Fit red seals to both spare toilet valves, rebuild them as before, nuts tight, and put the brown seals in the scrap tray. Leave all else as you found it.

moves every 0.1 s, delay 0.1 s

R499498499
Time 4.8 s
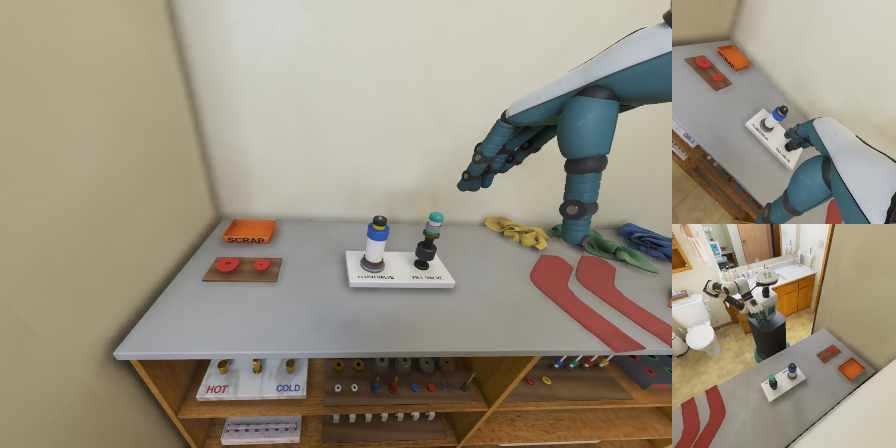C530 R544521301500600500475500597096t515488623i521606624m504606625r487607622l472604602e594494215 E485517

R499497498
R499493498e503496500
R499487497501500500500e503489498
R499480497e504482498
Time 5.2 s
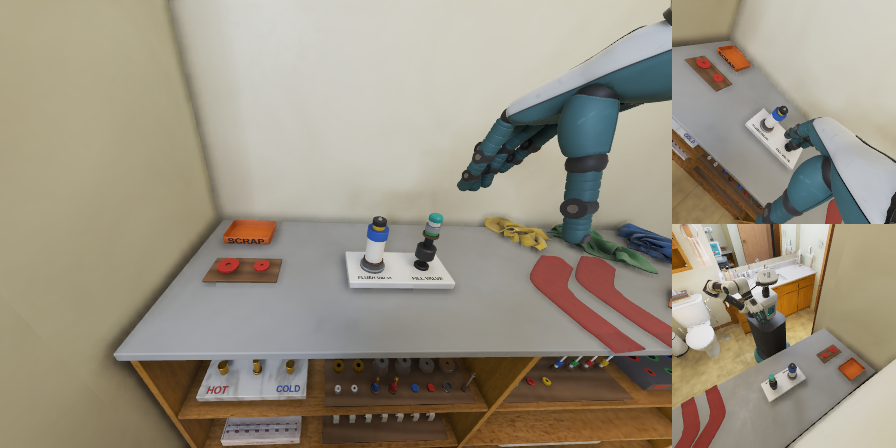C530 R544521302500600500475500597096t515488623i521606624m504606625r487607622l472604602e593495215 E485517

R499477497e503477498
R500473498e501474498
R499471498e500473498
R499474499e501474498
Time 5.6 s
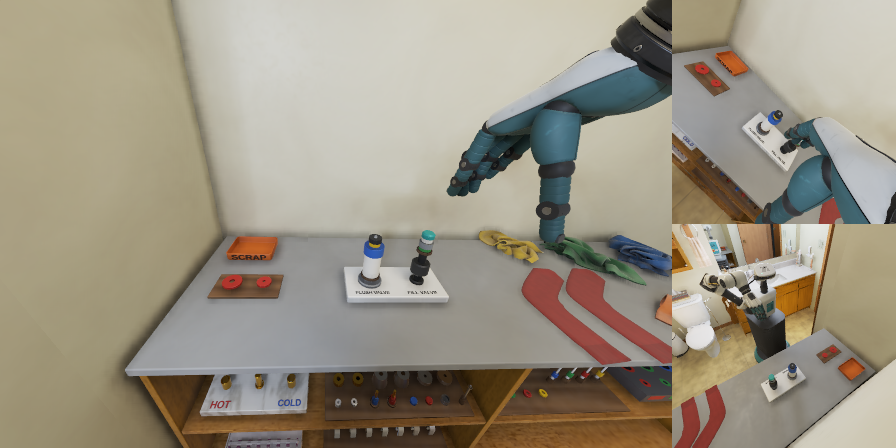C528 R543522307500600501475499597096t515488623i521606624m504606625r487607622l472604602e592496219 E485517

R499476499e502475499
R499477500e502476499
R499478500e502477499
R498479500e503477499
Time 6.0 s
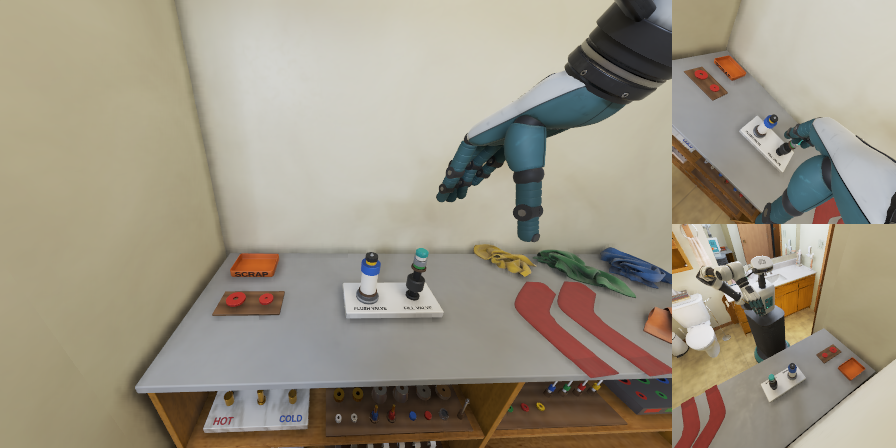C525 R541523312500600501475499597096t515488623i521606624m504606625r487607622l472604602e589496224 E485517

R498478500e503477499
R499478500e503477499
R499477500e502477500
R499478500e503477500
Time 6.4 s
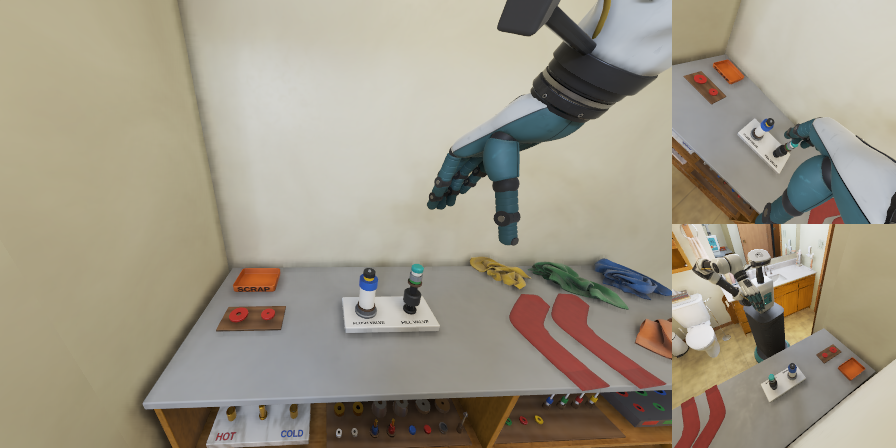C523 R540525317500600501474499597096t515488623i521606624m504606625r487607622l472604602e588496228 E485517

R499477500e503477500
R499478500e503478500
R499478500e503478500
R499477499e504479499
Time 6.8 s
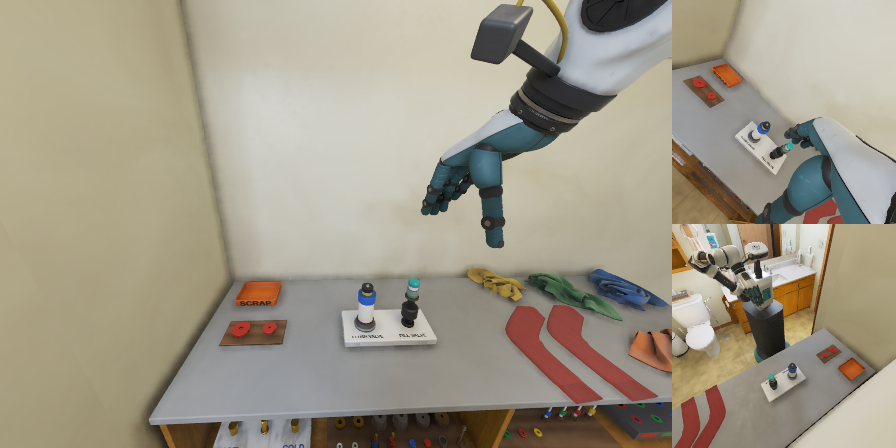C521 R539526321500600501474499597096t515488623i521606624m504606625r487607622l472604602e587496232 E485517

R499475497501500500500e504480497
R499473495e505481495
R500474495502500501500e506481495
R500473495e506480495
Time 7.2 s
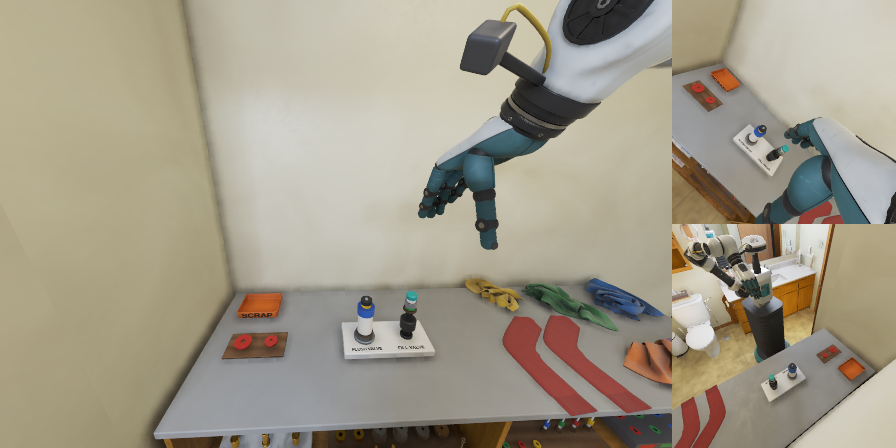C520 R539526323499600502474498597096t515488623i521606624m504606625r487607622l472604602e586496233 E485517

R500472495e505479495
R499472496501500500500e503479496
R499475497e504480497
R499481498501500500500e507482498
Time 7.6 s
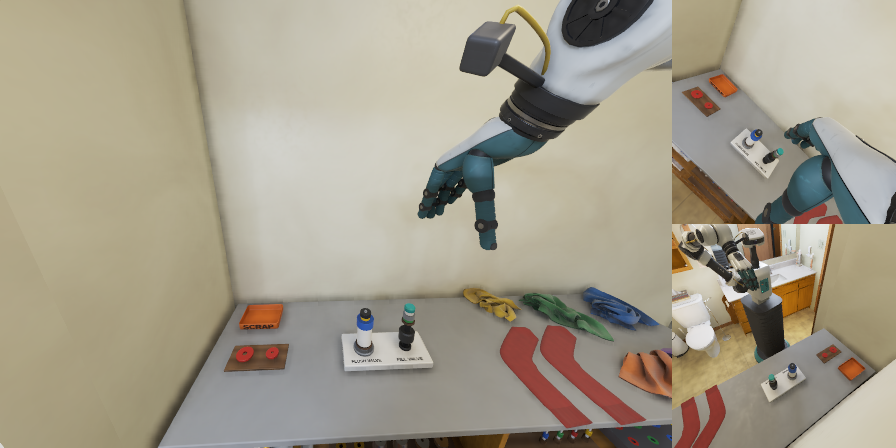C519 R538525323498600504474496597096t515488623i521606624m504606625r487607622l472604602e586497233 E485517

R499487499e507486500
R499493500
hold
hold
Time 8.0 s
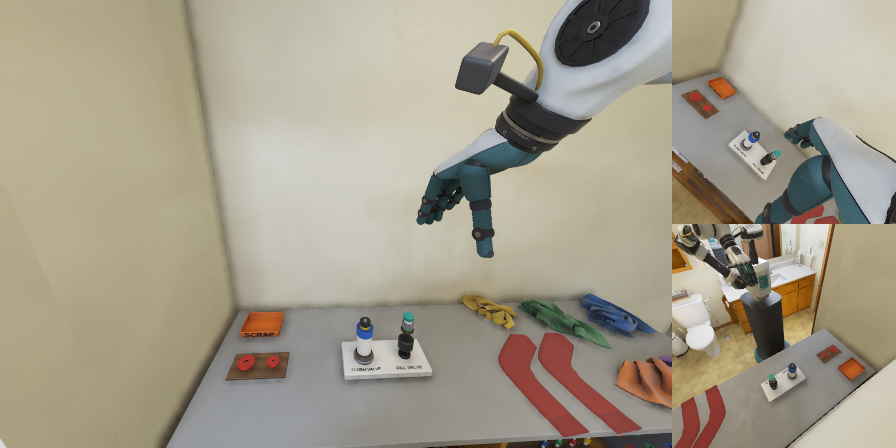C518 R538527324498600504474496597096t515488623i521606624m504606625r487607622l472604602e587497234 E485517

hold
hold
hold
R498498500 E495505
E477526
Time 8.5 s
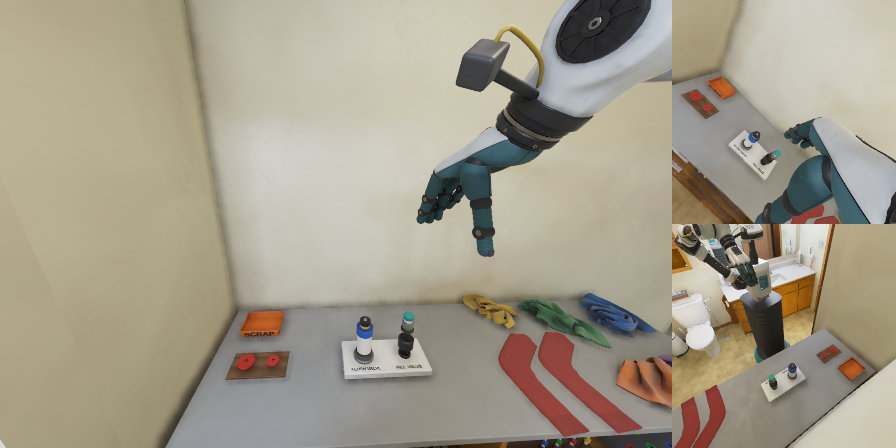C519 R538527324498600504474496597096t515488623i521606624m504606625r487607622l472604602e587497234 E485517

E450557
E424587
E412601
E418594
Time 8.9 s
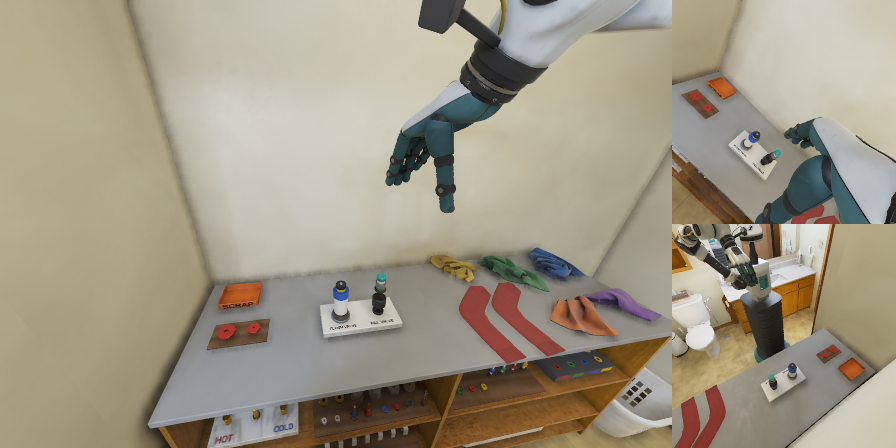C529 R523522329498600504460496591096t515488623i521606624m504606625r487607622l472604602e585493248 E476527

E442566
hold
hold
hold
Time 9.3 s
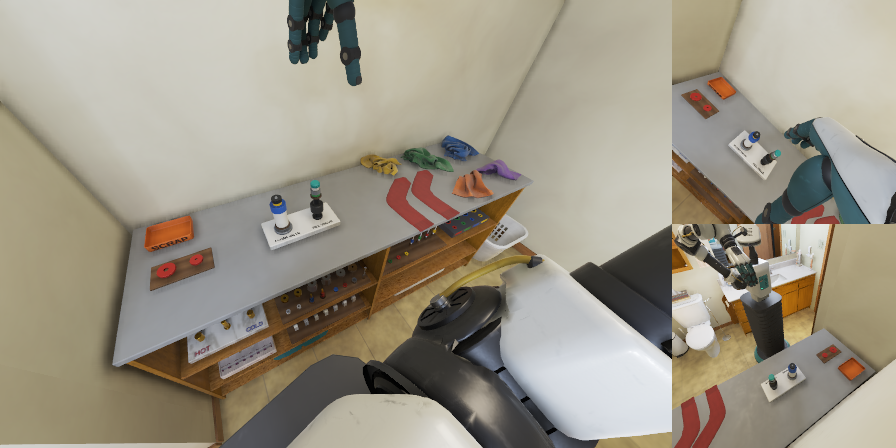C547 R492515335497600503436496576096t515488623i521606624m504606625r487607622l472604602e575485274 E460546

hold
hold
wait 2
B503495509
B510487525
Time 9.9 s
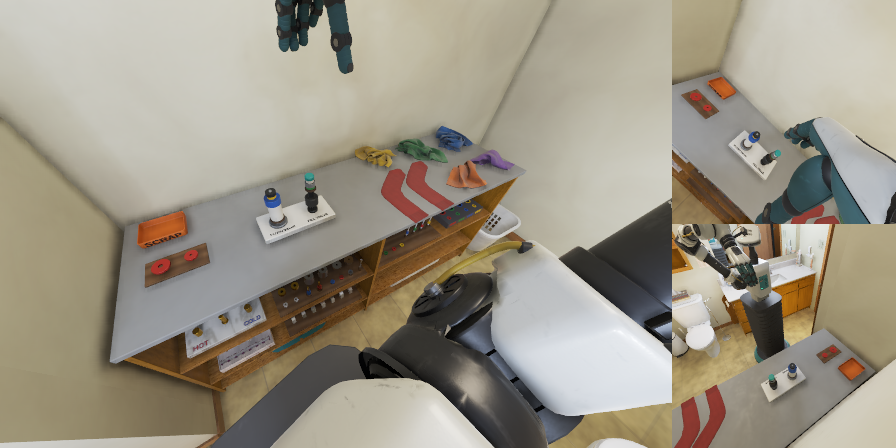C548 R491514335497600503435496576096t515488623i521606624m504606625r487607622l472604602e574485276 E459547

B517478543
B521473552
B520474549
B515481536
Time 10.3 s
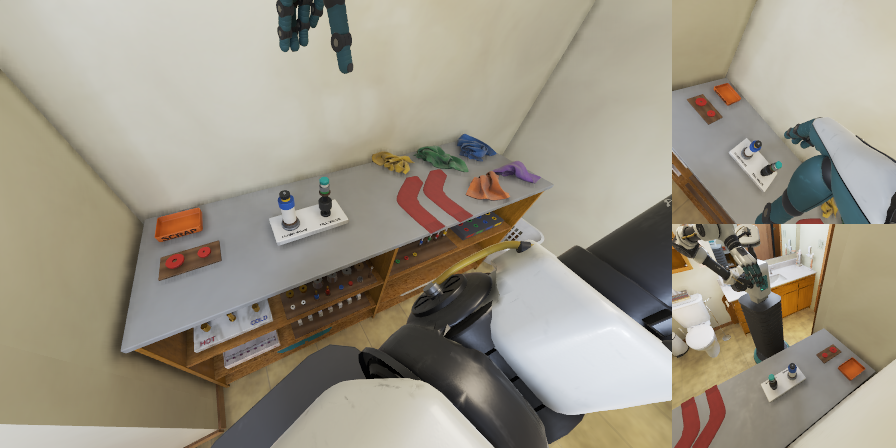C548 R491514336497600503435495575096t515488623i521606624m504606625r487607622l472604602e574485278 E459547

B506492516
hold
hold
hold
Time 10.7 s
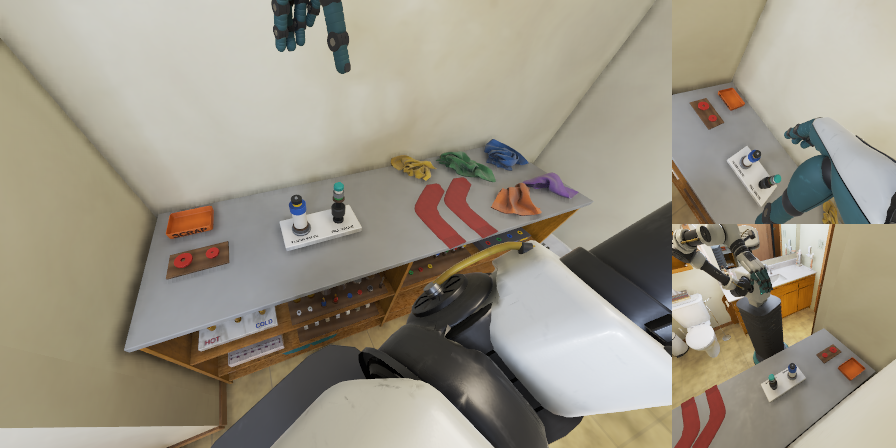C549 R490515333497600502435496576096t515488623i521606624m504606625r487607622l472604602e573484271 E459547

hold
hold
hold
hold
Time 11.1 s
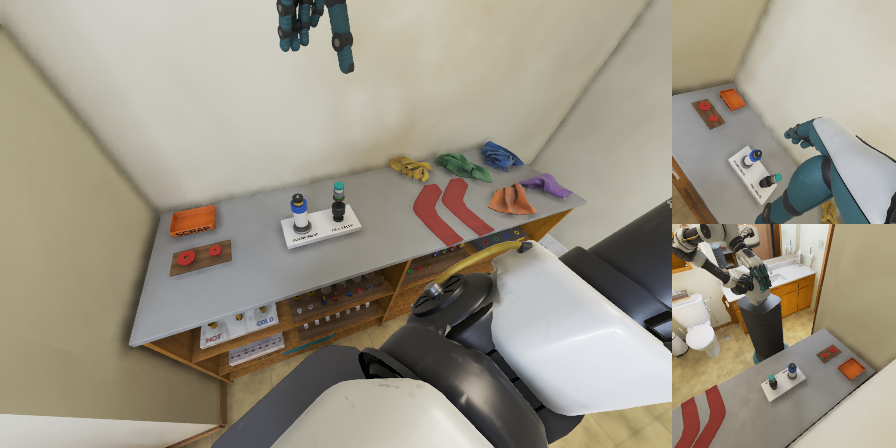C548 R491514336497600503435495575096t515488623i521606624m504606625r487607622l472604602e574485277 E459547

hold
hold
hold
hold
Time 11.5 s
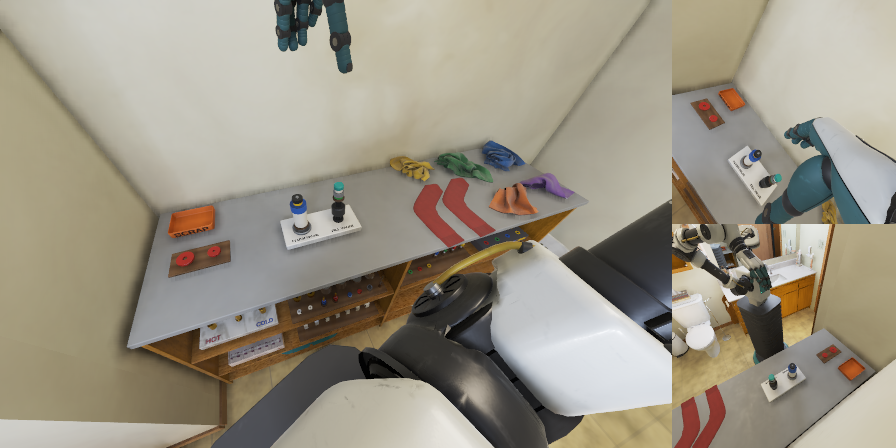C548 R490514335497600503435496576096t515488623i521606624m504606625r487607622l472604602e574484275 E459547

Ri501500500r500489501l500498501
Ri502500500m501500500r500458494l502476507
Rm502500500r502436467l506446496
Ri502500500m502500500r503447447l507438468
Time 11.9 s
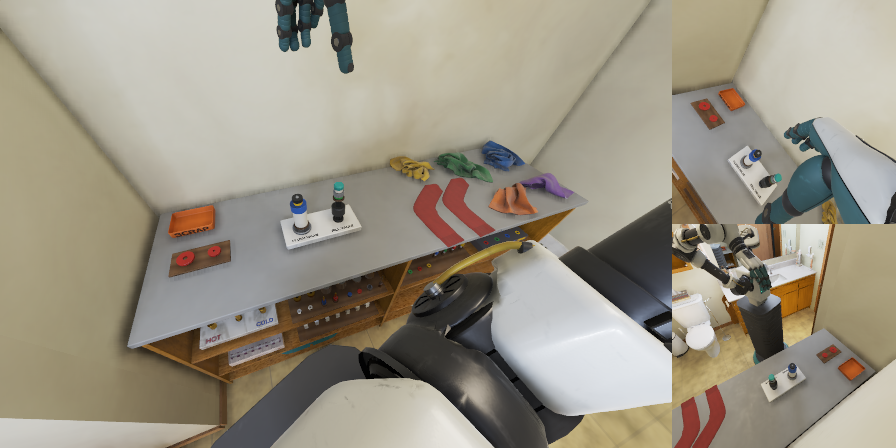C548 R491514335497600503435496576096t515488623i522605624m504606625r487592623l472599605e574485276 E459547

Rr502475452l504460454
Rl502486464
Rr500500493
Rr500500498l501500497
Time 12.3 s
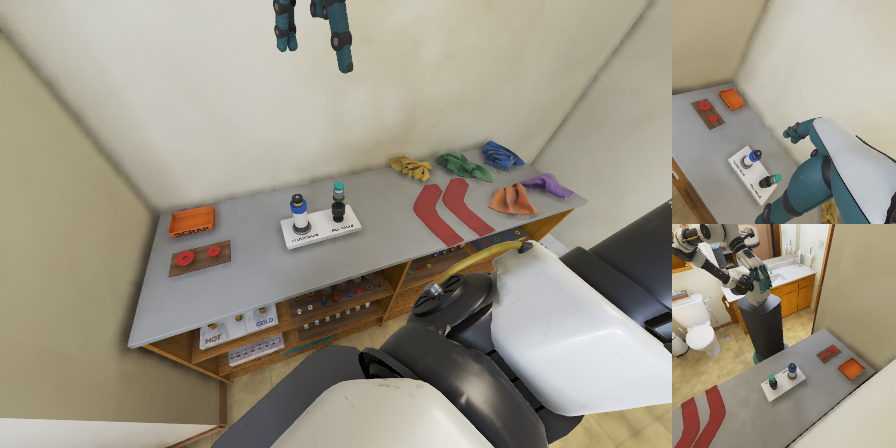C548 R491514335497600503435496576096t515488623i524605624m506606625r490540569l478538566e574485276 E459547

Rl501500498
R496499500499500501500r500500499l501500498
R494499501498501504500
R491500502497502507500l500500498
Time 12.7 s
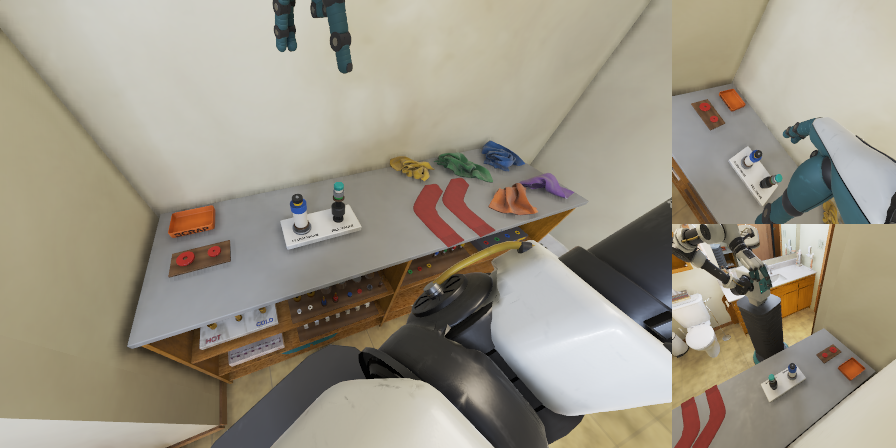C548 R490514335496600502435496576096t515488623i524605624m506606625r490540567l479538562e574485276 E459547

R488500503496503509500
R485500503494504512500
R482499504493505514500l500501499
R480499504491506517500
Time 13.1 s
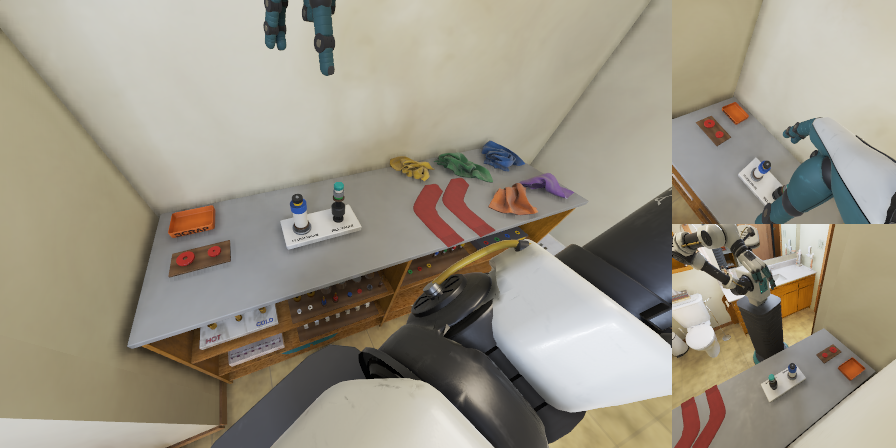C548 R485515336481598496439492579096t515488623i524605624m506606625r490540566l479538561e575486279 E459547

R478498505488507520500
R477496506486508522500
R476494507484509524500
R476492508482509526500
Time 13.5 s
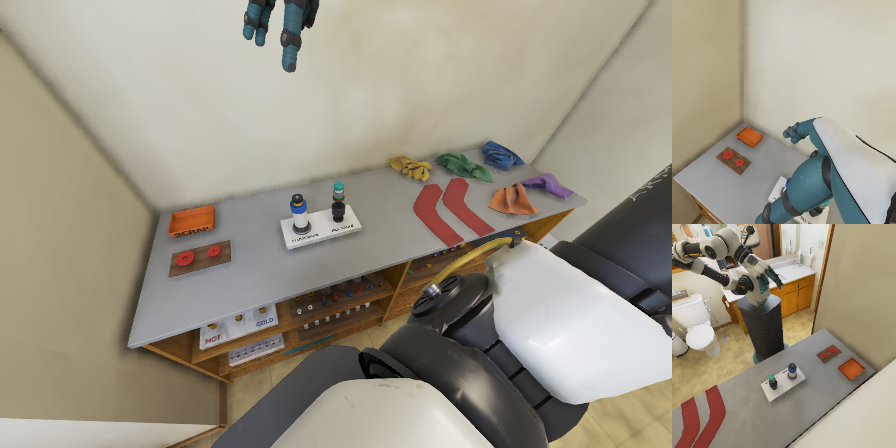C548 R476513338454587484450490586096t515488623i524605624m506606625r490540566l478539560e578491286 E459547

R477490510478510528500
R480488512475511529500
R482486515472512531500
R485485518470512532500
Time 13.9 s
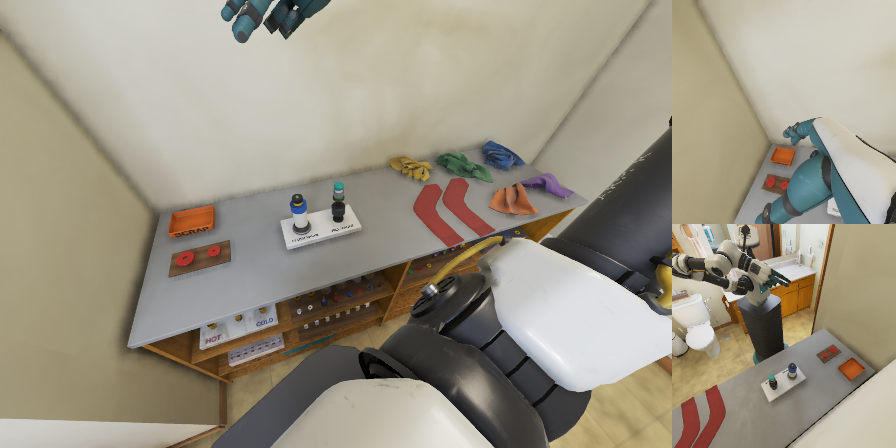C548 R466508342422554470466503594096t515488623i524605624m506606625r490540566l478539560e581498296 E459547

R489485522467512533500
R494485527464513534500
R500487532461513535500
R507490537460513536500
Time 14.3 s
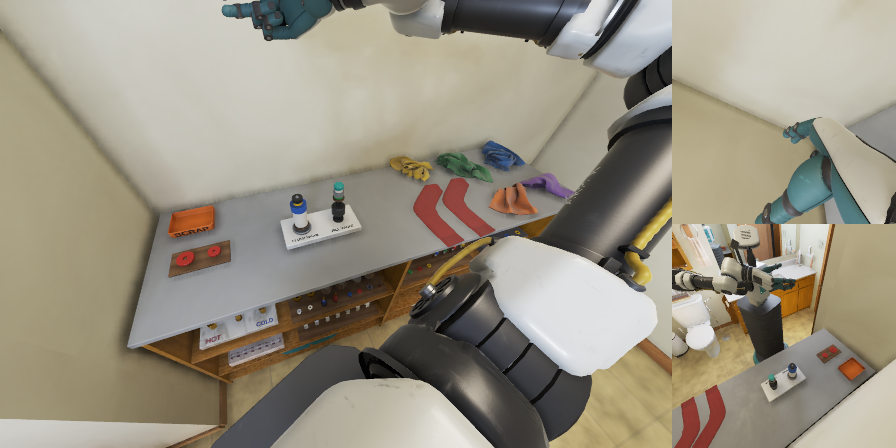C548 R463500352404498473474533591096t515488623i524605624m506606625r490540566l478539560e583510306 E459547

R513494542457513538500
R519501547456513539500
R524509549455513540500
R528519551455513540500
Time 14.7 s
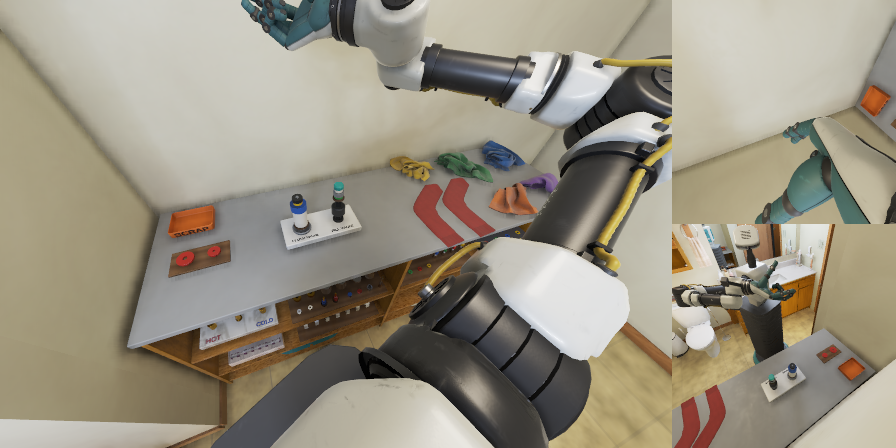C548 R470498371419442509461565566096t515488623i524605624m506606625r490540566l478539560e585526314 E459547

R532529550454513541500
R536539549455513542500
R539547545456514542500
R542552542457516543500
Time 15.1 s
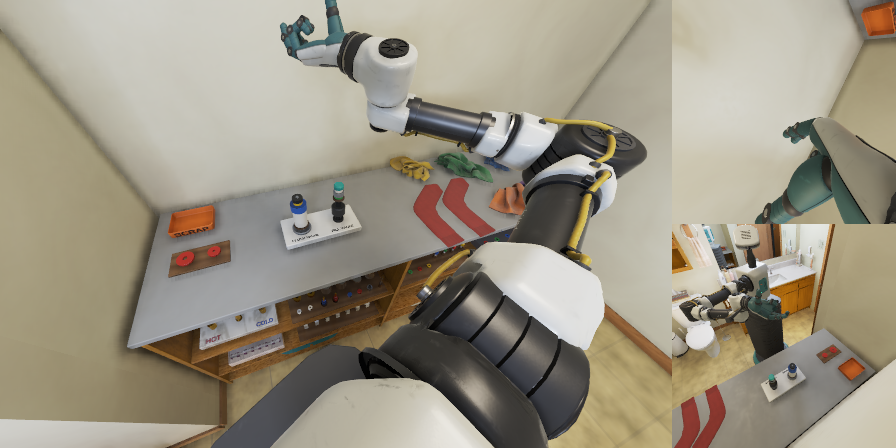C548 R486510393465430563430564533096t515488623i524605624m506606625r490540566l478539560e586545319 E459547

R546554539459518545500
R550554538462521547500e491547501
R551554534465523549500e487545501
R547553529468524549500e483543502
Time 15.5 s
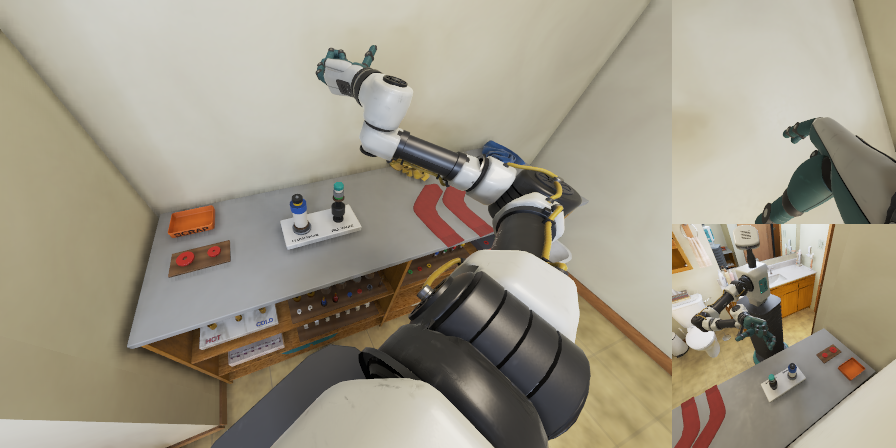C548 R508535411520472594407526527096t515488623i524605624m506606625r490540566l478539560e583566321 E459547

R539555523470524548500e477544504
R529555517471523545500
R517555510473522542500
R506554504474521539500
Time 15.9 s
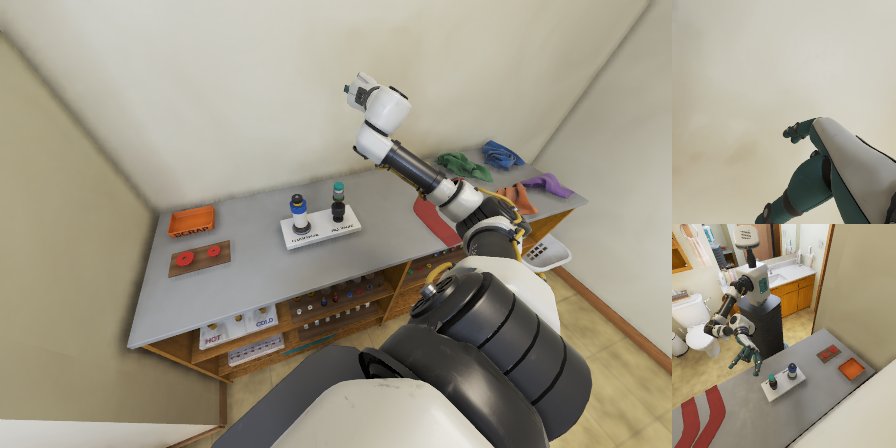C548 R524560419547535581418484555096t515488623i524605624m506606625r490540566l478539560e574583322 E459547

R496551499476519535500
R489547495477517532500
R483543492478516528500
R479538489479515525500
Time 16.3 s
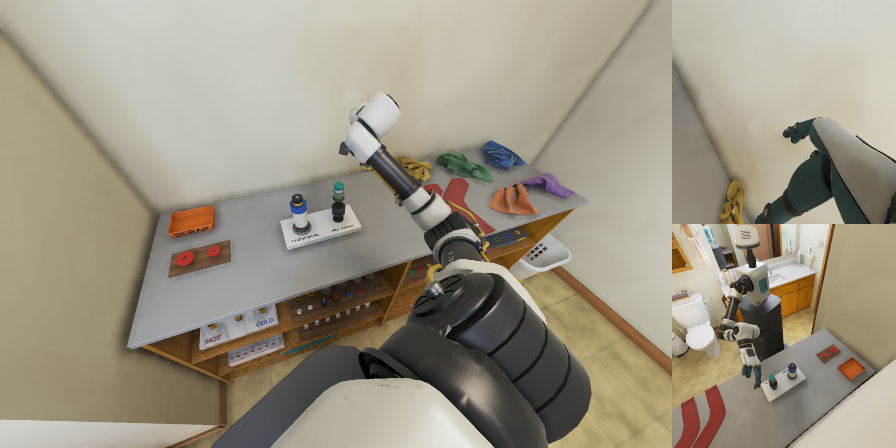C548 R522584417536579550447473581096t515488623i524605624m506606625r490540566l478539560e562594323 E459547

R475533487480513522500
R475526487482511519500
R475521487484509516500
R477517487486508513500
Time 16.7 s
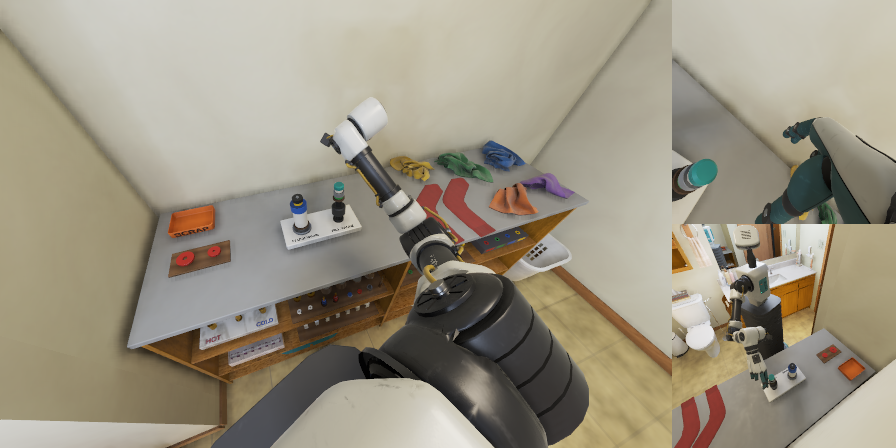C548 R512598412516597521469485594096t515488623i524605624m506606625r490540566l478539560e549600324 E459547

R479513488488507510500
R483509490490506508500
R486506492492504506500
R491503493495502504500
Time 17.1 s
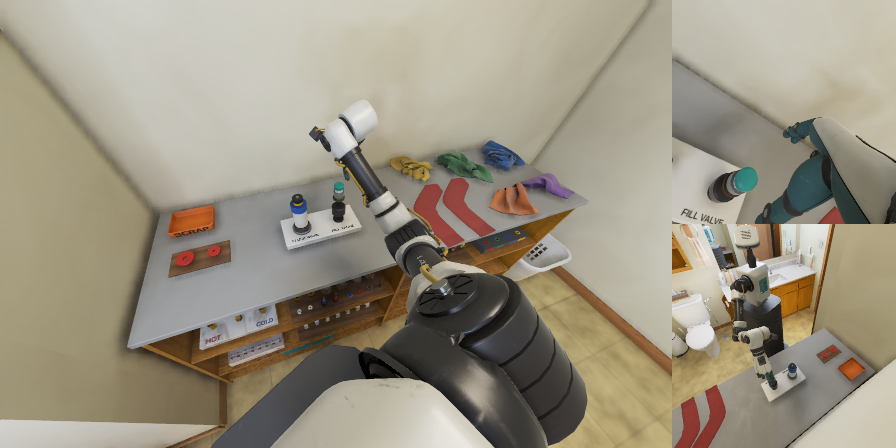C548 R503604407503600504480497598096t515488623i524605624m506606625r490540566l478539560e541602325 E459547

R494500495497501503500
hold
hold
hold
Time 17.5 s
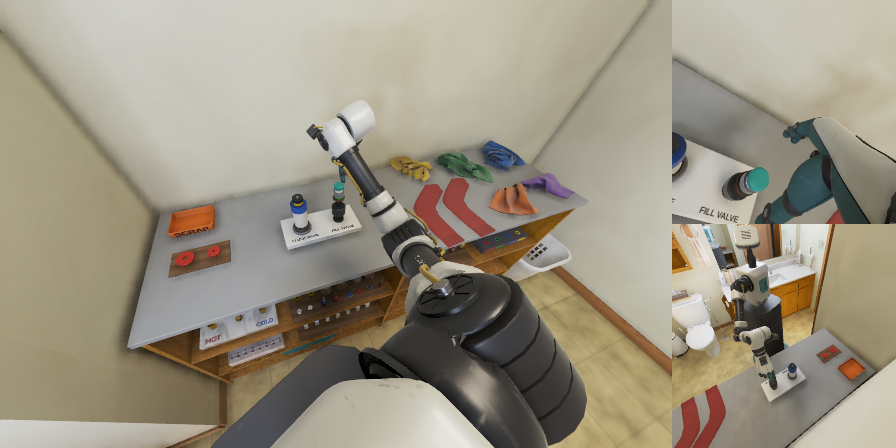C548 R501605406500600500481500598096t515488623i524605624m506606625r490540566l478539560e539602325 E459547

R500498499
hold
R500496498
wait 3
R500504498t500506501i500491501m500493500
R500510498t500512501i500485501m500488500
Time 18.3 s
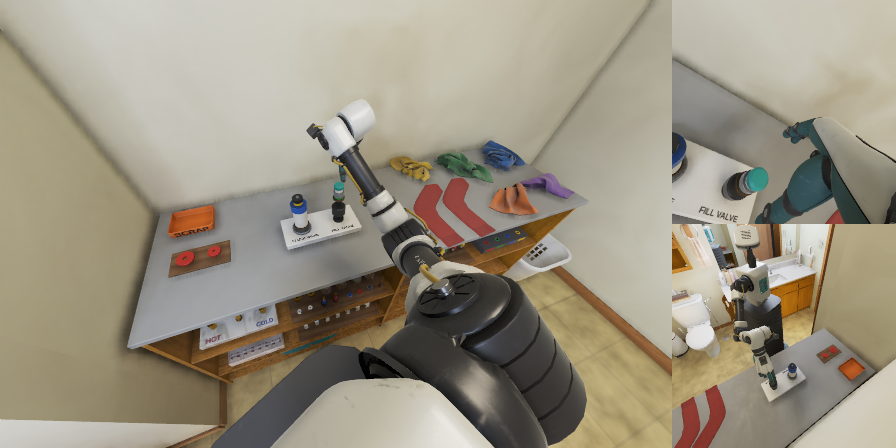C548 R501604406500600500481500598096t515488623i524605624m506606625r490540566l478539560e539602325 E459547

R500518498t500512501i500486501m500488500
R500522499t500513500i500489500m500488500
R500521499t500512500i500489500m500488500
R499514499t500513500i500489500m500488500
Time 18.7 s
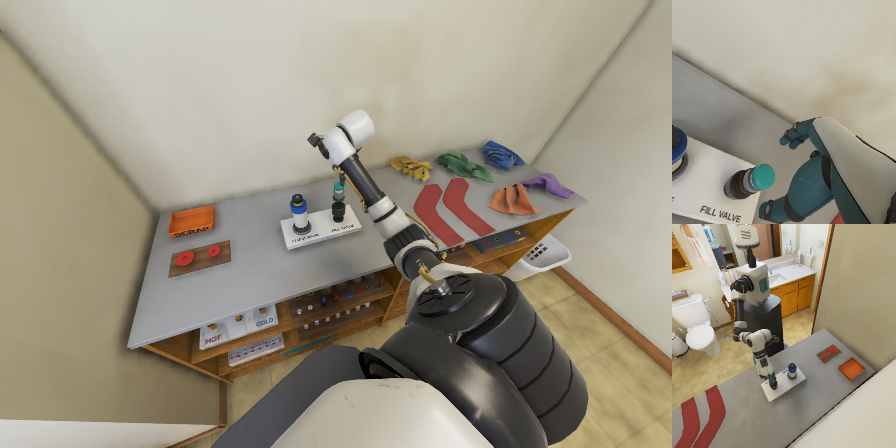C548 R501611406500600500481500598075t515501624i524590626m506593625r490540566l478539560e541605323 E459547

R499506498t500502500i500501500m500496500
Rt501517499i499494500m500493499r500501498l500500499
Rt500503500i500497500m500495500r500501500
R500497499t500504500i500496500
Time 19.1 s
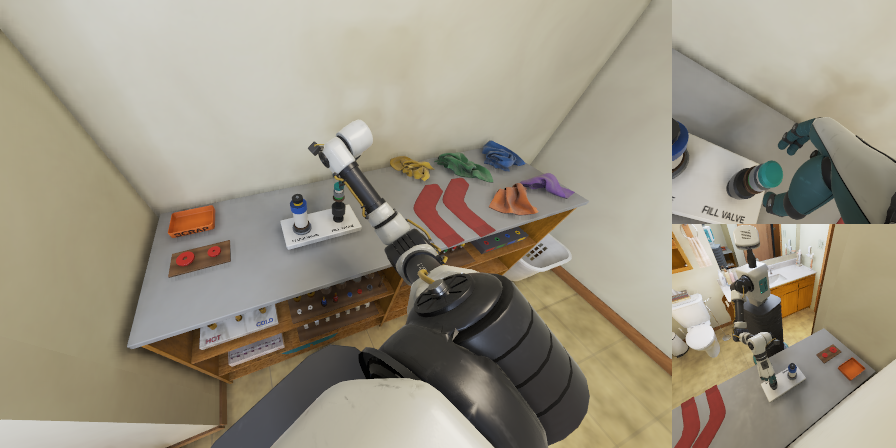C548 R501616406500600500481500598057t515512624i524583626m506583625r490540566l478539560e541607321 E459547

Rt501514498i500492499m500491499r500500499
R500501499t500502500i500498500m501500500r500499500l501500500
R500508498t500508499i500495499m500497499r500500498l501500499
R500514498t499495501i501500500m500500501r500500501l501500501
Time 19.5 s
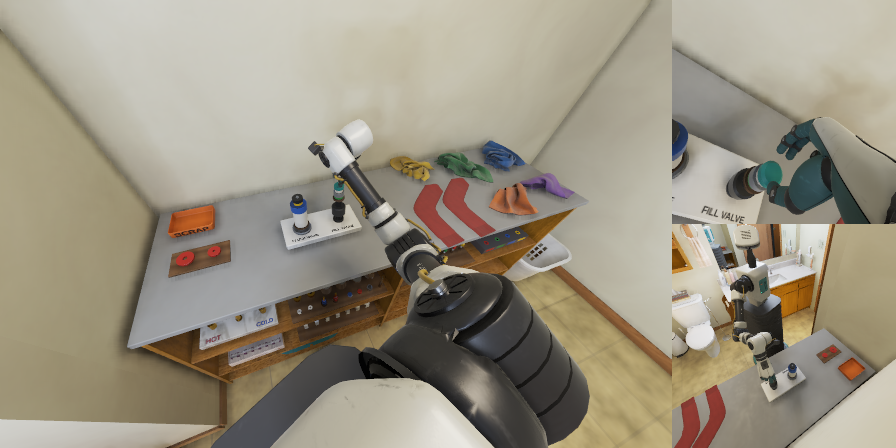C548 R501616406500600500481500598035t516525624i523574625m506574625r490540565l478539559e541607321 E459547

R500515498l500500501
R500511498t499496501
Rt500498500
Rt500499500i499500500
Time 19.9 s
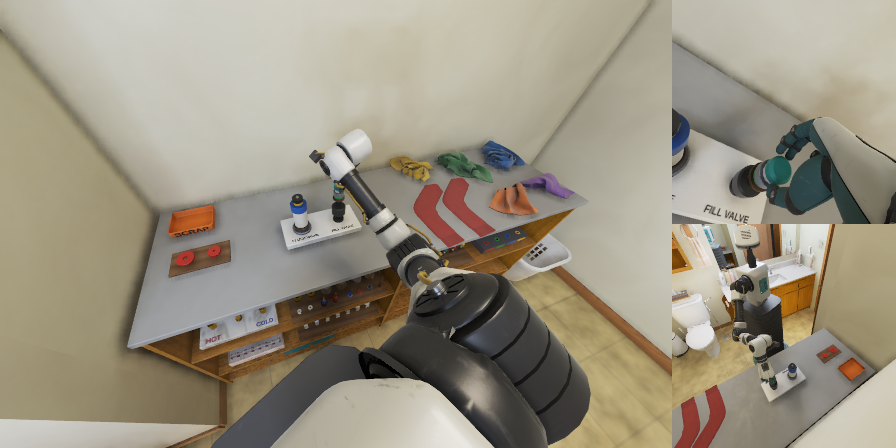C548 R501622406500600500481500598039t515520625i524574625m506575625r490540566l479539560e542609319 E459547

hold
Rt500513500i499488500m500488500
hold
Rt500509500i500488500m500487500
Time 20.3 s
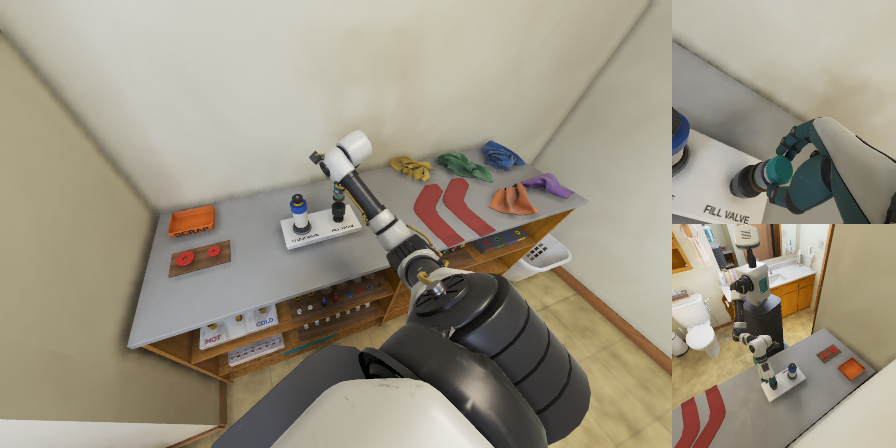C548 R501622406500600500481500598032t515522625i523569626m506569626r490540566l478539560e542609319 E459547

Rt501507498i500499499m500499499
Rt502519494i499493497m500494496r500500497l500500498
Rt503531489i498489495m499489493l501500497
R500496499t503533488i498487496m499488494r500500497
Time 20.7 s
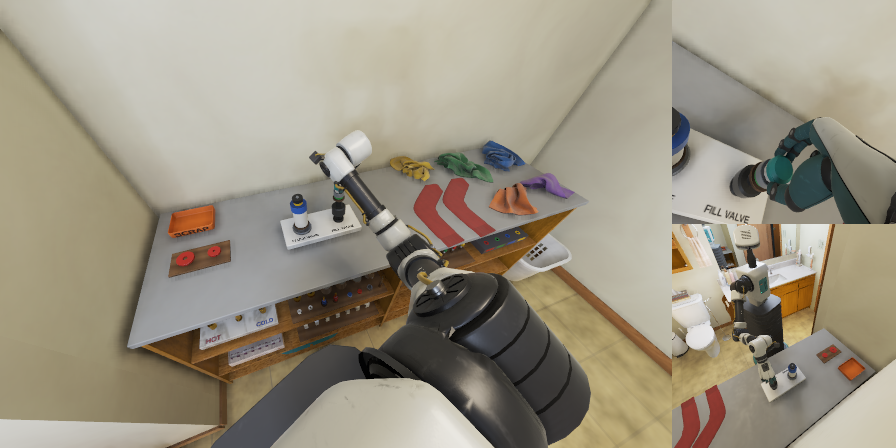C548 R501622406500600500481500598028t515524625i524567625m506566625r490540565l478539559e542609319 E459547

R500492499t503533488i498485495m499486494r500500497l501501497
R500487500r500500497
R500482500i498484495m500485494l501500498
R500478500t502532488r500500497l500500498
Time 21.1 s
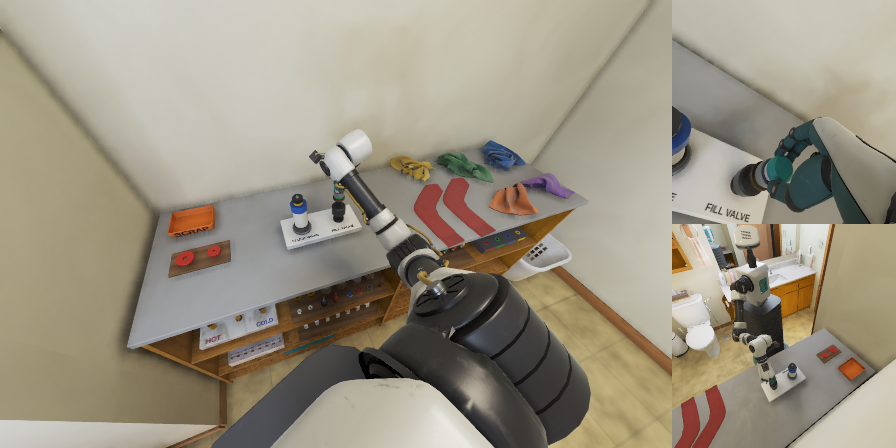C548 R501621405500600499481501598026t516525624i524566625m505566625r490540561l479540555e542609319 E459547

R500482499
R500490498r500501497l500500498
R499494499
Rr500501498l500501498
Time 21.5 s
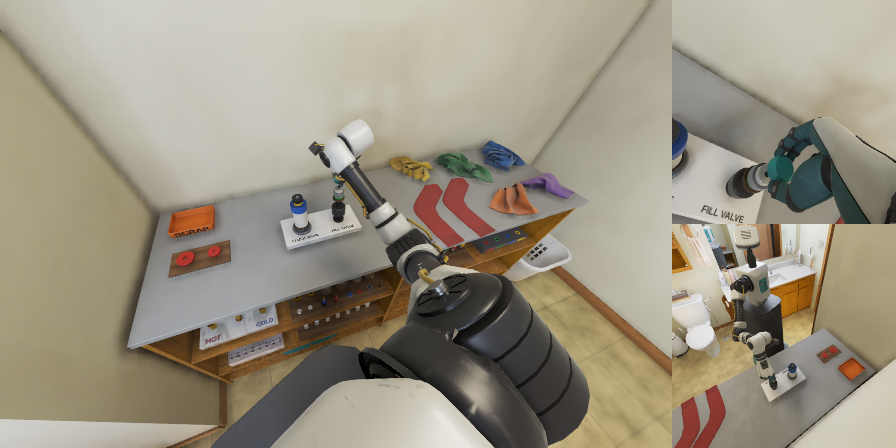C548 R502615406500600500481500598026t515525624i524566625m506566625r490541558l479540553e542606321 E459547

Rt502525493i498488497m500489496r500501498
Rt502523493i498489497
Rr499501499l500501499
R500498498m500489496r499501499
hold
R500498497
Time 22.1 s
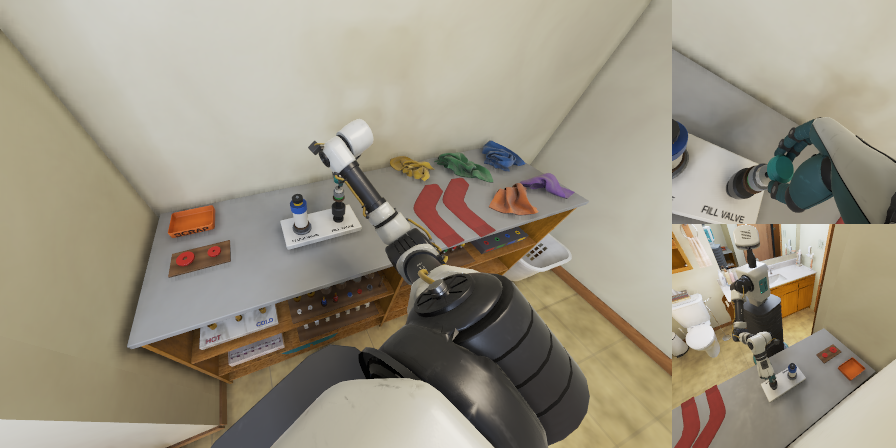C548 R501615406500600500481500598027t515525624i524567625m506567625r490542556l478542551e542606321 E459547

hold
hold
hold
R498492495t502521494i498489497m499490496r500501500
R495488489t502519495i498491498m500491497
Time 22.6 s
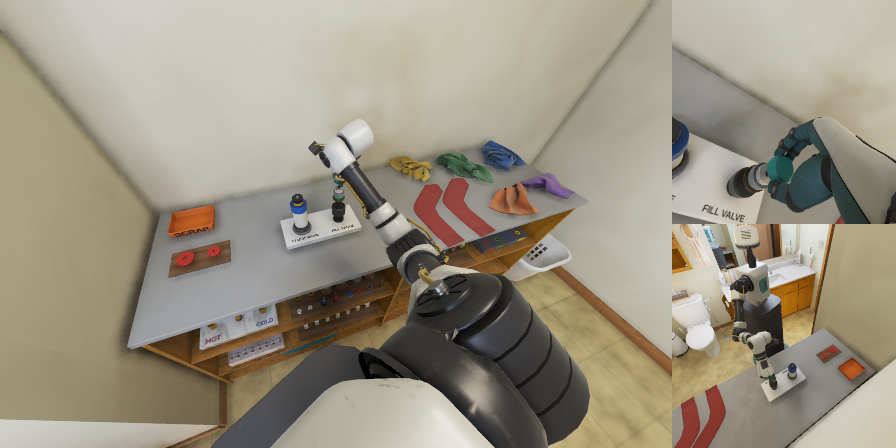C548 R501615405500600500481500598027t515525624i524567625m507567625r490542556l478542551e542607321 E459547

R490493475500499500500t501517496i498492498m500492497
R485507463t501515496m500493497
R483520457500498500500t501514497i499493498m500494498
R483529460500498500500t501515496i499492498m500493497
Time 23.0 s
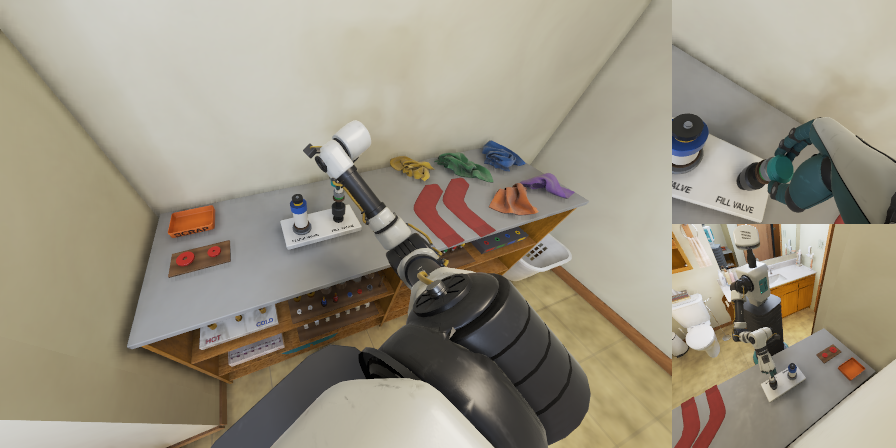C548 R498614397500600500480500598028t515524625i524567625m507567625r490543556l478542551e542610318 E459547

R485536463500498500500t501516496
R486539466500498500500t501517496
R487541467500498499500
R486541468500498500500t501516496
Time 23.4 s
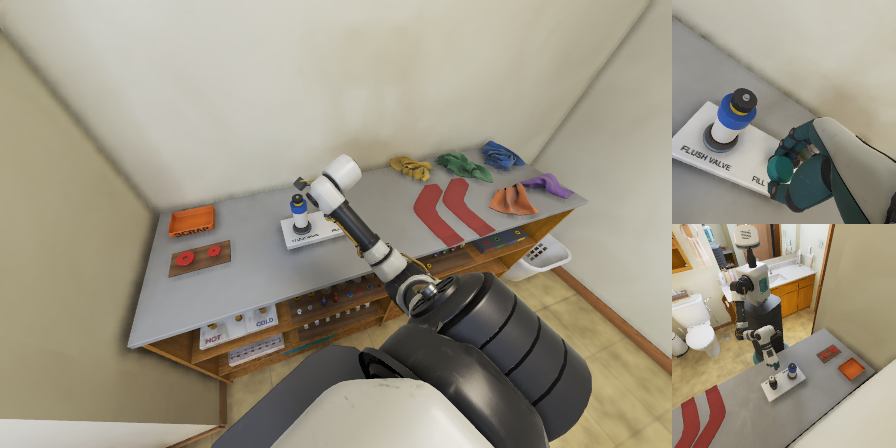C548 R492628382500600500478500597028t515524624i524567625m507567625r490543556l478542551e541621305 E459547

R486542468500498500500
R487541467500498500500
R487541467499498500500
R487540470500498500500
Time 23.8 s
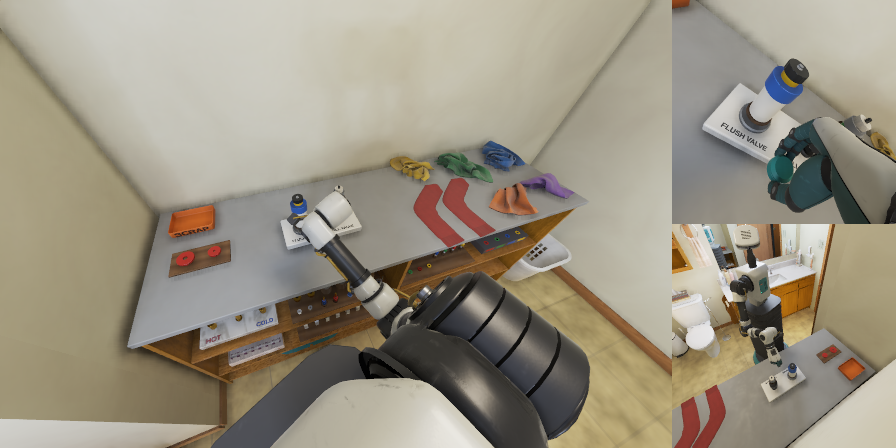C548 R487646370500600500475500597028t515524624i524567625m507567625r490543556l478542551e535630287 E459547

R490538477
R494534484500499500500
R497526493
R498521497
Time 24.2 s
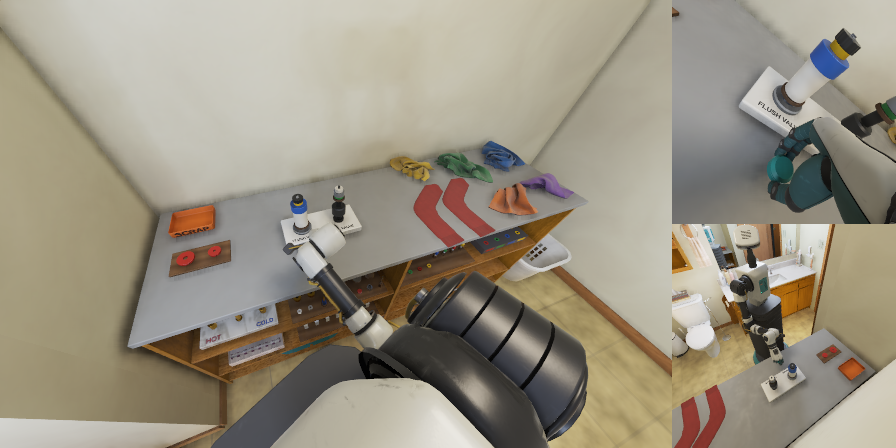C548 R483661360500600500473500596028t515524624i524567625m507567625r490543556l478542551e532634272 E459547

R499513500
R500508500
hold
hold
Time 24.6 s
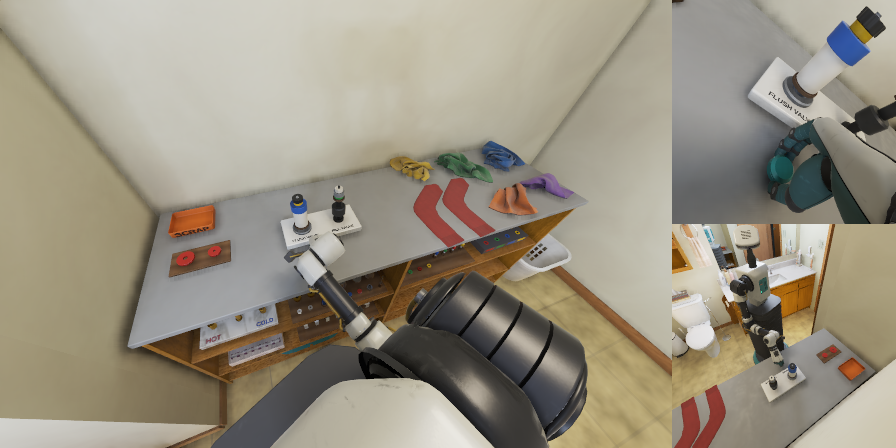C548 R482667360500600500473500596028t515524624i524567625m507567625r490543556l478542551e532634270 E459547

hold
R499499500t502516496m499493498
hold
hold
hold
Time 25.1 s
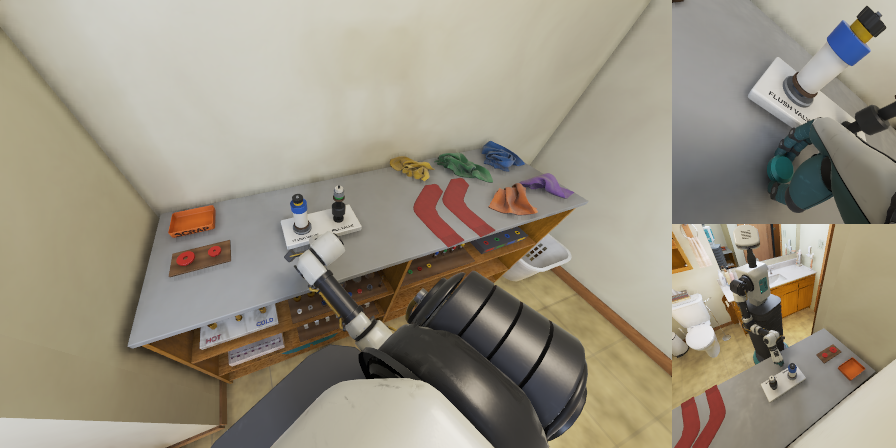C548 R482667360500600500473500596028t515524624i524567625m506567625r490543556l478542551e532634271 E459547

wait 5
Rt502512497i499494498m500495498
Rt501504499i500498499m500498499
Rt500499500i500501500m500501500
Rt500497500i500503500m500503500
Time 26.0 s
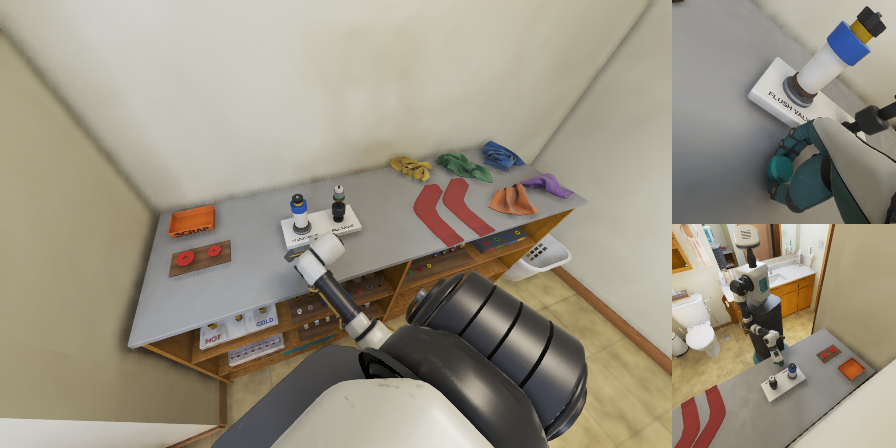C548 R482667360500600500473500596028t515524624i524567625m506567625r490543556l478542551e531634270 E459547

Rt500495500i500505500m500505500
Rt500493500i500508500m500508500r500498503l501498504
Ri500506500r500497504l500499503
Rt500495500i500503500r500498507l501498506
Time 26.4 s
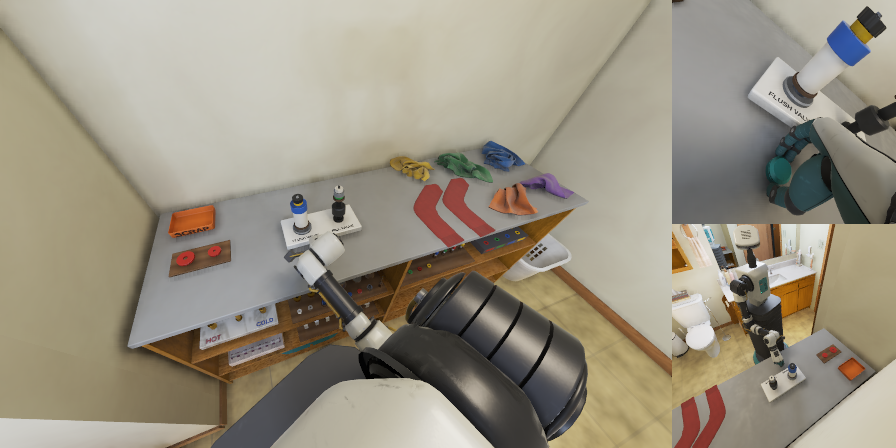C548 R482667360500600500473500596038t515520624i524573625m506572625r490543556l478541551e531634270 E459547

R499497499t500499500r500500504
R500491499t500501500r500500503l500500503
R500483500t500503500r500500502l500500502
R501473503500503500500t500502500m500499500r500500502
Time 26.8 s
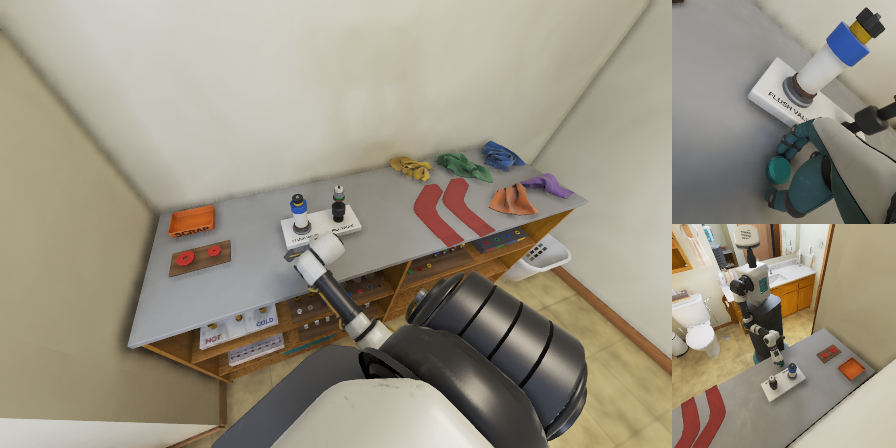C548 R482666360500600500473500596045t515516624i524576625m506576625r490541563l478539557e531634270 E459547

R502465506500506500500r500500502
R504464512500511500500r500500502l501500501
R506468516500516499500
R507470519500518499500
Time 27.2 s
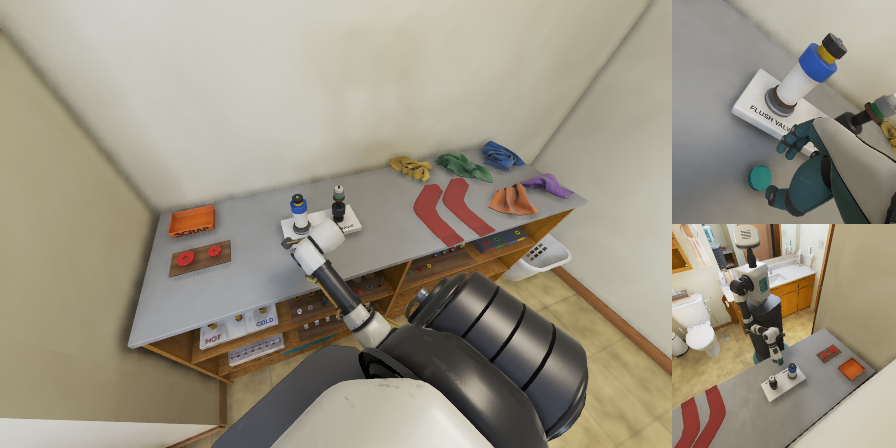C548 R484655362499600500481500598043t515518624i524576625m506575625r490541565l478539559e530634276 E459547

R508471519500519500500
R508470520500519500500
R507471519500519500500
R507470519500518499500
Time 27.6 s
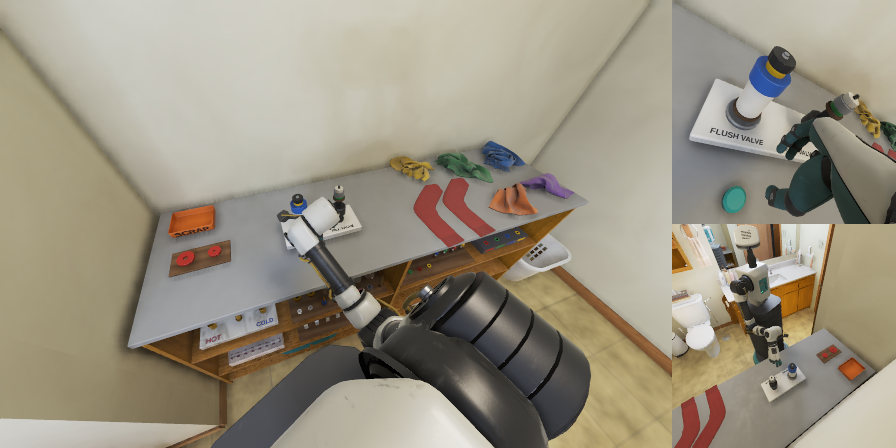C548 R487643370499600500507500600043t515518624i524576625m506575625r490541566l479539559e524631286 E459547

R508471519500518499500
R508471519500518499500
R508471518500519500500
R507470518500519500500
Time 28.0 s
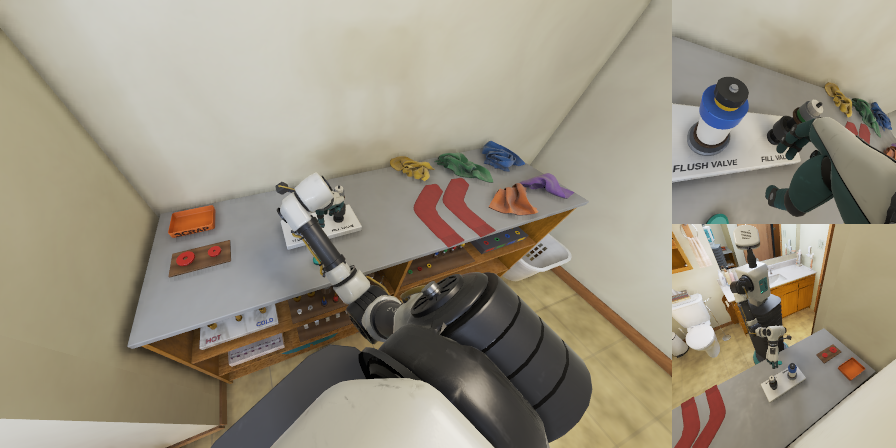C548 R490632378500600500532500595043t515518624i524576625m506575625r490541566l479539559e518626297 E459547

R507470519501518500500
R508472519501518499500
R509474520500518499500
R510479522500518500500
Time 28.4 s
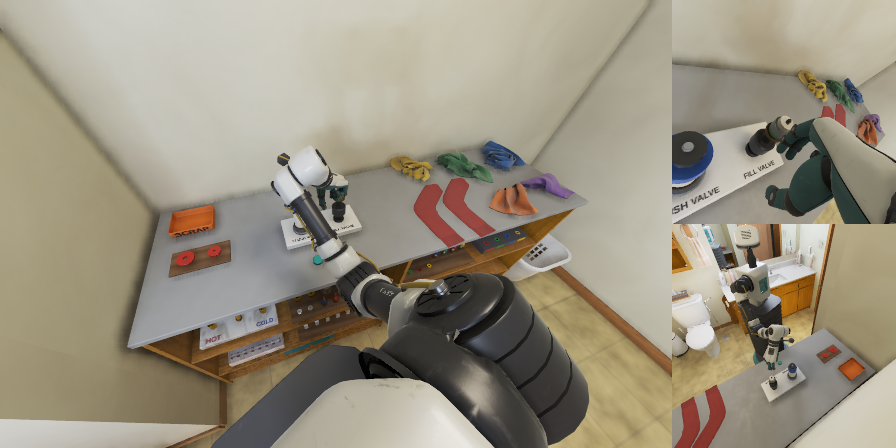C548 R494621386500600500555500583043t515518624i524576625m506575625r490541566l479539559e512618308 E459547

R511485525500519500500
R512492527500519500500
R512495529501518500500
R510500524501515500500
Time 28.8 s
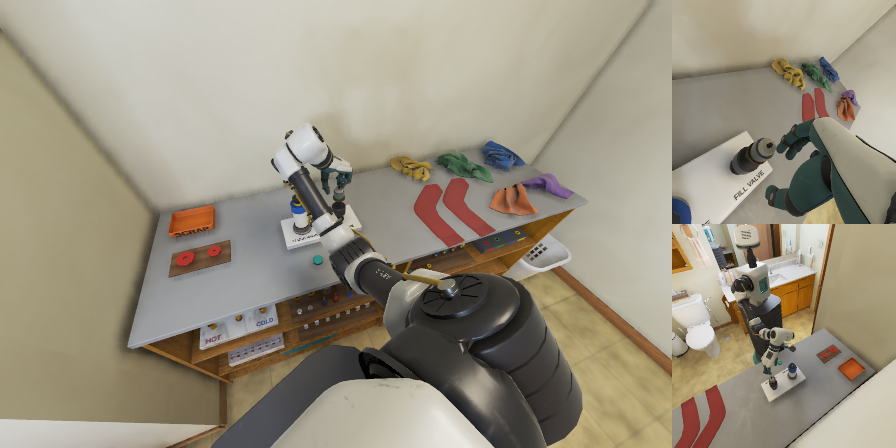C548 R498615397500600499575501566043t515518624i524576625m506575625r490541566l479539559e509608318 E459547

R508503518501512500500
R504502509500507500500
hold
R500498498
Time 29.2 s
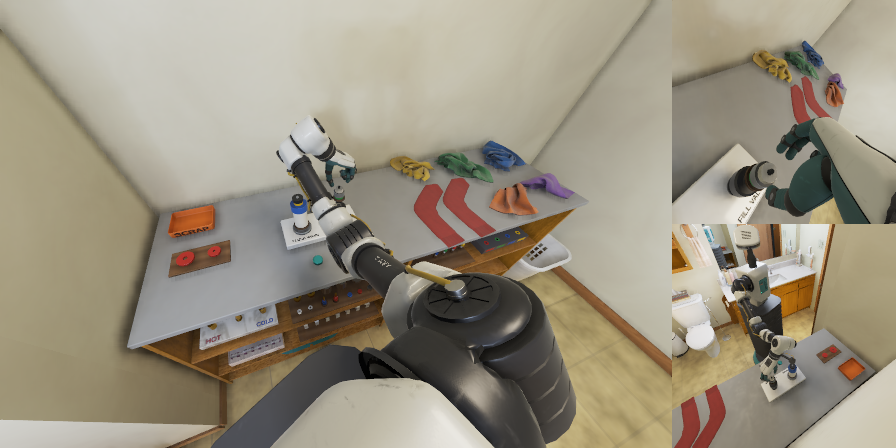C548 R502616405500600500586500552043t515518624i524576625m506575625r490541566l479539559e507601324 E459547

hold
hold
R500506499t500503500i499499500m500499500
R500513499t500511499i499495500m500495499r500500498l500500499
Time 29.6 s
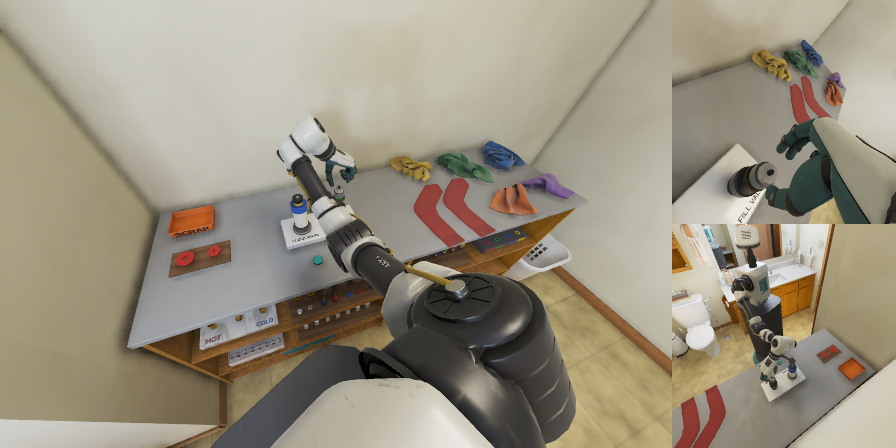C548 R502616405500600500586501551043t515518624i524576625m506575625r490541566l479539559e507601324 E459547

R499517498t500505500i499498500m500498500r500499500l500499500
R499514499501500500500t501516497i499491499m500492498r500500498l500500499
R500508498t500503500i500498500m500498500r500500501l500500501
Rt500496500i501500500m500500501r500500501
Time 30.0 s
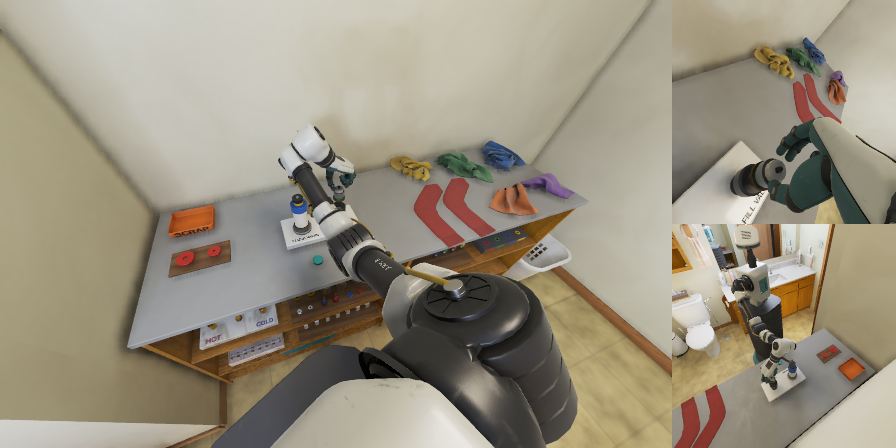C548 R501622405500600500586500552030t515526624i523572625m506571625r490540565l479539559e508603322 E459547

R501499499t500493501
Rt500496501i501495501m500496501
Rt500502500i500497500m500498499
Rt501515497i499494499m500493498r500500498l501500499
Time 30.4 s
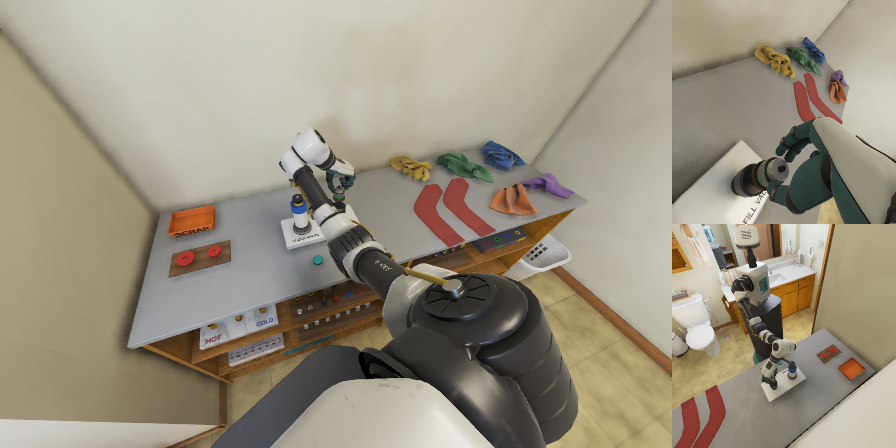C548 R502624405500600500586500551033t515522624i524571625m506570626r490540566l478539560e508604322 E459547

Rt500511500i500493500m500495500r500500501l501500500
Rt500498500i500496500m500497501r500500501
Rt500504499i500498499m500499499r500500501
Rt502518494i498492497m500493497r500500498l500500498
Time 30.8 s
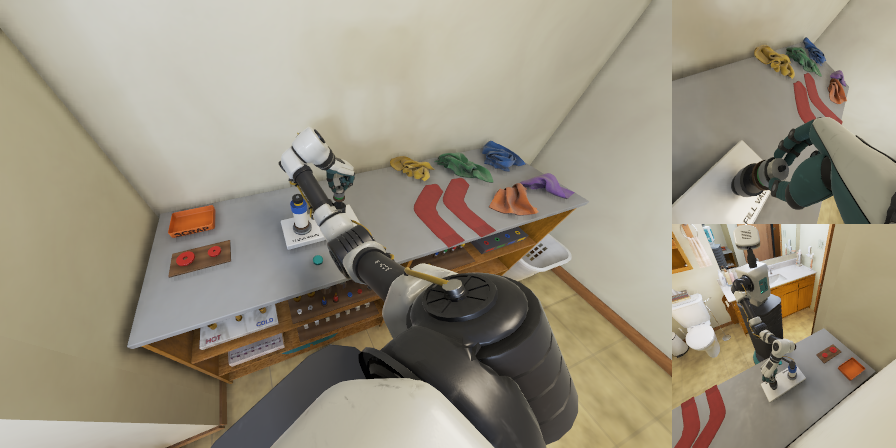C548 R502623405500600500586500551023t515527625i524565626m506565626r490540566l479539559e508604322 E459547

Rt503532488i498487495m500488494r500500497
R500497498500499500500t504534486i498485495m500487494r500500497l501500497
R500497499500492500500t504534486i498483494m499486494r500500497l501500497
R500497499500484500500m499485494r500500497
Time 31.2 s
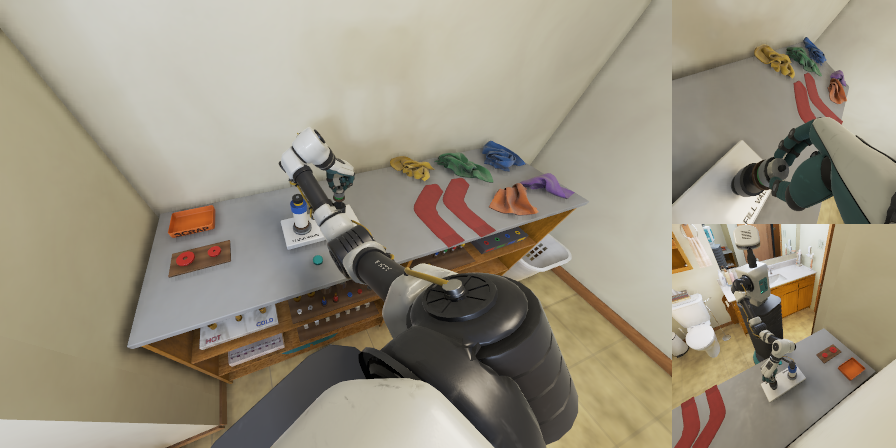C548 R501624405500600500586500552021t515529624i524565625m506564624r490540564l479539557e508604322 E459547

R500497499500472500500r500500497l500500498
R500498499500462500500r500500497l500500498
R500498499501453500500
R500498499501448500500r500501497l500501498
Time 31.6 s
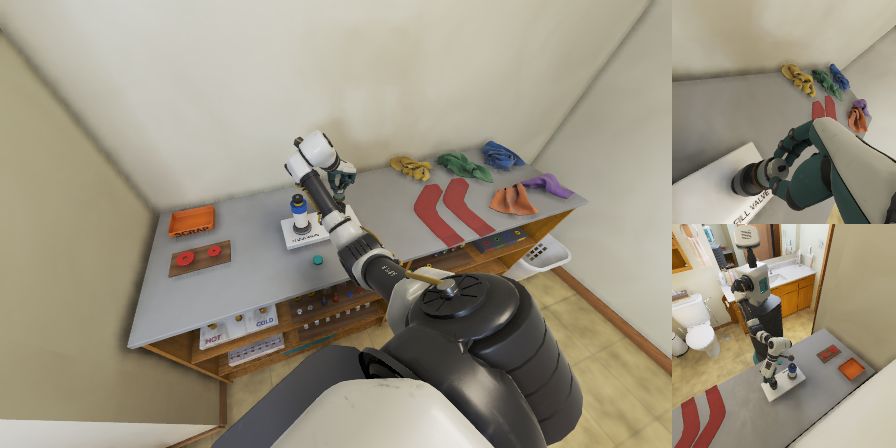C548 R502624405500600499563500578020t515529624i525565625m506564624r490540560l479539554e516609319 E459547

R500498499500446500500
R500498499500445500500
R500498499500444501500r500501499l500501499
R500498499500445501500
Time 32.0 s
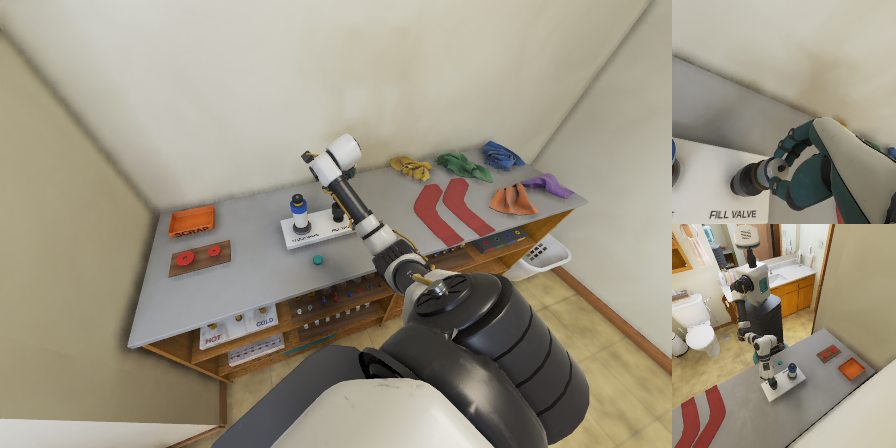C548 R501624405501600500494500600020t515529624i525564625m506563624r490541558l479540553e538611318 E459547

R499498499499447501500
R499498499499449501500t504533486r499501499l500501499
R499498499500450501500
R499498499500450501500
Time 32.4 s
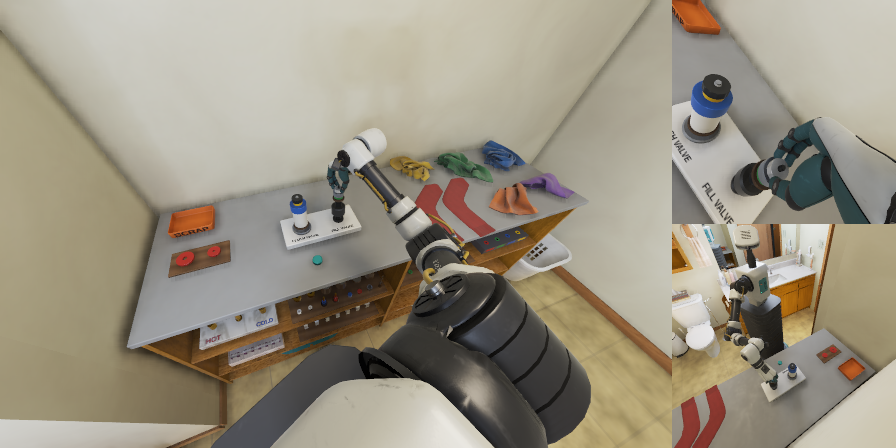C548 R501624405501600500428501569020t515529624i525565625m506563624r490541557l478541552e553601322 E459547

R500498499500451500500r500501499
R500498499500453500500
R499498498500459500500
R499497498500471500500
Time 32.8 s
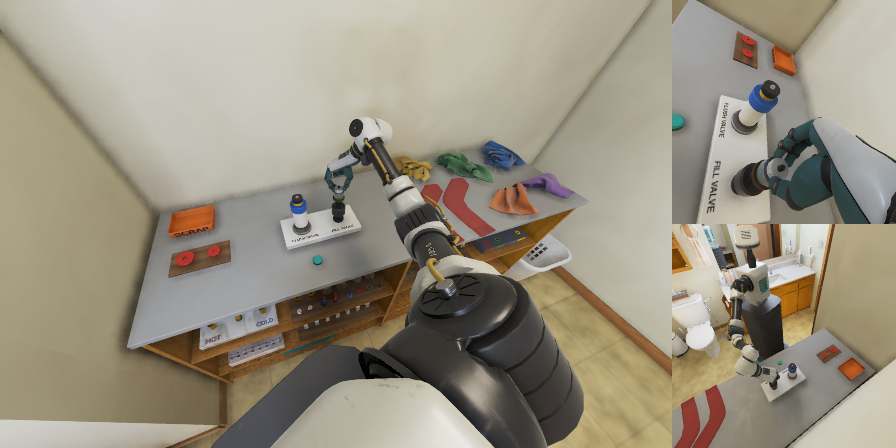C548 R501623405500600500400500509020t516529624i525565625m506563624r490542556l478542551e543593331 E459547

R499497498500484500500
hold
hold
Rt503532487m500487494
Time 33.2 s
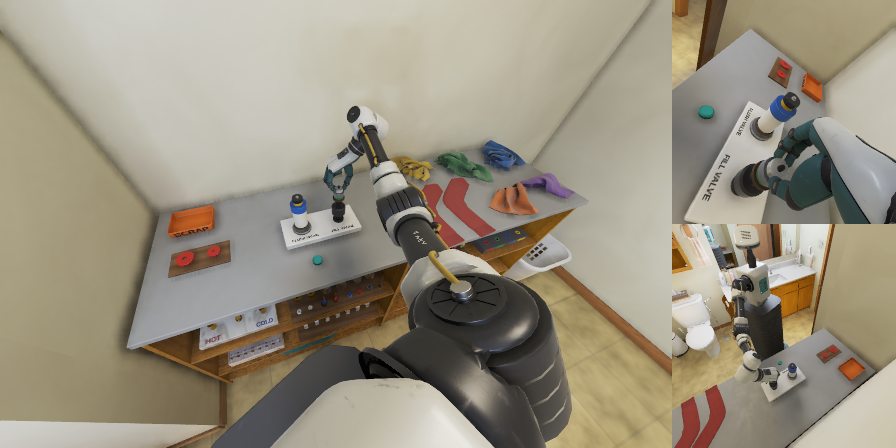C548 R501623405500600499402500481020t516529624i525565625m506563624r490543556l478542551e534586335 E459547

Rt501516496i498492498m500494498
Rt500499500i500501500m500501500
Rt500498500i500502500m500502500
Rt500496500i501504500m500504500
Rt500494500i500507500m500507500r500499502l500499502
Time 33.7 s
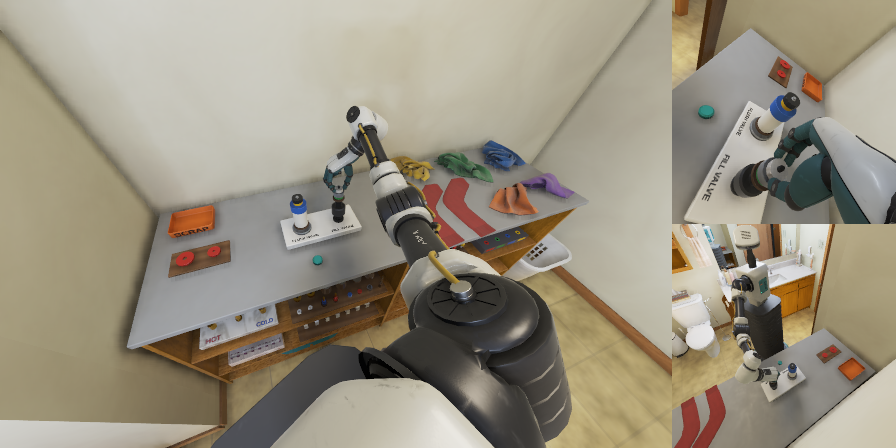C548 R501623405500600500402500481024t516526624i525566625m506565625r490543556l478542551e534586335 E459547

Rt499495499i499505500r500499504l501498503
Rt499497500r500497505l501498506
Rt499500500r500499506l500499503
hold
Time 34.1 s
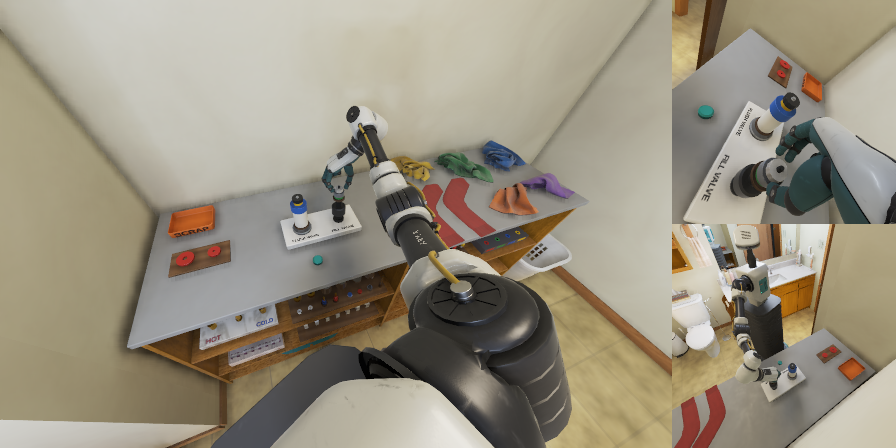C548 R501623405500600500402500481035t516521624i524572625m506571625r490541559l479540554e534586335 E459547

Rr500500504l500500502
R495498500501501500500r500500502
R487499505501503500500r500500502
R481499508500505500500l500500502
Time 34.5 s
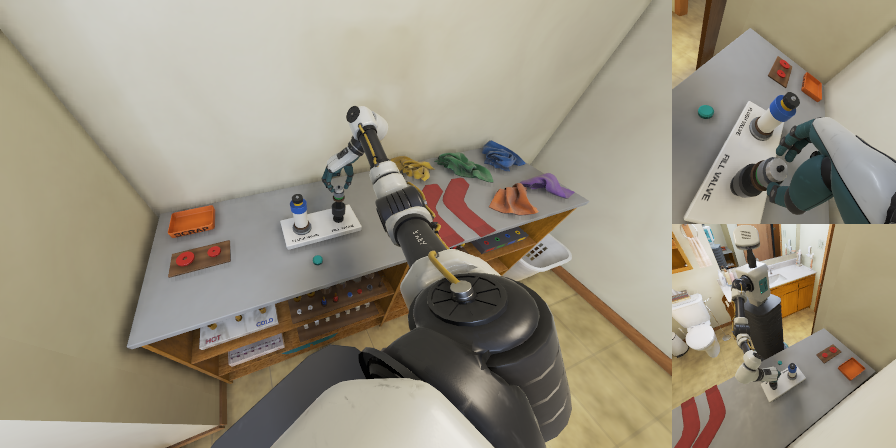C548 R501623406500600500402500482035t515522624i524572625m506571625r490540565l478540557e533586336 E459547

R479498506500506500500r500500501
R480498500500506500500
R481498492500505500500t501506499l501499501
R487497485500506500500t502507499
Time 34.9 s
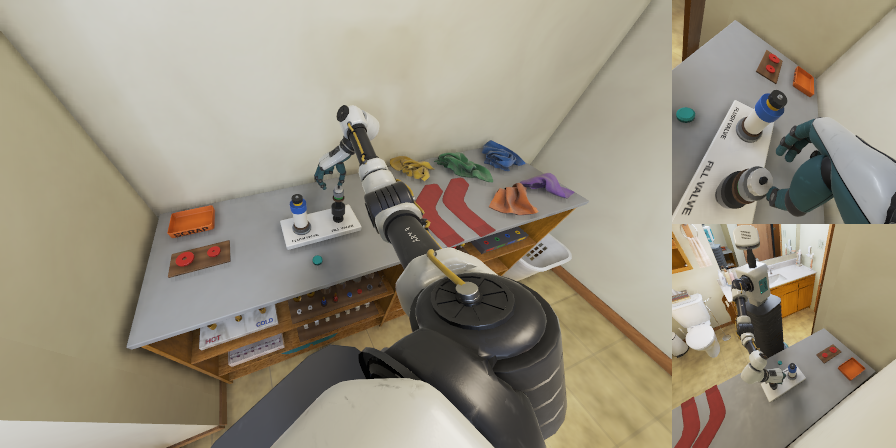C548 R493624409500600500401500489039t513517625i524572625m506571625r490540566l478540559e527584336 E459547

R494498479500506500500t504507499
R505498479500506500500t505504500
R513499484500506500500
R517499493500506501500t502498501
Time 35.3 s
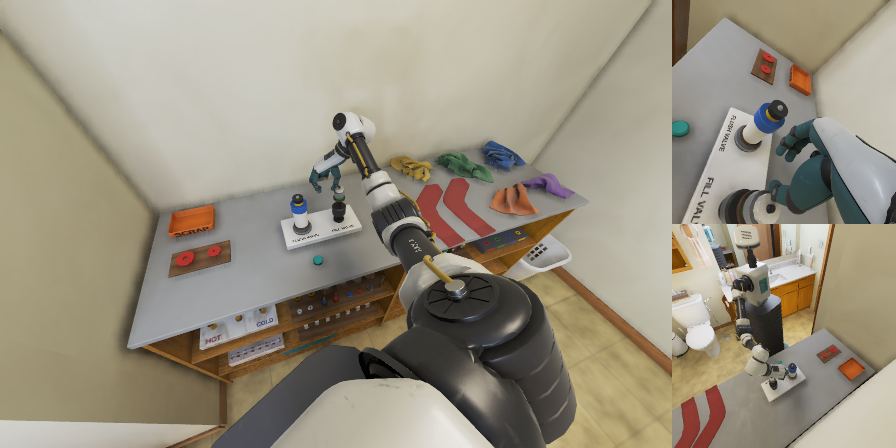C548 R491623403501600500400501497031t515526623i524572625m506572625r490540566l479539560e534593332 E459547

R517499500500506500500
R516499507500506500500t500491502
R513499511500506500500t496489502
R508499515500506500500t493488502
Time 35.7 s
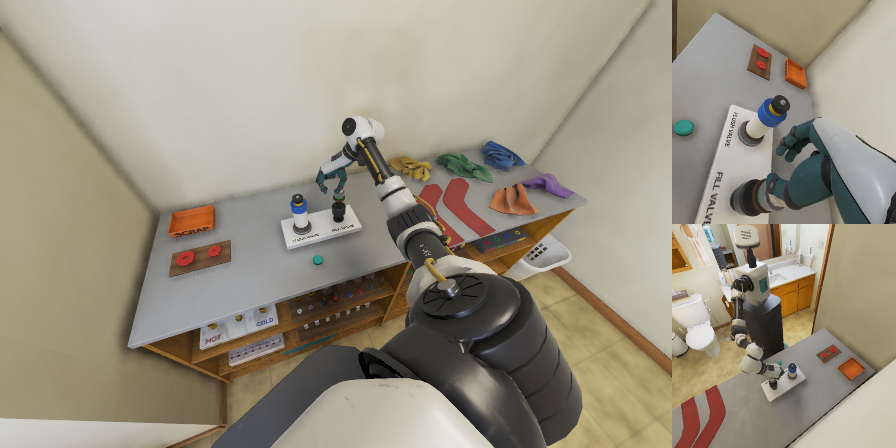C548 R496623403500600500400500505026t522530623i524572625m506571625r490540566l479539560e542594331 E459547

R502499518500505500500t488489501
R494499517500505500500t487495500
R487499513500505500500t489501499
R482498505501505500500t497503499
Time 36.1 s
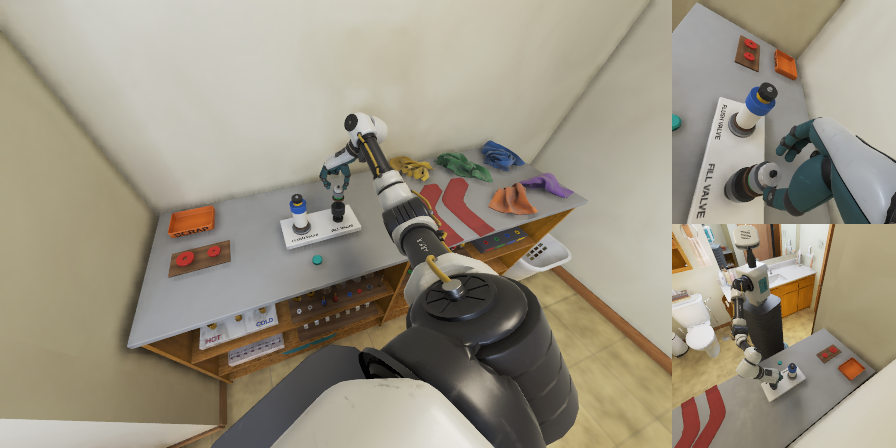C548 R498623409500600499401500513041t515516625i524572625m506571625r490540566l479539560e537591333 E459547

R481497497501505500500t501505500
R485497489501506500500t504504500
R492498483500506500500t505504500
R501499481500506500500t506502500
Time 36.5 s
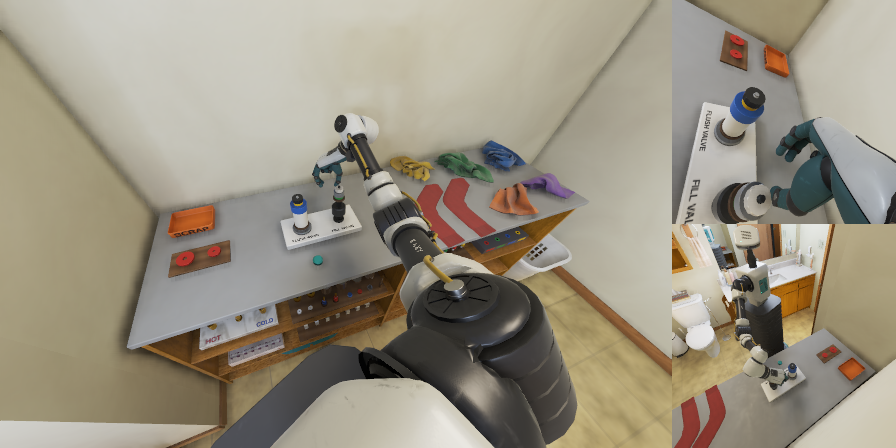C548 R491623409500600500402500520036t510521624i524572625m506571625r490540566l479539560e534593332 E459547

R509499482500506500500t507499500
R515499487500506500500t506496501
R518499494499506500500t504493501
R518499502499506500500t501491502
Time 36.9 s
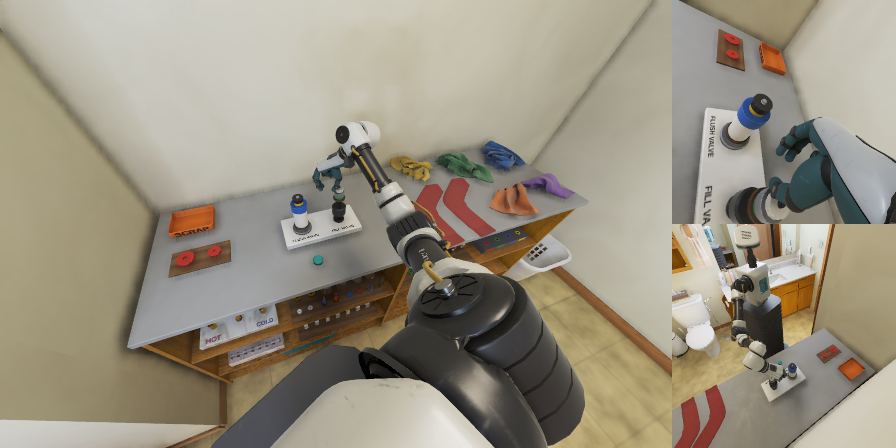C548 R493623403500600501404499528028t517528623i524572625m506571625r490540566l479539560e543598328 E459547

R516499509500506500500t498491502
R511499513500506499500t496492501
R507498516500505499500t492495501
R499498516501505500500t491499500
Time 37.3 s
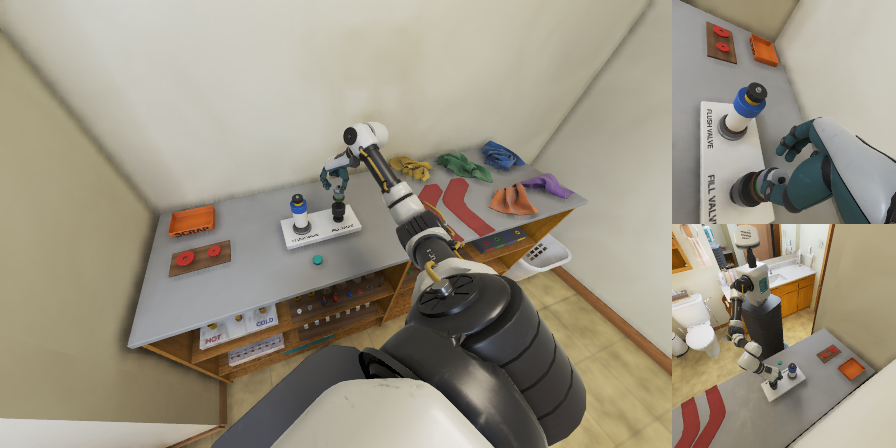C548 R498623406500600500407500536039t523518625i524572625m506571625r490540566l479539560e546597328 E459547

R492498516501505500500t491504500
R485498510500506500500t495506499
R482497503500506500500t498507499
R483498494501506500500t500506499
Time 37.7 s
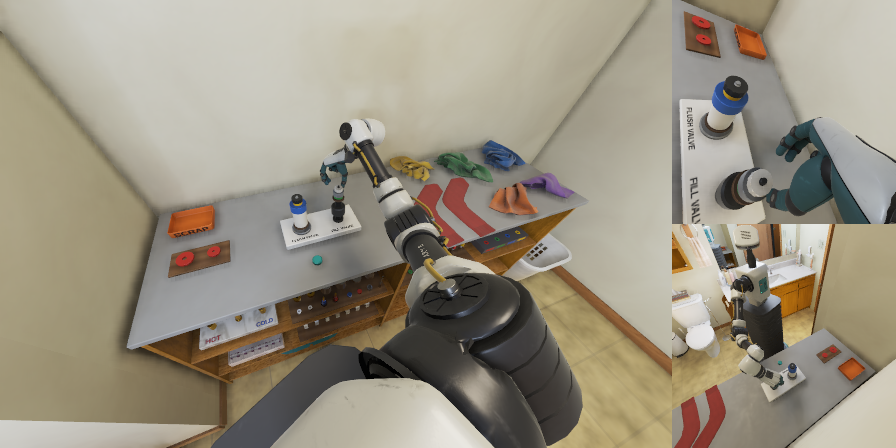C548 R496623412500600499410500543040t512517625i524572625m506571625r490540566l479539560e539595330 E459547

R487497486501505500500t503506499
R495498481500505500500t505503500
R504498481500506500500
R512499485500506500500t505498501
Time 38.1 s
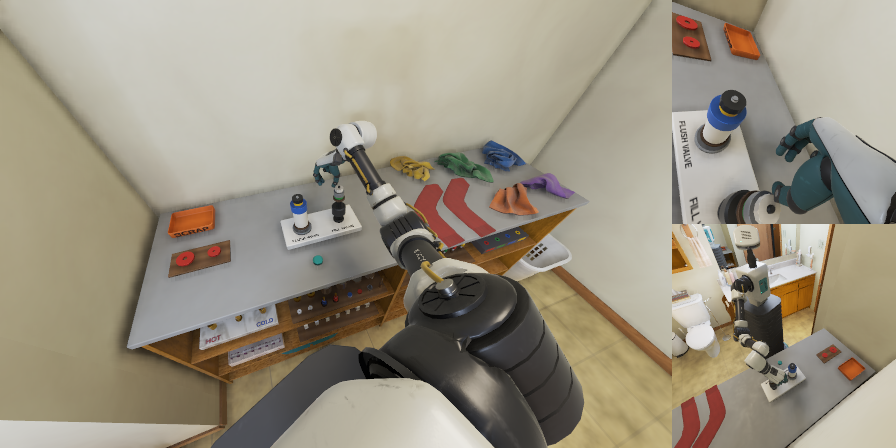C548 R491623409500600500413500549031t511526623i524572625m506572625r490540566l479539560e539599327 E459547

R516499491500506500500t503495501
R519499498500506500500t502491502
R518499504500506499500t498489502
R516499510500506499500t495488502
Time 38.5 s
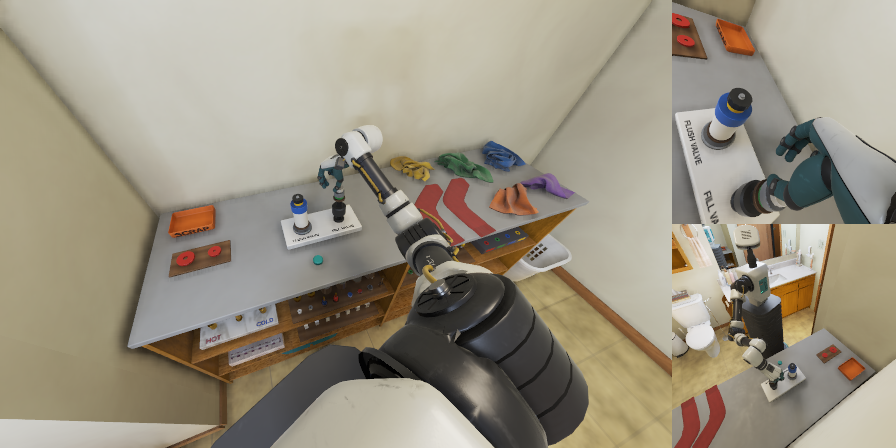C548 R496623405499600500417499556027t521529623i524572625m506571625r490540566l479539560e548601325 E459547

R512499514500505499500t491490501
R506499518500505500500t489496500
R497498518500505500500t490502499
R489498514500506500500t494504499
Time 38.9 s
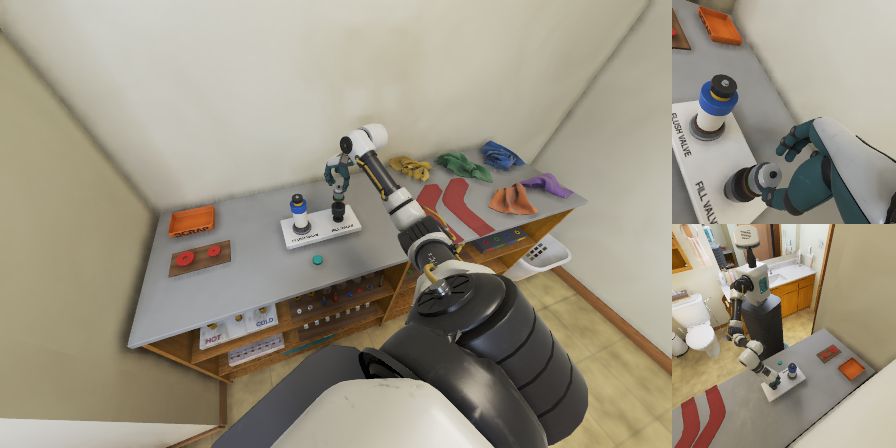C548 R500623410500600500422500563042t516515625i524572625m506571625r490540566l479539560e547599326 E459547

R483497507501506500500t499505499
R482497498501506500500t503505499
R485498489501505500500t506505500
R491499483500505500500t507502500
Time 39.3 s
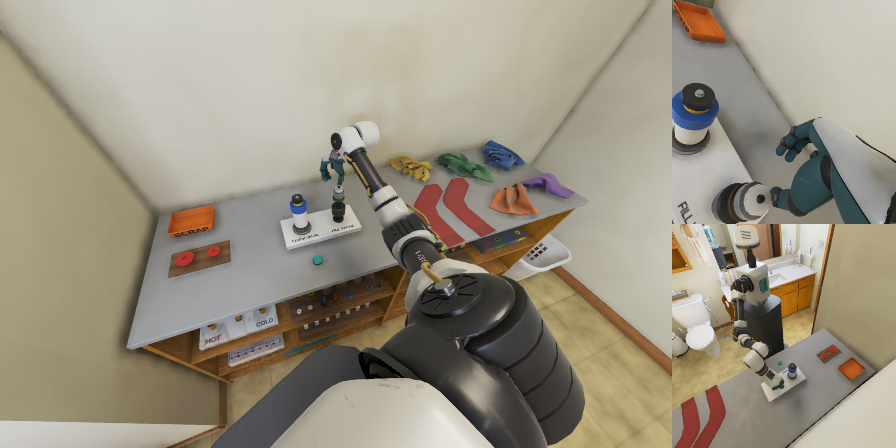C548 R495623414500600500428500569036t509520624i524572625m506571625r490540566l479539560e538600327 E459547

R498499480500506500500t508499501
R507499482500506500500t506496501
R513500486500506500500t504494502
R520499490499506499500t501492502
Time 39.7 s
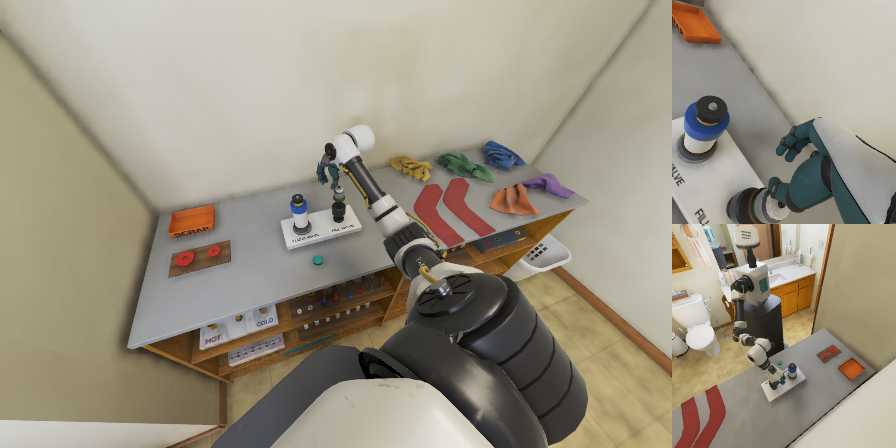C548 R493623408500600501433499574029t517528623i524572625m506571625r490540566l479539560e542604323 E459547

R524499492499506499500t498491501
R520498495t495492501
R511498497t494495500
Rt497501500
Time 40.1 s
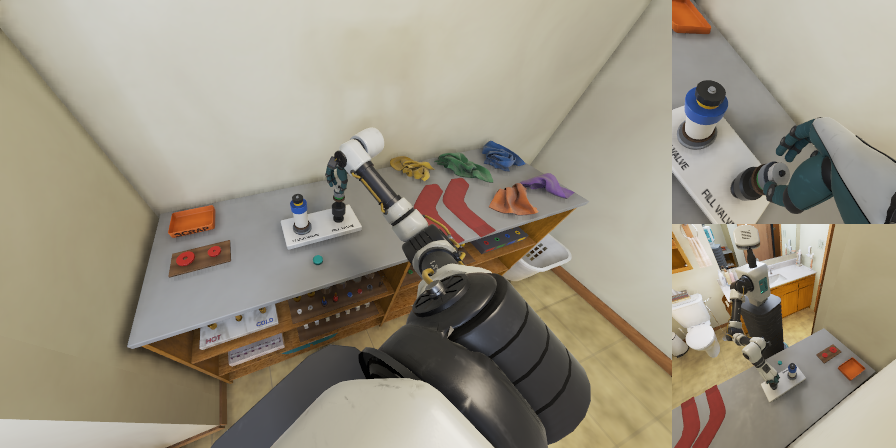C548 R501623405500600500439500579037t518519625i524572625m506571625r490540566l479539560e552603321 E459547

R499498498500500500500t498503499
hold
R499498500
R501499509500502500500t500501500
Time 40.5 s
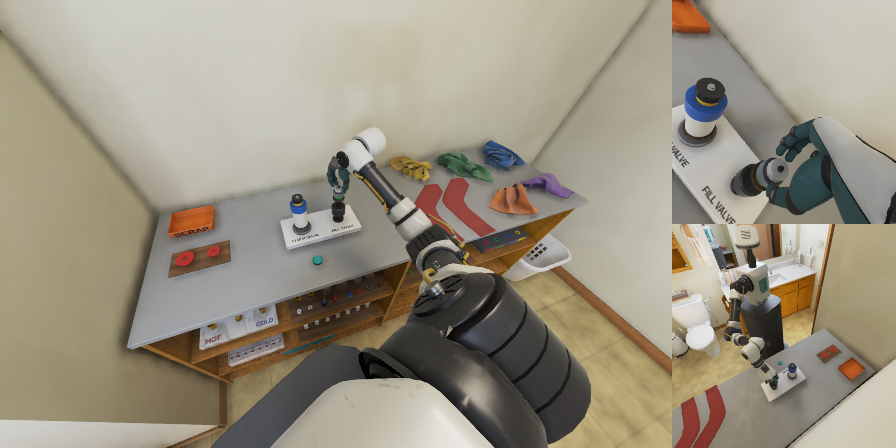C548 R501623405500600500439500579036t515521624i524572625m506571625r490540566l479539560e553602321 E459547

R501499517
R498499520500503500500
R494498518501503500500
R488498514501503500500t500505499
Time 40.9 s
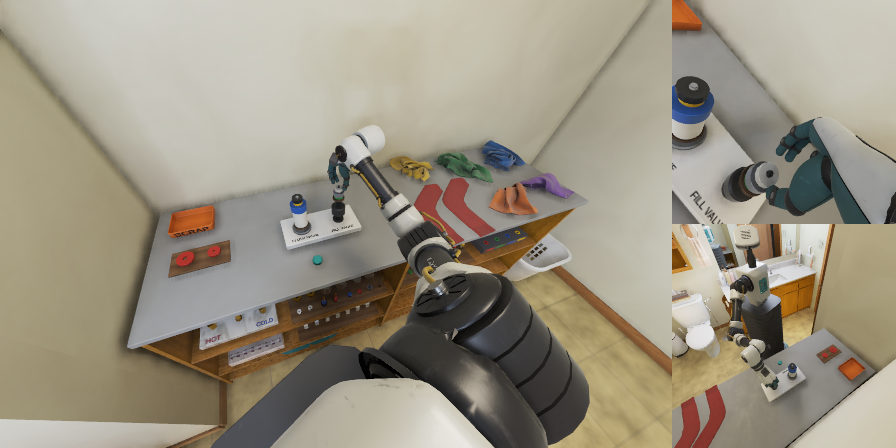C548 R501623411500600499441501581039t515517625i524572625m506571625r490540566l479539560e547602324 E459547

R482498508501503500500t502507499
R479498498501503500500t503508499
R481498489500503500500t505506500
R489499482500503500500t507502501
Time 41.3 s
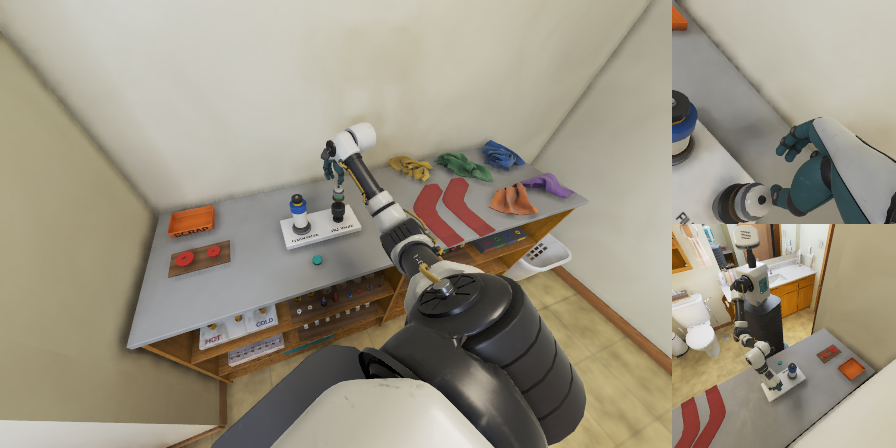C548 R496623415500600500444500583033t511523623i524572625m506571625r490540566l479539560e537602325 E459547

R499499479500503500500
R508498482500503500500t502497501
R513498487500503500500t499495501
R516498494500503500500t498494501
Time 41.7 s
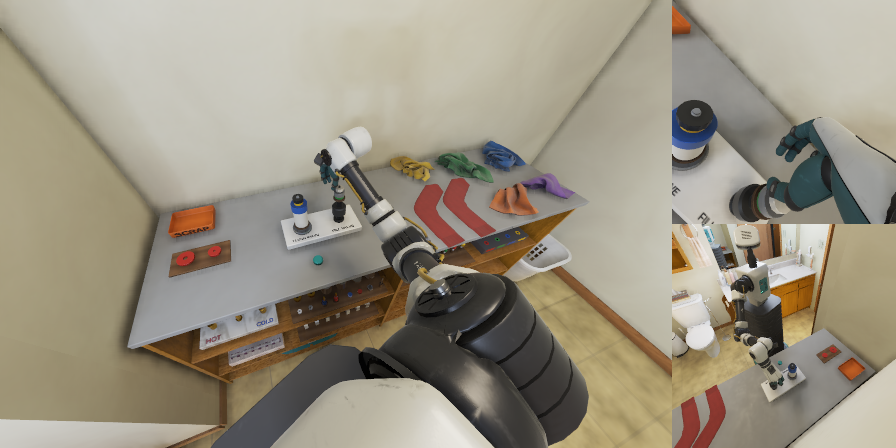C548 R495623408500600500448500585030t519527624i524572625m506571625r490540566l479539560e541606322 E459547

R517499500500503500500t495493501
R516499506500503500500t493494500
R514498511t491497500
R507498516500502500500t491502499
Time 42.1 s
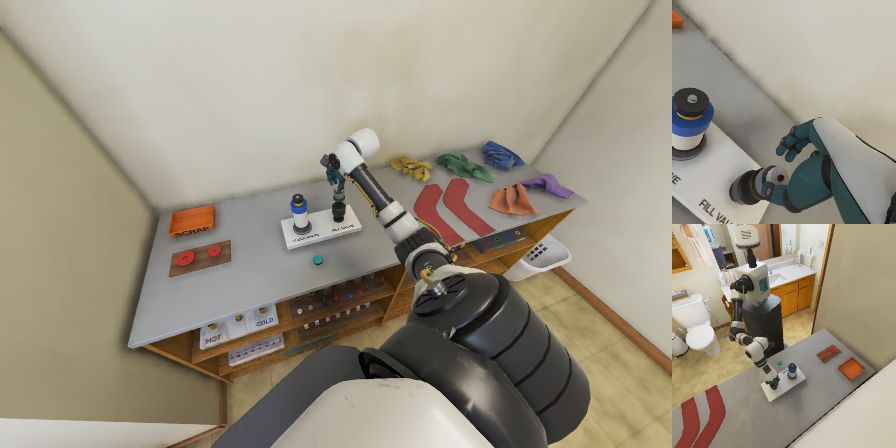C548 R500623408500600500451500587039t521518625i524572625m506571625r490540566l479539560e547605322 E459547

R500498518500503500500t493505499
R490498515500503500500t498505499
R484497509501503499500
R481497500501503499500t503502500
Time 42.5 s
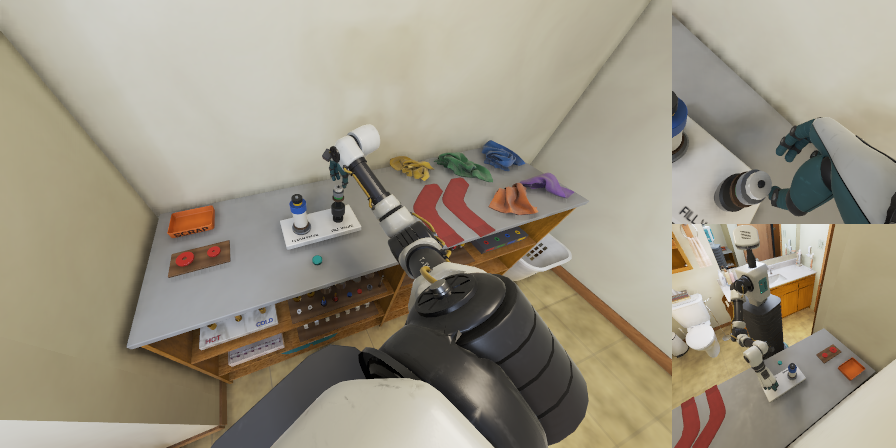C548 R501623414499600499455500589037t511520624i524572625m506571625r490540566l479539560e541603324 E459547

R482498491500503500500t506502500
R488499483500503500500t507499501
R495499480500503500500t507496501
R504500480500503500500t506493502
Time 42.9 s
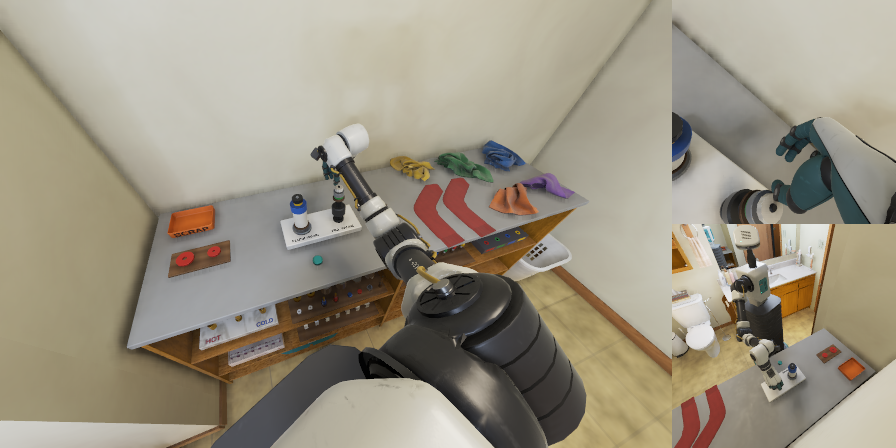C548 R495622413500600500458500591029t512528623i524572625m506571625r490540566l479539560e535605323 E459547

R512499484500503500500t503491502
R517499490500503500500t499491501
R517498497500503500500
R516499504500503500500t495496500
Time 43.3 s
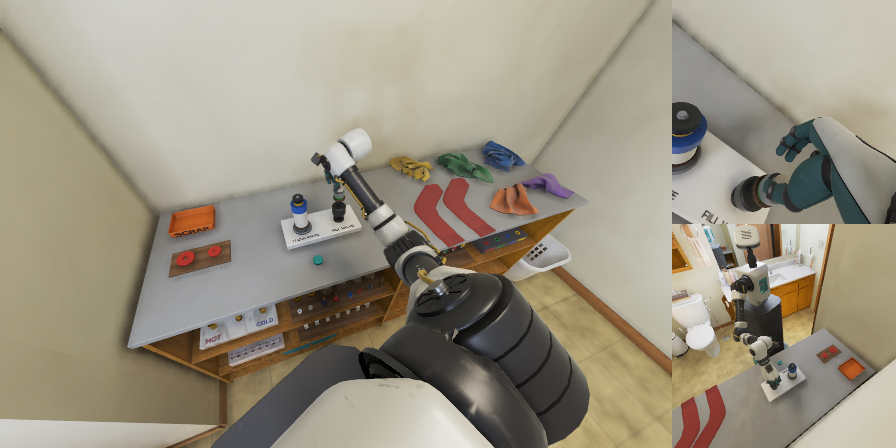C548 R498622408500600500462500592035t521522625i524572625m506571625r490540566l479539560e542607321 E459547

R514499509500503500500t493499500
R510498514t492502500
R503498517500502500500t493506499
R493498516500503500500t495508499
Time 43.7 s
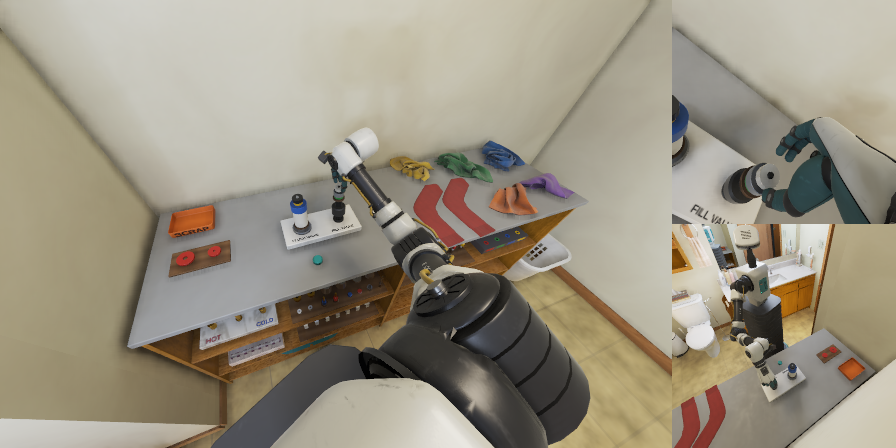C548 R503623411500600500465500594043t516514625i524572625m506571625r490540566l479539560e545605322 E459547

R485498512500503500500t498507499
R481497503501503499500t501506500
R481497494501503499500t504504500
R485498485500503500500t506502501
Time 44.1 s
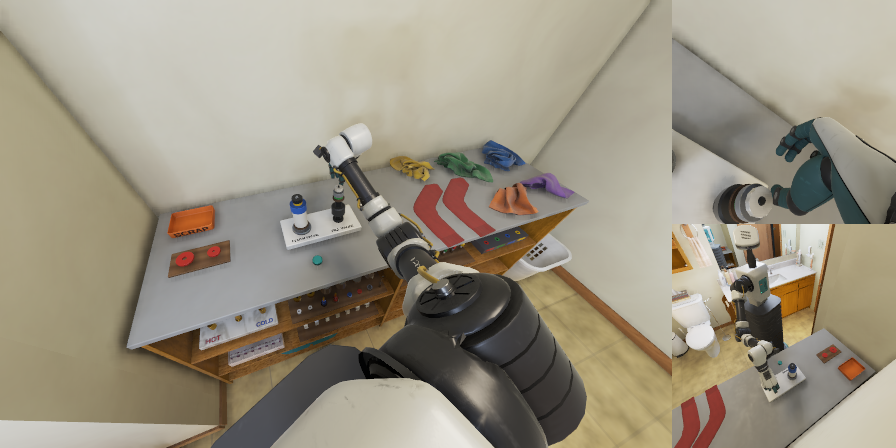C548 R499622416500600500469500595034t509523624i524572625m506571625r490540566l479539560e535604324 E459547

R493499480500503500500t507498501
R503499480500503500500t504496501
R510499484500503500500t501494501
R515498490500503500500t499494501
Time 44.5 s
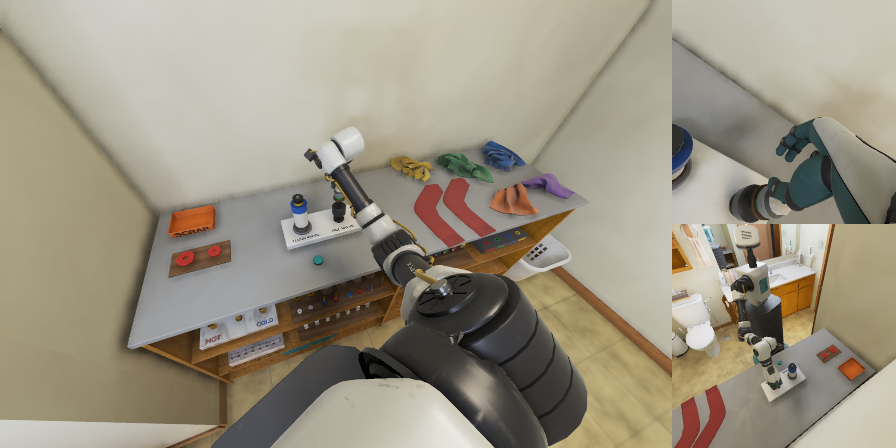C548 R496622410500600500473500596030t517527624i524572625m506571625r490540566l479539560e535608321 E459547

R517499495500503500500t496495500
R517499501500503500500t495498500
R515499507500503500500t495502499
R510498513t496504499
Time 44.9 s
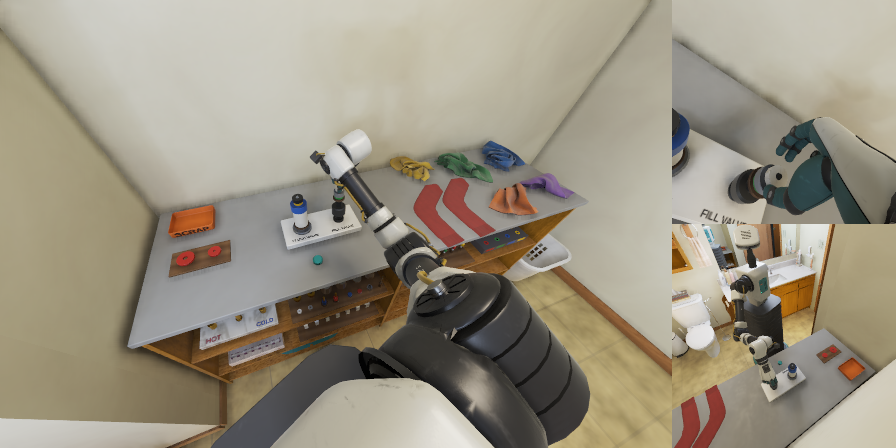C548 R501622408500600500477500597040t517517625i524572625m506571625r490540566l479539560e542608320 E459547

R504498517500502500500t498505499
R495498516500503500500t500505499
R487498512501503500500t501504500
R482498504501503500500t502503500
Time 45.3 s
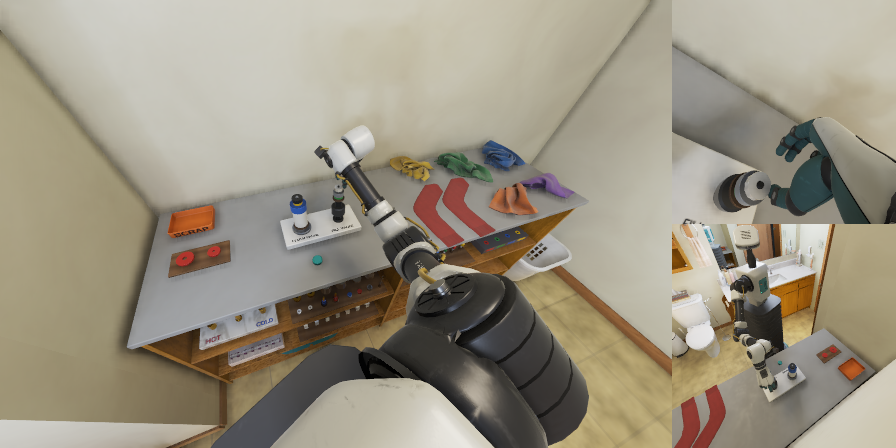C548 R503623414500600499481501598036t512521624i524572625m506572625r490540566l479539560e538605323 E459547

R481498496500503499500t503501501
R485498488500503500500t503498501
R492498483500503500500
R501499481501503500500t501494501
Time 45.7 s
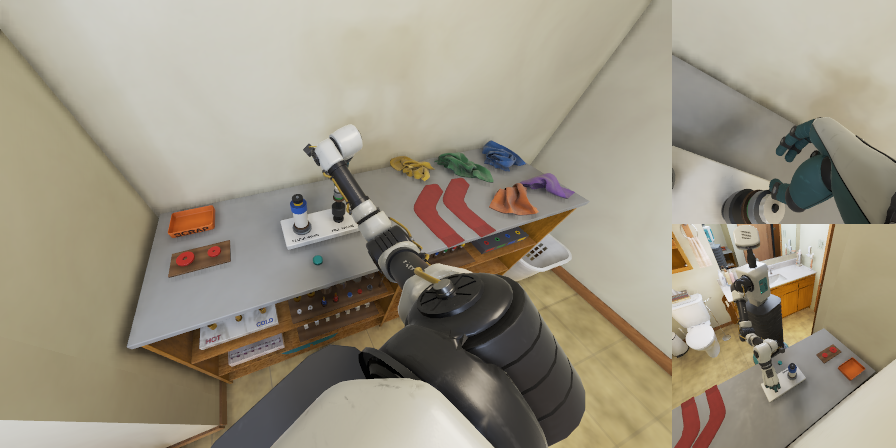C548 R497622414500600500484500599030t515527624i524572625m506571625r490540566l479539560e530606323 E459547

R508499482500503500500t499494501
R514498482500503500500t498494500
R516497483500501500500t496507500i500494500m500494500
R511498489500495500500t497502499i500489500m500489500
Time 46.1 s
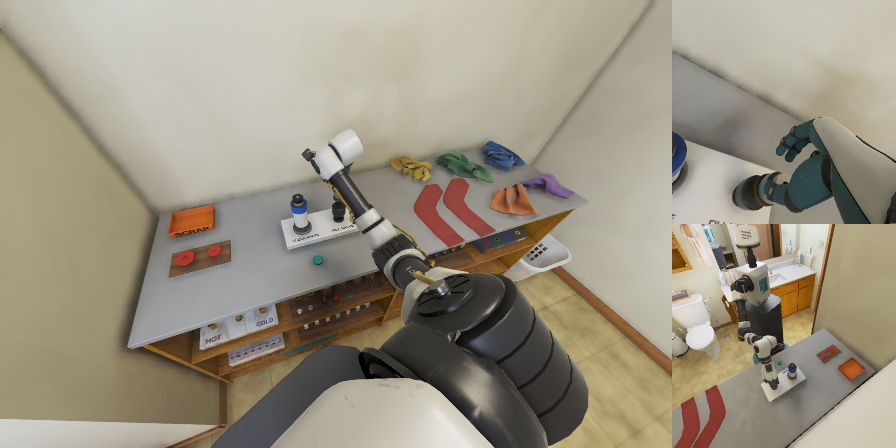C548 R499622408500600500489500599036t518521625i524572625m506571625r490540566l479539560e536610320 E459547

R504498495500486500500i500489500m500489500
R499497499500473500500t500505499i500499500m501500500
R499497498500464500500t500511498i499499498m500500498r500500498l500501498
R500496497500466500500t501517497i499497498m500498498r500500497l501500497
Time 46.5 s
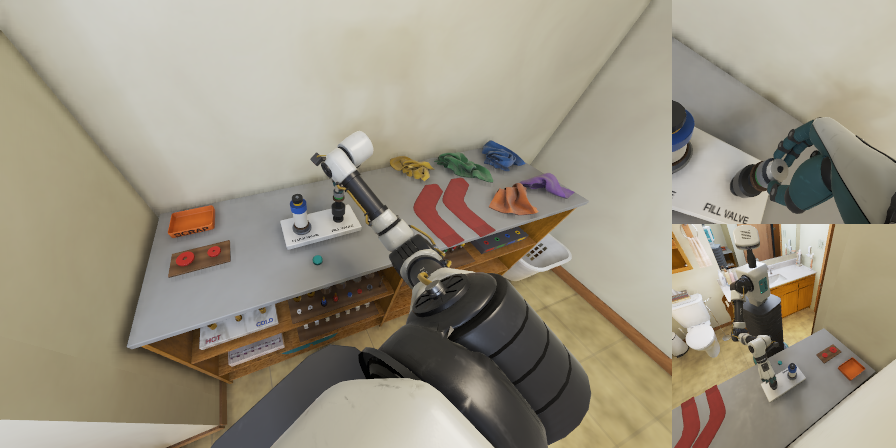C548 R501622405500600500471500596025t515524624i524564626m506564626r490540566l479539560e546608319 E459547

R500494498500476500500t501514497i499494498m500495498
R499495499500487500500m500494498r500500497l501500497
Ri499491498m500492497r500500497
Rl500500498
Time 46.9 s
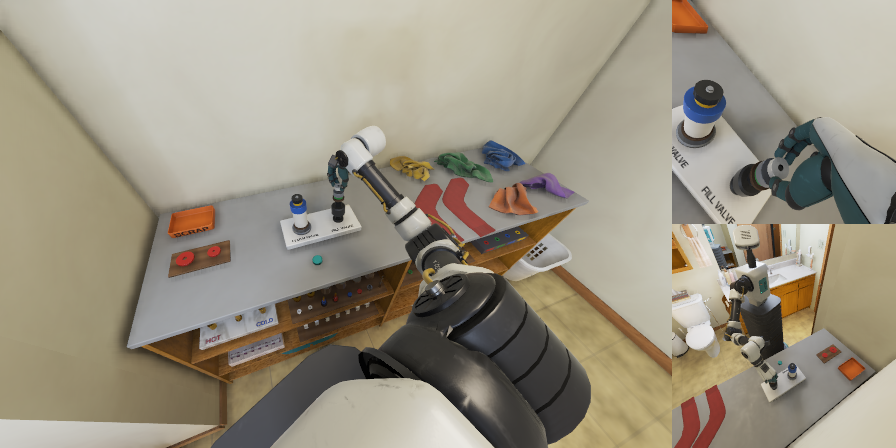C548 R501621405500600500439500579022t515529624i524566625m506566625r490540563l479539557e552602322 E459547

Ri499492498m500493498r500500497l500500498
hold
R500492498t501513496i499494498m500495498r500501497l500501498
R500483498
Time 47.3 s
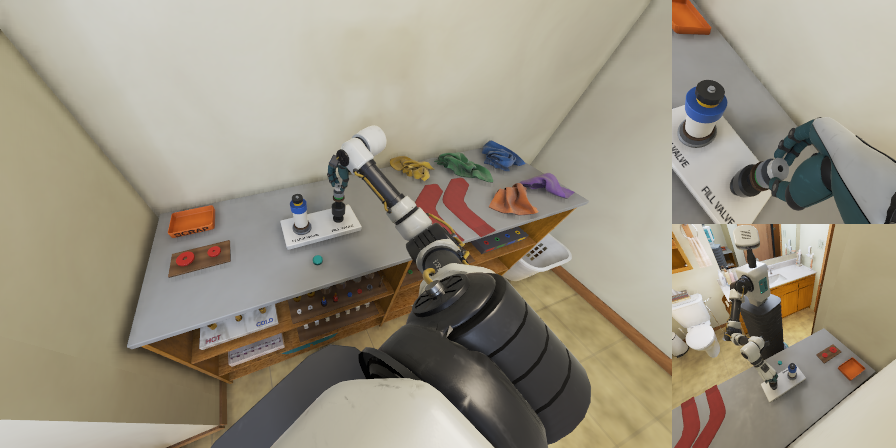C548 R501621405500600500439500579022t515528624i524565625m506565625r490540560l479539554e553602321 E459547

R509478500
R523480503500501500500m499494498r499501498l500501498
R538493506500502500500
R547509507500503501500
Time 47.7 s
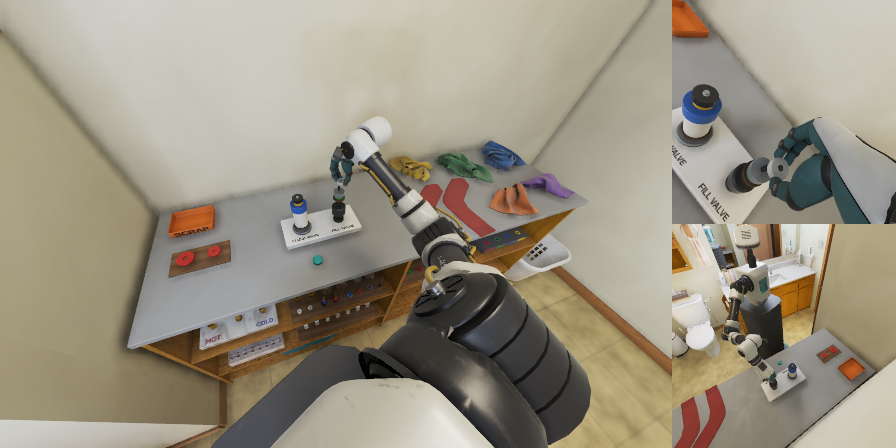C548 R505615406500600500439500579022t515529624i524566625m506565625r490541557l479540552e558597323 E459547

R548525507500503500500i498493498r500502499l500501499
R543535506500503500500
R539541506500503500500
R537543506500503500500
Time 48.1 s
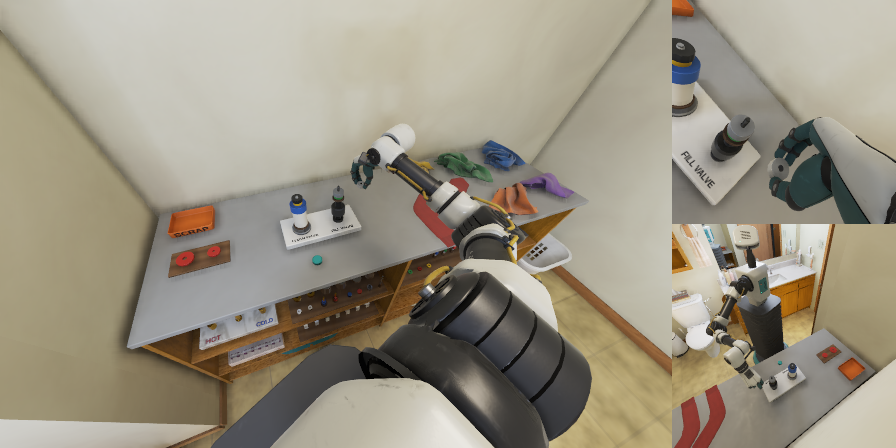C548 R523624409500600500442500581022t515529624i523566625m506565625r490543556l478542551e574586319 E459547

R537543506501503500500
R537543505501503500500
R538543505500503500500
R537542505500503500500
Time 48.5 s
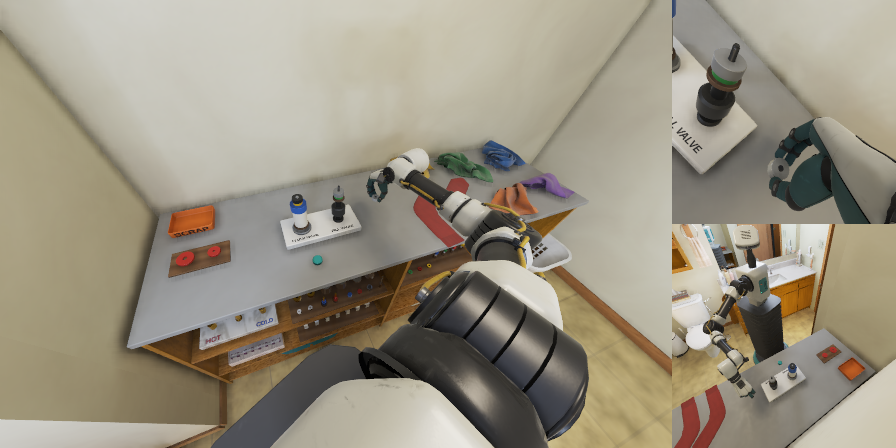C548 R539642412500600500445500584022t515529624i523566625m506565625r490543556l478542550e579587316 E459547

R532541505
R524538503501502499500
R513532501
R505525499
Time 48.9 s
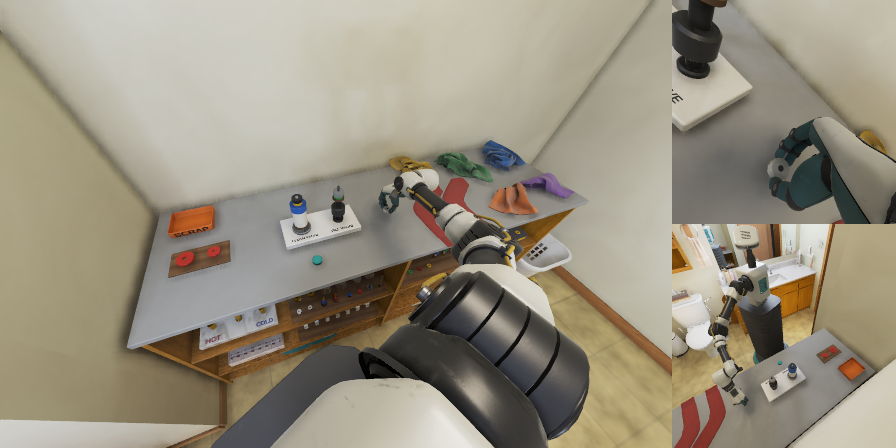C548 R552659414499600500448500586022t515529624i523566625m506565625r490543556l478542550e573594316 E459547

R500515498
R499506498
hold
hold
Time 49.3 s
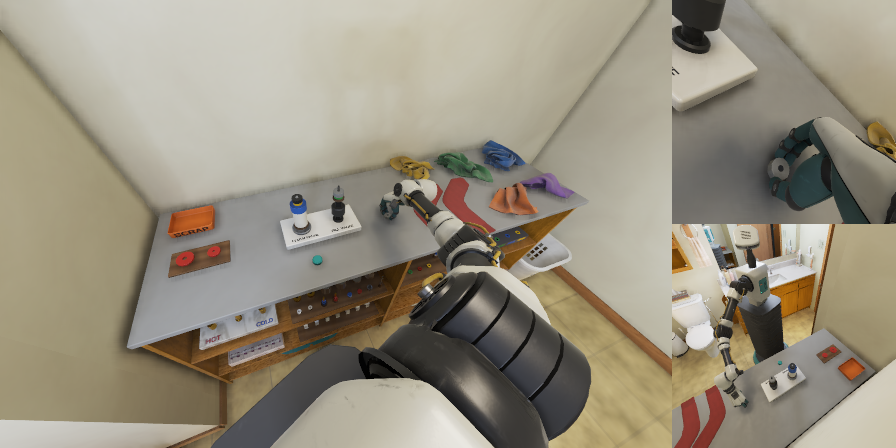C548 R554667414500600500449500586022t515529624i523566625m506565625r490543556l478542550e568598316 E459547

hold
R499498498
hold
R498498498
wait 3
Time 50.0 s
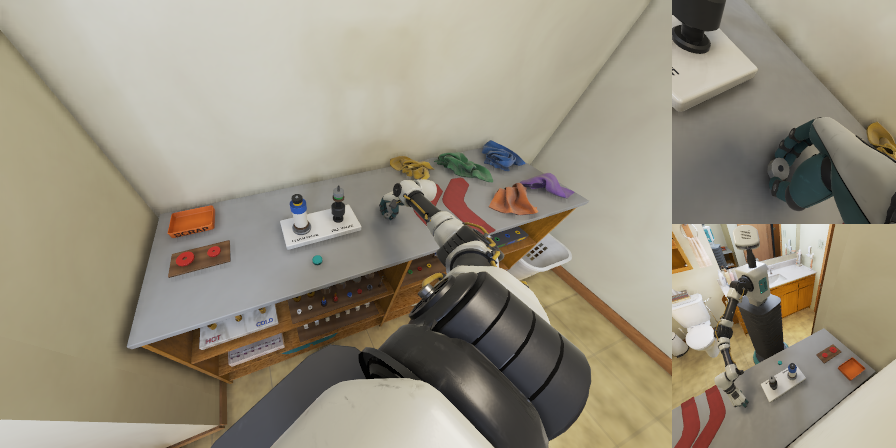C548 R553667414500600500449500586022t515529624i523566625m506565625r490543556l478542550e568598316 E459547

Rt500509498i500495499m500496499
Rt500503500i500499500m500499500
Rt500499500i500501500m500501500
Rt500497500i500503500m500503500
Rt500495500i500505500m500505500
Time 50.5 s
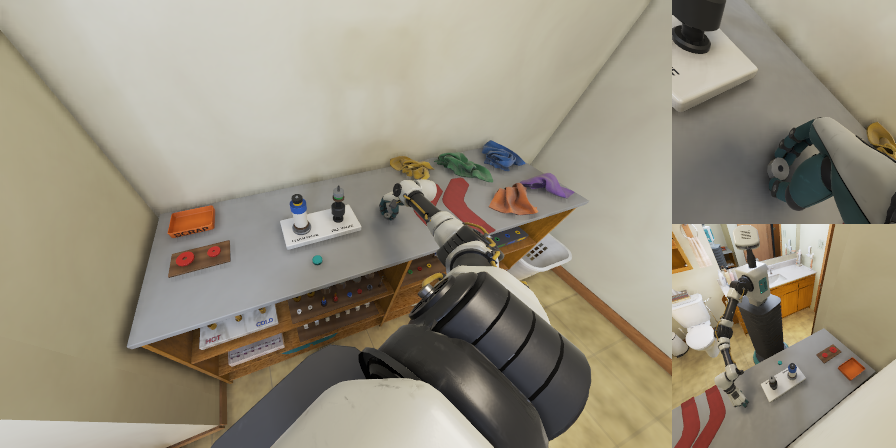C548 R553667414500600500449500586024t515527624i524567625m506566625r490543556l478542550e568598316 E459547

hold
Ri500502500m500503500r500498502l500499502
Rt500498500i500501500m500502500r500499504l500499503
R499496498r500497505l501498506
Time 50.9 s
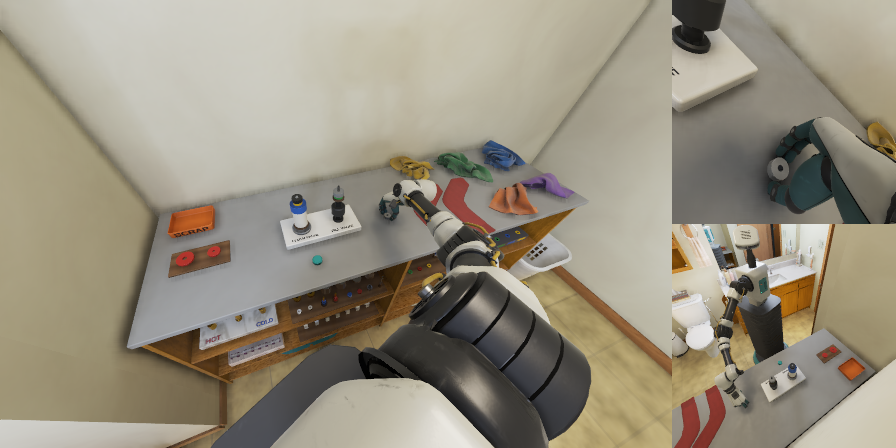C548 R553667414500600500449500586033t515523624i524571625m506571625r490542557l478541551e568598316 E459547

R499488498i500501500m501501500r500499506l501499503
R499479498
R495468498500501500500r500500504l501499503
R488463496499503500500t500492500i500507500m500507500r500500502
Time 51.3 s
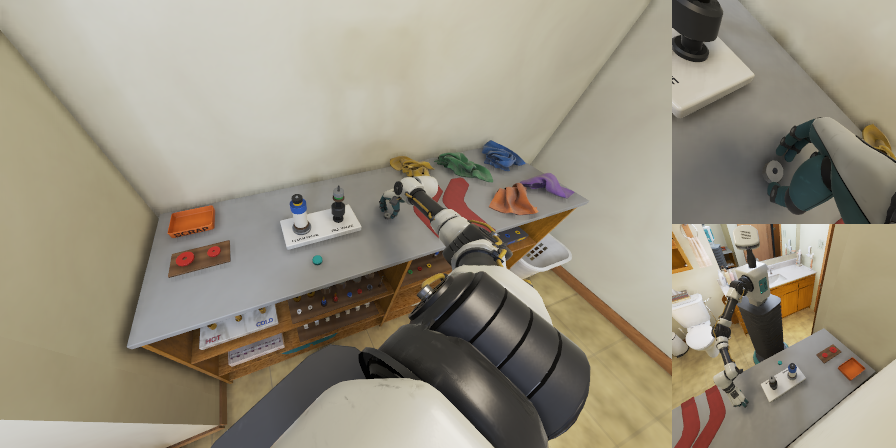C548 R553662414500600500449500586035t515522624i524572625m506572625r490540563l479540555e571596316 E459547

R477458494500505500500i500508500m500508500r500500502
R469458493500506500500r500500502l500500502
R465456492500507500500r500500501
R465456492500508500500
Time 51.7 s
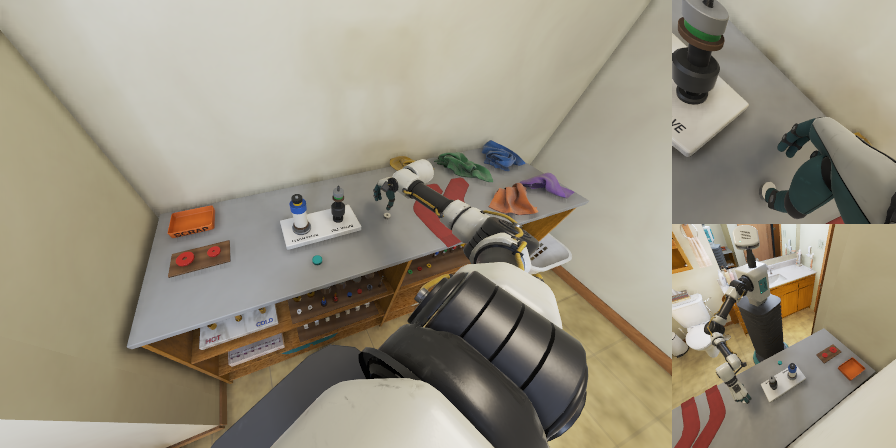C548 R543646413500600500455500589050t514515624i524579625m507579625r490540566l479539559e578589314 E459547

R465456493500508500500
R464457493500507501500
R464456493500507501500
R464458492499507500500
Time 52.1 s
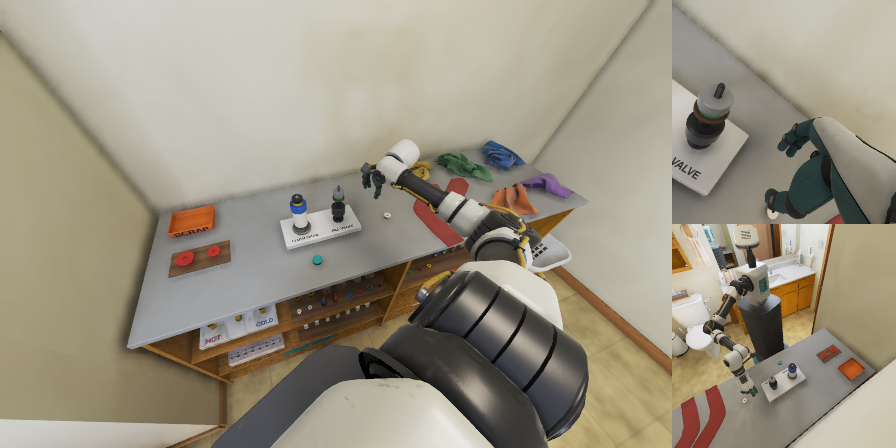C548 R529629410500600500464500593050t515514624i524580625m507580625r490540566l479539559e579587316 E459547

R461463492499508500500
R456470492500508500500
R453482491500507500500
R454492491500506500500
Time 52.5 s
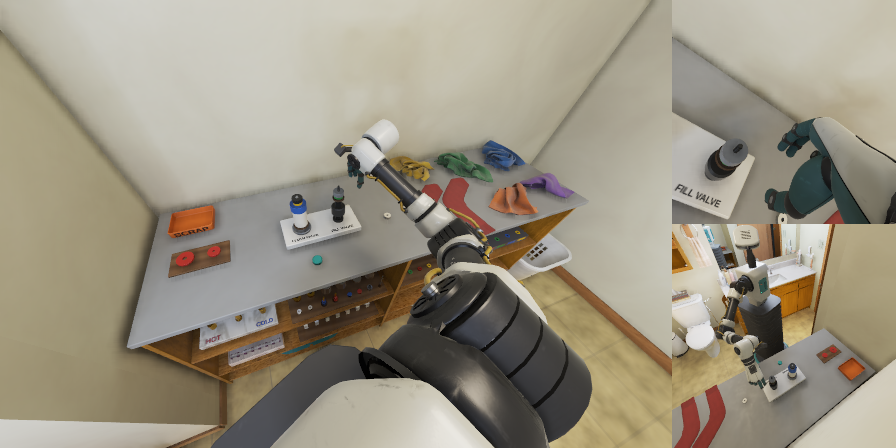C548 R513615407500600500475500597051t515514624i524580625m507580625r490540566l479539559e563597320 E459547

R464501492500505500500
R478504494500503499500
R491503497
hold
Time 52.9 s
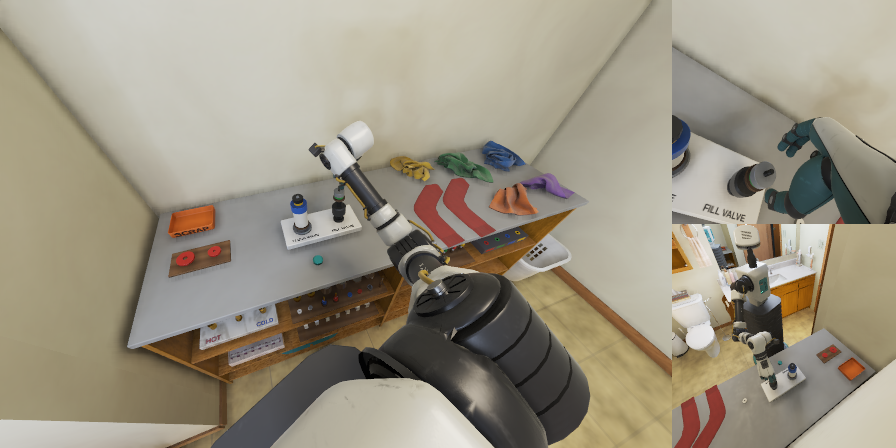C548 R501616405500600500481500598051t515514624i524580625m507580625r490540566l479539559e543607321 E459547

hold
hold
hold
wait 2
R501498499
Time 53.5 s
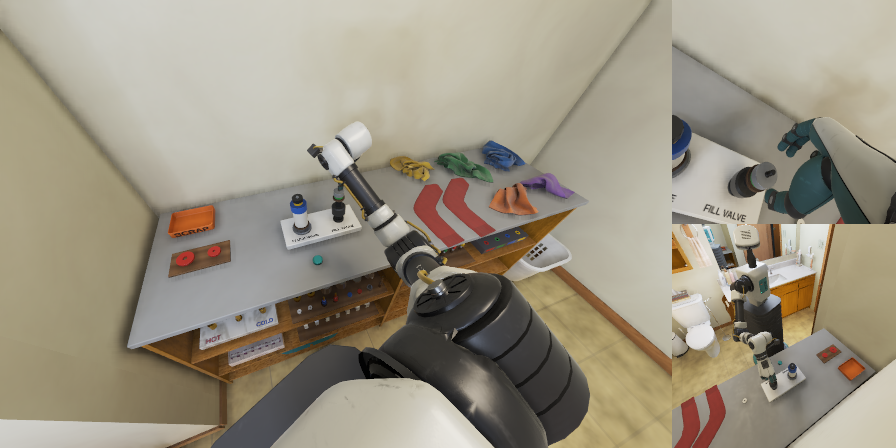C548 R501616405500600500481500598051t515514624i524580625m507580625r490540566l479539559e541607321 E459547

hold
hold
hold
R499504499t501502500
R499511499t500501500i500498500m500499500
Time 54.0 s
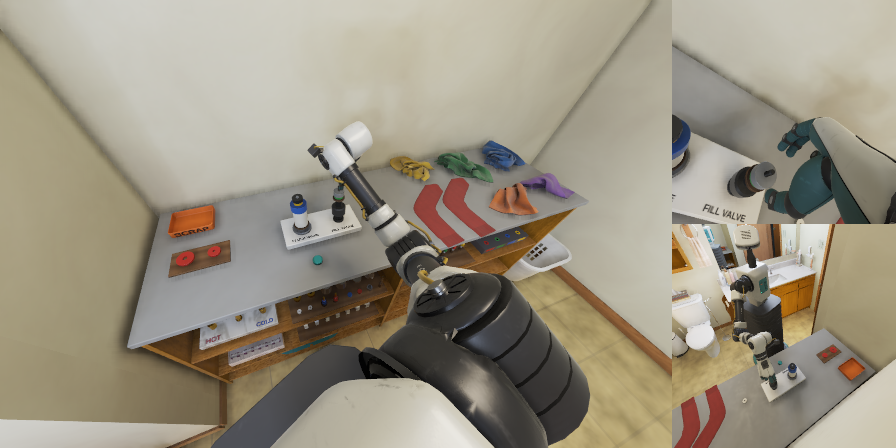C548 R501616405500600500481500598051t515514624i524580625m507580625r490540566l479539559e542607321 E459547

R500519498
R500523498t500503500i500496500m500496500
R500520498t500505500i500499500m500498500
R499514498t500502500i500498500m500498500
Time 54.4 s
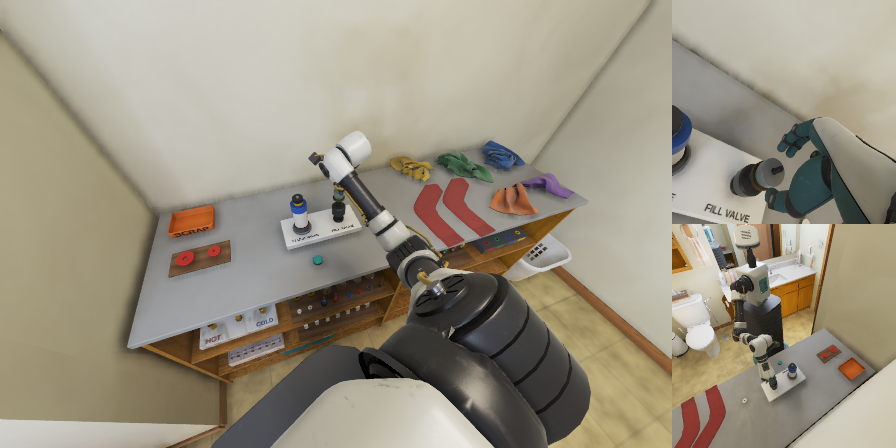C548 R501623405500600500481500598048t515516624i524578625m506578625r490540566l479539559e542610318 E459547

R500506499t500505500i500498500m500498500
Rt500499500i500499500m500499500
hold
Rt500504500i500495500m500495500
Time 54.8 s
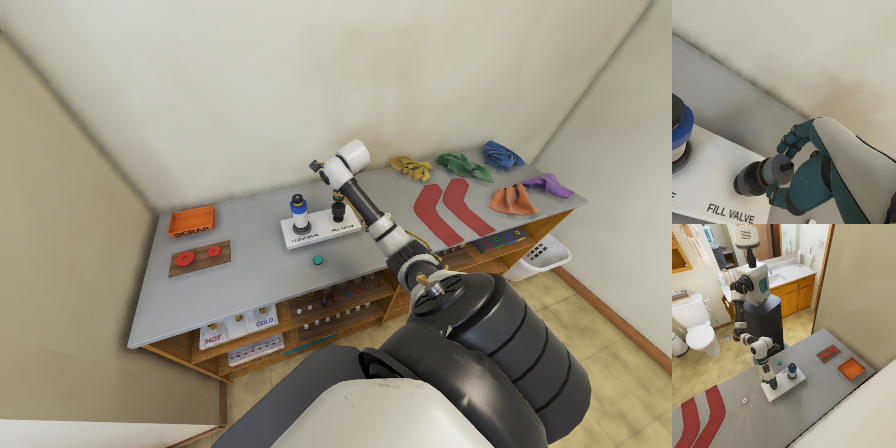C548 R501628405500600500481500598041t515519624i524576625m506576625r490540566l479539559e542611317 E459547

Rt500511500i500488500m500488500
hold
Rt500504500i500491500m500492500
Rt501506498i499500499m500500498
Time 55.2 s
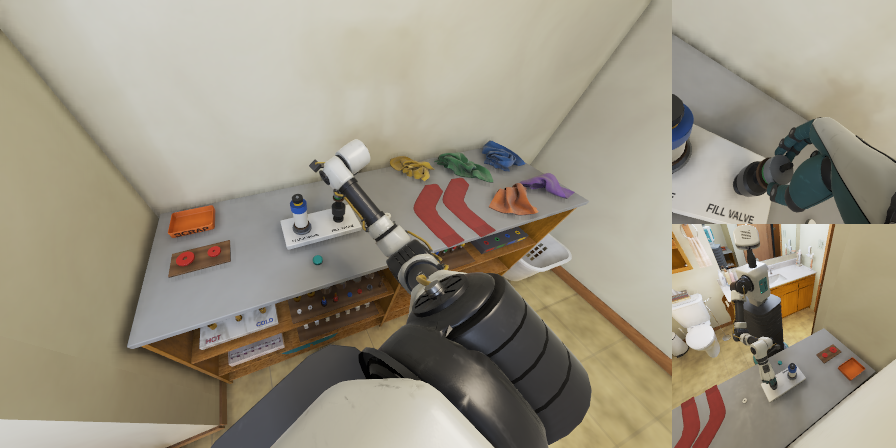C548 R501628405500600500481500598031t515522625i524568626m507569626r490540566l479539559e542611317 E459547

Rt501512497i499498499m499497498r500500497l500500498
R499497498t502517496i499496498m499496497l501500497
R499489498t501514497m500494498r500500497
R499480498t501515497i499492498m500492498r500500497l501501497
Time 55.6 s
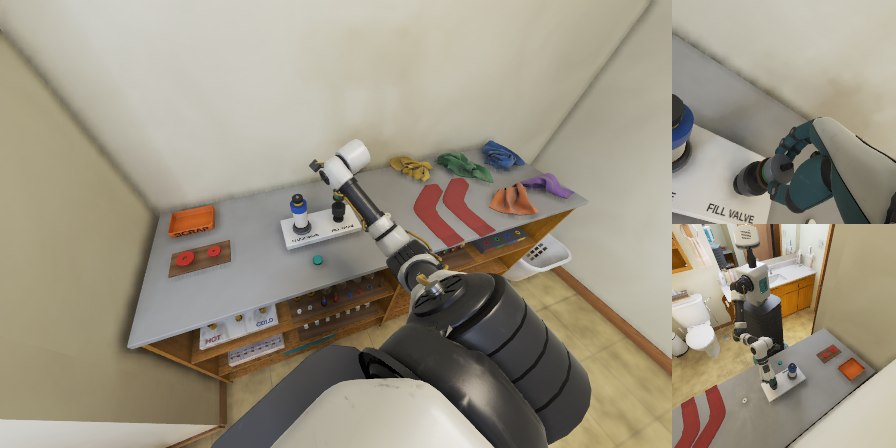C548 R501627405500600500481500598031t515524624i524570626m506570625r490540564l479539557e542611317 E459547

R500469499t501514497r500500497
R500464496l500500498
R499470482r500500497l500500498
R499482466
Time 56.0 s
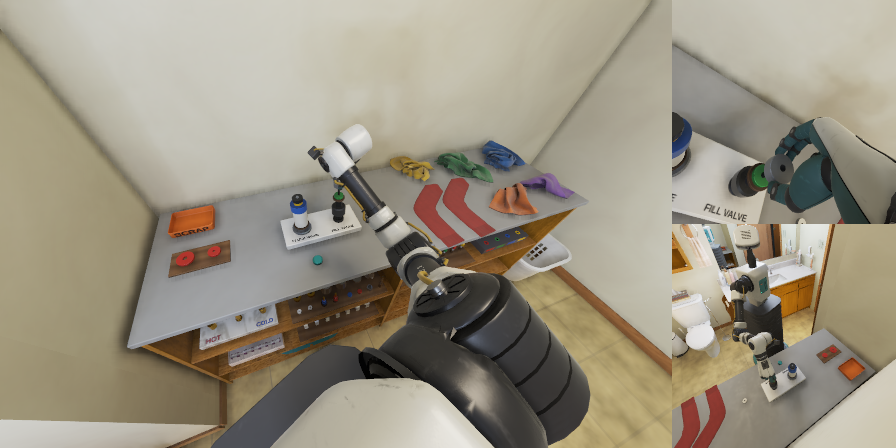C548 R501616404500600500481500598030t515524624i524569625m506570626r490540561l479540555e542608320 E459547

R499495452r500501497l500501498
R499504448
R499520453
R499534462r499501499l500501499
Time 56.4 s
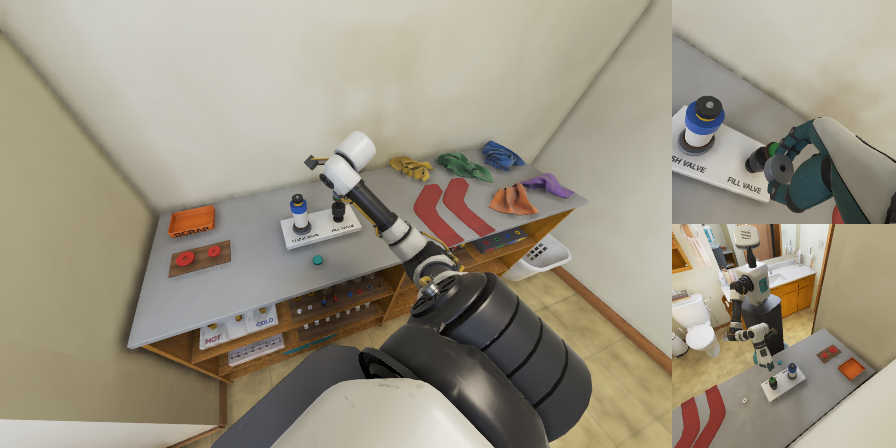C548 R501615386500600501481499598030t515524624i524569625m506570626r490541558l479540552e551610315 E459547

R498545471
R498550476
R498552479m500492497r500501499l500501499
R499552479
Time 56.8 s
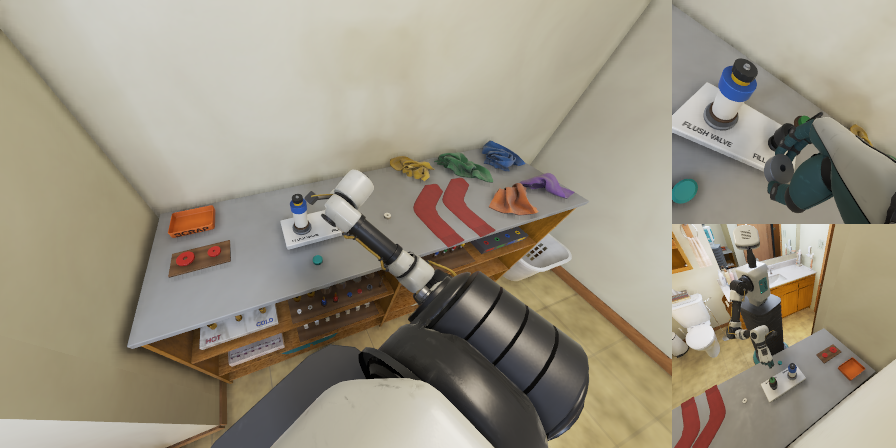C548 R500634375500600500481500598030t515524624i524569625m506570626r490541557l478541552e557618301 E459547

R499551479
R499550480
R499545485
R499538490
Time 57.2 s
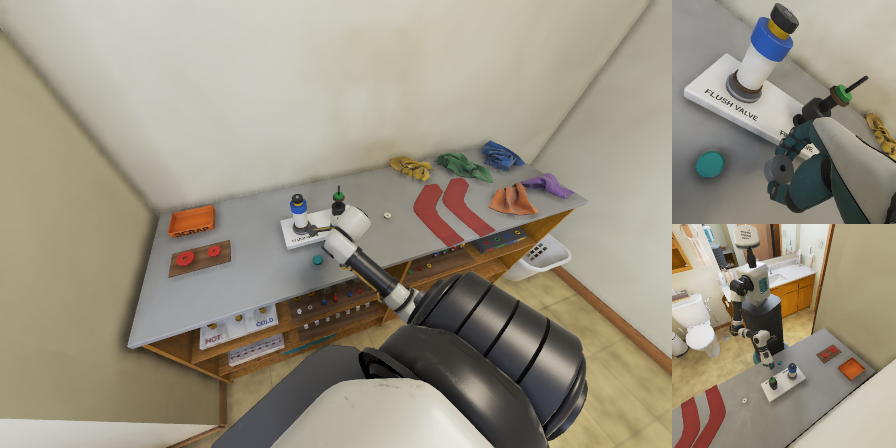C548 R500655367500600500481500598030t515524624i524569625m506569625r490542556l478542551e555627285 E459547

R499529495
R499522498
R499511500
hold
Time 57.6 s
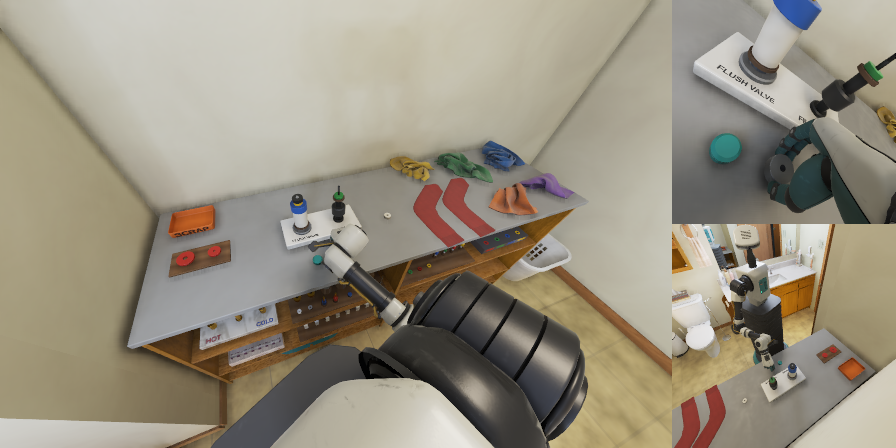C548 R500666366500600500481500598030t515524624i524569625m506569625r490542556l478542551e552629278 E459547

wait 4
R499499500
hold
R499499500
hold
hold
Rt500507498i499496499m500496499
Rt500501500i500499500m500499500
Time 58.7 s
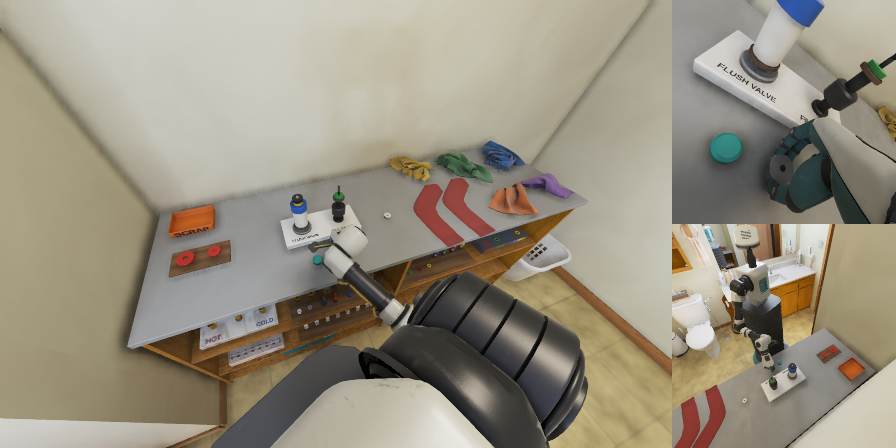C548 R500667366500600500481500598030t515524624i524569625m506569625r490542556l478542551e552630278 E459547

Rt500498500i500502500m500502500
Rt500496500i500505500m500505500
Rt500494500i500508500m500508500r500499502l500499501
Rr500497503l501498505
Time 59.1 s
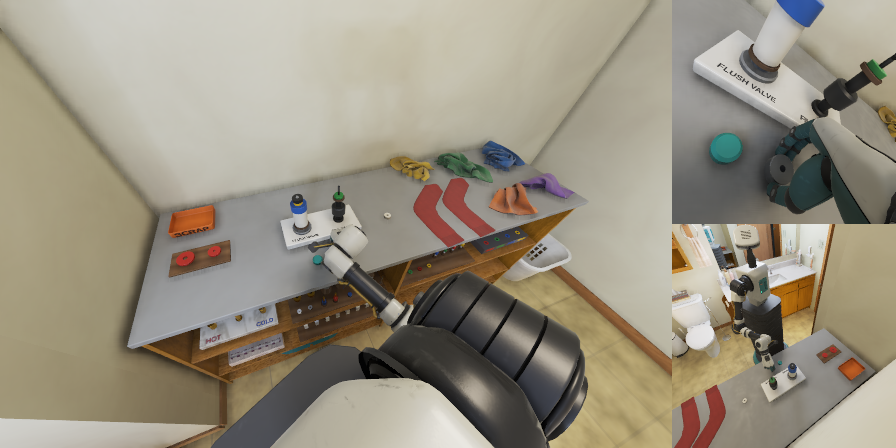C548 R500667366500600500481500598035t515521624i524571625m506571625r490542556l478542551e552630278 E459547

Rt500497500i500503500m500503500r500499506l500498503
Rr500499504l501498506
R499494499r500500503
R499485499r500500502l501499504
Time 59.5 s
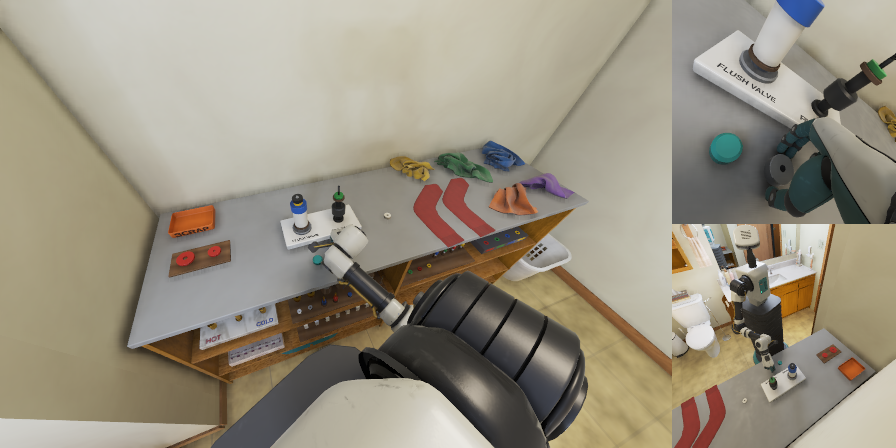C548 R500667366500600500481500598045t515517624i524577625m506577625r490540561l478540555e552630278 E459547

R499474502r500500502
R500465506r500500502l500500502
R500458513r500500502
R499453520r500500502
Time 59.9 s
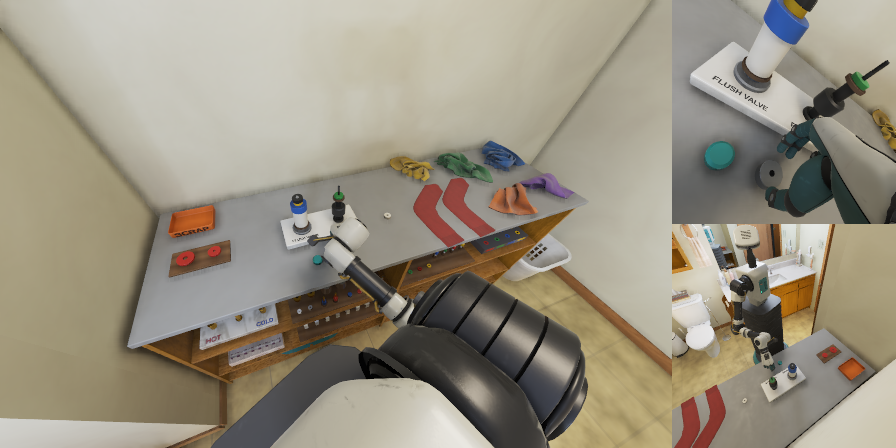C548 R500658367500600500481500598045t515517624i524577625m506577625r490540564l479539559e554628282 E459547

R499449524
R499448525
R500448525
R500449525
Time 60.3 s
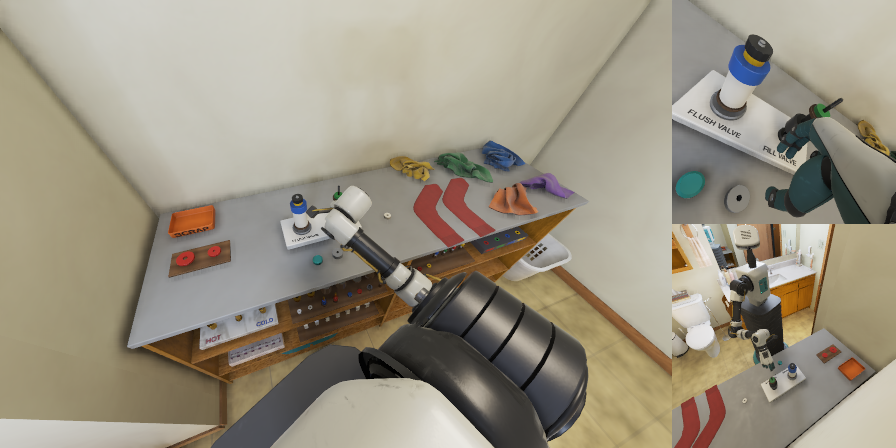C548 R500639376500600500481500598045t515517624i524577625m506577625r490540566l478539560e556621297 E459547

R500451528
R500454532
R500465537
R499480544
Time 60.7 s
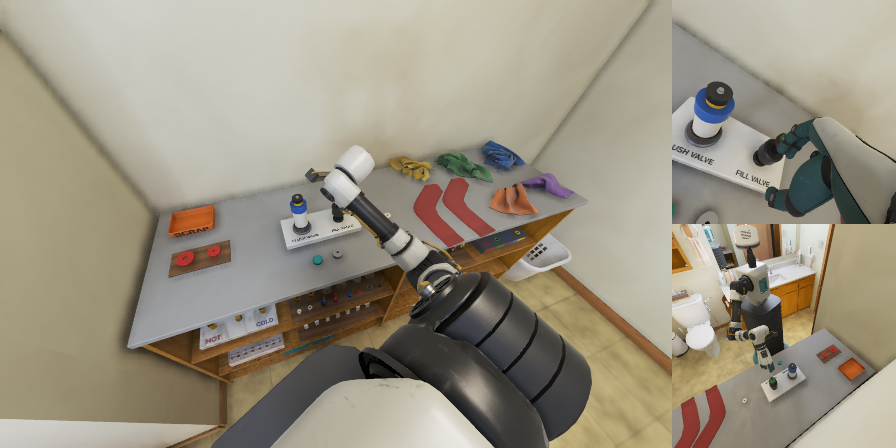C548 R501620388500600500481500598045t515517624i524577625m506577625r490540566l478539560e552612312 E459547

R499494541
R500502530
R500504516
R500502505
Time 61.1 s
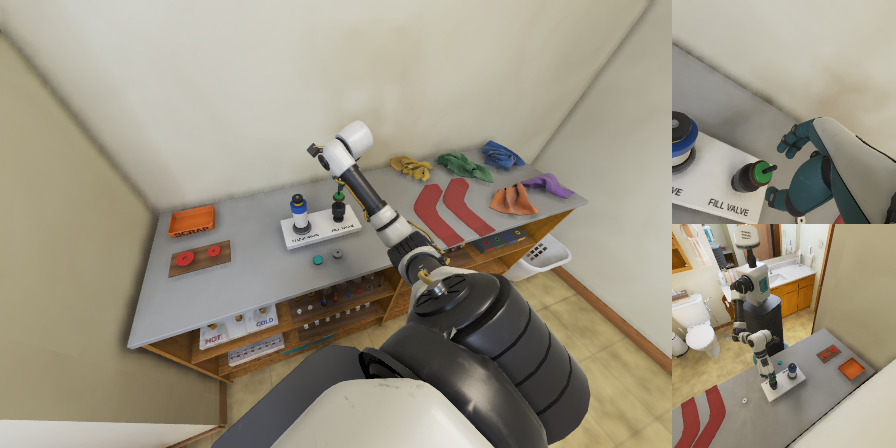C548 R501615403500600499481501598045t515517624i524577625m506577625r490540566l478539560e542607320 E459547

hold
hold
hold
hold
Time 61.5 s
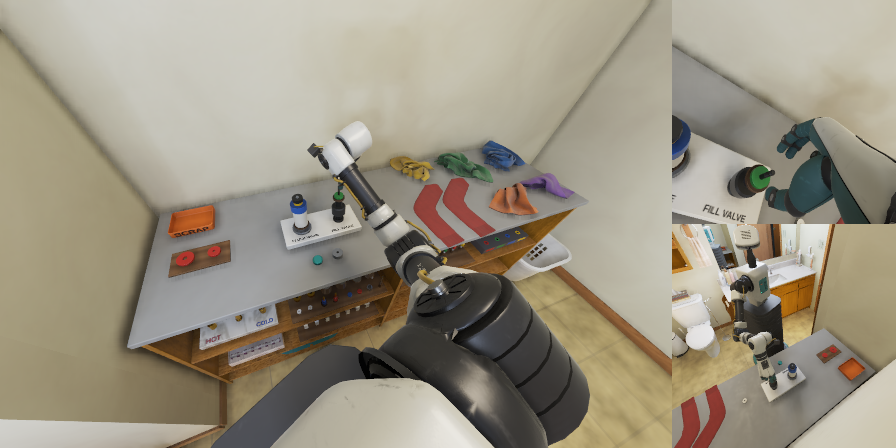C548 R501616405500600500481500598045t515517624i524577625m506577625r490540566l478539560e541607321 E459547

hold
hold
R500498498
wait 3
R500505499t500504500i500498500m500498500l500500499
R500514498t501508499i500496500m500496499r500501498l500500498
R500525498t500501500i500499500m500499500r500500501l501500500
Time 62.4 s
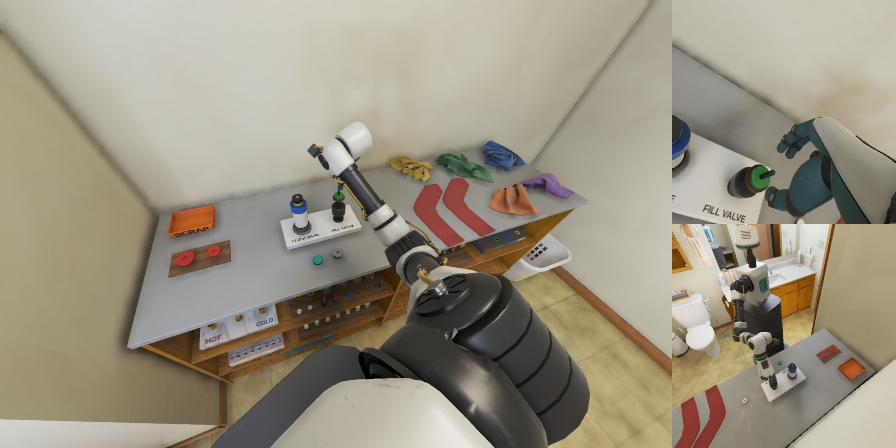C548 R501617405500600500481500598045t515517624i524577625m506577625r490540566l478539560e541608320 E459547

R500529498t499500500i500499500m500499500r500500501
R500525498t500503500i500498500m500498500r500500501l501500500
R499518498t500499500i500499500m500499500l500500501
R500509499t501505499i500497499m500497499r500500499l500500499
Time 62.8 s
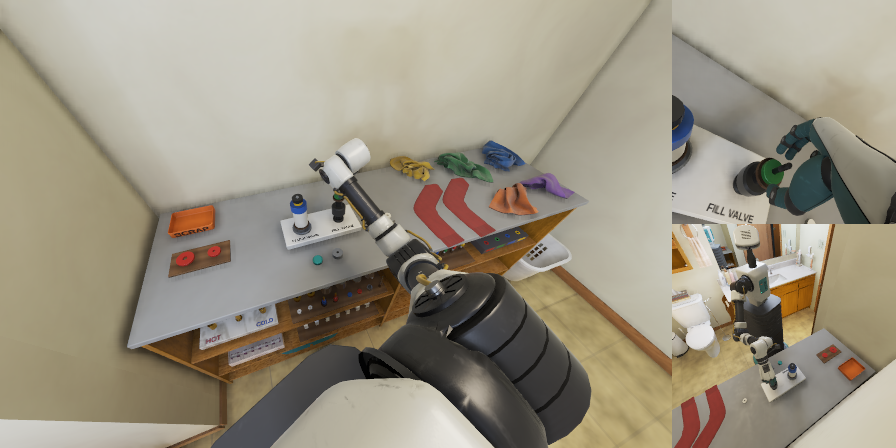C548 R501628405500600500481500598039t515520624i524574625m506574625r490540566l479539560e542611317 E459547

Rt500498500i500501500m500500501r499500500l500500501
R500498499i500501500m500500501r500500501
Rt500504501i500496501m500495501r500500501
Rt500511500i500489500m500487499
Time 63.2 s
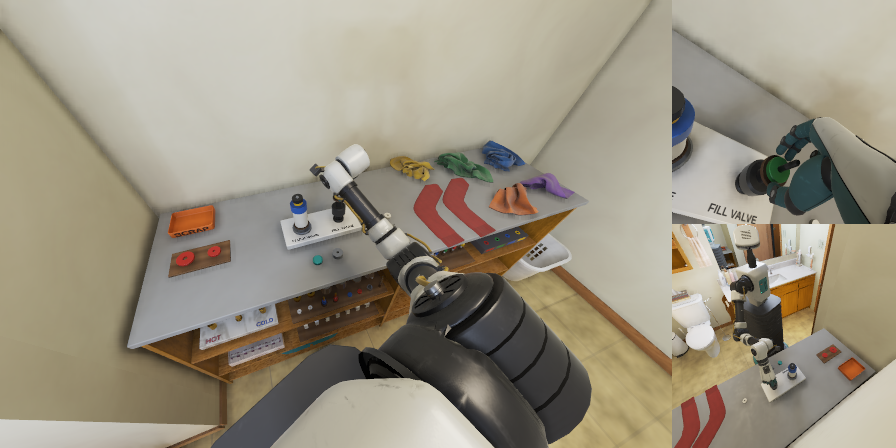C548 R501631405500600500481500598037t515521624i524573625m506573626r490540566l479539560e542612316 E459547

Ri500488500m500487499l500500499
Rt500501500i500500499m500498499r500500499
Rt501506498i499500499m500497497r500500498l500500498
Rt501510497i499499498m500496497r500500497l501500497
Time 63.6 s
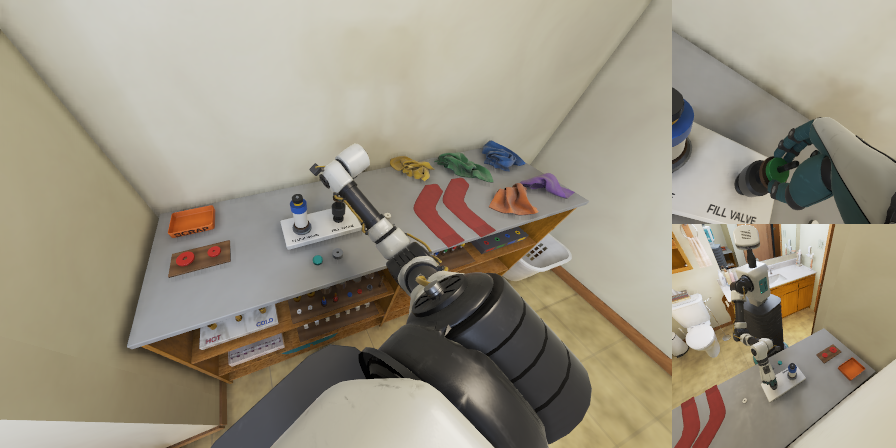C548 R501631405500600500481500598028t515525625i524567626m507568627r490540566l479539559e542612316 E459547

R499496498t501513497i499494499m500493498r500500497
R500488499i499493499m500492498r500500497l501501497
R500478499t501510498i499494499m499493498r500500497
R500467499r500500497l500500498
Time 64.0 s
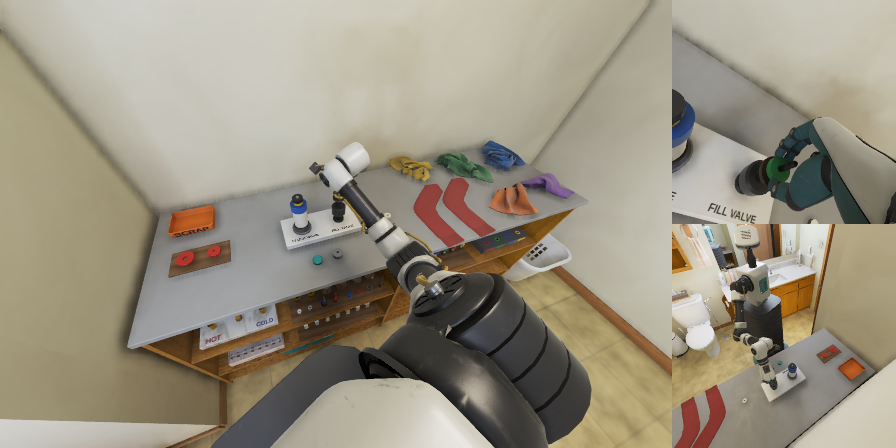C548 R501628405500600500481500598026t515526624i524567625m507567626r490540563l479539556e542612316 E459547

R502462499r500500497l500500498
R513467500l500500498
R526480501r500501497l500501498
R537504502
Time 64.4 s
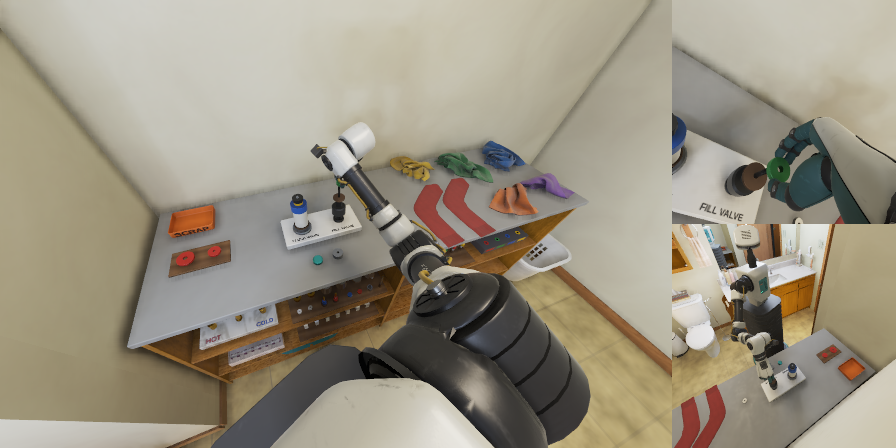C548 R505616405500600500481500598026t516526624i524567625m506567625r490540559l479540554e545607321 E459547

R540526502
R536542501t500511497r500501498l500501498
R531549501
R527551501
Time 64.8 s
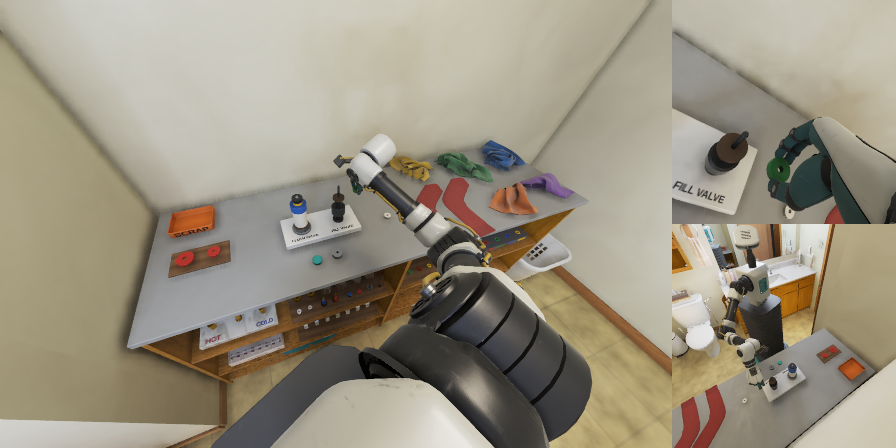C548 R519627407500600500481500598026t515526624i524567625m506567625r490541557l478541552e563600317 E459547

R526551502m500495499r499501499
R527551502
R526550501
R521547500t500513497m500493498r500501500
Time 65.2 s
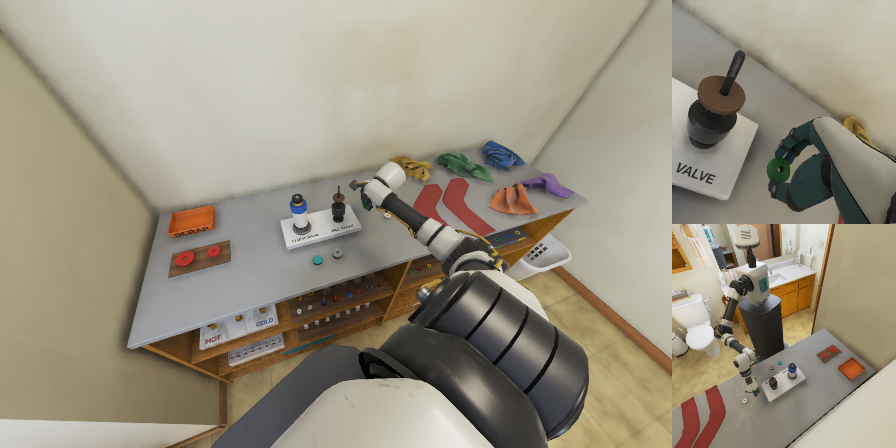C548 R530649408500600500481500598026t515526624i524567625m506568626r490542556l478541551e570602311 E459547

R514540500t500514496i499494498m500492497
R507531500t500515496i499493498
R502523500t501512497i500494499m500493498
R499512499t501510498i500496499m500494498
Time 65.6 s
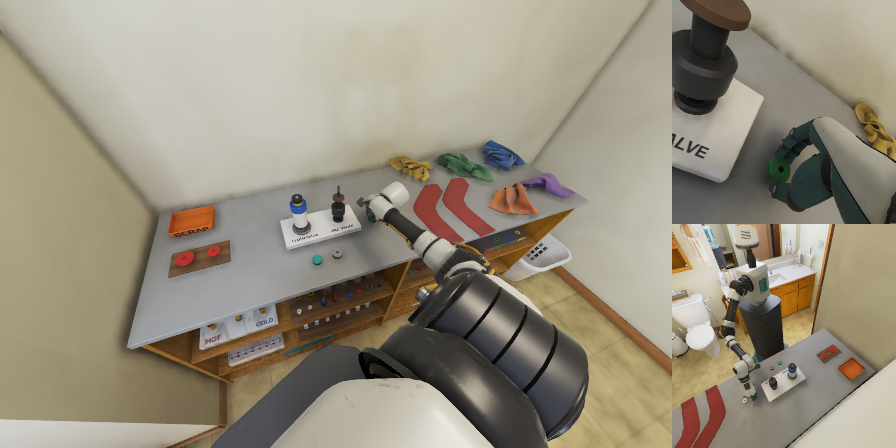C548 R536665408500600500481500598025t514527624i523567625m506567626r490543556l478541551e567607308 E459547

hold
hold
hold
hold
Rt501508498i499497499m500496498
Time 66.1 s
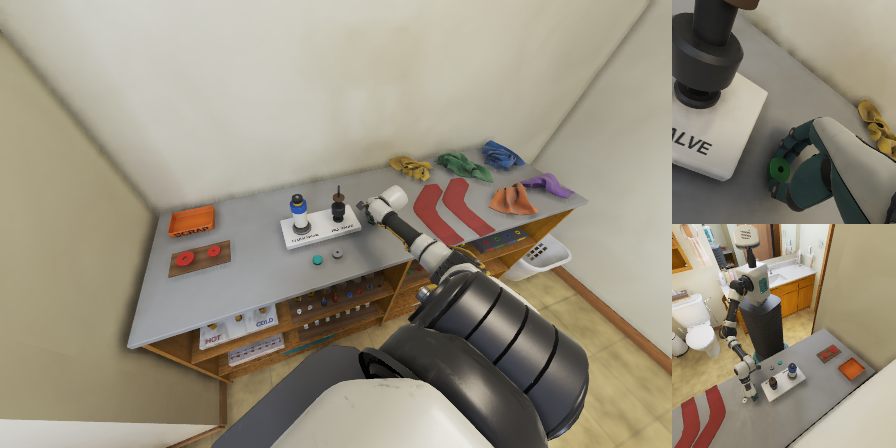C548 R535667408500600500481500598026t515526624i524567625m506567626r490543556l478541551e565609308 E459547

Rt500503500i500499500m500499500
Rt500499500i500501500m500501500
Rt500497500i500503500m500503500
Rt500495500i500505500m500505500
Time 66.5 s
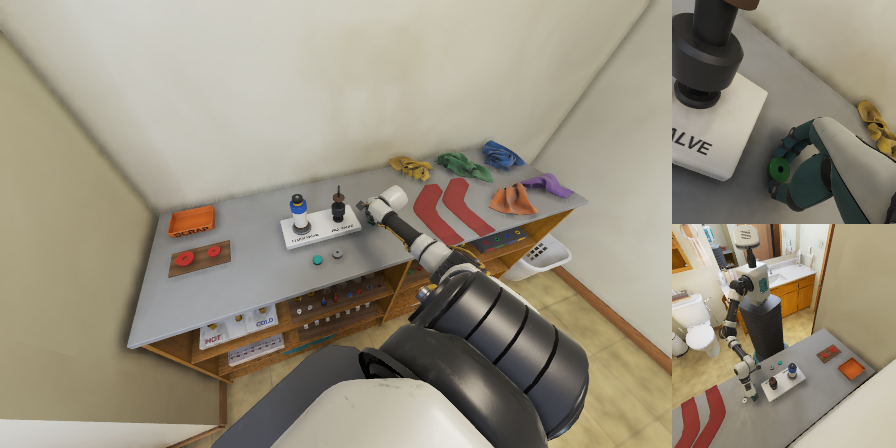C548 R535667408500600500481500598028t514525625i524568625m506569626r490543556l478541551e565609307 E459547

Rt500494499i500507500m500507499r500500503l500500503
Rt500496500i500504500m500505500r500499504l500499503
Ri500502500m500502499r500498507l501498506
R499497499l500499503
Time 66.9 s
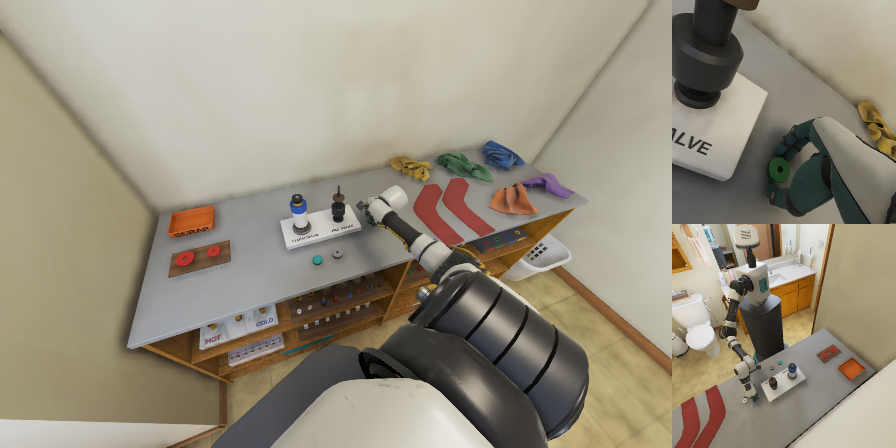C548 R535667408500600500481500598040t514519624i524574625m506575625r490542559l478541553e565609308 E459547

R499490499r500500504
R499480499r500500502l500500502
R497470499500501500500r500500502
R493463498t501494500i500507500m500506500
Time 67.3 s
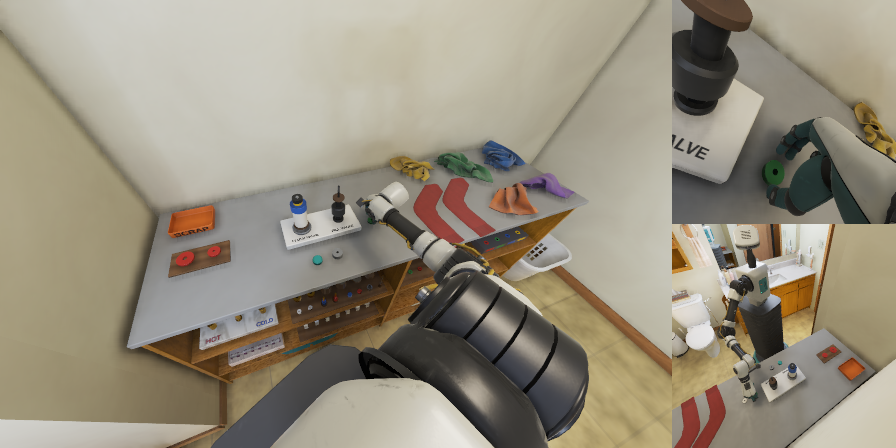C548 R535662408500600500481500598040t514519624i524574625m506575625r490541564l478540557e567608308 E459547

R486456498500503500500t501492500i500508500m500508500l501500502
R480451497500504500500r500499501
R476450497500504500500
R475449497500504500500
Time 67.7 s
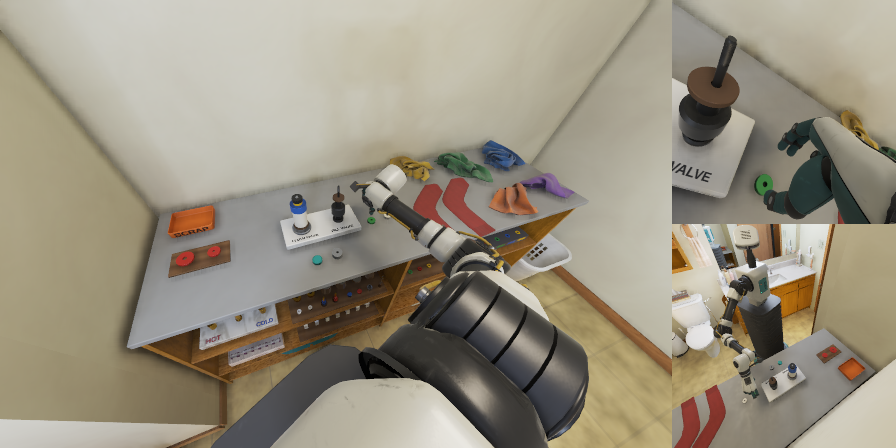C548 R529645408500600500485500599055t515512624i524581625m506582625r490540566l479539559e571602311 E459547

R475450497499504500500
R475450497499504500500
R473452497500504500500
R470456496500505500500
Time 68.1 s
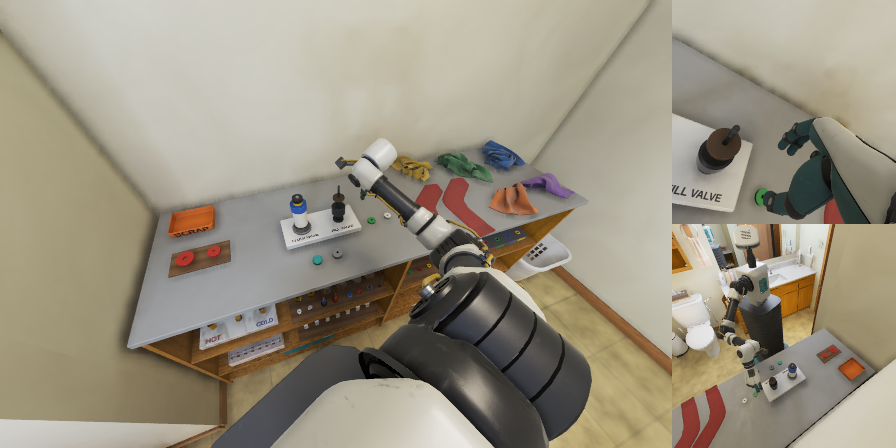C548 R520625407500600500491500600056t515511624i524582625m506583625r490540566l479540559e565601316 E459547

R463469496500505500500
R458484495500504500500
R464497495500503500500
R477502497
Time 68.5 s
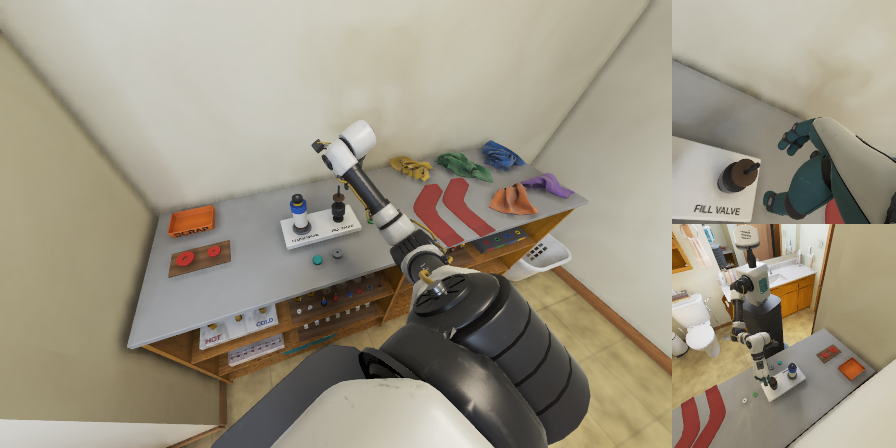C548 R505615405499600500497500600056t515511624i524582625m506583625r490540566l479540559e544606321 E459547

R491503498
hold
hold
hold
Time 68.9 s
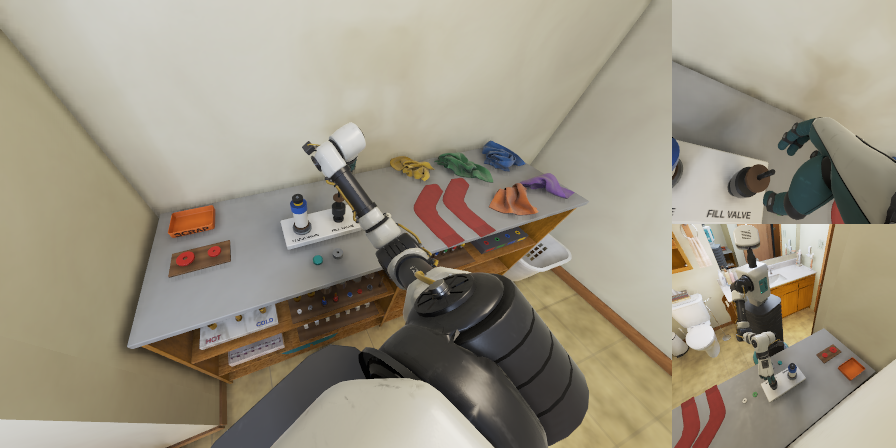C548 R501616405500600500498500600056t515511624i524582625m506583625r490540566l479540559e536609320 E459547

hold
R499507499t500501500i500499500m500498500
R499518499
R500530498
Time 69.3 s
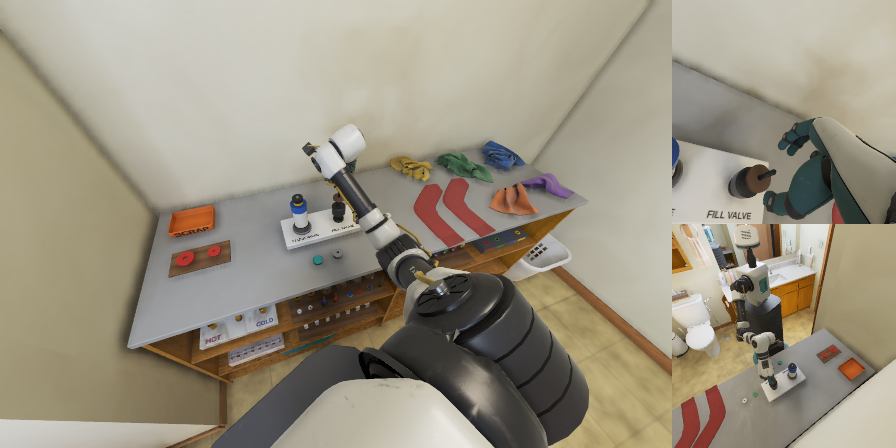C548 R501618405500600500498500600055t515512624i524581625m506582625r490540566l479540559e536609320 E459547

R500533499t500503500i500497500m500497500
R500531498t500508500i499496500r500500499
R500523498t500503500i500498500r500501500
R500512498t500510499i499495500m500495500r500500499l500500499
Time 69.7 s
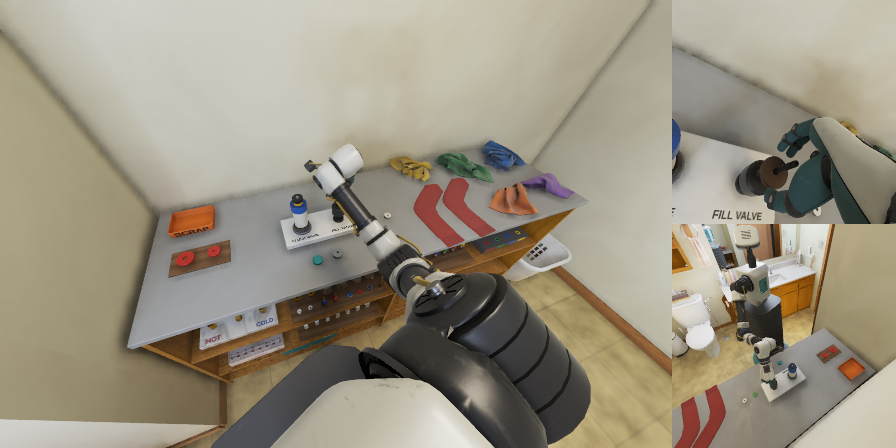C548 R501631405500600500498500600047t515516624i524578625m506579625r490540566l479540559e537613315 E459547

Rt500498500i500501500m500500501r500500501l500499500
Ri500501500m500501500
Rt500498500i500495500m500495500l500500501
Rt500499500i500489500m500488500
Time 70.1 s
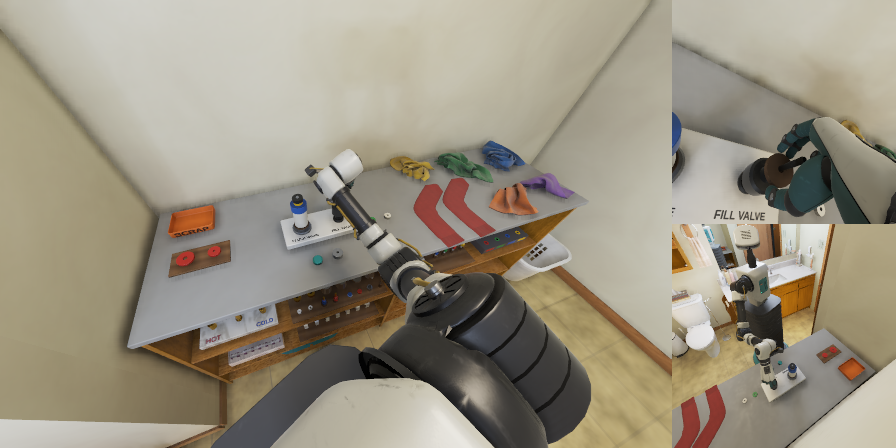C548 R501634405500600500498500600046t515517624i523578625m506578625r490540566l479539559e538615314 E459547

Ri500489500
Rt500501500i501500500m500498500
Rt500508499i499499499m500499498r500500499l500500499
Rt501518497i499494498m500495497r500500497l500500497
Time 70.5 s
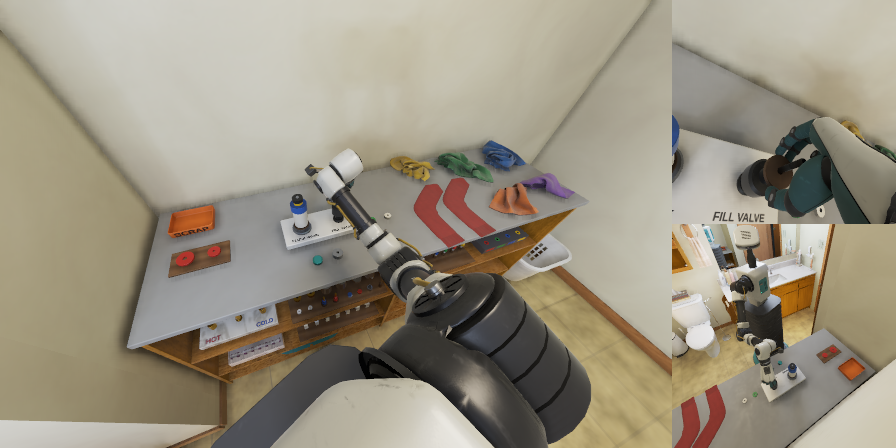C548 R501634405500600500498500600039t515517624i524572626m506571626r490540566l479539560e537614314 E459547

Rt502527493i498488497m500489495l501500497
Rt502525493i499486497m500487495r500500497
Rt502526493i498484497m499484495r500500497l501501498
Ri498484496r500500497l501500498
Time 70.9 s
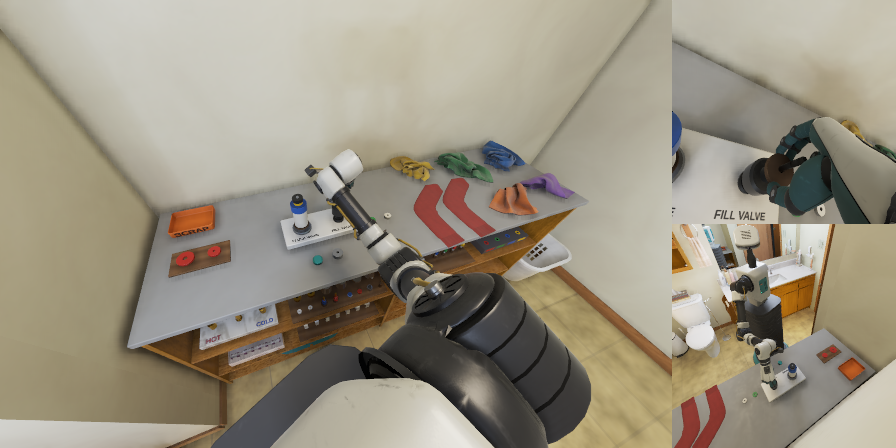C548 R501634405500600500498500600035t516522624i524572625m506572625r490540563l479539557e538615314 E459547

R500498499r500500497l500500498
Ri498486496r500500497l500500498
hold
Rt502527492m501486495r500501497l500501498
R500497498
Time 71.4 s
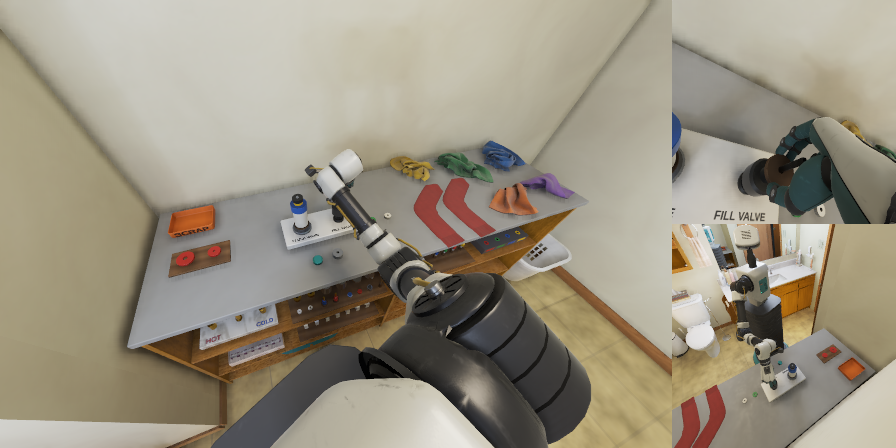C548 R501634405500600500498500600034t516521624i524571625m505571625r490540559l479540554e538614314 E459547

R500495498
R500490498t501527492r499501499l500501498
R500483498
R500473498
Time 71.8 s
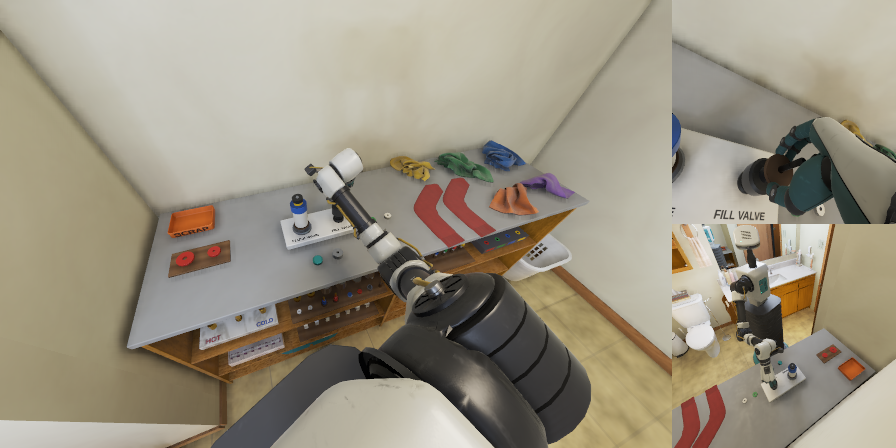C548 R501633405500600500498500600034t516522624i524571625m507571625r490541557l478541552e537614314 E459547

R500464498m499486495r500501499
R500459499
R500455499
R499459498
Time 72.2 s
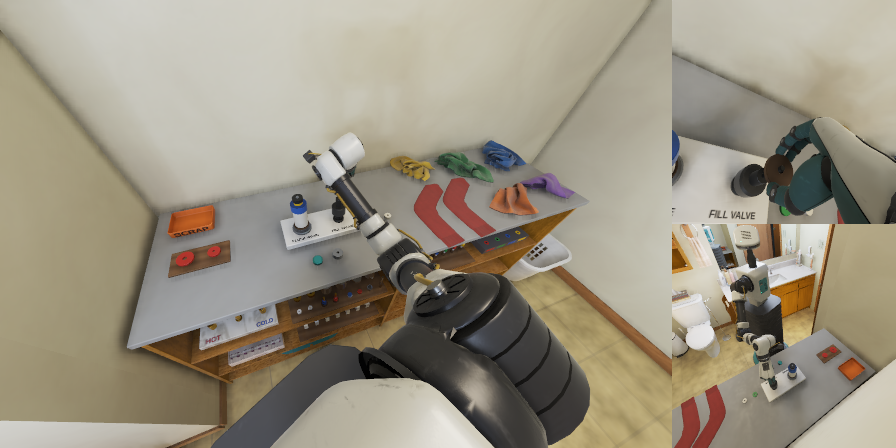C548 R501621405500600500498500600034t516522624i524571625m506571625r490542556l478542551e537611317 E459547

R499469498
R500487498
R500495500
hold
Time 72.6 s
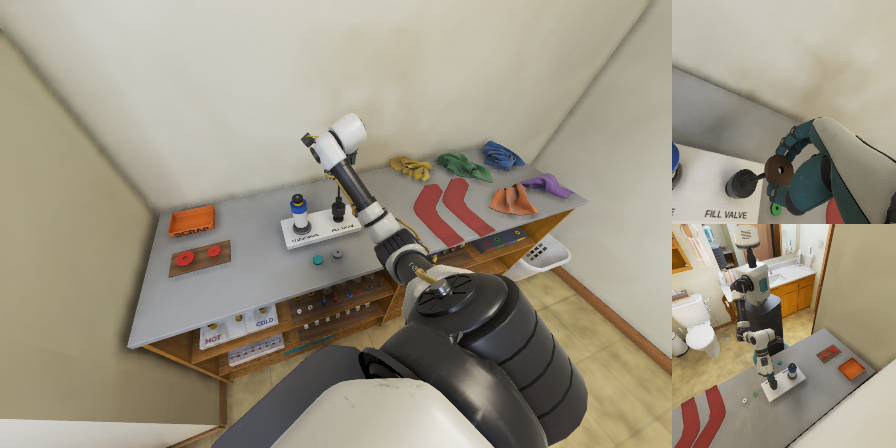C548 R501611405500600500498500600034t515522624i524571625m506571625r490542556l478541551e535607322 E459547

hold
hold
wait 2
R500499498 B502501504
B507504514
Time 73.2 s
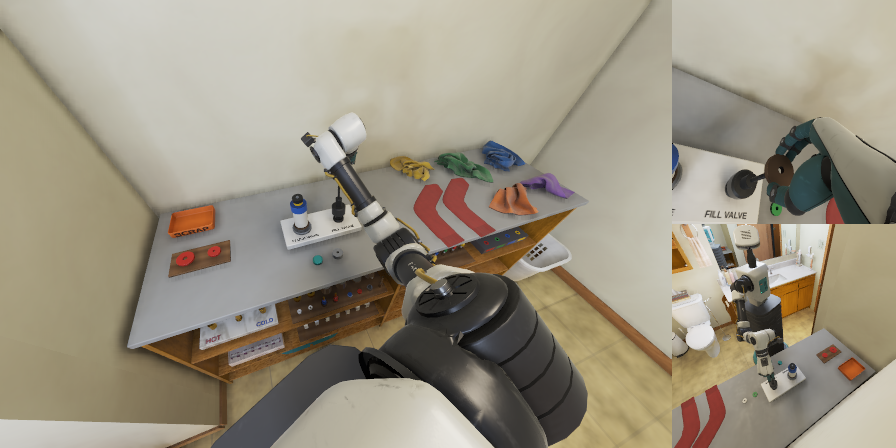C548 R501611405500600500498500600034t515522624i524571625m506571625r490542556l478541551e535607322 E459547

B515509529
B523514544
B530518557
B534521567
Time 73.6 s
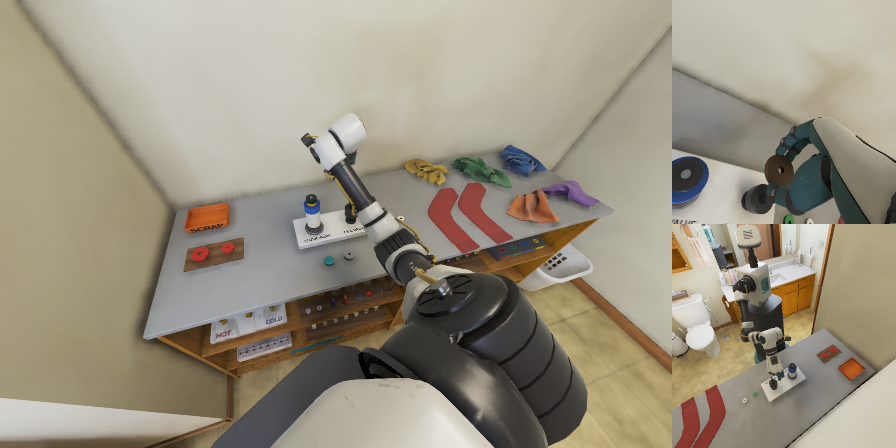C548 R500611405499600501498499600034t515522624i524571625m506571625r490542556l478541551e532607323 E459547

B537523573
B538524576
B537523574
B534522570
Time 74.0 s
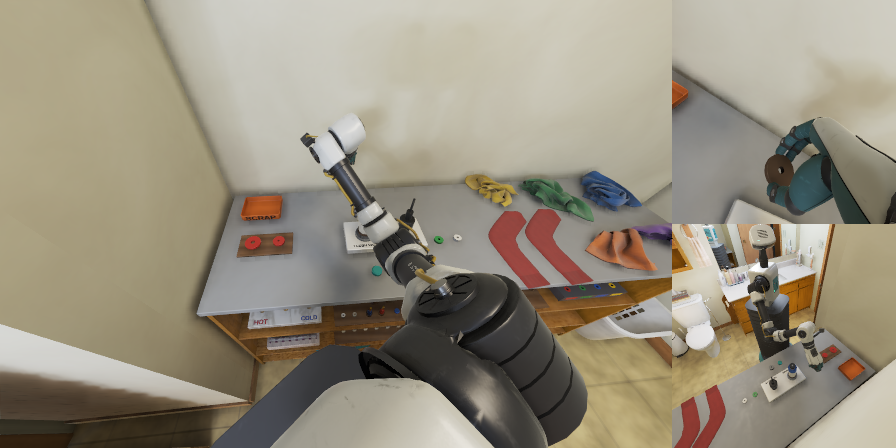C548 R501611405500600500498500600034t515522624i524571625m506571625r490542556l478541551e535607321 E459547

B530519561
B525516550
B518511536
B510506520
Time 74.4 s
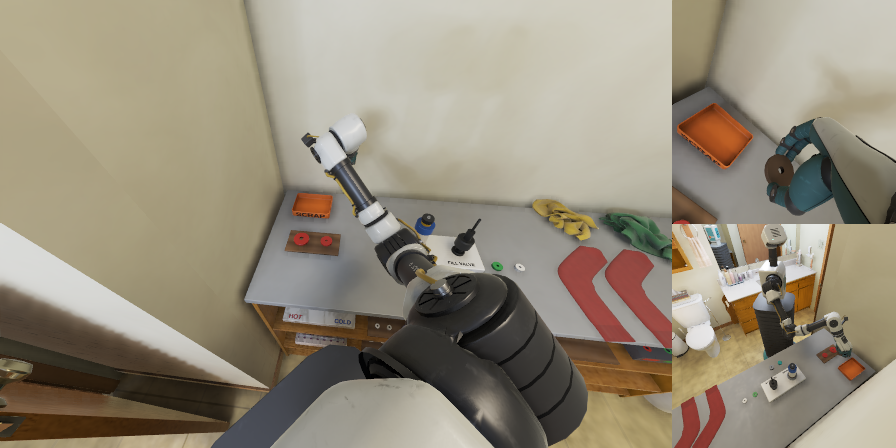C548 R502611405500600500498500600034t515522624i524571625m506571625r490542556l478541551e537607321 E459547

hold
hold
hold
hold
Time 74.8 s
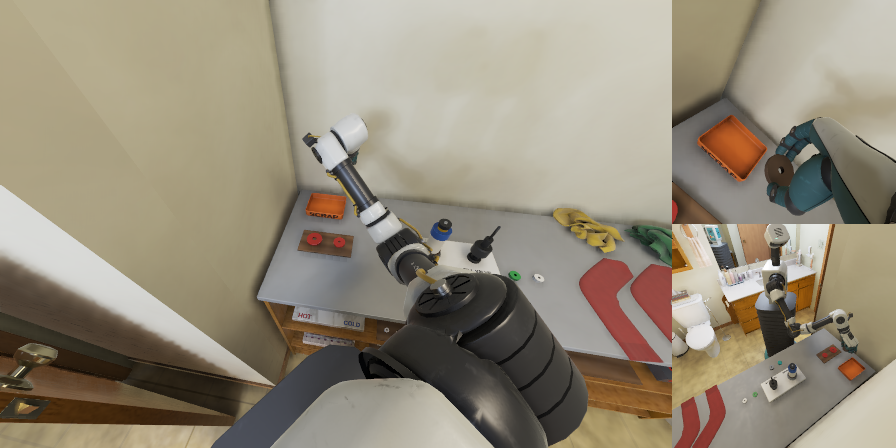C548 R502611405500600500498500600034t515522624i524571625m506571625r490542556l478541551e537607322 E459547

hold
hold
hold
hold
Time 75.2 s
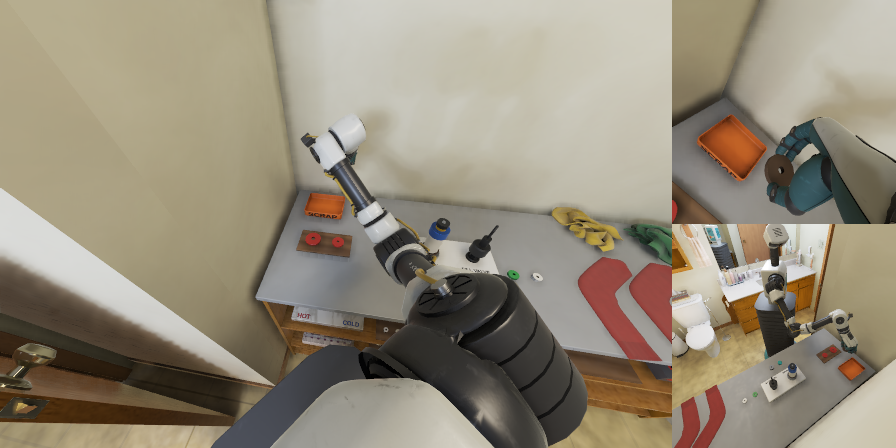C548 R501611405500600500498500600034t515522624i524571625m506571625r490542556l478541551e535607322 E459547

hold
hold
R499505502500500501500t500525493i499488497m500487495r500501499
R498514506500501502500t500522494i499489497m500489496
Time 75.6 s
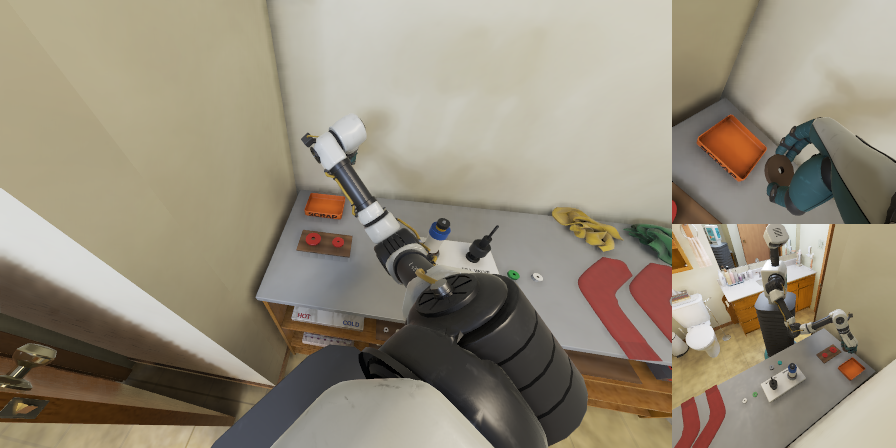C548 R501611405500600500498500600034t515522624i524571625m506571625r490542556l478541551e535607322 E459547

R497527512500502503500t500519495i499491498m500490497
R497537517500503503500t500517496
R496544520500503504500t500516496i498493498m500491497
R496546521501503505500i499493499
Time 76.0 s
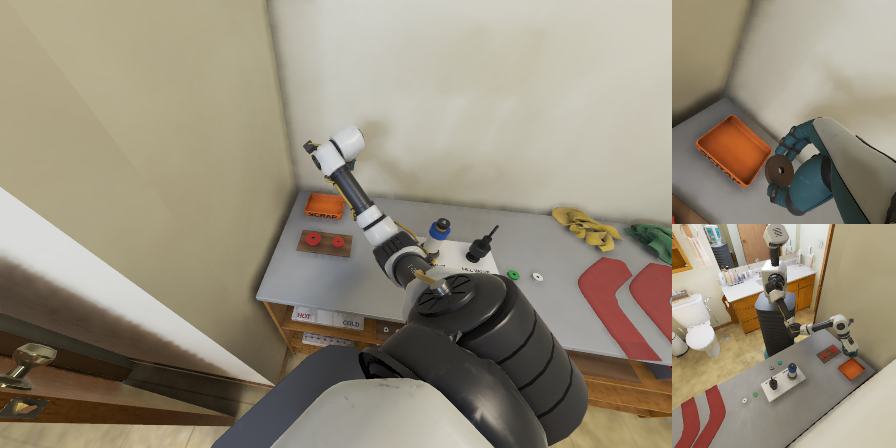C548 R500621410496600500500500600034t514521624i524570625m506571625r490543556l478542551e534609321 E459547

R496545522501503505500t501515497
R496545521501503504500i499493499m500492498
R496543519501503504500
R497540516501503504500t501514498i499494499
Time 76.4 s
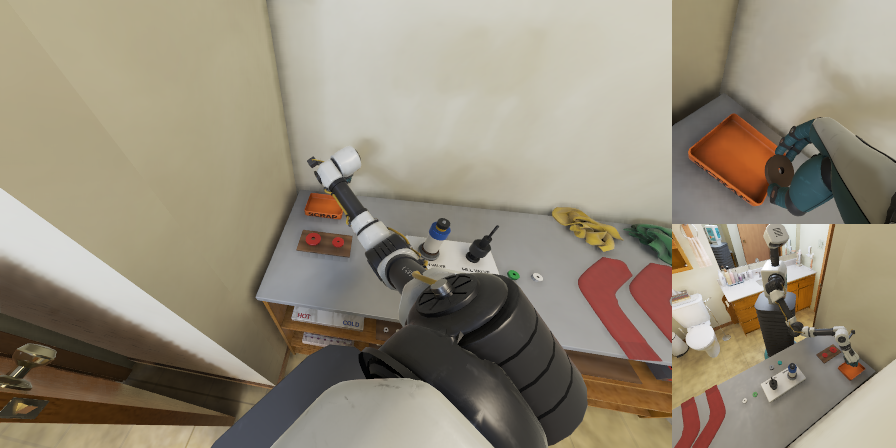C548 R498640419490599500504501600035t514521624i524570625m506571625r490543556l478542551e529609320 E459547

R499530510
R499520504t501514497
R499509500
hold
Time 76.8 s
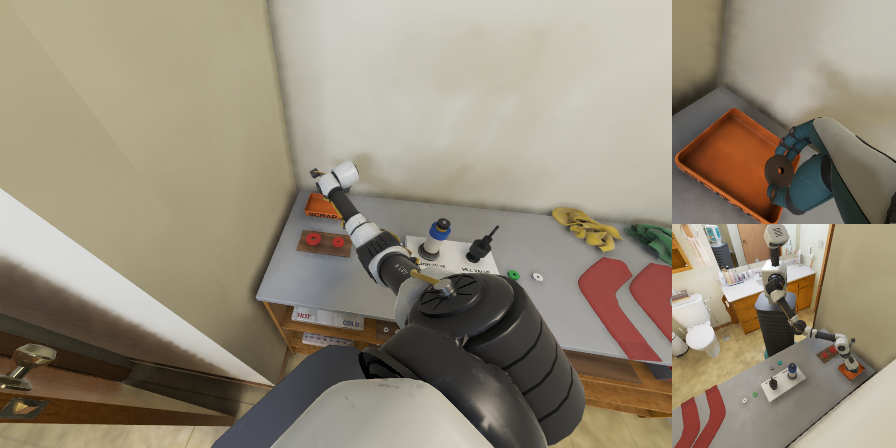C548 R498654424486599500507501600035t514521624i524571625m506571626r490543556l478542551e524608321 E459547

hold
hold
hold
R500504499t502513498m501493498
R500510500t502512498
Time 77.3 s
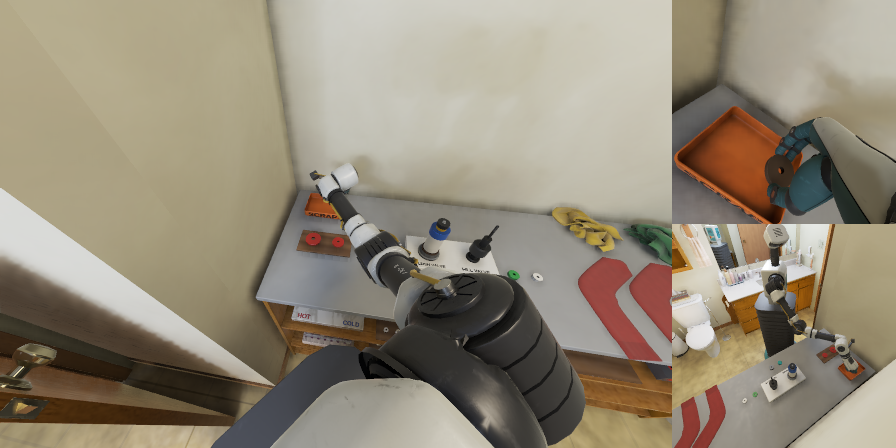C548 R497655424486599501507500600035t514521624i524571625m506571626r490543556l478542551e524608321 E459547

R500516500i498494499
R500517499t501512498i498495499
R499516498m500494498
R499512498
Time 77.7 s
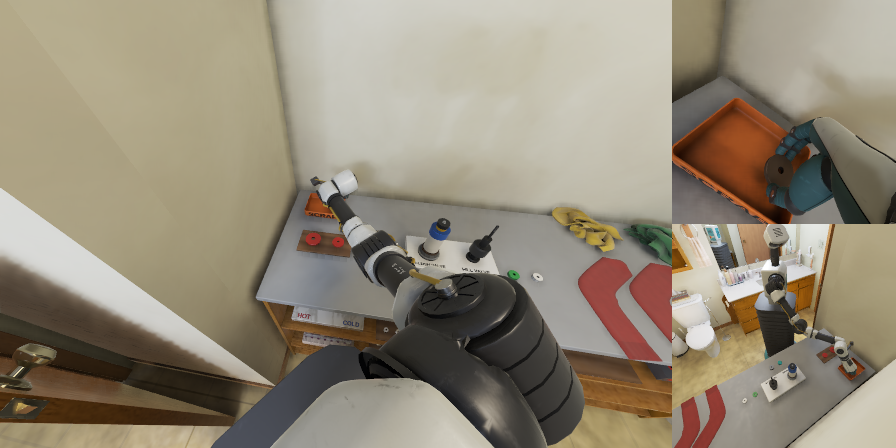C548 R498663425486599501507500600035t515521624i524571626m507571626r490543556l478542551e522608321 E459547

R500506498t500511498
hold
hold
hold
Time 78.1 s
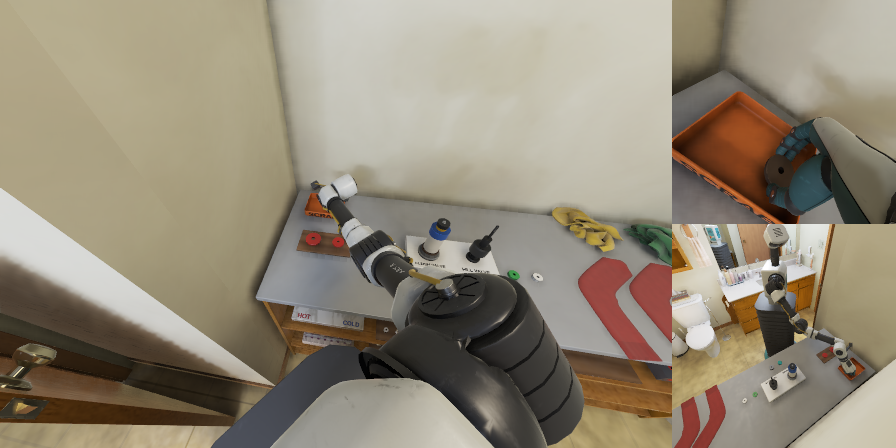C548 R497666425486599501507500600035t515520624i523571626m507571625r490543556l478542551e520608321 E459547

hold
hold
hold
R500497499
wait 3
Rt500508499i500496499m500496499
Rt500503500i500499500m500499500
Rt500499500i500501500m500501500
Rt500497500i500504500m500503500
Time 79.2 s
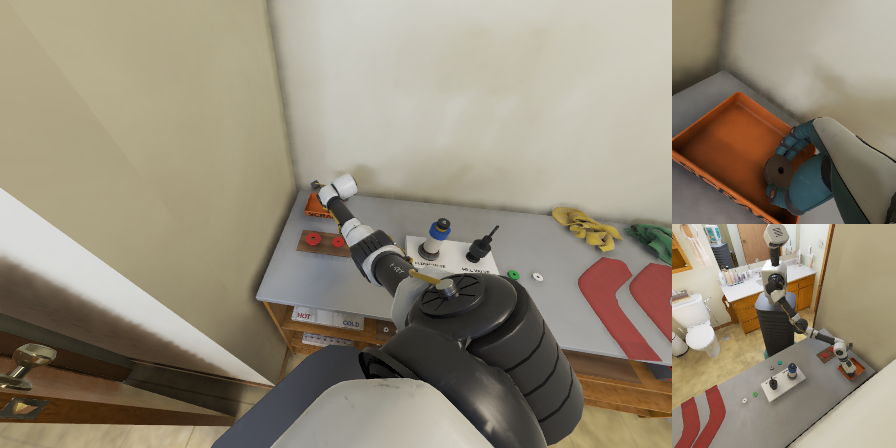C548 R498665425486599501507500600036t515520624i524571625m507571626r490543556l478542551e520608321 E459547

Rt500495500i500505500m500505500
Rt500493500i500508500m500509500r500498504l500500503
Rt500496500i500506500m500506500r500499504l500499503
Rr500498507l501498506
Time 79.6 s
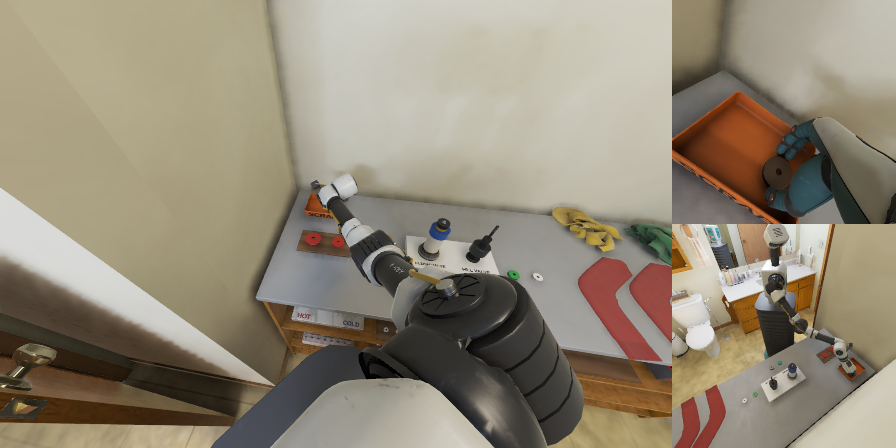C548 R498665425486599501507500600046t515515625i524576626m507577626r490542556l478541551e520608321 E459547

Ri500501500r500499505l500499503
Rr500500504l501498503
R500496498r500500502l500499503
R500490498r500500502
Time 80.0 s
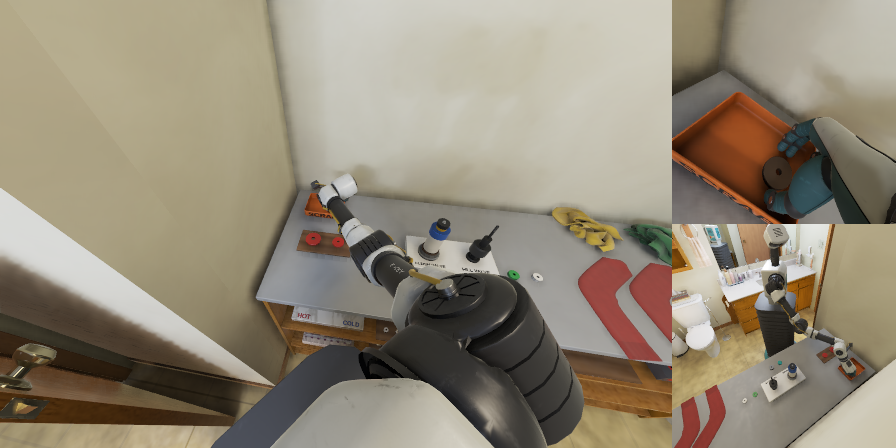C548 R498665425486599501507500600052t515513624i524580626m507580626r490541563l478540556e520608321 E459547

R500481498r500500502
R500473495500499500500r500500502l500500501
R501470489500498499500t500498500i500502500m500502500
R502480473500496498500
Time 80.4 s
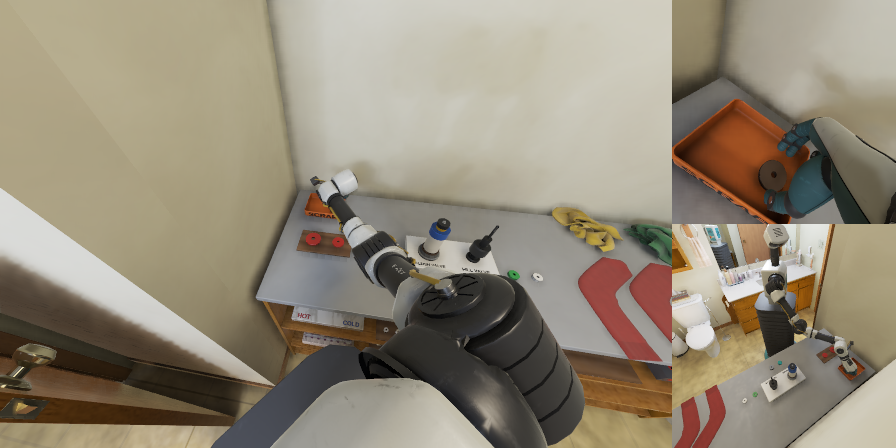C548 R498659424486599501507500600052t515513624i524580626m507580626r490541565l478539559e523608321 E459547

R504491458500494497500
R504501447500492496500
R504503445500491496500
R504504446499491495500
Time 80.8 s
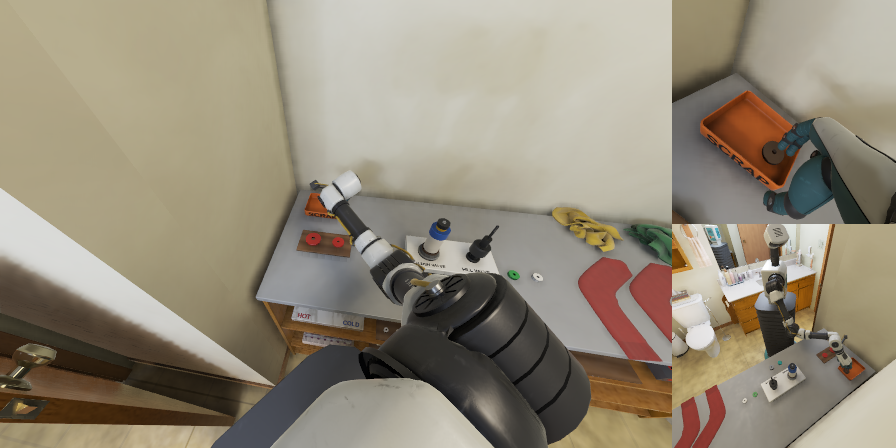C548 R499655410490600501499499600055t515512624i524582626m507582626r490541566l478539559e535617311 E459547

R504504447499491495500
R504504449500492496500
R504504452500492496500
R503503462500494497500
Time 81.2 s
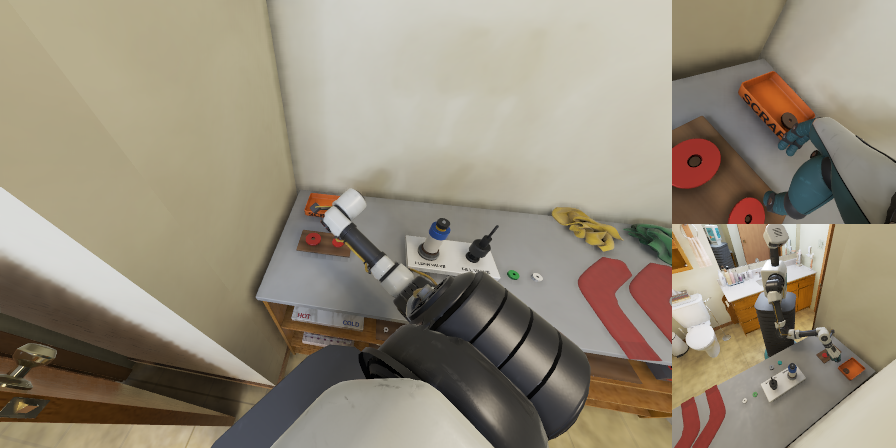C548 R501657390497600500487500599055t515511624i524582626m507582626r490541566l478539559e548623298 E459547

R501501475500496498500
R500500488
hold
hold
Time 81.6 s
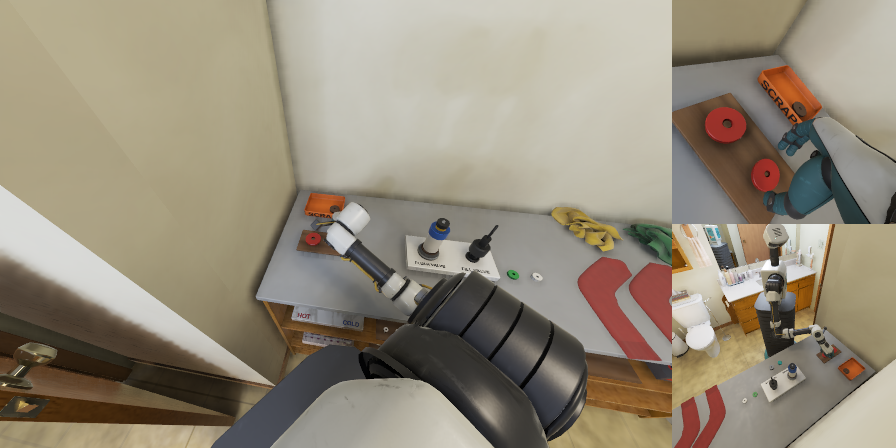C548 R502658379500600501481499598055t515511624i524582626m507582626r490541566l478539559e553625290 E459547

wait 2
R499499499
hold
R498499500
R499499500
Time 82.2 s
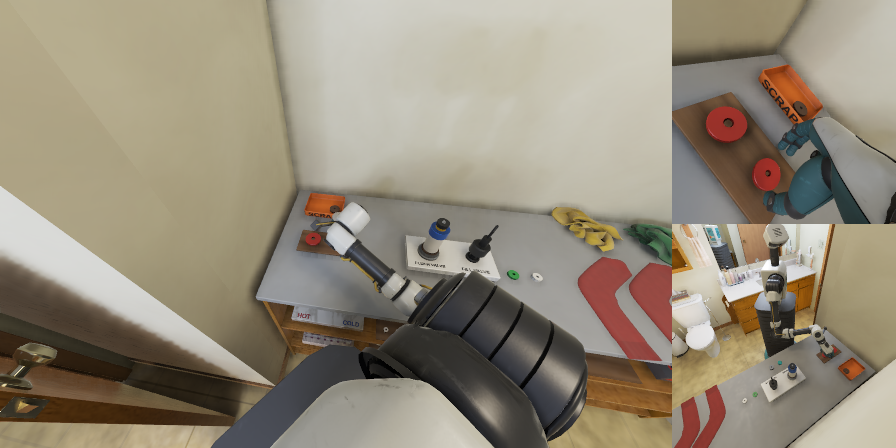C548 R502658378500600500481500598055t515511624i524582626m507582626r490541566l478539559e553625290 E459547

hold
hold
R498504497t500501500i500499500m500499500
R496510494i500499500
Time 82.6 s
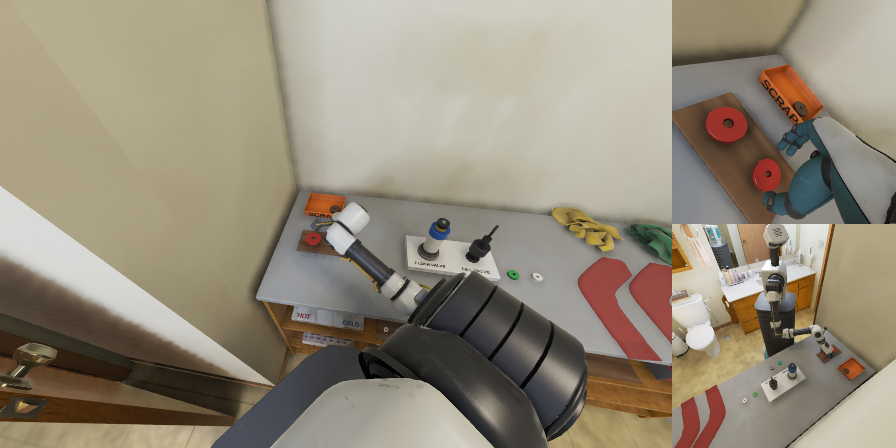C548 R501658379500600500481500598055t515511624i524582626m507582626r490541566l478539559e553625290 E459547

R496514494t500508500i500496500m500496499r500500499
R498513497t500503500i500497500m500497500r500499500
R499508499t500511499i499495500m500494499r500500499l501501499
Rt500499500i500499500m500499500r500500501l501500500
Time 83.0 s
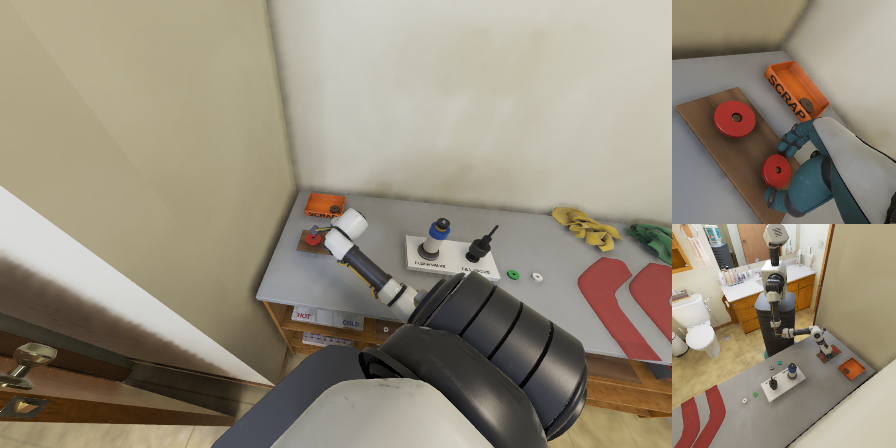C548 R501663377500600500481500598048t515516625i524579626m507579625r490540566l478539559e551627288 E459547

Rm500501500
Rt500503500i500494499m500495500l500500501
Rt500511500i500488500m500488500
Ri500488500
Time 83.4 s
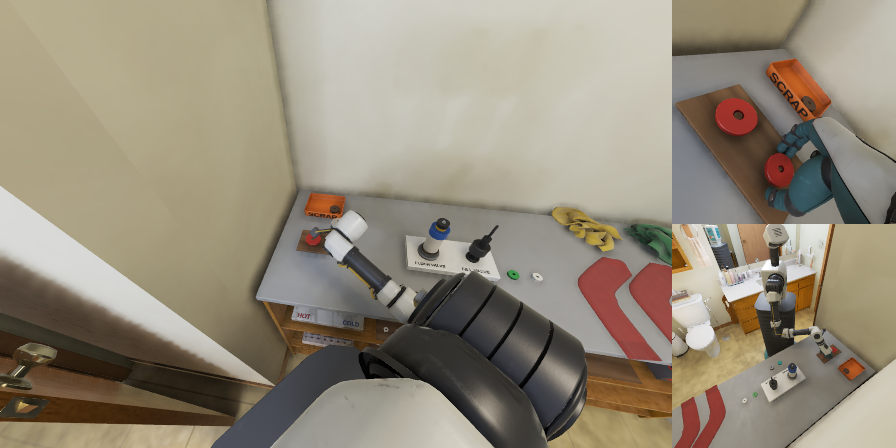C548 R500664377500600500481500598045t515517624i524577625m507577625r490540566l479539559e550627287 E459547

Rt500501500i500501500m499500500
Rt501512497i499498498m499497497r500500498l500500499
Rt502523494i498492497m499492496r500500497l500500497
R500498499t503529491i498487497m500487495l501500497
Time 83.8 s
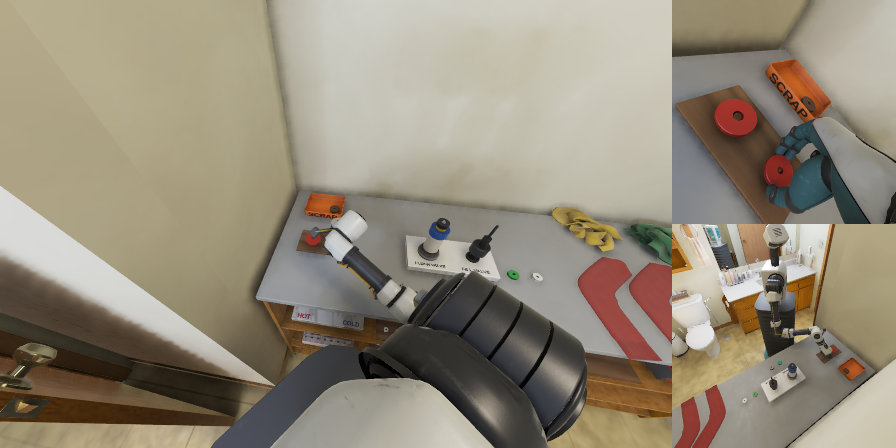C548 R501664377500600500481500598038t515520625i524573625m506573626r490541566l479539560e550627287 E459547

R500490500t502526492i499486497r500500497
R500481501t502527492i499484497m500485496r500500497l501501497
R499470505
R499462510r500500497
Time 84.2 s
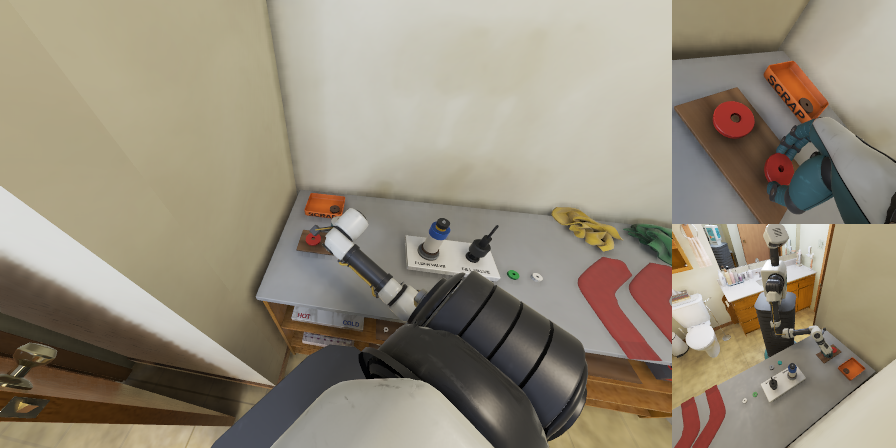C548 R501661377500600500481500598035t516523624i524573625m507573625r490540562l479539556e551627288 E459547

R500454517m499486495r500500497l500500498
R500452521
R500450524t502528491r500501497l500500498
R500451524
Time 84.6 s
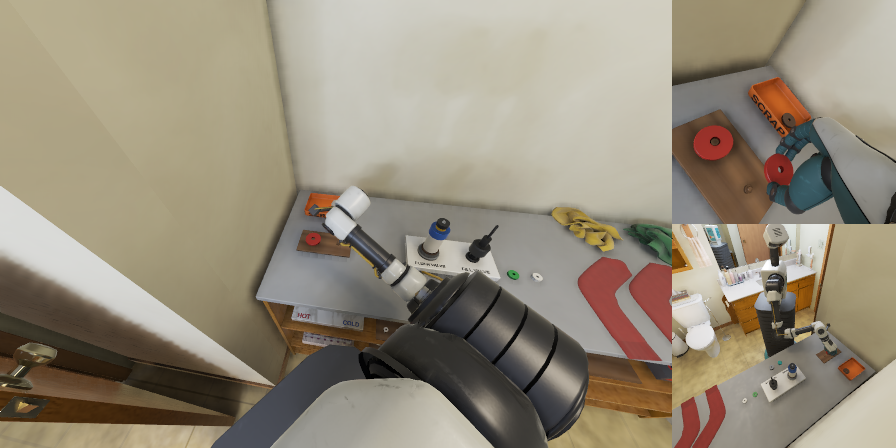C548 R501645384500600500481500598035t516522624i524572626m506572625r491540559l479540553e553621299 E459547

R500450524
R500451523r499501498l500501499
R500452522
R500456519
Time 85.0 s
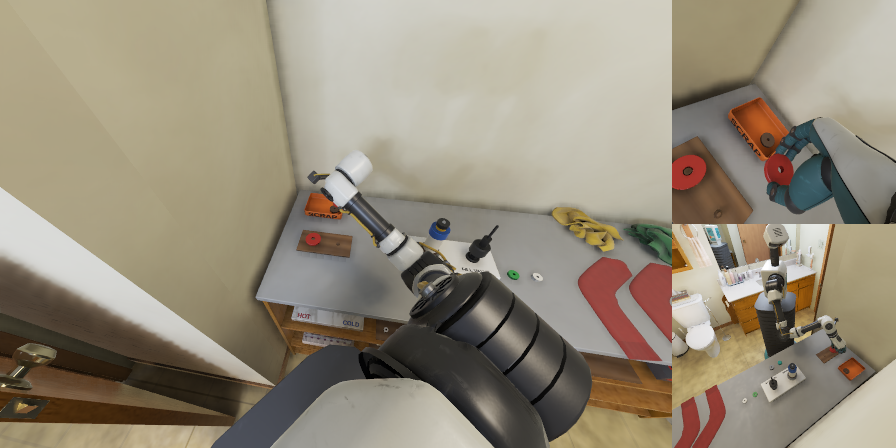C548 R501625393500600500481500598035t516522624i524572626m506572625r490541557l479540552e550613312 E459547

R500465515
R500477510
R500488504
hold
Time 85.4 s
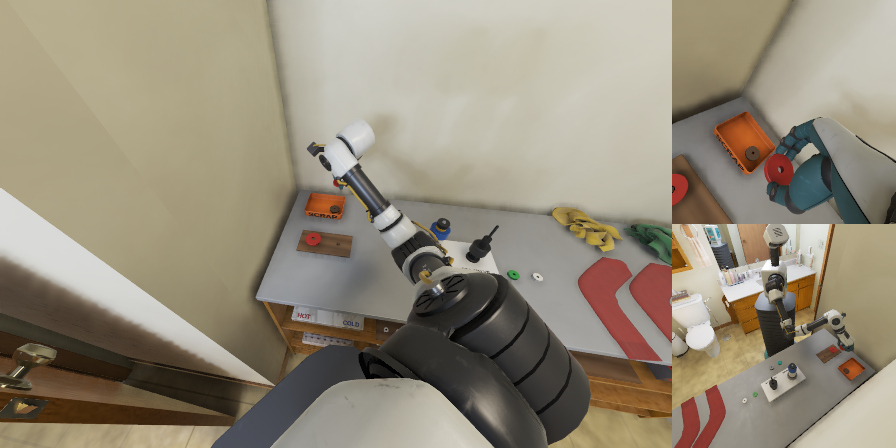C548 R501612400500600500481500598035t516522624i524572626m506572625r490542556l478541551e545607320 E459547

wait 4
R499498498
hold
hold
Rt501528491i498485496r500501500l500501499
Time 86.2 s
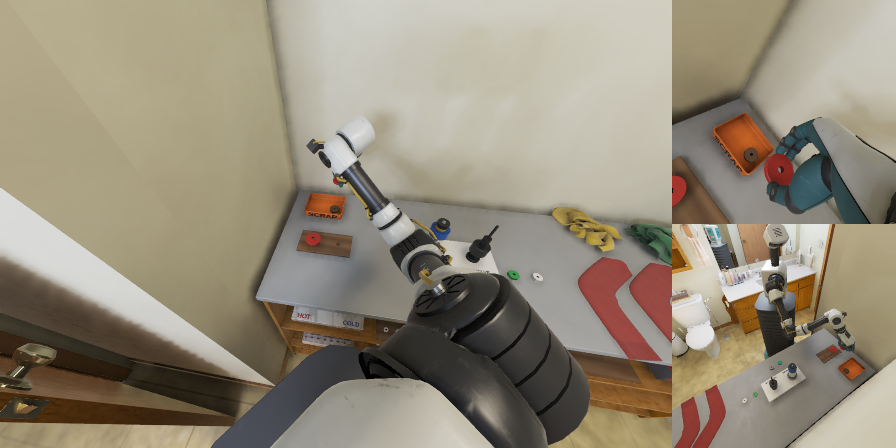C548 R501611400500600500481500598035t516522624i524572626m506572625r490542556l478541551e544606321 E459547

hold
hold
B498499497
B493496486
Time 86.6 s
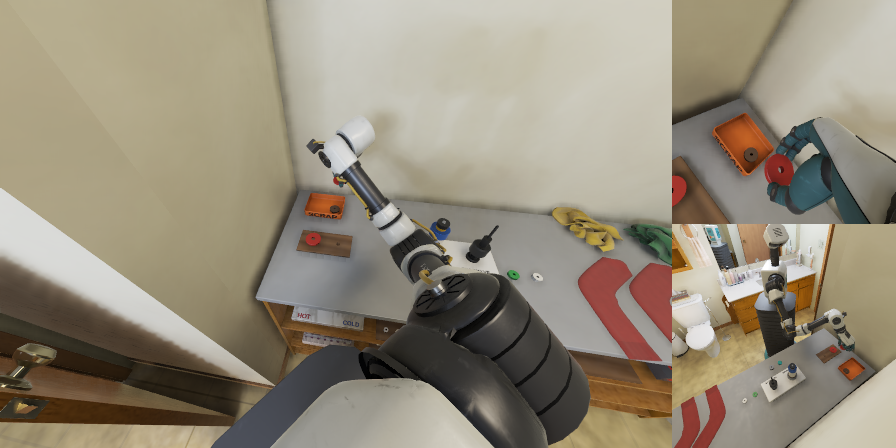C548 R501611400500600500481500598035t515522624i523572625m506572625r490543556l478542551e544606321 E459547

B485492471
B477489456
B470486443
B465483433
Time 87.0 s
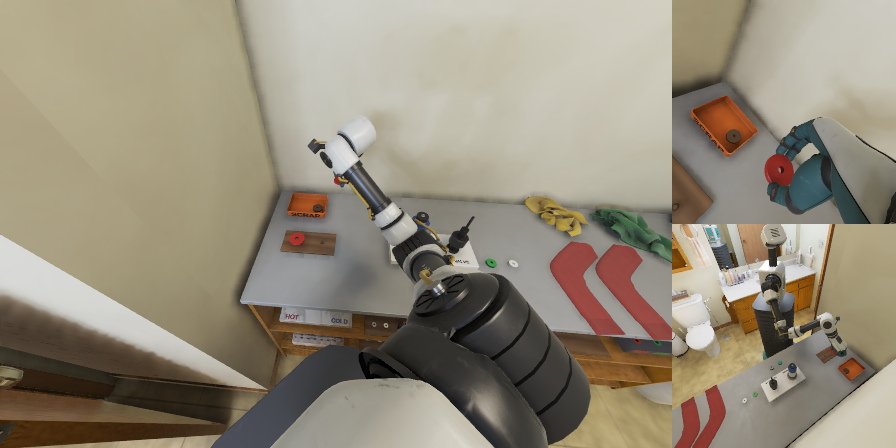C548 R503611400500600500481500598035t515522624i523572625m506572625r490543556l478542551e544606321 E459547

B461481427
B460481425
B461482425
B463484429
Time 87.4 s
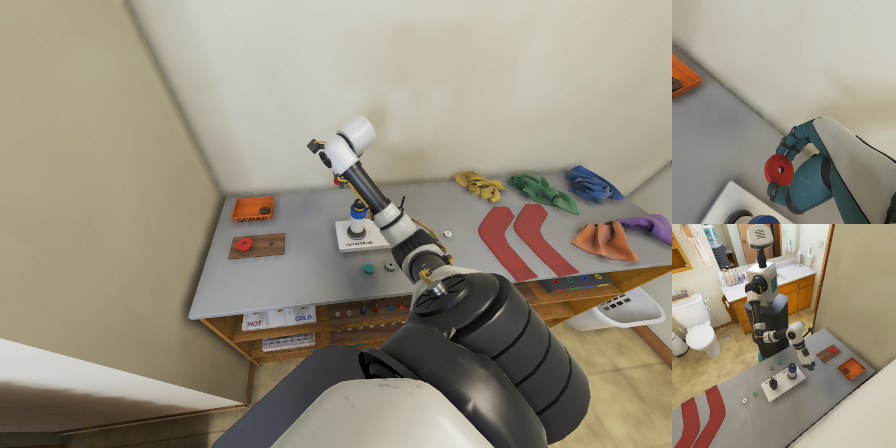C548 R501611400500600500481500598035t515522624i523572625m506572625r490543556l478542551e540606322 E459547

B468486439
B474488450
B482490463
B489494479
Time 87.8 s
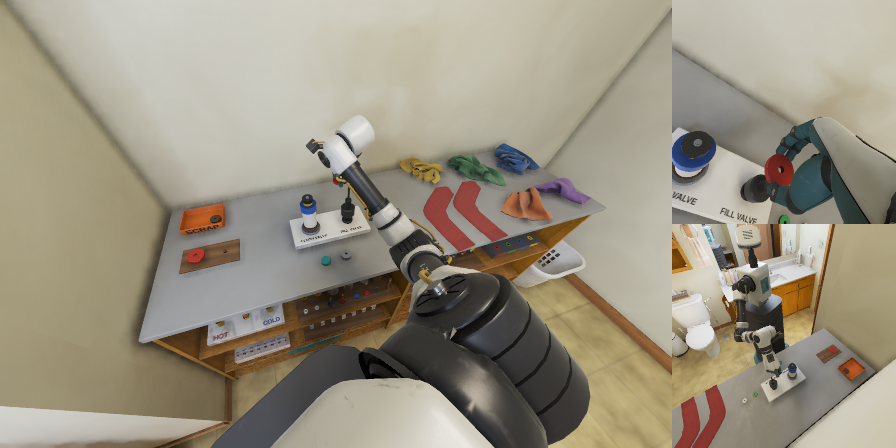C548 R501610400500600500481500598035t515522624i523572625m506572625r490543556l478542551e540607323 E459547

hold
hold
hold
hold
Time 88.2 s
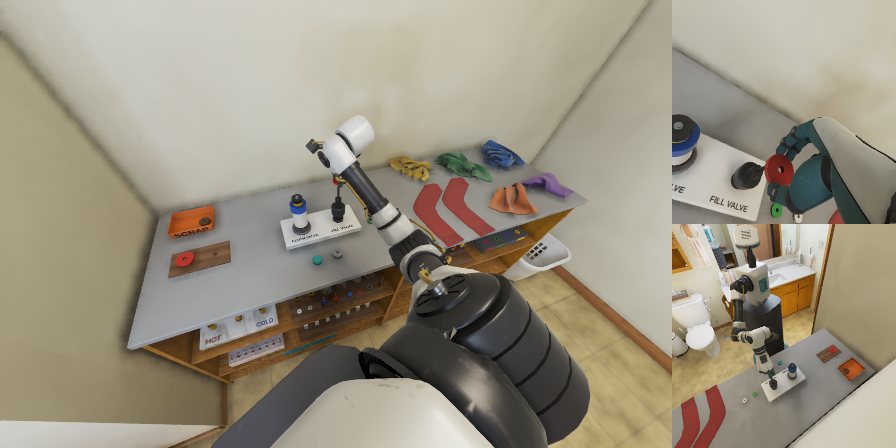C548 R501611400500600500481500598035t515522624i523572625m506572625r490543556l478542551e544607321 E459547

hold
hold
hold
hold
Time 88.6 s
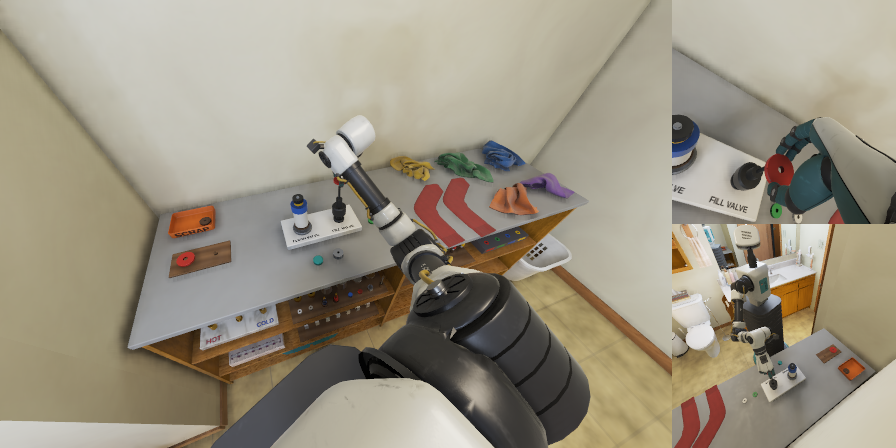C548 R501611400500600500481500598035t515522624i523572625m506572625r490543556l478542551e544606321 E459547

hold
R499505503
R500512508
R500516510
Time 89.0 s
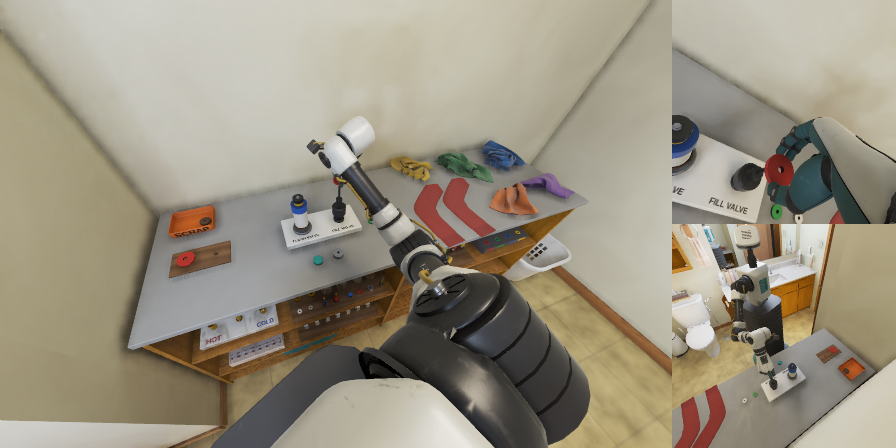C548 R501612401500600500481500598035t515522624i523572625m506572625r490543556l478542551e544607321 E459547

R499514509
R499508505
R499502501500499500500
R500498499
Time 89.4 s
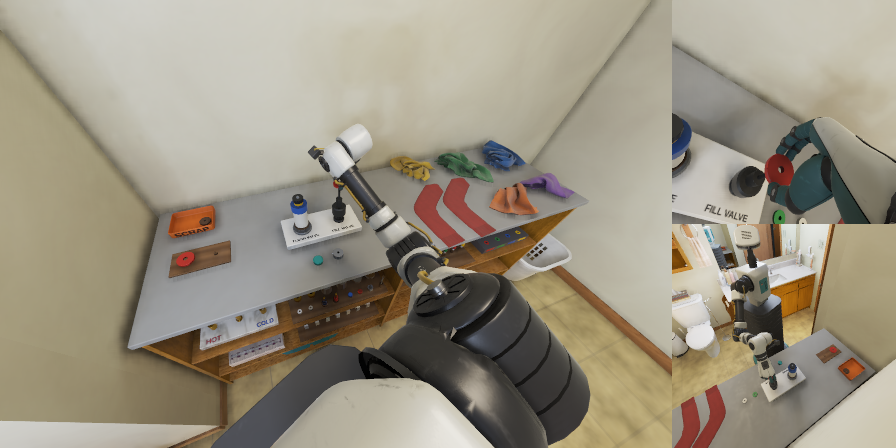C548 R501618405500600500481500598035t515522624i523572625m506572625r490543556l478542551e542608320 E459547

hold
hold
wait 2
R499500498
R499503498
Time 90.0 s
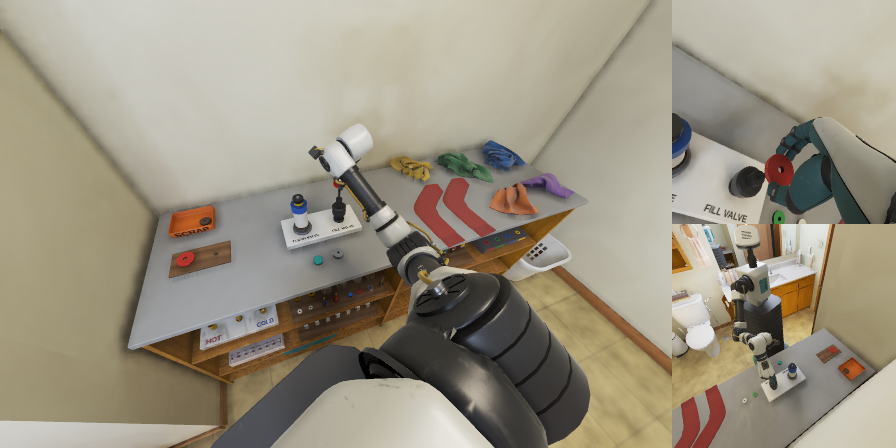C548 R501618405500600500480500598035t515522624i523572625m506572625r490543556l478542551e542608320 E459547

R499504498
R500504499
R500504499
R500504499
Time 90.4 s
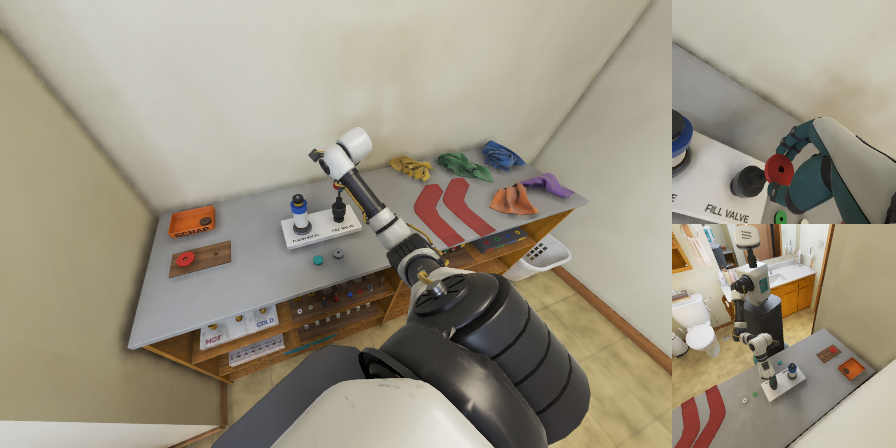C548 R501620405500600500480500598035t515522624i523572625m506572625r490543556l478542551e542608319 E459547

R500505498
R500506498
hold
hold
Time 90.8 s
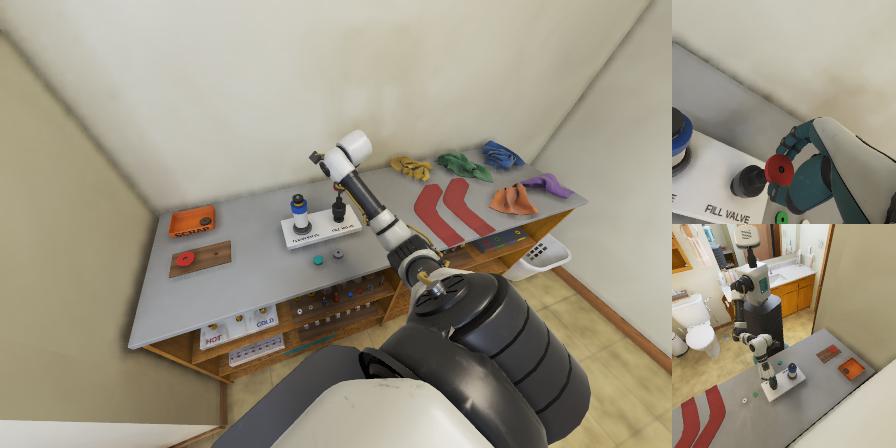C548 R501622405500600500480500598035t514522624i523572625m506572625r490543556l478542551e543609319 E459547

hold
R499508498
R499517498
R499526498
R500530499
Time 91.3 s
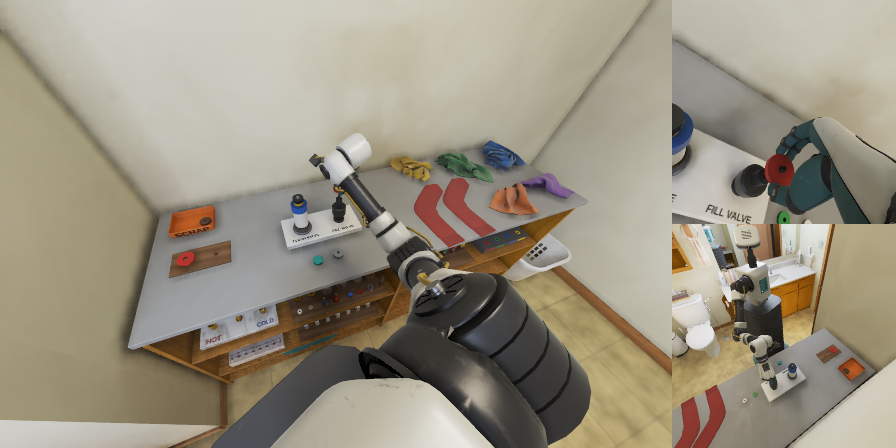C548 R501624405500600500480500598035t514522624i523572625m506572625r490543556l478542551e543610318 E459547

R500528499
R500522499
R499513498
hold
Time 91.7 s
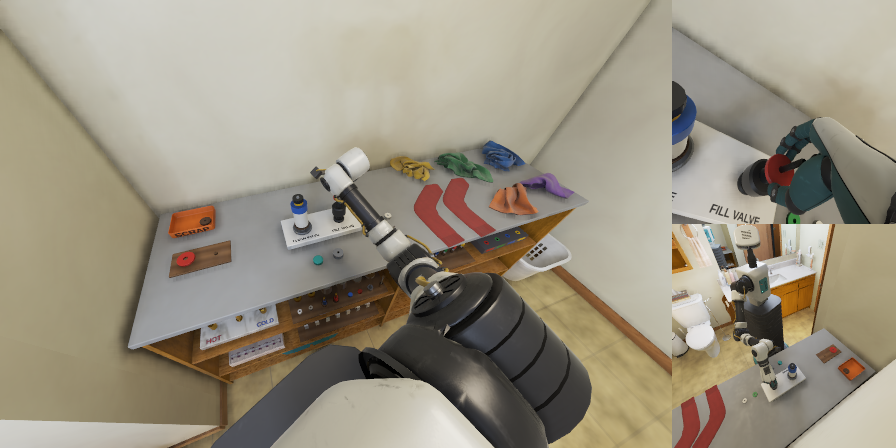C548 R501634405500600500480500598035t514522624i523571625m506572625r490543556l478542551e543613315 E459547

Rt504528491m500487496
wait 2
R499503498t502515497i499493498m500494498
R499499498t499500500i500499500m499500500
Rt500498500i500502500m500502500
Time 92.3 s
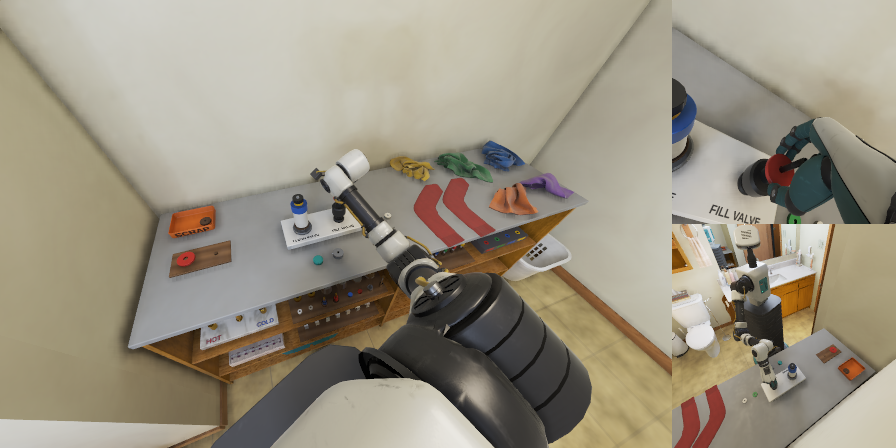C548 R501634406500600501480499598035t514522624i523572625m506572625r490543556l478542551e543613315 E459547

R499498498t500496500i500504500m500504500
R500490498t500491500i500509500m500509500r500499502l500499501
R500478498i500509500m500509500r500499504l501498505
R500467499t501495500i500505500m500504500l500498504
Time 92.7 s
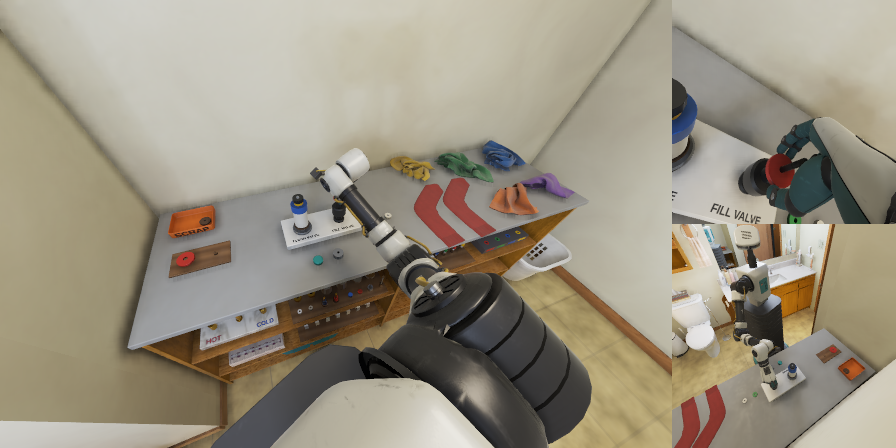C548 R501633405500600499480501598044t514517624i523576625m506577625r490543556l478542551e543613315 E459547

R500461499i500501500r500499507l501498506
R504459499r500499505
R511465500t500504500i500496500m500496500r500499505l501499505
R529482502t500508500i500497500m500498500l500500502
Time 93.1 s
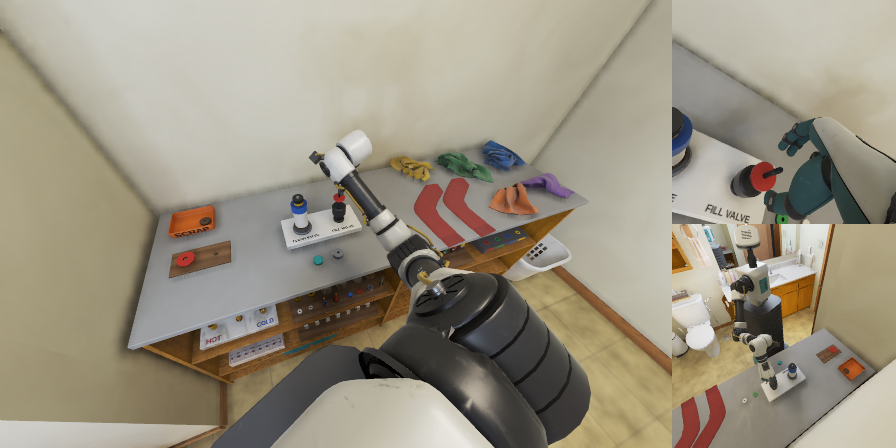C548 R502620405500600500480500598054t515512624i523581625m506581625r490541563l479539557e543608320 E459547

R543502503t500504500i500497500m500497500
R544524502t501509499i500496500m500496500
R535539501t500499500i501500500m500500501
R526548500i501500500m500500501
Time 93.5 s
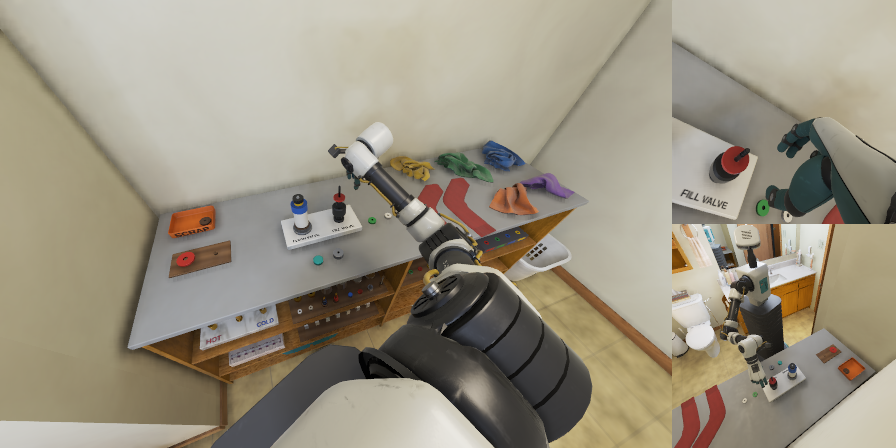C548 R516619406500600500480500598044t515518624i523577625m506578625r490540566l478539559e562599319 E459547

R523550501i500501500m500501500
R522552501
R522552501
R522550501
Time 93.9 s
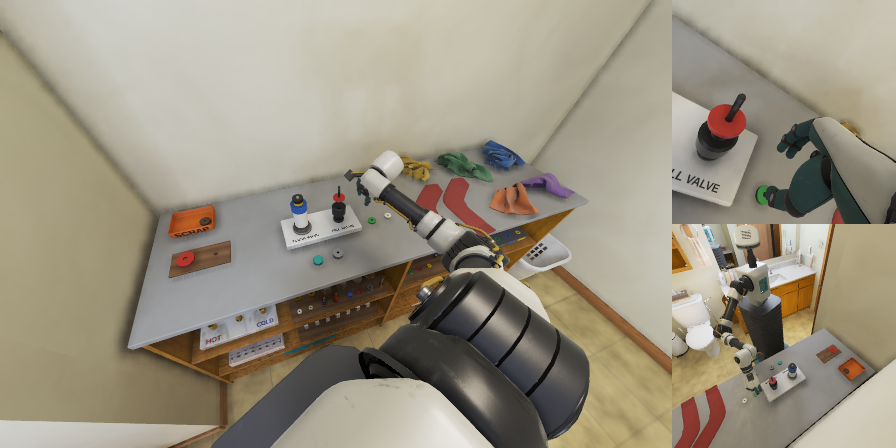C548 R526640407500600499480500598045t515517624i524577625m506577625r490540566l478539559e570600313 E459547

R521546501
R516536500
R511524499
R505511499
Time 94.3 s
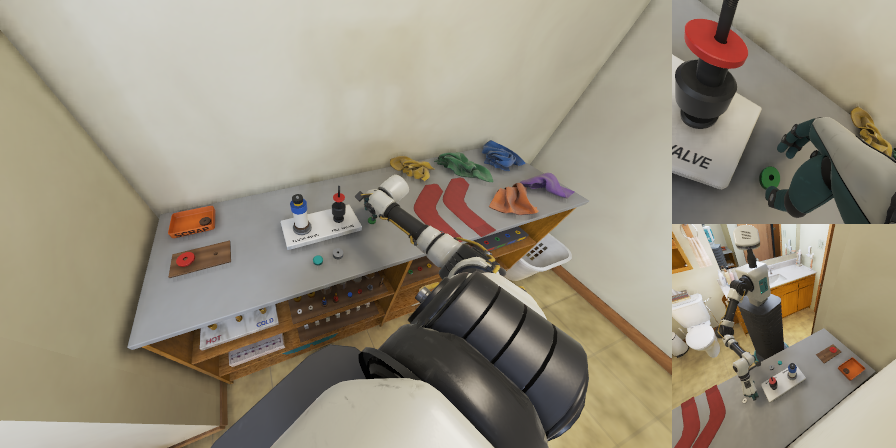C548 R534659408500600499480501598046t515517624i524577625m506577625r490540566l478539559e569605309 E459547

R501503499
hold
hold
hold
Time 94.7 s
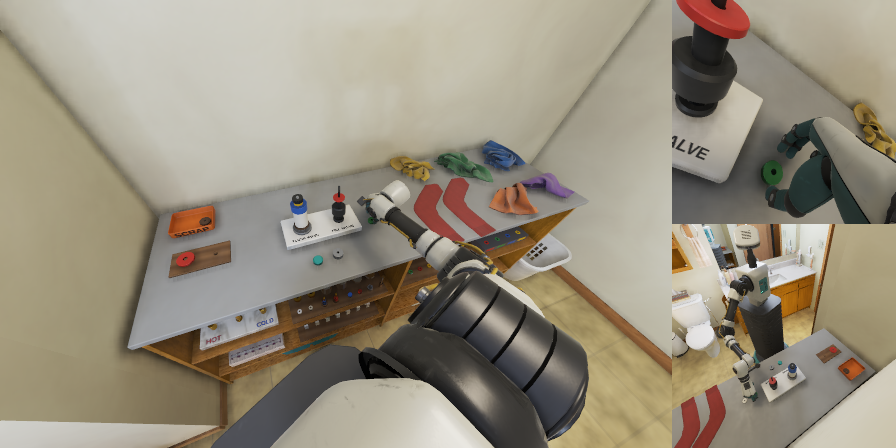C548 R536662408500600500480500598046t515517624i524577625m506577625r490540566l478539559e568606308 E459547

R500503499t500503500i500499500m500499500
R500508499t500508500i500497500m500497500r500500498l501501499
R500511499t500502500i500499500m500499500r500500501l501500500
R499510499t500506500i500497500m500497500r500500499
R499506499t500501500i500499500m500499500r500500501
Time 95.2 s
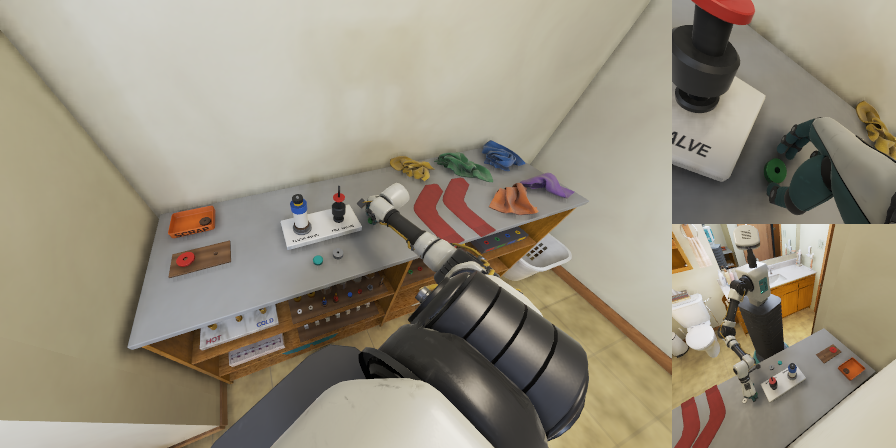C548 R536665408500600500480500598039t515522624i524576625m506575625r490540565l479539559e567608308 E459547

Rt500507499i500496500m500496499r500500499l500500499
Rt500497500i500499500m500499500r500500501l500500501
Rt500503500i500495500m500495500
Rt500509501i500489500m500489501l500500501
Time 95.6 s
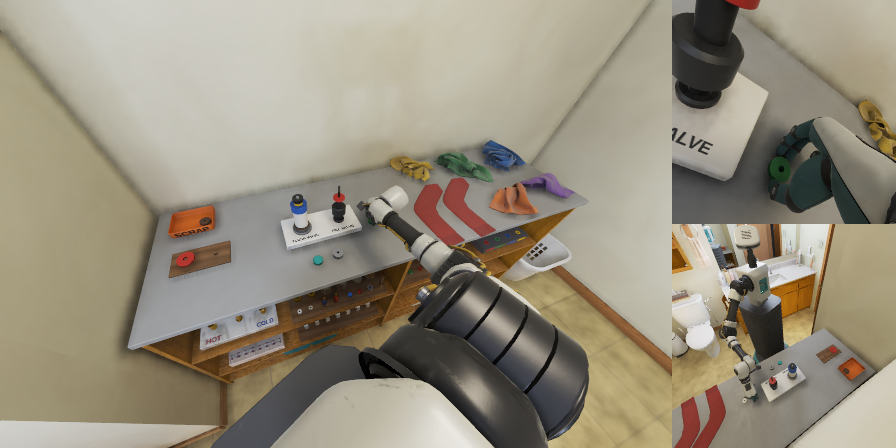C548 R536667408500600500480500598032t515525624i524573625m506573625r490540565l479539559e565609307 E459547

Rt500510500i500489500
Rt500504500i500495500m500495500
Rt500505498i499501499m500499498r500500499l500500499
Rt501512496i499500499m500497497r500500497l501500497
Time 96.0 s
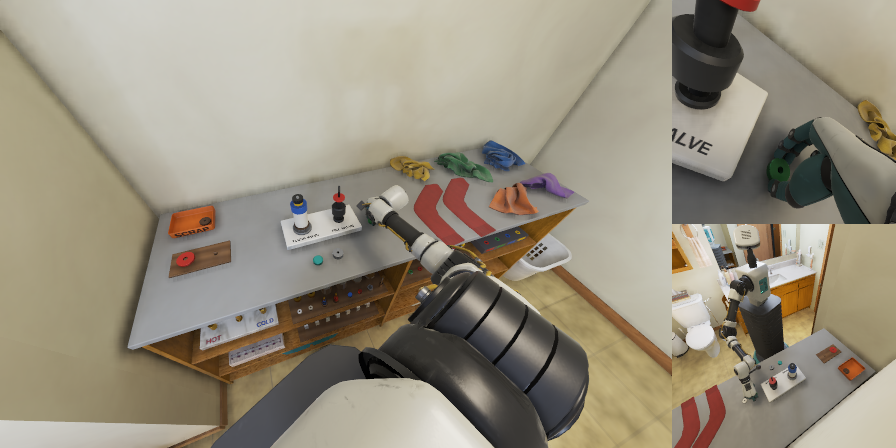C548 R536667408500600500480500598026t515526625i524566626m506567627r490540566l479539560e566609308 E459547

R500497499t501515495i499497498m500496497
R500490499t501513496m500494497r500500497
R499481499t501513497i499492498m500490497r500500497l501500497
R495471499
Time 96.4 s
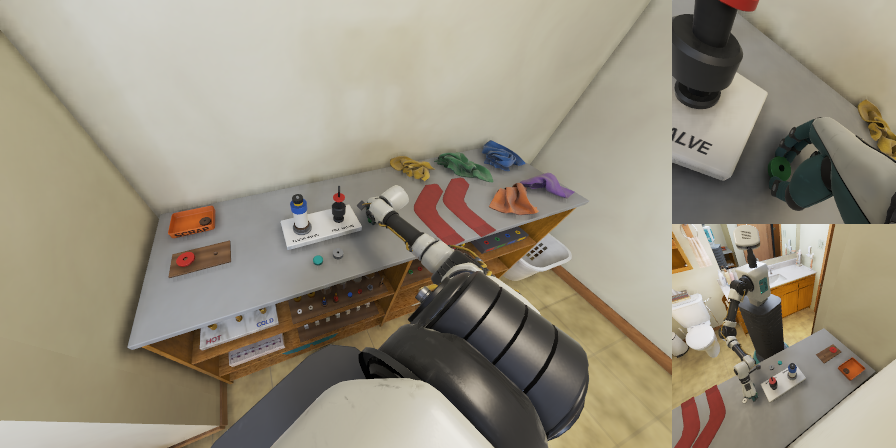C548 R536666408500600500480500598025t516529624i524568625m506569625r490540563l479539557e566608308 E459547

R491462498r500500497
R484456498t501514496m500492498r500500497l500500498
R478453497
R474451497
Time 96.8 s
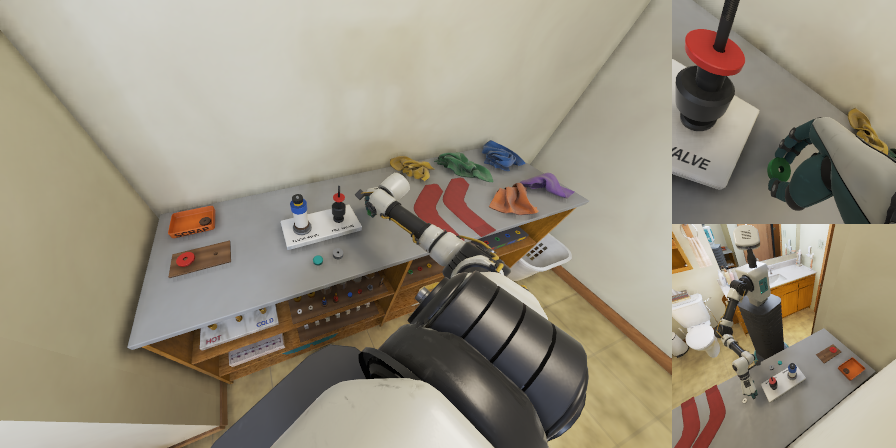C548 R533653407500600500480500598025t515527624i523566625m506568625r490540560l479539554e571603310 E459547

R474451497i500494499r500501498l500501498
R474451497
R474451497t500512497i499495499m500493497
R473452497r499501499l500501499
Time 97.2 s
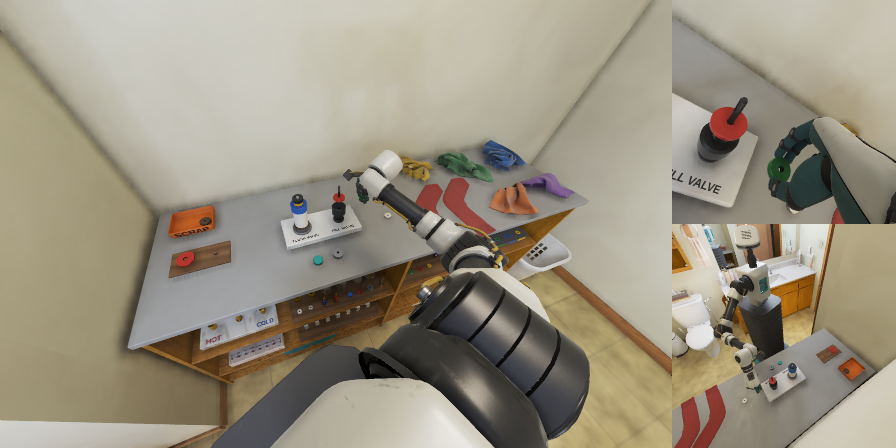C548 R523634407500600500480500598025t516528624i524567625m506568626r490541558l479540552e569600314 E459547

R471455497
R465466496r499501499
R461479495
R466494496
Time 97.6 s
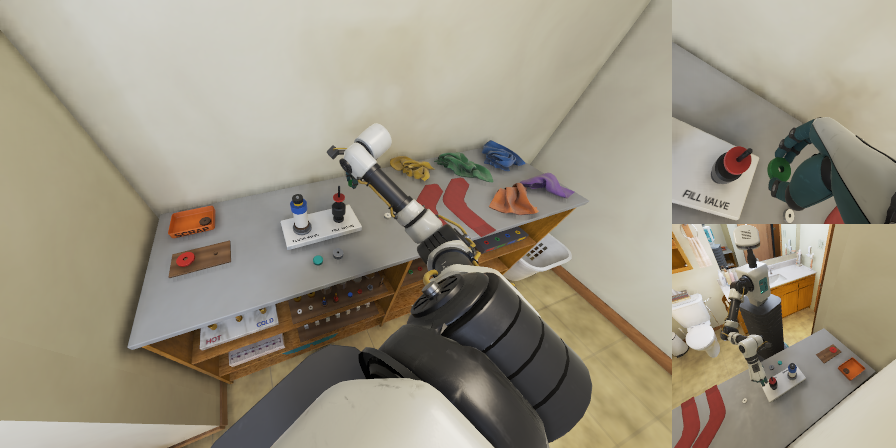C548 R511617406500600500481500598025t515528624i523567625m507568625r490542557l478541551e556602320 E459547

R478503497t501513497r500502499l500501500
R491505498
R498501498
hold
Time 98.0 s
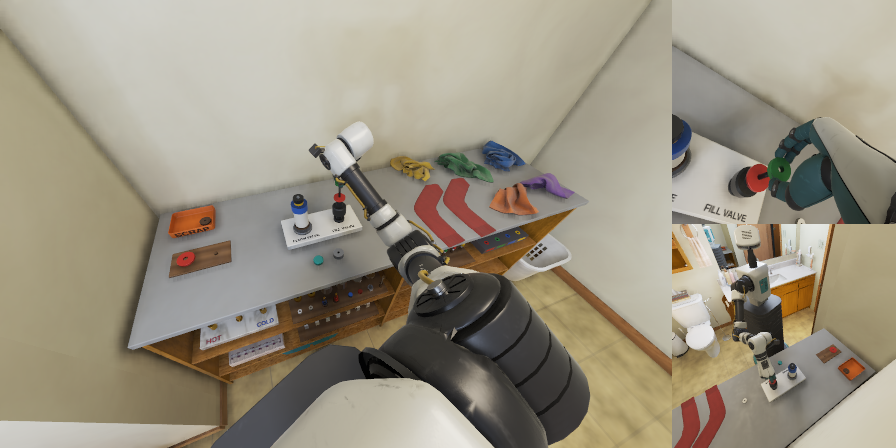C548 R502617405500600500480500598025t515527624i523567625m507568625r490543556l478542551e543607321 E459547

hold
hold
R499499498
R499501498
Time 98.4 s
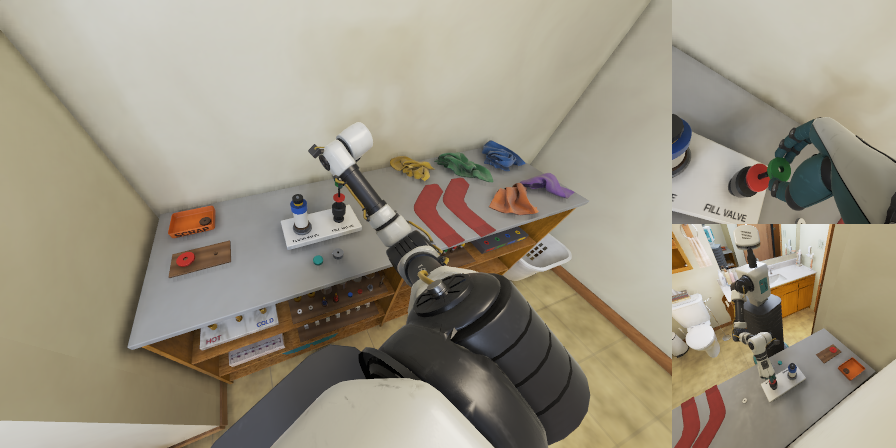C548 R501617405500600500480500598025t515527624i523567625m507568625r490543556l478542551e542607320 E459547

R499503497
R499504498
R500504498
R500504499
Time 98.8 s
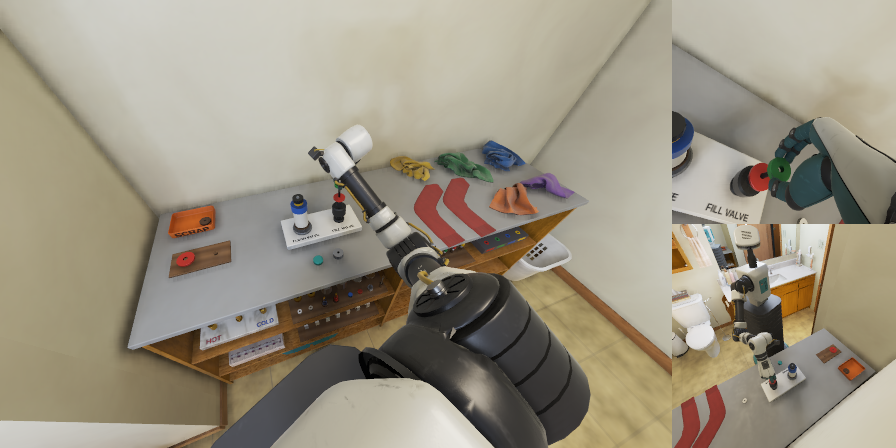C548 R501618404500600500480500598025t515527624i523567625m507568625r490543556l478542551e542608320 E459547

R500504498
R500504499
R500503499
hold
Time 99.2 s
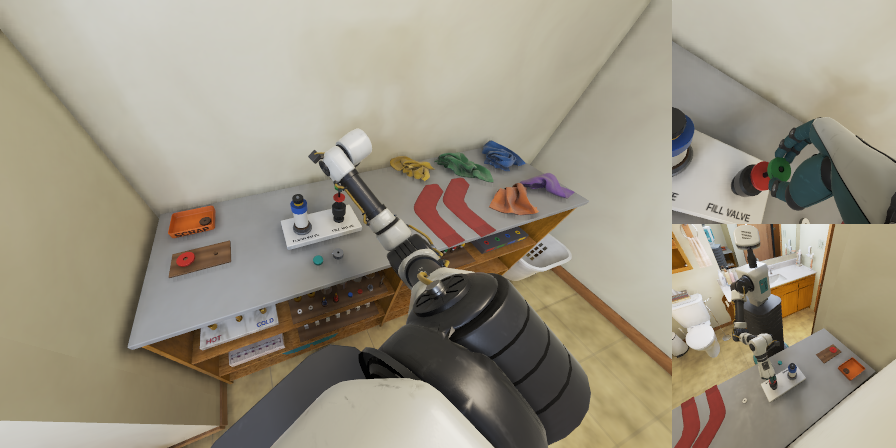C548 R501621404500600500480500598025t515527624i523567625m507568625r490543556l478542551e543609319 E459547

hold
hold
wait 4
R500507498
R500517498
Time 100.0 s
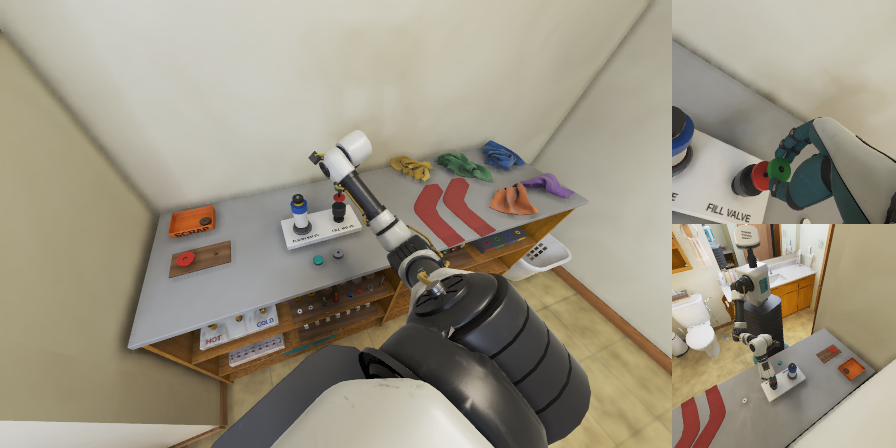C548 R501622405500600500480500598025t515527624i523567625m507568625r490543556l478542551e543609319 E459547

R500523499
R500520499
R499512499
hold
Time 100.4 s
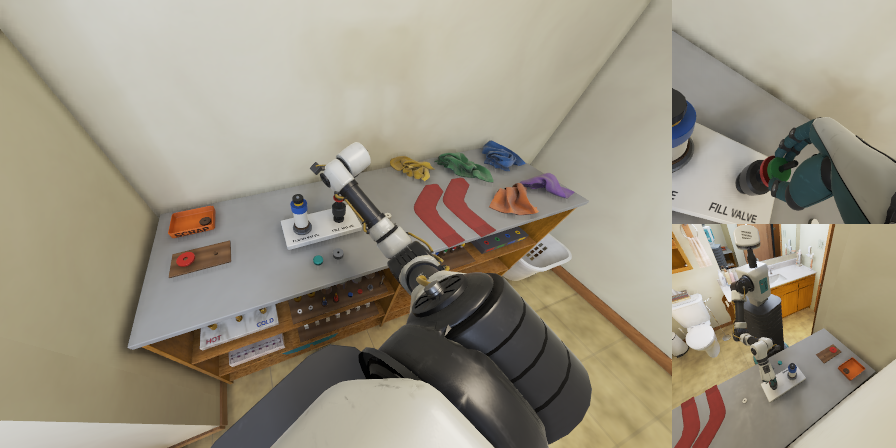C548 R501630404500600499480501598025t515528624i523567625m507568625r490543556l478542551e543612316 E459547

hold
hold
Rt500507498i500498499m500496499
Rt500501500i500499500m500499500
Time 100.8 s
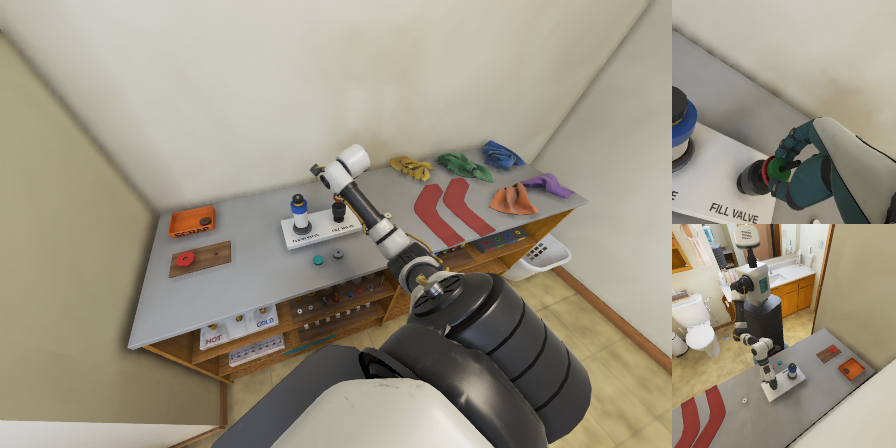C548 R501631405500600500480500598025t515527624i523567625m507568625r490543556l478542551e543612316 E459547

Rt500498500i500502500m500502500
Rt500496500i500504500m500504500
Rt500493500i500507500m500507500r500499502l500499501
Rt500493500m500506500r500496504l501497503
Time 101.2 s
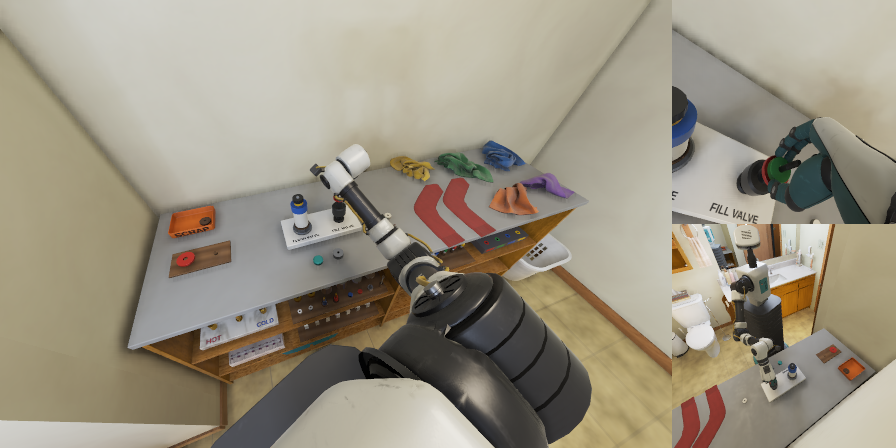C548 R501631405500600500480500598031t515524624i524570625m507571625r490543556l478542551e543612316 E459547

Rt500496500m500502500r500499505l500499504
Ri500501500r500497505l501499503
R500493498r500500506l500501504
R500485498l501499504
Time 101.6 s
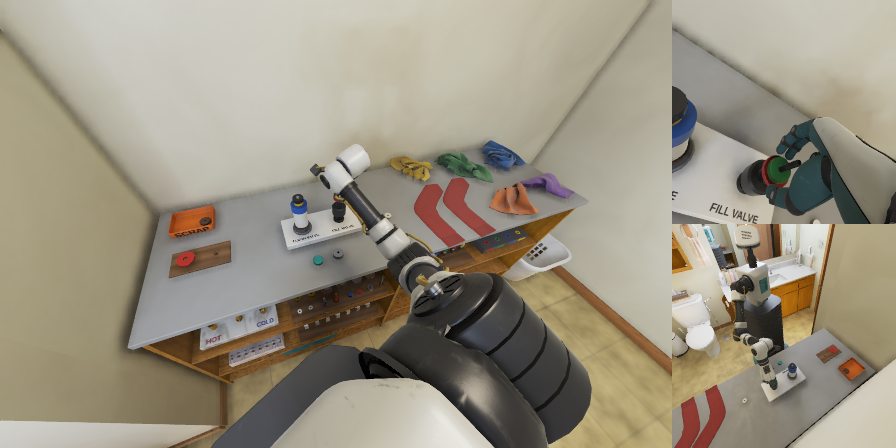C548 R501631405500600500480500598040t515519624i524574625m507575625r490540561l478540555e543612316 E459547

R500474499l501499504
R500465499r500500502
R499464493t500495500i500505500m500505500
R499469482
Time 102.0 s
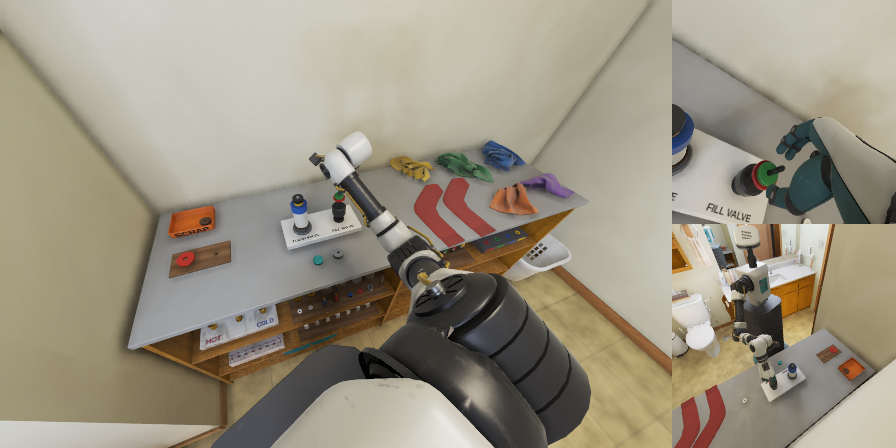C548 R501620404500600500480500598040t515519624i524574625m507574625r490540566l479539559e543609318 E459547

R499482467
R500497453i500502500m500502500
R500515451t500499500
R499532458
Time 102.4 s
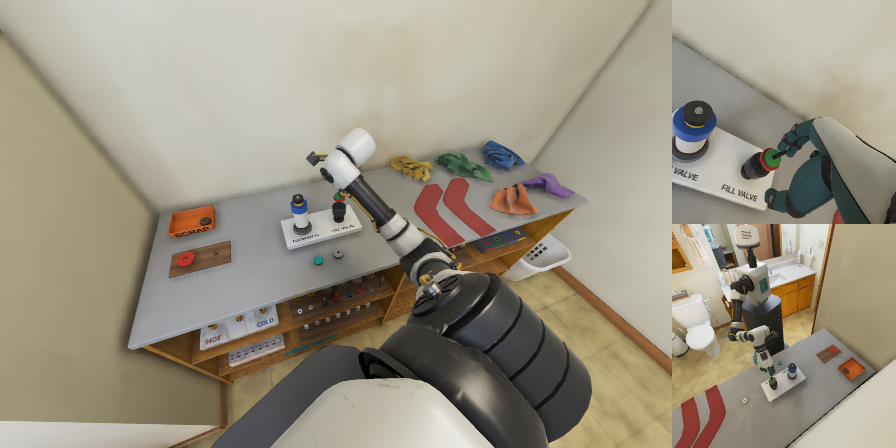C548 R501616391500600500480500598050t515514624i524579625m507580625r490540566l479539559e550609316 E459547

R498545467
R498549473
R498551475
R499550475
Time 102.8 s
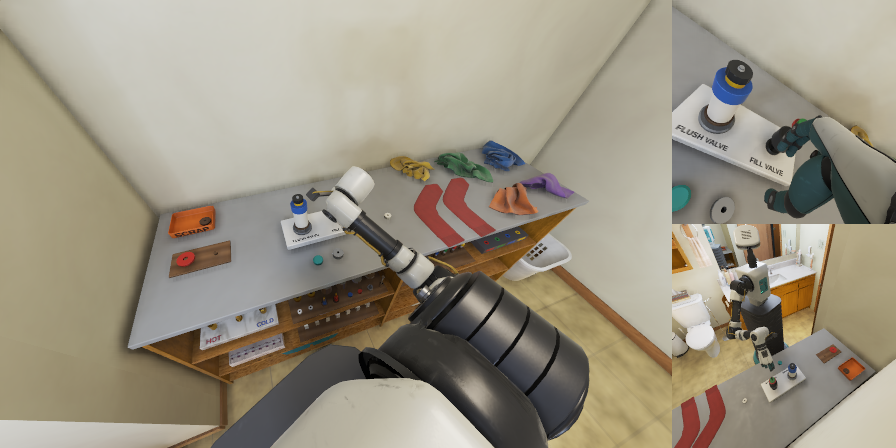C548 R501634378500600500480500598051t515514624i524580625m507580625r490540566l479539559e557617303 E459547

R499550475
R499548476
R499541479
R499529485
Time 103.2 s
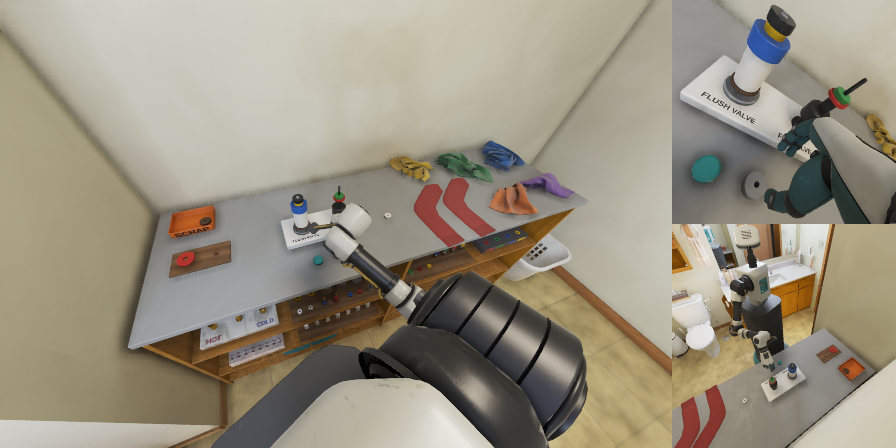C548 R501654369500600500480500598051t515514624i524580625m507580625r490540566l479539559e556626287 E459547

R499517491
hold
hold
hold
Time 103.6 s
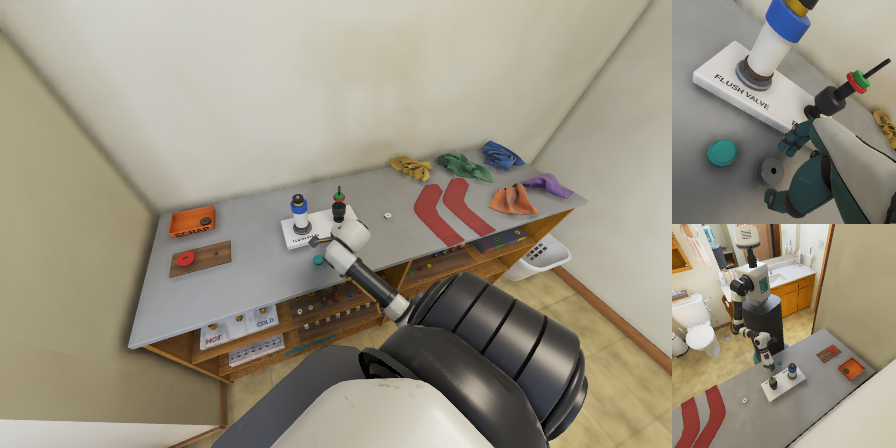C548 R501660366500600500480500598051t515514624i524580625m507580625r490540566l479539559e554628280 E459547

hold
hold
R499499500
hold
R499499500
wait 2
R499505499t500504500i500499500m500498500
R498511499t500508499i500496500m500496499r500500498l500501499
R499515499t500502500i500499500m500499500r500500499l500501500
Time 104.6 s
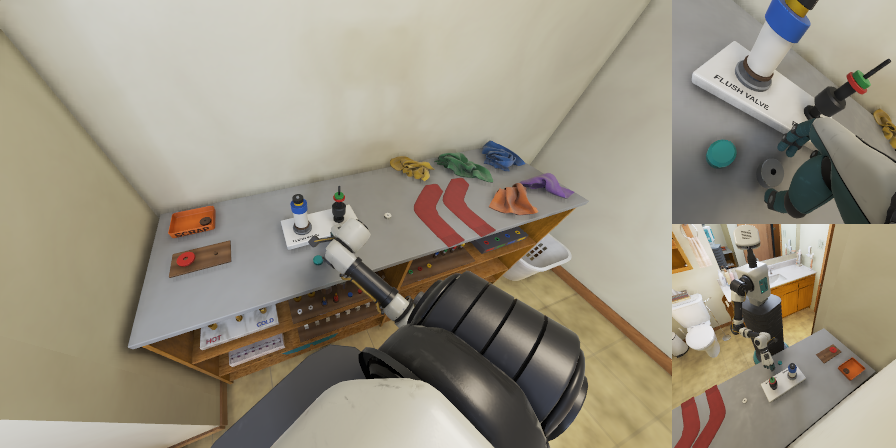C548 R500661366500600500480500598050t515515624i524580625m507580625r490540566l479539559e554628280 E459547

R499513500t500506499i500496499m500497499r500500499l500500499
R499508499t500501500i500499500m500499500r500500501l500500501
R499502499t501507499i500496500m500496500r500500499l500500499
Rt500497501i500500501m500500501r500500501l500500501
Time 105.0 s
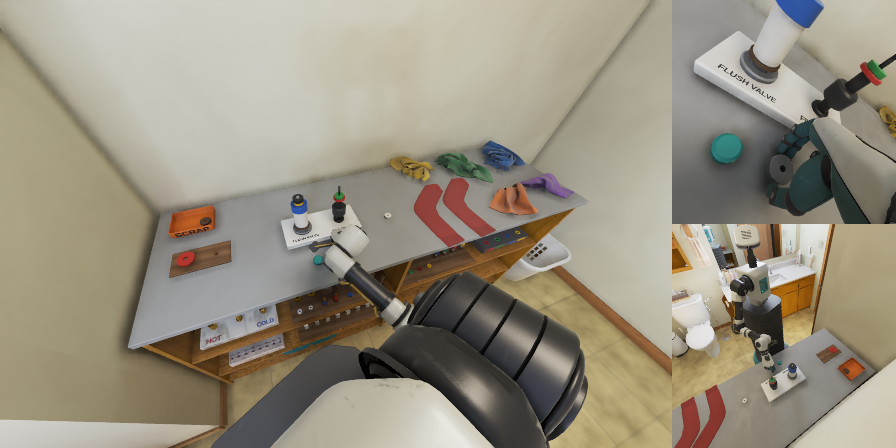C548 R500667366500600500480500598040t515521624i524576625m507576625r490540565l479539559e552629278 E459547

Rt500503500i500495500m500496500
Rt500509501i500488500m500489500
Rt500511500m500488500
Rt500505500i500491500m500495500
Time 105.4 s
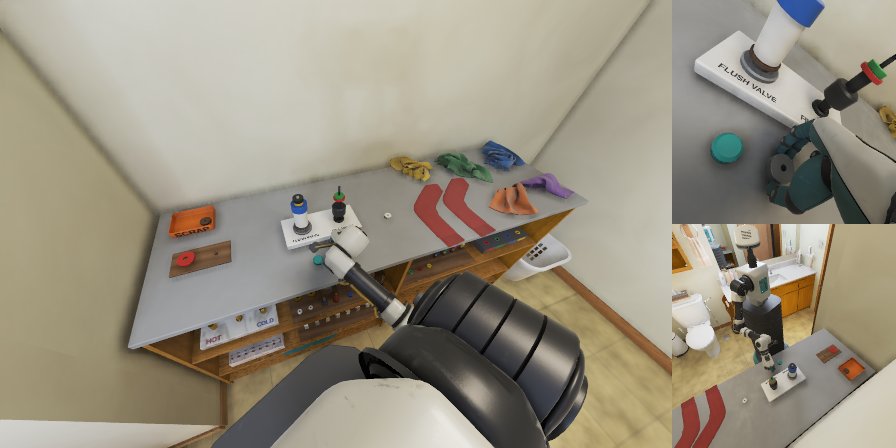C548 R500667366500600500480500598033t515523624i524571625m507572625r490540566l478539559e553629278 E459547

Rt500506498i499500499m500500499r500500499l501500499
Rt501512496i499499498m499498497r500500497l501500497
R499498500t502516495i499497498m499496497
R499490500t502514496r500500497
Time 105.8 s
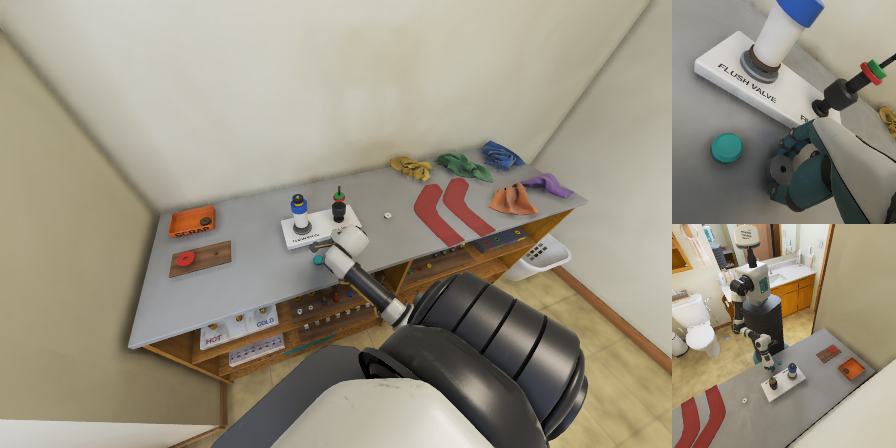C548 R500667366500600500480500598031t515524625i524569626m507571626r490540565l479539559e553629278 E459547

R499479501t501513497i499491498m500491498r500500497l501500498
R499468504l501501498
R499461509r500500497l501501498
R500454517t501514497i499493499m500492498r500500497l500500498
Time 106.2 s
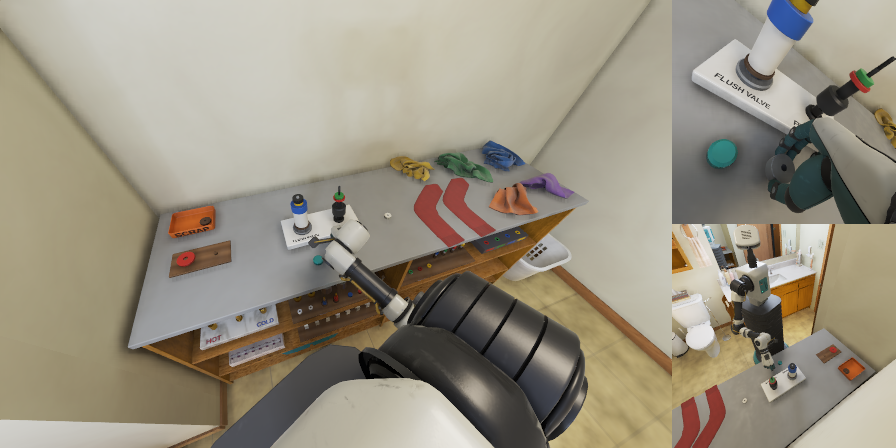C548 R500660367500600500480500598030t515525624i524569625m506571625r490540562l479540556e554628281 E459547

R500451523
R499449526m500493498r500501497l500500498
R499449527
R499448526
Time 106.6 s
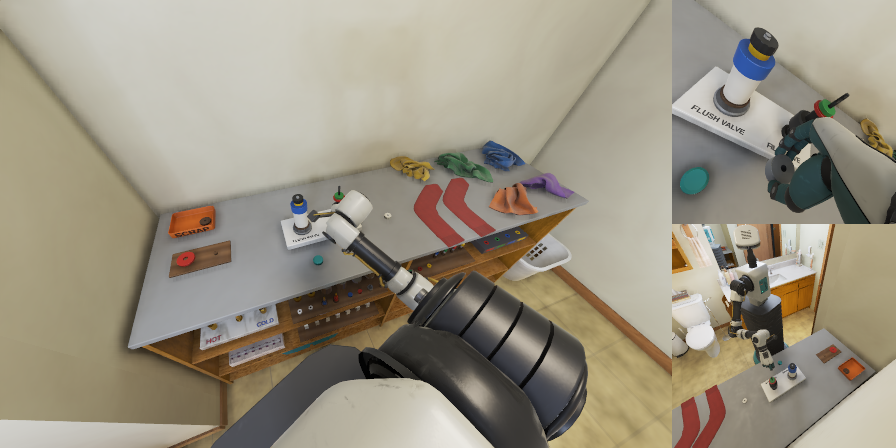C548 R501642375500600500480500598030t515525624i524569626m506570625r490540559l479540553e556622295 E459547

R500449526r500501499l500501499
R500451529
R500457534
R500471540r499501499l500501499
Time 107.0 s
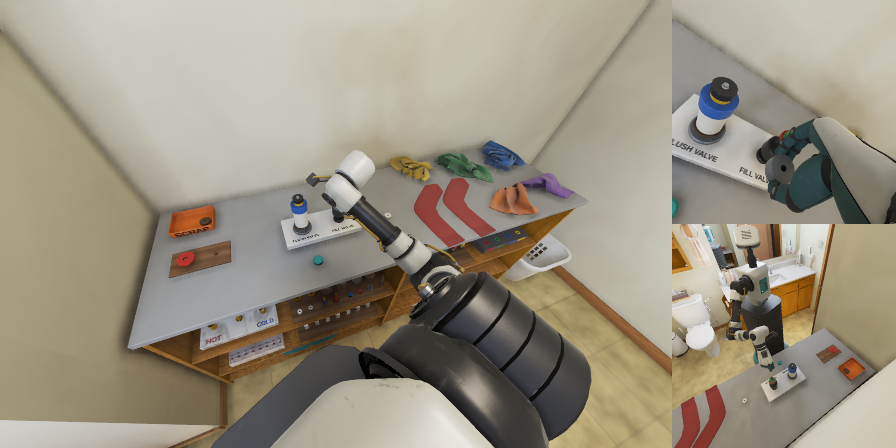C548 R501622386500600500480500598030t515525624i524569626m506570625r490541557l479541552e554612311 E459547

R500486544
R500499535
R499505523
R500505509
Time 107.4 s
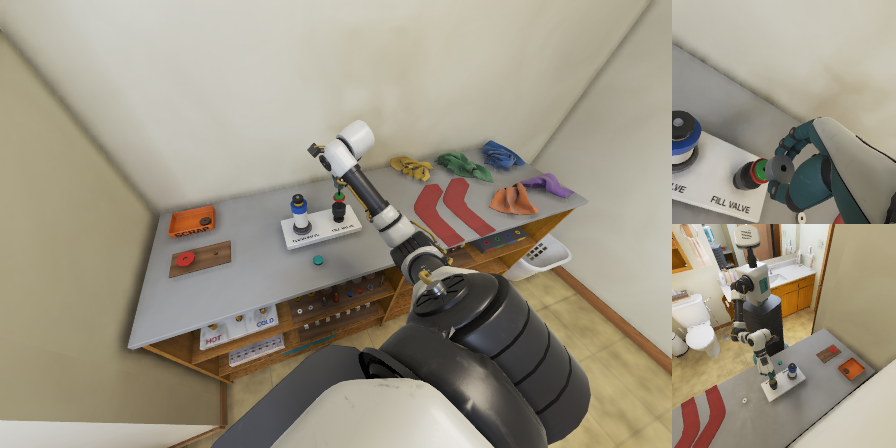C548 R501615402500600499480501598030t515525624i524569626m506570625r490542556l478542551e544607320 E459547

hold
hold
hold
hold
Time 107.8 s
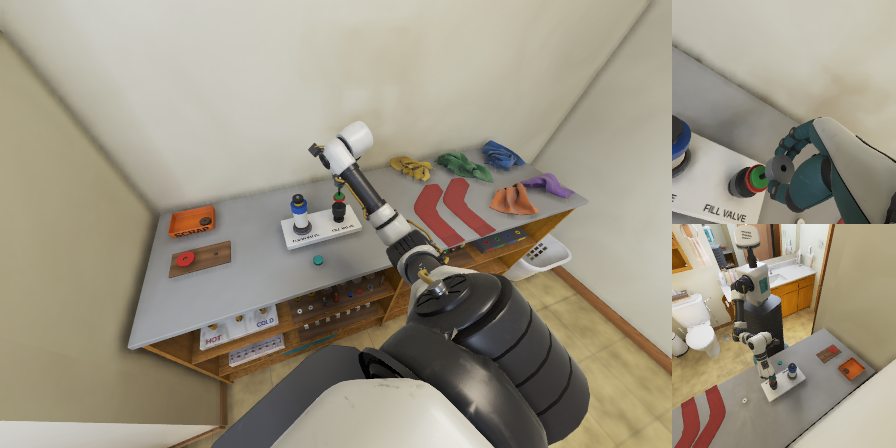C548 R501616405500600500480500598030t515525624i524569626m506570625r490542556l478542551e542607321 E459547

hold
hold
hold
R500498498
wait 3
R500500498
R499502498
R499503498
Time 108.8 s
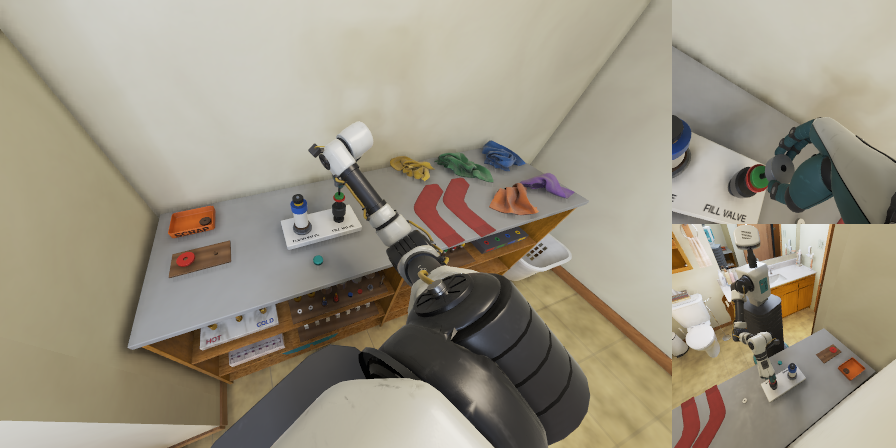C548 R501617405500600500480500598030t515525624i524569626m506570625r490542556l478542551e542607321 E459547

R499504498
R500504498
R500504498
R500503499
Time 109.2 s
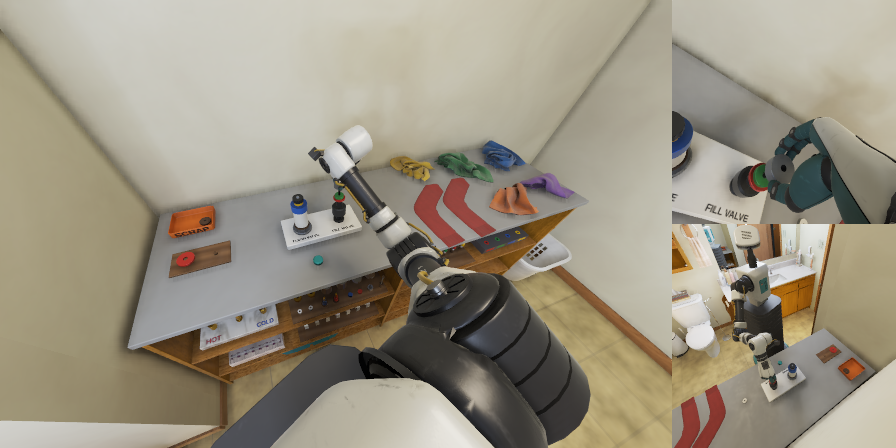C548 R501619405500600500480500598030t515525624i524569626m506570625r490542556l478542551e542608320 E459547

R499504499
R499503499
hold
R500498498
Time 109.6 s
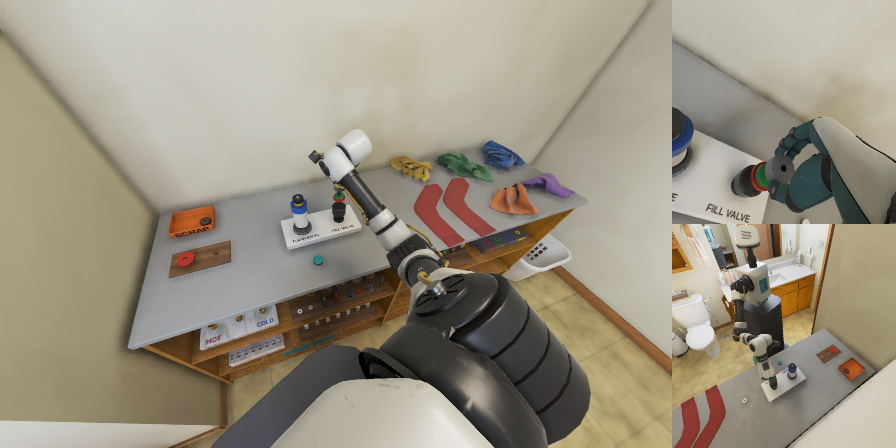C548 R501621405500600500480500598030t515525624i524569626m506570625r490542556l478542551e542609319 E459547

hold
hold
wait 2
R500505499
R500512499
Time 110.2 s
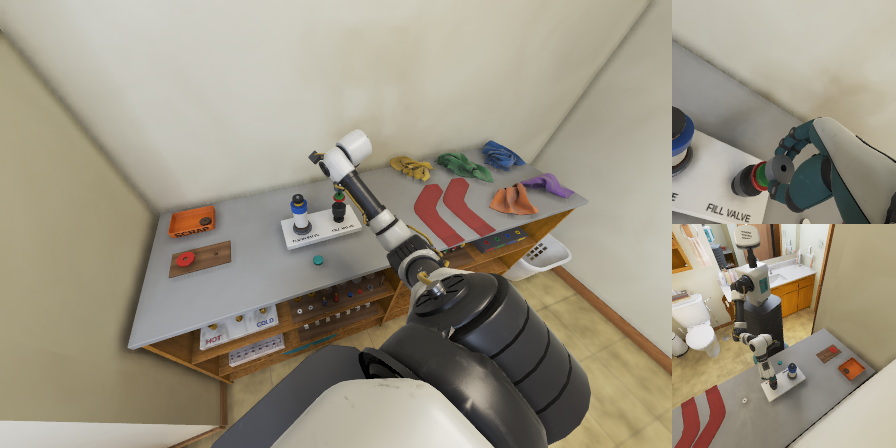C548 R501621405500600500480500598030t515525624i524569626m506570625r490542556l478542551e543609319 E459547

R500517499
R499514499
R499508498
hold
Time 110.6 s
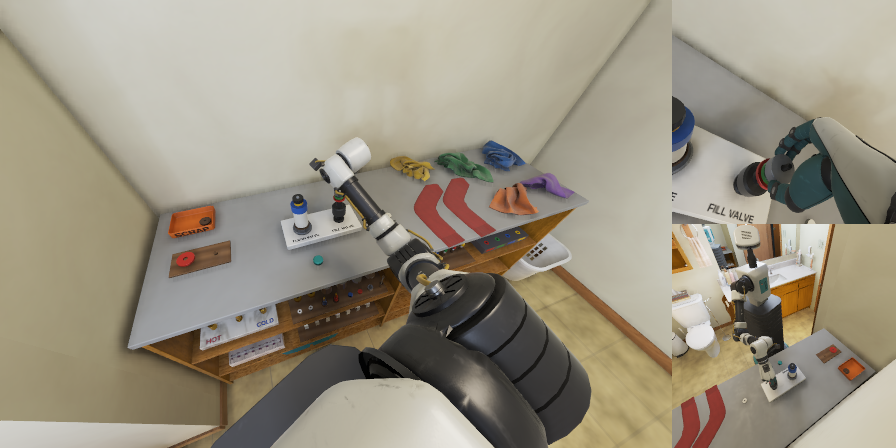C548 R501627405500600500480500598030t515525624i524569626m506570625r490542556l478542551e543611317 E459547

hold
R500499499
hold
Rt500507499i499496499m500496499
Rt500501500i500500501m500500501
Rt500498500i500502500m500502500
Rt500496500i500505500m500504500
Rt500493500i500508499m500507499r500499502l500499501
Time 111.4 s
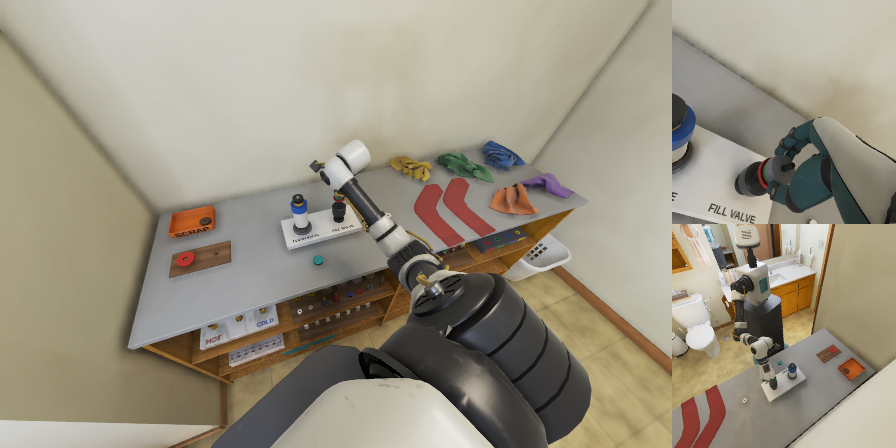C548 R501628405500600500480500598033t515523624i524570626m506572626r490542556l478542551e543611317 E459547

Rr501497503l500500503
Ri500504500m500503500r500499506l500499503
Rl501498506
R500493499m500499500r500500504
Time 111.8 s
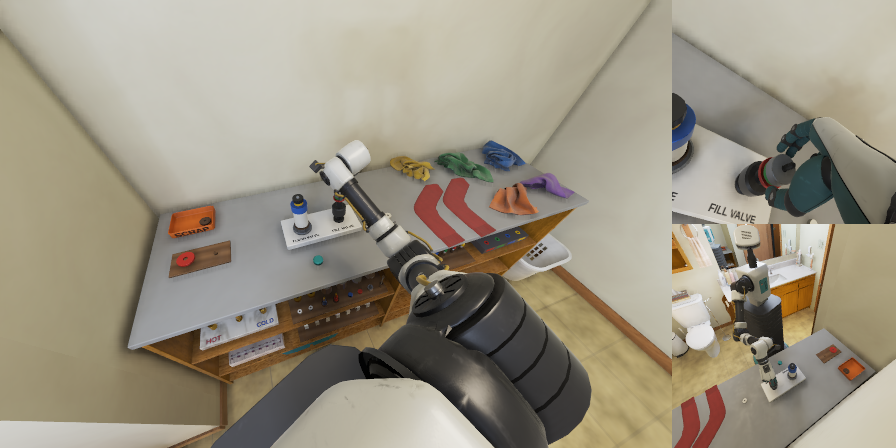C548 R501628405500600500480500598046t515517625i524577625m506578625r490540560l478541554e543611316 E459547

R500484499r500500502l500500503
R501472499r500500502l500500502
R502464499r500500502
R513467501500498500500t500504500i499498500m500499500r500500502
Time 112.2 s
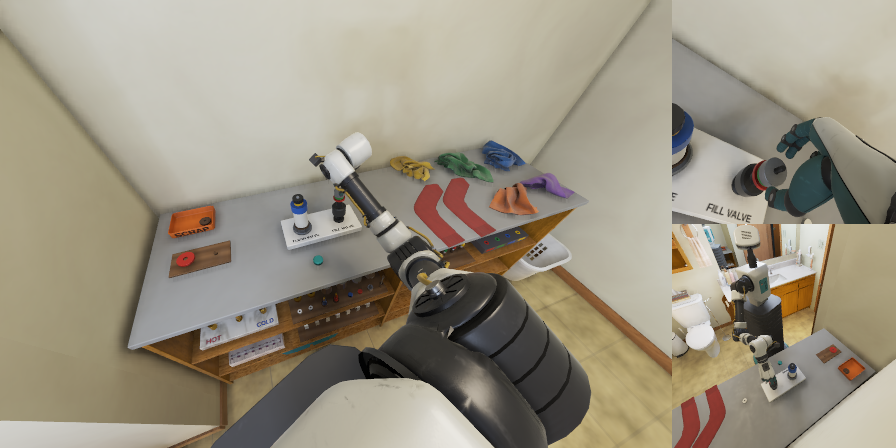C548 R501621405500600500480500598046t515516625i524577626m506577625r490540564l478540558e543609318 E459547

R532481505500496500500t500508499i499496499m500496499r500501500l501500500
R547500507500493500500t500503500i499498500m500499500r500500501l501500501
R551516508500492500500t500499500
R546530506500492500500i500501500
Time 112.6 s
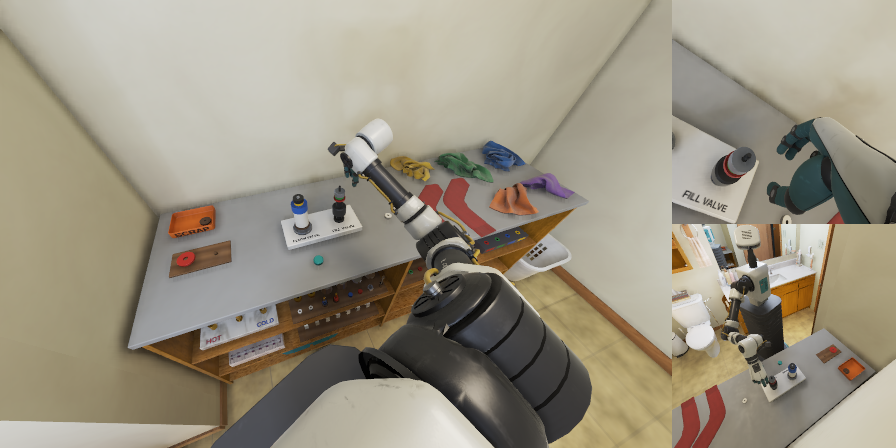C548 R515617407500600500474500596038t515522624i523575625m506575625r490540565l479539559e558600321 E459547

R540539506500492501500
R536544505500492501500
R535545506501493500500
R535545506501493500500
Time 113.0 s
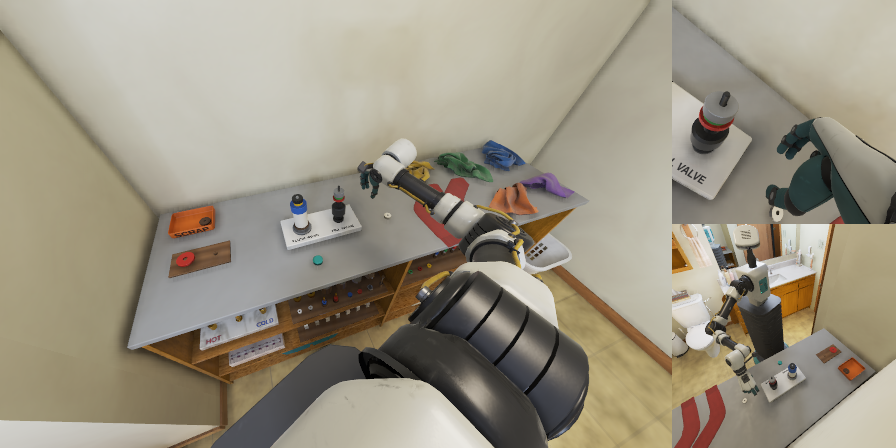C548 R531633410500600499463501593042t515519624i523575625m506576625r490540566l479539560e576589316 E459547

R536545506500492500500
R536544505500492500500
R534543505501493500500
R529537504501494500500
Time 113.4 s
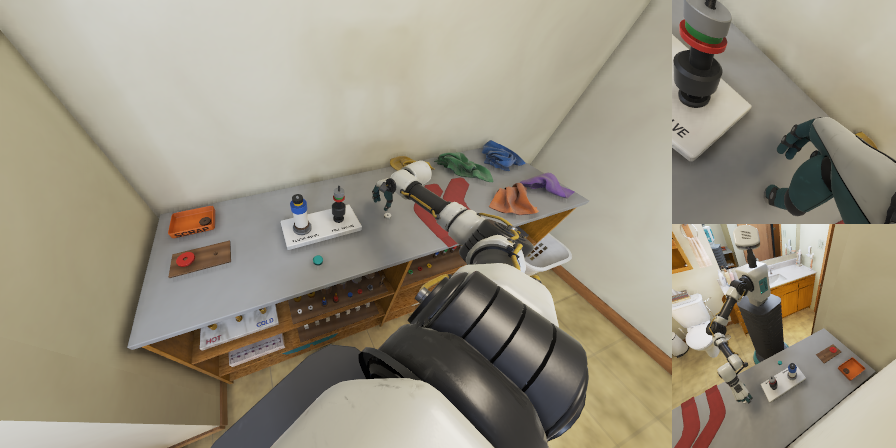C548 R546652413500600499453500588042t515519624i523575625m506576625r490540566l479539560e577591314 E459547

R520526503500495499500
R511514501500497499500
R504505499
hold
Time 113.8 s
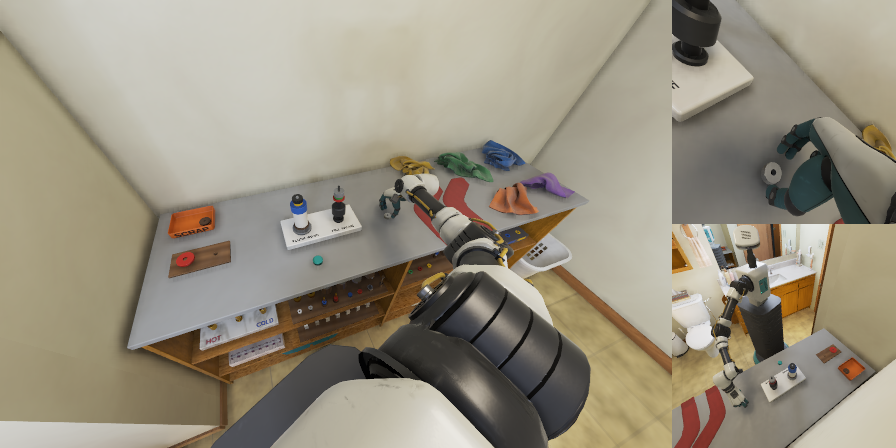C548 R553662414500600499448500586042t515519624i523575625m506576625r490540566l479539560e571595316 E459547

hold
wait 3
R499497499
hold
hold
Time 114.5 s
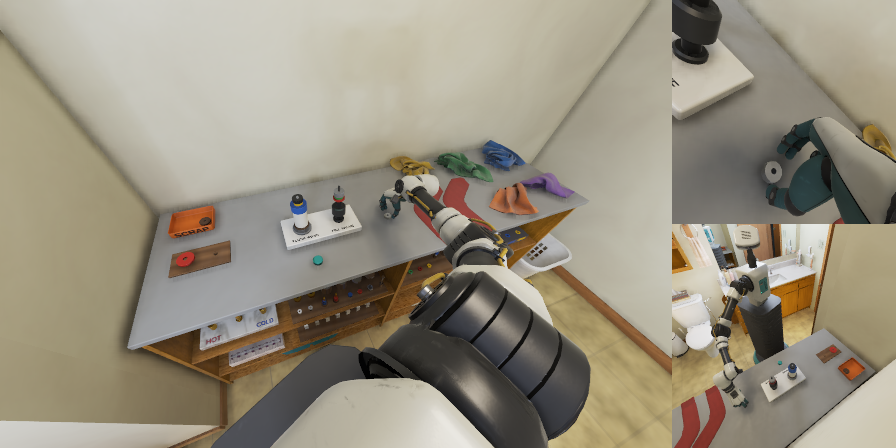C548 R553662414500600500448500586042t515519624i523575625m506576625r490540566l479539560e571596316 E459547

hold
R499502498t500503500i500499500m500499500
R499507498t500508499i500497500m500497499r500500498l500500498
R499510498t500502500i501500500m500499500r500500501l500499500
R499509498t500505499i500498500m500497500r500500499l500500499
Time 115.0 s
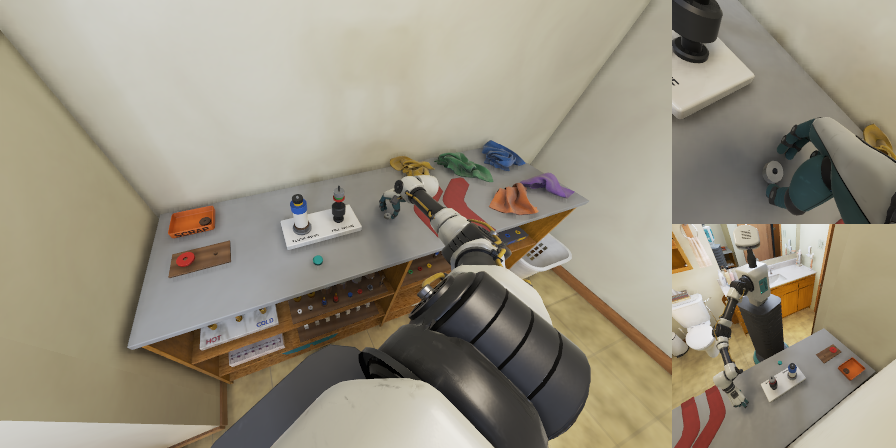C548 R553664414500600500448500586039t515521624i523575625m506575625r490540565l479539559e570596316 E459547

R498505498t500499500i500498500r500500501l500500501
R499501498t500504500m500499500
Rt501509498i500496499m500497499r500501498l500500498
Rt500500501i501500500m500499500r500500501l501500500
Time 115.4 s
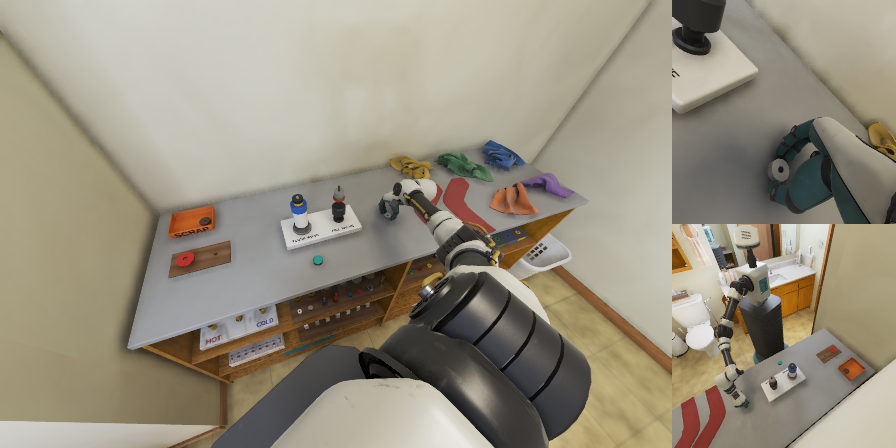C548 R553667414500600500448500586033t515524624i523572625m506572625r490540566l479539559e568598316 E459547

Rt500503500i500498500m500496500r500500499l500500499
Rt499505501i500492501m500491501r500500502l500500501
Rt500503500i500489500m500489500l500500501
Rt500499500i500492500m500499500
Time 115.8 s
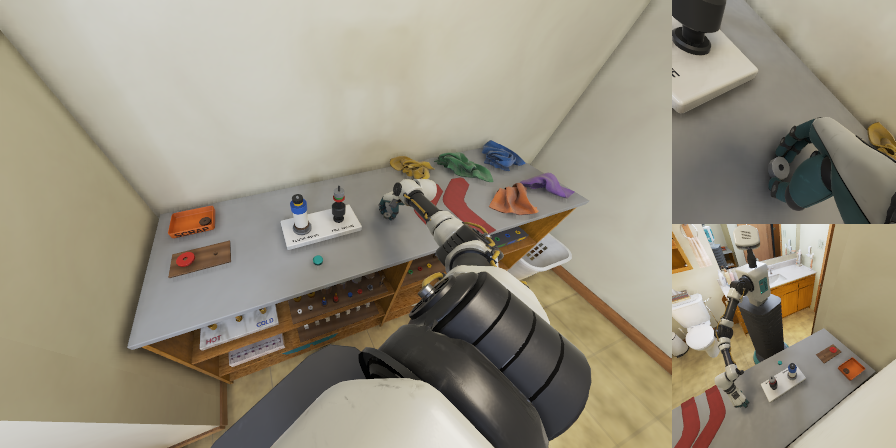C548 R553667414500600500448500586025t515529624i524569625m506569625r490540565l479539559e568598316 E459547

Rt501506498i499502499m500500498r500500499
Rt501514496i499502499m500500498r500500497l500500497
Rt501513497i499502499l501500497
R499496499t501509498i499496499m500495499r500500497
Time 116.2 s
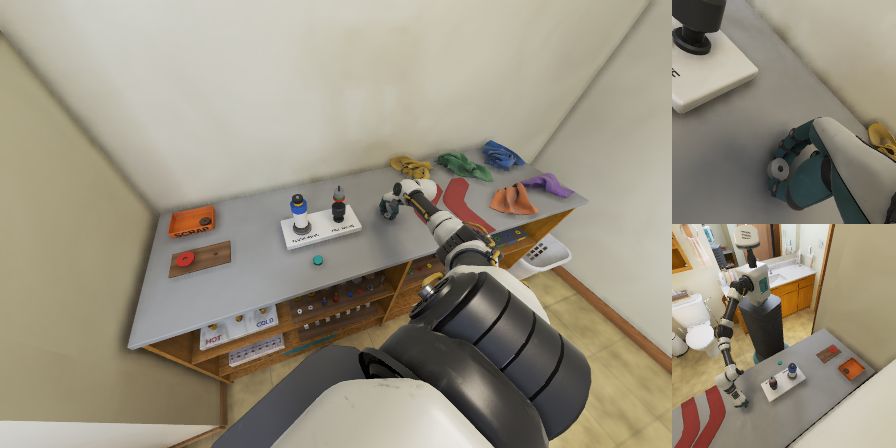C548 R553667414500600500448500586023t515529624i524568625m506567625r490540565l479539559e568598316 E459547

R499489498r500500497l501501497
R499480498i499494499m499493498
R495470498500498500500t500508498r500500497
R488464497500496500500t500509498i500495499r500500497l500500498
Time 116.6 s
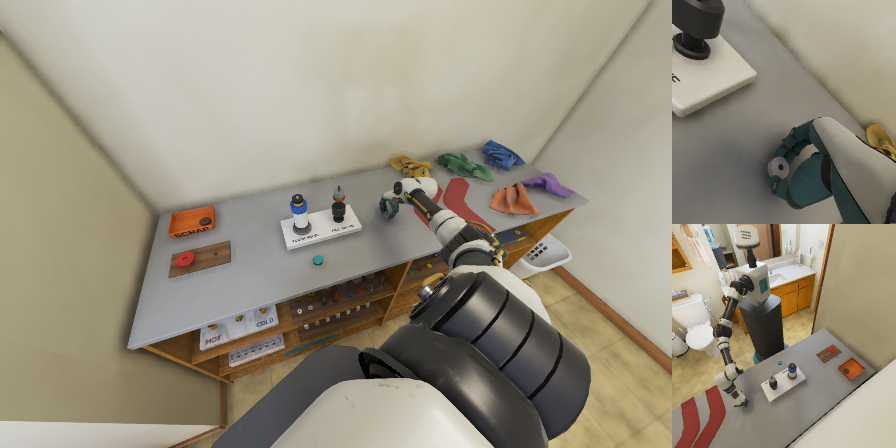C548 R553664414500600500448500586022t516530624i523568625m506567625r490540561l479540555e570596316 E459547

R477459495500494500500l500500498
R469458492500492500500r500501497l500500498
R465457492500491500500t500510497l500501498
R464458492500491500500t500511497i499495499
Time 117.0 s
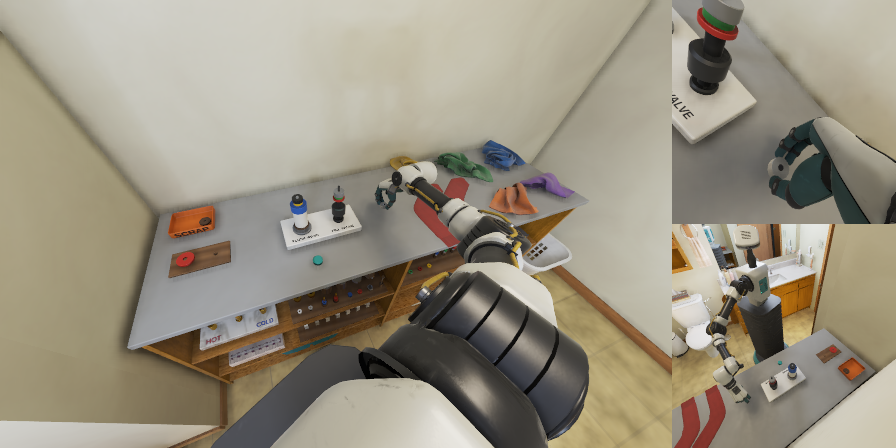C548 R545649413500600500442500581022t516530624i524568625m506567625r491540558l479540553e576589316 E459547

R464457492500491500500t500512497i499494499r499501499
R464458492500491501500m500494498l500501499
R464457493500491501500r499501499
R464458493500491500500
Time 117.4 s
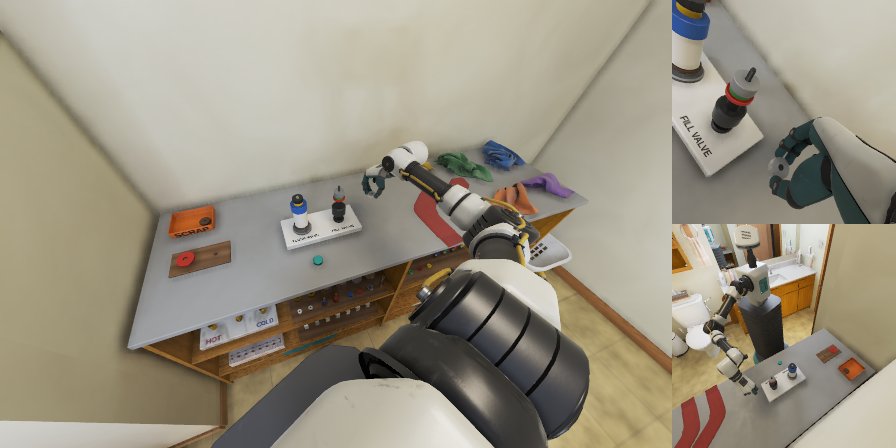C548 R531632410500600500432500573022t515530624i524568625m506567625r490542557l479541551e577585318 E459547

R462460492500490500500
R459465491500490500500
R456476491500491500500
R455488491500492500500
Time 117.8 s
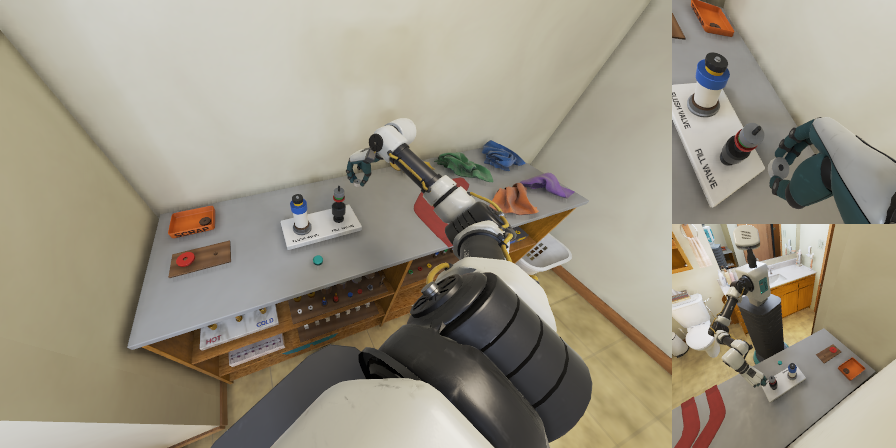C548 R516617407500600500423500564022t515530624i524567626m506567625r490542556l478542551e569588323 E459547

R465500492499493500500
R477505494500495500500
R490504497
hold
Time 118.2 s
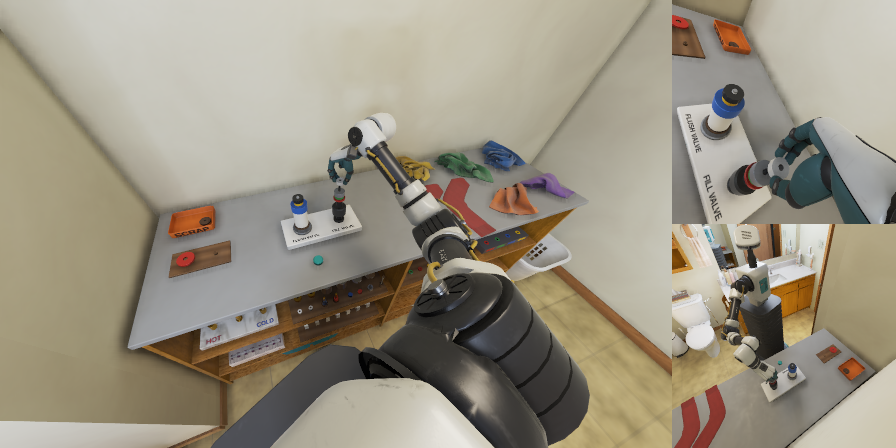C548 R502616405500600500417500556022t515530624i524567626m506567625r490542556l478542551e555595325 E459547

hold
hold
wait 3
R501499498
hold
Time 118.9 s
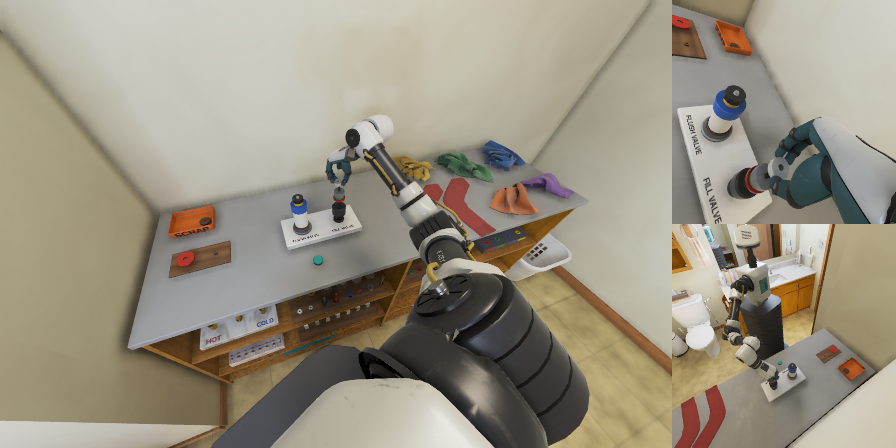C548 R501616405500600500417500556022t515530624i524567626m506567625r490542556l478542551e554596325 E459547

hold
hold
hold
R500500499
R501502498
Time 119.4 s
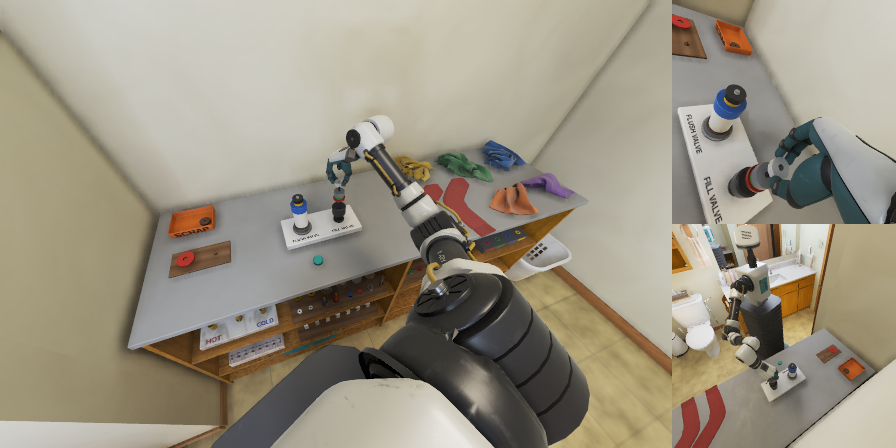C548 R501617405500600500417500556022t515530624i524567626m506567625r490542556l478542551e555596325 E459547

R502504498
R501503498
R500504498
R499504498
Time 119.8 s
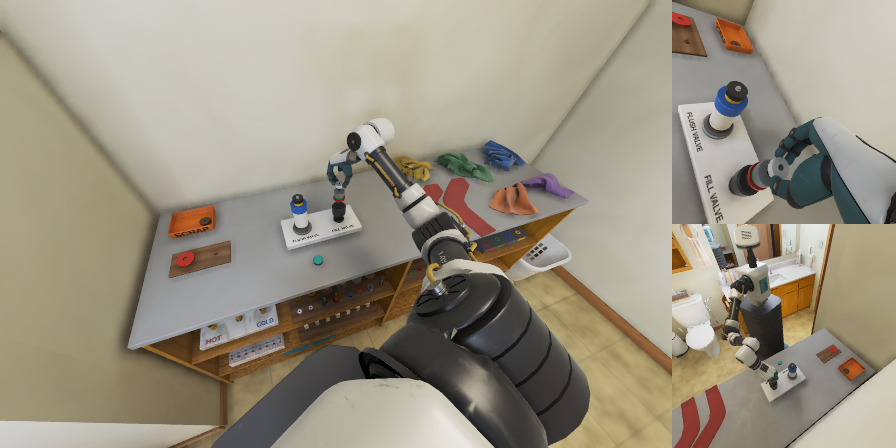C548 R502618405500600500417500556022t515530624i524567626m506567625r490542556l478542551e555596325 E459547

R500504498
R500504499
R500504499
R499504499t501513497i499493498m501494499r500501500
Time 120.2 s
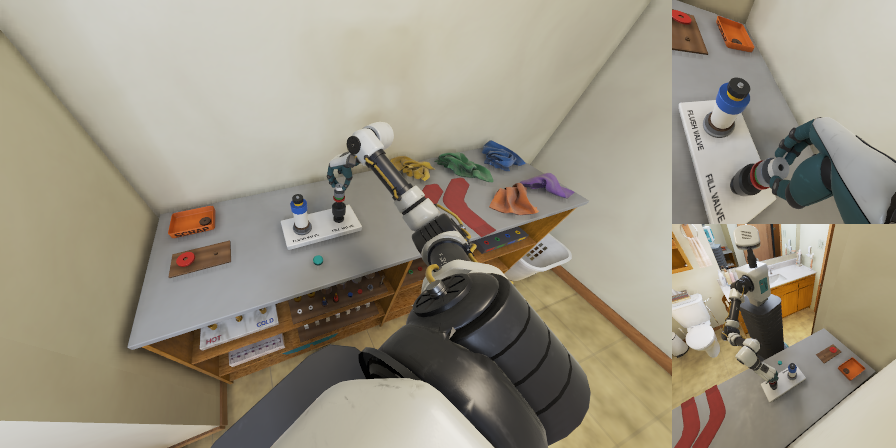C548 R502621404500600500417500556022t515530624i524567626m506567625r490542556l478542551e556597324 E459547

hold
R500500498t501513496
Rm500494498
hold
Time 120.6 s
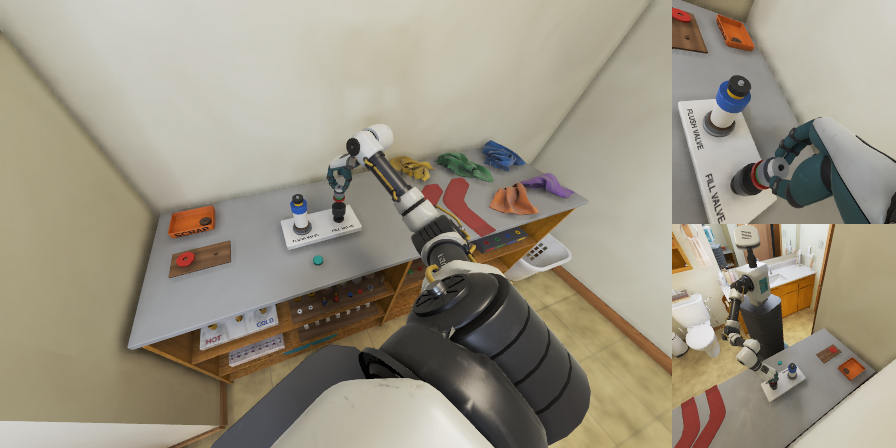C548 R502622405500600500417500556022t515530624i523567625m507567626r490543556l478542551e555598324 E459547

hold
R499498498500503500500
R498498499500508500500
R498499499500524500500
R498499499500540500500
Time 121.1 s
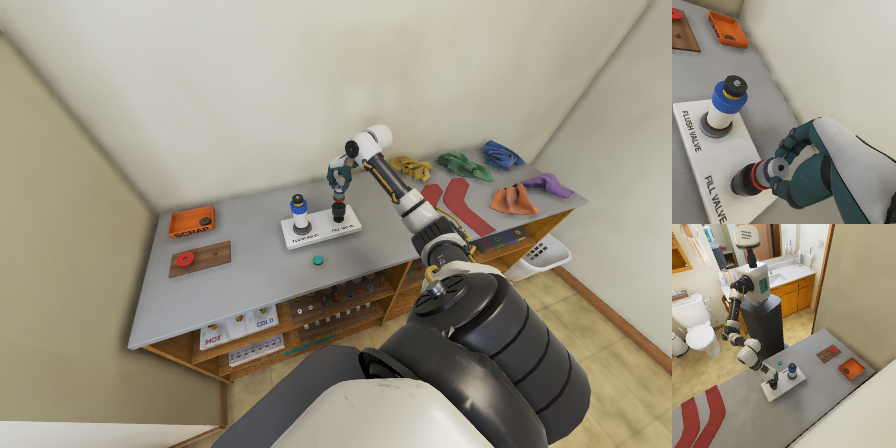C548 R502622405500600500422500562022t514530624i523567625m507566625r490543556l478542551e555598323 E459547

R498499499500552500500
R499499499500557500500
R499498500500559500500
R499499500500560499500
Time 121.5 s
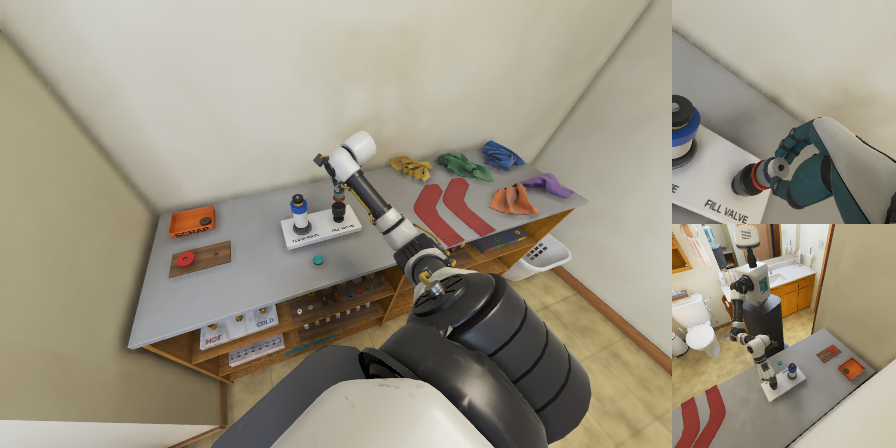C548 R501622405499600500481500598022t514530624i524567625m507567625r490543556l478542551e546608319 E459547

R499498499500546499500
R500498499500527499500
R501498499500511499500t504514496
hold
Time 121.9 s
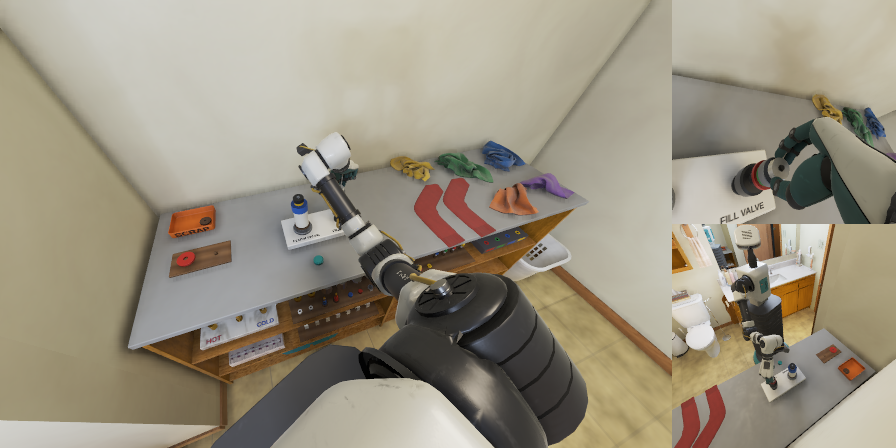C548 R502622405499600500534500594022t514529624i523566625m507566625r490543556l478542551e527612318 E459547

hold
hold
Rt502513497i499495499m499495499
Rt501506499i500498500m500498500
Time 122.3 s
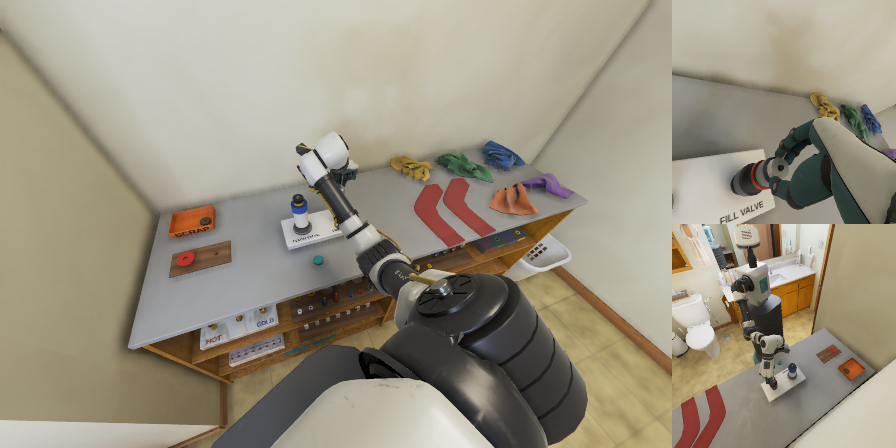C548 R502622405500600500535500593022t515529624i523566625m507566625r490543556l478542551e525612318 E459547

Rt500499500i500501500m500501500
Rt500497500i500502500m501503500
Rt500496500i500504500m500505500
Rt500494500i500505500m500505500r500498502l500499501
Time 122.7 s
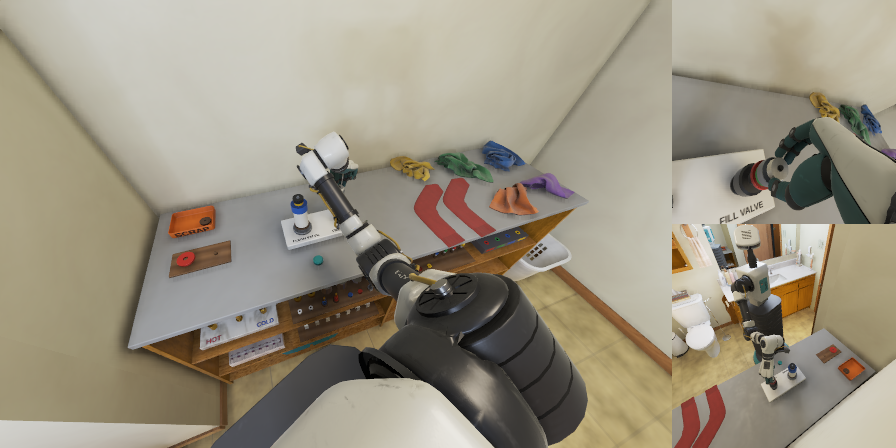C548 R502622405500600500536500593026t515527624i524568625m507568625r490543556l478542551e525612318 E459547

Ri500503500r500499504l501498505
Rt500497500r500497505l500499504
Rr500499506l500499503
Rl501498503
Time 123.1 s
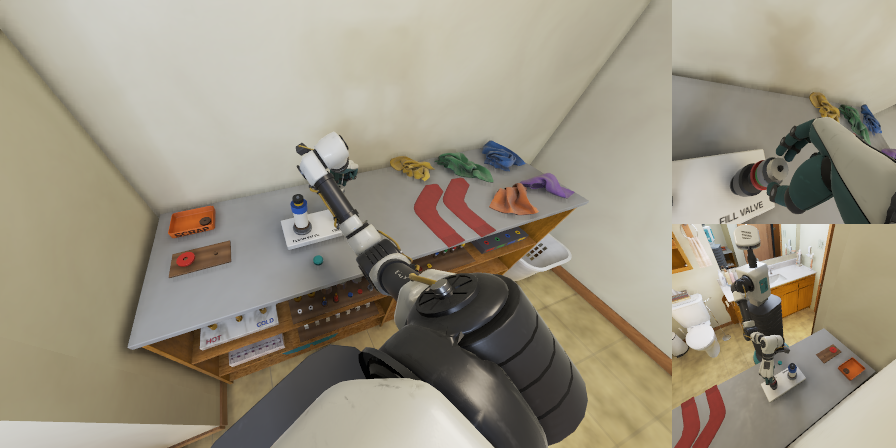C548 R502622405500600500536500593035t515522624i524572625m507572625r490540561l478540555e525612318 E459547

Rr500500504l501498503
R497499505500497500500l501499503
R494499514500493500500r500500502
R493499519500490500500
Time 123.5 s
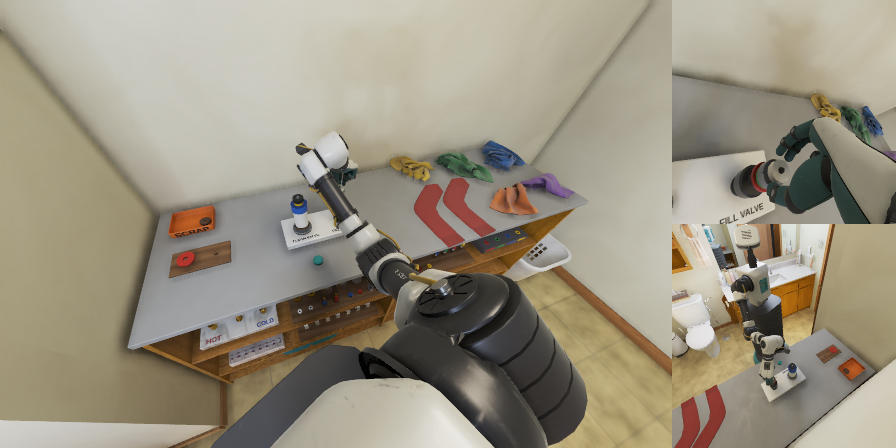C548 R501623406500600500533500594035t515522625i524572625m507572625r490540565l479538558e524611318 E459547

R495498518501489500500l500501501
R500498516501489500500t499505499
R506498515501490500500t499507499
R513498510501490500500t497508499
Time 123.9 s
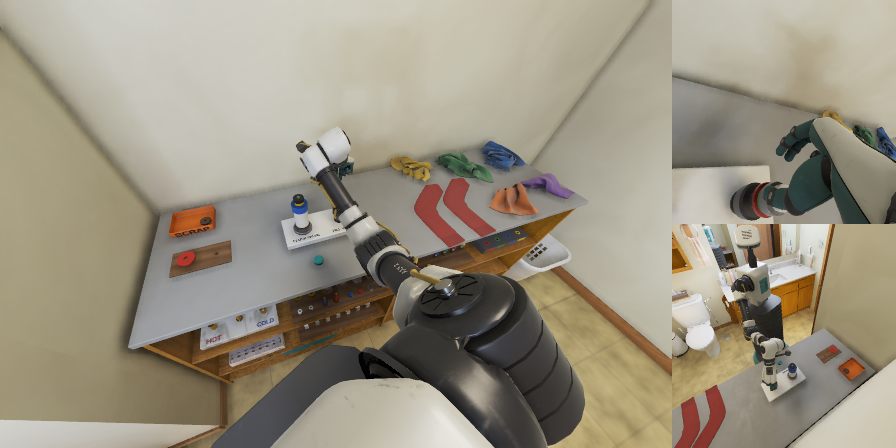C548 R499623414500600499519501598040t518517625i524572625m507572625r490540566l479539559e524608322 E459547

R518497503501489500500t495507499
R519498494500489500500t493504499
R514499486500489500500t493499500
R505499481500489500500t496496501
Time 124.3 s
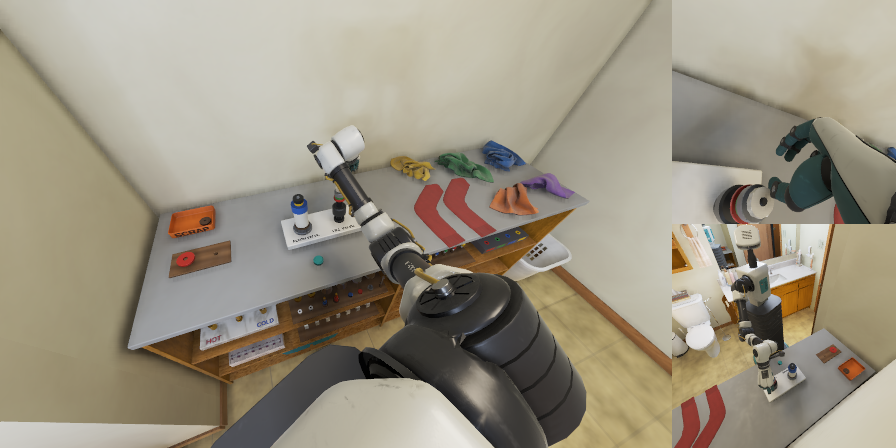C548 R505623414500600500505501600030t515527623i524572625m507572625r490540566l479539559e532606322 E459547

R496498480500489500500t500495501
R489497484500489500500t502496501
R485498489500489500500t503496501
R482498494500489500500t505496501
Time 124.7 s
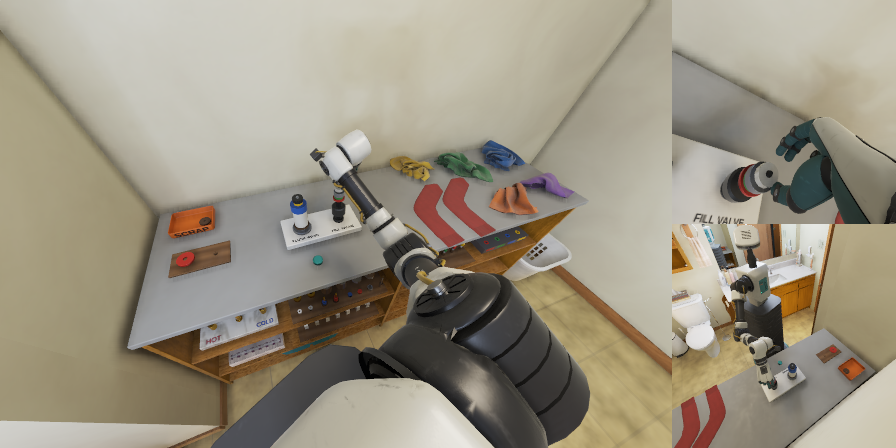C548 R504623408500600500489500599034t510523624i524572625m507572625r490540566l479539559e540609320 E459547

R481498498500489500500t507499500
R482498504500489501500t508502500
R484498509500490501500
R490499514500490500500t504507499
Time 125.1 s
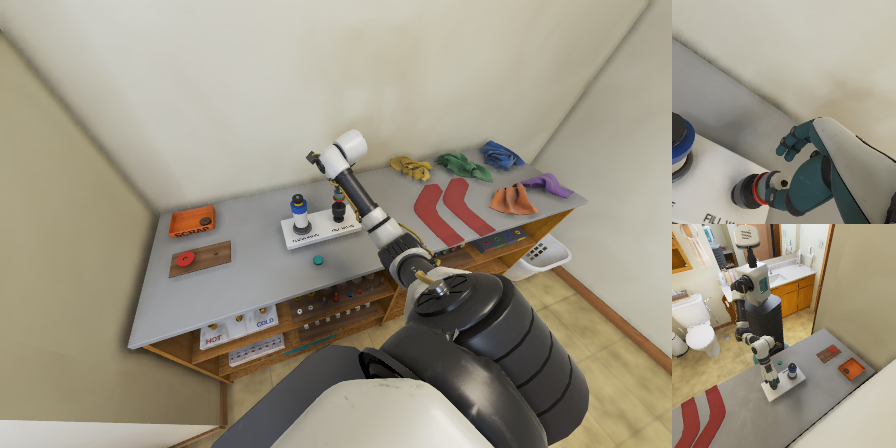C548 R497623409500600500474500596041t516515625i524572625m507572625r490540566l479539559e537609320 E459547

R496498516501490500500t501508499
R505498514500489500500t499506499
R512498510500489500500t497505499
R516498502500490500500t496502500
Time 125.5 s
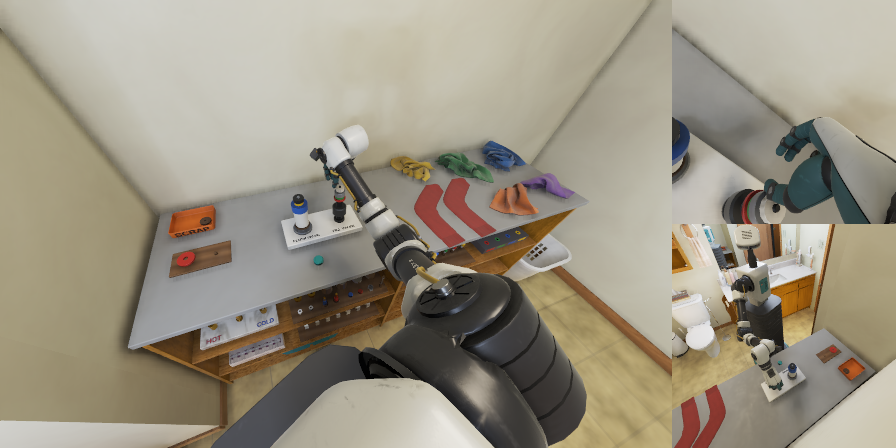C548 R497623414500600499460501592032t520525624i524572625m507572625r490540566l479539559e535605324 E459547

R518499494501490500500t495498500
R513499486501489500500t496496501
R507499481500489500500t496492501
R499499479499489500500t498489502
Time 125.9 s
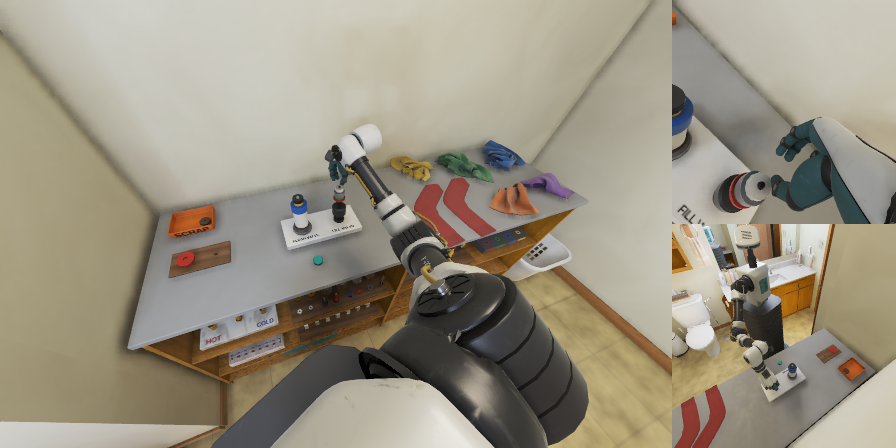C548 R502623412500600501447500585026t514531623i524572625m507572625r490540566l479539559e544603324 E459547

R492499480500489500500t501489502
R486499484500489501500t504491502
R483499489500490501500t506496501
R482498495500490500500t507500500
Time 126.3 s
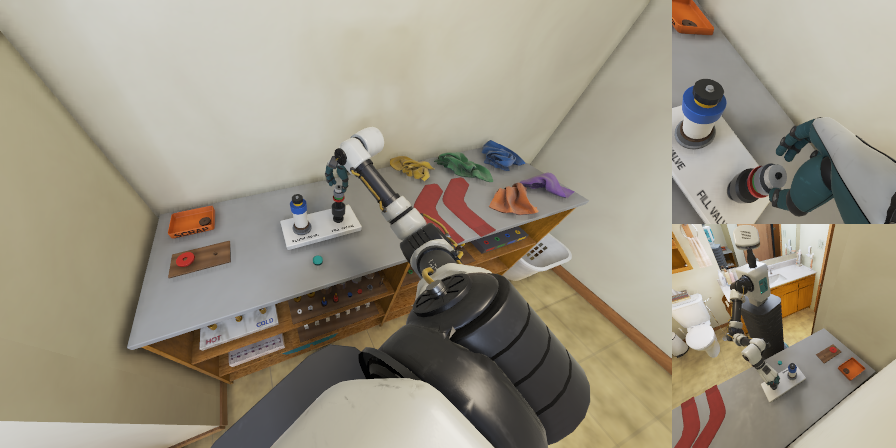C548 R499623407500600500435500576041t511516625i524572625m507572625r490540566l479539559e549603322 E459547

R481498499500489500500t506504500
R485499506499489500500t503505499
R489499512500490500500t501508499
R496498514500490500500t499506499
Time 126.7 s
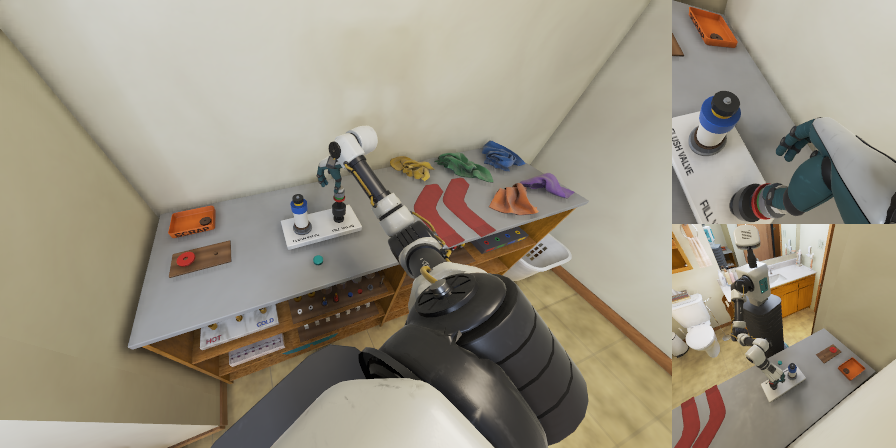C548 R493623408500600499424500565040t519517625i524572625m507572625r490540566l479539559e543603324 E459547

R503498514500489500500t495507499
R513498510500489500500t493504500
R519499504501489500500t492501500
R520499495501489500500t493498501
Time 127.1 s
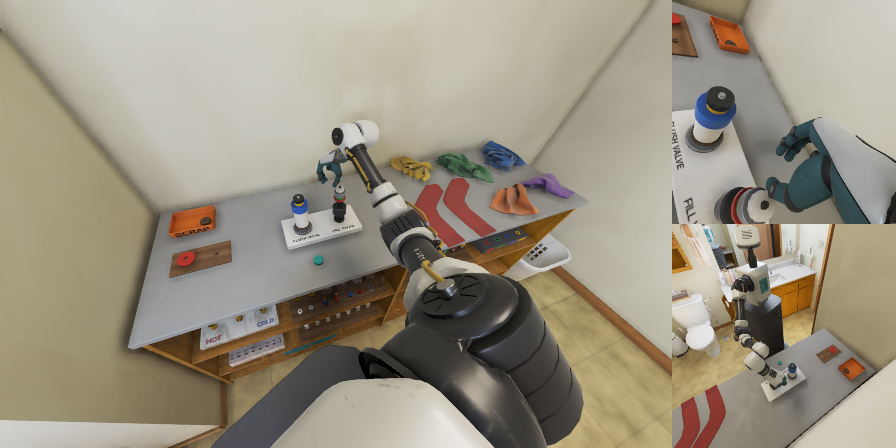C548 R494623413500600499415500553029t518528623i524572625m507572625r490540566l479539559e538598329 E459547

R516499487500489500500t495494501
R509499481500490500500t498492501
R503499479500490500500t501491501
R497499479500489499500t504492501
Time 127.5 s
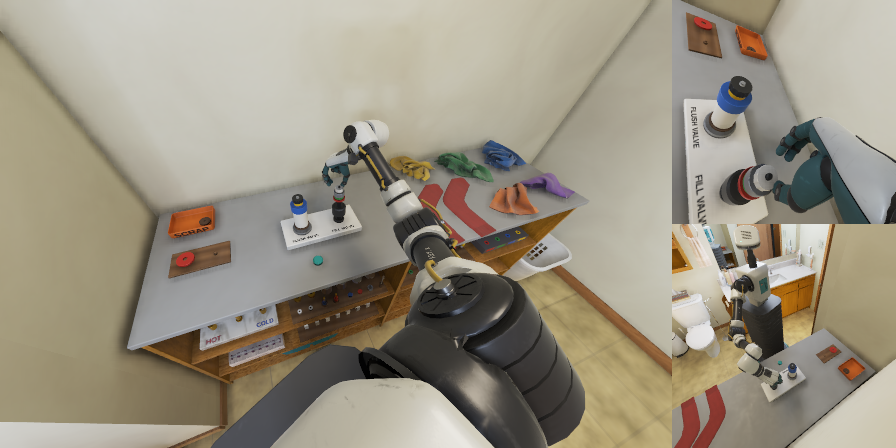C548 R499623408500600501408499540032t508525623i524572625m507572625r490540566l479539559e545596328 E459547

R491499481499489500500t507496501
R486498486499489500500t509499501
R483499490499490500500t508503501
R482499497500490500500t507507500
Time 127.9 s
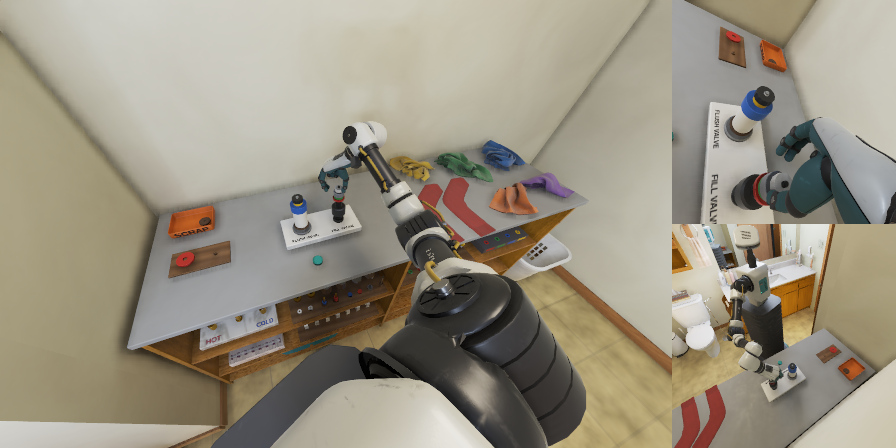C548 R496623403500600500403500526044t514513625i524572625m507572625r490540566l479539559e546597327 E459547

R483499504500490500500t503510499
R488498510500489500500t500510499
R495498514500489500500t497507499
R505499514501489500500t494504500
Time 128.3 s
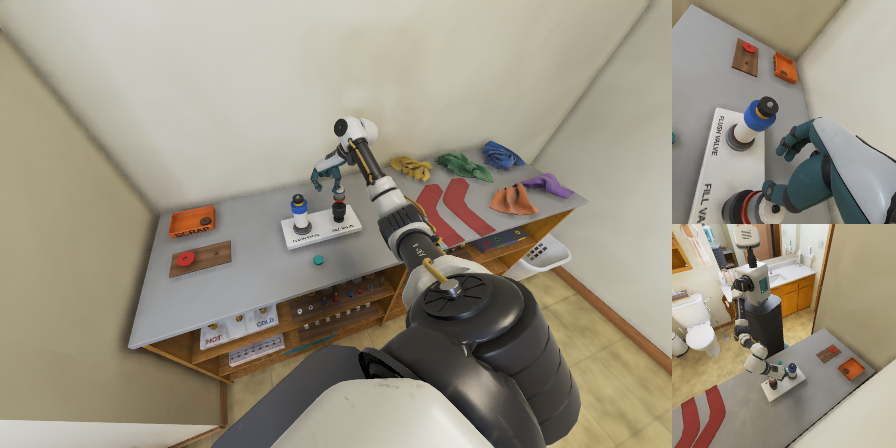C548 R491623405500600500401500511034t522523624i524572625m507572625r490540566l479539559e536595331 E459547

R513499511501489500500t493500500
R517499502500489500500t495498500
R519498495500490500500t496494501
R520498488500490499500t498492501
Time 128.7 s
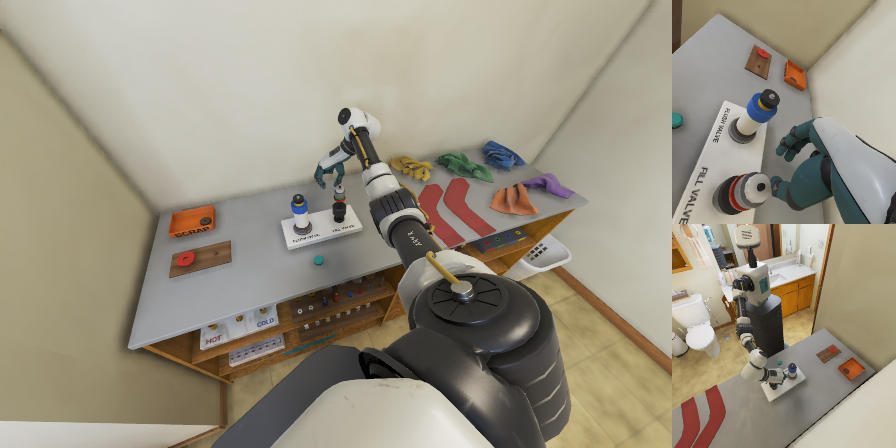C548 R495623409499600500400499496027t513530623i524572625m507572625r490540566l479539559e531587335 E459547

R522497484500490499500t501490501
R516497486500492499500t504490501
R508498491500496500500t506494501
Rt503500500
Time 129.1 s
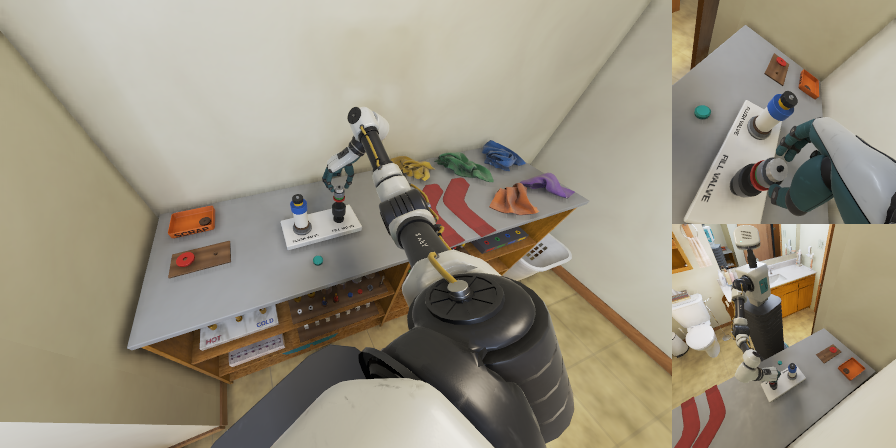C548 R501623405500600500401500484037t513520624i524572625m507572625r490540566l479539559e536588334 E459547

Rt502502500
Rt501503500
R498498496t500502500
R492498490
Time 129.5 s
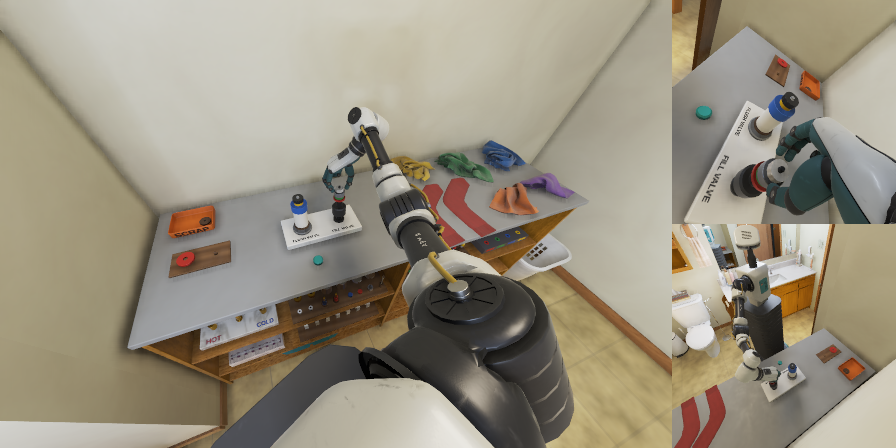C548 R501623405500600500401500484036t515521624i524572625m507572625r490540566l479539559e536588335 E459547

R487499485
R484499484
R482498488t500505500
R480498496t500507499
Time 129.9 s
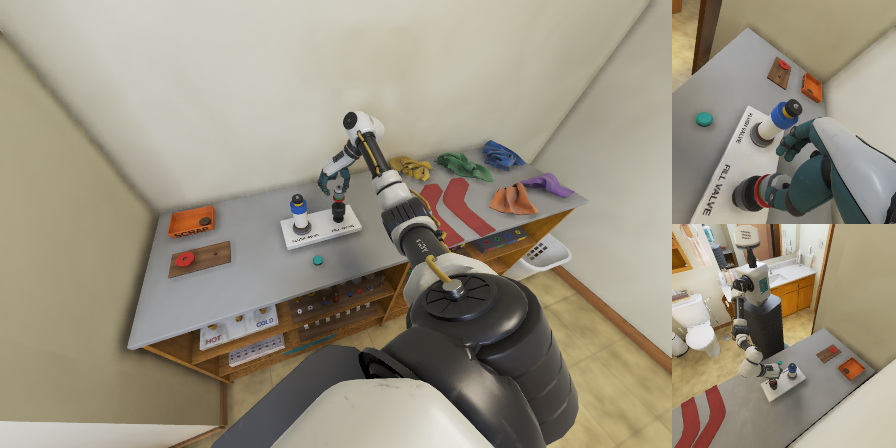C548 R497623400500600500401500484041t515516625i524572625m507572625r490540566l479539559e537592332 E459547

R480498504t499509499
R485498513t496509499
R493498519501499500500t493506499
R504499519
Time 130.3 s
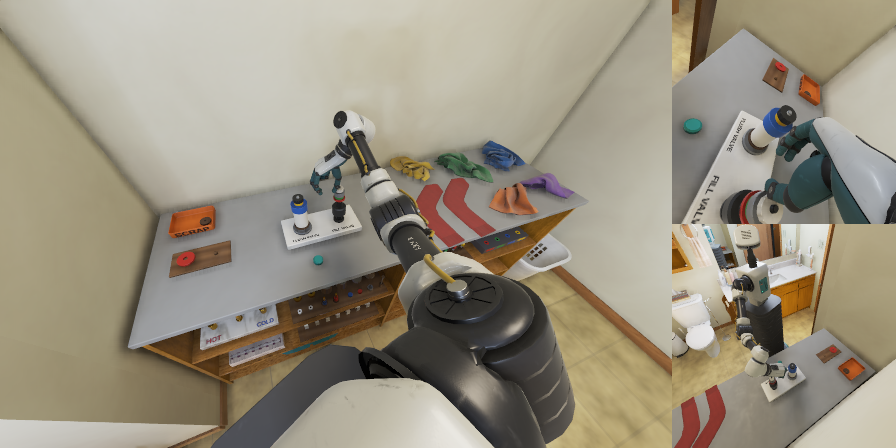C548 R491623403500600500401500484031t518526624i524572625m507572625r490540566l479539559e531591334 E459547

R513499513500499500500t497498500
R518498504t500496501
R518496496t501495501
R515497488t503494501
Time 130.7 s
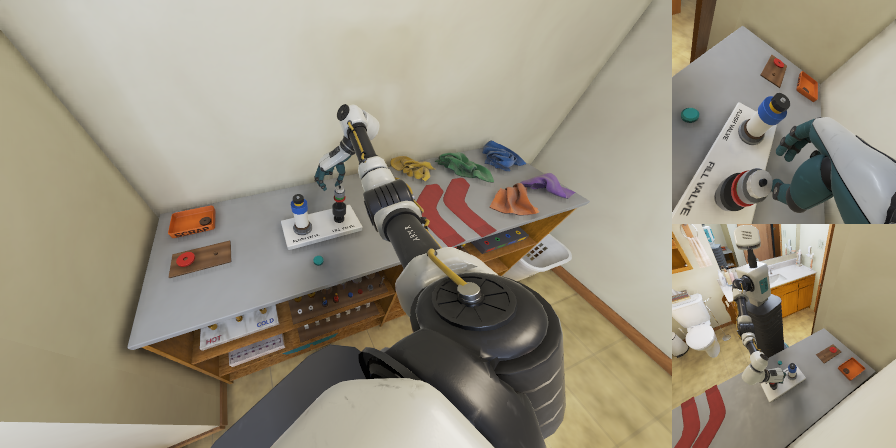C548 R495624408500600500402500483030t512527623i524572625m507572625r490540566l479539559e527583337 E459547

R511498483t504493501
R504499480500499500500t507495501
R496498480t508500501
R489498483t507503500
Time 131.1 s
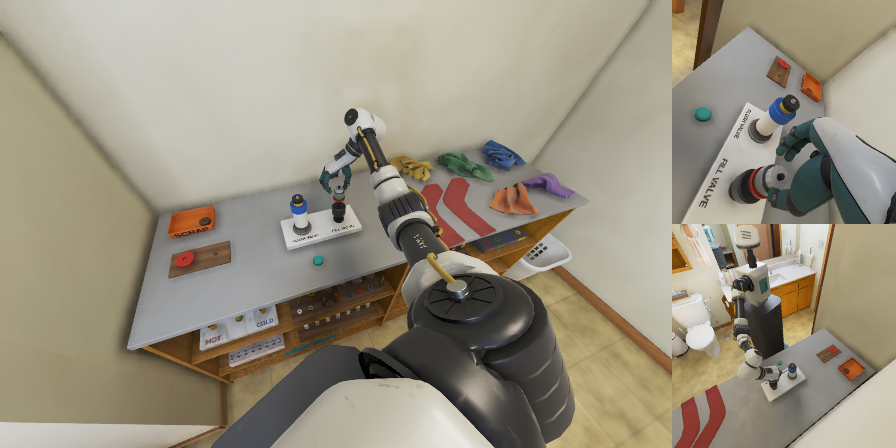C548 R499624403500600500402500482041t513516625i524572625m507572625r490540566l479539559e535589334 E459547

R484498488t505506500
R481498495t503508499
R481498504t500509499
R486498513t498506499
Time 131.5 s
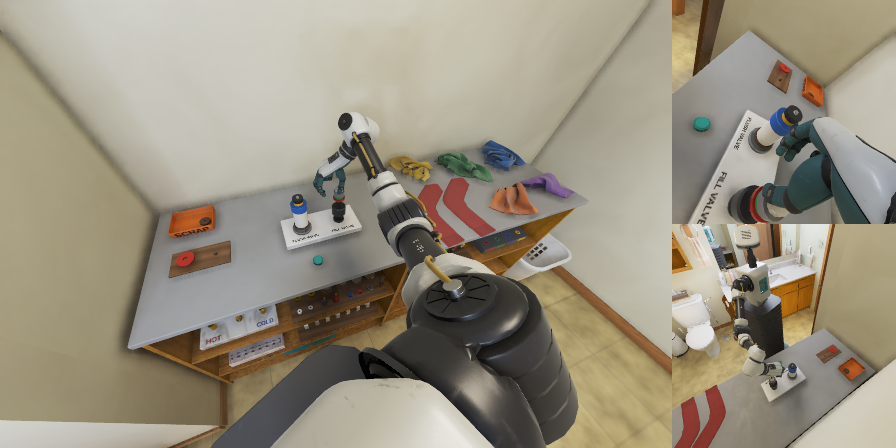C548 R493623400500600500402500482038t521519625i524572625m507572625r490540566l479539559e535593332 E459547

R494499517500499500500t495504499
R504499517t494501500
R513498513t494498500
R519497504t496496501
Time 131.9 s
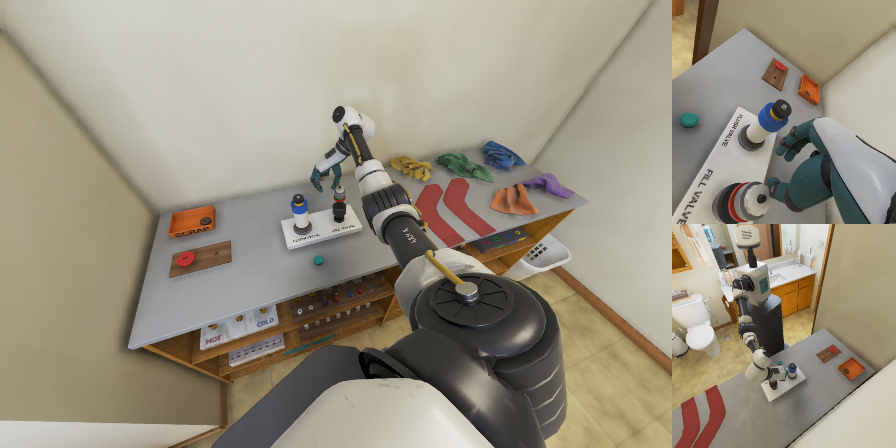C548 R492624407500600499402499481029t517528623i524572625m507572625r490540566l479539559e526585336 E459547

R521498496t497494501
R522499489t499494501
R520498487t502493501
R512498489500499500500t505494501
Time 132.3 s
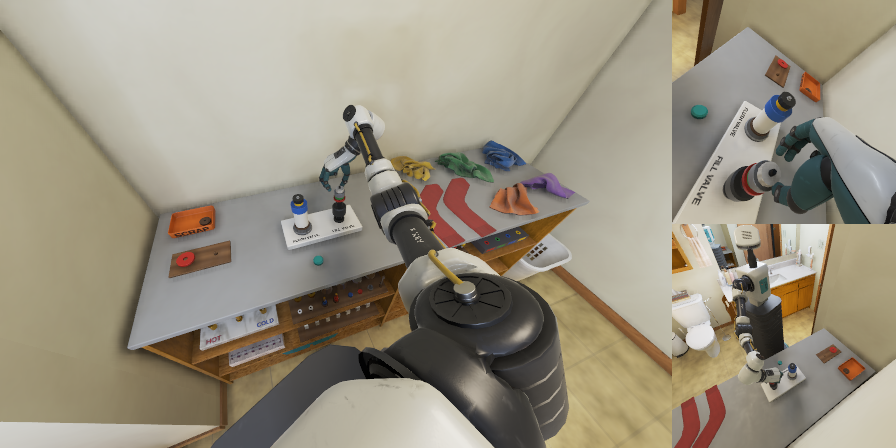C548 R500624406500600500402500481034t510523624i524572625m507572625r490540566l479539559e531585336 E459547

Rt504498500
Rt502501500
hold
Rt500503500i500498500m500497500
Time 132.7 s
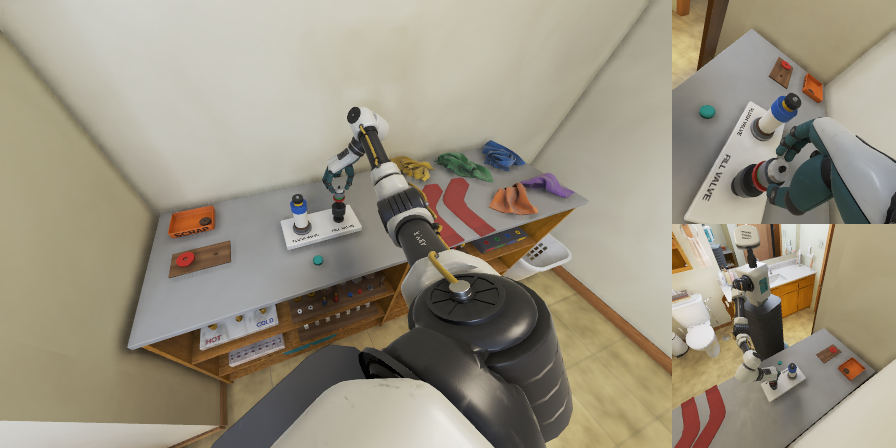C548 R501624405500600500402500480037t515520624i524572625m507572625r490540566l479539559e535587335 E459547

Rt500512500i500488500m500488500
R501497498t500512500m500488500
Rt500504500i500497500m500498500
Rt502511496i499498498m499497497r500500499l500500499
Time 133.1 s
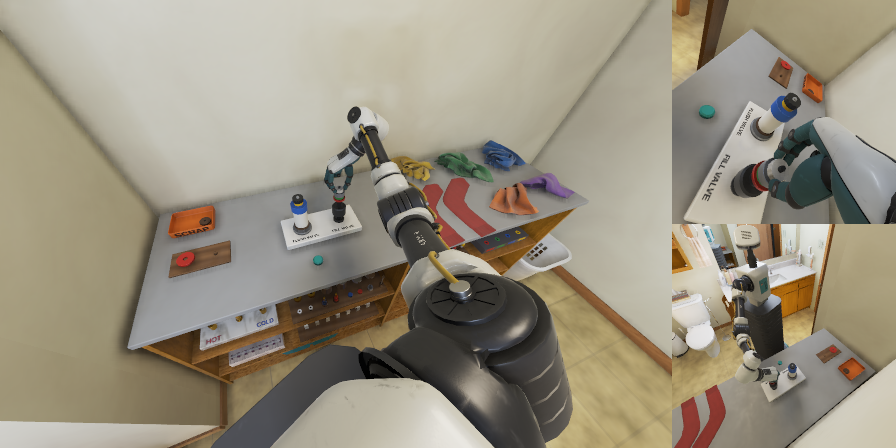C548 R501623405500600500402500480023t514527625i524564626m507565627r490540566l479539559e535587335 E459547

Rt503525490i498491495m499490493r500500497l500500497
Rt504535484i498484493m499484491
R499497497500502500500i498484494m499485493r500500497l501501497
R499496497500506500500t504534485i497482494m499484493r500500497l501501498
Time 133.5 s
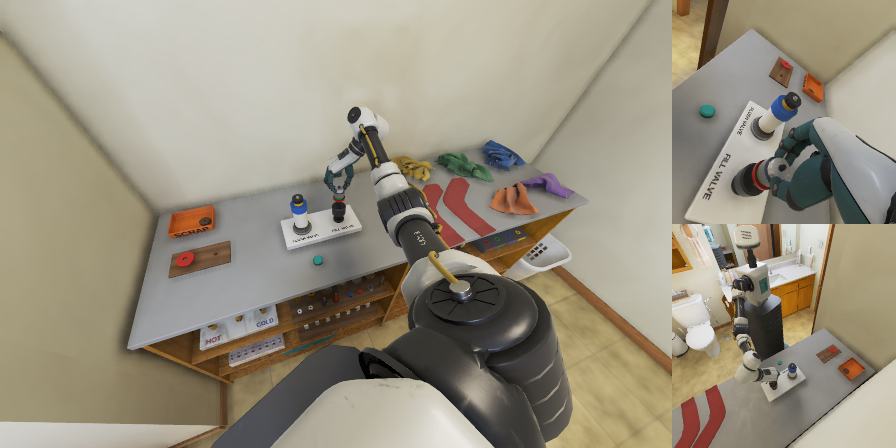C548 R502624405500600500402500480020t514529623i524565624m506564624r490540563l478539557e534587335 E459547

R500497498500517500500l501501498
R500497498501530500500r500500497l500500498
R500497498501540500500t505534485l500500498
R499497498500542500500t505529488i498484495m500486494r500501497l500500498
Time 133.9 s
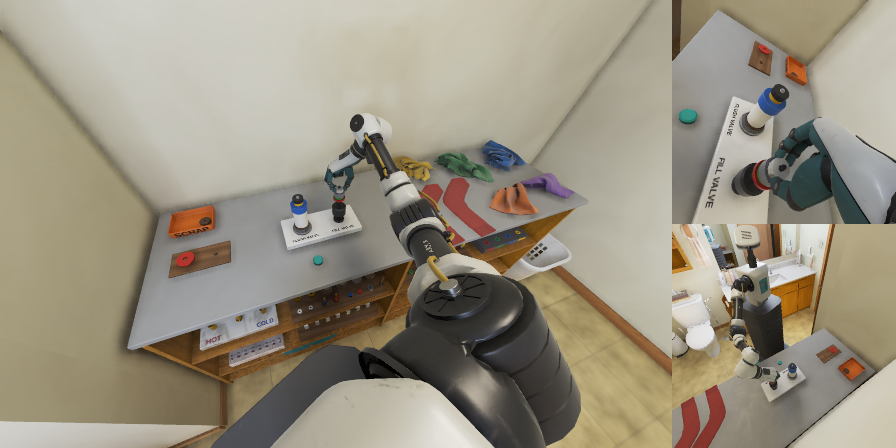C548 R502624405500600500400500509020t514530624i523565625m505564624r490540560l479540554e543592331 E459547

R499497498500543500500t505529489i499485495m500486495r500501497l500501498
R499497498500542500500
R499497498500542500500t505532487i498483494m500485494r500501498l500501499
R499497498500542500500t505534485i497482493m500484492l500501499
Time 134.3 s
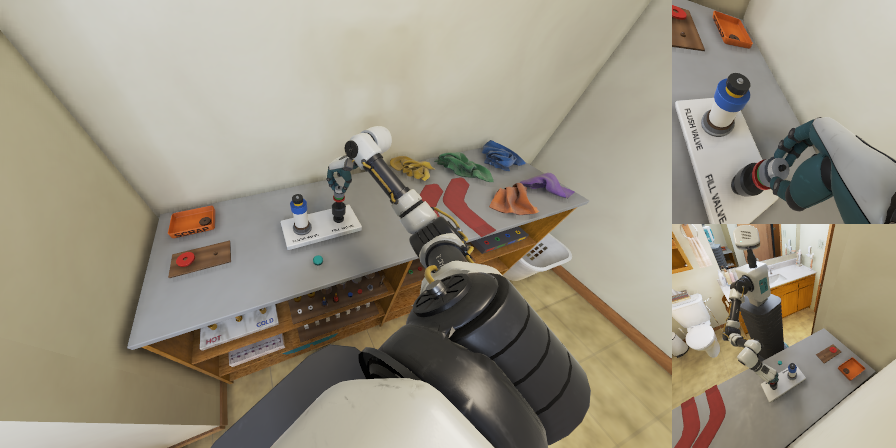C548 R501624405500600500422500563020t514529624i524565625m505564625r490541557l478541552e554599323 E459547

R499497498500543500500i497482494r500501499
R499497498500543500500r499502499
R499497499500543500500m500484493
R500497499500543500500
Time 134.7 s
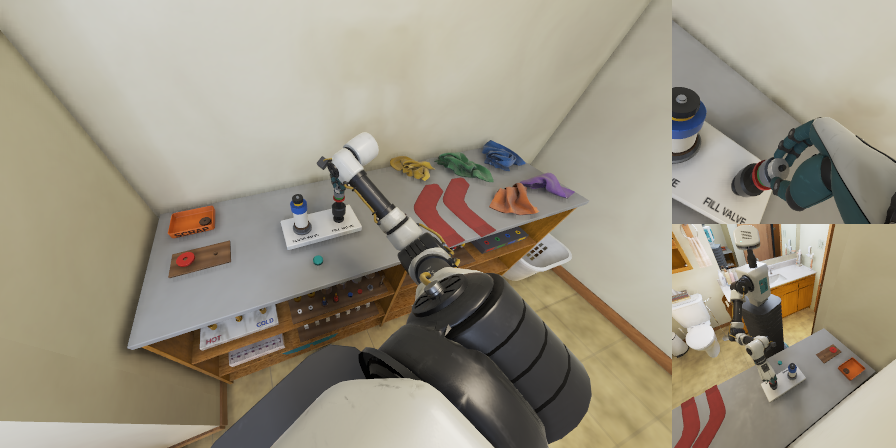C548 R501624405499600500471500596020t514529624i524564625m505564625r490543556l478542551e549607318 E459547

R500497498500542499500
R500497499499543499500
R500497499499543499500
R500497498499543499500
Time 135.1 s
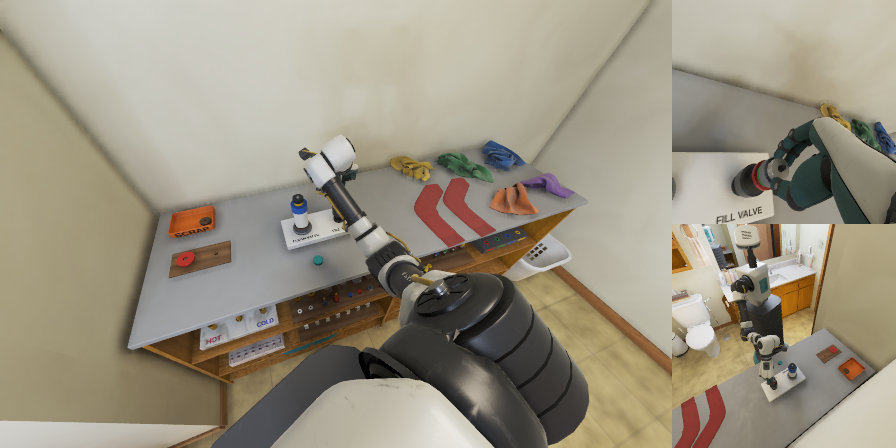C548 R502624405499600500529500596020t513529624i524564625m506564625r490543556l478542551e530613317 E459547

R500498498499542499500
R500498498499542499500t506531487i497484494m499486493
R500497498500531499500t502515496i499493498m500493498
R500497498500515500500t500499500i500501500m500501500
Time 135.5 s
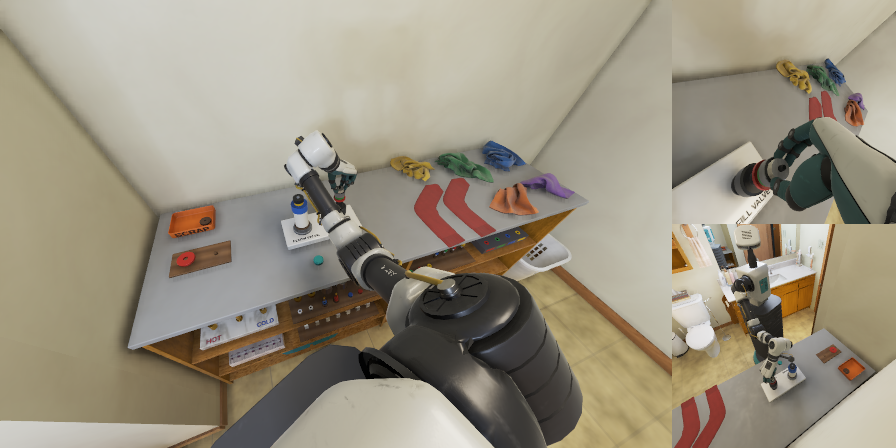C548 R502624405500600500576500564020t514529624i524564625m506564625r490543556l478542551e513608319 E459547

Rt500497500i500503500m500503500
Rt500496500i500505500m500504500
Rt500496500i500505500m500505500r500499502l500499501
Rt501497500i500503500m500503500r500498506l501498505
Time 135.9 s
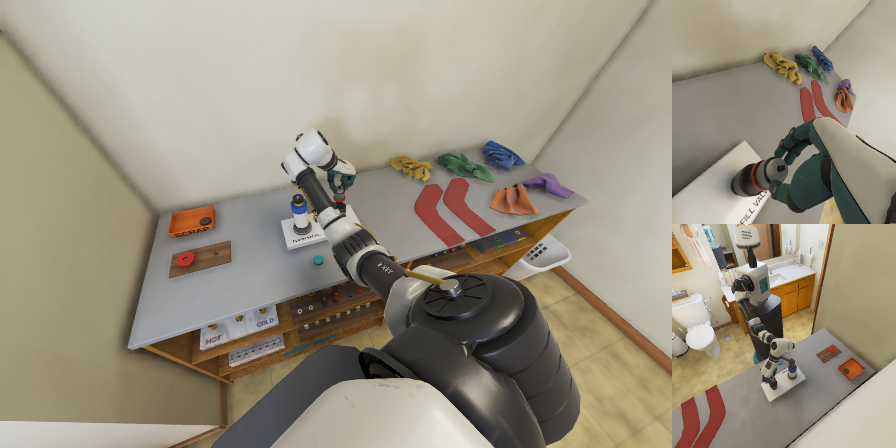C548 R502623405500600500581500559027t514525624i524568625m506567625r490543556l478542551e510606321 E459547

Rt501499500r500499504l500498503
Rr501497505l501498505
R500498499500498500500r501498504l500500503
R500498498500495500500
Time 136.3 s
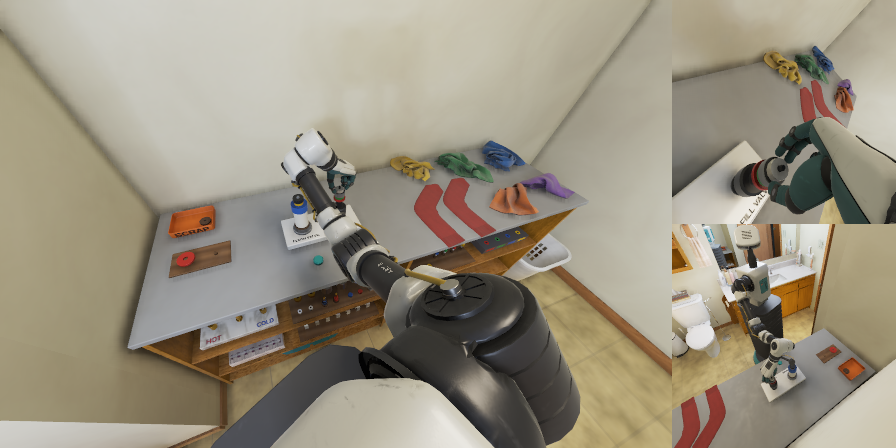C548 R502623405500600500581500559031t514523624i524570625m506569625r490540562l478539556e510606321 E459547

R500498498500481500500r500500502l500500502
R500499498500464500500r499501502l501499502
R501498499500452500500
R501498499500448500500
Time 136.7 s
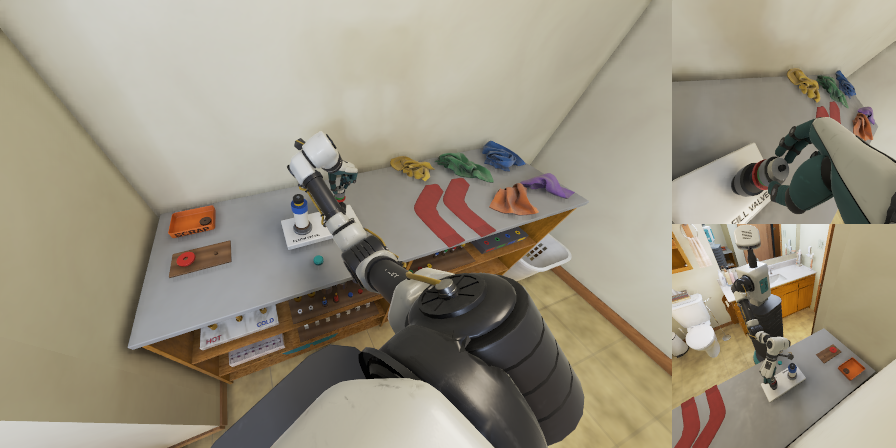C548 R502624405500600500556500583031t514523624i524570625m506569625r490540565l479539559e516610319 E459547

R500497499500447500500
R499498498500448501500
R499498498500448501500
R499498498500448501500
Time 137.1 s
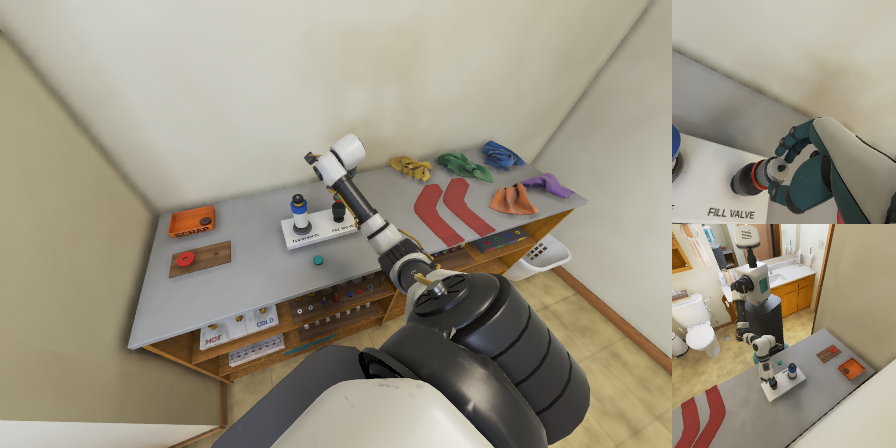C548 R502624405501600499487501599031t514523624i524570625m506569625r490540566l479539559e538611318 E459547

R500497499500448501500
R500497499500449501500
R500497499500451501500
R499498499500451501500
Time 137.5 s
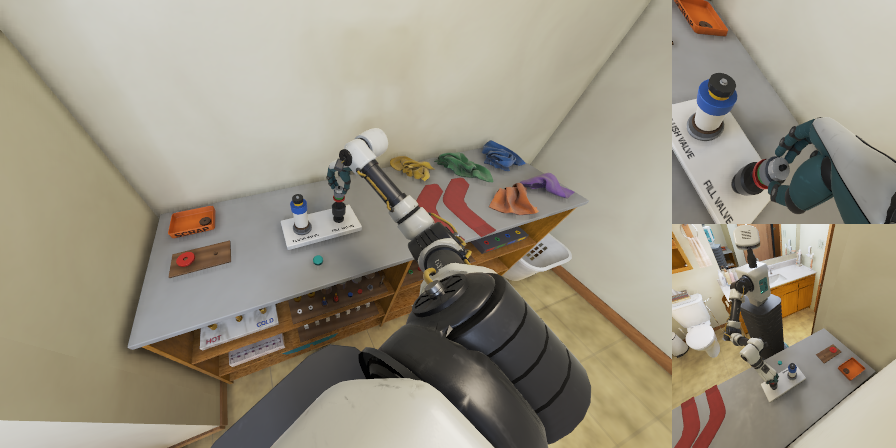C548 R501624405501600500425501566031t514523624i524570625m506569625r490540566l479539559e554601322 E459547

R499498500499451501500
R500498500500452501500
R499497499500458501500t501509500i499491500m500491500
R499497498500472500500t501506499i499497499m500498499
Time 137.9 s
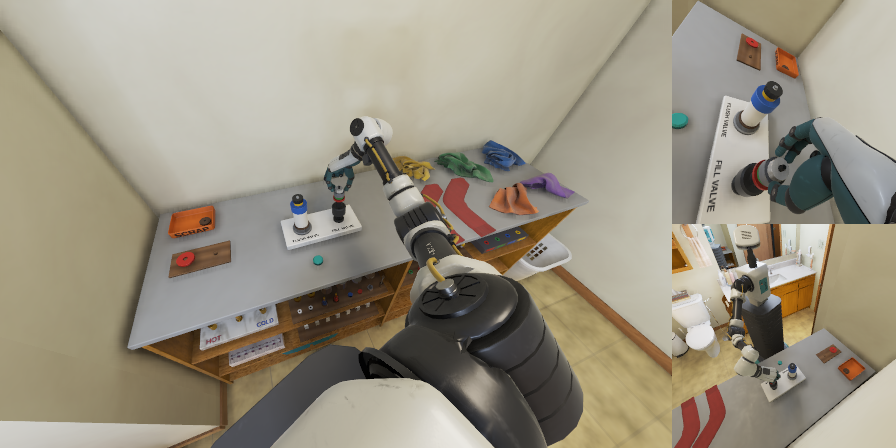C548 R502624405500600500400500506031t514524624i524570625m506569625r490540566l479539559e545593330 E459547

R499497497500487500500t500501500i500498500m500499500
R501498497501499500500t500507498i500497499m500498499
R501498498501511500500t502521494i499489498m500490497r500501498l500500498
R501498498500527499500t504534487i498483495m500483494r500500497
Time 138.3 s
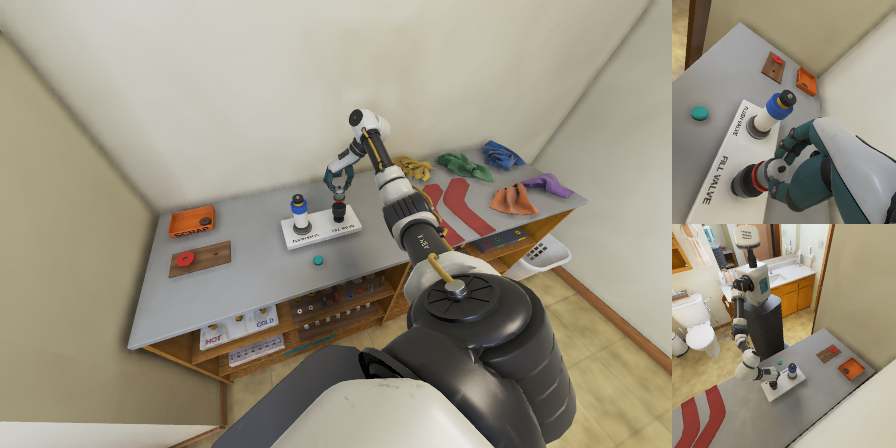C548 R502624405500600500400500490024t515527624i524566625m506566625r490540566l479539559e538589334 E459547

R500498498500540500500t505536485i497482494m499482493l501500497
R500498498500545500500i497482493m499483492r500500497
R500498498500547500500m499482492r500500497l501501497
R499498498500547500500
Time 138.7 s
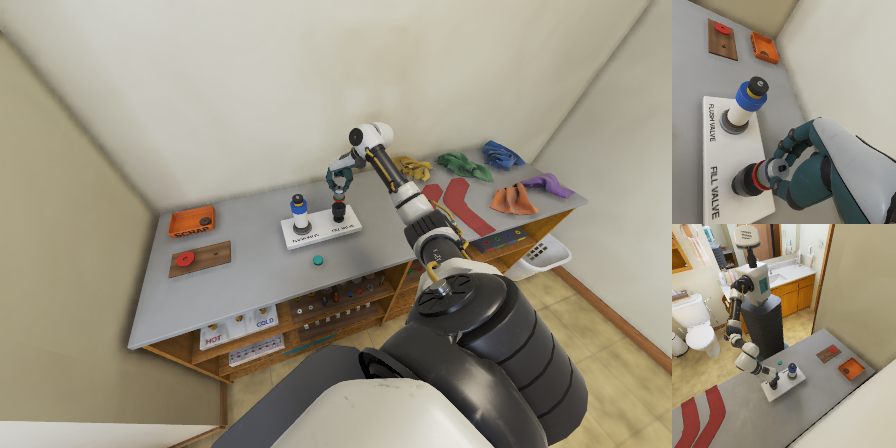C548 R502624405500600500409500542019t514530624i525564625m505564625r490540562l479539556e551596327 E459547

R499498498500547500500r500500497l500500498
R499498499500547500500l500500498
R500498499500547500500
R500498499500547500500r500501498l500501498
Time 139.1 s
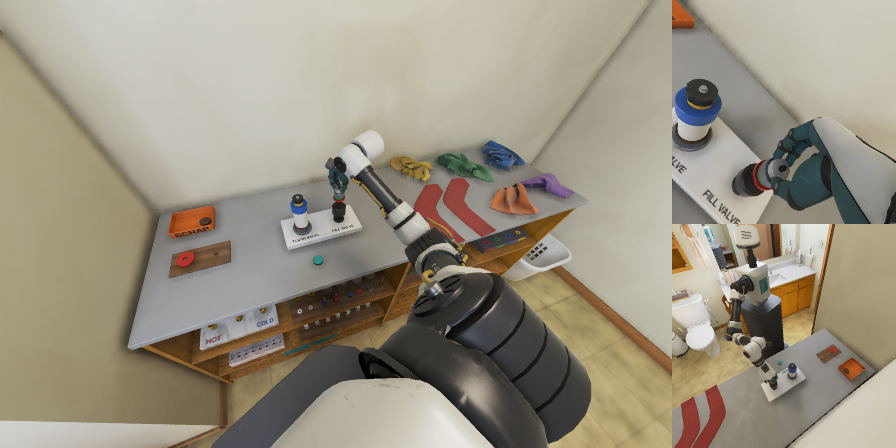C548 R501624405500600500454500589019t513530624i525564625m505564625r490540559l479540553e552604320 E459547

R500498499500547499500
R501498499500547499500t510534485i496482494r500501498
R501498499500547499500
R501498499500547499500t514534485r500501499l500501499
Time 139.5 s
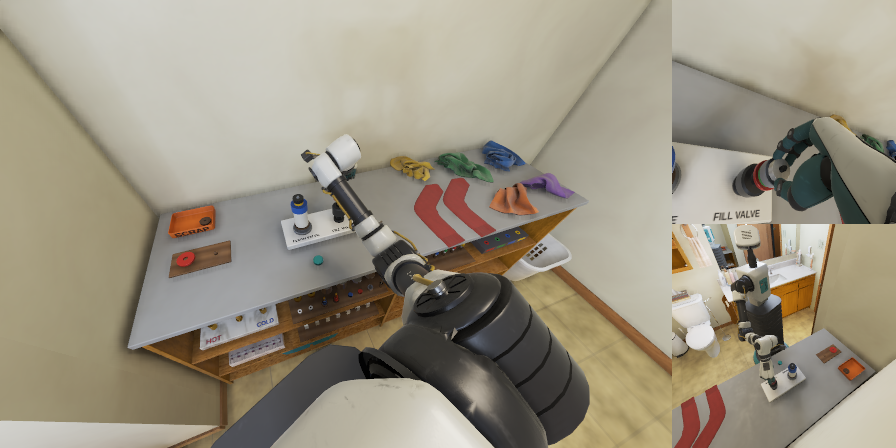C548 R501624405499600500516500599018t508530623i525562625m505564625r490541557l478541552e534612317 E459547

R501498498500543499500
R501497497500532499500t518534485m500481491r500502499
R501498498500496500500
Rt520534484i495484493m499480490
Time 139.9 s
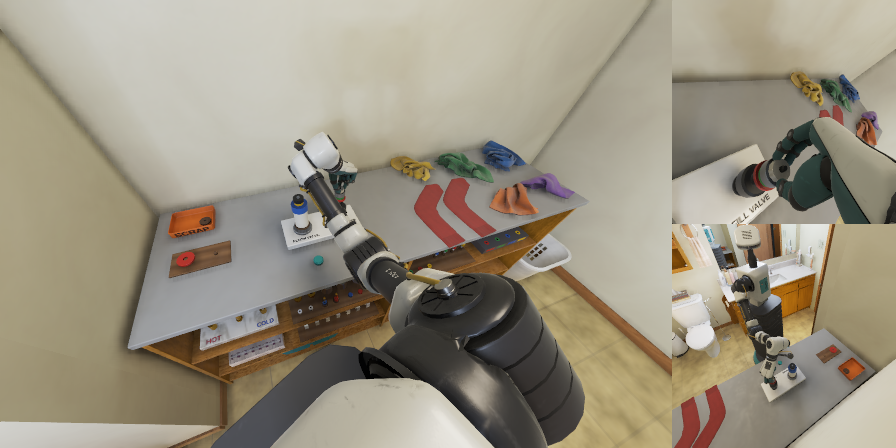C548 R502624405500600500561500579017t506531623i525561625m506565625r490542556l478541551e517610318 E459547

hold
Rt518535484m499481491
R499498499
Rt516529488i497485494m500485493
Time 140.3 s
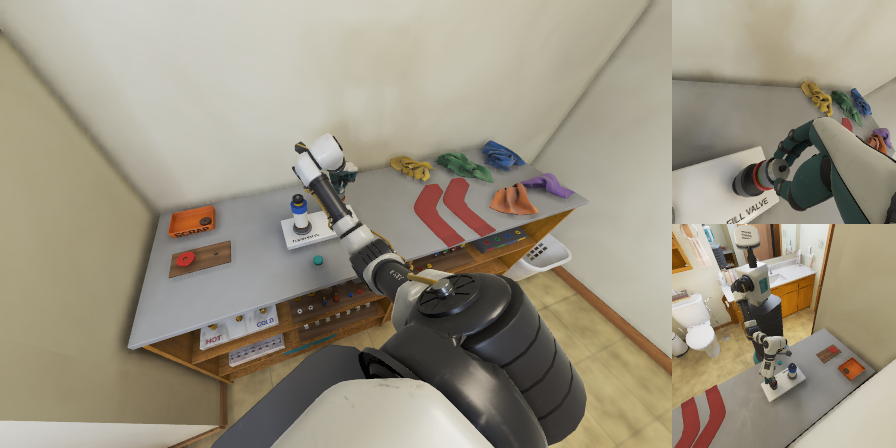C548 R501624405499600500549500587019t509530623i524563625m506564625r490543556l478542551e521611318 E459547

R500498498t507512497i499494498m499494498
R501498498500500499500t500499500i500501500m499501500
Rt500497500i500503500m499503500
R501497498t500495500i500505500m499505500
R500490498t503490500i499510500m500510500r500499502l500499501
R500482498t505492501i499510500m501507500r500498506l501498505
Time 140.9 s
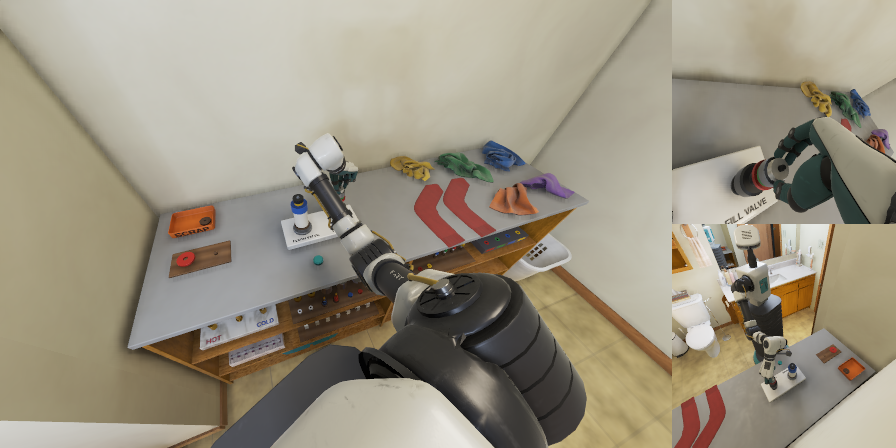C548 R502624405500600500548500588025t509527623i524567625m505567625r490543556l478542551e521611318 E459547

R497475492500498500500t505495501i499505500m501503500r500499505l500499504
R494474484500495500500t503496500i500504500m501503500r500499503l500499503
R488483470500490500500t502496500i500503500m500504500r500498503l500500502
R483498458500486500500r500498504
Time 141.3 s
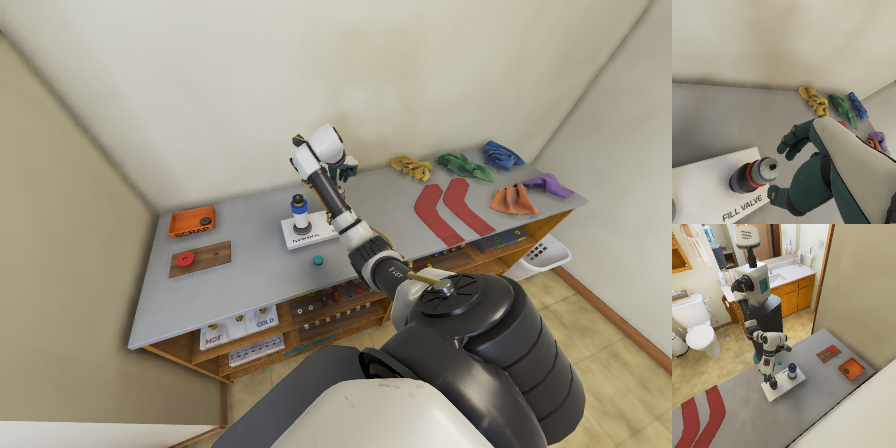C548 R501616402500600500546500589041t514519624i523575625m506574625r490541561l478540555e520610319 E459547

R482515454500483500500
R484527459500483500500l500500502
R486536465499483500500r500501501
R487541468499483500500r500501501
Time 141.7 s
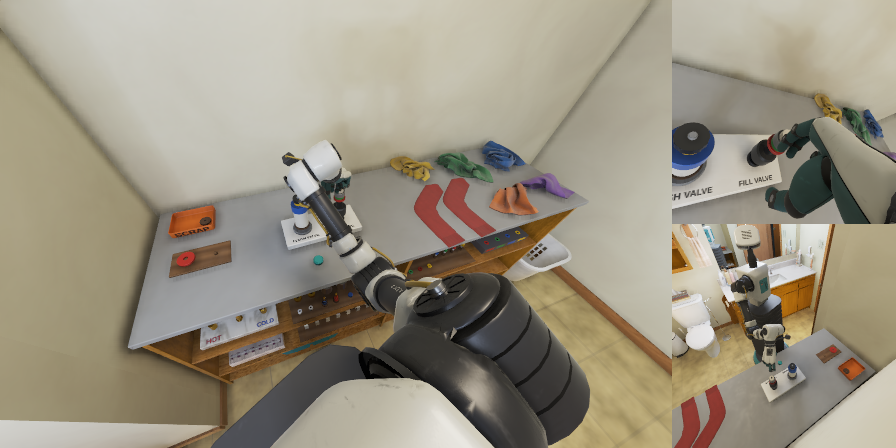C548 R494620386500600501526499597047t515516624i523578625m506578625r490539565l478540557e522620308 E459547

R487543469500483500500l501500501
R488544470500483500500l501499502
R488543470500483501500l501500501
R488543470500483501500l500500501
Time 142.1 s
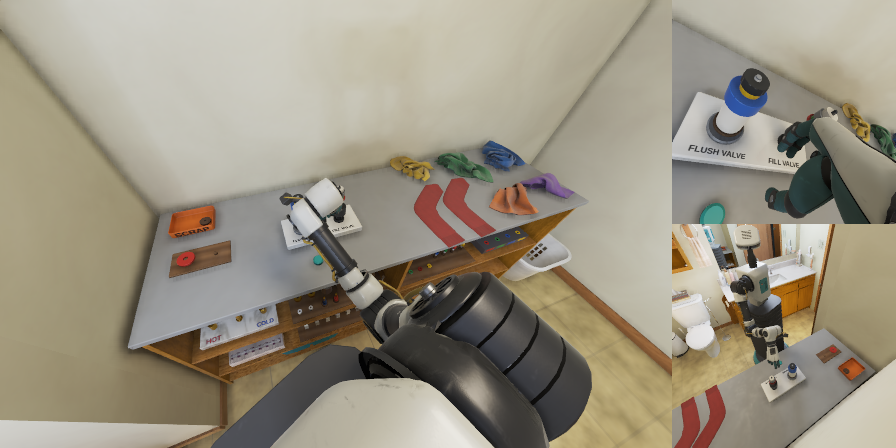C548 R489638374501600500502500600048t515515624i523578625m506578625r490540566l479539559e527629292 E459547

R488541471500484500500
R489539473500485500500
R491530479500488500500
R494520485500492501500
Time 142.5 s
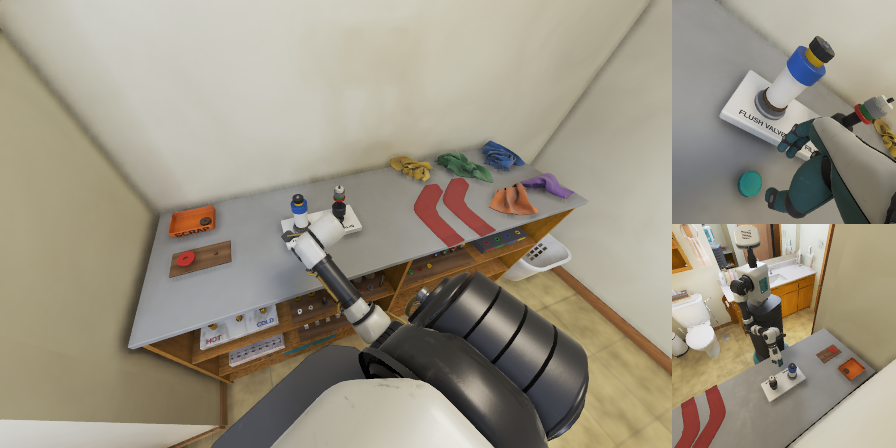C548 R484655363500600500479500598048t515515624i523578625m506578625r490540566l479539559e531634276 E459547

R497509493
R499504497500499500500
hold
hold
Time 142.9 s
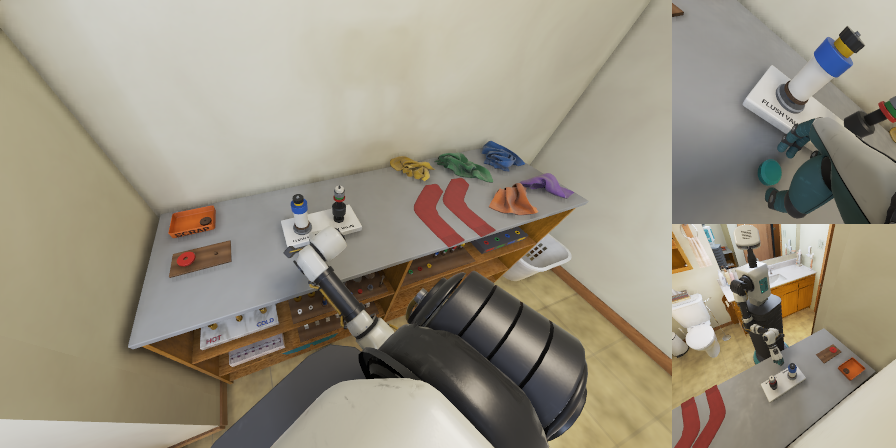C548 R483661359500600500472500596048t515515624i523578625m506578625r490540566l479539560e532634271 E459547

hold
hold
R499498500
hold
hold
R499499500
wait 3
R499504499t500503500i500499500m500499500
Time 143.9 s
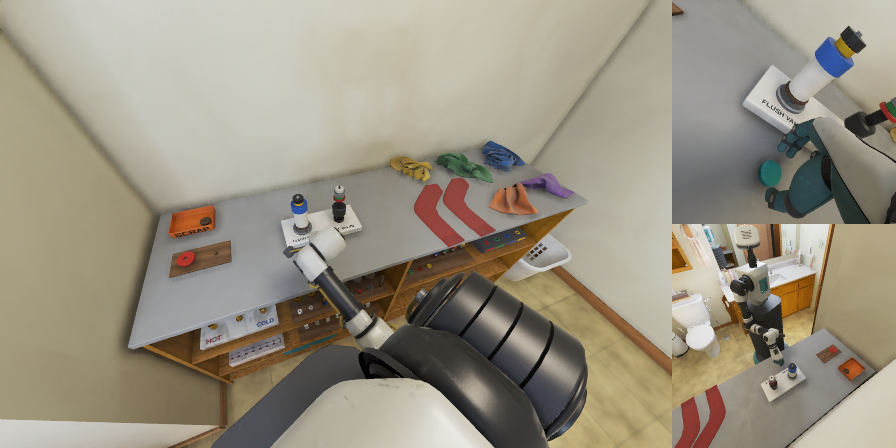C548 R483661360500600500472500596048t515515624i523578625m506578625r490540566l479539560e532634271 E459547

R499510499t501507500i500497500m500497500r500500499l500500499
R499514499t500502500i500499500m500499500r499500500l500499500
R500512499t500506500i500496500m500497500r500500499l500500499
R500507499t500501500i500499500m500499500r500500501l500500501
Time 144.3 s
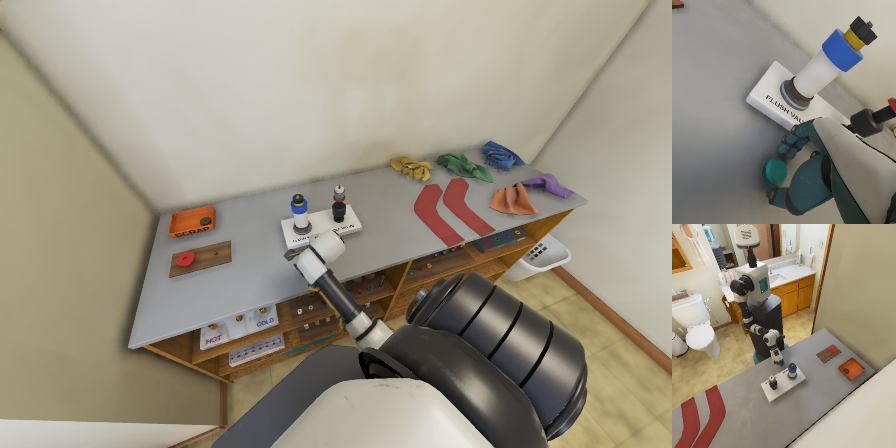C548 R483665360500600500472500596042t515520624i523576625m506576625r490540565l479539559e532634271 E459547

Rt500507499i500497500m500496499r500500499l500500499
Rt500498500i500499500m500499500r500500501l500500501
R499499499t500504500i500495500m500495500
Rt500509501i500489501m501489501
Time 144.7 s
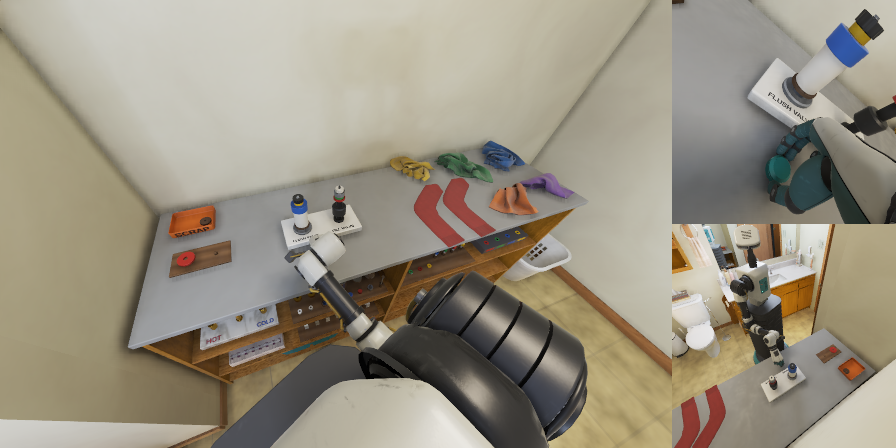C548 R483667360500600500472500596036t515523624i523574625m506574625r490540565l478539559e532634270 E459547

Ri500489500
Rt500500499i500496500m501500500
Rt501507498i499500499m499500498r500500499l501500499
Rt501513496i499498498m499497497r500500497l501500497
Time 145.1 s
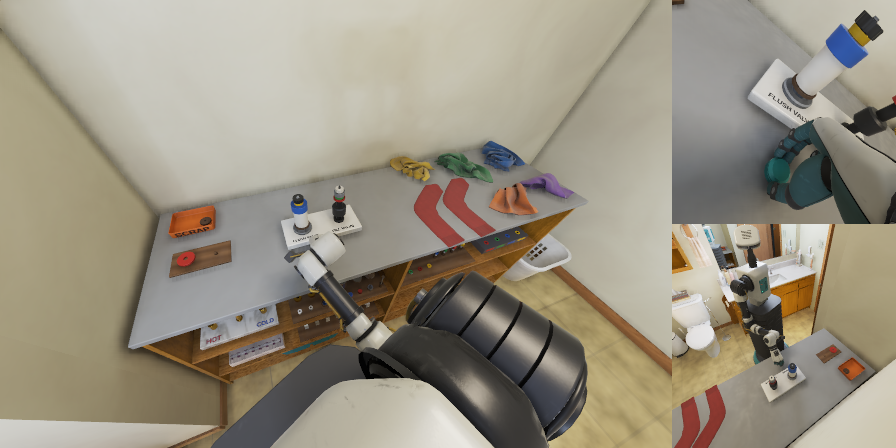C548 R483667360500600500472500596031t515523625i524568626m507569626r490540566l478539560e532634270 E459547

R500498500t502516496i499496498m499494498
R500489500i499494498m500494498r500500497
R500478501t501514497i499492499m500492498r500500497l501500497
R502466507
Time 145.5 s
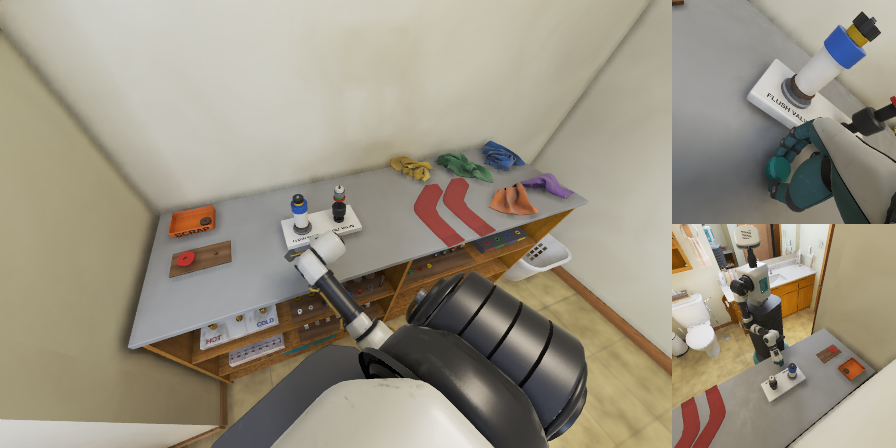C548 R483665360500600500472500596029t516526624i524570625m506570625r490540563l479539557e532634270 E459547

R505459515r500500497
R509454524500501500500i499492498r500500497l500500498
R511453530499502500500
R513452533500502500500t501515496r500501497l500500498
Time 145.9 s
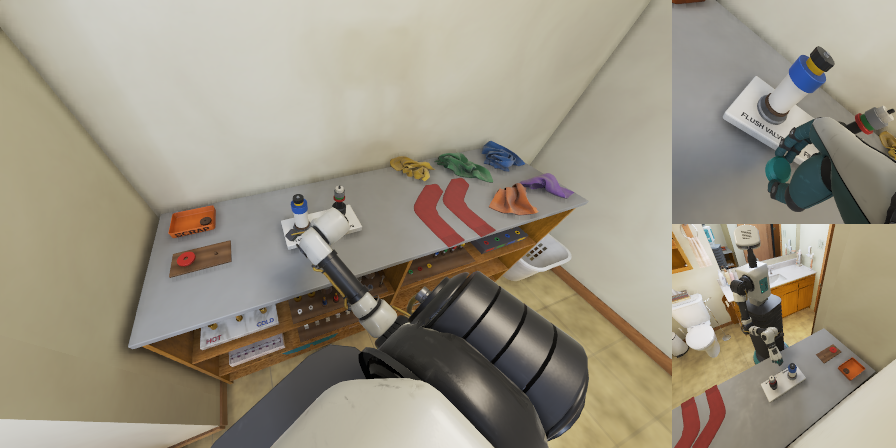C548 R486649367500600500473500596029t515525624i524569626m506569625r491540559l479539554e534632281 E459547

R513452533500502500500
R513451533500502500500
R513451534500503500500r499501499l500501499
R514453535
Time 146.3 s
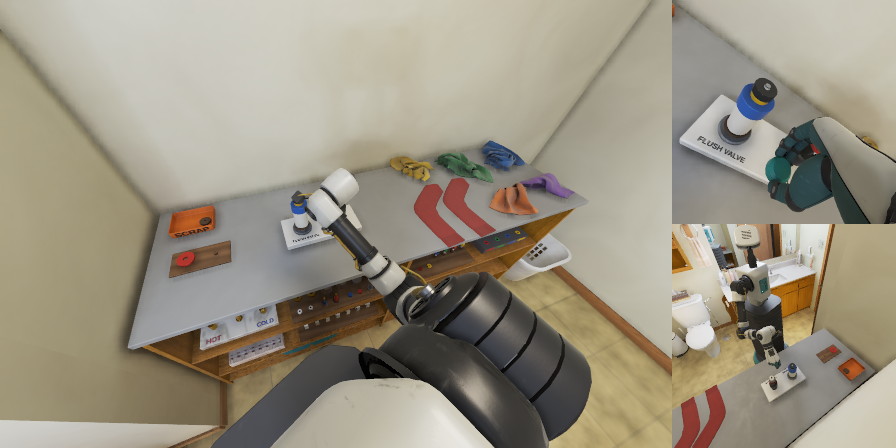C548 R491630380500600500476500597029t515525624i524569626m506569625r491541557l479539552e540624301 E459547

R515457536500502500500
R517468541500502500500r500501499l500501499
R518483543501502500500
R514497535501502500500
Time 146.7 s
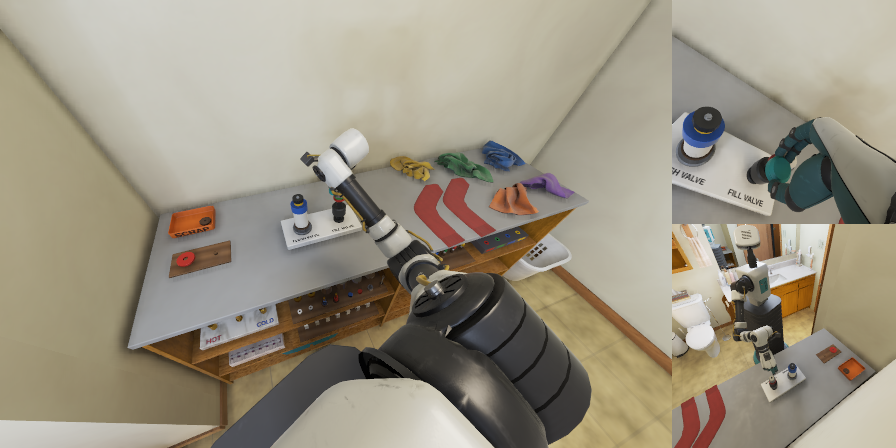C548 R498615396500600499479501598029t515525624i524569626m506569625r490542556l478541551e543611317 E459547

R509503523
R504504510
hold
hold
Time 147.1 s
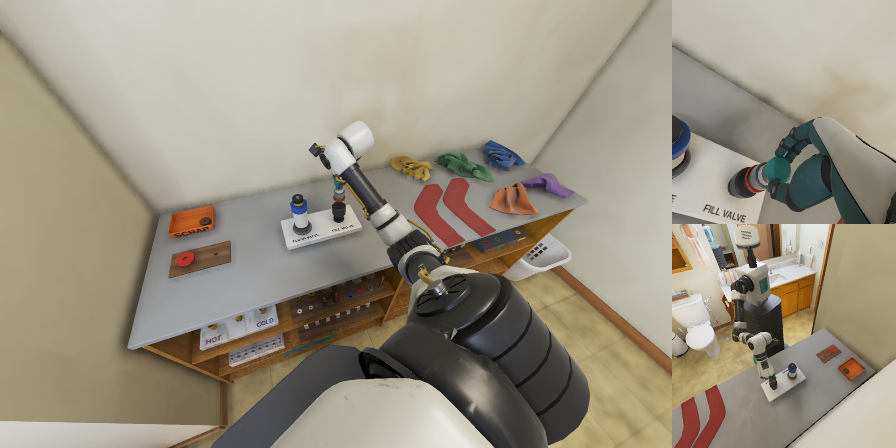C548 R502616405500600500480500598029t515525624i524569626m506569625r490542556l478541551e543607321 E459547

hold
hold
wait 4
R499500498
R499502498
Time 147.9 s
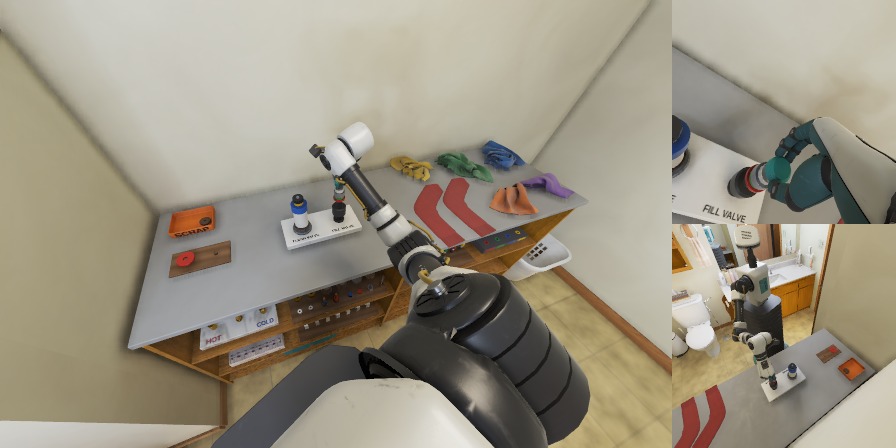C548 R502617405500600500480500598029t515525624i524569626m506569625r490542556l478541551e543607321 E459547

R500503498
R500503498
R500502498
R499502498
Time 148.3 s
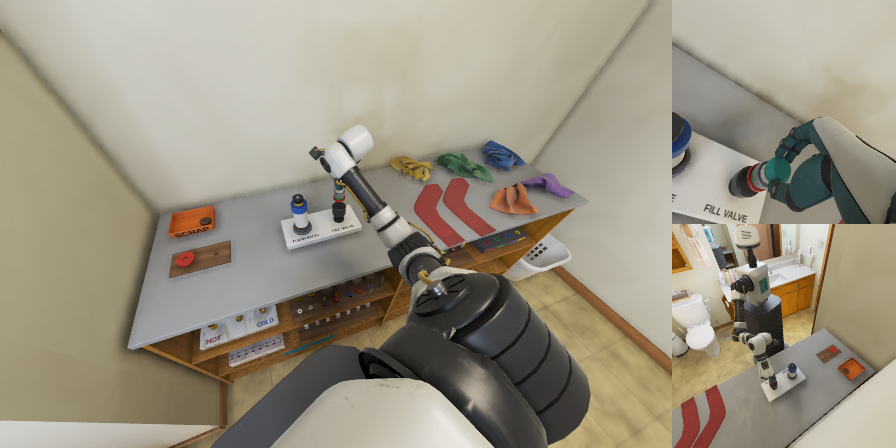C548 R502618405500600500480500598029t515525624i524569626m506569625r490542556l478541551e543608320 E459547

hold
R500500499
hold
hold
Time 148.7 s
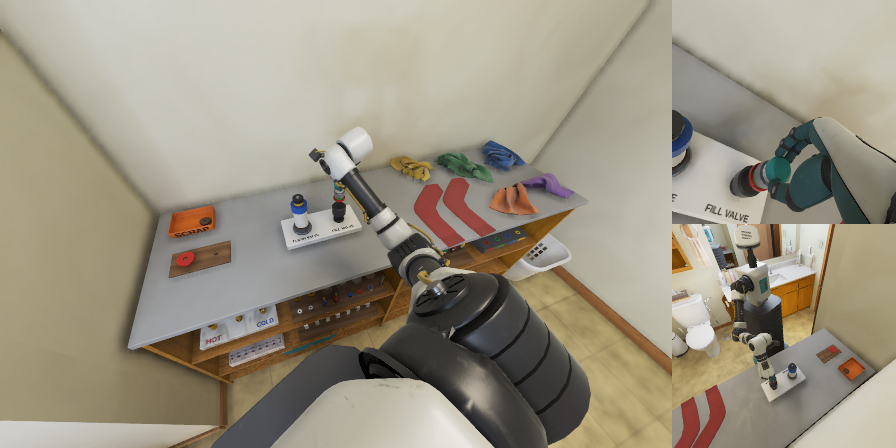C548 R501619405500600500480500598029t515525624i524569626m506569625r490542556l478541551e543608319 E459547

hold
Rt500507498i500496499m500496499
Rt499500500i500499500m500499500
Rt500498500i500502500m500502500
Rt500496500i500505500m500505500
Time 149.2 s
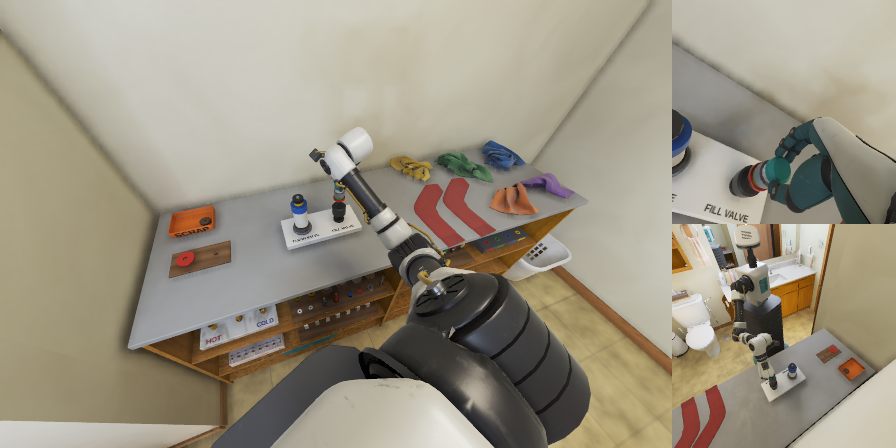C548 R502620405500600500480500598031t515524624i524569626m506570626r490542556l478541551e543608319 E459547

Rt501493500i500509500m500508500r500499502l500499501
Rt500493500i500507500r500497503l501497503
Rt500496500i500504500m500503500r500499506l500499505
Rl500499504
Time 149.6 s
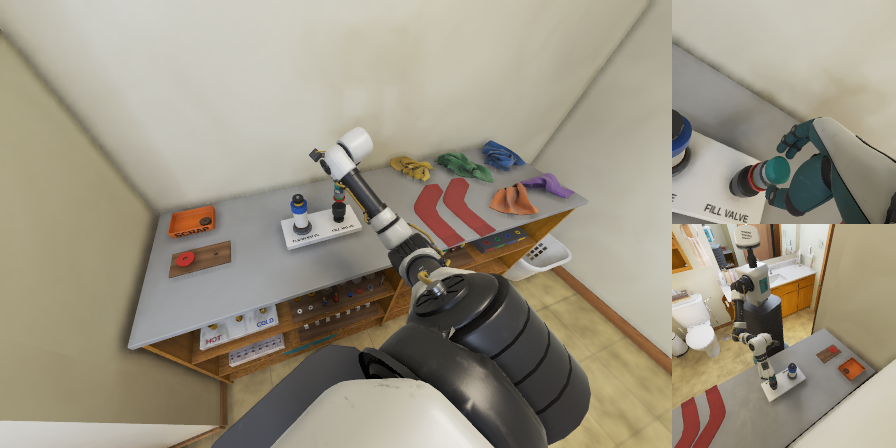C548 R502620405500600500480500598045t515517624i524577626m506577626r490540558l479539553e543608319 E459547

R499494498i500499500r500500503l500500503
R499488498r500500502
R501484493r500500502l501500502
R503487483r500500502
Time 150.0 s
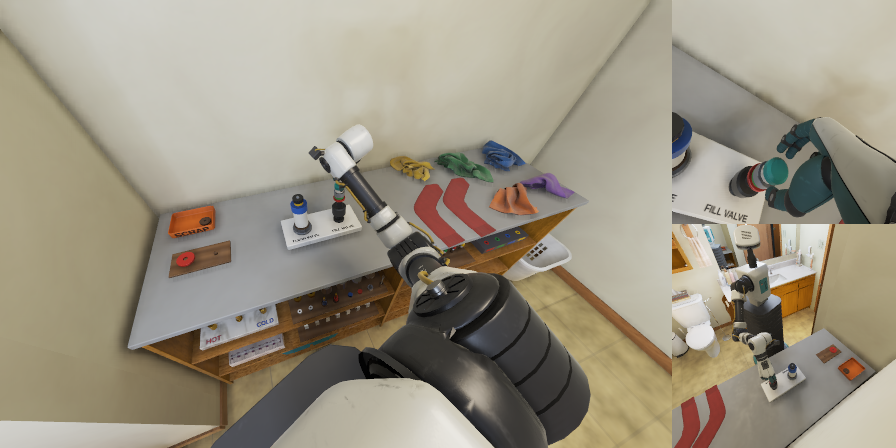C548 R501617405500600500480500598045t515517624i524577626m506577626r490540563l478539557e543608320 E459547

R504493479r500500502l501500502
R503499483r500500502
R501505490r500500502l500500502
R500511495
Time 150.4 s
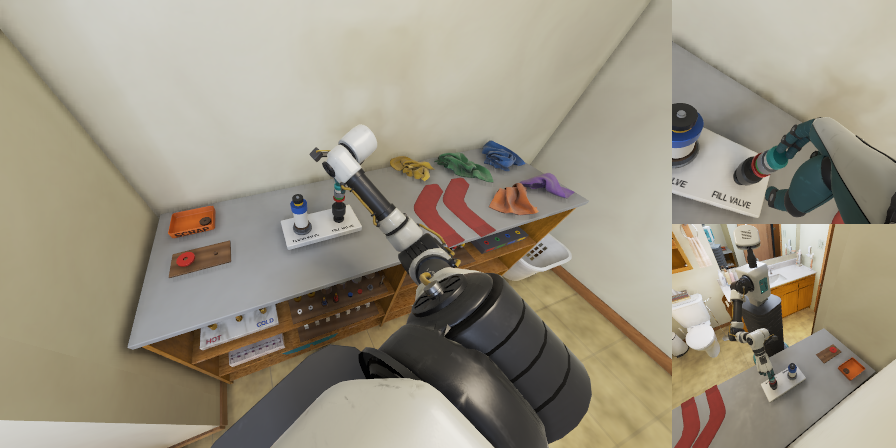C548 R503616398500600500480500598045t515517624i524577626m506577626r490540565l479539559e549607319 E459547

R500514498
R500517498
R500519498i500501500
R500519498
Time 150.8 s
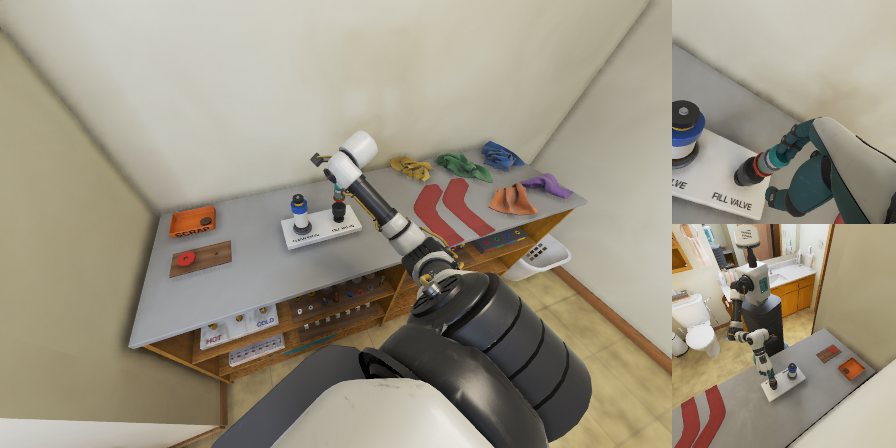C548 R503617399499600504480496598045t515517624i524576625m506577625r490540566l479539560e551609318 E459547

R500514499m501500501
R500506499
R499499501m501500502
R498494503
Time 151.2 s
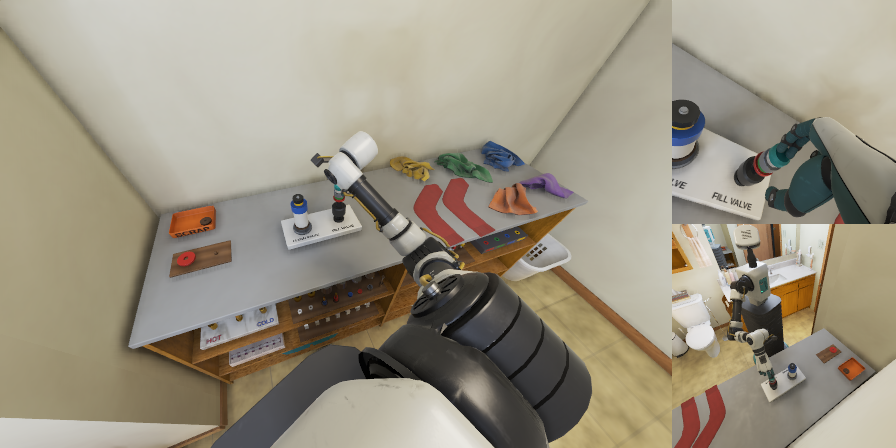C548 R503617399499600503480497598045t515517624i524577625m506577625r490540566l479539560e551608317 E459547

R497494510
R495499518m500502501
R495506518m500500499
R497513510
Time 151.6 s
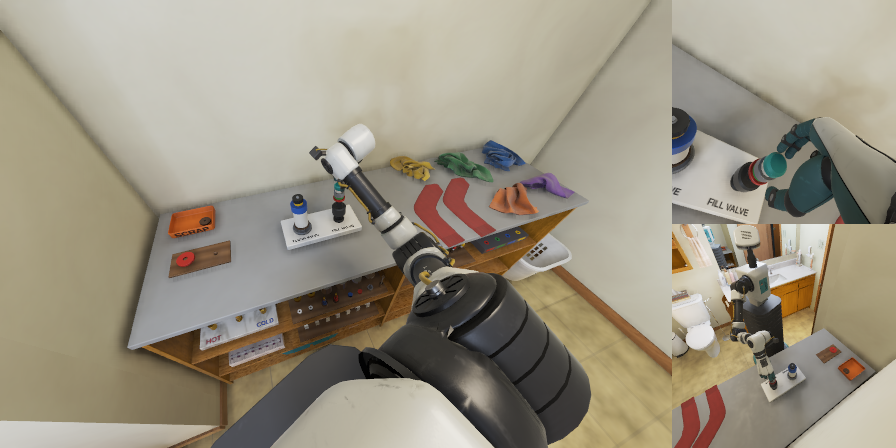C548 R502617403500600500480500598045t515517624i524577625m507577626r490540566l479539560e546608319 E459547

R499512502
hold
hold
R500498499
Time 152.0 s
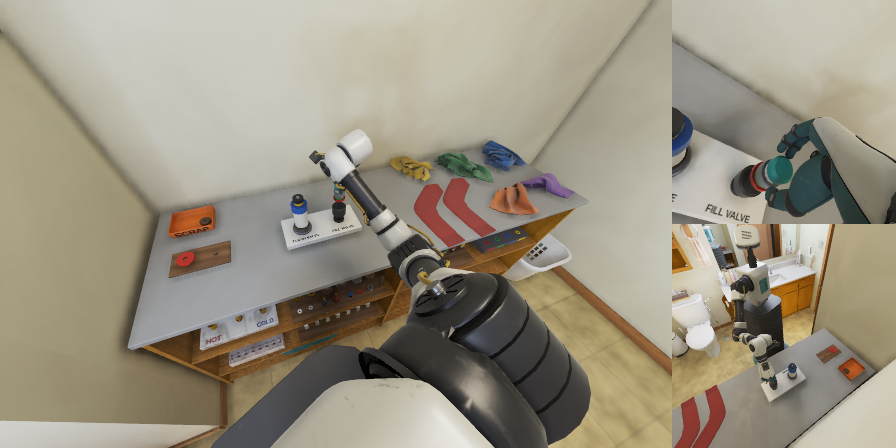C548 R501621405500600500480500598045t515517624i524577625m507577625r490540566l479539560e543609319 E459547

Rt500512500i500488500m499488500
hold
Rt500512500i500488500m500488500
Rt500500499i500497500m500498500
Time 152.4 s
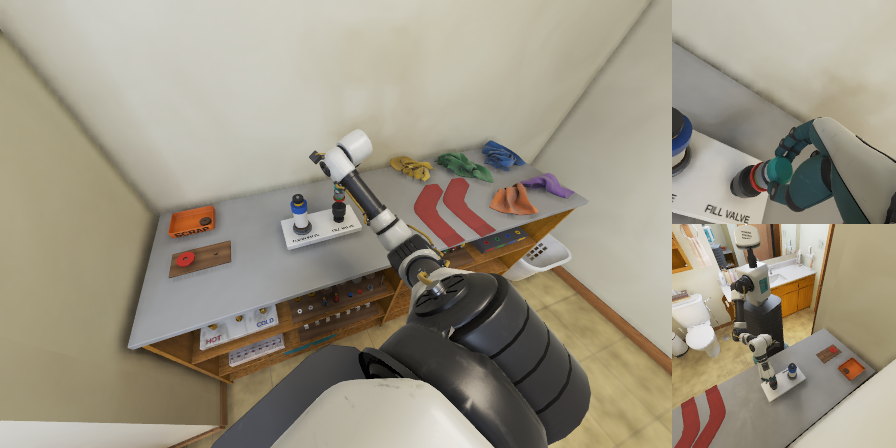C548 R501621405500600500480500598029t515524625i524568626m506568626r490540566l479539560e543609319 E459547

Rt501507498i499498499m500497498r500500499l500500499
Rt501514496i499495498m500494497r500500497l501500497
Rt501518495i499493497m500492496
Rr500500497
R500497498t501517496i499492498m499491497r500500497l501500497
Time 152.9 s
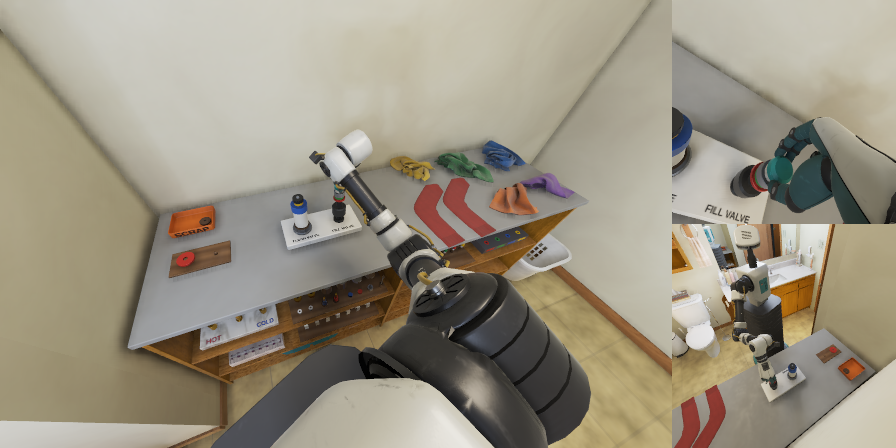C548 R501621405500600500480500598027t515525624i524567625m507568625r490540563l479539557e543609319 E459547

R500496498
R500495499t501514497i499494499m500492498r500500497
Rr500500497l500500498
Rt501515496i499493498l500500498
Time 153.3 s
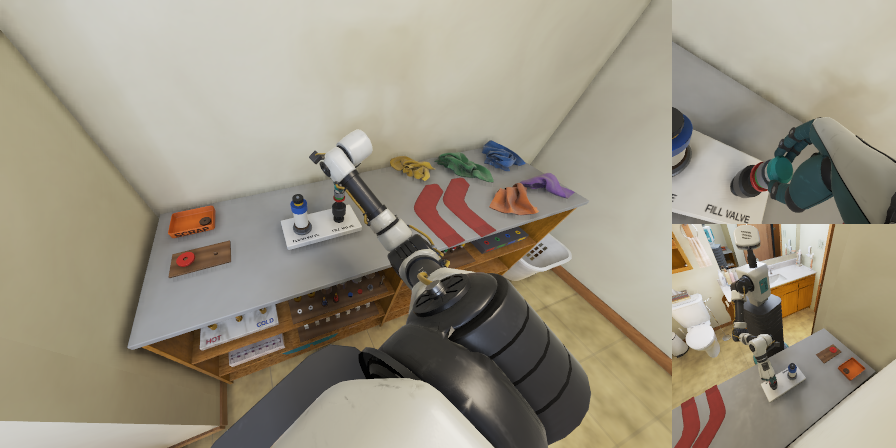C548 R501621405500600500480500598027t515525624i524567625m506568625r491540560l480539555e543609319 E459547

R500496498t501517496i498492498m499491497r500501497l500501498
hold
Rt501513497i499494499m500493498
R500497498t500504499i500498499m501498499r500500501
R500498499t500499500i501501500m501501500r500499501l500499501
Rt500496500i500503500m500503500
R500496498t500495500i500505500m500505500
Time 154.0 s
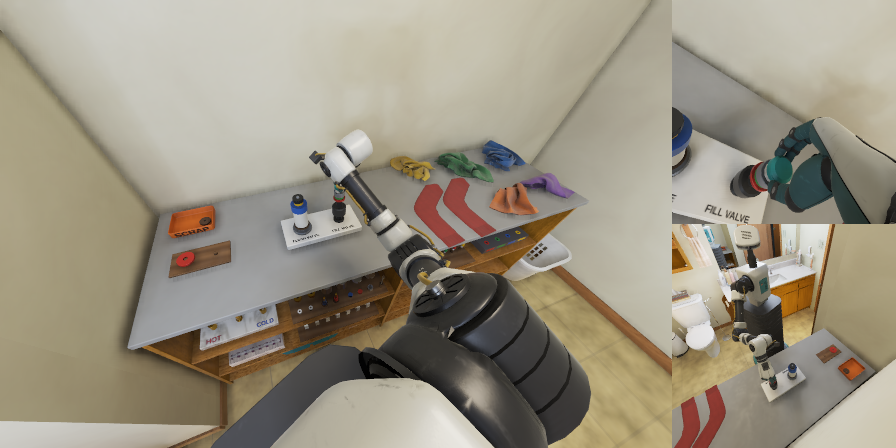C548 R501621405500600500480500598029t515524624i524568625m507569626r491540558l479540553e543609319 E459547

R500489498t500492500i500509500m500508500r500500502l500500503
R499481498500501500500t500495500i500507500m500506500r499501505
R494476497500505500500i500504500l500499503
R487478495500510500500t500497500i499504500m499503500r500500504l500500502
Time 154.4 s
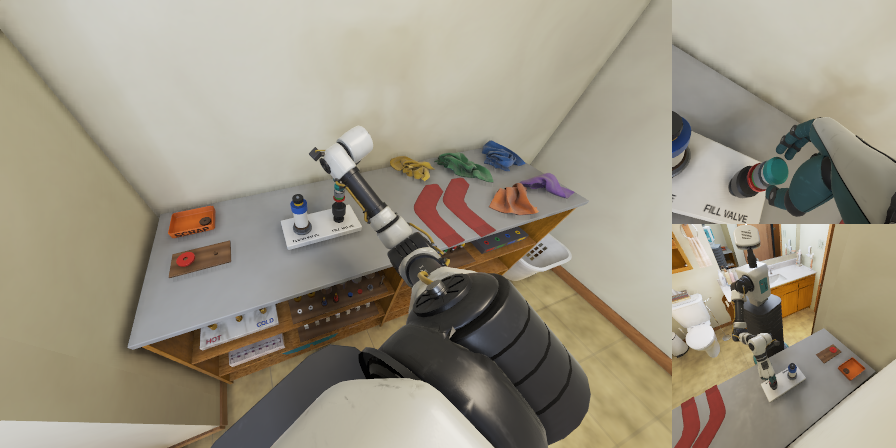C548 R501618405500600500481500598044t515517624i524576625m507576626r491540561l479539555e543608320 E459547

R481486493500515500500r500500502l500500502
R479495491500518500500r500500502l501500502
R479499491500519499500r500500502
R479500491500519499500l500500502
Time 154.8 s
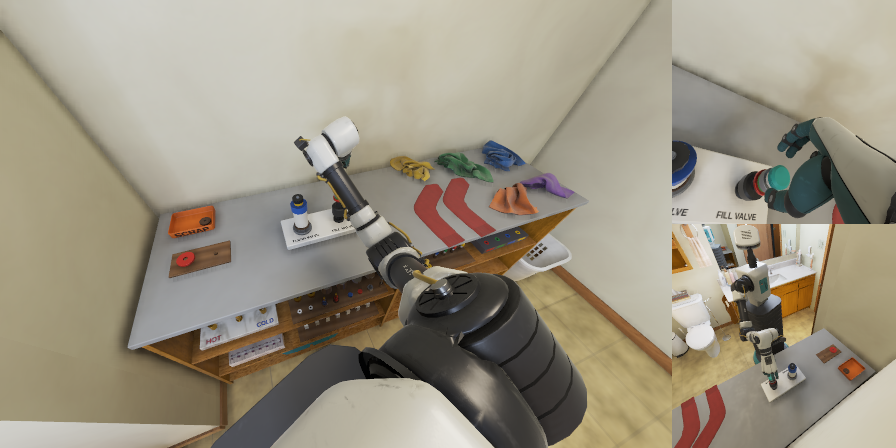C548 R495612403499600500499500600050t515514624i523579625m506579626r490540564l478539558e528609320 E459547

R479500491500519500500
R479501491500519500500l500501501
R479501491500519500500
R479501491500519500500
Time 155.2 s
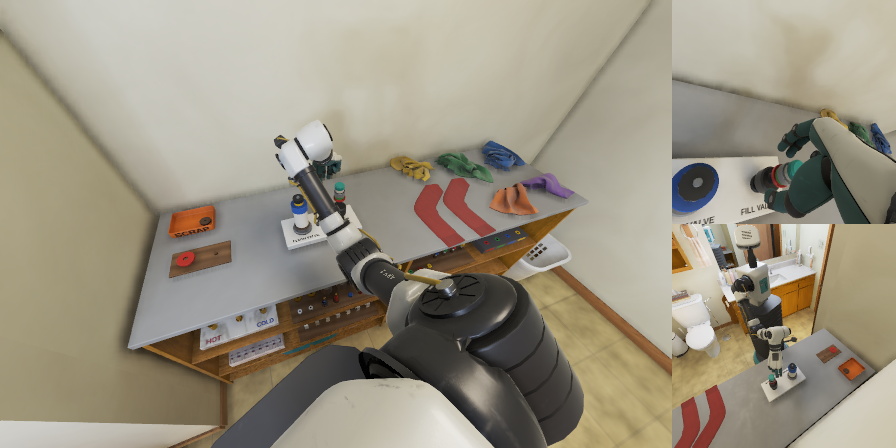C548 R487613400500600500526500597050t515514624i523579625m506579626r490540566l478539560e511610317 E459547

R479501491500519500500
R479502492500519499500
R479503491500519499500
R479502491500519500500
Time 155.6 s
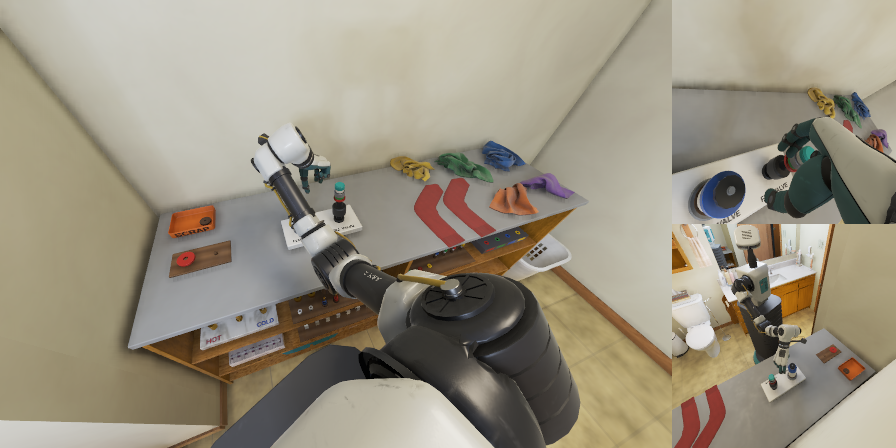C548 R479614397500600500551500586050t515514624i523579625m506579626r490540566l479539560e498607314 E459547

R479502491500518500500
R480502492500518500500
R482504493500517500500
R486505494500515500500
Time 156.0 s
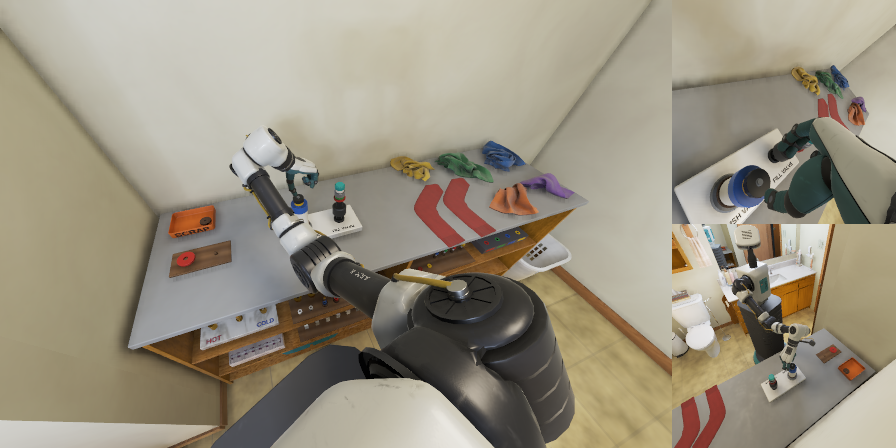C548 R470616394500600500571500570050t515514624i523579625m506579626r490540566l479539560e488602313 E459547

R492503495500509500500
R498500497
hold
hold
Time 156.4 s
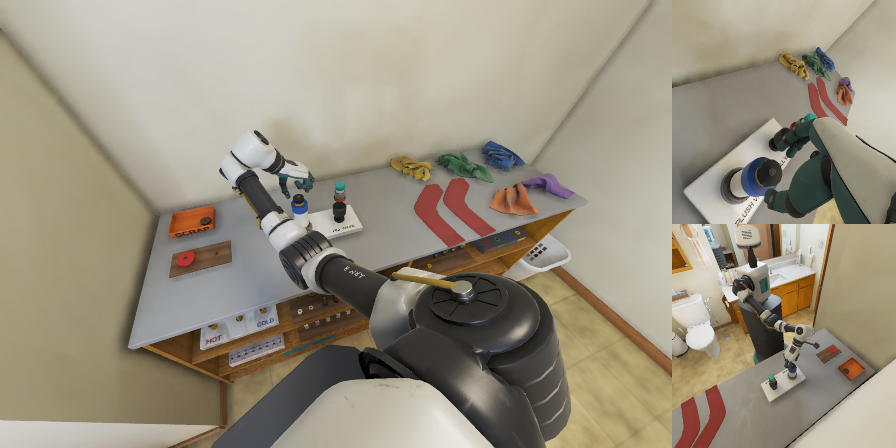C548 R467618393500600500581500559050t515514624i523579625m506579626r490540566l479539560e484598313 E459547

hold
R499505499t500501500m500499499
R499512499t500507499i500497500m500496499r500500499l500500499
R500515498t500504500i500496500r499500500l501500500
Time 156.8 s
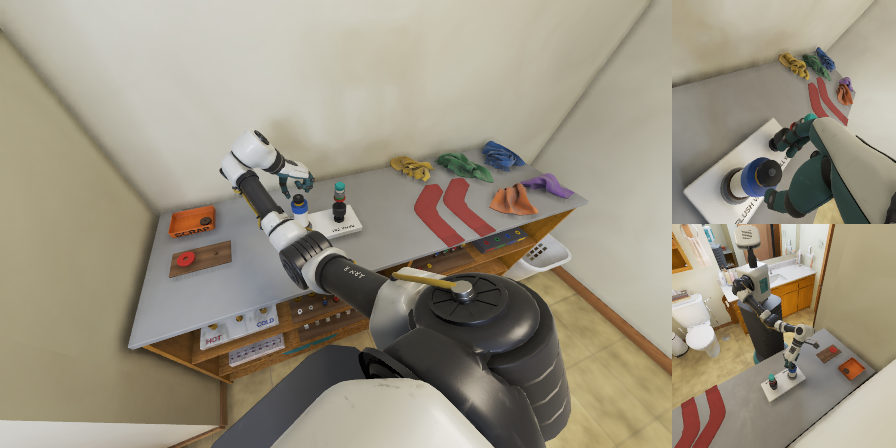C548 R467618393500600500581500559050t515514624i523579625m506579626r490540566l479539560e484598313 E459547

R500512498t501512498i500494499m500494499r500500499l500500499
R500507498t500500501i500498500m500499500r500500501l500500501
Rt500498500
R500498499t499495501
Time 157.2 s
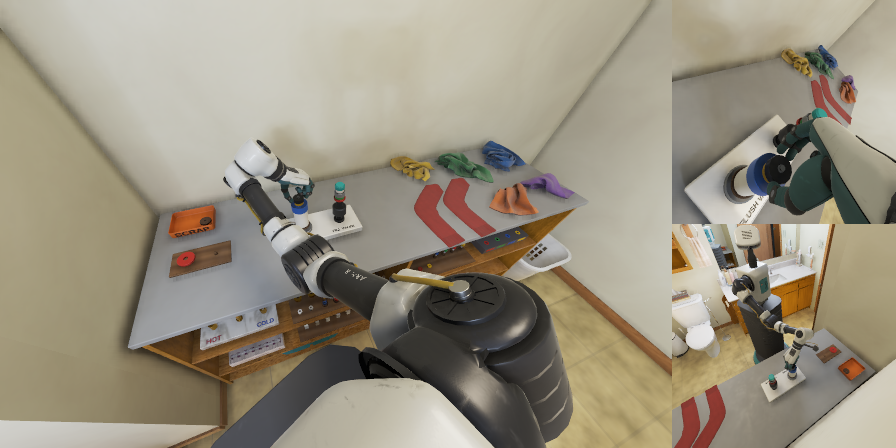C548 R466624393500600500581500559036t516523624i523574625m506573624r490540566l479539559e485600312 E459547

Rt500505500i500495500m500495501
Rt500512500i500488500m500489500
Rt500512500i500488500m500488500l500500499
Rt500506500i500494500m500499499
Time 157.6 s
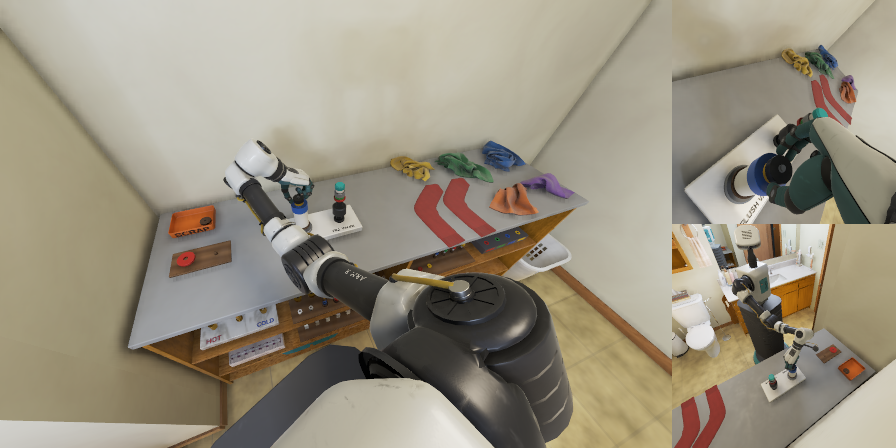C548 R467624393500600500581500559033t515523625i523571625m506571626r490540566l479539560e485600312 E459547

Rt501513496i499496498m500495497r500500498l500500498
Rt502527491i498490496m500489495r500500497l501500497
R500499498500499500500t504535485i498484494m500483493
R500498499500492500500t504533486r500500497l501501497
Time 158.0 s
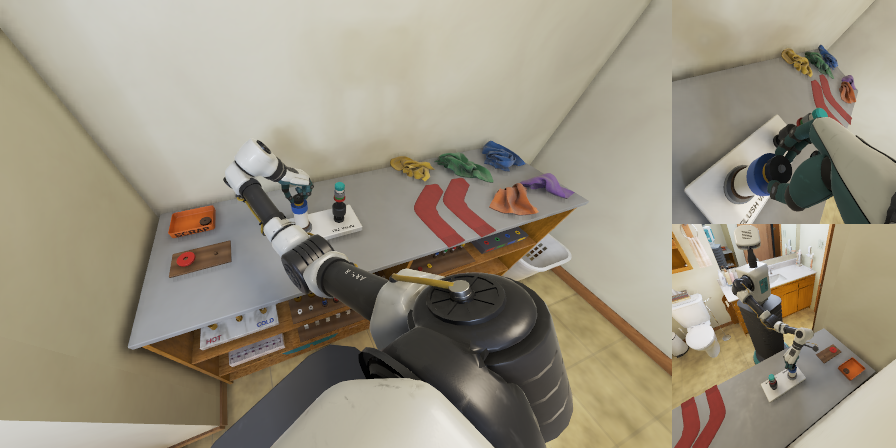C548 R466624393500600500581500559030t515525624i524570625m506570625r490540565l478539558e485600312 E459547

R500498499500484500500t504534486i498481494m500481493r500500497
R500498499501472500500l500500498
R500498499500462501500r500500497l500500498
R500498499500452501500
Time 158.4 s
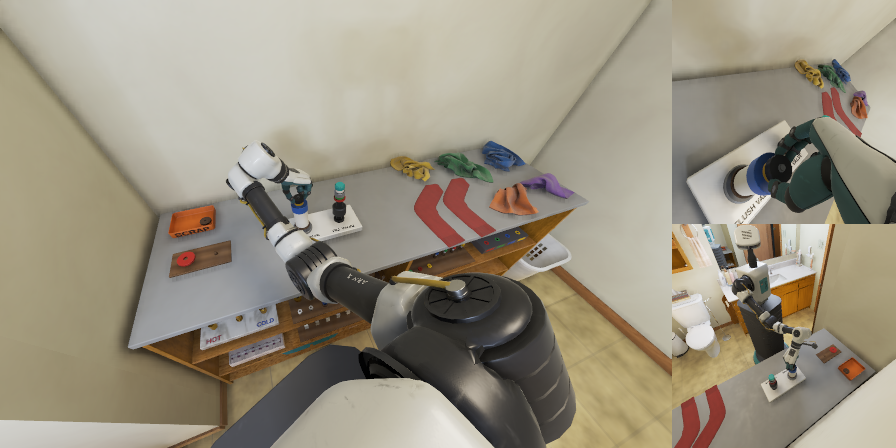C548 R467624393500600500567500575028t515526624i524569625m507569625r490540561l479540555e488605309 E459547

R500498500500447500500m499482493r500500497l500501498
R499498499501443500500
R499498499501442500500
R499498499500442500500r500501498l500501498
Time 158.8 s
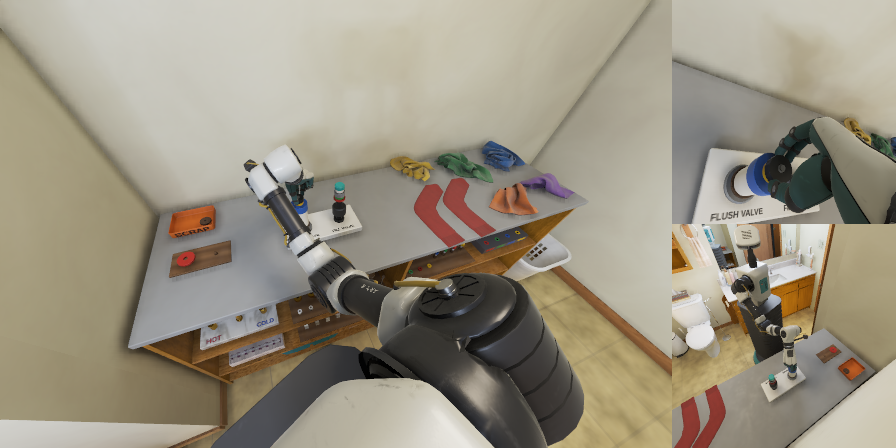C548 R466624393500600500502500600028t515525624i524569625m506569625r490540559l479541553e500614308 E459547

R499498499500442500500
R499498499500443501500
R499498499499443501500m499483494r499501499
R499498499499443500500
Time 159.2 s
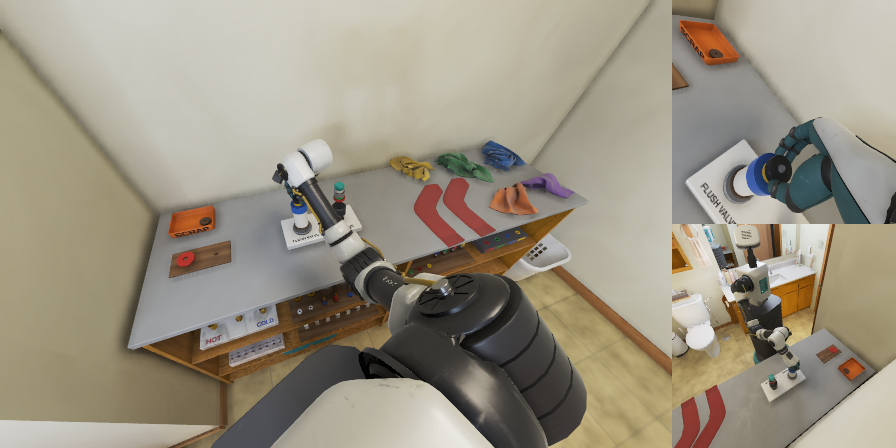C548 R466624393501600500430500571028t515525624i524569625m506569625r490541557l478542551e517613315 E459547

R499498499500443500500
R499498499500447501500m500484494r500502499
R499498499499450501500
R499497498499461501500
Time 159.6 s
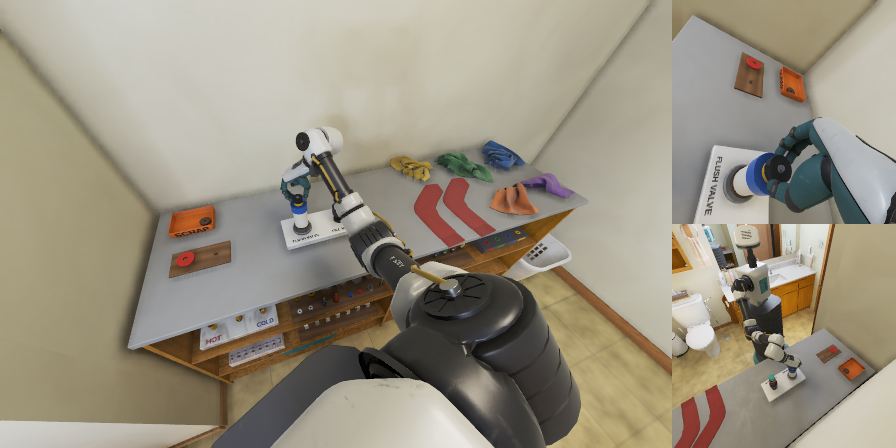C548 R466624393501600501400501501028t517525624i524569625m505568625r490542556l478542551e519602326 E459547

R499497498499476500500
R499497497500490500500
hold
hold
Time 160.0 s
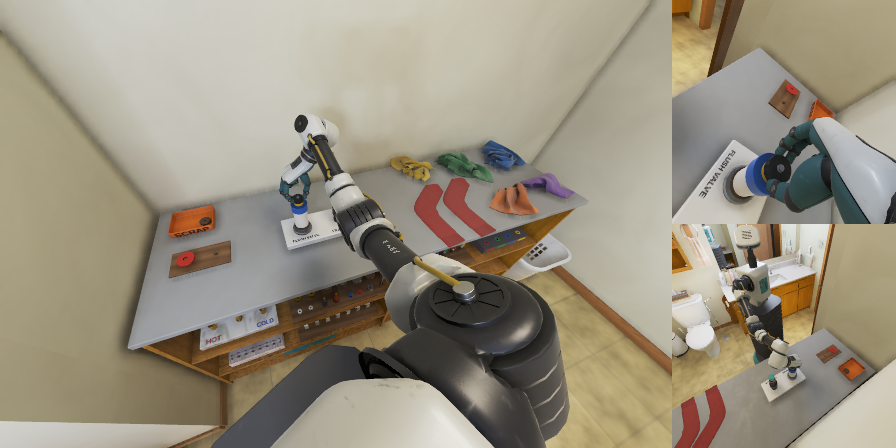C548 R466624393500600500407500464028t517525624i524569625m506567625r490543556l478542551e512592331 E459547

Rt500525492i498487497m500489496
Rt500508498i499496499m500497499
Rt500499500i500501500m500501500
Rt500497500i500503500m500503500
R500498498t500495500i500506500m500505500
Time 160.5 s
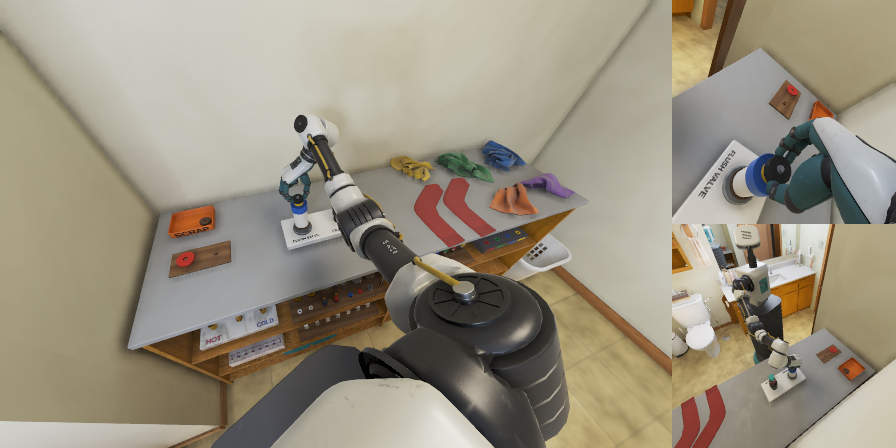C548 R466624393500600500407500464032t517522625i524570625m505569625r490543556l478542551e512592331 E459547

Rt499493500i500509500m500509500r500499502l500499501
Ri500504500m501506500r500498506l501498505
Rt499498500m501503500r500498504l500498504
Rt499501500r500499507l501498504
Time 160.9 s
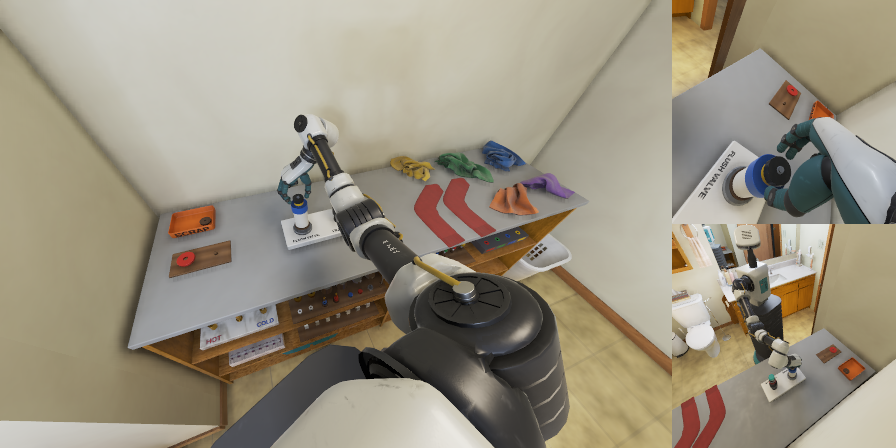C548 R466624393500600500407500464046t516516625i524577625m506576625r490541559l478540554e512592331 E459547

Rl501498503
R498498499r500500504l501499503
R489499503500501500500r500500502
R479499506500502500500r500500502
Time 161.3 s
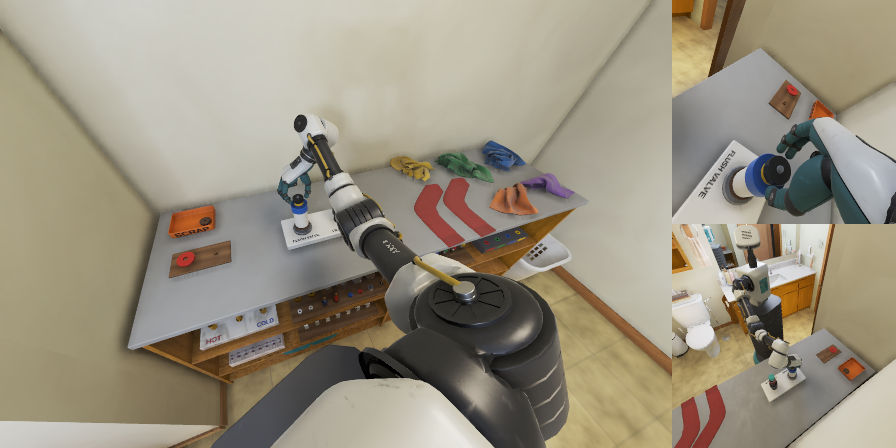C548 R466624393500600500407500464044t515517625i524576625m506576625r490541564l479538558e512592331 E459547

R474498505500503500500l500501501
R474498499500503500500t499504500
R478498490501503500500t500507499l500501501
R484498482501504500500t502508499
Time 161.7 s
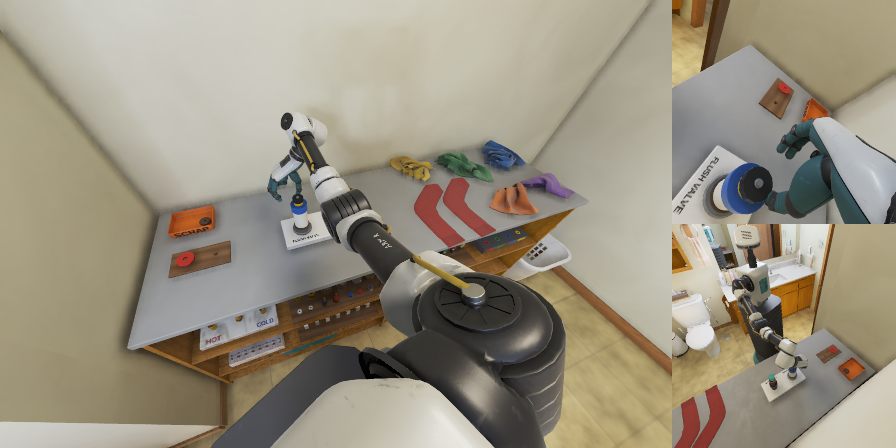C548 R456624395500600499405500468048t513513625i524576625m506576625r490541566l479539559e504586332 E459547

R494498476500504500500t503507499
R505498475500504500500t504505500
R516499481500503500500t505502500
R521499490500503500500t503500501
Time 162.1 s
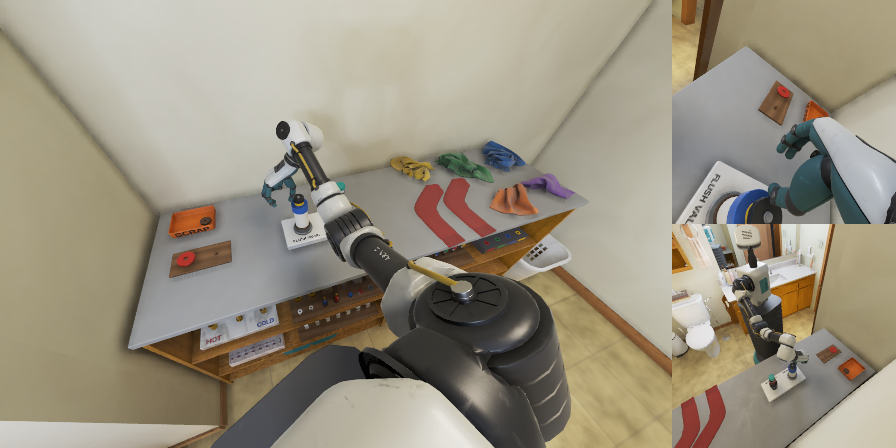C548 R455624387500600501404500473039t515522624i524576625m506576625r490541566l479539559e506595327 E459547

R521499501499503500500t502496501
R518500509499504500500t501493501
R513500515500504500500t498490501
R507500519500503500500t494488501
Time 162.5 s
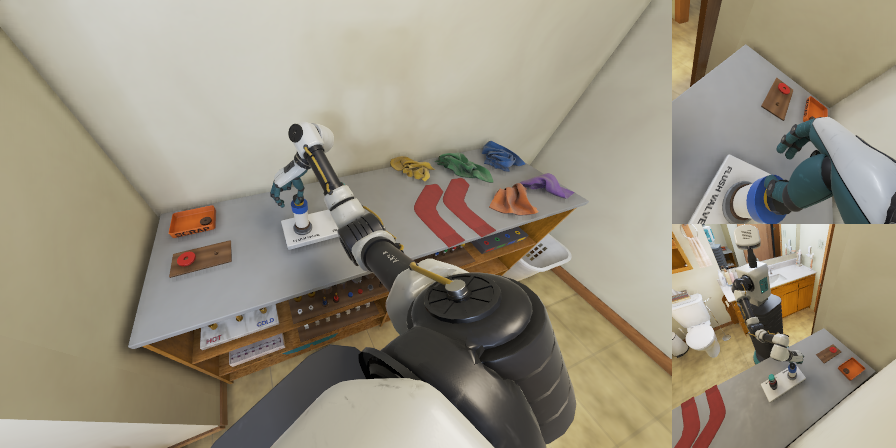C548 R462624388500600500403500477035t523526623i524576625m506576625r490541566l479539559e513599328 E459547

R499499521500503500500t490488501
R491499520501503500500t487493501
R482498513501503500500t488500500
R477497504501503500500t492504500
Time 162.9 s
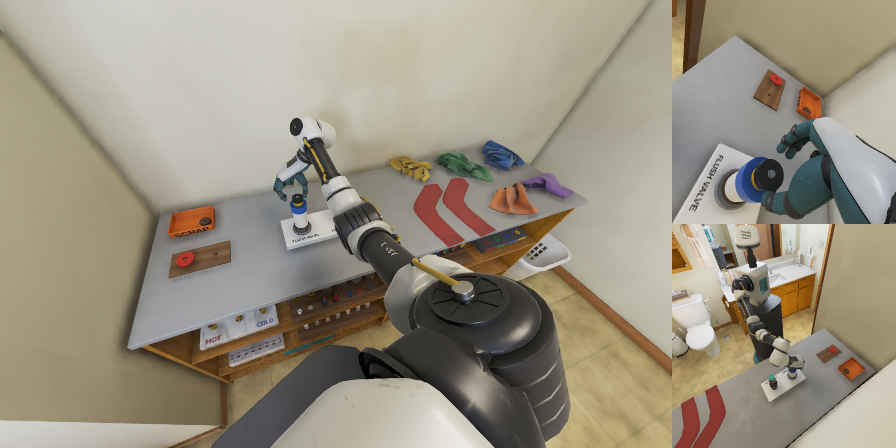C548 R461624396500600500402500482050t515511625i524576625m506576625r490541566l479539559e510593330 E459547

R478497494501503500500t499505500
R483497485500503500500t503505500
R492498479500503500500t505504500
R501499476500503500500t506503500
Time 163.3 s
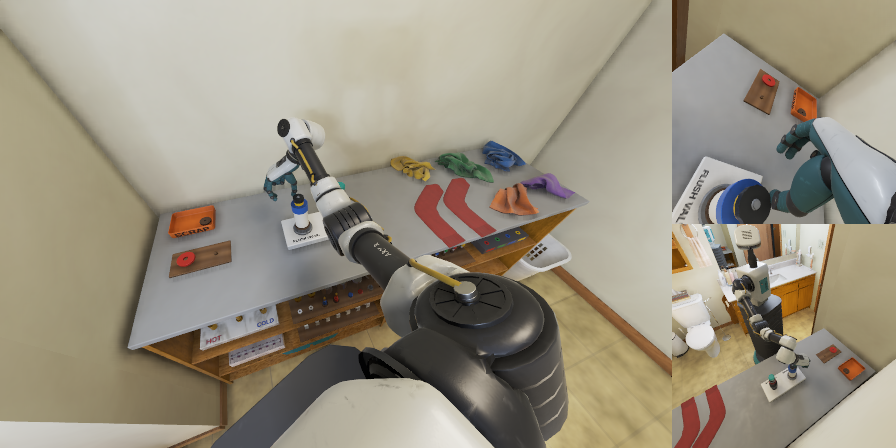C548 R454624393500600500401500486044t510517624i524576625m506576625r490541566l479539559e505592329 E459547

R513499479500503500500t507501500
R520499487500504500500t507498500
R523499498500504500500t505495500
R521500506500504500500t502492501
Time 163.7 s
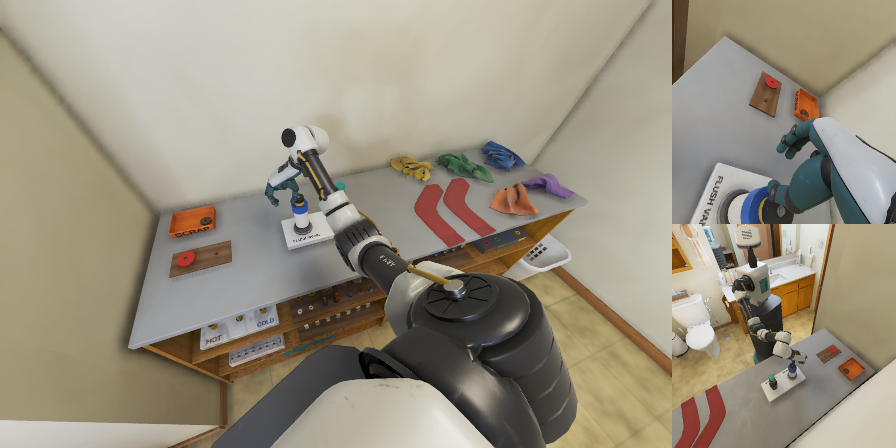C548 R458624387500600500400500490037t517524624i524576625m507576625r490541566l479539559e512601325 E459547

R516500513500503500500t499491501
R510499518500503500500t495491501
R502498521500503500500t492493500
R494498520500503500500t489497500
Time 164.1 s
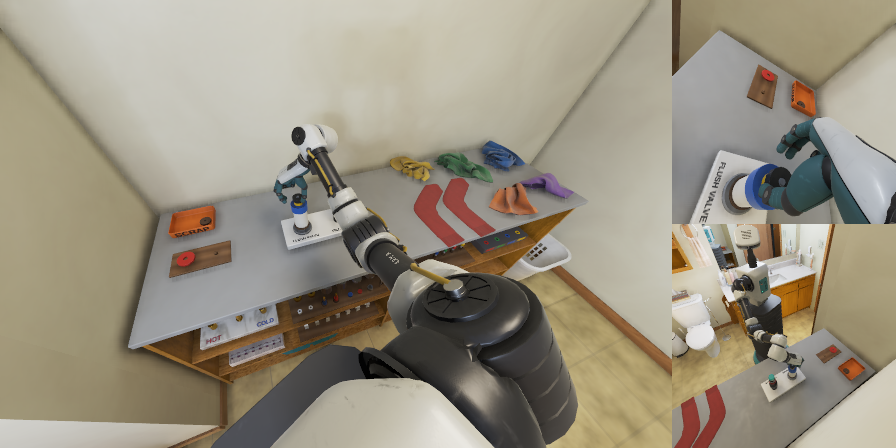C548 R463624393500600500400500495047t523514625i524576625m506576625r490541566l479539559e515600327 E459547

R485498516500503500500t490502500
R479497508501503500500t493506500
R477497498501503500500t497508500
R481497488501503500500t500507500
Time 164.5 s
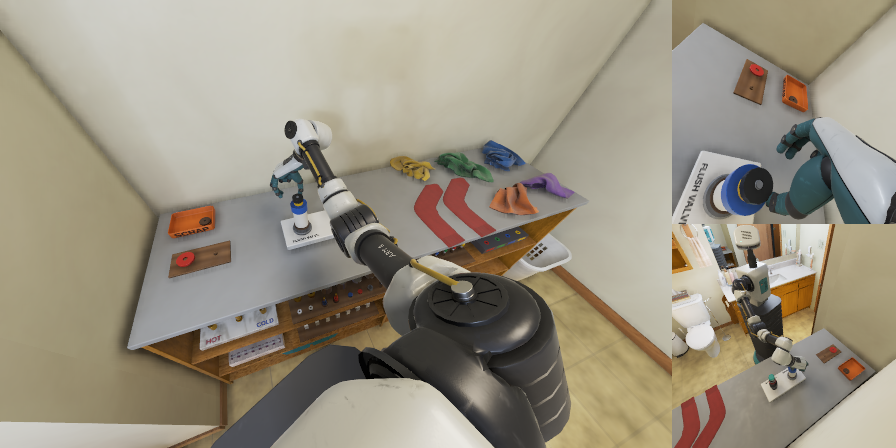C548 R457624398500600500400500499049t511512624i524576625m506576625r490541566l479539559e509594329 E459547

R489497480500504500500t502506500
R499498477500504500500t504504500
R509499479500503500500t506502500
R517499484500503500500t507498500
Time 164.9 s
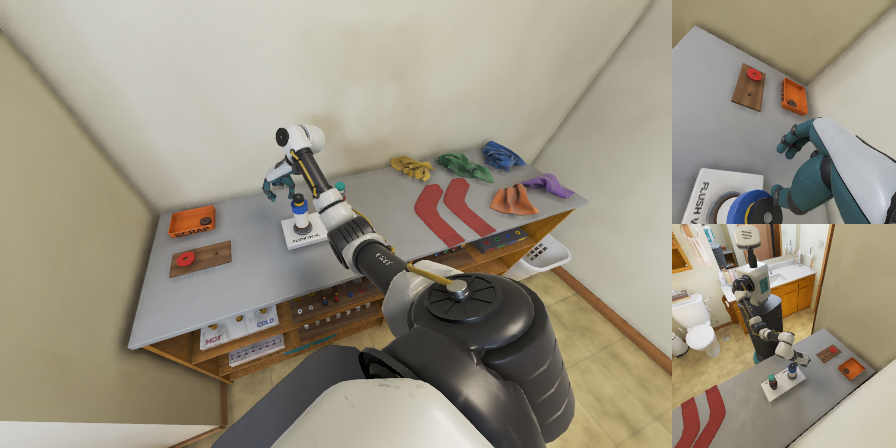C548 R454623391500600500400500504038t510523624i524576625m507576625r490541566l479539559e508599325 E459547

R522499494500504500500t506495501
R522500503500504500500t504492501
R519500512500503500500t500490501
R513500517500503500500t496489501
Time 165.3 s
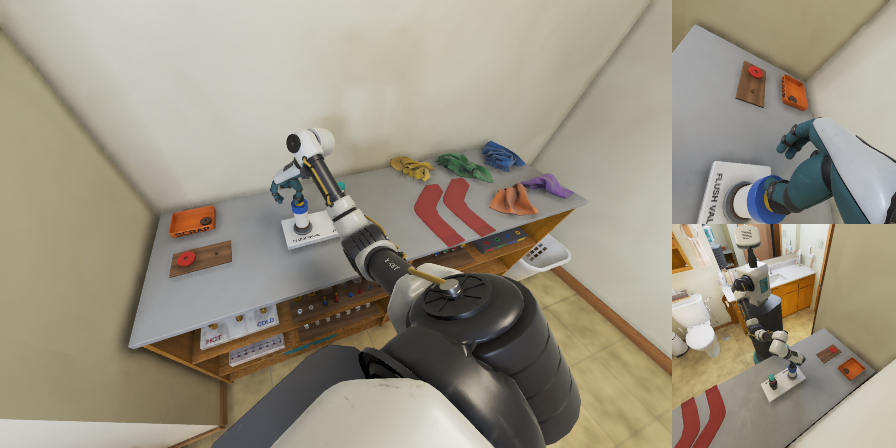C548 R461623390500600500400500509037t522524624i524576625m507576625r490541566l479539559e516605324 E459547

R506499520500503500500t492490501
R498499521500503500500t489495500
R489498519501503500500t489501500
R481497512501503500500t491505499
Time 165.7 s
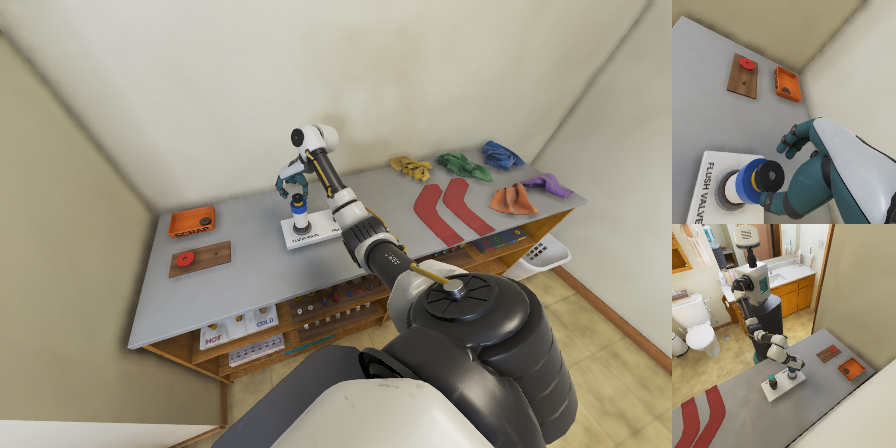C548 R462624397500600499401500513052t517509625i524576625m506576625r490541566l479539559e515601326 E459547

R477496502501503500500t494508499
R479496492501503500500t498507499
R486497482500503500500t502507500
R495498477500504500500t504505500
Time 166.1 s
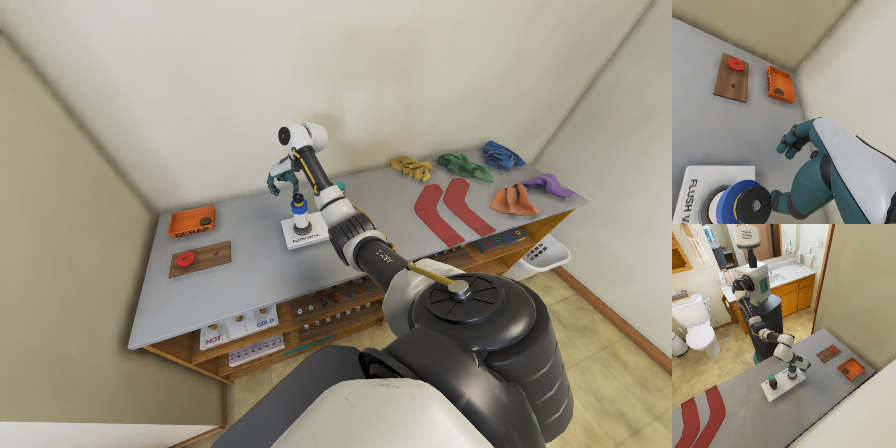C548 R455623397500600500402500517045t508516623i524576625m506576625r490541566l479539559e508598326 E459547

R506499478500504500500t506502501
R515499483500504500500t507498501
R521500491500503500500t506495502
R523500499500503500500t504492502
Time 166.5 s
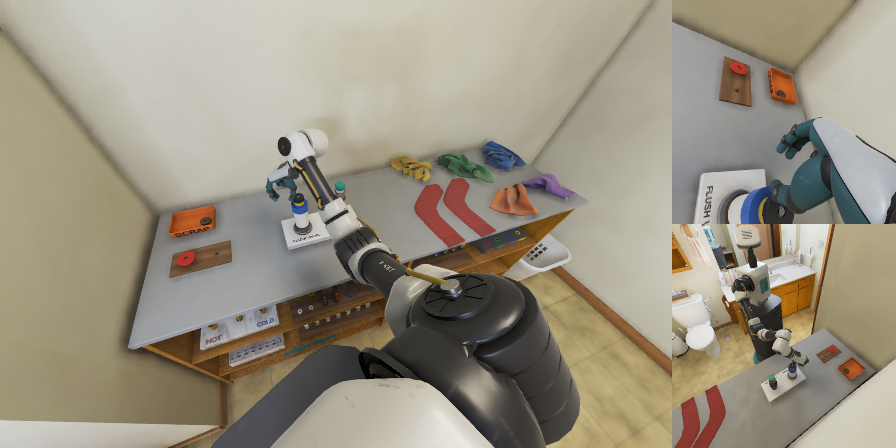C548 R457623390500600500403500522035t515526623i524576625m507576625r490541566l479539559e512605322 E459547

R526499507500503499500t500489502
R526498510500503499500t496489501
R517498508500502500500t493491500
R506498503t495497499
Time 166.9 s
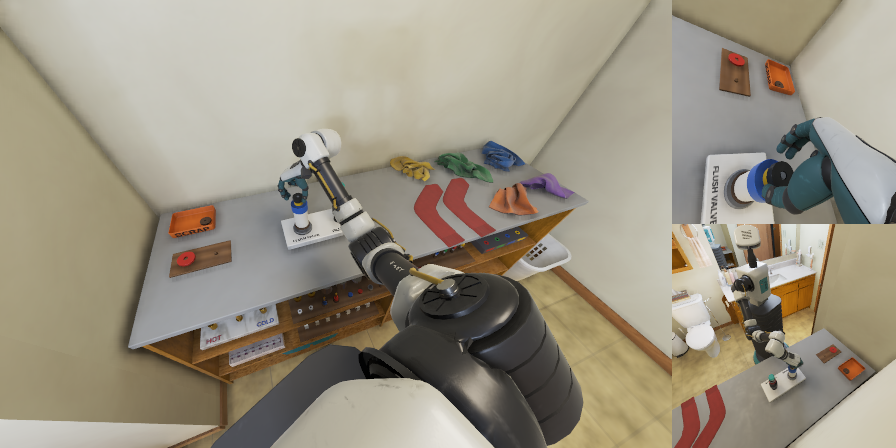C548 R466623393500600500404500526045t518516625i524576625m506576625r490541566l479539559e520606323 E459547

Rt498502499
hold
Rt500503500
hold
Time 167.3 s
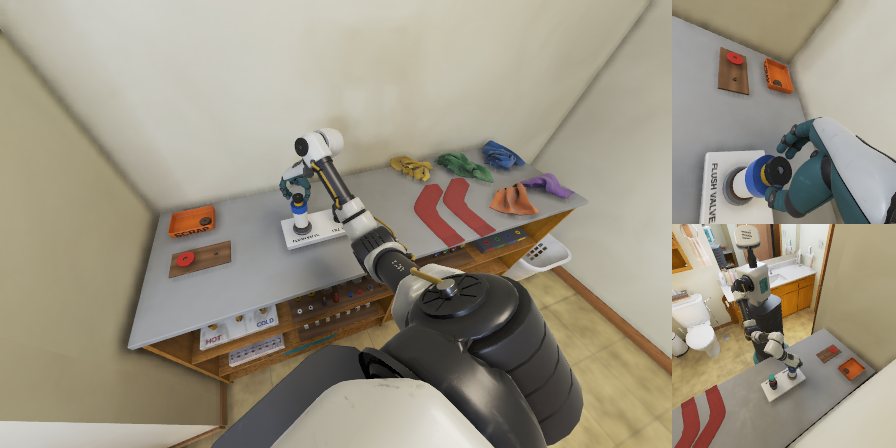C548 R466623393500600500404500527045t515516624i524576625m506576625r490541566l479539559e522606323 E459547

hold
R502498499
R501498499
hold
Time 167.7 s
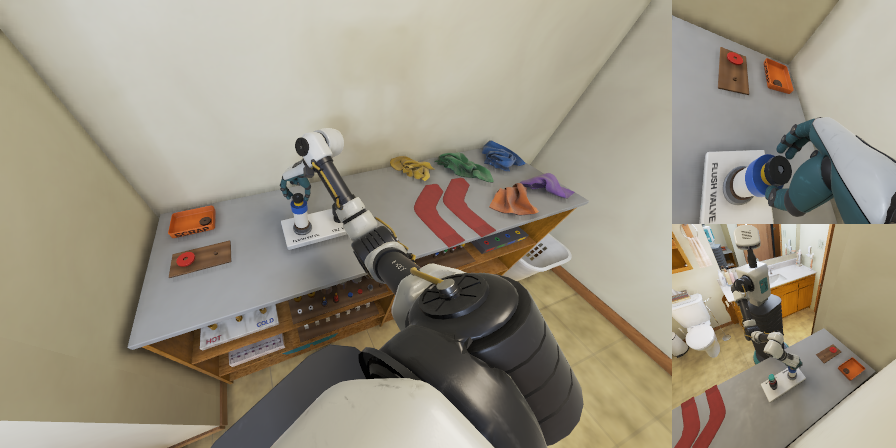C548 R466623393500600500404500527043t515518624i524576625m506576625r490541566l479539559e522606323 E459547

hold
R499498500
R495499508500501500500
R489499516500502500500
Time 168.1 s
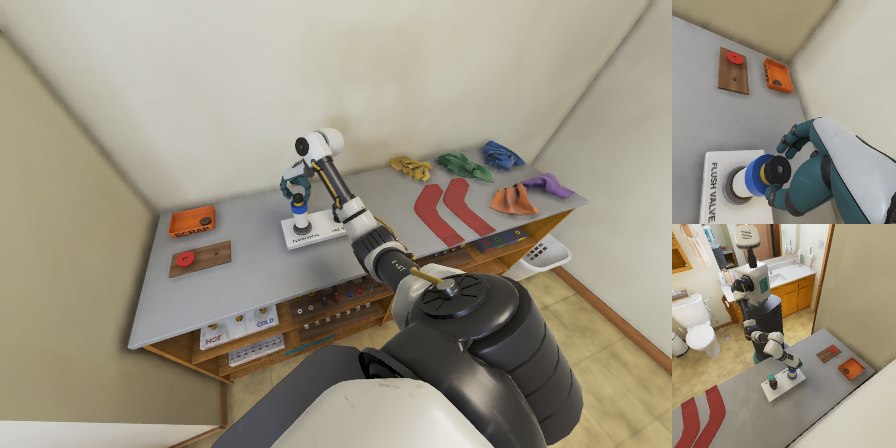C548 R466623393500600500404500527043t515518624i524576625m507576625r490541566l479539559e522606323 E459547

R484498518500502500500
R481498514500502500500t500502500
R478498505501502500500t501505500
R476498495501502500500t502507500
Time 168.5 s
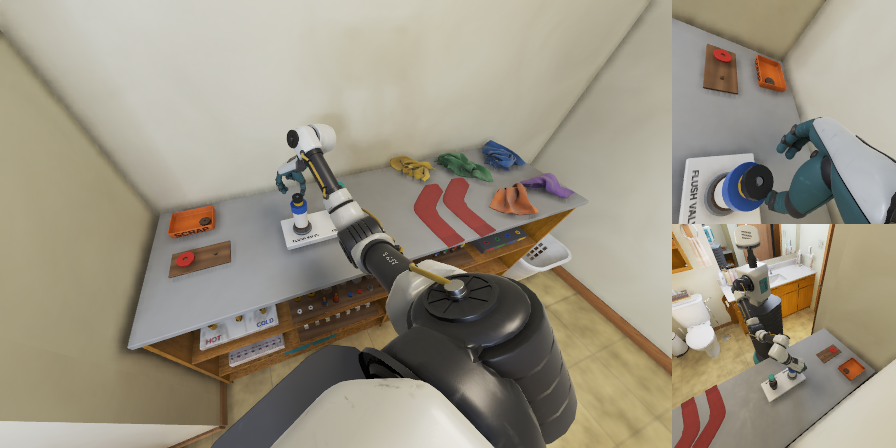C548 R460623400500600499404500529048t513513625i524576625m506576625r490541566l479539559e513600326 E459547

R481497483501502500500
R489497476500503500500t505506500
R502499474500503500500t506502500
R512500478t506498500
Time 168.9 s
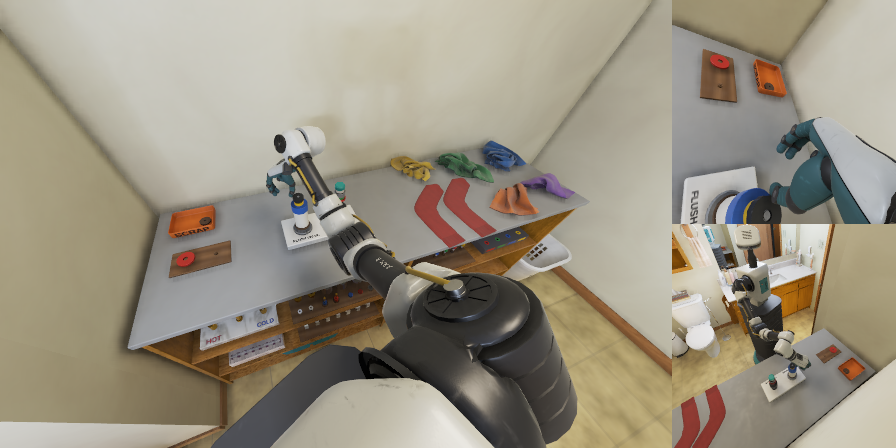C548 R454623395500600500405500532037t513524624i524576625m507576625r490541566l479539559e509602323 E459547

R519500487500502500500t504495500
R521499497500503500500t501493500
R520499505t498491501
R517499511500502500500t495491501
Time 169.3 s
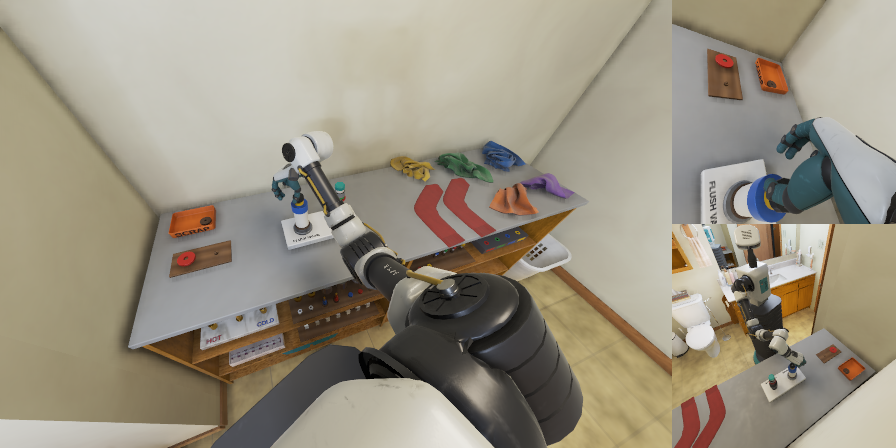C548 R461623391500600500407500536038t522523623i524576625m507576625r490541566l479539559e515608321 E459547

R511499517500502500500t492493501
R504498520500502500500t490497500
R494498519500502500500t491502500
R485498516500502500500t493505500
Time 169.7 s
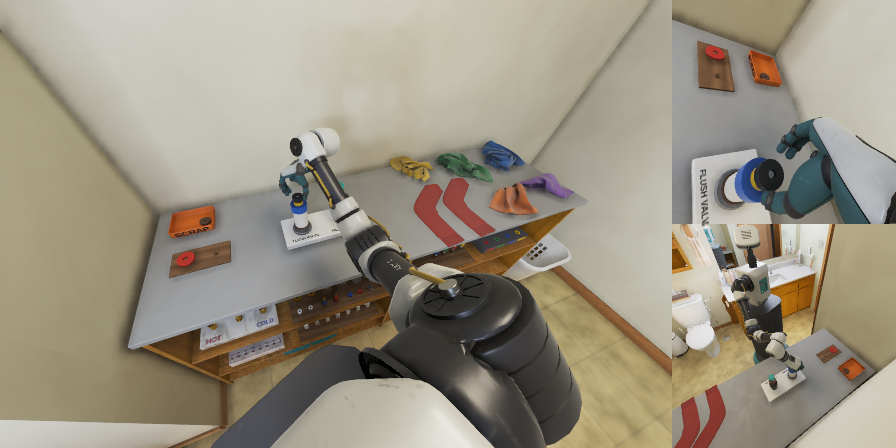C548 R464623398500600500408500538050t516511625i524576625m507576625r490541566l479539559e517605323 E459547

R479498507500502500500t497505500
R477496497501502500500t500506500
R482497486501502500500t502504500
R488497479501502500500t506504500
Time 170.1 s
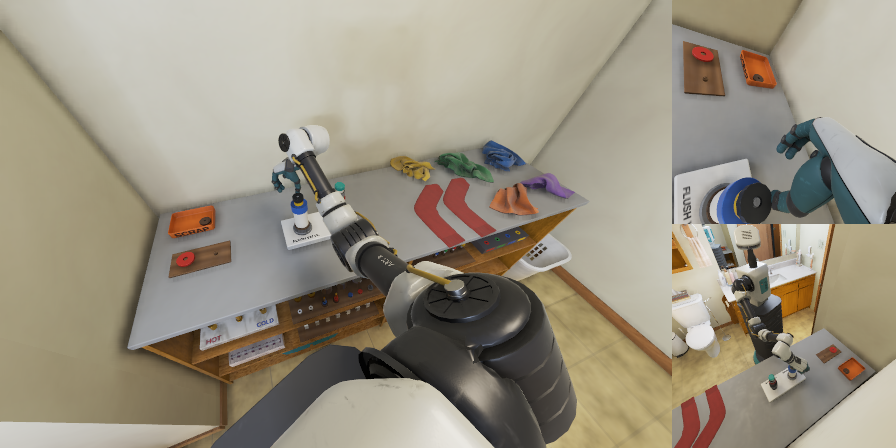C548 R456623400500600500409500541045t508516624i524576625m506576625r490541566l479539559e510601324 E459547

R500499476500503500500t508501500
R509499477t508497500
R518499485500503499500t504495500
R522499494t501494500
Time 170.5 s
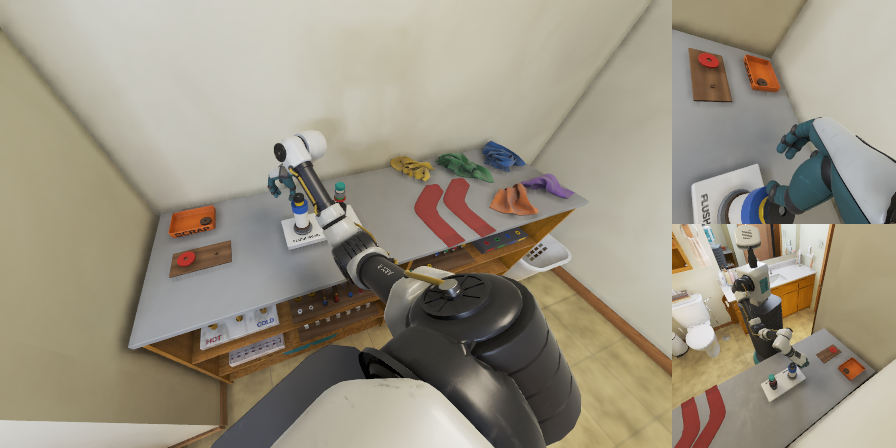C548 R457623392500600500410500543039t518522624i524576625m507576625r490541566l479539559e511607320 E459547

R521500503500502500500t499495501
R518499510500502500500t496496501
R512499515500502500500t495500500
R505499518500502500500t495503500
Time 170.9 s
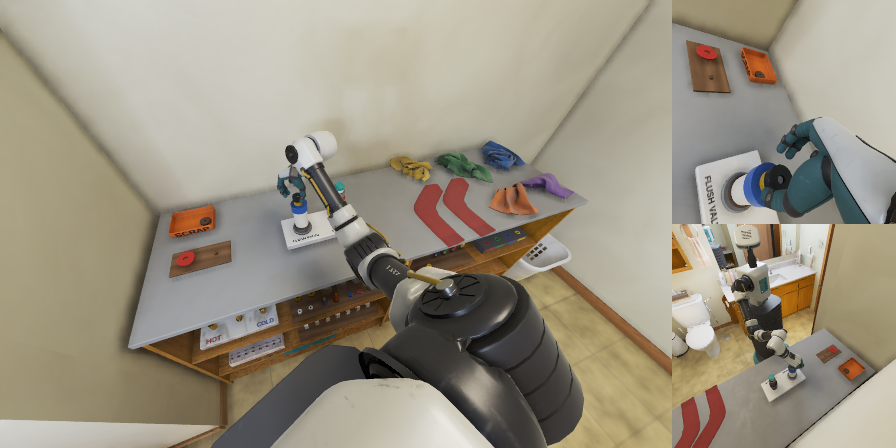C548 R464623394500600500411500546048t519513625i524576625m507576625r490541566l479539559e517608320 E459547

R496499518500502500500t496505500
R488498516500502500500t498506500
R480498508500502500500t500506500
R477498499501503500500t502505499
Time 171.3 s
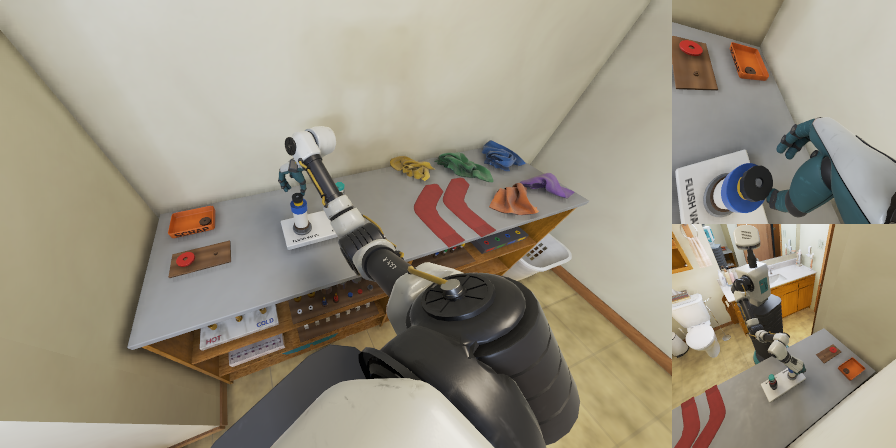C548 R462623401500600499413500549045t513516625i524576625m506576625r490541566l479539559e514604323 E459547

R480498488
R487498480501502500500t503501500
R498498477500502500500t503498500
R508499478500503500500t503495501
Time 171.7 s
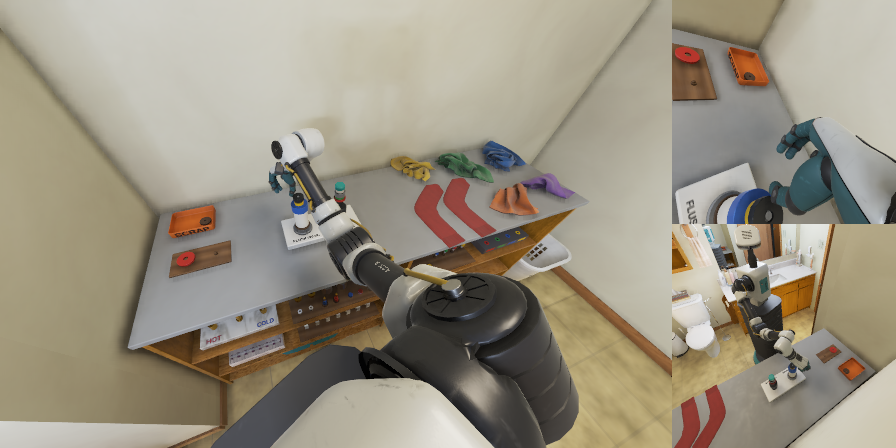C548 R455623397500600500414500551038t514524623i524576625m507576625r490541566l479539559e508604321 E459547

R516499485t501493501
R521499492500502500500t499492501
R525498498500502500500t497493501
R526498501t495505500i500494500m500494500
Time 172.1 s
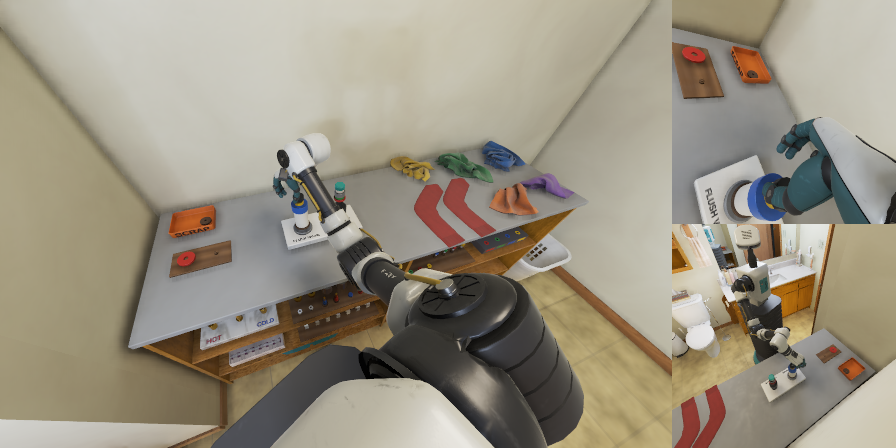C548 R461623392500600500416500554044t520517624i524576625m507576625r490541566l479539559e514610318 E459547

R518498502500496500500t497503500i500488500m500488500
R507498500500488500500t499501500i500488500m500488500
R500497498500474500500i500488500m500488500
R500497498500464499500t500505499i499500499m500500498r500500499
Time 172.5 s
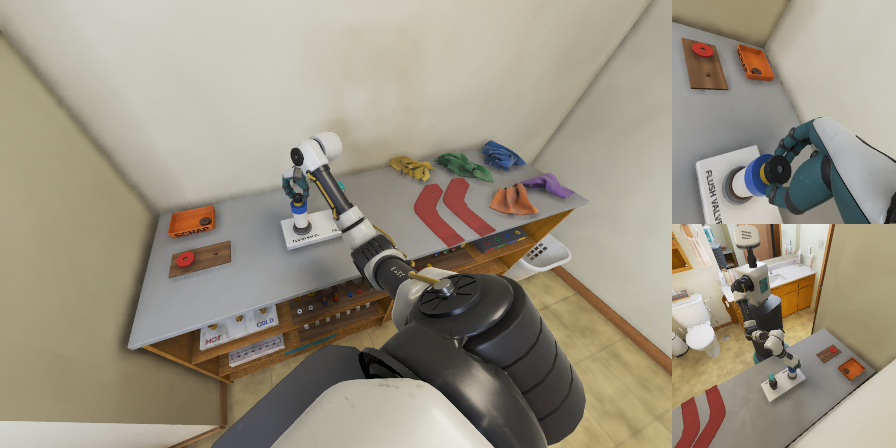C548 R466623393500600500411500546034t515519625i525567626m507568626r490541566l479539559e521610319 E459547

R502496498500466500500t500512498i499499498m499499497r500500497l500500498
R503495498500474500500t501517497i498498498m499497497
R501495498500486500500t501514497i499495498m500494497r500500497l501500497
R499496498500495500500i499492498m500491497r500500497
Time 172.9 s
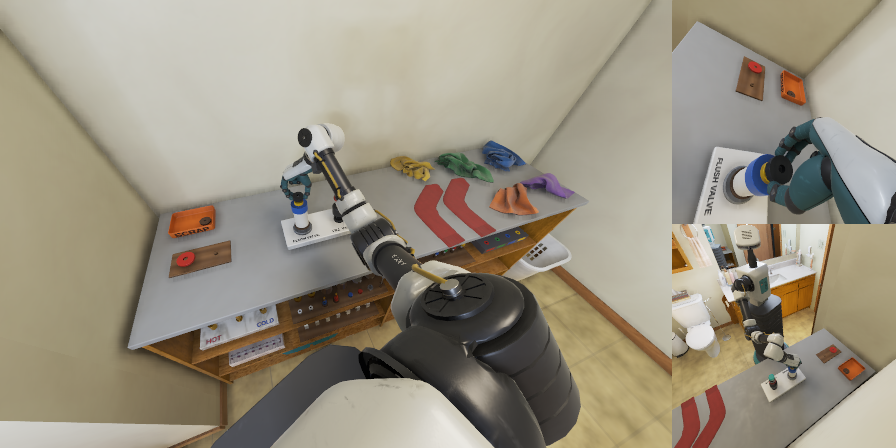C548 R467622393500600500400500505030t515524624i524569625m506569625r490541564l478539558e521602326 E459547

Ri499491498m500491497r500500497l501501498
R500498499t500512498r500500497l501501498
Rr500500497l500500498
Rt500511498i499495499m500494499l500500498
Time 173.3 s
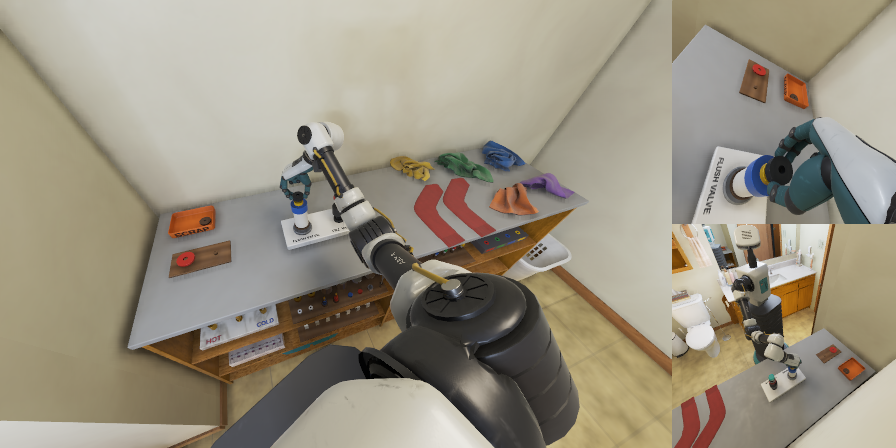C548 R467622393500600500400500503030t515522624i524567625m506568625r490541560l479540555e520601327 E459547

R500493498t500509498i499496499m500495499r500501497l500500498
R500484498l500501498
R500479488l500501498
R499483471500501500500r499501498
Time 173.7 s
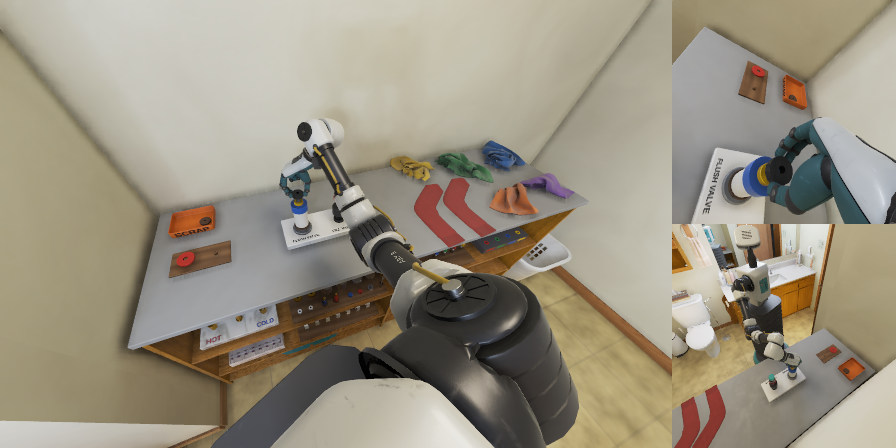C548 R467618392500600500400500504031t515522624i524567625m506568625r490541557l479541552e520600327 E459547

R498499457500502500500
R498517452500503500500t501511498i499495499r499501499l500501499
R499534455500504500500t501512498i499494499m500493498r500501499
R499544462499504500500t501514497i499493498
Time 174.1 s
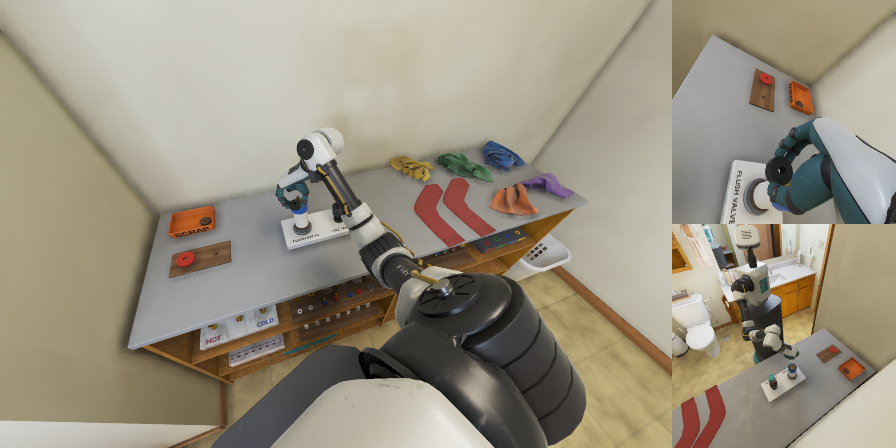C548 R466621376500600500400500507030t515522624i524567625m506568625r490542556l478542551e526609321 E459547

R498549468499503500500r500501500
R498551470500503500500t500511498i500495499m500494498
R498551469500503500500t500509498i500497499m500496498
R499551468500503500500
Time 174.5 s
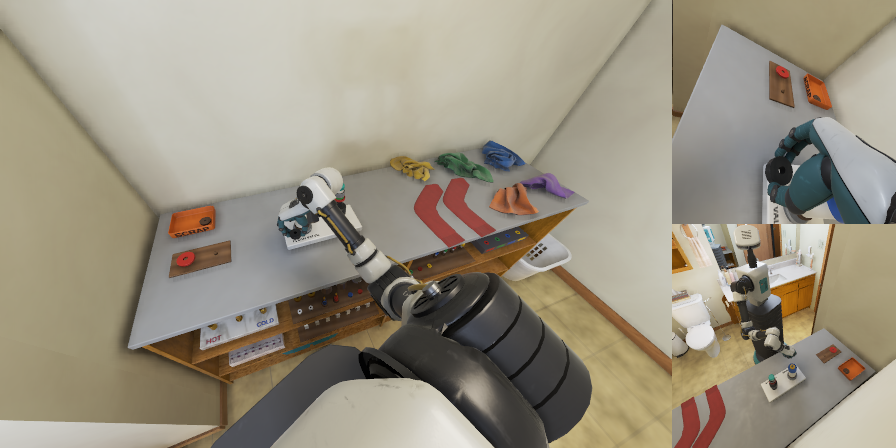C548 R465641364500600500401500512030t514522624i524567625m506568625r490543556l478542551e532621306 E459547

R499548472500503500500i499496499
R499543479m500495499
R499535488500501500500
R500528494
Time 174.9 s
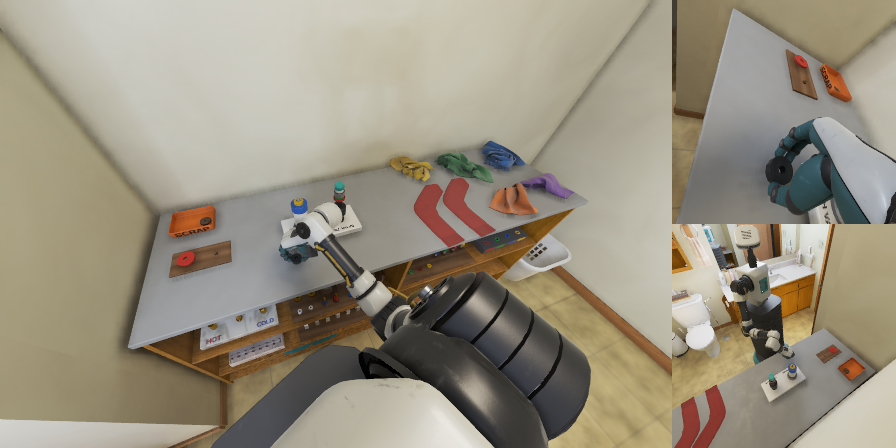C548 R465660354500600500401500515030t514522624i524567625m506568625r490543556l478542551e533629291 E459547

R500518498
R500508499
hold
hold
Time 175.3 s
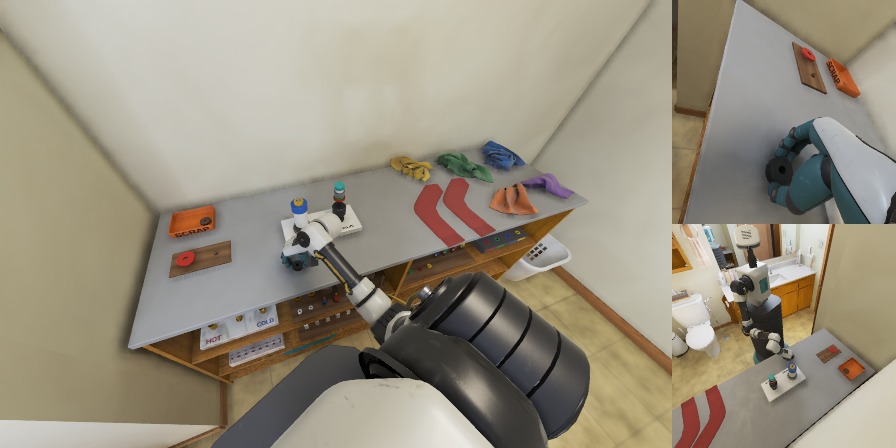C548 R465667353500600500401500515030t514522624i524567625m507568625r490543556l478542551e532631287 E459547

hold
hold
Rt502510498
R498498500
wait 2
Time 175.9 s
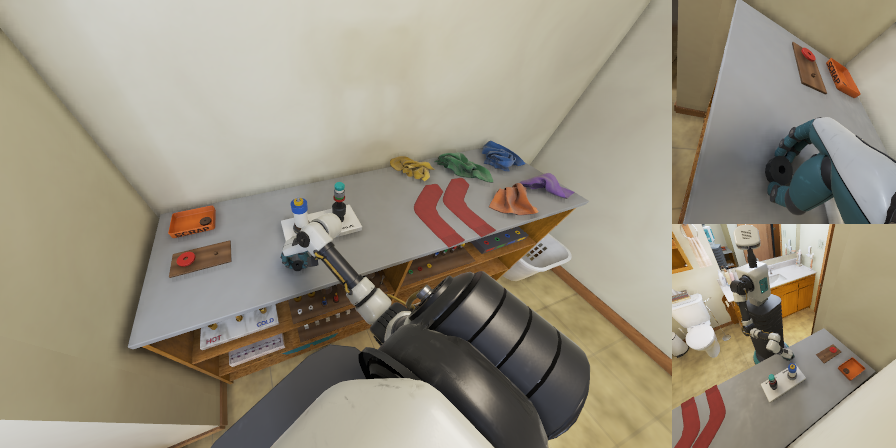C548 R465667353500600500401500515030t515522624i524567625m507568625r490543556l478542551e532631287 E459547

hold
Rt500505499i500498499m500498499
Rt499500500i500499500m500499500
Rt500498500i500502500m500502500
Rt500496500i500504500m500504500
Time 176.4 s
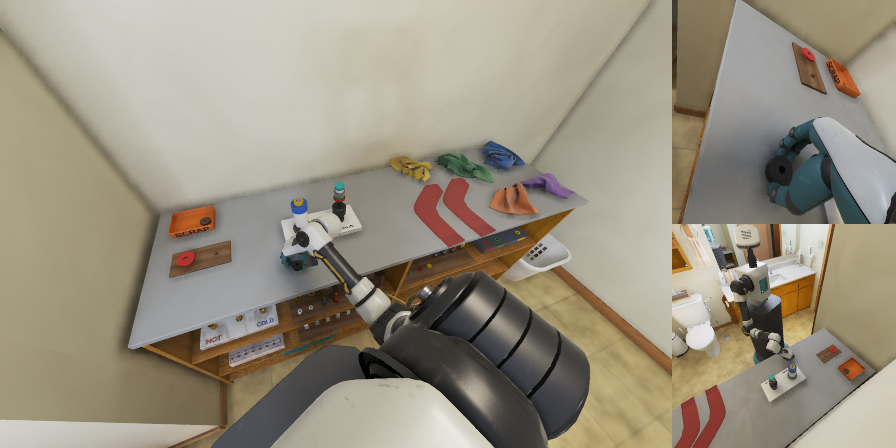C548 R465667354500600500401500515032t514521624i524568625m507569626r490543556l478542551e532631287 E459547

Rt501495500i500508500m500508500r500499502l500499501
Rr500500504l501497503
Rt500499500m500504500r500499504l500499504
Rr500498506l500499503
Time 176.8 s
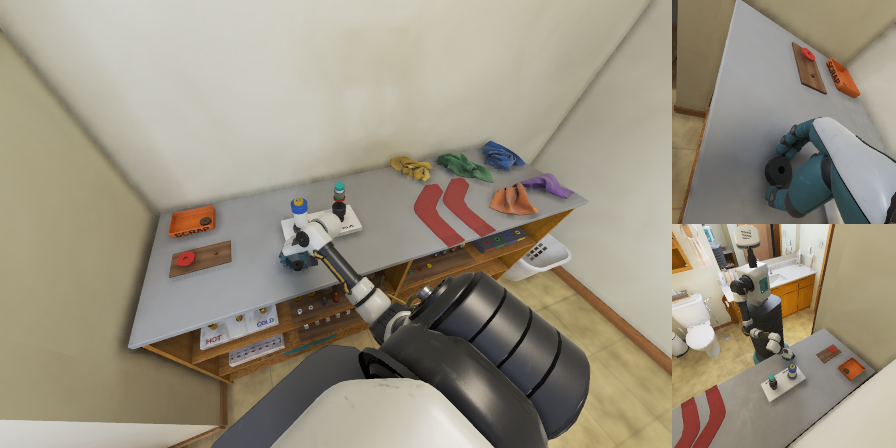C548 R465667354500600500401500515044t515517624i524575625m507576626r490542559l478540553e532631287 E459547

R500494499r500498505l500499506
R500486499r500500503
R500475501500501500500r500500502
R500466505500502500500r500500502
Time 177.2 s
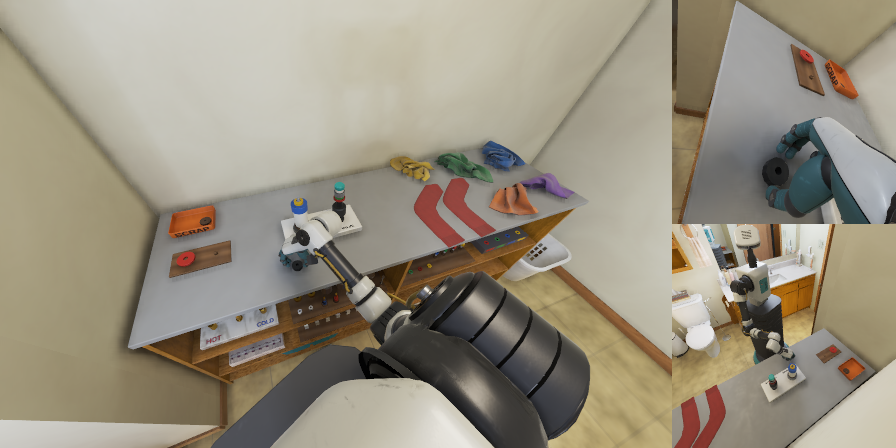C548 R465664354500600500401500515044t515517624i524576625m507577626r490541564l478539559e532630288 E459547

R500458512500504500500
R500453520500506500500
R500451525500508500500
R500450527500509499500
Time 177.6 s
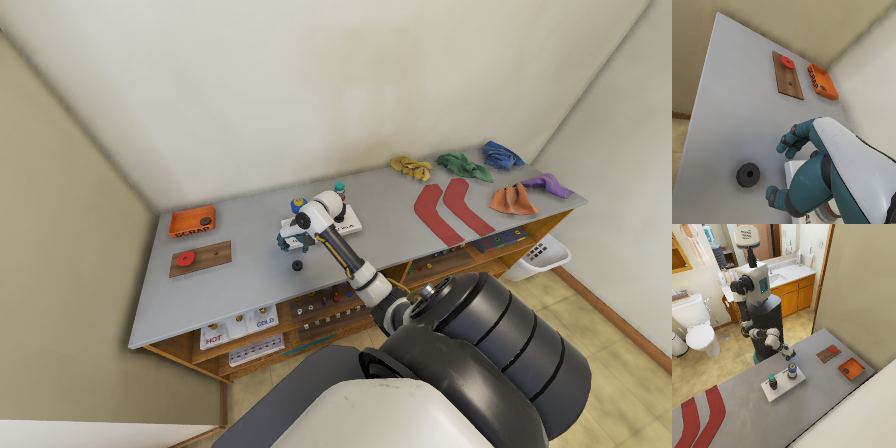C548 R465647360500600500402500522044t515517624i524576625m507577626r490541566l478539559e532627295 E459547

R500451526500509499500
R500451526500508500500
R501453528500508500500
R501455531500509500500
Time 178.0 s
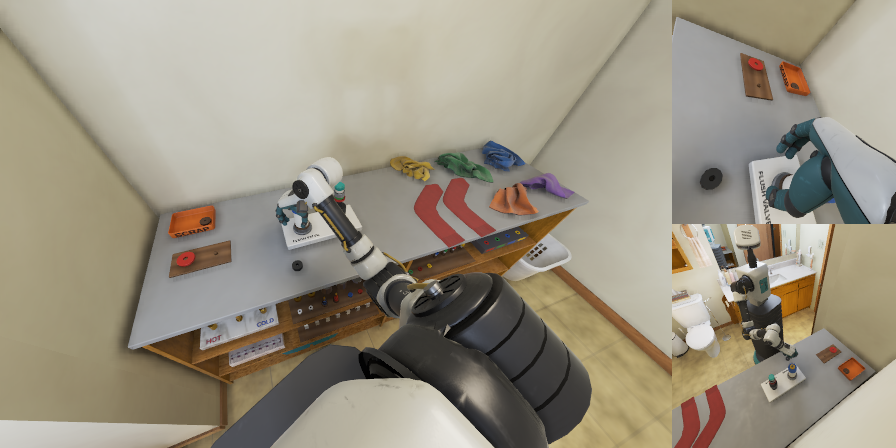C548 R465628371500600500406500533044t515517624i524576625m507577626r490541566l478539559e529620307 E459547

R501465536500509500500
R501480542501509500500
R501493540501507500500
R501501529501505500500
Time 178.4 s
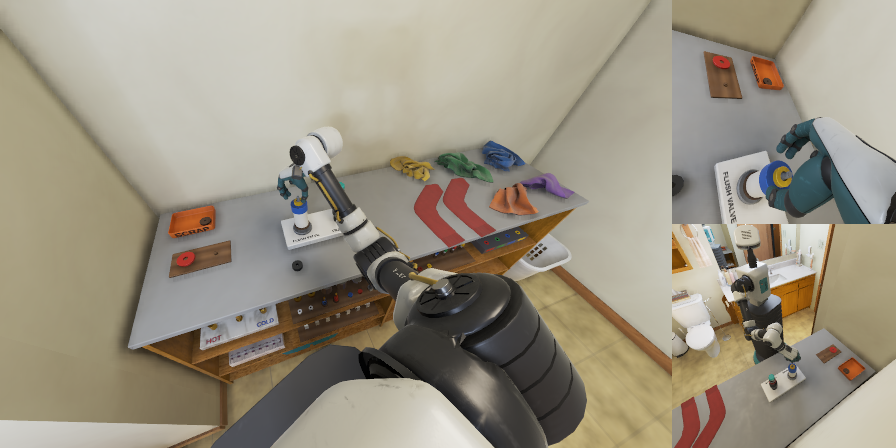C548 R466617387500600499411500545044t515517624i524576625m507577626r490541566l478539559e523611319 E459547

R501503516501503500500
hold
hold
hold
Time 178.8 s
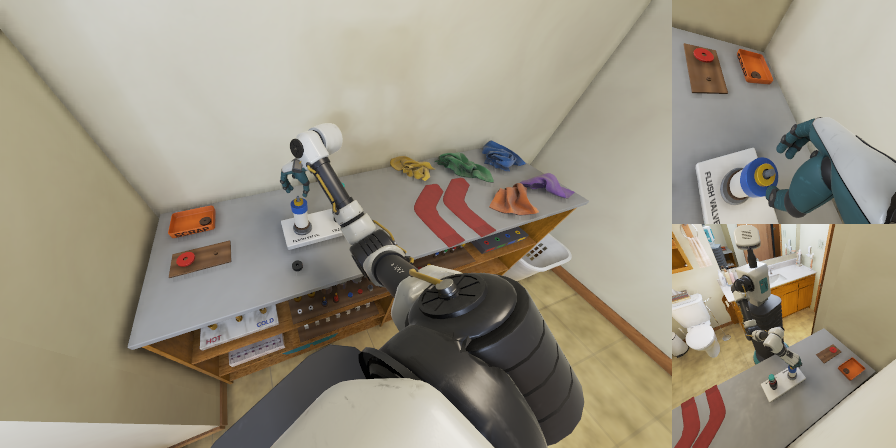C548 R466618393500600500412500548044t515517624i524576625m507577626r490541566l478539559e521607321 E459547

hold
R499508499i499500500m500499499
R500518499t500505500i499498500m500497499
R500523498t500504500i500496500m500496500
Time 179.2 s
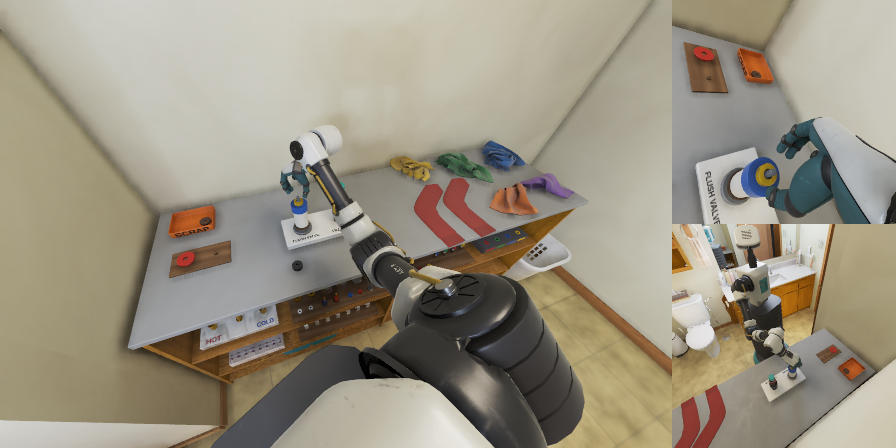C548 R466620393500600500412500548043t515517624i524576625m507576625r490541566l478539559e521608321 E459547

R500520498t500504500i500498500m500498500
R500511498t500501500i500498500m500498500
Rt500504500i500499500
Rt500499500i500501500m500501500
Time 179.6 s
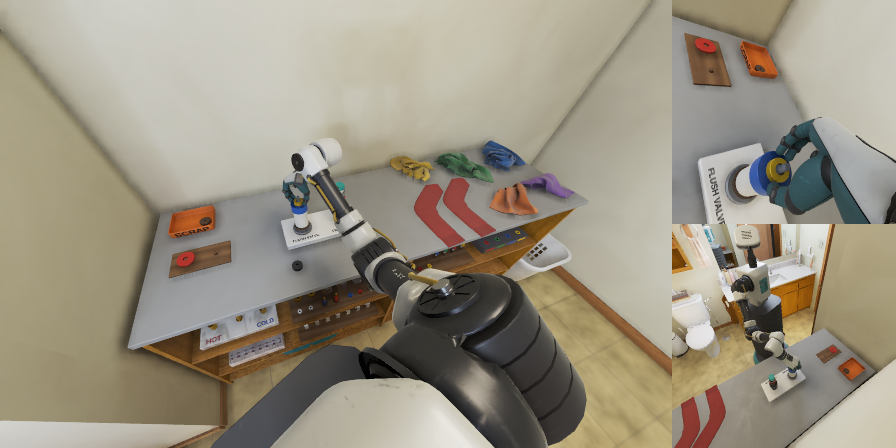C548 R466627393500600500412500548036t515521624i524573625m507573625r490541566l478539559e522611318 E459547

Rt500504500i500498500m500498500
Ri500496500m500496500
Rt500511500i500489500m500489500
Rt500510500i500489500m500489500
Rt500501500i500501500m500501500l501500500
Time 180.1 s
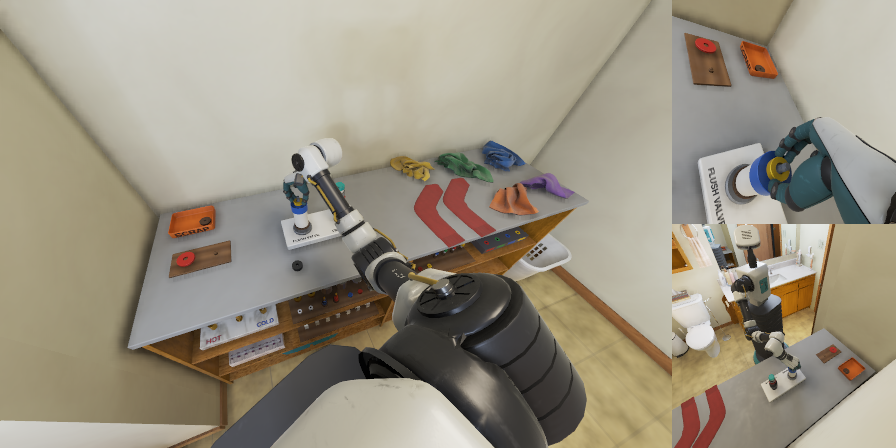C548 R466627393500600500412500548026t515526625i524567625m507567625r490541566l478539559e522611318 E459547

Rt501507498i499501499m499500499r500500499l501501499
Rt502513495i499499498m499498497r500500497l501501497
Ri499496498m500495497
R499497499t501514497i499492499m500493498r500500497
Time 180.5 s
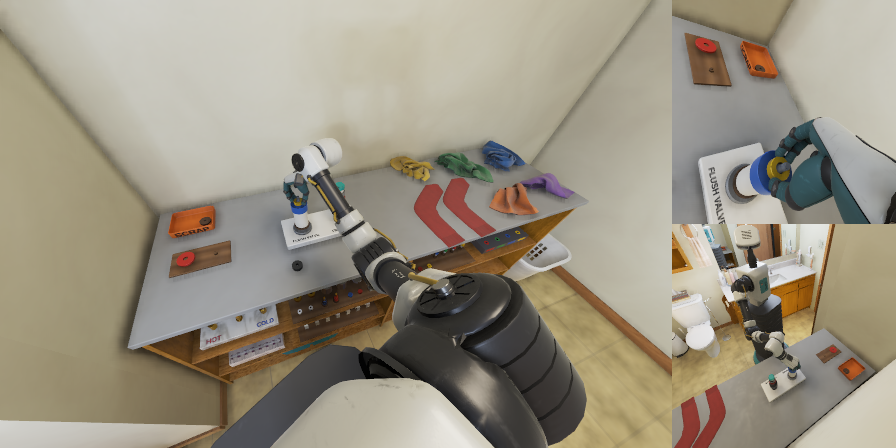C548 R467627393500600500412500548025t515528624i524568625m506568625r490541564l479540557e522611319 E459547

R499489499t500512497r500500497l501500498
R499478498t500510498i499494499m500494499l500500498
R498468496t500510498i500496499m500495499r500500497l500500498
R494467490t501509498l500500498
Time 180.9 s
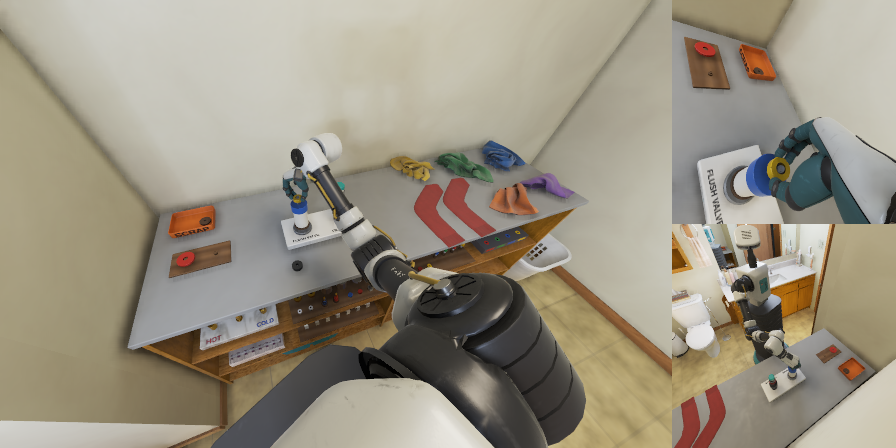C548 R466622392500600500412500548024t515528624i523567625m506567625r490541561l479540555e522610319 E459547

R486480476500499500500r500501497l500501498
R477499462500498500500l500501498
R476521458
R477534462500498500500t501511497i499495499m500494498r500501498l500501498
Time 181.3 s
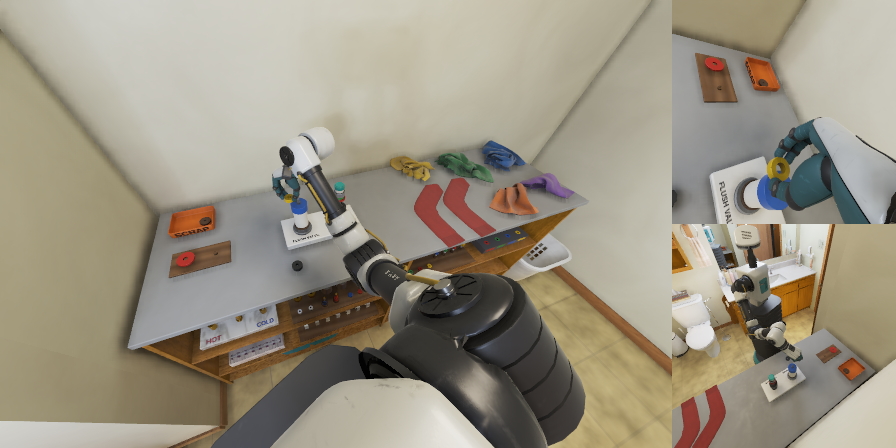C548 R460617382500600500412499547024t515528624i524567625m506567625r490541558l478541552e517611317 E459547

R481543468499497500500t501513497
R482546470499497500500t501509498i499496499m500495498l500501499
R484547471500498500500r499501499
R483546471501498500500
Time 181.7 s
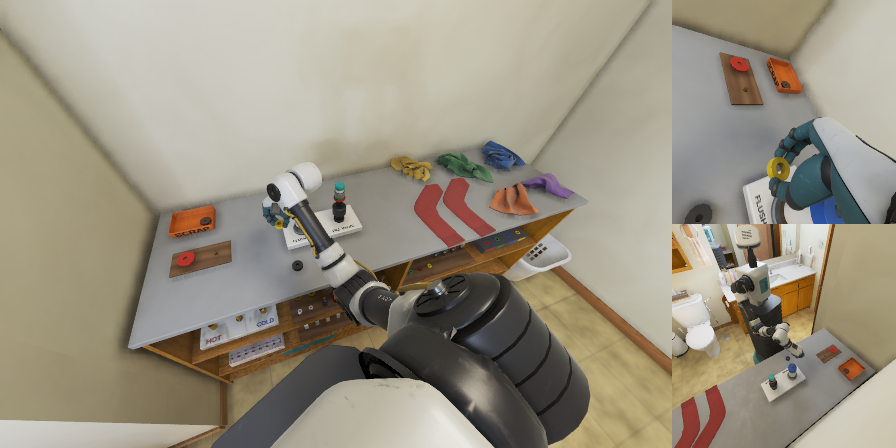C548 R452635370500600499410500544024t515528624i524567625m506567625r490542556l478542551e512621303 E459547

R483546471501498500500
R483546472500498500500
R487543477500498500500
R491538484
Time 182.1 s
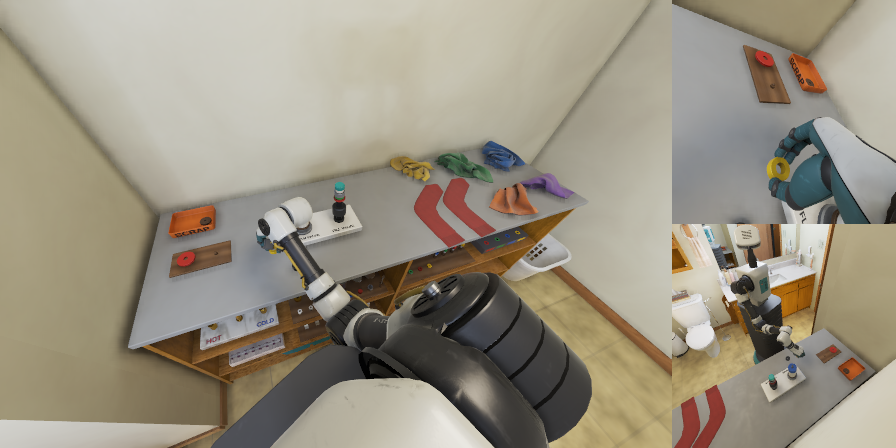C548 R446654359500600500409500541024t515528624i524567625m506567625r490543556l478542551e508628288 E459547

R496530492
R499522496
R500512499
hold
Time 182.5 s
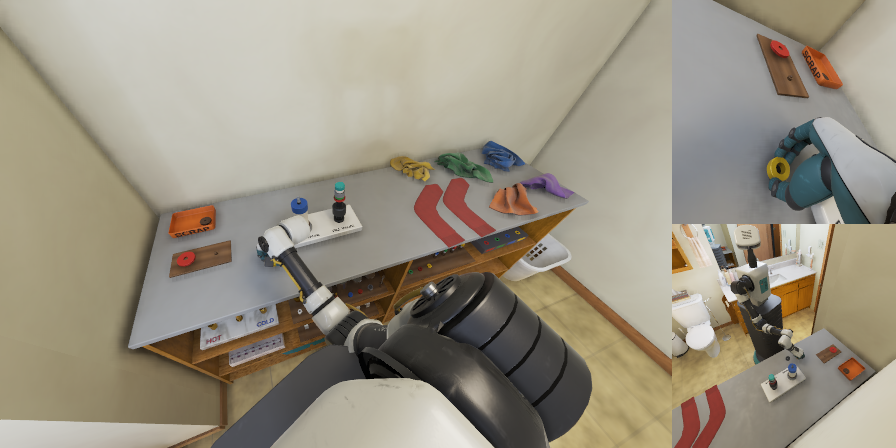C548 R444666356500600500409500541024t515528624i524567625m506567625r490543556l478542551e508629282 E459547

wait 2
Rt500505499i500498499m500498499
Rt501500500i500499500m500499500
Rt500498500i500502500m500502500
Rt500496500i500504500m500504500
Rt500494500i500506500m500506500r500499502l500499501
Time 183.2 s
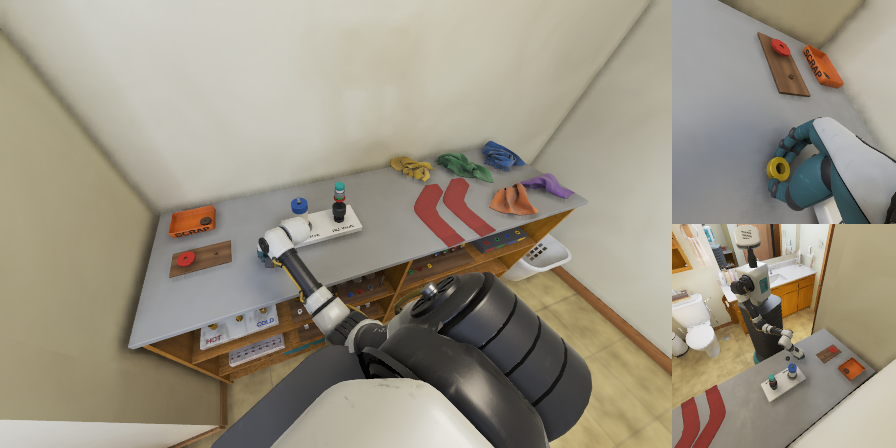C548 R444667356500600500409500541027t515526624i524567625m506568625r490543556l478542551e508630282 E459547

Rr501497503l501497503
Rm500502500r500498506l500499504
Rr500499504l501499503
R500493499r500500503l500501504
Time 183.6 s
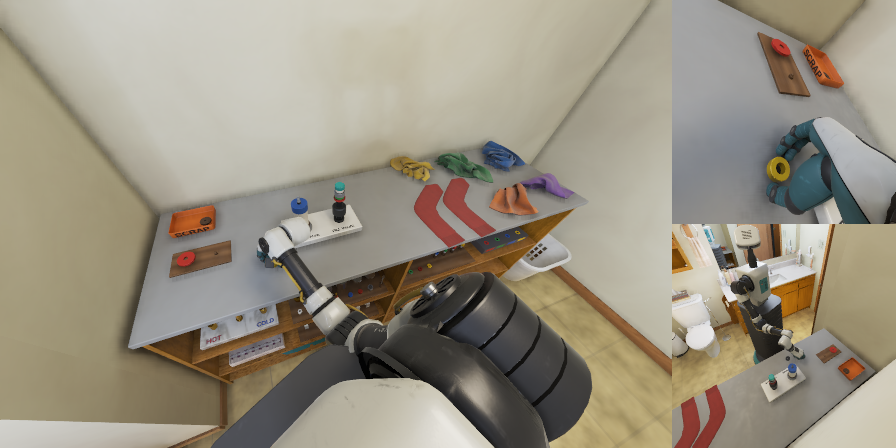C548 R444667356500600500409500541038t515521624i524573625m507574625r490540559l478540553e508630282 E459547

R500484499r500501504l501499504
R501473501t500488500i500511500m500511500l501499504
R503464505500502499500t500484500i500516500m500516500r500500502
R507457511500504500500r500500502
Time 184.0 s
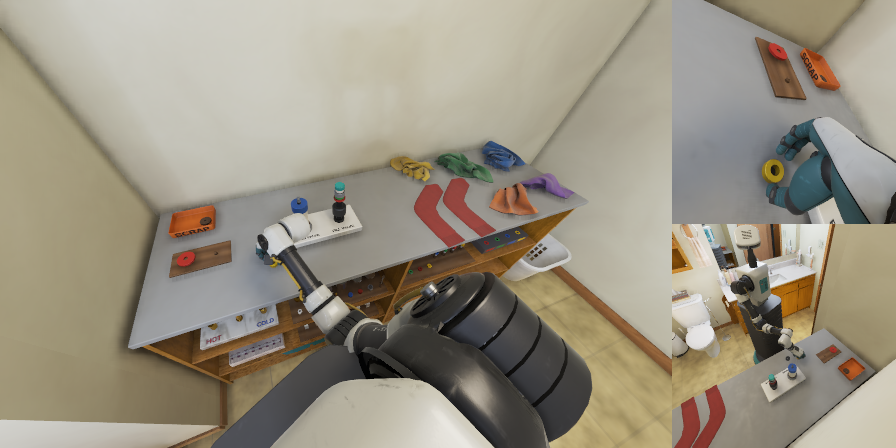C548 R444662357500600500409500541041t515519625i524575625m507575625r490541564l479539558e507629283 E459547

R511451518500507500500
R514450522500508500500r500500501
R514448523500508500500
R515448523500508500500
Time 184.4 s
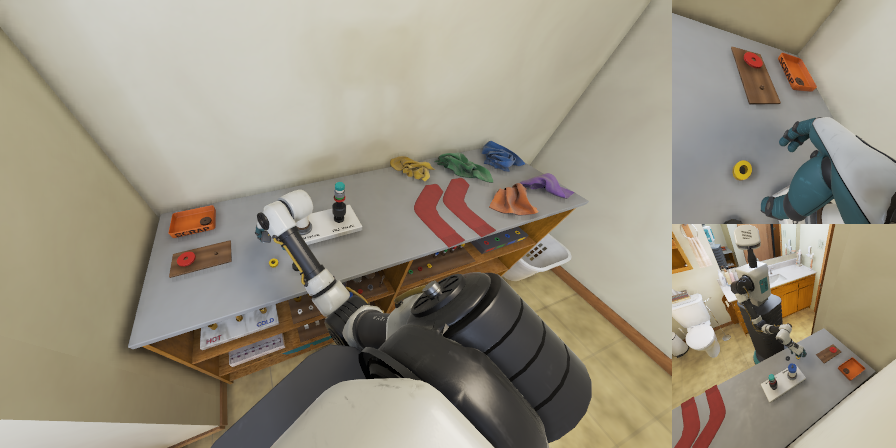C548 R448644363500600500412500548069t515505624i524589625m507589625r490541566l479539559e507626291 E459547

R515448523500509500500
R516451526500509500500
R518458530500509499500
R522470536500509499500
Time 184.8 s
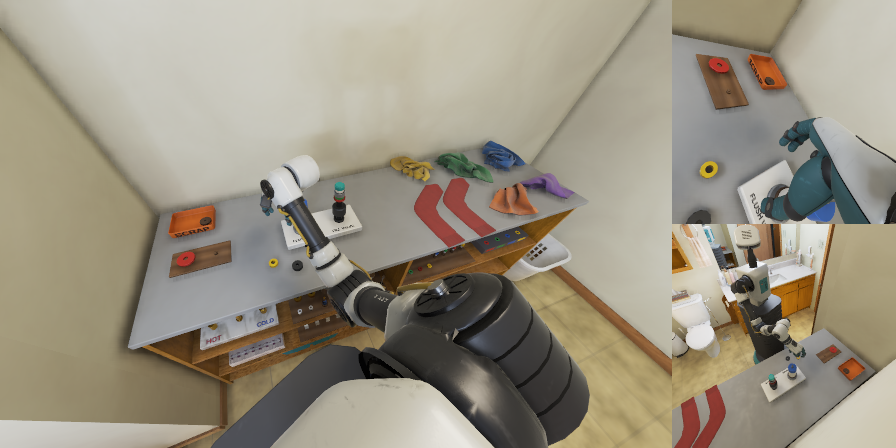C548 R454624373499600500419499558070t515504624i524589625m507589625r490541566l479539559e509620304 E459547

R526484540500508500500
R524496536500507500500
R518502526500505500500
R509503514501503500500
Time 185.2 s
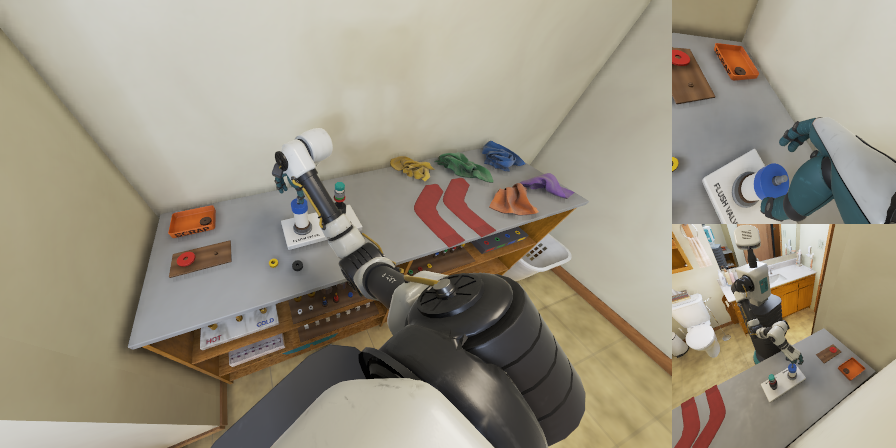C548 R464616389500600500426500567070t515504624i524589625m507589625r490541566l479539559e515612316 E459547

hold
R500500499
R499499498500500500500
hold
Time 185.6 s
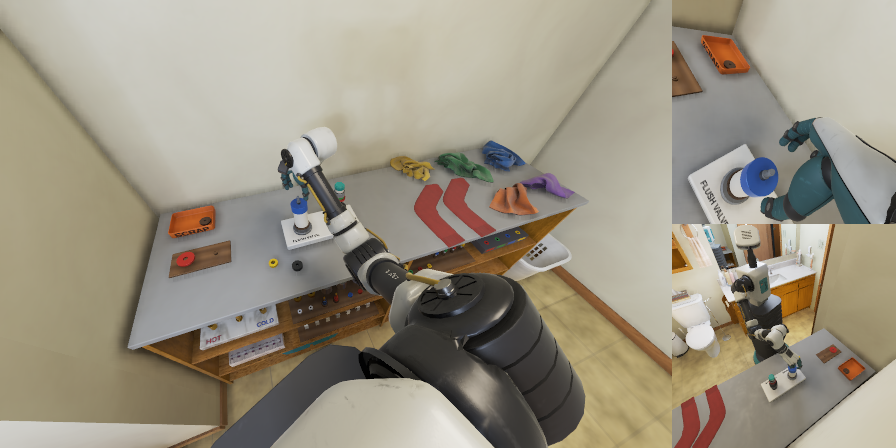C548 R466618393500600500428500569070t515504624i524589625m507589625r490541566l479539559e517611318 E459547

R500499499t500501500i500499500m500499500
R500506499t500506500i499497500m500497500
R500515498t500501500i500499500m500499500
R500525498
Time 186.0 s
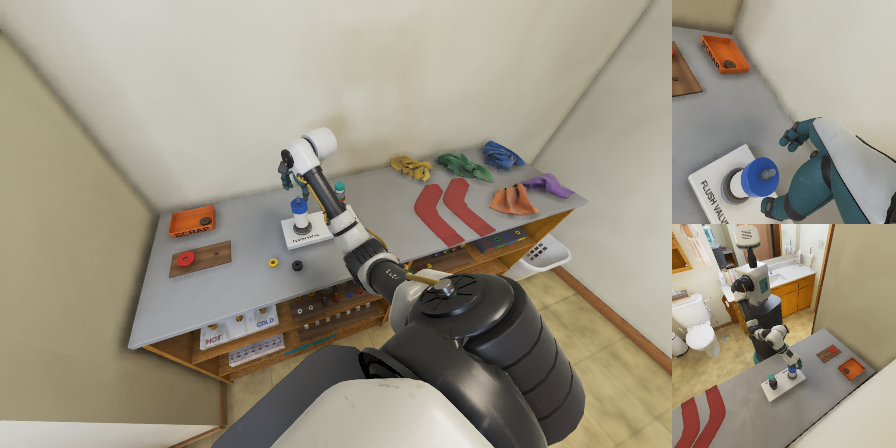C548 R466619393500600500428500569068t515505624i524588625m507588625r490541566l479539559e517611318 E459547

R500530498t499500500i500499500m500499500
R500528498t500506500i500497500m500497500
R500519498t500502500i500498500m500498500
R500509498t500505500i500497500m500497500
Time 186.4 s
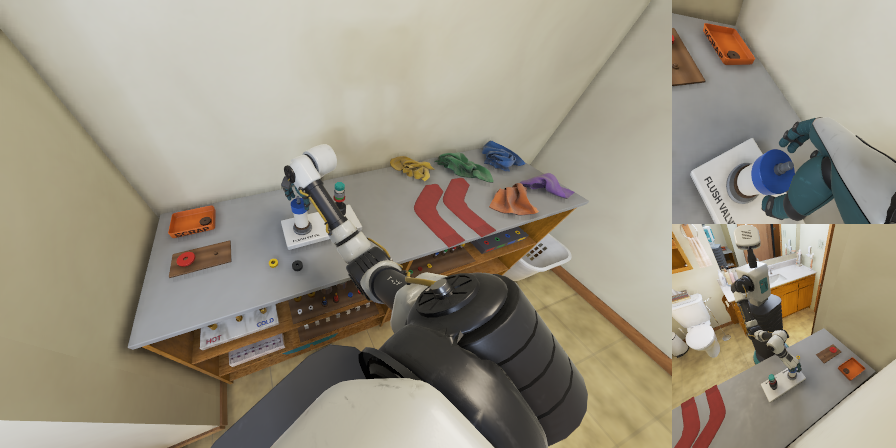C548 R467630393500600500428500569064t515507624i524586625m507587625r490541566l479539559e519615314 E459547

Rt500499500i500499500m500499500
Ri499500500m499500500
R499498499t500505500i500494500m500494500
Rt500511500i500488500m500488500
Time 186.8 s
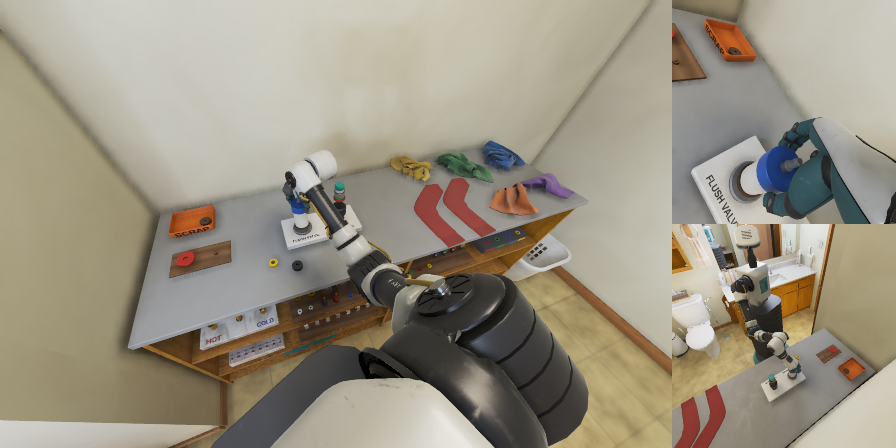C548 R467633393500600500428500569060t515510624i524584625m506585625r490541566l479539559e520616313 E459547

Rt500511500
Rt500500499i500499500m500496500
Rt501506499i499499499m500500499
Rt501512498i499496499m500498498r500500497l500500498
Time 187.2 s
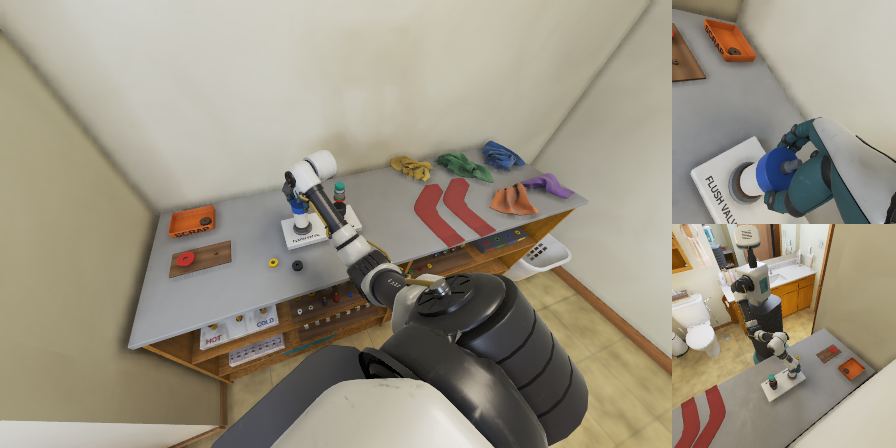C548 R466633393500600500428500569050t515513625i524578626m506578626r490541566l479539559e519616313 E459547

R501496498t501516498i499494499m500496498l501500497
R500489498m500494499r500500497
R500479499t501515498i500491499m500492499r500500497l501501497
R500469499r500500497
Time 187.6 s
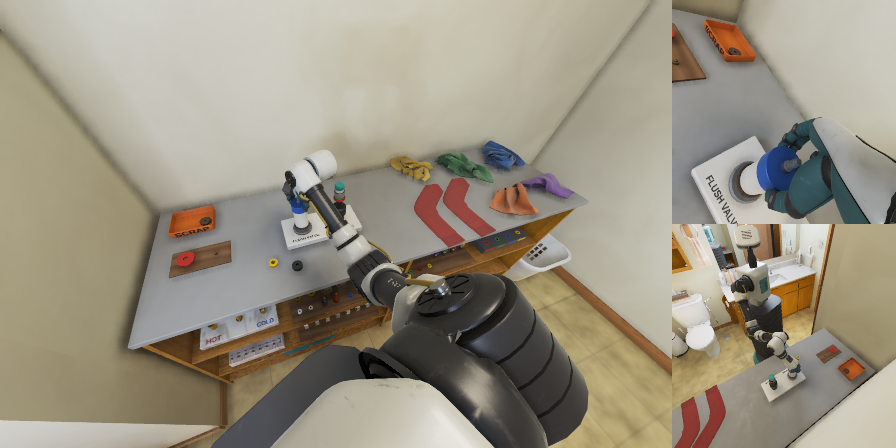C548 R466632393500600500428500569049t515515624i523580625m506579625r490541563l479539557e519615313 E459547

R500462498l500500498
R502460494r500500497l500500498
R505464488500499500500
R513480473500496500500r500501497l500501498
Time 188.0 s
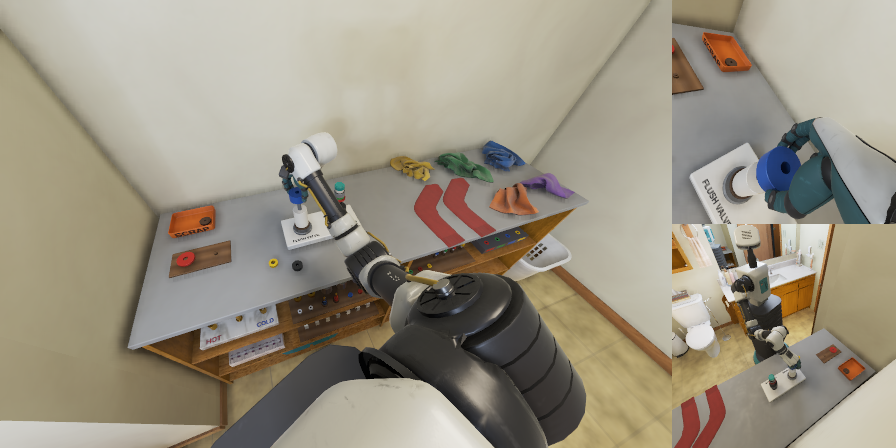C548 R467619392500600500428500569049t515515624i524579625m507578625r490540560l479539554e518612317 E459547

R519497460500494500500
R522517456500493500500
R519531461499493500500t502515498r499501499l500501499
R514543469499493500500
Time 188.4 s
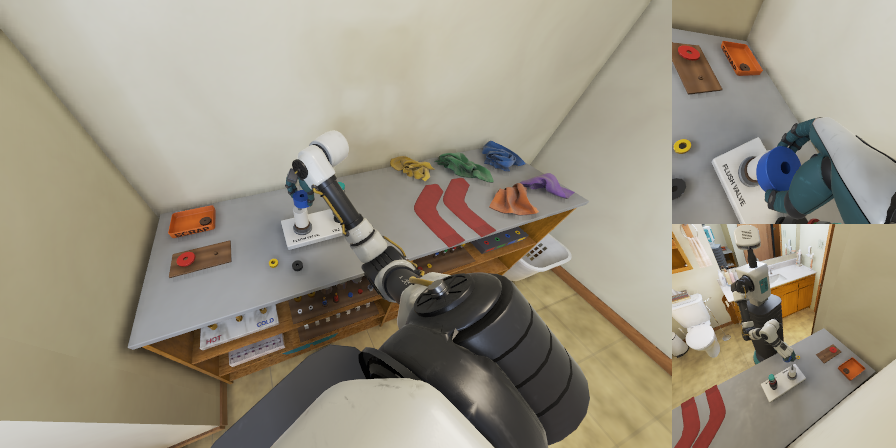C548 R473616379500600501423499564049t515515624i524579625m507578625r490541557l479540552e531616314 E459547

R511549475499493500500
R509551477500493500500r500501499l500501499
R510551478500493500500
R510550478500494500500
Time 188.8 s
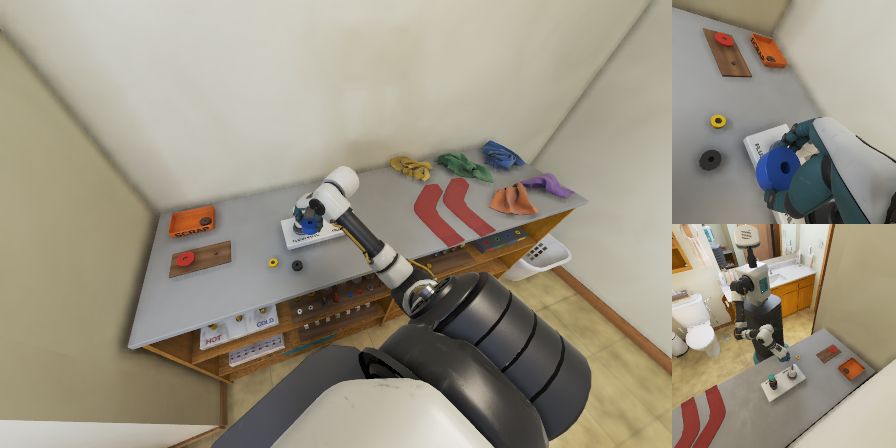C548 R478636369500600500417500556049t516515624i524579625m507578625r490542557l478541551e546622302 E459547

R510549479500494500500
R507544483500495500500
R504539489500497500500
R502530495
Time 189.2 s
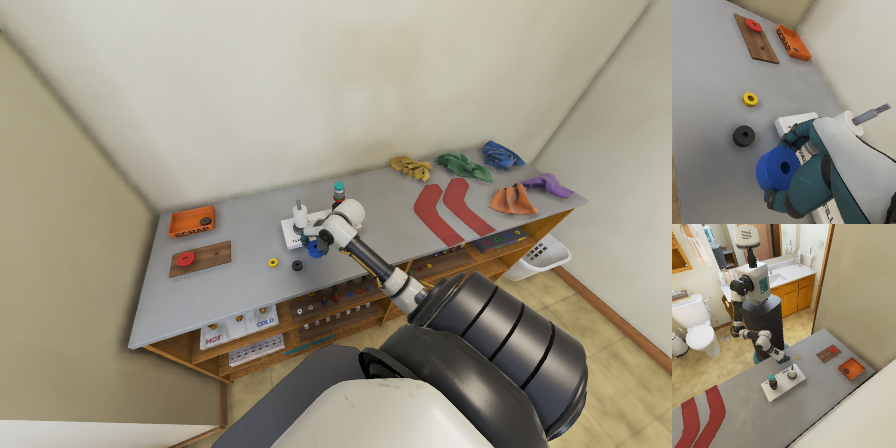C548 R482656361500600500413500549049t516515624i524579625m507578625r490543556l478542551e553625291 E459547

R500522498
R499511499
R499504499
hold
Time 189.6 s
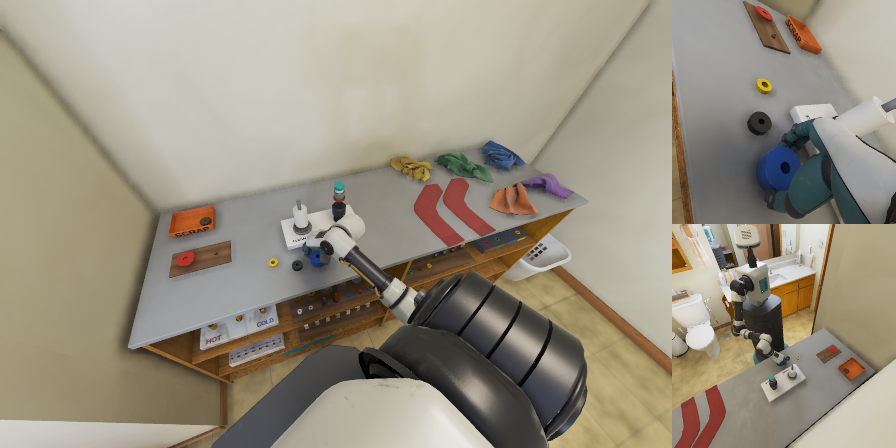C548 R483666360500600500413500549049t516515624i524579625m507578625r490543556l478542551e552627286 E459547

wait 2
Rt500507500i499496500m500496500
Rt500501500i500499500m500499500
Rt500498500i500502500m500502500
Rt500496500i500505500m500505500
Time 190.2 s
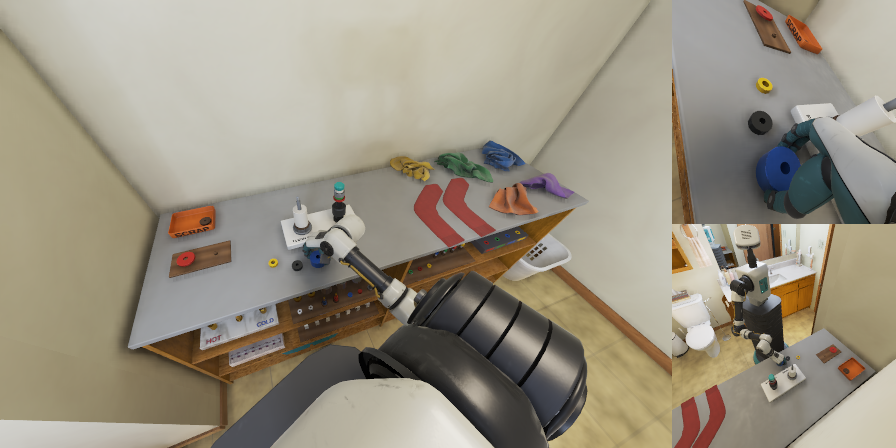C548 R483666360500600500413500549050t516514624i524579625m507578626r490543556l478542551e552627286 E459547

Rt500494500i500508500m500508500r500499502l500499501
Rt500494500i500506500r500497503l501497503
Rt500497500i500503500r500498506l500499504
Rr500499504l501498504
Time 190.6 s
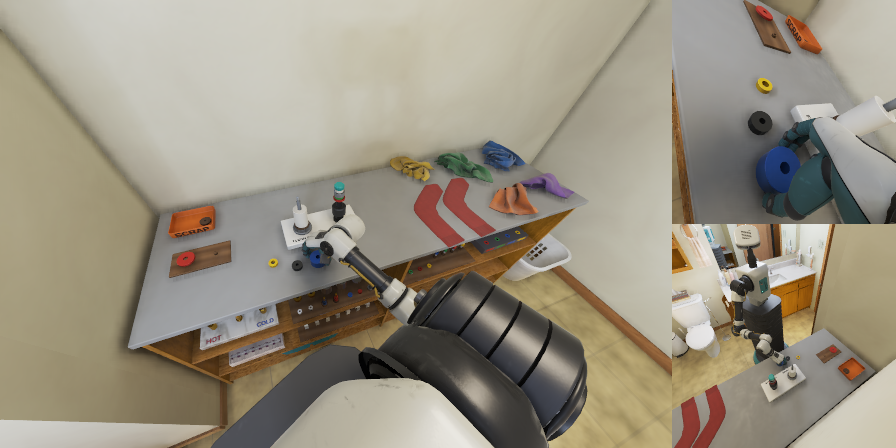C548 R483666360500600500413500549063t515508624i524586625m507585626r490541558l478541552e552627286 E459547

R499494500r500500503l501499506
R499485500r500500502l501499504
R499475500r500500502l500500503
R498466501r500500502
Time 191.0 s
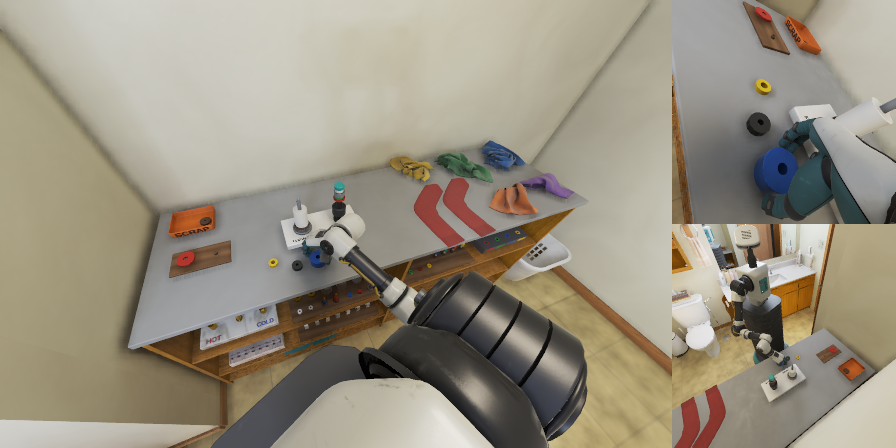C548 R483664360500600500413500549065t515507624i524587625m507587626r490540562l479539558e552627287 E459547

R496459507500502500500t500501500i500498500m499499500r500500502l500500501
R492454514500504500500r500500502
R489451518500506500500r500500502
R488449520500506500500m500499500
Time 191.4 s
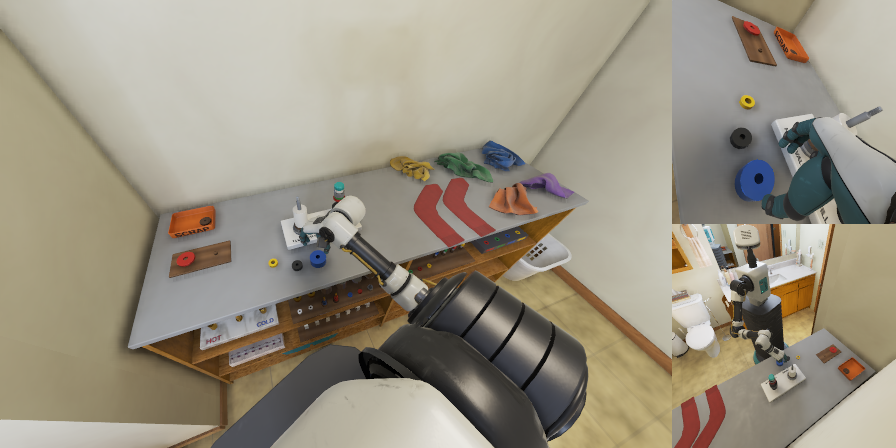C548 R481649363500600500414500551063t515508624i524586625m506586626r490540565l478539559e552624294 E459547

R489449520500507500500
R489449520500507500500
R487452523500507500500
R484458529500507499500
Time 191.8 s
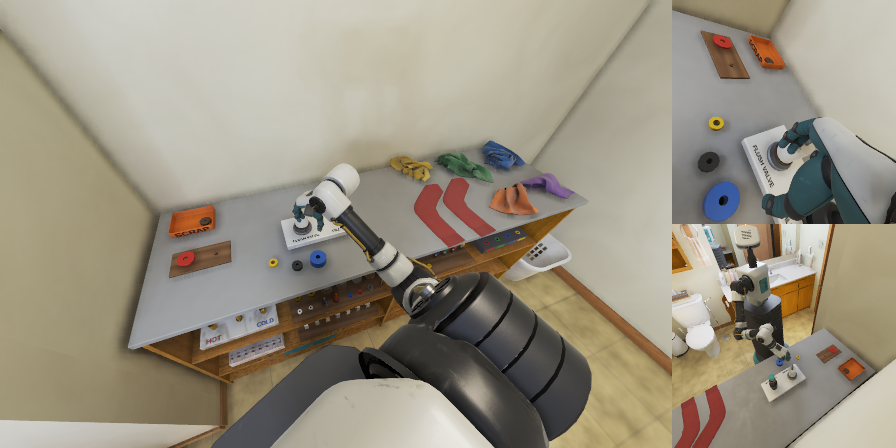C548 R477628371499600500419500559062t515508624i524585625m506585626r490540566l478539559e543620306 E459547

R481470536500507499500
R478485540500506500500
R481496536500505500500
R486502526501504500500
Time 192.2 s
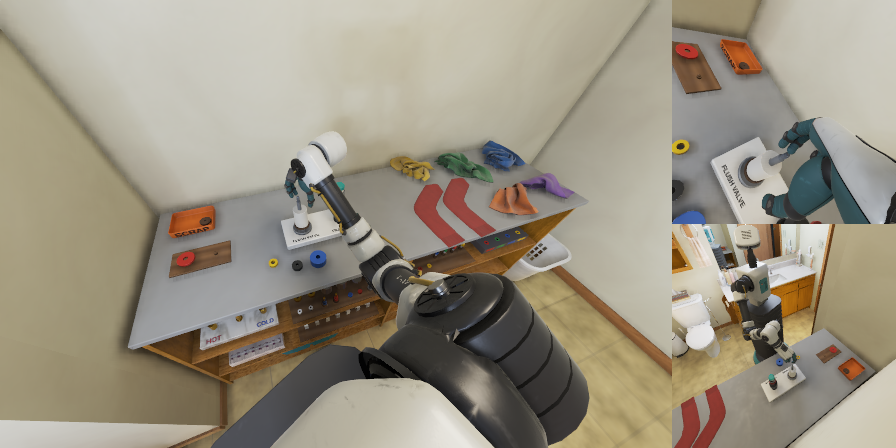C548 R470616385500600499425500566062t515508624i524585625m506585626r490540566l478539559e524614316 E459547

R493504514
hold
hold
R500499499
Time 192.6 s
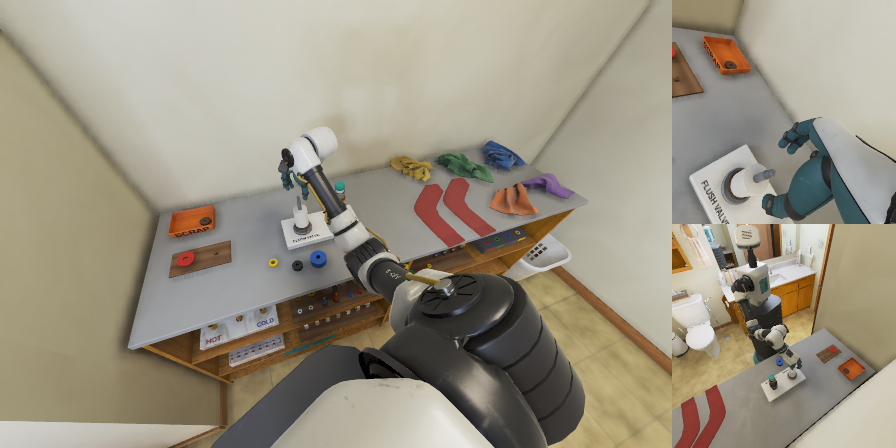C548 R467618393500600500427500569062t515508624i524585625m506585626r490540566l478539559e518611318 E459547

R499499499
R499500499t500501500i500499500
R500506499t500506500i499497500m500497499r500500499
R500514499t500501500i500499500m500499500r500500501
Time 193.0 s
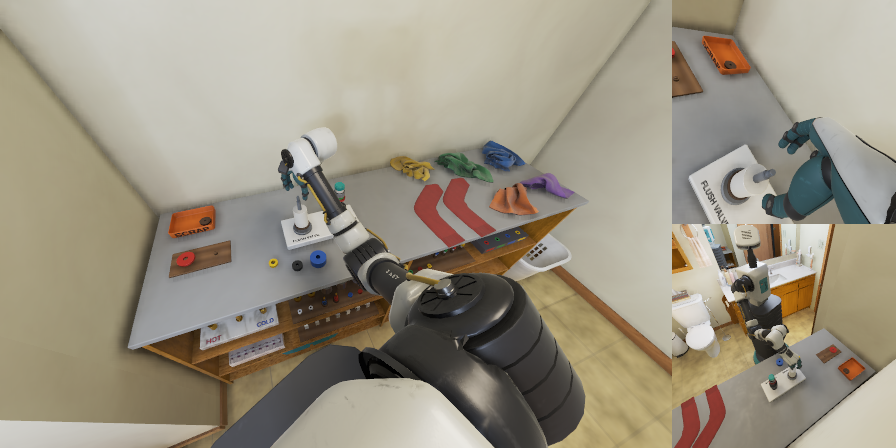C548 R466618393500600500427500569062t515508624i524585625m506585626r490540566l478539559e517611318 E459547

R500523498t499501500m500499500r500500501
R500529498r500500501
R500533498
R500533498t500501500i500499500
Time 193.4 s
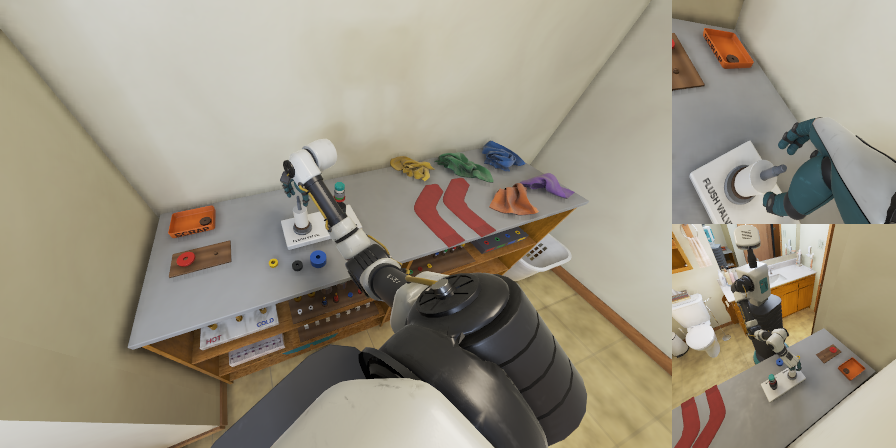C548 R466627393500600500427500569058t515510624i524584625m506584625r490540567l478539559e519614315 E459547

R500527498t500505500i500497500m500497500r500500499
R500519498t500501500i500499500m500499500
R500508499t500506500i500497500m500497500
R500502499t500499500i500499500m500499500
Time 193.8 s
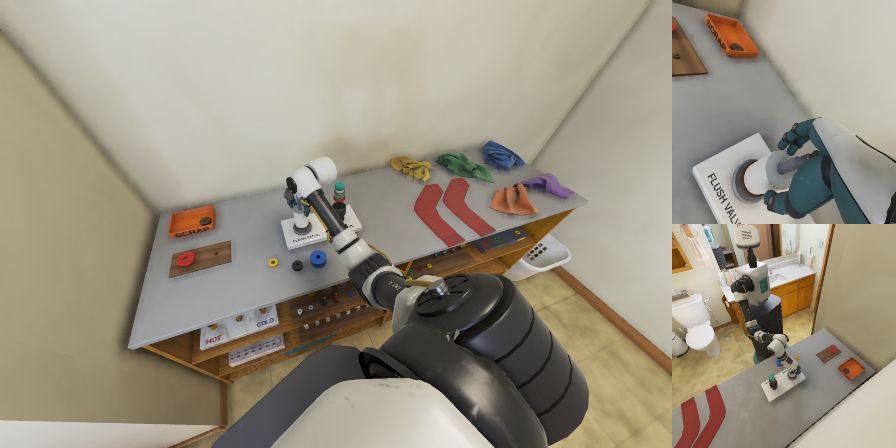C548 R466639393500600500427500569054t515513624i524582625m506582625r490540566l478539559e520617311 E459547

hold
Rt500505500i500494500m500494500
Rt500511500i500488500m500488500
Ri500488500m500488500
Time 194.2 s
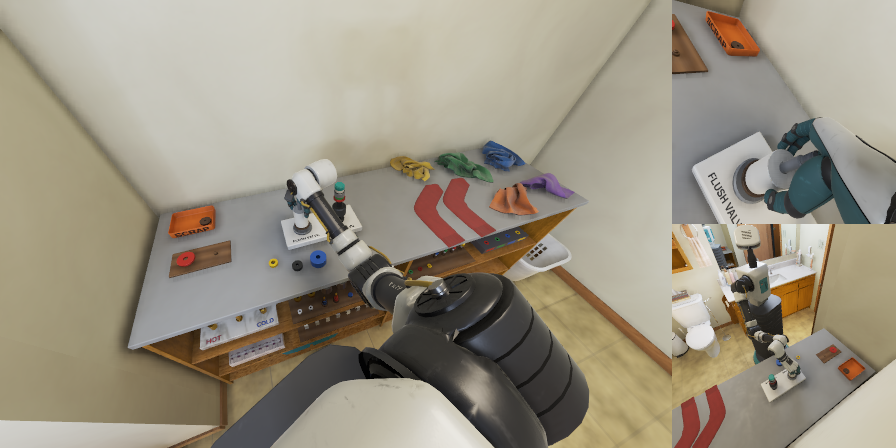C548 R466640393500600500427500569048t515515624i524578625m506579625r490540566l478539559e520617311 E459547

Rt500501500i500499500m500495500
Rt501506499i499499499m500500499
Rt501512498i499496499m500498498r500500497l501500497
R500497498t501516497i499494499m500496498
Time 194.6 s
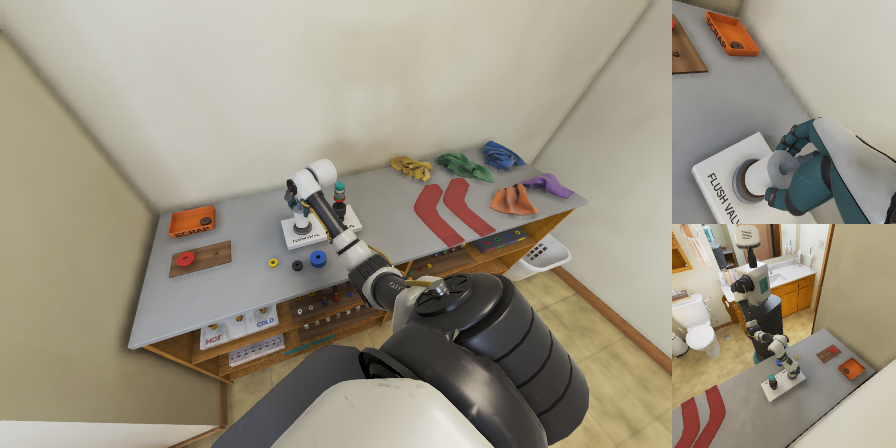C548 R466640393500600500427500569043t515517625i524576625m506575626r490540566l479539559e520617311 E459547

R500489498t501514497i499493499m500494498r500500497
R500479499t501515497i499490498m500492498r500500497l501501497
R500468499r500500497
R499461499
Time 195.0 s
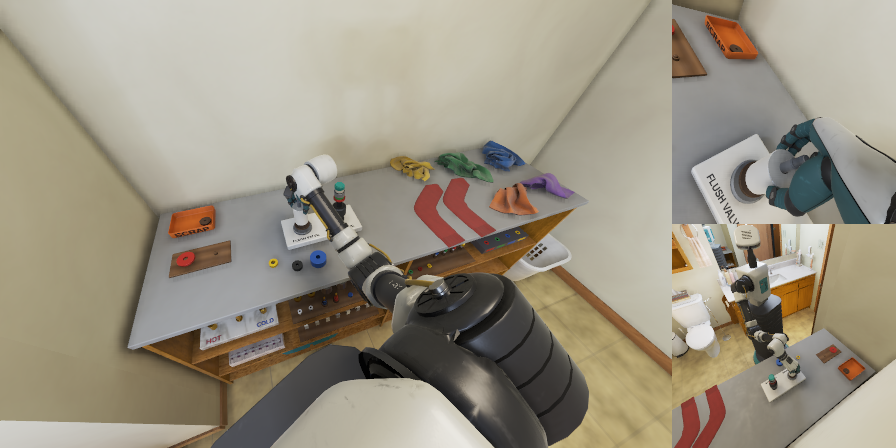C548 R467635393500600500427500569041t515519624i524576625m506575625r490540562l479540555e520617312 E459547

R499457498i499491499r500500497l500500498
R500458498
R500459498
R500458499r500501498l500501498
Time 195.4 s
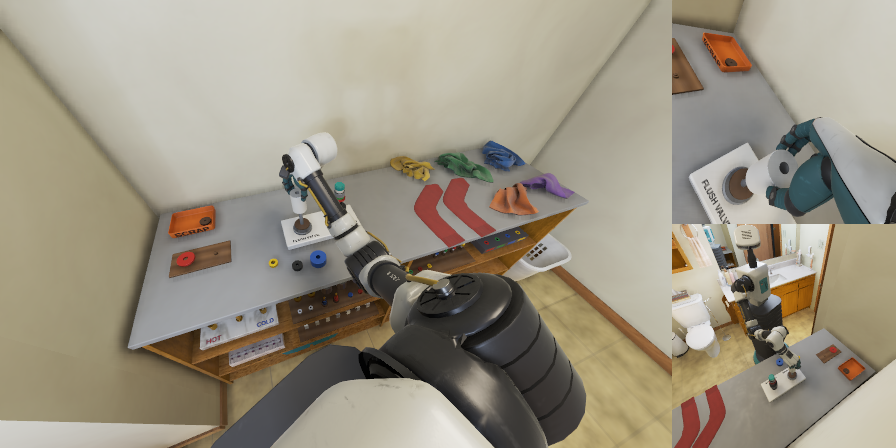C548 R466619393500600500427500569041t515519624i524575626m506575625r490540559l479540553e518612317 E459547

R499458499
R496461496
R483473487500498500500
R470490479500496500500r499501499l500501499
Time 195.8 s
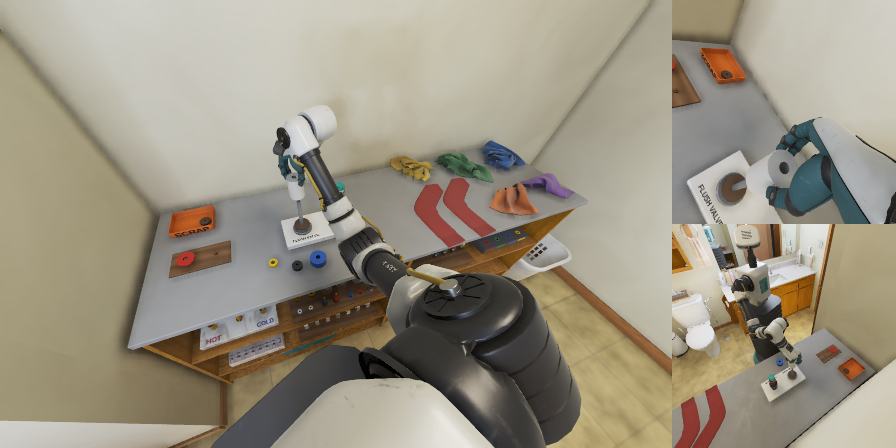C548 R465604392500600500427500569041t515519624i524575626m506575625r490541557l479541551e514606322 E459547

R463512475500493500500
R466529477500493500500
R472543480500493500500t502515497r500502499
R478548483500493500500
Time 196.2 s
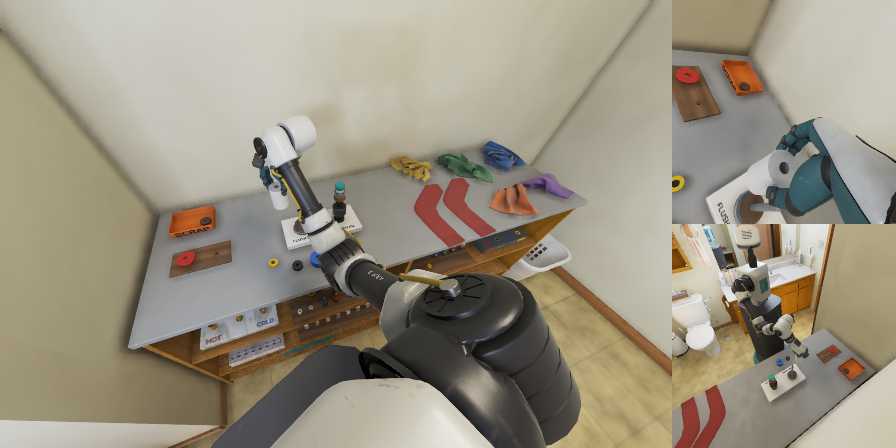C548 R452610384500600500422500562041t515519624i524575626m506575625r490541556l478542551e503608316 E459547

R480550485500493500500
R480550485500493500500
R479549485500493500500
R480548486500493500500
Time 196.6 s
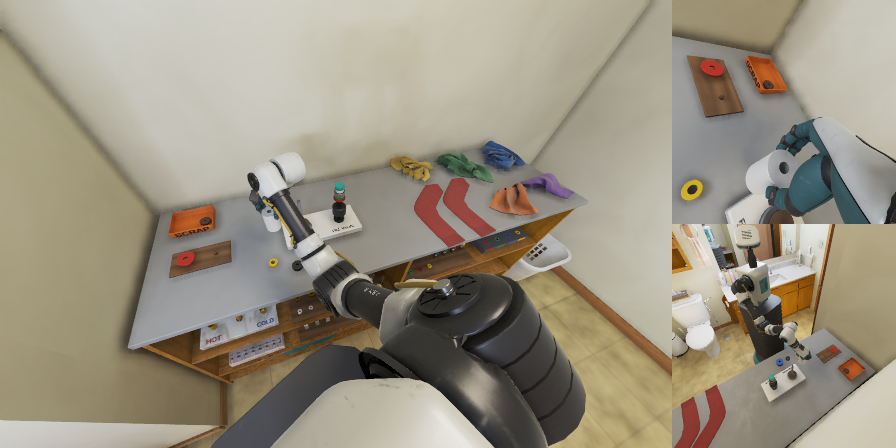C548 R444631378500600500416500554041t516518624i524575626m506574625r490543556l478542551e500616305 E459547

R485544488501495500500
R490538492501496500500
R496530495
R498520498
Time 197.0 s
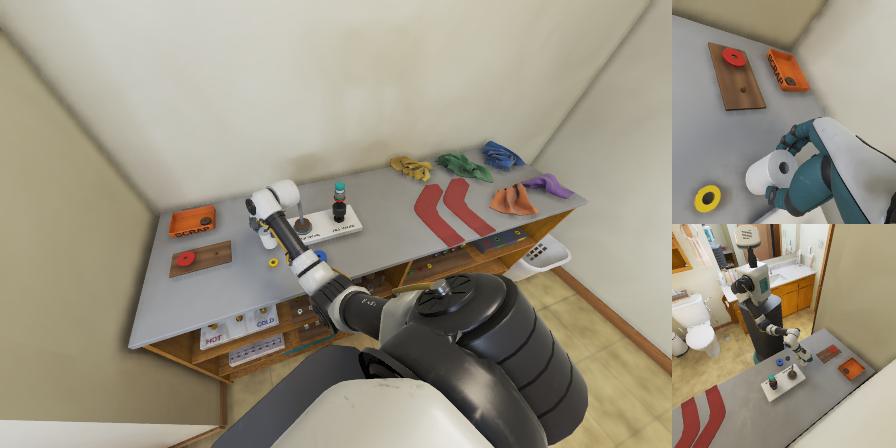C548 R438649374501600500412501548041t516518624i524575626m506574625r490543556l478542551e499619299 E459547

R500511498
hold
hold
hold
hold
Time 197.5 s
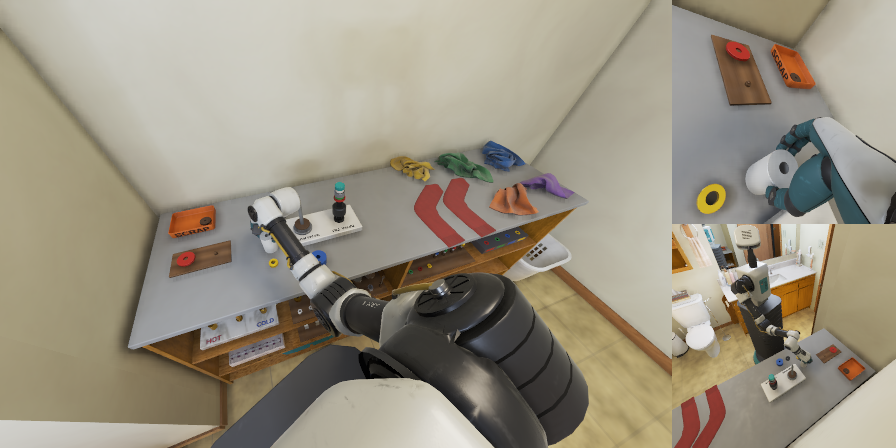C548 R438654374500600500412500548041t516518624i524575626m506574625r490543556l478542551e499620297 E459547

Rt500508499i499495499m500497499
R500498499t501500500i500499500m500499500
Rt500498500i500502500m500502500
Rt500496500i500504500m500504500
Rt500494500i500508500m500508500r500499502l500499501
Ri500506500r500497503l500498505
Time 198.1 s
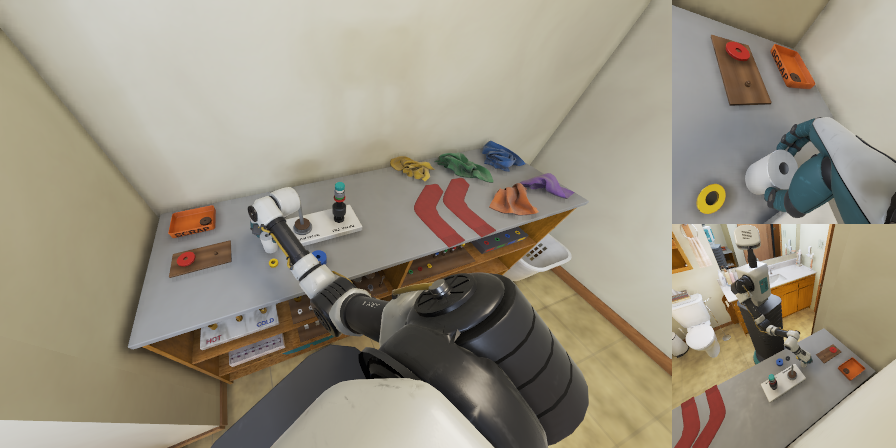C548 R438654374500600500412500548048t516515624i524578626m506577625r490543556l478542551e499620298 E459547

Rt500497500i500503500m500504500r500498506l500499504
Rr500499504l501498504
R500494499r500500503l501499504
R500485499r500500502l501499504
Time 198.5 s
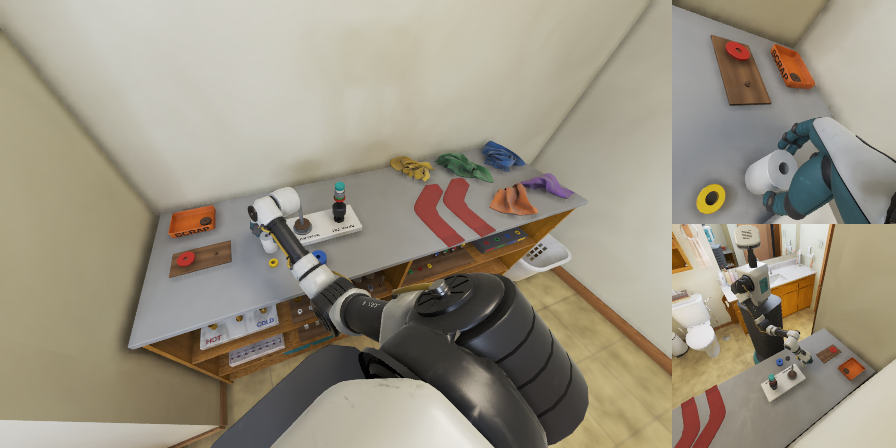C548 R438654374500600500412500548056t516511624i524583626m506582625r490541561l478540555e499620298 E459547

R501474500500502501500r500500502
R504467501498506501500r500500502
R507466504497510502500t499494500i499506500m500506500r500500502l500500501
R510470506496514503500r500500502
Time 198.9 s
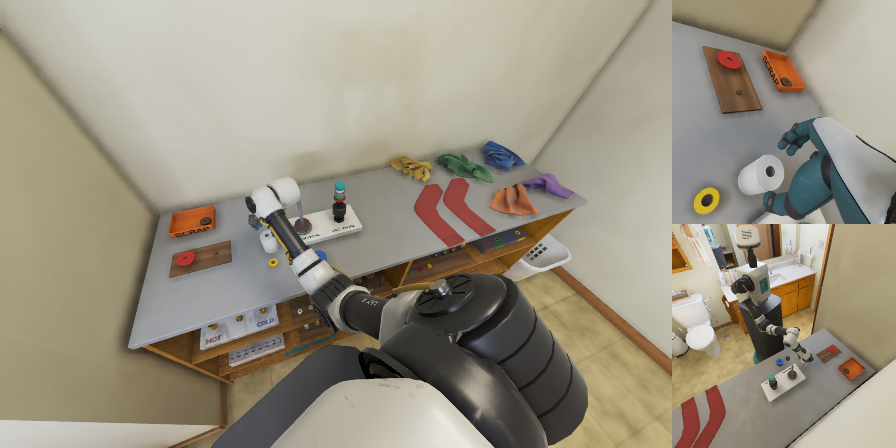C548 R439644375499600498415500553057t515511624i524583626m506582625r490540564l479539559e499619299 E459547

R513474507495516504500r500500502
R514477508495517504500t500498500
R513477508495517504500
R513476507496518504500
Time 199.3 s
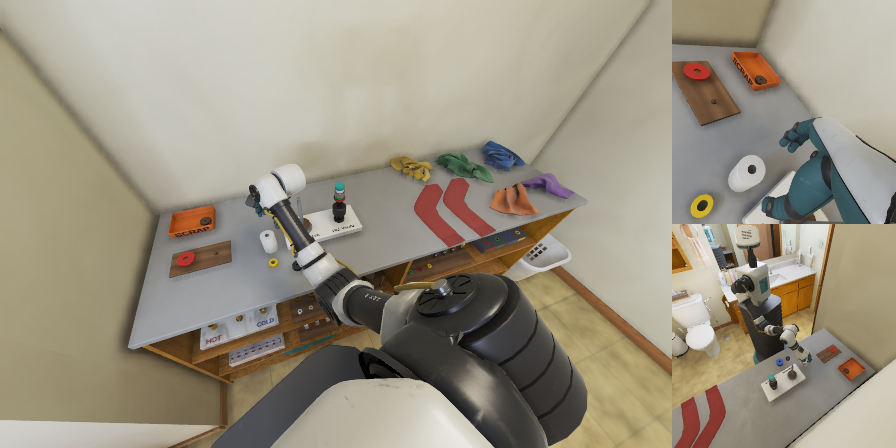C548 R444634378493599493429500570068t515505624i523588626m506588625r490540566l478539559e501618302 E459547

R513477506496517505500
R514477507496517505500
R514478507496517505500
R514477507497518505500
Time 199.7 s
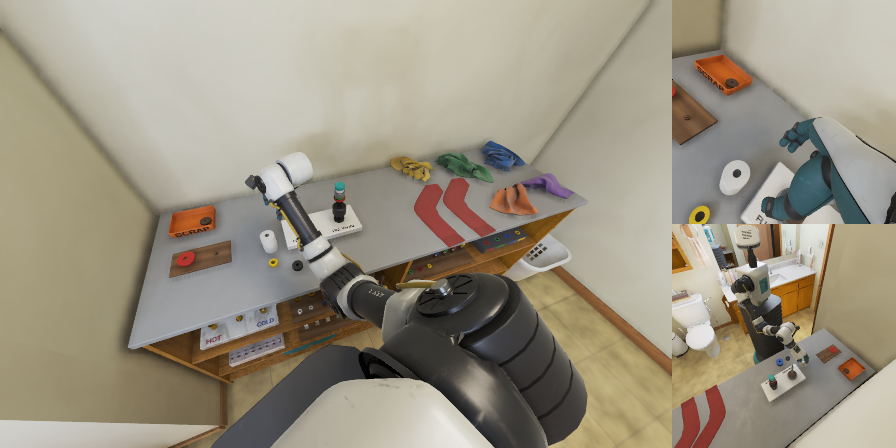C548 R449625381483598490448500585068t515505624i523588626m506588625r490540566l478539559e504617305 E459547

R515480507498517506500
R516482509498517506500
R518487509498517506500
R519491510498517506500
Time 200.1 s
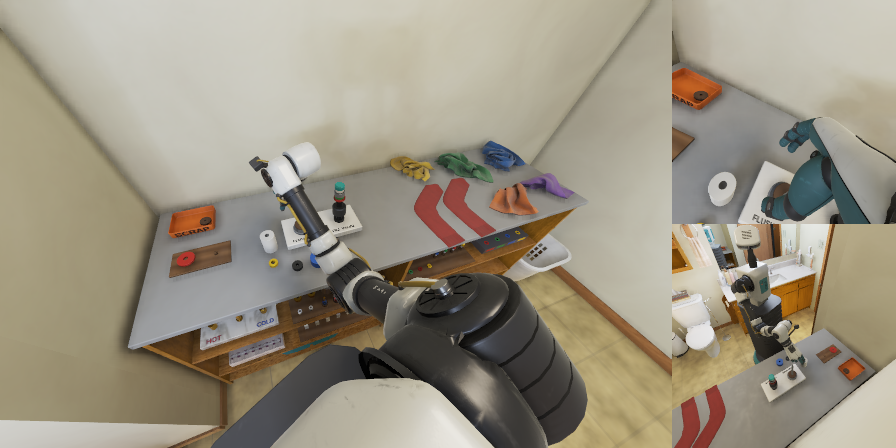C548 R455618385473596492470500595068t515505624i523588626m506588625r490540566l478539559e508617308 E459547

R521495511499517506500
R522497512499517506500
R521500511500517506500
R518503508500515505500
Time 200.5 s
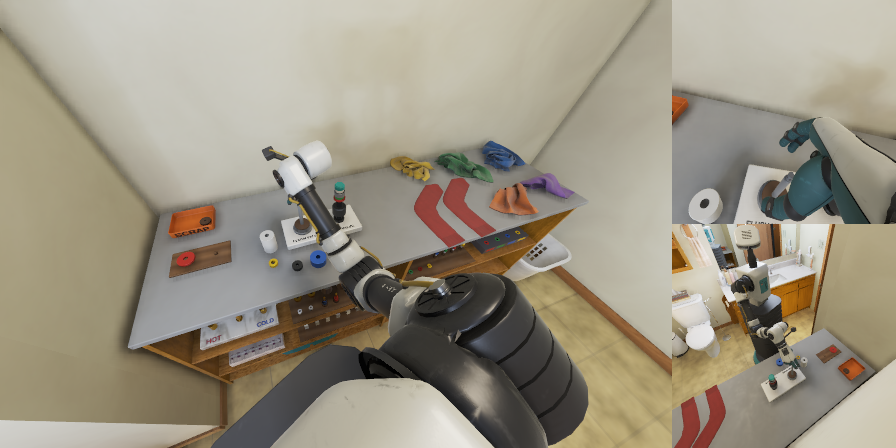C548 R463616390463593497494500600068t515505624i523588626m506588625r490540566l478539559e515617310 E459547

R512504505500511504500
hold
hold
hold
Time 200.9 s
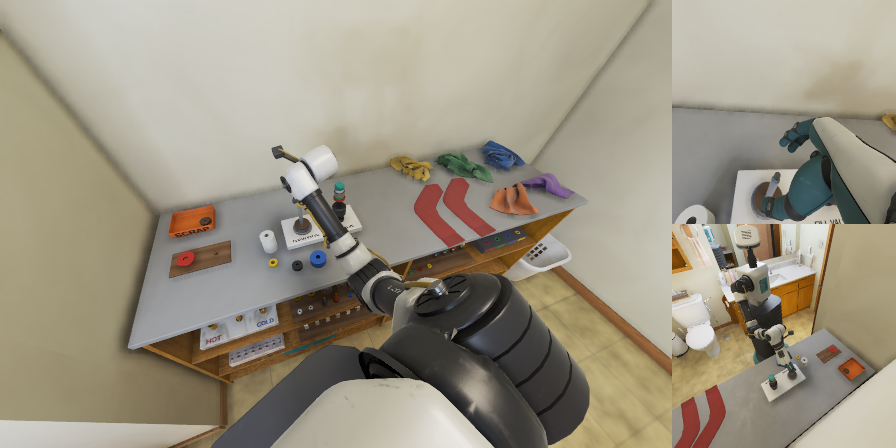C548 R467618393459591502507500600068t515505624i523588626m506588625r490540566l478539559e519619309 E459547

hold
hold
R500498498
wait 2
Ri500501500m500499500
Rt500496500i498505500m499487496
Rt500490500i495511500m498466480
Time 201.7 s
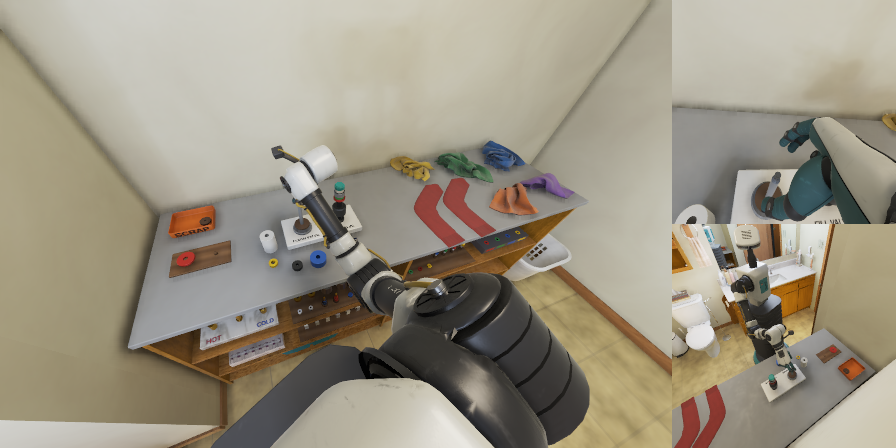C548 R467618393459591502506500600068t515505624i523589626m506588625r490540566l478539559e519619309 E459547

Rt500485499i493515498m499460462
Rt500486499i494512498m501470458
hold
hold
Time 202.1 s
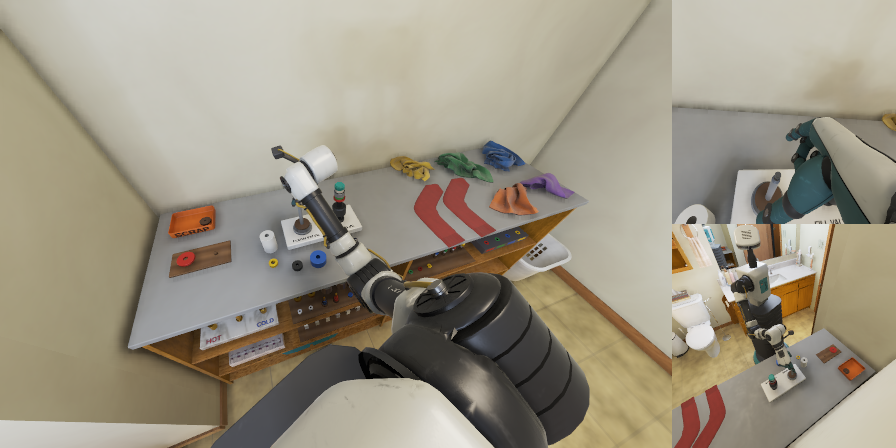C548 R467618393459591502506500600071t515489623i516605624m505545585r490540566l478539559e519619309 E459547

Rm500499494
Rm500500496
R500503498t500511502i499489502
R500511498
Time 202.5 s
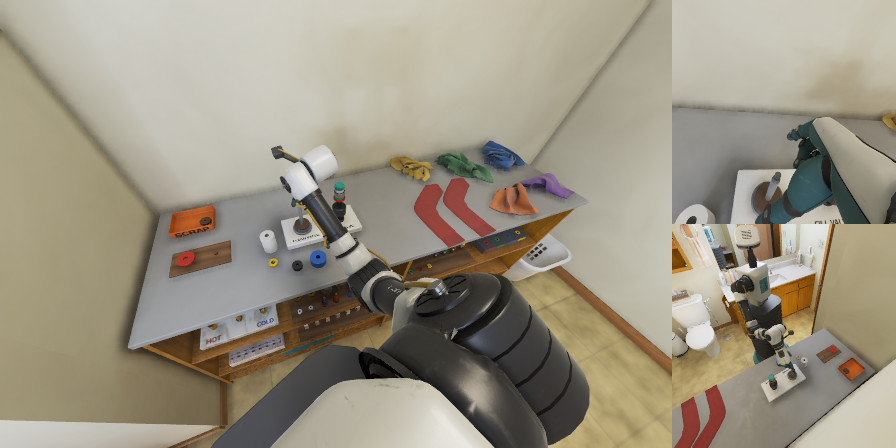C548 R467618393459591502506500600072t515488623i515606624m506544575r490540566l478539559e519619309 E459547

R500521498t500514501i500488501m500500499
R500529499t500511500i500490500
R500533499t500501500i500498500
R500535498t501511500i501487500m500500498r500500499l500500499
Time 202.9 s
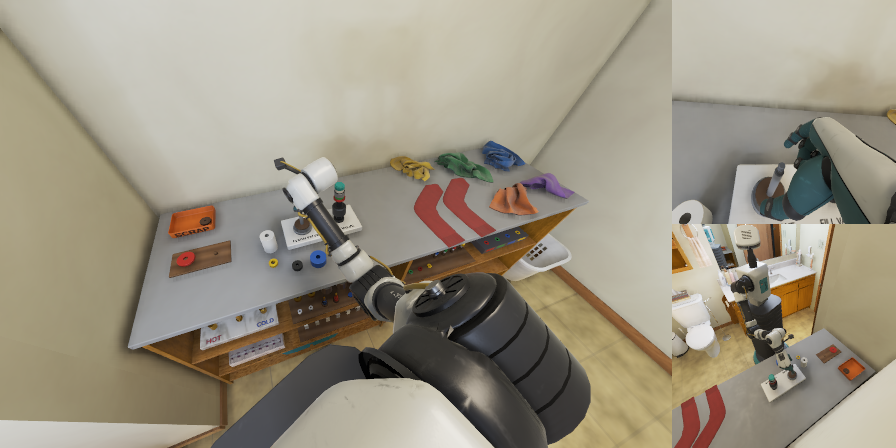C548 R467628393459591502506500600048t515504625i515590626m506544574r490540566l478539559e521621306 E459547

R500535498t500504500i500496500m501500500r500500501l501500500
R500535498t501517499i501484499m500500498r500500498l501500499
R500536499t500498499i500504499m500500501r500500501l500500501
R500535499i500505500
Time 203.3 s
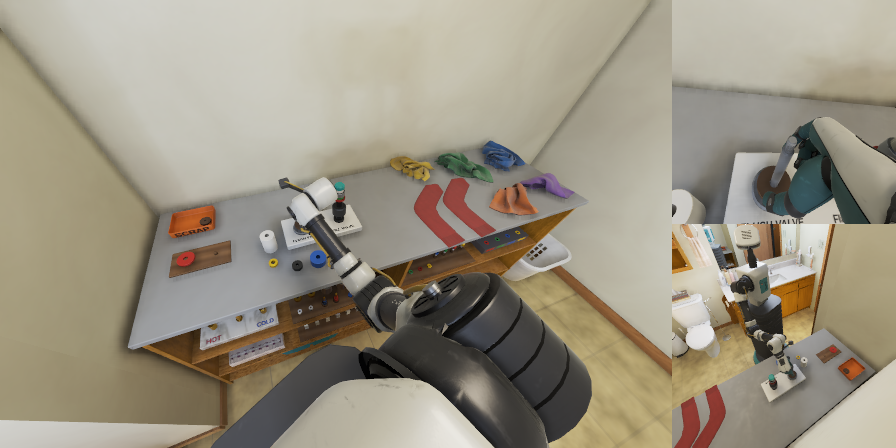C548 R467643393459591502506500600033t516513625i516579625m506544573r490540565l479539559e523624301 E459547

R500532499t499494500i499507500l500500501
R500524498
R500515498
hold
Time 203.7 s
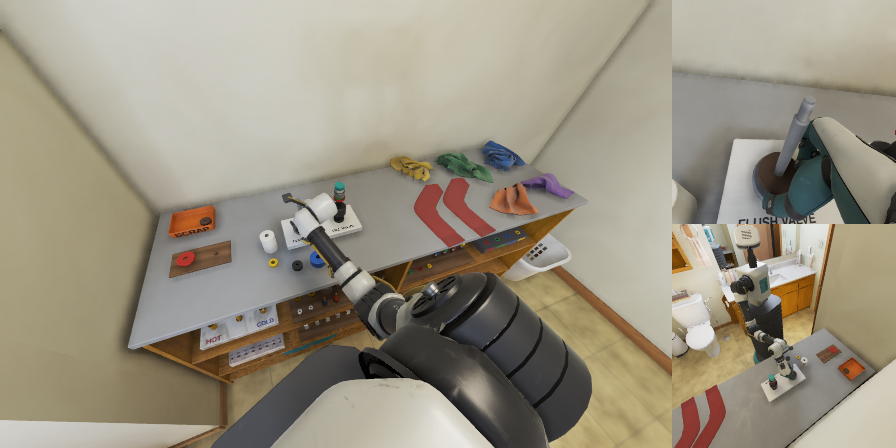C548 R467655393459591502506500600041t515508624i515585625m506544574r490540566l479539560e523626297 E459547

R500500499
hold
Rt500513500i500488500
hold
Rt500512500i500488500
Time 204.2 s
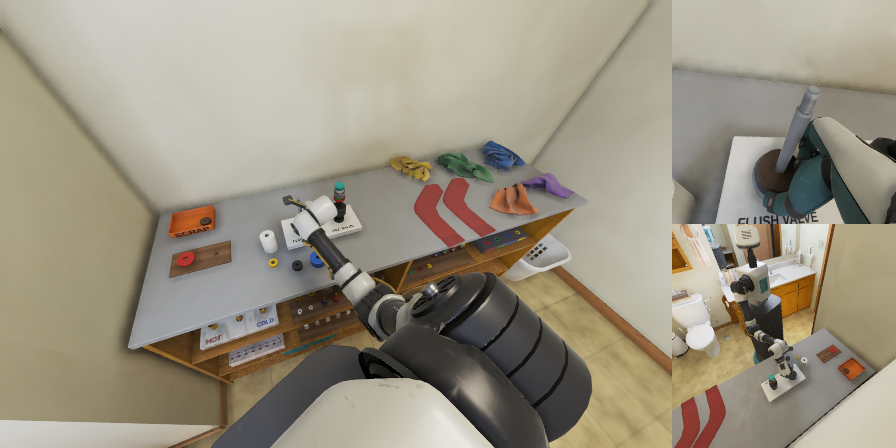C548 R467656393459591502506500600034t515514625i514581626m506544574r490540566l479539560e523627297 E459547

Rt501503499i501495499
Rt501515497i502483497m500500498r500500497l500501498
Rt503527493i504472493m500500497l501500497
Rt503531492i504468492r500500497
Rt503532492i504467492m500500497r500500497l501500497
Ri504467491m500500497r500500497
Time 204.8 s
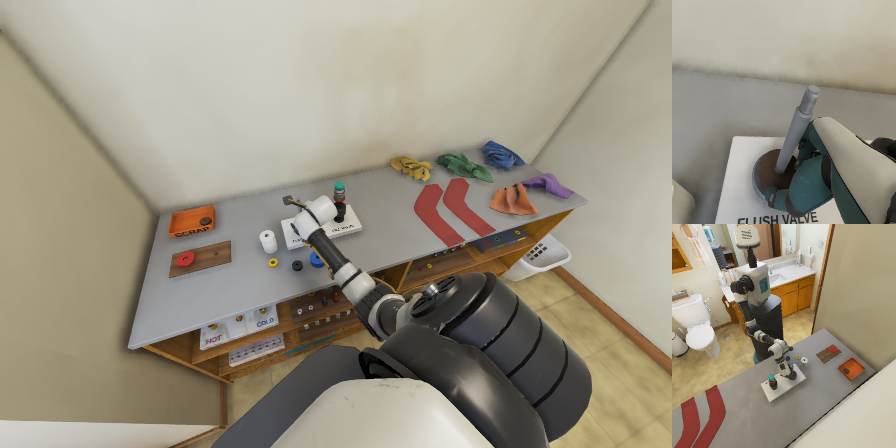C548 R467656393459591502506500600030t515517624i515579625m506544571r490540563l479539557e523627296 E459547

Rm500500497l500500498
Rm500500497r500500497l500500498
hold
Rm500500497r500501497l500501498
R499497499
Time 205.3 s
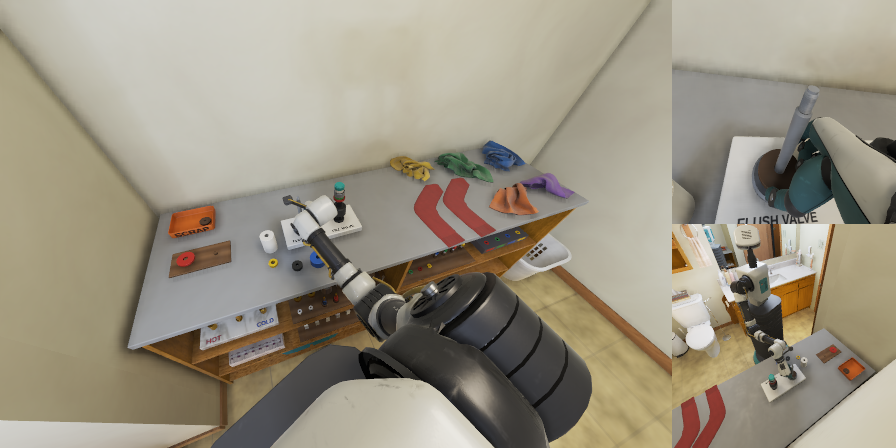C548 R467656393459591502506500600030t515517624i516579625m506544567r490540559l479539554e523627296 E459547

Rm500500497l500501498
Rr499501498
R499497499
Rt504532491m500501498l500501499
hold
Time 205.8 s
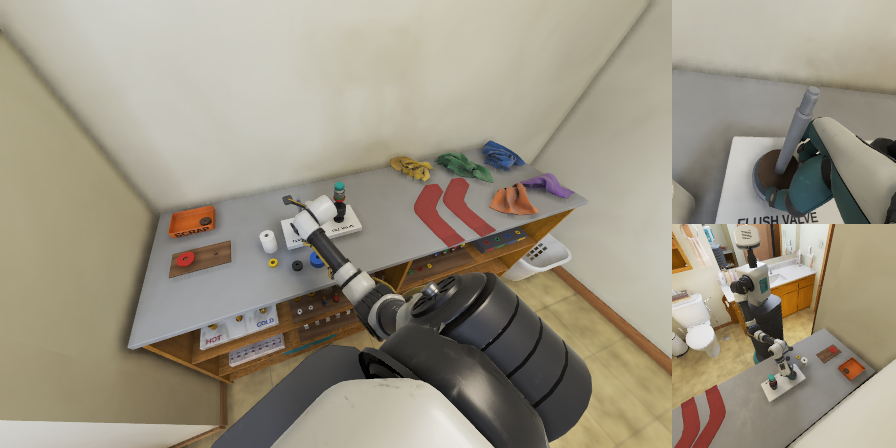C548 R467656393459591502506500600030t514516624i516578625m506544564r490542557l478541552e523626297 E459547

Rt505532491r500502499
R499495499
R499492499
R499484499
R500474499
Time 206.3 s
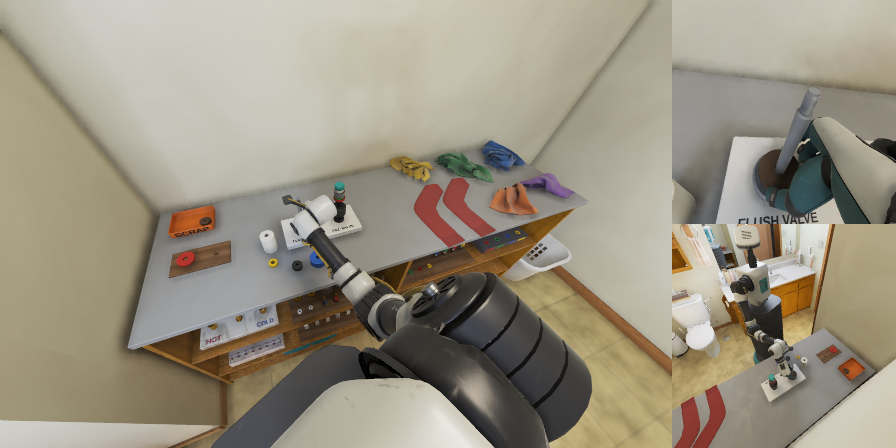C548 R467656393459591502506501600030t514517624i516579625m506545562r490543556l478542551e523626297 E459547

R500463499
R500455499
R500450498
R500449499t507532491
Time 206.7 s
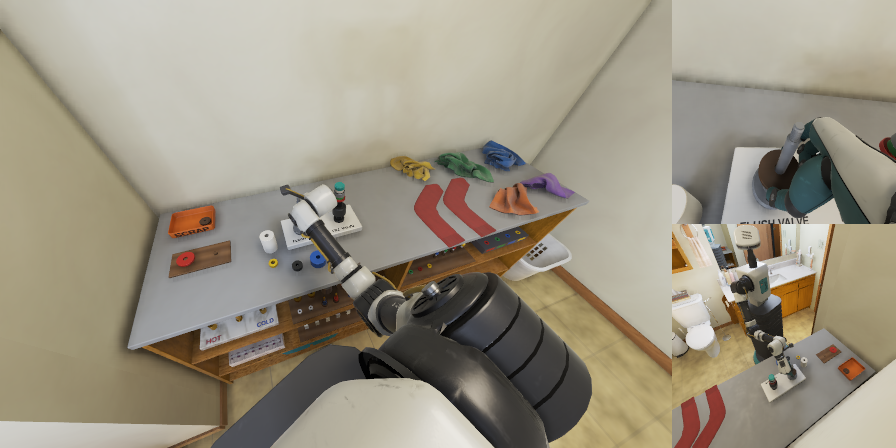C548 R467645392459591502506501600030t514517624i516579625m506545562r490543556l478542551e523625299 E459547

R500452499
R500453499
R502453499
R506455501
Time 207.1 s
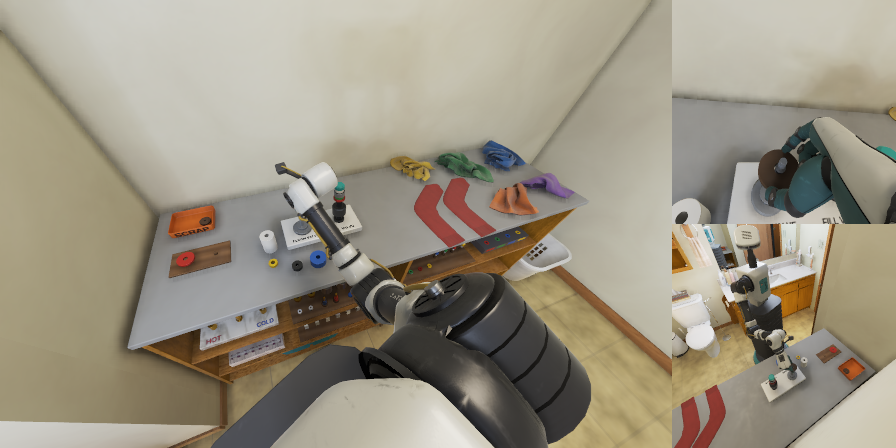C548 R467627392459591502507500600030t515516624i516579625m506545562r490543556l478542551e521621305 E459547

R523470507
R538485515t501532491
R551492520
R555492521
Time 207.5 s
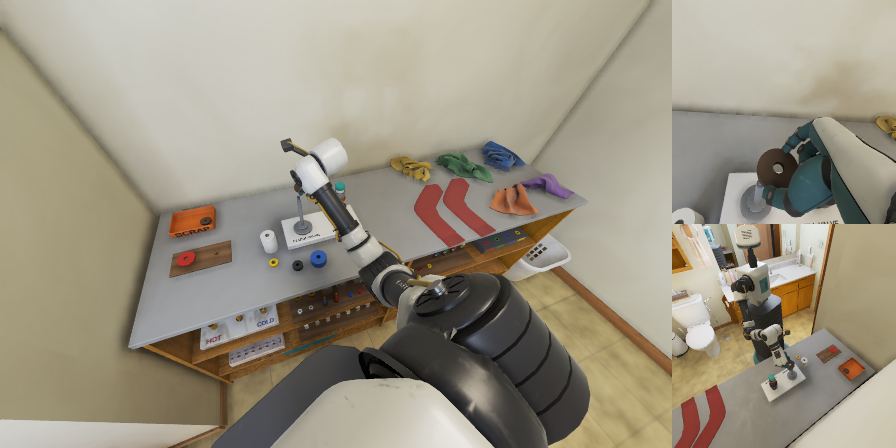C548 R475614396459591503506500600030t519517624i516579625m506545562r490543556l478542551e530616314 E459547

R556491521
R554490520
R553490520
R549491519
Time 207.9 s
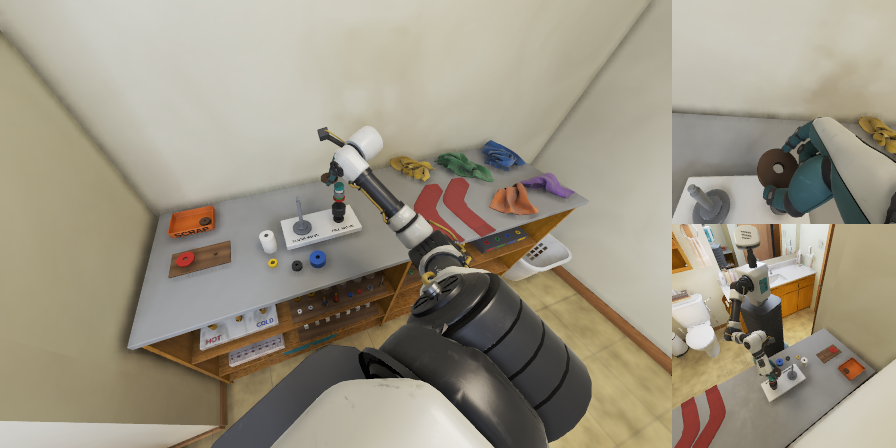C548 R497611405459591502506500600030t518517624i516579625m506545562r490543556l478542551e558602319 E459547

R539492515
R527494510
R513496504
R504497501t500531491
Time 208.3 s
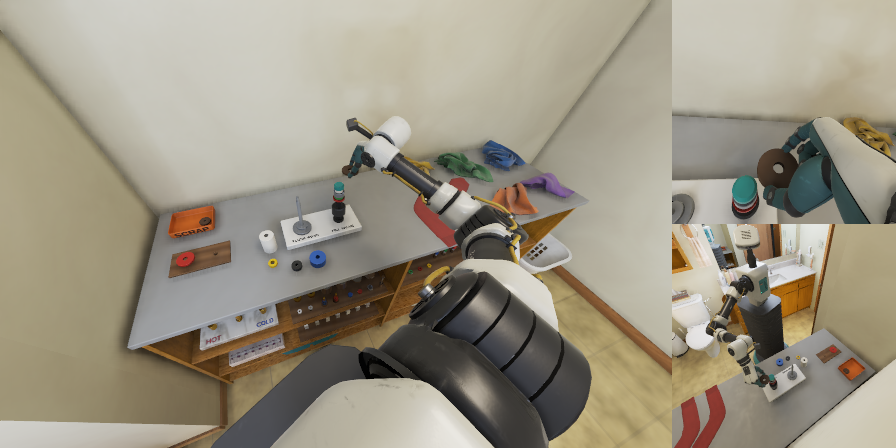C548 R513609411459591502506500600030t518517624i516579625m506545562r490543556l478542551e575585319 E459547

hold
hold
hold
hold
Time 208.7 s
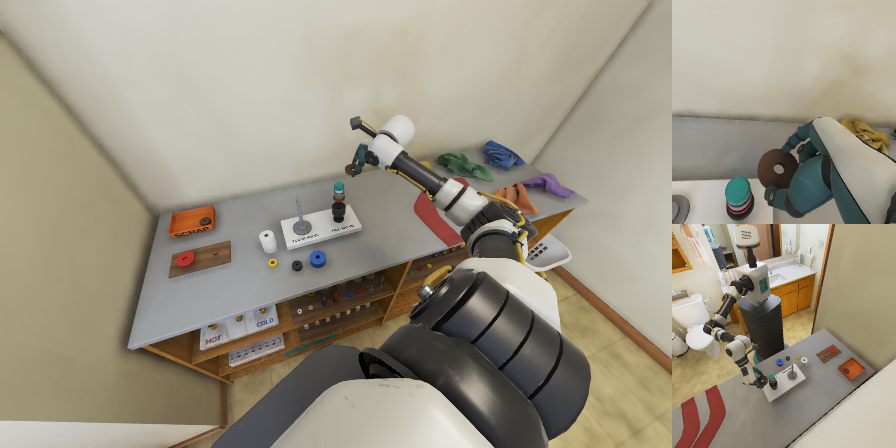C548 R514608412459591502506500600030t516517624i516579625m506545562r490543556l478542551e577583319 E459547

hold
R500500499
hold
hold
hold
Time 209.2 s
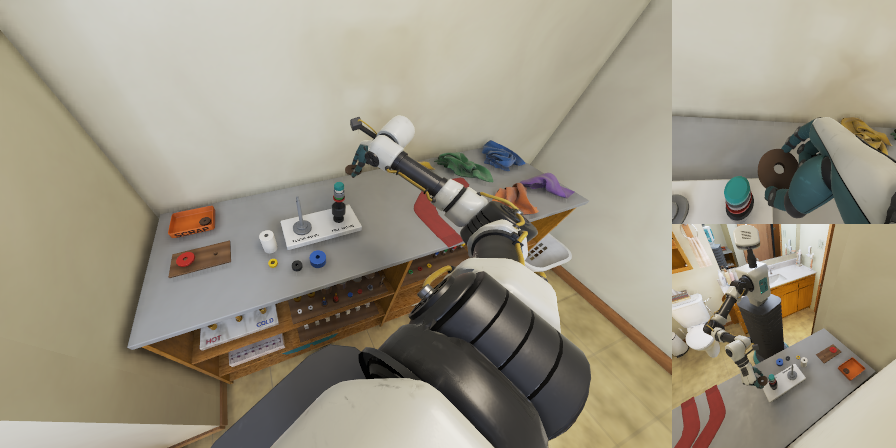C548 R514609412459591502506500600030t516517624i516579625m506545562r490543556l478542551e577584319 E459547

B501501503
B505502512
B510504525
B515507538
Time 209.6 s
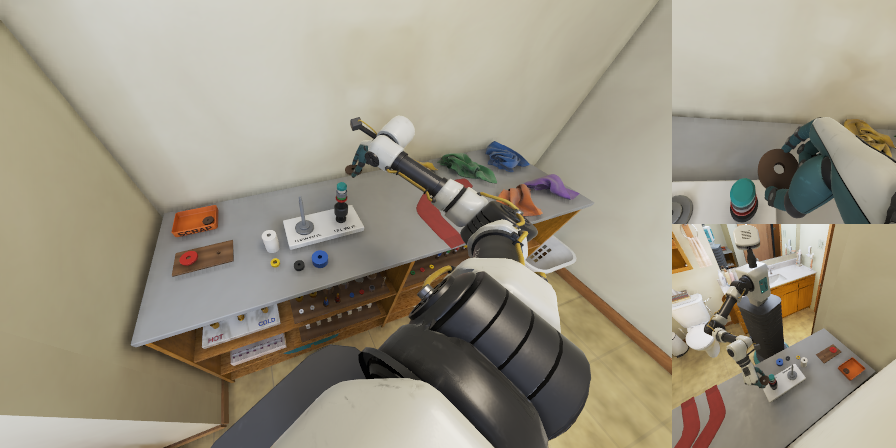C548 R514609412459591503506500600030t516517624i516579625m506545562r490543556l478542551e577584319 E459547

Rt503532492 B520510550
B524512561
B528514570
B529515575
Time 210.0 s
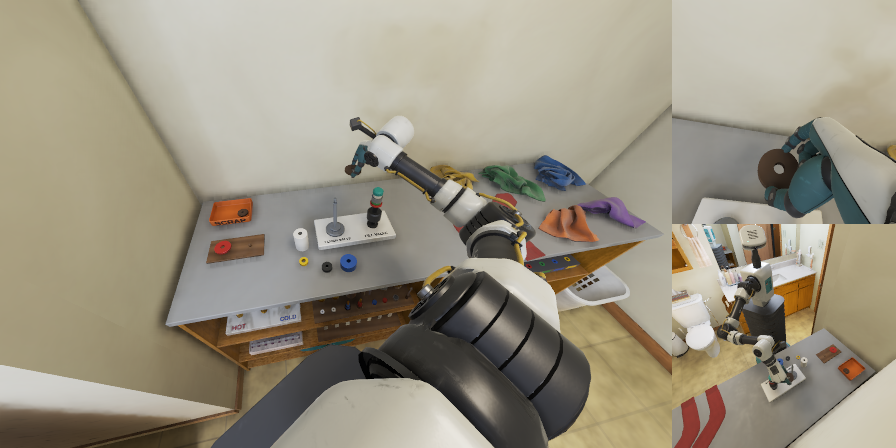C548 R514609412459591502506500600030t516516624i516578625m506545562r490543556l478542551e579584317 E459547

B531516580
B531516581
B531516579
B530516576
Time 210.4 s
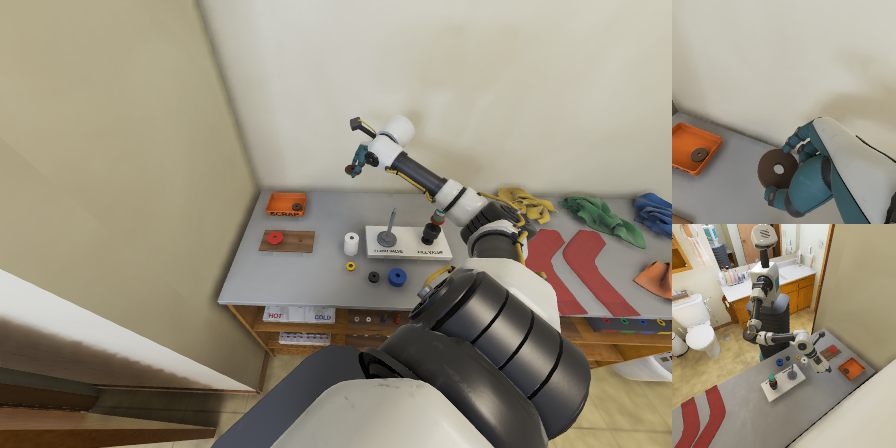C548 R514609412459591502506500600030t516516624i516578625m506545562r490543556l478542551e581584316 E459547

B527514570
B524512561
B520510552
B516508540
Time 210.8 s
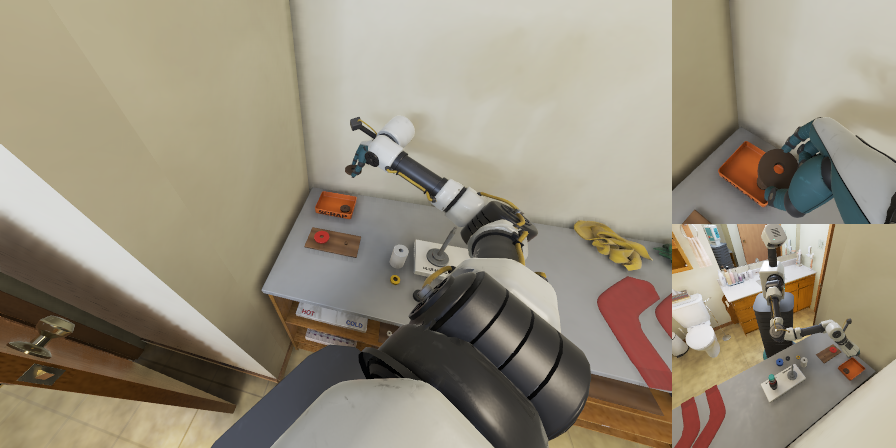C548 R515609412459591502506500600030t516516624i516578625m506545562r490543556l478542551e580584316 E459547

B510505527
B505502514
hold
hold
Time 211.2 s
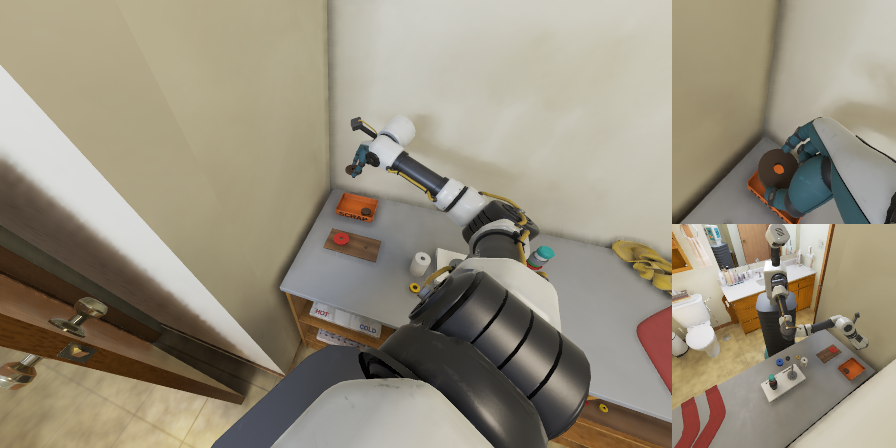C548 R515609412459591502506500600030t516516624i516578625m506545562r490543556l478542551e578583319 E459547

hold
hold
Rt504532491i502468491
hold
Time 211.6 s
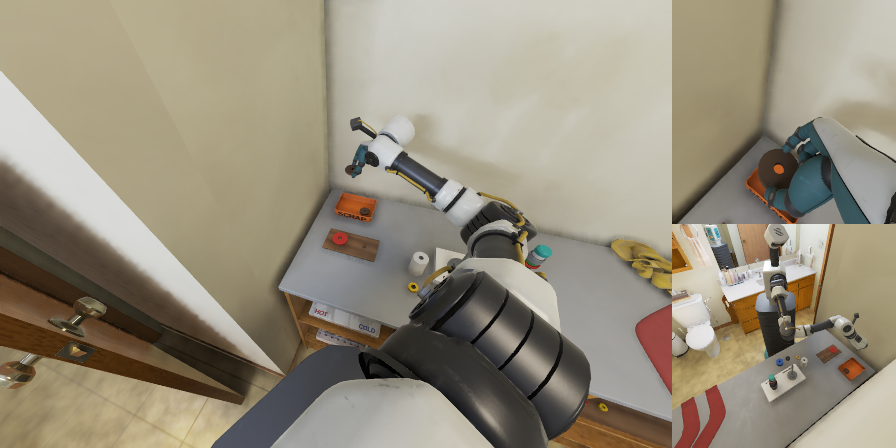C548 R514609412459591502506500600030t516516624i516578625m506545562r490543556l478542551e576584319 E459547

hold
hold
R500506501
R500515504500500499500t499527494i504473494
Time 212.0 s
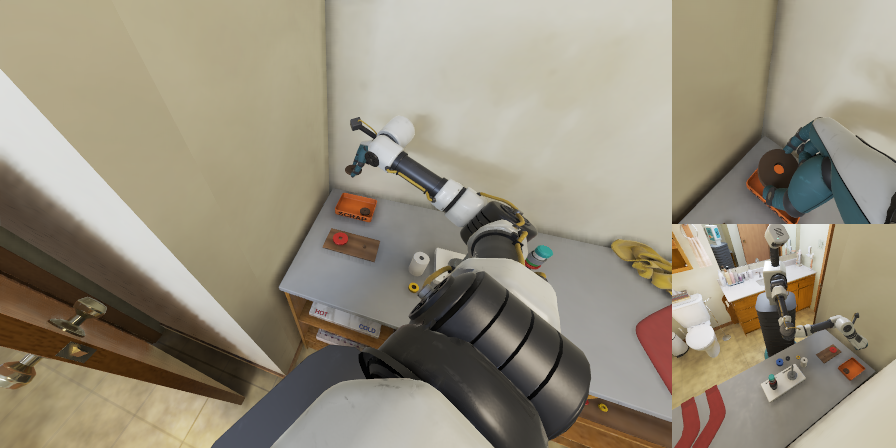C548 R514609412459591502506500600030t519517624i513578625m506545562r490543556l478542551e577584319 E459547

R500529508t499523495i504476495
R501538512500500498500t498521496i504478496
R501546514t498519496i503480496
R501547514501501498500t499518497i503481497
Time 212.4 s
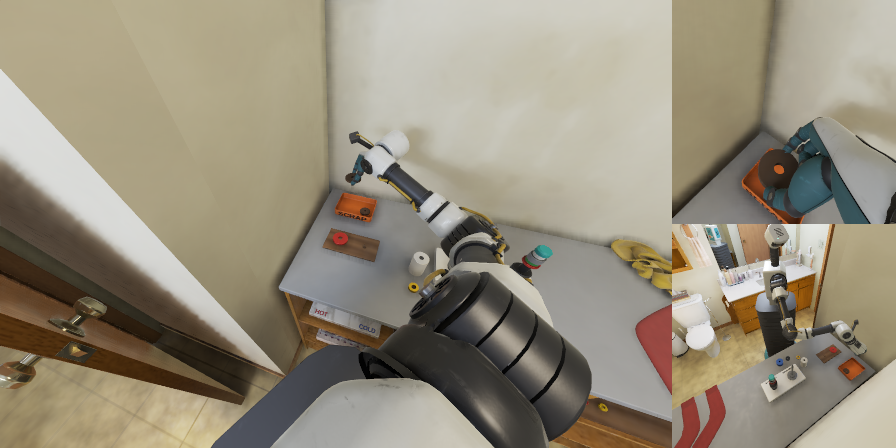C548 R515622416461592502506501600031t517516624i514578625m506545562r490543556l478542551e570593319 E459547

R502549514501501498500t500517497i502482497
R502548514i502483497
R502545513500500498500t500517497
R501542511t500516498i502484498
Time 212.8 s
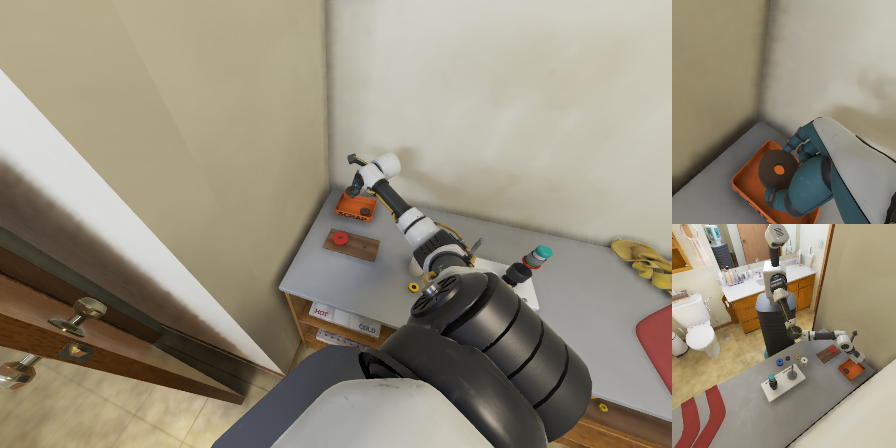C548 R516642422462593502507500600031t516516624i514579625m506545562r490543556l478542551e557604318 E459547

R501532506501501498500
R500521502501501499500
R500509499
hold
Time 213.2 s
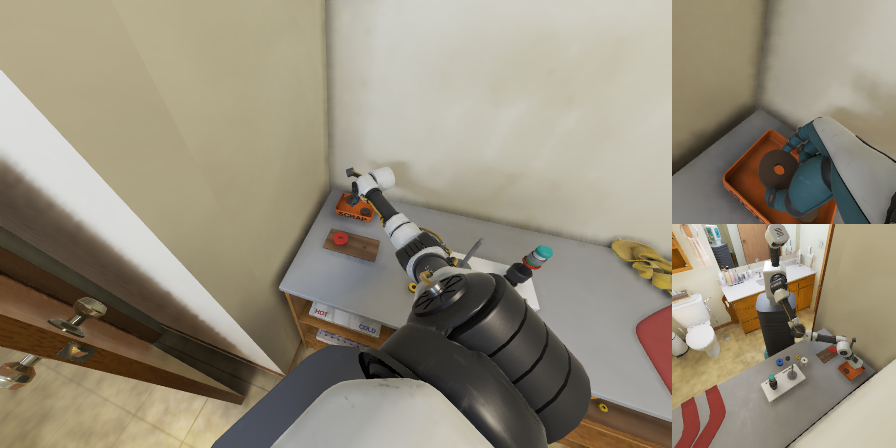C548 R516655425464593502507500600031t515515625i515579625m506545562r490543556l478542551e548607319 E459547

R501498498
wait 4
R500497498
hold
R500497498
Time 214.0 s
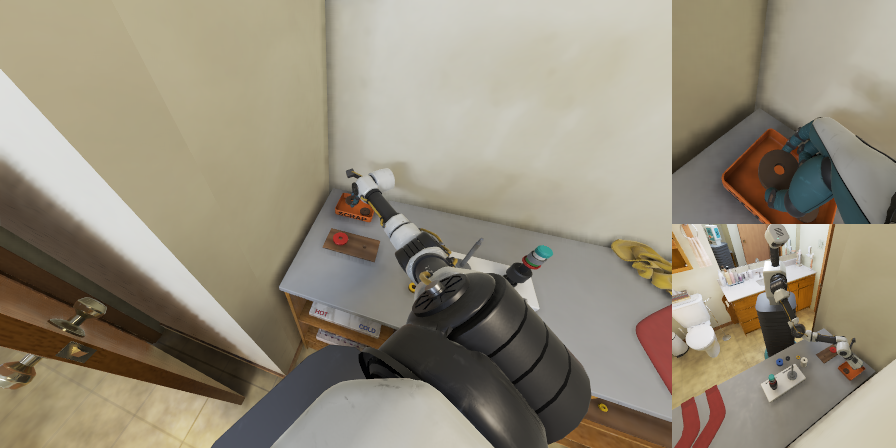C548 R517655425464593503507500600031t515515625i515579625m506545562r490543556l478542551e547607319 E459547

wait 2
R499504499t501514498i502485498
R498511499i501486498
R498517499
R498517499t501513498i501487498
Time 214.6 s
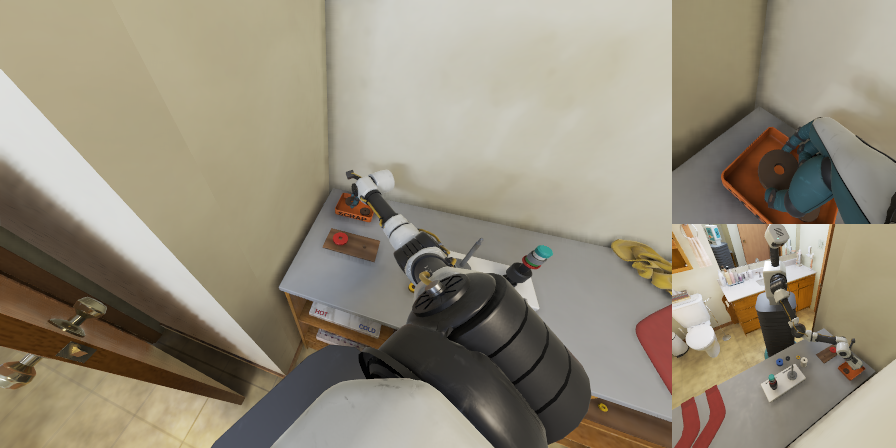C548 R516658425464593502507500600031t515515625i515579625m506545562r490543556l478542551e546607319 E459547

R500516499
R500513498
R500507498
R499501498
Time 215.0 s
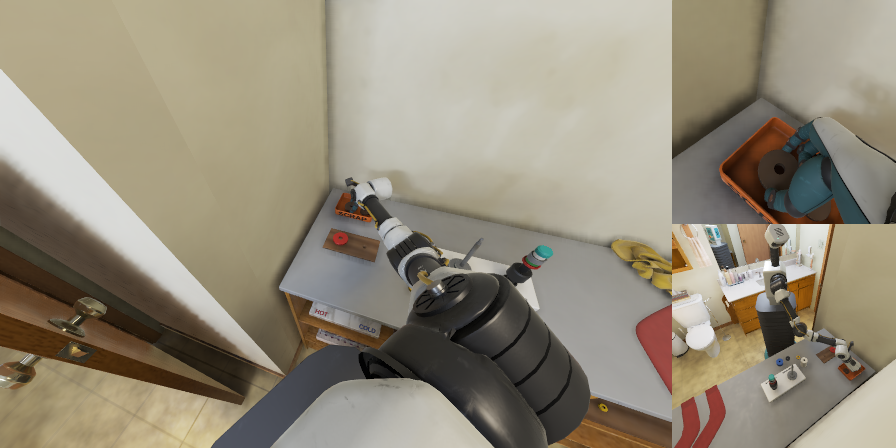C548 R516665425464593502507500600032t515515624i515578625m506545562r490543556l478542551e542608320 E459547

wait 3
Rt500506499i500494499
Rt500501500i500499500
Rt500498500i500502500
Rt500496500i500504500
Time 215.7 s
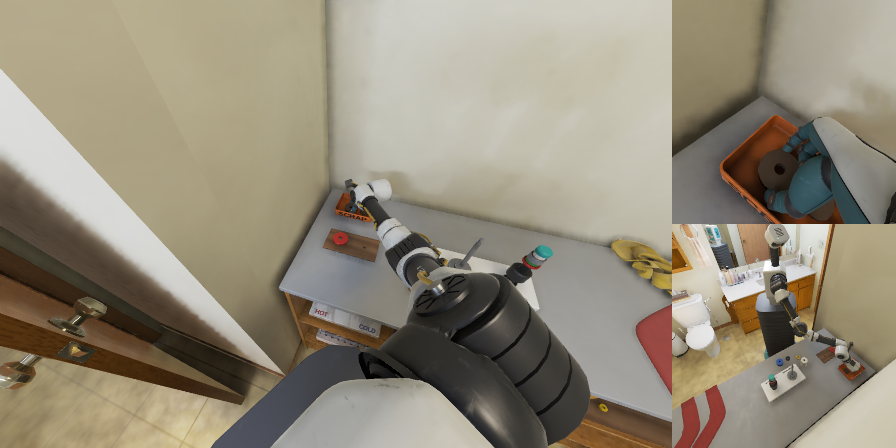C548 R516666425464593503507500600033t515514624i515579625m506545562r490543556l478542551e541608320 E459547

Rt500493500i500507500m500499503r500499502l500499501
Rm500498507r500496504l501497503
Rt500496500i500503500m500498508r500499505l501498505
Rt500499500m500499507r500499503
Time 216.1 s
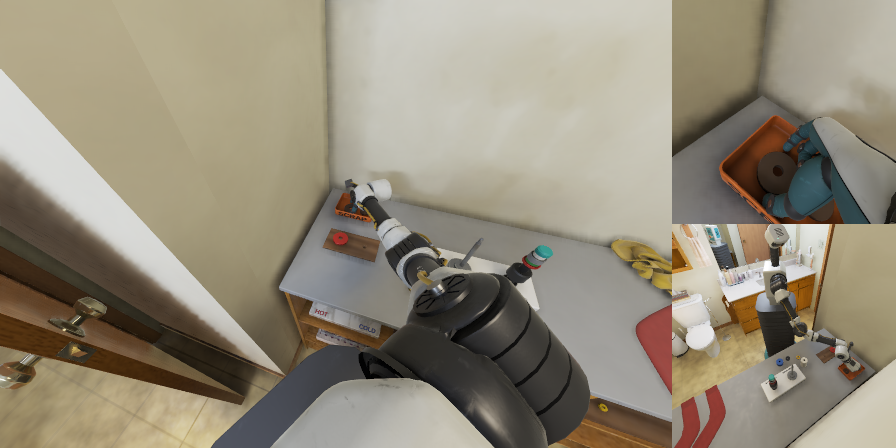C548 R516666425464593503507500600042t515508624i515586625m506543567r490541558l478540553e542608320 E459547

R500494498m500501505r500500506l500500502
R500486499m500501504l500501503
R500477497r500499505
R499469495r500500502l500500503
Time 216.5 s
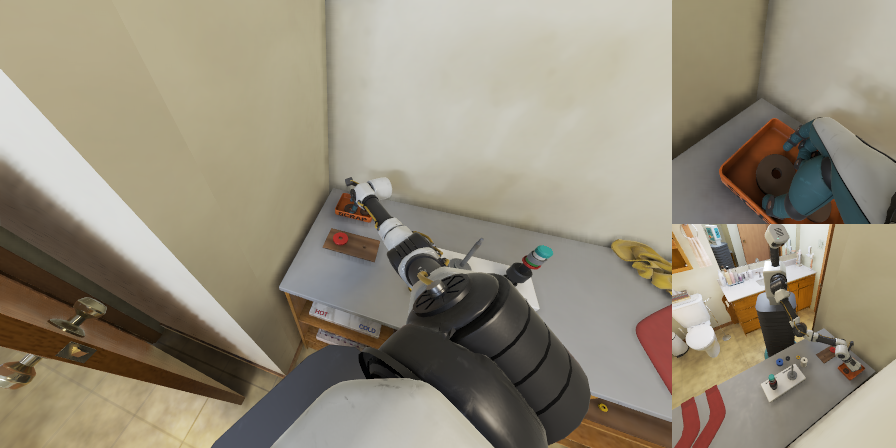C548 R516663425464593503507500600042t515507624i515586625m506543573r490540564l478540557e543608319 E459547

R497473484500499500500t500498500i500502500
R493484469500498501500
R489497454500497502500i500502500
R487501449500497502500l501500501
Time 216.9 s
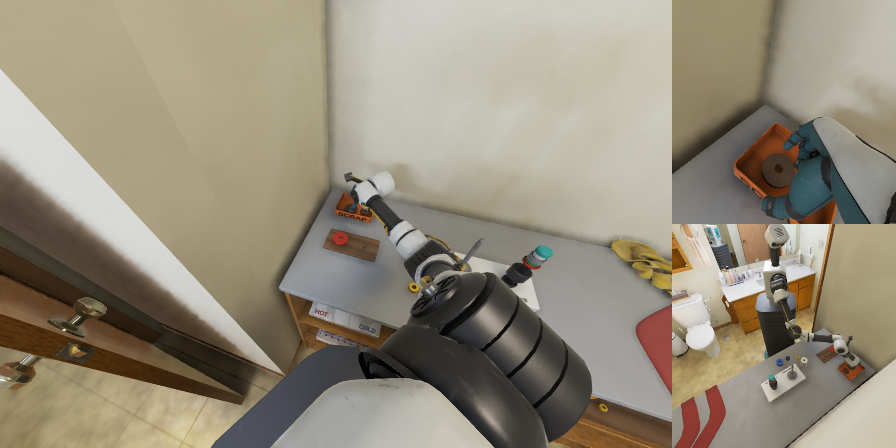C548 R514655417464593502506500600044t515506624i515588625m506544574r490540566l478539559e552609315 E459547

R486503448500497502500
R486504449499497502500
R486504451499496502500
R487503453500497502500
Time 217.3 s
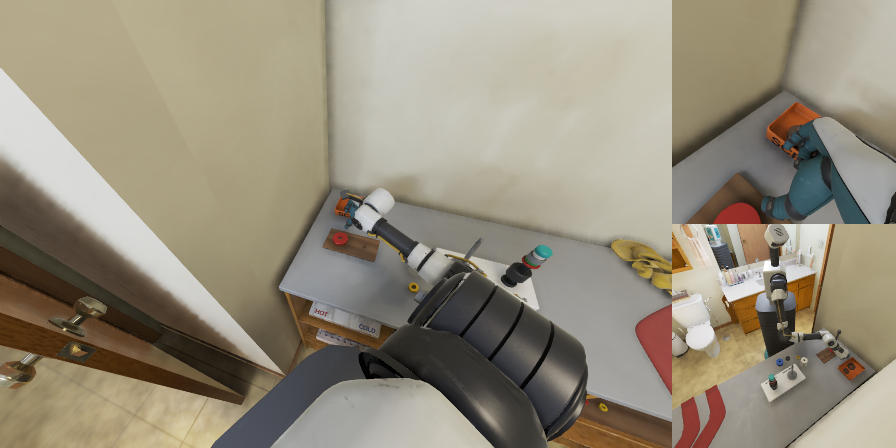C548 R509657397461592501502500600045t515506624i515588625m506544574r490540566l479539560e566612303 E459547

R489503460500497502500
R492502471
R495501484499499501500
R497500493
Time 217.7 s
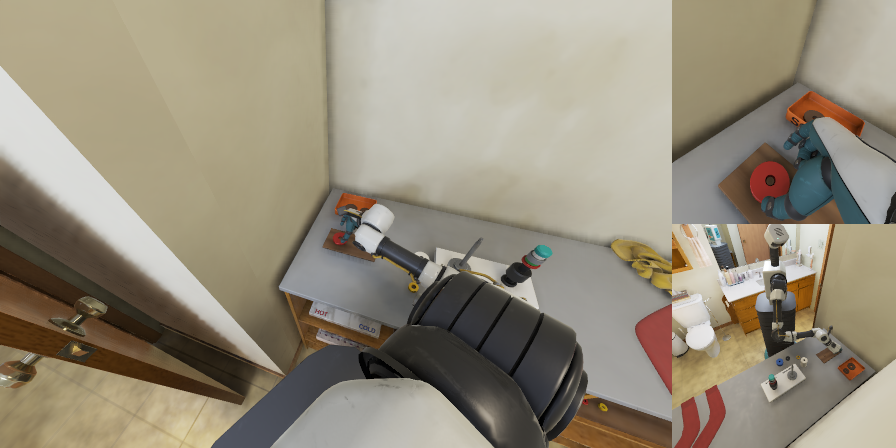C548 R505658383460592500499499600045t515506624i515588625m506544574r490540566l479539560e574613294 E459547

hold
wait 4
R499499500
hold
R498500500
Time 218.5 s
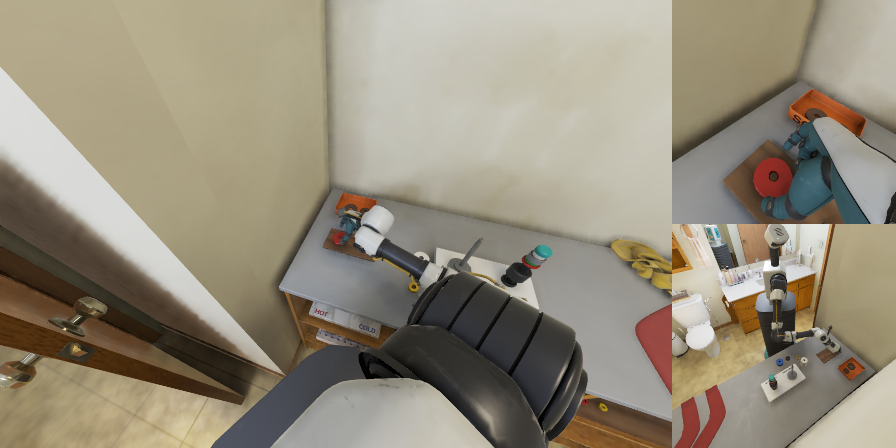C548 R504658382459591499499500600045t515506624i515588625m506544574r490540566l479539560e574613293 E459547

hold
hold
hold
R498503498t500502500i500496500
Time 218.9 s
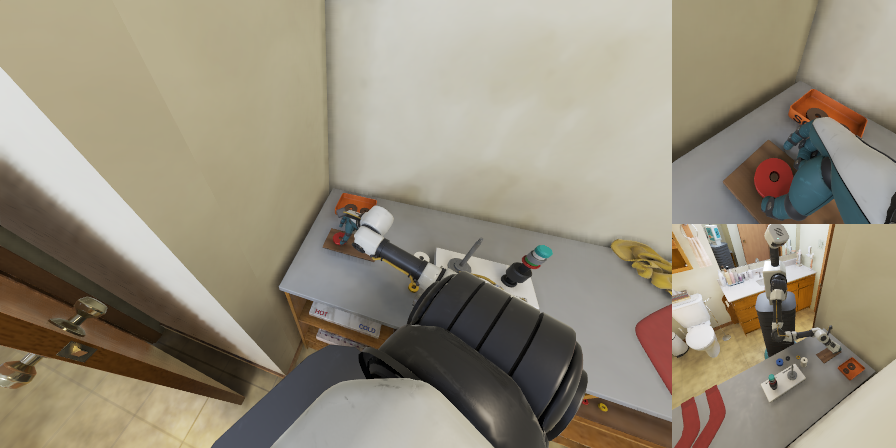C548 R504658382459591499499500600045t515506624i515588625m506544574r490540566l479539560e573613293 E459547

R496509496t501509500i501490500m500500498r500500498l500500498
R496513496t500505500i500494500m500500499r499500500l500500499
R498513498t501516499i501485499m500500498r500500498l500500498
R499508499t500497500i500505500m500500501r500500501l500500501
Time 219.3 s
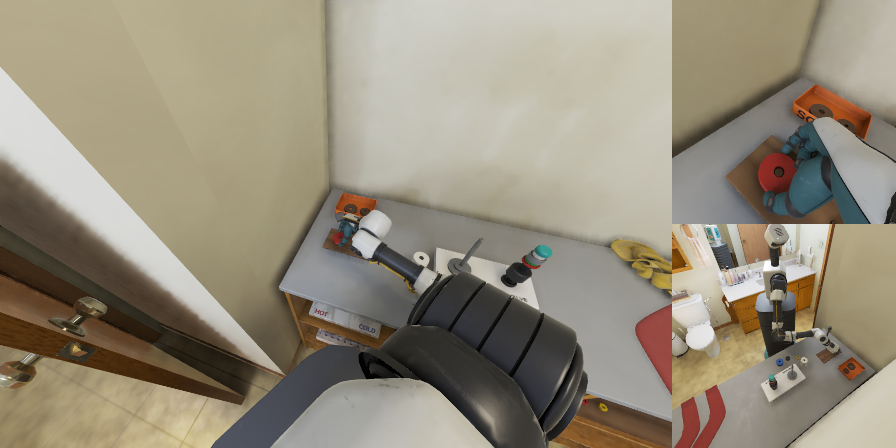C548 R503663381459591499499500600035t515512625i515580625m506544573r490540565l479539559e571616291 E459547

hold
Rt499493500i499508500
Rt499505500i499493500m500500501
Rt500512500i500488500
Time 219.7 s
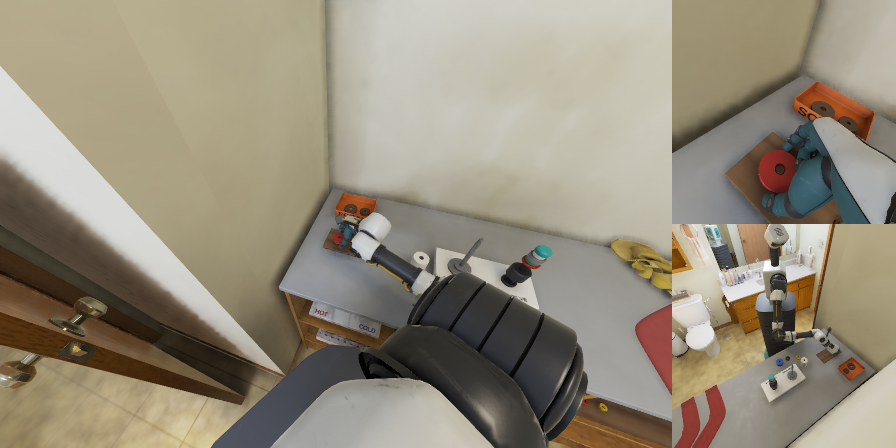C548 R503664381459591499499500600041t515509625i515585625m506544574r490540566l479539559e570617290 E459547

hold
Rt501500500i500499500
Rt501510498i502487498m500500499r500500499l500500499
Rt501522496i503476495m500500497r500500497l501500497
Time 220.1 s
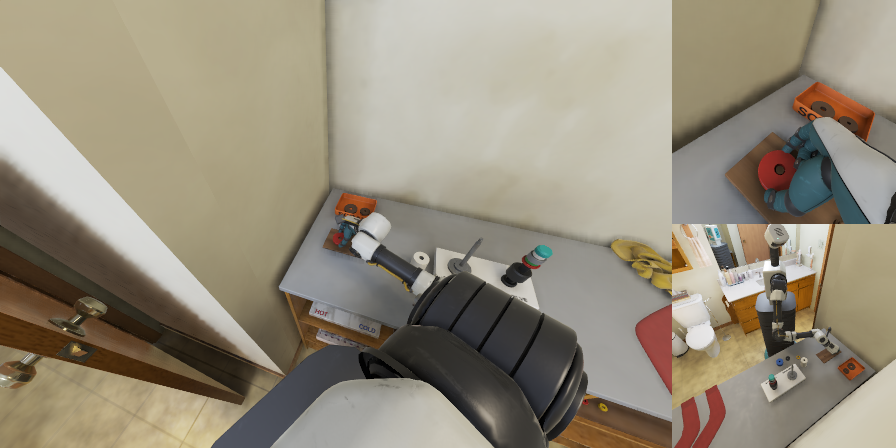C548 R503664381459591499499500600033t515514625i515580626m506543574r490540566l479539559e570617290 E459547

R499497500t502532492i504468491
R499490500m500500497r500500497
R499481501500499500500t503533492i504468491m500500497r500500497l501500498
R498471503500497500500m500500497l500500498
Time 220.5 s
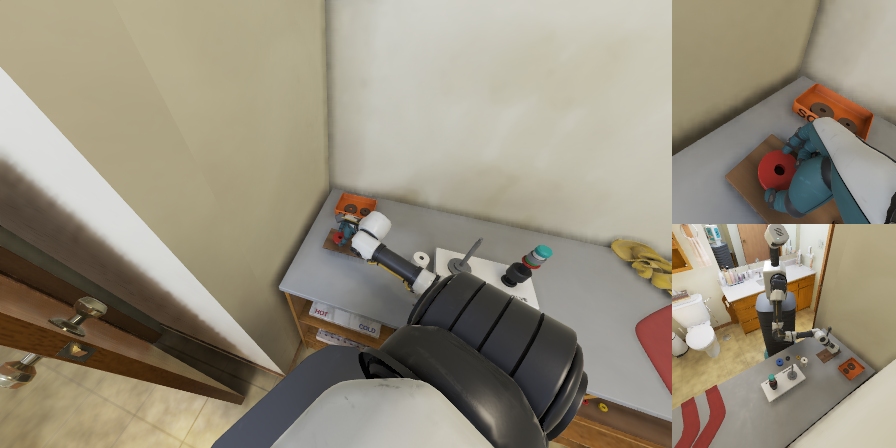C548 R503662382459591499499500600030t515515624i515577625m506544571r490540563l479539557e570617291 E459547

R496462506500495500500m500500497r500500497l500500498
R493454510500492500500i502468491m500500497r500500497l500500498
R491450513500491500500
R490448515500490500500t503533491m500500497r500501497l500501498
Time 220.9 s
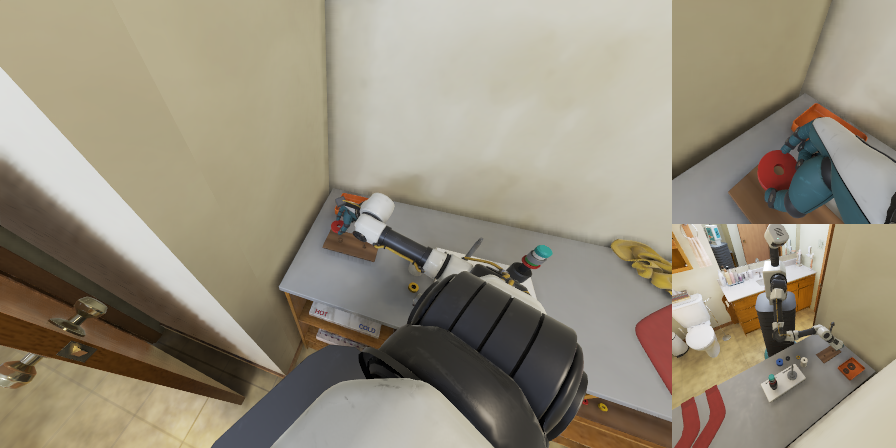C548 R502647385459591496490500600030t515515625i516577625m506544567r490540559l479540554e576608299 E459547

R490447515500489500500
R490448514500489500500m500500497l500501498
R490449514500490500500
R490451513500491500500m500501498r500501499l500501499
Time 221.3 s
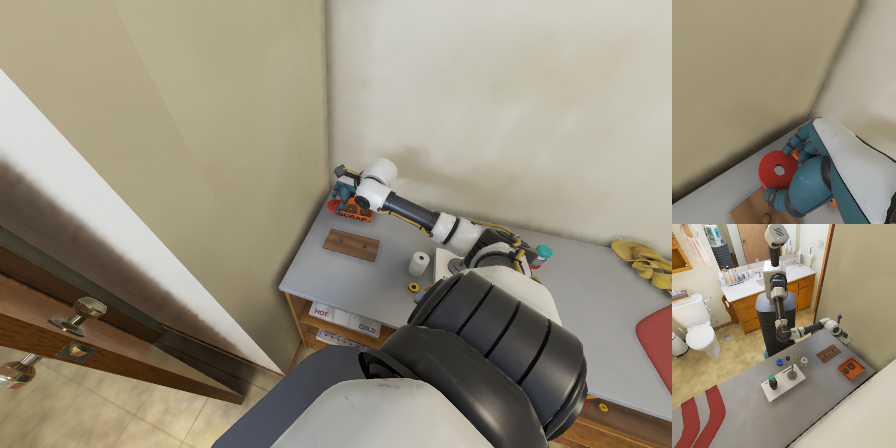C548 R498626390460591490476500597030t515516624i515578625m506544564r490541557l478541552e579593311 E459547

R491455512500491500500
R493465509500493500500
R495476506500495500500r499502499
R498488502
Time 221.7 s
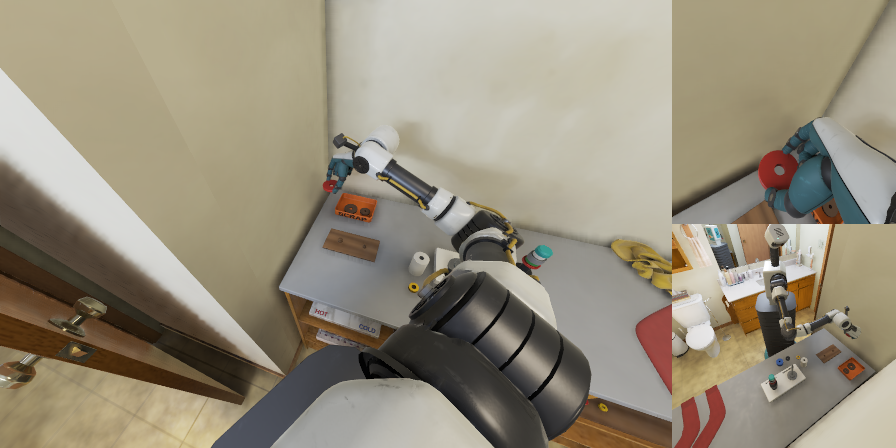C548 R495611395462591486465500594030t515516624i515578625m506545563r490542556l478541551e574589319 E459547

hold
hold
hold
R499498499
hold
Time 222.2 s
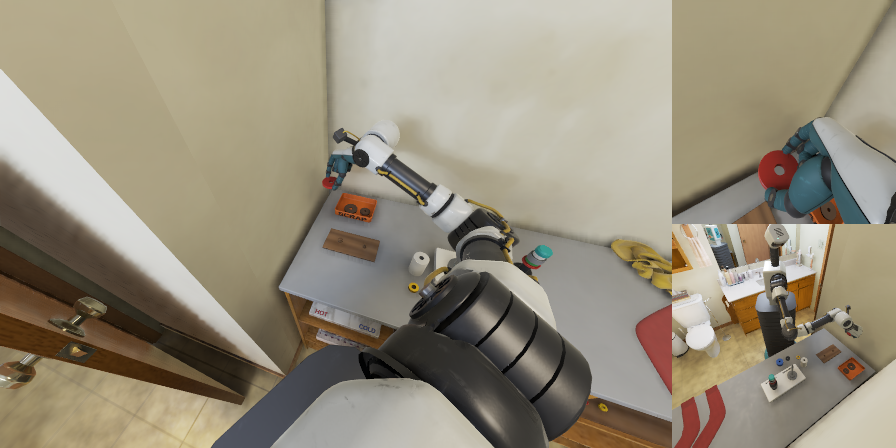C548 R495609395462591485464501593030t515516624i515578625m506545563r490543556l478542551e572589320 E459547

B497499493
B493497482
B487495468
B481493456
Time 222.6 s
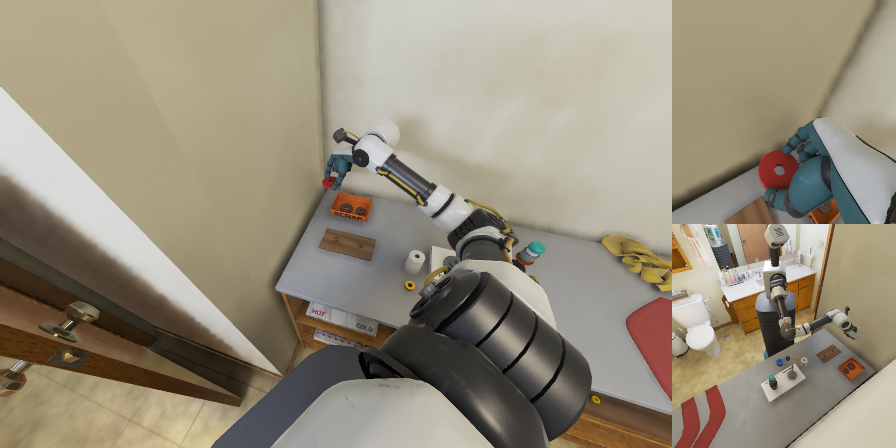C548 R495609395462591485464501593030t515516624i515578625m506545563r490543556l478542551e572589320 E459547

B476492444
B472490434
B470490427
B468489422
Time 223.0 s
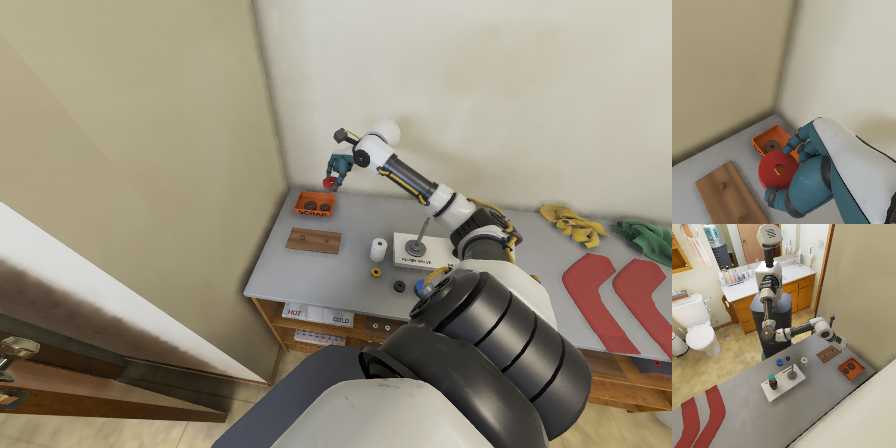C548 R495609395462591485464501593030t515516624i515578625m506545563r490543556l478542551e569588322 E459547

B467489420
B467489421
B467490423
B469490427
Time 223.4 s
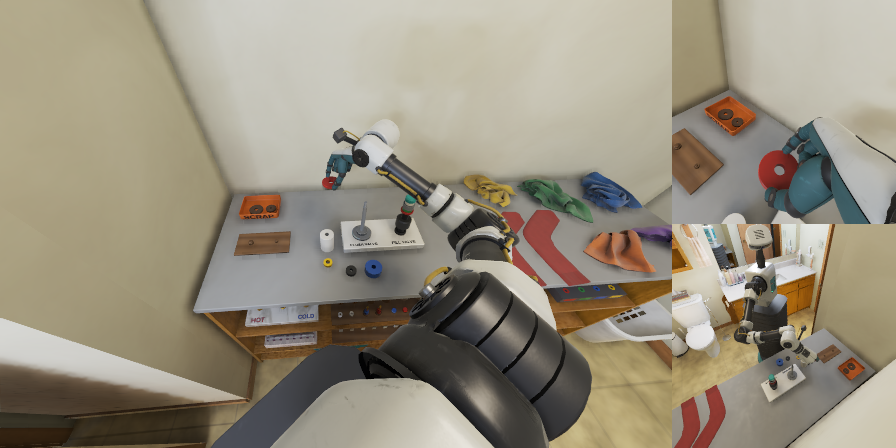C548 R495609395462591485464501593030t515516624i515578625m506545563r490543556l478542551e568589322 E459547

B472491433
B477492444
B481493455
B487495467
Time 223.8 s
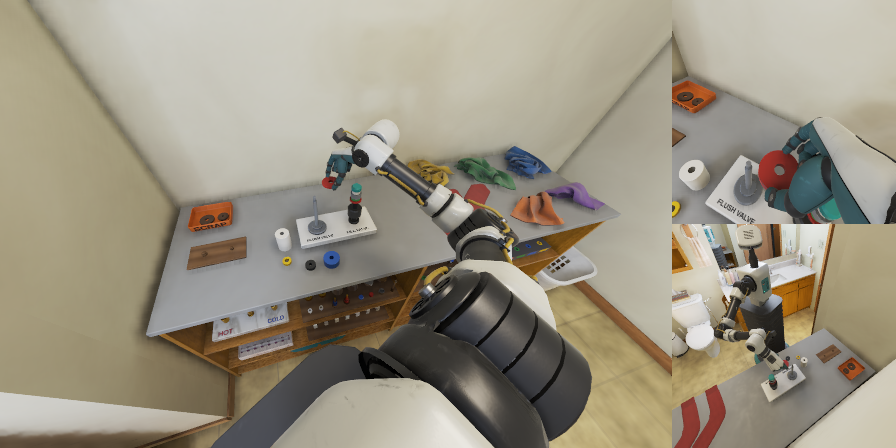C548 R494608395462591485464500593030t515516624i515578625m506545563r490543556l478542551e569589322 E459547

B493497480
hold
hold
hold
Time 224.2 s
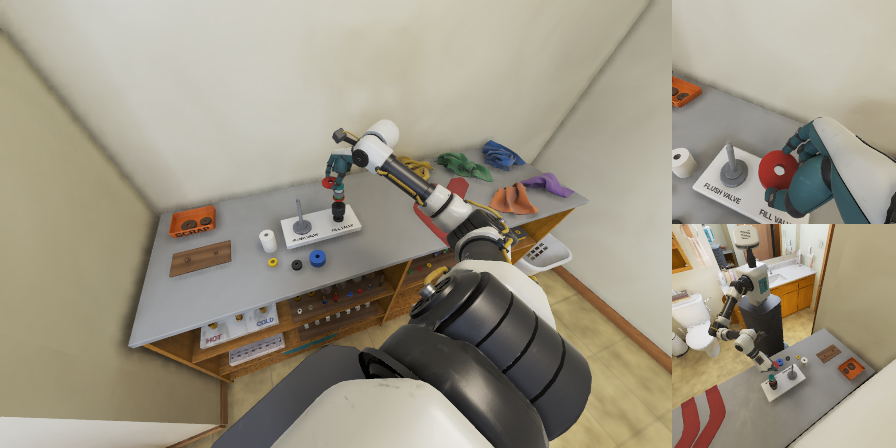C548 R494609395462591485464500593030t515516624i515578625m506545563r490543556l478542551e571590320 E459547

hold
hold
hold
hold
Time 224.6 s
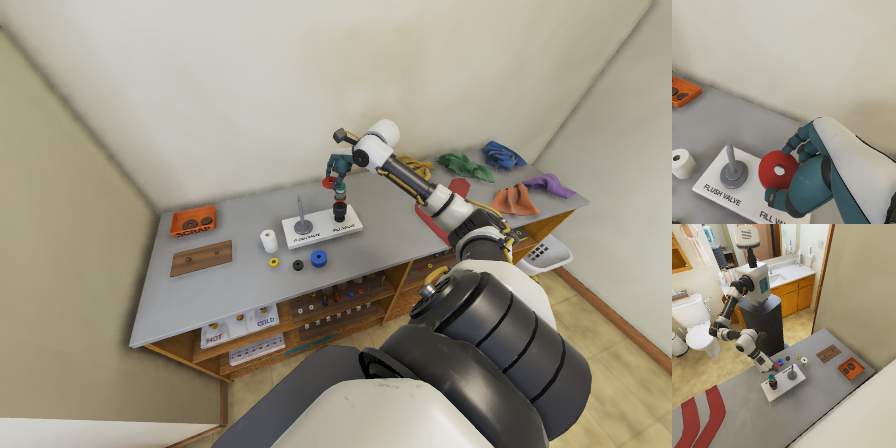C548 R495609395462591485464500593030t515516624i515578625m506545563r490543556l478542551e572589320 E459547

hold
hold
R490501499
R480504498
R465508497
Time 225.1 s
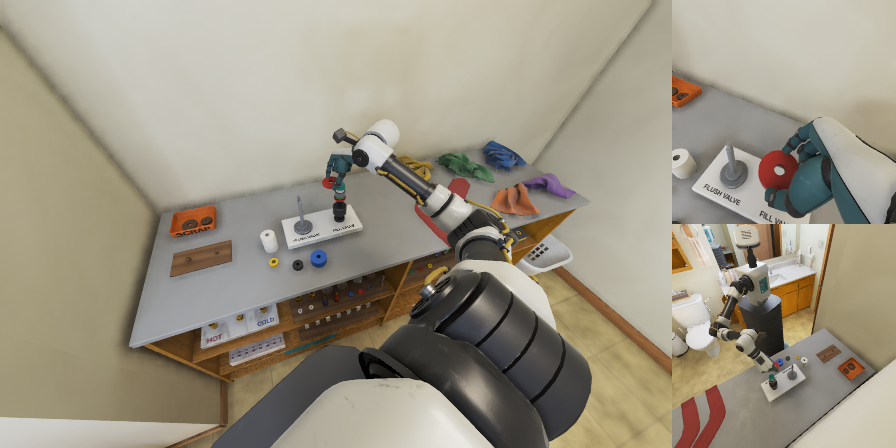C548 R494609395462591485464500593030t515516624i515578625m506545563r490543556l478542551e570591320 E459547

R455511496
R448513495
R450512496
R463512496
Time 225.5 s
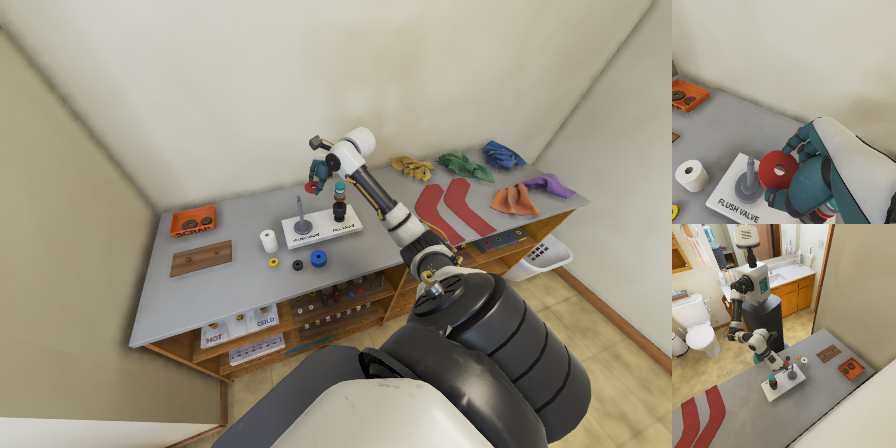C548 R478614394462591485464501593030t515516624i515578625m506545563r490543556l478542551e546607319 E459547

R478512497
R493508498
hold
hold
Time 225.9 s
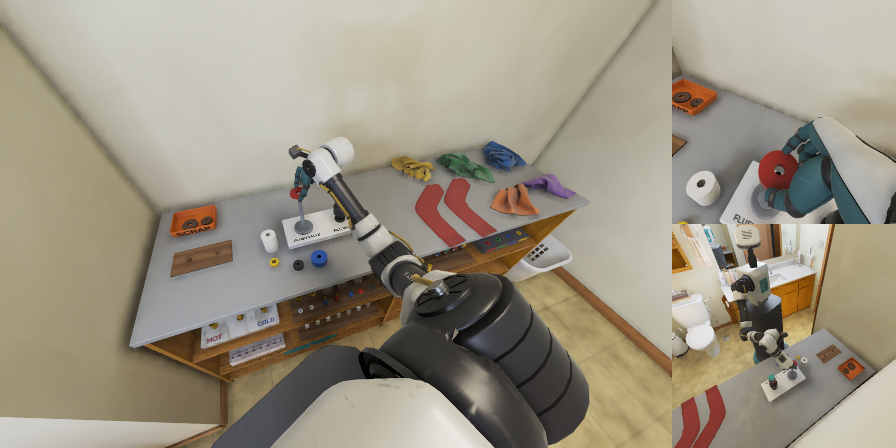C548 R468619394462591485464501593030t515516624i515578625m506545563r490543556l478542551e532613317 E459547

R499498498
Rt501532492
R499499498
R500501499
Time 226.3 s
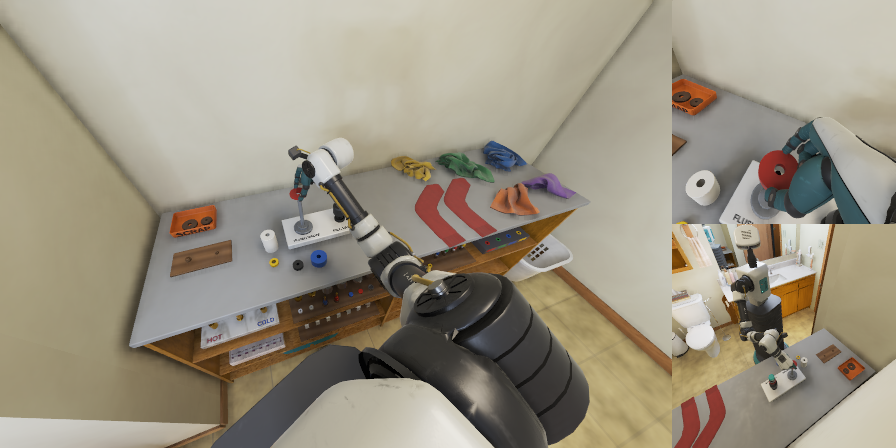C548 R467619394462591485464501593030t515516624i515578625m506545563r490543556l478542551e532613317 E459547

R500504499
R500504499
R500504498
R500503498
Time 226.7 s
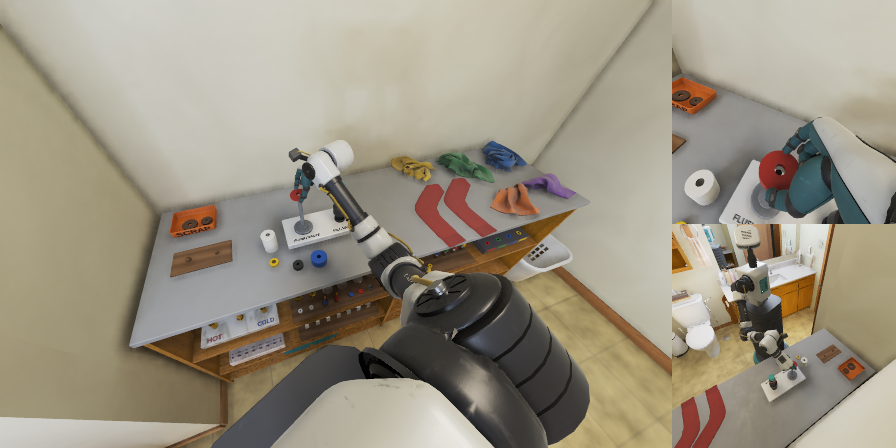C548 R467621394462591485464501593030t514516624i515578625m506545563r490543556l478542551e532613316 E459547

R500504498
R500503499
R500504499
R500503498t503532492
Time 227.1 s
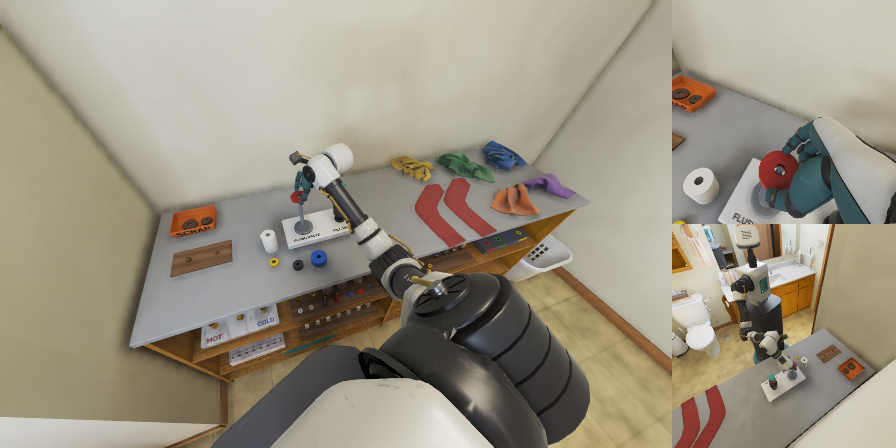C548 R468623394462591485464501593031t514516624i515578625m506545563r490543556l478542551e532614315 E459547

R500504498
R500503499
R500503499
R499503498
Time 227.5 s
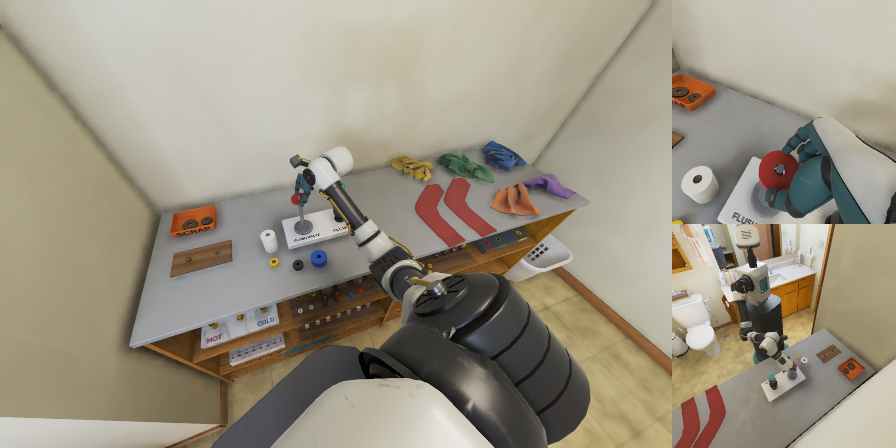C548 R468625394462591485464501593031t514516624i515578625m506545563r490543556l478542551e532615315 E459547

R499503498
hold
R500500499
hold
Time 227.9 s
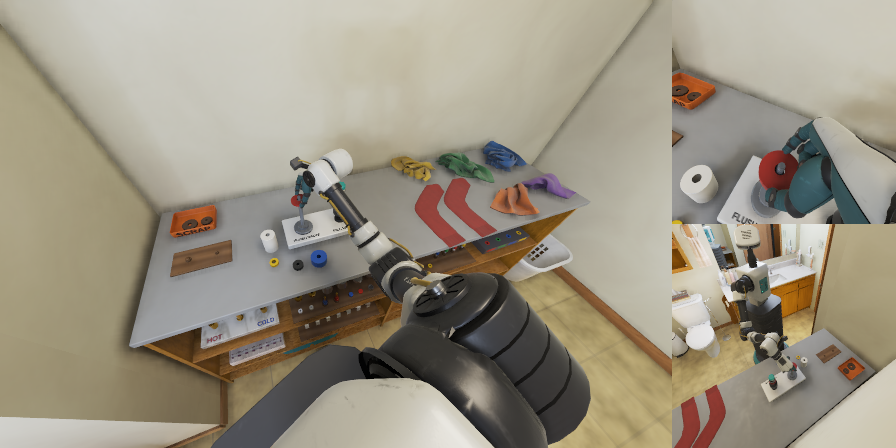C548 R467626394462591485464500593031t515516624i515578625m506545563r490543556l478542551e532615314 E459547

hold
R500509499
R500519499
R500529498
R499535499
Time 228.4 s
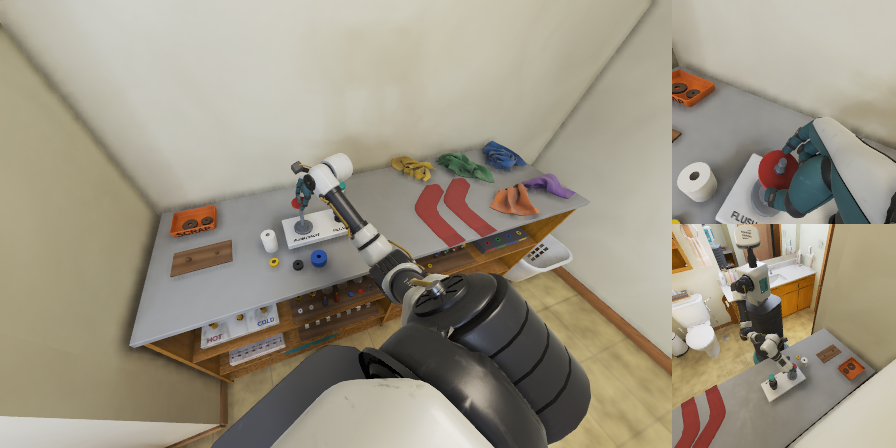C548 R467631394462591485464500593031t515515624i515577625m506545563r490543556l478542551e532616314 E459547

R499539499
R500541499
R500540499
R499540499
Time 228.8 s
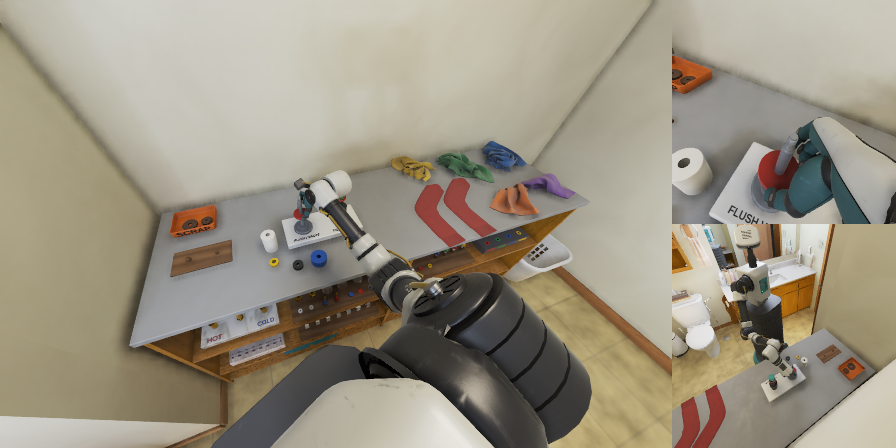C548 R467645394462591485464500593031t516515625i515577625m506545563r490543556l478542551e532619310 E459547

R499534498
R499526498
R499515499
R499507499
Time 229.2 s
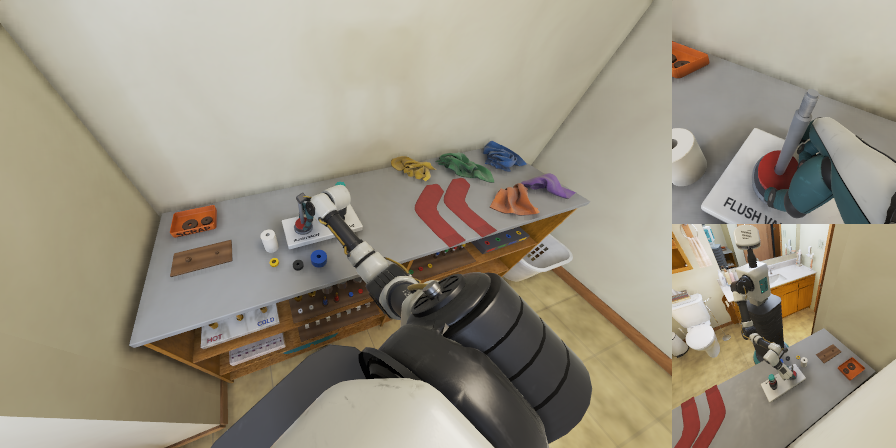C548 R467656394462591485464500593031t516515625i515577625m506545563r490543556l478542551e530621307 E459547

hold
hold
R499502498t500517497i502484497
R499499498t500501500i500500501
R499499499t500498500i500502500
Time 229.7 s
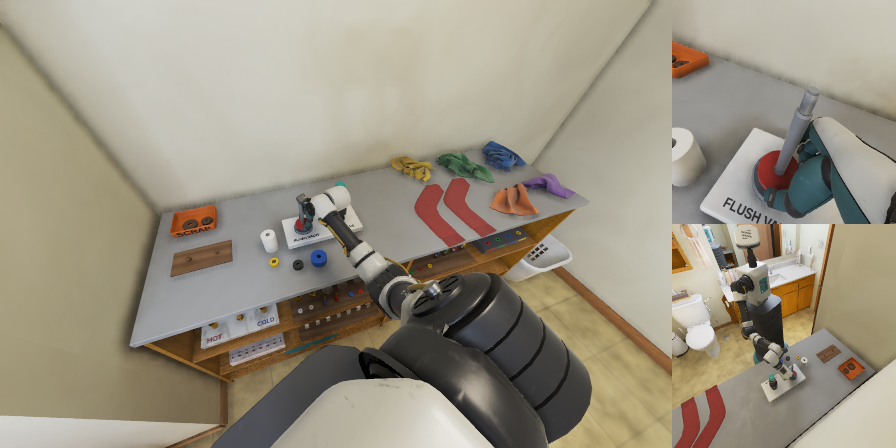C548 R467656394462591486464500593031t516515624i515577625m506545563r490543556l478542551e530621307 E459547

R499498499t500496500i500504500
R499491498t500490499i500510499m500499503r500499502l500499501
R500482498i500510500m500499506r501496503l501497503
R500470499t499495500i500505500m500500507r500499505l501498505
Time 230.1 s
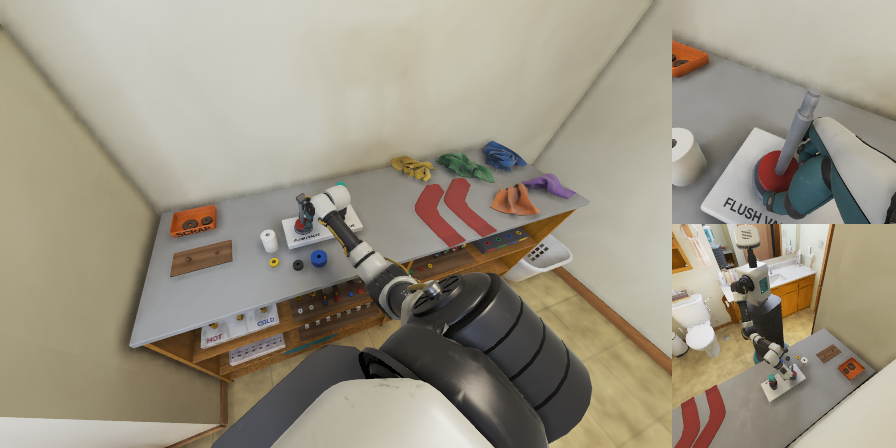C548 R467656394462591485464501593038t516510624i515582625m506544563r490543556l478541551e530621306 E459547

R500463499t499500500m500500506r500499504l501499503
R500457499m500500506r500500507l500500502
R500457499t500502500l500500502
R500457499m500500503
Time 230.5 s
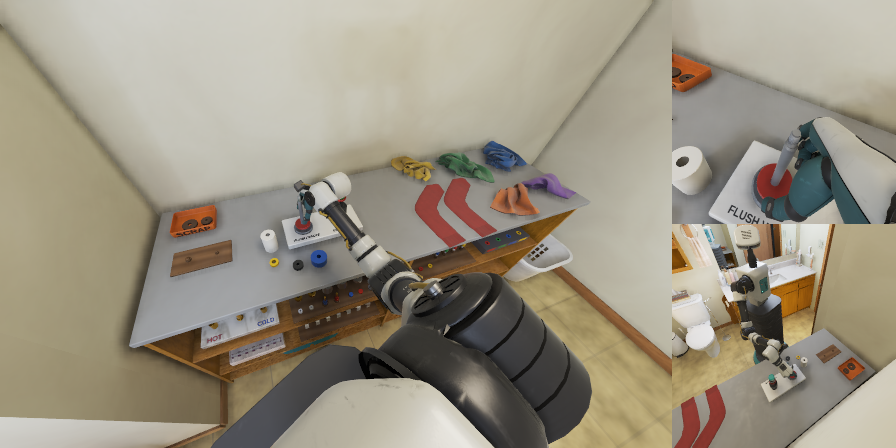C548 R467642394462591485465500594045t515505624i515587625m506544571r490541562l478539555e532619309 E459547

R499456499
R500457498l501500502
R499459498
R500468499
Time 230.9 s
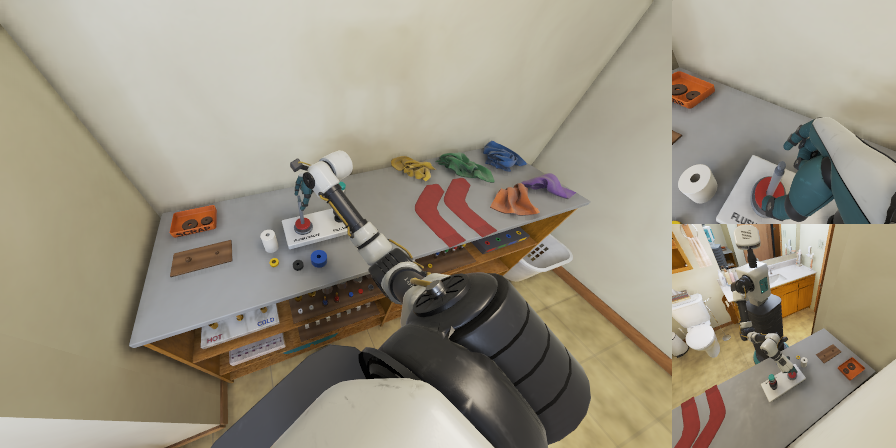C548 R467626394462591485465500594044t515506624i515587625m506544574r490540566l478539557e532615314 E459547

R500477499l500500501
R500488499l500500501
R500495498
hold
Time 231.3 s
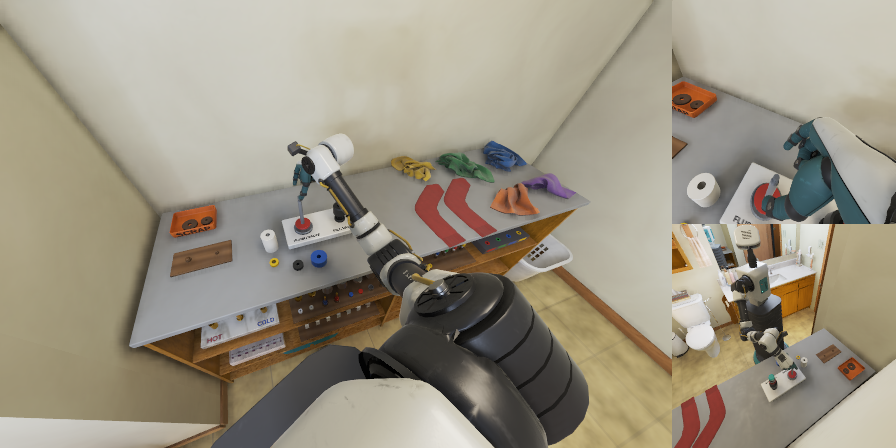C548 R467616394462591485465500593044t515506624i515587625m506544574r490540566l479539559e531612318 E459547

hold
hold
hold
R500498498
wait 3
Ri501500500m500500501
Rt500496501i502505501m499501512
Rt500489501i505512501m499511533
Rt500484499i506516499m499539547
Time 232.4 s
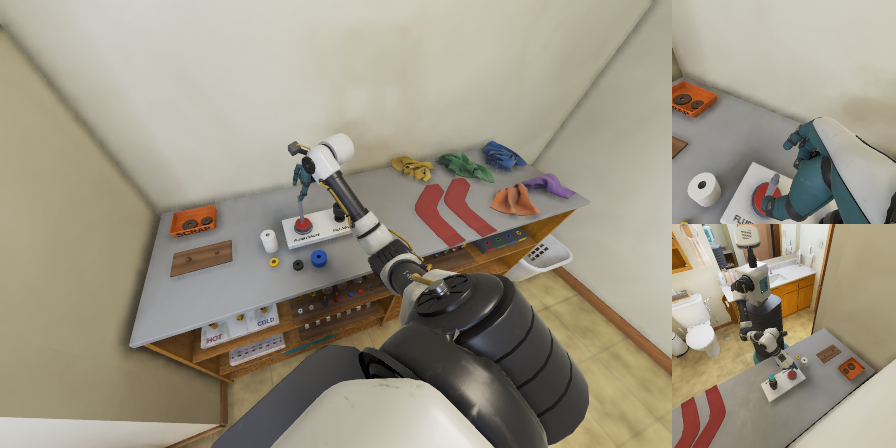C548 R468616394462591485464501593045t515506624i516588626m506543577r490540566l479539559e532612318 E459547

Rt500486498i507513498m501559538
Rm501548519
Rm501530503
hold
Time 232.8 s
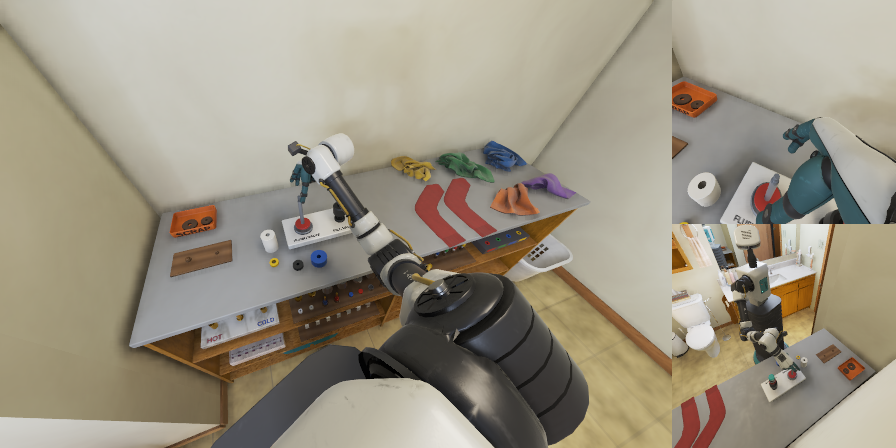C548 R468616394462591485464501593095t515489623i523604625m506595626r490540566l479539559e532612318 E459547

Rt500499500
hold
Rm500501500
hold
R495498495501498499500t500512501i500488501m500488500
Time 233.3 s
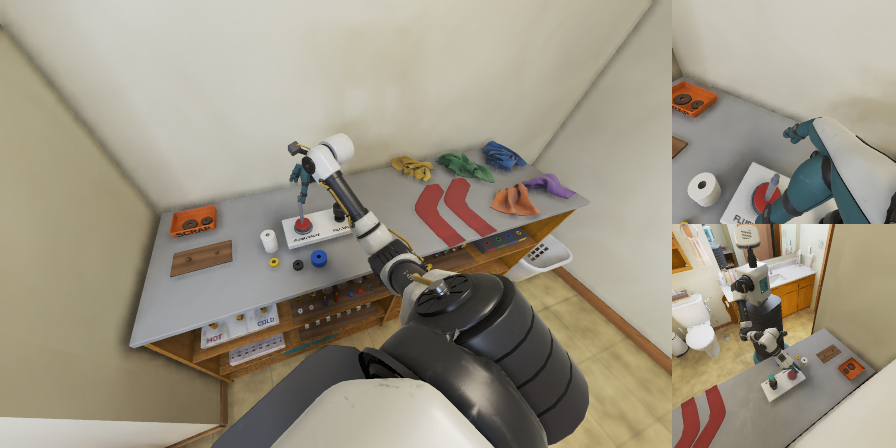C548 R468616394462591485464501593096t515488623i524605624m506606625r490540566l479539559e532612318 E459547

R487498490502495497500m500488500
R477498484503491495500t500513501i500488500m500488500
R468497479504487493500t500512500i500490500m500488500
R464500477505484492500t500505501i500499500m500497500
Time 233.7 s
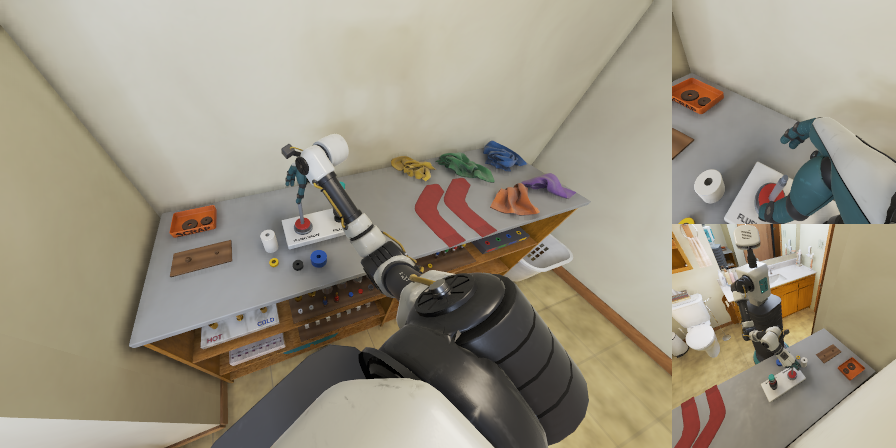C548 R463616391466593485459500591079t515500624i524593626m506595625r490540566l479539559e525613316 E459547

R465505477505483491500t501514500i500494500m500493499r500500498l500500498
R470515480505483491500t500501500i500500499m500499500r500500501l500500501
R476524483506484492500t501512499i500493500m500492499r500500499l500500499
R481533486507484493500t500498499i500499500m500499500r500500501l500500501
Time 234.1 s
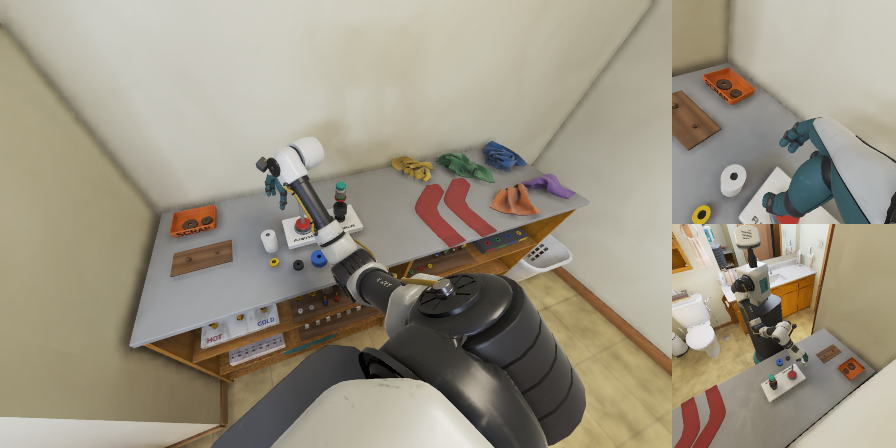C548 R450619382481597485439500579061t515511625i524587625m506587625r490540565l479539558e509614312 E459547

R483537487507484493500t500498499i500499500
R483538488508484494500t499494500
R483538487508484494500
R486533488508485495500
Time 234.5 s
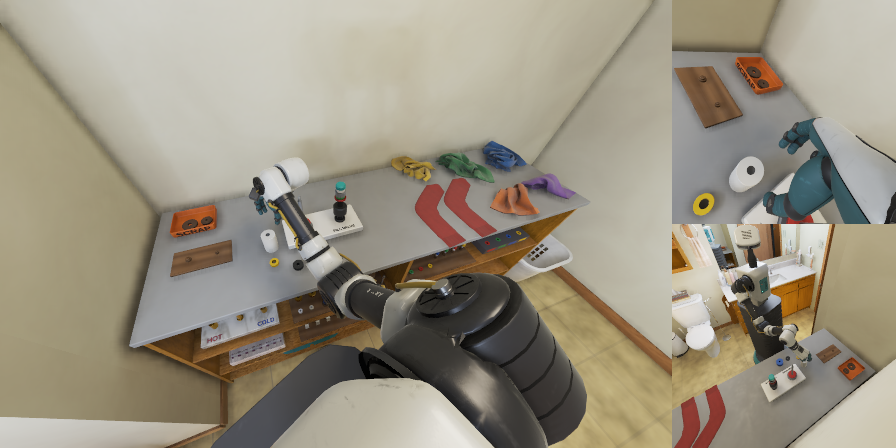C548 R443634378493599492423500563061t515510624i524585625m506585625r490540566l479539559e502617304 E459547

R489526490506488496500
R493516494504493498500
hold
R499500499501499500500
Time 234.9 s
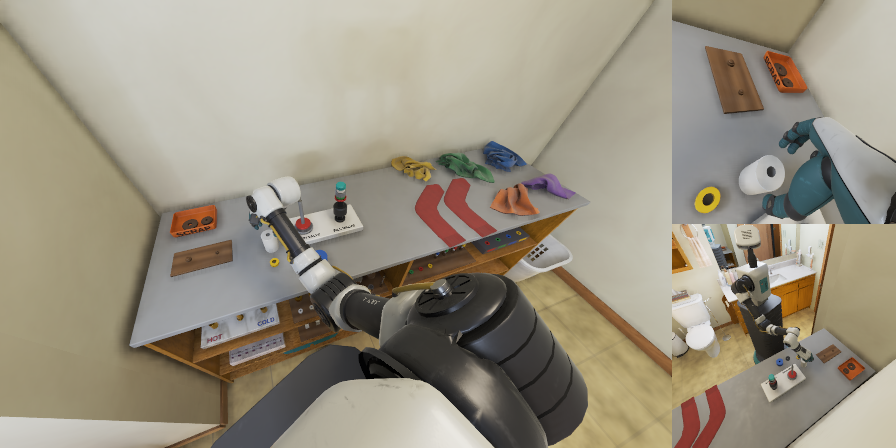C548 R439646375500600499413500550063t515508624i524586625m506586625r490540566l479539559e499619299 E459547

R500498499
hold
R500499498t500502500i500499500
R500506498t501506500i500497500m500498500r500500499
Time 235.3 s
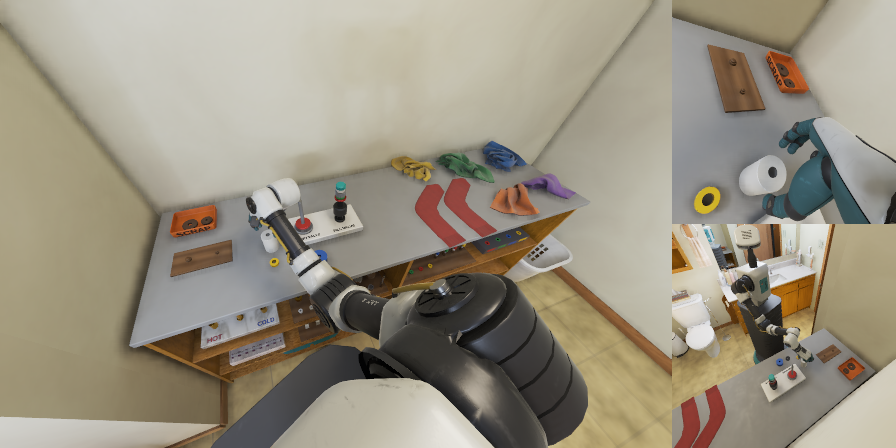C548 R439646375500600500413500549063t515508624i524586625m506586625r490540566l479539559e499619299 E459547

R500513498t500504500i500496500m500496500r500500501
R500516498t500504500i500497500m500498500r499500500
R500514498t500501500i500498500m500497500r500500501
R500508498t500505500i500497500r500500499
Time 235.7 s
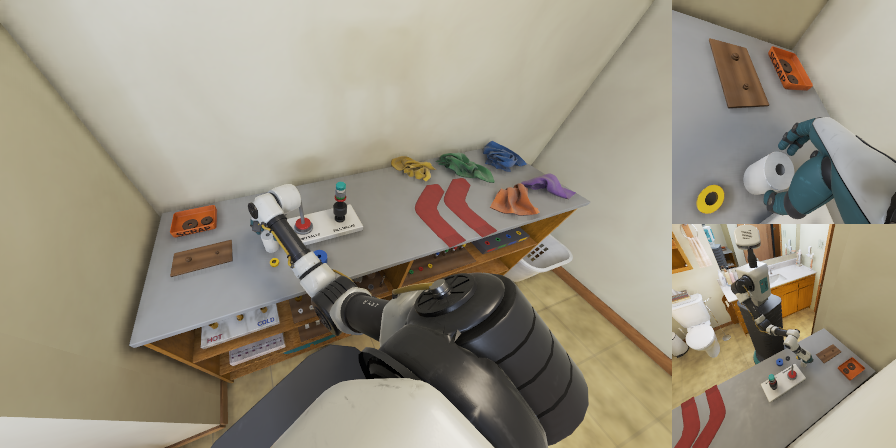C548 R439652375500600500413500549055t515513624i524582625m506583625r490540566l478539559e500620298 E459547

Rt500499500i500499500r501500500
R499498499t500499500r500501500
Rt500505500i500494500m500495500r500500501
Rt500512500i500488500m500489500
Rm500488500
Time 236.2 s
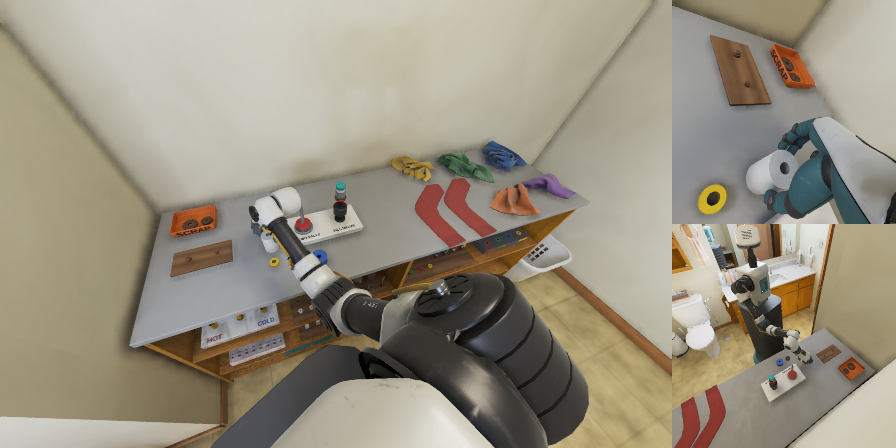C548 R439654375500600500413500549051t515514624i524580625m506580625r490541566l479539559e500621298 E459547

Rt500498500i500501500m500489500
Rt501505499i499499500m500501500r500500499
Rt501513498i499497499m500500499r500500497l500501498
R500497499t501520497i499493499m500499498l501500497
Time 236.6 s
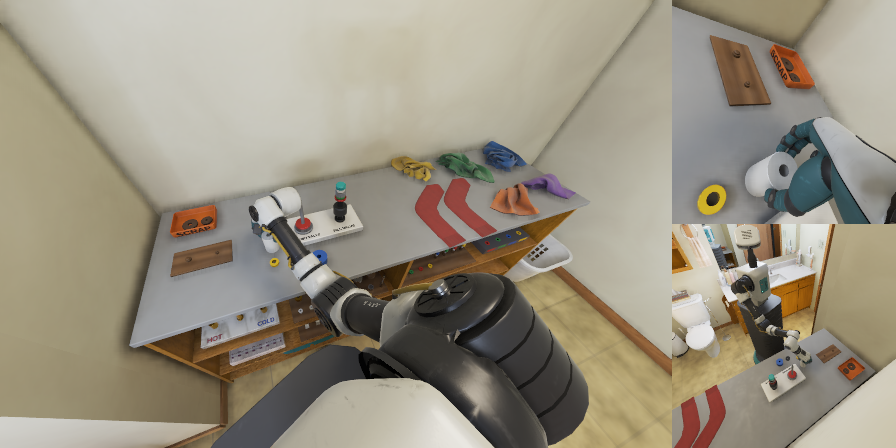C548 R439653375500600500413500549044t515515625i524575626m506572626r490540566l479539559e500621298 E459547

R500490499t501516497m500495498r500500497l501501497
R501481499t501515497i499490498m500492498r500500497l501501498
R503470501r500500497l501500498
R506463503r500500497l500500498
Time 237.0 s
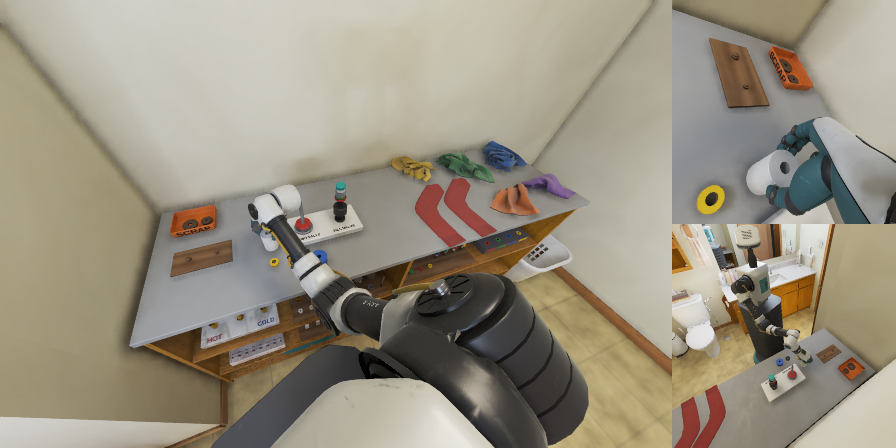C548 R439650375500600500413500549041t515519624i524576626m506575625r490540563l479540556e500620298 E459547

R511456507r500500497l500500498
R517453509
R519450511r500501497l500501498
R520450512
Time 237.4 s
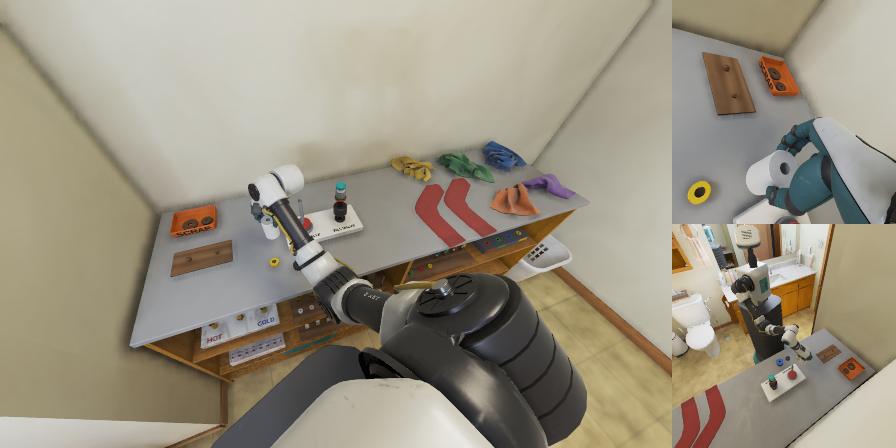C548 R443634377500600500413500549041t515519624i524575625m506575625r491540559l479540554e501617304 E459547

R519450512
R519451512r499501499l500501498
R521453513
R525457515
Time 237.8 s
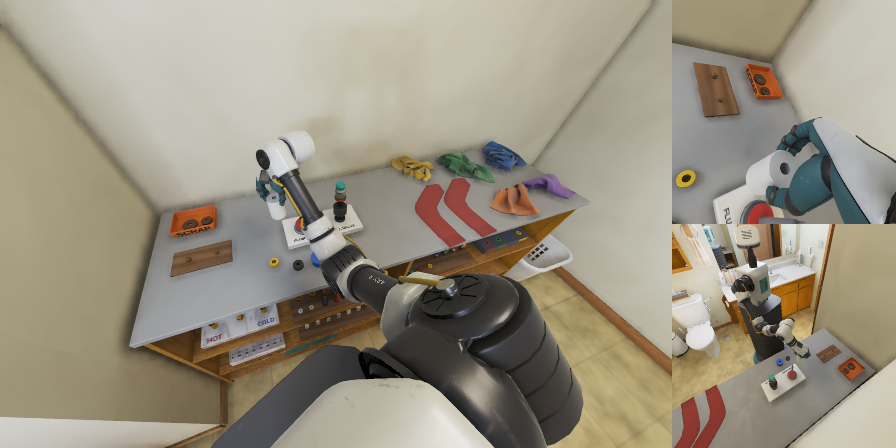C548 R451615383500600500413500549041t515519624i524575625m506575625r490541557l479541552e504610315 E459547

R531469519r500501499
R534484521
R528498517
R517504510
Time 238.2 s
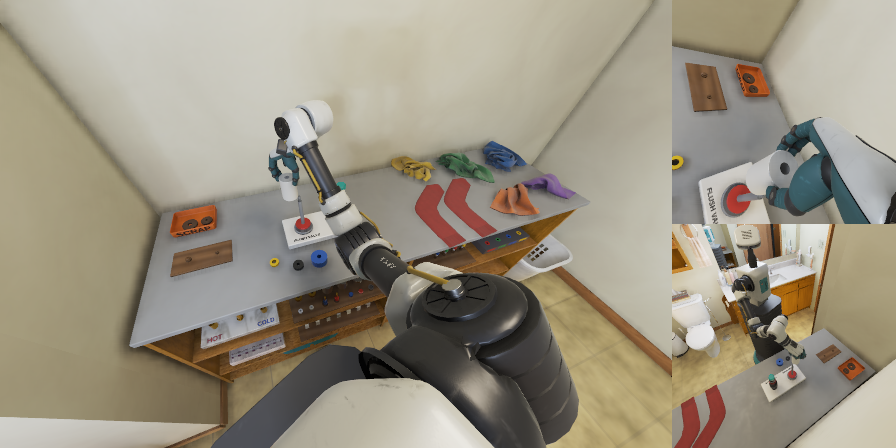C548 R463603390500600500413500549041t515519624i524575625m506575625r490542556l478542551e514602325 E459547

R507504503
hold
hold
hold
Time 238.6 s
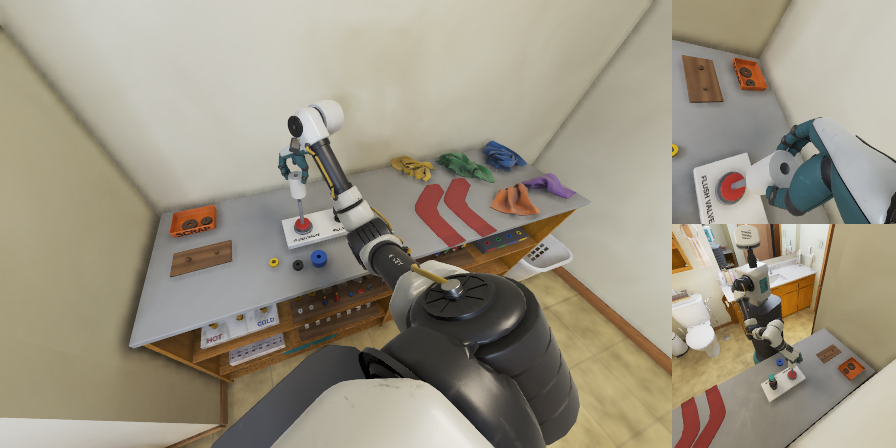C548 R467605393500600500413500549041t515519624i524575625m506575625r490542556l478542551e518602326 E459547

R500501498
R499503498
R499504498
R499503498
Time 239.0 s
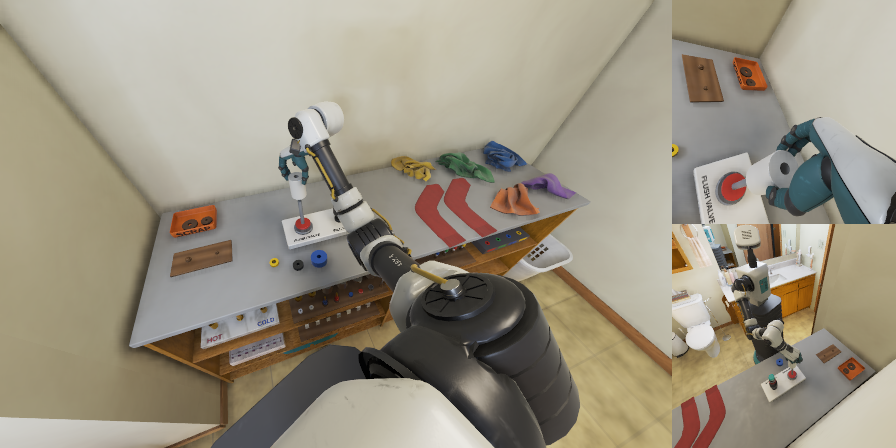C548 R467606393500600500413500549041t515519624i524575625m506575625r490542556l478542551e519602325 E459547

R500503498
R500503498
R500504498
R500504498
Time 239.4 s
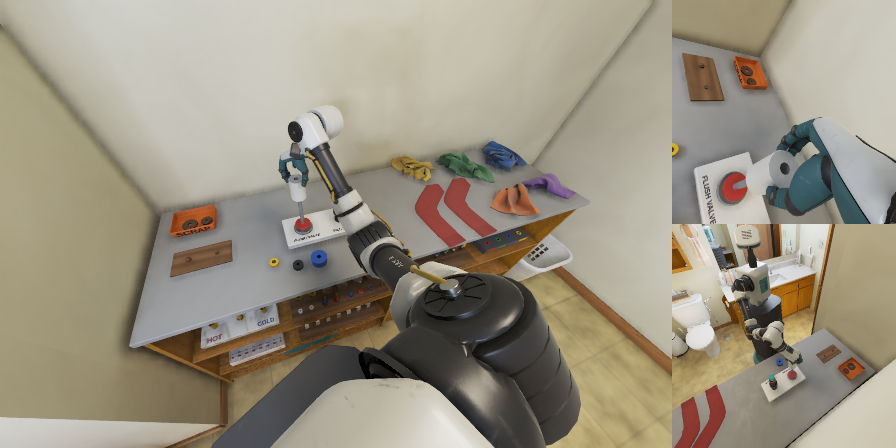C548 R467608393500600500413500549041t515519624i524575625m506575625r490542556l478542551e519603325 E459547

R500504498
R500503499
R500503499
R499503498
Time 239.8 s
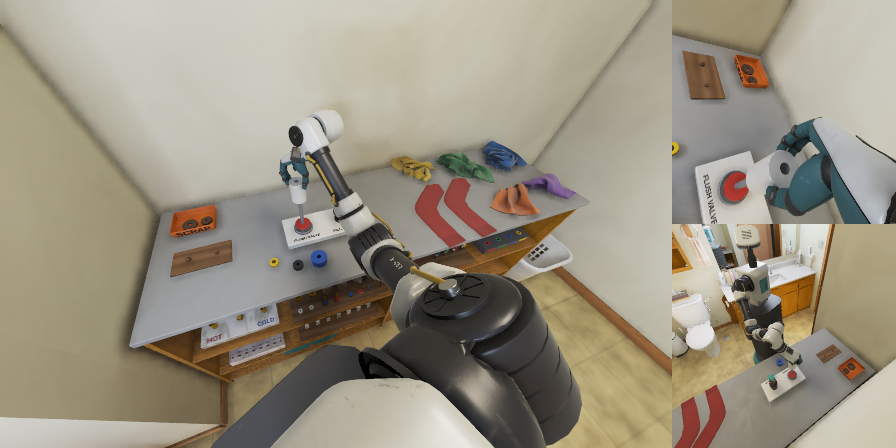C548 R467610393500600500413500549041t515519624i524575625m506575625r490542556l478542551e520604324 E459547

R499503498
R500503498
hold
R500500499
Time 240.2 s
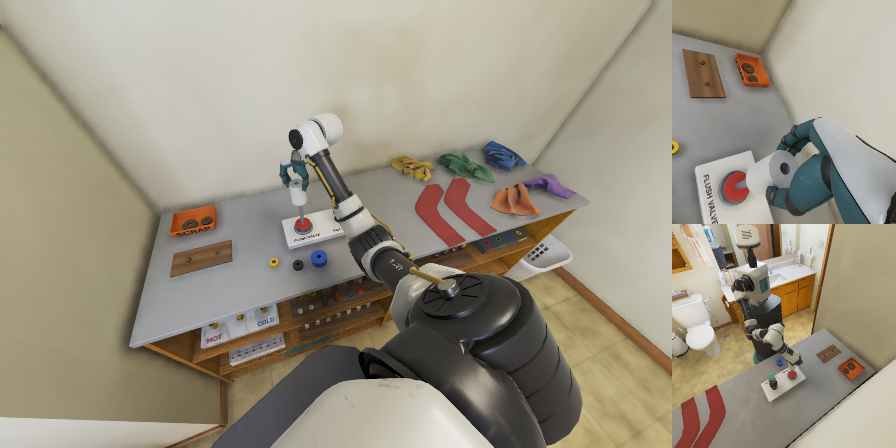C548 R467612393500600500413500549041t515519624i524575625m506575625r490542556l478542551e520605323 E459547

hold
hold
hold
R500505498
R500513498
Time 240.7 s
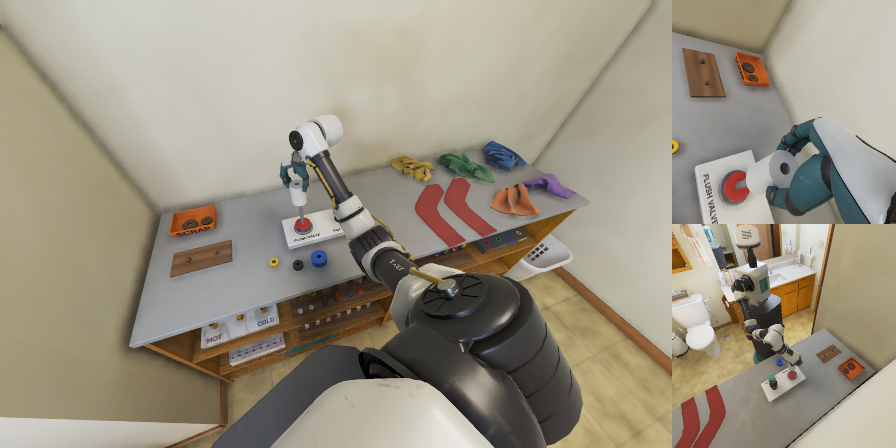C548 R467613393500600500413500549041t515519624i524575625m506575625r490542556l478542551e520605323 E459547

R500523498
R500527499
R500532498
R500531498
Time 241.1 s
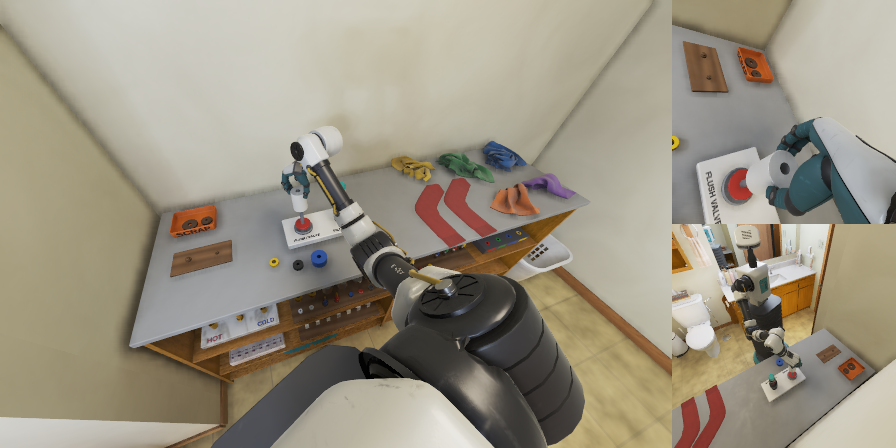C548 R467621393500600500413500549041t515519624i524575625m506575625r490542556l478542551e521609320 E459547

R500531498
R500530499
R500525499
R500518499
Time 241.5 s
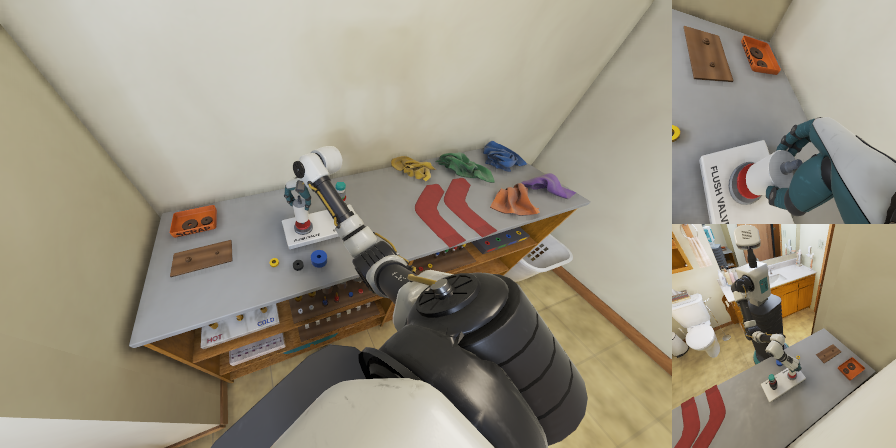C548 R467635393500600500413500549041t515519624i524575625m506575625r490542556l478542551e523613317 E459547

R500508499
hold
hold
Rt500508499i500496500m500496499
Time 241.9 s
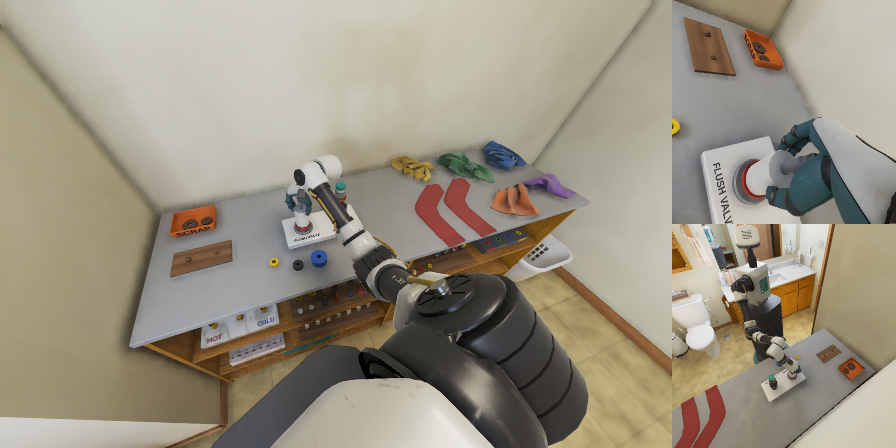C548 R467640393500600500413500549041t515518624i523575625m506574625r490542556l478542551e523614315 E459547

Rt500499500i500499500m500499500
Rt500498500i500502500m500502500
R500499498t500496500i500504500m500504500
Rt500494500i500508500m500508500r500499502l500499501
Ri500506500r500497503l501497503
Rt500497500i500503500r500499506l501498505
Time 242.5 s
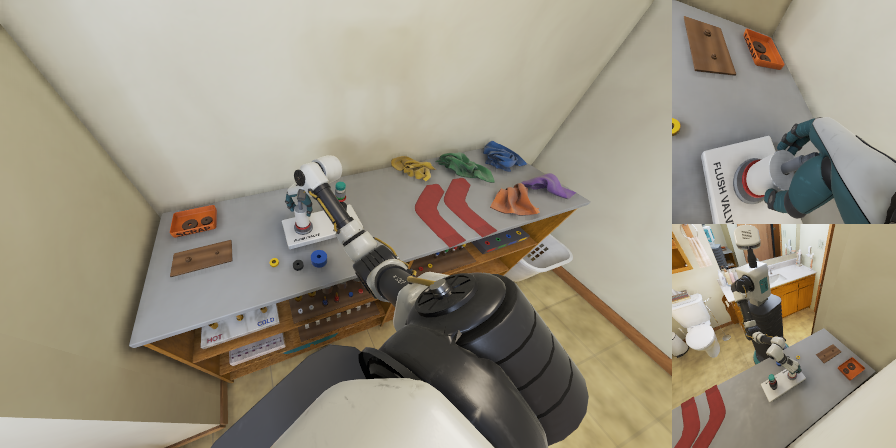C548 R467640393500600500413500549052t515513624i524581625m506580625r490542557l478541551e523614315 E459547

Rr500499504l500499504
R500493499r500500503l500500502
R500485499r500500502l500500503
R500475499r500500502
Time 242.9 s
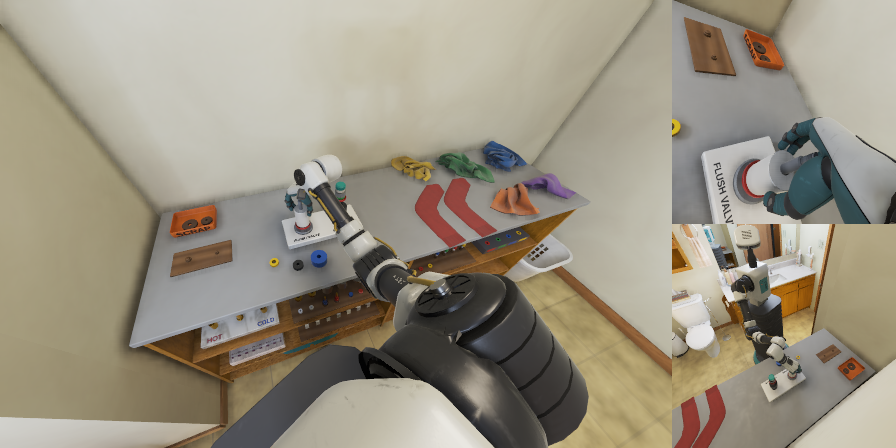C548 R467639393500600500413500549056t515511624i524582625m506583625r490540562l478539556e523614315 E459547

R500467498r500500502l500500503
R499461499r500500502
R499460499r500500502
R502463494r500500502l501500501
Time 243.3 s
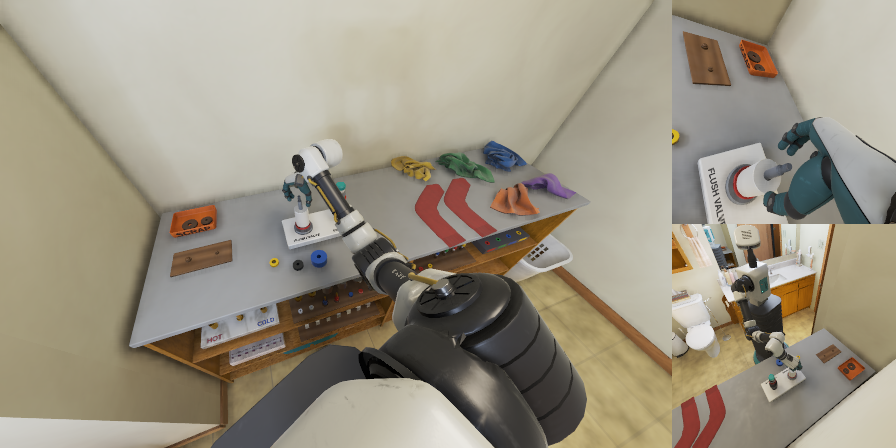C548 R467626393500600500413500549056t515511624i524582625m506583625r490540565l478539559e522611318 E459547

R507469485
R513480473t500493500i500507500m500507500
R519493461
R521509457
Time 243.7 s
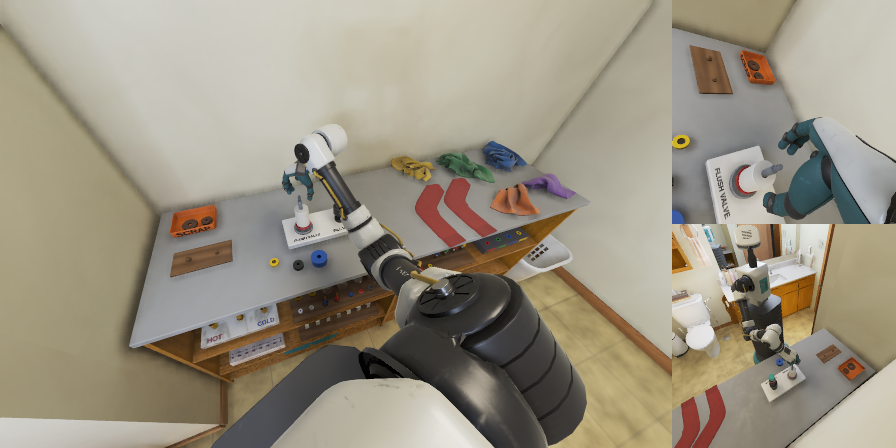C548 R471616386500600501413500549062t515508625i524585626m506586625r490540566l479539560e526610320 E459547

R519526461
R515539469
R512546475
R509548478
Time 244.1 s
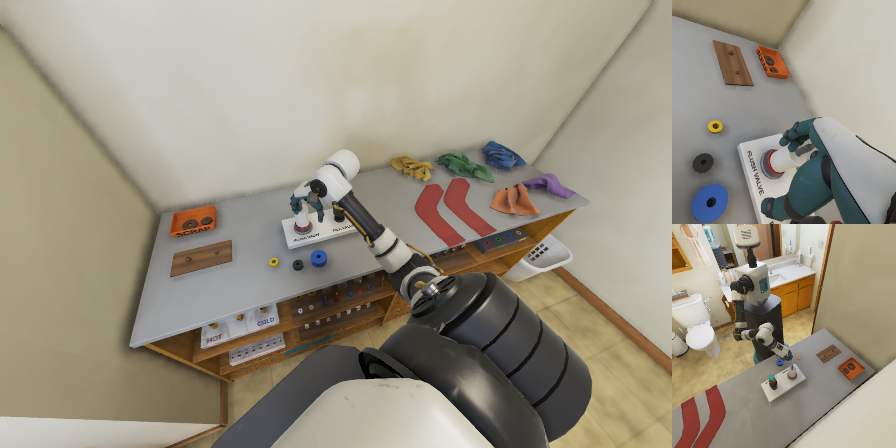C548 R477627372500600500413500549070t515504624i524589625m506589625r490540566l479539560e543616311 E459547

R509549479
R509547480
R509546480
R507539483
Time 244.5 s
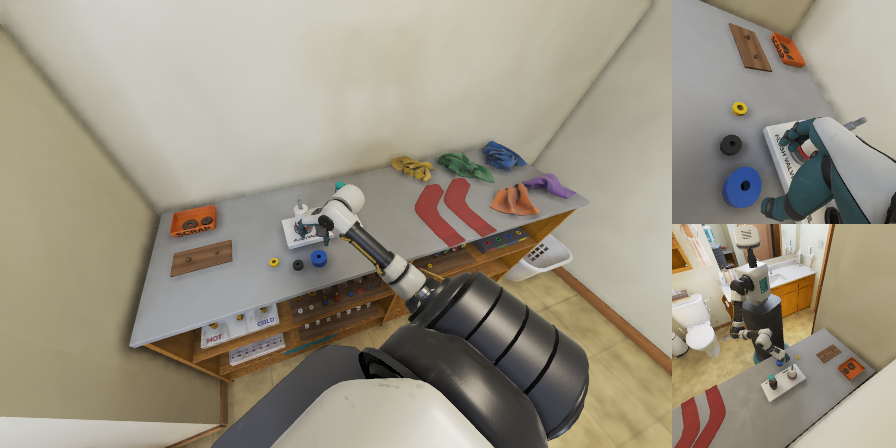C548 R481647364500600500413500549070t515504624i524589625m506589625r490540566l479539560e552622298 E459547

R505527488
R503515493
hold
hold
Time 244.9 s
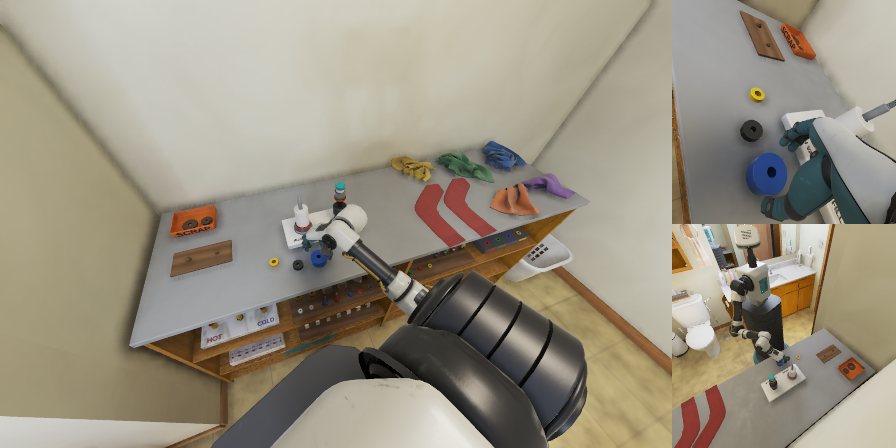C548 R484658360500600500413500549070t515504624i524589625m506589625r490540566l479539560e555625290 E459547

hold
R499499499
R499499499
R499503499t500503500i500498500m500498500
R499510498t500508500i500496500m500496500r500500498l500500499
R499516498t500502500i500499500m500499500r499500500l500499500
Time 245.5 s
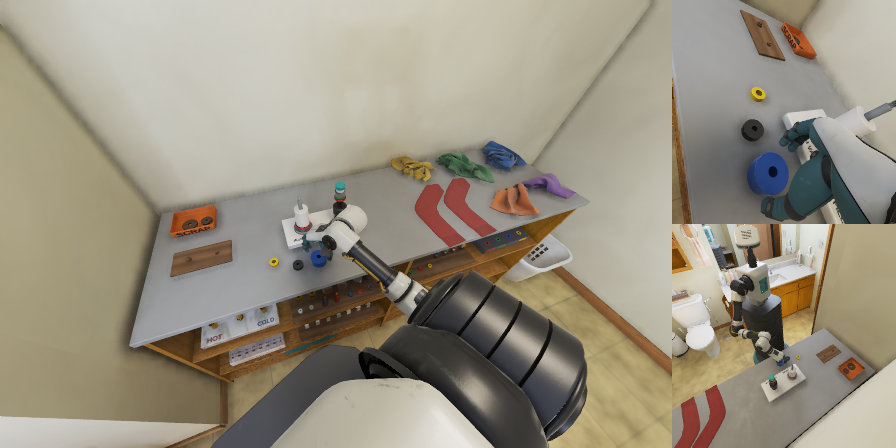C548 R483658360500600500413500549070t515504624i524589625m506589625r490540566l479539560e555625289 E459547

R500518498t500506500i500496500m500496500r500500499l500500499
R499513499t500499500i500499500m500499500r500500501l500500501
R499506499
R499500500
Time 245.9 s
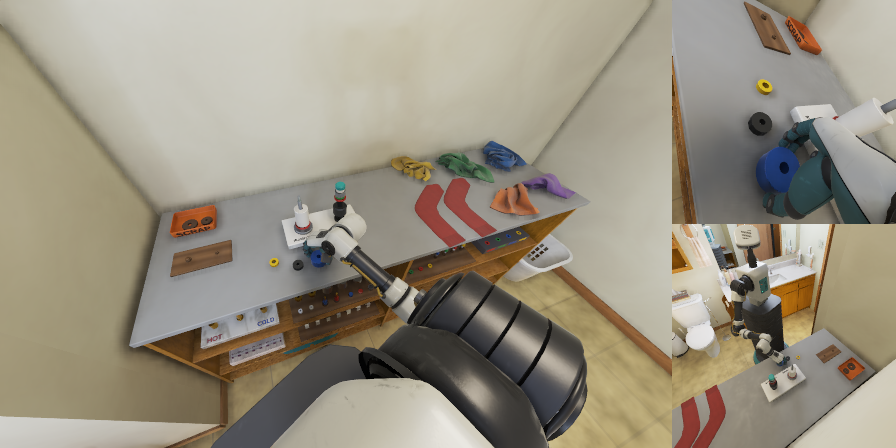C548 R484665360500600500413500549060t515510625i524585625m506585625r490540565l479539559e553627286 E459547

hold
Rt500511500i500488500m500488500
hold
Rt500511500i500488500m500488500
Rt501502500i500499500m500501500
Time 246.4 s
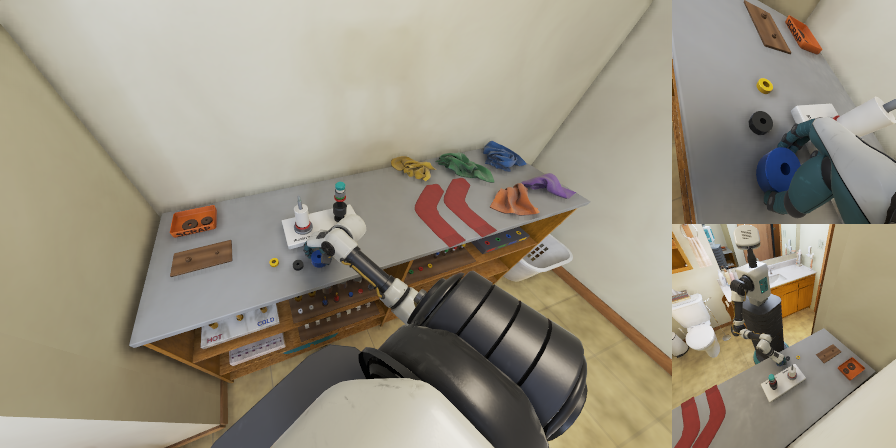C548 R483666360500600500413500549050t515513625i524578626m506578626r490540566l479539560e553627286 E459547

Rt501508499i499498499m500499499r500500498l500500498
Rt501515498i499496499m500497498r500500497
R499494499t501515498i499493499m500494498l501500497
R499486499t501515498i499490499m500492498r500500497l501501497
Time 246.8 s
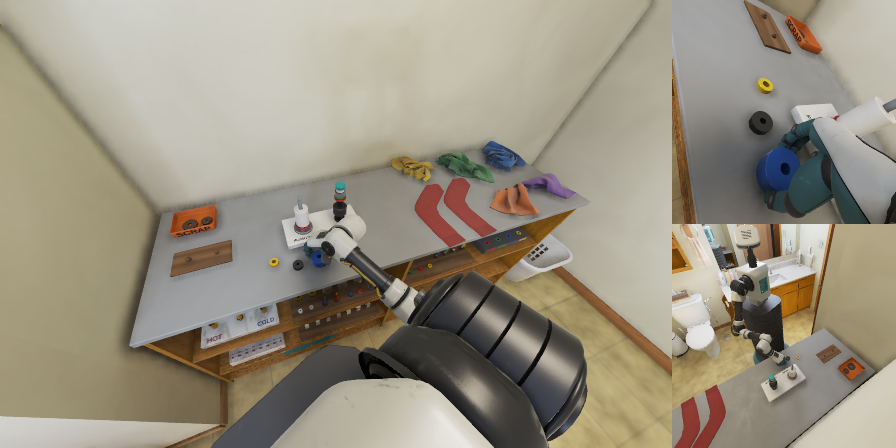C548 R484666360500600500413500549049t515514625i524579625m506578625r490540564l479539558e553627286 E459547

R498475501r500500497
R497465505l501500498
R494457510t501515498r500500497l500500498
R492452516
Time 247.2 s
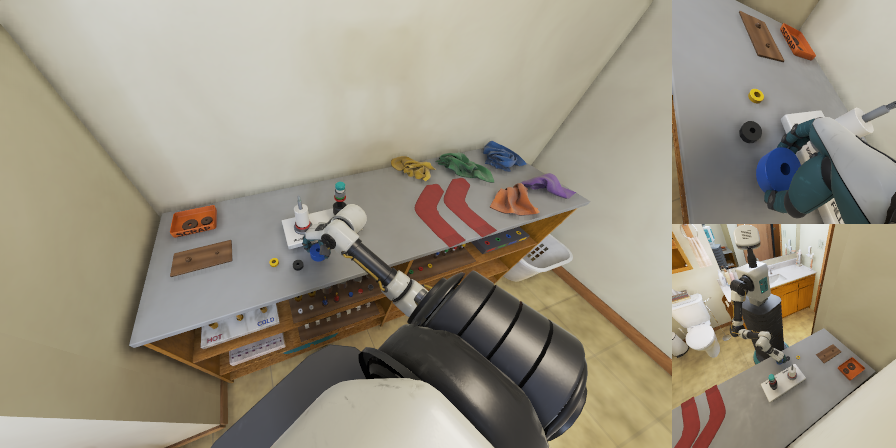C548 R483655361500600500413500549049t515514625i524578625m506578625r490540561l479540555e554625290 E459547

R489448519r500501497l500500498
R488448520
R488448521r500501498l500501498
R489449520
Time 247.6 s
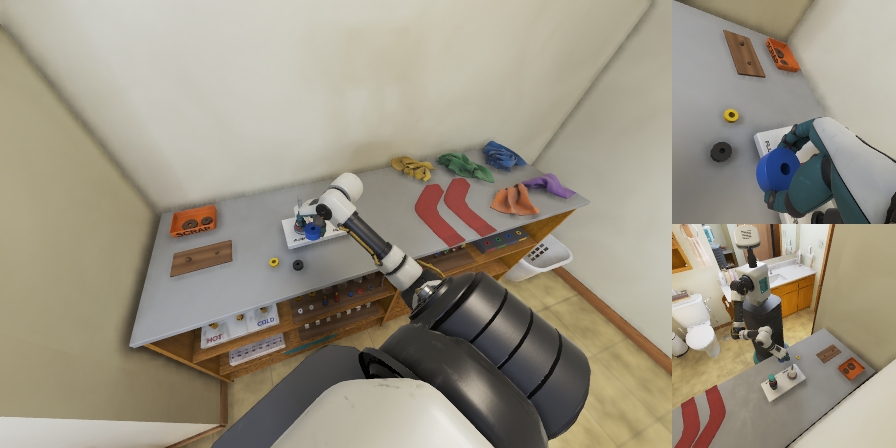C548 R479635369500600500413500549049t515514625i524578625m506578625r490541558l479540553e550620302 E459547

R488451523
R486457528m500493499r499501499l500501499
R481468535
R478483540
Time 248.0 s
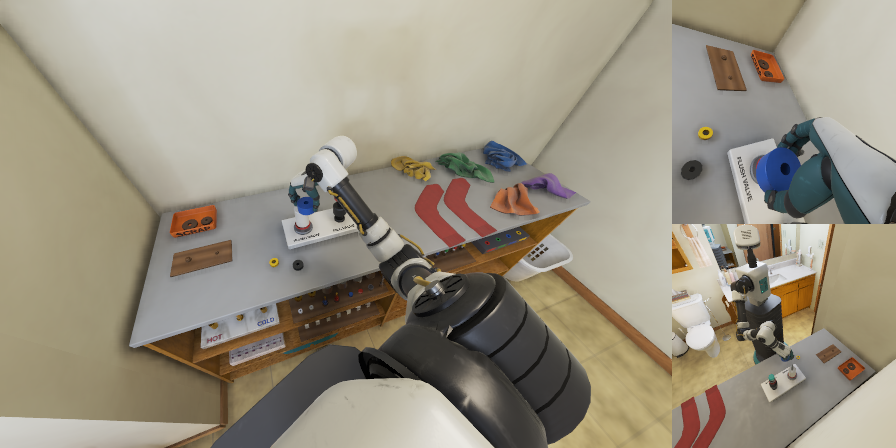C548 R474617380500600500413500549049t515514625i524578625m506578625r490541557l478541552e538613315 E459547

R480496536r500502499
R486504525
R494506513
hold
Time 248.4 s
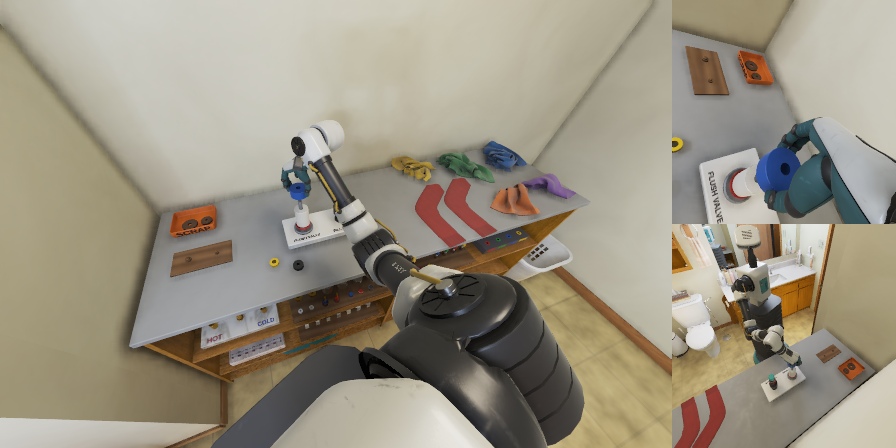C548 R468616392500600499413501549049t515514625i524578625m506578625r490543556l478542551e522607322 E459547

hold
hold
hold
R498499499
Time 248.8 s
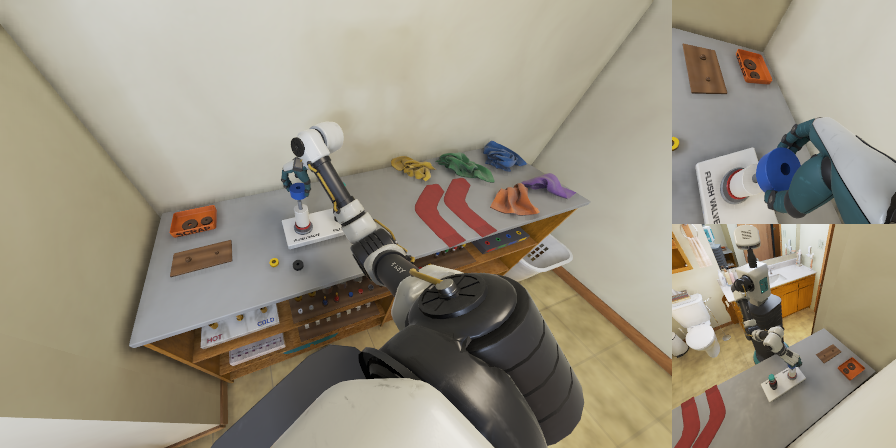C548 R467617393500600500413500549049t515514625i524578625m506578625r490543556l478542551e521607322 E459547

R498501498
R499503498
R500504498
R500503499
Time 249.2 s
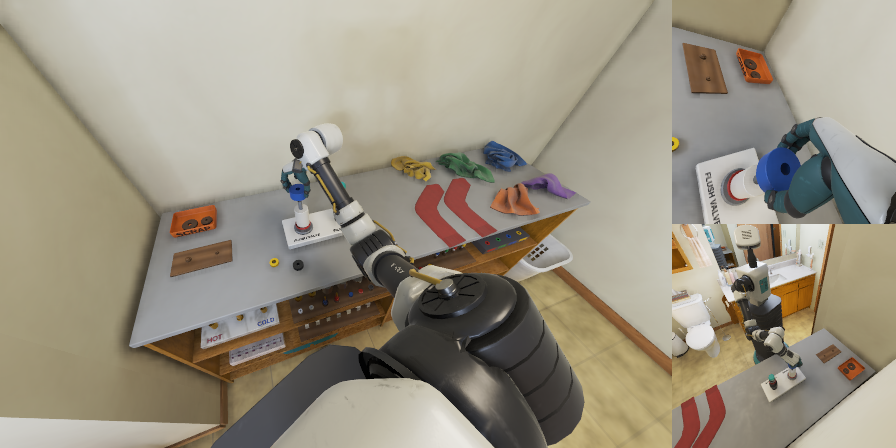C548 R467618393500600500413500549049t515514625i524578625m506578625r490543556l478542551e521608321 E459547

R499503499
R499503498
R500504498
R500503498
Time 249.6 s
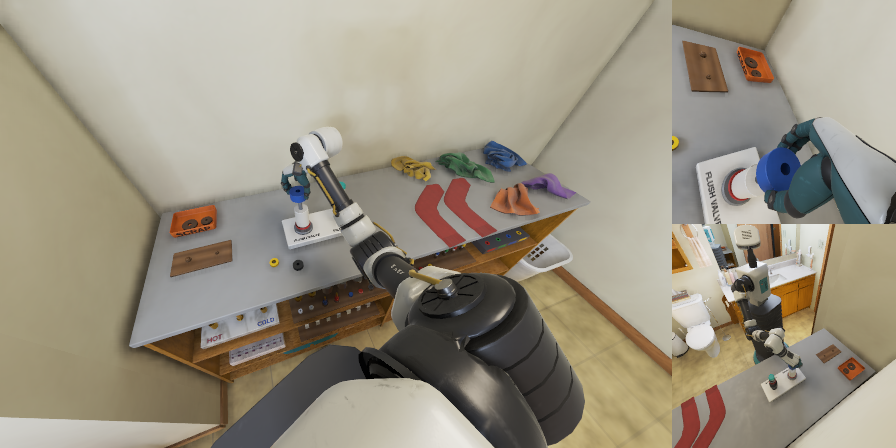C548 R467620393500600500413500549049t515514625i524578625m506578625r490543556l478542551e521608321 E459547

R500504499
R500504498
R500504498
R500503498
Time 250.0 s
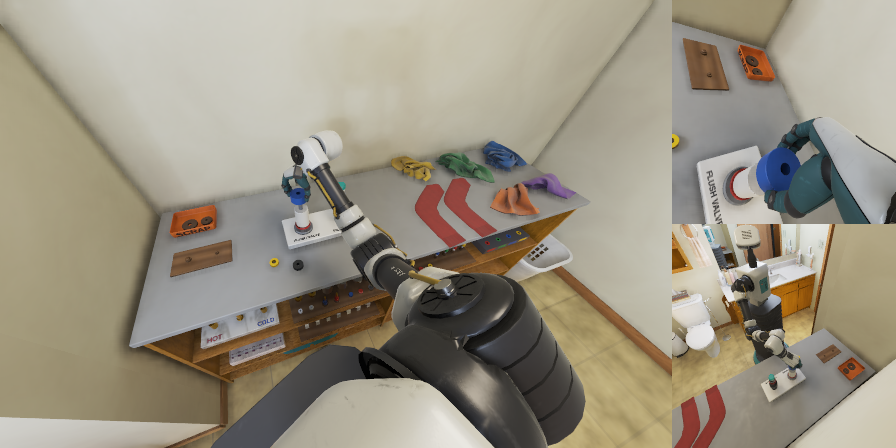C548 R467623393500600500413500549049t515514625i524578625m506578625r490543556l478542551e521609320 E459547

R500503499
R500503499
hold
hold
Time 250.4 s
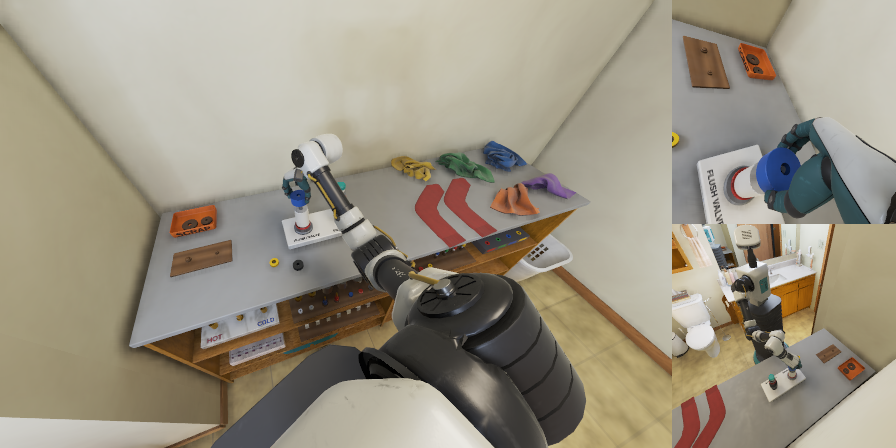C548 R467625393500600500413500549049t515514625i524578625m506578625r490543556l478542551e522610319 E459547

hold
R500507498
R500516499
R500521499
R500518499
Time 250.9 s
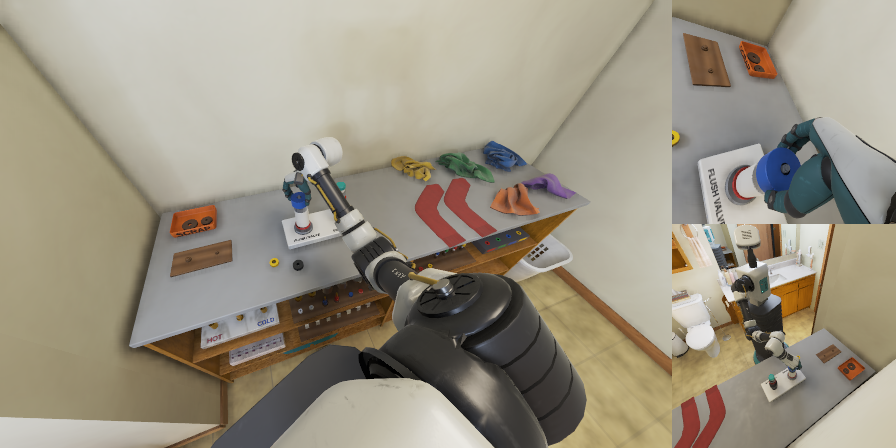C548 R467628393500600500413500549049t515514625i524578625m506578625r490543556l478542551e522611318 E459547

R499510498
hold
hold
hold
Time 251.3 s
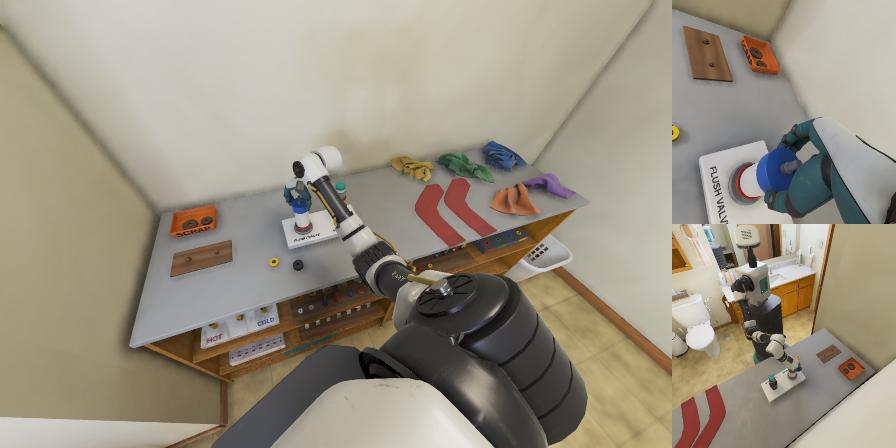C548 R467633393500600500413500549049t515514625i524578625m506578625r490543556l478542551e522612317 E459547

Rt501512499i500494499m500495499
Rt500504500i500498500m500498500
Rt500499500i500501500m500501500
Rt500497500i500503500m500503500
Rt500495500i500505500m500505500
R500499499t500493500i500508500m500509500r500498504l501498502
Rt500496500i500506500m500506500r500499503l501497503
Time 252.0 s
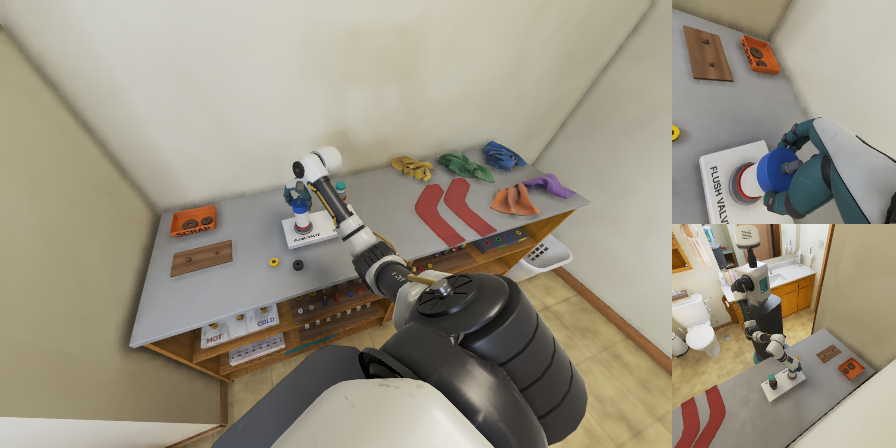C548 R467633393500600500413500549055t515511625i524581625m506581625r490543556l478542551e522612317 E459547

Rr500498507l500498505
R500496498r500500504
R500488498r500499503l500500503
R500478499r500500502
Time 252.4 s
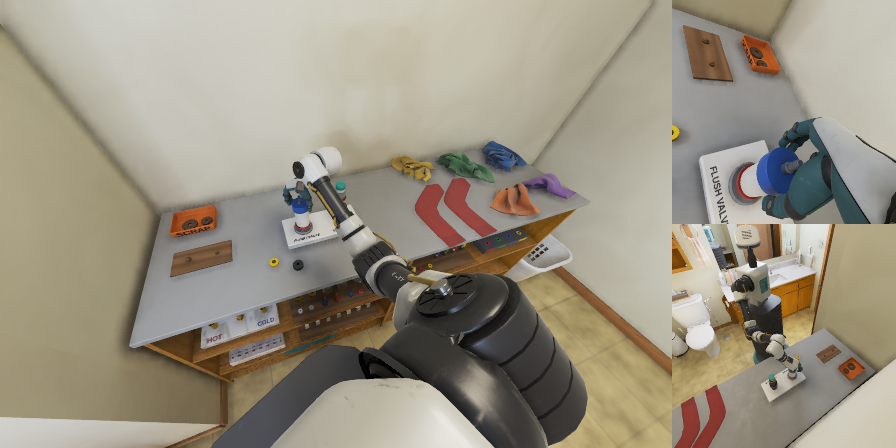C548 R467633393500600500413500549065t515507625i524587626m506586625r490541562l478539556e522612317 E459547

R500467499r500500502l501500502
R499462497r500500502
R494464489r500500502l500500502
R487473479t500505500i500494500m500495500r500499502
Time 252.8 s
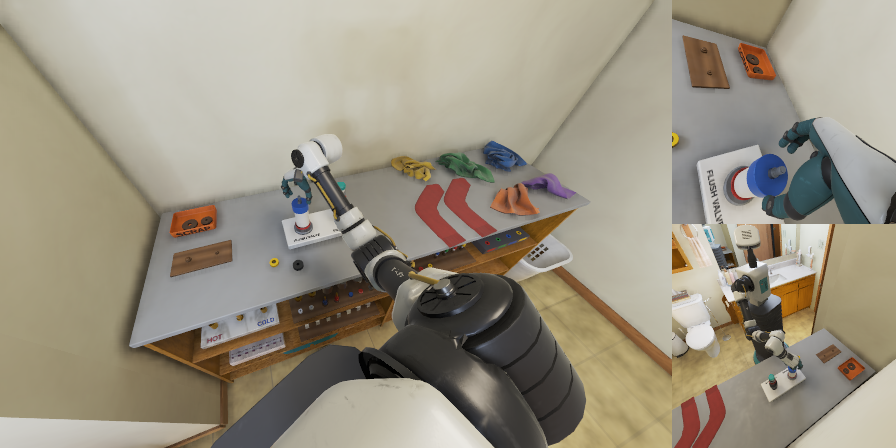C548 R467623393500600500413500549065t515507625i524587626m506586625r490541564l479539558e521609320 E459547

R479488465t500511500i500490500l500500501
R474503456i500494500m500495500
R475524457t500503500i500495500m500495500
R480538465t500502500m500495500
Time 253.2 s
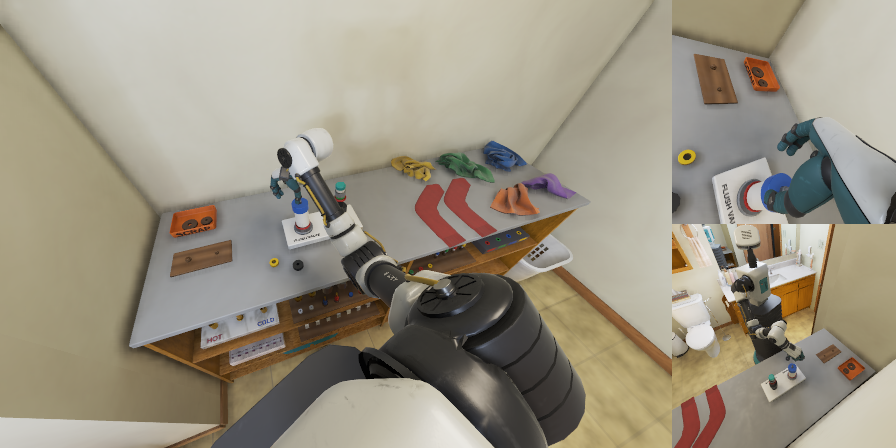C548 R459617381500600500413500549050t515515625i524579626m506582626r490540566l478539559e514613315 E459547

R483548471t500502500i500497500m500498500
R485549475t500502500m500498500
R486551475t501505499i499497499m500497499r500500499
R486550475t500500499i499500500m500498500r499500500
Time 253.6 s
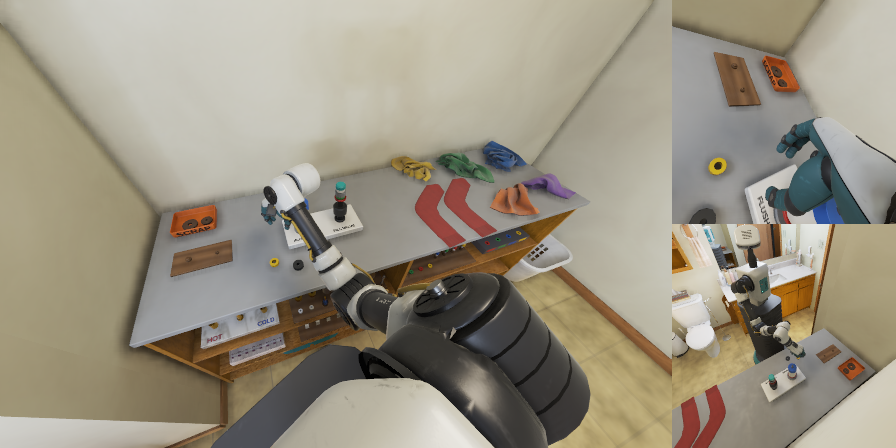C548 R452635369500600500413500549045t515517625i524576626m506578626r490540566l478539559e510623299 E459547

R486548475t500499500i500501500r499500500
R486546477r500500501
R489535482
R493524487
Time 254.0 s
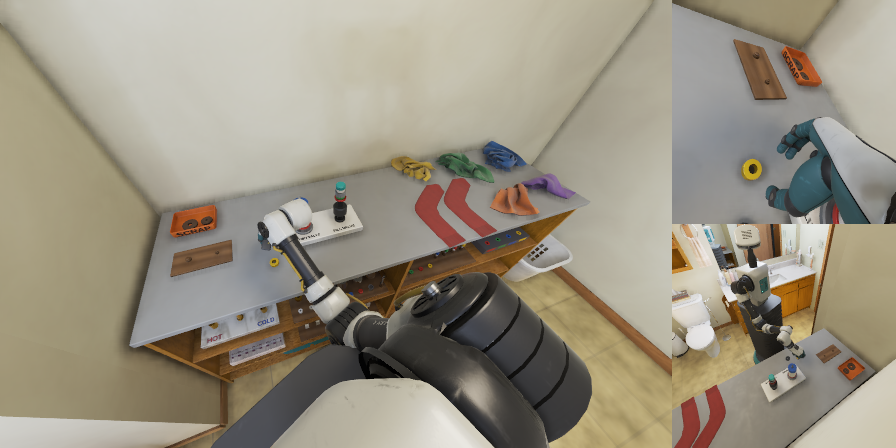C548 R447655360500600500413500549044t515517624i524576625m506576625r489540566l478539559e507628285 E459547

R497511493
hold
hold
R499503499t500502500m500499500
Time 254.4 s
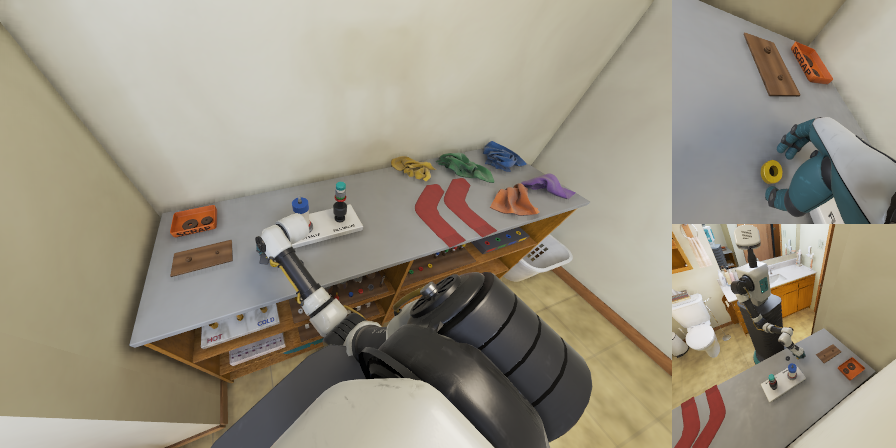C548 R445662357500600500413500549044t515517624i524577625m506576626r490540566l478539559e507630281 E459547

R498508499t500506499i500497500m500497499r500500499l501500499
R498511499t500504500i500496500m500496500l501500500
R499509500t500505500i500497500m500498500
R500505499t500499500i500499500m500501500
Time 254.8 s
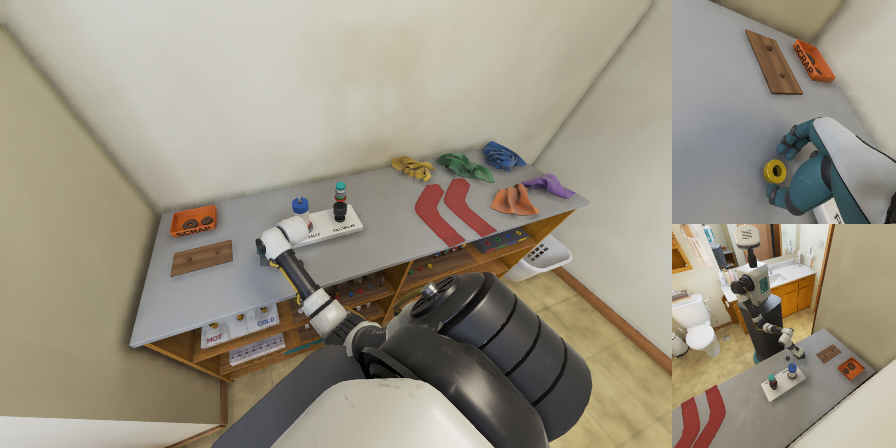C548 R444665357500600500413500549038t515521624i524574625m506574625r490540566l479539559e506630280 E459547

R500501499t500505499i500497499m500498499
Rt500499500i500499500m500499500
Rt500505500i500494500m500495500
Rt500510501i500490501m500489501
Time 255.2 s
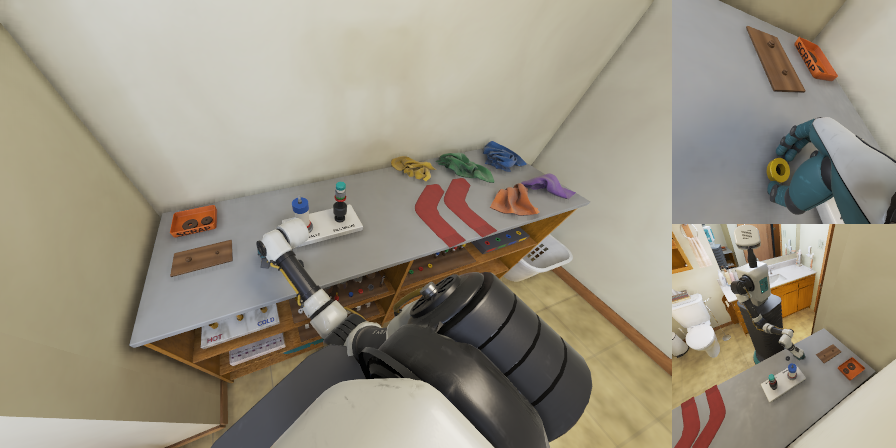C548 R444667357500600500413500549033t515524624i524571625m506572625r490540566l479539559e507630280 E459547

Ri500489500m500488500
Rt500501500i500500499m500500499
Rt501506497i499500498m500500497r500500499l500500499
Rt501513495i499498498m500498497r500500497l500500497
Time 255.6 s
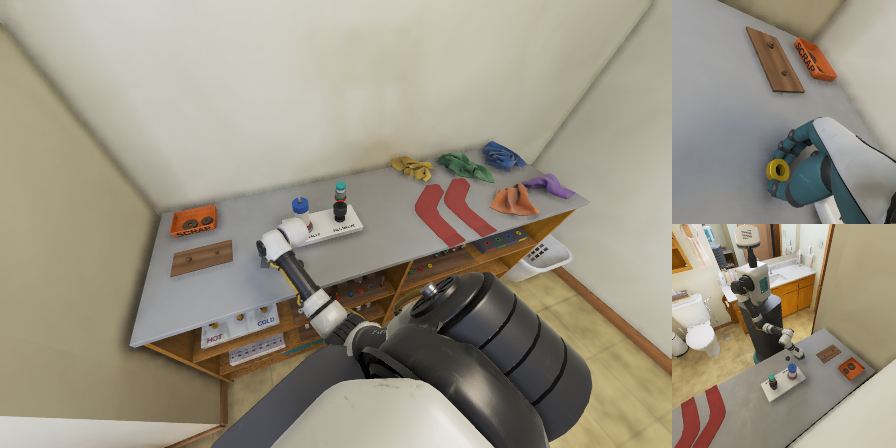C548 R444667357500600500413500549025t515526626i524565626m506566626r490540566l479539559e507630280 E459547

R500497499t501513496i499495499m500495498
R500489499t501512497i499493499m500493498r500500497
R500480500r500500497l501501498
R503469504l501501498
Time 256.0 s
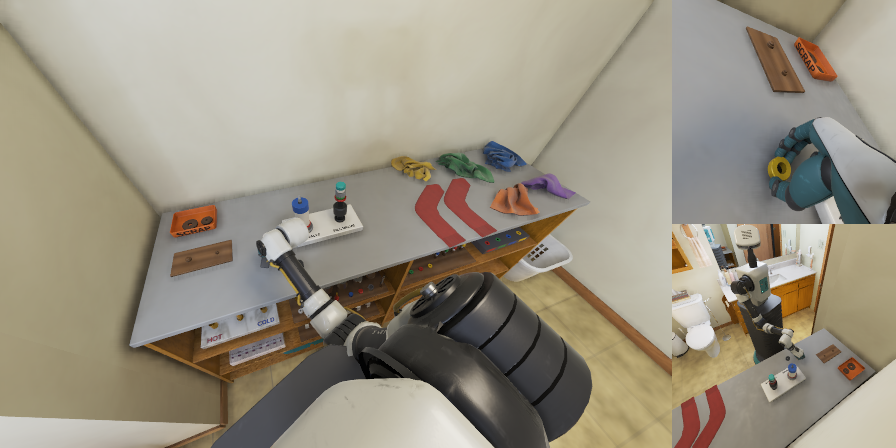C548 R444666357500600500413500549024t515529624i524567625m507568625r490540563l479539556e507630280 E459547

R506462509r500500497l501501498
R511456517r500500497l500500498
R514453522
R517452526r500501497l500500498
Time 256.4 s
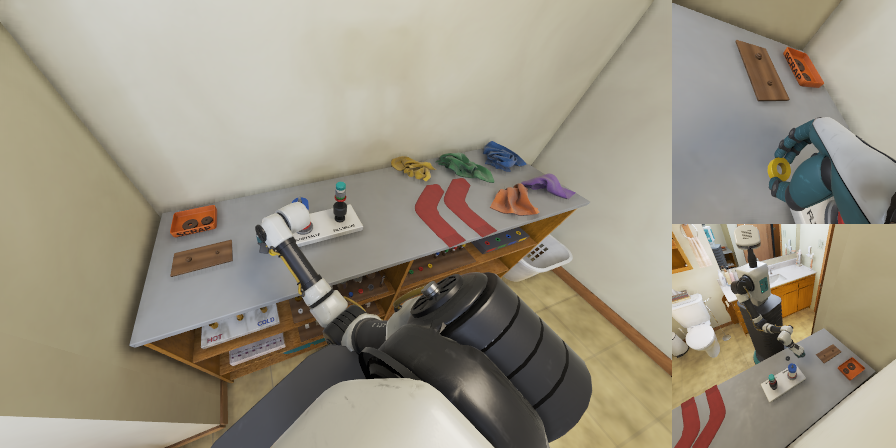C548 R447652361500600500413500549023t515528624i524566625m507567624r490540560l479540554e507628287 E459547

R517452526
R517452526
R517452525r499501499l500501499
R518454527
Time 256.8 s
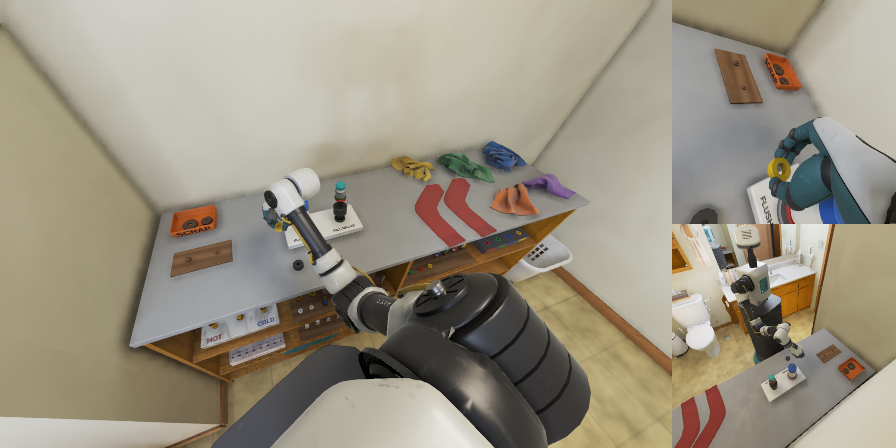C548 R453633372500600500413500549023t515528624i524566625m507567624r490541557l479540552e511622302 E459547

R519458529
R522470533r500502499l500501499
R523483536
R519497529
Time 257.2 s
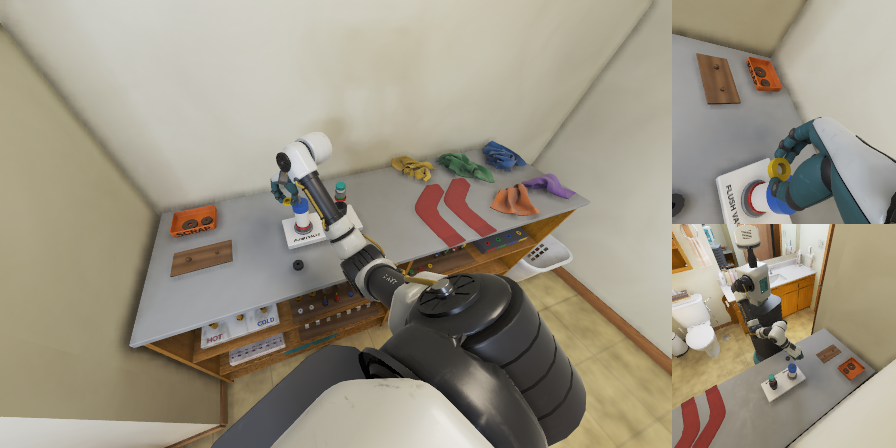C548 R461617384500600500413500549023t515528624i524566625m507567624r490542556l478541551e517612317 E459547

R513503519
R506504507
hold
R499499498
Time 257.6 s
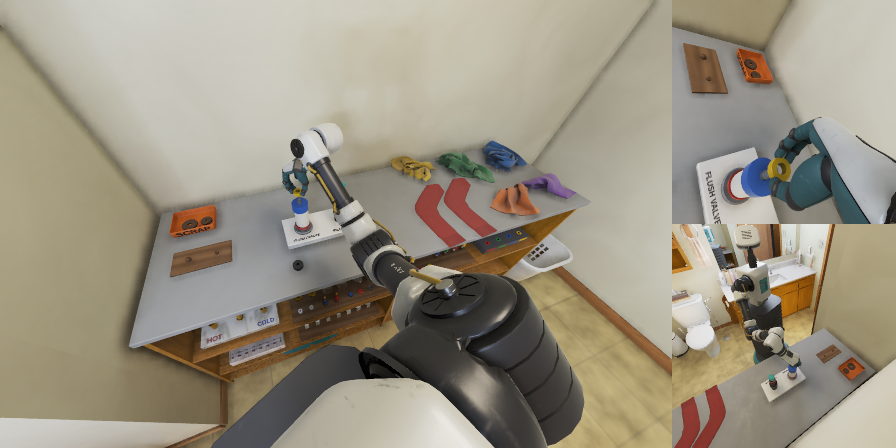C548 R467618393500600500413500549023t515528624i524566625m507567624r490543556l478542551e521607321 E459547

hold
hold
R500499498
R500501497
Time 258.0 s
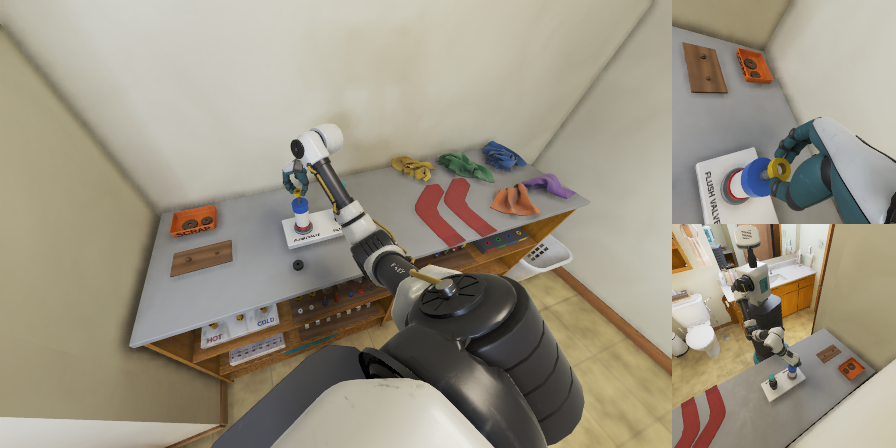C548 R467618393500600500413500549023t515528624i524566625m507567624r490543556l478542551e521608322 E459547

R500503496
R500504497
R500504498
R500504499
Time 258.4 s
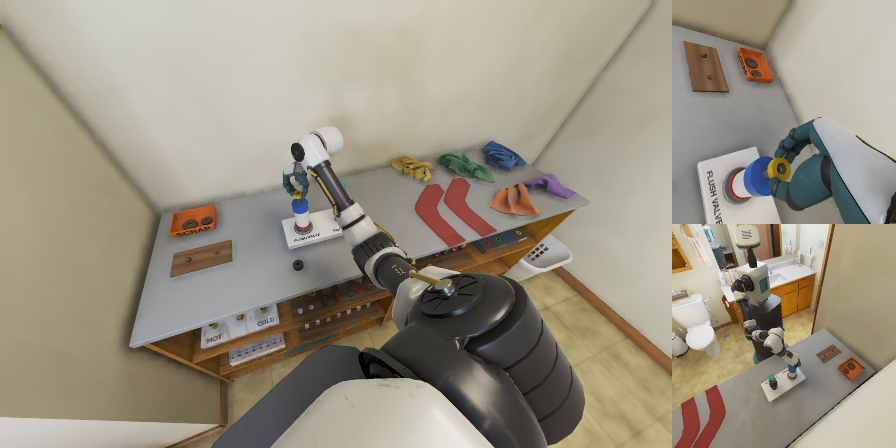C548 R467620393500600500413500549023t515528624i524566625m507567624r490543556l478542551e522608321 E459547

R500504498
R500504498
R500503498
R500503499
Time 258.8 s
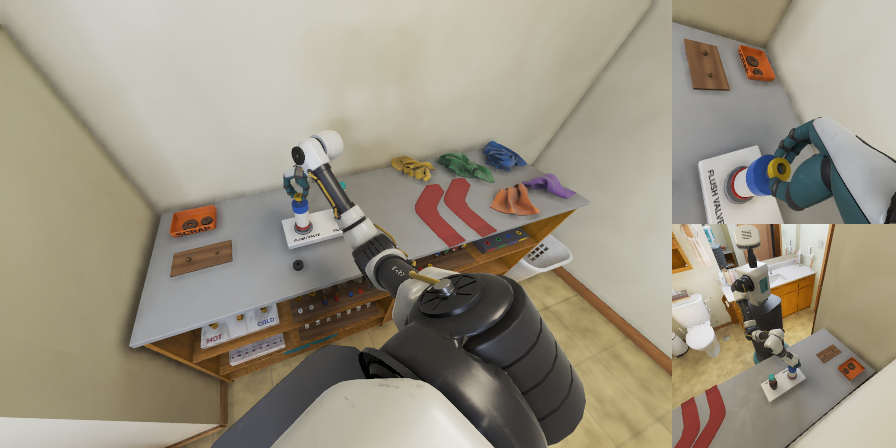C548 R467622393500600500413500549023t515528624i524566625m507567624r490543556l478542551e522609320 E459547

R500503499
R500504499
R499504498
R499504498
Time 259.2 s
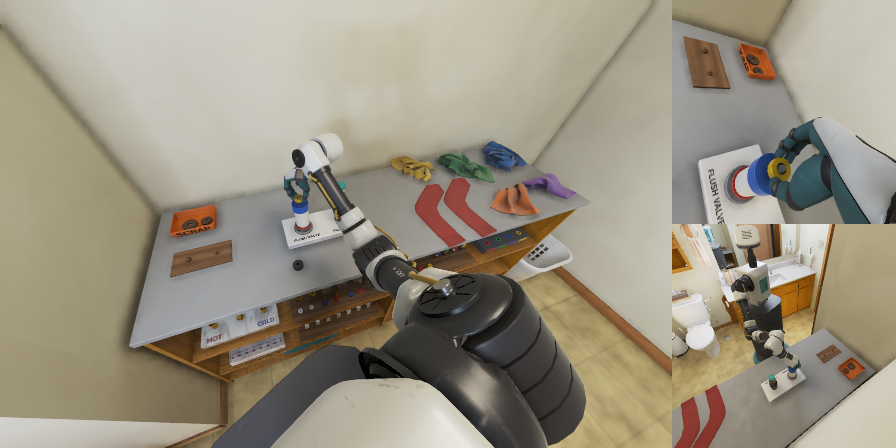C548 R467624393500600500413500549023t515528624i524566625m507567624r490543556l478542551e522610319 E459547

R500503498
hold
hold
hold
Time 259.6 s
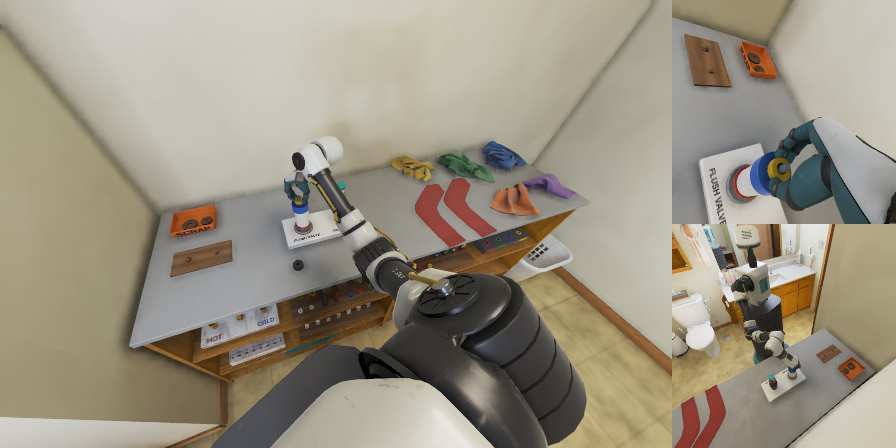C548 R467626393500600500413500549023t515528624i524566625m507567624r490543556l478542551e523611319 E459547

hold
R499501499
R499503499
R500503499
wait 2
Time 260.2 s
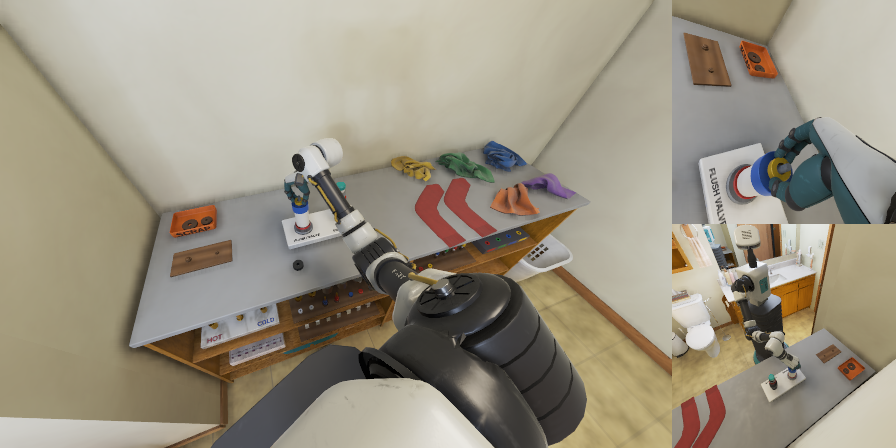C548 R467627393500600500413500549023t515528624i524566625m507567624r490543556l478542551e523611318 E459547

hold
Rt500506498i500497499m500497499
Rt500499500i500499500m500499500
Rt500498500i500502500m500502500
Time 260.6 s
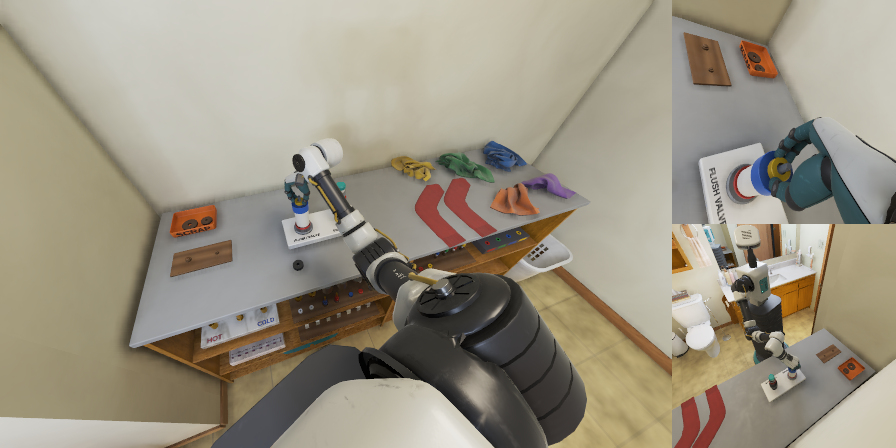C548 R467627393500600500413500549024t515528624i524566625m507567625r490543556l478542551e523611318 E459547

Rt500496500i500505500m500505500
Rt500495500i500507500m500506500r500499502l500499501
Rt500495500r500497503l501497503
Rm500502500r500498506l500499504
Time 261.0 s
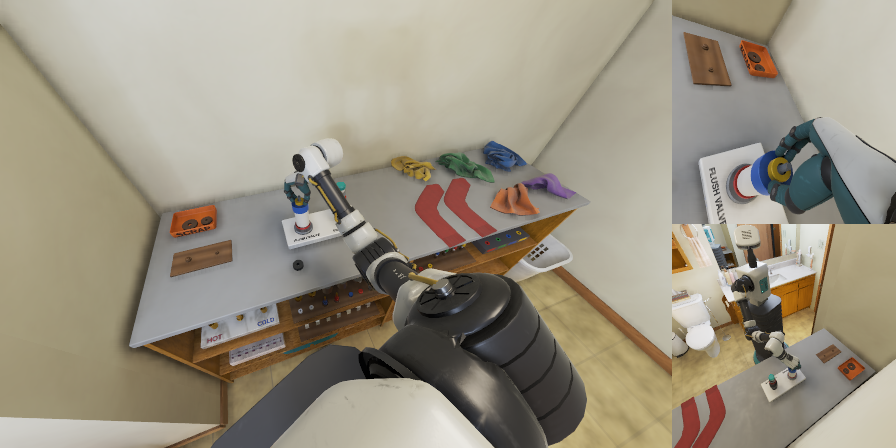C548 R467627393500600500413500549034t515523624i524571625m507573625r490542557l478541551e523611318 E459547

Rr500499504l500499503
R499493498r500500503l501500506
R499484498r500500502
R499473496r500500502
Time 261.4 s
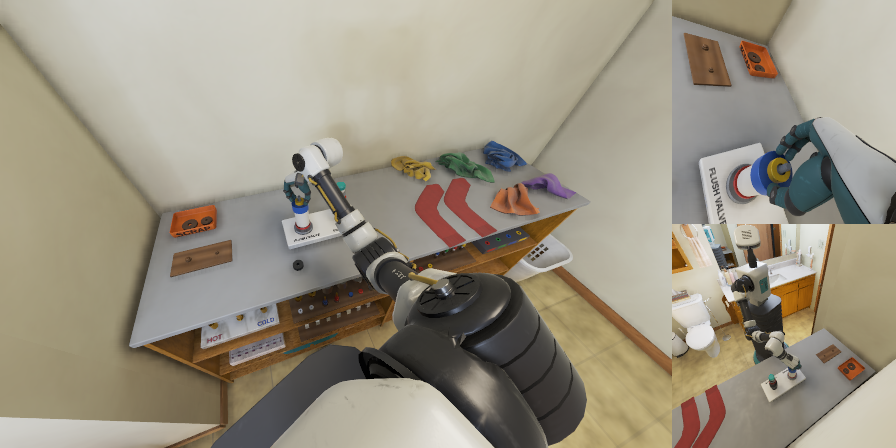C548 R467626393500600500413500549038t515521624i524573625m507574625r490541562l479539557e523611318 E459547

R500467491500499500500r500500502
R499473478500496500500t500494500i500506500m500506500r500500502
R499488460500492500500r500500502
R498510450500489500500r500500502
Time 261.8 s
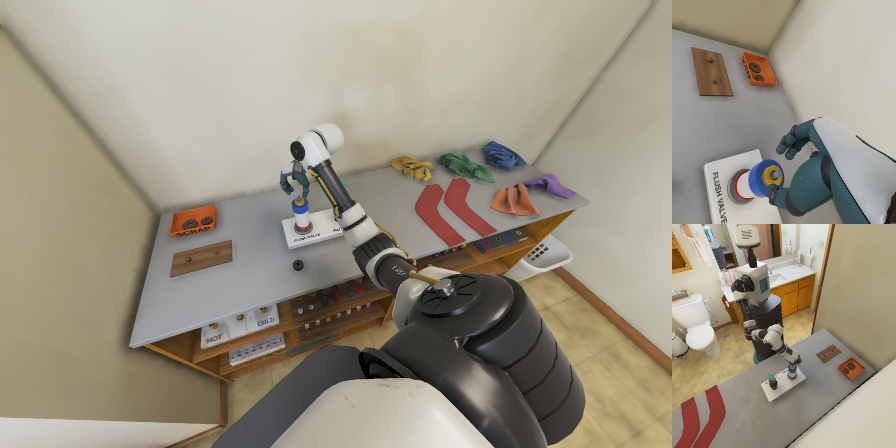C548 R467616387500600500411500546043t515518624i524576625m507576625r490540564l479540559e523609320 E459547

R498528453500488500500
R498542462499488500500
R498549469499489500500
R499551472499489500500
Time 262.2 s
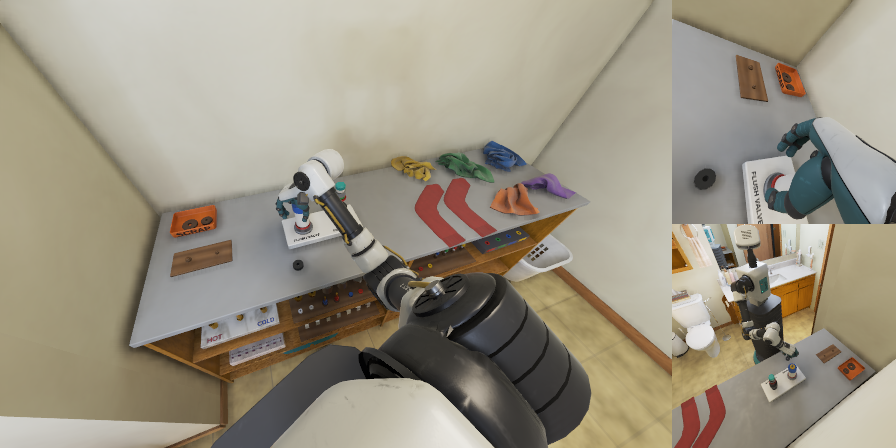C548 R466628371500600500405500531049t515515624i524579625m507579625r490540566l479540559e529618311 E459547

R498552472500489500500
R499551473500489500500
R499549473500489500500
R499541478500491500500
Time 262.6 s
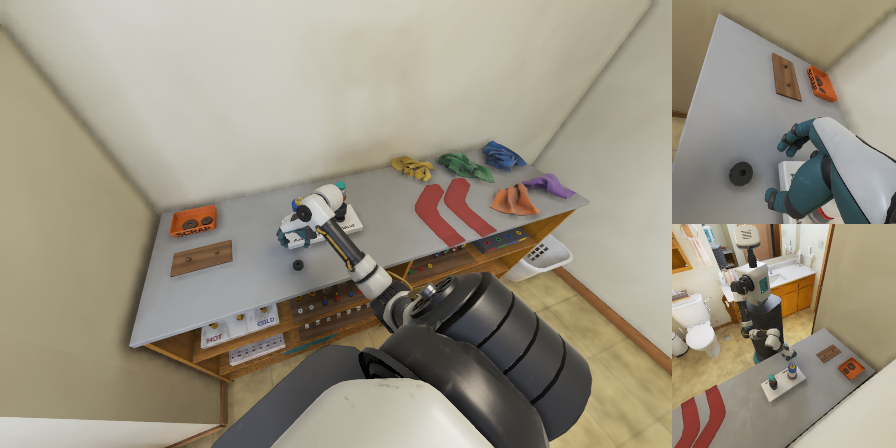C548 R466650360500600500401500516049t515515624i524579625m507580625r490540566l479540559e533626298 E459547

R499531483500493500500
R499518490
hold
hold
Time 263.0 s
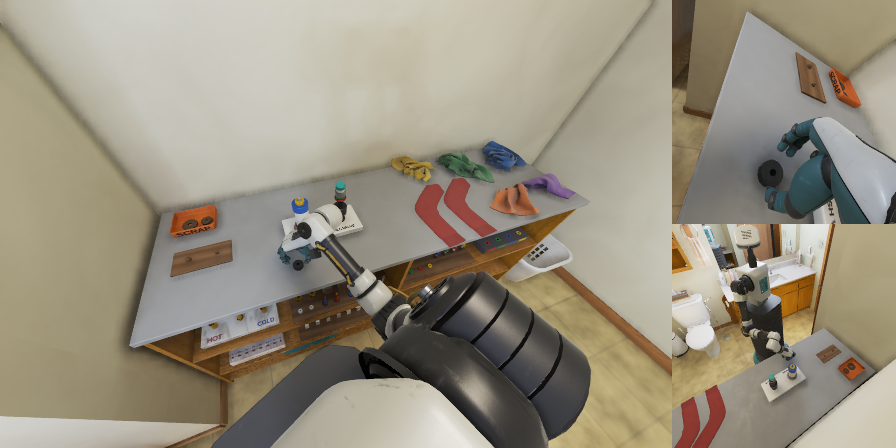C548 R466662354500600500400500508049t515515624i524579625m507580625r490540566l479540559e533629291 E459547

hold
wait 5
R499504500t500504500i500499500m500499500
R500509500t501508500i499496500m499497500r500500498l500500499
R500512499t500502500i500499500m499500500r500500501l500499500
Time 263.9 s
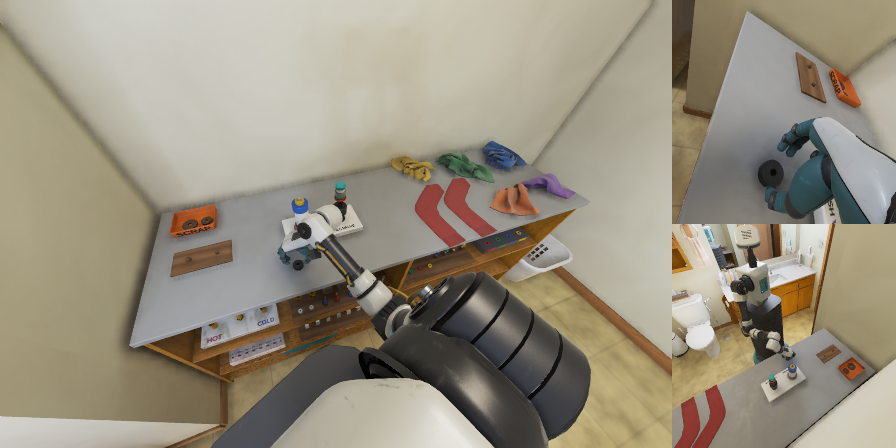C548 R465662354500600500400500508049t515515624i524579625m507579625r490540566l479540559e533629291 E459547

R500511498t500506500i500496500m500497500r500500499l500500499
Rt500501500i500499500m500499500r500500501l500500501
R499502499t500506500i500496500m500496500r500500499l500500499
Rt500497500i500500501m500499500r500500501l500500501
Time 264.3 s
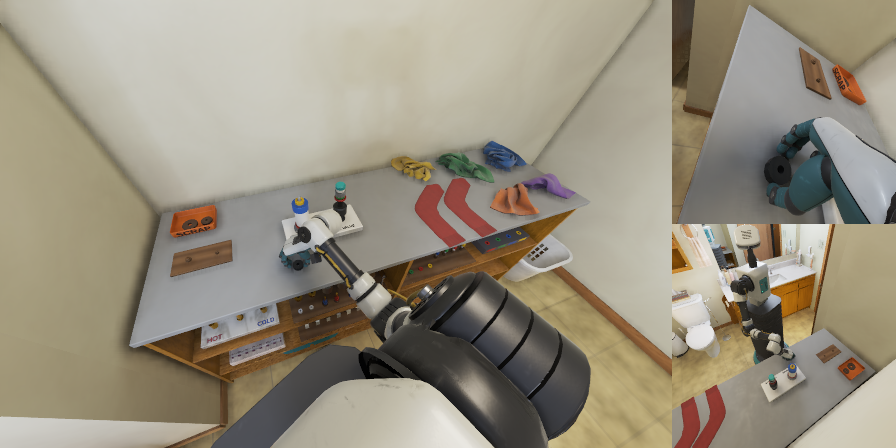C548 R466667354500600500400500508040t515521624i524575625m506577625r490540565l479539559e532630290 E459547

Rt500509500i500489500m500490500
R500498499t500510501i500488500m500489501
Rt500510500i500486499m500489500
Rt500502499i499497499m500501500
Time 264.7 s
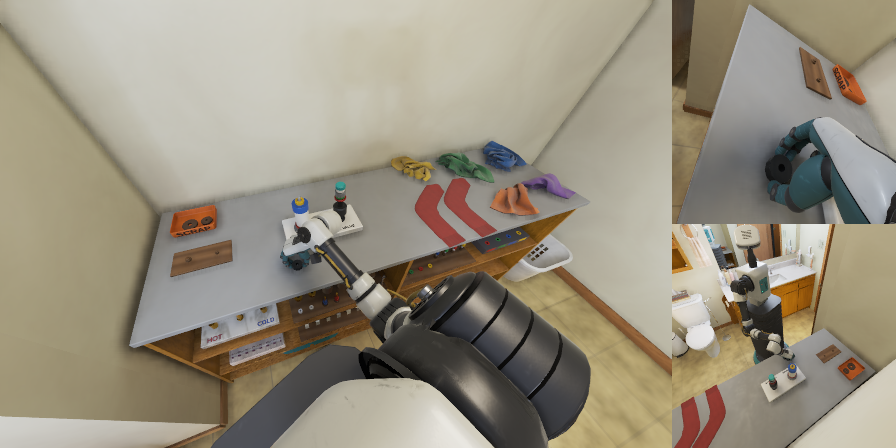C548 R465667354500600500400500508031t515524625i524570626m506570626r490540566l479539560e532630290 E459547

Rt501509497i499497498m500500498r500500498l500500498
Rt502516495i498495497m500498497r500500497
R500494499t502514496i499494498m500496498l501500497
R499485499t501509498i499494499m500496499r500500497
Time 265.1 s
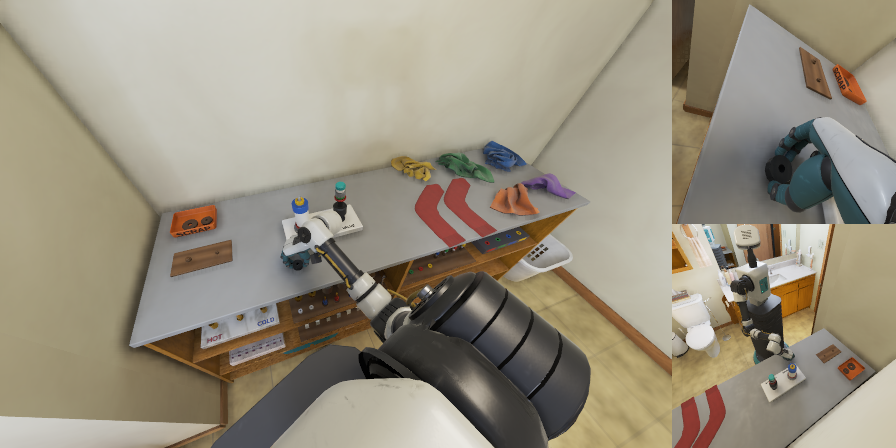C548 R466667354500600500400500508031t515525624i524570626m506571625r490540565l478539558e532630290 E459547

R499474502500499500500i499493499r500500497l501501497
R499466506500497500500
R500458513500495500500r500500497l500500498
R500454521500494500500t502509498r500500497l500500498
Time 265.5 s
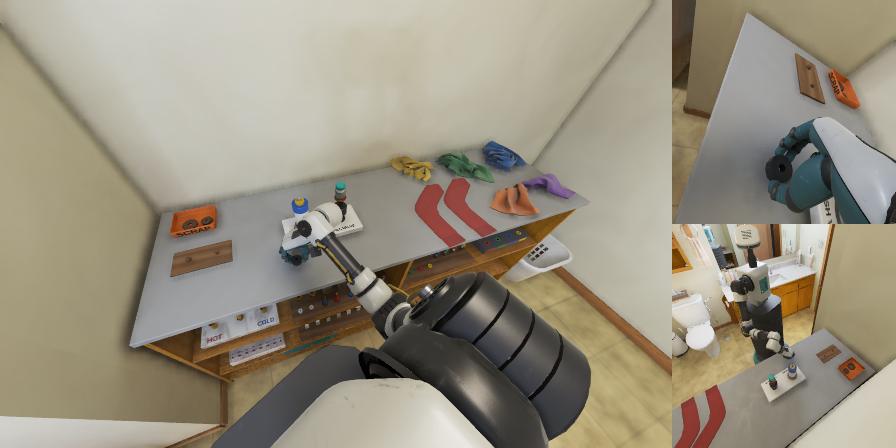C548 R466658355500600500400500506031t515525624i524569626m506571625r490540561l479540555e533628293 E459547

R501451526500492500500
R501451527500491500500r500501497l500501498
R500450527500491500500
R500451526500492500500
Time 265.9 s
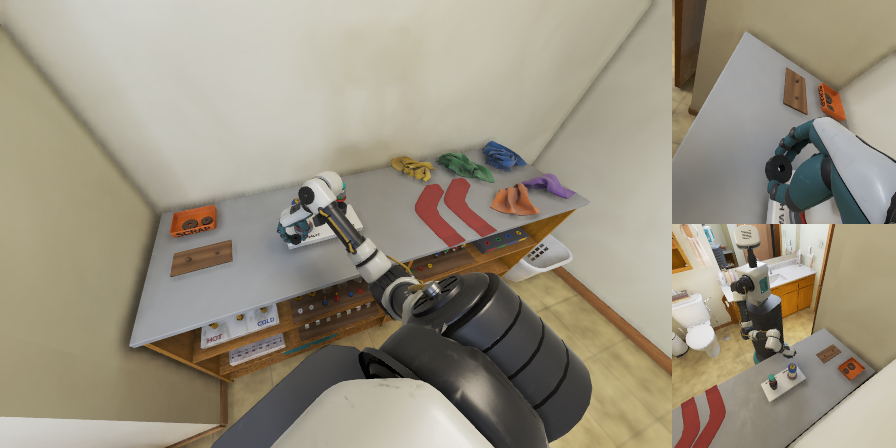C548 R466640365500600500400500496031t515524624i524569626m506570625r490540558l479540553e532620308 E459547

R501452528500492500500m500497499r499501499l500501499
R501454530500491500500
R501463535500491500500
R501478540500492500500r500502499
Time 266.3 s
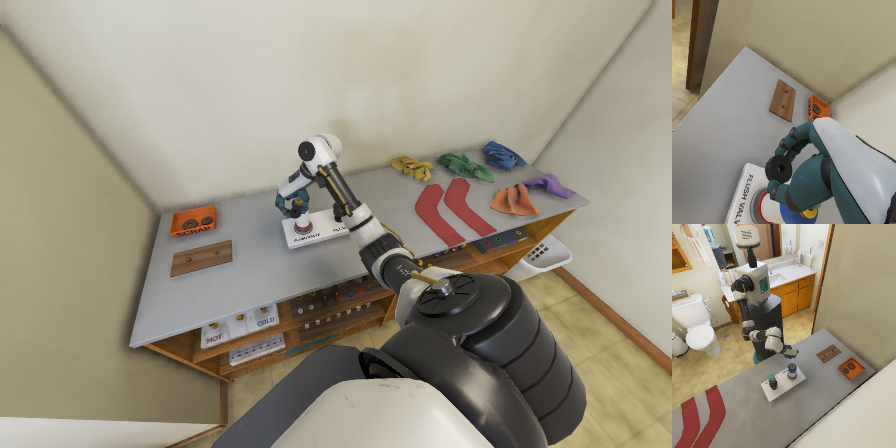C548 R466621377500600500401500484031t516524624i524569626m506570625r490542557l478542552e525607322 E459547

R501492539500493500500t501512497i499493498m500496498
R501501528501495500500t501513497i499492498m500495498
R501505514501497500500t501514497
R501504504t501511497i499493498m500496499
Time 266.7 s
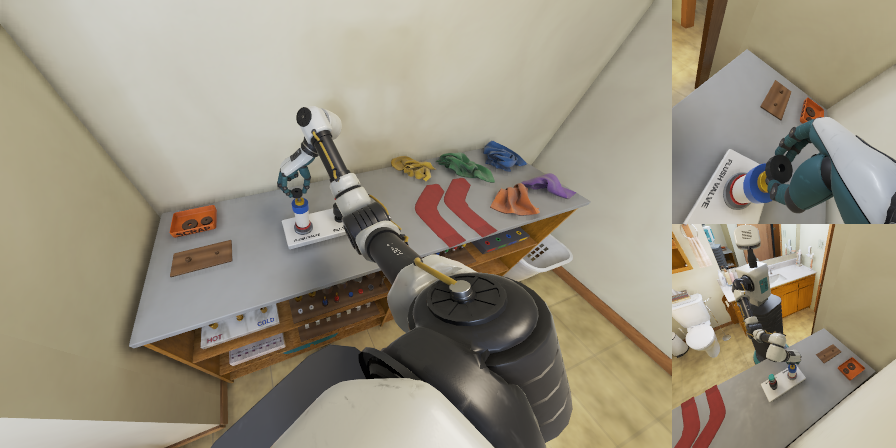C548 R467616392500600499403500474030t515525624i524569626m506570624r490543556l478542551e515593331 E459547

Rt501509498i499494499m500497500
hold
hold
hold
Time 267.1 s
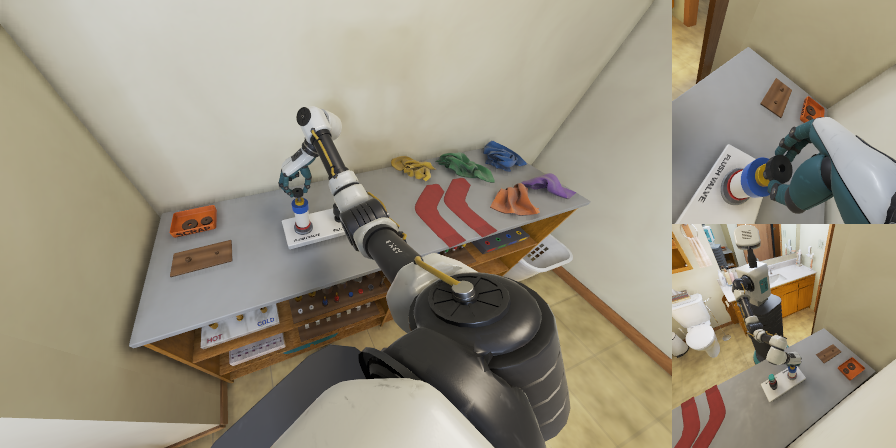C548 R467618393500600500404500473031t515524624i524569626m506571625r490543556l478542551e514592332 E459547

R500500499
R501502499
R502504499
R502504498
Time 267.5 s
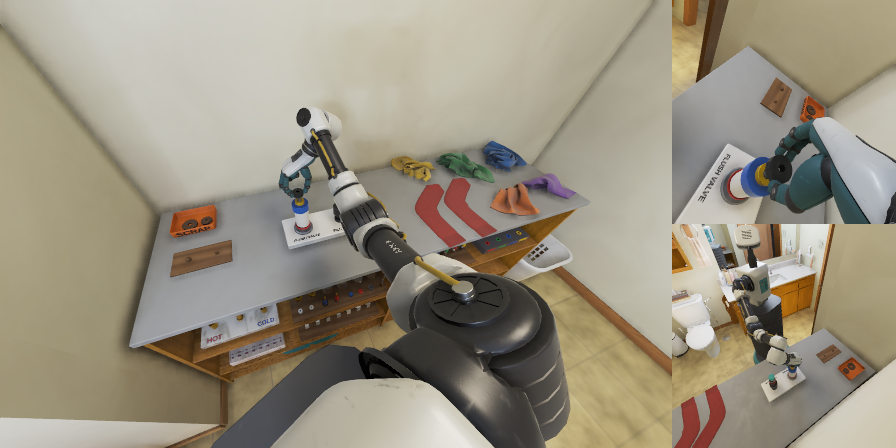C548 R467619393500600500404500473031t515524624i524569626m506571625r490543556l478542551e514592331 E459547

R501504498
R500504498
R499504498
R499504498
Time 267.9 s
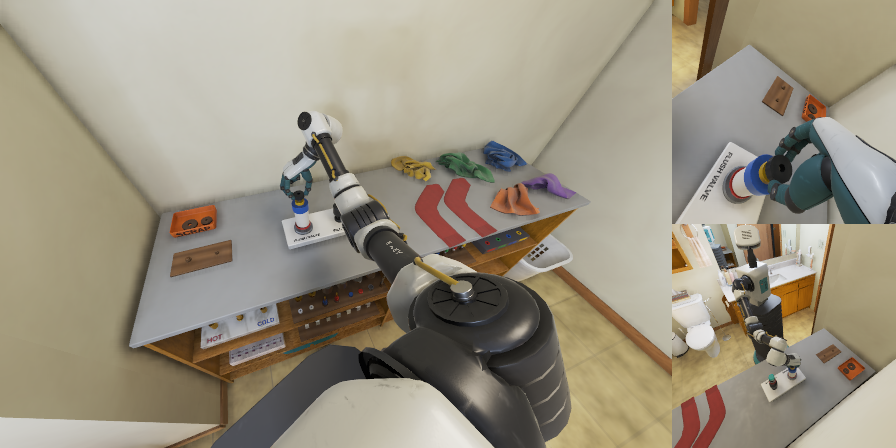C548 R468621393500600500404500473031t515524624i524569626m506571625r490543556l478542551e515593331 E459547

hold
R500500499
R500498499
hold
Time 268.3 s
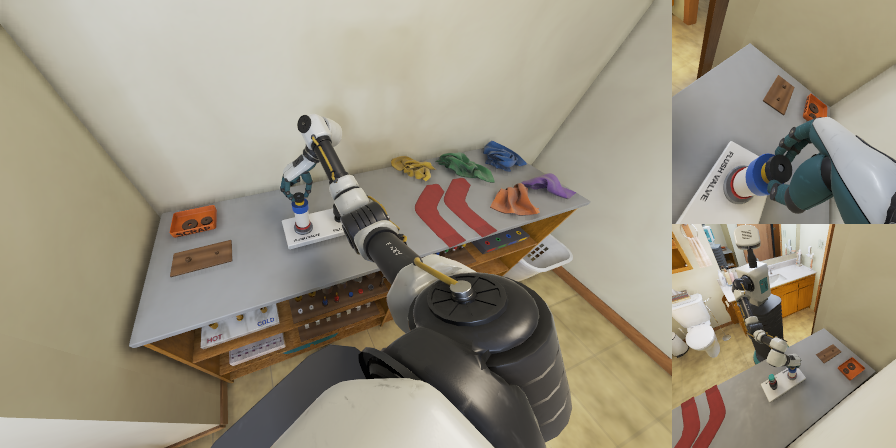C548 R468623393500600500404500473031t516524624i524569626m506570625r490543556l478542551e515594331 E459547

hold
R499498499500503500500
R498498499500509500500
R499498499501525500500t501512497i499493498m500496498
R499498499501542500500t501514497i499492498m500495498
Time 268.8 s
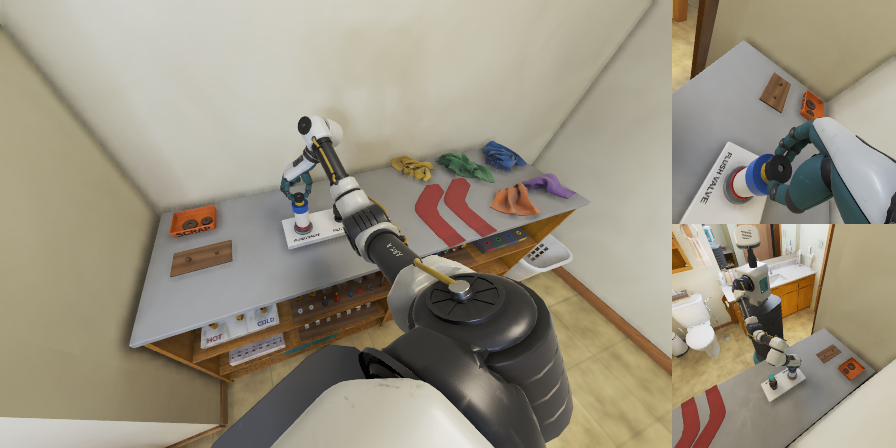C548 R467623393500600499402500481031t516524624i524569626m506570625r490543556l478542551e515595330 E459547

R499498498500553500500
R499498499500558500500
R498498499501560500500t501514497
R499498499501559500500
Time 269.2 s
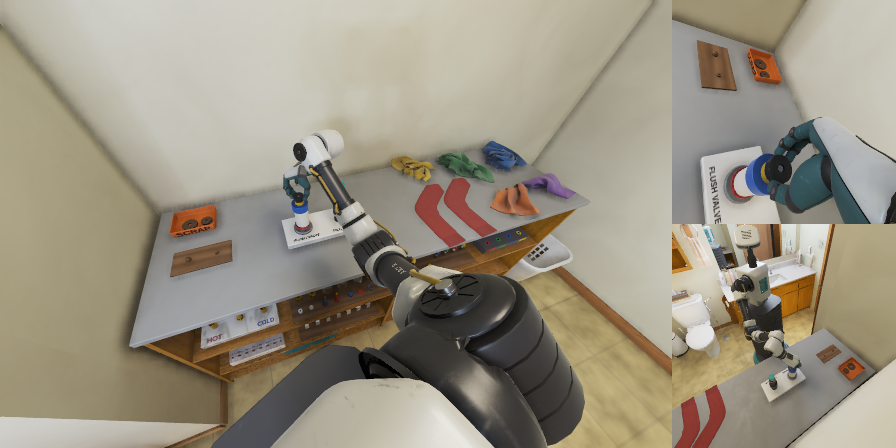C548 R467623393500600499414501552030t516524624i525569625m506569625r490543556l478542551e522608322 E459547

R499498499501543500500
R499498500501525500500
hold
R500497500500503500500
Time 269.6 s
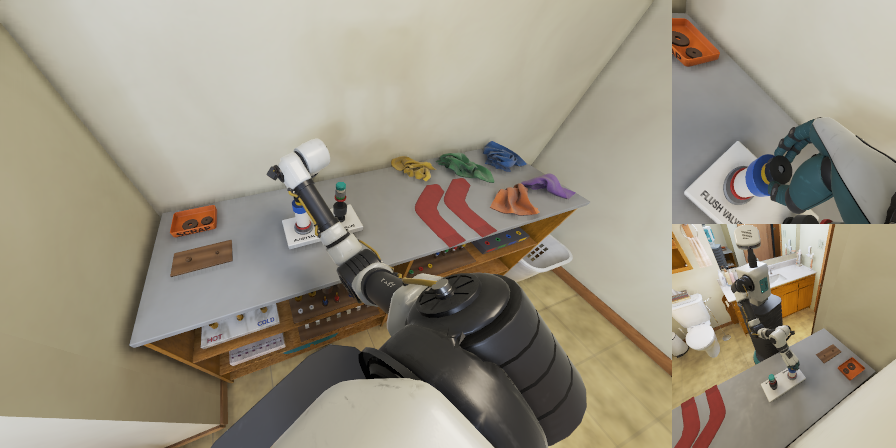C548 R467623394500600500451500587030t515523624i525568625m506569624r490543556l478542551e514615313 E459547

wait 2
R500498499500500500500
hold
Rt503515497i498494499
hold
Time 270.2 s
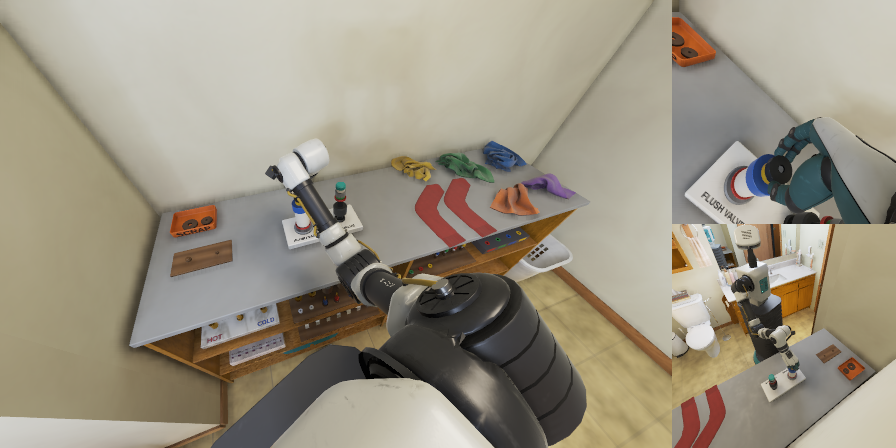C548 R467623393499600499453500588030t515524624i525568625m506569624r490543556l478542551e513615313 E459547

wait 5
Rt501508498i499496499m500498499
Rt500501500i500499500m500499500
Rt500498500i500502500m500502500
Rt500496500i500504500m500504500
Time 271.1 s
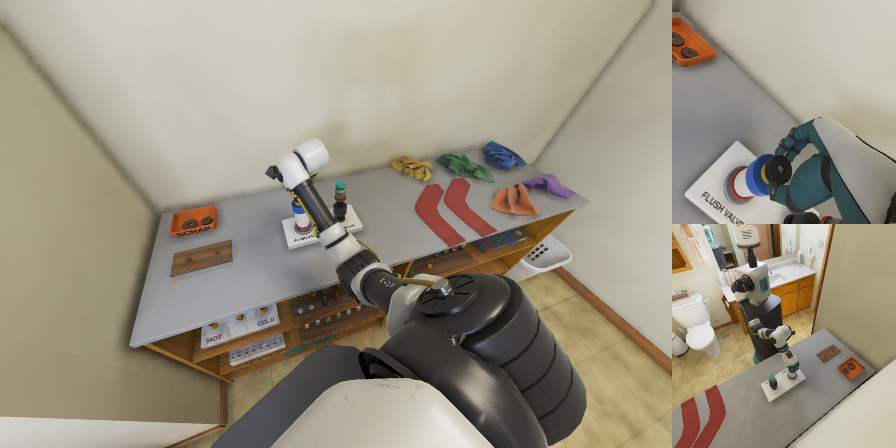C548 R467623393499600499453500588031t515523624i524569626m506570625r490543556l478542551e513615313 E459547

Rt500495500i500509500m500507500r500499502l500499501
Rt500495500i500507500m500504501r500497503
Rt500498500i500504500m500502501r500498507l501498505
Rr500500505l500499504
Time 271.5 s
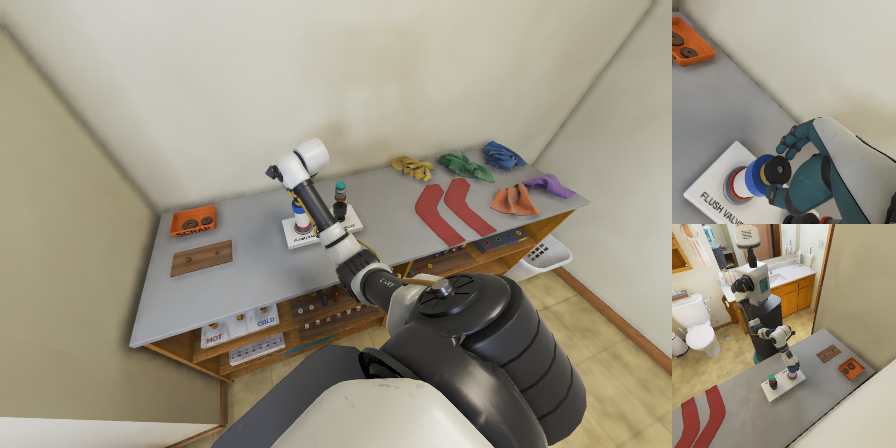C548 R467623394499600499453500588043t515518624i524576626m506575625r490542557l478541552e513615313 E459547

Ri500499500r500500504l500499503
Rm500501500r500500502l500500502
R495499500500498500500r500500502
R485499504501494499500r500500502l501500502
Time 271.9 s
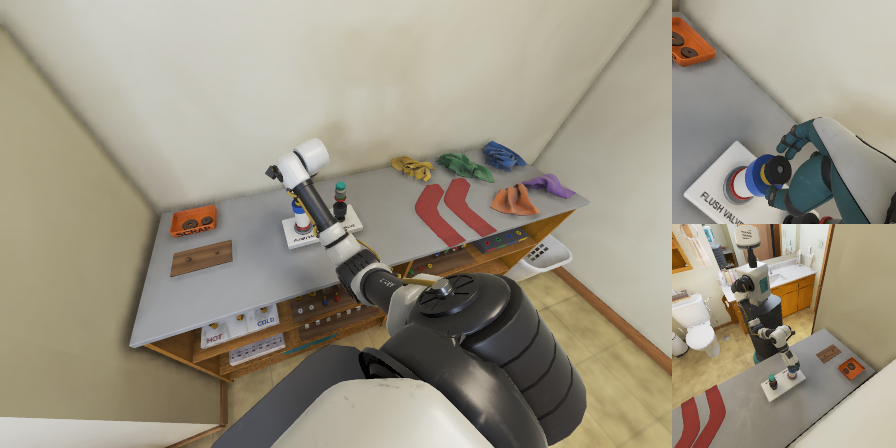C548 R467623393499600499453500588043t515517624i524576626m506575626r490541563l478540556e513615313 E459547

R478498507501491499500r500500502
R477498508500490500500l500500502
R481498511500490501500t500507500r500499501
R488498516501491500500t499510500r500499501l500500501
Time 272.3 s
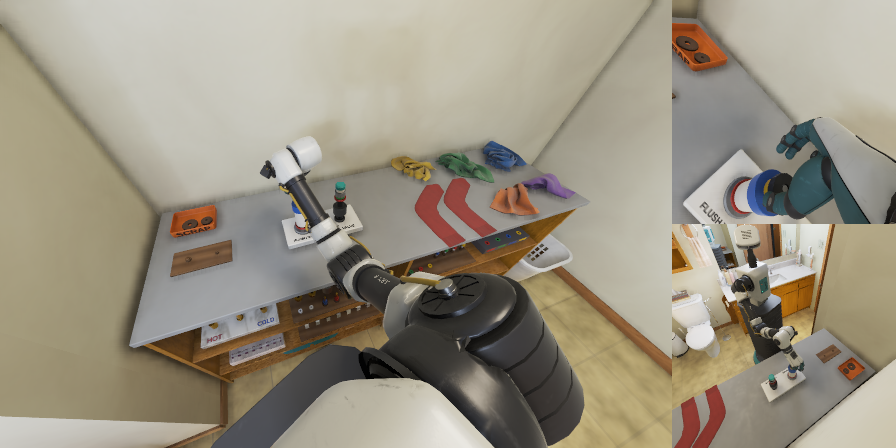C548 R460623396500600499444501583051t516510625i524576626m506576626r490541565l479539558e507611315 E459547

R498498519501491500500t497511499
R508498519501490500500t495508499
R517498513500490500500t494504499
R522498503500490500500
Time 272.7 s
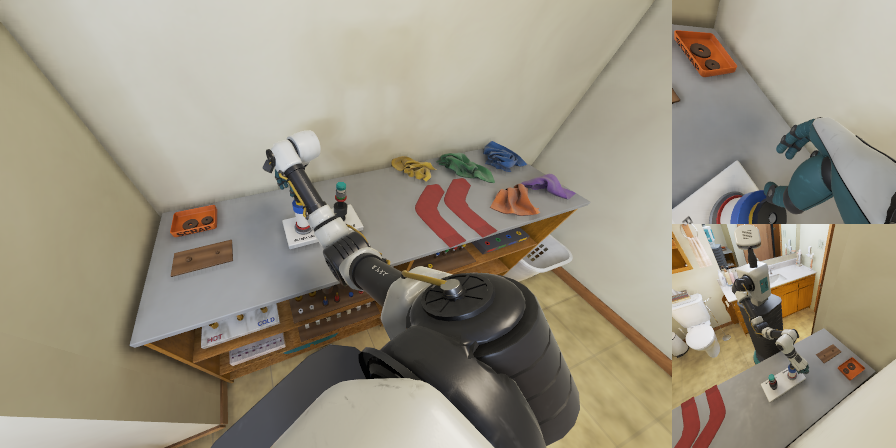C548 R458623403500600500433500574039t517522624i524576626m506576626r490540566l478539559e507606320 E459547

R520498492500490500500t500497500
R514499483501490500500t501496501
R506498479500490500500t502495501
R499499477500490500500t503493501
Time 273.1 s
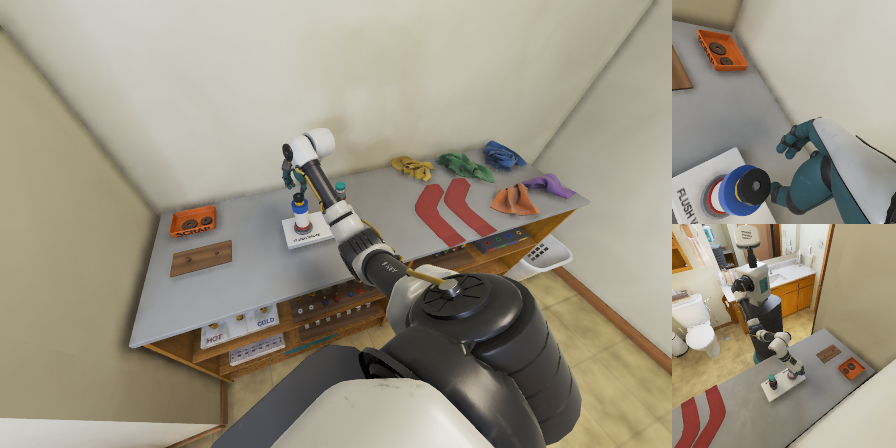C548 R465623402500600500423500564038t512523624i524576626m506576626r490540566l478539559e515607321 E459547

R492499478499491501500t505494501
R486499481499491501500t507497500
R481498487500491500500t508502500
R478498493500490500500t507505500
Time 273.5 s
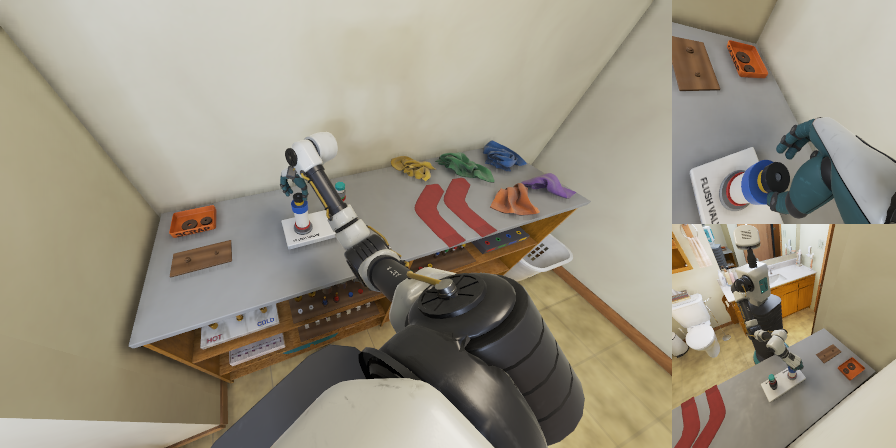C548 R464623394500600500416500554049t512512625i524576626m506576626r490540566l478539559e517609319 E459547

R478498500500490500500t505509500
R481498508500490501500t502510500
R488498515500491501500t499510499
R497498519500491500500t496509499
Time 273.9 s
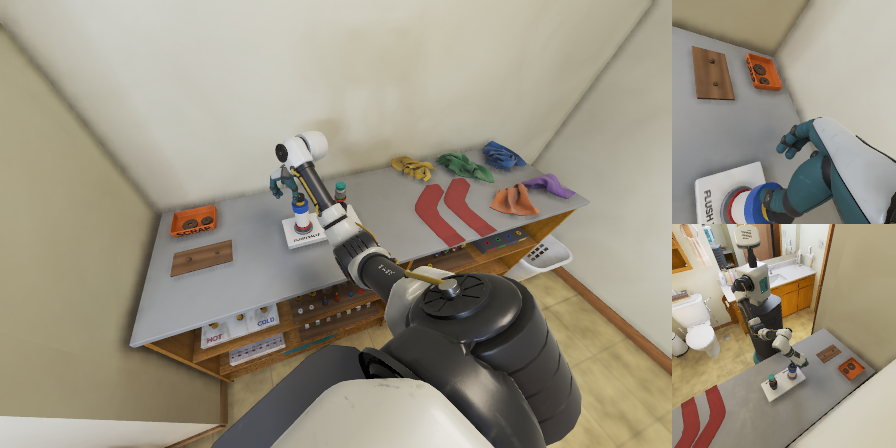C548 R456623394500600500409500541047t521514625i524576626m506576626r490540566l478539559e510606321 E459547

R507498518501490500500t494505499
R516498513501490500500t493501500
R521498503500490500500t495498500
R521498493500491500500t496495500
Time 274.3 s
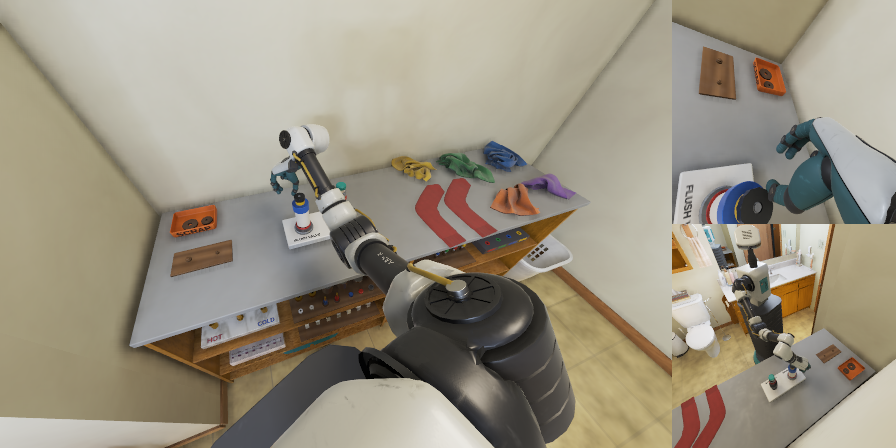C548 R458623400500600500404500528036t517525623i524576626m506576626r490540566l478539559e510599326 E459547

R517498484500491500500t498493501
R511499479500490500500t500491501
R503499476500490500500t504491501
R496499476500490500500t507495501
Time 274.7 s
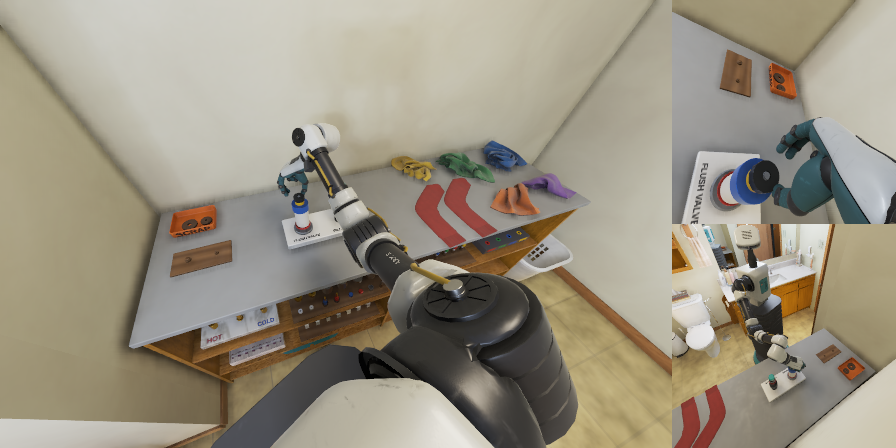C548 R464623396500600500401500515041t508520623i524576626m506576626r490540566l478539559e517601326 E459547

R489498479500491500500t509499501
R483498484499491500500t508503501
R479499490499490500500t506507500
R478498498499490500500t503509500
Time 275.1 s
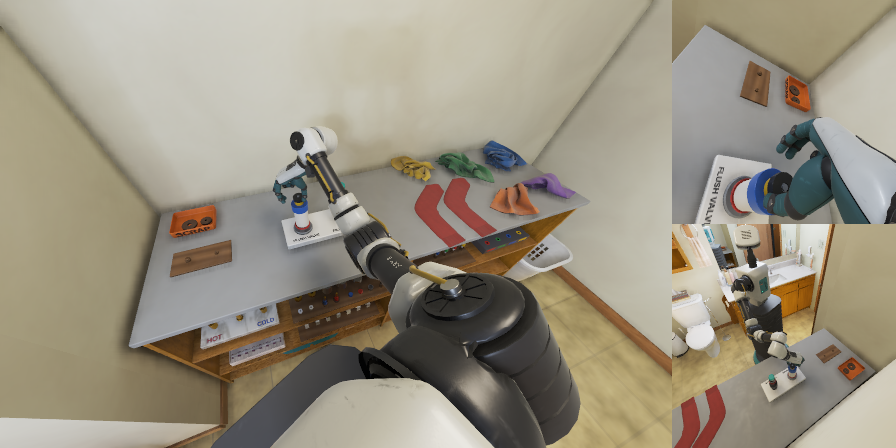C548 R461623389500600500400500502052t516509625i524576626m506576626r490540566l478539559e516603324 E459547

R480498507500490500500t500511500
R487498515500491500500t496510499
R497499519501490500500t492507499
R508499518501490500500t491502499
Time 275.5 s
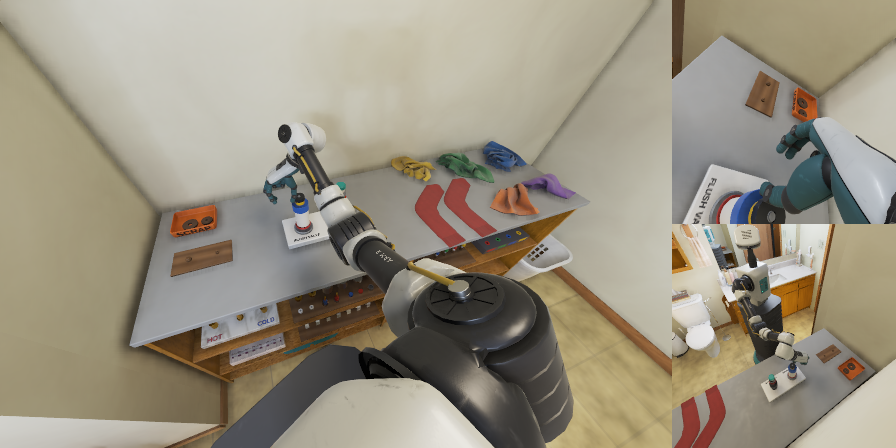C548 R455623392500600499401500488041t523520624i524576626m506576626r490540566l478539559e507596328 E459547

R517498512500490500500t492498500
R521497502500490500500t495496501
R524498494500490500500t498494501
R524498488500491500500t500494501
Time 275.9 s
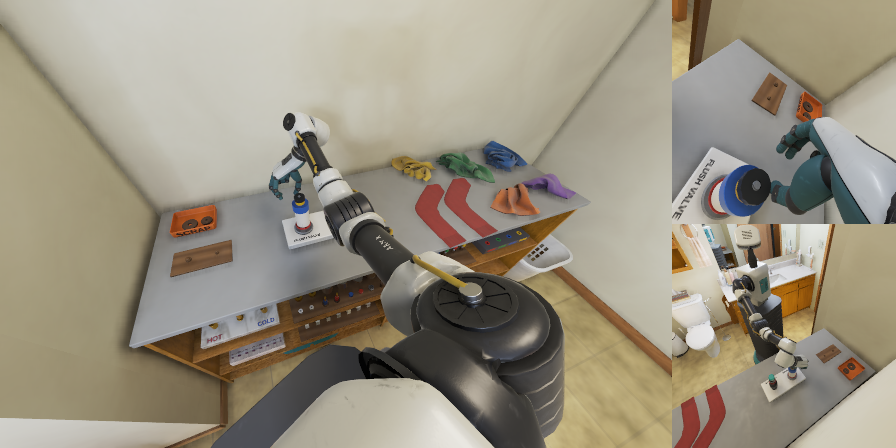C548 R460623397500600500403500475038t512523624i524576626m506576626r490540566l478539559e506588331 E459547

R521497488500492500500t503495501
R512498491t505496501
Rt503499500
R499498498
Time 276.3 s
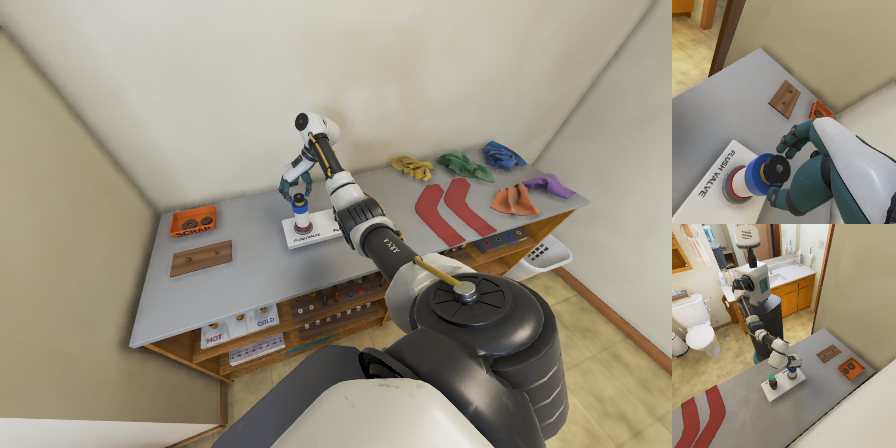C548 R467623393500600500407500464044t513517625i524576626m506576626r490540566l478539559e512591332 E459547

Rt501501500
R499498497
R495498490
R489499481
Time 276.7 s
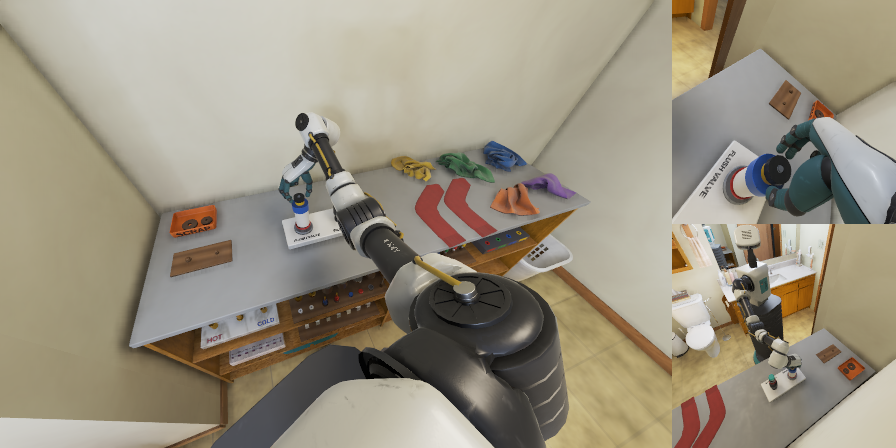C548 R467623393500600500407500464044t515517625i524576626m506576626r490540566l478539559e513591331 E459547

R485499478
R482499481
R478498489t500508499
R475498498t499511499
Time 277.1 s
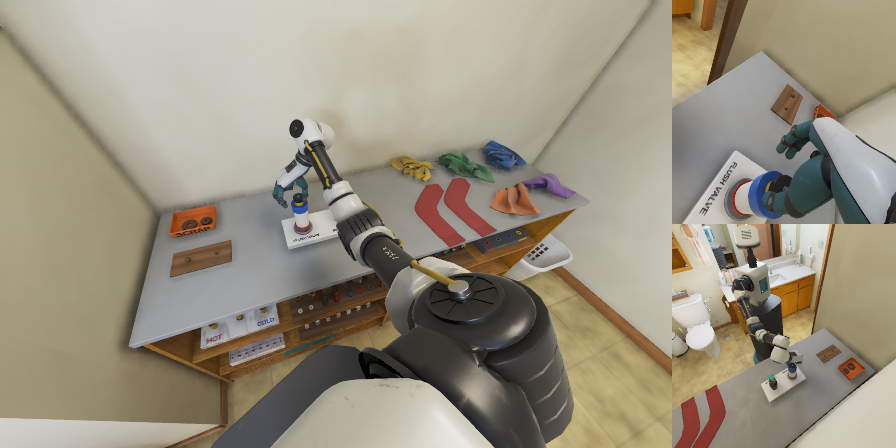C548 R462624387500600500406500465051t517510625i524576626m506576626r490540566l478539559e511597328 E459547

R478498510t496512499
R485498520t492508499
R498499523t492503499
R509499521t496498500
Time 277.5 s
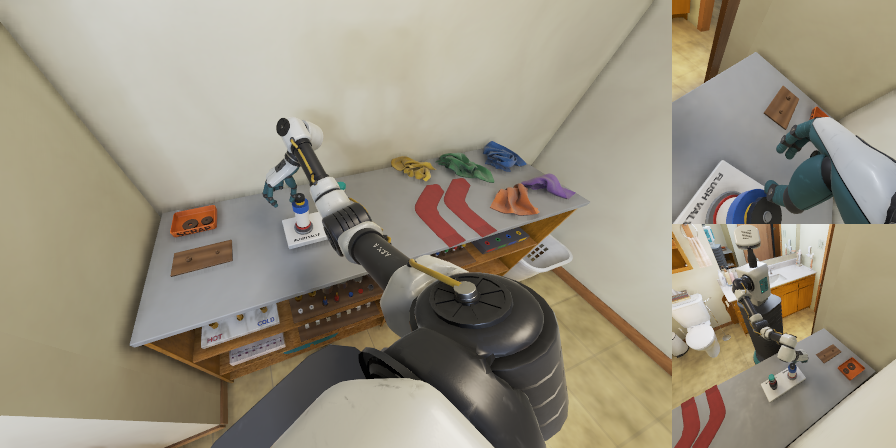C548 R455624390500600500406500465038t517523624i524576626m506576626r490540566l478539559e504591330 E459547

R518498512t500496501
R522497503t502495501
R520498492
R516498485t504496500
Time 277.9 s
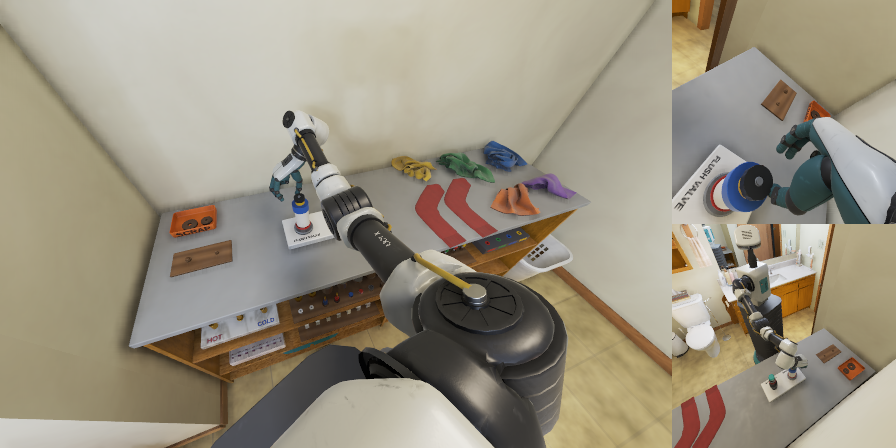C548 R460624396500600500407500464041t512520624i524576626m506576626r490540566l478539559e505585332 E459547

R509499480
R502499477t508500500
R492498478t507504500
R485498481t506506500
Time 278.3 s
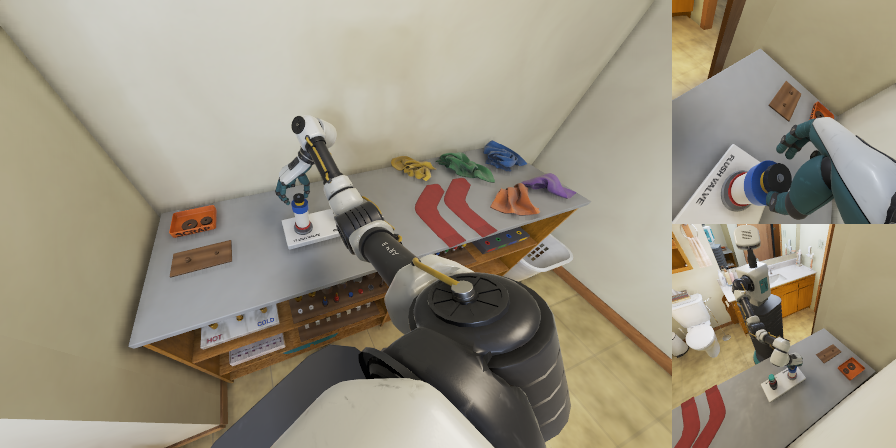C548 R465624390500600500407500464049t513512624i524576626m506576626r490540566l478539559e512594329 E459547

R478498489t503508500
R475499498t500510500
R478498509t497510500
R485498518t493508499
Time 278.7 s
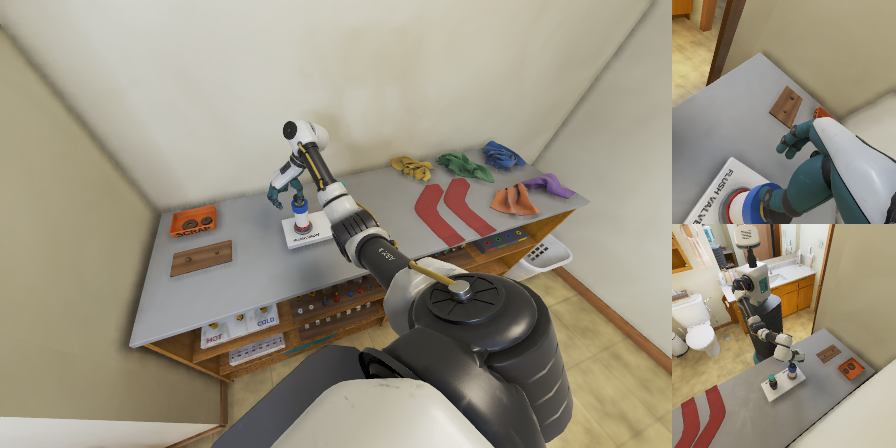C548 R458624386500600500406500465046t523515625i524576626m506576626r490540566l478539559e508596328 E459547

R497498522t491503500
R508499521t492498500
R517498512t496496500
R523498503t499493500
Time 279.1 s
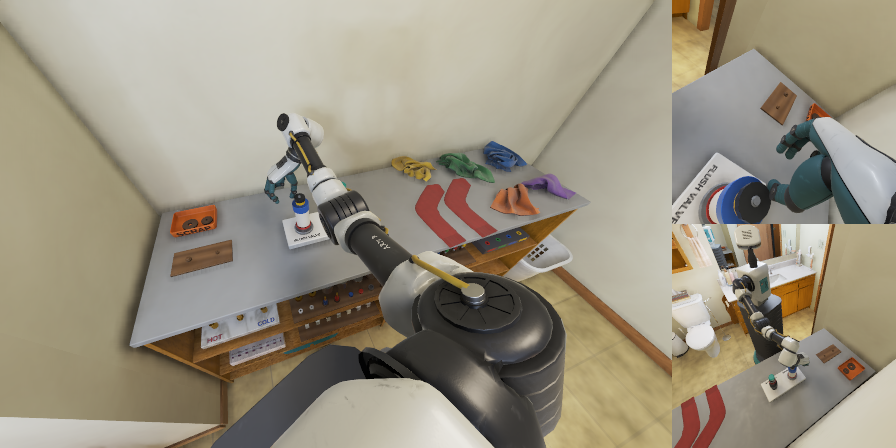C548 R456624394500600499407500465036t515525624i524576626m506576626r490540566l478539559e503585332 E459547

R525497494t501495500
R526497490t503494501
R517498490t505495501
R507498493
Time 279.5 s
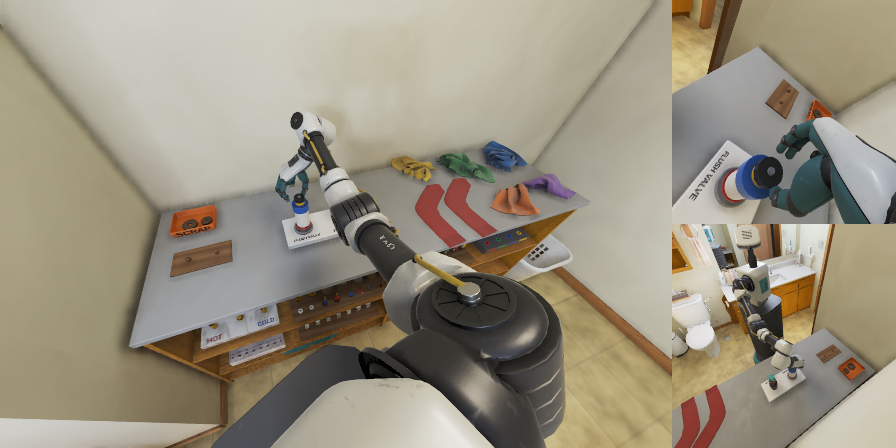C548 R466624394500600500407500464043t512518624i524576626m506576626r490540566l478539559e510589332 E459547

Rt501500500
Rt500501500
hold
hold
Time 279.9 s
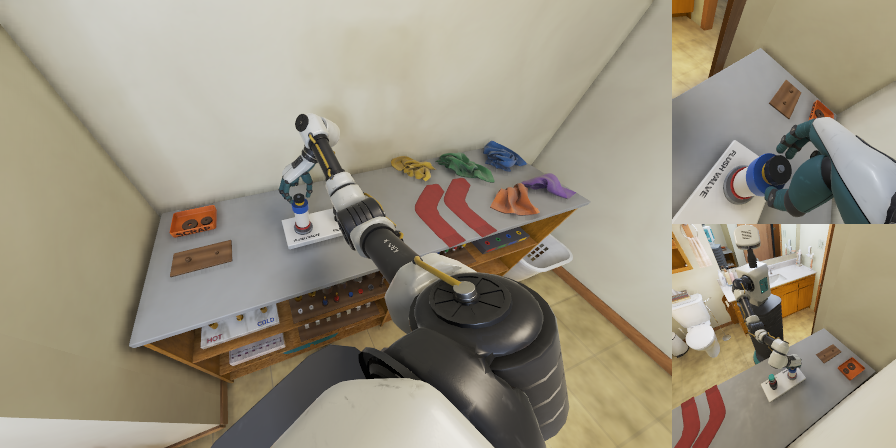C548 R467624393500600500407500464045t515516625i524576626m506576626r490540566l478539559e512591332 E459547

hold
hold
R501498497
hold
hold
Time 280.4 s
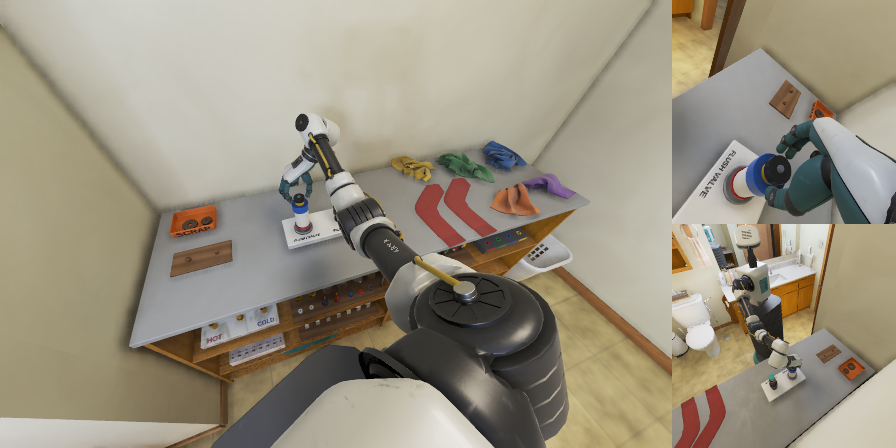C548 R467624393500600500407500464044t515517625i524576626m506576626r490540566l478539559e512591331 E459547

hold
R494498489
R488499480
R485499477
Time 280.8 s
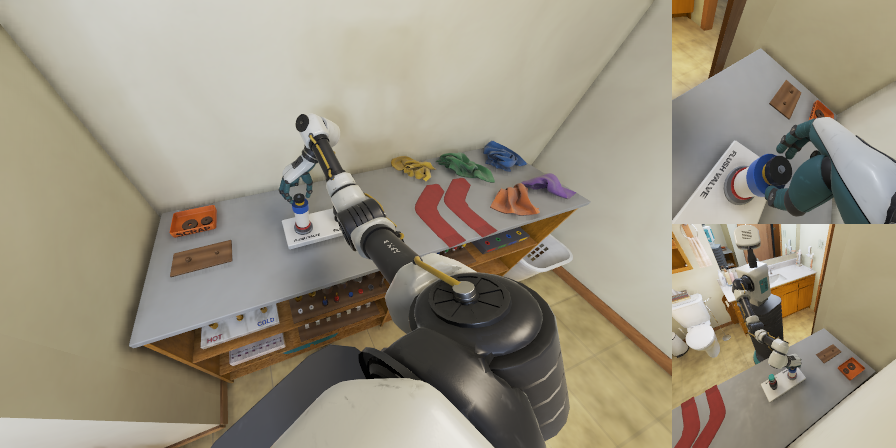C548 R467624392500600500406500465044t515517625i524576626m506576626r490540566l478539559e513593331 E459547

R483498482t500504500
R479498490t499507500
R476498499t498509499
R479498511t496509499
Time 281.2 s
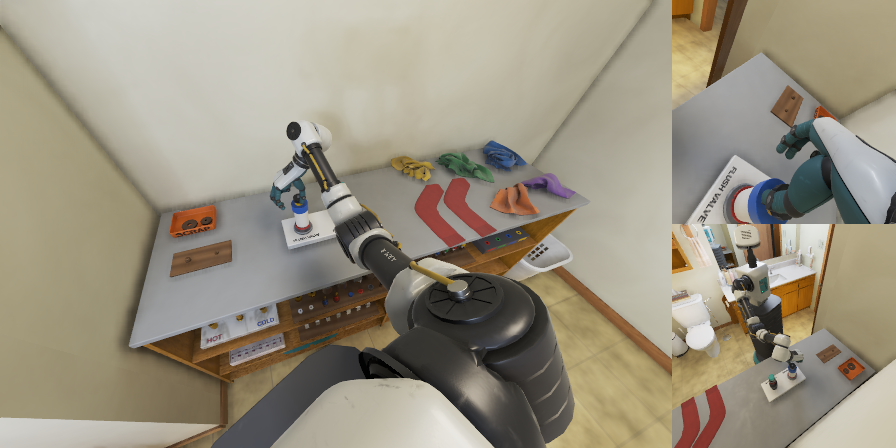C548 R460624386500600500406500465049t518512625i524576626m506576626r490540566l478539559e510598327 E459547

R485498520t493507499
R499499523t492502499
R511499521t494498500
R519498512t499496500
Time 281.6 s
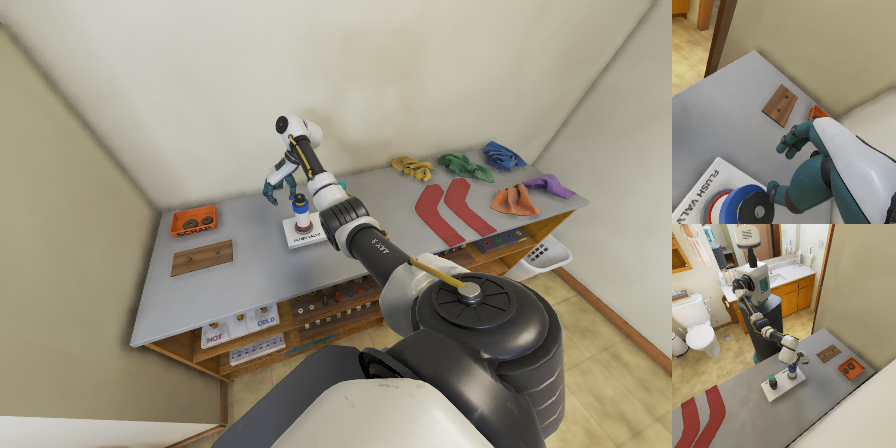C548 R455624392500600499406500465038t515523624i524576626m506576626r490540566l478539559e503588331 E459547

R523497502t502494501
R525497493t503495501
R526498489t505494501
R517498490t506496501
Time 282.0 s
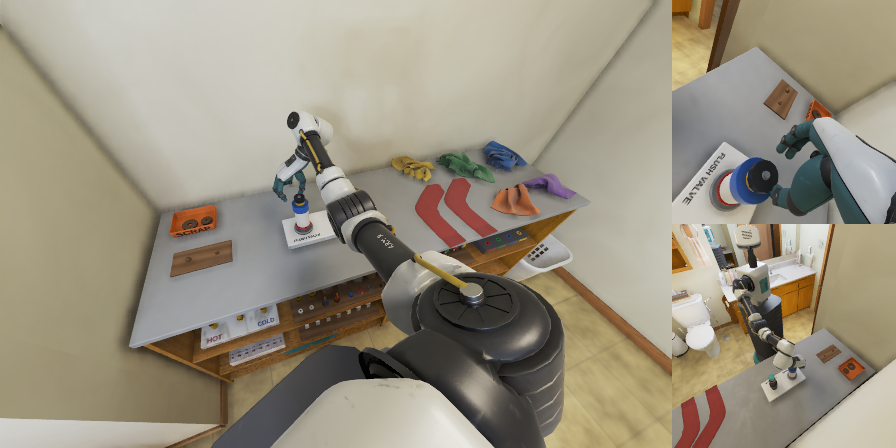C548 R463624395500600500407500464041t510520624i524576626m506576626r490540566l478539559e508588332 E459547

Rt504499500
Rt500501500
hold
hold
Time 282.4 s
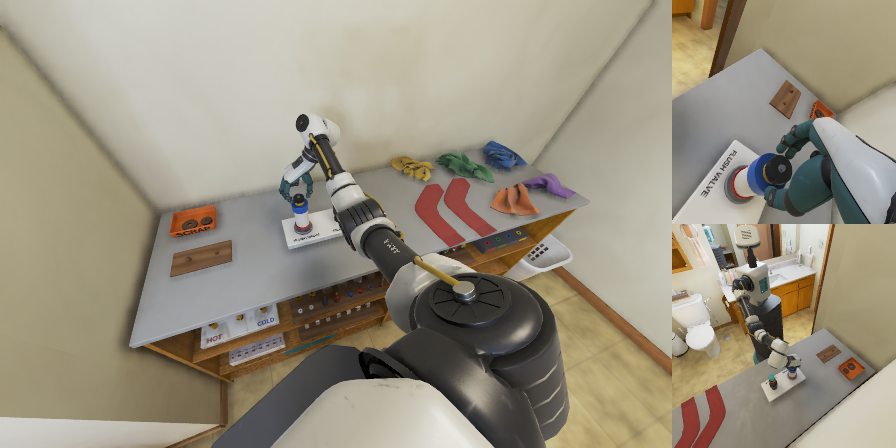C548 R467624393500600500407500464044t516517625i524576626m506576626r490540566l478539559e512592332 E459547

R501498498
Rt500506500i500492500m500494500
Rt500512500i500486500m500488500
Rt500512500i500486500m500487500
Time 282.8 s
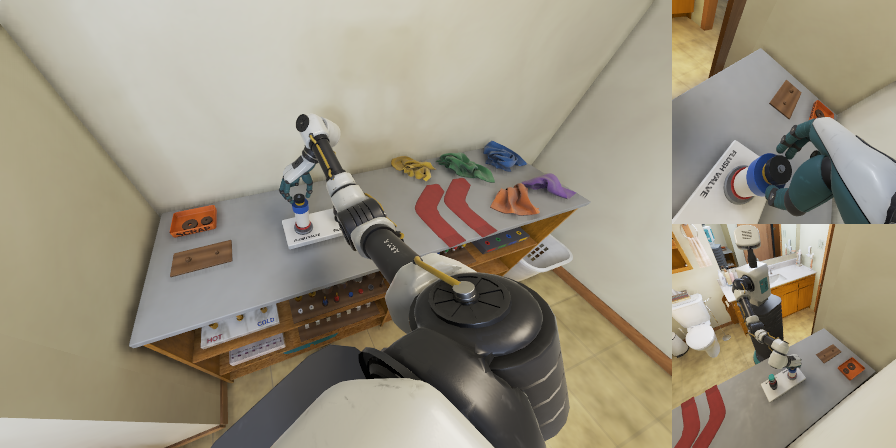C548 R468624393500600500407500464041t515519625i524575626m506575626r490540566l478539559e513592331 E459547

Rt500512500i499498499m500497500
Rt501513496i498491497m500494497r500500499l501500499
R501499499t502528490i497485495m499488494r500500497l501500498
Rt504537483i497477492m499480491l501500497
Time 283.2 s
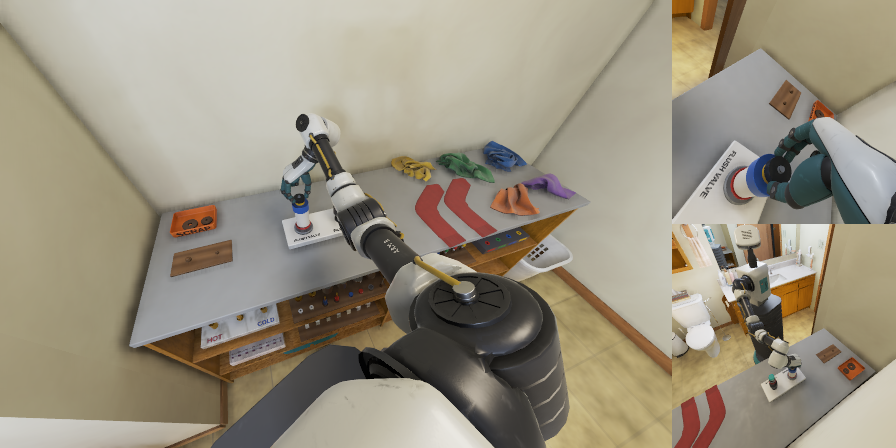C548 R468624393500600500406500465031t515524626i524569626m507570627r490540566l479539559e513592332 E459547

R500498498500503500500t504536485r500500497
R500498498500508500500t504537485i497476492m499480492r500500497l500500498
R500498498501522500500r500500497l500500498
R500498498501536500500r500500497l500500498
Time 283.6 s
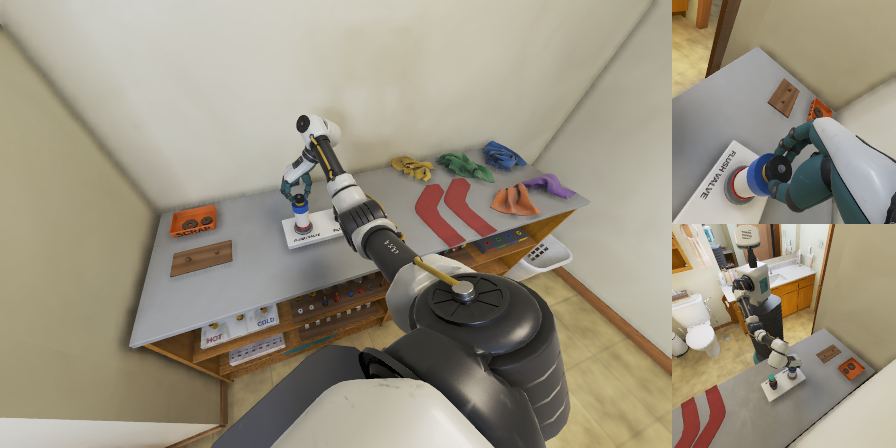C548 R467624393500600499405500469028t514525624i525568626m506569625r490540562l479540556e514593331 E459547

R500498498500544500500
R500498499500545500500t506538484m501483493r500501497l500501498
R500498499500545500500
R500498498500545500500
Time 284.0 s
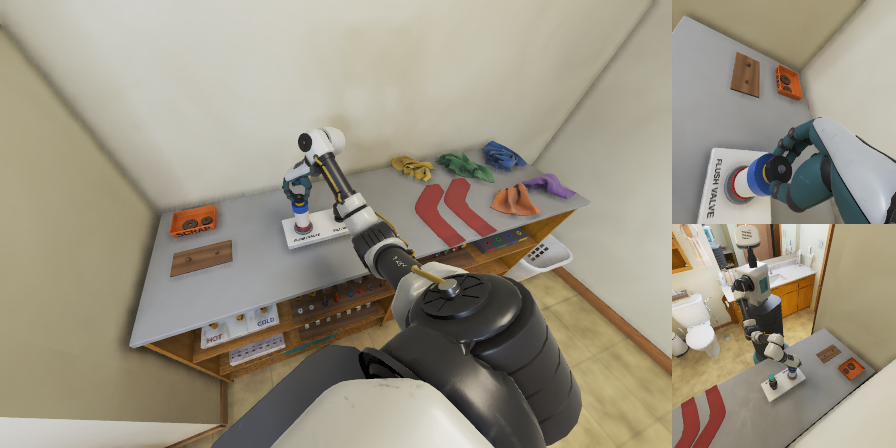C548 R467624393500600500403500523027t513525624i526567626m505568625r490540559l479540554e522605324 E459547

R500498498500545500500t508538484r500501498l500501498
R500498498500545500500
R500498499500545499500
R500498499500545499500r499501499
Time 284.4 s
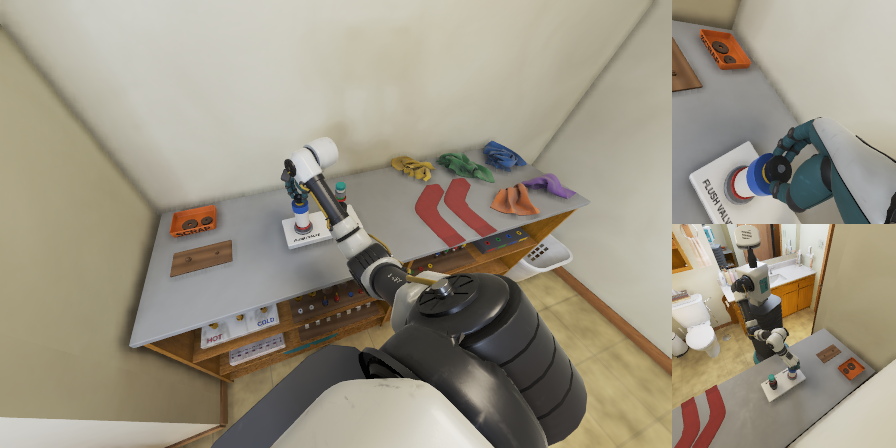C548 R467624393499600500435500576027t513525624i526567626m507568625r490541557l478541552e518614315 E459547

R500498498500545499500
R500498498500545499500
R500498499500546499500t509538484m498482492r500501500
R500498499500546499500
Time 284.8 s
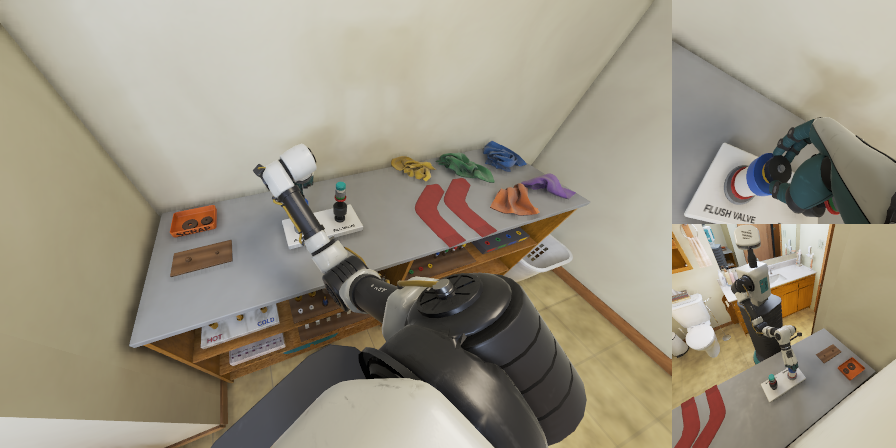C548 R468624393499600500491500600027t513525624i526567626m507568625r490542556l478541551e504615308 E459547

R500498498500545500500
R501498499500543500500
R501497499500534499500t512538484i494477492
R501497498500524499500
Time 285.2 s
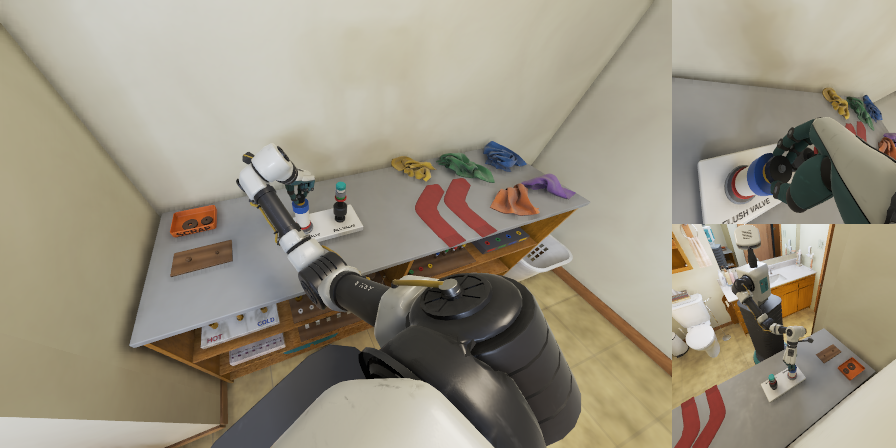C548 R467624393499600500550500587026t511526624i526566626m505568625r490543556l478541551e492609308 E459547

R501497498500517500500
R501498498500494500500t515538484
hold
hold
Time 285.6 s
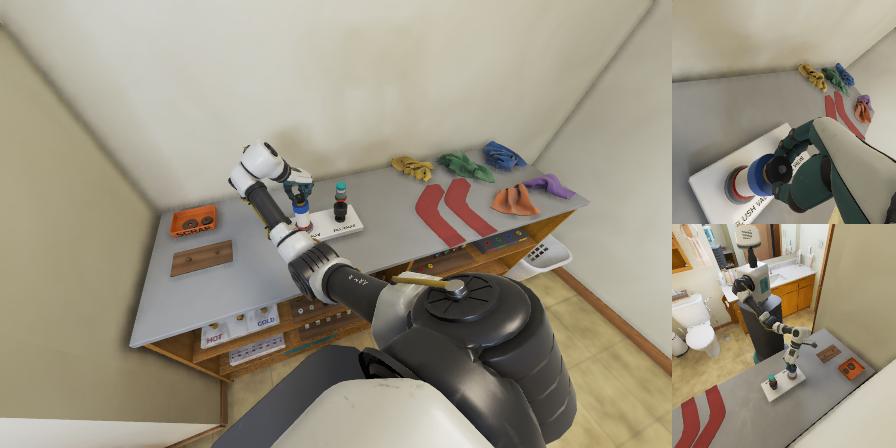C548 R468624393500600500565500576027t510525624i524567626m505568625r490543556l478541551e489606309 E459547

hold
hold
Rt508523493i498486496m501491497
R501498498t501502500i500499500m500499500
Rt500498500i500502500m500502500
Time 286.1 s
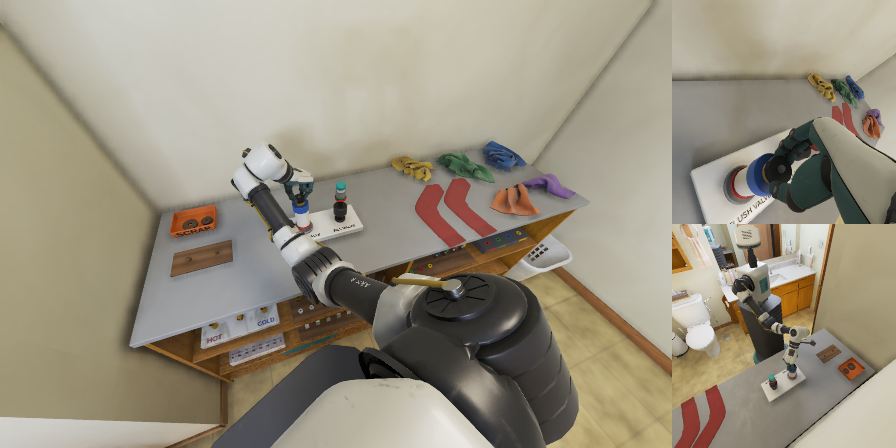C548 R468624393500600500560500580027t513525624i524567626m505567625r490543556l478541551e490607309 E459547

R501497498t500496500i499504500m499504500
R500489498t501492499i499509499m500509499r500499502l500499501
R501479498500500500500t502490499i499511499m501510500
R506471497500495500500t502494500i500507499m501506500r500498506l501498505
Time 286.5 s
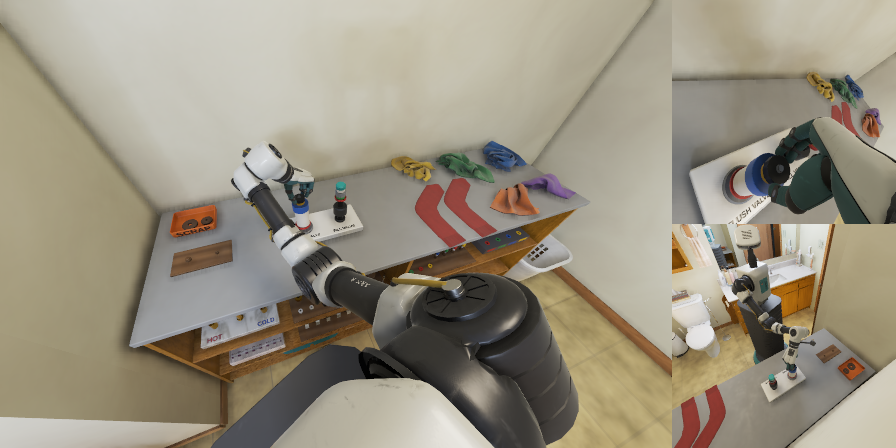C548 R468623393500600500560500580036t513520624i524572626m505572625r490542557l478541551e489607309 E459547

R513470496500490500500t501499500i500502499r500499504l501499504
R520475494500486500500i500499500
R524481494500483500500i500499500m501500500r500500502l500500502
R526484493500481500500r500500502
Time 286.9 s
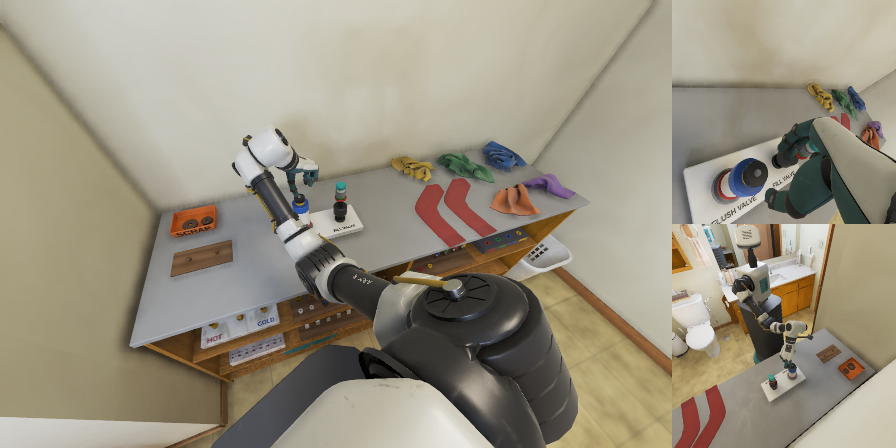C548 R472613392500600500551500586048t515515624i523578625m506578625r490541562l479540556e493607311 E459547

R526485493500480500500i500499500l500500502
R525485493500481500500r500500502
R525484493500481500500r500500502l500500502
R525484493500481500500r500500502
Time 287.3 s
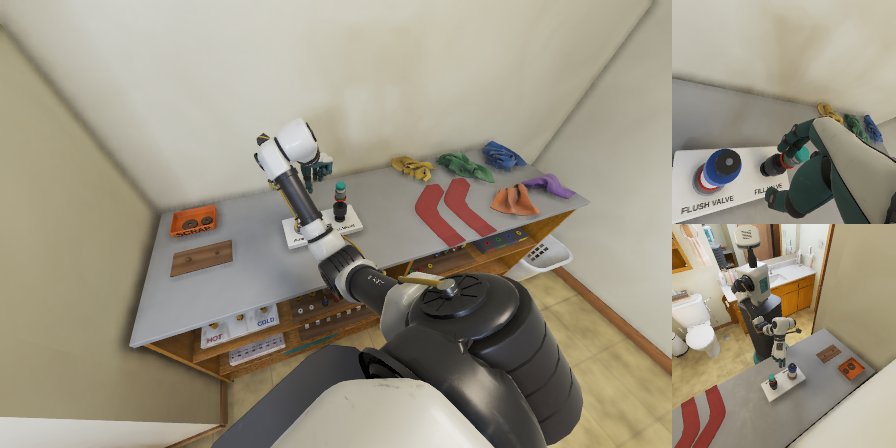C548 R483607390500600500526500597047t515516624i523577625m507578625r490541564l478539558e505611313 E459547

R526484493500481500500
R526485493500481500500l501500501
R525484493500481500500
R522486493500483500500
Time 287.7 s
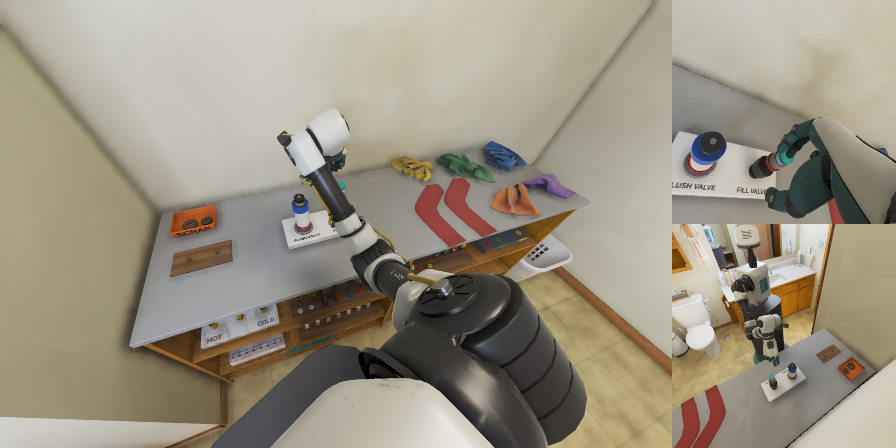C548 R493602388500600500499500600047t515516624i523577625m507578625r490541565l478539559e525611318 E459547

R517488494500486500500
R509493495499492501500
hold
hold
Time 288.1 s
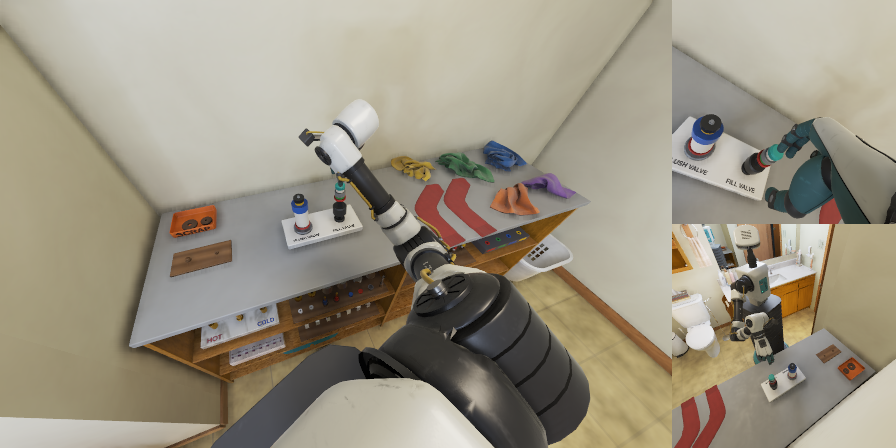C548 R500598386501600500480500598047t515516624i523577625m507578625r490541566l479539560e547604322 E459547

hold
hold
hold
hold
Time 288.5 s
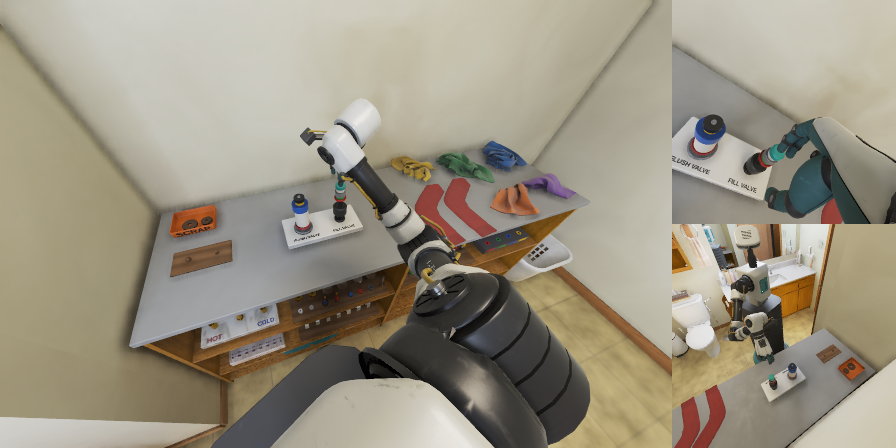C548 R500598386500600500480500598047t515516624i523577625m507578625r490541566l479539560e549604322 E459547

R500498500
R499498500
hold
hold
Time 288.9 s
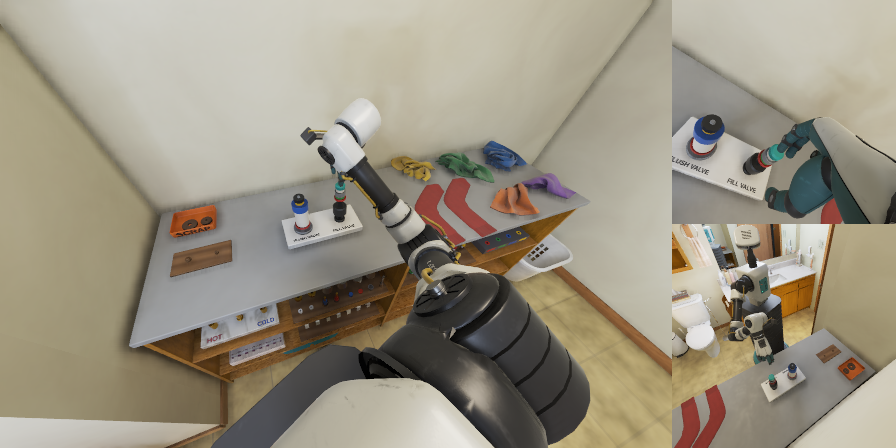C548 R500597386500600500480500598047t515516624i523577625m507578625r490541566l479539560e548604322 E459547

hold
hold
hold
hold
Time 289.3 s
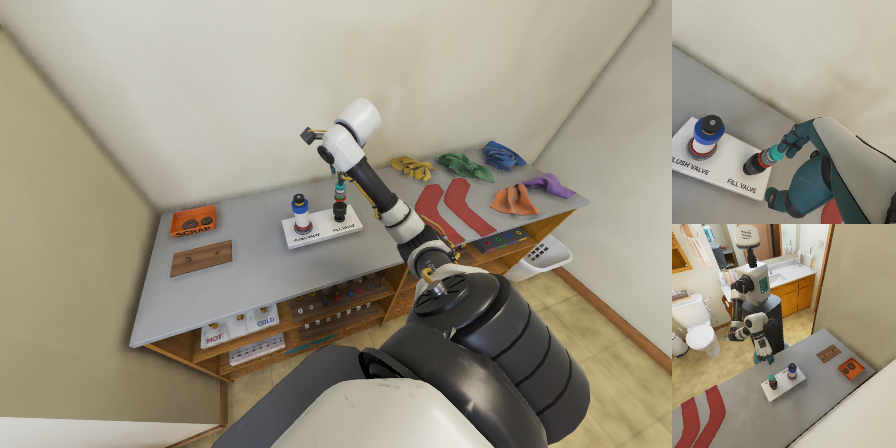C548 R500597386500600500480500598047t515516624i523577625m507578625r490541566l479539560e548604322 E459547

hold
hold
hold
hold
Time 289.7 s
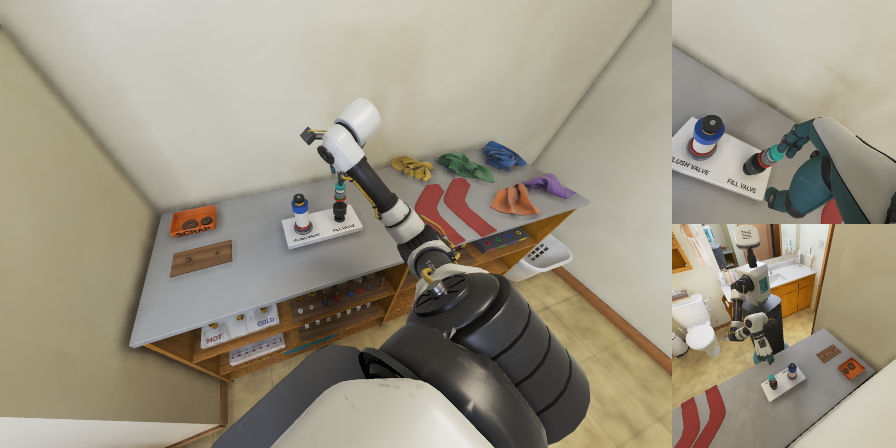C548 R500598386500600500480500598047t515516624i523577625m507578625r490541566l479539560e548604322 E459547

done
